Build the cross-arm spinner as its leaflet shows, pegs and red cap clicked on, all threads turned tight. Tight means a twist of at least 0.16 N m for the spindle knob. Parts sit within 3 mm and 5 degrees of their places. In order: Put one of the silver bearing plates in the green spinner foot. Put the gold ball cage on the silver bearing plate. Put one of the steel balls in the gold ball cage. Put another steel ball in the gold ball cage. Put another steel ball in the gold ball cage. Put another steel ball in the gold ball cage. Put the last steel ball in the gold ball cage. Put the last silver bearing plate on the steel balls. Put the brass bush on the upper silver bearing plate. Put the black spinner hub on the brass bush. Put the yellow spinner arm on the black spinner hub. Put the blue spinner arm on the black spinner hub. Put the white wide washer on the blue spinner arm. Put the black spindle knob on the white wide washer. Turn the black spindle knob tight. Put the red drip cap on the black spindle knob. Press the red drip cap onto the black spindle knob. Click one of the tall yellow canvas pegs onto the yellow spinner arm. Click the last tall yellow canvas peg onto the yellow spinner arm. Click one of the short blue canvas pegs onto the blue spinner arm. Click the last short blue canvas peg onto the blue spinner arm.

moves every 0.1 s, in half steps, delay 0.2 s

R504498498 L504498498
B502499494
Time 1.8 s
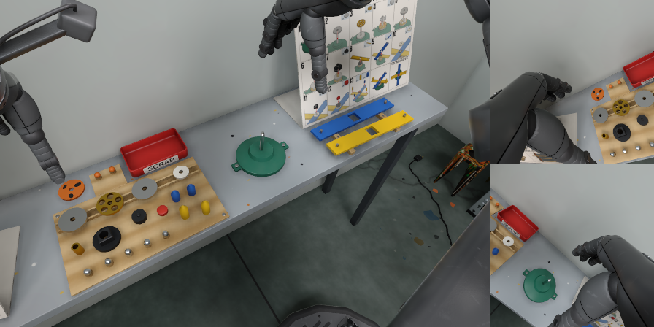C551 R518568354500600499436500577096t515488623i521606624m504606625r487607622l472604602e597545376 L435574318500600500564500424096t515512623i521394624m504394625r487393622l472396602e443569234

B505495479
L503496503 B510491461
B513488449
R506500508 B513489450
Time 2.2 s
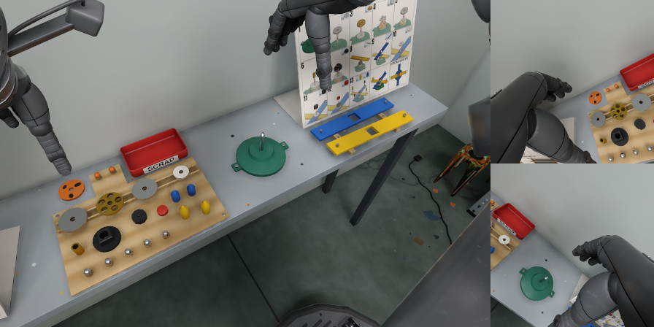C551 R523568358500600500440500580096t515488623i521606624m504606625r487607622l472604602e603545377 L438574327501600500560500420096t515512623i521394624m504394625r487393622l472396602e442569244

B510491462
B505496480
hold
hold
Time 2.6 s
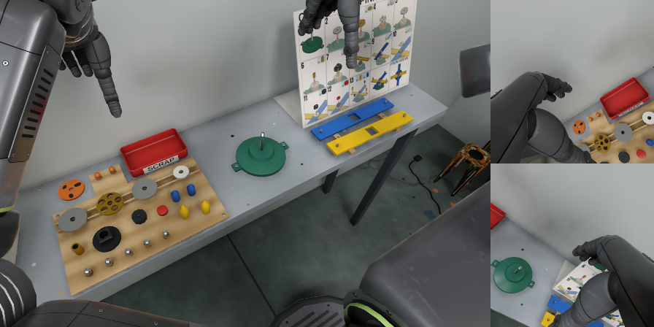C551 R536568371500600499450501586096t515488623i521606624m504606625r487607622l472604602e617545379 L448574349500600499551499414096t515512623i521394624m504394625r487393622l472396602e441569265

hold
hold
hold
hold
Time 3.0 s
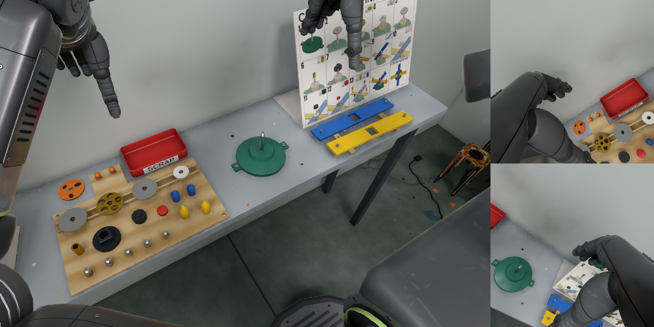C551 R535568369500600500449500586096t515488623i521606624m504606625r487607622l472604602e616545379 L447574347500600500551500414096t515512623i521394624m504394625r487393622l472396602e441569264

hold
hold
hold
L502498499
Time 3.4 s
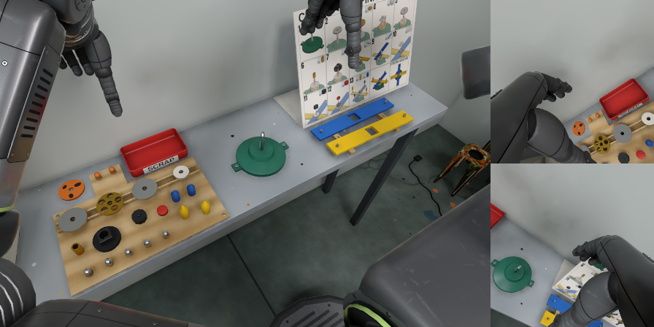C551 R535568370500600499450501586096t515488623i521606624m504606625r487607622l472604602e616545379 L447574348500600500551500414096t515512623i521394624m504394625r487393622l472396602e441569264

R503504501e494514507 L503504501e498518512
R502520504e480542519 L502520504e494556535
R500538504497500499500e470570531 L500538504497500499500e492590556
R500544504e467576530 L500544504e492602562
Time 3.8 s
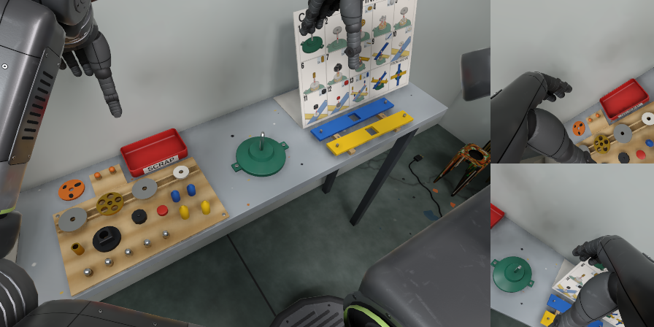C551 R535570370500600500450500586096t515488623i521606624m504606625r487607622l472604602e615548381 L447575348500600500551500414096t515512623i521394624m504394625r487393622l472396602e440574267

R502532499500500500500e471562523 L502532499500500500500e497588558
R508508492e480536513 L508508492e503560547
R508492488e489512505 L509490490e506526528
L508492492501500502500e503508512
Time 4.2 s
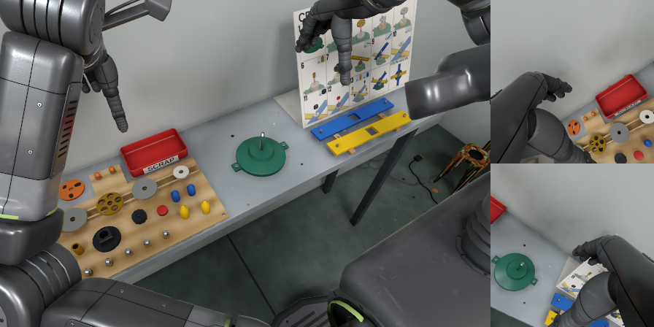C551 R534577371500600499450501586096t515488623i521606624m504606625r487607622l472604602e609561386 L447583349501600500551499414096t515512623i521394624m504394625r487393622l472396602e439592278

L504498498
R502502504500500500500
hold
hold
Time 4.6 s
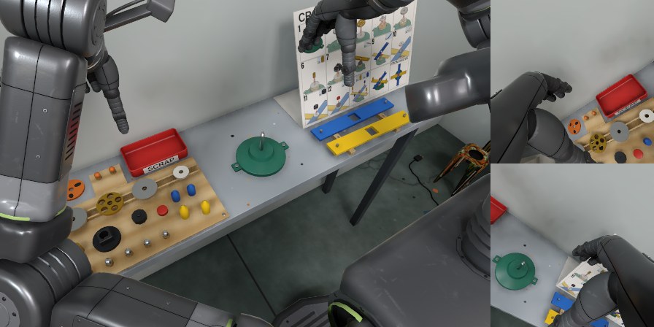C551 R535576370500600499449501586096t515488623i521606624m504606625r487607622l472604602e608561386 L447582348500600500551500414096t515512623i521394624m504394625r487393622l472396602e440592280

Li501500500r500513502l500503502
Li502500500m501500500r500546492l502524507
Li502500500m502500500r502561468l506556494
Lr503548450l507560465
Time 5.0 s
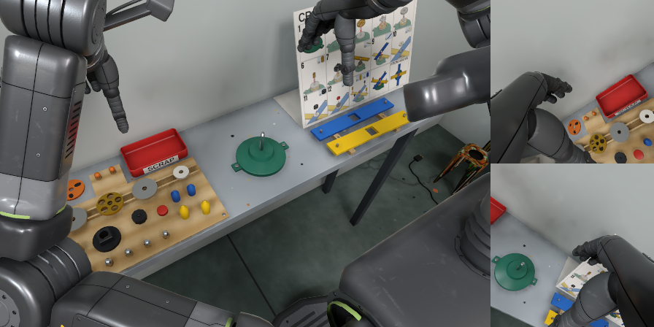C551 R535576370500600499449501586096t515488623i521606624m504606625r487607622l472604602e609561386 L447582348500600500551500414096t515512623i522395624m504394625r487413623l472403606e440592280

Lr502520456l504536454
Ll501508468
Ll500499486
Rt500501500i500499500m500499500r500499500l500499500 Lt500499500i500503501m500501500r500499497
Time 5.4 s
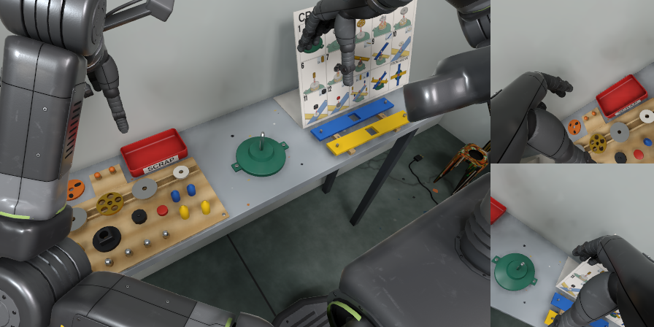C551 R535576370500600499449501586096t515488623i521606624m504606625r487607622l472604602e609561386 L447582348500600500551500414096t515512623i523394624m506394625r490461569l478462565e440592280

R515508504t500506501i500494501m500493500r500493500l500495503e524498500 L500514500500496500500t500494501i500510501m500507500l501500497e496502486
R534522514t500512501i500489501m500488500r500488500l500492504e556496500 L499538503500488500500t500489501i500514501m500512500e491504469
R557538526t500515501i500486501m500488500r500488500e592498495 L498568505500478500500t500485501i501512500m500512500e488506451
R573550532t500513500i500488500m500488500r500488500l501493503e611508494 L497586508500470500500t500487500i501510500m500512500e488504451
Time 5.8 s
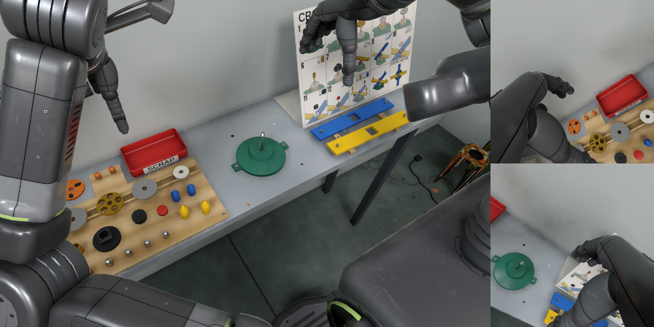C551 R538578371500600499450501586089t515494624i521599625m504599625r488599622l472600605e614561386 L447586348500600500554500416088t515506624i523405626m506401625r490460566l479461560e439593277

R584558538t500512500i500489500m500488500r500488500l501493503e611532495 L495600509500466500500t500494500i500504500m500510500e491510460
R584560538t500506500i500491500m500489500r500489500l500489502 L493602509500464500500t500495500i500504500m500505500e495520478
R583560540t500506500i500496500m500495500r500495500 L493604509500464500500t500496500i500501500m501500500e499532492
R582558539502500499500t500502500m500499500r500497500l500494500 L493602509500464500500t500486500i500505500m500504500r500500498l500500498e501538502
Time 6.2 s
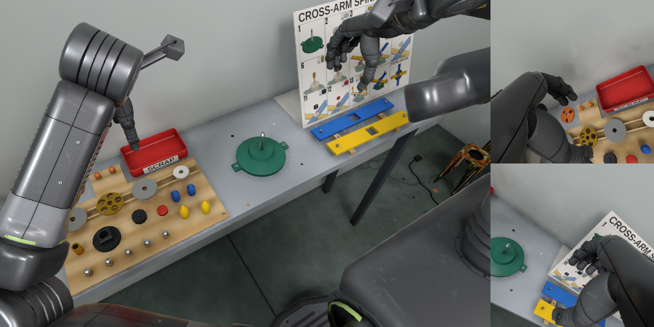C551 R553590379500600499450501586059t515510624i521583626m504584625r488584622l473589609e636567385 L445606350500600500572499430066t515494624i524414626m506414625r490460566l479461560e437595269

R586558537t501517498i500493499m500497499 L494602507501464502500t500499500i500500499m500501500r501500500l500499500
R583560536t500501500i500498500m500498500 L494598507501466502500i500500499m500501500r500500501
R582560539 L496580506500474500500i500499500r500500501l500500501
R582560539 L497560503500482500500
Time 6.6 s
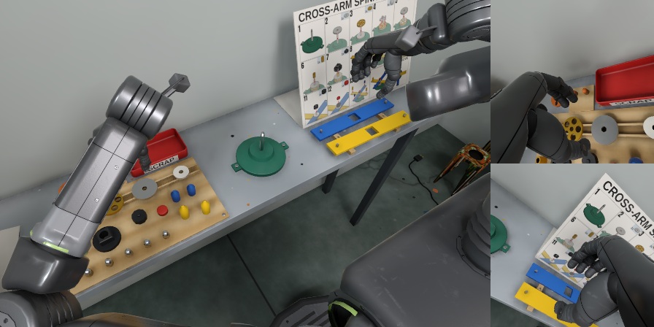C551 R570603387500600500449500586044t516520624i521578625m504580625r488581622l473583609e656580380 L444627352500600500587500451059t515489624i524416625m506415625r490460566l479461559e437603269

R579556536 L498532501500490500500
R569552529 L501512497
R551546522
R532538513 L499498498
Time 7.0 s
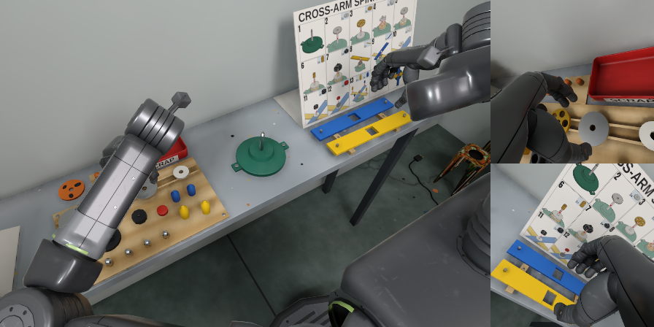C551 R586615394500600500449500586052t515513624i521580626m504581625r488581622l473583609e674591368 L443636353500600500591500459061t515491624i524416625m506415625r490460566l478461560e438607270

R513522505
hold
R499500498
hold
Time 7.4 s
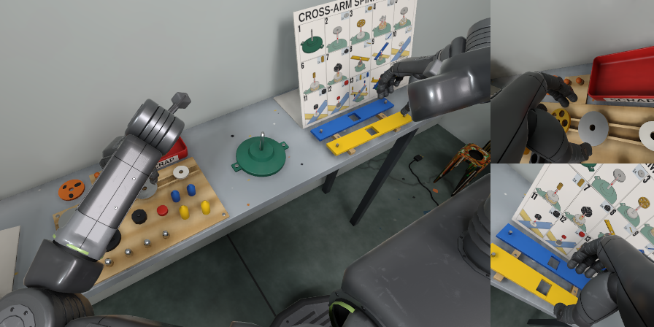C551 R590621397500600500449500586052t515513624i521580626m504580625r488581622l473583609e678594364 L443636353500600500591500458061t515491624i524416625m506415625r490460566l478461560e438607271

hold
hold
hold
R501496497 L500496496
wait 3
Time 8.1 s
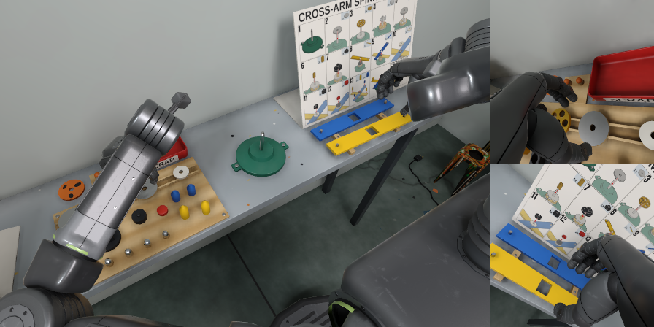C551 R590620396500600500449500586052t515513624i521580626m504580625r488581622l473583609e678594364 L443635352500600500591500458061t515491624i524416625m506415625r490460566l478461560e438607270

R499496498 L501514497
L501530497
L499540498
L499538498
L499536498e499508494
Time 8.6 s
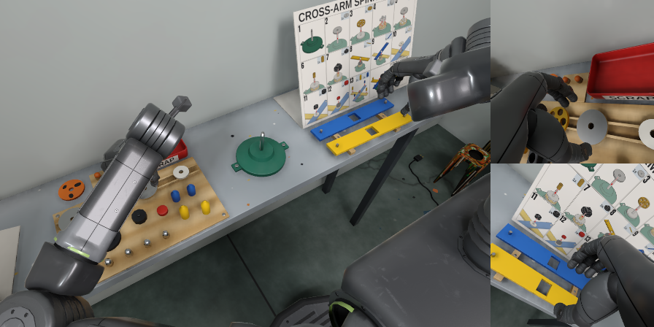C551 R590620396500600500450500586052t515513624i521580626m504580625r488581622l473583609e678594364 L443639352500600500591500458061t515491624i524416625m506415625r490460566l478461560e438609269

L501534497
L501528497
L501522497
L499510498
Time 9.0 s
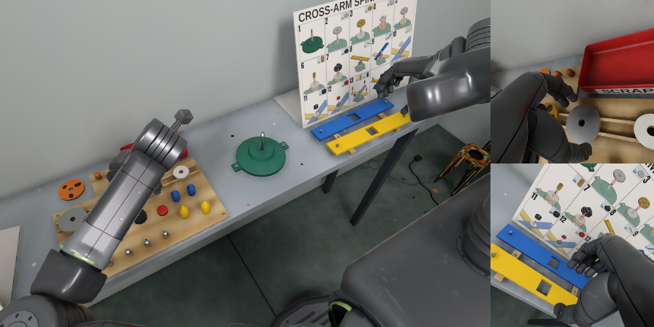C551 R590620396500600500450500586052t515513624i521580626m504580625r488581622l473583609e678594364 L443647352500600500591500458061t515491624i524416625m506415625r490460566l478461560e438611268

hold
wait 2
Lt500495500i500505500m500505500
hold
Lt500495500i500505500m500505500
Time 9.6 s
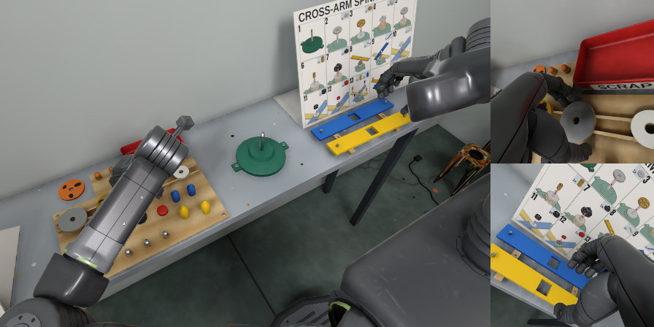C551 R590620396500600500450500586052t515513624i521580626m504580625r488581622l473583609e678594364 L443649352500600500591500458061t515491624i524416625m506415625r490460566l478461560e438612268

Lt500496500i500505500m500505500
Lt500501500i500505500m500501500
Lt500495500i500502500m500502500r500500499l501500499
Lt501488499i499503500m500504499r500500497l501500497
Lt501482498i499505499m500507498
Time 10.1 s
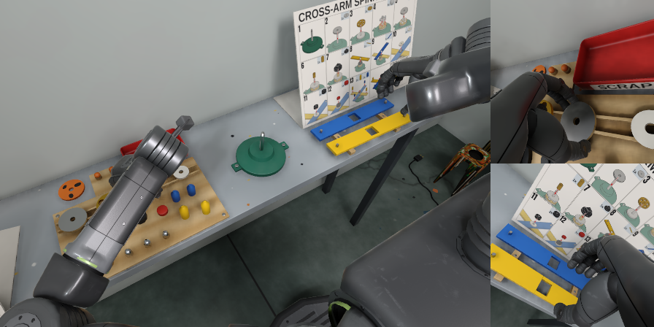C551 R590620396500600500449500586052t515513624i521580626m504580625r488581622l473583609e678594364 L443649352500600500591500458052t515488624i524422625m506421626r490460566l478461560e438612268

L502490499t501485498i499506499r500500497l501500497
L502476499t501484498i499509499m500509499r500500497l501500497
R501498497 L515460504r500500497
L536452513r500500497l500500498
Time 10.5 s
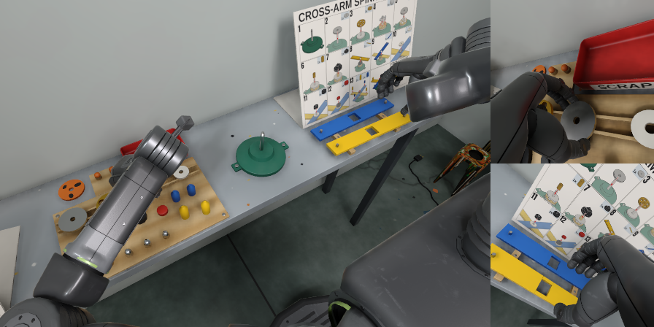C551 R590620396500600500450500586052t515513624i521580626m504580625r488581622l473583609e678594364 L443649352500600500591500458049t515485624i524421625m506421625r490460563l479461556e438611268

L560450524m500508498r500500497l500500498
L582454534e514472572
L597460539r500499498l500499498e520450583
L603464541e526434585
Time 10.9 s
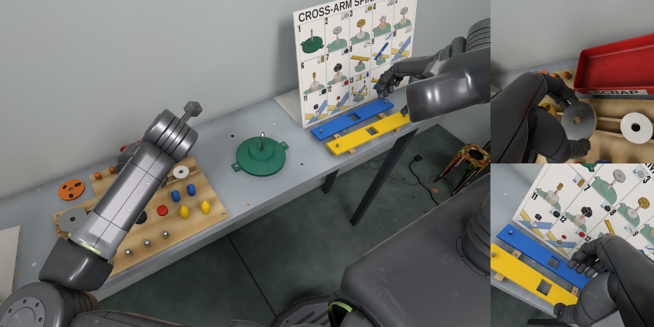C551 R590620396500600500450500586052t515513624i521580626m504580625r488581622l473583609e678594364 L452640356500600500591500458048t515485625i524422626m506422626r490460559l479461553e440608279

L604466540e535426585
L602470539m500507498r499499499l500499499e545422583
L603470541e555418581
L604472540e563416575
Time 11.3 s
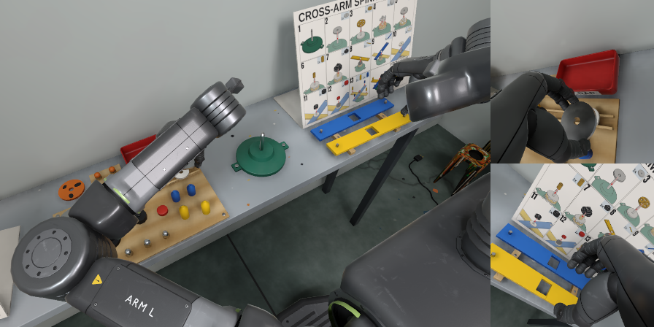C551 R590620396500600500450500586052t515513624i521580626m504580625r488581622l473583609e678594364 L473633365500600500591500458048t515485625i524422626m506422626r490459558l479460552e447594296

L602472539r500499499l500499499e571416569
L603472541e582416565
L596480537e584436559
L589486534e579456551
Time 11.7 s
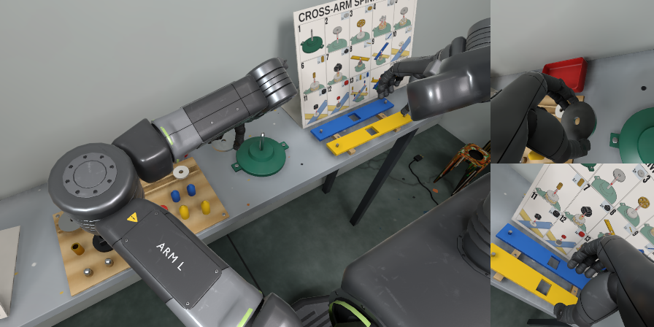C551 R590620396500600500450500586052t515513624i521580626m504580625r488581622l473583609e678594364 L494628374500600500591500459048t515485625i524422626m506422625r490458556l478458551e461576311

L568502525e565472539
L542512517e543484525
L518518505
L504506500
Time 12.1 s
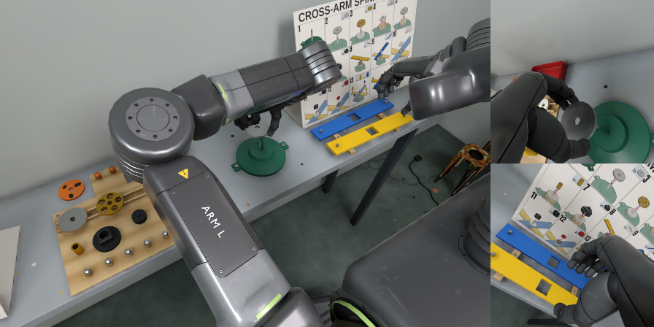C551 R590620396500600500450500586052t515513624i521580626m504580625r488581622l473583609e678594364 L511627381500600500591500459048t515485625i524422626m506422625r490458556l478458551e475569319

hold
hold
hold
L498500496
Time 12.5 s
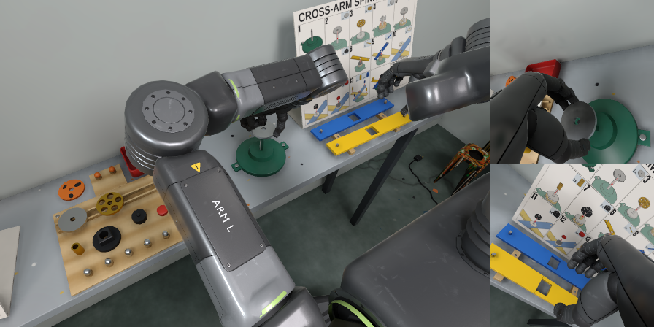C551 R590620396500600500449500586052t515513624i521580626m504580625r488581622l473583609e678594364 L512629381500600500591500459048t515485625i524422626m506422625r490458556l478458551e475570320

L496504495
L496510495
L498514496
L501518497
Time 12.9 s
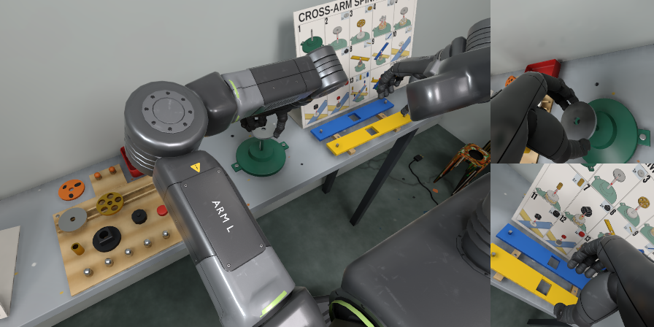C551 R590620396500600500450500586052t515513624i521580626m504580625r488581622l473583609e678594364 L511629381500600500591500458048t515485625i524422626m506422625r490458556l478458551e475570320

L501520497
L499528498
L499536498
L499542498
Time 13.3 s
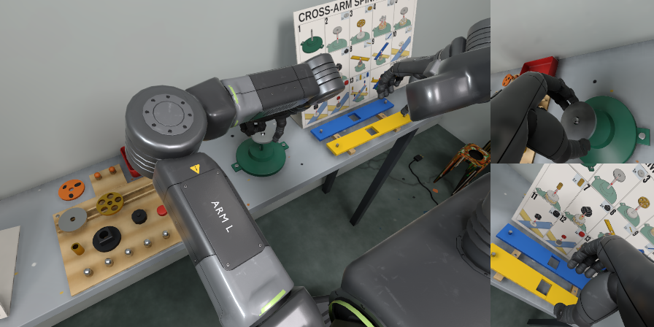C551 R590620396500600500449500586052t515513624i521580626m504580625r488581622l473583609e678594364 L512634381500600500591500458048t515485625i524422626m506422625r490458556l478458551e474573321

L499538498
L498530496t500484497r500499500e505512507
L498520496
L501508497
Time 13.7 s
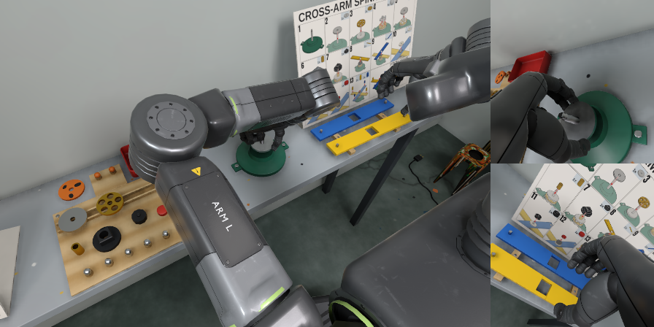C551 R590620396500600500450500586052t515513624i521580626m504580625r488581622l473583609e678594364 L512642381500600500591500458048t515485625i524422626m506422625r490458556l478458551e474577322

hold
hold
Lt501488499i499506499m500506499
Lt500496500i500502500m500502500
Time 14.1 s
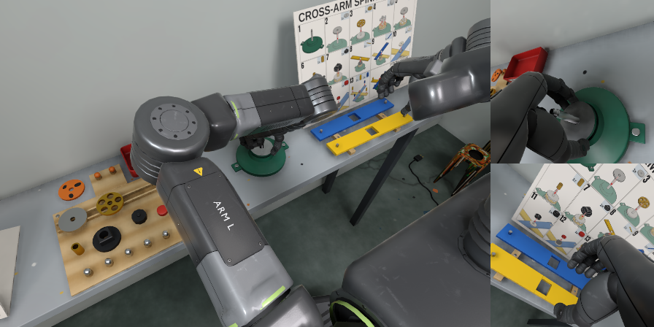C551 R590620396500600500450500586052t515513624i521580626m504580625r488581622l473583609e678594364 L512645381500600500591500459048t514485624i524422626m506422625r490457556l478458550e475578322

Lt500501500i500499500m500499500
Lt500501500m500499500
Lt500501500i500498500m500498500
Lt500502500i500498500m500498500
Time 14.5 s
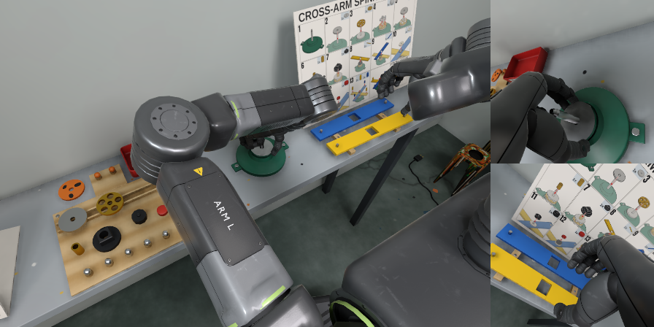C551 R590620396500600500450500586052t515513624i521580626m504580625r488581622l473583609e678594364 L512644381500600500591500458052t514487624i524420626m506420626r490457556l478458550e475578322

Lt500504500i500496500m500496500
Lr500502502l500501501
Lt501502500r500501504l501502505
Ll500502504
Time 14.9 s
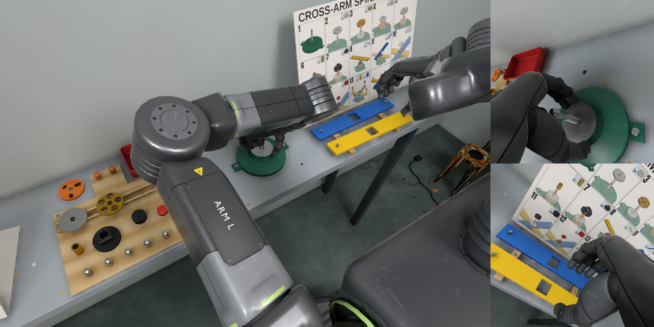C551 R590620396500600500450500586052t515513624i521580626m504580625r488581622l473583609e678594364 L512644381500600500591500458058t514490624i524417626m506417626r490458557l478458551e475578322

L497496497r500501506l501501506
L493484494
L483472490r500501505l501501504
L458472479500502500500r500500502l500500502
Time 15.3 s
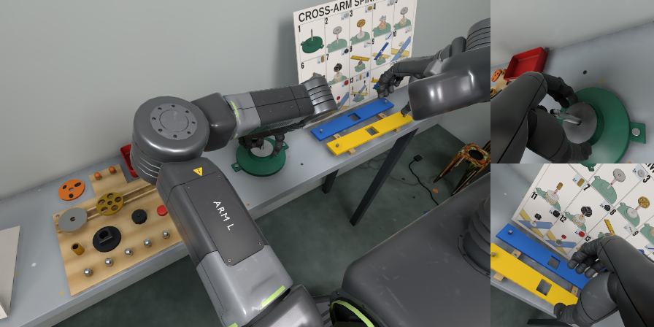C551 R590620396500600500450500586052t515513624i521580626m504580625r488581622l473583609e678594364 L511644381500600500591500458059t515490624i524416626m506416626r490460563l479460557e474577322

L432478468r500500502l500500501
L411484460500502500500e431486436
L399486452500504500500e428486424
L393490450
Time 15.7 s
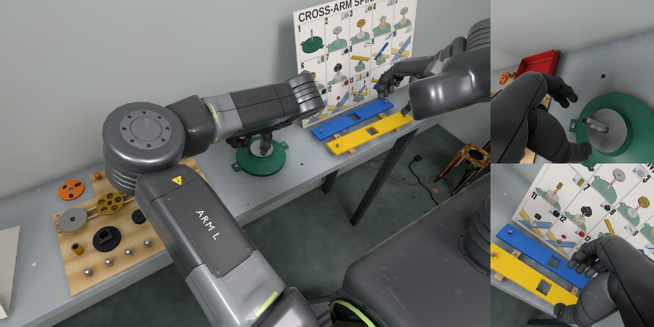C551 R590620396500600500449500586052t515513624i521580626m504580625r488581622l473583609e678594364 L499639375500600500590500457059t515490624i524416626m506416626r490460566l479461559e464575313

L393492450500504500500
L394492452
L395492449501502502500e446506406
L395494449501502502500e453506402
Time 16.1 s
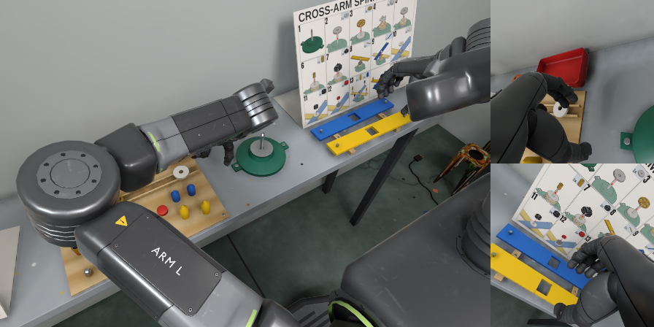C551 R590620396500600500449500586052t515513624i521580626m504580625r488581622l473583609e678594364 L477638365500600500589500455059t515490624i524416626m506416626r490460566l479461559e449575294

L394492452500504500500e461512404
L392492451e467516403
L394494452500502500500e473516407
L393492450501502502500
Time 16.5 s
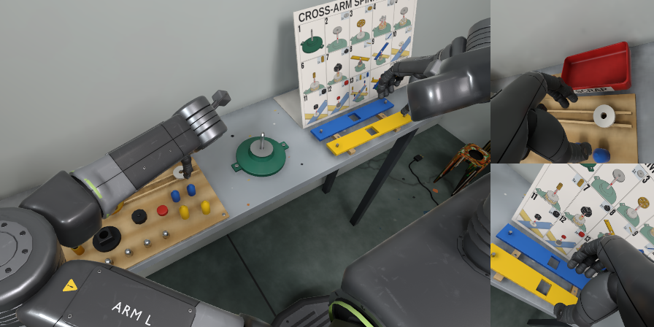C551 R590620396500600500450500586052t515513624i521580626m504580625r488581622l473583609e678594364 L455637355500600500588500453059t515490624i524416626m506416626r490460566l479461559e441577274

L398494450501504502500
L404496454
L418500461500502500500
L443508474e498510466
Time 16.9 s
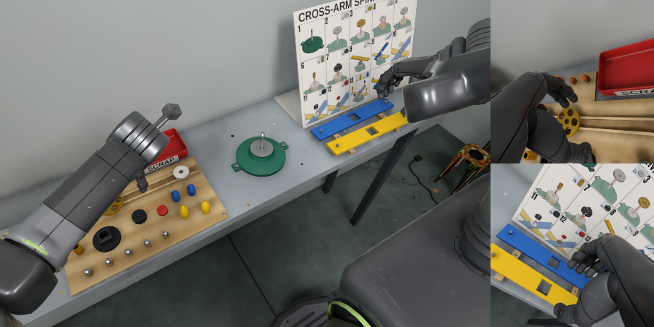C551 R590620396500600500449500586052t515513624i521580626m504580625r488581622l473583609e678594364 L434636346500600500587500451059t515490624i524416626m506416626r490460566l479461559e438582256

L468512486
L489508494
L498504496
hold
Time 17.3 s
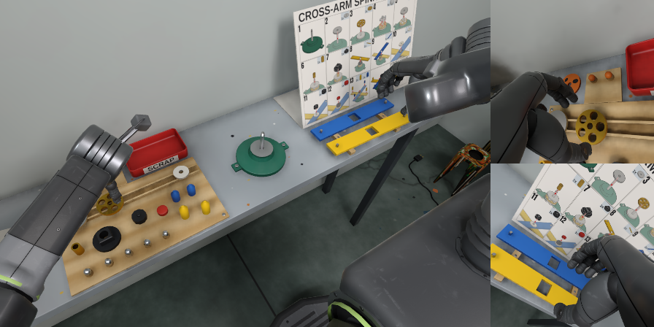C551 R590620396500600500450500586052t515513624i521580626m504580625r488581622l473583609e678594364 L426638342500600500587500451060t515490624i524416626m506416626r490460566l479461559e437584251

hold
L502514499t500502500i500498500m500498500
L500532500
L500542500
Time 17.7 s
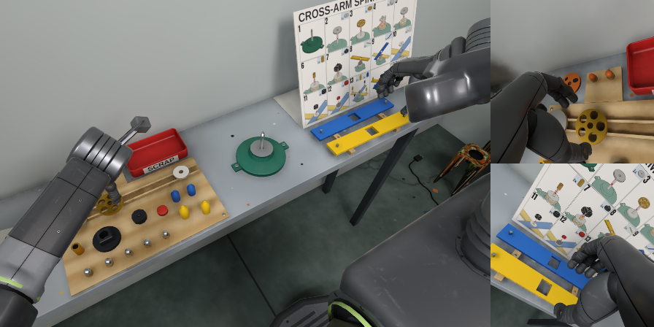C551 R590620396500600500449500586052t515513624i521580626m504580625r488581622l473583609e678594364 L426639342500600500587500451060t515491624i524416626m506416626r490460566l479461559e437584251

L500540500
L501532497
L501524497
L501510497
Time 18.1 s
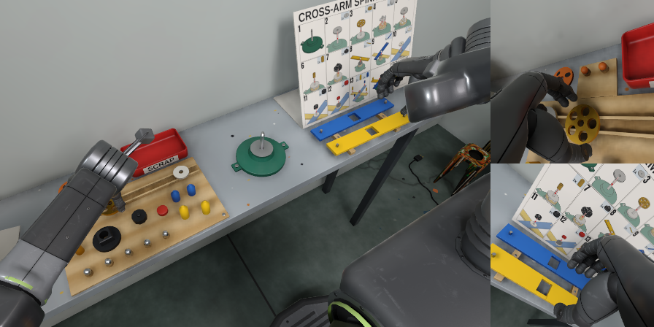C551 R590620396500600500449500586052t515513624i521580626m504580625r488581622l473583609e678594364 L426648342500600500587500451063t515492624i524414626m506414626r490460566l479461559e437587252

hold
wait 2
Lt500495500i500504500m500505500
hold
Lt500495500i500504500m500505500
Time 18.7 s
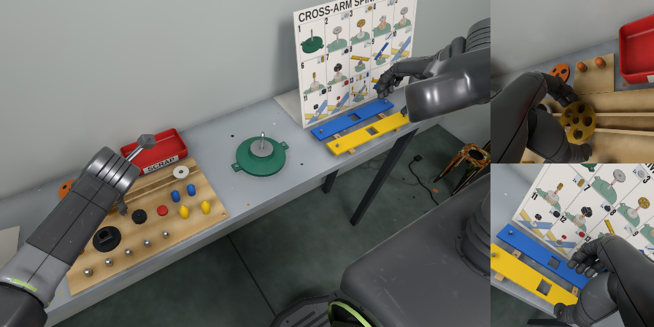C551 R590620396500600500450500586052t515513624i521580626m504580625r488581622l473583609e678594364 L426649342500600500587500451063t515492624i524415626m506414626r490460566l479461559e437588252

Lt500496500i500505500m500505500
Lt500501500i500501500m500505500
Lt500496500i500501500m500502499r500500499
Lt501490499i499503499m500503498r500500497l500500498
Lt501485498i499505499m500504498
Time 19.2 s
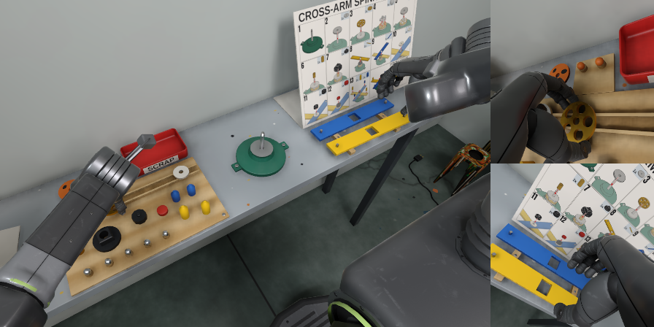C551 R590620396500600500450500586052t515513624i521580626m504580625r488581622l473583609e678594364 L426649342500600500587500451054t515489624i524419626m506421626r490460566l479461559e437588252

L502490499r500500497l501500497
L502476499t500487499i500508500m500507499r500500497
L511460504m500508499r500500497l501499498
L524448509r500500497l500500498e503474512
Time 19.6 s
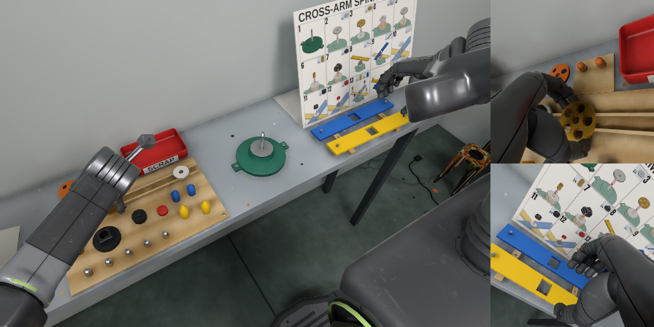C551 R590620396500600500450500586052t515513624i521580626m504580625r488581622l473583609e678594364 L426648342500600500587500451052t515486624i524419625m506420625r490460563l479461557e437587251

L547444519
L572450530t501486498i499506499r500500497l500500498
L588462538
L597472543m500506499r500499498l500499498e512468573
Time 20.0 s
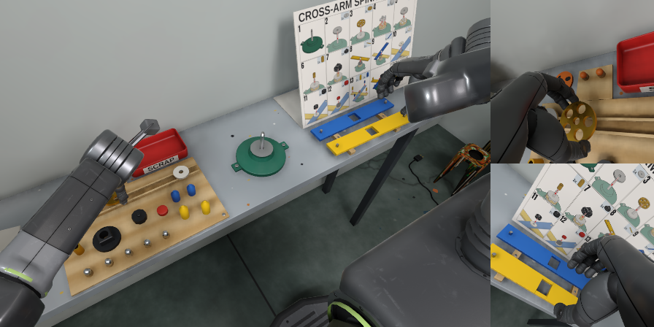C551 R590620396500600500450500586052t515513624i521580626m504580625r488581622l473583609e678594364 L432639345500600500587500451052t515487624i524420626m506421625r490460560l479461554e437582256

L602480543e517466580
L603482542e522470586
L603486542r499499499l500499499e529474588
L600486544e534476588
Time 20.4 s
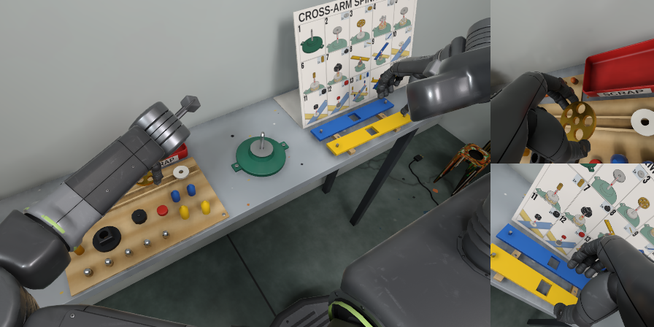C551 R590620396500600500450500586052t515513624i521580626m504580625r488581622l473583609e678594364 L452633354500600500587500451052t515487624i524420625m506421625r491459557l478459552e441576272

L600484544e540476587
L601486541r500498499e549478588
L601484541500502500500
L602484543
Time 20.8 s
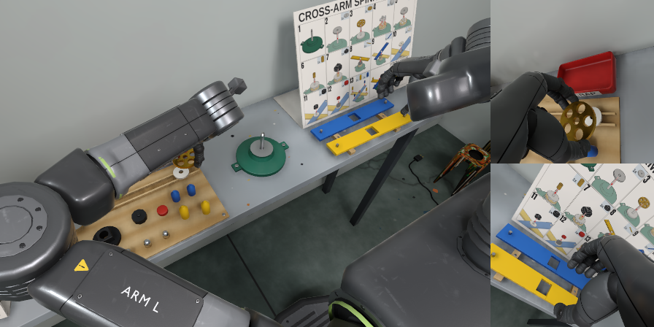C551 R590620396500600500450500586052t515513624i521580626m504580625r488581622l473583609e678594364 L473631364500600500587500451052t515487624i524420625m506421625r490458556l478459551e449571291

L602484543
L602486543e572486580
L593488538e573486569
L585490535
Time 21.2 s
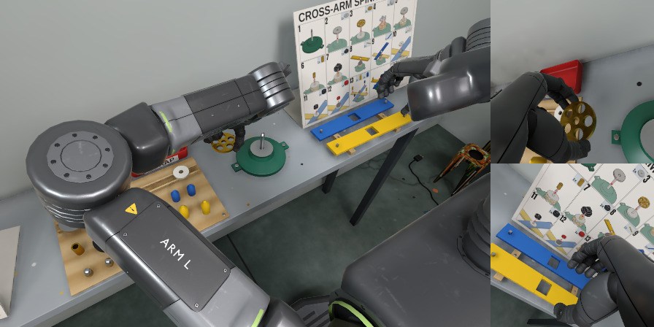C551 R590620396500600500450500586052t515513624i521580626m504580625r488581622l473583609e678594364 L494628373500600500587500450052t515487624i524420625m506421625r490457556l478459551e462568308

L566496526
L542504517
L520508507
hold
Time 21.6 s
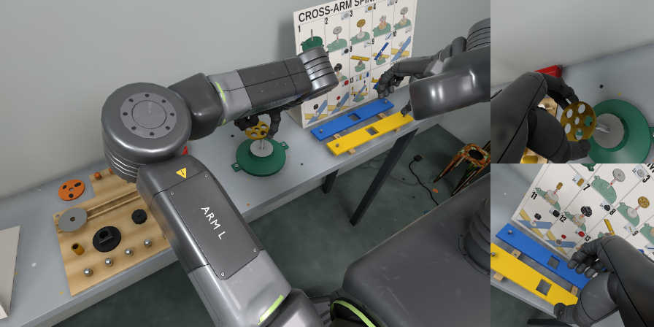C551 R590620396500600500450500586052t515513624i521580626m504580625r488581622l473583609e678593364 L510627380499600500587500450052t515487624i524420625m506421625r490457556l478459551e473568317

hold
hold
L499496498
hold
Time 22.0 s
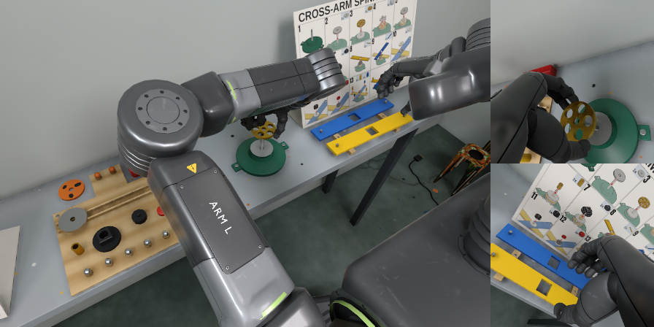C551 R590620396500600500449500586052t515513624i521580626m504580625r488581622l473583609e678593364 L512629381500600500587500450052t515487624i524420625m506421625r490457556l478459551e474568318

L499500498
L497502499
L497510499500498500500
L499514498
L501518497
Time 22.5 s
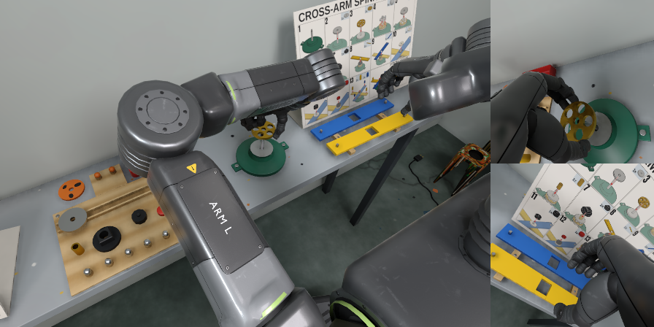C551 R590620396500600500450500586052t515513624i521580626m504580625r488581622l473583609e678593364 L512630381500600500587500450052t515487624i524420625m506421625r490457556l478459551e474569318

L499518498
L498526496
L498536496e501514506
L499540498
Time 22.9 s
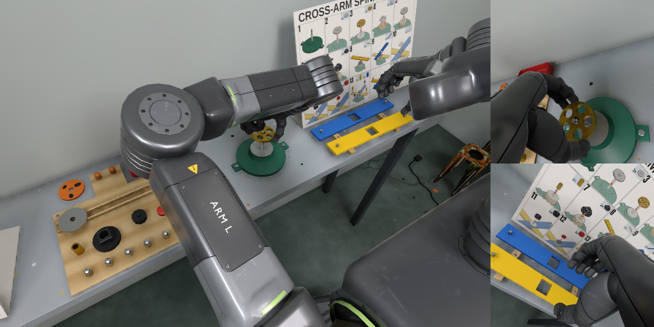C551 R590620396500600500450500586052t515513624i521580626m504580625r488581622l473583609e678593364 L512634381500600500587500451052t515487624i524420625m506421625r490457556l478459551e473571319

L501536497
L501528497
L499520498
L499508498
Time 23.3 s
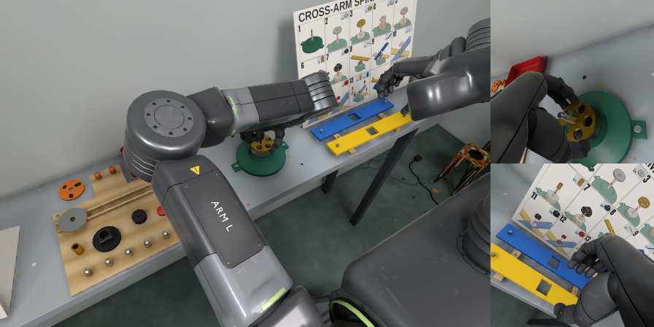C551 R590620396500600500449500586052t515513624i521580626m504580625r488581622l473583609e678594364 L512642381500600500587500451052t515487624i524420625m506421625r490457556l478459551e474575321

hold
hold
Lt500490499i499505500m501505499
Lt500497500i500502500m500502500
Lt500501500i500499500m500499500
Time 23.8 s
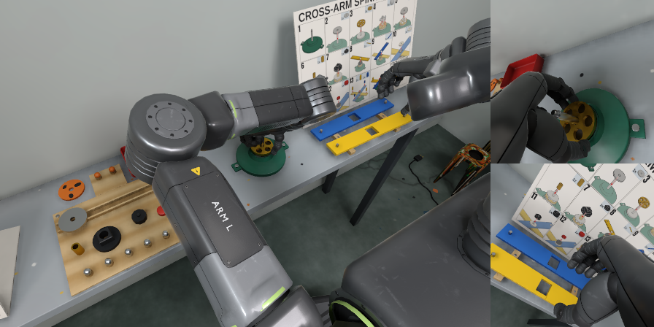C551 R590620396500600500449500586052t515513624i521580626m504580625r488581622l473583609e678594364 L512644381500600500587500451052t515487624i524420625m506421625r490457556l478459551e474576321

Lt500501500i500499500
Lt500502500i500498500m500498500
Lt500502500i500497500m500498500
Lt500503500i500497500m500497500
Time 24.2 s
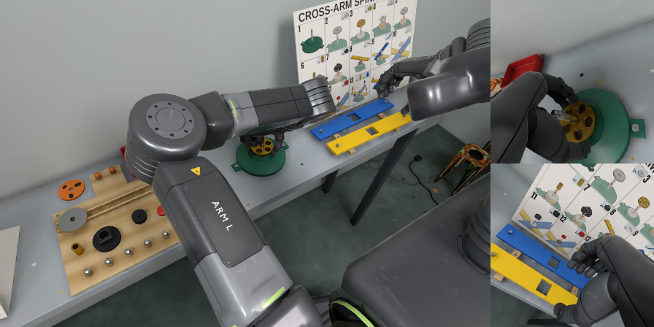C551 R590620396500600500450500586052t515513624i521580626m504580625r488581622l473583609e678594364 L512644381500600500587500451055t514489624i524418625m506419626r490457556l478459551e474576321

Lm500497500r500502502l500501501
Lr500501504l501503503
Lr500503504l501502505
L499496498r500501506l500501503
L499482498t501500500r500500504l500500502
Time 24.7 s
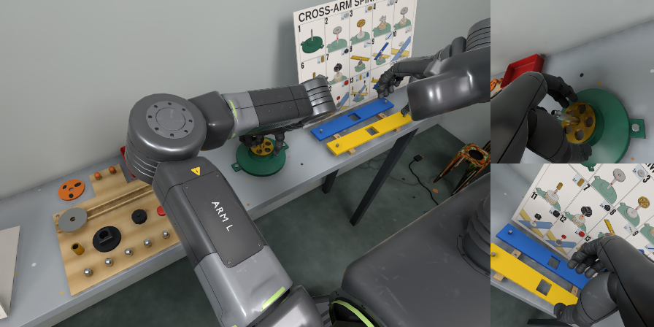C551 R590620396500600500450500586052t515513624i521580626m504580625r488581622l473583609e678594364 L512643381500600500587500451061t514492624i524415625m506415625r490458559l479461553e474576321

L499464498r500500504l500500502
L499442498
L498428496r500500502l501500502e503460486
L500430496
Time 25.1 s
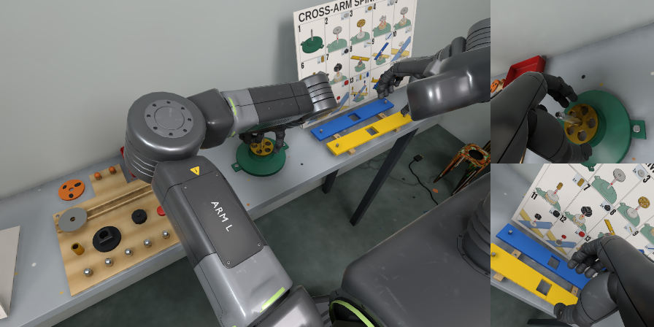C551 R590620396500600500449500586052t515513624i521580626m504580625r488581622l473583609e678594364 L512639381500600500587500451062t515492624i524415625m506415625r490460564l478461557e473573320

L499442498r500500501l500500502
L499470498
L499488498l500500501
hold
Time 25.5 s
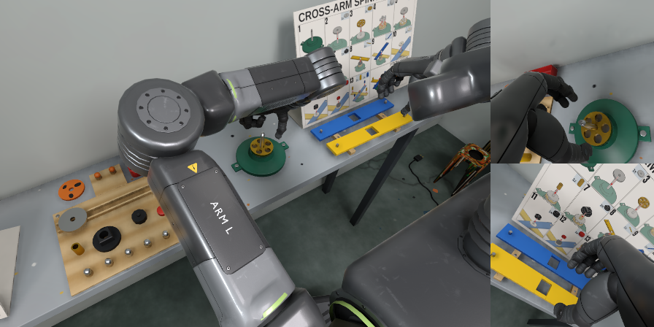C551 R590620396500600500449500586052t515513624i521580626m504580625r488581622l473583609e678594364 L512626381500600500587500451062t515492624i524415625m506415625r490460566l479461559e474567318

hold
hold
Lt500502500i499497500m500505498
Lt500508501i496490501m499519489
Lt500515500i493484500m499537469
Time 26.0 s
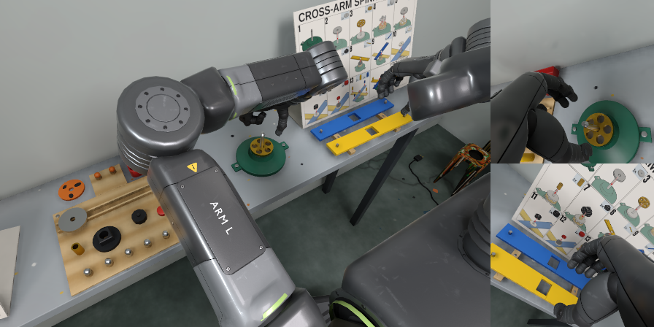C551 R590620396500600500449500586052t515513624i521580626m504580625r488581622l473583609e678594364 L512626381500600500587500451062t515492624i524414625m506416625r490460566l479461559e474567318

Lt500517499i493484498m500533461
Lt500512498m501518464
Lm500505480
Lm501501491
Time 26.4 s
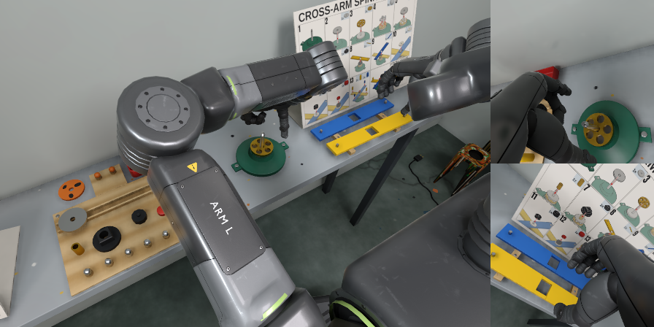C551 R590620396500600500449500586052t515513624i521580626m504580625r488581622l473583609e678594364 L512626381500600500587500451070t515510624i516396624m505456584r490460566l479461559e474567318

Li499499500
L495500493t500498501i499502501
L480502478t500492501i499508501
L462504458t500488501i500512501
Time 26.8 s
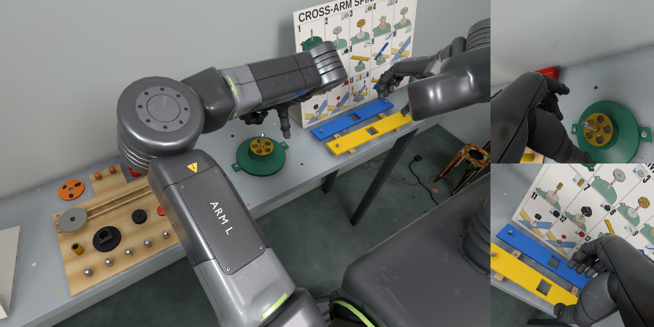C551 R590620396500600500450500586052t515513624i521580626m504580625r488581622l473583609e678594364 L512626381500600500587500451071t515512623i515396624m506456575r490460566l479461559e474567318

L442506436t500487501i500513501
L429510422i500512500e429500432
L422512416i500512500e426498419
L421512414t500497498i500511500
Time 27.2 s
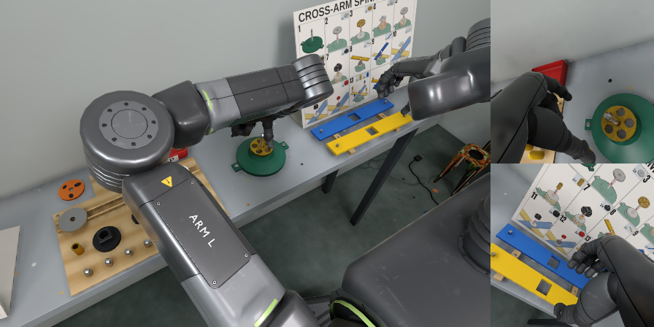C551 R590620396500600500449500586052t515513624i521580626m504580625r488581622l473583609e678594364 L501628370500600500587500451048t515497626i515412626m506457575r490460566l479461559e462567308

L421510414t500492499i500512500
L421512412t500490500i500512500
L421512414t500489500i500513500e445518393
L421512414t500489500i500506500e449522383
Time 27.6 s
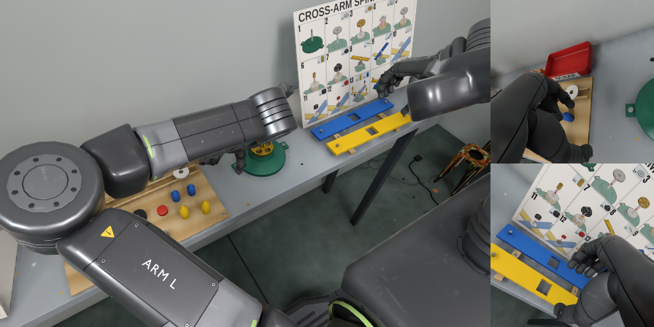C551 R590620396500600500449500586052t515513624i521580626m504580625r488581622l473583609e678594364 L485631352500600500587500451033t515490624i515427626m506457575r490460566l479461559e448570288

L421512412t500490500i500505500e457532375
L422512416t500490500e465536369
L429516422t500496499i501508498m500500499
L441516434t502477493i504524491m500500497r500500498l500499498
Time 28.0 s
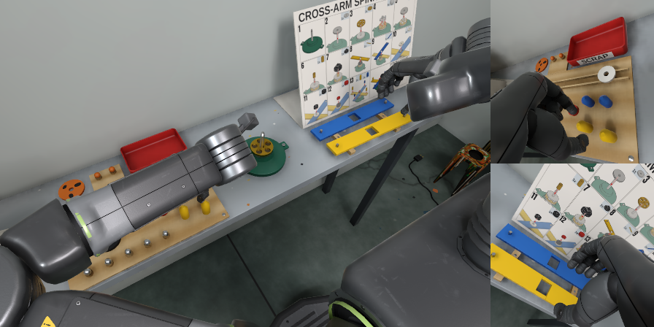C551 R590620396500600500449500586052t515513624i521580626m504580625r488581622l473583609e678594364 L469633335500600500587500451016t515477625i515435626m506457575r490460566l479461559e439576262

L459518455t500497500i500499500m499500500r499500500l501500500
L478518475t500491498i500504498m500500499r500500499l501500500
L491512489t499507503i498486504m500500501r500500501l500500501
Lm500500501
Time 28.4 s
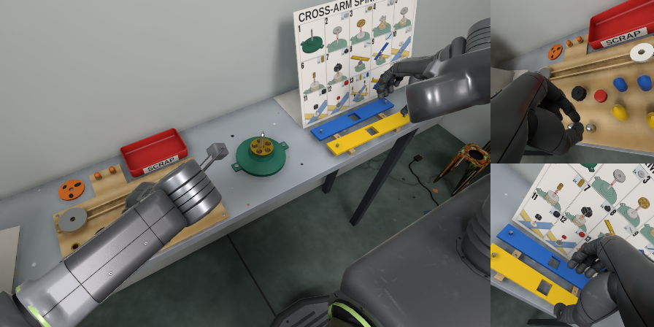C551 R590620396500600500450500586052t515513624i521580626m504580625r488581622l473583609e678594364 L460638324500600500587500451001t516466623i516444623m506457573r490460565l479461559e438583246

hold
Li499497501
L500500500t500501500
L500514500
L502530499
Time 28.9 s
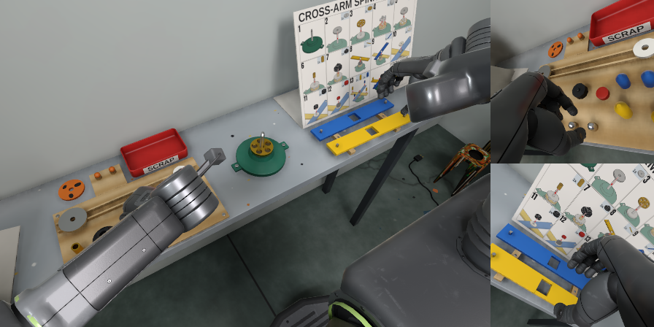C551 R590620396500600500450500586052t515513624i521580626m504580625r488581622l473583609e678594364 L459638324500600500587500451010t515471624i515435626m506456574r490460566l478461559e438584246

L502540499
L502540499502500499500
L502532499
L501522497
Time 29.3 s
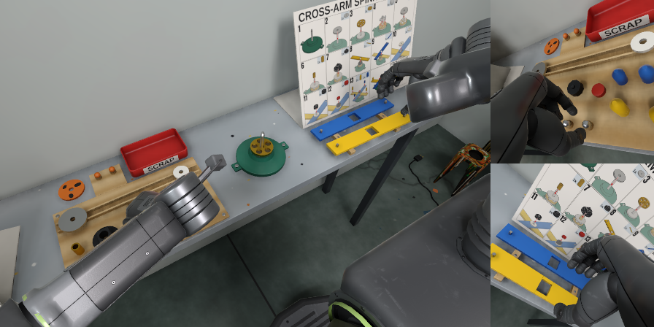C551 R590620396500600500449500586052t515513624i521580626m504580625r488581622l473583609e678594364 L459645324500600500587500451010t515471624i515435626m506456574r490460566l478461559e437586247

L499510498
hold
hold
hold
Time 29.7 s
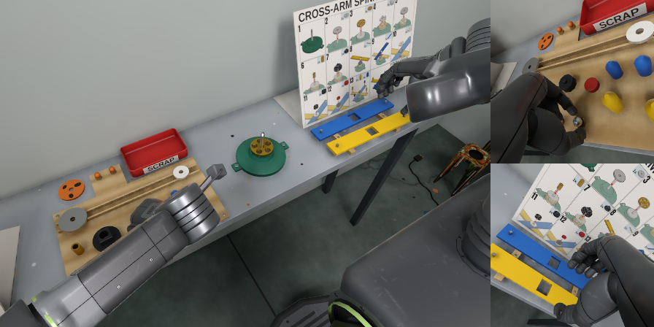C551 R590620396500600500449500586052t515513624i521580626m504580625r488581622l473583609e678594364 L459649324500600500587500451010t515471624i515435626m506456574r490460566l478461559e437588247

Lt500495500i501506500
hold
Li501507500
Lt500496500i500506500
Lt500498499i500504498
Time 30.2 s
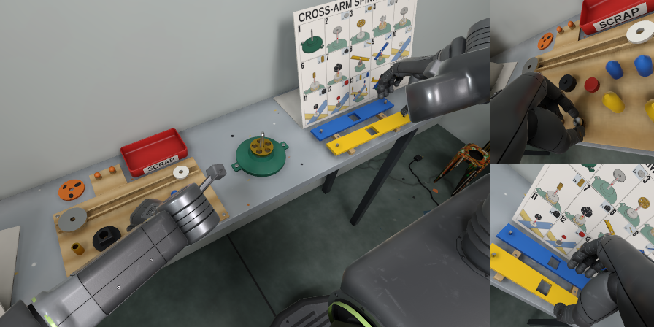C551 R590620396500600500450500586052t515513624i521580626m504580625r488581622l473583609e678594364 L459649324500600500587500451004t515467624i516440626m506456574r490460566l478461559e437588247

Lt501493498i501508497m500500497r500500498l501500498
L501490497r500500497e503488501
L501474497t501491498i501507498m500500497r500500497l501500497
L506460504498500501500m500500497r500500497
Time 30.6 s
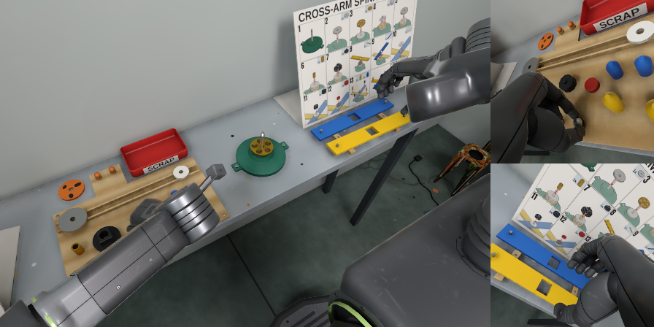C551 R590620396500600500449500586052t515513624i521580626m504580625r488581622l473583609e678594364 L459649324500600500587500451003t515467624i516442625m506456572r490460564l479461558e437587247

L512456512494500502500m500500497r500500497l500500498
L527458532493498505500m500500497r500500497l500500498
L546464556490496507500
L563470575488496507500m500500497r500499497l501499498e528442645
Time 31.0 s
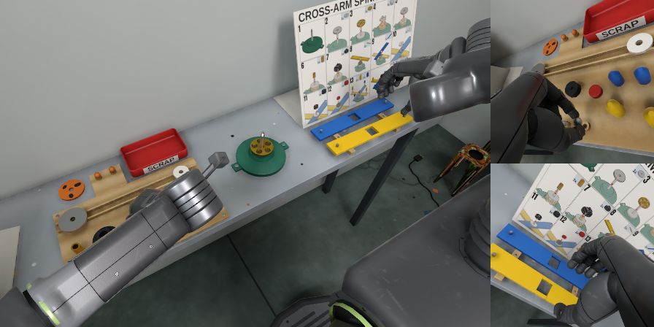C551 R590620396500600500450500586052t515513624i521580626m504580625r488581622l473583609e678593364 L462640327498600498587500451003t515466624i516442626m506456569r490460561l479461555e438582253

L571472585488498507500
L574472586488498507500
L577472587487496506500m500500497r499499498l500499499e569460636
L576474585487496506500e588450623
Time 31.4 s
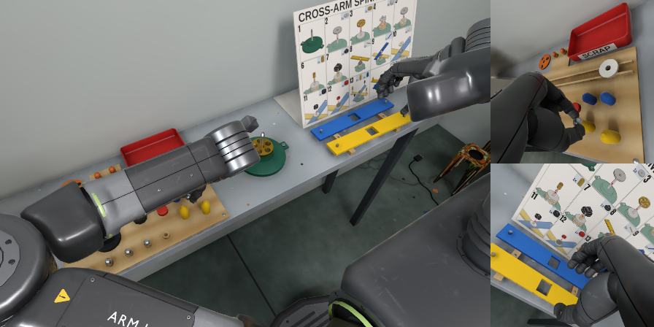C551 R590620396500600500450500586052t515513624i521580626m504580625r488581622l473583609e678594364 L475635344493599488588501453003t515466624i516442626m506456566r490459558l479460553e445572283

L575472587488496507500e598448610
L574474586488498507500e607454597
L574474586487498506500e611470589
L572476586487498506500
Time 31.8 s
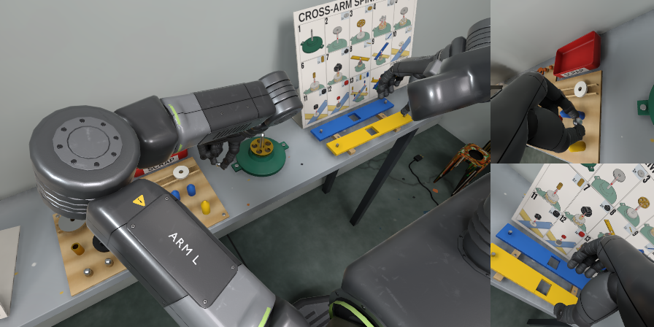C551 R590620396500600500450500586052t515513624i521580626m504580625r488581622l473583609e678593364 L491629362489597479590500456003t515466624i516442626m506456564r490458557l479459552e465562306

L572472586488496507500
L566480578490496507500e596538576
L557494567492498506500e580558564
L538518547493498503500e555570552
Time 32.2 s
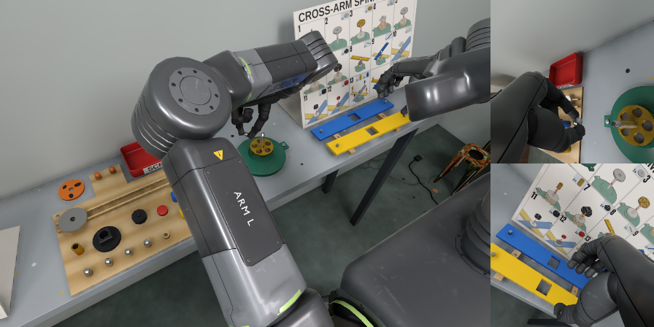C551 R590620396500600500450500586052t515513624i521580626m504580625r488581622l473583609e678594364 L505625379485594469591500458003t515466624i516442626m506456564r490458557l479459552e486563323

L520546526493498503500e532576539
L507554510493498503500e516572528
L503554501494498502500e508562518
L501538497
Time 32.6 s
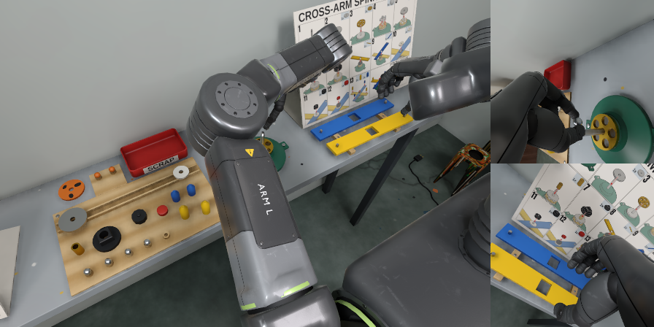C551 R590620396500600500449500586052t515513624i521580626m504580625r488581622l473583609e678594364 L511632386484591462591500459003t515466624i516442626m506456564r490458557l479459552e494578332

L499518498501500502500
hold
hold
hold
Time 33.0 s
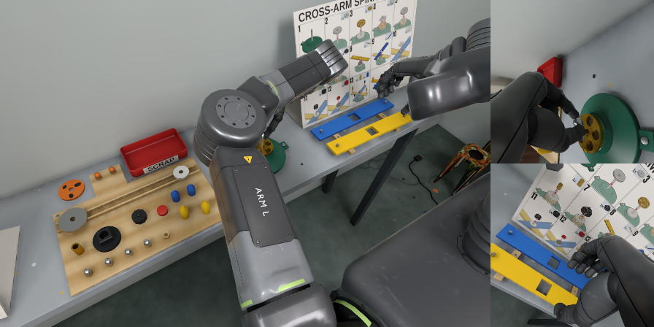C551 R590620396500600500449500586052t515513624i521580626m504580625r488581622l473583609e678594364 L511637387483591461591500460003t515466624i516442626m506456564r490458557l479459552e494583333

L497506497
L496516495
L496520495
L498514496
L499506498
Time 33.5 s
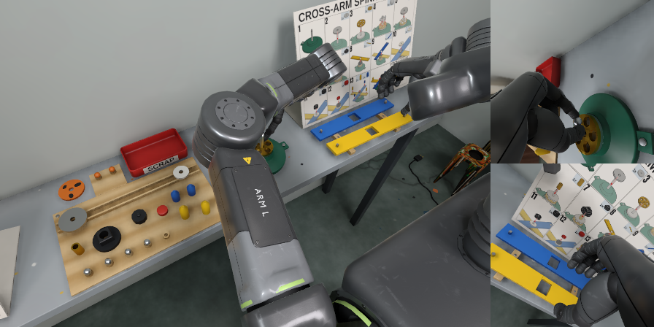C551 R590620396500600500450500586052t515513624i521580626m504580625r488581622l473583609e678594364 L510640386483591461591500460003t515466624i516442626m506456564r490458557l479459552e493584333

hold
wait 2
Lt500496499i501504499
Lt501500500i500501500
Lt500501500i500499500
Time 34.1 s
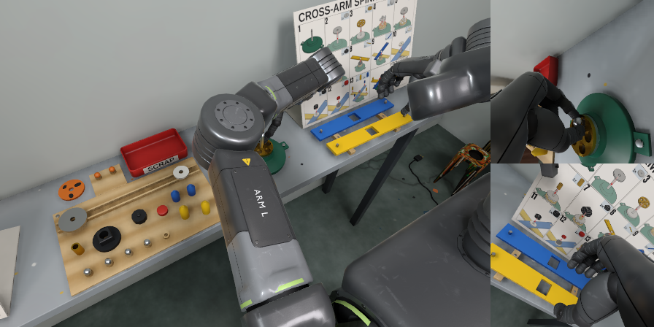C551 R590620396500600500449500586052t515513624i521580626m504580625r488581622l473583609e678594364 L510641386483591462591500460003t515466624i516442626m506456564r490458557l479459552e493585333

Lt500502500i500498500
Lt500502500i500498500
Lt500502500i500497500
Lt500501500i499497500m500500502r500500502l500501502
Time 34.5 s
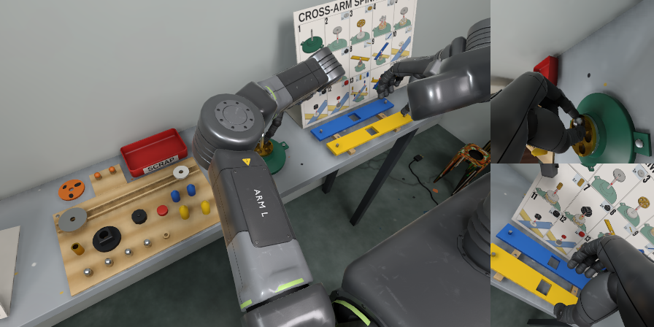C551 R590620396500600500450500586052t515513624i521580626m504580625r488581622l473583609e678594364 L510641386483591462591500460006t515468625i516440626m506456564r490458557l479459552e493585333

Lm500503504r501503503l500501504
Lt500499500m500501507r500501506l500501503
Lm500499505r500500504
L500488496m500500504r500500503l500500502
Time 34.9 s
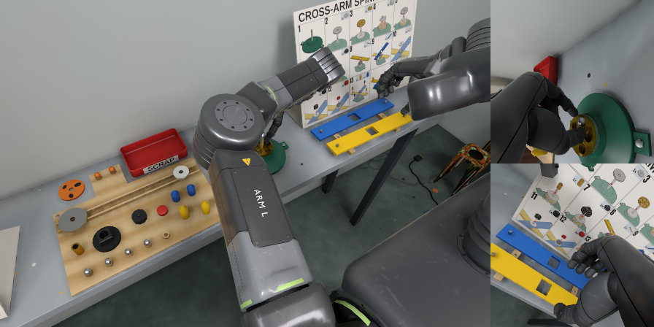C551 R590620396500600500450500586052t515513624i521580626m504580625r488581622l473583609e678594364 L510641386483591462591500460008t515470625i515437626m506458567r490460560l478460555e493585333

L500472496m500500502r500500502
L498448496504504498500m500500502r500500502
L498430496506508498500m500499502r500500502l500500502
L494430492507508497500r500500502
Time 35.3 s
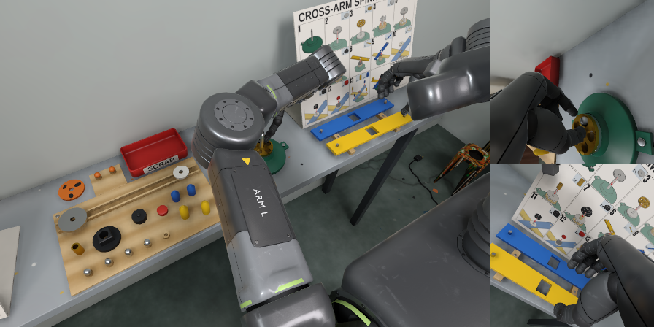C551 R590620396500600500450500586052t515513624i521580626m504580625r488581622l473583609e678594364 L511638386483591462591500459007t515469625i515437626m506457572r490460564l478460557e493582332

L486446482507508495500m500499502e472464481
L472468464507508495500m500500501l501501501e451458467
L453490446508510494500e433446451
Re500502500 L437504429511512495500e422434429
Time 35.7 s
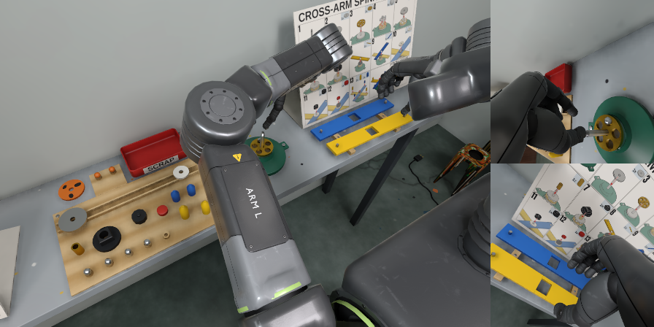C551 R590620396500600500449500586052t515513624i521580626m504580625r488581622l473583609e678594364 L509626384483593467589500454008t515469625i515437626m506456574r490460566l478460559e486574327

L428508418510512493500e411442414
L424510411509512492500e406468410
L424512411509514492500e401494403
L423514411509514492500e404506393
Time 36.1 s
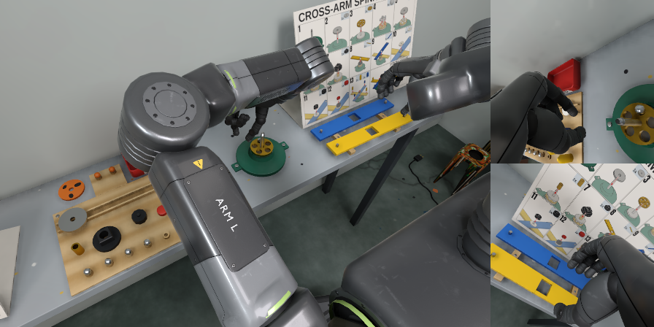C551 R590620396500600500449500586052t515513624i521580626m504580625r488581622l473583609e678593364 L496627370484596476585500447007t515469625i515437626m506457574r490460566l479461559e468563311

L423508413511514491500
L425510413509514492500
L424512411509514492500
L423510413509514492500
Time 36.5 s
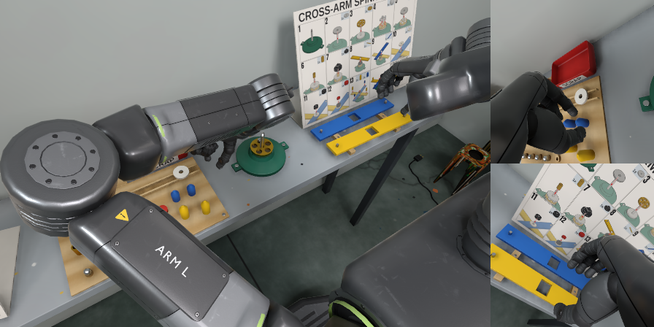C551 R590620396500600500449500586052t515513624i521580626m504580625r488581622l473583609e678594364 L481630353488598485579500438007t515469625i515437626m506457574r490460566l479461559e449566286

L421512412509514492500
L423512413509514492500
L423512413509514492500
L431510421509512492500
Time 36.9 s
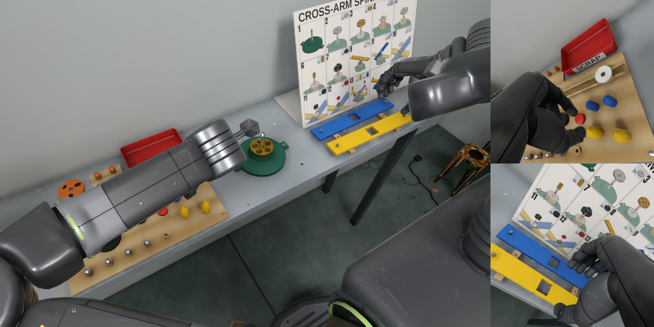C551 R590620396500600500450500586052t515513624i521580626m504580625r488581622l473583609e678594364 L465633335493600493572500430007t515469625i515437626m506457574r490460566l479461559e438578254

L441510434508510492500
L459512457504506494500
L479520476503504497500
L493520490
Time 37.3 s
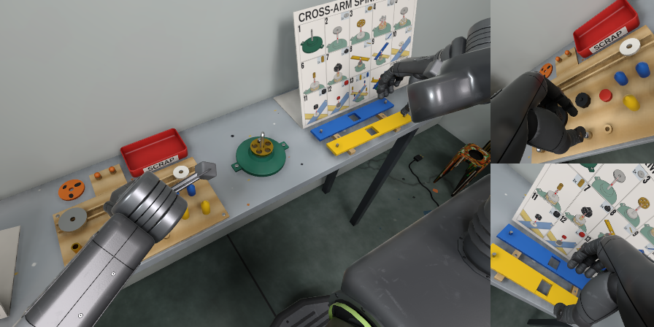C551 R590620396500600500450500586052t515513624i521580626m504580625r488581622l473583609e678594364 L452635321499600500566501425007t515469625i515437626m506457574r490460566l479461559e441592227

hold
hold
hold
hold
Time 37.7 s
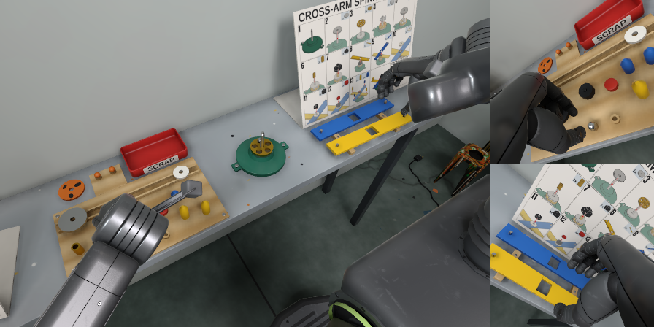C551 R590620396500600500450500586052t515513624i521580626m504580625r488581622l473583609e678594364 L451638319500600500565500424007t515469625i515437626m506457574r490460566l479461559e442594224

L500498500
L501498502
hold
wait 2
L500516500t500502500i500499500
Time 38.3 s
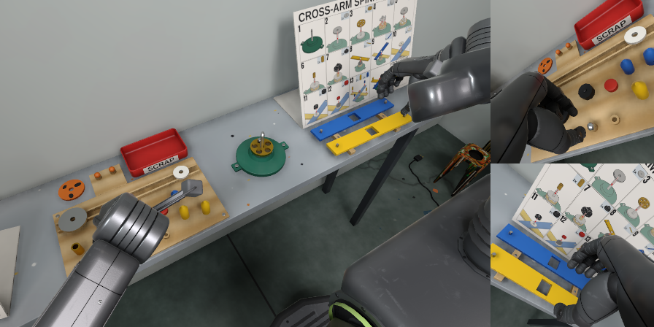C551 R590620396500600500449500586052t515513624i521580626m504580625r488581622l473583609e678594364 L451638319500600500565500424007t515469625i515437626m506457574r490460566l479461559e442593225

L500532500
L499540498
L501538497
L502532499
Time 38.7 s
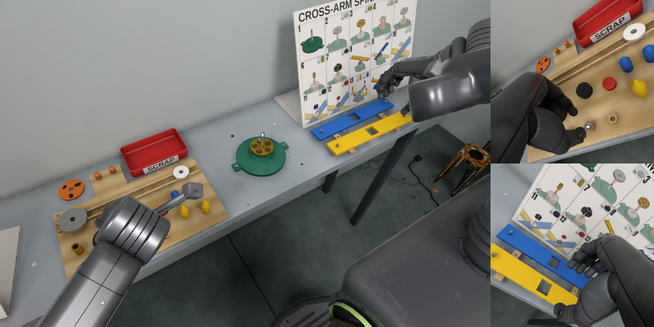C551 R590620396500600500449500586052t515513624i521580626m504580625r488581622l473583609e678594364 L451642319500600500565500424009t515471625i515436626m506457574r490460566l479461559e442594225

L502524499
hold
L499504498
hold
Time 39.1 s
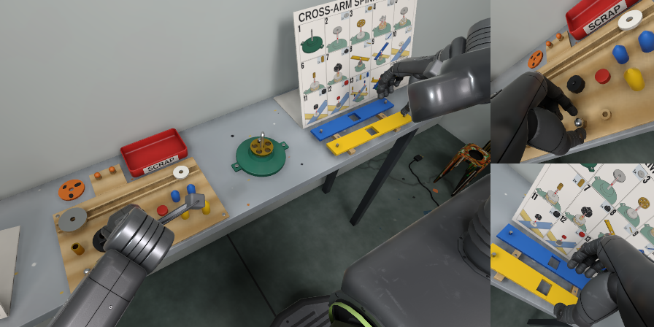C551 R590620396500600500450500586052t515513624i521580626m504580625r488581622l473583609e678594364 L451649319500600500565500424010t515471625i515436626m506457574r490460566l479461559e442595225

L502498499499500498500
hold
hold
Lt500496500i501505500
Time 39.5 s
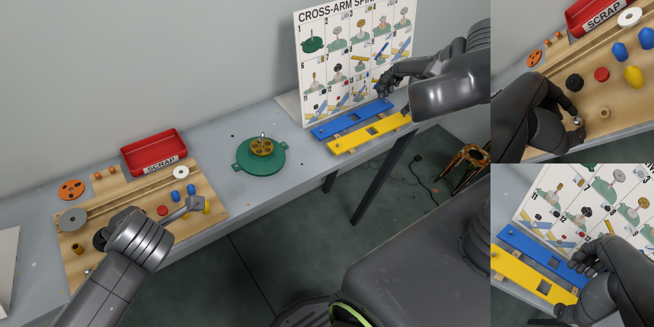C551 R590620396500600500450500586052t515513624i521580626m504580625r488581622l473583609e678594364 L451649319500600500565500424010t515471625i515436626m506457574r490460566l479461559e442595225

Lt500494500i501507500
Lt500494500i501507500
Lt500494500i500506500
Lt500496499i500506498
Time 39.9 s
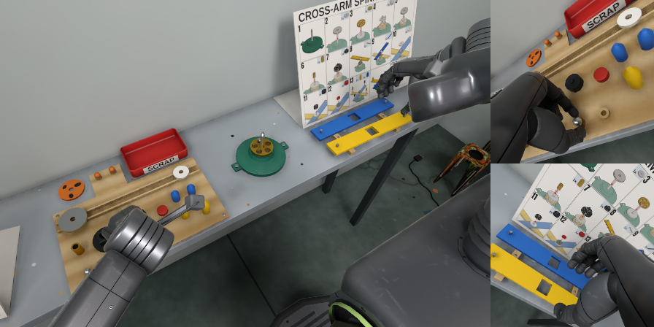C551 R590620396500600500450500586052t515513624i521580626m504580625r488581622l473583609e678594364 L451649319500600500565500424004t515467625i516440626m506457574r490460566l479461559e442595225

Lt501492497i502510496m500500497r500500497l500500498
L499498498i502510496l501500497
L500484500t501491497m500500497r500500497
L503468503i501508497m500500497r500500497l501499497
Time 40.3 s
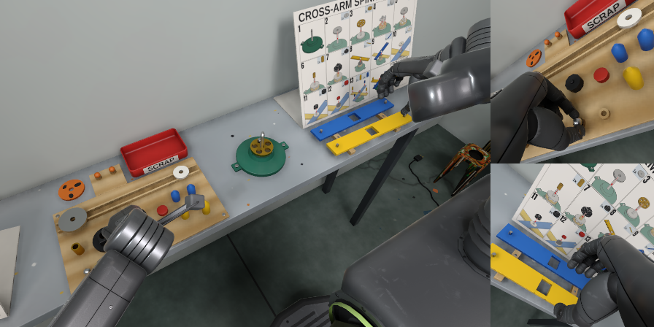C551 R590620396500600500450500586052t515513624i521580626m504580625r488581622l473583609e678594364 L451649319500600500565500424002t515467625i516442626m506457573r490460565l479461558e442595225

L514454513501504502500m500500497r500500497
L527448527500506500500
L546454550500506500500m500500497r500500497l500500498e481454571
Re502502499 L562466567500506500500e481442597
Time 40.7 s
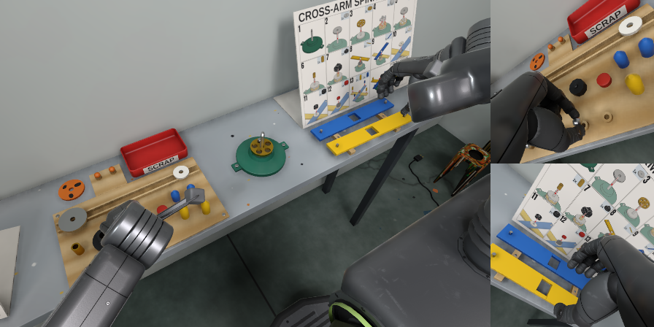C551 R590620396500600500450500586052t515513624i521580626m504580625r488581622l473583609e678594364 L453642321500600500564500423002t515466625i516442626m507456569r490460561l479460555e441592228

L570478576500508500500m500500497r500499498l500500498e486442615
L574488579500508500500e493452621
L574492579500508500500m500499498r499499499l500499499e505456622
L576494580500508500500e515458624
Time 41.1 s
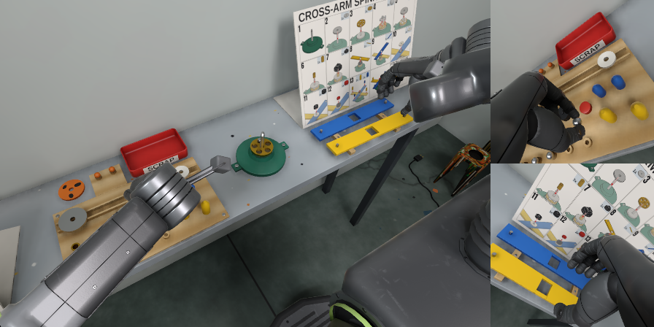C551 R590621396500600500450500586052t515513624i521580626m504580625r488581622l473583609e678594364 L465636335500600500560500420002t515466625i516442626m507456566r491460559l479460553e438581251

L575496577500508500500m500499498r500499499l500499499
L576494580502508499500
L575496579502508499500
L573496578502508499500r499499499e544482601
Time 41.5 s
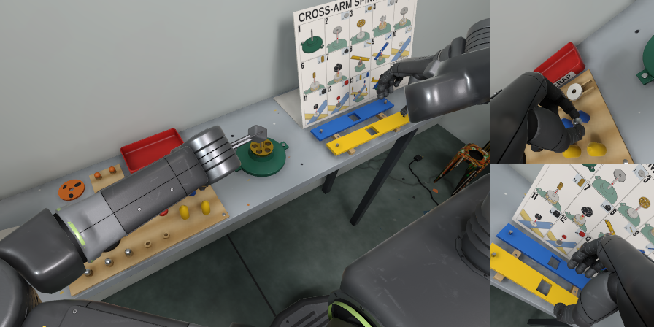C551 R590620396500600500450500586052t515513624i521580626m504580625r488581622l473583609e678594364 L480635352500600499555499417003t515466625i516442626m507455564r490459557l478459552e442574276

L575496579502510499500
L573496578502508499500
L568500571500508500500
L557500562502506499500
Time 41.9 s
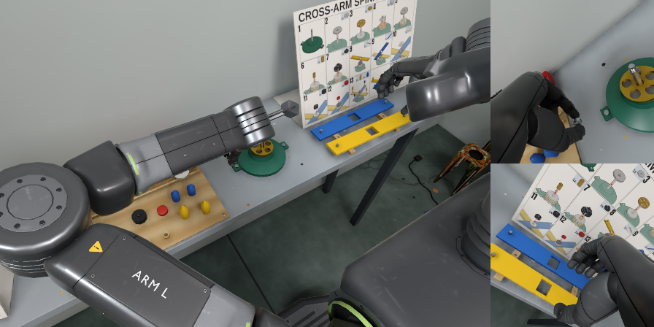C551 R590620396500600500450500586052t515513624i521580626m504580625r488581622l473583609e678594364 L496635369500600500550500413003t515466625i516442626m507455563r490458557l478459551e452572297

L540504542503506501500e535504546
L523510523e523504529
L508508509e513500514
hold
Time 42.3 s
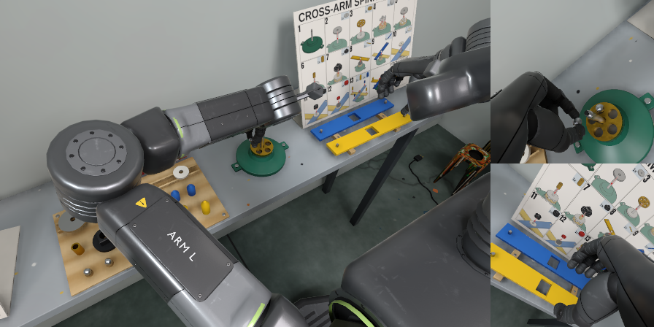C551 R590620396500600500450500586052t515513624i521580626m504580625r488581622l473583609e678594364 L506636381499600500546500411003t515466625i516442626m507455563r489458557l478459551e459573307

L499496498
hold
hold
hold
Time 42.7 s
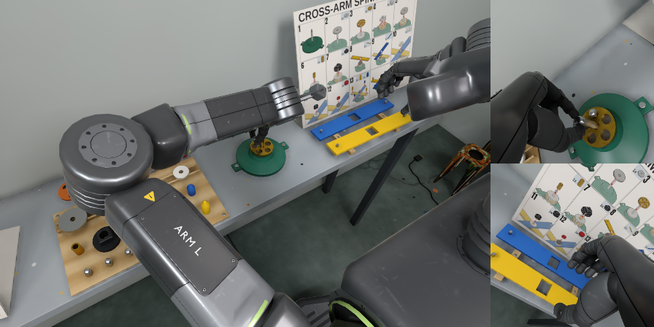C551 R590620396500600500449500586052t515513624i521580626m504580625r488581622l473583609e678594364 L507637382499600500546500411003t515466625i516442626m507455563r489458557l478459551e460573308

L498498496
hold
L498498496
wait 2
L499508498499502498500
L497516499
L497520499
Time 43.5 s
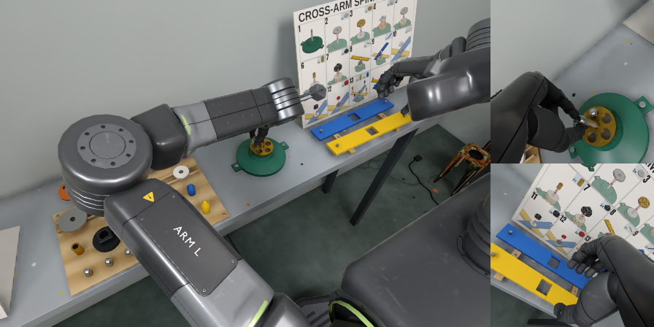C551 R590620396500600500450500586052t515513624i521580626m504580625r488581622l473583609e678594364 L507638382500600500545500411003t515466625i516442626m507455563r489458557l478459551e460573308

L499514498
L500508496
hold
hold
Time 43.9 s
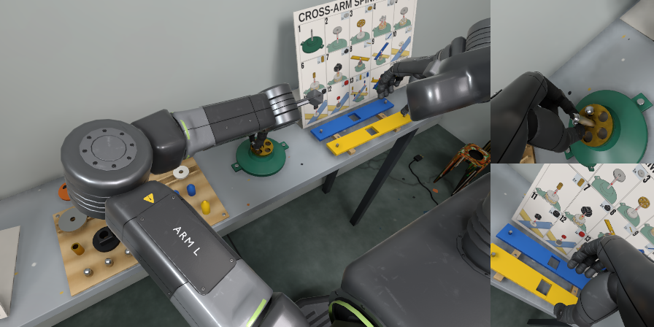C551 R590620396500600500450500586052t515513624i521580626m504580625r488581622l473583609e678594364 L507641382500600500545500411003t515466625i516442626m507455563r489458557l478459551e459575308

L499498498
Lt501493498i501506498
Lt500498499i500502499
Lt500501500i500499500
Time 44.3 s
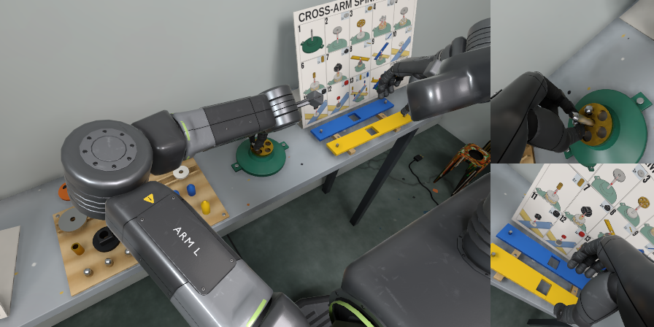C551 R590620396500600500450500586052t515513624i521580626m504580625r488581622l473583609e678594364 L507641382500600500545500411003t515466625i516442626m507455563r489458557l478459551e459575308

Lt500501500i500499500
Lt500502500i500498500
Lt500502500i499497500
Lt500502500
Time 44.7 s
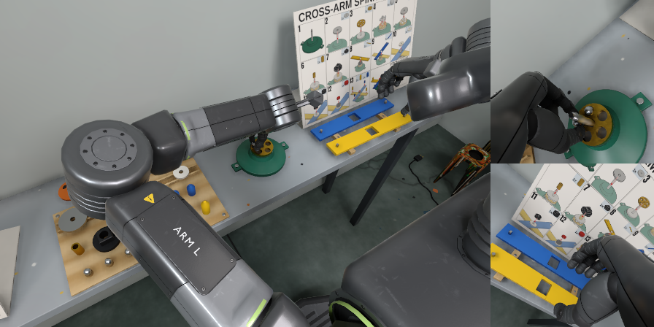C551 R590620396500600500450500586052t515513624i521580626m504580625r488581622l473583609e678594364 L507641382500600500545500411006t515469625i516441625m507455563r489458557l478459551e459575308

Lt500501500
L498496496i500498500m500500502r500500502l500501502
L495484493t500499500i500499500m500502504r501503503
L487474486m500503505r500502506l500502505
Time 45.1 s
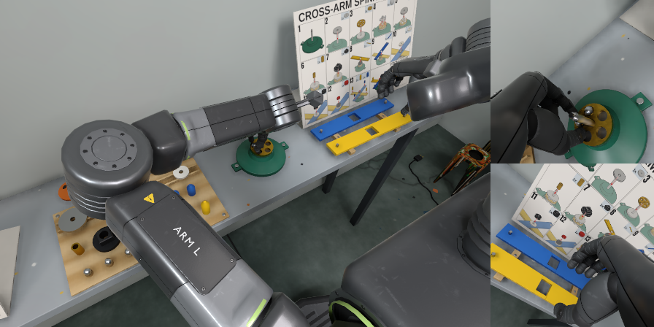C551 R590620396500600500450500586052t515513624i521580626m504580625r488581622l473583609e678594364 L507641382500600500545500411009t515470625i515438625m507455564r490458557l478459552e459575308

L468472466500498500500m500501506r500500504l500501503
L448480446500494500500r500500503e459486441
L432486429502492499500r500500502l501500502e452492425
L423492418500492500500m499500502r500500502e446502410
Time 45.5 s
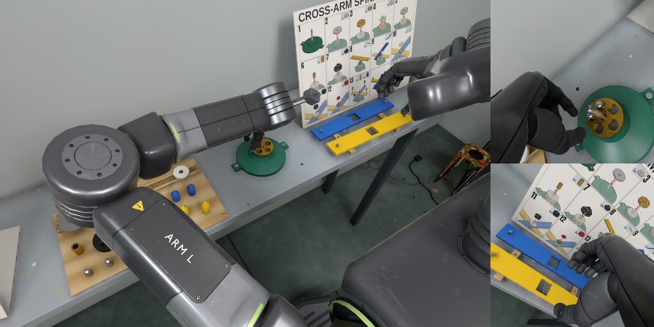C551 R590620396500600500449500586052t515513624i521580626m504580625r488581622l473583609e678594364 L501637376500600500547500412007t515469625i515437626m507457570r490460563l478461556e454573301

L420496415500492500500m499500502r500500502e449506402
L418496416500492500500m500500502r500500502l500500502
L420496415500492500500m500500502
L419498413498492501500m500499502
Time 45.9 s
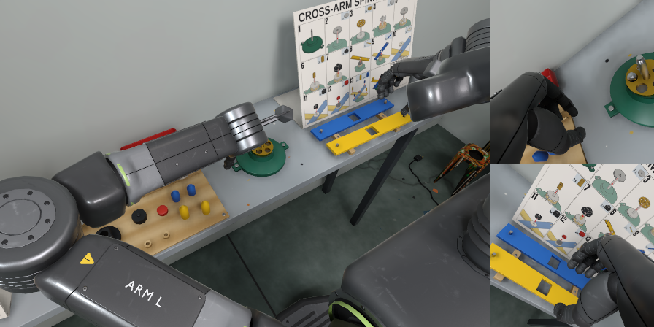C551 R590620396500600500449500586052t515513624i521580626m504580625r488581622l473583609e678594364 L485636359500600501552500414007t515469625i515437626m506457573r490460565l479461558e444574280

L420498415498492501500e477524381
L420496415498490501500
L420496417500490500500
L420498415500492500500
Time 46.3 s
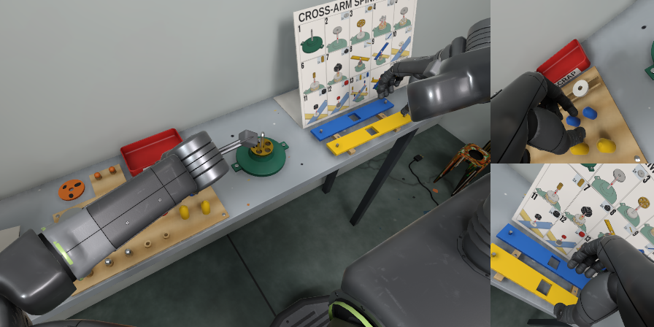C551 R590620396500600500450500586052t515513624i521580626m504580625r488581622l473583609e678594364 L469635342500600500557500418008t515469625i515437626m506456574r490460566l478461559e438579255

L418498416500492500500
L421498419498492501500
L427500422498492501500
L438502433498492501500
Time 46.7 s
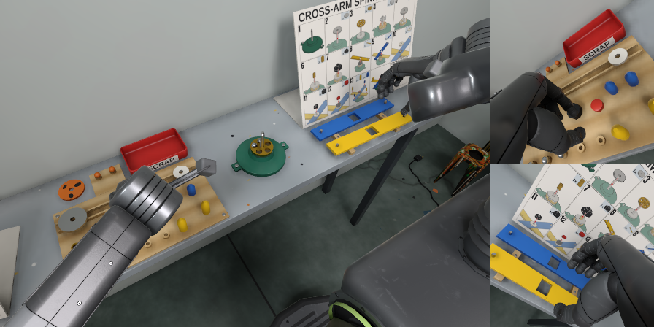C551 R590620396500600500450500586052t515513624i521580626m504580625r488581622l473583609e678594364 L452635324501600500562500421008t515469625i515437626m506456574r490460566l478461559e441590230

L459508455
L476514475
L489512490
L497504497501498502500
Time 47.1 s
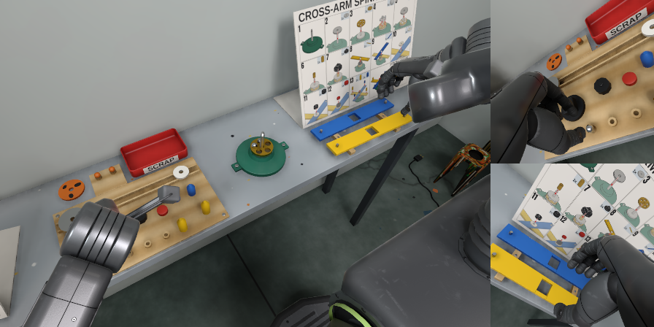C551 R590620396500600500450500586052t515513624i521580626m504580625r488581622l473583609e678594364 L443637314500600500564500423008t515469625i515437626m506456574r490460566l478461559e445597217

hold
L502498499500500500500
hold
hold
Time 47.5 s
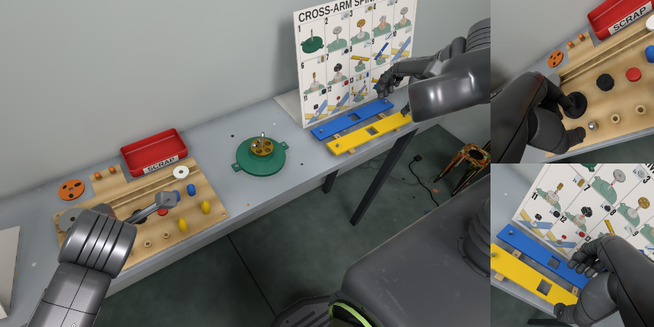C551 R590620396500600500450500586052t515513624i521580626m504580625r488581622l473583609e678594364 L442638314500600500565500424008t515469625i515437626m506456574r490460566l478461559e446597217

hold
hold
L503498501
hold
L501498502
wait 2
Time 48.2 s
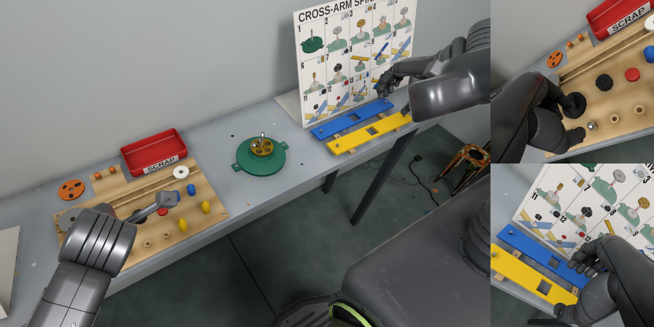C551 R590620396500600500449500586052t515513624i521580626m504580625r488581622l473583609e678594364 L442638314500600500565500424008t515469625i515437626m506456574r490460566l478461559e446597217

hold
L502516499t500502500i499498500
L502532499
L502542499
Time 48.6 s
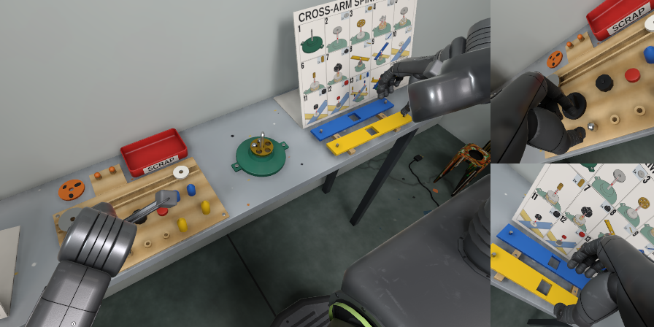C551 R590620396500600500450500586052t515513624i521580626m504580625r488581622l473583609e678594364 L442639314500600500565500424008t515470625i515437626m506456575r490460566l478461559e446597217

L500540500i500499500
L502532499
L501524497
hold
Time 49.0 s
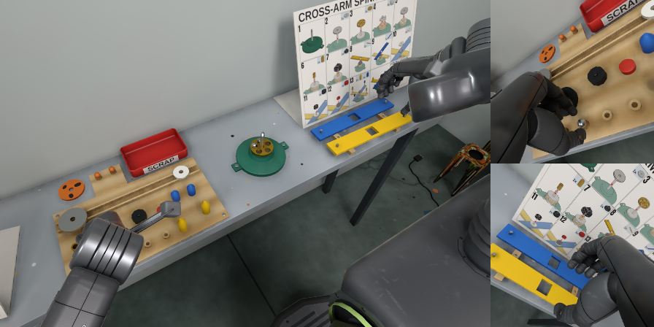C551 R590620396500600500450500586052t515513624i521580626m504580625r488581622l473583609e678594364 L442647314500600500565500424010t515471625i515436625m506456575r490460566l478461559e446598217

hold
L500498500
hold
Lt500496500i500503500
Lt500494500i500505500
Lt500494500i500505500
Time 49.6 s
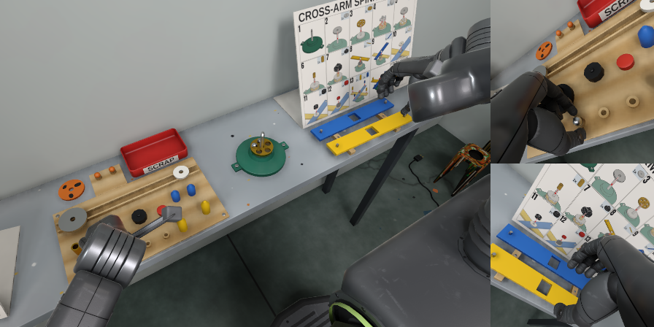C551 R590620396500600500450500586052t515513624i521580626m504580625r488581622l473583609e678594364 L442649314500600500565500424010t515470625i515436626m506456575r490460566l478461559e446598217

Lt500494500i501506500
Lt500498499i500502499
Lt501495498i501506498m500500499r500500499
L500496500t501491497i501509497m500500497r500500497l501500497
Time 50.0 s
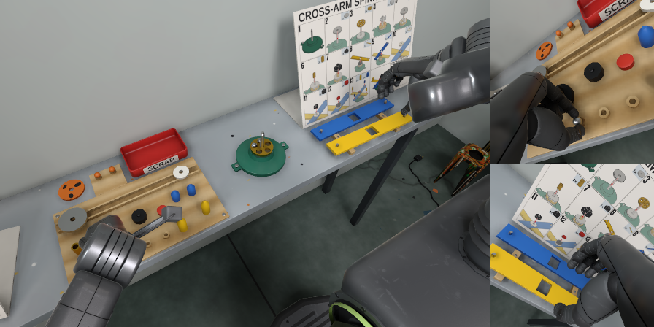C551 R590620396500600500450500586052t515513624i521580626m504580625r488581622l473583609e678594364 L442649314500600500565500424003t515466625i516440626m506456575r490460566l478461559e446598217

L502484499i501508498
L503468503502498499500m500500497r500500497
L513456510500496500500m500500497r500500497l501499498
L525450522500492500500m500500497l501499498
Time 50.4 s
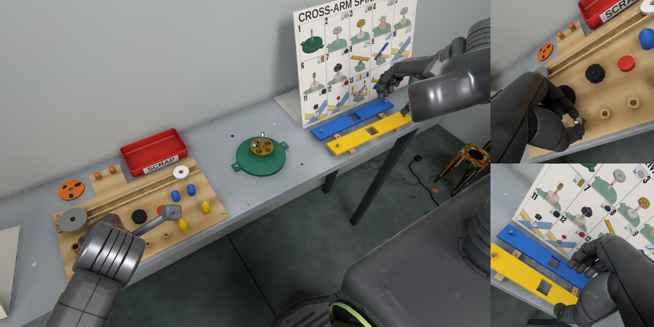C551 R590620396500600500450500586052t515513624i521580626m504580625r488581622l473583609e678594364 L443646314500600500565500424002t515465624i516441626m506456572r490460563l479461556e446598217

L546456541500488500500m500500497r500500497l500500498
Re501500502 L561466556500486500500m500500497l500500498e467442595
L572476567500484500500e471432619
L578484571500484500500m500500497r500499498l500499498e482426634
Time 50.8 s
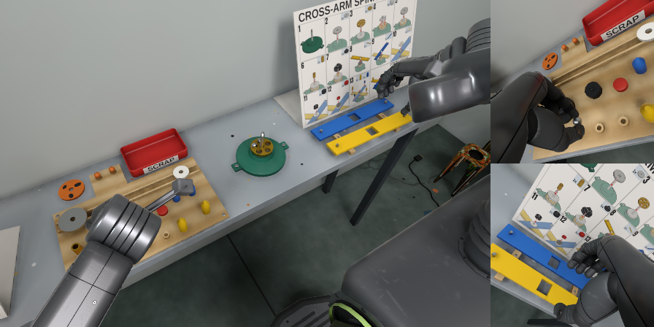C551 R590620396500600500450500586052t515513624i521580626m504580625r488581622l473583609e678594364 L451638322500600500570500429002t515465624i516441626m506456568r490460560l479460554e441591230

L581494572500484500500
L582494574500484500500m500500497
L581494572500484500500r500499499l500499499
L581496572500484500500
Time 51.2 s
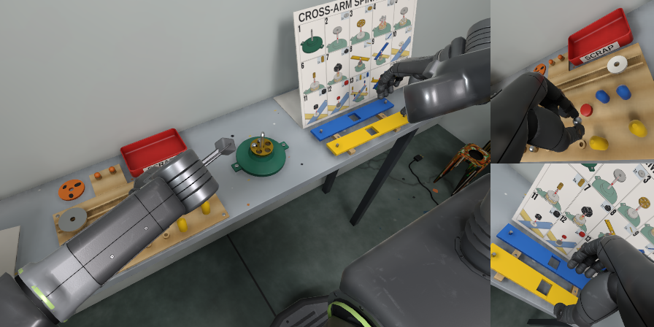C551 R590620396500600500449500586052t515513624i521580626m504580625r488581622l473583609e678595364 L467636337500600500578500438002t515465624i516441626m506455565r490459558l478459552e439577259

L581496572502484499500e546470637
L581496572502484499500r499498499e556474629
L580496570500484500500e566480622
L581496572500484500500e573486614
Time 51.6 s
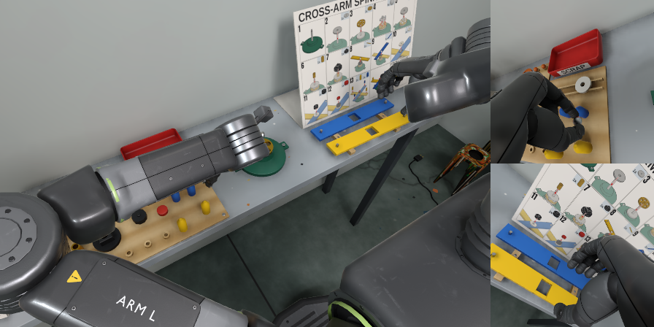C551 R590620396500600500449500586052t515513624i521580626m504580625r488581622l473583609e678594364 L483635353500600500585500447002t515465624i516441626m506455564r490458557l478458551e447571287

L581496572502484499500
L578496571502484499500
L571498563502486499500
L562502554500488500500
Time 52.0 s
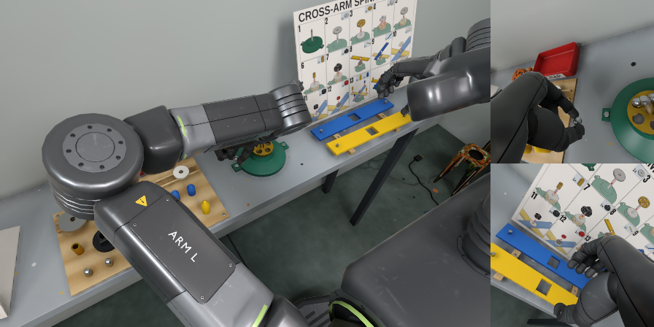C551 R590620396500600500450500586052t515513624i521580626m504580625r488581622l473583609e678594364 L500635368500600500591500458002t515465624i516441626m506455564r490457556l478458551e463570309

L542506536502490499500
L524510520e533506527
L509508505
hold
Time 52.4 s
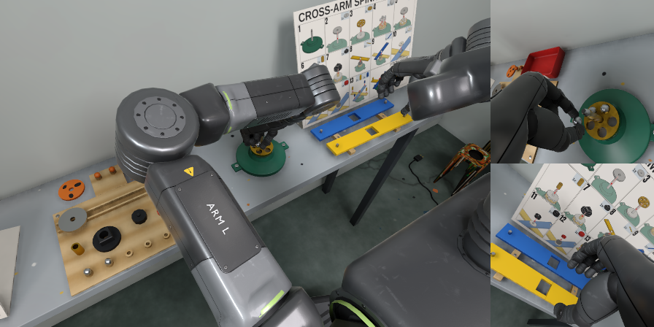C551 R590620396500600500450500586052t515513624i521580626m504580625r488581622l473583609e678594364 L510637377500600500593500464002t515465624i516441626m506455564r490457556l478458551e473572319

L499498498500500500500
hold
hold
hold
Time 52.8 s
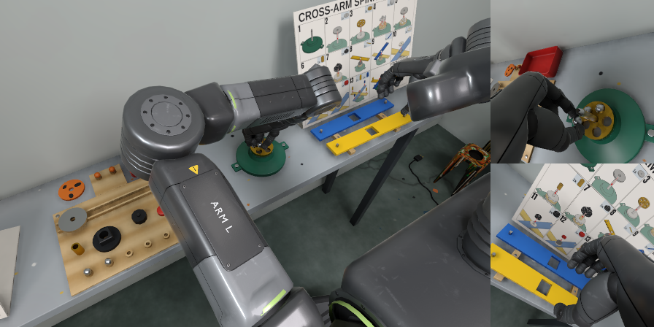C551 R590620396500600500449500586052t515513624i521580626m504580625r488581622l473583609e678594364 L510637377500600500593500464002t515465624i516441626m506455564r490457556l478458551e474572320

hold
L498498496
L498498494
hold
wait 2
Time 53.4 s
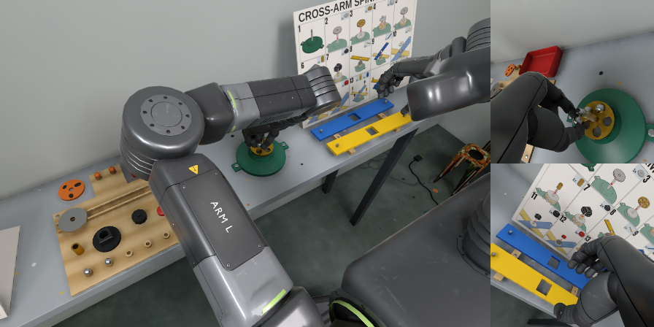C551 R590620396500600500450500586052t515513624i521580626m504580625r488581622l473583609e678594364 L510637377500600500593500464002t515465624i516441626m506455564r490457556l478458551e473572319

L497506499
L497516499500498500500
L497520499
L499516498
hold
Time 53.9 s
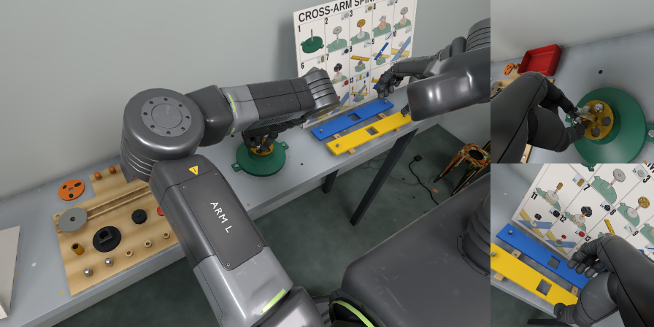C551 R590620396500600500450500586052t515513624i521580626m504580625r488581622l473583609e678594364 L509640377500600500594500465002t515465624i516441626m506455564r490457556l478458551e473573320

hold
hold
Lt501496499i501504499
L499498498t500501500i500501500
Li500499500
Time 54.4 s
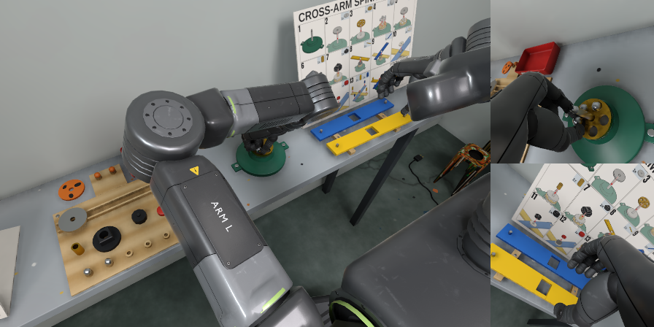C551 R590620396500600500449500586052t515513624i521580626m504580625r488581622l473583609e678594364 L509641377500600500594500465002t515465624i516441626m506455564r490457556l478458551e473574320

Lt500501500i500498500
Lt500502500i500497500
hold
Li499498500
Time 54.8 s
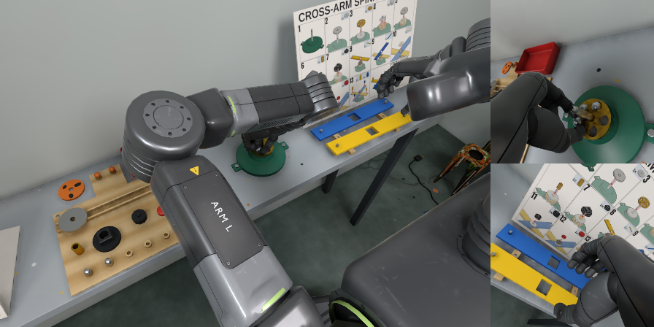C551 R590620396500600500450500586052t515513624i521580626m504580625r488581622l473583609e678594364 L509641377500600500594500465005t515467625i516439626m506455564r490457556l478458551e473574320

hold
L498492494
L494480492
L479472481500504500500m500500502r500501502l500501502
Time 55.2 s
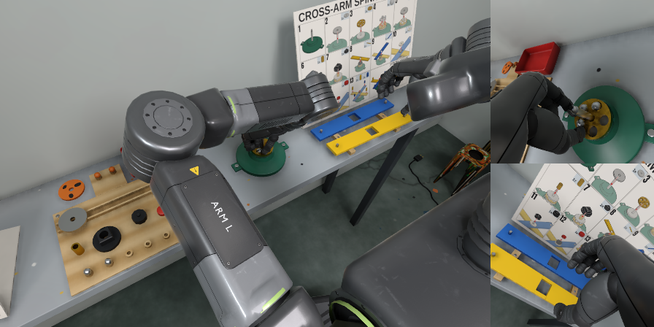C551 R590620396500600500450500586052t515513624i521580626m504580625r488581622l473583609e678594364 L509641377500600500594500465008t515469625i515437626m506455564r490457556l478458551e473574320

L457476462500508500500r500502504l501502503
L436484443500510500500i500501500m500501507r501503504l501502506e437486440
L422490431500512500500m500500505r500501505l500500504e425488421
L417492423500512500500m500500503r500500504l500500503e421494408
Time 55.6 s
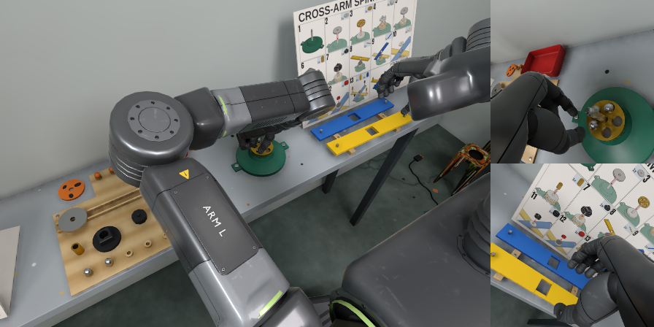C551 R590620396500600500449500586052t515513624i521580626m504580625r488581622l473583609e678594364 L504637372500600500592500462008t515469625i515436626m507456565r490459559l478460554e465571312

L417494423500512500500m500500502r500500504l500500502e423500398
L414496422500514500500m500500502r500500502e429504387
L415498425500514500500r500500502e438508381
L415498424500514500500m500500502l501500501
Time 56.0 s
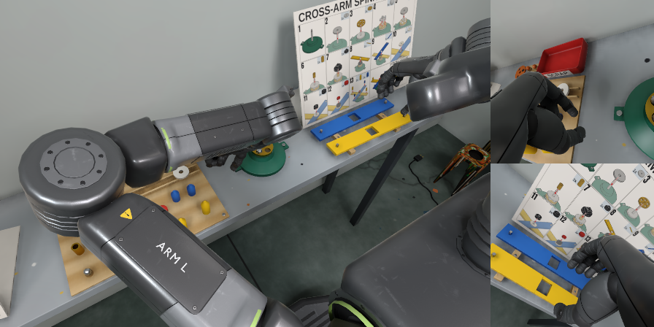C551 R590620396500600500449500586052t515513624i521580626m504580625r488581622l473583609e678594364 L487636357500600501589500454007t515469625i515437626m507456571r490460565l478460558e449570291

L415496424498512501500m500500502
L414496422498512501500l500501501
L414498422500514500500m500500502
L415498424500514500500
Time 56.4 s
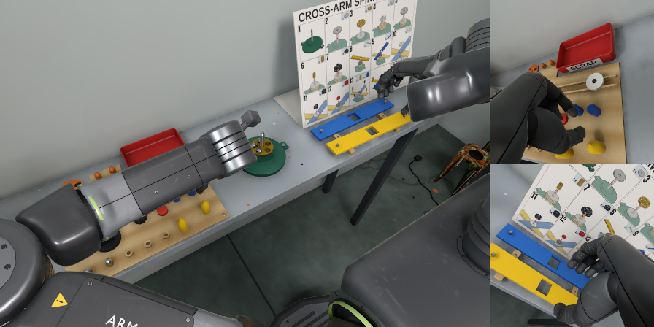C551 R590620396500600500450500586052t515513624i521580626m504580625r488581622l473583609e678594364 L469635341500600500584500445007t515469625i515438626m507456573r490460566l479460559e439576263

L415498424500512500500
L415496424500512500500l501500500
L415496424500514500500
L421498428499514503500
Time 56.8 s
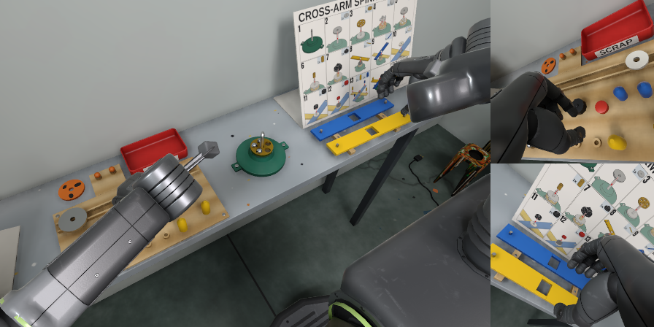C551 R590620396500600500450500586052t515513624i521580626m504580625r488581622l473583609e678594364 L452635325500600500578500438007t515469625i515438626m507456575r490460566l478461560e440588233

L431502436499512503500
L449508452500508500500
L468514472500504500500
L486514487
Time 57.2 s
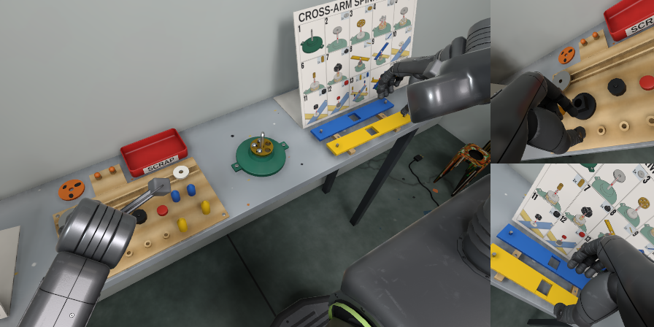C551 R590620396500600500450500586052t515513624i521580626m504580625r488581622l473583609e678594364 L436636311500600500572500431007t515469625i515438626m507456575r490460566l479461560e447599215

L496506495
hold
L502498499
hold
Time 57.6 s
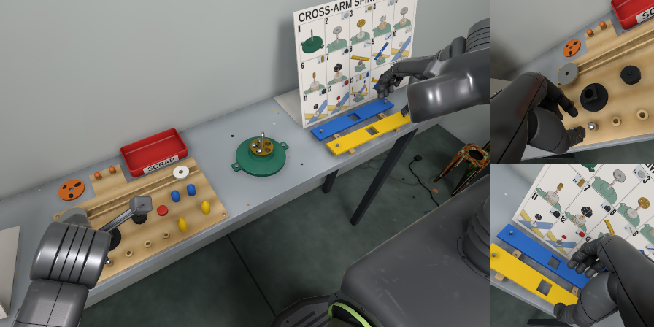C551 R590620396500600500450500586052t515513624i521580626m504580625r488581622l473583609e678594364 L433638309500600500572500430007t515469625i515438626m507456575r490460566l479461560e448600213

hold
hold
L503500501500502500500
hold
L501498502
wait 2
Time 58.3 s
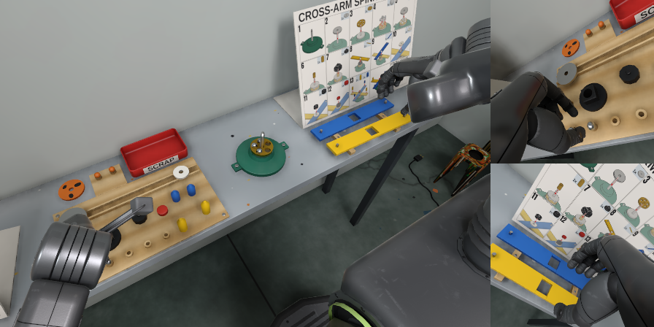C551 R590620396500600500449500586052t515513624i521580626m504580625r488581622l473583609e678594364 L434638309500600500571500429007t515469625i515438626m507456575r490460566l479461560e448600213

L502516499t500501500i500499500
L502532499t500502500i500498500
L502542499
L500538500e504508498
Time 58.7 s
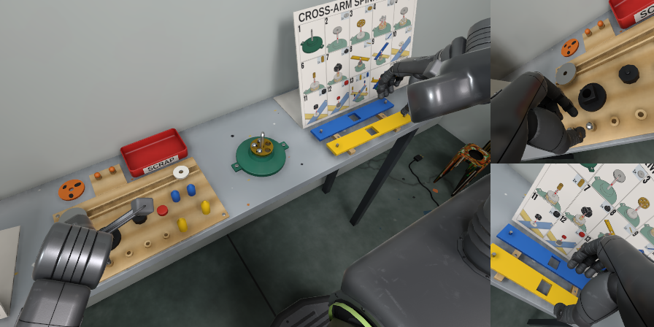C551 R590620396500600500450500586052t515513624i521580626m504580625r488581622l473583609e678594364 L434641309500600500571500429008t515470625i515437626m507456575r490460566l479461560e448600213

L500530500e504508498
L500522500e502506499
L502510499
hold
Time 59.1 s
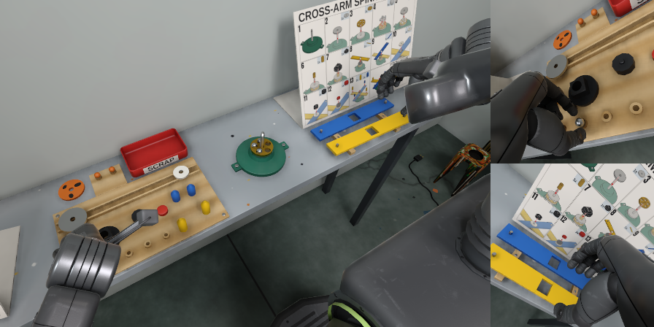C551 R590620396500600500449500586052t515513624i521580626m504580625r488581622l473583609e678594364 L434648309500600500571500429010t515471625i515436626m507456575r490460566l479461560e449601212

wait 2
Lt500494500i500507500
hold
Lt500494500i501508500
Lt501498499i501504499
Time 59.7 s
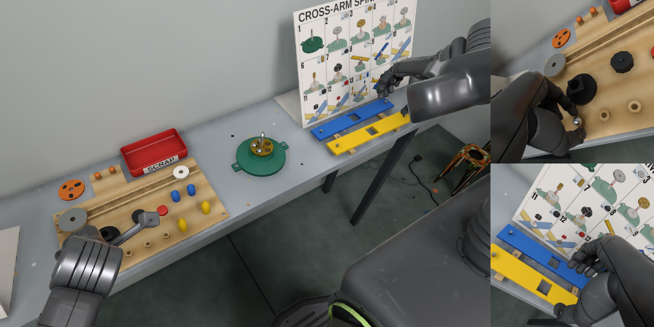C551 R590620396500600500450500586052t515513624i521580626m504580625r488581622l473583609e678594364 L434649309500600500571500429006t515468625i515439626m507456575r490460566l479461560e449601212

Lt501494498i502508497m500500498r500500499l500500499
Lt501491497i502511496m500500497r500500497l500500497
L500490500i501509497m500500497l501500497
L503474501t501490497m500500497r500500497
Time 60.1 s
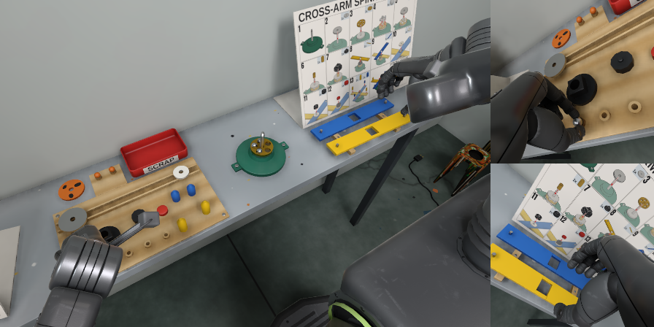C551 R590620396500600500450500586052t515513624i521580626m504580625r488581622l473583609e678594364 L434649309500600500571500430003t515467625i516442626m507456574r490460565l479461559e449601212

L513458510498504501500t501491497m500500497r500500497l501499497
L530450524495512504500m500500497
L551450543494520507500m500500497r500500497l500500498
L571458559495526509500t501491498m500500497r500500497l500500498
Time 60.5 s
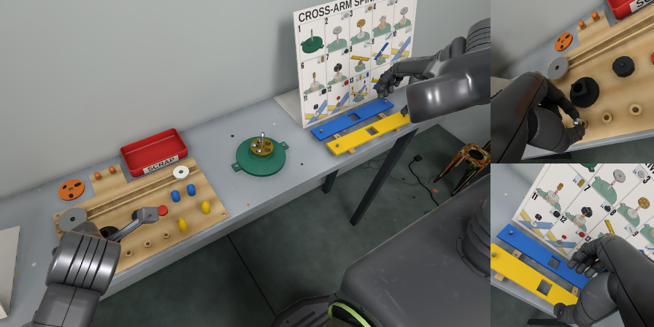C551 R590620396500600500450500586052t515513624i521580626m504580625r488581622l473583609e678594364 L435643310499600499570500428002t515466624i516442626m507456570r490460561l479460555e447599215

L585468570493528509500
L590472572493528509500m500500497r500499498l500499498e472432601
L590474572493528509500e479426607
L590472572495528509500
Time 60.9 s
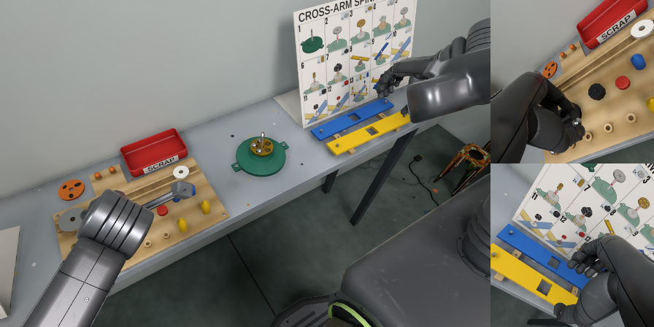C551 R590620396500600500450500586052t515513624i521580626m504580625r488581622l473583609e678594364 L450636323493600495556500417003t515466625i516442626m507456566r490460558l479460553e440589232

L589474570495526509500m500499499r499499499l500499499
L588472569496528511500
L588474569496528511500e518444612
L588474569498528510500e531446611
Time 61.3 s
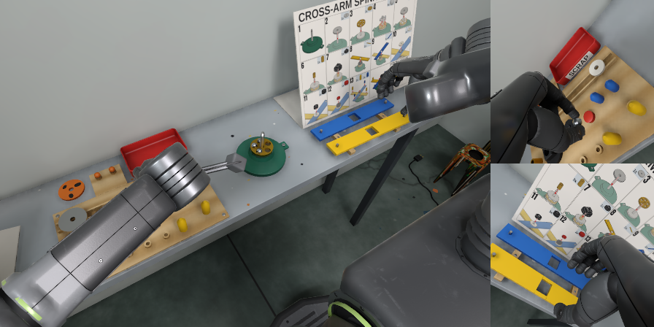C551 R590620396500600500450500586052t515513624i521580626m504580625r488581622l473583609e678594364 L468630338484599493538500408003t515466625i516442626m507455564r490459557l478459551e439575256

L589472570500528511500e537452606
L588472569500528511500e547460604
L588474567498528510500e550466596
L588472569500528511500e557468591
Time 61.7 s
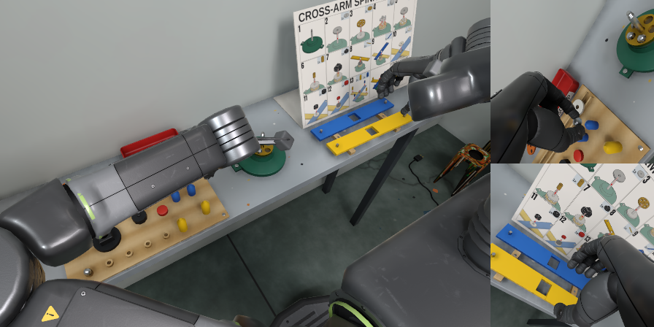C551 R590620396500600500450500586052t515513624i521580626m504580625r488581622l473583609e678594364 L486625353475597495519500402003t515466625i516442626m507455564r490458557l478459551e447565279

L586474567500528511500e559476586
L582476563502526510500e559480575
L572492556501524508500e555488566
L560516544501522508500e545504559
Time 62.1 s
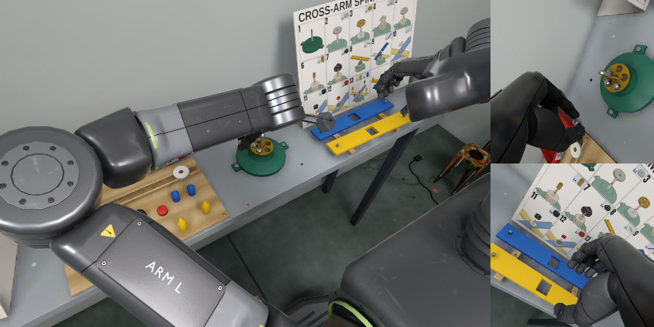C551 R590620396500600500450500586052t515513624i521580626m504580625r488581622l473583609e678594364 L503620368467594500499499400003t515466625i516442626m507455564r490458557l478459551e459559297

L541546530501520508500e527520547
L528572519503522507500
L516576511503520507500
L507562501502514506500
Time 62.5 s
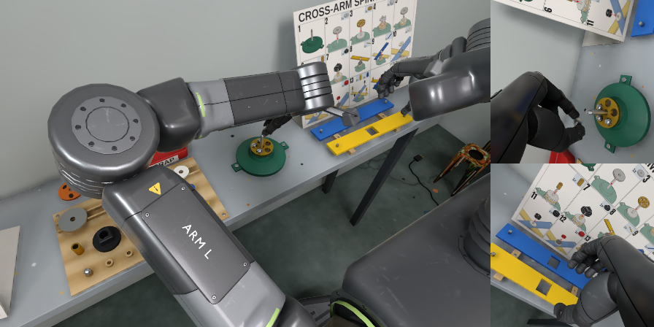C551 R590620396500600500450500586052t515513624i521580626m504580625r488581622l473583609e678594364 L515625377461592506484499401003t515466625i516442626m507455564r490458557l478459551e465562307

L503538497503508503500
L500518496
hold
hold
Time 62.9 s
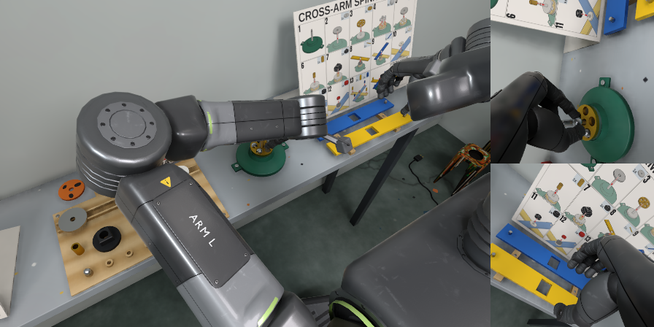C551 R590620396500600500449500586052t515513624i521580626m504580625r488581622l473583609e678594364 L516637378459591511475500403003t515466625i516442626m507455564r490458557l478459551e465567310

hold
hold
hold
L497496497
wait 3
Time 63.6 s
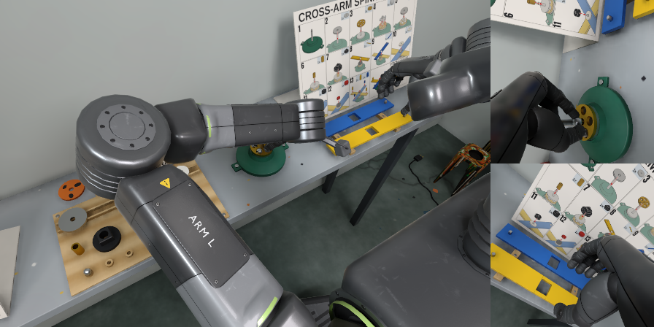C551 R590620396500600500450500586052t515513624i521580626m504580625r488581622l473583609e678594364 L516637378459591511475500403003t515466625i516442626m507455564r490458557l478459551e465567310

L499508498500502500500
L499516498
L499520498
L501514497
L501508497
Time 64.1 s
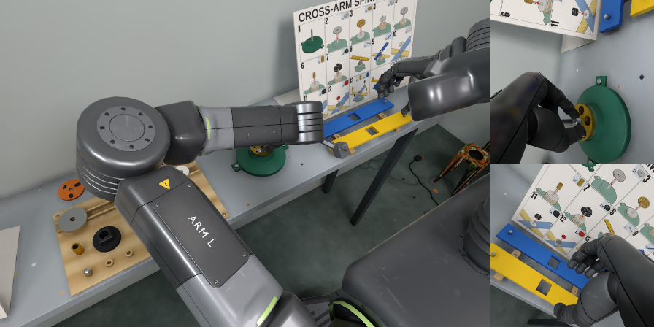C551 R590620396500600500450500586052t515513624i521580626m504580625r488581622l473583609e678594364 L516639378459591511474500403003t515466625i516442626m507455564r490458557l478459551e464569311

hold
hold
hold
hold
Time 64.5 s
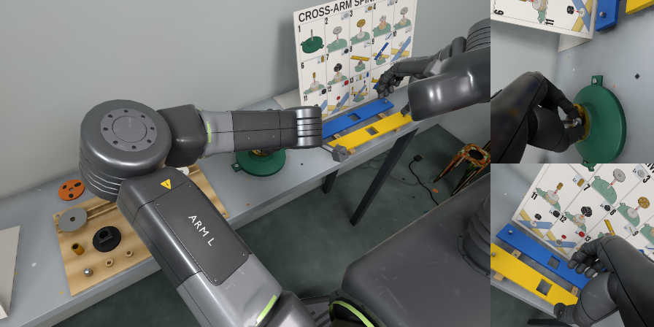C551 R590620396500600500450500586052t515513624i521580626m504580625r488581622l473583609e678594364 L516641378459591511474500403003t515466625i516442626m507455564r490458557l478459551e464570311

hold
L499500498
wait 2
Lt501495499i501504499
Lt500499500i500499500
Lt500501500
Lt500501500i500498500
Lt500502500i499497500
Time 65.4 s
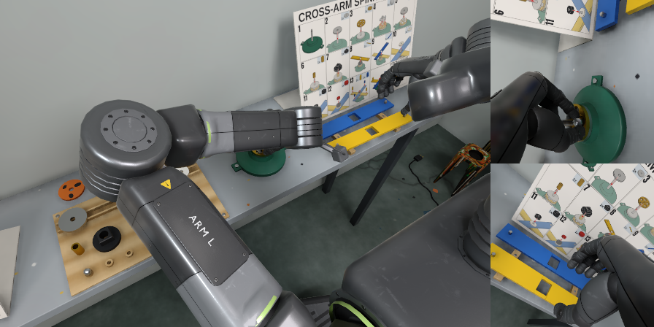C551 R590620396500600500450500586052t515513624i521580626m504580625r488581622l473583609e678594364 L516641378459591511474500403004t515468625i516442626m507455564r490458557l478459551e464570311

Lt500502499i499496500
Lt500502499i499495500
Lt500501500
L499488498t500499500m500500502r500501502l500501501e504490498
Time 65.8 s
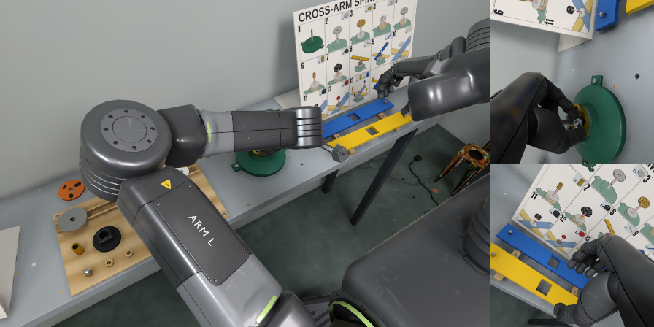C551 R590620396500600500450500586052t515513624i521580626m504580625r488581622l473583609e678594364 L516641378459591511474500403008t515470625i515440625m507455564r490458557l478459551e464570311

L498468496500498500500m500503505r500501506l501502505e501476493
L498446496499494498500i500501500m500502505e503468486
L497428499499490494500i500501500m499500503l500501503e503464481
L491428495499488492500m499500502r500500502l500500502
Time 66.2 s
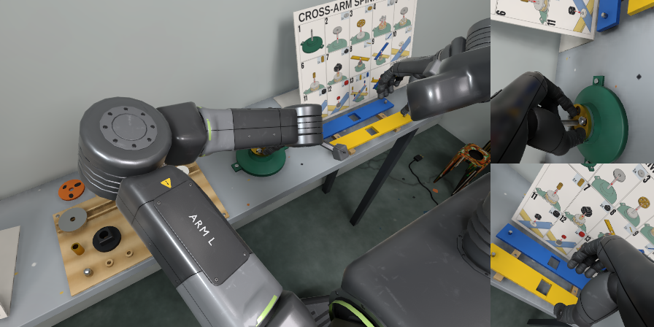C551 R590620396500600500449500586052t515513624i521580626m504580625r488581622l473583609e678594364 L516638378459591510475500403008t515470624i515436626m507457567r490460561l479460554e465567310

L480446485499488494500m500500502r500500502
L461470469499488494500m500500502r500500502l501500502
L439490450499486492500m500500502r500500502
L420502436498482490500m500500502r500500502l500500502e442508427
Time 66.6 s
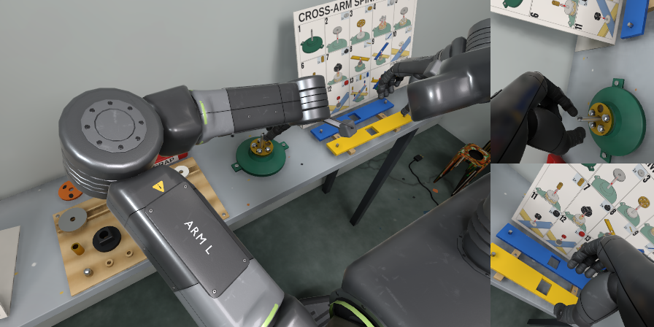C551 R590620396500600500449500586052t515513624i521580626m504580625r488581622l473583609e678594364 L514626376463593507483500402008t515470624i515437626m506457570r490460564l478461557e462562304

L413508429498480490500m500500502e439512415
L410508428500480489500m500500502l500500501e442518405
L410510428500480489500m500499502
L407510427500480489500
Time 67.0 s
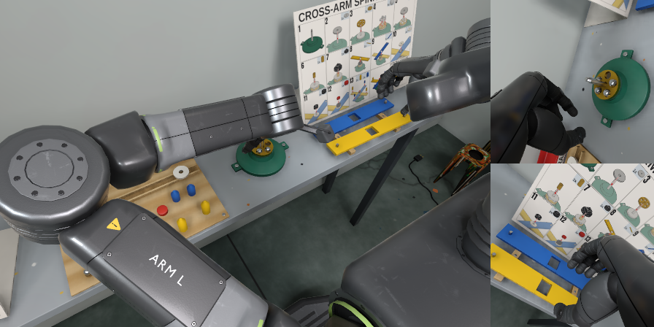C551 R590620396500600500449500586052t515513624i521580626m504580625r488581622l473583609e678594364 L498626363469595502495500400008t515470624i515437626m507457573r490460566l478461559e449564286

L407508427500480489500
L409508426500480489500e469540383
L409508426500480489500e479544381
L409508426500480491500e487552379
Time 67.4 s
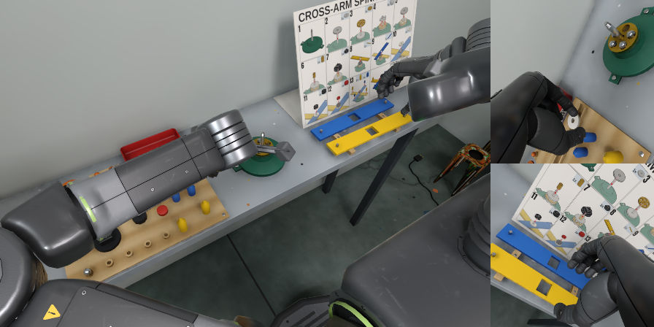C551 R590620396500600500450500586052t515513624i521580626m504580625r488581622l473583609e678594364 L479629348477597498509501400008t515470624i515437626m507456574r490460566l478461560e440573262

L409508426500480491500e496558380
L409508426502480490500e508558383
L410508428502480490500
L407508427502478490500
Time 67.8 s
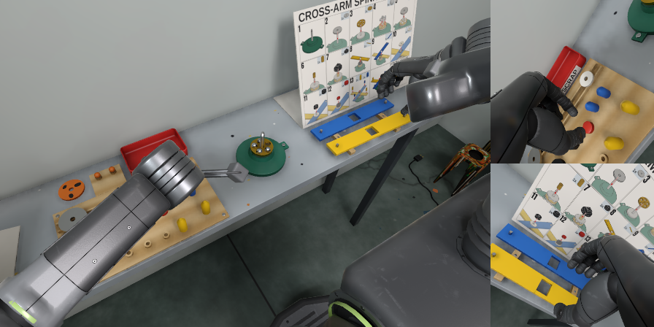C551 R590620396500600500449500586052t515513624i521580626m504580625r488581622l473583609e678594364 L461631333484599497523500403008t515470624i515437626m507456574r490460566l478461560e439584237

L407508427502480490500
L409508426504480489500
L409508426504480489500
L419510433503480492500
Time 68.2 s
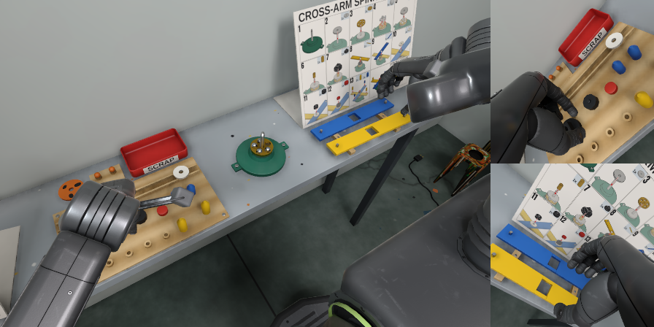C551 R590620396500600500450500586052t515513624i521580626m504580625r488581622l473583609e678594364 L443633318493600497537500407008t515470624i515437626m507456574r490460566l478461560e445597217

L432508444502484495500
L453510462502488495500e520530476
L475518478e512520486
L492518492
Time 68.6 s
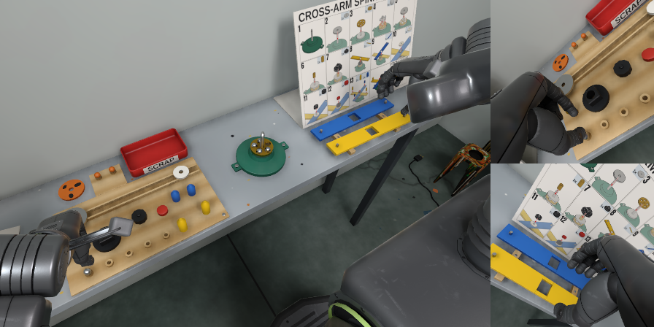C551 R590620396500600500450500586052t515513624i521580626m504580625r488581622l473583609e678594364 L427635305499600499549500413008t515470624i515437626m507456574r490460566l478461560e452604208

L499510498500498500500
hold
hold
hold
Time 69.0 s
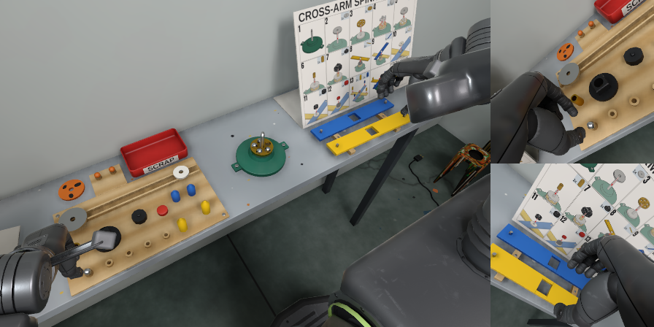C551 R590620396500600500450500586052t515513624i521580626m504580625r488581622l473583609e678594364 L425638304500600500551500414008t515470624i515437626m507456574r490460566l478461560e452606207

hold
L501498502
L502496504
hold
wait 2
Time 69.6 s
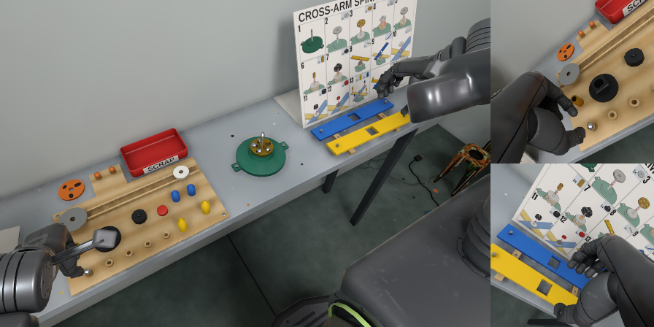C551 R590620396500600500449500586052t515513624i521580626m504580625r488581622l473583609e678594364 L425638304500600500551500414008t515470624i515437626m507456574r490460566l478461560e452605208

L502516499t500502500i500498500
L501532497
L499542498
L500540500
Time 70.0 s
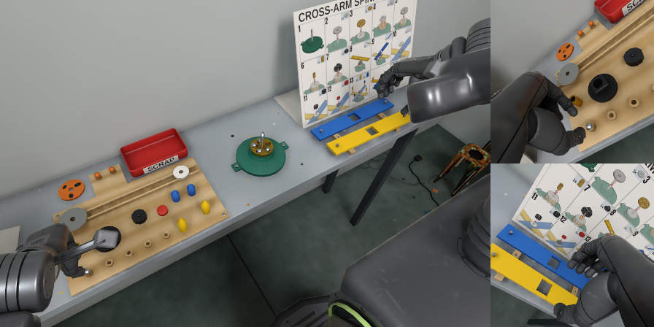C551 R590620396500600500449500586052t515513624i521580626m504580625r488581622l473583609e678594364 L425641304500600500551500414010t515471624i515436625m507456574r490460566l478461560e452606207

L500532500
L502522499
L502510499
L502504499
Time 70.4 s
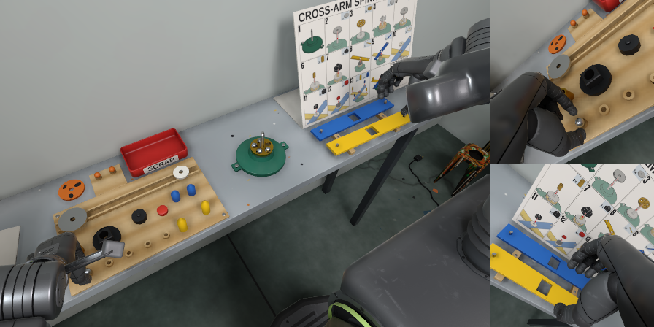C551 R590620396500600500450500586052t515513624i521580626m504580625r488581622l473583609e678594364 L425648304500600500551500414011t515471624i515435626m507456574r490460566l478461560e453606206

hold
hold
Lt500497500i500503500
Lt500494500i500505500
Li500505500
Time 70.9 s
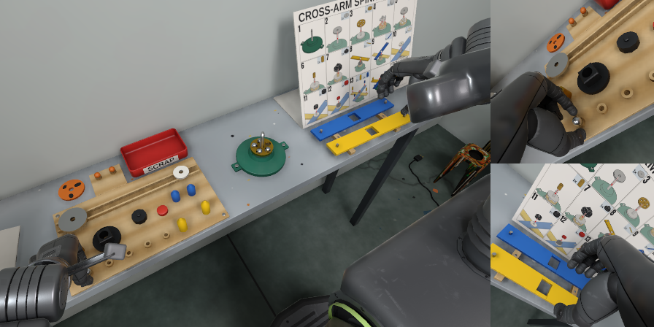C551 R590620396500600500450500586052t515513624i521580626m504580625r488581622l473583609e678594364 L425649304500600500551500414011t515471624i515436626m507456574r490460566l478461560e453606206

Lt500495500i500506500
Lt500495500i500501500
Lt501497499i501505498
Lt501493498i502509497m500500497r500500497l501500498
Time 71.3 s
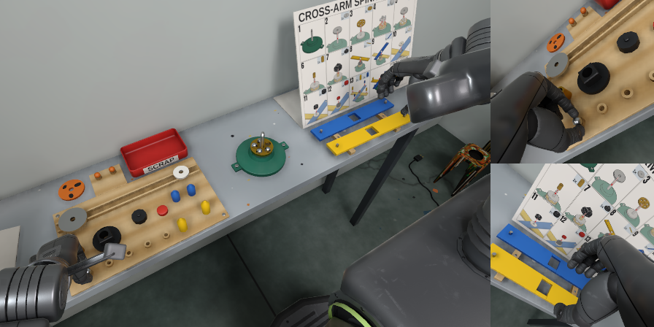C551 R590620396500600500450500586052t515513624i521580626m504580625r488581622l473583609e678594364 L425649304500600500551500414003t515466625i515440626m507456574r490460566l478461560e453606206

Lt501493497
L500496500t501492497i501509497m500500497r500500497l501500497
L503482501m500500497r500500497
L506466504m500500497l501500498
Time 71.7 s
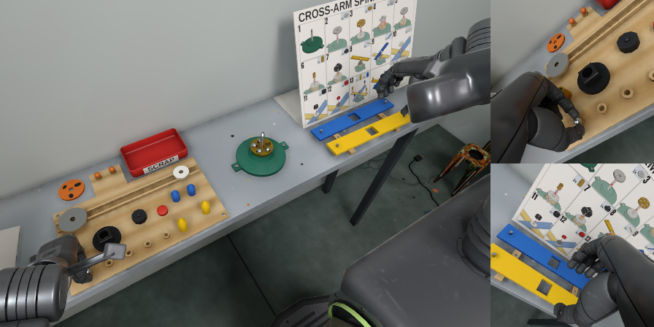C551 R590620396500600500450500586052t515513624i521580626m504580625r488581622l473583609e678594364 L425649304500600500551500414002t515466624i516441626m507456572r490460564l479461558e453606206

L521452517499500503500i501508498m500500497r500500497l500500498
L538448533496500506500
L562454554495500509500t501491498m500500497r500499497l500500498
L580464568495500509500
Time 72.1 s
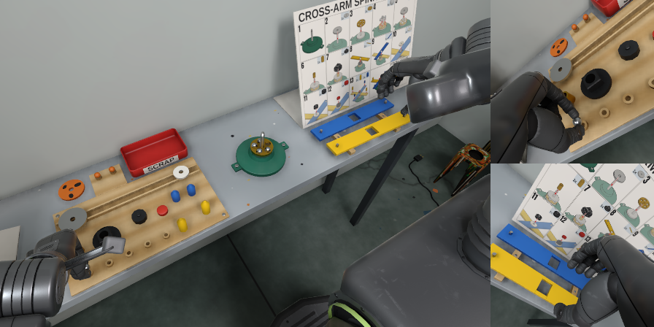C551 R590620396500600500450500586052t515513624i521580626m504580625r488581622l473583609e678594364 L428642306499600500551500414002t515466624i516442625m507456568r490460561l479461555e451603209

L590472577495500509500m500500497r500499498l500499498
Re501500502 L590476577495500509500e458428603
L592476576495502509500e466422619
L589474575495500509500m500499499r500499499l500499499e479414629
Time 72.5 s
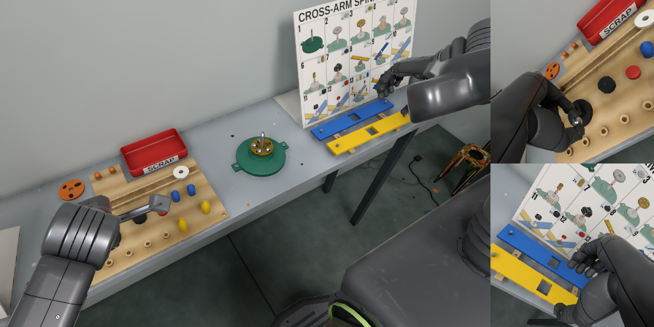C551 R590620396500600500450500586052t515513624i521580626m504580625r488581622l473583609e678594364 L443635320493600496551500414002t515466624i516441626m507456565r490459558l479460553e442592226

Re504498498 L591478574495500509500e492424638
L589476575495500509500e509424647
R502496499501500502500 L589474575495500509500
R501500497 L589476575495500509500
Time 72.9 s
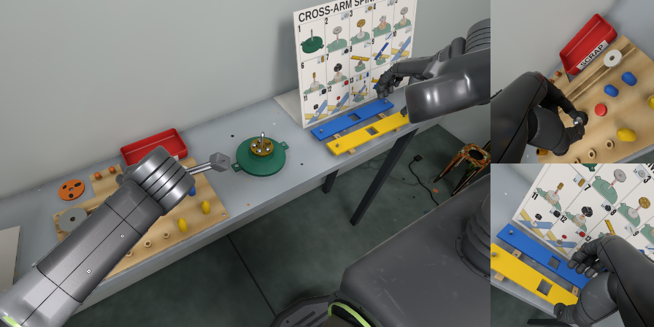C551 R590620396500600500449500586052t515513624i521580626m504580625r488581622l473583609e678594364 L461631336486599492550500414003t515466624i516441626m507455564r490458557l478459552e439575254

L592476576495500509500
L591476574495502509500e563450630
L588476573495502509500e574456621
L587474571497500508500e583462610
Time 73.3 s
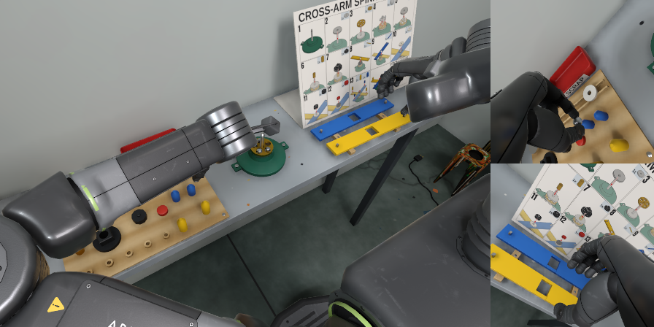C551 R590620396500600500449500586052t515513624i521580626m504580625r488581622l473583609e678594364 L479626352480597488551500414003t515466624i516441626m507455564r490458557l478459552e449564283

L588476573497500508500
L586476572498500510500
L583478571495500509500
L581484565495500509500
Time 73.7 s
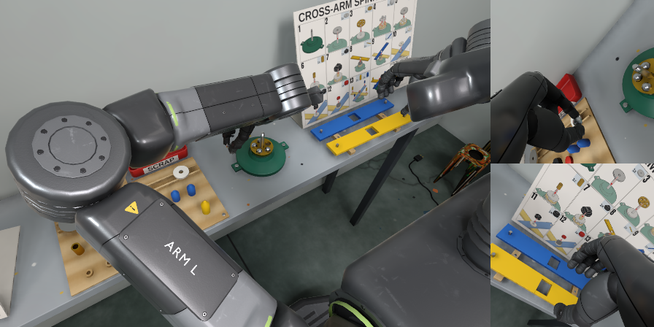C551 R590620396500600500449500586052t515513624i521580626m504580625r488581622l473583609e678594364 L497621367474595484551500414003t515466624i516441626m507455564r490458557l478459552e466558305

L567504554497502508500e582504563
L554530544499502507500
L535560531498500505500
L522580516496500506500
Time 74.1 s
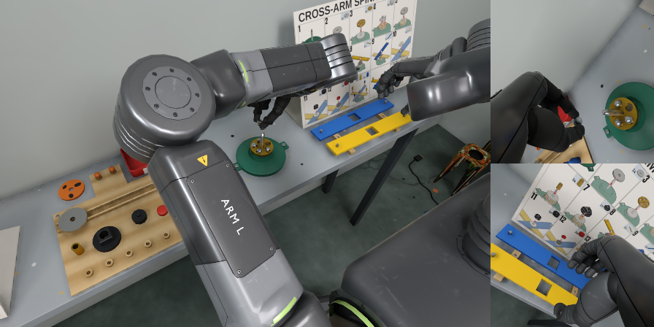C551 R590620396499600500449500586052t515513624i521580626m504580625r488581622l473583609e678594364 L512620380468593481550500414003t515466624i516441626m507455564r490458557l478459552e483559319

L509572507498500505500e512562534
L504552500500500504500e498560525
L499526498e495538513
hold
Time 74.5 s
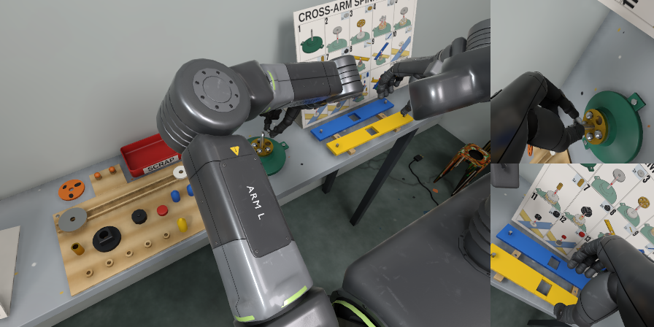C551 R590621396500600500449500586052t515513624i521580626m504580625r488581622l473583609e678594364 L517635384464591478551500414003t515466624i516441626m507455564r490458557l478459552e486570326

hold
hold
L499498498
hold
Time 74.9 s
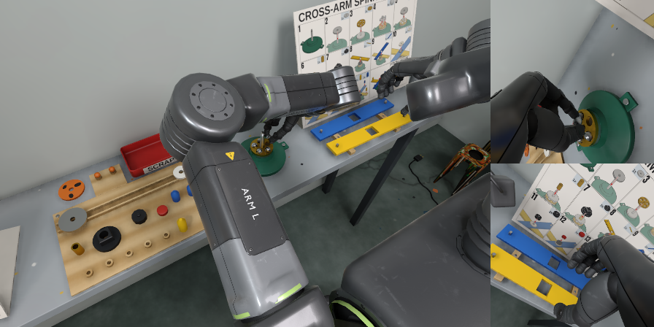C551 R590620396499600500449500586052t515513624i521580626m504580625r488581622l473583609e678594364 L517637384463591479551500414003t515466624i516441626m507455564r490458557l478459552e486571326

L498498496
L498498494
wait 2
L499498498
hold
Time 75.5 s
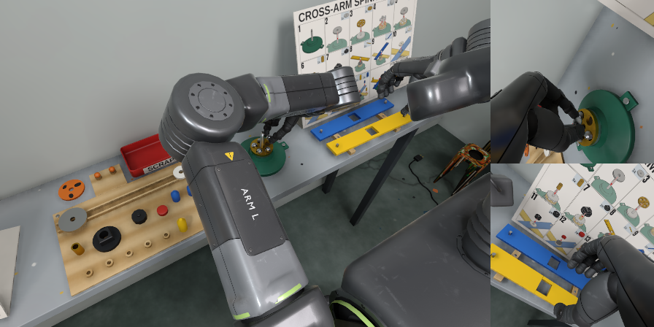C551 R590620396499600500449500586052t515513624i521580626m504580625r488581622l473583609e678594364 L516637384463591479551500414003t515466624i516441626m507455564r490458557l478459552e485571326

L499502498500498500500
L497512499500494500500e501522508
L496518500e498532510
L496516500e497530508
L499510498e498520505
hold
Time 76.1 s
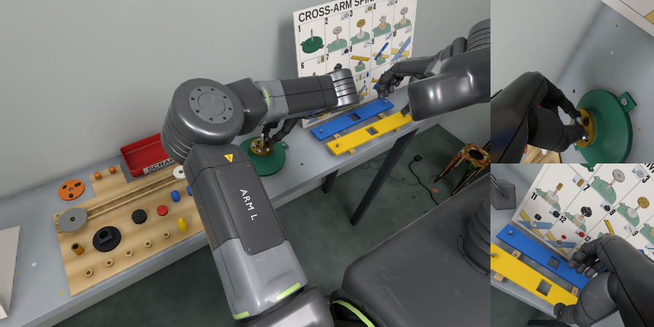C551 R590620396499600500449500586052t515513624i521580626m504580625r488581622l473583609e678594364 L516640384464591478553500415003t515466624i516441626m507455564r490458557l478459552e485576327

hold
hold
Lt501494498i501506498
Lt500497499i500503499
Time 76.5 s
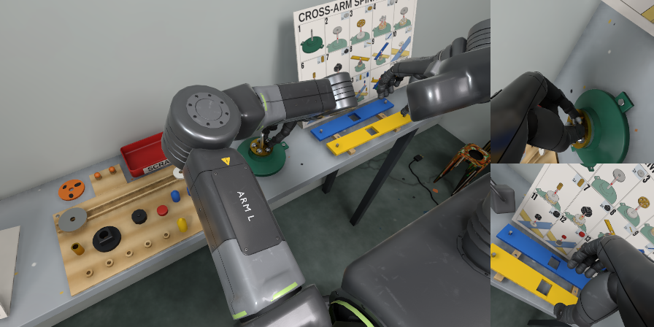C551 R590620396499600500449500586052t515513624i521580626m504580625r488581622l473583609e678594364 L516641384464591478553500415003t515466624i516441626m507455564r490458557l478459552e484577328

Lt500499500i500501500
Lt500501500i500499500
Lt500502500i500498500
Lt500503500i500498500
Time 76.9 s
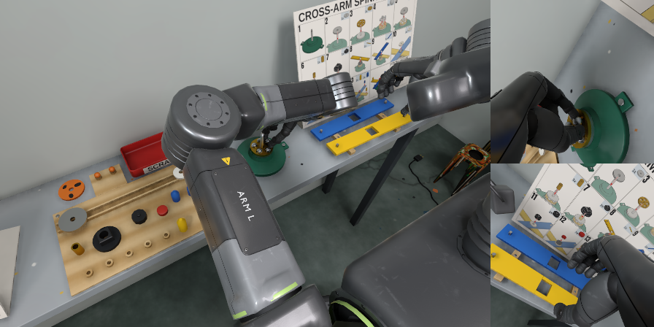C551 R590620396499600500449500586052t515513624i521580626m504580625r488581622l473583609e678594364 L516641384464591478553500415004t515466625i516441626m507455564r490458557l478459552e485577328

Lt500503500i500497500
Lt500503500
Lt500503500i499497500
L497492497t500503500i499497500
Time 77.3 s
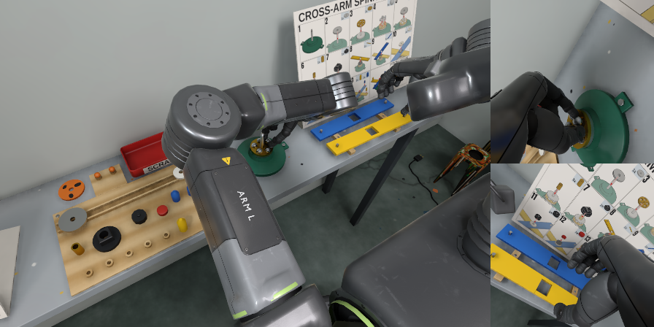C551 R590620396499600500449500586052t515513624i521580626m504580625r488581622l473583609e678594364 L516641384464591478553500415006t515468624i516439626m507455564r490458557l478459552e485577328

L497478497e498506501
L499456498t500500501e497496497
L501440497t500499500i500501500m500500502r500502503l500501502e502478495
L499436498t500498500m500503505r500502506l501502506e506468493
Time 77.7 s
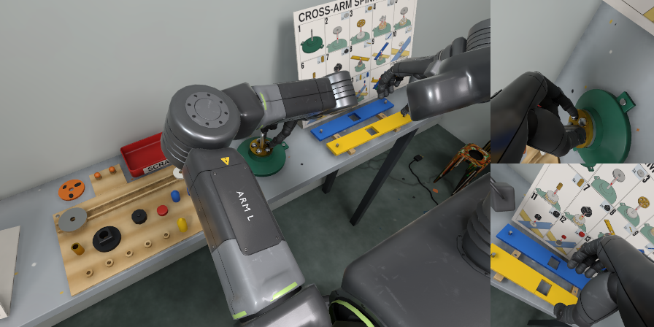C551 R590620396499600500449500586052t515513624i521580626m504580625r488581622l473583609e678594364 L516639384464591478553500415011t515471624i515436626m507455564r490458557l478459552e484577327

L499444498m500501504e506472493
L499460498m500502505l500500503
Lr500500502l500500502
Lm499501504r500500502
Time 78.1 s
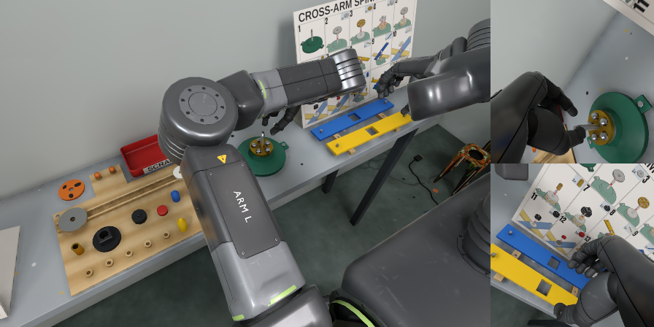C551 R590620396499600500449500586052t515513624i521580626m504580625r488581622l473583609e678594364 L516627384464591478553500415008t515469624i515437626m507457568r490460563l479461557e484571326

Lr500500502l500500502
Lr500500502
Lt500501500i500498500m500499501
Lt500510502i500488502m500499512l501500500
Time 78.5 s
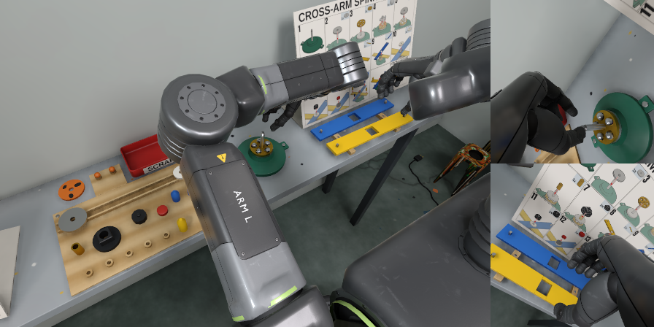C551 R590620396500600500449500586052t515513624i521580626m504580625r488581622l473583609e678594364 L516626384464591478553500415007t515469624i515437626m506458572r490460565l478461559e484571325

Lt500525502i502474502m499489533l501500500
Lt500536499i505466499m499462547
Lt500532497i505472497m500441538
Li503483496m501454517
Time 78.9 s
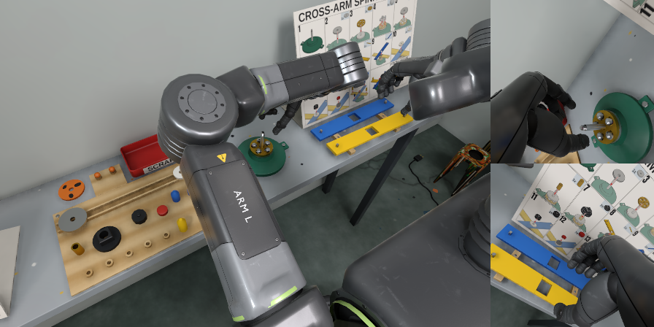C551 R590620396499600500449500586052t515513624i521580626m504580625r488581622l473583609e678594364 L516626384464591478553500415049t515492626i517411628m505446608r490460566l479461559e484571325

Li504493498m501471502
hold
hold
Lt500501500
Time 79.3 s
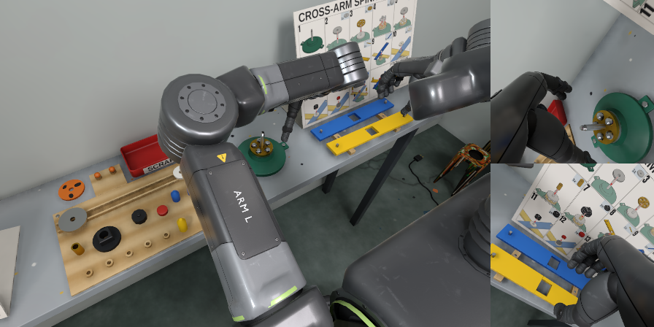C551 R590620396499600500449500586052t515513624i521580626m504580625r488581622l473583609e678594364 L516626384464591478553500415096t515511623i523394624m506395625r490460566l479461559e484571325

L491498493t500492501i500509501m500506500
L471500482501498497500t500489501i500514501m500512500
L444502472502498495500t500486501i500514501m500513500
L422504460505500491500i501512500m500513500
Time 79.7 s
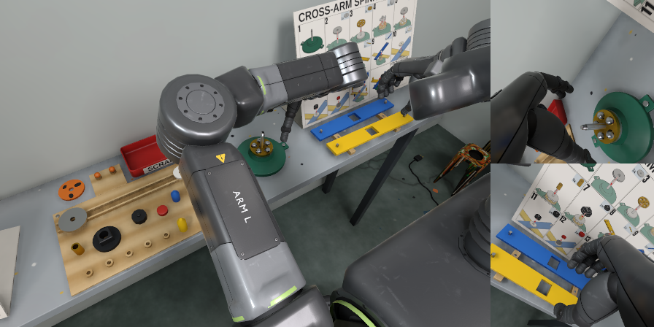C551 R590620396499600500449500586052t515513624i521580626m504580625r488581622l473583609e678594364 L514626383464591478553500415090t515507624i523403625m506400625r490460566l479461559e481571324

L405504452507500491500i500505500m500506500e409502435
L399504448507500491500i500504500m500505500e405504421
L400504450505500491500t500498498m500504500e411508414
L397506449504500489500t501500500i500503500m500503500e416514408
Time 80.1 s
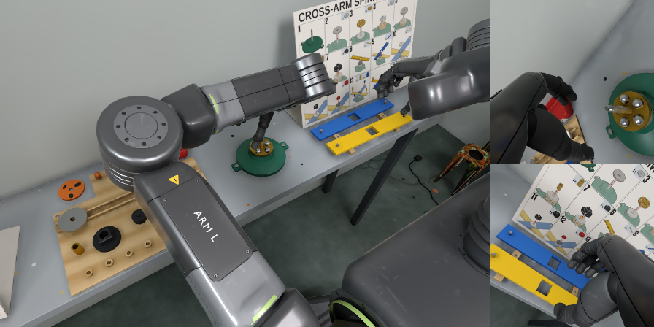C551 R590620396499600500449500586052t515513624i521580626m504580625r488581622l473583609e678594364 L496628375470594482553500415069t515496625i524413625m506412625r490460566l479461559e463572311

L398506450506500489500t501479499i499512499m500512498r500500498l500500499
L397508449507500491500t500497500i501500500m500501500r499500500l500500501
L400506450507500491500t499500500i500497500r500500501l500500501
L397506449507500491500r500500501e450528389
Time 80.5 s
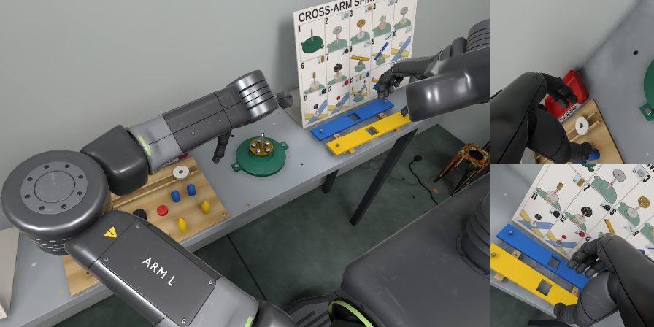C551 R590620396499600500449500586052t515513624i521580626m504580625r488581622l473583609e678594364 L476629365477596486553500415049t516484625i523421625m506420624r490460565l479461559e447576291

L397506449507500491500t500503500i500498500e460526387
L397506449505500491500e471526393
L397506449504500489500e479530396
L397506449506500489500e487532399
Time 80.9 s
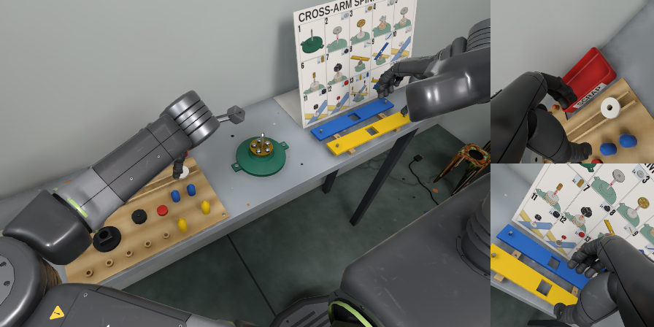C551 R590620396499600500449500586052t515513624i521580626m504580625r488581622l473583609e678594363 L455631355484598490553500415061t515491625i524415625m506416625r490460566l479461560e438582268

L398506450507500491500e494528405
L398506450507498491500e499526413
L398506450507498491500e504522424
L400508450507500491500
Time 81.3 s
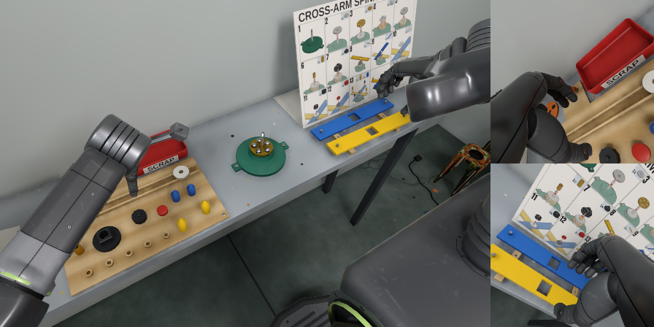C551 R590620396499600500449500586052t515513624i521580626m504580625r488581622l473583609e678594363 L434633344491599494553500415061t515491625i524415625m506416625r490460566l479461560e437588248

L405508452505500491500
L414510457505500491500
L431510467504500494500
L457514477503500497500
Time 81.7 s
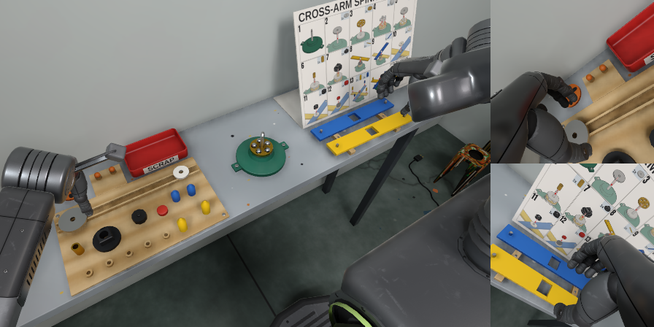C551 R590620396500600500449500586052t515513624i521580626m504580625r488581622l473583609e678594363 L415635335498600498553499415061t515491625i524415625m506416625r490460566l479461560e438592237

L479514487
hold
L499500498
hold
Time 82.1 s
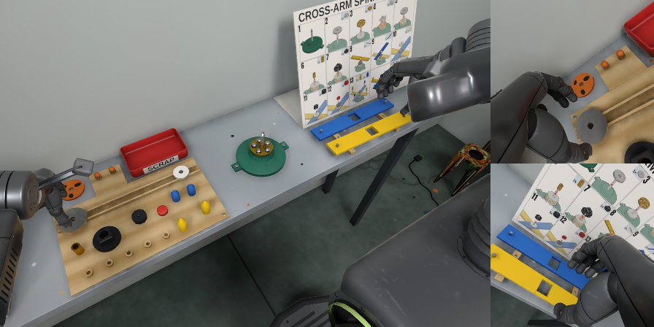C551 R590620396500600500449500586052t515513624i521580626m504580625r488581622l473583609e678594363 L408638332500600499553499415061t515491625i524415625m506416625r490460566l479461560e439593235

L502498499
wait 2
L504496500
hold
L504496500
hold
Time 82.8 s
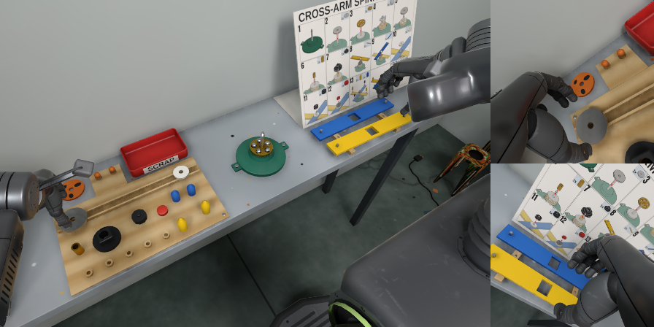C551 R590620396500600500449500586052t515513624i521580626m504580625r488581622l473583609e678594364 L409638332500600499553499415061t515491625i524415625m506416625r490460566l479461560e439593235

hold
L501516497502500499500
L501532497
L501544497
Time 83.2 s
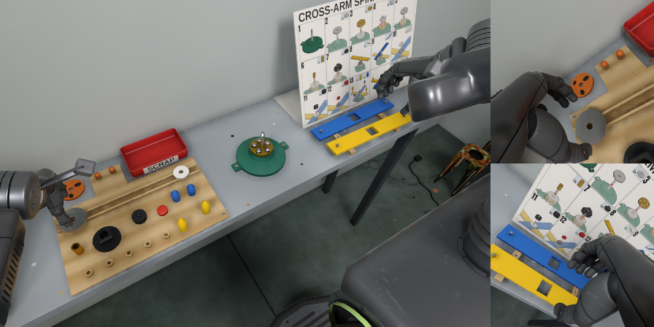C551 R590620396500600500449500586052t515513624i521580626m504580625r488581622l473583609e678594363 L409638332500600500553500415061t515491625i524415625m506416625r490460566l479461560e439593235

L499540498
L501534497
L502524499
hold
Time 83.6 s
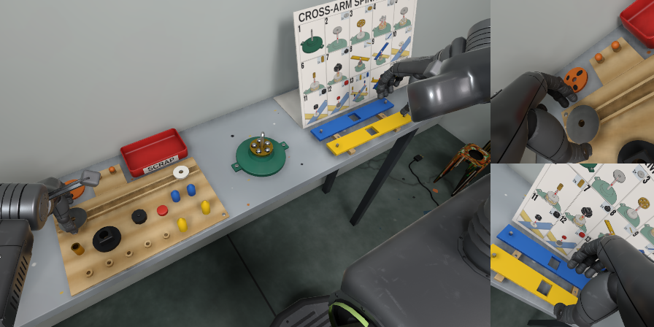C551 R590620396500600500449500586052t515513624i521580626m504580625r488581622l473583609e678594363 L409647332500600500553500415061t515491625i524415625m506416625r490460566l479461560e439595235

hold
hold
hold
hold
L499496498
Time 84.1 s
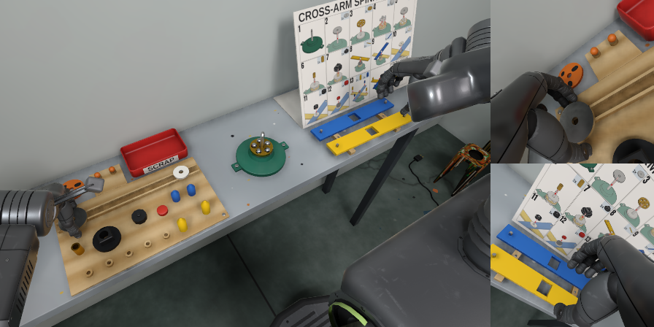C551 R590620396500600500449500586052t515513624i521580626m504580625r488581622l473583609e678594363 L409649332500600500553500415061t515491625i524415625m506416625r490460566l479461560e439596235

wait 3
Lt500496500i500505500m500505500
hold
Lt500496500i500505500m500505500
Lt500496500i500505500m500505500
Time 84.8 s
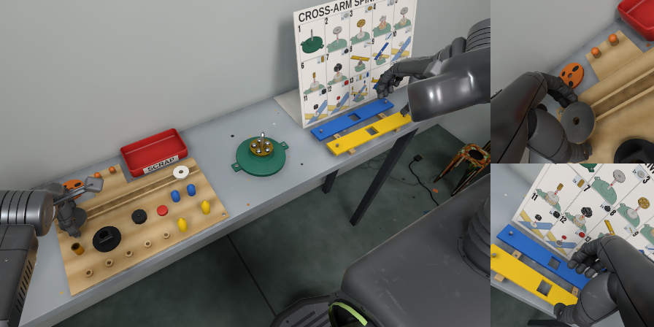C551 R590620396500600500449500586052t515513624i521580626m504580625r488581622l473583609e678594363 L409649332500600500553500415057t515490625i524418625m506418625r490460566l479461560e439596235

Lt500501500i500501500
Lt500498500i500501500m501500500
Lt500491499i500503499m500502499r500500498l500500498
Lt501485498i499506499m500504499r500500497
L502488499t501484498i499507499m500506499r500500497l501500497
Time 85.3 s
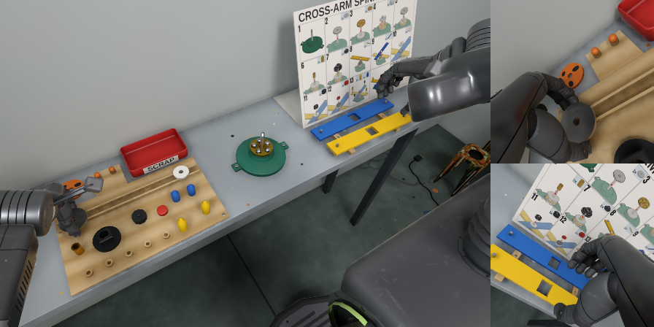C551 R590620396500600500449500586052t515513624i521580626m504580625r488581622l473583609e678594363 L408649332500600500553500415052t515488625i524421625m506422625r490460566l479461560e439596235

L504472498t501484498i499509499m500508498r500500497
L515454504m500509498r500500497l501499497
L534442514r500500497
L559444527r500500497l500500498e495480519
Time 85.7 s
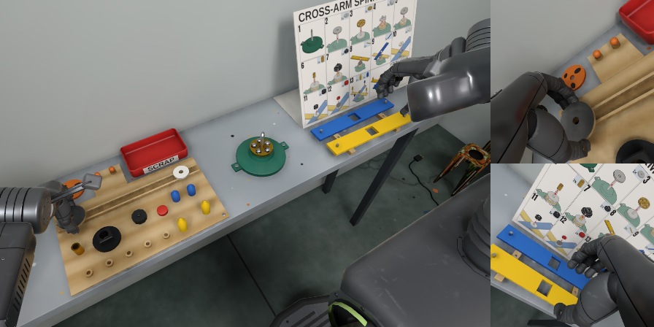C551 R590620396500600500449500586052t515513624i521580626m504580625r488581622l473583609e678594363 L409645332500600500553500415050t515487624i524421625m506422625r490460562l479460556e439595234

L582452539r500499497l500500498e495478524
L597466543e494480535
L606474548r500499498l500499498
L608482547
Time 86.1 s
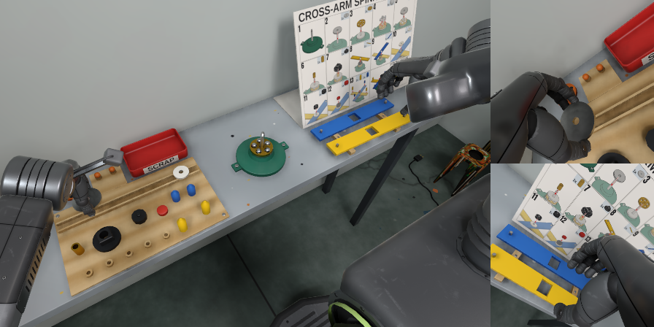C551 R590620396500600500449500586052t515513624i521580626m504580625r488581622l473583609e678594364 L424636340500600500553500415050t515487624i524422625m506422625r490459558l479460553e438591240

L608486547
L608486547r499499499l500499499e498474571
L608486549
L606486548
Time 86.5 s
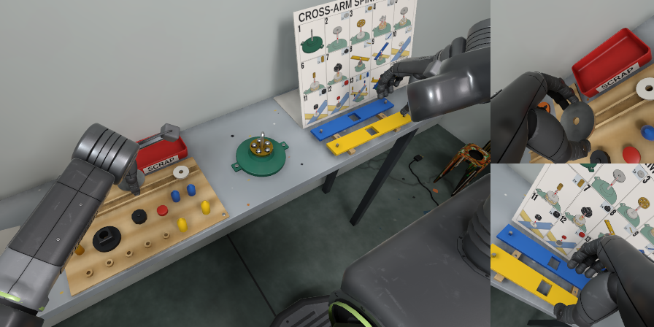C551 R590620396500600500449500586052t515513624i521580626m504580625r488581622l473583609e678594364 L446633350500600500553500415050t515487624i524422625m506422625r490459557l478459552e437587253

L608488549r500498499l500500499
L606486548e520472596
L606486548e528470599
L605486546e537470600
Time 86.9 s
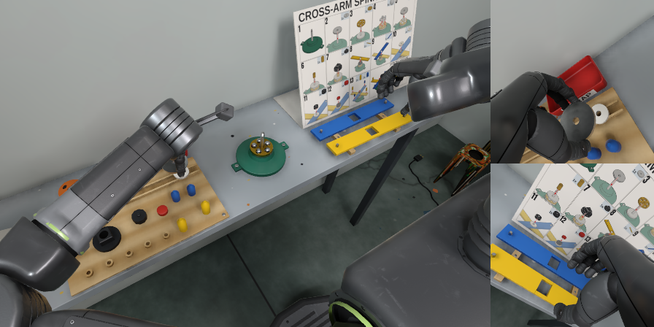C551 R590620396500600500449500586052t515513624i521580626m504580625r488581622l473583609e678594364 L468631360500600500553500415050t515487624i524422625m506422625r490457556l478458551e439582271

L605484546
L606484548
L605488546
L602490545e562480589
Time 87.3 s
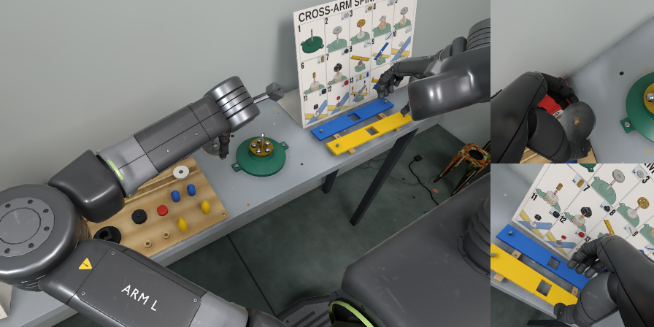C551 R590620396500600500449500586052t515513624i521580626m504580625r488581622l473583609e678594363 L490628371500600500553500415050t515487624i524422625m506422625r490457556l478458551e447577292

L592492541
L573496532
L547504519
L523508508
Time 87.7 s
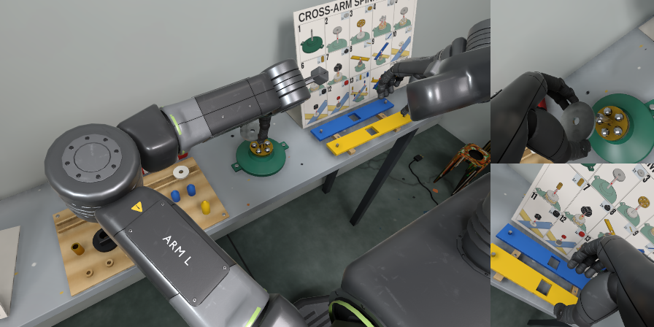C551 R590620396499600500449500586052t515513624i521580626m504580625r488581622l473583609e678594364 L509627380500600500553500415050t515487624i524422625m506422625r490457556l478458551e460574308

L507504501
hold
hold
hold
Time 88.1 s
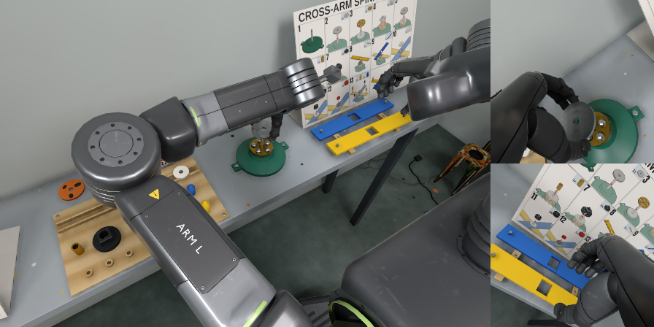C551 R590620396500600500449500586052t515513624i521580626m504580625r488581622l473583609e678594364 L512628381500600500553500415050t515487624i524422625m506422625r490457556l478458551e462575311

hold
hold
L496498495
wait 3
L501500497
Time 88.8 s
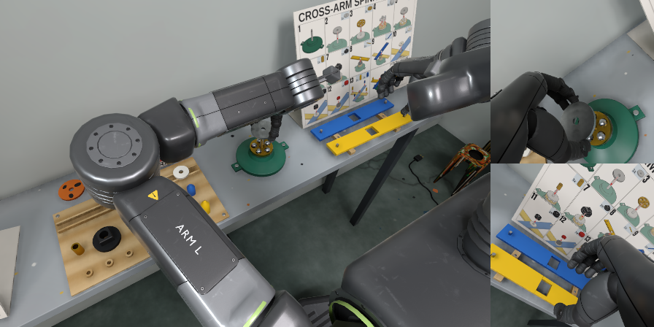C551 R590620396499600500449500586052t515513624i521580626m504580625r488581622l473583609e678594364 L511629381500600500553500415050t515487624i524422625m506422625r490457556l478458551e462575311

L502502499498500501500
L502510499
L499516498
L498520496
L498520496
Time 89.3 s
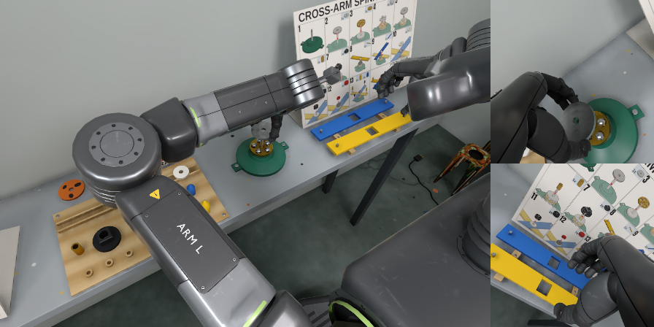C551 R590620396499600500449500586052t515513624i521580626m504580625r488581622l473583609e678594364 L512630381500600499553499415050t515487624i524422625m506422625r490457556l478458551e462576312

L499528498
L499536498e503514507
L499534498
L499520498
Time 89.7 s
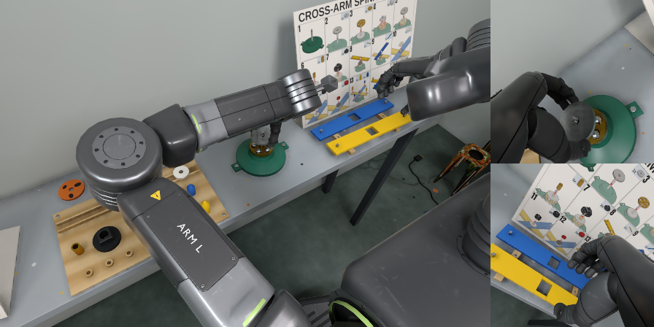C551 R590620396499600500449500586052t515513624i521580626m504580625r488581622l473583609e678594364 L512636381500600499553499415050t515487624i524422625m506422625r490457556l478458551e462579313

L499508498
hold
L500498496
hold
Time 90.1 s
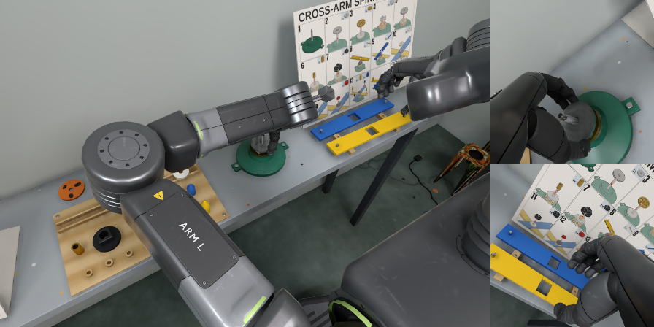C551 R590620396499600500449500586052t515513624i521580626m504580625r488581622l473583609e678594364 L512640381500600499553499415050t515487624i524422625m506422625r490457556l478458551e462581313

Lt501488499i499507500m500506499
L499498498t500496500i500502500m500502500
Lt500501500i500499500m500499500
Lt500501500m500499500
Lt500502500i500498500m500498500
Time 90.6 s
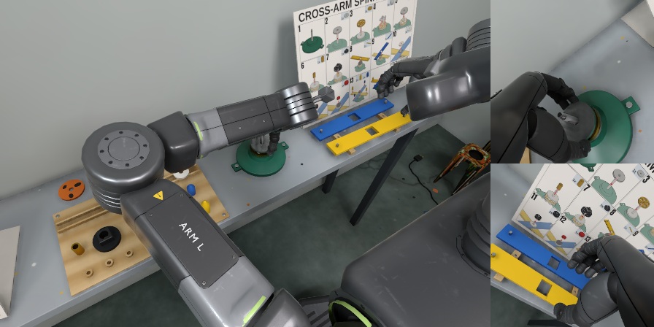C551 R590620396499600500449500586052t515513624i521580626m504580625r488581622l473583609e678594364 L512640381500600499553499415051t515488625i524421625m506422625r490457556l478458551e462581313

Lt500502500i500498500m500498500
Lt500503500i500497500m500497500
Lt500501500m500497500r500502502l500501502
L498496496r500501504l500501503
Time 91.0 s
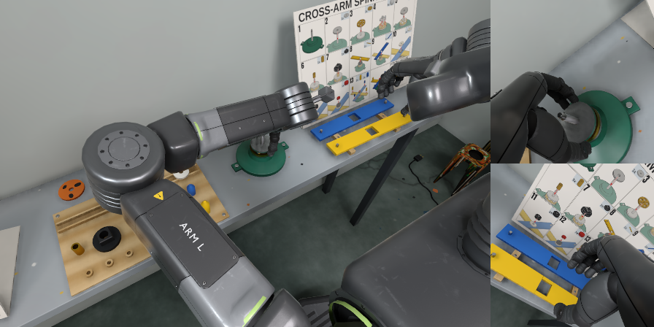C551 R590620396499600500449500586052t515513624i521580626m504580625r488581622l473583609e678594364 L512640381500600499553499415056t515490625i524419625m506419625r490457556l478458551e462581313

L495484493r500502507l501503504
L486474488l501501505
L465474474r500500503
L443480459r500500502l501500503
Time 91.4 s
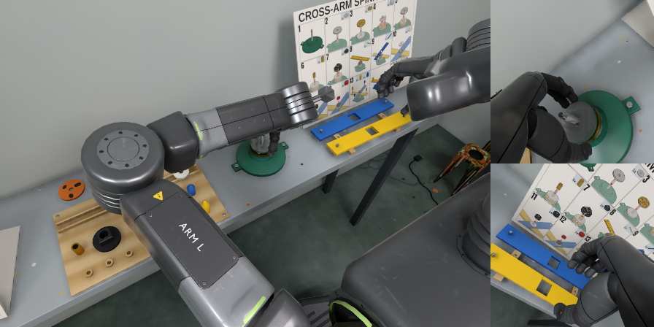C551 R590620396499600500449500586052t515513624i521580626m504580625r488581622l473583609e678594364 L511639381500600499553499415059t515491625i524417625m506417625r490459561l478461554e461580312

L422488445r500500502l500500502e441496425
L409492437l500500502e436498408
L405496432r500500501e438504398
L406496434r500501501e447512397
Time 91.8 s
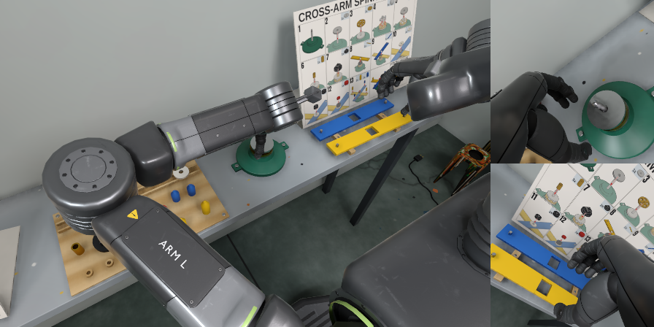C551 R590620396499600500449500586052t515513624i521580626m504580625r488581622l473583609e678594364 L498636372500600499553500415059t515491625i524417625m506417625r490459564l478461558e450579297

L404498435e452516390
L404498435e462516388
L406498434
L408498433
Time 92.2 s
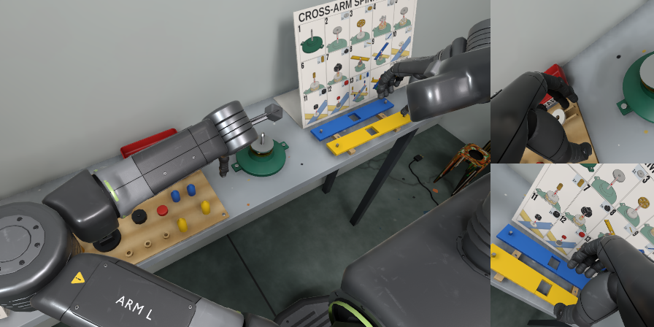C551 R590620396499600500449500586052t515513624i521580626m504580625r488581622l473583609e678594363 L479635358500600499553499415059t515491625i524417625m506417625r490460566l478461559e440582274

L406498434
L406498434
L406498434
L406498434
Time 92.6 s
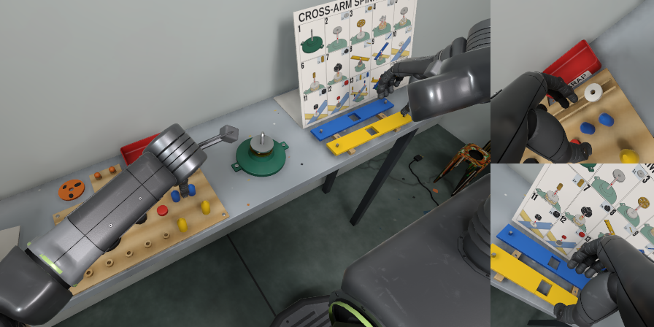C551 R590620396499600500449500586052t515513624i521580626m504580625r488581622l473583609e678594363 L460635345500600499553499415059t515491625i524417625m506417625r490460566l478461559e437587250

L407498436
L406498434
L405498432
L407498436
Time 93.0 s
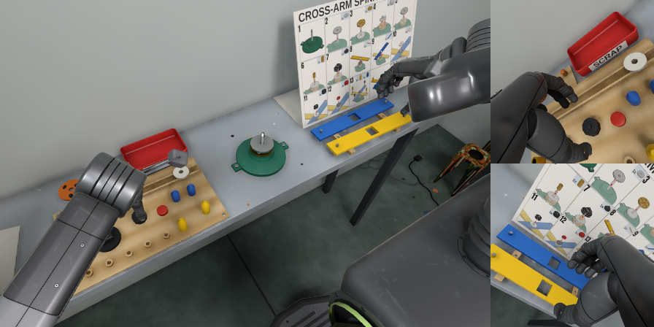C551 R590620396500600500449500586052t515513624i521580626m504580625r488581622l473583609e678594363 L440635331500600499553499415059t515491625i524417625m506417625r490460566l478461559e440593231

L416500441
L428502450501500502500
L453510466
L474514481
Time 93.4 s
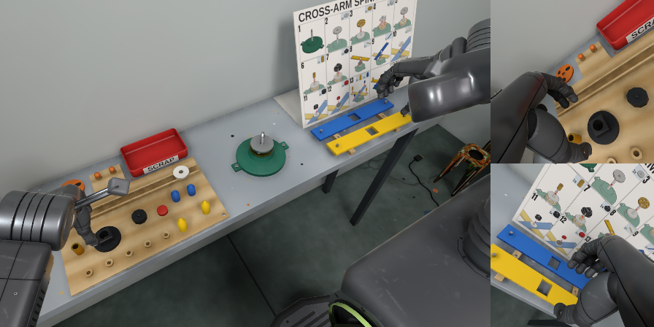C551 R590620396500600500449500586052t515513624i521580626m504580625r488581622l473583609e678594363 L422636319500600499553499415059t515491625i524417625m506417625r490460566l478461559e444596220

L490512491500500500500
hold
hold
hold
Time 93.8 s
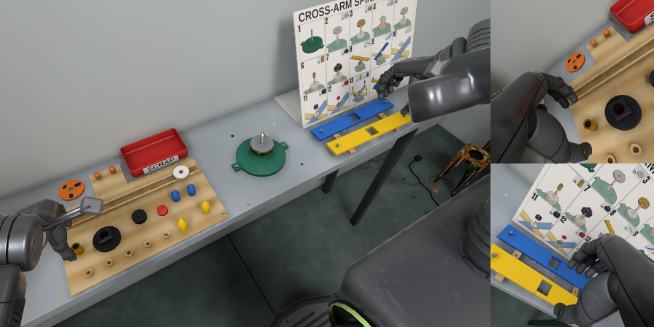C551 R590620396500600500449500586052t515513624i521580626m504580625r488581622l473583609e678594364 L417638315500600500553500415059t515491625i524417625m506417625r490460566l478461559e445597218

hold
L503496501
L503496503
L503496503
L503498501
hold
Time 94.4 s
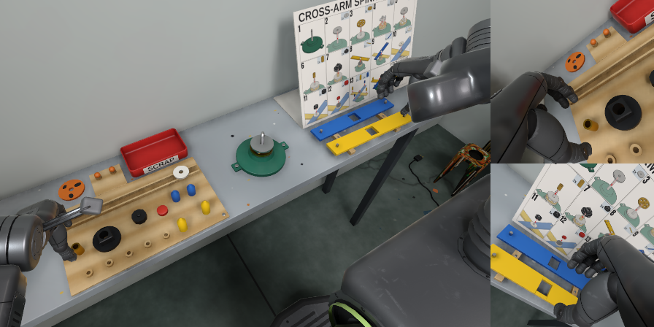C551 R590620396500600500449500586052t515513624i521580626m504580625r488581622l473583609e678594364 L417638315500600500553500415059t515491625i524417625m506417625r490460566l478461559e445597218

hold
L502508499t500495500i499505500m500505500
L502516499t500490500i499511500m500511500
L501522497t500488500i500512500m500512500
L499522498t500489500i500512500m500512500
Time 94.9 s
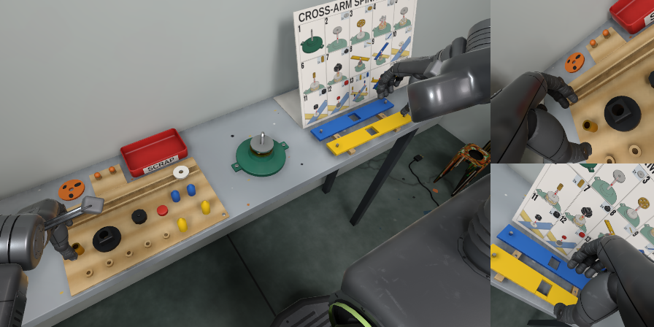C551 R590620396500600500449500586052t515513624i521580626m504580625r488581622l473583609e678594364 L417639315500600500553500415054t515488625i524420625m506419625r490460566l478461559e445597218

L502524499t500490500i500505500m500505500
L502522499t500497500i500505500m500505500
L502518499t500496500
L500512500t501490497i499506498m500506498r500500499l501500499
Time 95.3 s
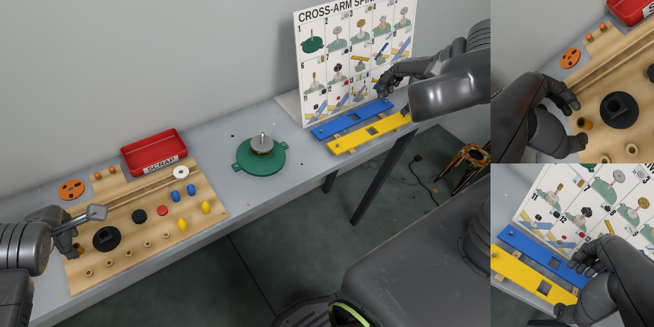C551 R590620396500600500449500586052t515513624i521580626m504580625r488581622l473583609e678594364 L417644315500600500553500415028t515475625i524432625m506432625r490460566l478461559e445597218

L500510500t500498500i500501500m500501500r500500501l501500500
L500510500r500500501
Lt499503501
L502500499t500501500
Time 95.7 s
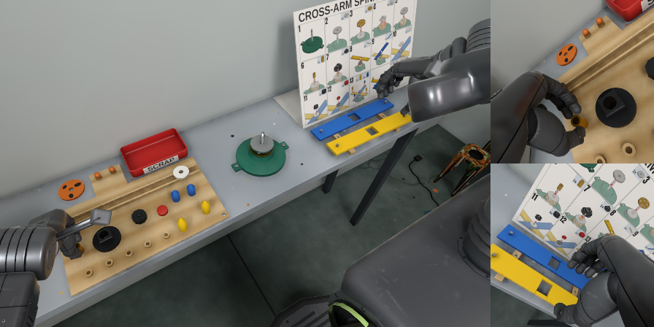C551 R590620396500600500449500586052t515513624i521580626m504580625r488581622l473583609e678594364 L417647315500600500553500415019t515470624i523436625m506436625r490460566l479461559e445598218

hold
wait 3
Lt500495500i500505500m500505500
hold
Li500505500m500505500
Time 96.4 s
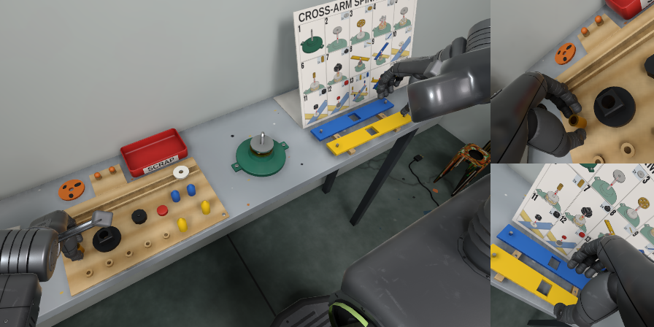C551 R590620396500600500449500586052t515513624i521580626m504580625r488581622l473583609e678594364 L417648315500600500553500415020t515471624i524436626m506436625r490460566l479461559e445598218

Lt500496500i500506500m500505500
Lt500496500i500506500m500505500
Lt500500499i500502500m500501500
Lt500495499i499501499m500501499r500500499
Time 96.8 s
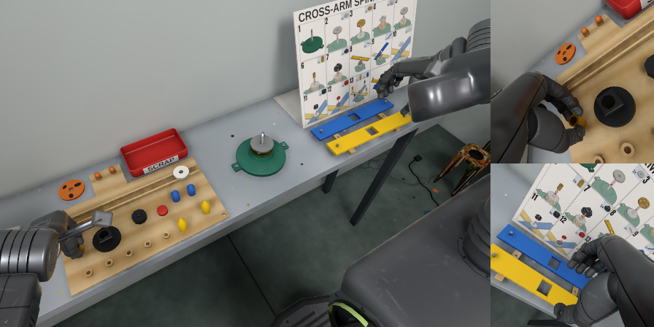C551 R590620396500600500449500586052t515513624i521580626m504580625r488581622l473583609e678594364 L417648315500600500553500415010t515467625i524442626m506442626r490460566l479461559e445598218

Lt501490497i499503498m500503498r500500497l500500498
Lt501488496i499505498m500505497
Lr500500497l500500497
L502488499t501489497i499507498m500506498r500500497
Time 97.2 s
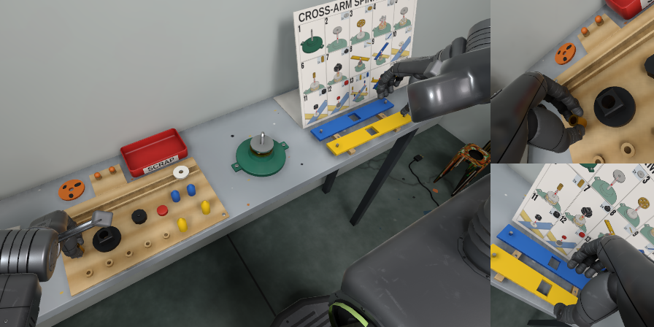C551 R590620396500600500449500586052t515513624i521580626m504580625r488581622l473583609e678594364 L417648315500600500553500415008t515465624i524442625m506442625r490460564l479461558e445598218

L502472499r500500497l501499498
L512454508r500500497l501499498
L530444520
L555444537i498505498m499506497r500499497l500500498
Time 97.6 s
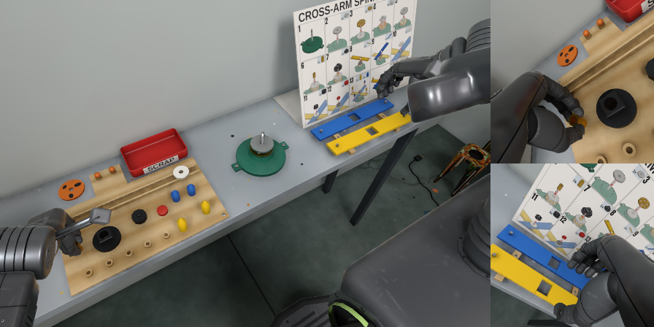C551 R590620396500600500449500586052t515513624i521580626m504580625r488581622l473583609e678594364 L418643316500600500553500415008t515465624i524443626m507442626r490460561l479460555e445597218

L576452550
L592464561r500499498l500500498
L596474565
L598482566i499506498r499499498l500499498e476476580
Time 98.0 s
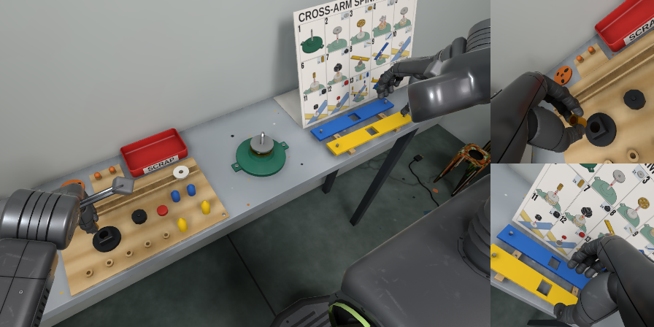C551 R590620396500600500449500586052t515513624i521580626m504580625r488581622l473583609e678594364 L432634325500600500553500415008t516465624i524443625m506443625r490459558l479460553e442595226

L598484565
L598484565
L598484565t500489497r500498499
L600484566e498468612
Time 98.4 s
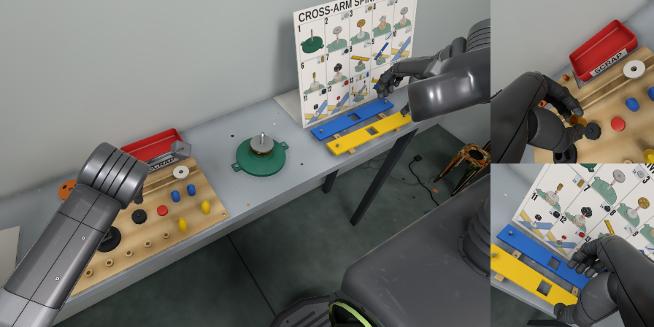C551 R590620396500600500449500586052t515513624i521580626m504580625r488581622l473583609e678594364 L451631339500600500553500415008t516465624i524443625m506443625r490458556l478459551e437590244

L598486565
L598484565
L597484563
L597484563e535474616
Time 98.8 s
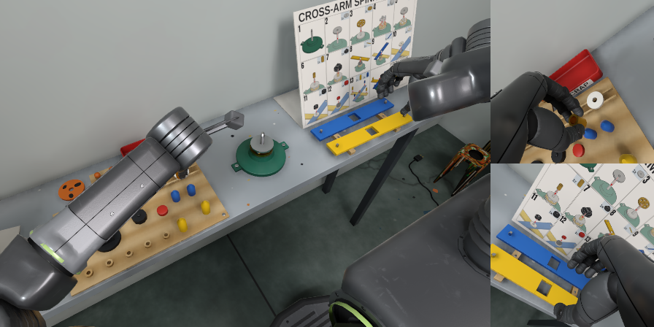C551 R590620396500600500449500586052t515513624i521580626m504580625r488581622l473583609e678594363 L472628353500600500553500415008t515465624i524443625m506443625r490457556l478459551e438584268

L598484565e544470612
L598484565e553472608
L598484565502500499500e562476604
L594486562
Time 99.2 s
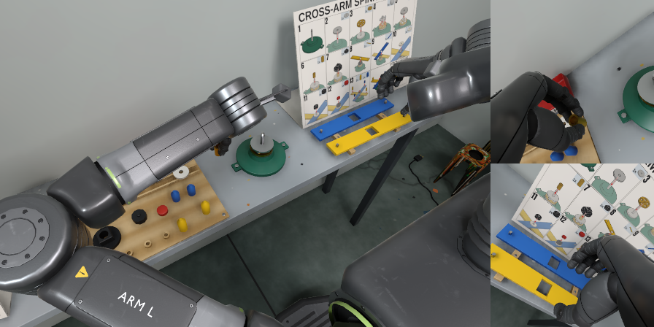C551 R590620396500600500449500586052t515513624i521580626m504580625r488581622l473583609e678594364 L491625367500600499553500415008t515465624i524443625m506443625r490457556l478459551e447579292

L585490555
L567496543
L545504528
L521506513
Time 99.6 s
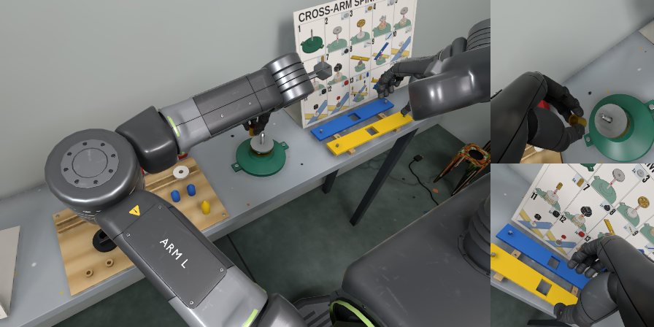C551 R590620396500600500449500586052t515513624i521580626m504580625r488581622l473583609e678594364 L509624379500600500553500415008t515465624i524443625m506443625r490457556l478459551e460576309

L508504503
hold
hold
hold
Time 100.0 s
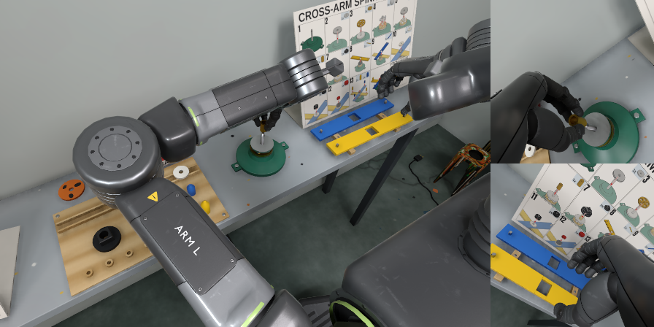C551 R590620396500600500449500586052t515513624i521580626m504580625r488581622l473583609e678594364 L512625381500600500553500415008t515465624i524443625m506443625r490457556l478459551e462577312

hold
L498498496
L496498495
L496498495
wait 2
L501506497
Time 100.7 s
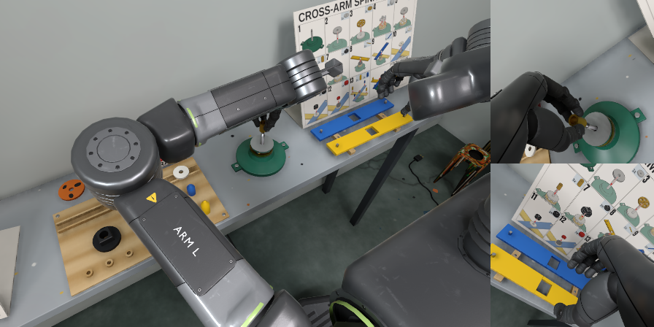C551 R590620396499600500449500586052t515513624i521580626m504580625r488581622l473583609e678594364 L512625381500600500553500415008t515465624i524443625m506443625r490457556l478459551e461577311

L501514497499500503500t499489496
L501518497
L499516498
L498518496e501504502
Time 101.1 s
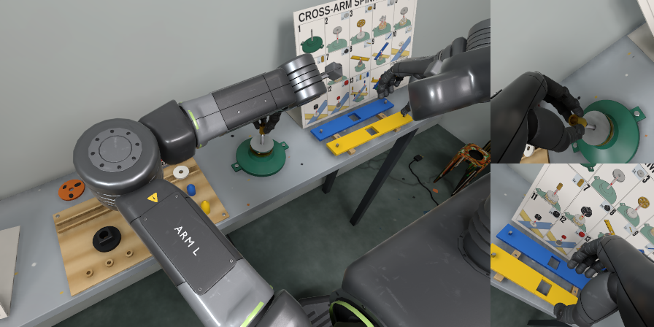C551 R590620396499600500449500586052t515513624i521580626m504580625r488581622l473583609e678594364 L512627381499600499553500415008t515465624i524443625m506442625r490457556l478459551e462578312

L498518496
L498522496
L499526498
L499524498
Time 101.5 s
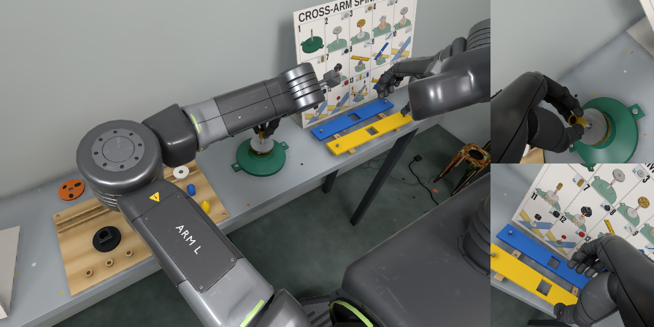C551 R590620396499600500449500586052t515513624i521580626m504580625r488581622l473583609e678594364 L512632381499600500553500415007t514465624i524443625m506442625r490457556l478459551e462580312

L498518496
hold
hold
hold
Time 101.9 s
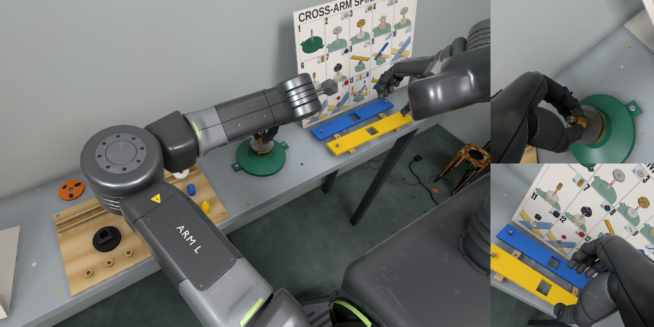C551 R590620396499600500449500586052t515513624i521580626m504580625r488581622l473583609e678594364 L512636381499600500553500415007t515465624i524443625m506442625r490457556l478459551e461582313

Lt500495499i499503499m500503499
Lt499500500i500501500m500501500
Lt500501500i500499500m500499500
Lt500501500i500498500m500498500
Lt500502500i500498500m500497500
Lt500503500i500497500m500497500
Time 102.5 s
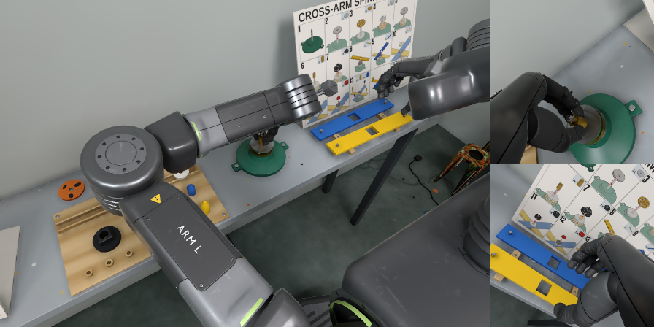C551 R590620396499600500449500586052t515513624i521580626m504580625r488581622l473583609e678594364 L512636381499600500553500415011t514467624i524442626m506441626r490457556l478459551e461582313

Lt500503500i500496500m500496500
hold
Li500497500r500501502l501502503
Lr500502506l500502505
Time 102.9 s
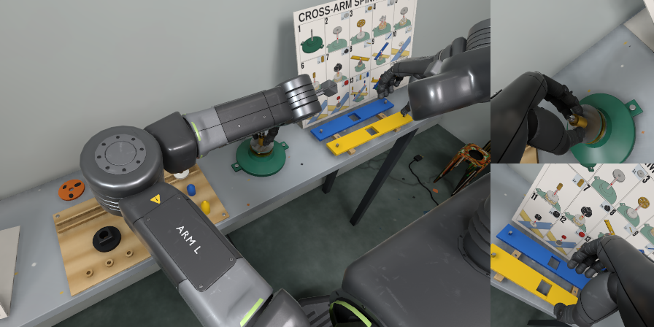C551 R590620396499600500449500586052t515513624i521580626m504580625r488581622l473583609e678594364 L512636381499600500553500415018t514470624i524438626m506437626r490457556l478459551e461582313

L499490498r500502504l500501504
L499474498r500501506l500500502
L492456492r500501505l500500502
L480448485r500501505
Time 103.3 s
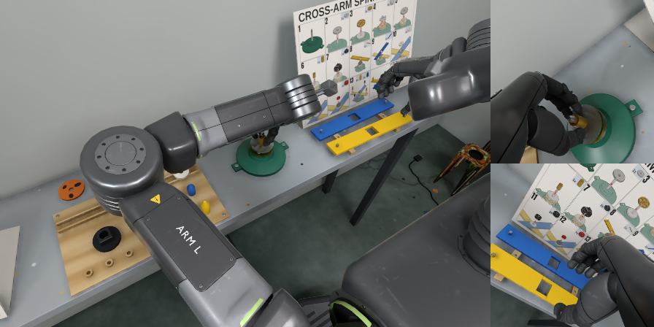C551 R590620396499600500449500586052t515513624i521580626m504580625r488581622l473583609e678594364 L512635381499600500553500415020t514470624i524435626m506436626r490459560l478460555e461581313

L461456471m501500500r500500502e473478464
L442474456r500500501l501500502e456488445
L423490444e445500428
L415502439e439510415
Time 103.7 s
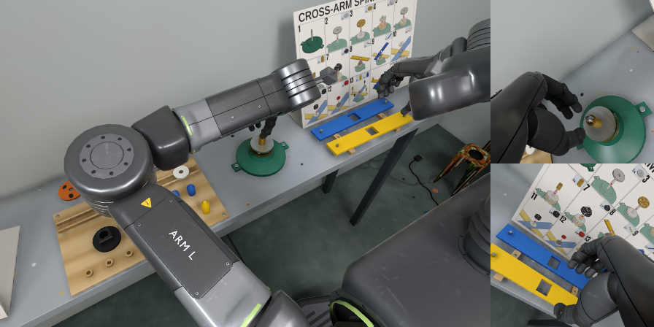C551 R590620396499600500449500586052t515513624i521580626m504580625r488581622l473583609e678594364 L506626377499600500553501415020t514470624i524435626m506436626r490460566l478461557e456577305

L411508436499498498500l500500501e440518406
L411510434e446520401
L411510436e454522398
L411510434l500500501e459524391
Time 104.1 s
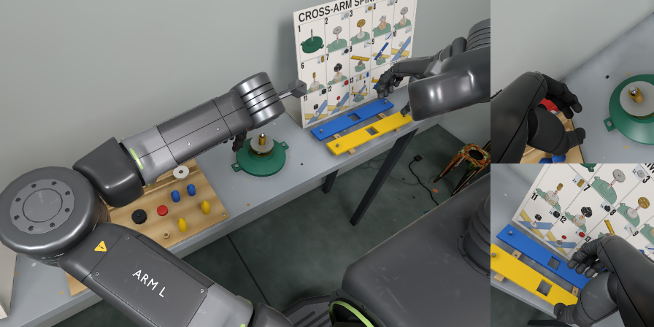C551 R590620396499600500449500586052t515513624i521580626m504580625r488581622l473583609e678594363 L489627365500600500554500416020t514470624i524435626m507436626r490460566l479461559e444580286

L411510434e469522389
L411510436500498500500
L411510436
L413510435
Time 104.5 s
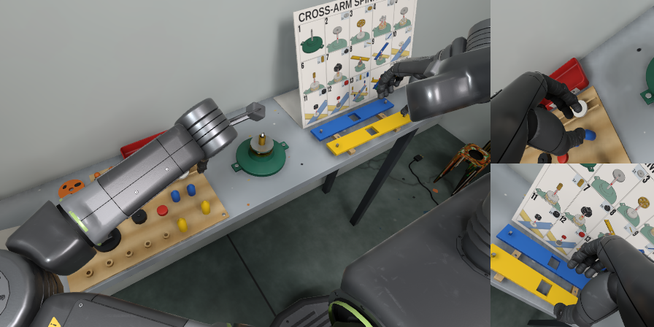C551 R590620396499600500449500586052t515513624i521580626m504580625r488581622l473583609e678594363 L471629352500600500554500416020t514470624i524435626m507436626r490460566l478461560e437585263

L411510436
L412510438
L412510438
L411510436500498500500
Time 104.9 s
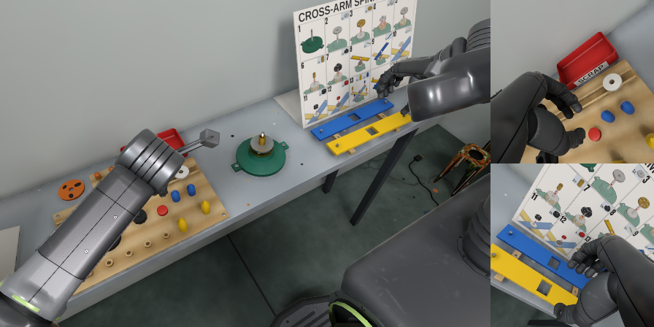C551 R590620396499600500449500586052t515513624i521580626m504580625r488581622l473583609e678594363 L453632339500600500555500416020t514470624i524435626m507436626r490460566l478461560e437591242

L417510440
L427512447
L446512460
L468518477
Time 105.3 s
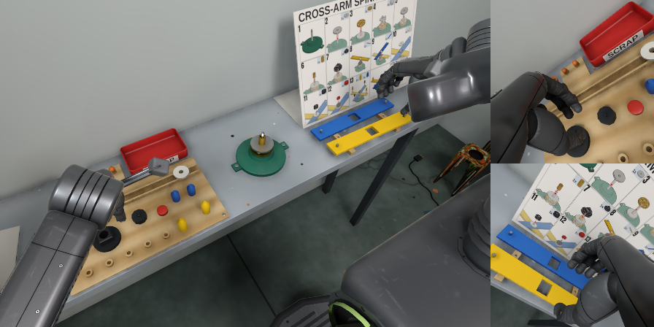C551 R590620396500600500449500586052t515513624i521580626m504580625r488581622l473583609e678594364 L435635326500600500555500417020t514470624i524435626m507436626r490460566l478461560e442595226

L486516488
hold
hold
hold
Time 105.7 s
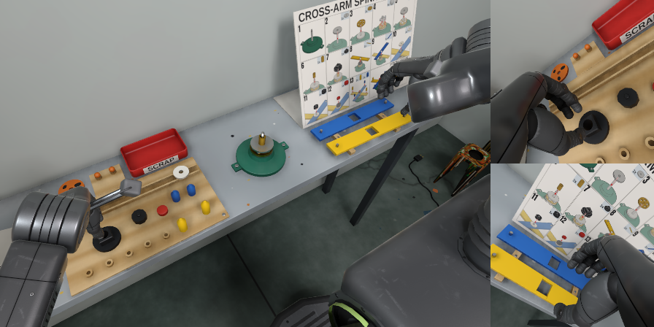C551 R590620396500600500449500586052t515513624i521580626m504580625r488581622l473583609e678594364 L429638321500600500555500417020t514470624i524435626m507436626r490460566l478461560e443596222

hold
hold
L503498503
hold
hold
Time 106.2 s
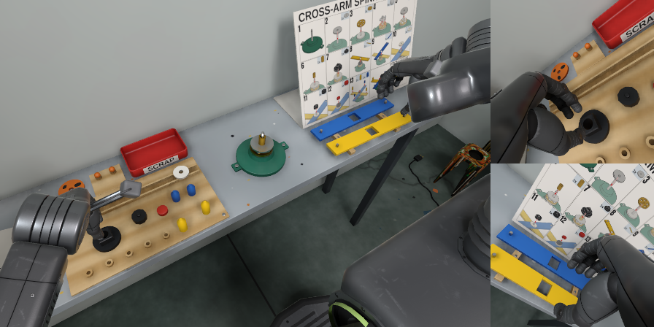C551 R590620396500600500449500586052t515513624i521580626m504580625r488581622l473583609e678594364 L429638322500600500555500417020t514470624i524435626m507436626r490460566l478461560e443596223

hold
L501514497500502500500t501505500i499496500m500495500
L501530497502504499500t501508500i499492500m500492500
L501540497i500493500
L500536500
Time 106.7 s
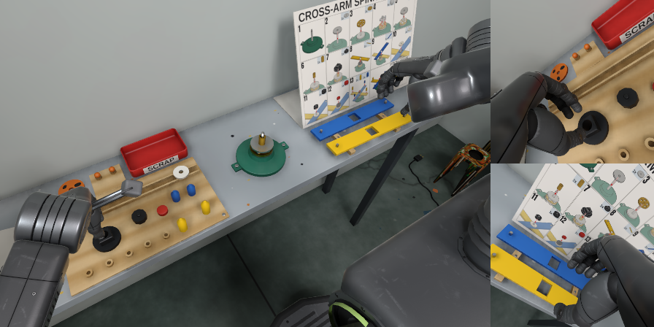C551 R590620396500600500449500586052t515513624i521580626m504580625r488581622l473583609e678594364 L429640322500600500555500416025t515473624i524433626m507433626r490460566l478461560e443597222

L500530500t500502500
L502520499
L502510499
hold
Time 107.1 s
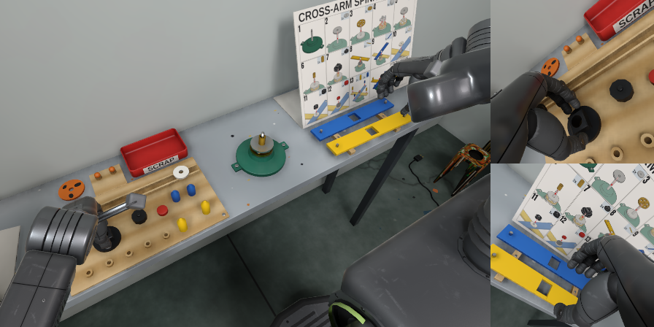C551 R590620396500600500449500586052t515513624i521580626m504580625r488581622l473583609e678594364 L429647322500600500554500416035t515478624i524428626m507428626r490460566l478461560e443597222

hold
Lm499499500
Lt500497500i500504500m500503500
Lt500495500i500506500m500505500
Lt500495500i500506500m500505500
Lt500501500i500501499m500505500
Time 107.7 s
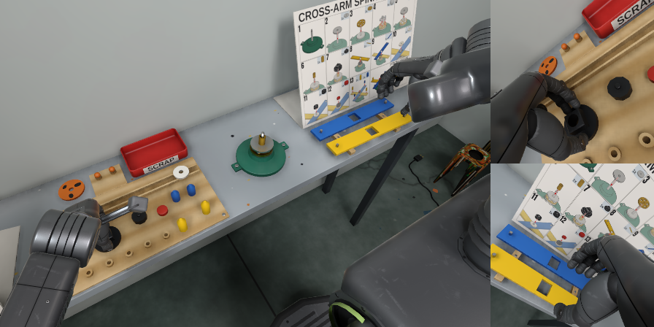C551 R590620396500600500449500586052t515513624i521580626m504580625r488581622l473583609e678594364 L429648322500600500554500416034t515478624i524429626m506430625r490460566l478461560e443597222

Lm500505500
Lm500505500
Lm500503500
Lt500493499i499502500m500502499l500500499
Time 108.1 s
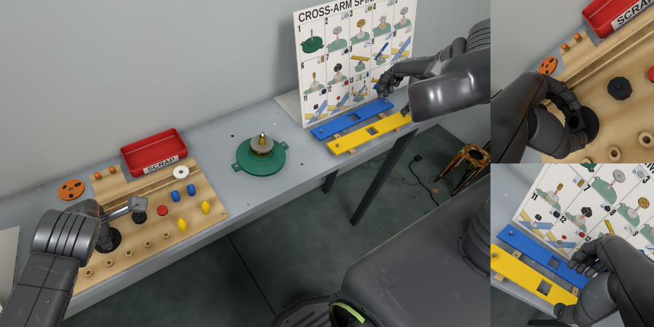C551 R590620396500600500449500586052t515513624i521580626m504580625r488581622l473583609e678594364 L429648322500600500554500416028t515477624i524431625m506436625r490460566l478461560e443597222

Lt501487497i499505499m500503498r500500497l501500497
Lt501484496i499507498m500505497
L500498500t500487497i499505499m499507497r500500497l501499497
L500484500m499509497r500500497l501500498
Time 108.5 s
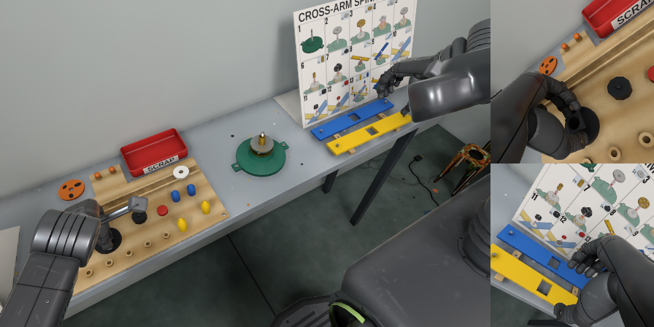C551 R590620396500600500449500586052t515513624i521580626m504580625r488581622l473583609e678594364 L429648322500600500554500416024t516474624i523434624m507436625r490460564l479461558e443597222

L504466500r500500497l500500498
L518448512i500504499r500500497l500500498
L537442525m500508497r500500497l500500498
L562446543e479480548
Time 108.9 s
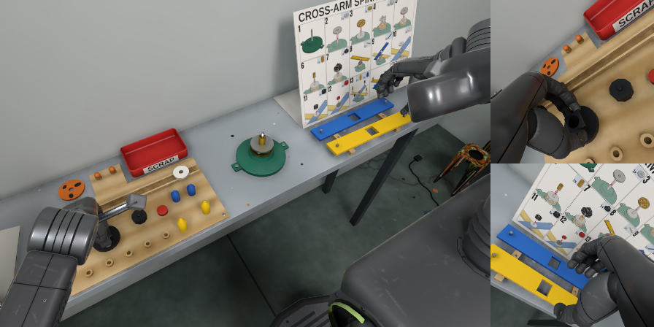C551 R590620396500600500449500586052t515513624i521580626m504580625r488581622l473583609e678594364 L430644322501600500554500416023t516473624i523435625m506437625r490460561l479460555e443597223

L581454556r500499498l500499498e477472569
L591464565498502501500
L596476565
L597480567500502500500t499488497r499499499l500499499
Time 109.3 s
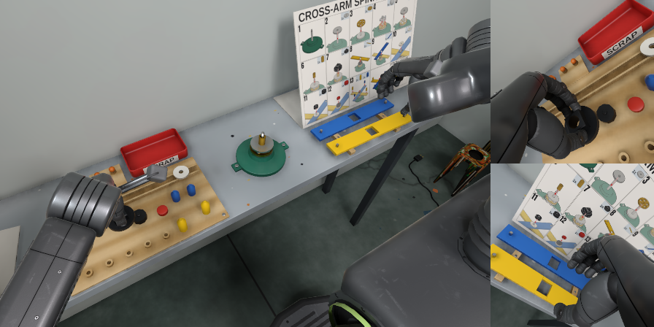C551 R590620396500600500449500586052t515513624i521580626m504580625r488581622l473583609e678594363 L443634332500600500554500416023t516474624i523435624m506437625r490460558l479460553e439592236

L596482565e493470605
L598482566e502468615
L598482565500502500500r500499499e511468617
L596482565e520470618
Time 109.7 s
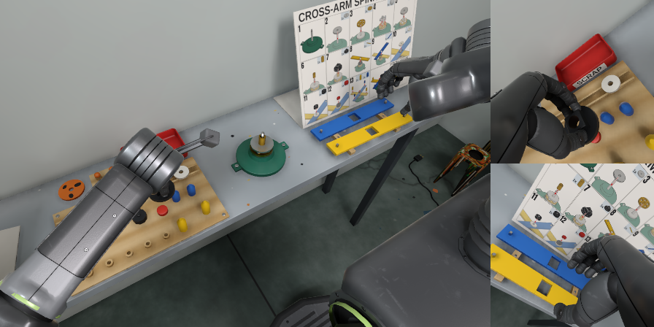C551 R590620396500600500449500586052t515513624i521580626m504580625r488581622l473583609e678594364 L462630346500600500553500415023t516474624i523435624m506437625r490459557l478458551e437586258

L595480564
L596484565502502499500
L597482567502502499500
L596484565e557476606
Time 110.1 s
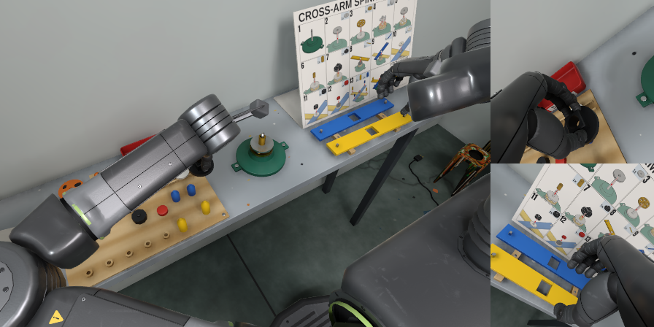C551 R590620396500600500449500586052t515513624i521580626m504580625r488581622l473583609e678594364 L482627360500600500552500415023t515474624i523435624m506437625r490458556l478458551e442581283

L595484564500502500500e566476602
L586484559e566478587
L577490552
L555498537
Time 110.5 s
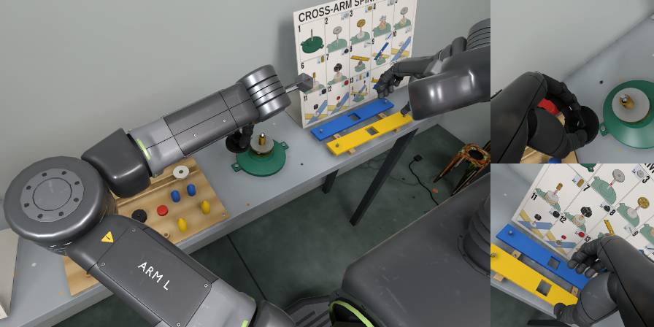C551 R590620396500600500449500586052t515513624i521580626m504580625r488581622l473583609e678594363 L502624374500600499551500414023t515474624i523435624m506437625r490458556l478458551e455576303

L532508519
L512506508
L503500501
hold
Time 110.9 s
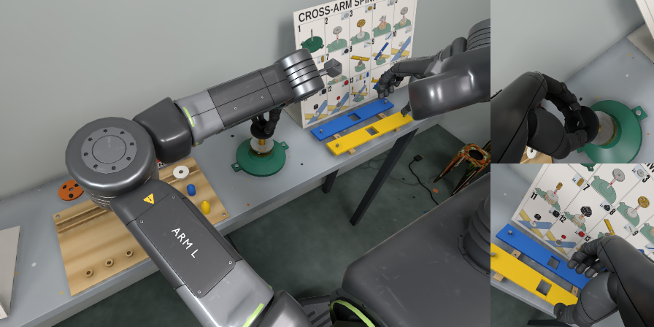C551 R590620396500600500449500586052t515513624i521580626m504580625r488581622l473583609e678594364 L512625381500600499551500414023t515474624i523435624m506437625r490458556l478458551e461576311

hold
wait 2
L496498495
hold
hold
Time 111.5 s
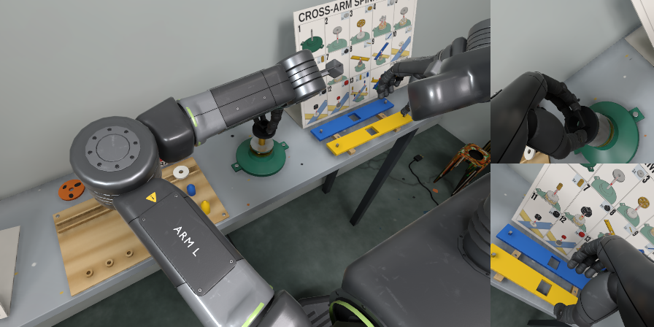C551 R590620396499600500449500586052t515513624i521580626m504580625r488581622l473583609e678594364 L512625381500600500551500414023t515474624i523435624m506437625r490458556l478458551e461576311

Lt498489497r500499499
hold
hold
L499498498500504500500
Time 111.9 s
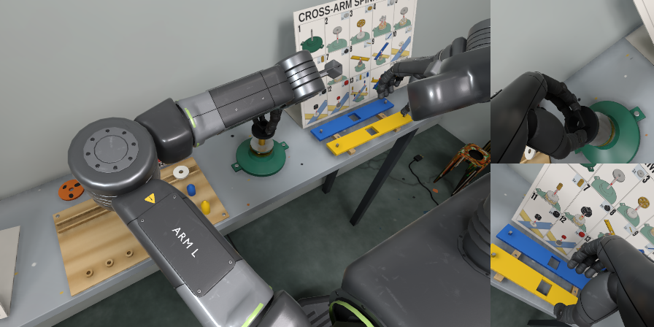C551 R590620396499600500449500586052t515513624i521580626m504580625r488581622l473583609e678594364 L512625381500600500551500414023t515474624i523435624m506437625r490457556l478458551e461576311

L498502501500508500500
L497510499
L499516498502504499500
L501520497
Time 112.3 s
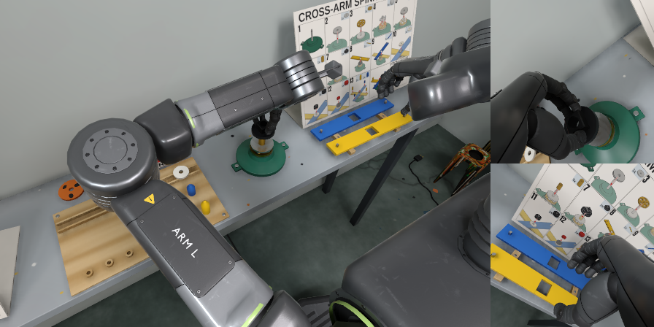C551 R590620396499600500449500586052t515513624i521580626m504580625r488581622l473583609e678594364 L512626382500600500548500412023t514474624i523436624m506437625r490457556l478458551e460577310

L498520496
L498518496
L499516498t500488498
L501516497
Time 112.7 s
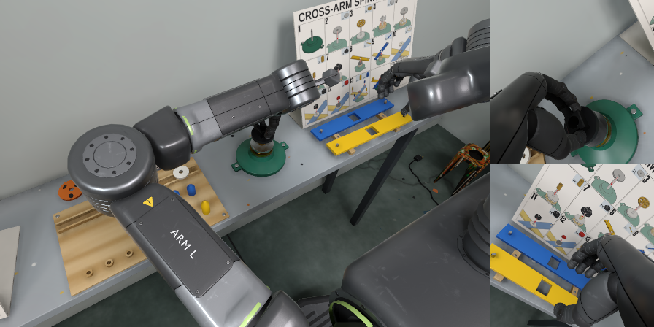C551 R590620396499600500449500586052t515513624i521580626m504580625r488581622l473583609e678594364 L512630382500600500547500412023t514474624i523436624m506437625r490457556l478458551e460580311

L500522496497500499500
L498522496
Lt502486496m500506498
hold
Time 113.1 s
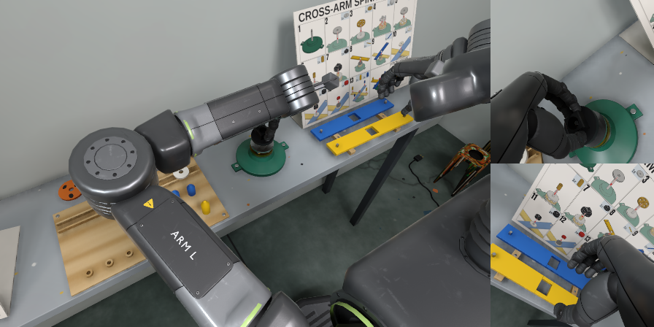C551 R590620396499600500449500586052t515513624i521580626m504580625r488581622l473583609e678594364 L512631382500600502547501412022t514475624i523437623m506438624r490457556l478458551e460581311

hold
L503510492
L504500489e502490499
L502498499
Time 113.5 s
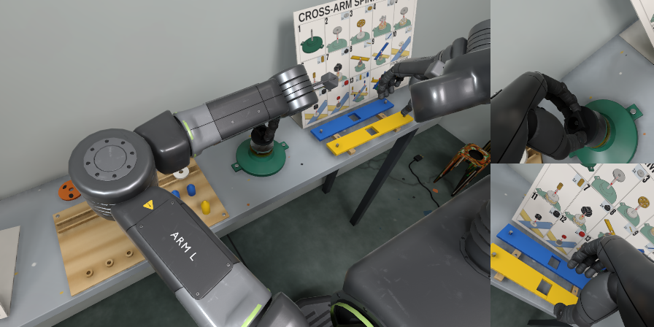C551 R590620396499600500449500586052t515513624i521580626m504580625r488581622l473583609e678594364 L512631382501600501547501412022t514475624i523437623m506438624r490457556l478458551e460581311

L500500504
L497502499
L495500489t500488497i499504499
L500498491
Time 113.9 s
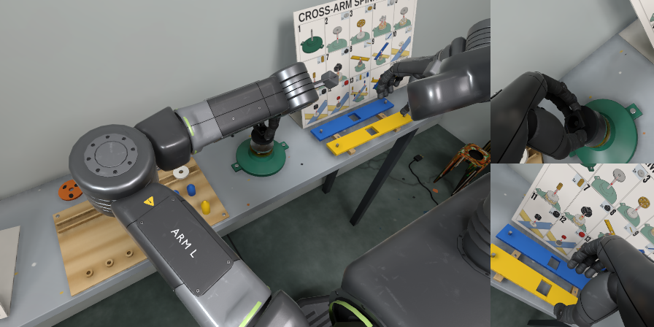C551 R590620396500600500449500586052t515513624i521580626m504580625r488581622l473583609e678594364 L512631382501600500547499412023t515473624i523435624m506436625r490457556l478458551e460580311

L506498499
L502500504
L492500501
L495500493
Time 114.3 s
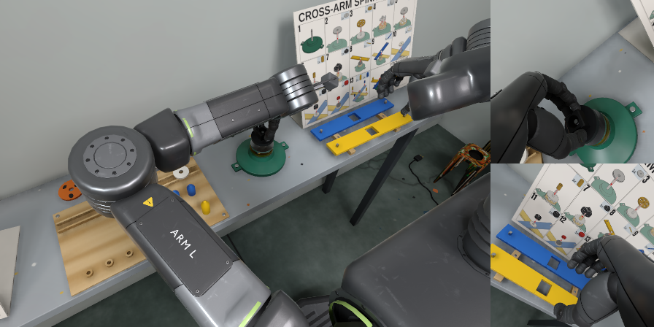C551 R590620396499600500449500586052t515513624i521580626m504580625r488581622l473583609e678594364 L512631382500600500547500412023t515473624i523435624m507436625r490457556l478458551e460580311

L504500489
L506504498
L501506506
L496504500
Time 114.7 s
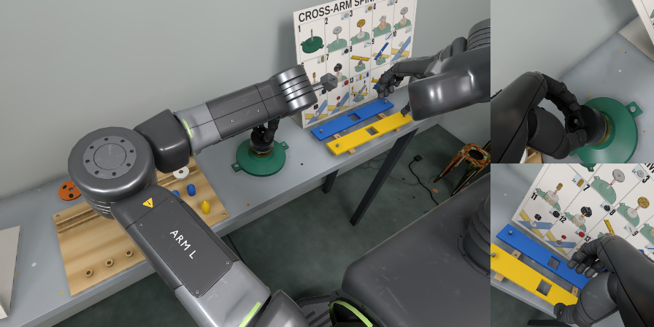C551 R590620396499600500449500586052t515513624i521580626m504580625r488581622l473583609e678594364 L512631381501600500547500412023t515473624i523435624m507436625r490457556l478458551e460580311

L493500490
L500500491
L509500500t499489498i500505499m499509497
L502500504
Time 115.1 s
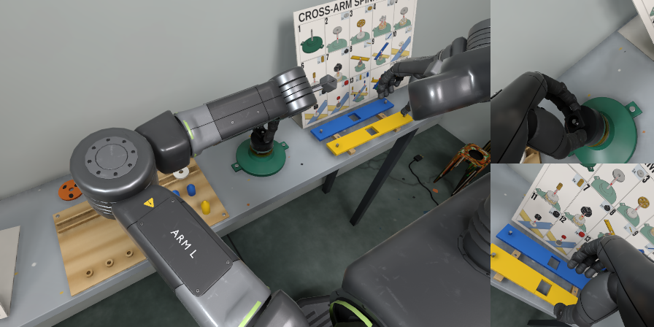C551 R590620396499600500449500586052t515513624i521580626m504580625r488581622l473583609e678594364 L511633381501600500547500412023t516473624i523435624m507436625r490457556l478458551e459581310

L491500500
L495500493
L504502489
L504508494
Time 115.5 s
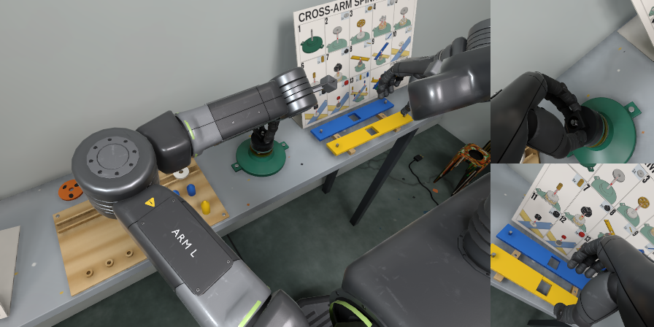C551 R590620396499600500449500586052t515513624i521580626m504580625r488581622l473583609e678594364 L511633382501600500547499412023t515474624i523436624m506437625r490457556l478458551e459582311

L499516498
L499514498
hold
L499498498
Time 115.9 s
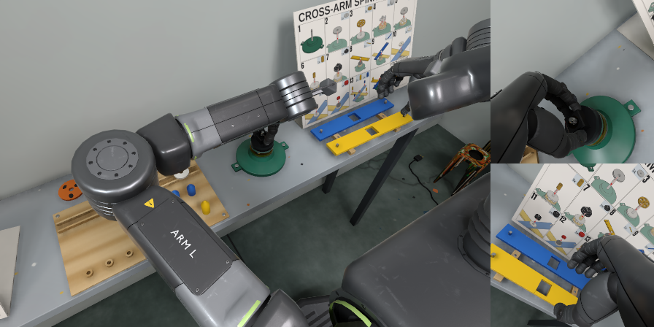C551 R590620396499600500449500586052t515513624i521580626m504580625r488581622l473583609e678594364 L512635381501600500547500412023t515473624i523435625m506437625r490457556l478458551e459583311

hold
Lt499491498i500503499m500506497
Lt500497499i500501500m500502499
Lt500501500i500499500m500499500
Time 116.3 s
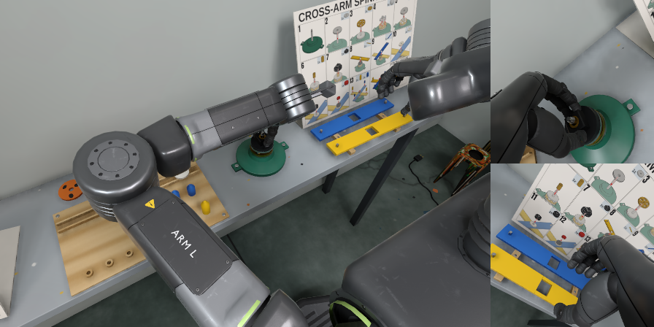C551 R590620396499600500449500586052t515513624i521580626m504580625r488581622l473583609e678594364 L512636381501600500547499412023t515474624i523435625m506437625r490457556l478458551e459583311

Lt500501500i500498500m500499500
Lt500501500i500498500m500498500
Lt500502500i500497500m500498500
Lt500504500i500497500m500496500
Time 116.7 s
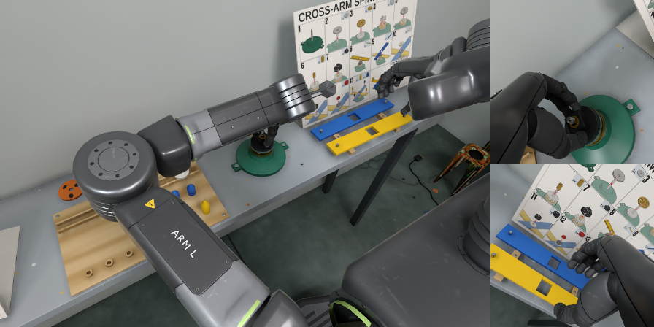C551 R590620396499600500449500586052t515513624i521580626m504580625r488581622l473583609e678594364 L512636381501600500547499412026t515475624i523434625m506435626r490457556l478458551e460583311

Lt500503500m500494500r500501502l500501501
Lt500501500m500496500r500503503l500502504
Li500499501r500502506l500501503
L499496498i500498501r500501504l501501505
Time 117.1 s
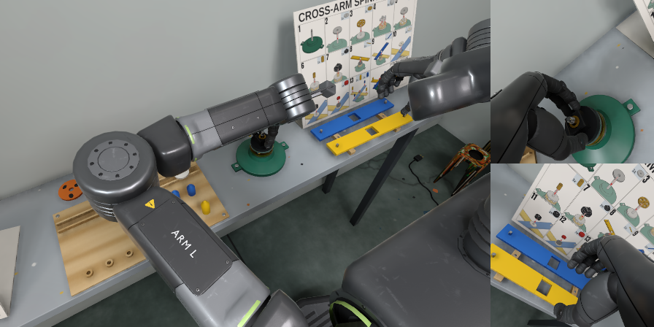C551 R590620396499600500449500586052t515513624i521580626m504580625r488581622l473583609e678594364 L512636382501600500547499412034t515479624i523431625m506430626r490458557l478459552e460583311

L499480498e504486500
L499462498r500500502l501501504e506474498
L501450497r500500502l500500502
L500452496r500500502l500500502
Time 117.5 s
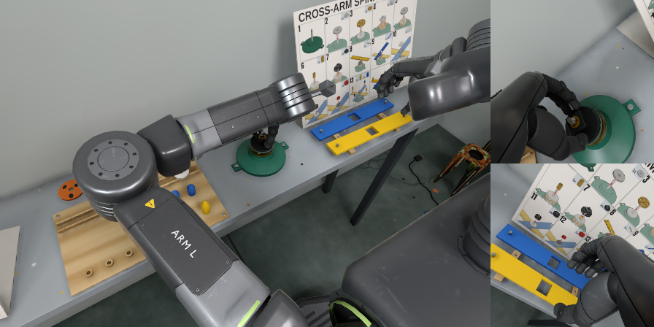C551 R590620396500600500449500586052t515513624i521580626m504580625r488581622l473583609e678594363 L512633382501600500547499412035t515478624i523429626m506429626r490460562l479461557e460580311

L500468496r500500502
Lr500500502
L499496498r500500502
hold
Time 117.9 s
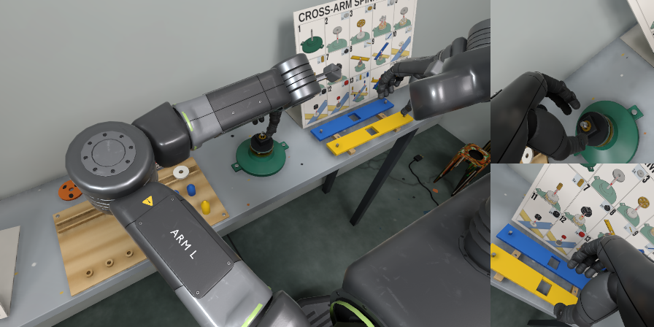C551 R590620396499600500449500586052t515513624i521580626m504580625r488581622l473583609e678594363 L512626381501600500547499412035t515478624i523429626m506429626r490460564l479461559e460577310

L499498498
hold
Li500498500
Lt500508502i499490502m499509495
Lt500520501i496478501m499522478
Lt501528499i495472498m500526459
Lt501525497i494477496m501517461
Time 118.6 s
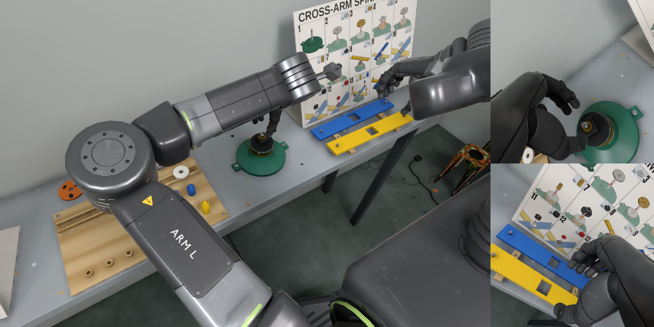C551 R590620396499600500449500586052t515513624i521580626m504580625r488581622l473583609e678594363 L512626382501600500547499412040t514483626i523422627m505435622r490460566l479461560e460577310

Li495487497
Lm501500489
hold
Lm500499497
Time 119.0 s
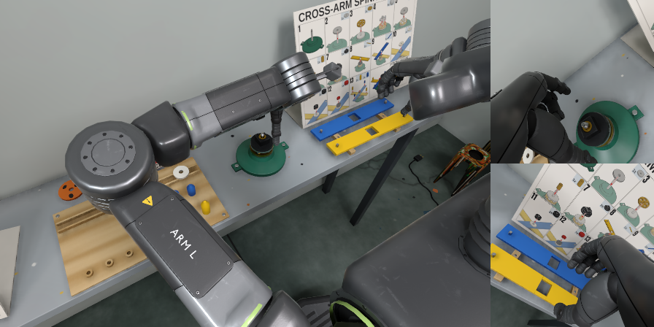C551 R590620396499600500449500586052t515513624i521580626m504580625r488581622l473583609e678594363 L512626382501600500547499412070t515511623i516394624m506457579r490460566l479461560e460577310

Ri500502500
Rt500494501i501508501m500504501r500494498l500498500
Rt500485501i502516501m501513501r500477488l502483498
Rt500479499i502518500m502520500r502461465l506461483
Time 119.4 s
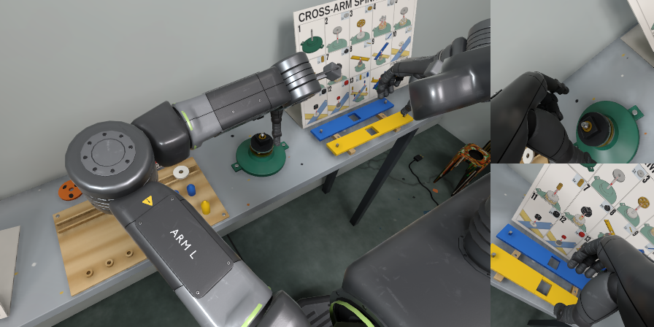C551 R590620396499600500449500586055t515512625i521583626m504581626r488579621l473583609e678594363 L512626382501600500547499412072t515512623i515394624m506456575r490460566l479461560e460577310

Rt500482498i502517498m502520499r503468452l506459461
Rt500489498m501513499r502486460l503477457
Rl500496472
Rl500501491
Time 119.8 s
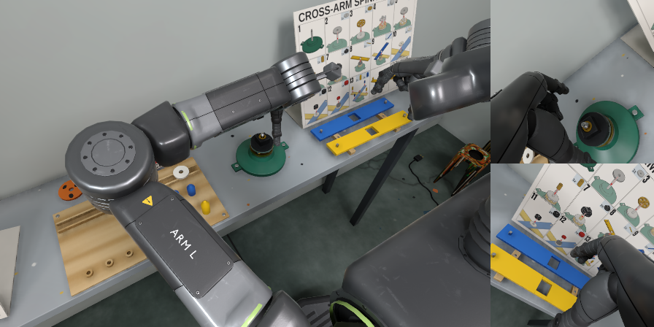C551 R590620396499600500449500586096t515489623i524604625m506604626r490540573l479537572e678594363 L512626382501600500547499412072t515512623i515394624m506456575r490460566l479461560e460577310

Rl501500498
R496508502t500506502i500495501m500495500l501500497 L488498492t500490501i500505502
R495528509500502500500t500511502i500489501m500489500 L465500485t500485501i500511502
R492550517t500514501i500490500m500488500 L438502472500498500500t500485501i500511502
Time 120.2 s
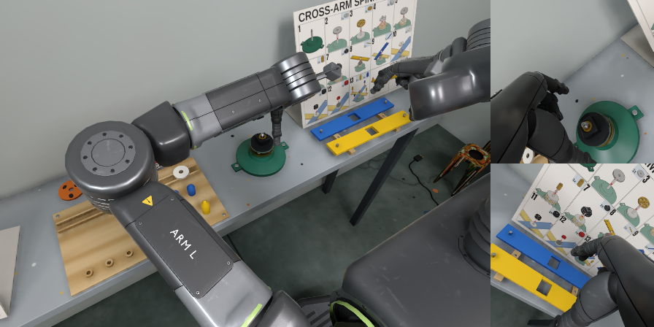C551 R590621397499600500449500586096t515489623i524602626m506605625r490540566l479539562e678594364 L511626381501600500547499412069t515509624i515395624m506456575r490460566l479461560e460577310

R490566522500504500500t500511500m500488500 L416504462t500488500i500512500e449508437
R491566519t500508499i500494499m500488500 L406504458t500487500i500510500e445508423
R494554511502502499500t500510500i500490500m500488500 L400504454t500488500i500510500e446512415
R497532503t500505500i500490500m500495500 L400504454500498500500t500494500i500511500e452516414
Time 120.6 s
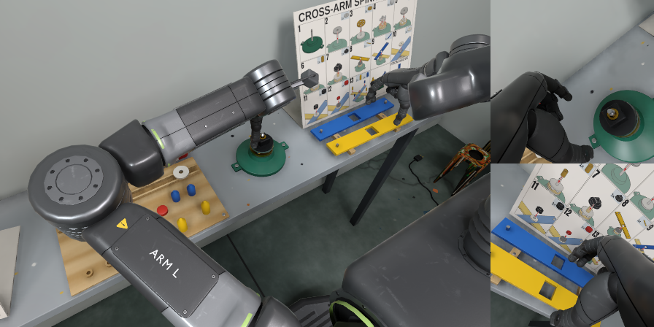C551 R588634401500600499451500587070t515505625i524591626m506589626r490540566l479539560e678596364 L496627375501600500548500412042t515491624i515411626m506456575r490460566l479461560e450579297

R499514498t500504500i500496500m500496500 L400506454t500497500i500509500e458520413
Rt500503500i500497500 L400506456501498502500t500498500i500504500e465520413
R499498498t500499500i500500499m500499500 L400506454t500497499i500505499m500500499e472518414
Rt500509499i500494499m500495499r500500499l500500499 L400506456500498500500t501482497i502519496m500500497r500500498l500500498
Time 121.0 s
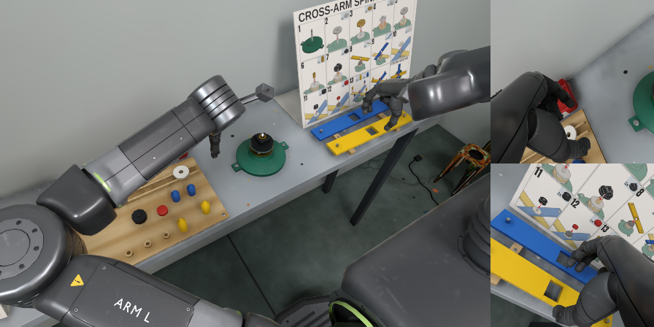C551 R588638402500600500452500588055t515511625i524582626m506581626r490540566l479539560e678596364 L475628366500600500549500413030t515484624i515422626m506456575r490460566l479461560e441583279

Rt500501500i500499500m500499500 L398506457t500498500i500504500m500500499r499500500l501500500
Rt500509499i500496500m500496499 L398506455500498500500t499504501i499495501m500500501r500500501
Rt500498500i500502500m500502500 L400506456r500500501l500500501
Ri500502500r500500501 L406506458
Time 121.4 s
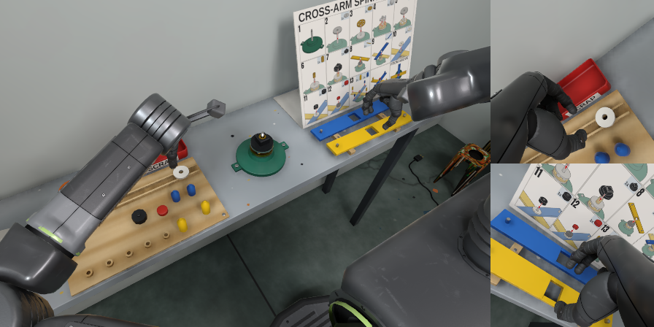C551 R588638402500600500452500588048t515516624i524578625m506579625r490540566l479539559e678596364 L454630357500600500550500413021t515478624i516429625m506456573r490460566l479461559e437588261

L417508464500498500500e500506444
L438512472e501502462
L462514482e500506476
L483514490
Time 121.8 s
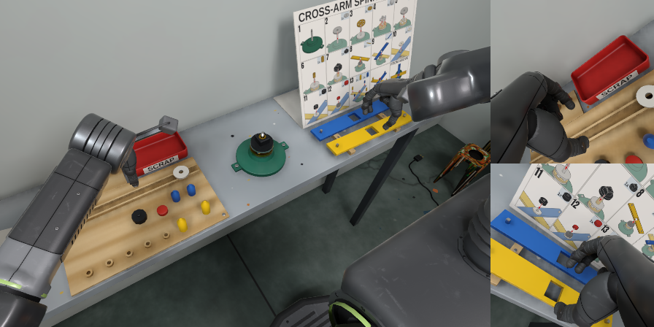C551 R588638402500600500452500588051t515514624i524580625m506580625r490540566l479539559e678596364 L437632349501600500550500414027t515482625i515424626m506456574r490460566l479461560e437590250

hold
hold
hold
hold
hold
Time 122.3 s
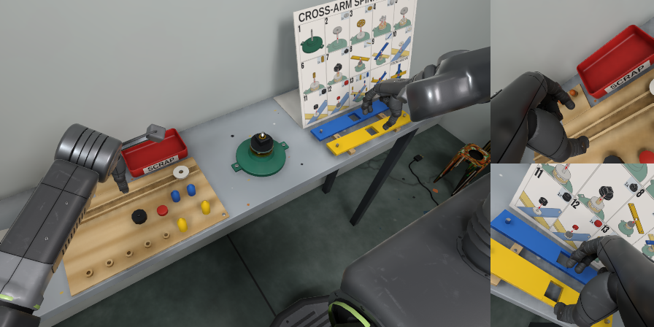C551 R588638402500600500452500587051t515514624i524580625m506580625r490540566l479539559e678597364 L435634348500600500551500414027t515482625i515424626m506456574r490460566l479461560e437591249

L502500499
hold
L503498501
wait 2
L501498497
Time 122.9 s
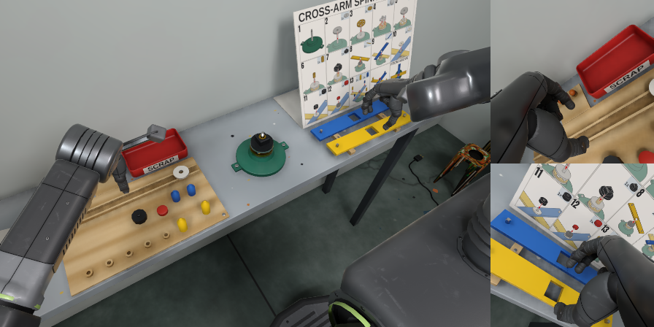C551 R588638402500600500452500588051t515514624i524580625m506580625r490540566l479539559e678597364 L435634349500600500551500414027t515482625i515424626m506456574r490460566l479461560e437591249

R502508499500502500500
R504524498
R506538498
R504542498
R501538497
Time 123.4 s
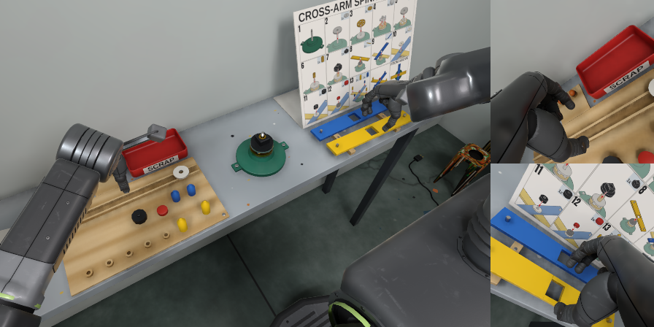C551 R588642402500600500452500588051t515514624i524580625m506580625r490540566l479539559e678597364 L435634348500600500551500414027t515482625i515424626m506456574r490460566l479461560e437591249

R501532497
R501520497
hold
hold
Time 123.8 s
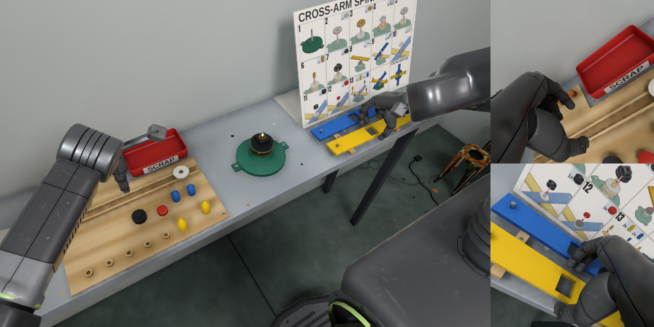C551 R589649401500600500452500588051t515514624i524580625m506580625r490540566l479539559e678598363 L435634349500600500551500414027t515482625i515424626m506456574r490460566l479461560e437591249

hold
Rt500505500i500495500m500495500
hold
Rt500505500i500495500
Rt500504500i500495500m500496500
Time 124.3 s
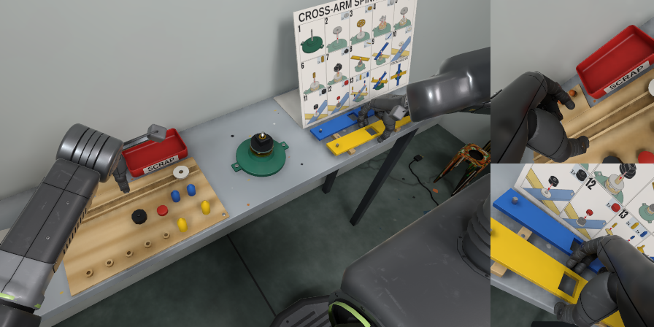C551 R589650401500600500452500588047t515516624i524578625m506578625r490540566l479539559e678598363 L435634348500600500551500414027t515482625i515424626m506456574r490460566l479461560e437591249

Rt500504500m500496500
Rt500499500i500501500m500496500
Rt500503500i500499500m501500500
Rt500508498i500497499m500498499r500500498l500500499
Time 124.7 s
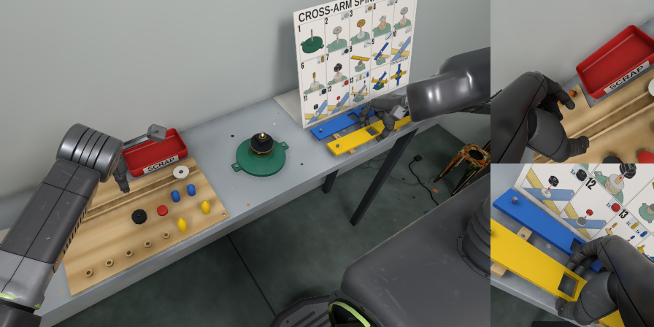C551 R589650401500600500452500588040t515518625i524574625m506573625r490540566l479539559e678598363 L435634348500600500551500414027t515482625i515424626m506456574r490460566l479461560e437591249

Rt501513498i499494499m500496499r500500497l501500497
Rr500500497
R499490498t501512498i499493499m500494498r500500497l501501497
R497478499r500500497
R482466495r500500497l500500498
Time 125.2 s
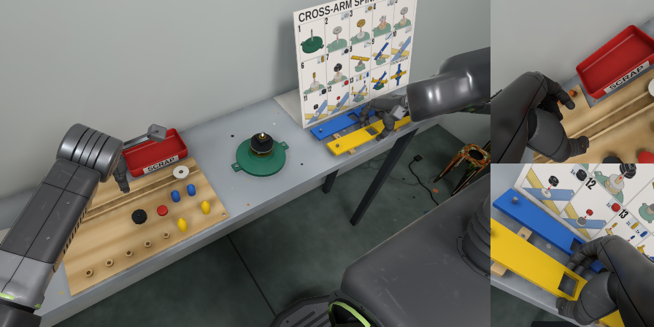C551 R589650401500600500452500588038t515521624i523573625m506574625r490540563l479539556e678598364 L435634349500600500551500414027t515482625i515424626m506456574r490460566l479461560e437591249

R460462489m500494499r500500497l500500498
R436458482
R416458477r500501497l500501498e425486574
R404458474
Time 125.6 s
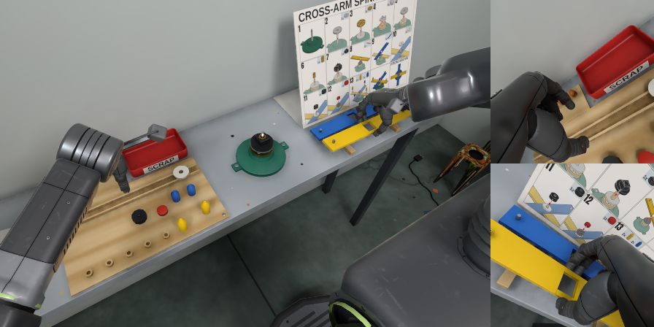C551 R581643400500600500452500588037t515521624i523573625m506573625r490540559l479540554e672598370 L435634348500600500551500414027t515482625i515424626m506456574r490460566l479461560e437591249

R399460474500498500500
R400464471r499501499l500501499
R400462471
R400462471
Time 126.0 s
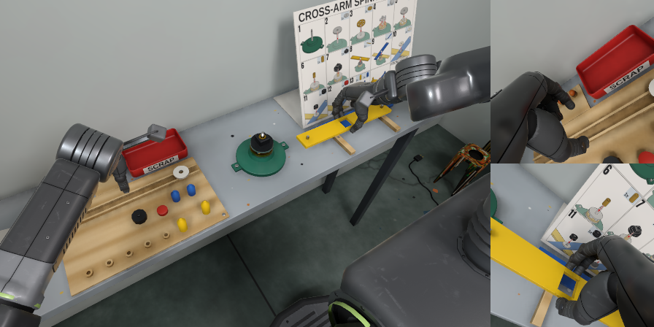C551 R561635394500600500452500588037t515521624i523573625m506573625r490541557l478541552e651594385 L435635349500600500551500414027t515482625i515424626m506456574r490460566l479461560e437591249

R399462474r500501499l500501499e384470535
R401462473501498502500e388466522
R401464473
R401468473
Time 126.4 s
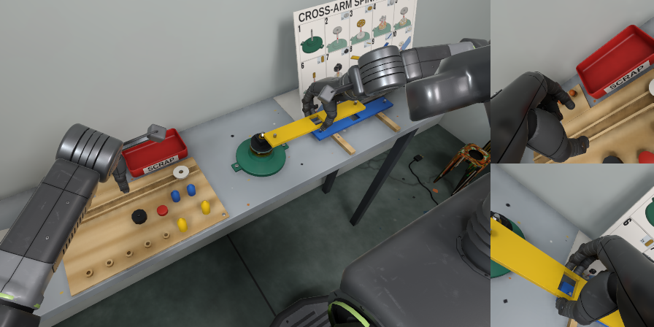C551 R540628389500600500451500587037t515521624i523573625m506573625r490542556l478542551e627588393 L435635348500600500551500414027t515482625i515424626m506456574r490460566l479461560e437591249

R399472474
R408484474
R425498478
R450514485
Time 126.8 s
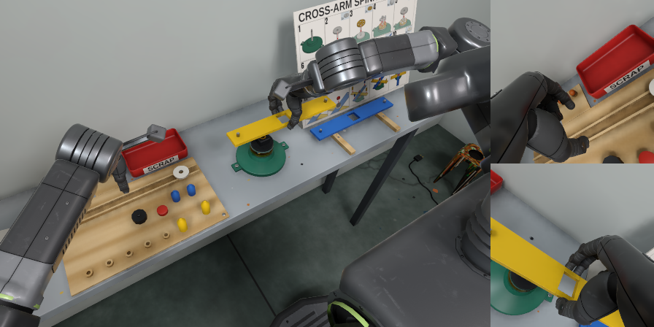C551 R519623383500600500451500587037t515521624i523573625m506573625r490542556l478542551e604584393 L435635348500600500551500414027t515482625i515424626m506456574r490460566l479461560e437591249

R473528492499498503500
R492526497
R500512500
R502500499
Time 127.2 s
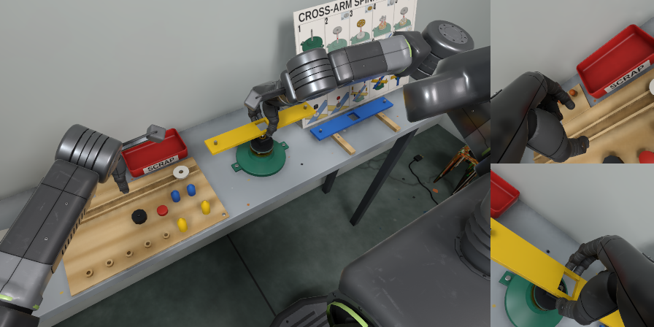C551 R511628381500600500450500587037t515521624i523573625m506573625r490542556l478542551e597586392 L435635348500600500551500414027t515482625i515424626m506456574r490460566l479461560e437591249

hold
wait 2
R504498500
R507498501
hold
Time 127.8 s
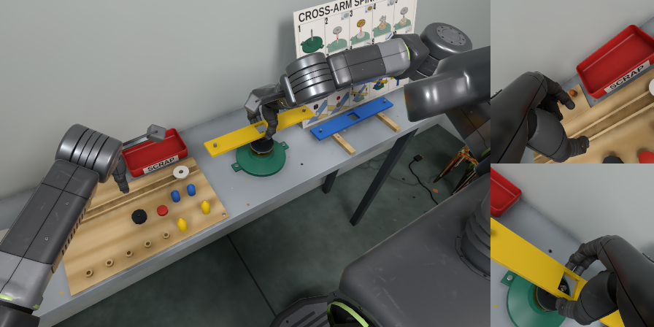C551 R511628381499600500450500587037t515521624i523573625m506573625r490542556l478542551e597586392 L435635348500600500551500414027t515482625i515424626m506456574r490460566l479461560e437591249

hold
hold
R502512499501500497500
R502528499
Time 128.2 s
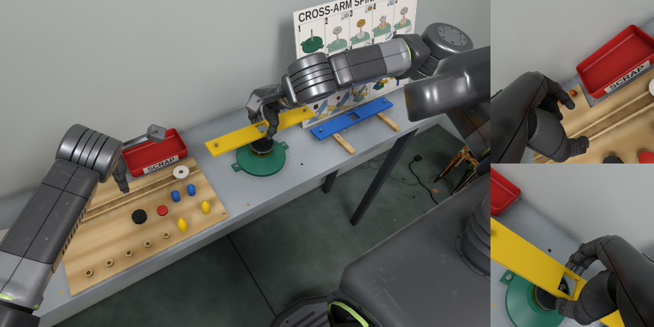C551 R512628382499600500450500587037t515521624i523573625m506573625r490542556l478542551e598586392 L435635348500600500551500414027t515482625i515424626m506456574r490460566l479461560e437591249

R504532498
R504524498
R503518501
R502516499
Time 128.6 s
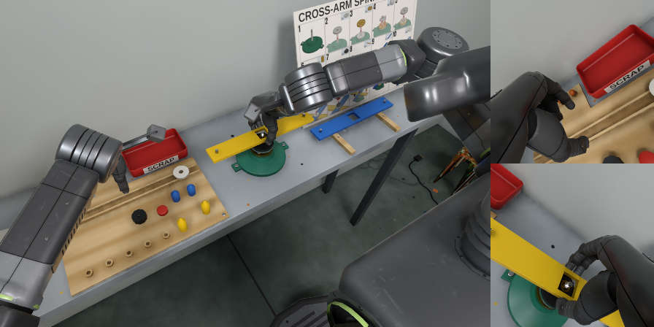C551 R512634382500600500450500587037t515521624i523573625m506573625r490542556l478542551e597589392 L435635348500600500551500414027t515482625i515424626m506456574r490460566l479461560e437591249

R504508498
hold
hold
R502498499
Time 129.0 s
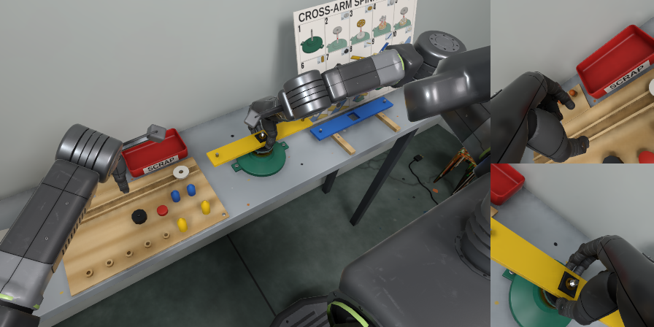C551 R512636382500600500450500587037t515521624i523573625m506573625r490542556l478542551e597591392 L435635348500600500551500414027t515482625i515424626m506456574r490460566l479461560e437591249

hold
hold
hold
Rt501509498i500495499m499495498r500501500
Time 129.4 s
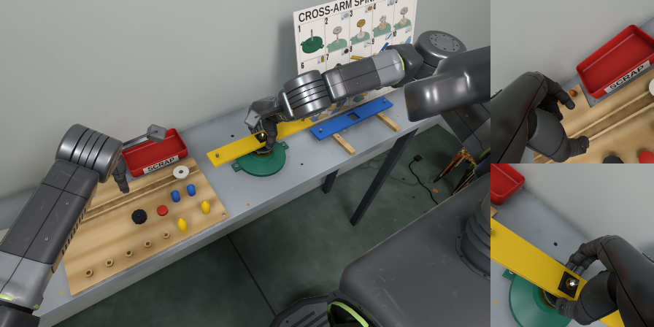C551 R512637382500600500450500587037t515521624i523573625m506573625r490542556l478542551e597591392 L435635348500600500551500414027t515482625i515424626m506456574r490460566l479461560e437591249

Rt500503500i500498500m500498500
Rt500499500i500501500m500501500r500499500
Rm500502500r500499500
Rt500499500i500502500m500503500
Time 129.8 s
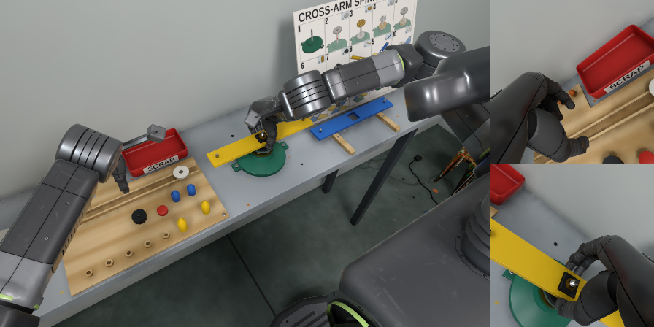C551 R512637382500600500450500587039t515519624i524573625m506573625r490543556l478542551e597591392 L435635348500600500551500414027t515482625i515424626m506456574r490460566l479461560e437591249

Rt500498500i500503500m500503500
Rt500496500i500504500m500504500
Ri500503500r500499502l500499501
Rt500498500r500497503l501497503
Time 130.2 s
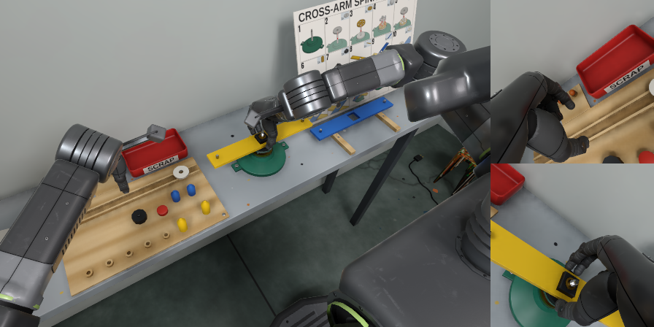C551 R512637381500600500450500587045t515517624i524577625m506577625r490542556l478542551e597591392 L435635348500600500551500414027t515482625i515424626m506456574r490460566l479461560e437591249

Rr500499506l500499504
Rl500499503
R507486501r500500503l501499505
R513476505r500500502
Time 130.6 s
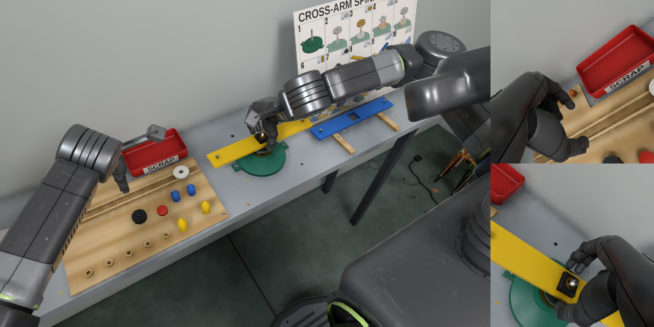C551 R512637381500600500450500587049t515515624i524578625m506579625r490540562l478540555e597591392 L435635348500600500551500414027t515482625i515424626m506456574r490460566l479461560e437591249

R533472516r500500502l501500504
R557482526r500500502l500500502
R579488538r500500502
R593492545
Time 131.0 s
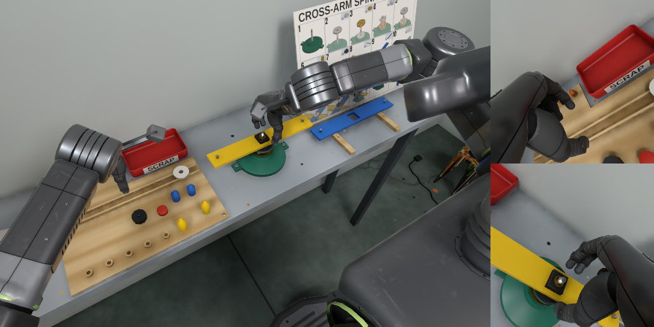C551 R518632385500600500450500587049t515515624i524578625m506579625r490540564l479539559e604589393 L435635348501600500551500414027t515482625i515424626m506456574r490460566l479461560e437591249

R599494547r500500501
R601496548
R601498548
R601500548
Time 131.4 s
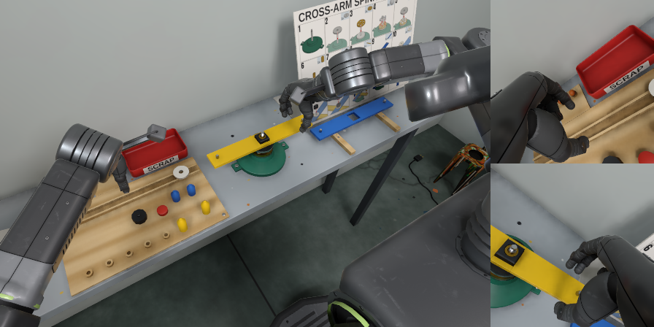C551 R537631394500600500450500587049t515515624i524578625m506579625r490540566l479539560e627590393 L435634348500600500551500414027t515482625i515424626m506456574r490460566l479461560e437591249

R601500548500498500500
R601500548
R599500547
R599504547
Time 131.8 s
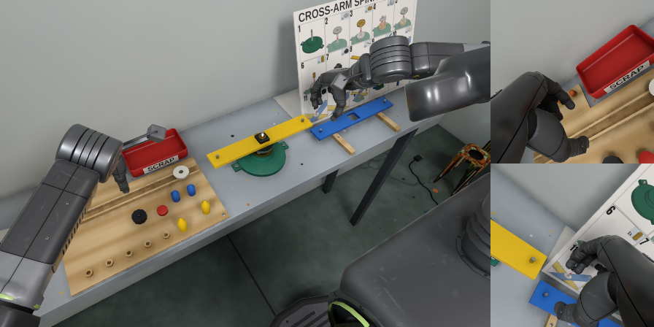C551 R558632404500600500449500586049t515515624i524578625m506579625r490540566l479539560e649593386 L435634348500600500551500414027t515482625i515424626m506456574r490460566l479461560e437591249

R590510542
R577516537
R550524524
R527528512
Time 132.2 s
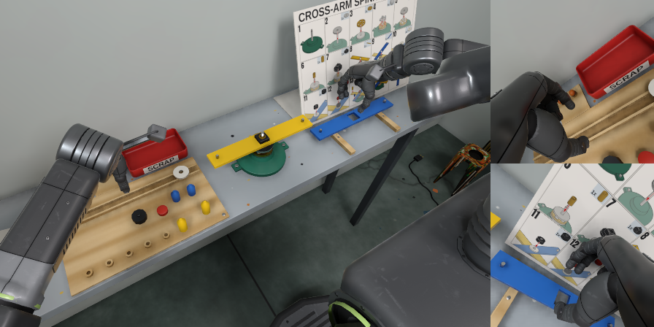C551 R576634413500600500449500586049t515515624i524578625m506579625r490540566l479539560e666596376 L435634348500600500551500414027t515482625i515424626m506456574r490460566l479461560e437591249

R507520501
R502506499
hold
hold
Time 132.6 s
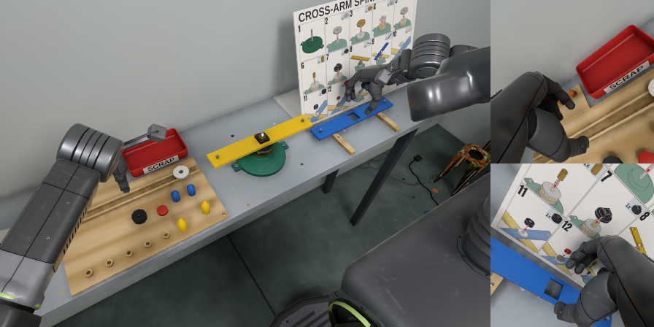C551 R579638415500600500449500586049t515515624i524578625m506579625r490540566l479539560e668597374 L435635349500600500551500414027t515482625i515424626m506456574r490460566l479461560e437591249

hold
hold
R498498496
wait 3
R501516502t500499500i500502500m500501500
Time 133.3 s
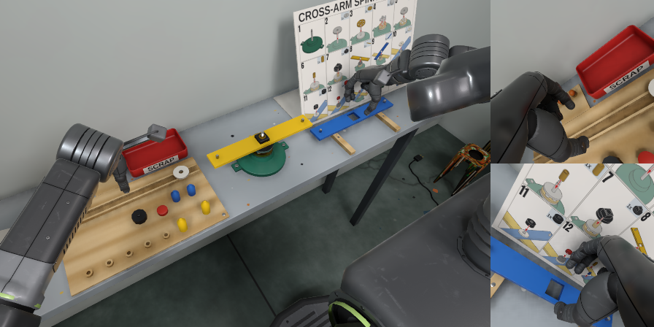C551 R579638415500600500449500586049t515515624i524578625m506579625r490540566l479539560e668597374 L435634349500600500551500414027t515482625i515424626m506456574r490460566l479461560e437591249

R502534504
R501544502500498500500m500501500
R502540499t500499500e504502498
R502534499
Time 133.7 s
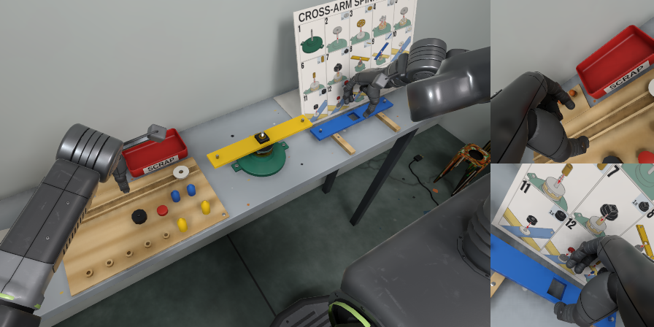C551 R579643415500600500449500586051t515514624i524580625m506580625r490540566l479539560e668598374 L435634348500600500551500414027t515482625i515424626m506456574r490460566l479461560e437591249

R502524499
R499512498
hold
Rm500501500
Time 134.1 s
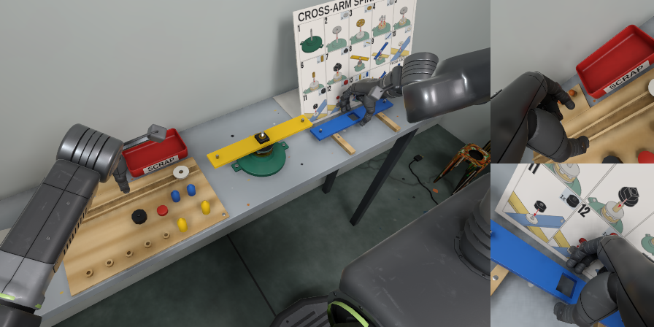C551 R579650415500600500449500586051t515514624i524580625m506579625r490540566l479539560e669599374 L435634348500600500551500414027t515482625i515424626m506456574r490460566l479461560e437591249

R502498499m500501500
Rt500503500i500497500m500498500
Rt500505500i500495500m500495500
Rt500505500i500495500
Rt500504500i500495500m500495500
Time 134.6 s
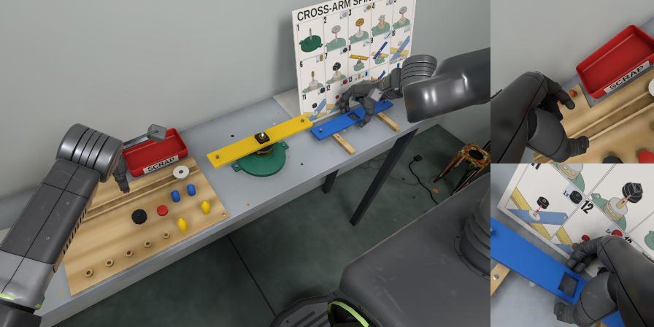C551 R579650415500600500449500586049t515515624i524579625m506579625r490540566l479539560e669599374 L435634348500600500551500414027t515482625i515424626m506456574r490460566l479461560e437591249

Rt500504500i500495500m500495500
Rt500504500i500495500
Rt500501500i500499500m501500500
Rt500507499i500498500m500499500r500500499l500500499
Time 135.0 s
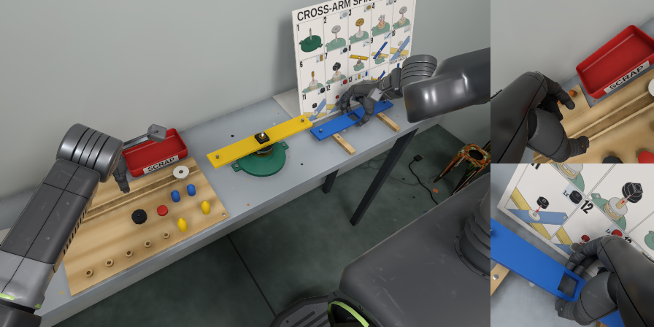C551 R579650416500600500449500586039t515519625i524573625m506573625r490540566l479539560e669599374 L435634348500600500551500414027t515482625i515424626m506456574r490460566l479461560e437591249

Rt501512498i499496499m500496499r500500497l501500497
Rt501513498i499495499
R499496498t501513498i499492499m500493498r500500497l501501497
R499482498500502500500r500500497l501500497
R499464498500506500500l500500498
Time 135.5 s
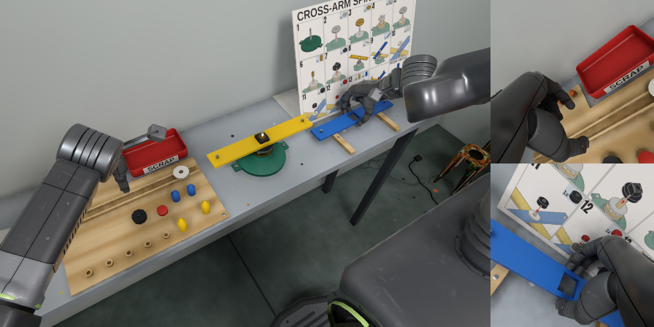C551 R579650415500600500449500586038t515520624i523573625m507573625r490540563l479539557e669599374 L435634348500600500551500414027t515482625i515424626m506456574r490460566l479461560e437591249

R498442496500518500500r500500497l500500498
R496428495500530500500
R488422492500536500500r500501497l500501498
R477426488500538500500
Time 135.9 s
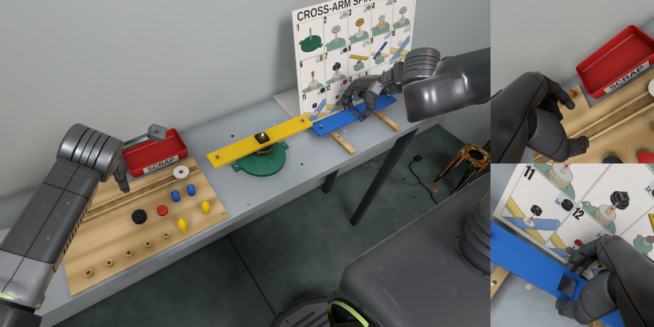C551 R579642415500600500456500590037t515520625i524572626m507573625r490540560l479539554e666597376 L435634349500600500551500414027t515482625i515424626m506456574r490460566l479461560e437591249

R463438481500538500500
R449452474500538500500r499501499l500501499
R441470469500538500500
R435484465500540500500e393474544
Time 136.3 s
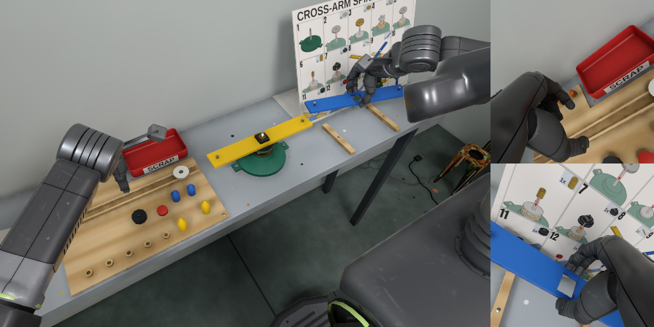C551 R573629412500600500482500598037t515520625i524572626m507573625r490541557l479540552e654592384 L435634349500600500551500414027t515482625i515424626m506456574r490460566l479461560e437591249

R432494464500538500500r500501499l500501499e393466535
R432496464500538500500e388450524
R434500463500538500500e393442514
R433496466500538500500e391440504
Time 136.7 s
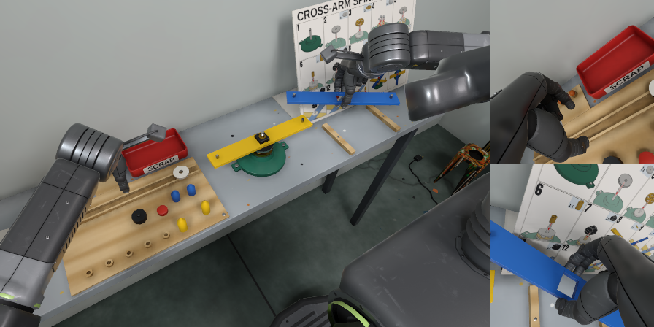C551 R559626406500600500509500600037t515520625i524572626m507573625r490542556l478542551e633585391 L435634349500600500551500414027t515482625i515424626m506456574r490460566l479461560e437591249

R435496465500538500500e388442494
R435498465500538500500e389444485
R435496465500538500500e392446477
R435496465500538500500e394452467
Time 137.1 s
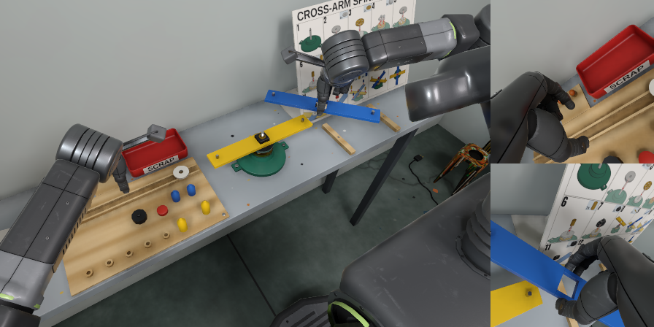C551 R545626398500600500536500593037t515520625i524572626m507573625r490542556l478542551e610572390 L435635348500600500551500414027t515482625i515424626m506456574r490460566l479461560e437591249

R435496465501538502500e400454460
R435498465499538503500e400462454
R435498465498538501500e402470449
R433496466500538500500e404478444
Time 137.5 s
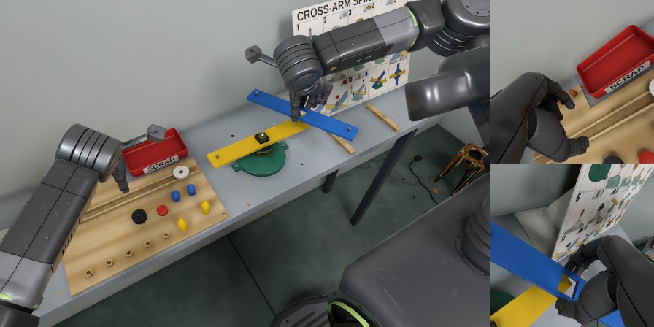C551 R531626391500600500560499580037t515520625i524572626m507573625r490542556l478542551e589563382 L435635348500600500551500414027t515482625i515424626m506456574r490460566l479461560e437591249

R435498465501538502500
R437500466501536502500e419536470
R454508474500528500500e437550486
R471514484500520500500e457546492
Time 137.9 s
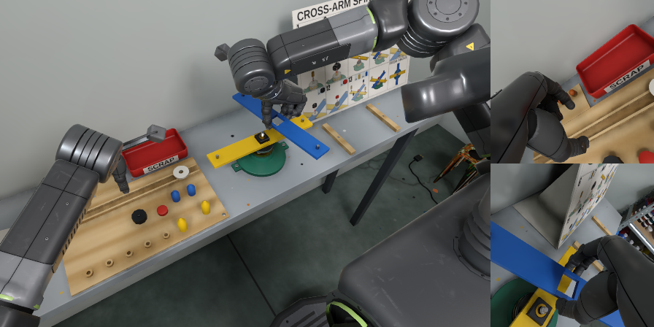C551 R517626384500600500580500561037t515520625i524572626m507573625r490542556l478542551e571563373 L435635348500600500551500414027t515482625i515424626m506456574r490460566l479461560e437591249

R489508494e481526497
hold
hold
hold
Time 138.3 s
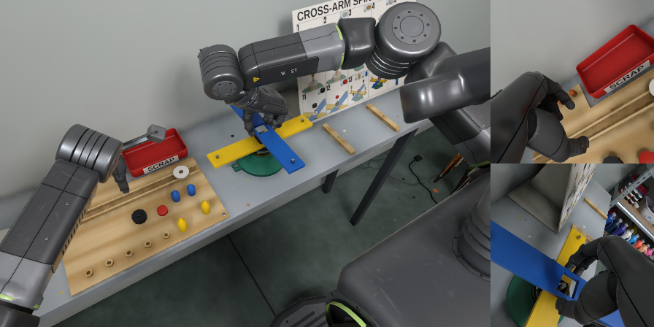C551 R511628381501600500586499551037t515520625i524572626m507573625r490542556l478542551e566569372 L435635348500600500551500414027t515482625i515424626m506456574r490460566l479461560e437590249

R502498499
hold
hold
hold
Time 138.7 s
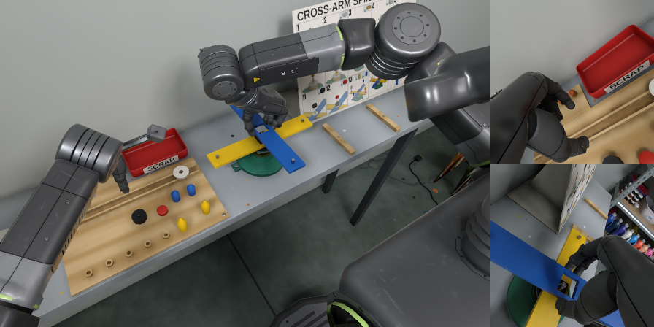C551 R511628381500600500586500551037t515520625i524572626m507573625r490542556l478542551e566569372 L435635348500600500551500414027t515482625i515424626m506456574r490460566l479461560e437591249

R504498500
R504498500
hold
hold
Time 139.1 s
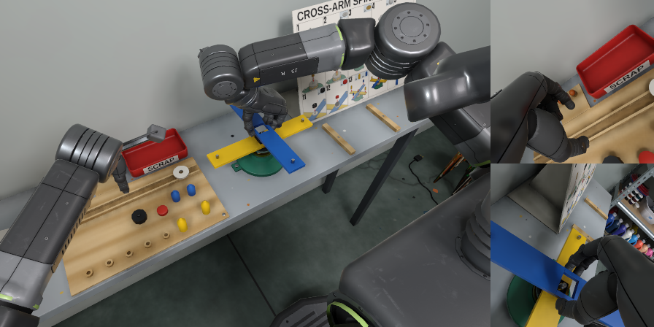C551 R511628381500600500586500551037t515520625i524572626m507573625r490542556l478542551e566569372 L435635348500600500551500414027t515482625i515424626m506456574r490460566l479461560e437591249

R506498499501502502500
R508502499503502503500
R508516499e500518509
R506528498e499534513
R504528498e498530510
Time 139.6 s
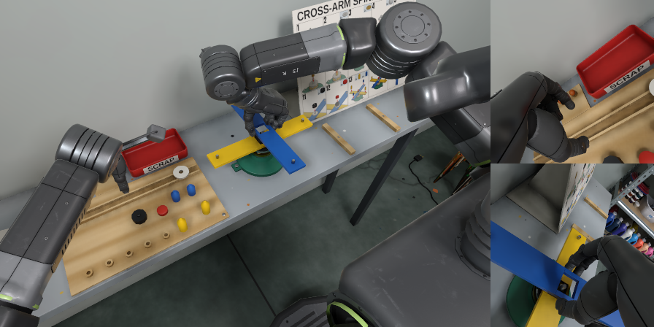C551 R512629381499600502587500550037t515520625i524572626m507573625r490542556l478542551e567570373 L435635348500600500551500414027t515482625i515424626m506456574r490460566l479461560e437591249

R502518499e494516502
R502508499t502513497i500493498m499494498r500501500
hold
hold
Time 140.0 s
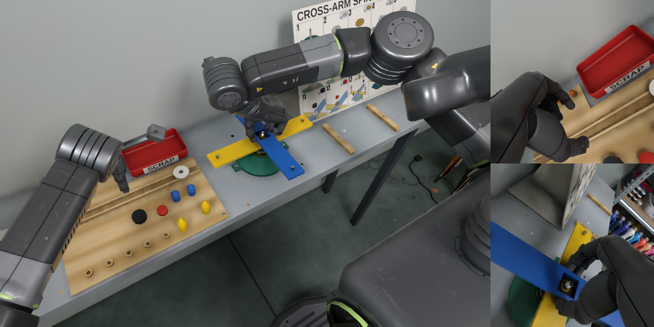C551 R512634381499600502587500550037t515520625i524572626m507573625r490542556l478542551e567574375 L435635348500600500551500414027t515482625i515424626m506456574r490460566l479461560e437591249

hold
Rt501510498i499495499m500496499
Rt500503500i500498500m500499500
Rt500499500i500501500m500501500
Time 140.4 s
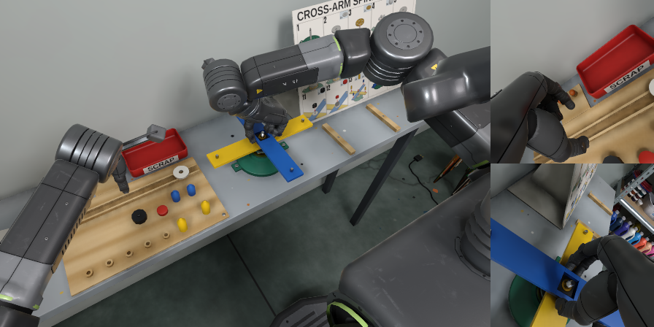C551 R512634381499600502587500550037t516520624i524572625m506572625r490543556l478542551e567574375 L435635348500600500551500414027t515482625i515424626m506456574r490460566l479461560e437591249

Rt500499500i500501500m500501500
Rt500498500i500502500m500502500
Rt500498500i500503500m500503500
Rt500496500i500505500m500505500
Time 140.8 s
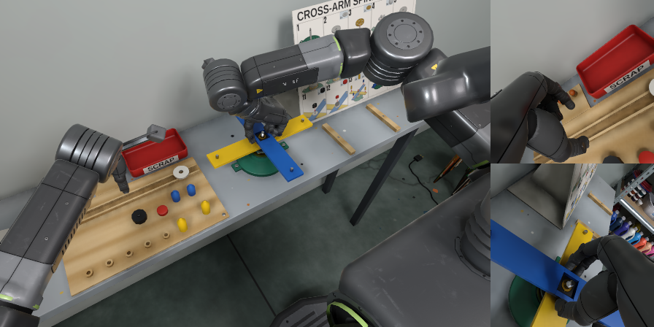C551 R512634381499600502587500550040t516518624i524574625m506573625r490543556l478542551e567574375 L435635348500600500551500414027t515482625i515424626m506456574r490460566l479461560e437591249

Rt500495500m500505500
Ri500502500m500504500
Rt500497500
R504496500
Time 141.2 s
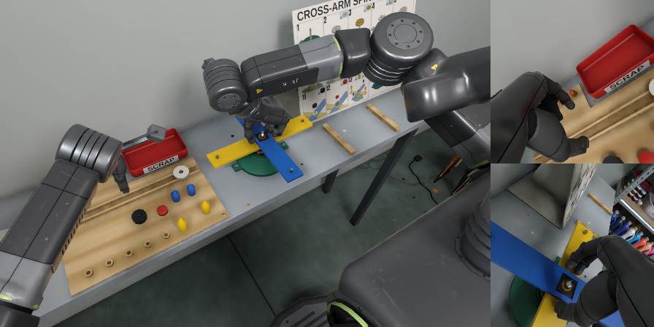C551 R512634381499600502587500550049t516514624i524578625m506578625r490543556l478542551e567574375 L435635348500600500551500414027t515482625i515424626m506456574r490460566l479461560e437591249

R506482499500498500500
R513466501500494500500m500499500r500499501l500500501
R535456505501482502500t500502500r500499502l501498503e537446506
R558460508501470502500r500498506l501497504e564426507
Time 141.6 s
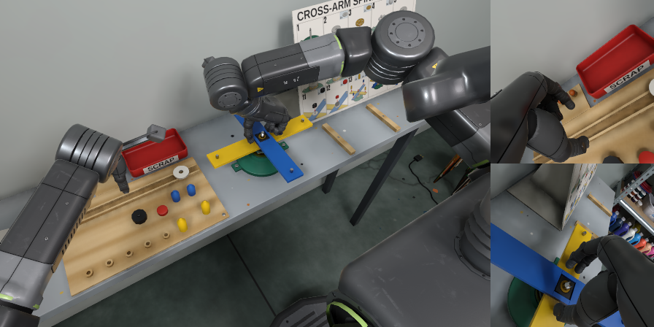C551 R513631381500600501586500552051t516512624i524578625m506580625r490542556l478542551e568572375 L435635348501600500551500414027t515482625i515424626m506456574r490460566l479461560e437591249

R574466509500462500500r500499504l500499503e578418503
R578476510499460498500l500499502e583426501
R581482511499462498500t499501500r500500502l500500502e587446506
R581484511499462498500e593468514
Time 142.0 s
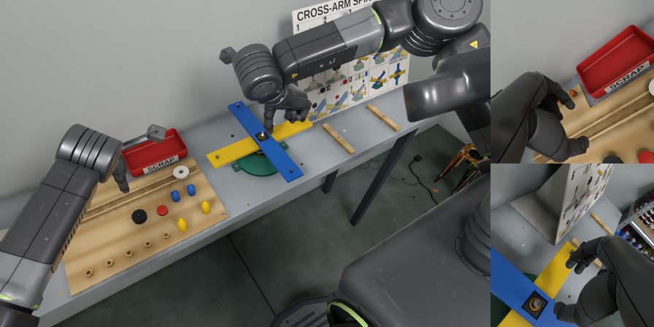C551 R526625383499600502570500571049t516514624i524578625m506579625r490541561l478540555e583556376 L435635348501600500551500414027t515482625i515424626m506456574r490460566l479461560e437591249

R581488511499462498500r500500502l501500502e599482518
R581486511500462500500r500500502
R580486509500462500500r500500502l500500502
R580488509499462498500r500500502l500500502
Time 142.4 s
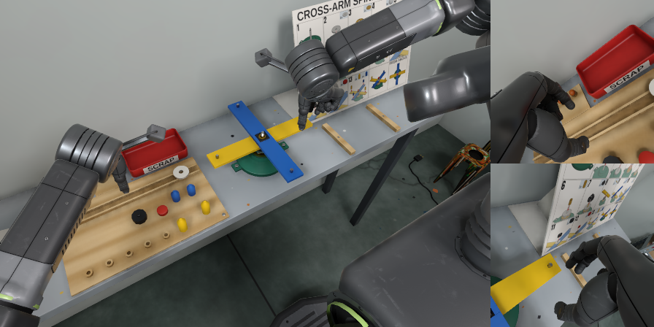C551 R542622386499600501549500587049t515515624i524578625m506579625r490541564l479539557e604551379 L435634349500600500551500414027t515482625i515424626m506456574r490460566l479461560e437590249

R578488510499462498500
R581488511500462500500
R581488511500462500500
R583488510500462500500 L504496500
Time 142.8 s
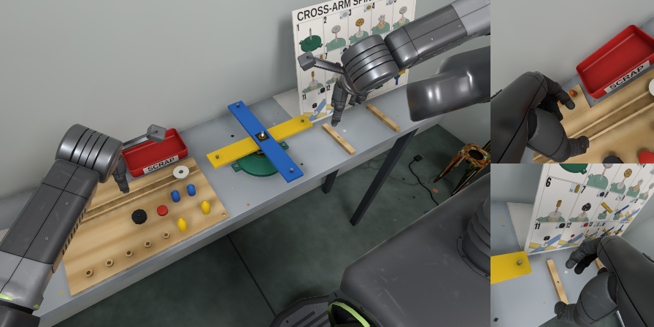C551 R558620388499600500523500597049t515515624i524578625m506579625r490541565l478539559e628554380 L435635348501600500551500414027t515482625i515424626m506456574r490460566l479461560e437591249

R581488511499460498500 L519498509
R583488510501460497500 L539498520
R581488511502462499500 L563500534
R581488511500462500500 L575500542
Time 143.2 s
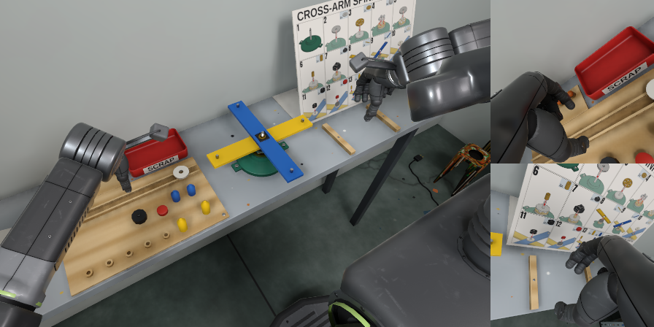C551 R575618390499600500495500600049t515515624i524578625m506579625r490541565l478539559e655565375 L439635350501600500551500414027t515482625i515424626m506456574r490460566l479461560e437590251

R581490511500462500500e598608445 L581500546
R580492509499462498500 L578500545
R580494509499462498500 L569502540e509490566
R571492508502464499500 L557504530e510490552
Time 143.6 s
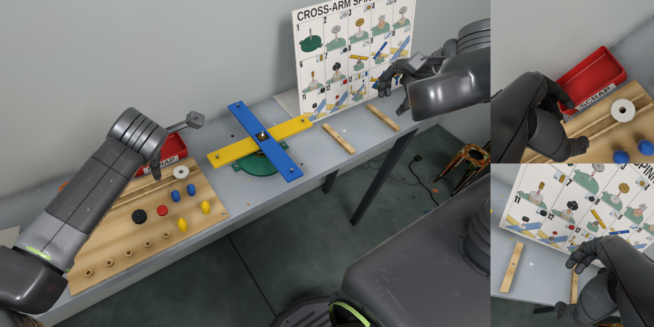C551 R591616393499600500469500595049t515515624i524578625m506579625r490541565l478539559e677586364 L454635360500600500551500414027t515482625i515424626m506456574r490460566l479461560e437589264

R552502504502474499500 L536510517
R531510502501484497500 L518516507
R513510499499492498500 L505514502
hold
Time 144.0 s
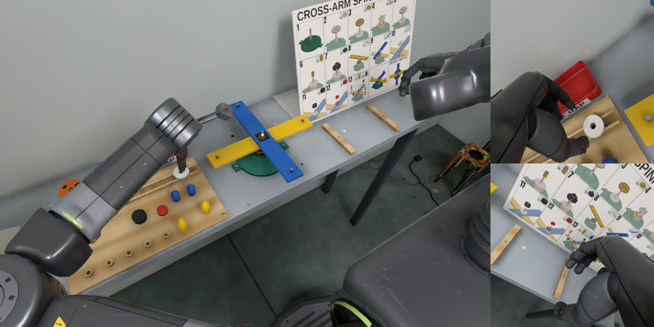C551 R603617394499600500451500587049t515515624i524578625m506579625r490541565l478539559e685599354 L463637364500600500551500414027t515482625i515424626m506456574r490460566l479461560e438589272

hold
hold
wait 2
R499496498
L497498497
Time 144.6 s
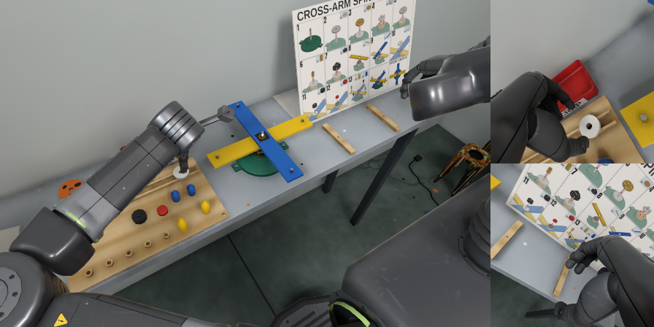C551 R603618394500600500450500586049t515515624i524578625m506579625r490541565l478539559e685600353 L463638365500600500551500414027t515482625i515424626m506456574r490460566l479461560e438589273

hold
R498498496
hold
hold
L501516497
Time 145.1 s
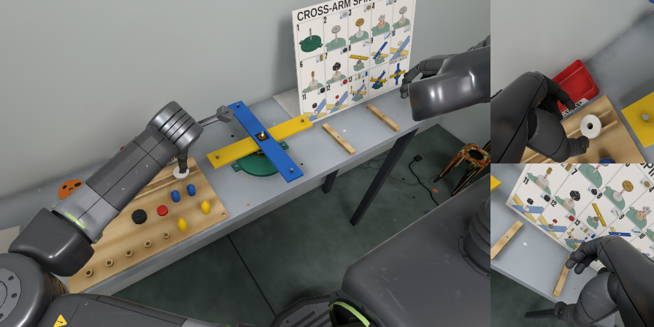C551 R603618394500600500450500586049t515515624i524578625m506579625r490541565l478539559e685600353 L462638365500600500551500414027t515482625i515424626m506456574r490460566l479461560e438589272

L501532497
L499542498
L499540498
L499534498
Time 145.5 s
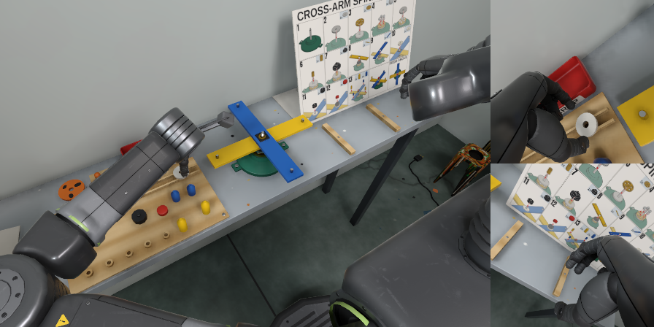C551 R603618394500600500450500586049t515515624i524578625m506579625r490541565l478539559e685600353 L463644365500600500550500414027t515482625i515424626m506456574r490460566l479461560e438592273

L501524497503500501500
L499510498
hold
L499498498
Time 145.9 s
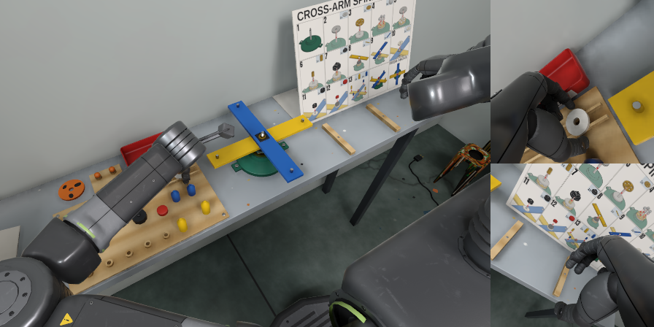C551 R603618394500600500450500586049t515515624i524578625m506579625r490541565l478539559e685600353 L463649365500600501550501414027t515482625i515424626m506456574r490460566l479461560e438594273

hold
Lt500495500i500503500
Lt500493500i500505500
Li500505500
Lt500495500i500506500
Lt501496499i501505499m500500499
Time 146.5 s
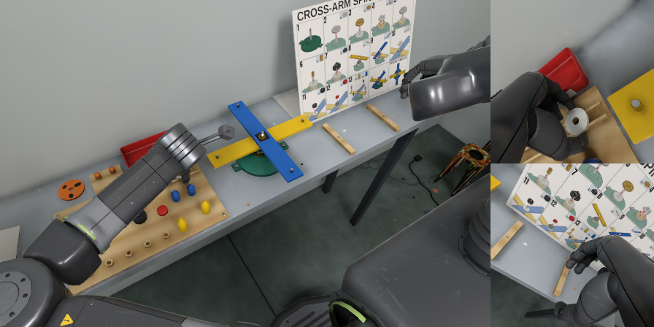C551 R603618394500600500450500586049t515515624i524578625m506579625r490541565l478539559e685600353 L463649365500600501551501414021t515478625i515427626m506456574r490460566l479461560e438595273

Lt501492498i501508498m500500497r500500497l501500497
L499496498
L499484498t501491498i501508498m500500497r500500497
L502468499m500500497r500500497l500500498e501480502
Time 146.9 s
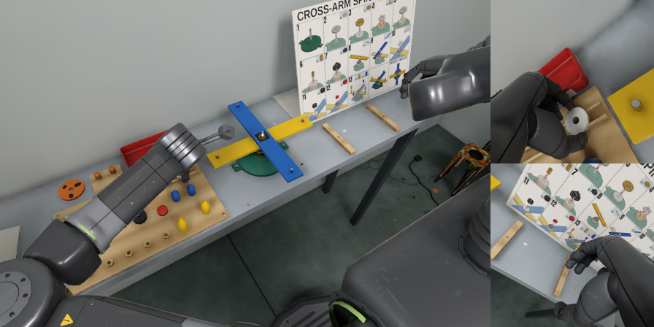C551 R603618394500600500450500586049t515515624i524578625m506579625r490541565l478539559e685600353 L463649365500600501551501414019t515477624i515429625m506456572r490460564l479461558e438594273

L509450500i501509499m500500497l500500498
L519438505m500500497r500500497l501499498
L540436511t501491498m500500497r500500497l501499498
L557442517m500500497l500499498
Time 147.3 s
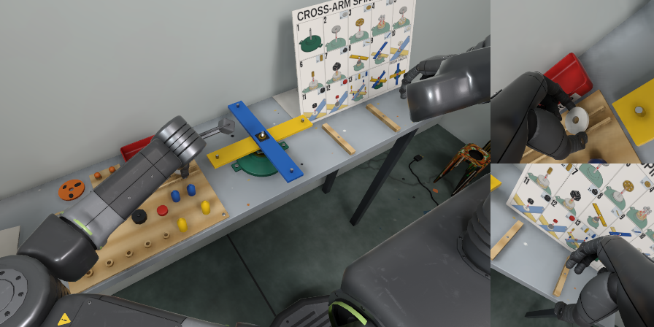C551 R603618394500600500450500586049t515515624i524578625m506579625r490541565l478539559e685600354 L464642365500600501551501414019t515476624i515429625m506456569r490460561l479461555e438590274

L576452524m500500497r500499497l500500498e524466561
L588462527e530466570
L598474530i501510498m500499498l500499498
L598482530
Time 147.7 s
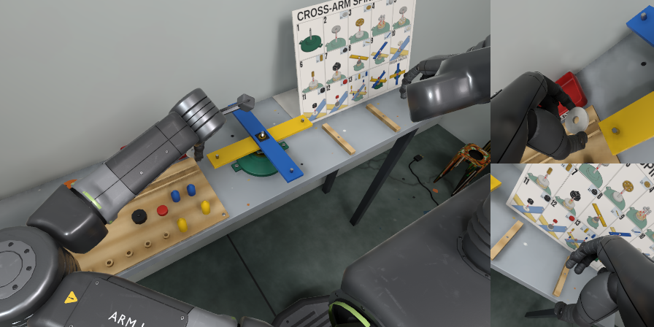C551 R603617394500600500450500586049t515515624i524578625m506579625r490541565l478539559e685600353 L476631369500600501551501414019t515476624i515429626m506456565r490460558l479460553e443583285

L599484531499500498500r499499499
R499496498 L598486530e556480578
L590490527e556480569
L577494521m500500499r500498499
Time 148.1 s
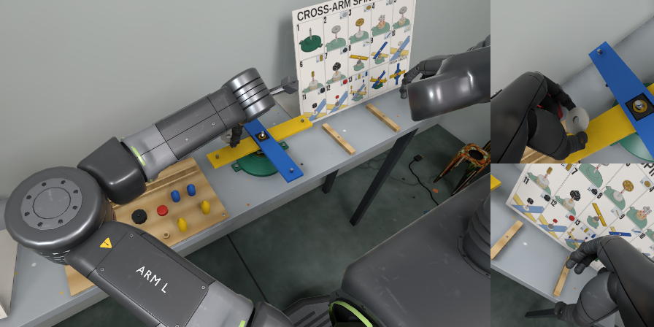C551 R603618394500600500450500586049t515515624i524578625m506579625r490541565l478539559e685600354 L497628376500600500551500414019t515476624i515429626m506455563r490459556l478459551e453580302

L552502515500500500500
L529508507
L512506502
hold
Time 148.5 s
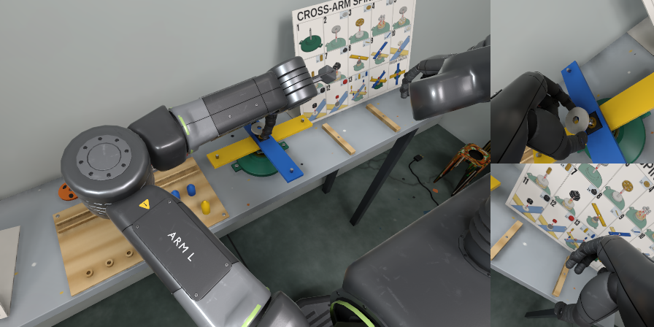C551 R603618394500600500450500586049t515515624i524578625m506579625r490541565l478539559e685600354 L511628381500600500551500414019t515476624i515429626m506455563r490457556l478459551e460579311

hold
L499498498
hold
L498500496503500501500
L500502496503500503500
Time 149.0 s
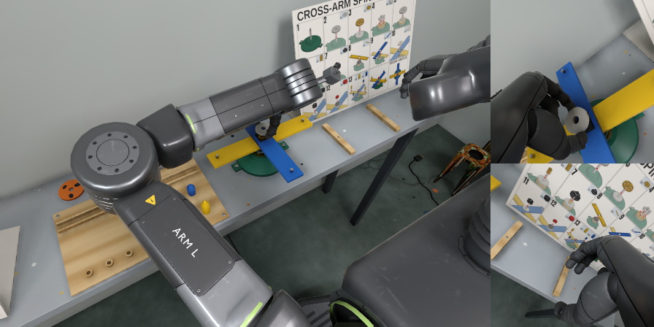C551 R603618394500600500450500586049t515515624i524578625m506579625r490541565l478539559e685600354 L512629381500600500551500414019t515476624i515429626m506455562r490457556l478459551e461579311

L498508496
L498514496
L498516496
L499512498
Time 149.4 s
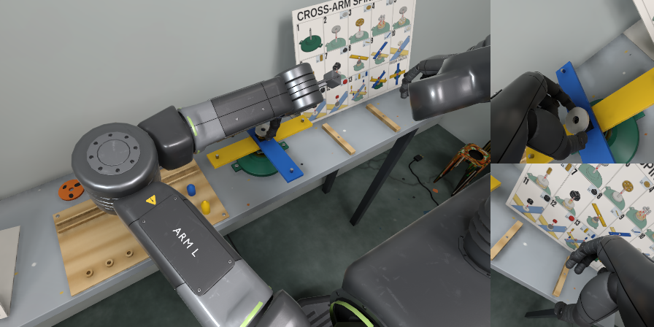C551 R603618394500600500450500586049t515515624i524578625m506579625r490541565l478539559e685600354 L512631381499600501551502414019t515476624i515429626m506455562r490457556l478459551e461580311

L499506498
hold
hold
hold
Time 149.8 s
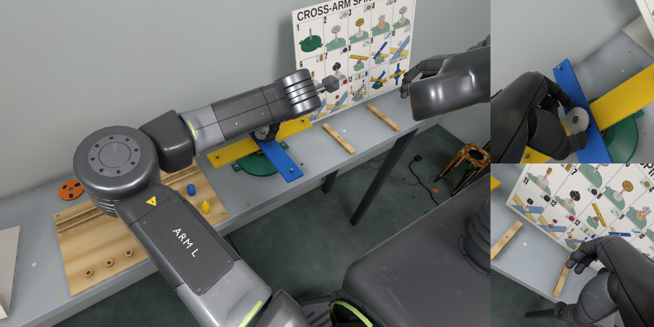C551 R603617394500600500450500586049t515515624i524578625m506579625r490541565l478539559e685600354 L512632381499600501551502414020t515476624i515429626m506455562r490457556l478459551e460581311

hold
Lt500493499i500507499
Lt500498500i500502500
Lt500501500i500499500
Lt500501500
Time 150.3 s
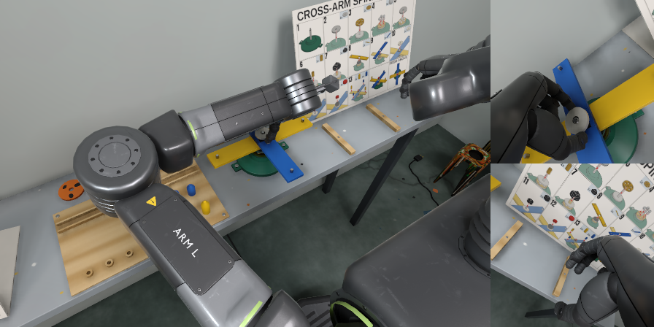C551 R603618394500600500450500586049t515515624i524578625m506579625r490541565l478539559e685600354 L512632381499600501551502414020t515476624i515429626m506455562r490457556l478459551e460581311

Lt500502500i500498500
Lt500503500i500498500
Li500498500
Lt500503500i500498500
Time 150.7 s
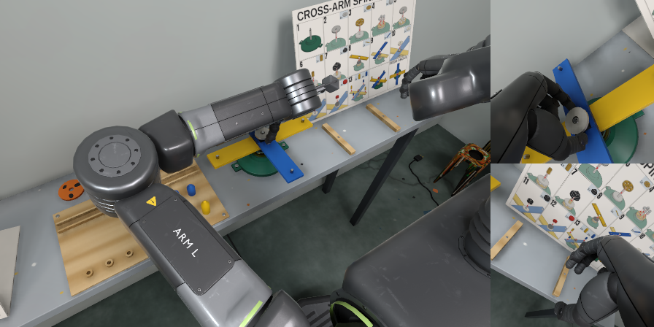C551 R603618394500600500450500586049t515515624i524578625m506579625r490541565l478539559e685600354 L511632381499600501551502414022t515478624i515427626m506455562r490457556l478459551e460581311

L500498496t501503500i501498500
L500488496t501503500i501498500
L501476497t500503500
L499466498t500501500m500501503r500502502l500501502
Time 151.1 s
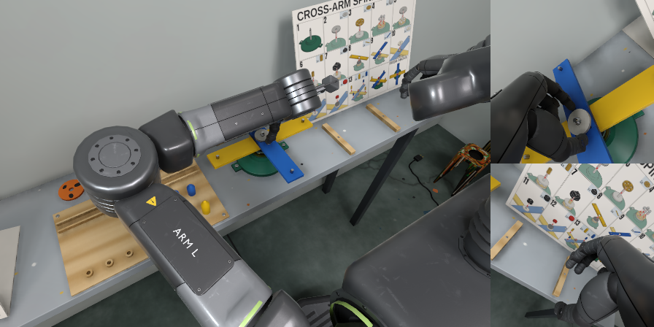C551 R603618394500600500450500586049t515515624i524578625m506579625r490541565l478539559e685600354 L512632381499600501551502414025t515480624i515425626m506455562r490457556l478459551e460581311

L499466498i499501500m500501506r500501504l500501503
L498478496m500500507r500503504l501503504
L499490498m500500506r500501506l501501505
Lm500500505r500501503
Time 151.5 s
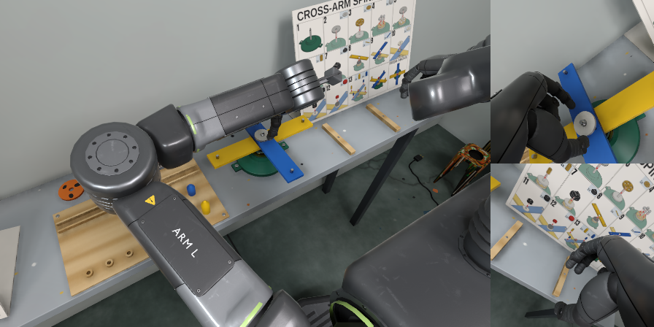C551 R603617394500600500450500586049t515515624i524578625m506579625r490541565l478539559e685600354 L512626381499600501551502414027t515482624i515424626m506456567r490458559l478460553e461578311

Lm500501504r500500502l500500503
Lr500500502
Lt500503501i501496501m500500505
Lt499512502i503485502m499495523r500500502
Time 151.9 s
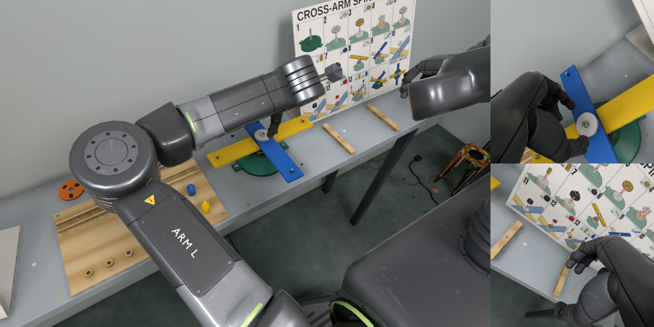C551 R603618394500600500450500586049t515515624i524578625m506579625r490541565l478539559e685600354 L512626381499600501551502414026t515482624i515425626m506457574r490460563l478461558e461578311

Lt500522501i505476500m498477542
Lt500525498i506476497m498446543r500500501l500500501
Lt500518497i506485497m499448527r500500501
Lm503462507
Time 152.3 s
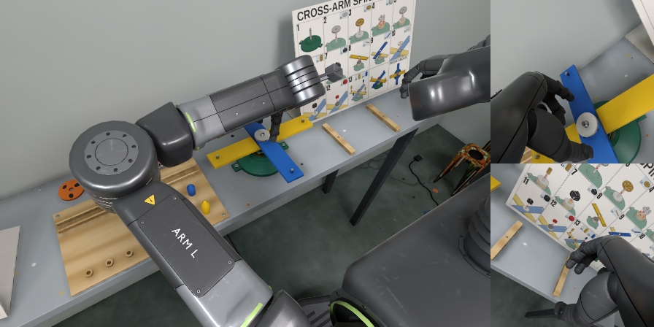C551 R603618394500600500450500586049t515515624i524578625m506579625r490541565l478539559e685600354 L512626381499600501551502414071t515503625i520401626m504433618r490460565l478461559e461578311

Lm502483500
hold
hold
L479500483500496500500t500493501i500502500m500503500e487494484
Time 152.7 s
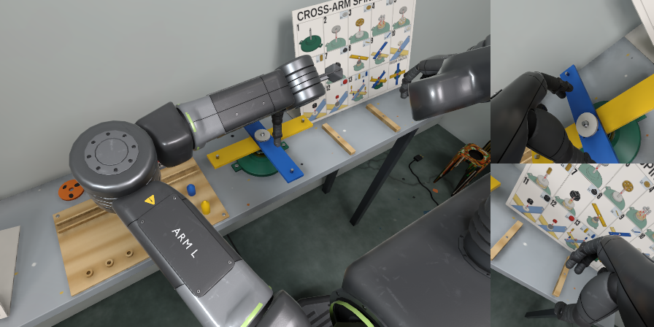C551 R603618394500600500450500586049t515515624i524578625m506579625r490541565l478539559e685600354 L512626381499600501551502414096t515512623i524394624m506394625r490460566l478461559e461578311

L456502469500492500500t500488501i500507501m500509500
L432506453500486500500t500485501i500512501m500512500
L420510445500482500500t500487500i500514500m500512500
L410512439500480500500t500487500i500512500m500512500e447508427
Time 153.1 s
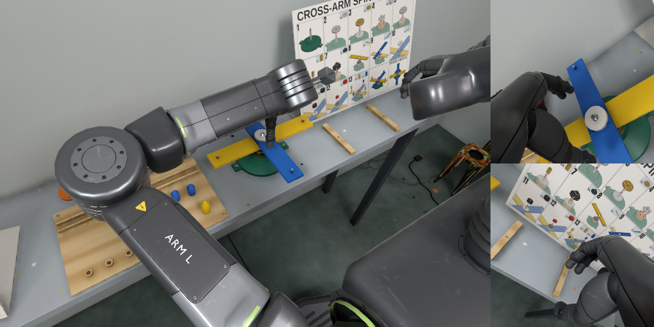C551 R603618394500600500450500586049t515515624i524578625m506579625r490541565l478539559e685600354 L504627376499600501555502416083t515500624i524402625m506402625r490460566l478461559e456578305

L410510439500480500500t500486500i500511500m500512500
L410508439499480498500t500492500i500512500m500512500
L412510438497480499500t500495500i500512500m500512500
L410512439498480501500t500497500i500505500m500505500e463514416
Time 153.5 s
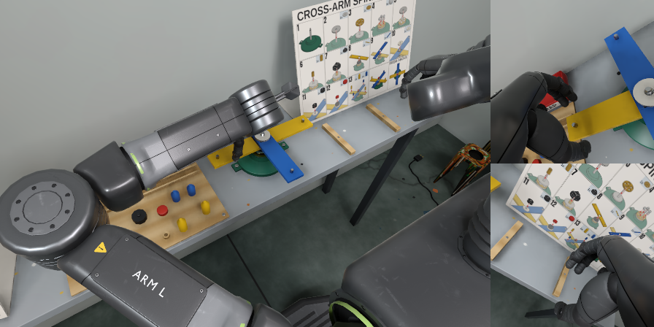C551 R603617394500600500450500586049t515515624i524578625m506579625r490541565l478539559e685600354 L486629364499600501566502425052t515485624i524418625m506418625r490460566l478461559e445581289

L410510439498482501500i500504500m500505500e472510414
L410508439500480500500t500497500e475514411
L410510439500480500500t500496500i500503500l501500500e478520409
L410514439500480500500t501484497i499509499m500508498r500500498l501499498e486520412
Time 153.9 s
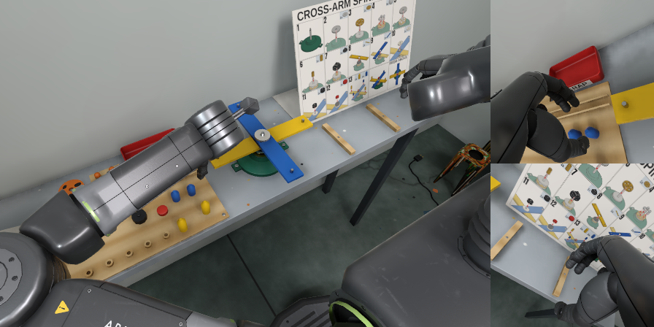C551 R603617394499600500450500586049t515515624i524578625m506579625r490541565l478539559e685600353 L468632351499600501576501435041t515482624i524426625m506426625r490460566l478461559e439584271

L411512440500480500500t500499500i500499500m501500500r500500501l501500500
L422512445500482500500i500497500m500498500r500500501l500500501
L434514452497486499500t500508501m500496501
L456516469500490500500
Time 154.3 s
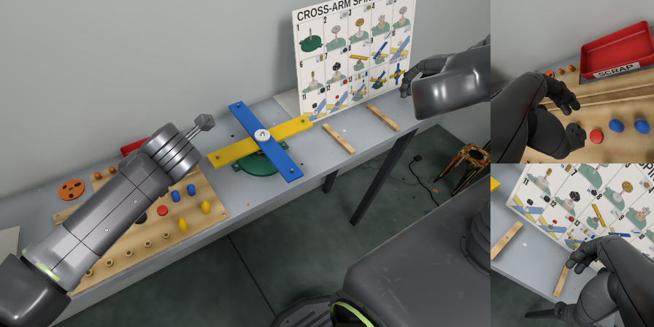C551 R603617394500600500450500586049t515515624i524578625m506579625r490541565l478539559e685600353 L450635339500600500584500446034t515477624i523428625m506428625r490460566l479461559e437588253

L475518482500494500500
L491512493
hold
hold
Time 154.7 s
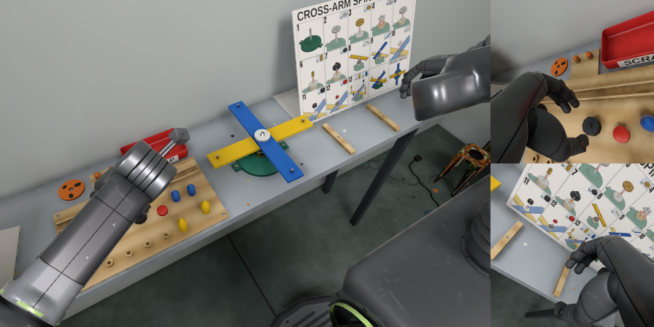C551 R603617394500600500450500586049t515515624i524578625m506579625r490541565l478539559e685600353 L443638335500600500587500450039t515480624i523426625m506426625r490460566l479461560e437590248

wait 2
L502516499
L502534499
L502544499
L499542498
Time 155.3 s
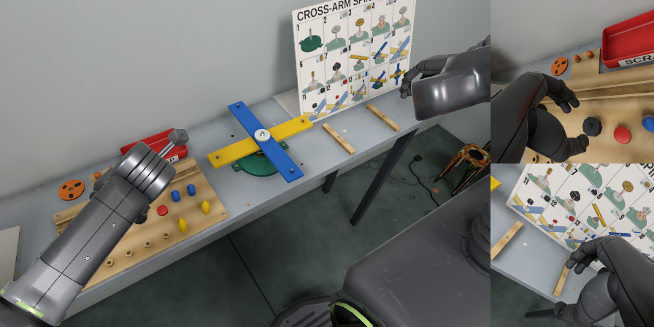C551 R603617394500600500450500586049t515515624i524578625m506579625r490541565l478539559e685600353 L443641335500600500587500450039t515480624i523426625m506426625r490460566l479461560e437592248

L499534498
L501526497
L502514499
hold
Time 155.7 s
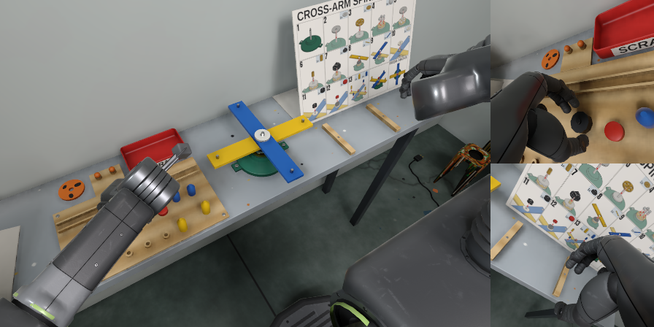C551 R603617394500600500450500586049t515515624i524578625m506579625r490541565l478539559e685600353 L443649335500600500587500450039t515480624i523426625m506426625r490460566l479461560e437594248

L499498498
hold
Lt500497500i500502500m500503500
Lt500495500i500504500m500505500
Li500504500m500505500
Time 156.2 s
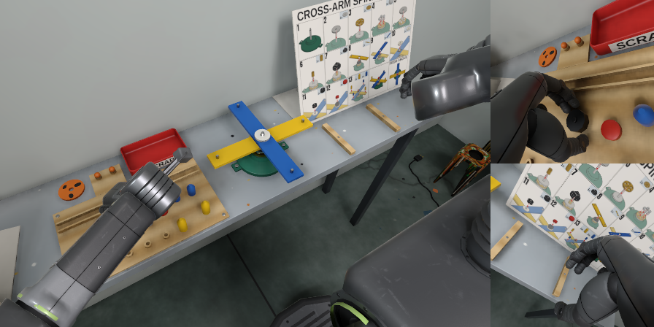C551 R603617394500600500450500586049t515515624i524578625m506579625r490541565l478539559e685600353 L443650335500600500587500450039t515480624i523426625m506426625r490460566l479461560e437594248

Lt500496500i500504500m500505500
Lt500497500i500504500m500505500
Lt500497500i500504500m500505500
Lt500501500i500505500m501500500
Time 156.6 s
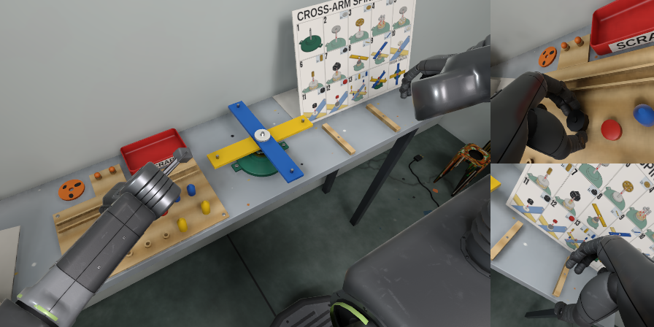C551 R603617394500600500450500586049t515515624i524578625m506579625r490541565l478539559e685600353 L443650335500600500587500450029t515475624i523431625m506432625r490460566l479461560e437594248

Lt500493498i500502499m500503498r500500499l500500499
Lt501484496i499505498m500506497r500500497l501500497
Lt502480495i499506498m499508497
L500496500i499508498r500500497l501499497
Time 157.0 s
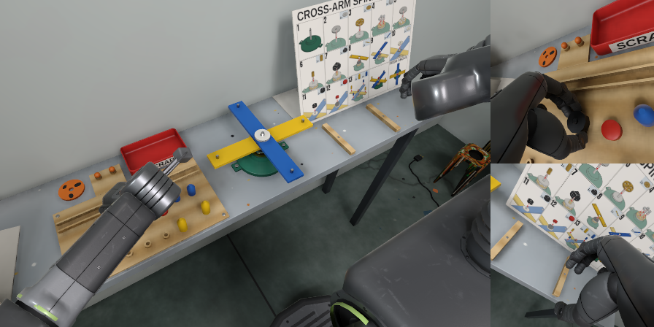C551 R603617394500600500450500586049t515515624i524578625m506579625r490541565l478539559e685600353 L443650335500600500587500450026t515475624i524433625m506434625r490460566l479461559e437594248

L502482499500498500500i499509498m500509497r500500497l501500497
L504466500501496502500t501483495r500500497l500500498e500486509
L517450510501488502500t501482495i499510498r500500497l500500498e499472527
L534444522500478500500r500500497l500500498
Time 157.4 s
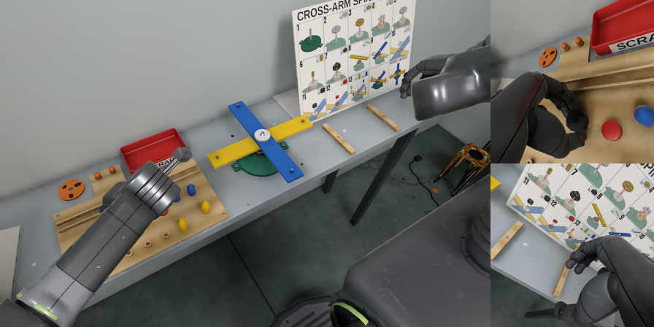C551 R603617394500600500450500586049t515515624i524578625m506579625r490541565l478539559e685600353 L444648335500600500587500451024t516473624i524433625m506435625r490460562l479461555e436593249

L558442538500470500500t502480494i499510497m499509497l500499498
L575458548499466498500r500499498l500499498
L586466559500464500500i498510497e526460635
L588476558500462500500e545436635
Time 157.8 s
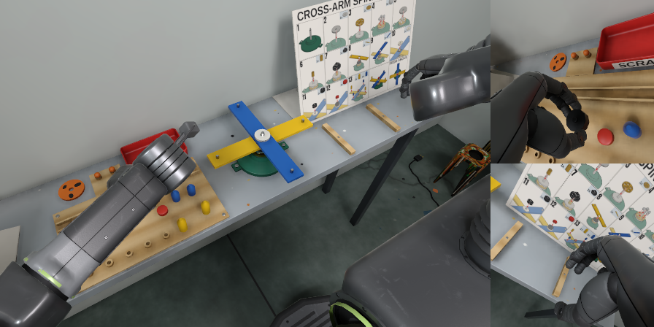C551 R603617394500600500450500586049t515515624i524578625m506579625r490541565l478539559e685600353 L452638340500600500594500466024t515473624i524433625m506435625r490460558l479460553e437587266

L590478557500462500500r499499499l500499499e562422628
L590478557500462500500e578420619
Re502498499 L590482557500462500500e593422610
L588482558500464500500r500499499e607426602
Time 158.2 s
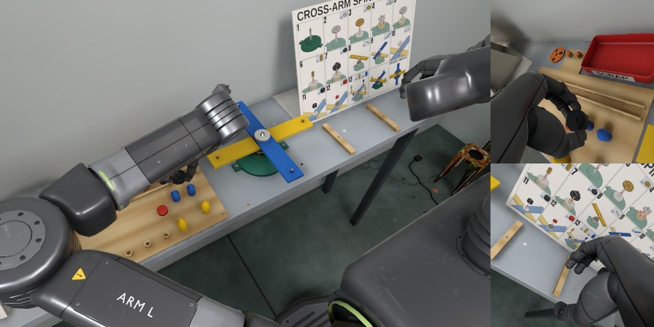C551 R603618395500600500450500586049t515515624i524578625m506579625r490541565l478539559e685600354 L470633353500600500600500492024t515473624i523433625m506435625r490459557l478459551e449573293

L588484558500464500500e614434588
L591480559502464499500e616454581
L588482558502464499500e605490577
L587484556501464497500e593522575
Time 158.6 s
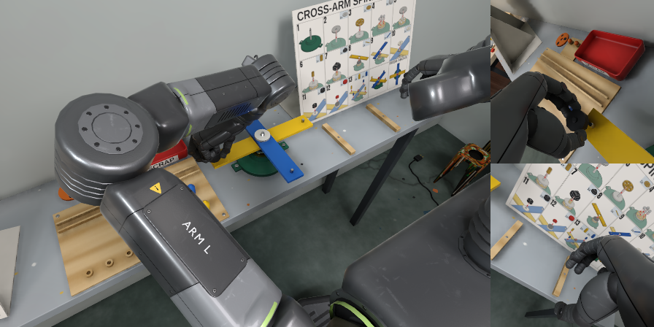C551 R603618395500600500450500586049t515515624i524578625m506579625r490541565l478539559e685600353 L488630366499600500598501519024t515473624i523433625m506435625r490458556l478459551e472560312

L581488552499466498500e584540568
L569490544500470500500e570546557
L550500531502478499500e555540542
L531506517502488499500
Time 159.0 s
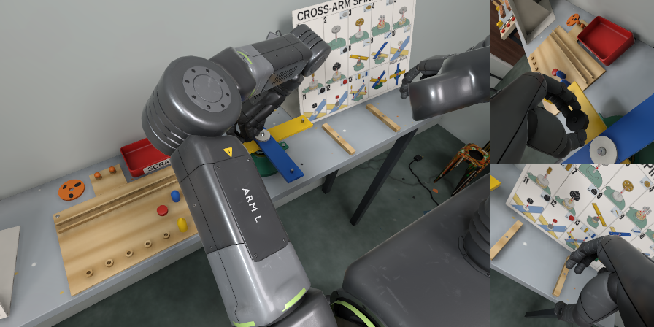C551 R603618395500600500450500586049t515515624i524578625m506579625r490541565l478539559e685600354 L506627377500600499590501543024t515473624i523433625m506435625r490458556l478459551e489566326

L511504506502496499500
hold
hold
hold
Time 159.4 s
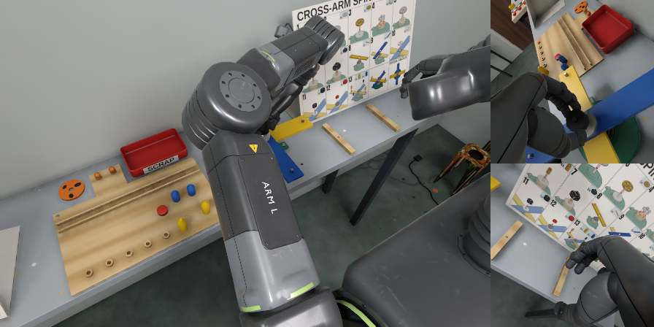C551 R603617394500600500450500586049t515515624i524578625m506579625r490541565l478539559e685600354 L512628381500600500587500550024t515473624i523433625m506435625r490458556l478459551e494569329

L499504498
L499508498
L499512498500498500500
L499510498
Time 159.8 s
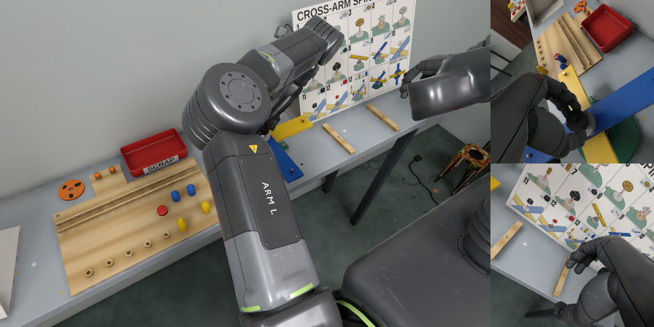C551 R603618394500600500450500586049t515515624i524578625m506579625r490541565l478539559e685600354 L512629381500600500587500550024t515473624i523433625m506435625r490458556l478459551e493570329

L499506498e500514504
hold
hold
hold
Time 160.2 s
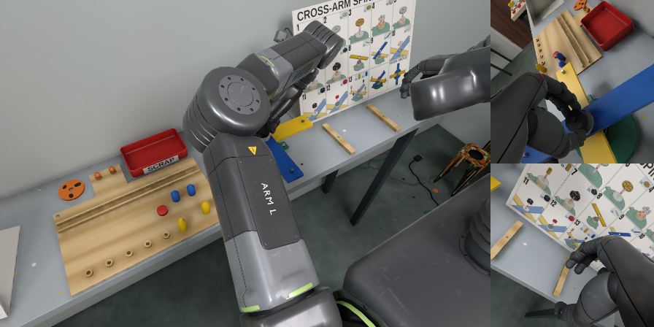C551 R603617394500600500450500586049t515515624i524578625m506579625r490541565l478539559e685599353 L512630381500600500586500551023t515472624i523434625m505435625r490458556l478459551e493571329

L499500498500526500500e486506497
L499500498500556500500e466510491
L499500498502584499500
L498500501502600499500e452460464
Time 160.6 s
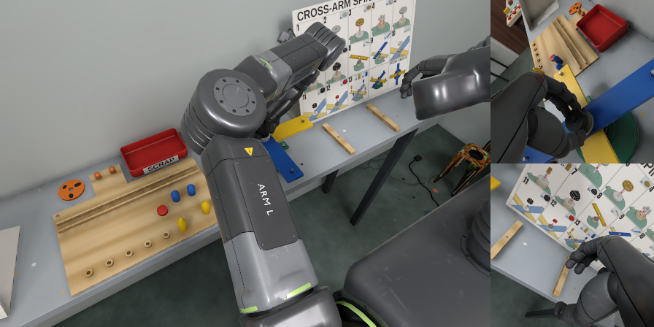C551 R603618394500600500450500586049t515515624i524578625m506579625r490541565l478539559e685600354 L512630381499600500594501535023t515472624i523434625m505435625r490458556l478459551e490572328

L500500500500608500500e450450454
L499500498500612500500
L500500500499612498500
L500500500499614498500
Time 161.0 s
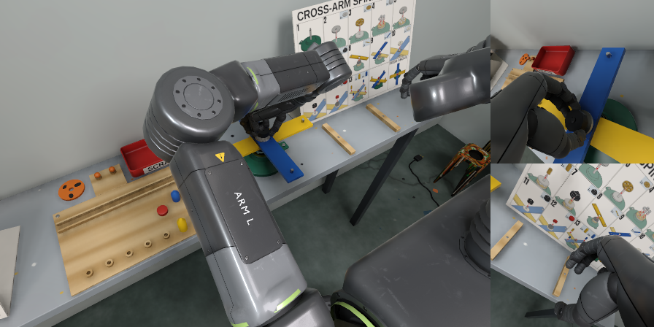C551 R603617394500600500450500586049t515515624i524578625m506579625r490541565l478539559e685600354 L512630381499600500593501464023t514472624i523434625m505436625r490458556l478459551e478565320

L500500500500612500500
L502500499500610500500
L502500499500610500500e428532440
L501500497502608499500
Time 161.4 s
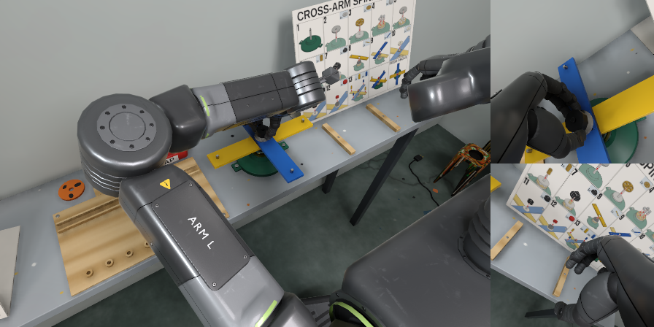C551 R603617394500600500450500586049t515515624i524578625m506579625r490541565l478539559e685600354 L512630381499600499541500409023t515473624i523434625m505436625r490458556l478459551e462569308

L501498497501600497500
L501498497499590498500
L504498498500586500500
L504498498502586499500
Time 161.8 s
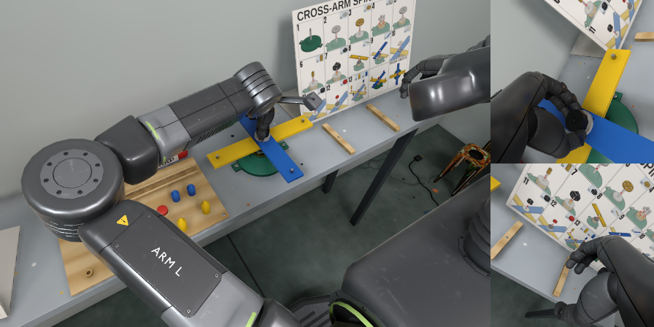C551 R603618394500600500450500586049t515515624i524578625m506579625r490541565l478539559e685600353 L511630381500600499472499404023t515473624i523434625m505436625r490458556l478459551e452577300

L501498497502586499500
L501498497500590500500t503479494m501507498r500499499
L501500497498596501500
L501500497500602500500
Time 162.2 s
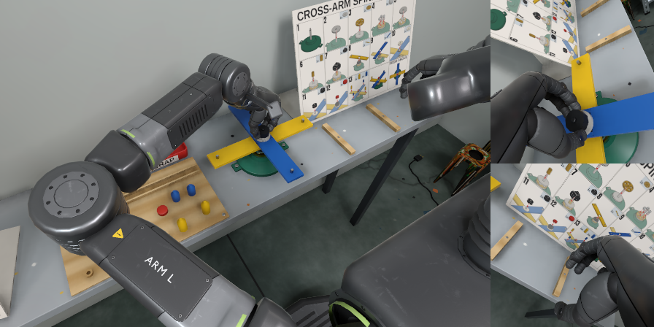C551 R603617394500600500450500586049t515515624i524578625m506579625r490541565l478539559e685600353 L512630382500600500422500437023t515473624i523434625m506436625r490458556l478459551e451588302

L503500497500608500500
L502498495500602500500e568510571
L502498495500586500500
L500498496501558502500
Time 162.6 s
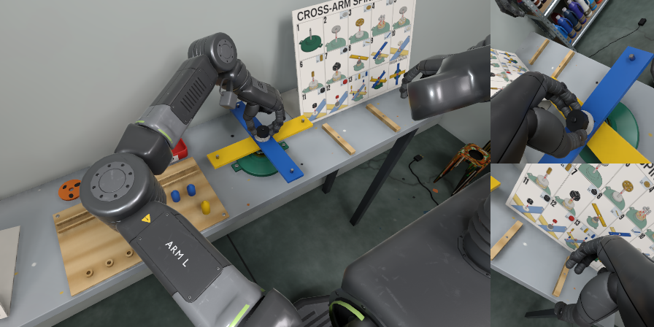C551 R603618395500600500450500586049t515515624i524578625m506579625r490541565l478539559e685600353 L512630382501600500400501504023t516473624i523434625m506436625r490457556l478459551e462594315

L500498496499528503500
hold
hold
hold
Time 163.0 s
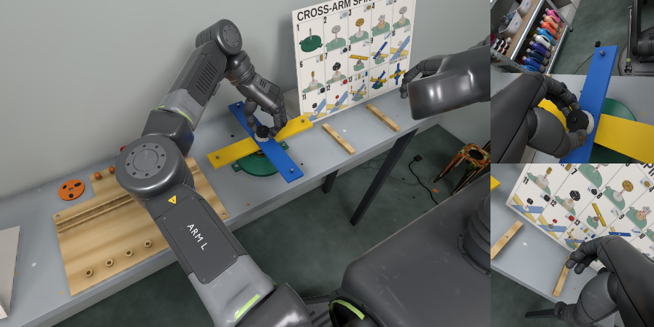C551 R603618394500600500450500586049t515515624i524578625m506579625r490541565l478539559e685600353 L512630382501600500405501530023t516473624i523434625m506436625r490457556l478459551e468594320

Lt501489498i499505499m500503499
Lt500501500i500501500m500501500
Li500499500m500499500
Lt500501500i500498500m500498500
Lt500501500i500497500m500497500
Lt500501500i500497500m500497500
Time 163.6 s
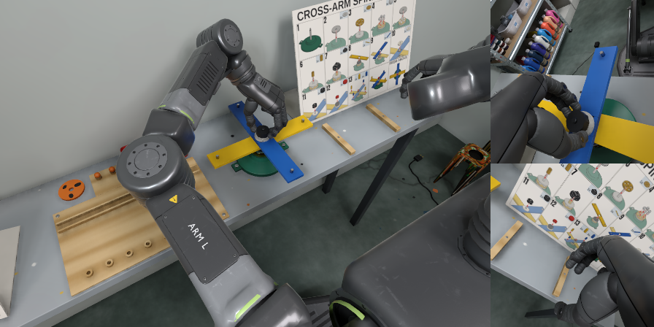C551 R603618394500600500450500586049t515515624i524578625m506579625r490541565l478539559e685600353 L512630382500600500405501530027t516476625i523433625m506435625r490457556l478459551e468594320

Lt500503500m500496500
hold
Lt500501500i500499500m500496500r500501502l500501502
Li500499500r500502506l501502505
L499498498500486500500t499500500i500499500r500501505l500501504
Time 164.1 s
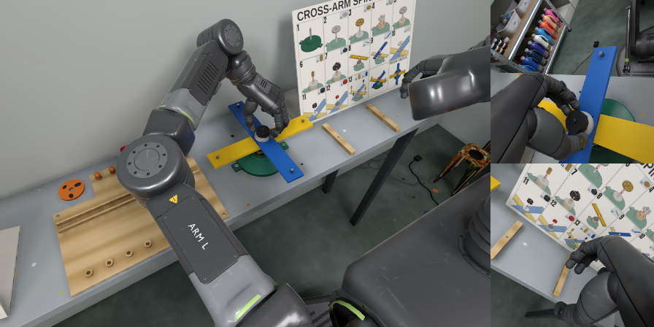C551 R603618394500600500450500586049t515515624i524578625m506579625r490541565l478539559e685600353 L512630381500600500405500530034t516479625i523430625m506430625r490457556l478459551e468594320

L499498498500462500500t499500500i500499500r500501503
L498498496503434501500r500500502l500500502e447496453
L498498496503410501500r500500502
L498496496502394499500r500500502e434478428
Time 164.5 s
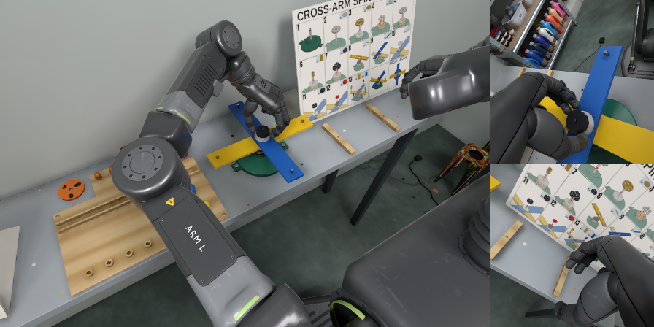C551 R603618395500600500450500586049t515515624i524578625m506579625r490541565l478539559e685600353 L512631382500600499401500513035t515479625i523429625m506428625r490459561l478460555e462594316

L500498496501394497500r500500502l500500502
L501498497501398497500r500500502e465440445
L501498497502406499500r500500502
L501496497502412499500l501500501
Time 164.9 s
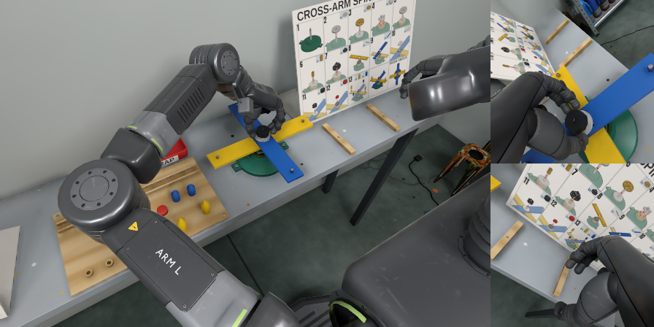C551 R603618394500600500450500586049t515515624i524578625m506579625r490541565l478539559e685600353 L512631381499600500417499444036t515479625i523429625m506428625r490459564l478460558e452587302

L501498497501414497500r500501501
L499498498499416498500e516462506
L499498498500414500500l500501501e518488521
L499496498500406500500
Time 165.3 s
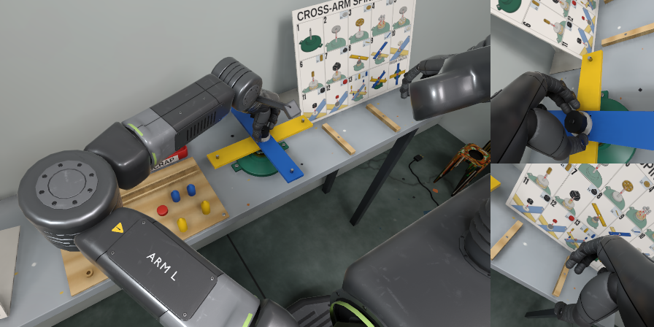C551 R603618394500600500450500586049t515515624i524578625m506579625r490541565l478539559e685600353 L512631381500600500465500406036t515479625i523429625m506428625r490460566l479460559e452575299

L499496498502396499500
L499496498500392500500
L501498497500390500500e573474564
L499498498500390500500
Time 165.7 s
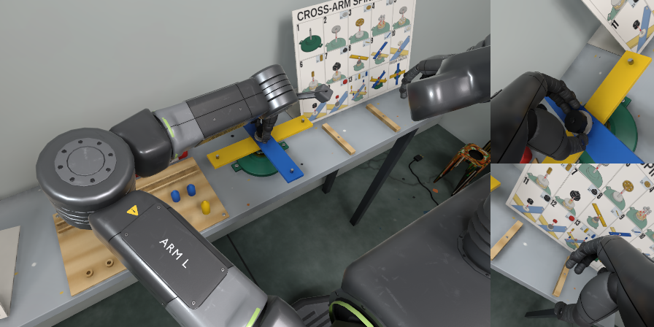C551 R603617394500600500450500586049t515515624i524578625m506579625r490541565l478539559e685600353 L512631381500600500532500405036t515479625i523429625m506428625r490460566l478461560e460572308

L499498498499390503500e590476561
L499500498498388501500
L499496498498388501500e590494553
L500498496499388498500e573520547
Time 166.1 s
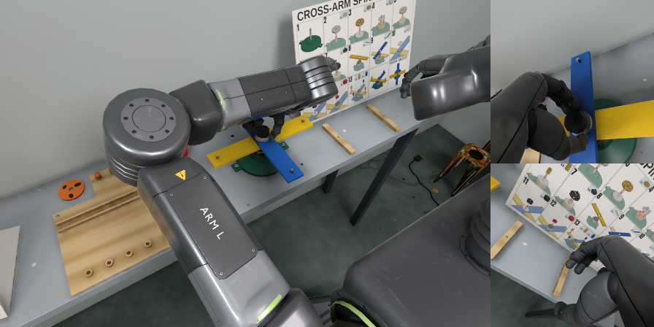C551 R603618394500600500450500586049t515515624i524578625m506579625r490541565l478539559e685600354 L512631382500600500589500454036t515479625i523429625m506428625r490460566l478461560e477568320

L500496496500394500500
L500502496498410501500e553528532
L499498498500432500500e547500519
L500496496500462500500
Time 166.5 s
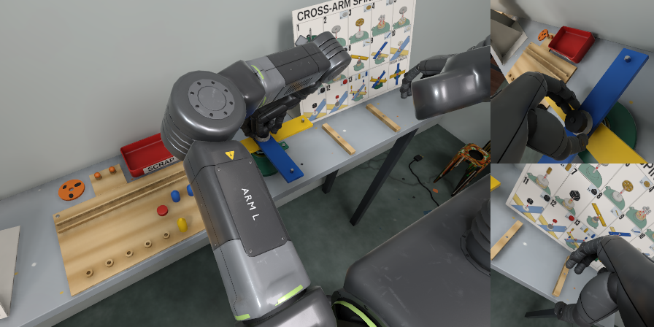C551 R603618394500600500450500586049t515515624i524578625m506579625r490541565l478539559e685600354 L512631381500600500596500529036t515479625i523429625m506428625r490460566l478461560e490573328

L498496496
hold
hold
hold
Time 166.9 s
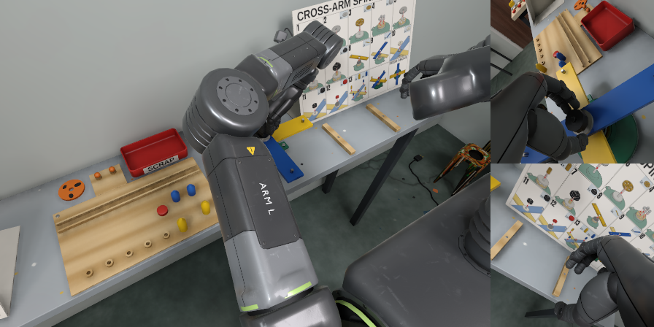C551 R603617394500600500450500586049t515515624i524578625m506579625r490541565l478539559e685600354 L512630381500600500586500551036t515479625i523429625m506428625r490460566l478461560e493572329

Lt500499500m500501500
L501498497t500494500i500504500m500505500
hold
Lt500495500i500504500m500505500
Lt500495500i500504500m500505500
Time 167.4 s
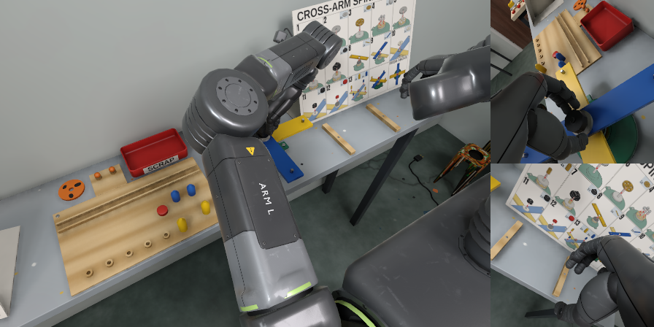C551 R603618394500600500450500586049t515515624i524578625m506579625r490541565l478539559e685600354 L512630381500600500586500551030t515476625i523431625m506431625r490460566l478461560e493572329

Lt500495499i500501500m500503499
Lt501487496i499505498m500506497r500499498l501499498
Lt502479493i499509497m500509495r500500497
Lt502479493m499510496r500500497l501500497
L498498496500516500500i499510498r500500497l501500497
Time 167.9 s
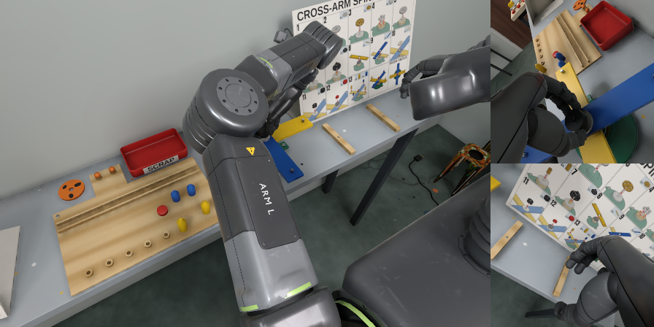C551 R603618394500600500450500586049t515515624i524578625m506579625r490541565l478539559e685600354 L512631381500600500586500551024t515472624i523433625m506433625r490459564l479461558e493572329

L497496497500542500500r500500497e475506493
L497496497502570499500r500500497l500500498e454506485
L497496499502592499500r500500497l500500498e453476472
L499496498500606500500e455448456
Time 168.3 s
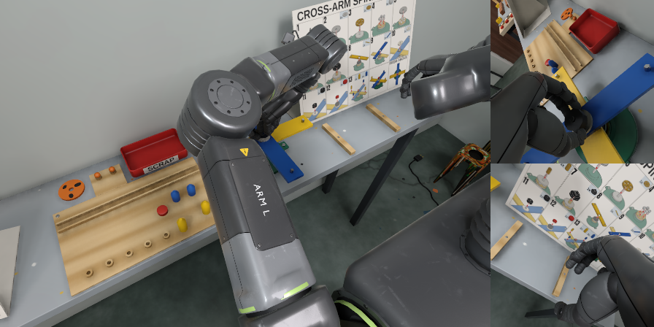C551 R603617394499600500450500586049t515515624i524578625m506579625r490541565l478539559e685599353 L512631381500600500597500526023t515472624i524433625m505434625r490460561l479461555e488572328

L499496498500610500500r500499497l500499498
L499498498500610500500
L499496498502610499500
L499496498500610500500r499499499l500499499
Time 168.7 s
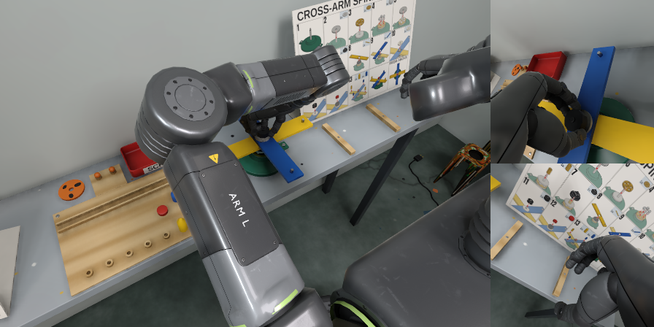C551 R603617394500600500450500586049t515515624i524578625m506579625r490541565l478539559e685600354 L512631381500600500588500453023t515472624i523433625m505434625r491459557l479460553e476566318

L499496498499608498500
L500496500499608498500e426532440
L500496500500606500500t501479493r500499499l500499499
L501496497502602499500
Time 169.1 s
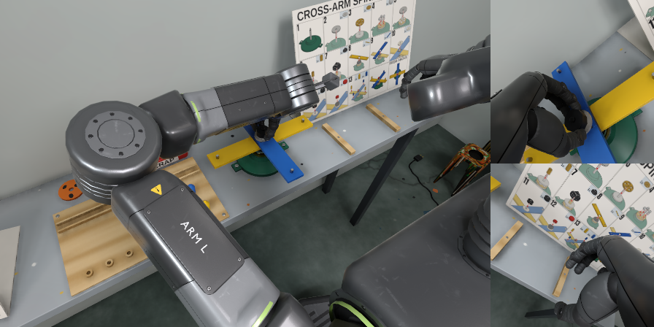C551 R603617394500600500450500586049t515515624i524578625m506579625r490541565l478539559e685600354 L512631381500600499529499404023t515472624i523434625m505435625r490458557l478459552e459570306

L502496499501592497500e466538471
L500496500499586498500
L500496500500584500500
L502496499500586500500
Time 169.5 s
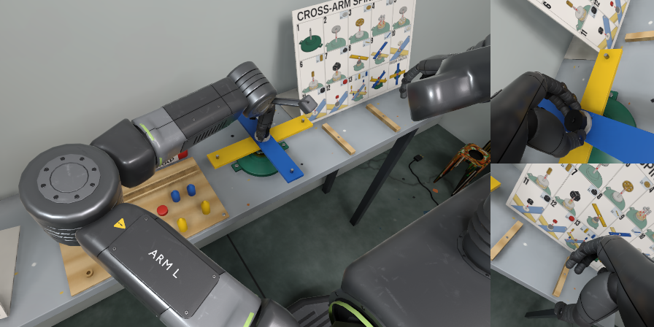C551 R603617394500600500450500586049t515515624i524578625m506579625r490541565l478539559e685600353 L512631381500600499464499407023t515472624i523434625m505435625r490458556l478458551e451578299

L502496499500588500500
L502496499500592500500
L501496497500598500500
L501496497498606501500
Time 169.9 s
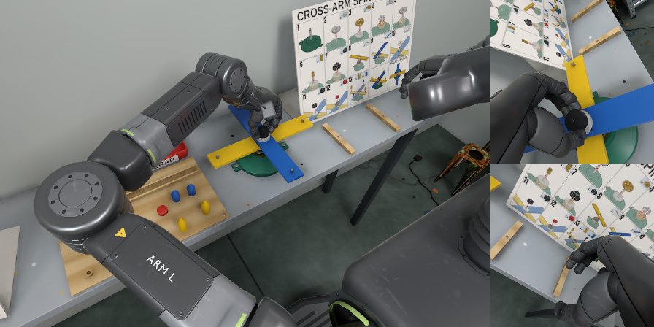C551 R603617394500600500450500586049t515515624i524578625m506579625r490541565l478539559e685600353 L511631381499600500416500445023t515472624i524434625m505435625r490458556l478458551e452589304

L503496497498606501500
L503496497498594501500e569504568
L503496497497572499500
L503494497498540501500i498510497m501507498r500499500
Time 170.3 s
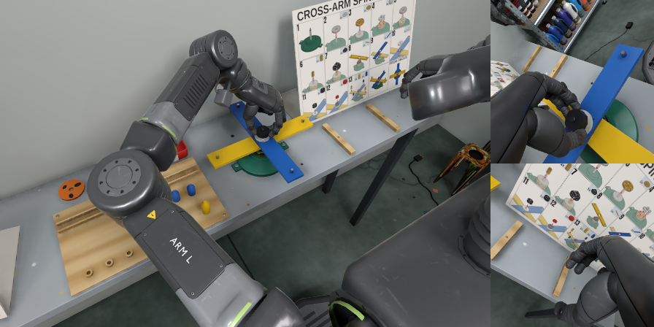C551 R603618395500600500450500586049t515515624i524578625m506579625r490541565l478539559e685600353 L512631382500600501401500512023t516472624i524433625m505435625r490458556l478458551e463594316

hold
hold
hold
Lt500485496i499507498m500506498
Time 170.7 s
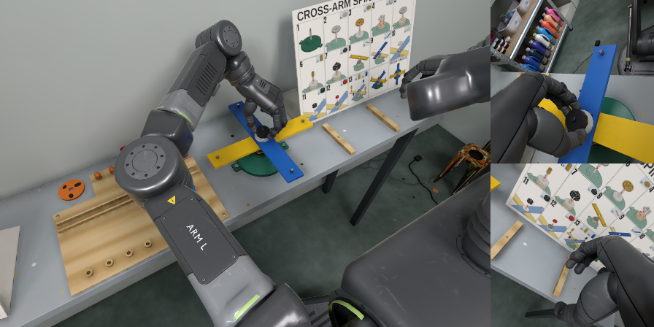C551 R603617394500600500450500586049t515515624i524578625m506579625r490541565l478539559e685600354 L512631382500600500404500529023t516472624i523433625m506435625r490457556l478458551e467594320

L502496495500502500500t500496499i500502499m500502499
Lt500501500i500499500m500499500
Lt500501500i500498500m500498500
Lt500501499i500497500m500497500
Lt500501499i500497500m500497500
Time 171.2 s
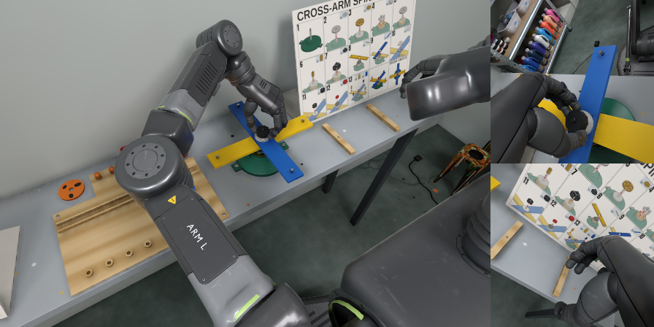C551 R603618394500600500450500586049t515515624i524578625m506579625r490541565l478539559e685600353 L512631382501600500405500530027t516475625i523433625m506434625r490457556l478458551e467594320

Lt500502499i500497500m500496500
L499498498t500502500i500499500
L499498498500494500500
L499498498501472502500m500499500r500501501l500500501
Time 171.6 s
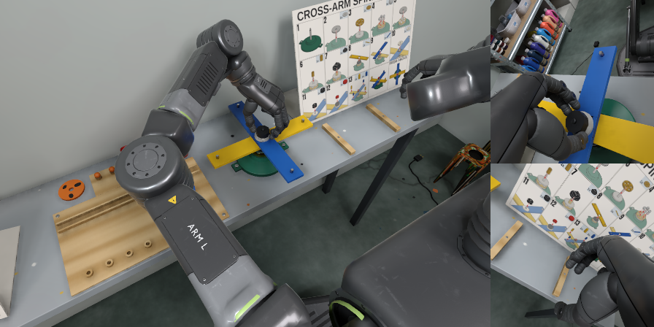C551 R603618394500600500450500586049t515515624i524578625m506579625r490541565l478539559e685600354 L512631381500600500405500530033t516477624i523429625m506430625r490457556l478458551e468594320

L497498497501444502500r500503503l501502503e455496463
L497498497500416500500i500499500r500502506l501503504
L498498496502400499500t499500500r500500505l500501504
L498498496502396499500r500500503l500500503e445474432
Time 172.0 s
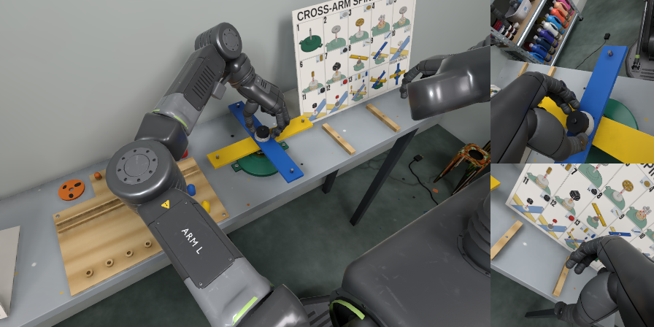C551 R603618395500600500450500586049t515515624i524578625m506579625r490541565l478539559e685600354 L512631382499600500400499503035t516479624i523429625m507429625r490459558l478459553e460594313

L501496497502396499500r500500502l500500503e459446439
L501494497501404497500r500500502
L501498497501408497500r500500502l500500502e490434467
L499496498501412497500r500500502
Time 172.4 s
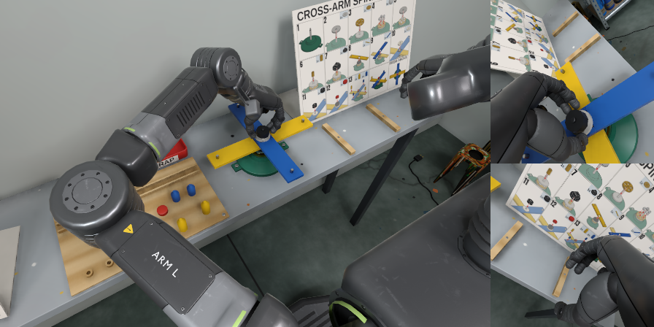C551 R603617394500600500450500586049t515515624i524578625m506579625r490541565l478539559e685600353 L512631381499600500423499436035t515479624i523428625m507428625r490459563l478460557e451585301

L501496497500416500500r500500502l501500501
L501498497500416500500e514480513
L499498498500408500500r500501501e524494531
L497500499502400499500l500501501
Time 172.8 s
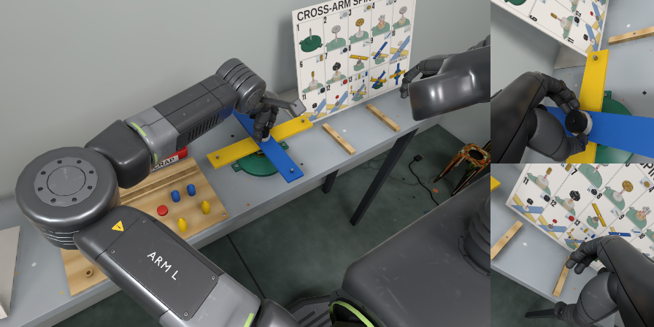C551 R603617394500600500450500586049t515515624i524578625m506579625r490541565l478539559e685600353 L512630381499600500473499404035t515479624i523428625m507428625r490459565l479460559e453575300

L500494500502394499500
L501496497500392500500e570468561
L499496498500388500500
L499498498500388500500e589476564
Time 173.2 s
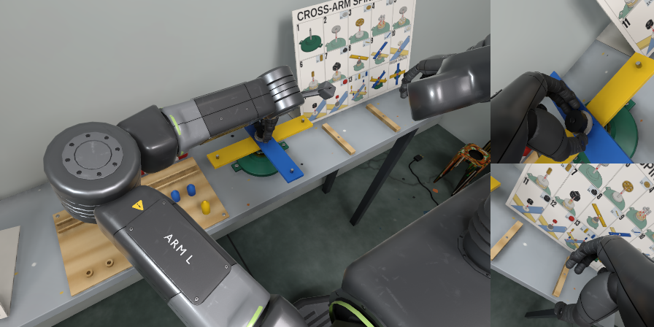C551 R603617394500600500450500586049t515515624i524578625m506579625r490541565l478539559e685600353 L512631381501600500542500409035t515479624i523428625m507428625r490460566l479461560e463571310

L499498498498390501500
L499496498498388501500e587496554
L500500496498390501500
L501498497500390500500
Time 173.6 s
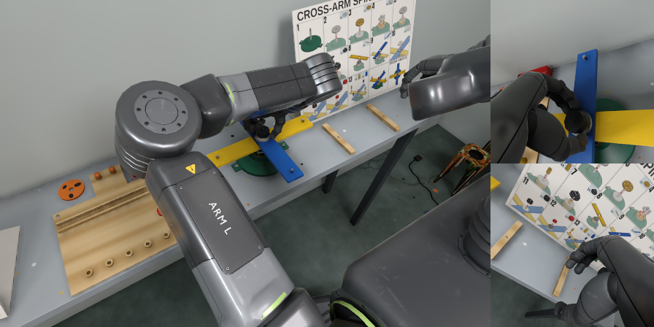C551 R603617394500600500450500586049t515515624i524578625m506579625r490541565l478539559e685600354 L512630382500600500594500465035t515479624i523428625m507428625r490460566l479461560e479569322

L501498497500402500500
L498498496500420500500e552508525
L498498496500452500500
L499496498500480500500
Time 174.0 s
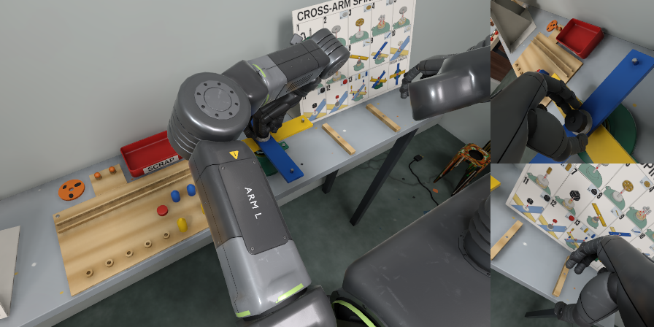C551 R603618395500600500450500586049t515515624i524578625m506579625r490541565l478539559e685600354 L512631382500600500593500537035t515479624i523428625m507428625r490460566l479461560e491573329

L499498498500496500500
L498498496
hold
Lm500501500
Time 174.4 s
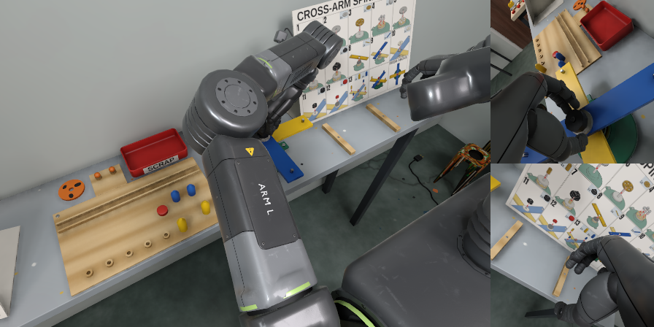C551 R603617394500600500450500586049t515515624i524578625m506579625r490541565l478539559e685600354 L512630382500600500586500551035t515479624i523428625m507428625r490460566l479461560e493572329

L499498498t500496500i500504500m500505500
hold
Lt500496500m500505500
Lt500497500i500504500m499500500
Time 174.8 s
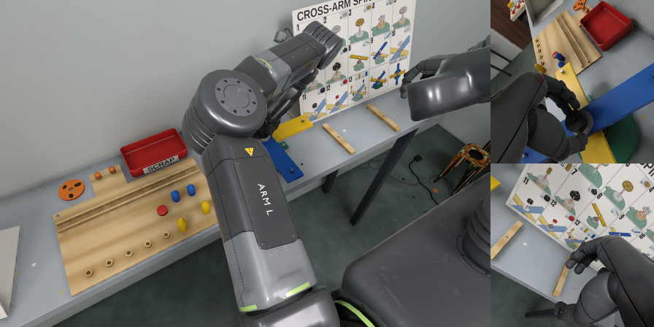C551 R603618394500600500450500586049t515515624i524578625m506579625r490541565l478539559e685600354 L512630381500600500586500550029t515476624i523431625m507432625r490460566l479461560e493572329

Lt500499500
Lt500501500i500499500m500501499
Lt501492498i500503499m500505498r500499499l500500499
Lt501487497i499505499m500507498r500500497l501500497
L499498498500518500500i499506499m500507498
L498498496500544500500t501487497i499506499m500507498r500500497l501499497e477502492
L498498496502572499500i499507498m500507498r500500497l501500497e456502484
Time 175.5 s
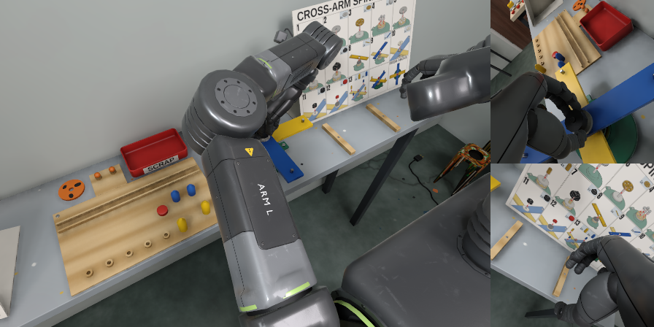C551 R603618394500600500450500586049t515515624i524578625m506579625r490541565l478539559e685600354 L512631381500600500587500549025t515473624i523433625m506434625r490460564l479461558e492572329

L499496498502594499500t501486496m500508497r500500497l500500498e452474470
L499498498500606500500t501485496i500508498r500500497l500500498e449452459
L499496498500608500500t501484496r500500497l500500498
L499496498500610500500t501483495i499508498m500508497l500499498
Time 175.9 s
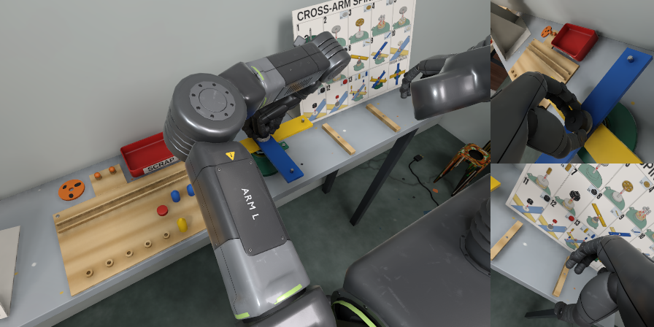C551 R603617394500600500450500586049t515515624i524578625m506579625r490541565l478539559e685599353 L512631381500600500600500497024t515473624i523434625m506435625r491460561l479461555e483567323

L499496498500610500500t501482495m500509497r499499498l500499498
L499496498500610500500
L501496497499610498500t501481494i499509498l500499499
L501496497499610498500t501480494r500499499l500499499e428528440
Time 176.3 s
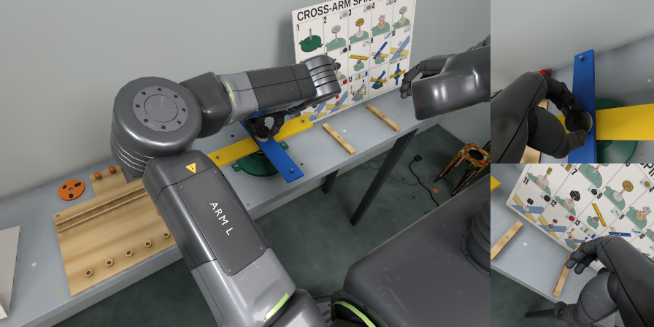C551 R603618394500600500450500586049t515515624i524578625m506579625r490541565l478539559e685599353 L512631381499600500569500428024t515473624i523434625m506435625r490460558l479460552e467567312

L501496497500606500500
L501496497502600499500i499509497r500499499l500499499
L501496497501592497500m500510496r500498499
L499496498499588498500
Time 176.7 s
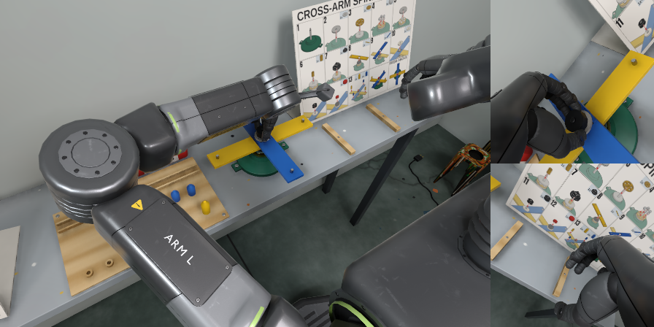C551 R603618394500600500450500586049t515515624i524578625m506579625r490541565l478539559e685600353 L512631381499600500500500400024t515473624i524434625m506435625r490459557l478459551e454574301

L502496499500584500500
L502496499501586502500
L501496497500590500500
L501496497500594500500
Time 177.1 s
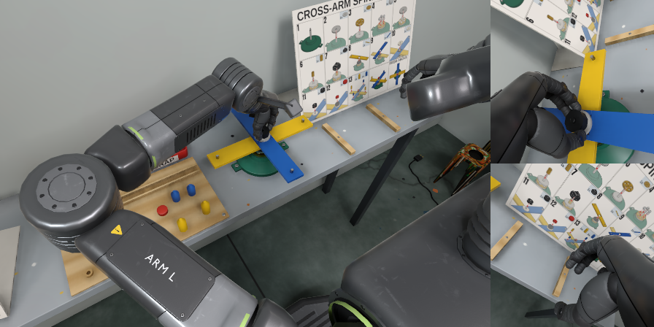C551 R603617394500600500450500586049t515515624i524578625m506579625r490541565l478539559e685600353 L512631381500600500443500418023t514473624i524435625m506435625r490457556l478458551e451584300

L501496497500598500500
L501496497500606500500
L501496497500606500500e569512573
L501496497500590500500
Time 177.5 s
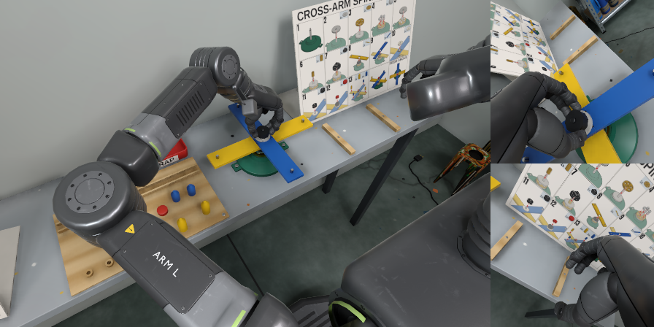C551 R603617394500600500450500586049t515515624i524578625m506579625r490541565l478539559e685600353 L512631381500600500404500471023t515473624i524434625m506435625r490457556l478458551e457594310

L501494497501568502500
L500496496499538503500
L500496496499514503500
hold
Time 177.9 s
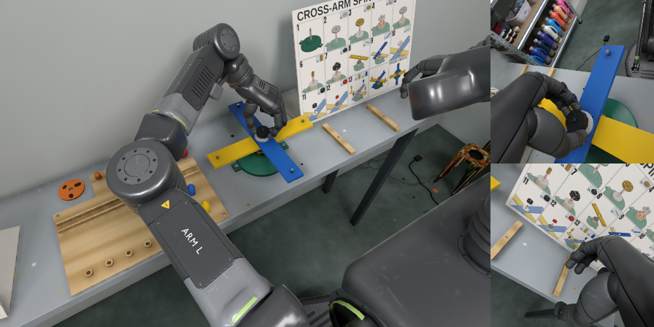C551 R603618394500600500450500586049t515515624i524578625m506579625r490541565l478539559e685600353 L512631382501600500404501527023t516473624i524434625m506436625r490457556l478458551e467594320

hold
hold
hold
L500494496
hold
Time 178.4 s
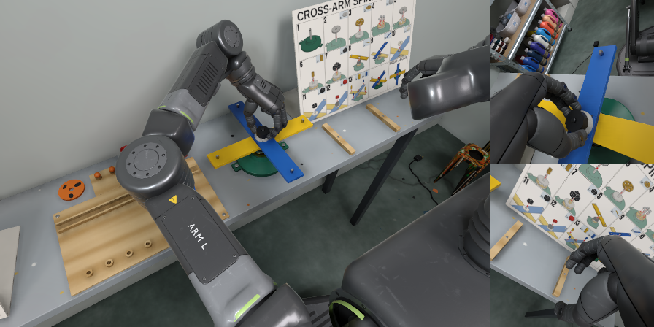C551 R603618394500600500450500586049t515515624i524578625m506579625r490541565l478539559e685600353 L512631381500600500405500530023t516473624i524434625m506436625r490457556l478458551e468594320

hold
Lt500486496i499505499m500505498
Lt500497500i500501500m500501500
Lt500501500i500499500m500499500
Lt500501500i500499500m500499500
Lt500501500i500498500m500498500
Lt500501500i500497500m500498500
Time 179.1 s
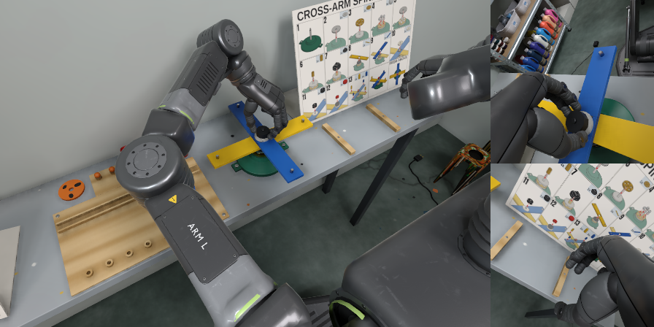C551 R603617394500600500450500586049t515515624i524578625m506579625r490541565l478539559e685600353 L512630381500600500405500530028t515476625i524433625m506434625r490457556l478458551e468594320

Lt500502500m500497500
Lt500502499
hold
Li500499500m500498500r500501502l500501501
L498498496500492500500m500498500r500502506l501502505
L499498498500468500500t500499501r500501504l500502504
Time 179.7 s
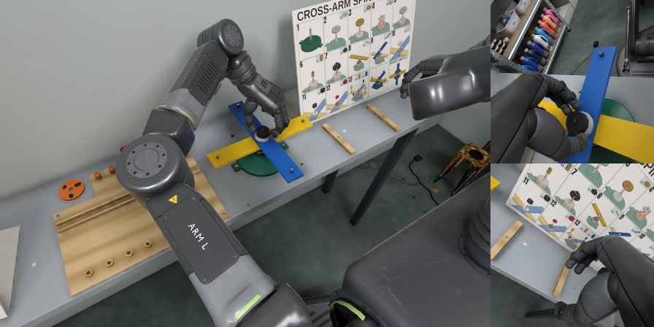C551 R603618394500600500450500586049t515515624i524578625m506579625r490541565l478539559e685600353 L512630381500600500405500530034t515479624i524430625m506430625r490457556l478458551e468594320

L499498498502442499500i500499501r500503504l501501506e452498460
L498498496502416499500i500499500r500502504
L498496494500400500500l501501504
L498496496500392500500l500500502e445470432
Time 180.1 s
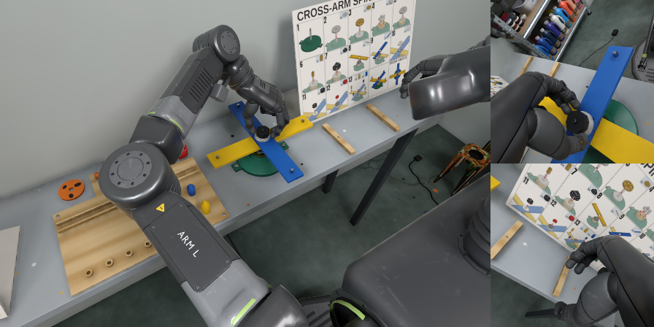C551 R603618394500600499450500586049t515515624i524578625m506579625r490541565l478539559e685600354 L512631381499600500400499494035t515478625i524429626m506429625r490461563l479461558e459594313

L501496497502396499500r500499502l500500501e461444441
L501496497502404499500
L501496497502412499500
L501498497501414497500e504440485
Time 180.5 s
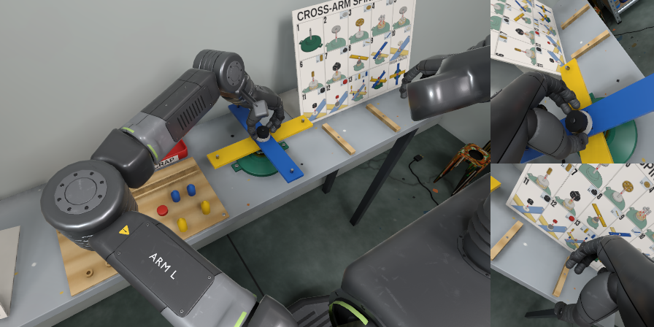C551 R603617394500600500450500586049t515515624i524578625m506579625r490541565l478539559e685600353 L512630381499600500430499429034t515478625i524429625m506429625r490460565l479461560e451584301

L501498497501416497500
L499498498500416500500e514480513
L499496498500408500500
L499498498500398500500
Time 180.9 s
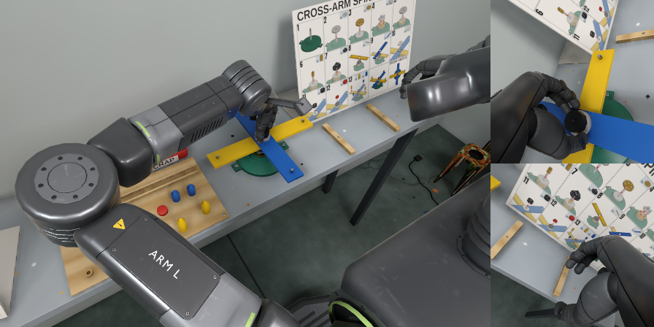C551 R603617394500600500450500586049t515515624i524578625m506579625r490541565l478539559e685600354 L512630381500600500482500402034t515478625i524429625m506429625r490460566l479461560e453575300

L500496500500394500500
L502498499500390500500
L499498498500388500500e581480567
L498498496501388502500e588476562
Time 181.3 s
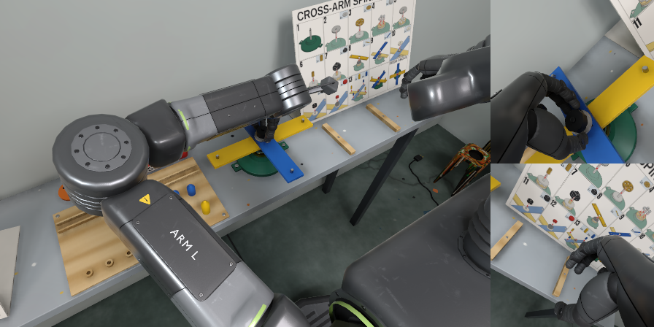C551 R603618394500600500450500586049t515515624i524578625m506579625r490541565l478539559e685600353 L512630381501600500552500415034t515478625i524429625m506429625r490460566l479461560e463571310

L498496496501388502500e592486561
L500498496498388501500e588492553
L501500497497388499500
L499498498500392500500e564538547
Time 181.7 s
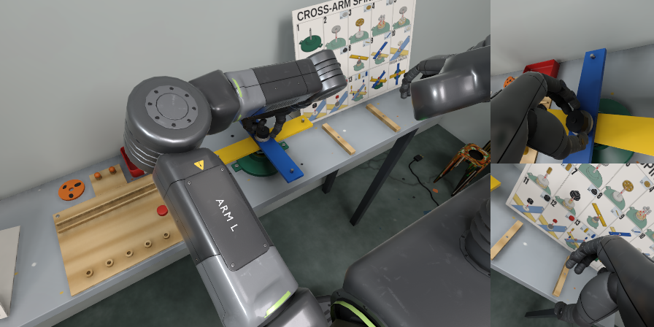C551 R603618394500600500450500586049t515515624i524578625m506579625r490541565l478539559e685600354 L512630381500600500597500477034t515478625i524429625m506429625r490460566l479461560e480568322

L500498496500404500500e553534536
L498498496500424500500e548506521
L499496498500452500500
hold
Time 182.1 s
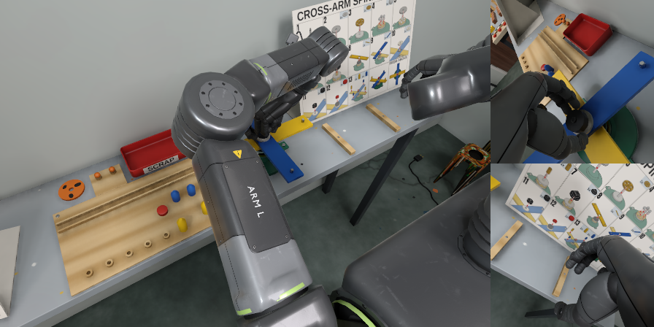C551 R603617395500600500450500586049t515515624i524578625m506579625r490541565l478539559e685600354 L512630381500600500590500543034t515478625i524428625m506429625r490460566l479461560e491572329

hold
hold
hold
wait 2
L499500498
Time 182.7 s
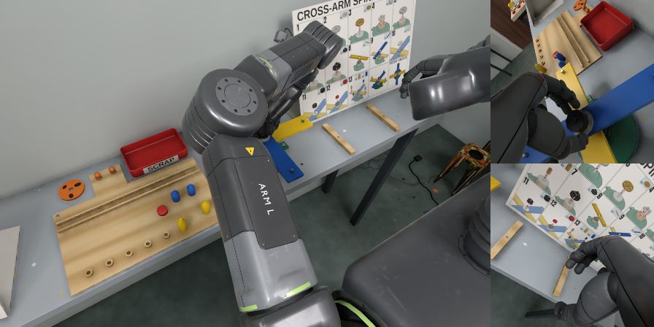C551 R603618394500600500450500586049t515515624i524578625m506579625r490541565l478539559e685600354 L512630381500600500586500550034t515478625i524428625m506429625r490460566l479461560e493572329

hold
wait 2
Lt500494500i500503501m500505500
Li500504501
Lt500494500i500505500m500505500
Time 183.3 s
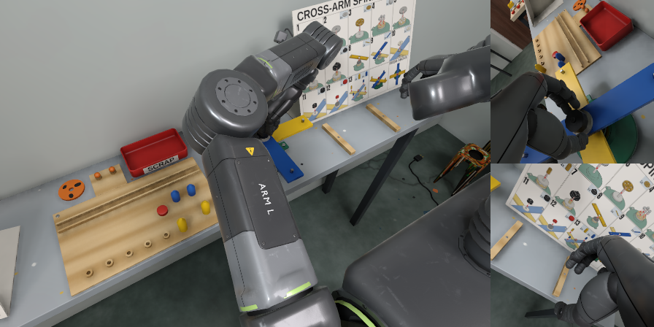C551 R603618394500600500450500586049t515515624i524578625m506579625r490541565l478539559e685600354 L512631381500600500586500550032t515477625i524429625m506430625r490460566l479461560e493572329

Lt500499500i500507500m500501500
L498498496t500497499i500503499m500502499
Lt500488497i499506498m500505498r500500499l500500499
Lt501480494i498508497m500509497r500500497l500500497
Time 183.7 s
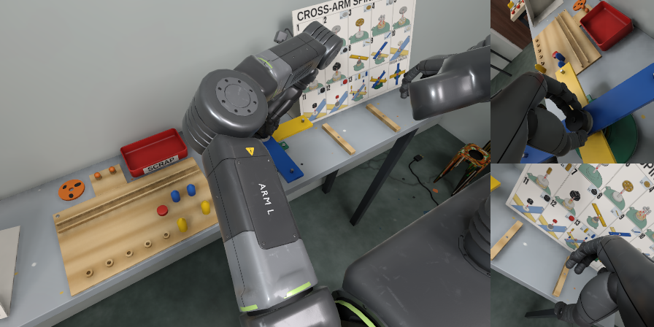C551 R603618394500600500450500586049t515515624i524578625m506579625r490541565l478539559e685600354 L512631381500600500586500550026t515474625i524433626m506433626r490460566l479461560e493572329

Lt501482495m500507498l501500497
L498496496500510500500t502484495i499508498r500500497
L498496496500534500500t502484495r500500497l501499498e482502495
L498496496502560499500t501483495l500500498e463508490
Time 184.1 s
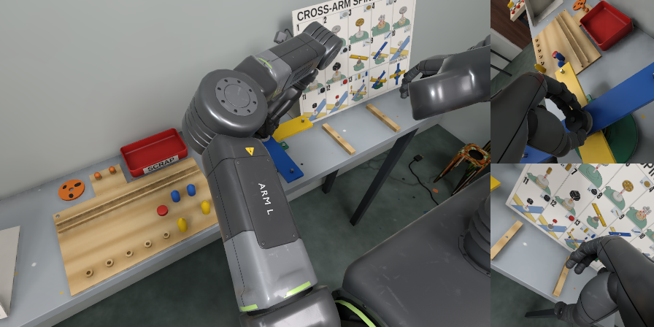C551 R603618395500600500450500586049t515515624i524578625m506579625r490541565l478539559e685600354 L512631381500600499588500548024t515472624i523434625m507434625r490460563l479461557e492572329

L499496498502586499500m499507497r500500497l500500498e452486475
L499496498500602500500i499509498l500500498e455452463
L499496498500608500500t501482495r500499497l500499498
L499496498500610500500l500499498
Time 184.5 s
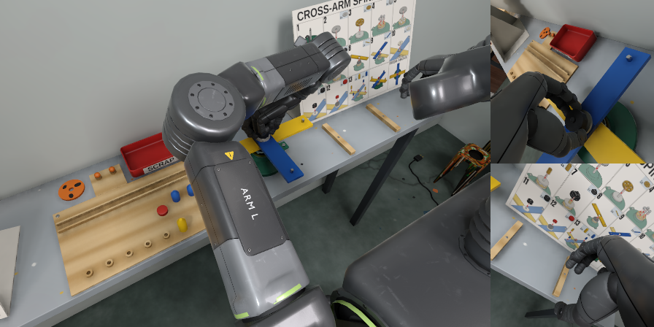C551 R603617394500600500450500586049t515515624i524578625m506579625r490541565l478539559e685600354 L512631381500600500600500495024t515472624i524434625m506434625r491460559l479460554e484568324

L499496498499610498500t501481494l500499498
L499496498500610500500t502481494i499509497m500508497r499499499
L499496498500608500500t502479494i498510497r499499499l500499499e418516437
L499496498500610500500t502478493i498511497m500509497
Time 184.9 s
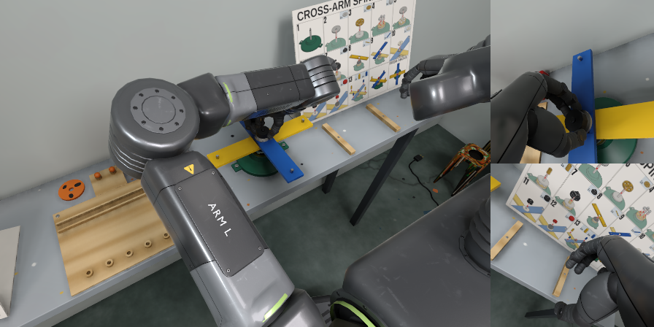C551 R603617394500600500450500586049t515515624i524578625m506579625r490541565l478539559e685600354 L512631381500600500568500426023t515472624i524434625m506434625r490459557l478459552e468567313

L499496498499608498500r500499499
L499496498499602498500e444538450
L501496497501594497500r500499499
L501496497502588499500
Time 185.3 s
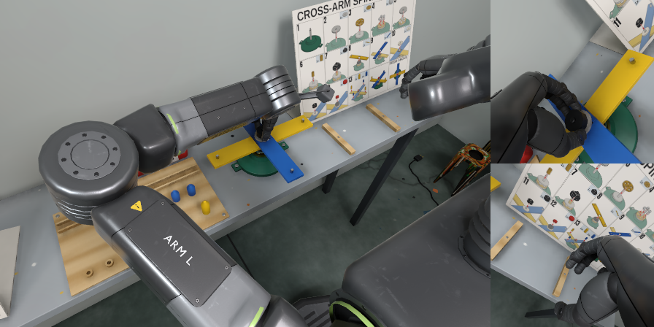C551 R603618394500600500450500586049t515515624i524578625m506579625r490541565l478539559e685600353 L512631381499600499499499400023t515472624i523434625m506434625r490458556l478458551e455574302

L501496497500586500500
L502496499500586500500
L502496499500586500500
L501496497500592500500
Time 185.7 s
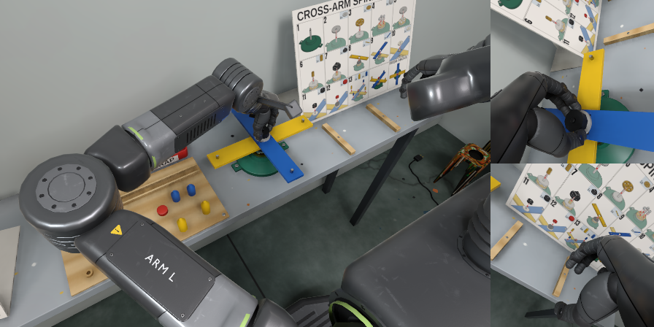C551 R603617394500600500450500586049t515515624i524578625m506579625r490541565l478539559e685600353 L512631381500600500441499419023t515473624i523434625m506435625r490457556l478458551e451583300

L501496497500598500500
L501496497500606500500
L501496497500606500500
L501496497500598500500e570504570
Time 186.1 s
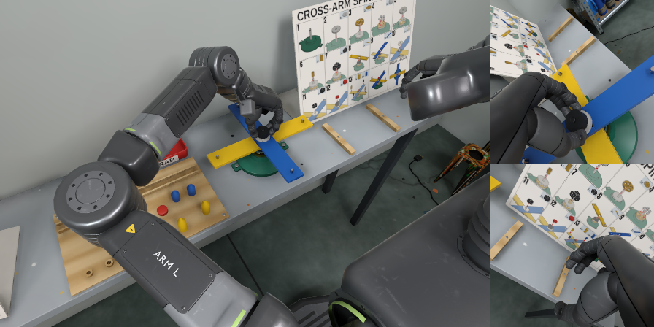C551 R603618394500600500450500586049t515515624i524578625m506579625r490541565l478539559e685600353 L512631381500600500404500473023t516473624i523434625m506435625r490457556l478458551e456593309

L503494497499580503500
L503494497499550503500
hold
hold
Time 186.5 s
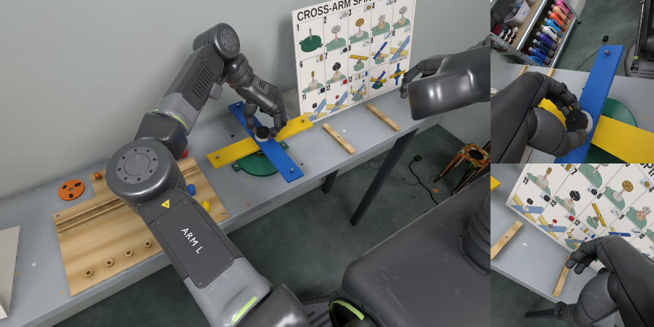C551 R603618395500600500450500586049t515515624i524578625m506579625r490541565l478539559e685600353 L512631382501600500404501528023t517473624i523434625m506435625r490457556l478458551e467594320

L500494496501502502500
Lt499478493m500507497
hold
Lt499481494i499509497m500506497
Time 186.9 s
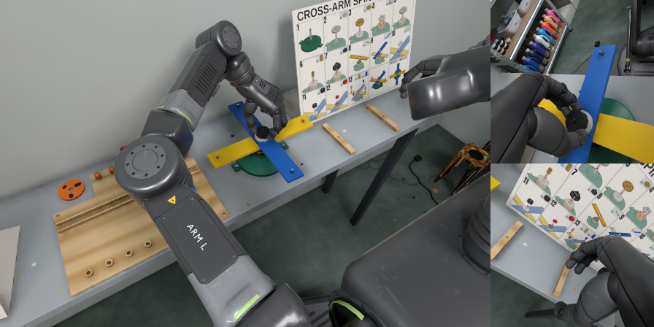C551 R603618394500600500450500586049t515515624i524578625m506579625r490541565l478539559e685600353 L512631381501600500405501530023t516473624i523434625m506435625r490457556l478458551e467594320

Lt500492498i500504499m500503499
Lt501500500i500499500m500501500
Lt501501500m500499500
Lt501501500i499498500m500498500
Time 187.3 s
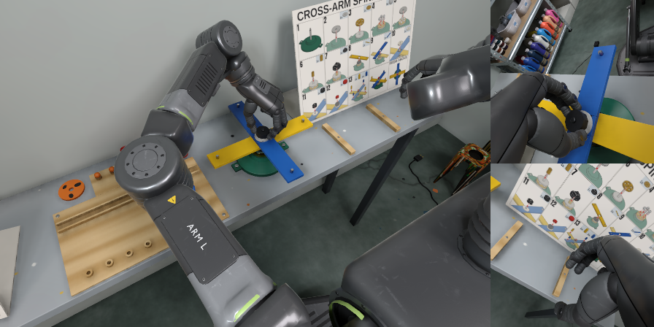C551 R603618394500600500450500586049t515515624i524578625m506579625r490541565l478539559e685600353 L512631381501600500405500530025t516474625i524434626m506434625r490457556l478458551e468594320

Lt500501500i500497500m500498500
Lt500503500i500495500m500496500r500500501
Lt499503499m500496500r500503503l500500503
Li500498500r500502506l500501504
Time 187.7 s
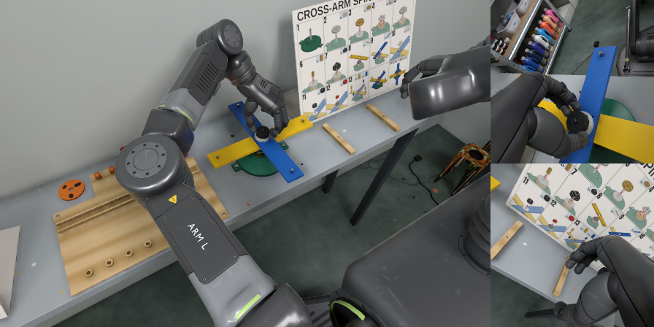C551 R603618394500600500450500586049t515515624i524578625m506579625r490541565l478539559e685600353 L512630381500600500405500530032t516477625i524430626m506432625r490457556l478458551e468594320

Lt499500500r500501504l501502506
L499498498500498500500r500500503
L499498498500478500500r500500502l500500502
L498498496500452500500r500500502l500500502
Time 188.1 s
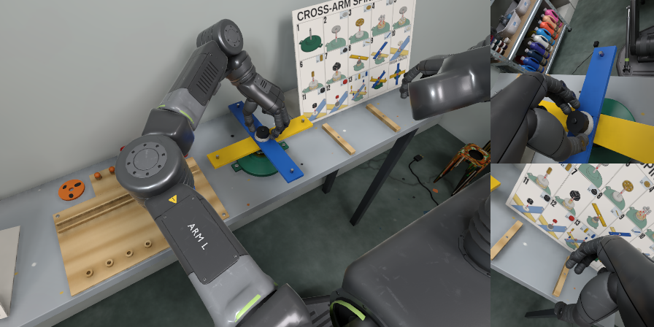C551 R603618394500600500450500586049t515515624i524578625m506579625r490541565l478539559e685600353 L512630381500600500404500530036t515479624i524428626m506429625r490460561l479460557e468594320

L498498494500426500500r500500502e443496448
L498498496501406502500r500500502
L499496498502394499500r500500502
L501498497502392499500r500500502l500501501e453456437
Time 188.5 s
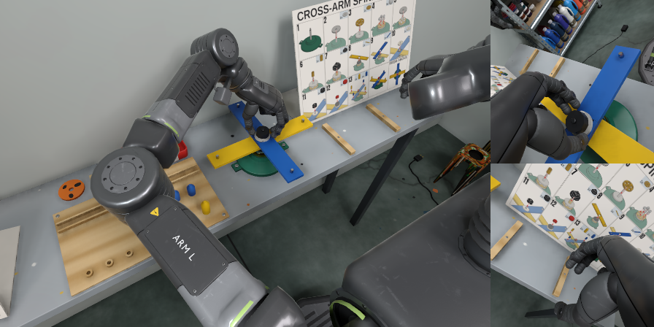C551 R603617394500600500450500586049t515515624i524578625m506579625r490541565l478539559e685600353 L512631381499600499402499483035t515478625i524428626m506429625r490460564l478460559e458593311

L501496497502400499500
L501496497502410499500e487432464
L501498497501416497500
L499498498501416497500
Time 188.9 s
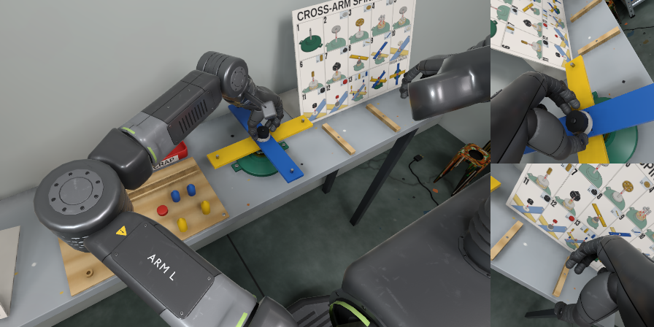C551 R603618394500600500450500586049t515515624i524578625m506579625r490541565l478539559e685600353 L512631381499600500437499423035t515478625i524428626m506429625r490460566l478461560e451582300

L498498496500414500500l501500500e515472509
L501498497500410500500e523490527
L501498497500402500500
L500496500500394500500
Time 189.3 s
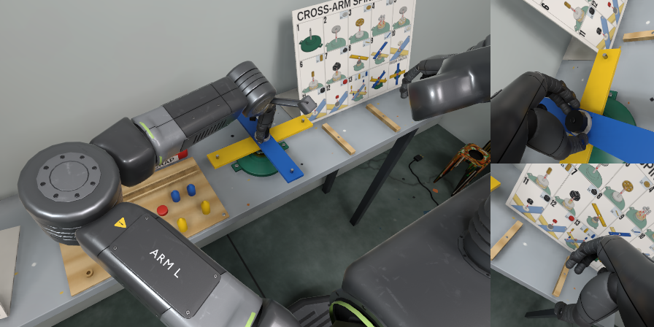C551 R603617394500600500450500586049t515515624i524578625m506579625r490541565l478539559e685600353 L512631381500600499492499400035t515478625i524428626m506429625r490460566l479461560e453575301

L498496501500392500500e567468560
L499498498500390500500
L498496496501390502500e584478564
L500500496500388500500e590482561
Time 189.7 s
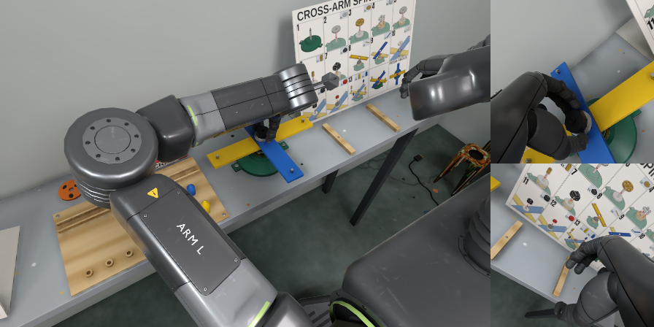C551 R603617395500600500450500586049t515515624i524578625m506579625r490541565l478539559e685600353 L512630382500600500561500421035t515478625i524428626m506429625r490460566l479461560e465570312

L499498498498388501500
L499496498498388501500e585502550
L500498496500388500500e568530547
L500496496500398500500
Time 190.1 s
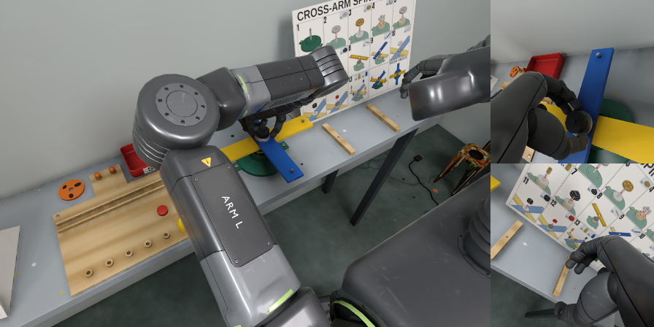C551 R603618395500600500450500586049t515515624i524578625m506579625r490541565l478539559e685600354 L512631382500600500599500488035t515478625i524428626m506429625r490460566l479461560e482569323

L500502496499414498500e551518528
L499498498500440500500e546492515
L501496497501470502500
hold
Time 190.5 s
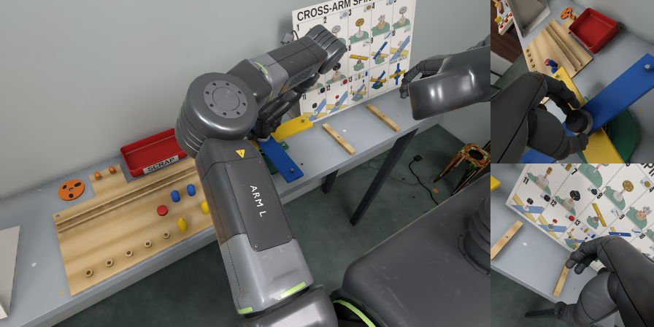C551 R603617395500600500450500586049t515515624i524578625m506579625r490541565l478539559e685600354 L512631381500600500588500548035t515478625i524428626m506429625r490460566l479461560e492572329

hold
hold
Lt500494500i500506500m500505500
hold
Lt500494500i500506500m500505500
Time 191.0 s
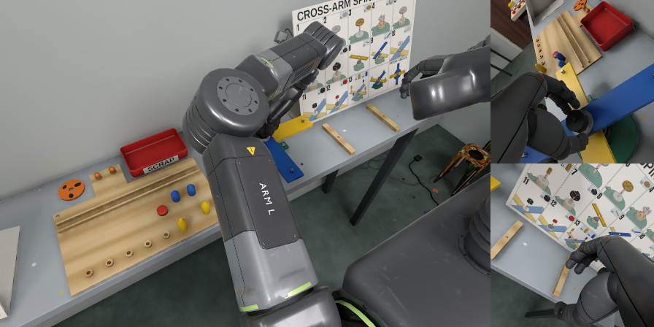C551 R603618394500600500450500586049t515515624i524578625m506579625r490541565l478539559e685600354 L512631381499600500586501551033t515477625i524429626m506430625r490460566l479461560e493572329

Lt500499500i500502500m500501500
Lt501489497i499506498m500505498r500500499l500500499
Lt502477492i499512496m500510495r500500497l500500497
Lt503468488i498516495m500515494
Lt503470488r500500497l501500497
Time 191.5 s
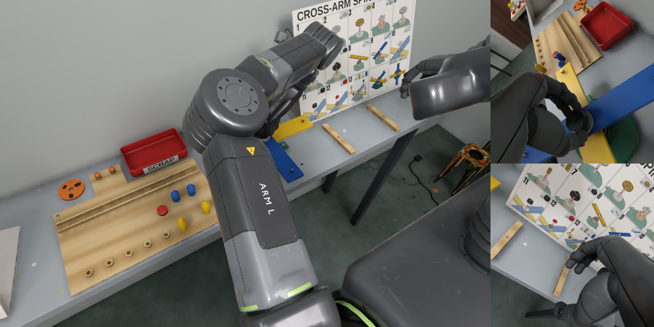C551 R603618394500600500450500586049t515515624i524578625m506579625r490541565l478539559e685600354 L512631381500600500586500550024t515472624i524433625m506434625r490460565l479461559e493572329

L497496497500512500500i497516495r500500497l501499497
L497496497500536500500t502477492i498513496m499510496e480502493
L497496497499562498500r500500497l500500498e458512488
L497494499501586497500t502478493i499512497l500500498e452484475
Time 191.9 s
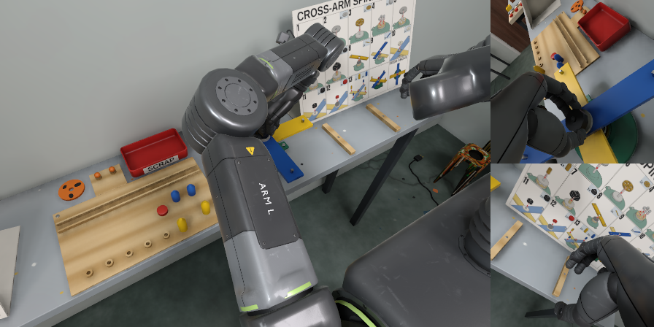C551 R603618394500600500450500586049t515515624i524578625m506579625r490541565l478539559e685600354 L512631381499600500591501541023t515472624i524434625m506435625r490460561l479460555e491572329

L499494498502600499500t502479493m500509497r500499497l500500498e455450461
L499496498500606500500t503477492m500510496l500499498
L499496498500608500500t504473491i498513496m500511496
L499496498500608500500t504475491r499499498l500499499
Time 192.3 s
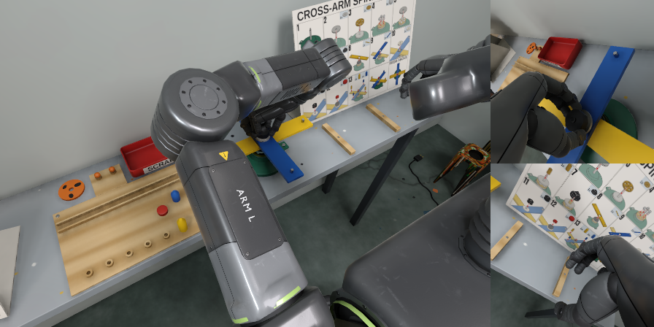C551 R603617394500600500450500586049t515515624i524578625m506579625r490541565l478539559e685599353 L512631381500600500597500475023t515472624i524434625m506435625r490459558l479460552e481566322

L499496498500608500500t503477492i498512496m500510496l500499499
L500496500499608498500m500509496r500499499
L502494499499608498500t503473491i498513496m500510496r500498499e425522439
L501494497501608497500t503478493i498511497m500508497
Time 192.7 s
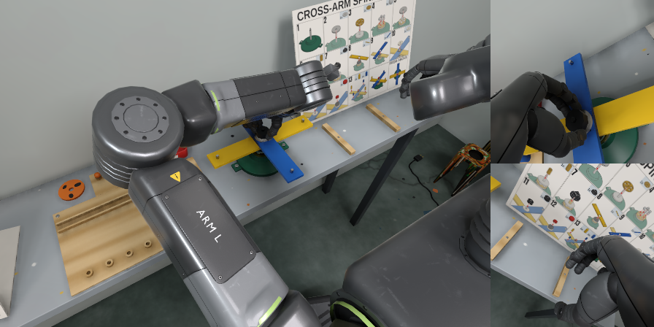C551 R603618394500600500450500586049t515515624i524578625m506579625r490541565l478539559e685600353 L512631381499600499553500415023t515472624i524434625m506435625r490458556l478459551e464568310

L501494497502604499500
L501494497502596499500
L502496499500588500500
L502494499500580500500e487534495
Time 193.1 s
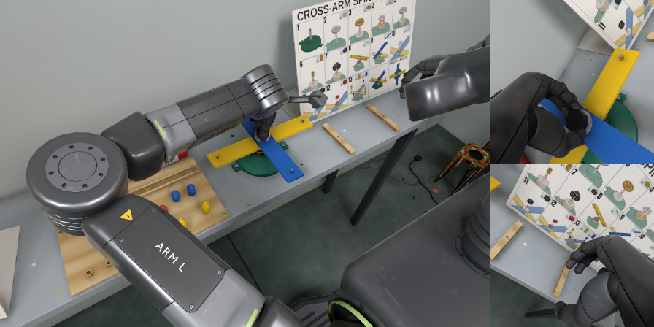C551 R603618394500600500450500586049t515515624i524578625m506579625r490541565l478539559e685600354 L511631381500600500483500401023t516472624i523434625m506435625r490457556l478459551e453576300

L503494497500572500500
L503494497500568500500t502476492
L503494497500570500500t502473490i499513496m500510496
L503494497500570500500t502470488i498515495m500511495
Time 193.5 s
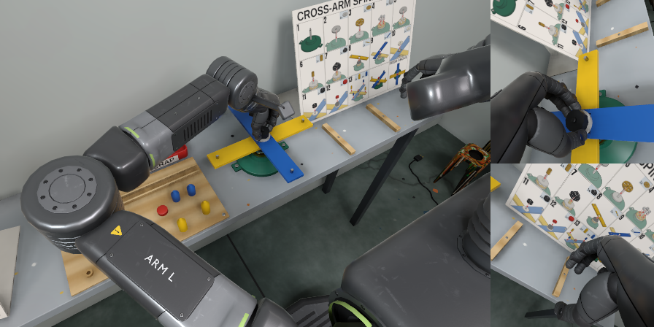C551 R603618395500600500450500586049t515515624i524578625m506579625r490541565l478539559e685600353 L511631381500600500436500423023t516473624i523434625m506435625r490457556l478459551e451584300

L503494497500570500500t501469488i498516495m500511495
L504494494500570500500t499469488e529524542
L504494494498572501500t497469488
L503494492498572501500
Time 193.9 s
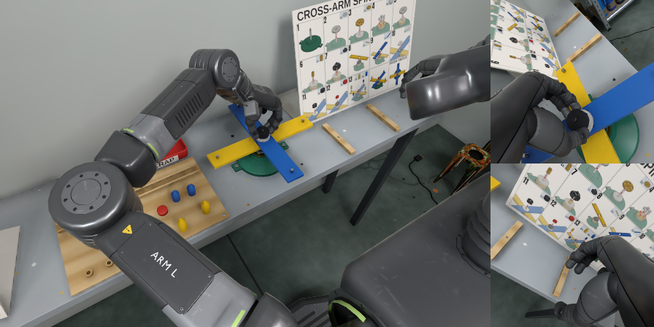C551 R603618395500600500450500586049t515515624i524578625m506579625r490541565l478539559e685600353 L511631382500600501408501461022t521472624i523433625m506437624r490457556l478459551e454591306

L503494492499572503500t494470488i499517494m500509496
L503494492499572503500e555496552
L504494489499570503500t490471488i498518494e557484552
L502492490499548503500e541484535
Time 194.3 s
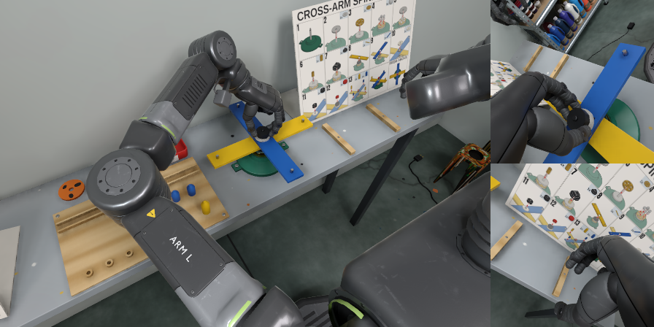C551 R603618395500600500450500586049t515515624i524578625m506579625r490541565l478539559e685600353 L512631382501600501400501509020t525471624i524434625m504438624r490457556l478459551e462594316

L502492495499524503500t487471488i498515495
hold
Lt485471488
Lt489476491i499512496m501508496
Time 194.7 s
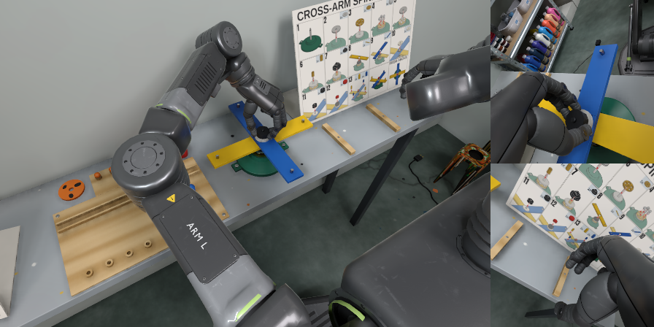C551 R603618394500600500450500586049t515515624i524578625m506579625r490541565l478539559e685600354 L512631382501600500404500529020t525470624i523434625m505437624r490457556l478459551e467592320

Lt494491498i500505499m501503499
Lt500501500i500499500m500499500
Li500499500
L498494496500502500500t499501500i500498500m500498500
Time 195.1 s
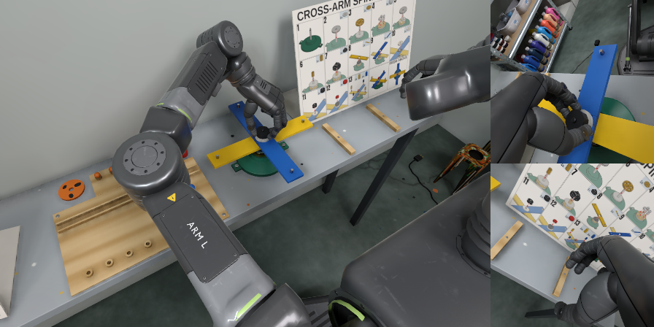C551 R603618394500600500450500586049t515515624i524578625m506579625r490541565l478539559e685600353 L512631381500600500404500529022t526472624i523434625m505436625r490457556l478459551e467592320

Lt499501500i500497500
Lt498504500i500495500m500495500r500501501l500500501
Lt493505500i500495500m501493500r500502504l500500503
Lt491504500i500498500l500501503
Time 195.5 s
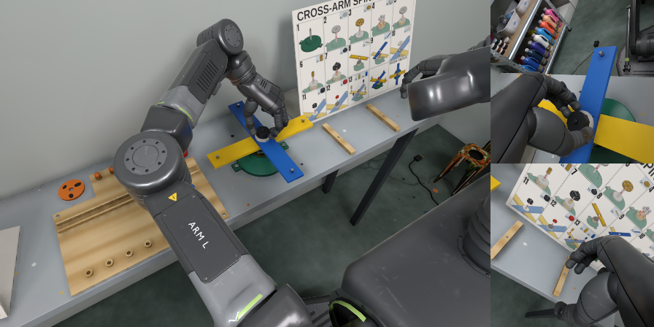C551 R603618394500600500450500586049t515515624i524578625m506579625r490541565l478539559e685600353 L512630381500600500405500530029t525475625i523430625m505433625r490457556l478459551e467592320

Lm501497500r500501506l501502505
L498498496500496500500t496500500l500501503
L499498498500466500500r500500504l500500503
L499498498500432500500r500500502l500500502
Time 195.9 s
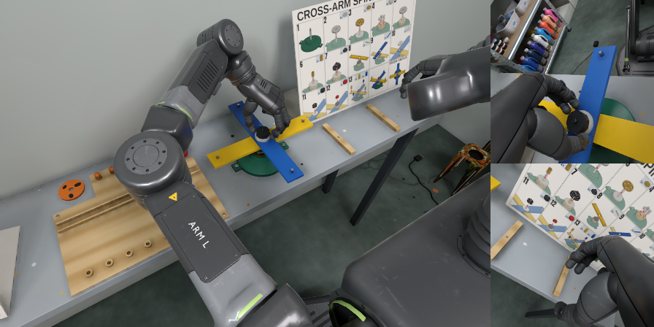C551 R603618394500600500450500586049t515515624i524578625m506579625r490541565l478539559e685600354 L512631381500600500404500529036t516479625i523428625m506427625r490459562l478460556e467592320

L498498496500412500500r500500502e436490438
L498496494502412499500l501500501
L498482494502438499500r500501501l501500501
L494468492502468499500r500501501
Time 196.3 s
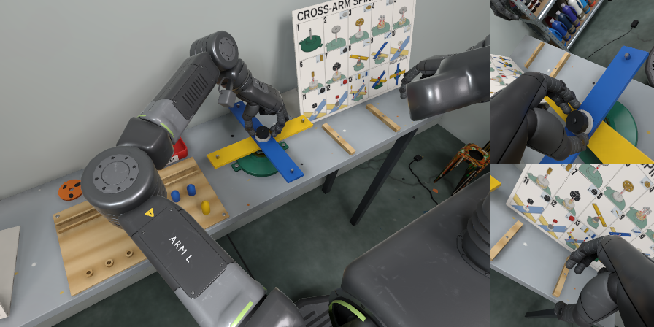C551 R603617394500600500450500586049t515515624i524578625m506579625r490541565l478539559e685600354 L512631381499600500403499476036t515479625i523428625m506427625r490459565l478460558e456590309

L479466481500476500500l500501501
L459474470500470500500e466476447
L448486459500464500500e460478432
L444492457502462499500
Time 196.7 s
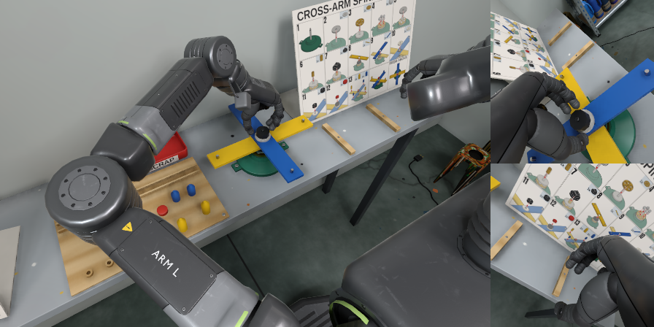C551 R603618395499600499450500586049t515515624i524578625m506579625r490541565l478539559e685600353 L508625378499600500411499454036t515479625i523428625m506427625r490460566l478461559e451586301

L444500457500462500500
L445502458500462500500
L448504459500460500500
L445506458500460500500e475494428
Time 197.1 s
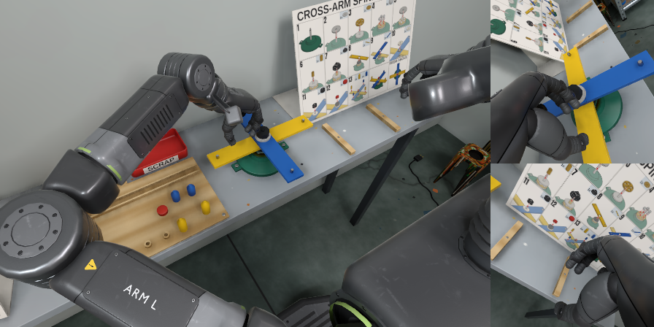C551 R603618394500600500450500586049t515515624i524578625m506579625r490541565l478539559e685600353 L496625370500600500427500432036t515479625i523428625m506427625r490460566l478461560e443584286

L444506457500460500500e480494428
L444508457500462500500e484498433
L447504458500462500500e488496431
L445508458500462500500
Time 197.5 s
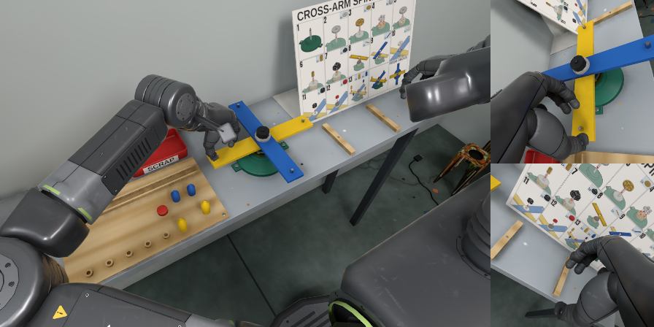C551 R603617394500600500450500586049t515515624i524578625m506579625r490541565l478539559e685600353 L485627361500600500449500414036t515479625i523428625m506427625r490460566l478461560e439583271

L448504459500462500500
L447512458500460500500
L445508458500460500500
L445508458500462500500
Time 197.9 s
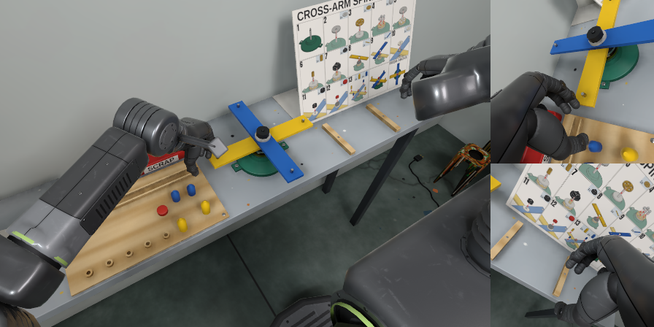C551 R603618394500600500450500586049t515515624i524578625m506579625r490541565l478539559e685599353 L474629353500600500475500403036t515479625i523428625m506427625r490460566l478461560e437584258

L448510459500462500500
L448512459500462500500
L448516461498462501500
L451522462498462501500
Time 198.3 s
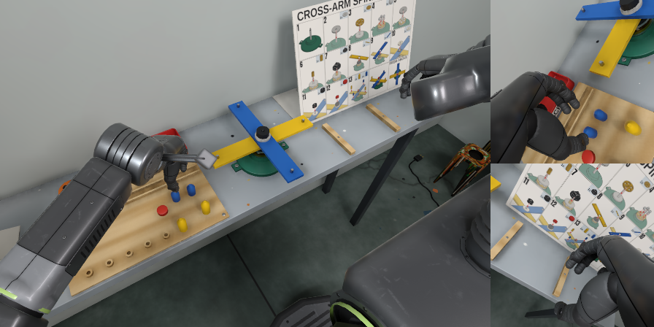C551 R603617394500600500450500586049t515515624i524578625m506579625r490541565l478539559e685599353 L463631345500600501502501400036t515479625i523428625m506427625r490460566l478461560e437587246

L464528472500468500500
L477532482501478502500
L492522492501490502500
L498508496500496500500
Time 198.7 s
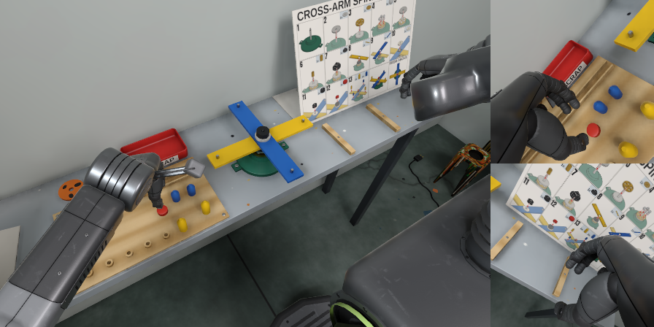C551 R603617394500600500450500586049t515515624i524578625m506579625r490541565l478539559e685599353 L455637339500600500525500403036t515479625i523428625m506427625r490460566l478461560e438590240

hold
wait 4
L503498501
hold
hold
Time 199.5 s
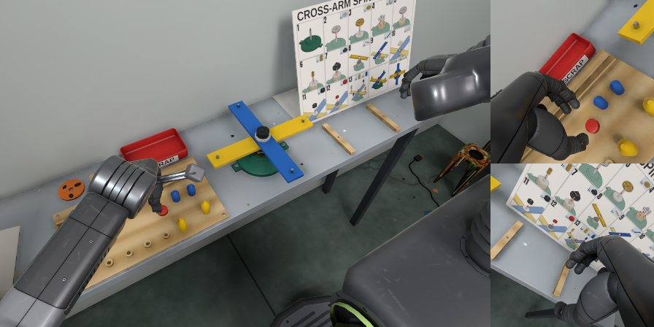C551 R603617394500600500450500586049t515515624i524578625m506579625r490541565l478539559e685599353 L455638339500600500527500404036t515479625i523428625m506427625r490460566l478461560e438591240

hold
L497512499t500498500
L497528499t500491498i500503499m500504499r500500499l501500499
L497536499t500499500i500501500m500502500r500499500l501500500e500502504
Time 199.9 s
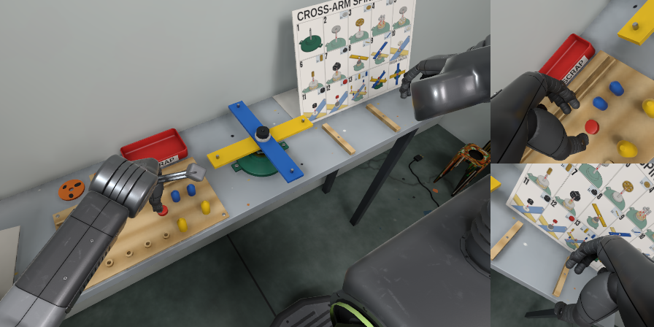C551 R603617394500600500450500586049t515515624i524578625m506579625r490541565l478539559e685599353 L455639339500600500526500404036t515478625i523428625m506427625r490460566l478461560e438591240

L499534498t500493499i500503500m500503500
L500532500t499503501i500500501m500500501r500500501
L501528497
L501524497
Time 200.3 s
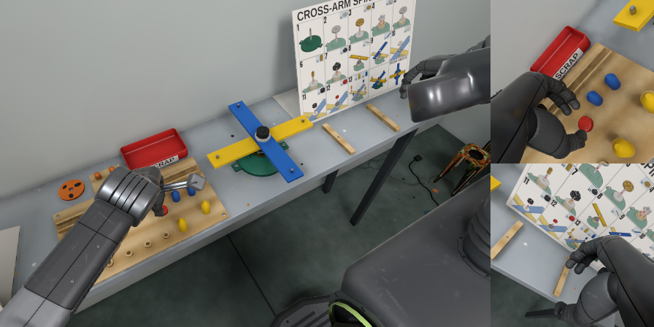C551 R603617394500600500450500586049t515515624i524578625m506579625r490541565l478539559e685600353 L455646339500600500527500404027t515473624i523431625m506430625r490460566l479461559e438592240

L501518497t500502500
L500510500
hold
hold
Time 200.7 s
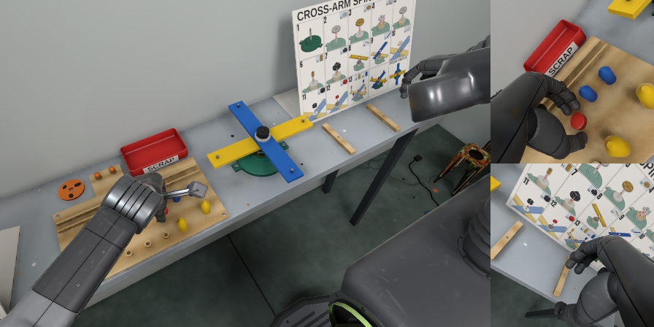C551 R603617394500600500450500586049t515515624i524578625m506579625r490541565l478539559e685600353 L455650339500600500526500404032t514477624i523430626m506430626r490460566l479461560e438593240

hold
Lt501495500i500506500m500505500
hold
Li500506500m500506500
Lt501494500i500506500m500506500
Lt501494500i500506500m500505500
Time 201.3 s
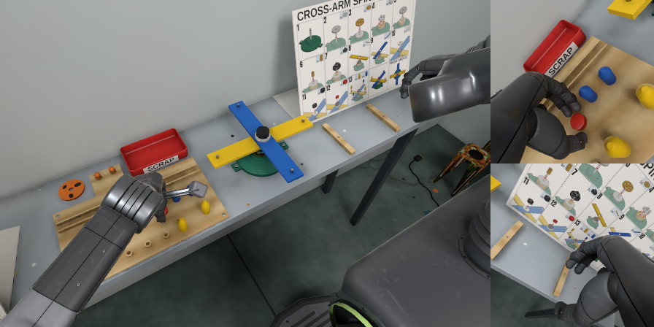C551 R603617394500600500450500586049t515515624i524578625m506579625r490541565l478539559e685600353 L455650339500600500526500404027t514476625i523435626m506434626r490460566l479461560e438593240

Lt501493500i500506500m500506500
Lt501492499i500507499m500506499
Lt501496499i500501499m500506499
Lt501491498i500503499m500501499r500500499
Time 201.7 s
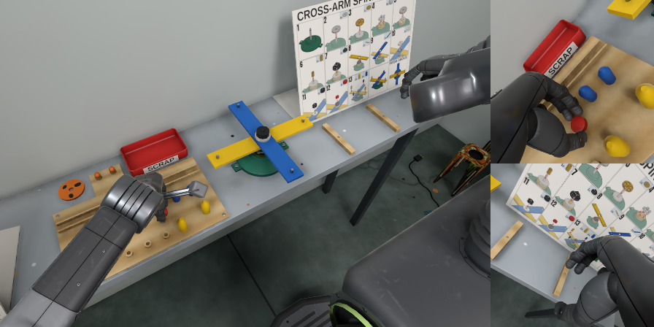C551 R603617394500600500450500586049t515515624i524578625m506579625r490541565l478539559e685600353 L455650339500600500526500404019t514475625i524441626m506441626r490460566l479461560e438593240

Lt501487497i499504498m500502498r500500497l500500498
L499502498i499504499l500500497
L499494498i499504499r500500497
L500484500t502488498r500500497l501500497
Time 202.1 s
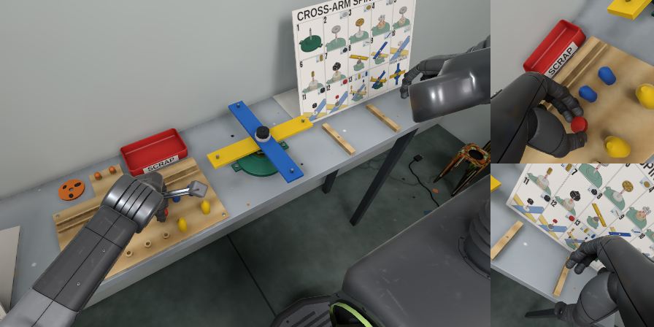C551 R603617394500600500450500586049t515515624i524578625m506579625r490541565l478539559e685600353 L455650339500600500526500404018t514474625i524442625m506442625r490460564l479461558e438593240

L500474500
L508462503t501490498i499506498m500505498r500500497l500499498
L518446512
L538442527i499507498r500499498l500499498
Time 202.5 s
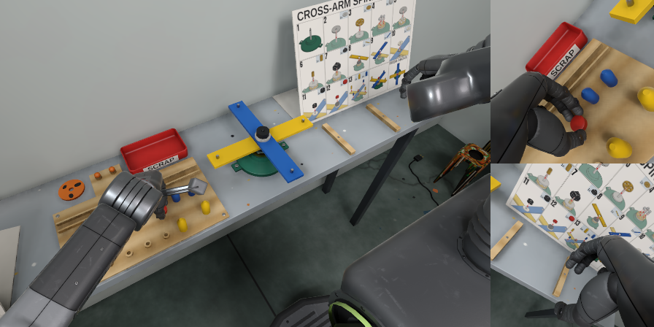C551 R603617394500600500450500586049t515515624i524578625m506579625r490541565l478539559e685600353 L455647339500600500527500404017t515473625i524441626m506441625r490460561l479461555e438592240

L559448542e497462569
L578458555
L585468561r499499499l500499499
L589474564
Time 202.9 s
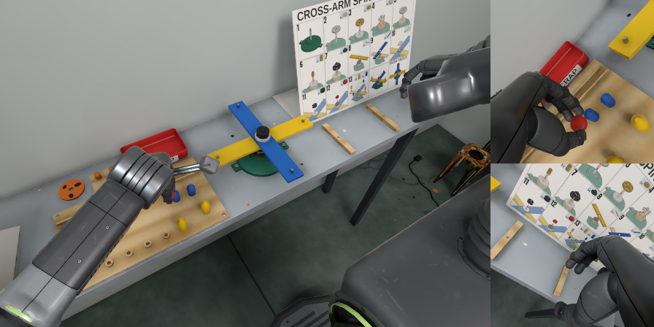C551 R603617394500600500450500586049t515515624i524578625m506579625r490541565l478539559e685600353 L464636346500600500526500404017t514473625i525441626m506441625r491459559l479460553e437585253

L591474563e522464612
L590474561t502490498r500499499e533462612
L588474562e539464605
L588474562e546470602
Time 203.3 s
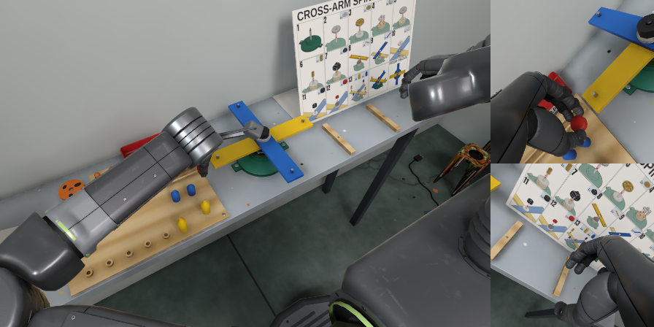C551 R603617394500600500450500586049t515515624i524578625m506579625r490541565l478539559e685600353 L482631360500600500526500404017t514473625i525441626m506441625r490459558l478459552e441578276

L591472563e555474603
L584476558e556476589
L575482553
L557488541
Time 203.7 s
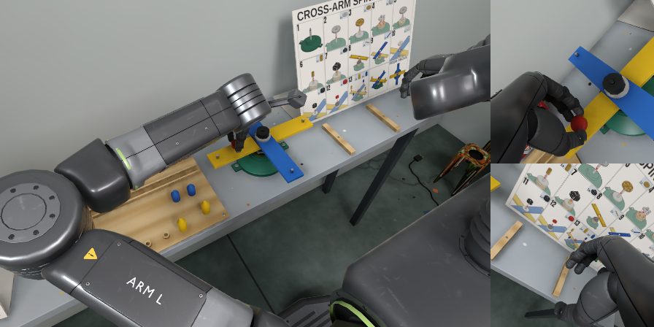C551 R603617394500600500450500586049t515515624i524578625m506579625r490541565l478539559e685600353 L501626373500600500527500404017t515473625i525442626m506441625r490458558l479459552e451572296

L537498525
L518506512
hold
L499502498
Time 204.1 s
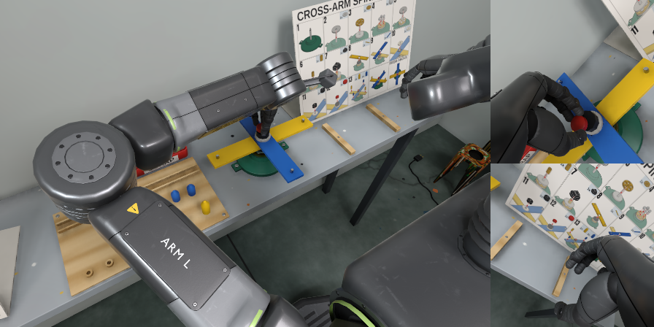C551 R603618394500600500450500586049t515515624i524578625m506579625r490541565l478539559e685600354 L512625381500600500527500404017t515473625i525442626m506441625r490458558l479459552e458571305

hold
hold
hold
hold
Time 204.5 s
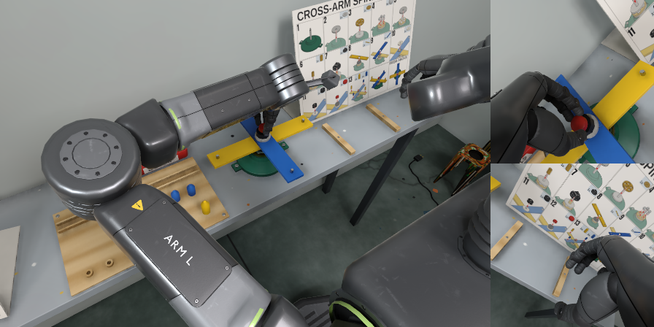C551 R603617394500600500450500586049t515515624i524578625m506579625r490541565l478539559e685600354 L512625381500600500526500404017t515473625i525442626m506441625r490458558l479459552e458572305

L498496496
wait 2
L498498496
Lm500504499
hold
L496500502499500498500
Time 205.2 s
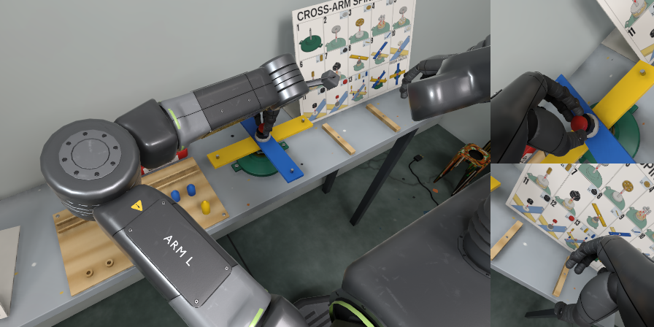C551 R603618394500600500450500586049t515515624i524578625m506579625r490541565l478539559e685600354 L512625381500600500526500404017t515473625i525442626m506441625r490458558l479459552e458572305

L495502504
L494508502499500498500
L497510499
L499508498
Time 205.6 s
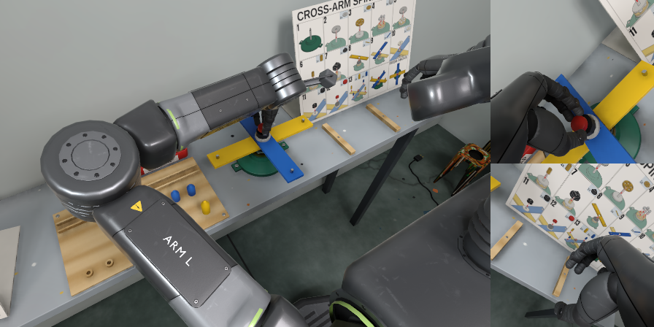C551 R603618394500600500450500586049t515515624i524578625m506579625r490541565l478539559e685600354 L511626382501600500527499404017t515473625i525442626m506441626r490458558l479459552e457572305

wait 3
Lt501495499i499504499m500502499
Lt500499500i500499500m500500501
Lt500501500m500499500
Lt500501500i500498500m500498500
Lt500502500i500498500m500497500
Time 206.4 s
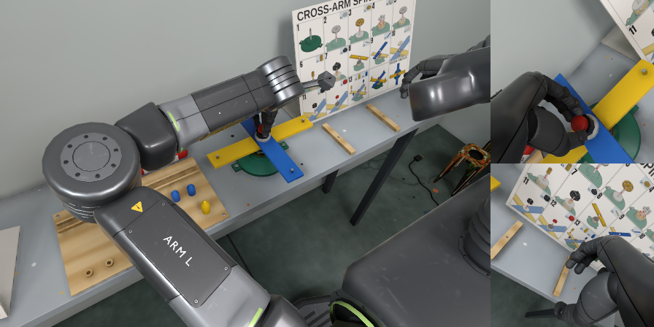C551 R603618394500600500450500586049t515515624i524578625m506579625r490541565l478539559e685600354 L511627382501600500527499404019t515474625i525441626m506441626r490458558l479459552e457573305

Lt500502500i500497500m500496500
Lt500504499i499492499m500490500r500501502l500501502
Lt500501499m500489500r500503503l501502503
Lt500498500m500494500r500501506l501503503
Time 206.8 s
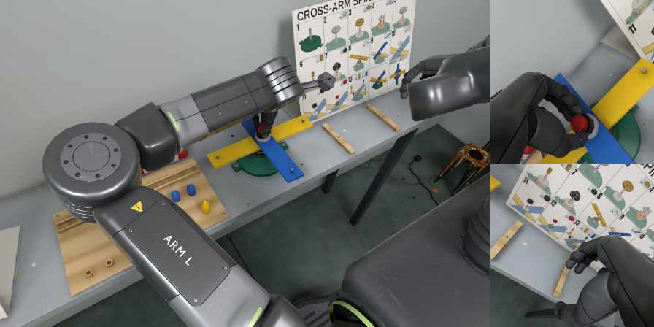C551 R603618394500600500450500586049t515515624i524578625m506579625r490541565l478539559e685600354 L511627382501600500526499404024t515477625i525438626m506438625r490458558l478459552e457573305

Lt500497500i500499500m500499500r500500505l501502503
L501490497t500497500m500502500l500500502
L499476498r500500502l500500502
L499472498r500500502
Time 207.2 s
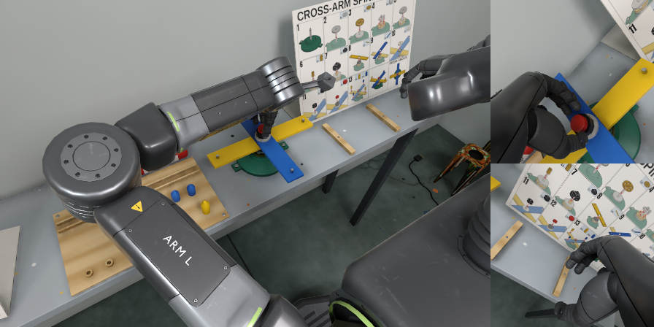C551 R603618394500600500450500586049t515515624i524578625m506579625r490541565l478539559e685600354 L511627382501600500526499404030t515476625i524432625m506430625r490460564l479462556e457573305

L498482496l500500502
hold
hold
Ll500499501
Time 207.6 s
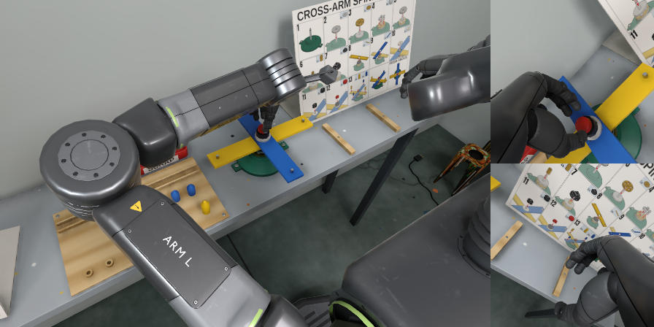C551 R603617394500600500450500586049t515515624i524578625m506579625r490541565l478539559e685600354 L511624382501600500526499404028t515474625i524432625m506432625r490460566l479462559e458572305

Lt504498500i500496501m500499500
Lt528485497i501477500m500487504r500501507l501500502
Lt547466485i503450491m500458503r498493532l500500514
Lt545449469i502441479m499431487r494453553l492478540
Lt519442457i501455477m498436476r490409532l480435536
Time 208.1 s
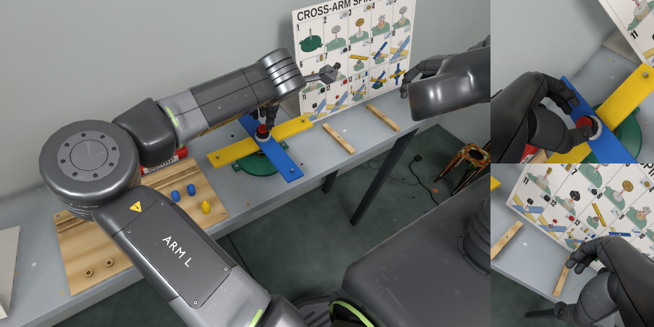C551 R603618394500600500450500586049t515515624i524578625m506579625r490541565l478539559e685600354 L511624382501600500526499404035t544461622i525406625m506414630r491461578l479462564e458572305

Lt494453463i500474480m498463479r493411501l481421509
Lr500447481l487444486
Lt490492495i499499499m500499499r502483488l497480487
Lt497506506i493522518m499521513r502505503
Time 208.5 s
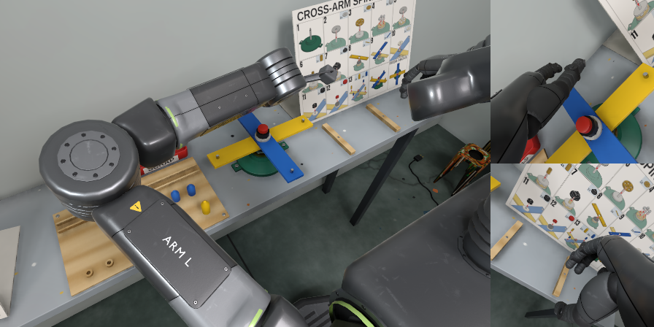C551 R603618394500600500450500586049t515515624i524578625m506579625r490541565l478539559e685600354 L511624382501600500526499404029t561399575i527359599m504351607r481365607l459386593e458572305

Lt495521512i490556529m499567516r503549517l501516510
Lt486534512i493580521m501595484r506588495l511558510
Lt473543502i498566507m502576456r506581461l518575480
Lt471538494i500536498m503535457r504544448l516556460
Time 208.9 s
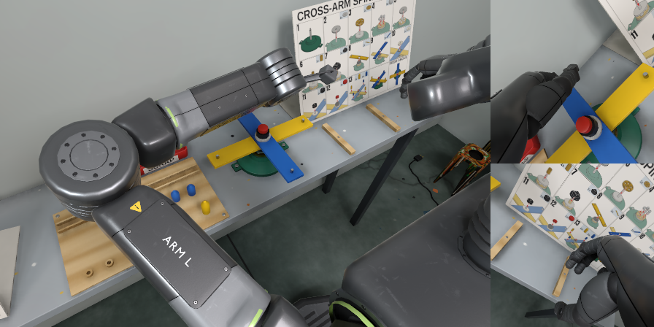C551 R603618394500600500450500586049t515515624i524578625m506579625r490541565l478539559e685600354 L511624382501600500526499404000t551417587i517412628m503422621r486415619l462406602e458572305

Lt481523494r502511467l510520463
Lt489512498m500502493
Lt498502499i500503499m500500495r500501497
L498498496t498502498i500503499l500499498
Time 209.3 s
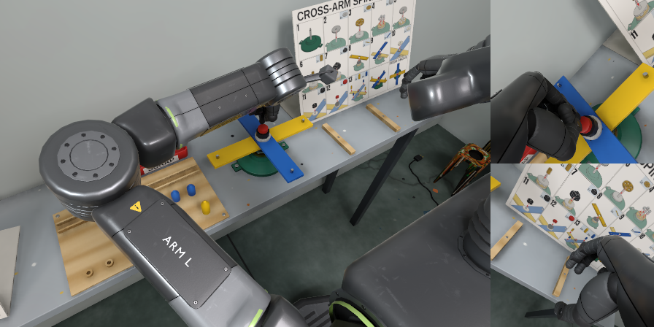C551 R603618394500600500450500586049t515515624i524578625m506579625r490541565l478539559e685600354 L511624382501600500526499404000t523454582i516447626m506457578r490460567l478462561e458572305

L499500492501500502500i501504499r500500499
L499504492e501492497
L499510494e500500500
L498514496e499508503
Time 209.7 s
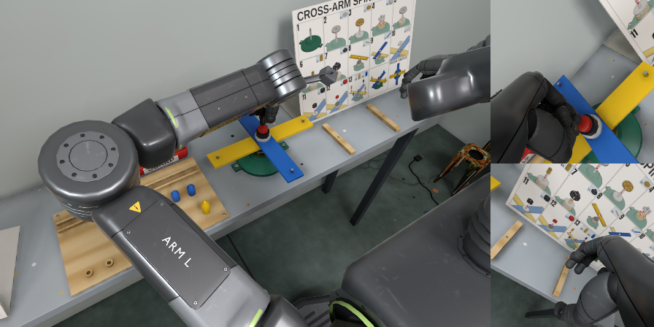C551 R603618394500600500450500586049t515515624i524578625m506579625r490541565l478539559e685600354 L511624381500600500526500404000t521455581i517452625m506456574r490460566l478461559e457571304

L498518496e500510504
L498524496
L500532496
L500536496i499497501
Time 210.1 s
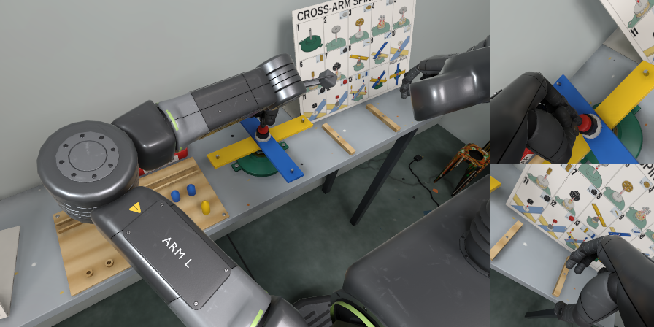C551 R603617394500600500450500586049t515515624i524578625m506579625r490541565l478539559e685600353 L511625382500600501527501404000t521456580i518454624m506456574r490460566l478461559e457572304

L501542493
L500546491
Li499494502
hold
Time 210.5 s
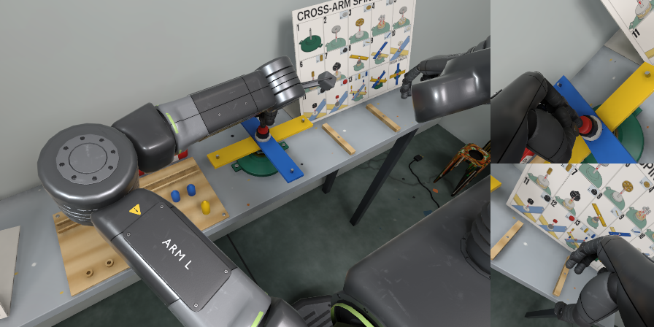C551 R603617394500600500450500586049t515515624i524578625m506579625r490541565l478539559e685600354 L510625382501600503527503404000t521456580i518457623m506456574r490460566l478461559e457573304

hold
L502526490
L502508490
L501490493i498493502
L500476496i498493502
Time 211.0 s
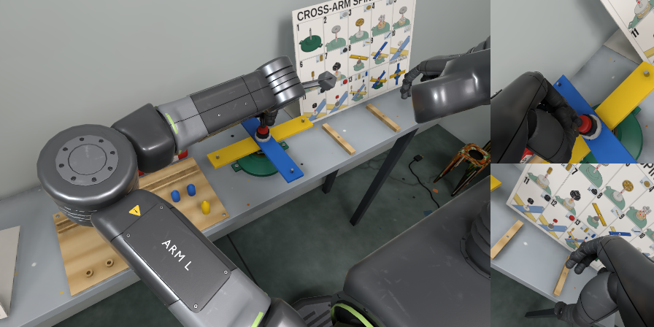C551 R603618394500600500450500586049t515515624i524578625m506579625r490541565l478539559e685600354 L511625381501600501527501404000t521456580i518454624m506456574r490460566l478461559e457572304

L498474496i499494502
L500484496i500499500
Li500502499
hold
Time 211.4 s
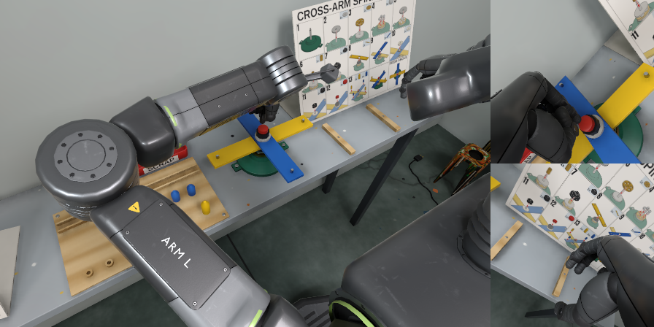C551 R603617394500600500450500586049t515515624i524578625m506579625r490541565l478539559e685600354 L511622381500600500526500404000t521456580i517449626m506456574r490460566l478461559e457571304

Li500503499
Li500503499
Lt500500502i500499501m500500501
Lt499502517i499483504m500499511
Lt496519538i501462505m499488533
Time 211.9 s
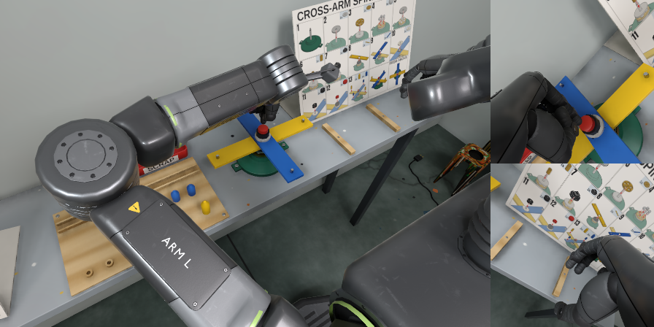C551 R603617394500600500450500586049t515515624i524578625m506579625r490541565l478539559e685600354 L511622381500600500526500404000t521456581i517453624m506456574r490460566l478461559e458571304

Lt495542540i505452500m499459546
Lt495552524i506459496m501445536l501500500
Li506477496m502451516
Lt499518497m501473502
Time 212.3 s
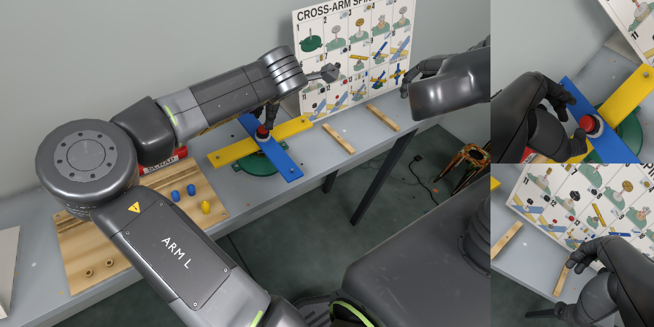C551 R603617394500600500450500586049t515515624i524578625m506579625r490541565l478539559e685600354 L511622381500600500526500404067t516494626i521403627m505420623r490460566l478461559e458571304

Lt500506498
hold
hold
L489496485500498500500t500490501i500504500m500505500e492492486
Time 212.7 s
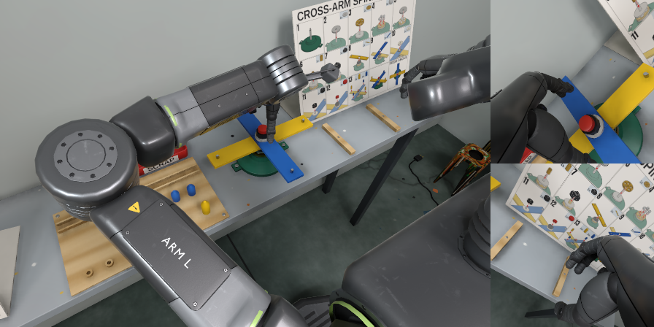C551 R603617394500600500450500586049t515515624i524578625m506579625r490541565l478539559e685600354 L511622381500600500526500404096t515512623i524396625m506393625r490460566l479461559e458571304

L478494470500494500500t500484501i500510500m500510500e484488474
L463500450502488499500t500484501i500510500m500512500
L453512436500486500500t500486500i500507499m500512500
L442522427500484500500t500486500i500508499m500512500
L441526423500482500500t500486500i500511500m500512500
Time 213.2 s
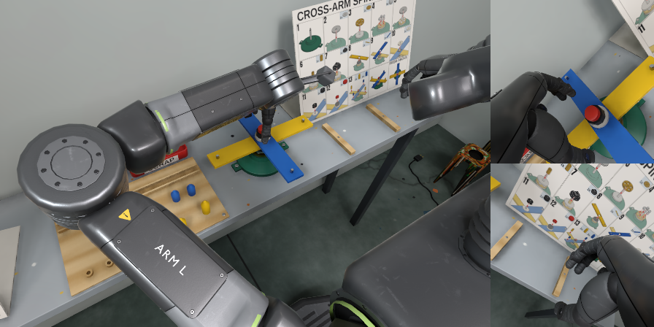C551 R603617394500600500450500586049t515515624i524578625m506579625r490541565l478539559e685600353 L506622374500600500532500405075t515496624i524407626m506405625r490460566l479461559e452570296

L442530421498480501500t500487500i500512500m500512500e462514433
L442528421498480501500t500490500i500512500m500512500e466514427
L442528421498482501500t500493500i500512500m500512500e469518424
L441530423500482500500t500499500i500511500m500511500e469526418
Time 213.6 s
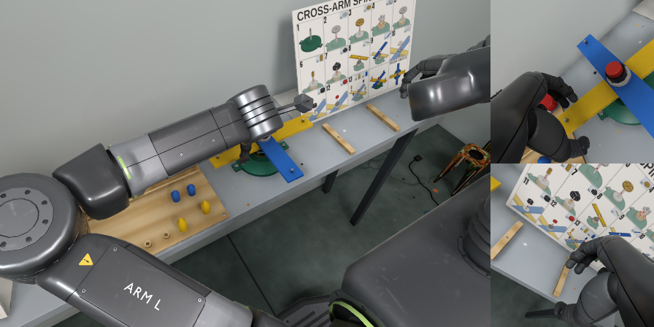C551 R603617394500600500450500586049t515515624i524578625m506579625r490541565l478539559e685600353 L494628359500600500544500410044t515479624i524420626m506420625r490460566l479461559e444573281

L448530429500484500500t500499500i500505500m500505500e476526425
L458528442500486500500t500496499i500503499m500502499
L470524461498490501500t501480495i499509498m500508497r500500498l500500498
L483522477498494501500t500501500i500501500m501500500r499500500l501500500
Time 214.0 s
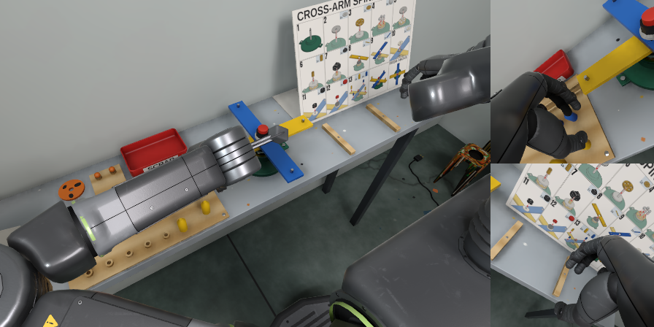C551 R603618394500600500450500586049t515515624i524578625m506579625r490541565l478539559e685600354 L483634344500600501554500416029t515475624i524431625m506431625r490460566l479461559e439579266

L493514490t501491498i499506499m500506499r500500499l500500499
L498506496t499509502i500496501m500497502r500500501l500500501
hold
Lt499508502
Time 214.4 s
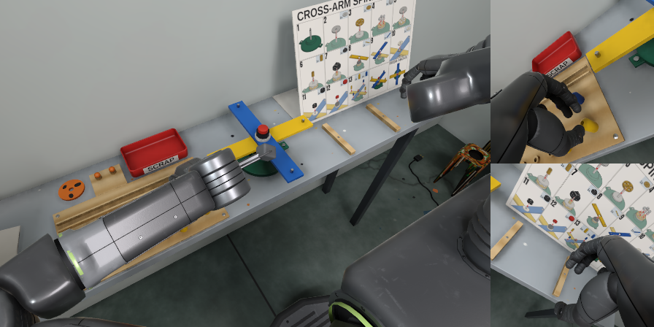C551 R603617394500600500450500586049t515515624i524578625m506579625r490541565l478539559e685600354 L480638339500600500558500418014t516466622i523437624m506436624r490460565l479461559e438581263

hold
hold
hold
hold
hold
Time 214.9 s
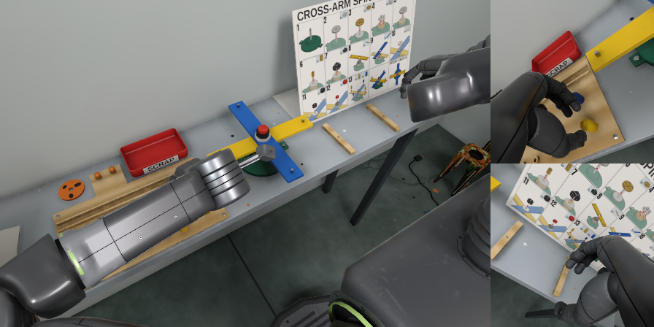C551 R603617394500600500450500586049t515515624i524578625m506579625r490541565l478539559e685600354 L480638340500600500558500418026t515474625i523433625m506433625r490460566l478461559e438581263

L502514499
L502528499
L499538498500498500500
L499534498
L499528498
L499520498
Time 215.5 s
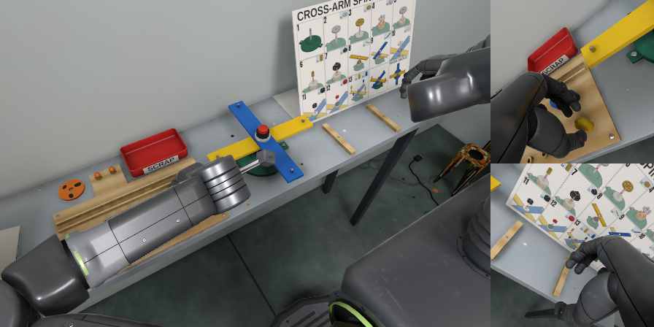C551 R603617394500600500450500586049t515515624i524578625m506579625r490541565l478539559e685600354 L480644340500600500558500419026t515474625i523433625m506433625r490460566l478461559e438584265

hold
hold
L501500497
hold
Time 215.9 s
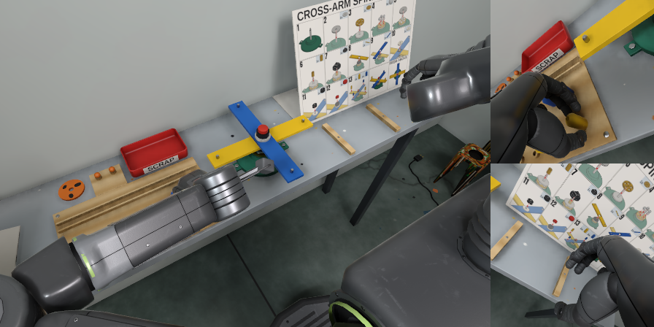C551 R603617394500600500450500586049t515515624i524578625m506579625r490541565l478539559e685600354 L480648340500600500558500419026t515474625i523433625m506433625r490460566l478461559e437586265

Lt500496500i500502500m500503500
L499498498t500494500i500505500m500505500
Lt500494500m500506500
Lt500495500i500505500m500506500
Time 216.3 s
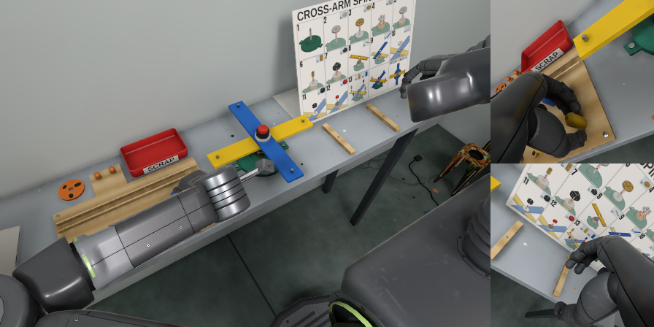C551 R603617394500600500450500586049t515515624i524578625m506579625r490541565l478539559e685600354 L480648340500600500558500419023t515472625i523434625m506434626r490460566l478461559e437586265

Lt500495500i500505500m500506500
Lt500500499i500505500m500501500
Lt500497499i500501500m500502499
Lt501486496i499504498m500506497r500500499l501500499
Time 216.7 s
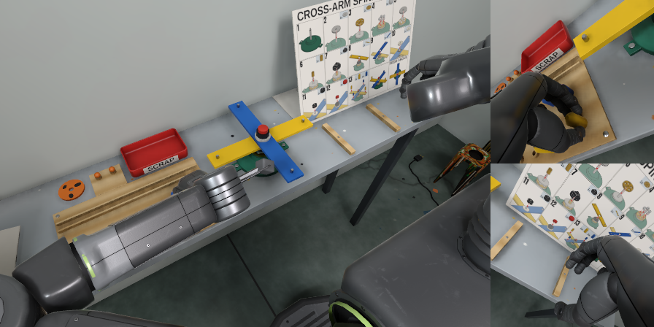C551 R603617394500600500450500586049t515515624i524578625m506579625r490541565l478539559e685600354 L480648340500600500558500419014t515468625i523439626m506440626r490460566l478461559e437586265

Lt503476492i499508497m499511495r500500497l501500497
Lt502478492i499509496
L499496498t502480493m499511495r500500497l501500497
L499484498i498510497r500500497l501500498
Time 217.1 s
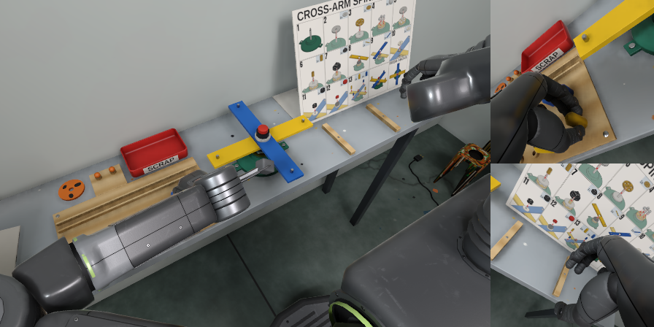C551 R603617394500600500450500586049t515515624i524578625m506579625r490541565l478539559e685600354 L480648340500600500558500419011t515466624i524440625m506440626r490460564l479461557e437586265

L501472502m500511495l500500498e501482497
L505458515i498510497r500500497l500500498e508470514
L508450534
L512442554500498500500t501481493r500499497l500499498
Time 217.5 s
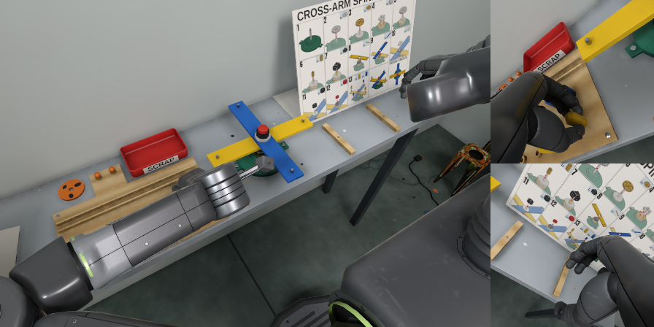C551 R603617394500600500450500586049t515515624i524578625m506579625r490541565l478539559e685600353 L480645340500600500558500419010t515465624i524440625m506441626r490460561l479461555e438583266

L516440567500496500500
L519438575
L518444571500496500500r499499499l500499499
L514458562
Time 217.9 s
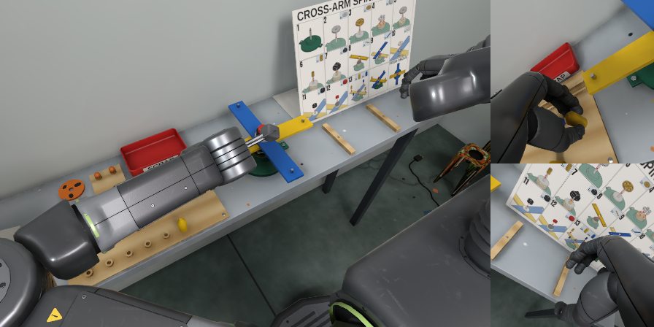C551 R603618394500600500450500586049t515515624i524578625m506579625r490541565l478539559e685600353 L482633352500600500560500420010t515466624i524440625m506441626r490459558l479460552e442576278

L512476547e519482540
L506498530r500499499l500499499e514492527
L503512516
L500512504
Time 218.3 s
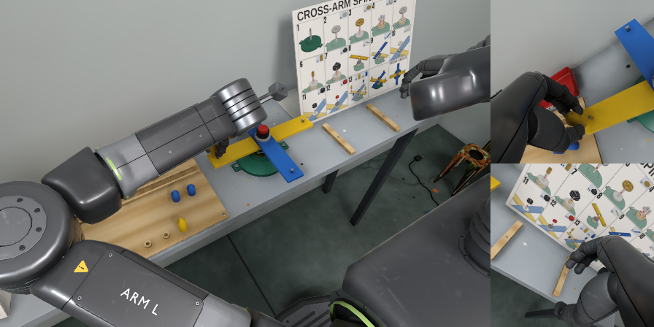C551 R603618394500600500450500586049t515515624i524578625m506579625r490541565l478539559e685600353 L485626364500600499561499421010t515466624i524440625m506441626r490459557l478459552e447572287

L499504498
hold
hold
L501500497
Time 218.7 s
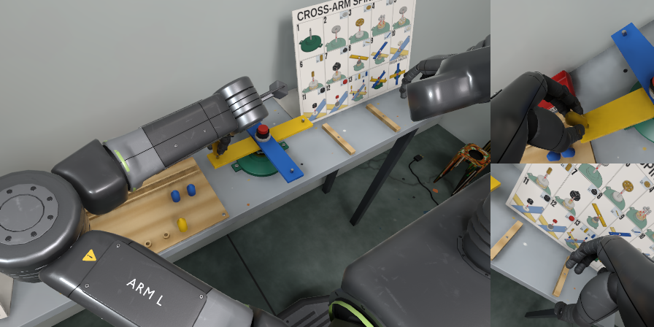C551 R603617394500600500450500586049t515515624i524578625m506579625r490541565l478539559e685600354 L486628366500600500561500421010t515466624i524440625m506441626r490458556l478458551e447573288

L500502496
L500506496
L500508496499500498500
L498510496502500495500
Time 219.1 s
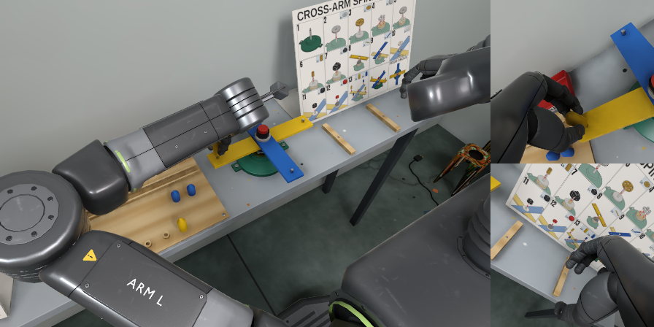C551 R603618394500600500450500586049t515515624i524578625m506579625r490541565l478539559e685600353 L486629366500600500561500421010t515466624i524440625m506441626r490458556l478458551e447573288

L496510495505500491500
L496512495505500491500
L496514495505500491500
L497518497504500494500
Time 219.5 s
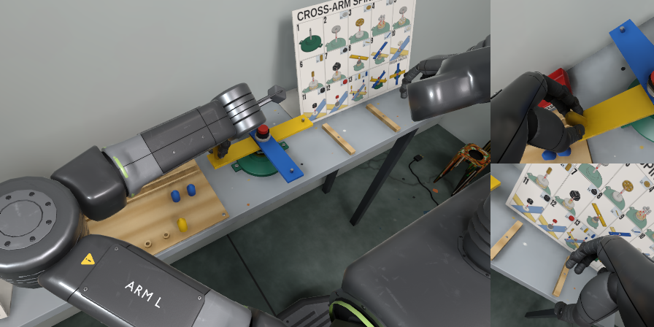C551 R603618394500600500450500586049t515515624i524578625m506579625r490541565l478539559e685600354 L486631365504600501561499421010t515466624i524440625m506441626r490458556l478458551e445576286

L498520496504500494500t501480493i497511496m500511495r500499499
L500524496502500495500t501477491i497512495m500512494
L501528497501500493500t502474489i497514494m500513494
L501534497501500493500t502473489m499514494
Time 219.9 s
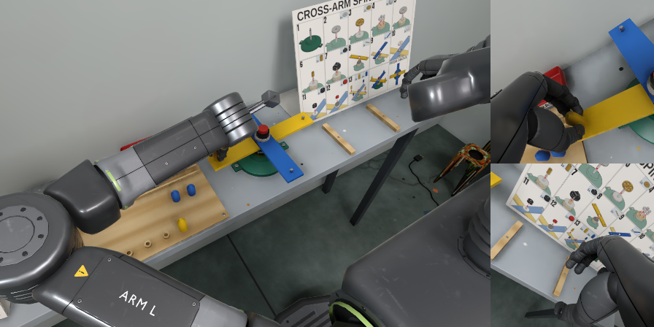C551 R603617394500600500450500586049t515515624i524578625m506579625r490541565l478539559e685600353 L485634365508600505561499421010t515466624i523440625m506441625r490458556l478458551e443579284

L501534497502500495500
L503532497500500496500t504472488i498512496
L503530497497500497500
L501514497494500502500e503496507
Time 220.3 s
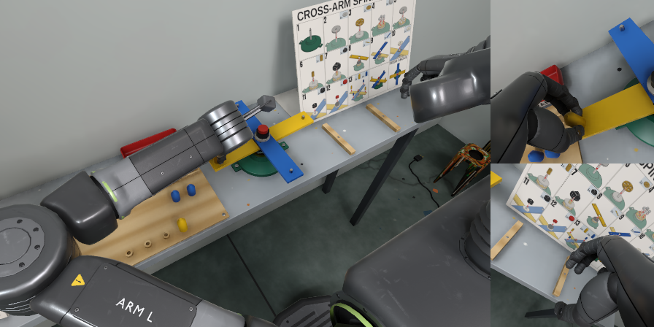C551 R603617394500600500450500586049t515515624i524578625m506579625r490541565l478539559e685600354 L485636365511599508561499421009t514466624i523442624m505442624r490457556l478458551e442581282

L501498497490500507500e512480517
L504486498487500514500
L507478501486500519500
L506480499491500515500
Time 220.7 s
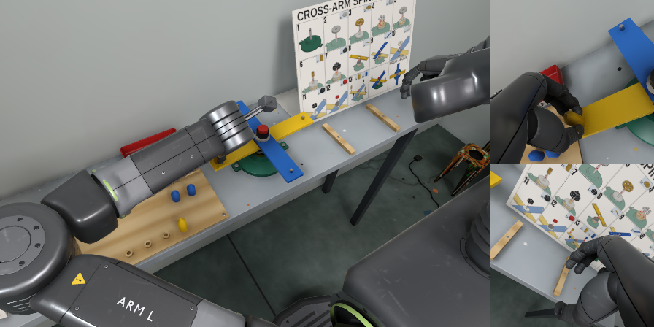C551 R603618394500600500450500586049t515515624i524578625m506579625r490541565l478539559e685600353 L485635365509600505561498421009t515465624i523441625m505441625r490457556l478458551e444578285

hold
hold
hold
hold
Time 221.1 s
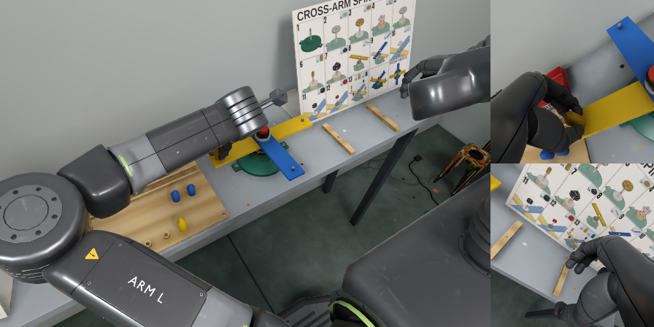C551 R603618394500600500450500586049t515515624i524578625m506579625r490541565l478539559e685600353 L486632365500600499561499421009t515465624i523440625m505442625r490457556l478458551e446575288

Lt502476490i498512495m501512494
Lt501487496i499506498m501506497
L499498498t500499500i499500500m499500500
Lt500501500i500499500m499499500
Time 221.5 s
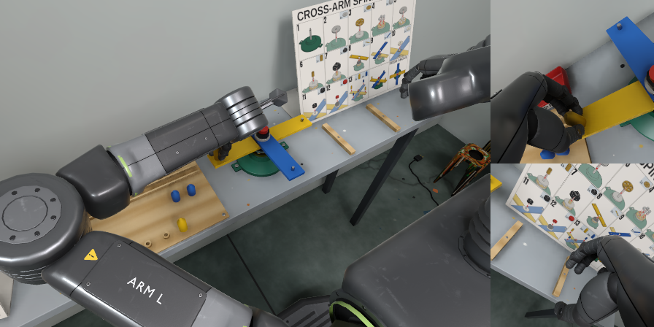C551 R603617394500600500450500586049t515515624i524578625m506579625r490541565l478539559e685600353 L486632365501600499561499421010t515465624i524440625m506441625r490457556l478458551e446575288

Lt500501500i500498500m499499500
Lt500501500i500498500m500498500
Lt500502500i500497500m500498500
Lt500505500i500495500m501494500r500501504l500501503
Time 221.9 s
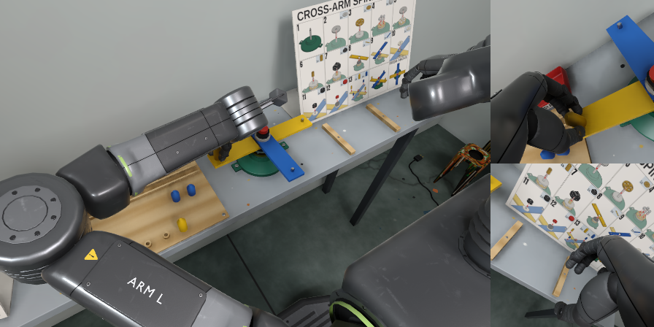C551 R603617394500600500450500586049t515515624i524578625m506579625r490541565l478539559e685600353 L486632365501600499561499421014t515468624i524438625m504440626r490457556l478458551e446575288

Li500496500
Li500498500m501497500r500502507l501502506
Lr500501504l500501503
L499490498m501500500r500500504l500500503
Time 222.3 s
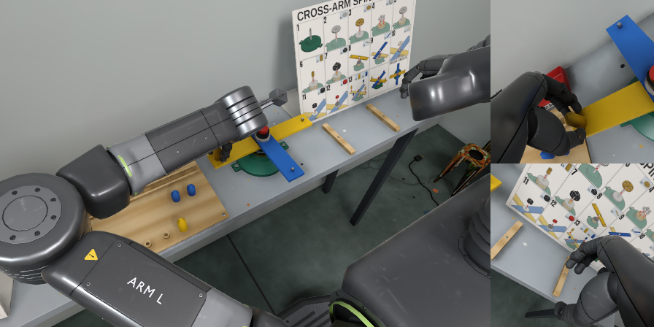C551 R603617394500600500450500586049t515515624i524578625m506579625r490541565l478539559e685600353 L486632365501600499561499421024t515472625i524433625m505434626r490458559l478459554e446575288

L499472498r500500502l500500502
L497452493r500500502
L493438483r500500502
L485444470r500500502l501500501
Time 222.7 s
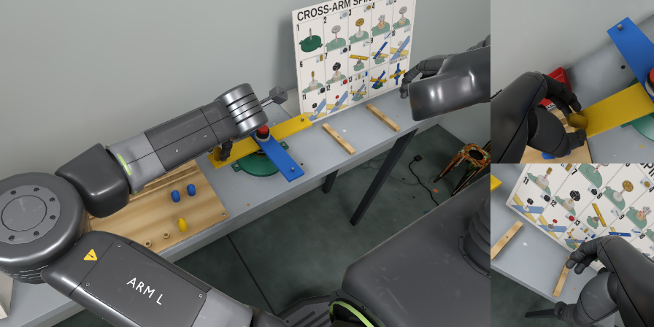C551 R603618394500600500450500586049t515515624i524578625m506579625r490541565l478539559e685600353 L486629366501600499561499421024t515473624i524433625m506434626r490459564l478460558e447573287

L478468455e486488452
L469498437e476504434
L463524424l500501501e470520421
L457540412501500502500
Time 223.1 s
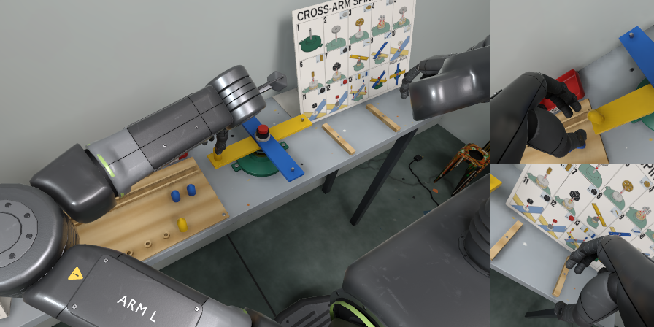C551 R603618394500600500450500586049t515515624i524578625m506579625r490541565l478539559e685600353 L483620359500600499561499421024t515473624i524433625m506434626r490459566l479460559e444571278

L455548406
L456548408500500500500
L459548415
L469542433
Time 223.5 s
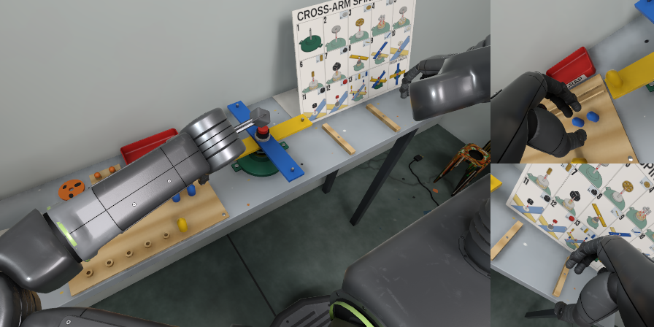C551 R603617394500600500450500586049t515515624i524578625m506579625r490541565l478539559e685600353 L474629341500600500561500421024t515473624i524433625m506434626r490459566l479461560e438580257

L479538457
L490526478
L497512493
L499502498
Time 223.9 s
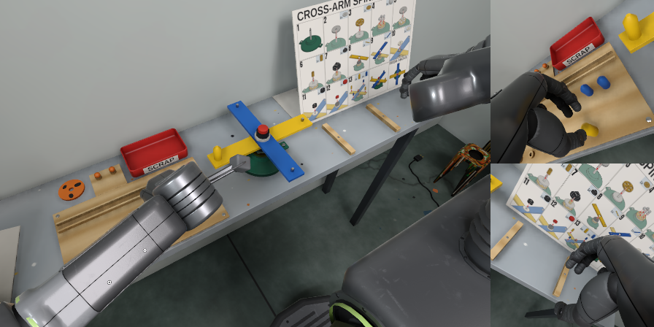C551 R603617394500600500450500586049t515515624i524578625m506579625r490541565l478539559e685600353 L468637329500600500561500421024t515473624i524433625m506434626r490459566l479461560e438587244

hold
hold
L499514498t500501500i500499500m500499500
L499530498
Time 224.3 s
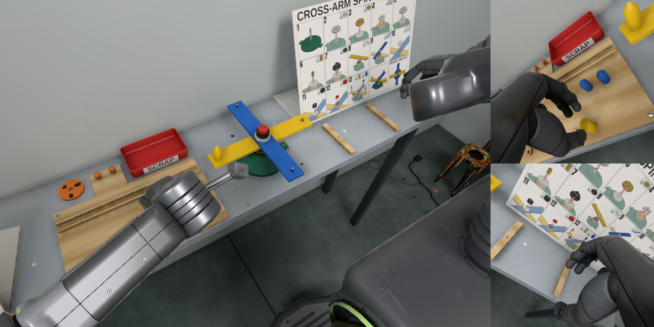C551 R603617394500600500450500586049t515515624i524578625m506579625r490541565l478539559e685600353 L468638329500600500561500421024t515473624i524433625m506434626r490459566l479461560e438587244

L499536498
L500532500
L500526500e500502504
L499522498
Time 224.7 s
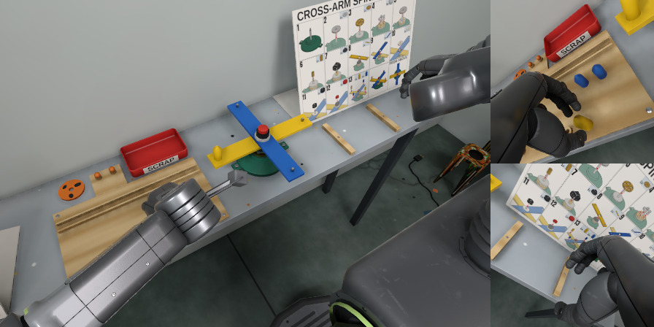C551 R603617394500600500450500586049t515515624i524578625m506579625r490541565l478539559e685600353 L468645329500600500561500421026t515474624i524432625m506433626r490459566l479461560e437590244

L499510498
hold
hold
hold
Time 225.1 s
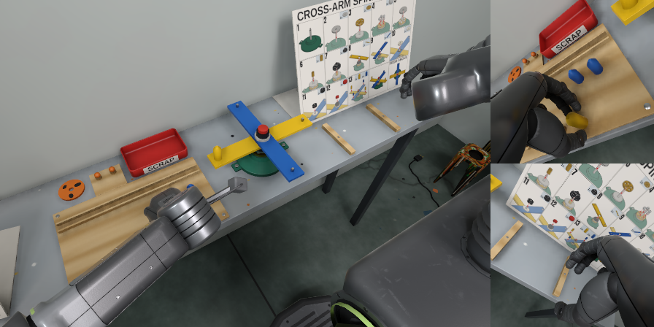C551 R603617394500600500450500586049t515515624i524578625m506579625r490541565l478539559e685599353 L468648329500600500561500421026t515474624i524432625m506433626r490459566l479461560e437590245

Lt500494500i500505500m500506500
hold
Lt500495500i500505500m500506500
Lt500495500i500505500m500506500
Lt500495500i500505500m500506500
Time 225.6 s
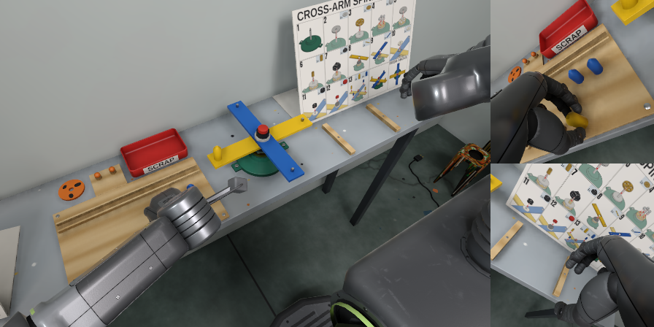C551 R603617394500600500450500586049t515515624i524578625m506579625r490541565l478539559e685599353 L468648329500600500561500421016t515468625i524437625m506439626r490459566l479461560e437590245

Lt500499500i500502500m500502499
Lt501488496i499505498m500505497r500500499l500500499
Lt502478491i498509496m499510494r500500497l501500497
Lt504471487i497513495m499513493
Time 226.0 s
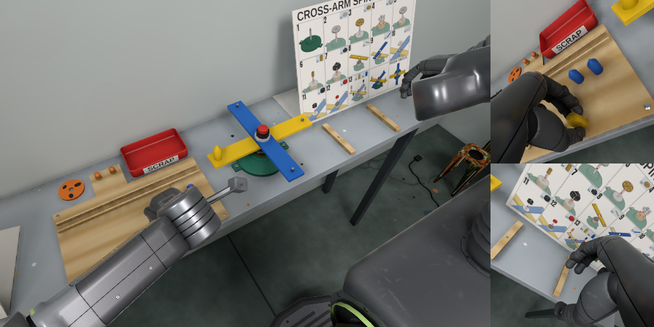C551 R603617394500600500450500586049t515515624i524578625m506579625r490541565l478539559e685599353 L468648329500600500561500421012t515468625i524440626m506441626r490459566l478461560e437590245

Lt503473488m499513493r500500497l501499497
L500490500t503474489i497515494m499514493r500500497l501499497
L500476500i498516494r500500497
L504458505r500500497l500500498
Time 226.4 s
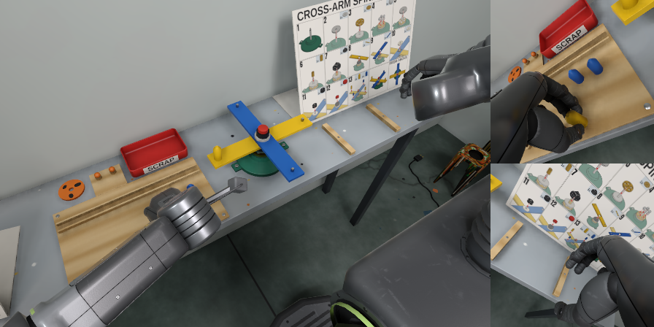C551 R603617394500600500450500586049t515515624i524578625m506579625r490541565l478539559e685599353 L468648329500600500561500421010t515465624i523439626m505442625r490459562l479460556e437590245

L513442510
L525434522t502482493i497512495m501508496r500499497l500500498
Re501500502 L541434539i497512496m501506498l500499498e503450568
L559444555r500499498e508444595
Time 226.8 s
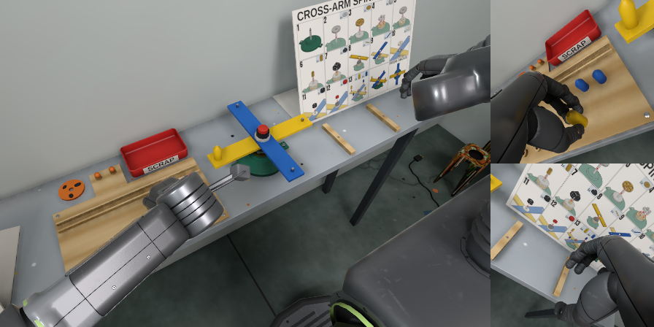C551 R603617394500600500450500586049t515515624i524578625m506579625r490541565l478539559e685599353 L470637331500600500561500421008t515465624i525439625m505444624r490459559l479460553e437585248

L570456566t501481493m500507497r499499498l500499499e519442614
L577470571
L577478573t501481493i497514495m500508496r499499499l500499499
L579484572t502480493r500499499
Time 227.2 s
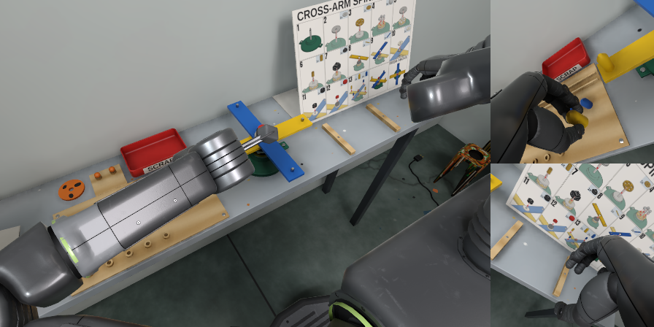C551 R603618394500600500450500586049t515515624i524578625m506579625r490541565l478539559e685600354 L484628344500600500561500421009t515465624i525439626m505443625r490458557l478459551e441574270

L580484574502500499500t502480492e555472611
L577484573t502479492e562474602
L577484573t502478492i496514495m500509496e565480594
L577484573t502478491i496515494e569486588
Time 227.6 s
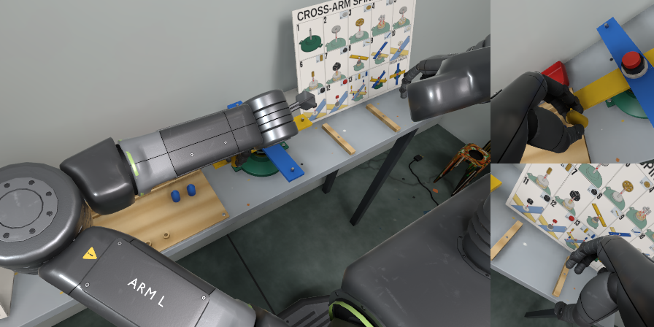C551 R603617395500600500450500586049t515515624i524578625m506579625r490541565l478539559e685600353 L500625360500600499561500421009t515465624i525439626m506443625r490457556l478458551e451568293

L579486572e576490585
L577486573t502477491e576490574
L577486571t503475490i497516494m500510495
L577486571t503474489i497517493
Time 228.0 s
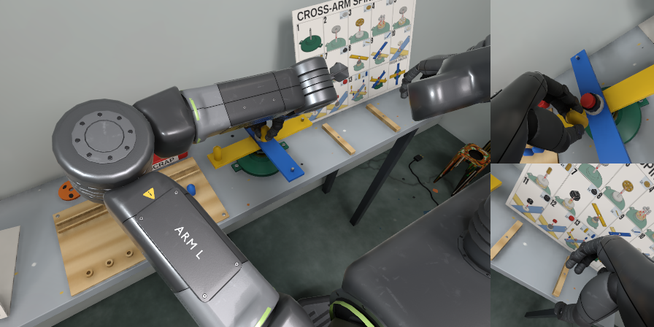C551 R603618394500600500450500586049t515515624i524578625m506579625r490541565l478539559e685600353 L516622376500600499561499421009t515465624i524439626m506443625r490457556l478458551e466566311

L577494571
L571504568
L562516558e572532550
L543526538e545550539
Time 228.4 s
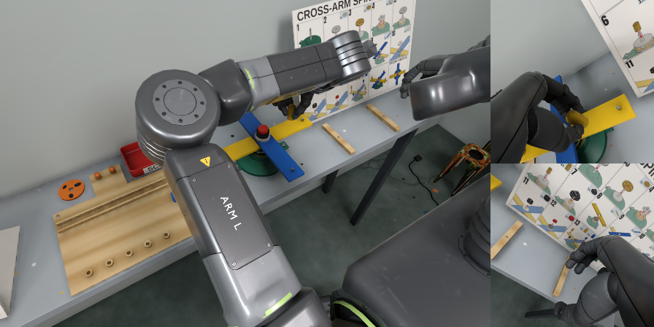C551 R603618394500600500450500586049t515515624i524578625m506579625r490541565l478539559e685600354 L532621391500600499561499421008t515465624i526440625m506443625r490457556l478458551e483567324

L521534519e521556528
L507526506e507544517
L500514500
hold
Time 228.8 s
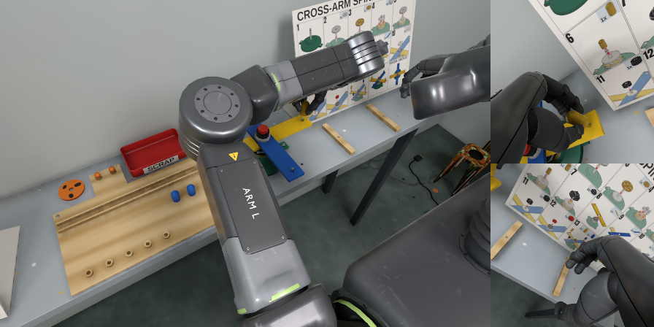C551 R603618394500600500450500586049t515515624i524578625m506579625r490541565l478539559e685600354 L538628397500600499561500421008t515465624i526440625m506443625r490457556l478458551e489577330

hold
L498500494498500501500
L497502493496500502500
L498504494
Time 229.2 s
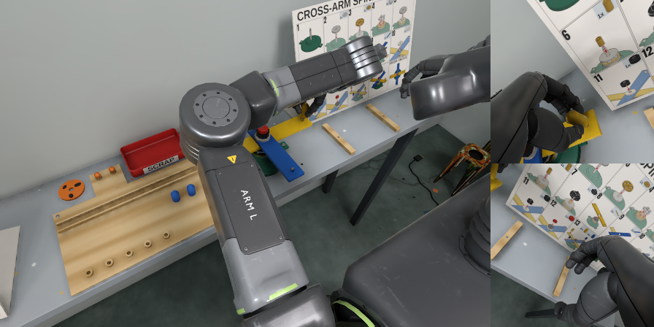C551 R603618394500600500450500586049t515515624i524578625m506579625r490541565l478539559e685600354 L538628397500600499561500421008t515465624i526440625m506443625r490457556l478458551e489578330

L499508498498500501500
L500510500497500503500t504474489i495517493
L502510499497500508500
L504510498495500509500
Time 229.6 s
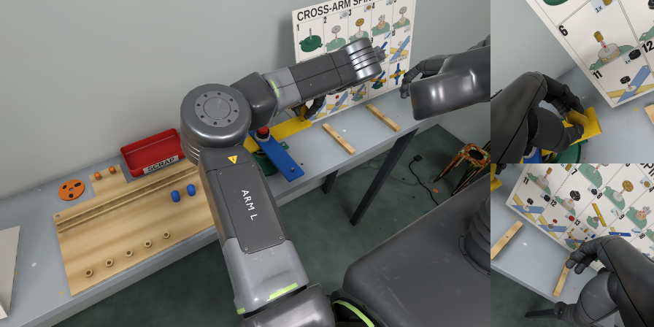C551 R603618394500600500450500586049t515515624i524578625m506579625r490541565l478539559e685600354 L538630397499600497561499421008t515465624i525440625m506443625r490457556l478458551e490579330

L502514499495500509500
L501518497496500506500
L499520498498500505500e513522510
L499524498496500506500e510528509
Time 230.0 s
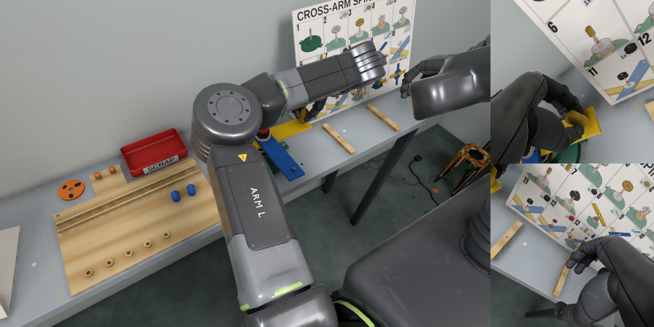C551 R603617394500600500450500586049t515515624i524578625m506579625r490541565l478539559e685600354 L538633397493600494561500421008t515465624i524439625m506444625r490457556l478458551e493579332

L498530496496500506500e511532510
L498536496496500506500
L498538494495500504500i497514495m500512494
L496534495494500502500
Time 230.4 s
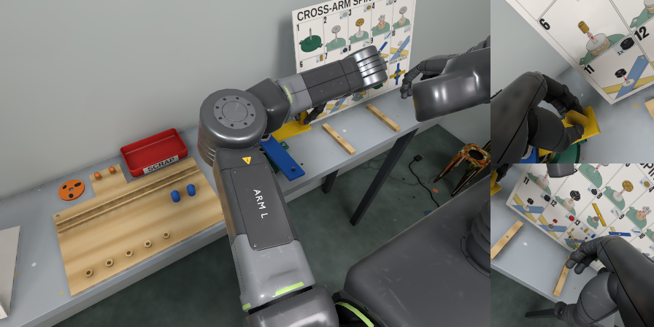C551 R603618394500600500450500586049t515515624i524578625m506579625r490541565l478539559e685600354 L538635397489599493561502421008t515465624i524440625m506444624r490457556l478458551e495583333

L498528496
L501510497498500496500
L503492497502500490500
L498482496506502484500
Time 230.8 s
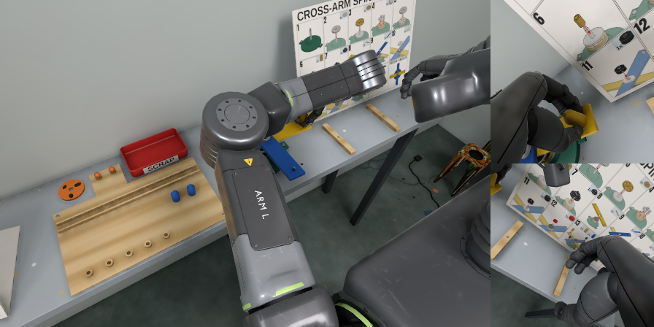C551 R603617394500600500450500586049t515515624i524578625m506579625r490541565l478539559e685600354 L537636397488599492562501421007t513465624i524440625m507447623r490457556l478458551e495584333

L496474495511502480500
L498476494509500485500
hold
L503496497501500497500
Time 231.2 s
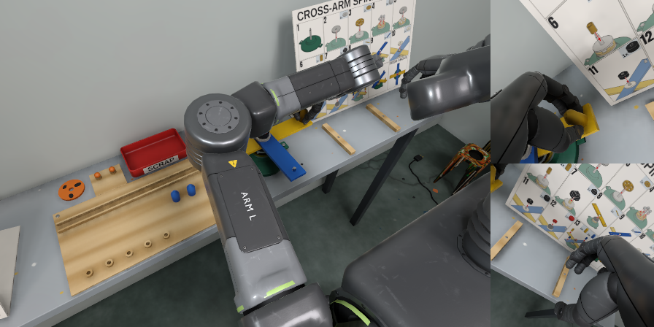C551 R603617395500600500450500586049t515515624i524578625m506579625r490541565l478539559e685600354 L537633397498600498561499421007t514465624i525439625m507446623r490457556l478458551e489584331

hold
L501496497
Lt503480492i498511496m499507497
Lt501493498i499504499m499502499
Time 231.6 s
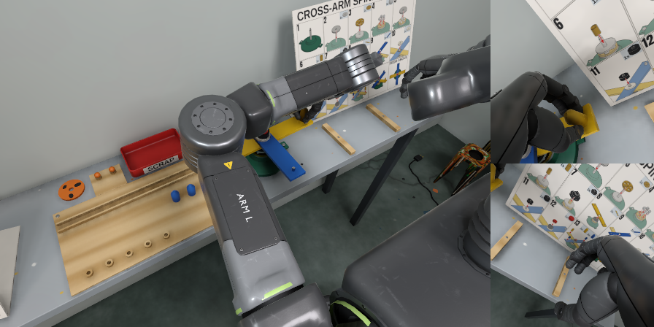C551 R603617394500600500450500586049t515515624i524578625m506579625r490541565l478539559e685600354 L537633396499600498561499421007t514465624i525439626m507446623r490457556l478458551e488584331

Lt500501500i500499500m500499500
Lt500501500i500499500
Lt500501500i500498500m501498500
Lt500502500i500498500m501498500
Lt501505500i499495500m501492501r500501501l500501501
Lt501505500i499495500m500489501r500503503
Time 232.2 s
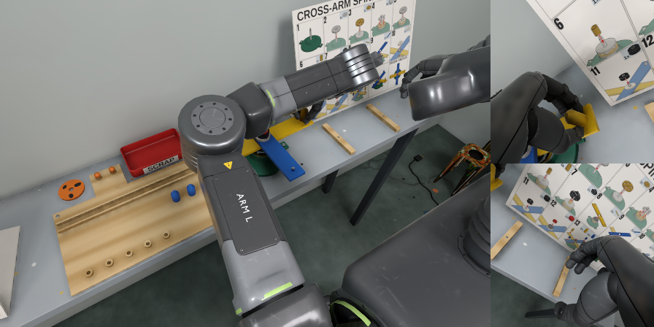C551 R603617394500600500450500586049t515515624i524578625m506579625r490541565l478539559e685600354 L537632396499600498561499421012t513467624i525436626m507444624r490457556l478458551e488584331

Li499497500m500489501r500502506l501502505
Lt501502500i499501500m499496501r500501504l501501504
L498496496r500500503
L498480496r500500502l500501504
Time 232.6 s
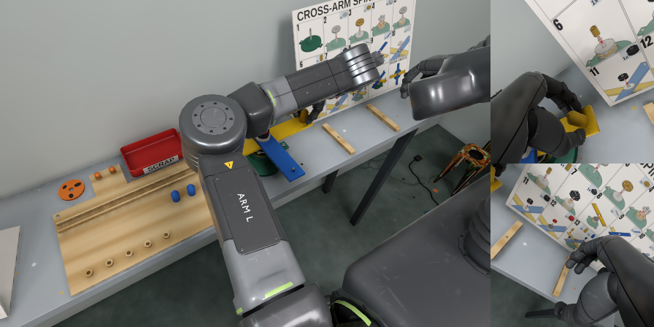C551 R603618394500600500450500586049t515515624i524578625m506579625r490541565l478539559e685600354 L538632397500600498561499421025t514472624i524432626m508433625r490460560l478460554e488584331

L497460497m499501500r500500502l500501504
L488440492r500500502e499464492
L478430485r500500502e490446482
L462440473500498500500r500500502e472442471
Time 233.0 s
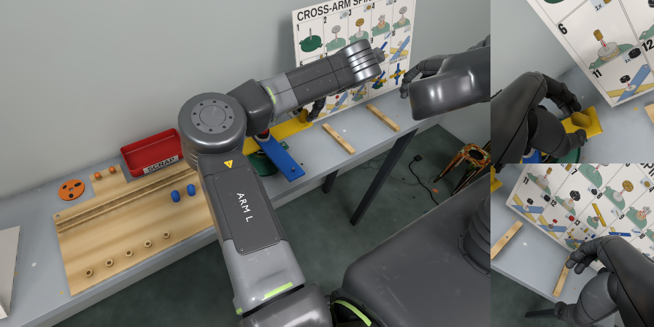C551 R603618394500600500450500586049t515515624i524578625m506579625r490541565l478539559e685600354 L537627396500600498561499421024t515473624i523433626m506434625r490460563l478461559e488580330

L447458462r500500502e455462467
L429482452e432486460
L415498445502498499500e420500452
L408508438e414506441
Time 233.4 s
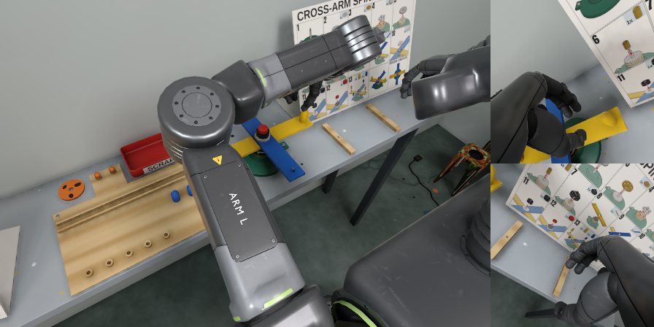C551 R603618394500600500450500586049t515515624i524578625m506579625r490541565l478539559e685600354 L529617390500600498562499422024t515473624i523433626m506434625r490460566l478461559e478572323

L404508435e414508433
L403510433
L405508436500498500500
L405508436
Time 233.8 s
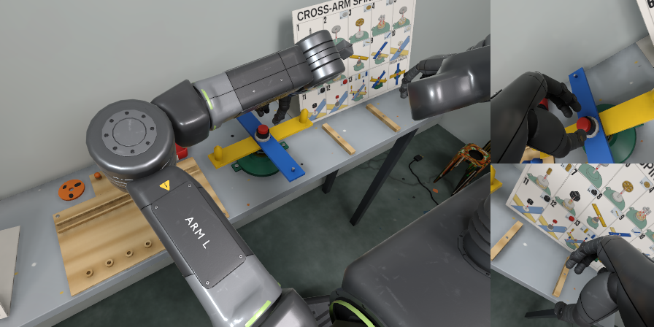C551 R603617394500600500450500586049t515515624i524578625m506579625r490541565l478539559e685600353 L510619378500600499563500422024t515473624i523433626m506434625r490460566l478461559e460574308

L402508435e433514405
L403508433
L407510436500498500500
L414520443
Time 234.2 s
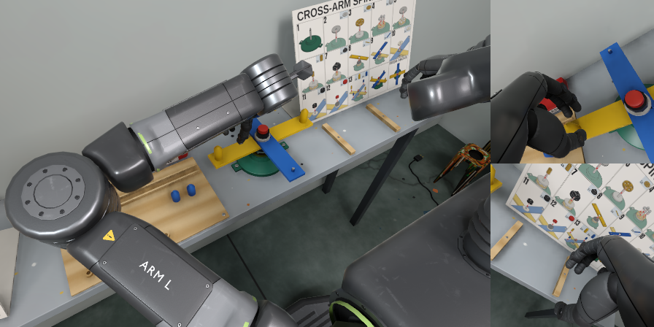C551 R603617394500600500450500586049t515515624i524578625m506579625r490541565l478539559e685600353 L490621365500600500563500423024t515473624i523433626m506434625r490460566l478461559e446577289

L427530453
L447548462
L465562474500498500500
L481562486
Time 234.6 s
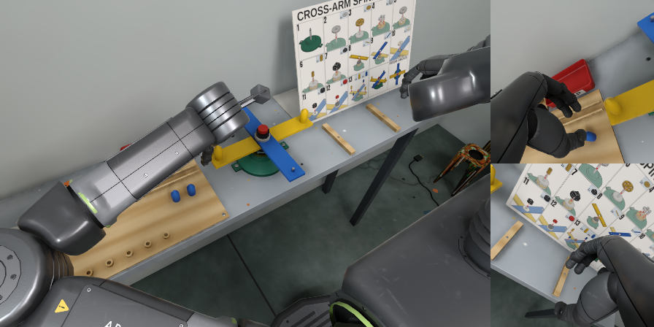C551 R603618394500600500450500586049t515515624i524578625m506579625r490541565l478539559e685600353 L474626354500600500564500423024t515473624i523433626m506434625r490460566l478461559e439584272

L491550493
L498528496
L501510497
hold
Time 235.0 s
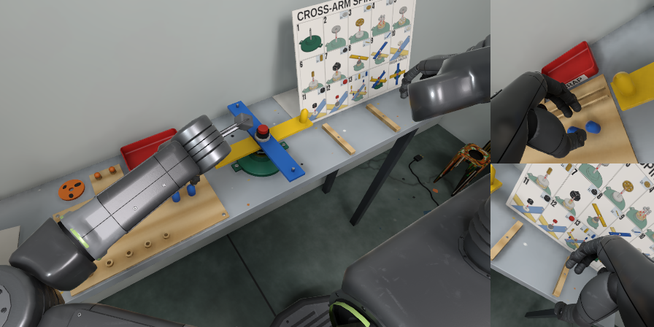C551 R603618394500600500450500586049t515515624i524578625m506579625r490541565l478539559e685600353 L470638352500600500565499424024t515473624i523433626m506434625r490460566l478461559e438590269

hold
L499514498t500501500i500499499m500499500
L499530498503500501500
L499540498i500499500
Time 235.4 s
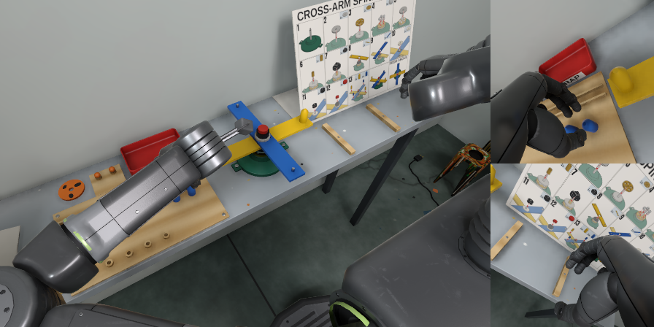C551 R603617394500600500450500586049t515515624i524578625m506579625r490541565l478539559e685600353 L470638352500600500565500424024t515473624i523433626m506434625r490460566l478461559e438590270

L499538498
L499532498
L501520497
L501510497
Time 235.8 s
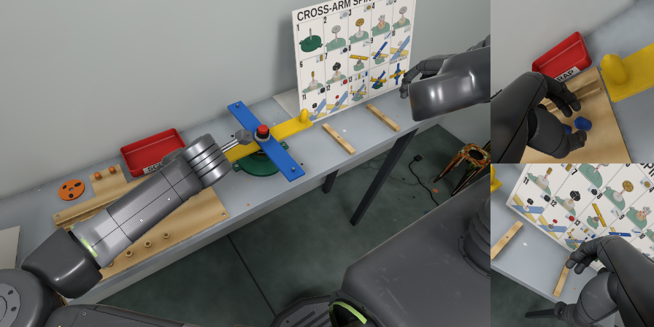C551 R603618394500600500450500586049t515515624i524578625m506579625r490541565l478539559e685600353 L470647352500600500565501424026t515474624i523432625m506433625r490460566l478461559e437595270

hold
hold
hold
Lt500495500i500505500m500505500
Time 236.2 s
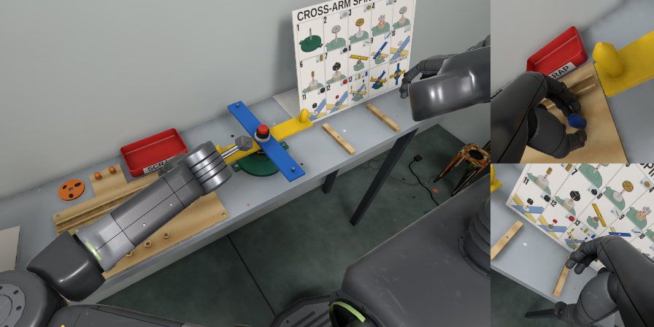C551 R603617394500600500450500586049t515515624i524578625m506579625r490541565l478539559e685600353 L470649352500600501565501424026t515474624i523432625m506433625r490460566l478461559e437595270

hold
Li500506500m500505500
Lt500496500i500506500m500505500
Li500506500m500505500
Lt500501500m500505500
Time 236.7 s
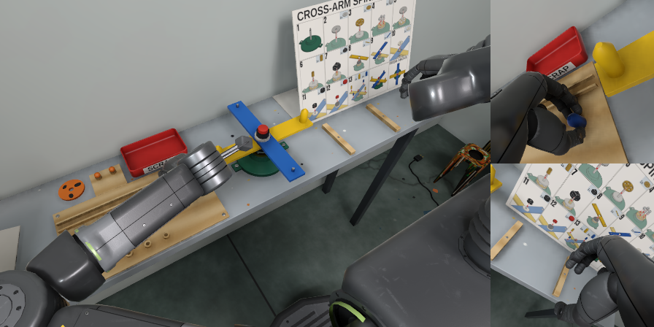C551 R603618394500600500450500586049t515515624i524578625m506579625r490541565l478539559e685600353 L470649352500600501565501424015t515469624i524439626m506439625r490460566l478461559e437595270

Lt501494499i500503499m500502499
Lt502482494i499507497m500506496r500500498l501499498
Lt503472489i498511495m499510494r500500497
Lt503472488i497513494m499512494r500500497l501500497
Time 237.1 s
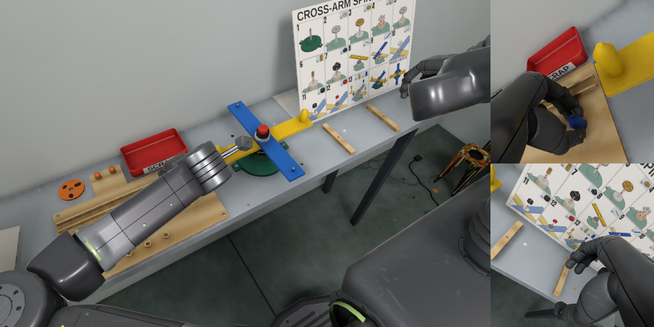C551 R603618394500600500450500586049t515515624i524578625m506579625r490541565l478539559e685600353 L470649352500600501565501424012t515468624i524441626m506441625r490460566l479461559e437595270

L499490498i497515494m499513494r500500497l500500498
L499476498t503474490r500500497l500500498
L501456502500496500500r500500497l500500498
L505434507500488500500r500500497l501499498e508464523
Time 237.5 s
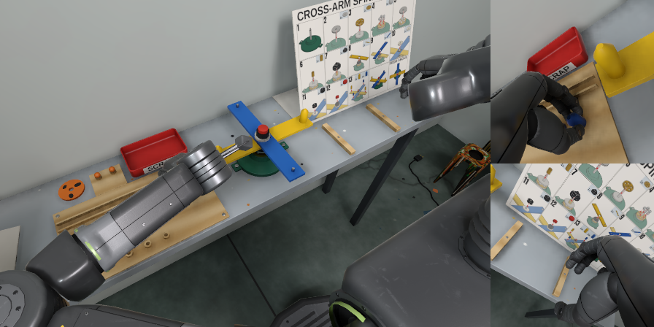C551 R603618394500600500450500586049t515515624i524578625m506579625r490541565l478539559e685600353 L470647352500600501565501424010t515466624i524441625m506441625r490460562l479460556e437595270

L511422519500482500500
L518418536500478500500t503474489r500499497l500499498
L527428553499476498500
L536440574500476500500
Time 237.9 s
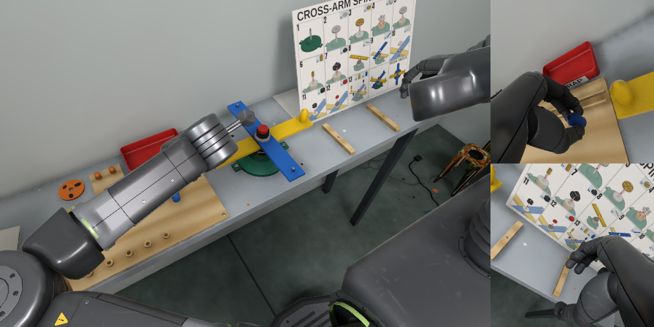C551 R603617394500600500450500586049t515515624i524578625m506579625r490541565l478539559e685600353 L472633356500600501573501432010t515466624i524441625m506441625r490460559l479459553e440587277

L543460584500476500500r499499499l500499498e555466607
L546474591500474500500
L545484594500474500500
L545488594501476502500r500498499
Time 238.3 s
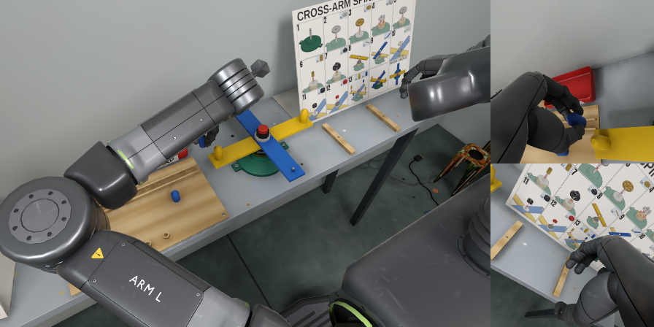C551 R603618394500600500450500586049t515515624i524578625m506579625r490541565l478539559e685600354 L480624373500600500584500446009t515466624i525441625m505442625r490459557l478458551e450581298

L545492594501476502500
L545496594502474499500e596496585
L543502588502476499500
L539506581503478501500
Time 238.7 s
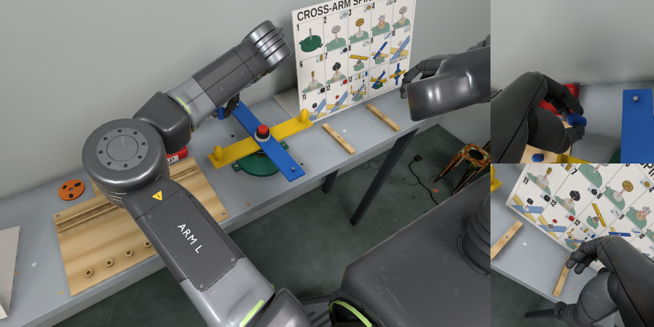C551 R603617394500600500450500586049t515515624i524578625m506579625r490541565l478539559e685600354 L490622393500600499592499462009t515466624i525441625m505442625r490457556l478458551e468580318

L529514562503482501500
L516522537503488501500
L505520515
L499510503502498499500
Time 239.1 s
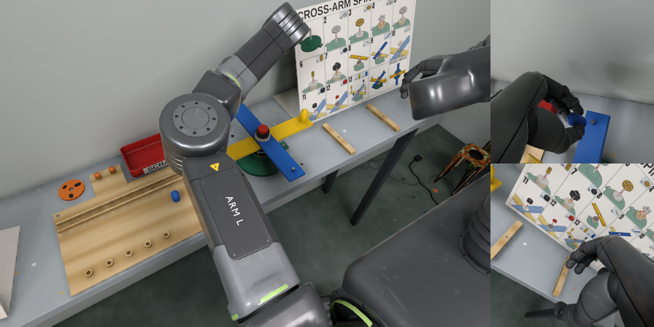C551 R603618395500600500450500586049t515515624i524578625m506579625r490541565l478539559e685600354 L496625407500600500597500474009t515466624i525441625m505442625r490457556l478458551e485582329

hold
hold
L499498498
L499500498501500502500
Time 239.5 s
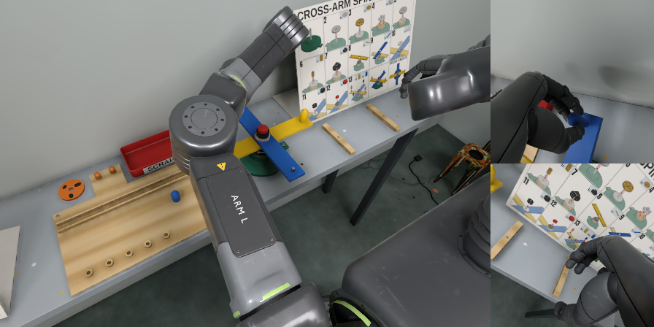C551 R603617394500600500450500586049t515515624i524578625m506579625r490541565l478539559e685600354 L496627407500600500597500475009t515466624i525441625m505442625r490457556l478458551e485583329

L501500497i496516493
L502502495501500502500
L500506496503500501500
L499510498500500500500
L498510501494500496500
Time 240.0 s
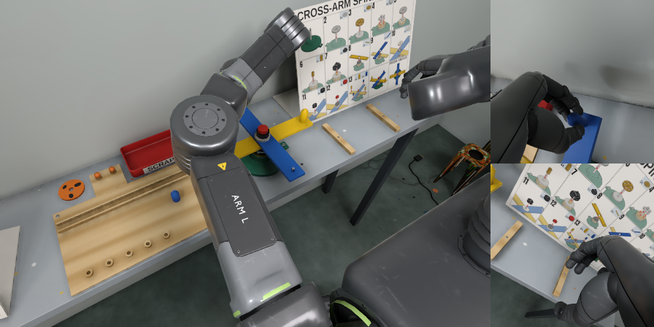C551 R603618394500600500450500586049t515515624i524578625m506579625r490541565l478539559e685600354 L496628407499600501597501475009t515466624i524441625m505442625r490457556l478458551e485583329

L498512501491500495500
L498514501491500495500
L497516499494500496500
L497518499494500496500
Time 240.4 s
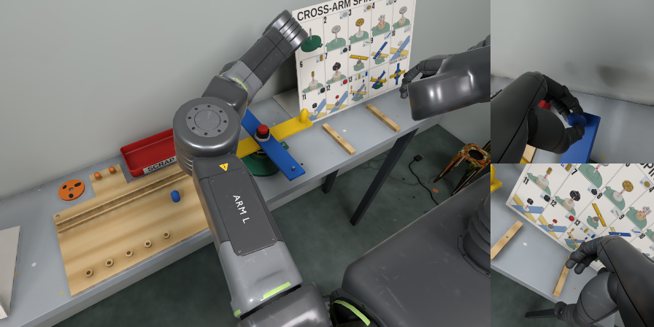C551 R603618394500600500450500586049t515515624i524578625m506579625r490541565l478539559e685600354 L496630408501600497597498475009t515466624i524441625m505442625r490457556l478458551e487585331

L499522498494500496500
L499526498494500496500
L499532498494500496500
L500536496494500496500
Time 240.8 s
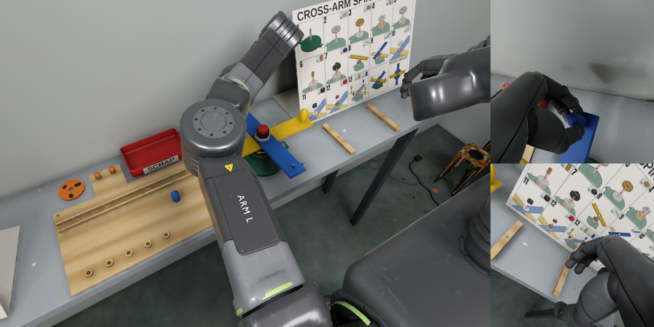C551 R603617394500600500450500586049t515515624i524578625m506579625r490541565l478539559e685600354 L496633408504600493597494475009t515466624i524441625m505442625r490457556l478458551e489587331

L500534496i498514495
hold
L501520497
L499504498503500501500e497494497
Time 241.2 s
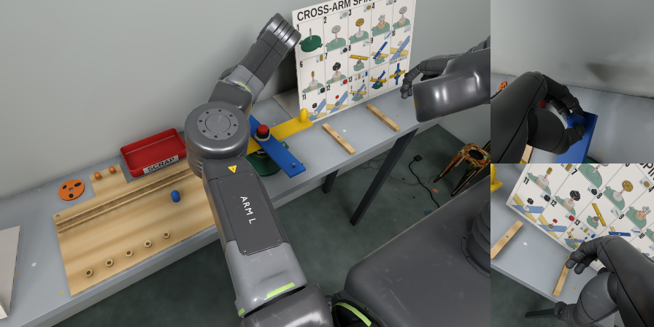C551 R603617394500600500450500586049t515515624i524578625m506579625r490541565l478539559e685600354 L496635408505599491597493475008t515466624i525442625m505444624r490457556l478458551e489588332

L500490496509502505500
L501480493517502510500
L503478492517500510500
L501482493511500506500
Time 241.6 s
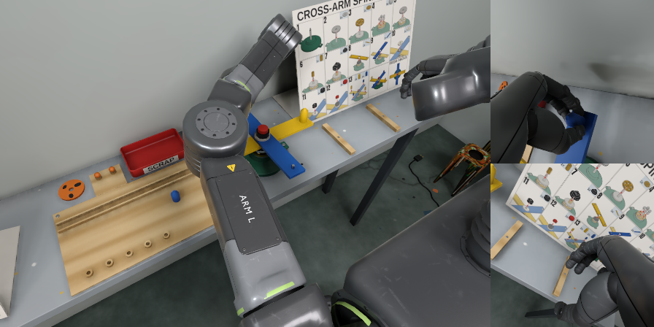C551 R603618395500600500450500586049t515515624i524578625m506579625r490541565l478539559e685599354 L496634408503600495597496475008t516466624i525443625m505444624r490457556l478458551e486586330

hold
hold
hold
hold
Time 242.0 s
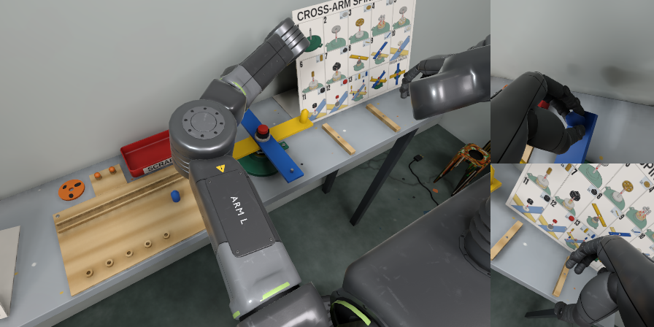C551 R603617394500600500450500586049t515515624i524578625m506579625r490541565l478539559e685600353 L496631407499600501597502475008t516466624i525443625m505444624r490457556l478458551e485585329

L499500498499500498500
L497514499491500493500t503470486i495515494m500512494
L496528502483500490500t503469486
L498530501485500491500i496516493
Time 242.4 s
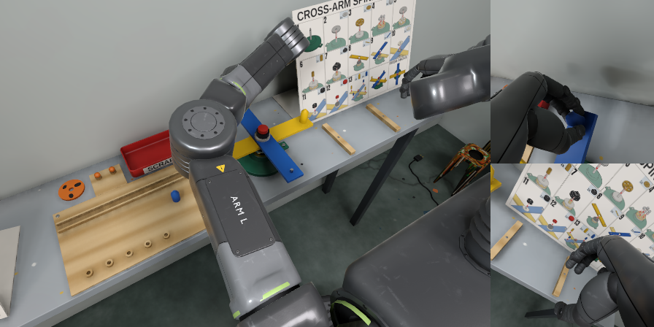C551 R603617394500600500450500586049t515515624i524578625m506579625r490541565l478539559e685599353 L496632407500600501597501475008t516466624i525442625m505444624r490457556l478458550e485586330

L500526500491500495500i497517493
L501532497494500496500
L501538497491500495500
L500548496491500495500
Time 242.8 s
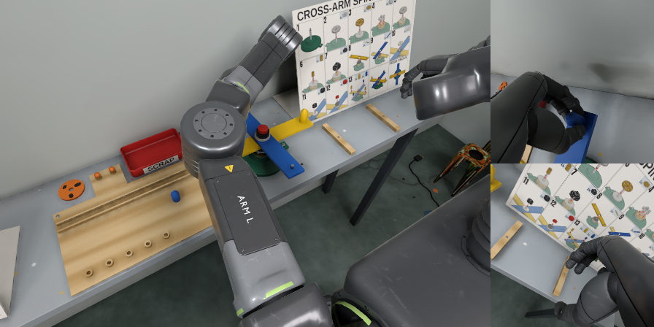C551 R603617394499600500450500586049t515515624i524578625m506579625r490541565l478539559e685599353 L496635408504600492597494475008t516466624i525443625m505444624r490457556l478458551e489588331

L502554495491502495500
L502554495
L502550495
R495500504 L495504504500500500500
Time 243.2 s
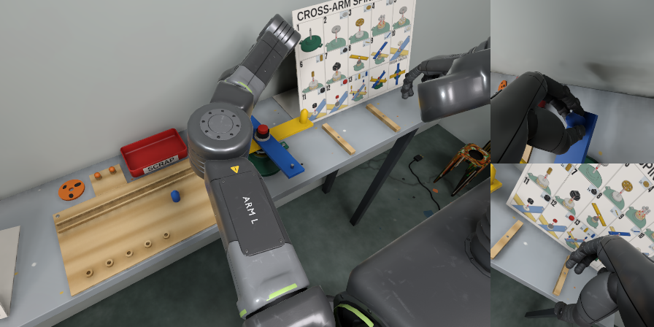C551 R603617394499600500450500586049t515515624i524578625m506579625r490541565l478539559e685599353 L496635408506599491597492476008t516467624i525443625m506445623r490457556l478458551e490588332

R495500504
hold
hold
hold
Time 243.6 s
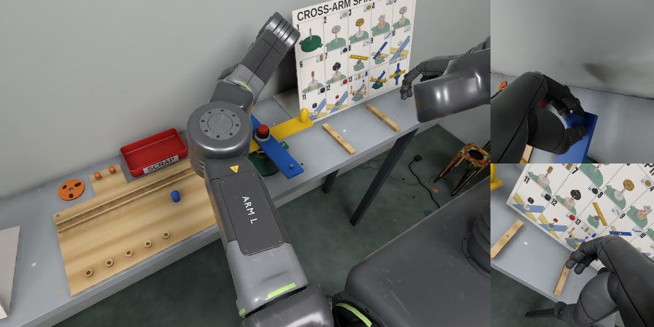C551 R603618394500600500450500586049t515515624i524578625m506579625r490541565l478539559e685600353 L496635408506599491597492476008t515468624i525444624m505445623r490457556l478458551e490588332

L497508499
L497506499
L498504496
L498504496
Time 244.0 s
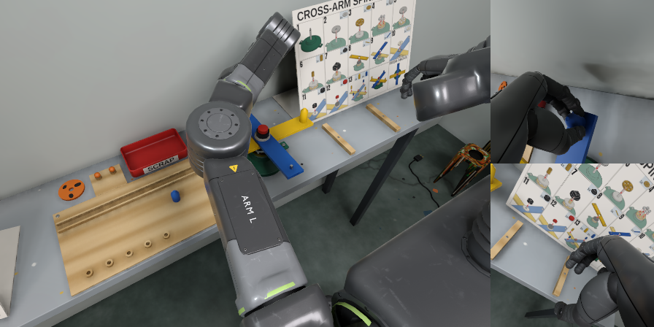C551 R603618394500600500450500586049t515515624i524578625m506579625r490541565l478539559e685599353 L496634408505599491597492476008t515468624i525444624m505445624r490457556l478458551e490588332

L498502496
L498500496
L500498496
hold
L501496493505500502500
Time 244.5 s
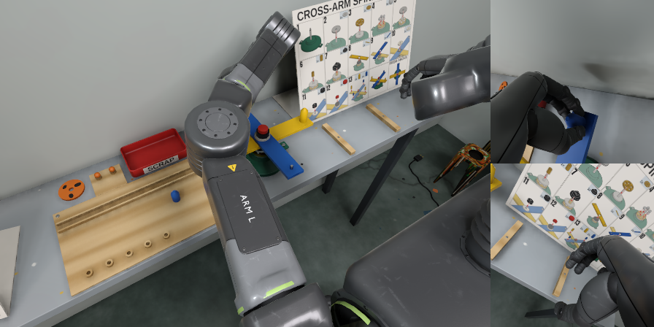C551 R603618394500600500450500586049t515515624i524578625m506579625r490541565l478539559e685599353 L496634408505599491597492476008t515468624i525444625m506445624r490457556l478458551e489587332

L500492491511500504500
L502488490514500507500
L503490492511500506500m500512493
L502494495506500504500
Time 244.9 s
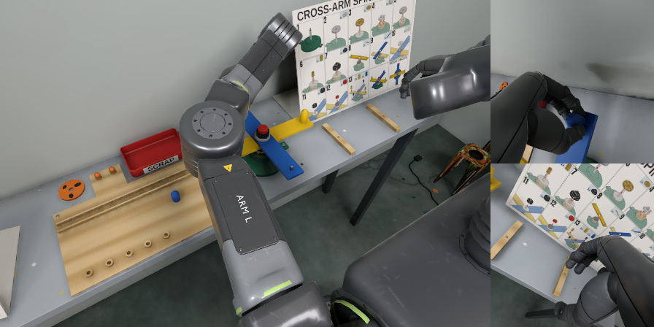C551 R603618395500600500450500586049t515515624i524578625m506579625r490541565l478539559e685600353 L496633408503600495597496475008t516467624i525444625m506445624r490457556l478458550e486587330

hold
hold
hold
hold
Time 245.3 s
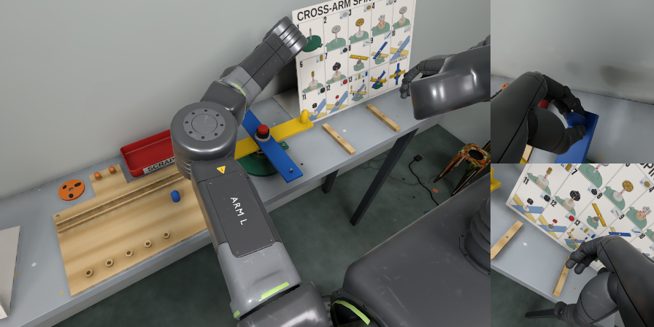C551 R603618394500600500450500586049t515515624i524578625m506579625r490541565l478539559e685600353 L496632407500600499597499475009t516467624i526443625m507444624r490457556l478458550e485586330

Lt502471488i495514494m498512494
Lt501486496i497506498m499505498
Lt501500500i501500500m501500500
Lt501501500i501499500m501499500
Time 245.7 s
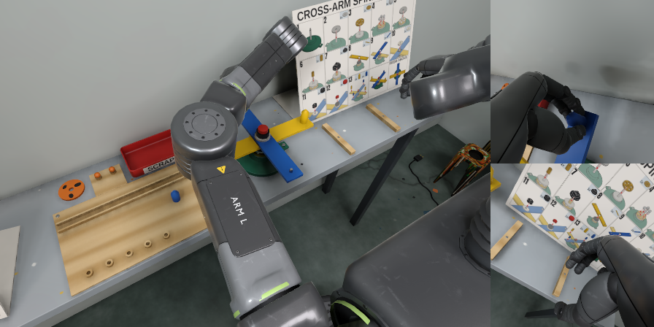C551 R603618394500600500450500586049t515515624i524578625m506579625r490541565l478539559e685600353 L496632407500600499597499475009t516467624i525443625m506444624r490457556l478458550e485586330

L498498496t500501500i501499500m501498500
Lt500501500i500498500m500498500
Lt500503500i500496500m500496500
Lt499505499i500492499m500492500r500502504l500502504
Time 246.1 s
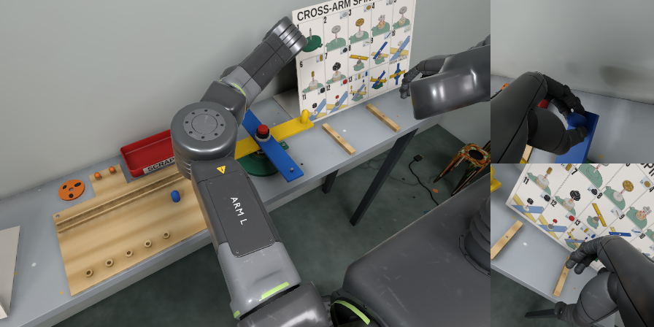C551 R603618394500600500450500586049t515515624i524578625m506579625r490541565l478539559e685600353 L496632407501600499597499475013t517470625i526441626m507442624r490457556l478458551e485586330

Lt499503500i498493500m500493501r500501503l500501503
Lt499501500i498496500m499496501r500502507l501502505
Li498500500r500500504
L498486496i499501500r500500504l500500502
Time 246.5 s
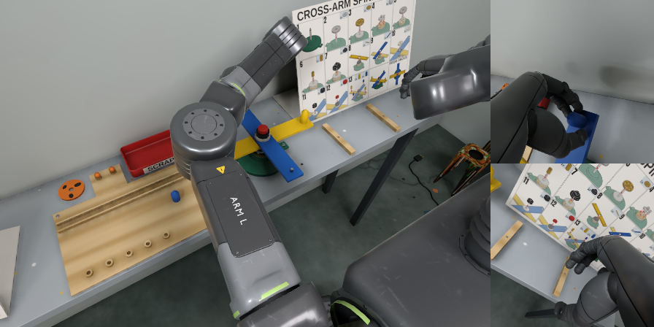C551 R603618394500600500450500586049t515515624i524578625m506579625r490541565l478539559e685600353 L496632407501600499597499475025t516474624i525433625m507434625r490458559l478460554e485586330

L498470494500502500500r500500502l500500502
L490458482502506499500r500500502
L481458467502512499500r500500502l500500502e459472476
L466468443500518500500l500500502
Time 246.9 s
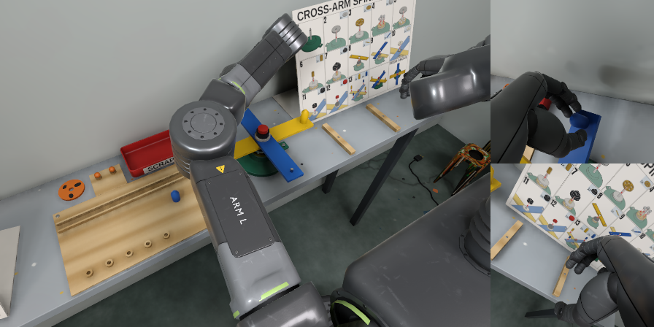C551 R603618394500600500450500586049t515515624i524578625m506579625r490541565l478539559e685600353 L496629407501600499597499474025t515473624i524434625m506434625r490459564l478460557e483584329

L456482423500522500500r500501501
L446498410500524500500
L445506408500524500500
L446512406500526500500l501500500e411506410
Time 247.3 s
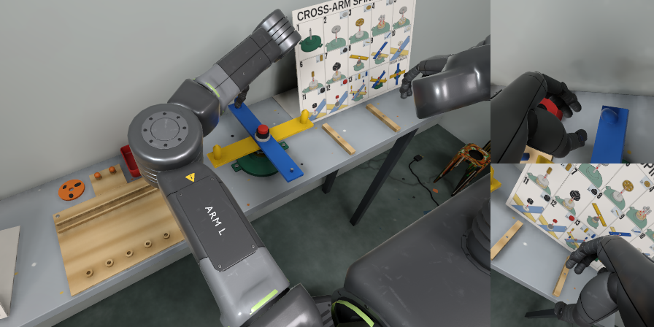C551 R603618394500600500450500586049t515515624i524578625m506579625r490541565l478539559e685599353 L489623395500600500592500462024t515473624i524434625m506434625r490459566l478461559e466581316

L449516407500526500500e419508402
L445516404498526501500e427510396
L446516406497526499500
L446518406499526498500
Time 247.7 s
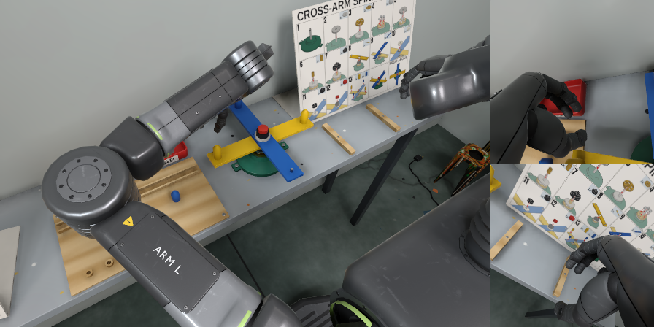C551 R603618394500600500450500586049t515515624i524578625m506579625r490541565l478539559e685600353 L478626376500600501584501446024t515473624i524434625m506434625r490460566l479461559e448583296

L446522406500526500500
L450526415500524500500
L457532425500522500500
L469534448500516500500
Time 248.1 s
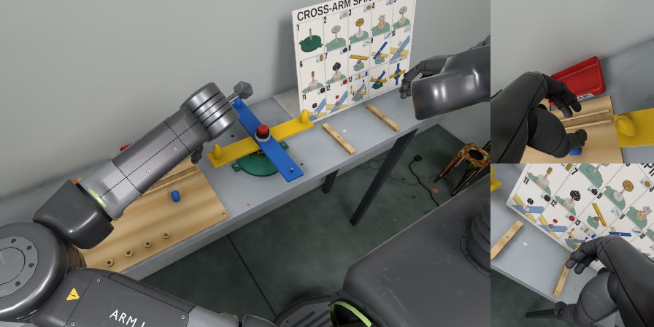C551 R603618394500600500450500586049t515515624i524578625m506579625r490541565l478539559e685599353 L467631357500600501572501431024t515473624i524434625m506434625r490460566l479461559e438589271

L483534470500510500500
L494524487
hold
hold
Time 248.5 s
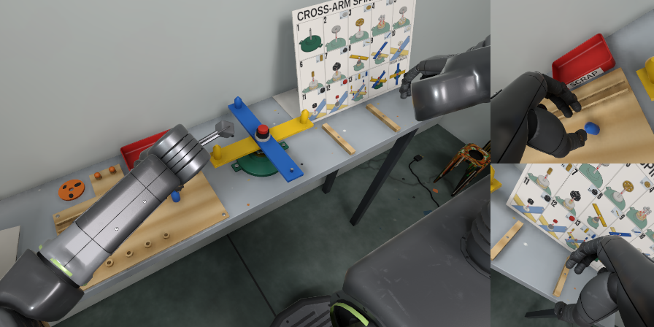C551 R603618394500600500450500586049t515515624i524578625m506579625r490541565l478539559e685599353 L462638347500600501565500424024t515473624i524434625m506434625r490460566l479461559e436593260

hold
L500514500i500499500m500499500e501496502
L498532501497500499500e500504504
L499540498m500499500
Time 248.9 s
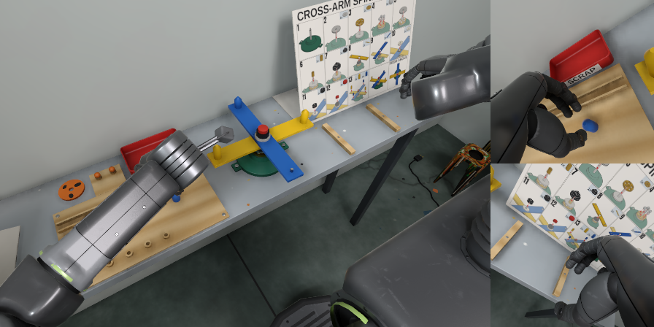C551 R603618394500600500450500586049t515515624i524578625m506579625r490541565l478539559e685599353 L462639347500600501565500424025t515473624i524434625m506434625r490460566l479461559e436593260

L499538498
L501528497
L501520497
L501512497
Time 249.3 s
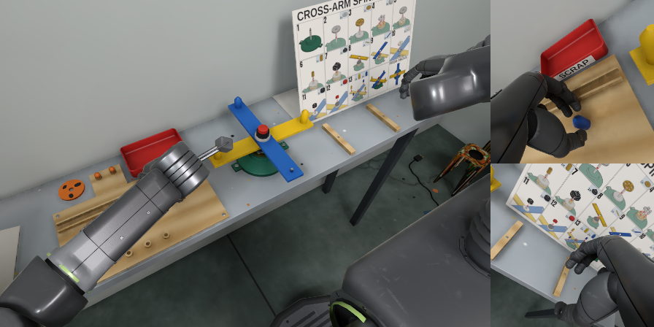C551 R603618394500600500450500586049t515515624i524578625m506579625r490541565l478539559e685600353 L461647347500600499565499424025t515473624i524433625m506433625r490460566l479461559e436596260

hold
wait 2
Lt500495500i500505500m500505500
hold
Lt500495500i500505500m500505500
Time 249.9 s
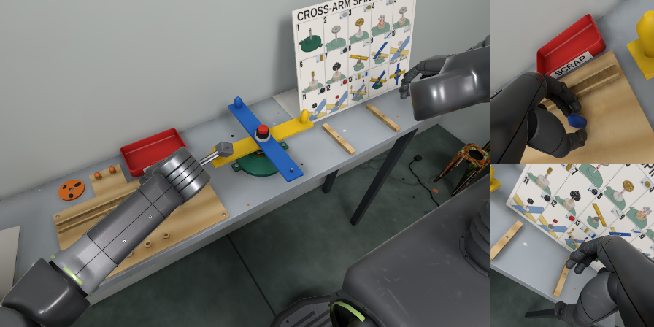C551 R603618394500600500450500586049t515515624i524578625m506579625r490541565l478539559e685600353 L462649347500600499565499424025t515473624i524433625m506433625r490460566l479461559e436596260

Lt500496500i500505500m500505500
Lt499496500i500505500m500505500
Lt500501500i499500500m500505500
Lt500493498i499503499m500502499
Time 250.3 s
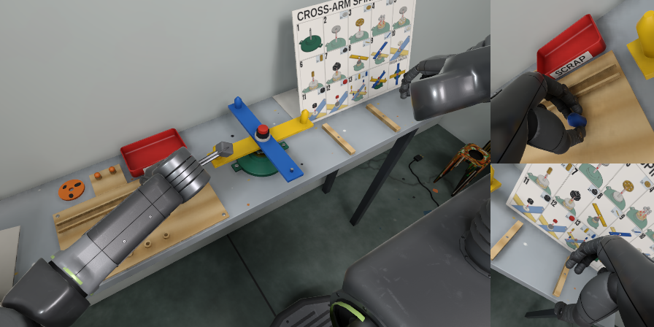C551 R603618394500600500450500586049t515515624i524578625m506579625r490541565l478539559e685600353 L462649347500600499565499424014t515468625i524439626m506440625r490460566l479461559e436596260

Lt502482494i498508497m500506496r500500498l500500498
Lt503473490i498512496m499509495r500500497
Lt503476491m499510495r500500497l501500497
L502488499t502476491i498513495m499511495r500500497
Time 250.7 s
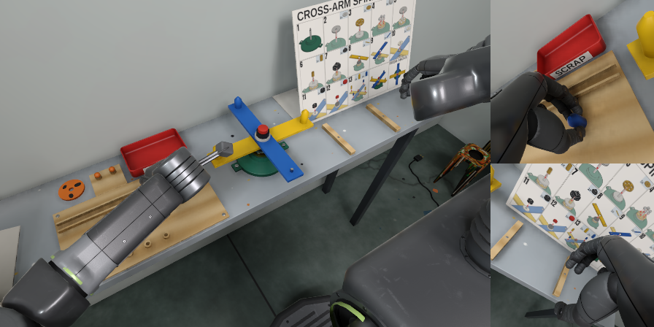C551 R603618394500600500450500586049t515515624i524578625m506579625r490541565l478539559e685600353 L462649347500600499565499424011t515467624i523440625m506441625r490460565l479461558e436596260

L502472499i498514495m500512495r500500497l501499498
L513454501t503476490m500512494r500500497l500500498
L533444501t503475490r500500497l500500498
L561442504501502502500t503474489i497514495l500500498e506468543
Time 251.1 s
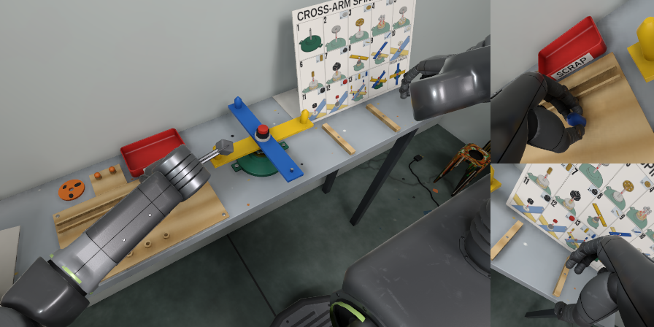C551 R603618394500600500450500586049t515515624i524578625m506579625r490541565l478539559e685600353 L462646348500600499565499424010t515466624i524440625m506441625r490460561l479460555e436595261

L584448507m499513494r500499497l500499498e510466563
L604456509500502500500l500499498e519466585
L613466510e527472597
L618474510500502500500e537472606
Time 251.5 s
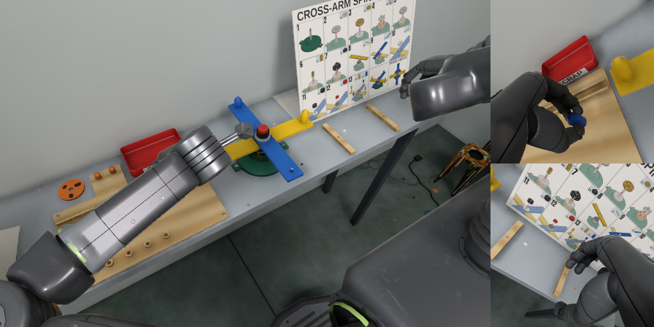C551 R603618394500600500450500586049t515515624i524578625m506579625r490541565l478539559e685599353 L475635349500600500564500423010t515465624i524440626m506441625r490459558l479460553e439588273

L618478510500504500500i498515494r499499499l500499499e549472609
L616478511e559466605
L615478509e571446598
L611478509500502500500i496515494r500498499e580428583
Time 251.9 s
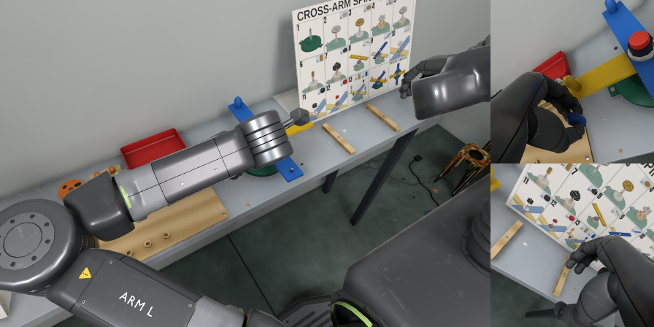C551 R603618394500600500450500586049t515515624i524578625m506579625r490541565l478539559e685599353 L500630352500600500563500422009t515465624i525440626m505442625r490459556l478459551e448582296

L603482508e580430570
L579492505e567460554
L549504503e542488536
L524506500
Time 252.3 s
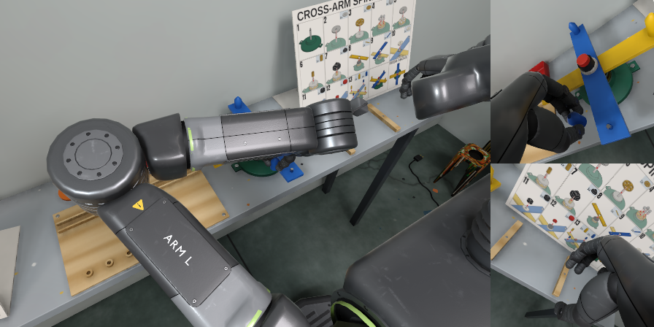C551 R603618394500600500450500586049t515515624i524578625m506579625r490541565l478539559e685600353 L522626354499600500562500421009t515465624i524440626m505442625r490457556l478458551e464570311

L510504498501502497500
hold
L499496498
L499496498500500500500
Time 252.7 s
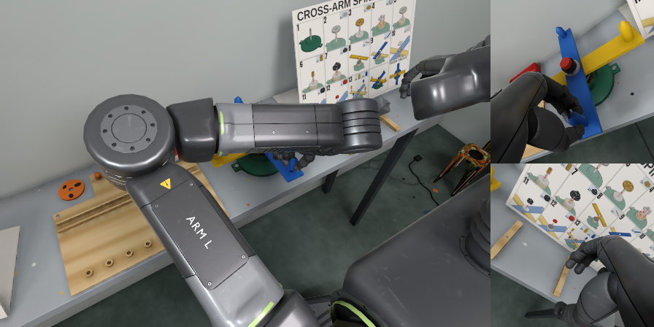C551 R603618394500600500450500586049t515515624i524578625m506579625r490541565l478539559e685599353 L527627355500600500561500421009t515465624i524440626m505442625r490457556l478458551e467570313

L497498499t503471487i497517493m500512493
L497500499
L497504499m500513493
L499506498i496517493
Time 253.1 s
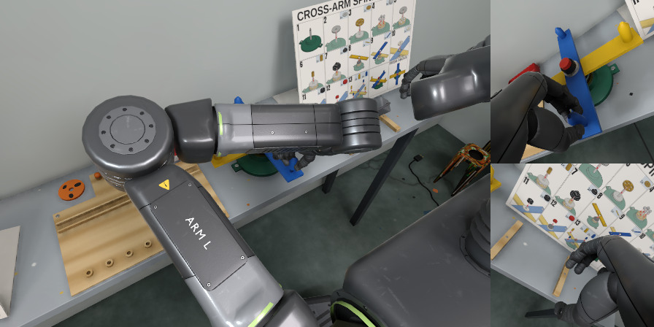C551 R603618394500600500450500586049t515515624i524578625m506579625r490541565l478539559e685600353 L527627355500600500561500421009t515465624i525440625m505442625r490457556l478458551e466570313

L500508496503500501500
L502508495506500504500
L501512493509500505500
L501514493509500505500
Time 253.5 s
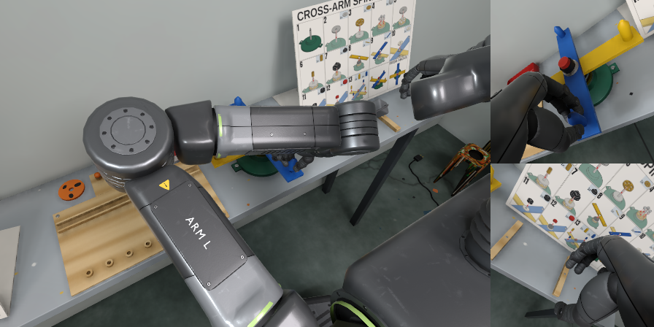C551 R603618394500600500450500586049t515515624i524578625m506579625r490541565l478539559e685600353 L527629355500600501561501421009t515465624i525441625m506442625r490457556l478458551e467571314

L500516496508500503500
L500518496506500504500
L498526496505500502500
L498532496503500503500t505471487i495518492
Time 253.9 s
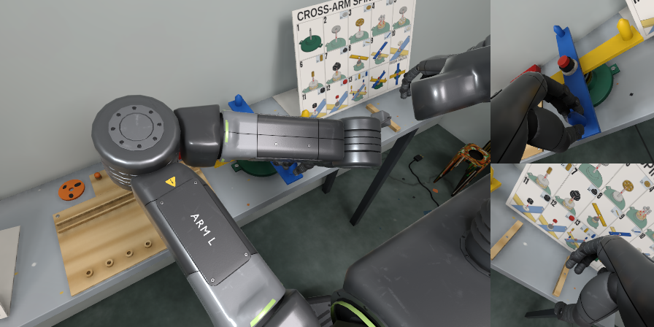C551 R603618394500600500450500586049t515515624i524578625m506579625r490541565l478539559e685599353 L527631355496600507561508421008t515465624i525441625m506442624r490457556l478458551e468571315

L499536498503500503500t504471486i496516493
L497542499503500503500
L497540497
L496526500501500502500
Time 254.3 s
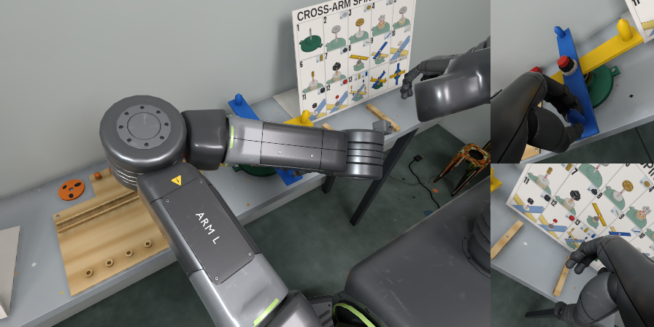C551 R603618394500600500450500586049t515515624i524578625m506579625r490541565l478539559e685599353 L527634354494599512561513422007t517463623i526440625m505442624r490457556l478458551e470574317

L496516500496500500500
L496502500490500498500
L494488502484500494500e491490489
L493478505481500491500
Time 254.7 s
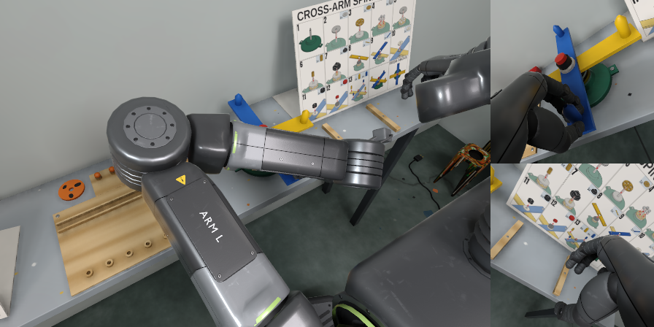C551 R603618394500600500450500586049t515515624i524578625m506579625r490541565l478539559e685600353 L527635354494599513561514422006t517462623i526440625m505442624r490457556l478458551e469574317

L493476505483500490500
L499486503491498493500
hold
L504498498500498500500
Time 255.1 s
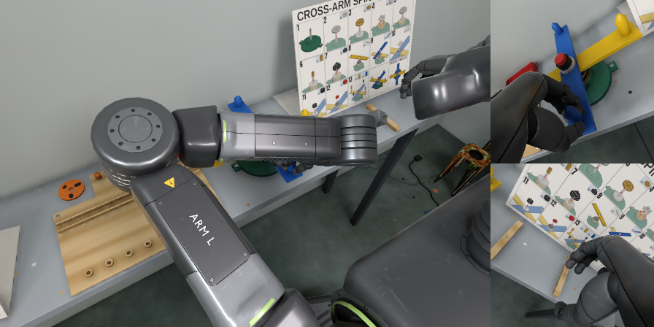C551 R603618394500600500450500586049t515515624i524578625m506579625r490541565l478539559e685599353 L527631355500600501562501421006t517462623i526440625m505442624r490457556l478458551e467572314

hold
hold
hold
L498486496
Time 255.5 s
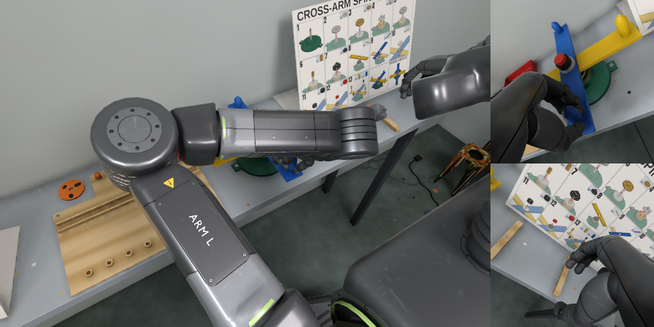C551 R603618394500600500450500586049t515515624i524578625m506579625r490541565l478539559e685599353 L527631355500600500563500422006t517462623i526440625m505442624r490457556l478458551e467572315

L497476497
L481476495502500499500
L459486491504500500500
L432498488507500501500
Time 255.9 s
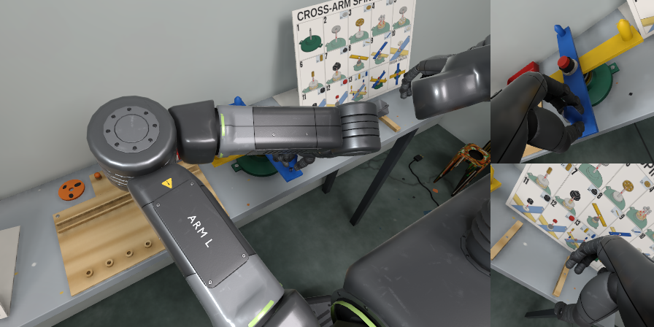C551 R603618394500600500450500586049t515515624i524578625m506579625r490541565l478539559e685599353 L526628355500600501563500422006t517462623i526440625m505442624r490457556l478458551e466571313

L412508483510500502500e430514430
L398518481512500502500e423522411
L394520481513500501500e423530398
L392524481512500502500e429538391
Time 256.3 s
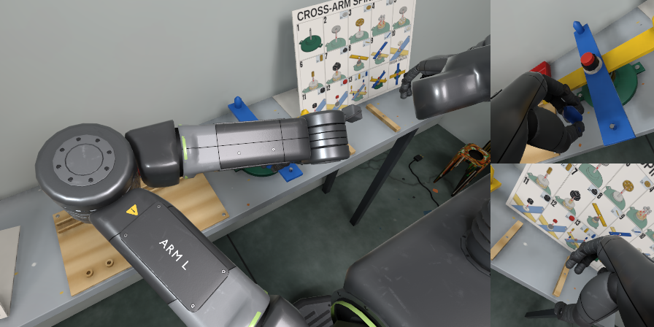C551 R603618394500600500450500586049t515515624i524578625m506579625r490541565l478539559e685599353 L509629353499600507562506422006t517462623i526440625m505442624r490457556l478458551e453573299

L394524482512500502500e440540386
L394530482512500503500e449544383
L396532482514500503500
L407542481513502501500
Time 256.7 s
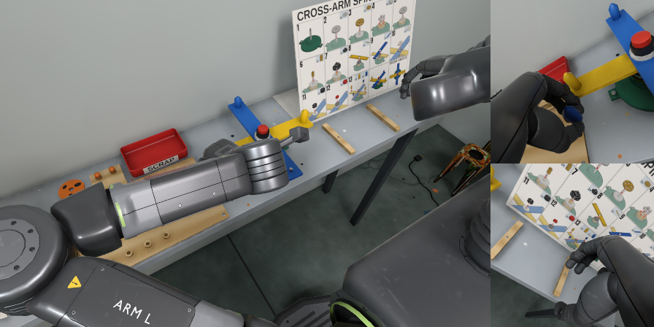C551 R603618394499600500450500586049t515515624i524578625m506579625r490541565l478539559e685599353 L487635350498599515562513423006t517462623i526440625m505442624r490457556l478458551e440582275

L422550486512502502500
L450550491508500503500
L476544495505500502500
L492526497
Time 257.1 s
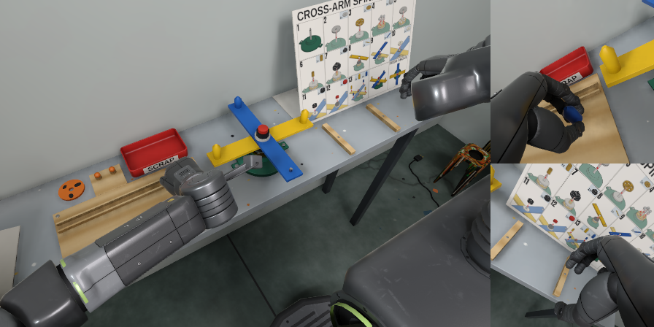C551 R603618394500600500450500586049t515515624i524578625m506579625r490541565l478539559e685599353 L471645347497597523561520424006t517462623i526440625m505442624r490457556l478458551e436592257

hold
hold
hold
L502502499
L502508499
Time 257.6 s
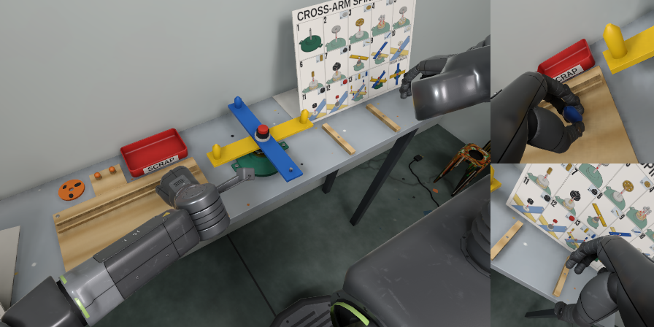C551 R603618394500600500450500586049t515515624i524578625m506579625r490541565l478539559e685599353 L470648347497597524561521424006t517462623i526440625m505442624r490457556l478458551e436594256

L500512500t502473488i495516495m500515493
L500510500
hold
hold
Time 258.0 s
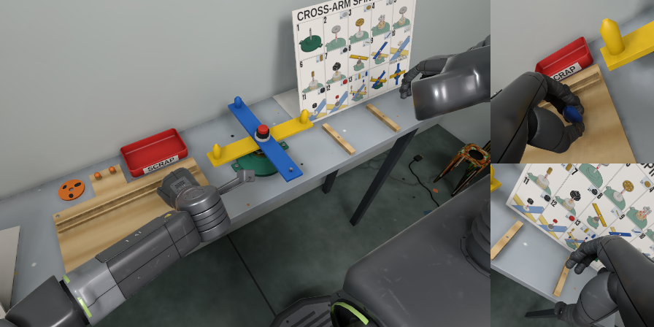C551 R603618394500600500450500586049t515515624i524578625m506579625r490541565l478539559e685599353 L470650347497597524561521424007t517462623i526440626m506442625r490457556l478458551e436595256

hold
Lt501486495i497509497m500508496
Lt500500499i500501500m500501500
Lt500501500i500499500m500499500
Lt500502500i500499500m500499500
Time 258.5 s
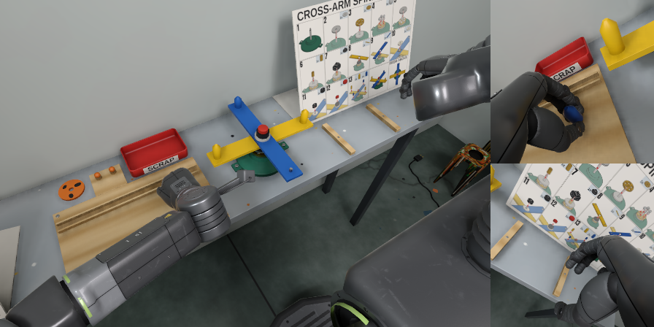C551 R603618394500600500450500586049t515515624i524578625m506579625r490541565l478539559e685599353 L470650347497597524561521424008t517463623i526438626m506441625r490457556l478458551e436595256

Lt500502500i499498499m500499499
Lt500503500i499498499m500498499
Lt499510501i499494499m500493499r500502504l500501503
Lt498513502i498495499m500492500
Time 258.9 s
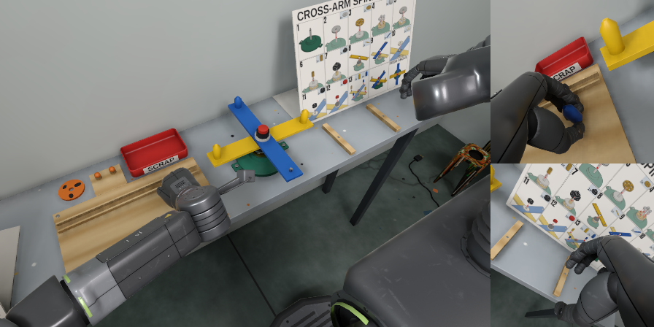C551 R603618394500600500450500586049t515515624i524578625m506579625r490541565l478539559e685599353 L470650347497597524561521424012t517463622i526435626m506438625r490457556l478458551e436595257

L501502497t498515503i498497500r500502507l501502506
Lt497515503i499501500m500500501l500501503
L499502498493500499500t497515502r500500504l500500503
L501500502479500496500t497515502r500500502l500500502e500476526
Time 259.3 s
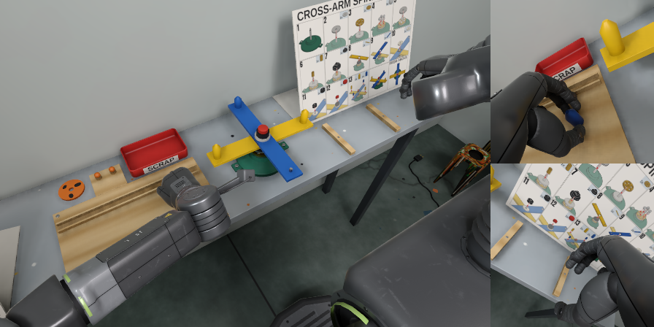C551 R603618394500600500450500586049t515515624i524578625m506579625r490541565l478539559e685599353 L470650347497597525561521424023t516468623i524431625m506431625r490459562l478460556e436595257

L500498504470498496500t497514502r500500502
L501494506465500495500t498511502r500500502
L502492506472500497500l501500501
Lt500498500
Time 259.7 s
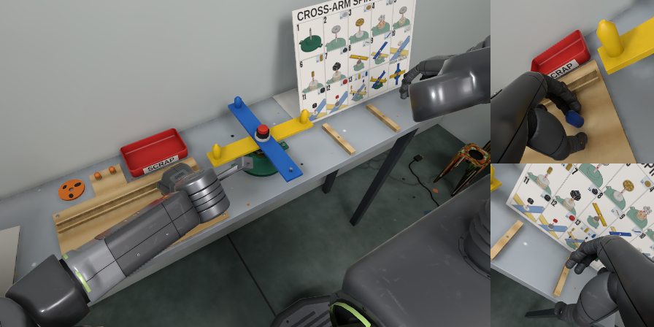C551 R603618394500600500450500586049t515515624i524578625m506579625r490541565l478539559e685600353 L470649348500600506562505422034t514481625i524432625m506432626r490459565l478460558e437590263

Lt501492499
L498498496500500500500t502491499l500501501
hold
L499498498
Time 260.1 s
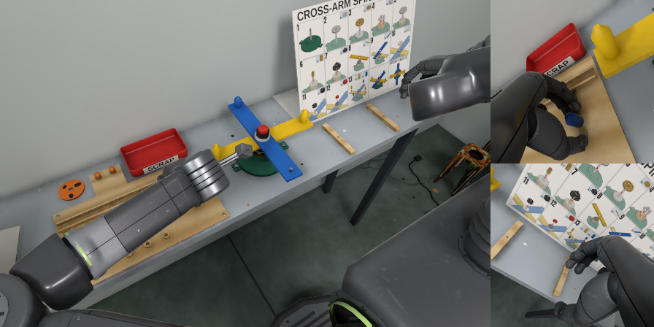C551 R603618394500600500450500586049t515515624i524578625m506579625r490541565l478539559e685600353 L470649348500600501562500421030t514477625i524432625m506432626r490459566l479461559e437588266

L497498499
L491498500t500499500
L491498500
L495498498500502500500
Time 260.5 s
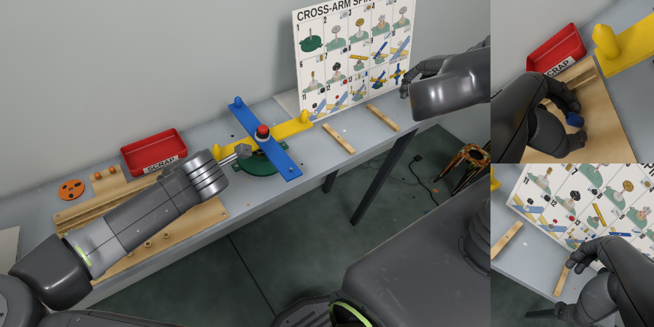C551 R603618394500600500450500586049t515515624i524578625m506579625r490541565l478539559e685600353 L470649348500600500562500421027t515474624i524432625m506432626r490459566l479461560e437588266

L499498498
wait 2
Lt500495500i500505500m500506500
hold
Lt500495500i500505500m500506500
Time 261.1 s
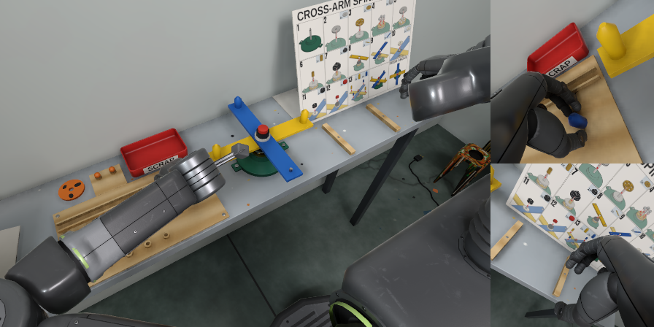C551 R603618394500600500450500586049t515515624i524578625m506579625r490541565l478539559e685600353 L469649348500600500561500421026t515474624i524433625m506433626r490459566l479461560e437588265

Lt500496500i500505500m500506500
Lt500496500i500505500m500506500
Lt499500500m500506499
Lt500493498i499503499m500503498
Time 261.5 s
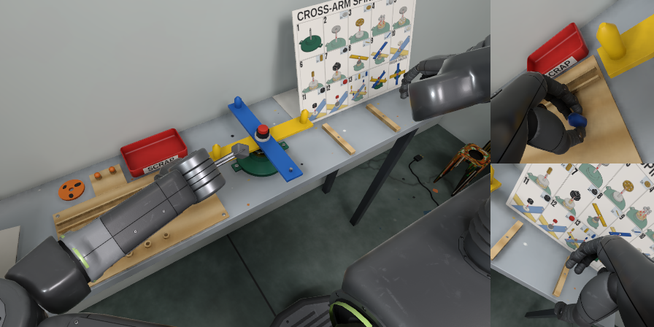C551 R603618394500600500450500586049t515515624i524578625m506579625r490541565l478539559e685600353 L469649348500600500561500421014t515469625i524439626m506441626r490459566l479461560e437588265

Lt502481494i498507497m500506496r500500497l501499498
Lt503471488i497511495m499510494
Lt503472488i497513495m499512494r500500497l501500497
L499490498i498515495m499513494r500500497l500500497
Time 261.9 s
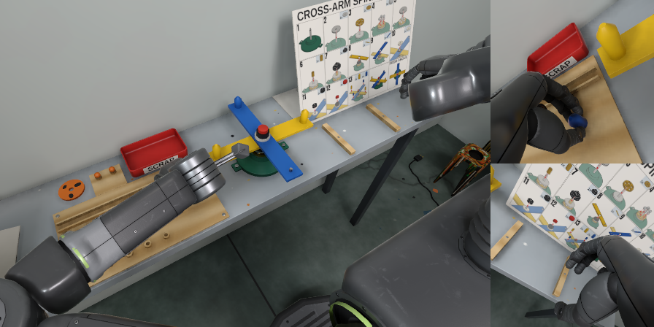C551 R603618394500600500450500586049t515515624i524578625m506579625r490541565l478539559e685600353 L469649348500600500561500421011t515467624i524440625m506442625r490459564l479461559e437588265

L501476497i498516494r500500497
L509460500r500500497l500500498
L525446502t502476490i496518493m501510495r500500497l501499498e506468515
L549442503
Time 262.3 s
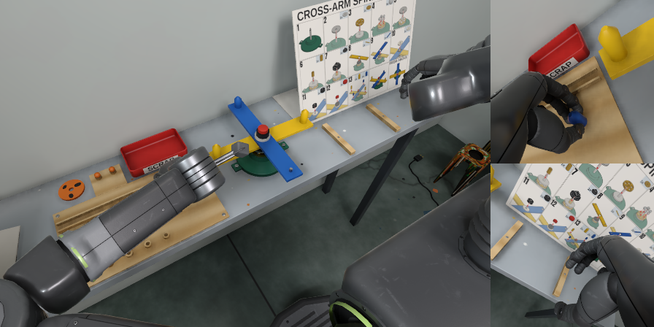C551 R603618394500600500450500586049t515515624i524578625m506579625r490541565l478539559e685600353 L469646348500600500561500421008t516464623i525439626m505445624r490459561l479460555e437587265

L574446505r500499497l500499498
L595454507
L600464509
L606470509r499499499l500499499e546460596
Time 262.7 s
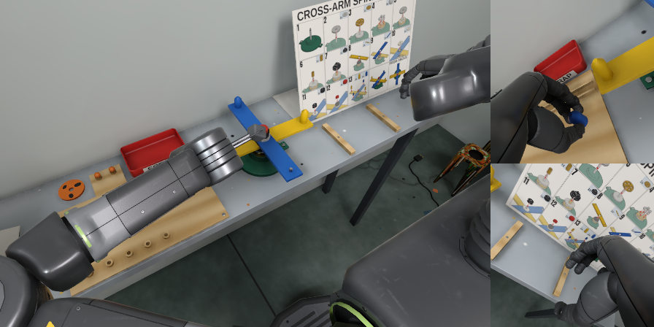C551 R603618394500600500450500586049t515515624i524578625m506579625r490541565l478539559e685600353 L481635350500600501561500421008t516464623i525439626m506444625r490459558l479459553e441579275

L606476509e557458597
L606476509e562460593
L606478509
L597480508
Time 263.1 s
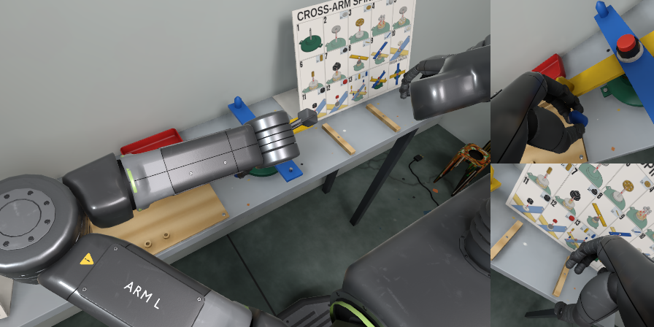C551 R603618394500600500450500586049t515515624i524578625m506579625r490541565l478539559e685599353 L502629352500600500561500421008t516464623i525439626m506444625r490458557l478458552e451571295

L590484507
L570492505
L545500502500500500500
L522504499
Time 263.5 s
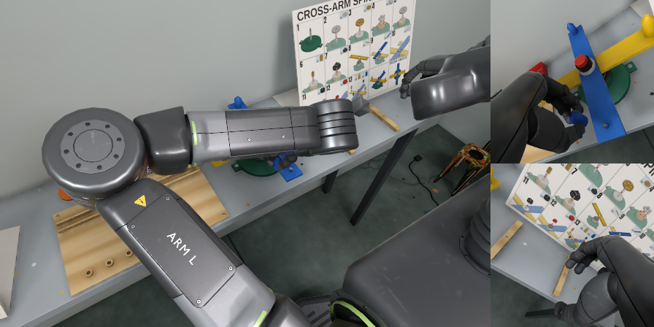C551 R603618394500600500450500586049t515515624i524578625m506579625r490541565l478539559e685600353 L522626354500600500561500421008t516464623i525439626m506444625r490458556l478458552e465567310

L508504499
hold
hold
hold
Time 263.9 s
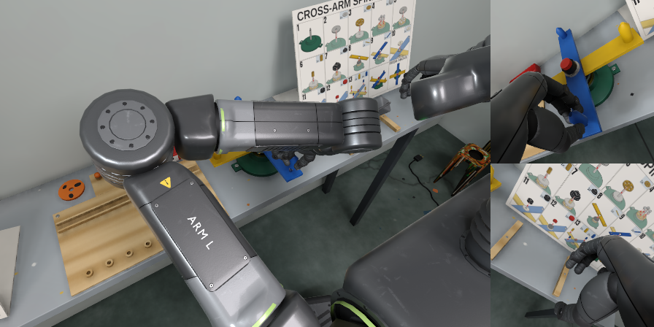C551 R603618394500600500450500586049t515515624i524578625m506579625r490541565l478539559e685599353 L527627355500600500561500421008t516464623i525439626m506444625r490458556l478458552e467567312

L497500493509500505500t500476490i495519492r500499499l500500499
L495502489516500511500e515486504
L498500490512500508500e512488503
L498498494e504494500
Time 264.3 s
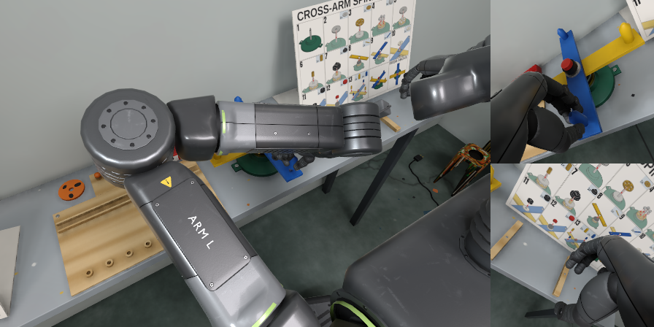C551 R603618394500600500450500586049t515515624i524578625m506579625r490541565l478539559e685599353 L526628354496600505561506421008t516464624i524439626m506444625r490457556l478458551e468566313

L498502496
L497504499
L499506498
L501506497m500509495
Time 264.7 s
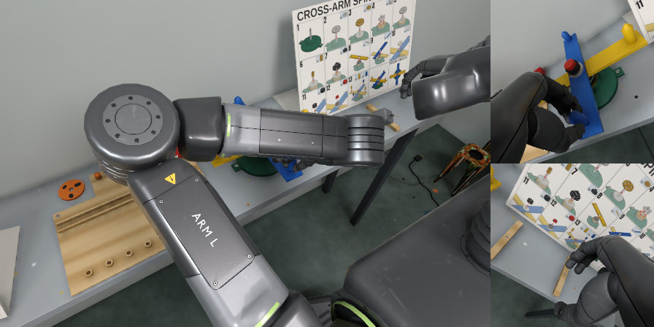C551 R603618394500600500450500586049t515515624i524578625m506579625r490541565l478539559e685599353 L526628354495600507561509421008t516465624i524438626m506444625r490457556l478458551e469566313

L501506497
L499504498
L499502498
hold
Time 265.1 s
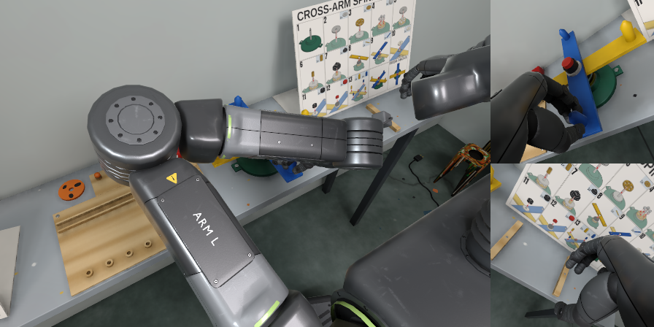C551 R603618394500600500450500586049t515515624i524578625m506579625r490541565l478539559e685599353 L526630354495600507561509421008t516465624i524438626m506444625r490457556l478458551e469566313

hold
Lt499476490m499509496
L498500496503500501500
L499502494508500503500t499474489i497520491m500510495
L500506491511500506500
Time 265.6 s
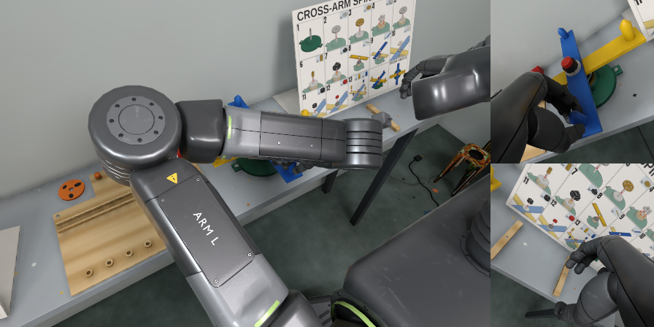C551 R603618394500600500450500586049t515515624i524578625m506579625r490541565l478539559e685599353 L526630354495600507561509421008t516465624i524439626m506444625r490457556l478458551e469567313

L501508493509500507500
L500510496506500504500
L501510497t503473488i494517493
L501512497503500501500
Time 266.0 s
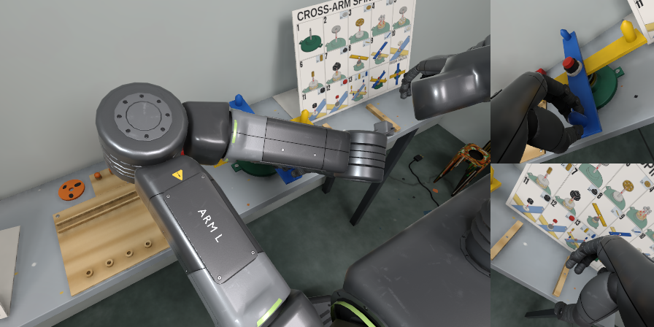C551 R603618394500600500450500586049t515515624i524578625m506579625r490541565l478539559e685599353 L526631353491599514561516422008t513465624i526441625m507443625r490457556l478458551e471567315

hold
hold
Lt505473489i496519492m499512494
hold
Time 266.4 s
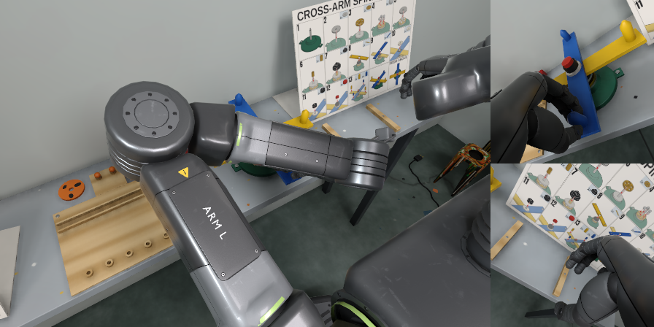C551 R603618394500600500450500586049t515515624i524578625m506579625r490541565l478539559e685599353 L526632354490598516560518422008t513465623i524440625m507443625r490457556l478458551e472567316

L498506496
L498512496500500500500
L498520496503500501500
L498526496503500503500
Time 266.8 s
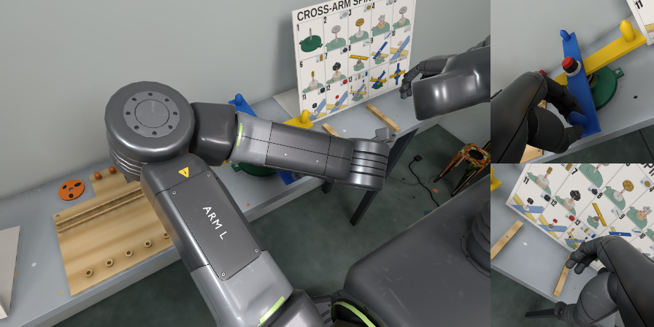C551 R603618394500600500450500586049t515515624i524578625m506579625r490541565l478539559e685599353 L526632354490598516560519423009t514465624i523439625m507444625r490457556l478458551e472567316

L498528496503500503500
L498532496503500501500t504471487i498517494m499513493
L497536497501500502500e513514514
L497534497
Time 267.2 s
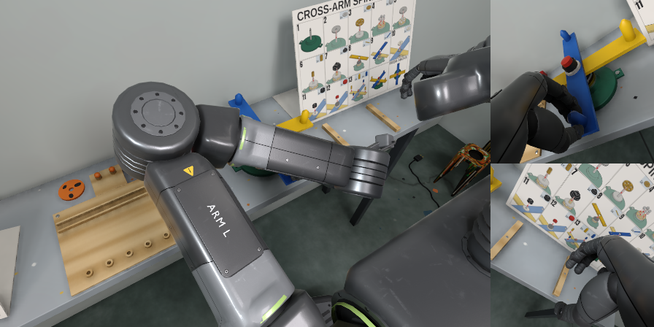C551 R603618394500600500450500586049t515515624i524578625m506579625r490541565l478539559e685599353 L526634354489597520560523424008t514465624i523439625m507444624r490457556l478458551e473569318

L497530499
L496516502492500497500
L496500502487500495500
L495488504481500491500
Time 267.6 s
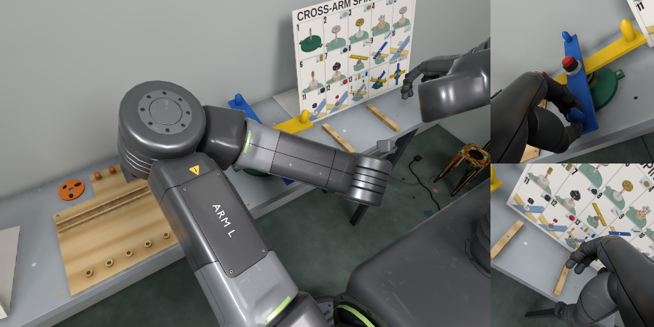C551 R603618394499600500450500586049t515515624i524578625m506579625r490541565l478539559e685599353 L527635353488597522560525424008t515462622i524436626m508442625r490457556l478458551e473568318

L494480507477500488500
L498482505483498492500i497518493
L503490501494496496500
Lt504472487
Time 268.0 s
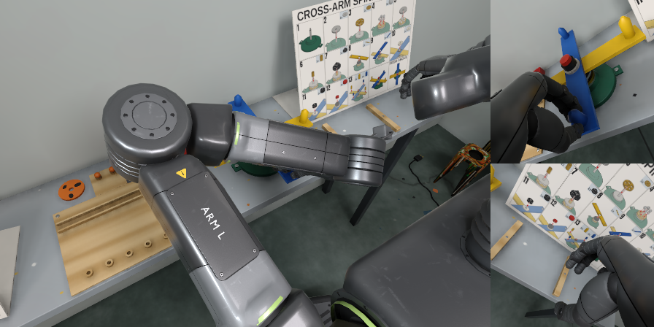C551 R603618395500600500450500586049t515515624i524578625m506579625r490541565l478539559e685599353 L526632354494599509562511422008t515464623i524438626m508444625r490457556l478458551e470567315

Lt503479492i498514496m498509496
L499498498t503481493i498513496m498508496
hold
Lt503480492i497514495m499505497
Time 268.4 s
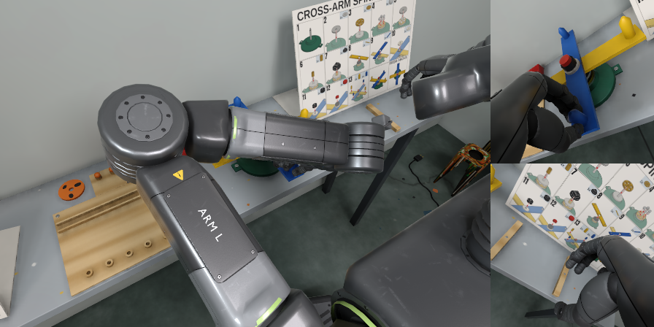C551 R603618395500600500450500586049t515515624i524578625m506579625r490541565l478539559e685599353 L527632354494600508563510423008t515464623i525437626m507445624r490457556l478458551e470567315

Lt502485495i498511497m500503499
Lt501495499i499504499m500501500
Lt500501500i500499500m500499500
Lt500501500i500499500m500498500
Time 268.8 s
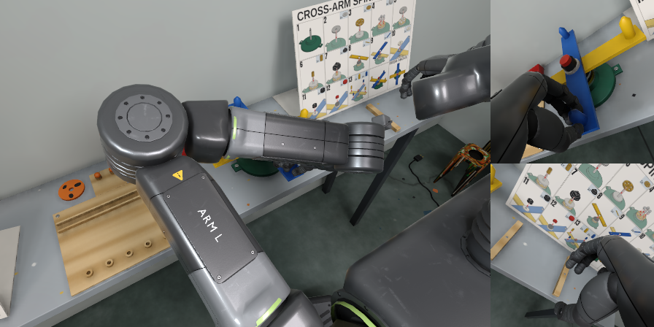C551 R603618394500600500450500586049t515515624i524578625m506579625r490541565l478539559e685599353 L527631354495600508563510423007t515464623i525437626m506446624r490457556l478458551e470567315

Lt500501500i500498500m500498500
Lt500502500i500498500m500497500
Lt500506499i499495499m500491500r500501501l500501501
Lt500512500i499492499m501485501r500501502
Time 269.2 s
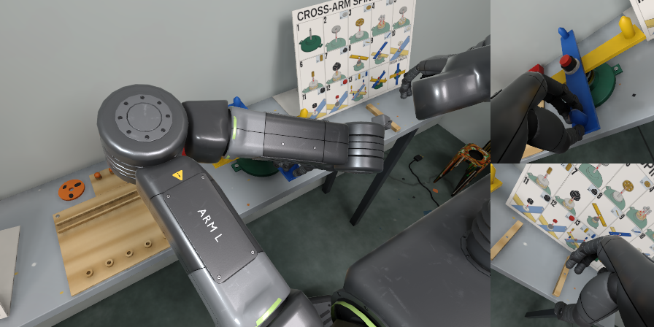C551 R603618394500600500450500586049t515515624i524578625m506579625r490541565l478539559e685599353 L527631354495600508563510423012t515466624i525434627m506444624r490457556l478458551e470567315

Lm500487501r500502506l501502505
Li500497500m500492501r500501505l501501504
Ll501501506
Lr500500502
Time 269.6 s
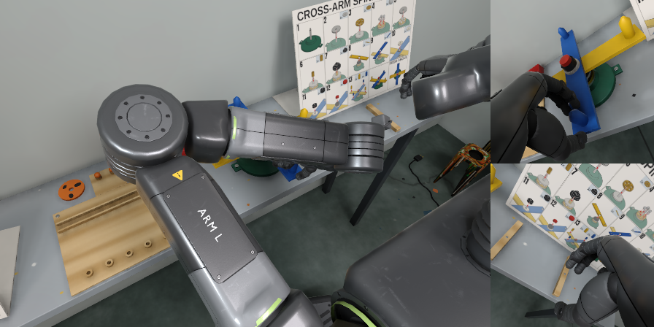C551 R603618394500600500450500586049t515515624i524578625m506579625r490541565l478539559e685599353 L527632354495600508563510423035t515477624i524427626m506429625r490459561l478460555e470567315

L499496498r500500502l501501503
L499488498r500500502l500500502
L498478496r500500502
L494464492r500500502e495474483
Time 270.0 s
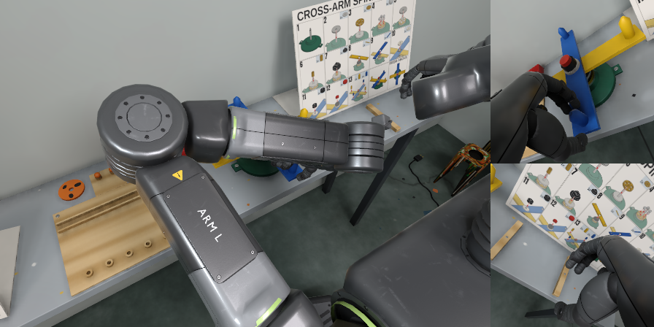C551 R603618394500600500450500586049t515515624i524578625m506579625r490541565l478539559e685599353 L527631354495600508563510423036t515478624i524427626m506428625r490459563l479461559e470567315

L489450485497502499500
L477432471497504497500l501500500
L466418456495506498500r500500501e460452428
L457408447495506498500e459438405
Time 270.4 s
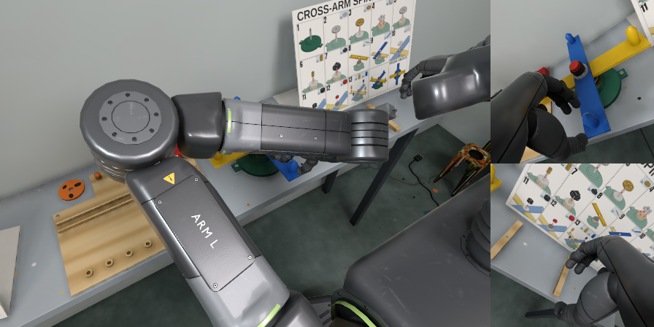C551 R603618394500600500450500586049t515515624i524578625m506579625r490541565l478539559e685599353 L525621352496600507562508422036t515478624i524427626m506428625r490459565l478461560e467562309

L456408445494506496500e458454403
L456410445494506496500e455476406
L455412447494508496500
L460424452495506498500
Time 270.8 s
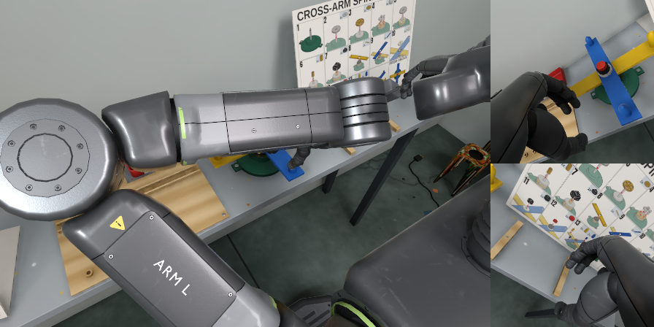C551 R603618394500600500450500586049t515515624i524578625m506579625r490541565l478539559e685599353 L516603341498600503559504419036t515478624i524427626m506428625r490459566l479461560e458553289

L467442460495504498500
L479468472497504499500
L489492485
L495502493
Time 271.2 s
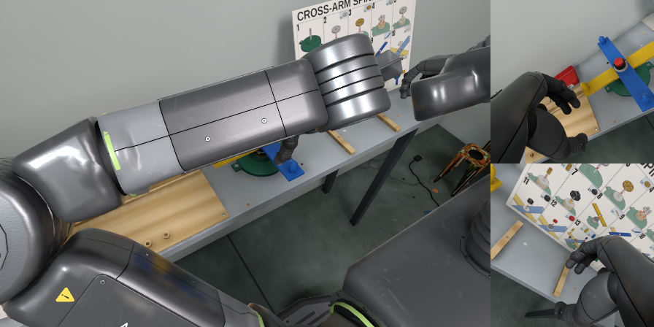C551 R603618394500600500450500586049t515515624i524578625m506579625r490541565l478539559e685600353 L510591332500600500555500417036t515478624i524427626m506428625r490459566l479461560e453553277

hold
hold
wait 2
L498500496
hold
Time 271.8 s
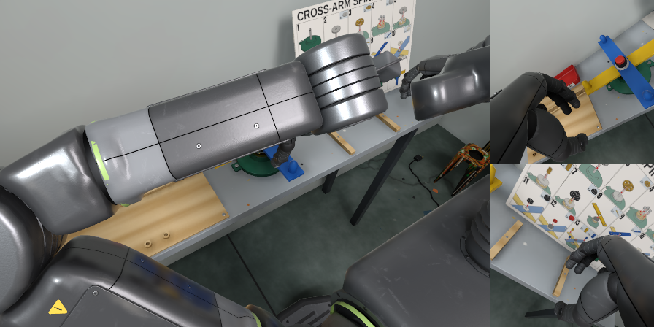C551 R603618394500600500450500586049t515515624i524578625m506579625r490541565l478539559e685600353 L509591332500600500555500416036t515478624i524427626m506428625r490459566l479461560e452553276

hold
hold
hold
hold
L497498497
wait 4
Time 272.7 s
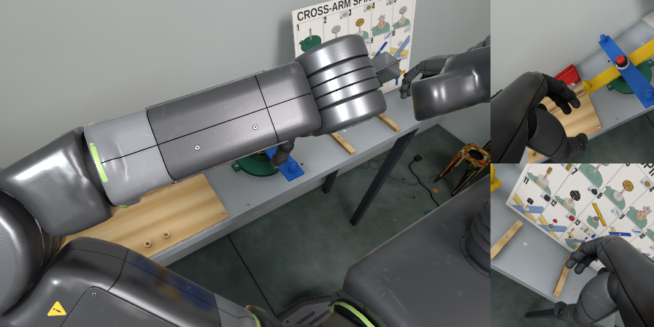C551 R603618394500600500450500586049t515515624i524578625m506579625r490541565l478539559e685600353 L509591332500600500555500416036t515478624i524427626m506428625r490459566l479461560e452553276

hold
hold
hold
hold
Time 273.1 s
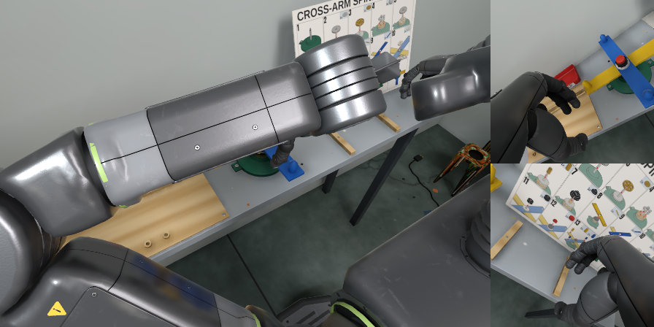C551 R603618394500600500450500586049t515515624i524578625m506579625r490541565l478539559e685600353 L509591332500600500555500416036t515478624i524427626m506428625r490459566l479461560e452553276

hold
hold
hold
hold
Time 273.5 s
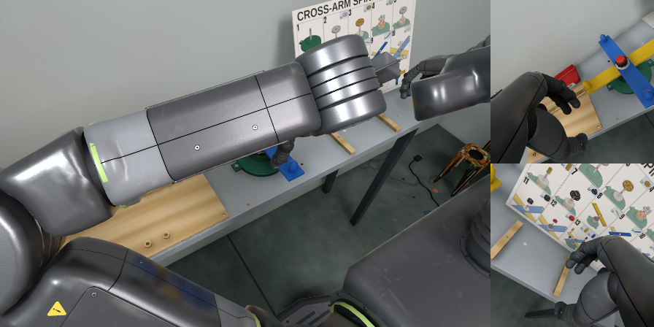C551 R603618394500600500450500586049t515515624i524578625m506579625r490541565l478539559e685600353 L509591332500600500555500416036t515478624i524427626m506428625r490459566l479461560e452553276

done
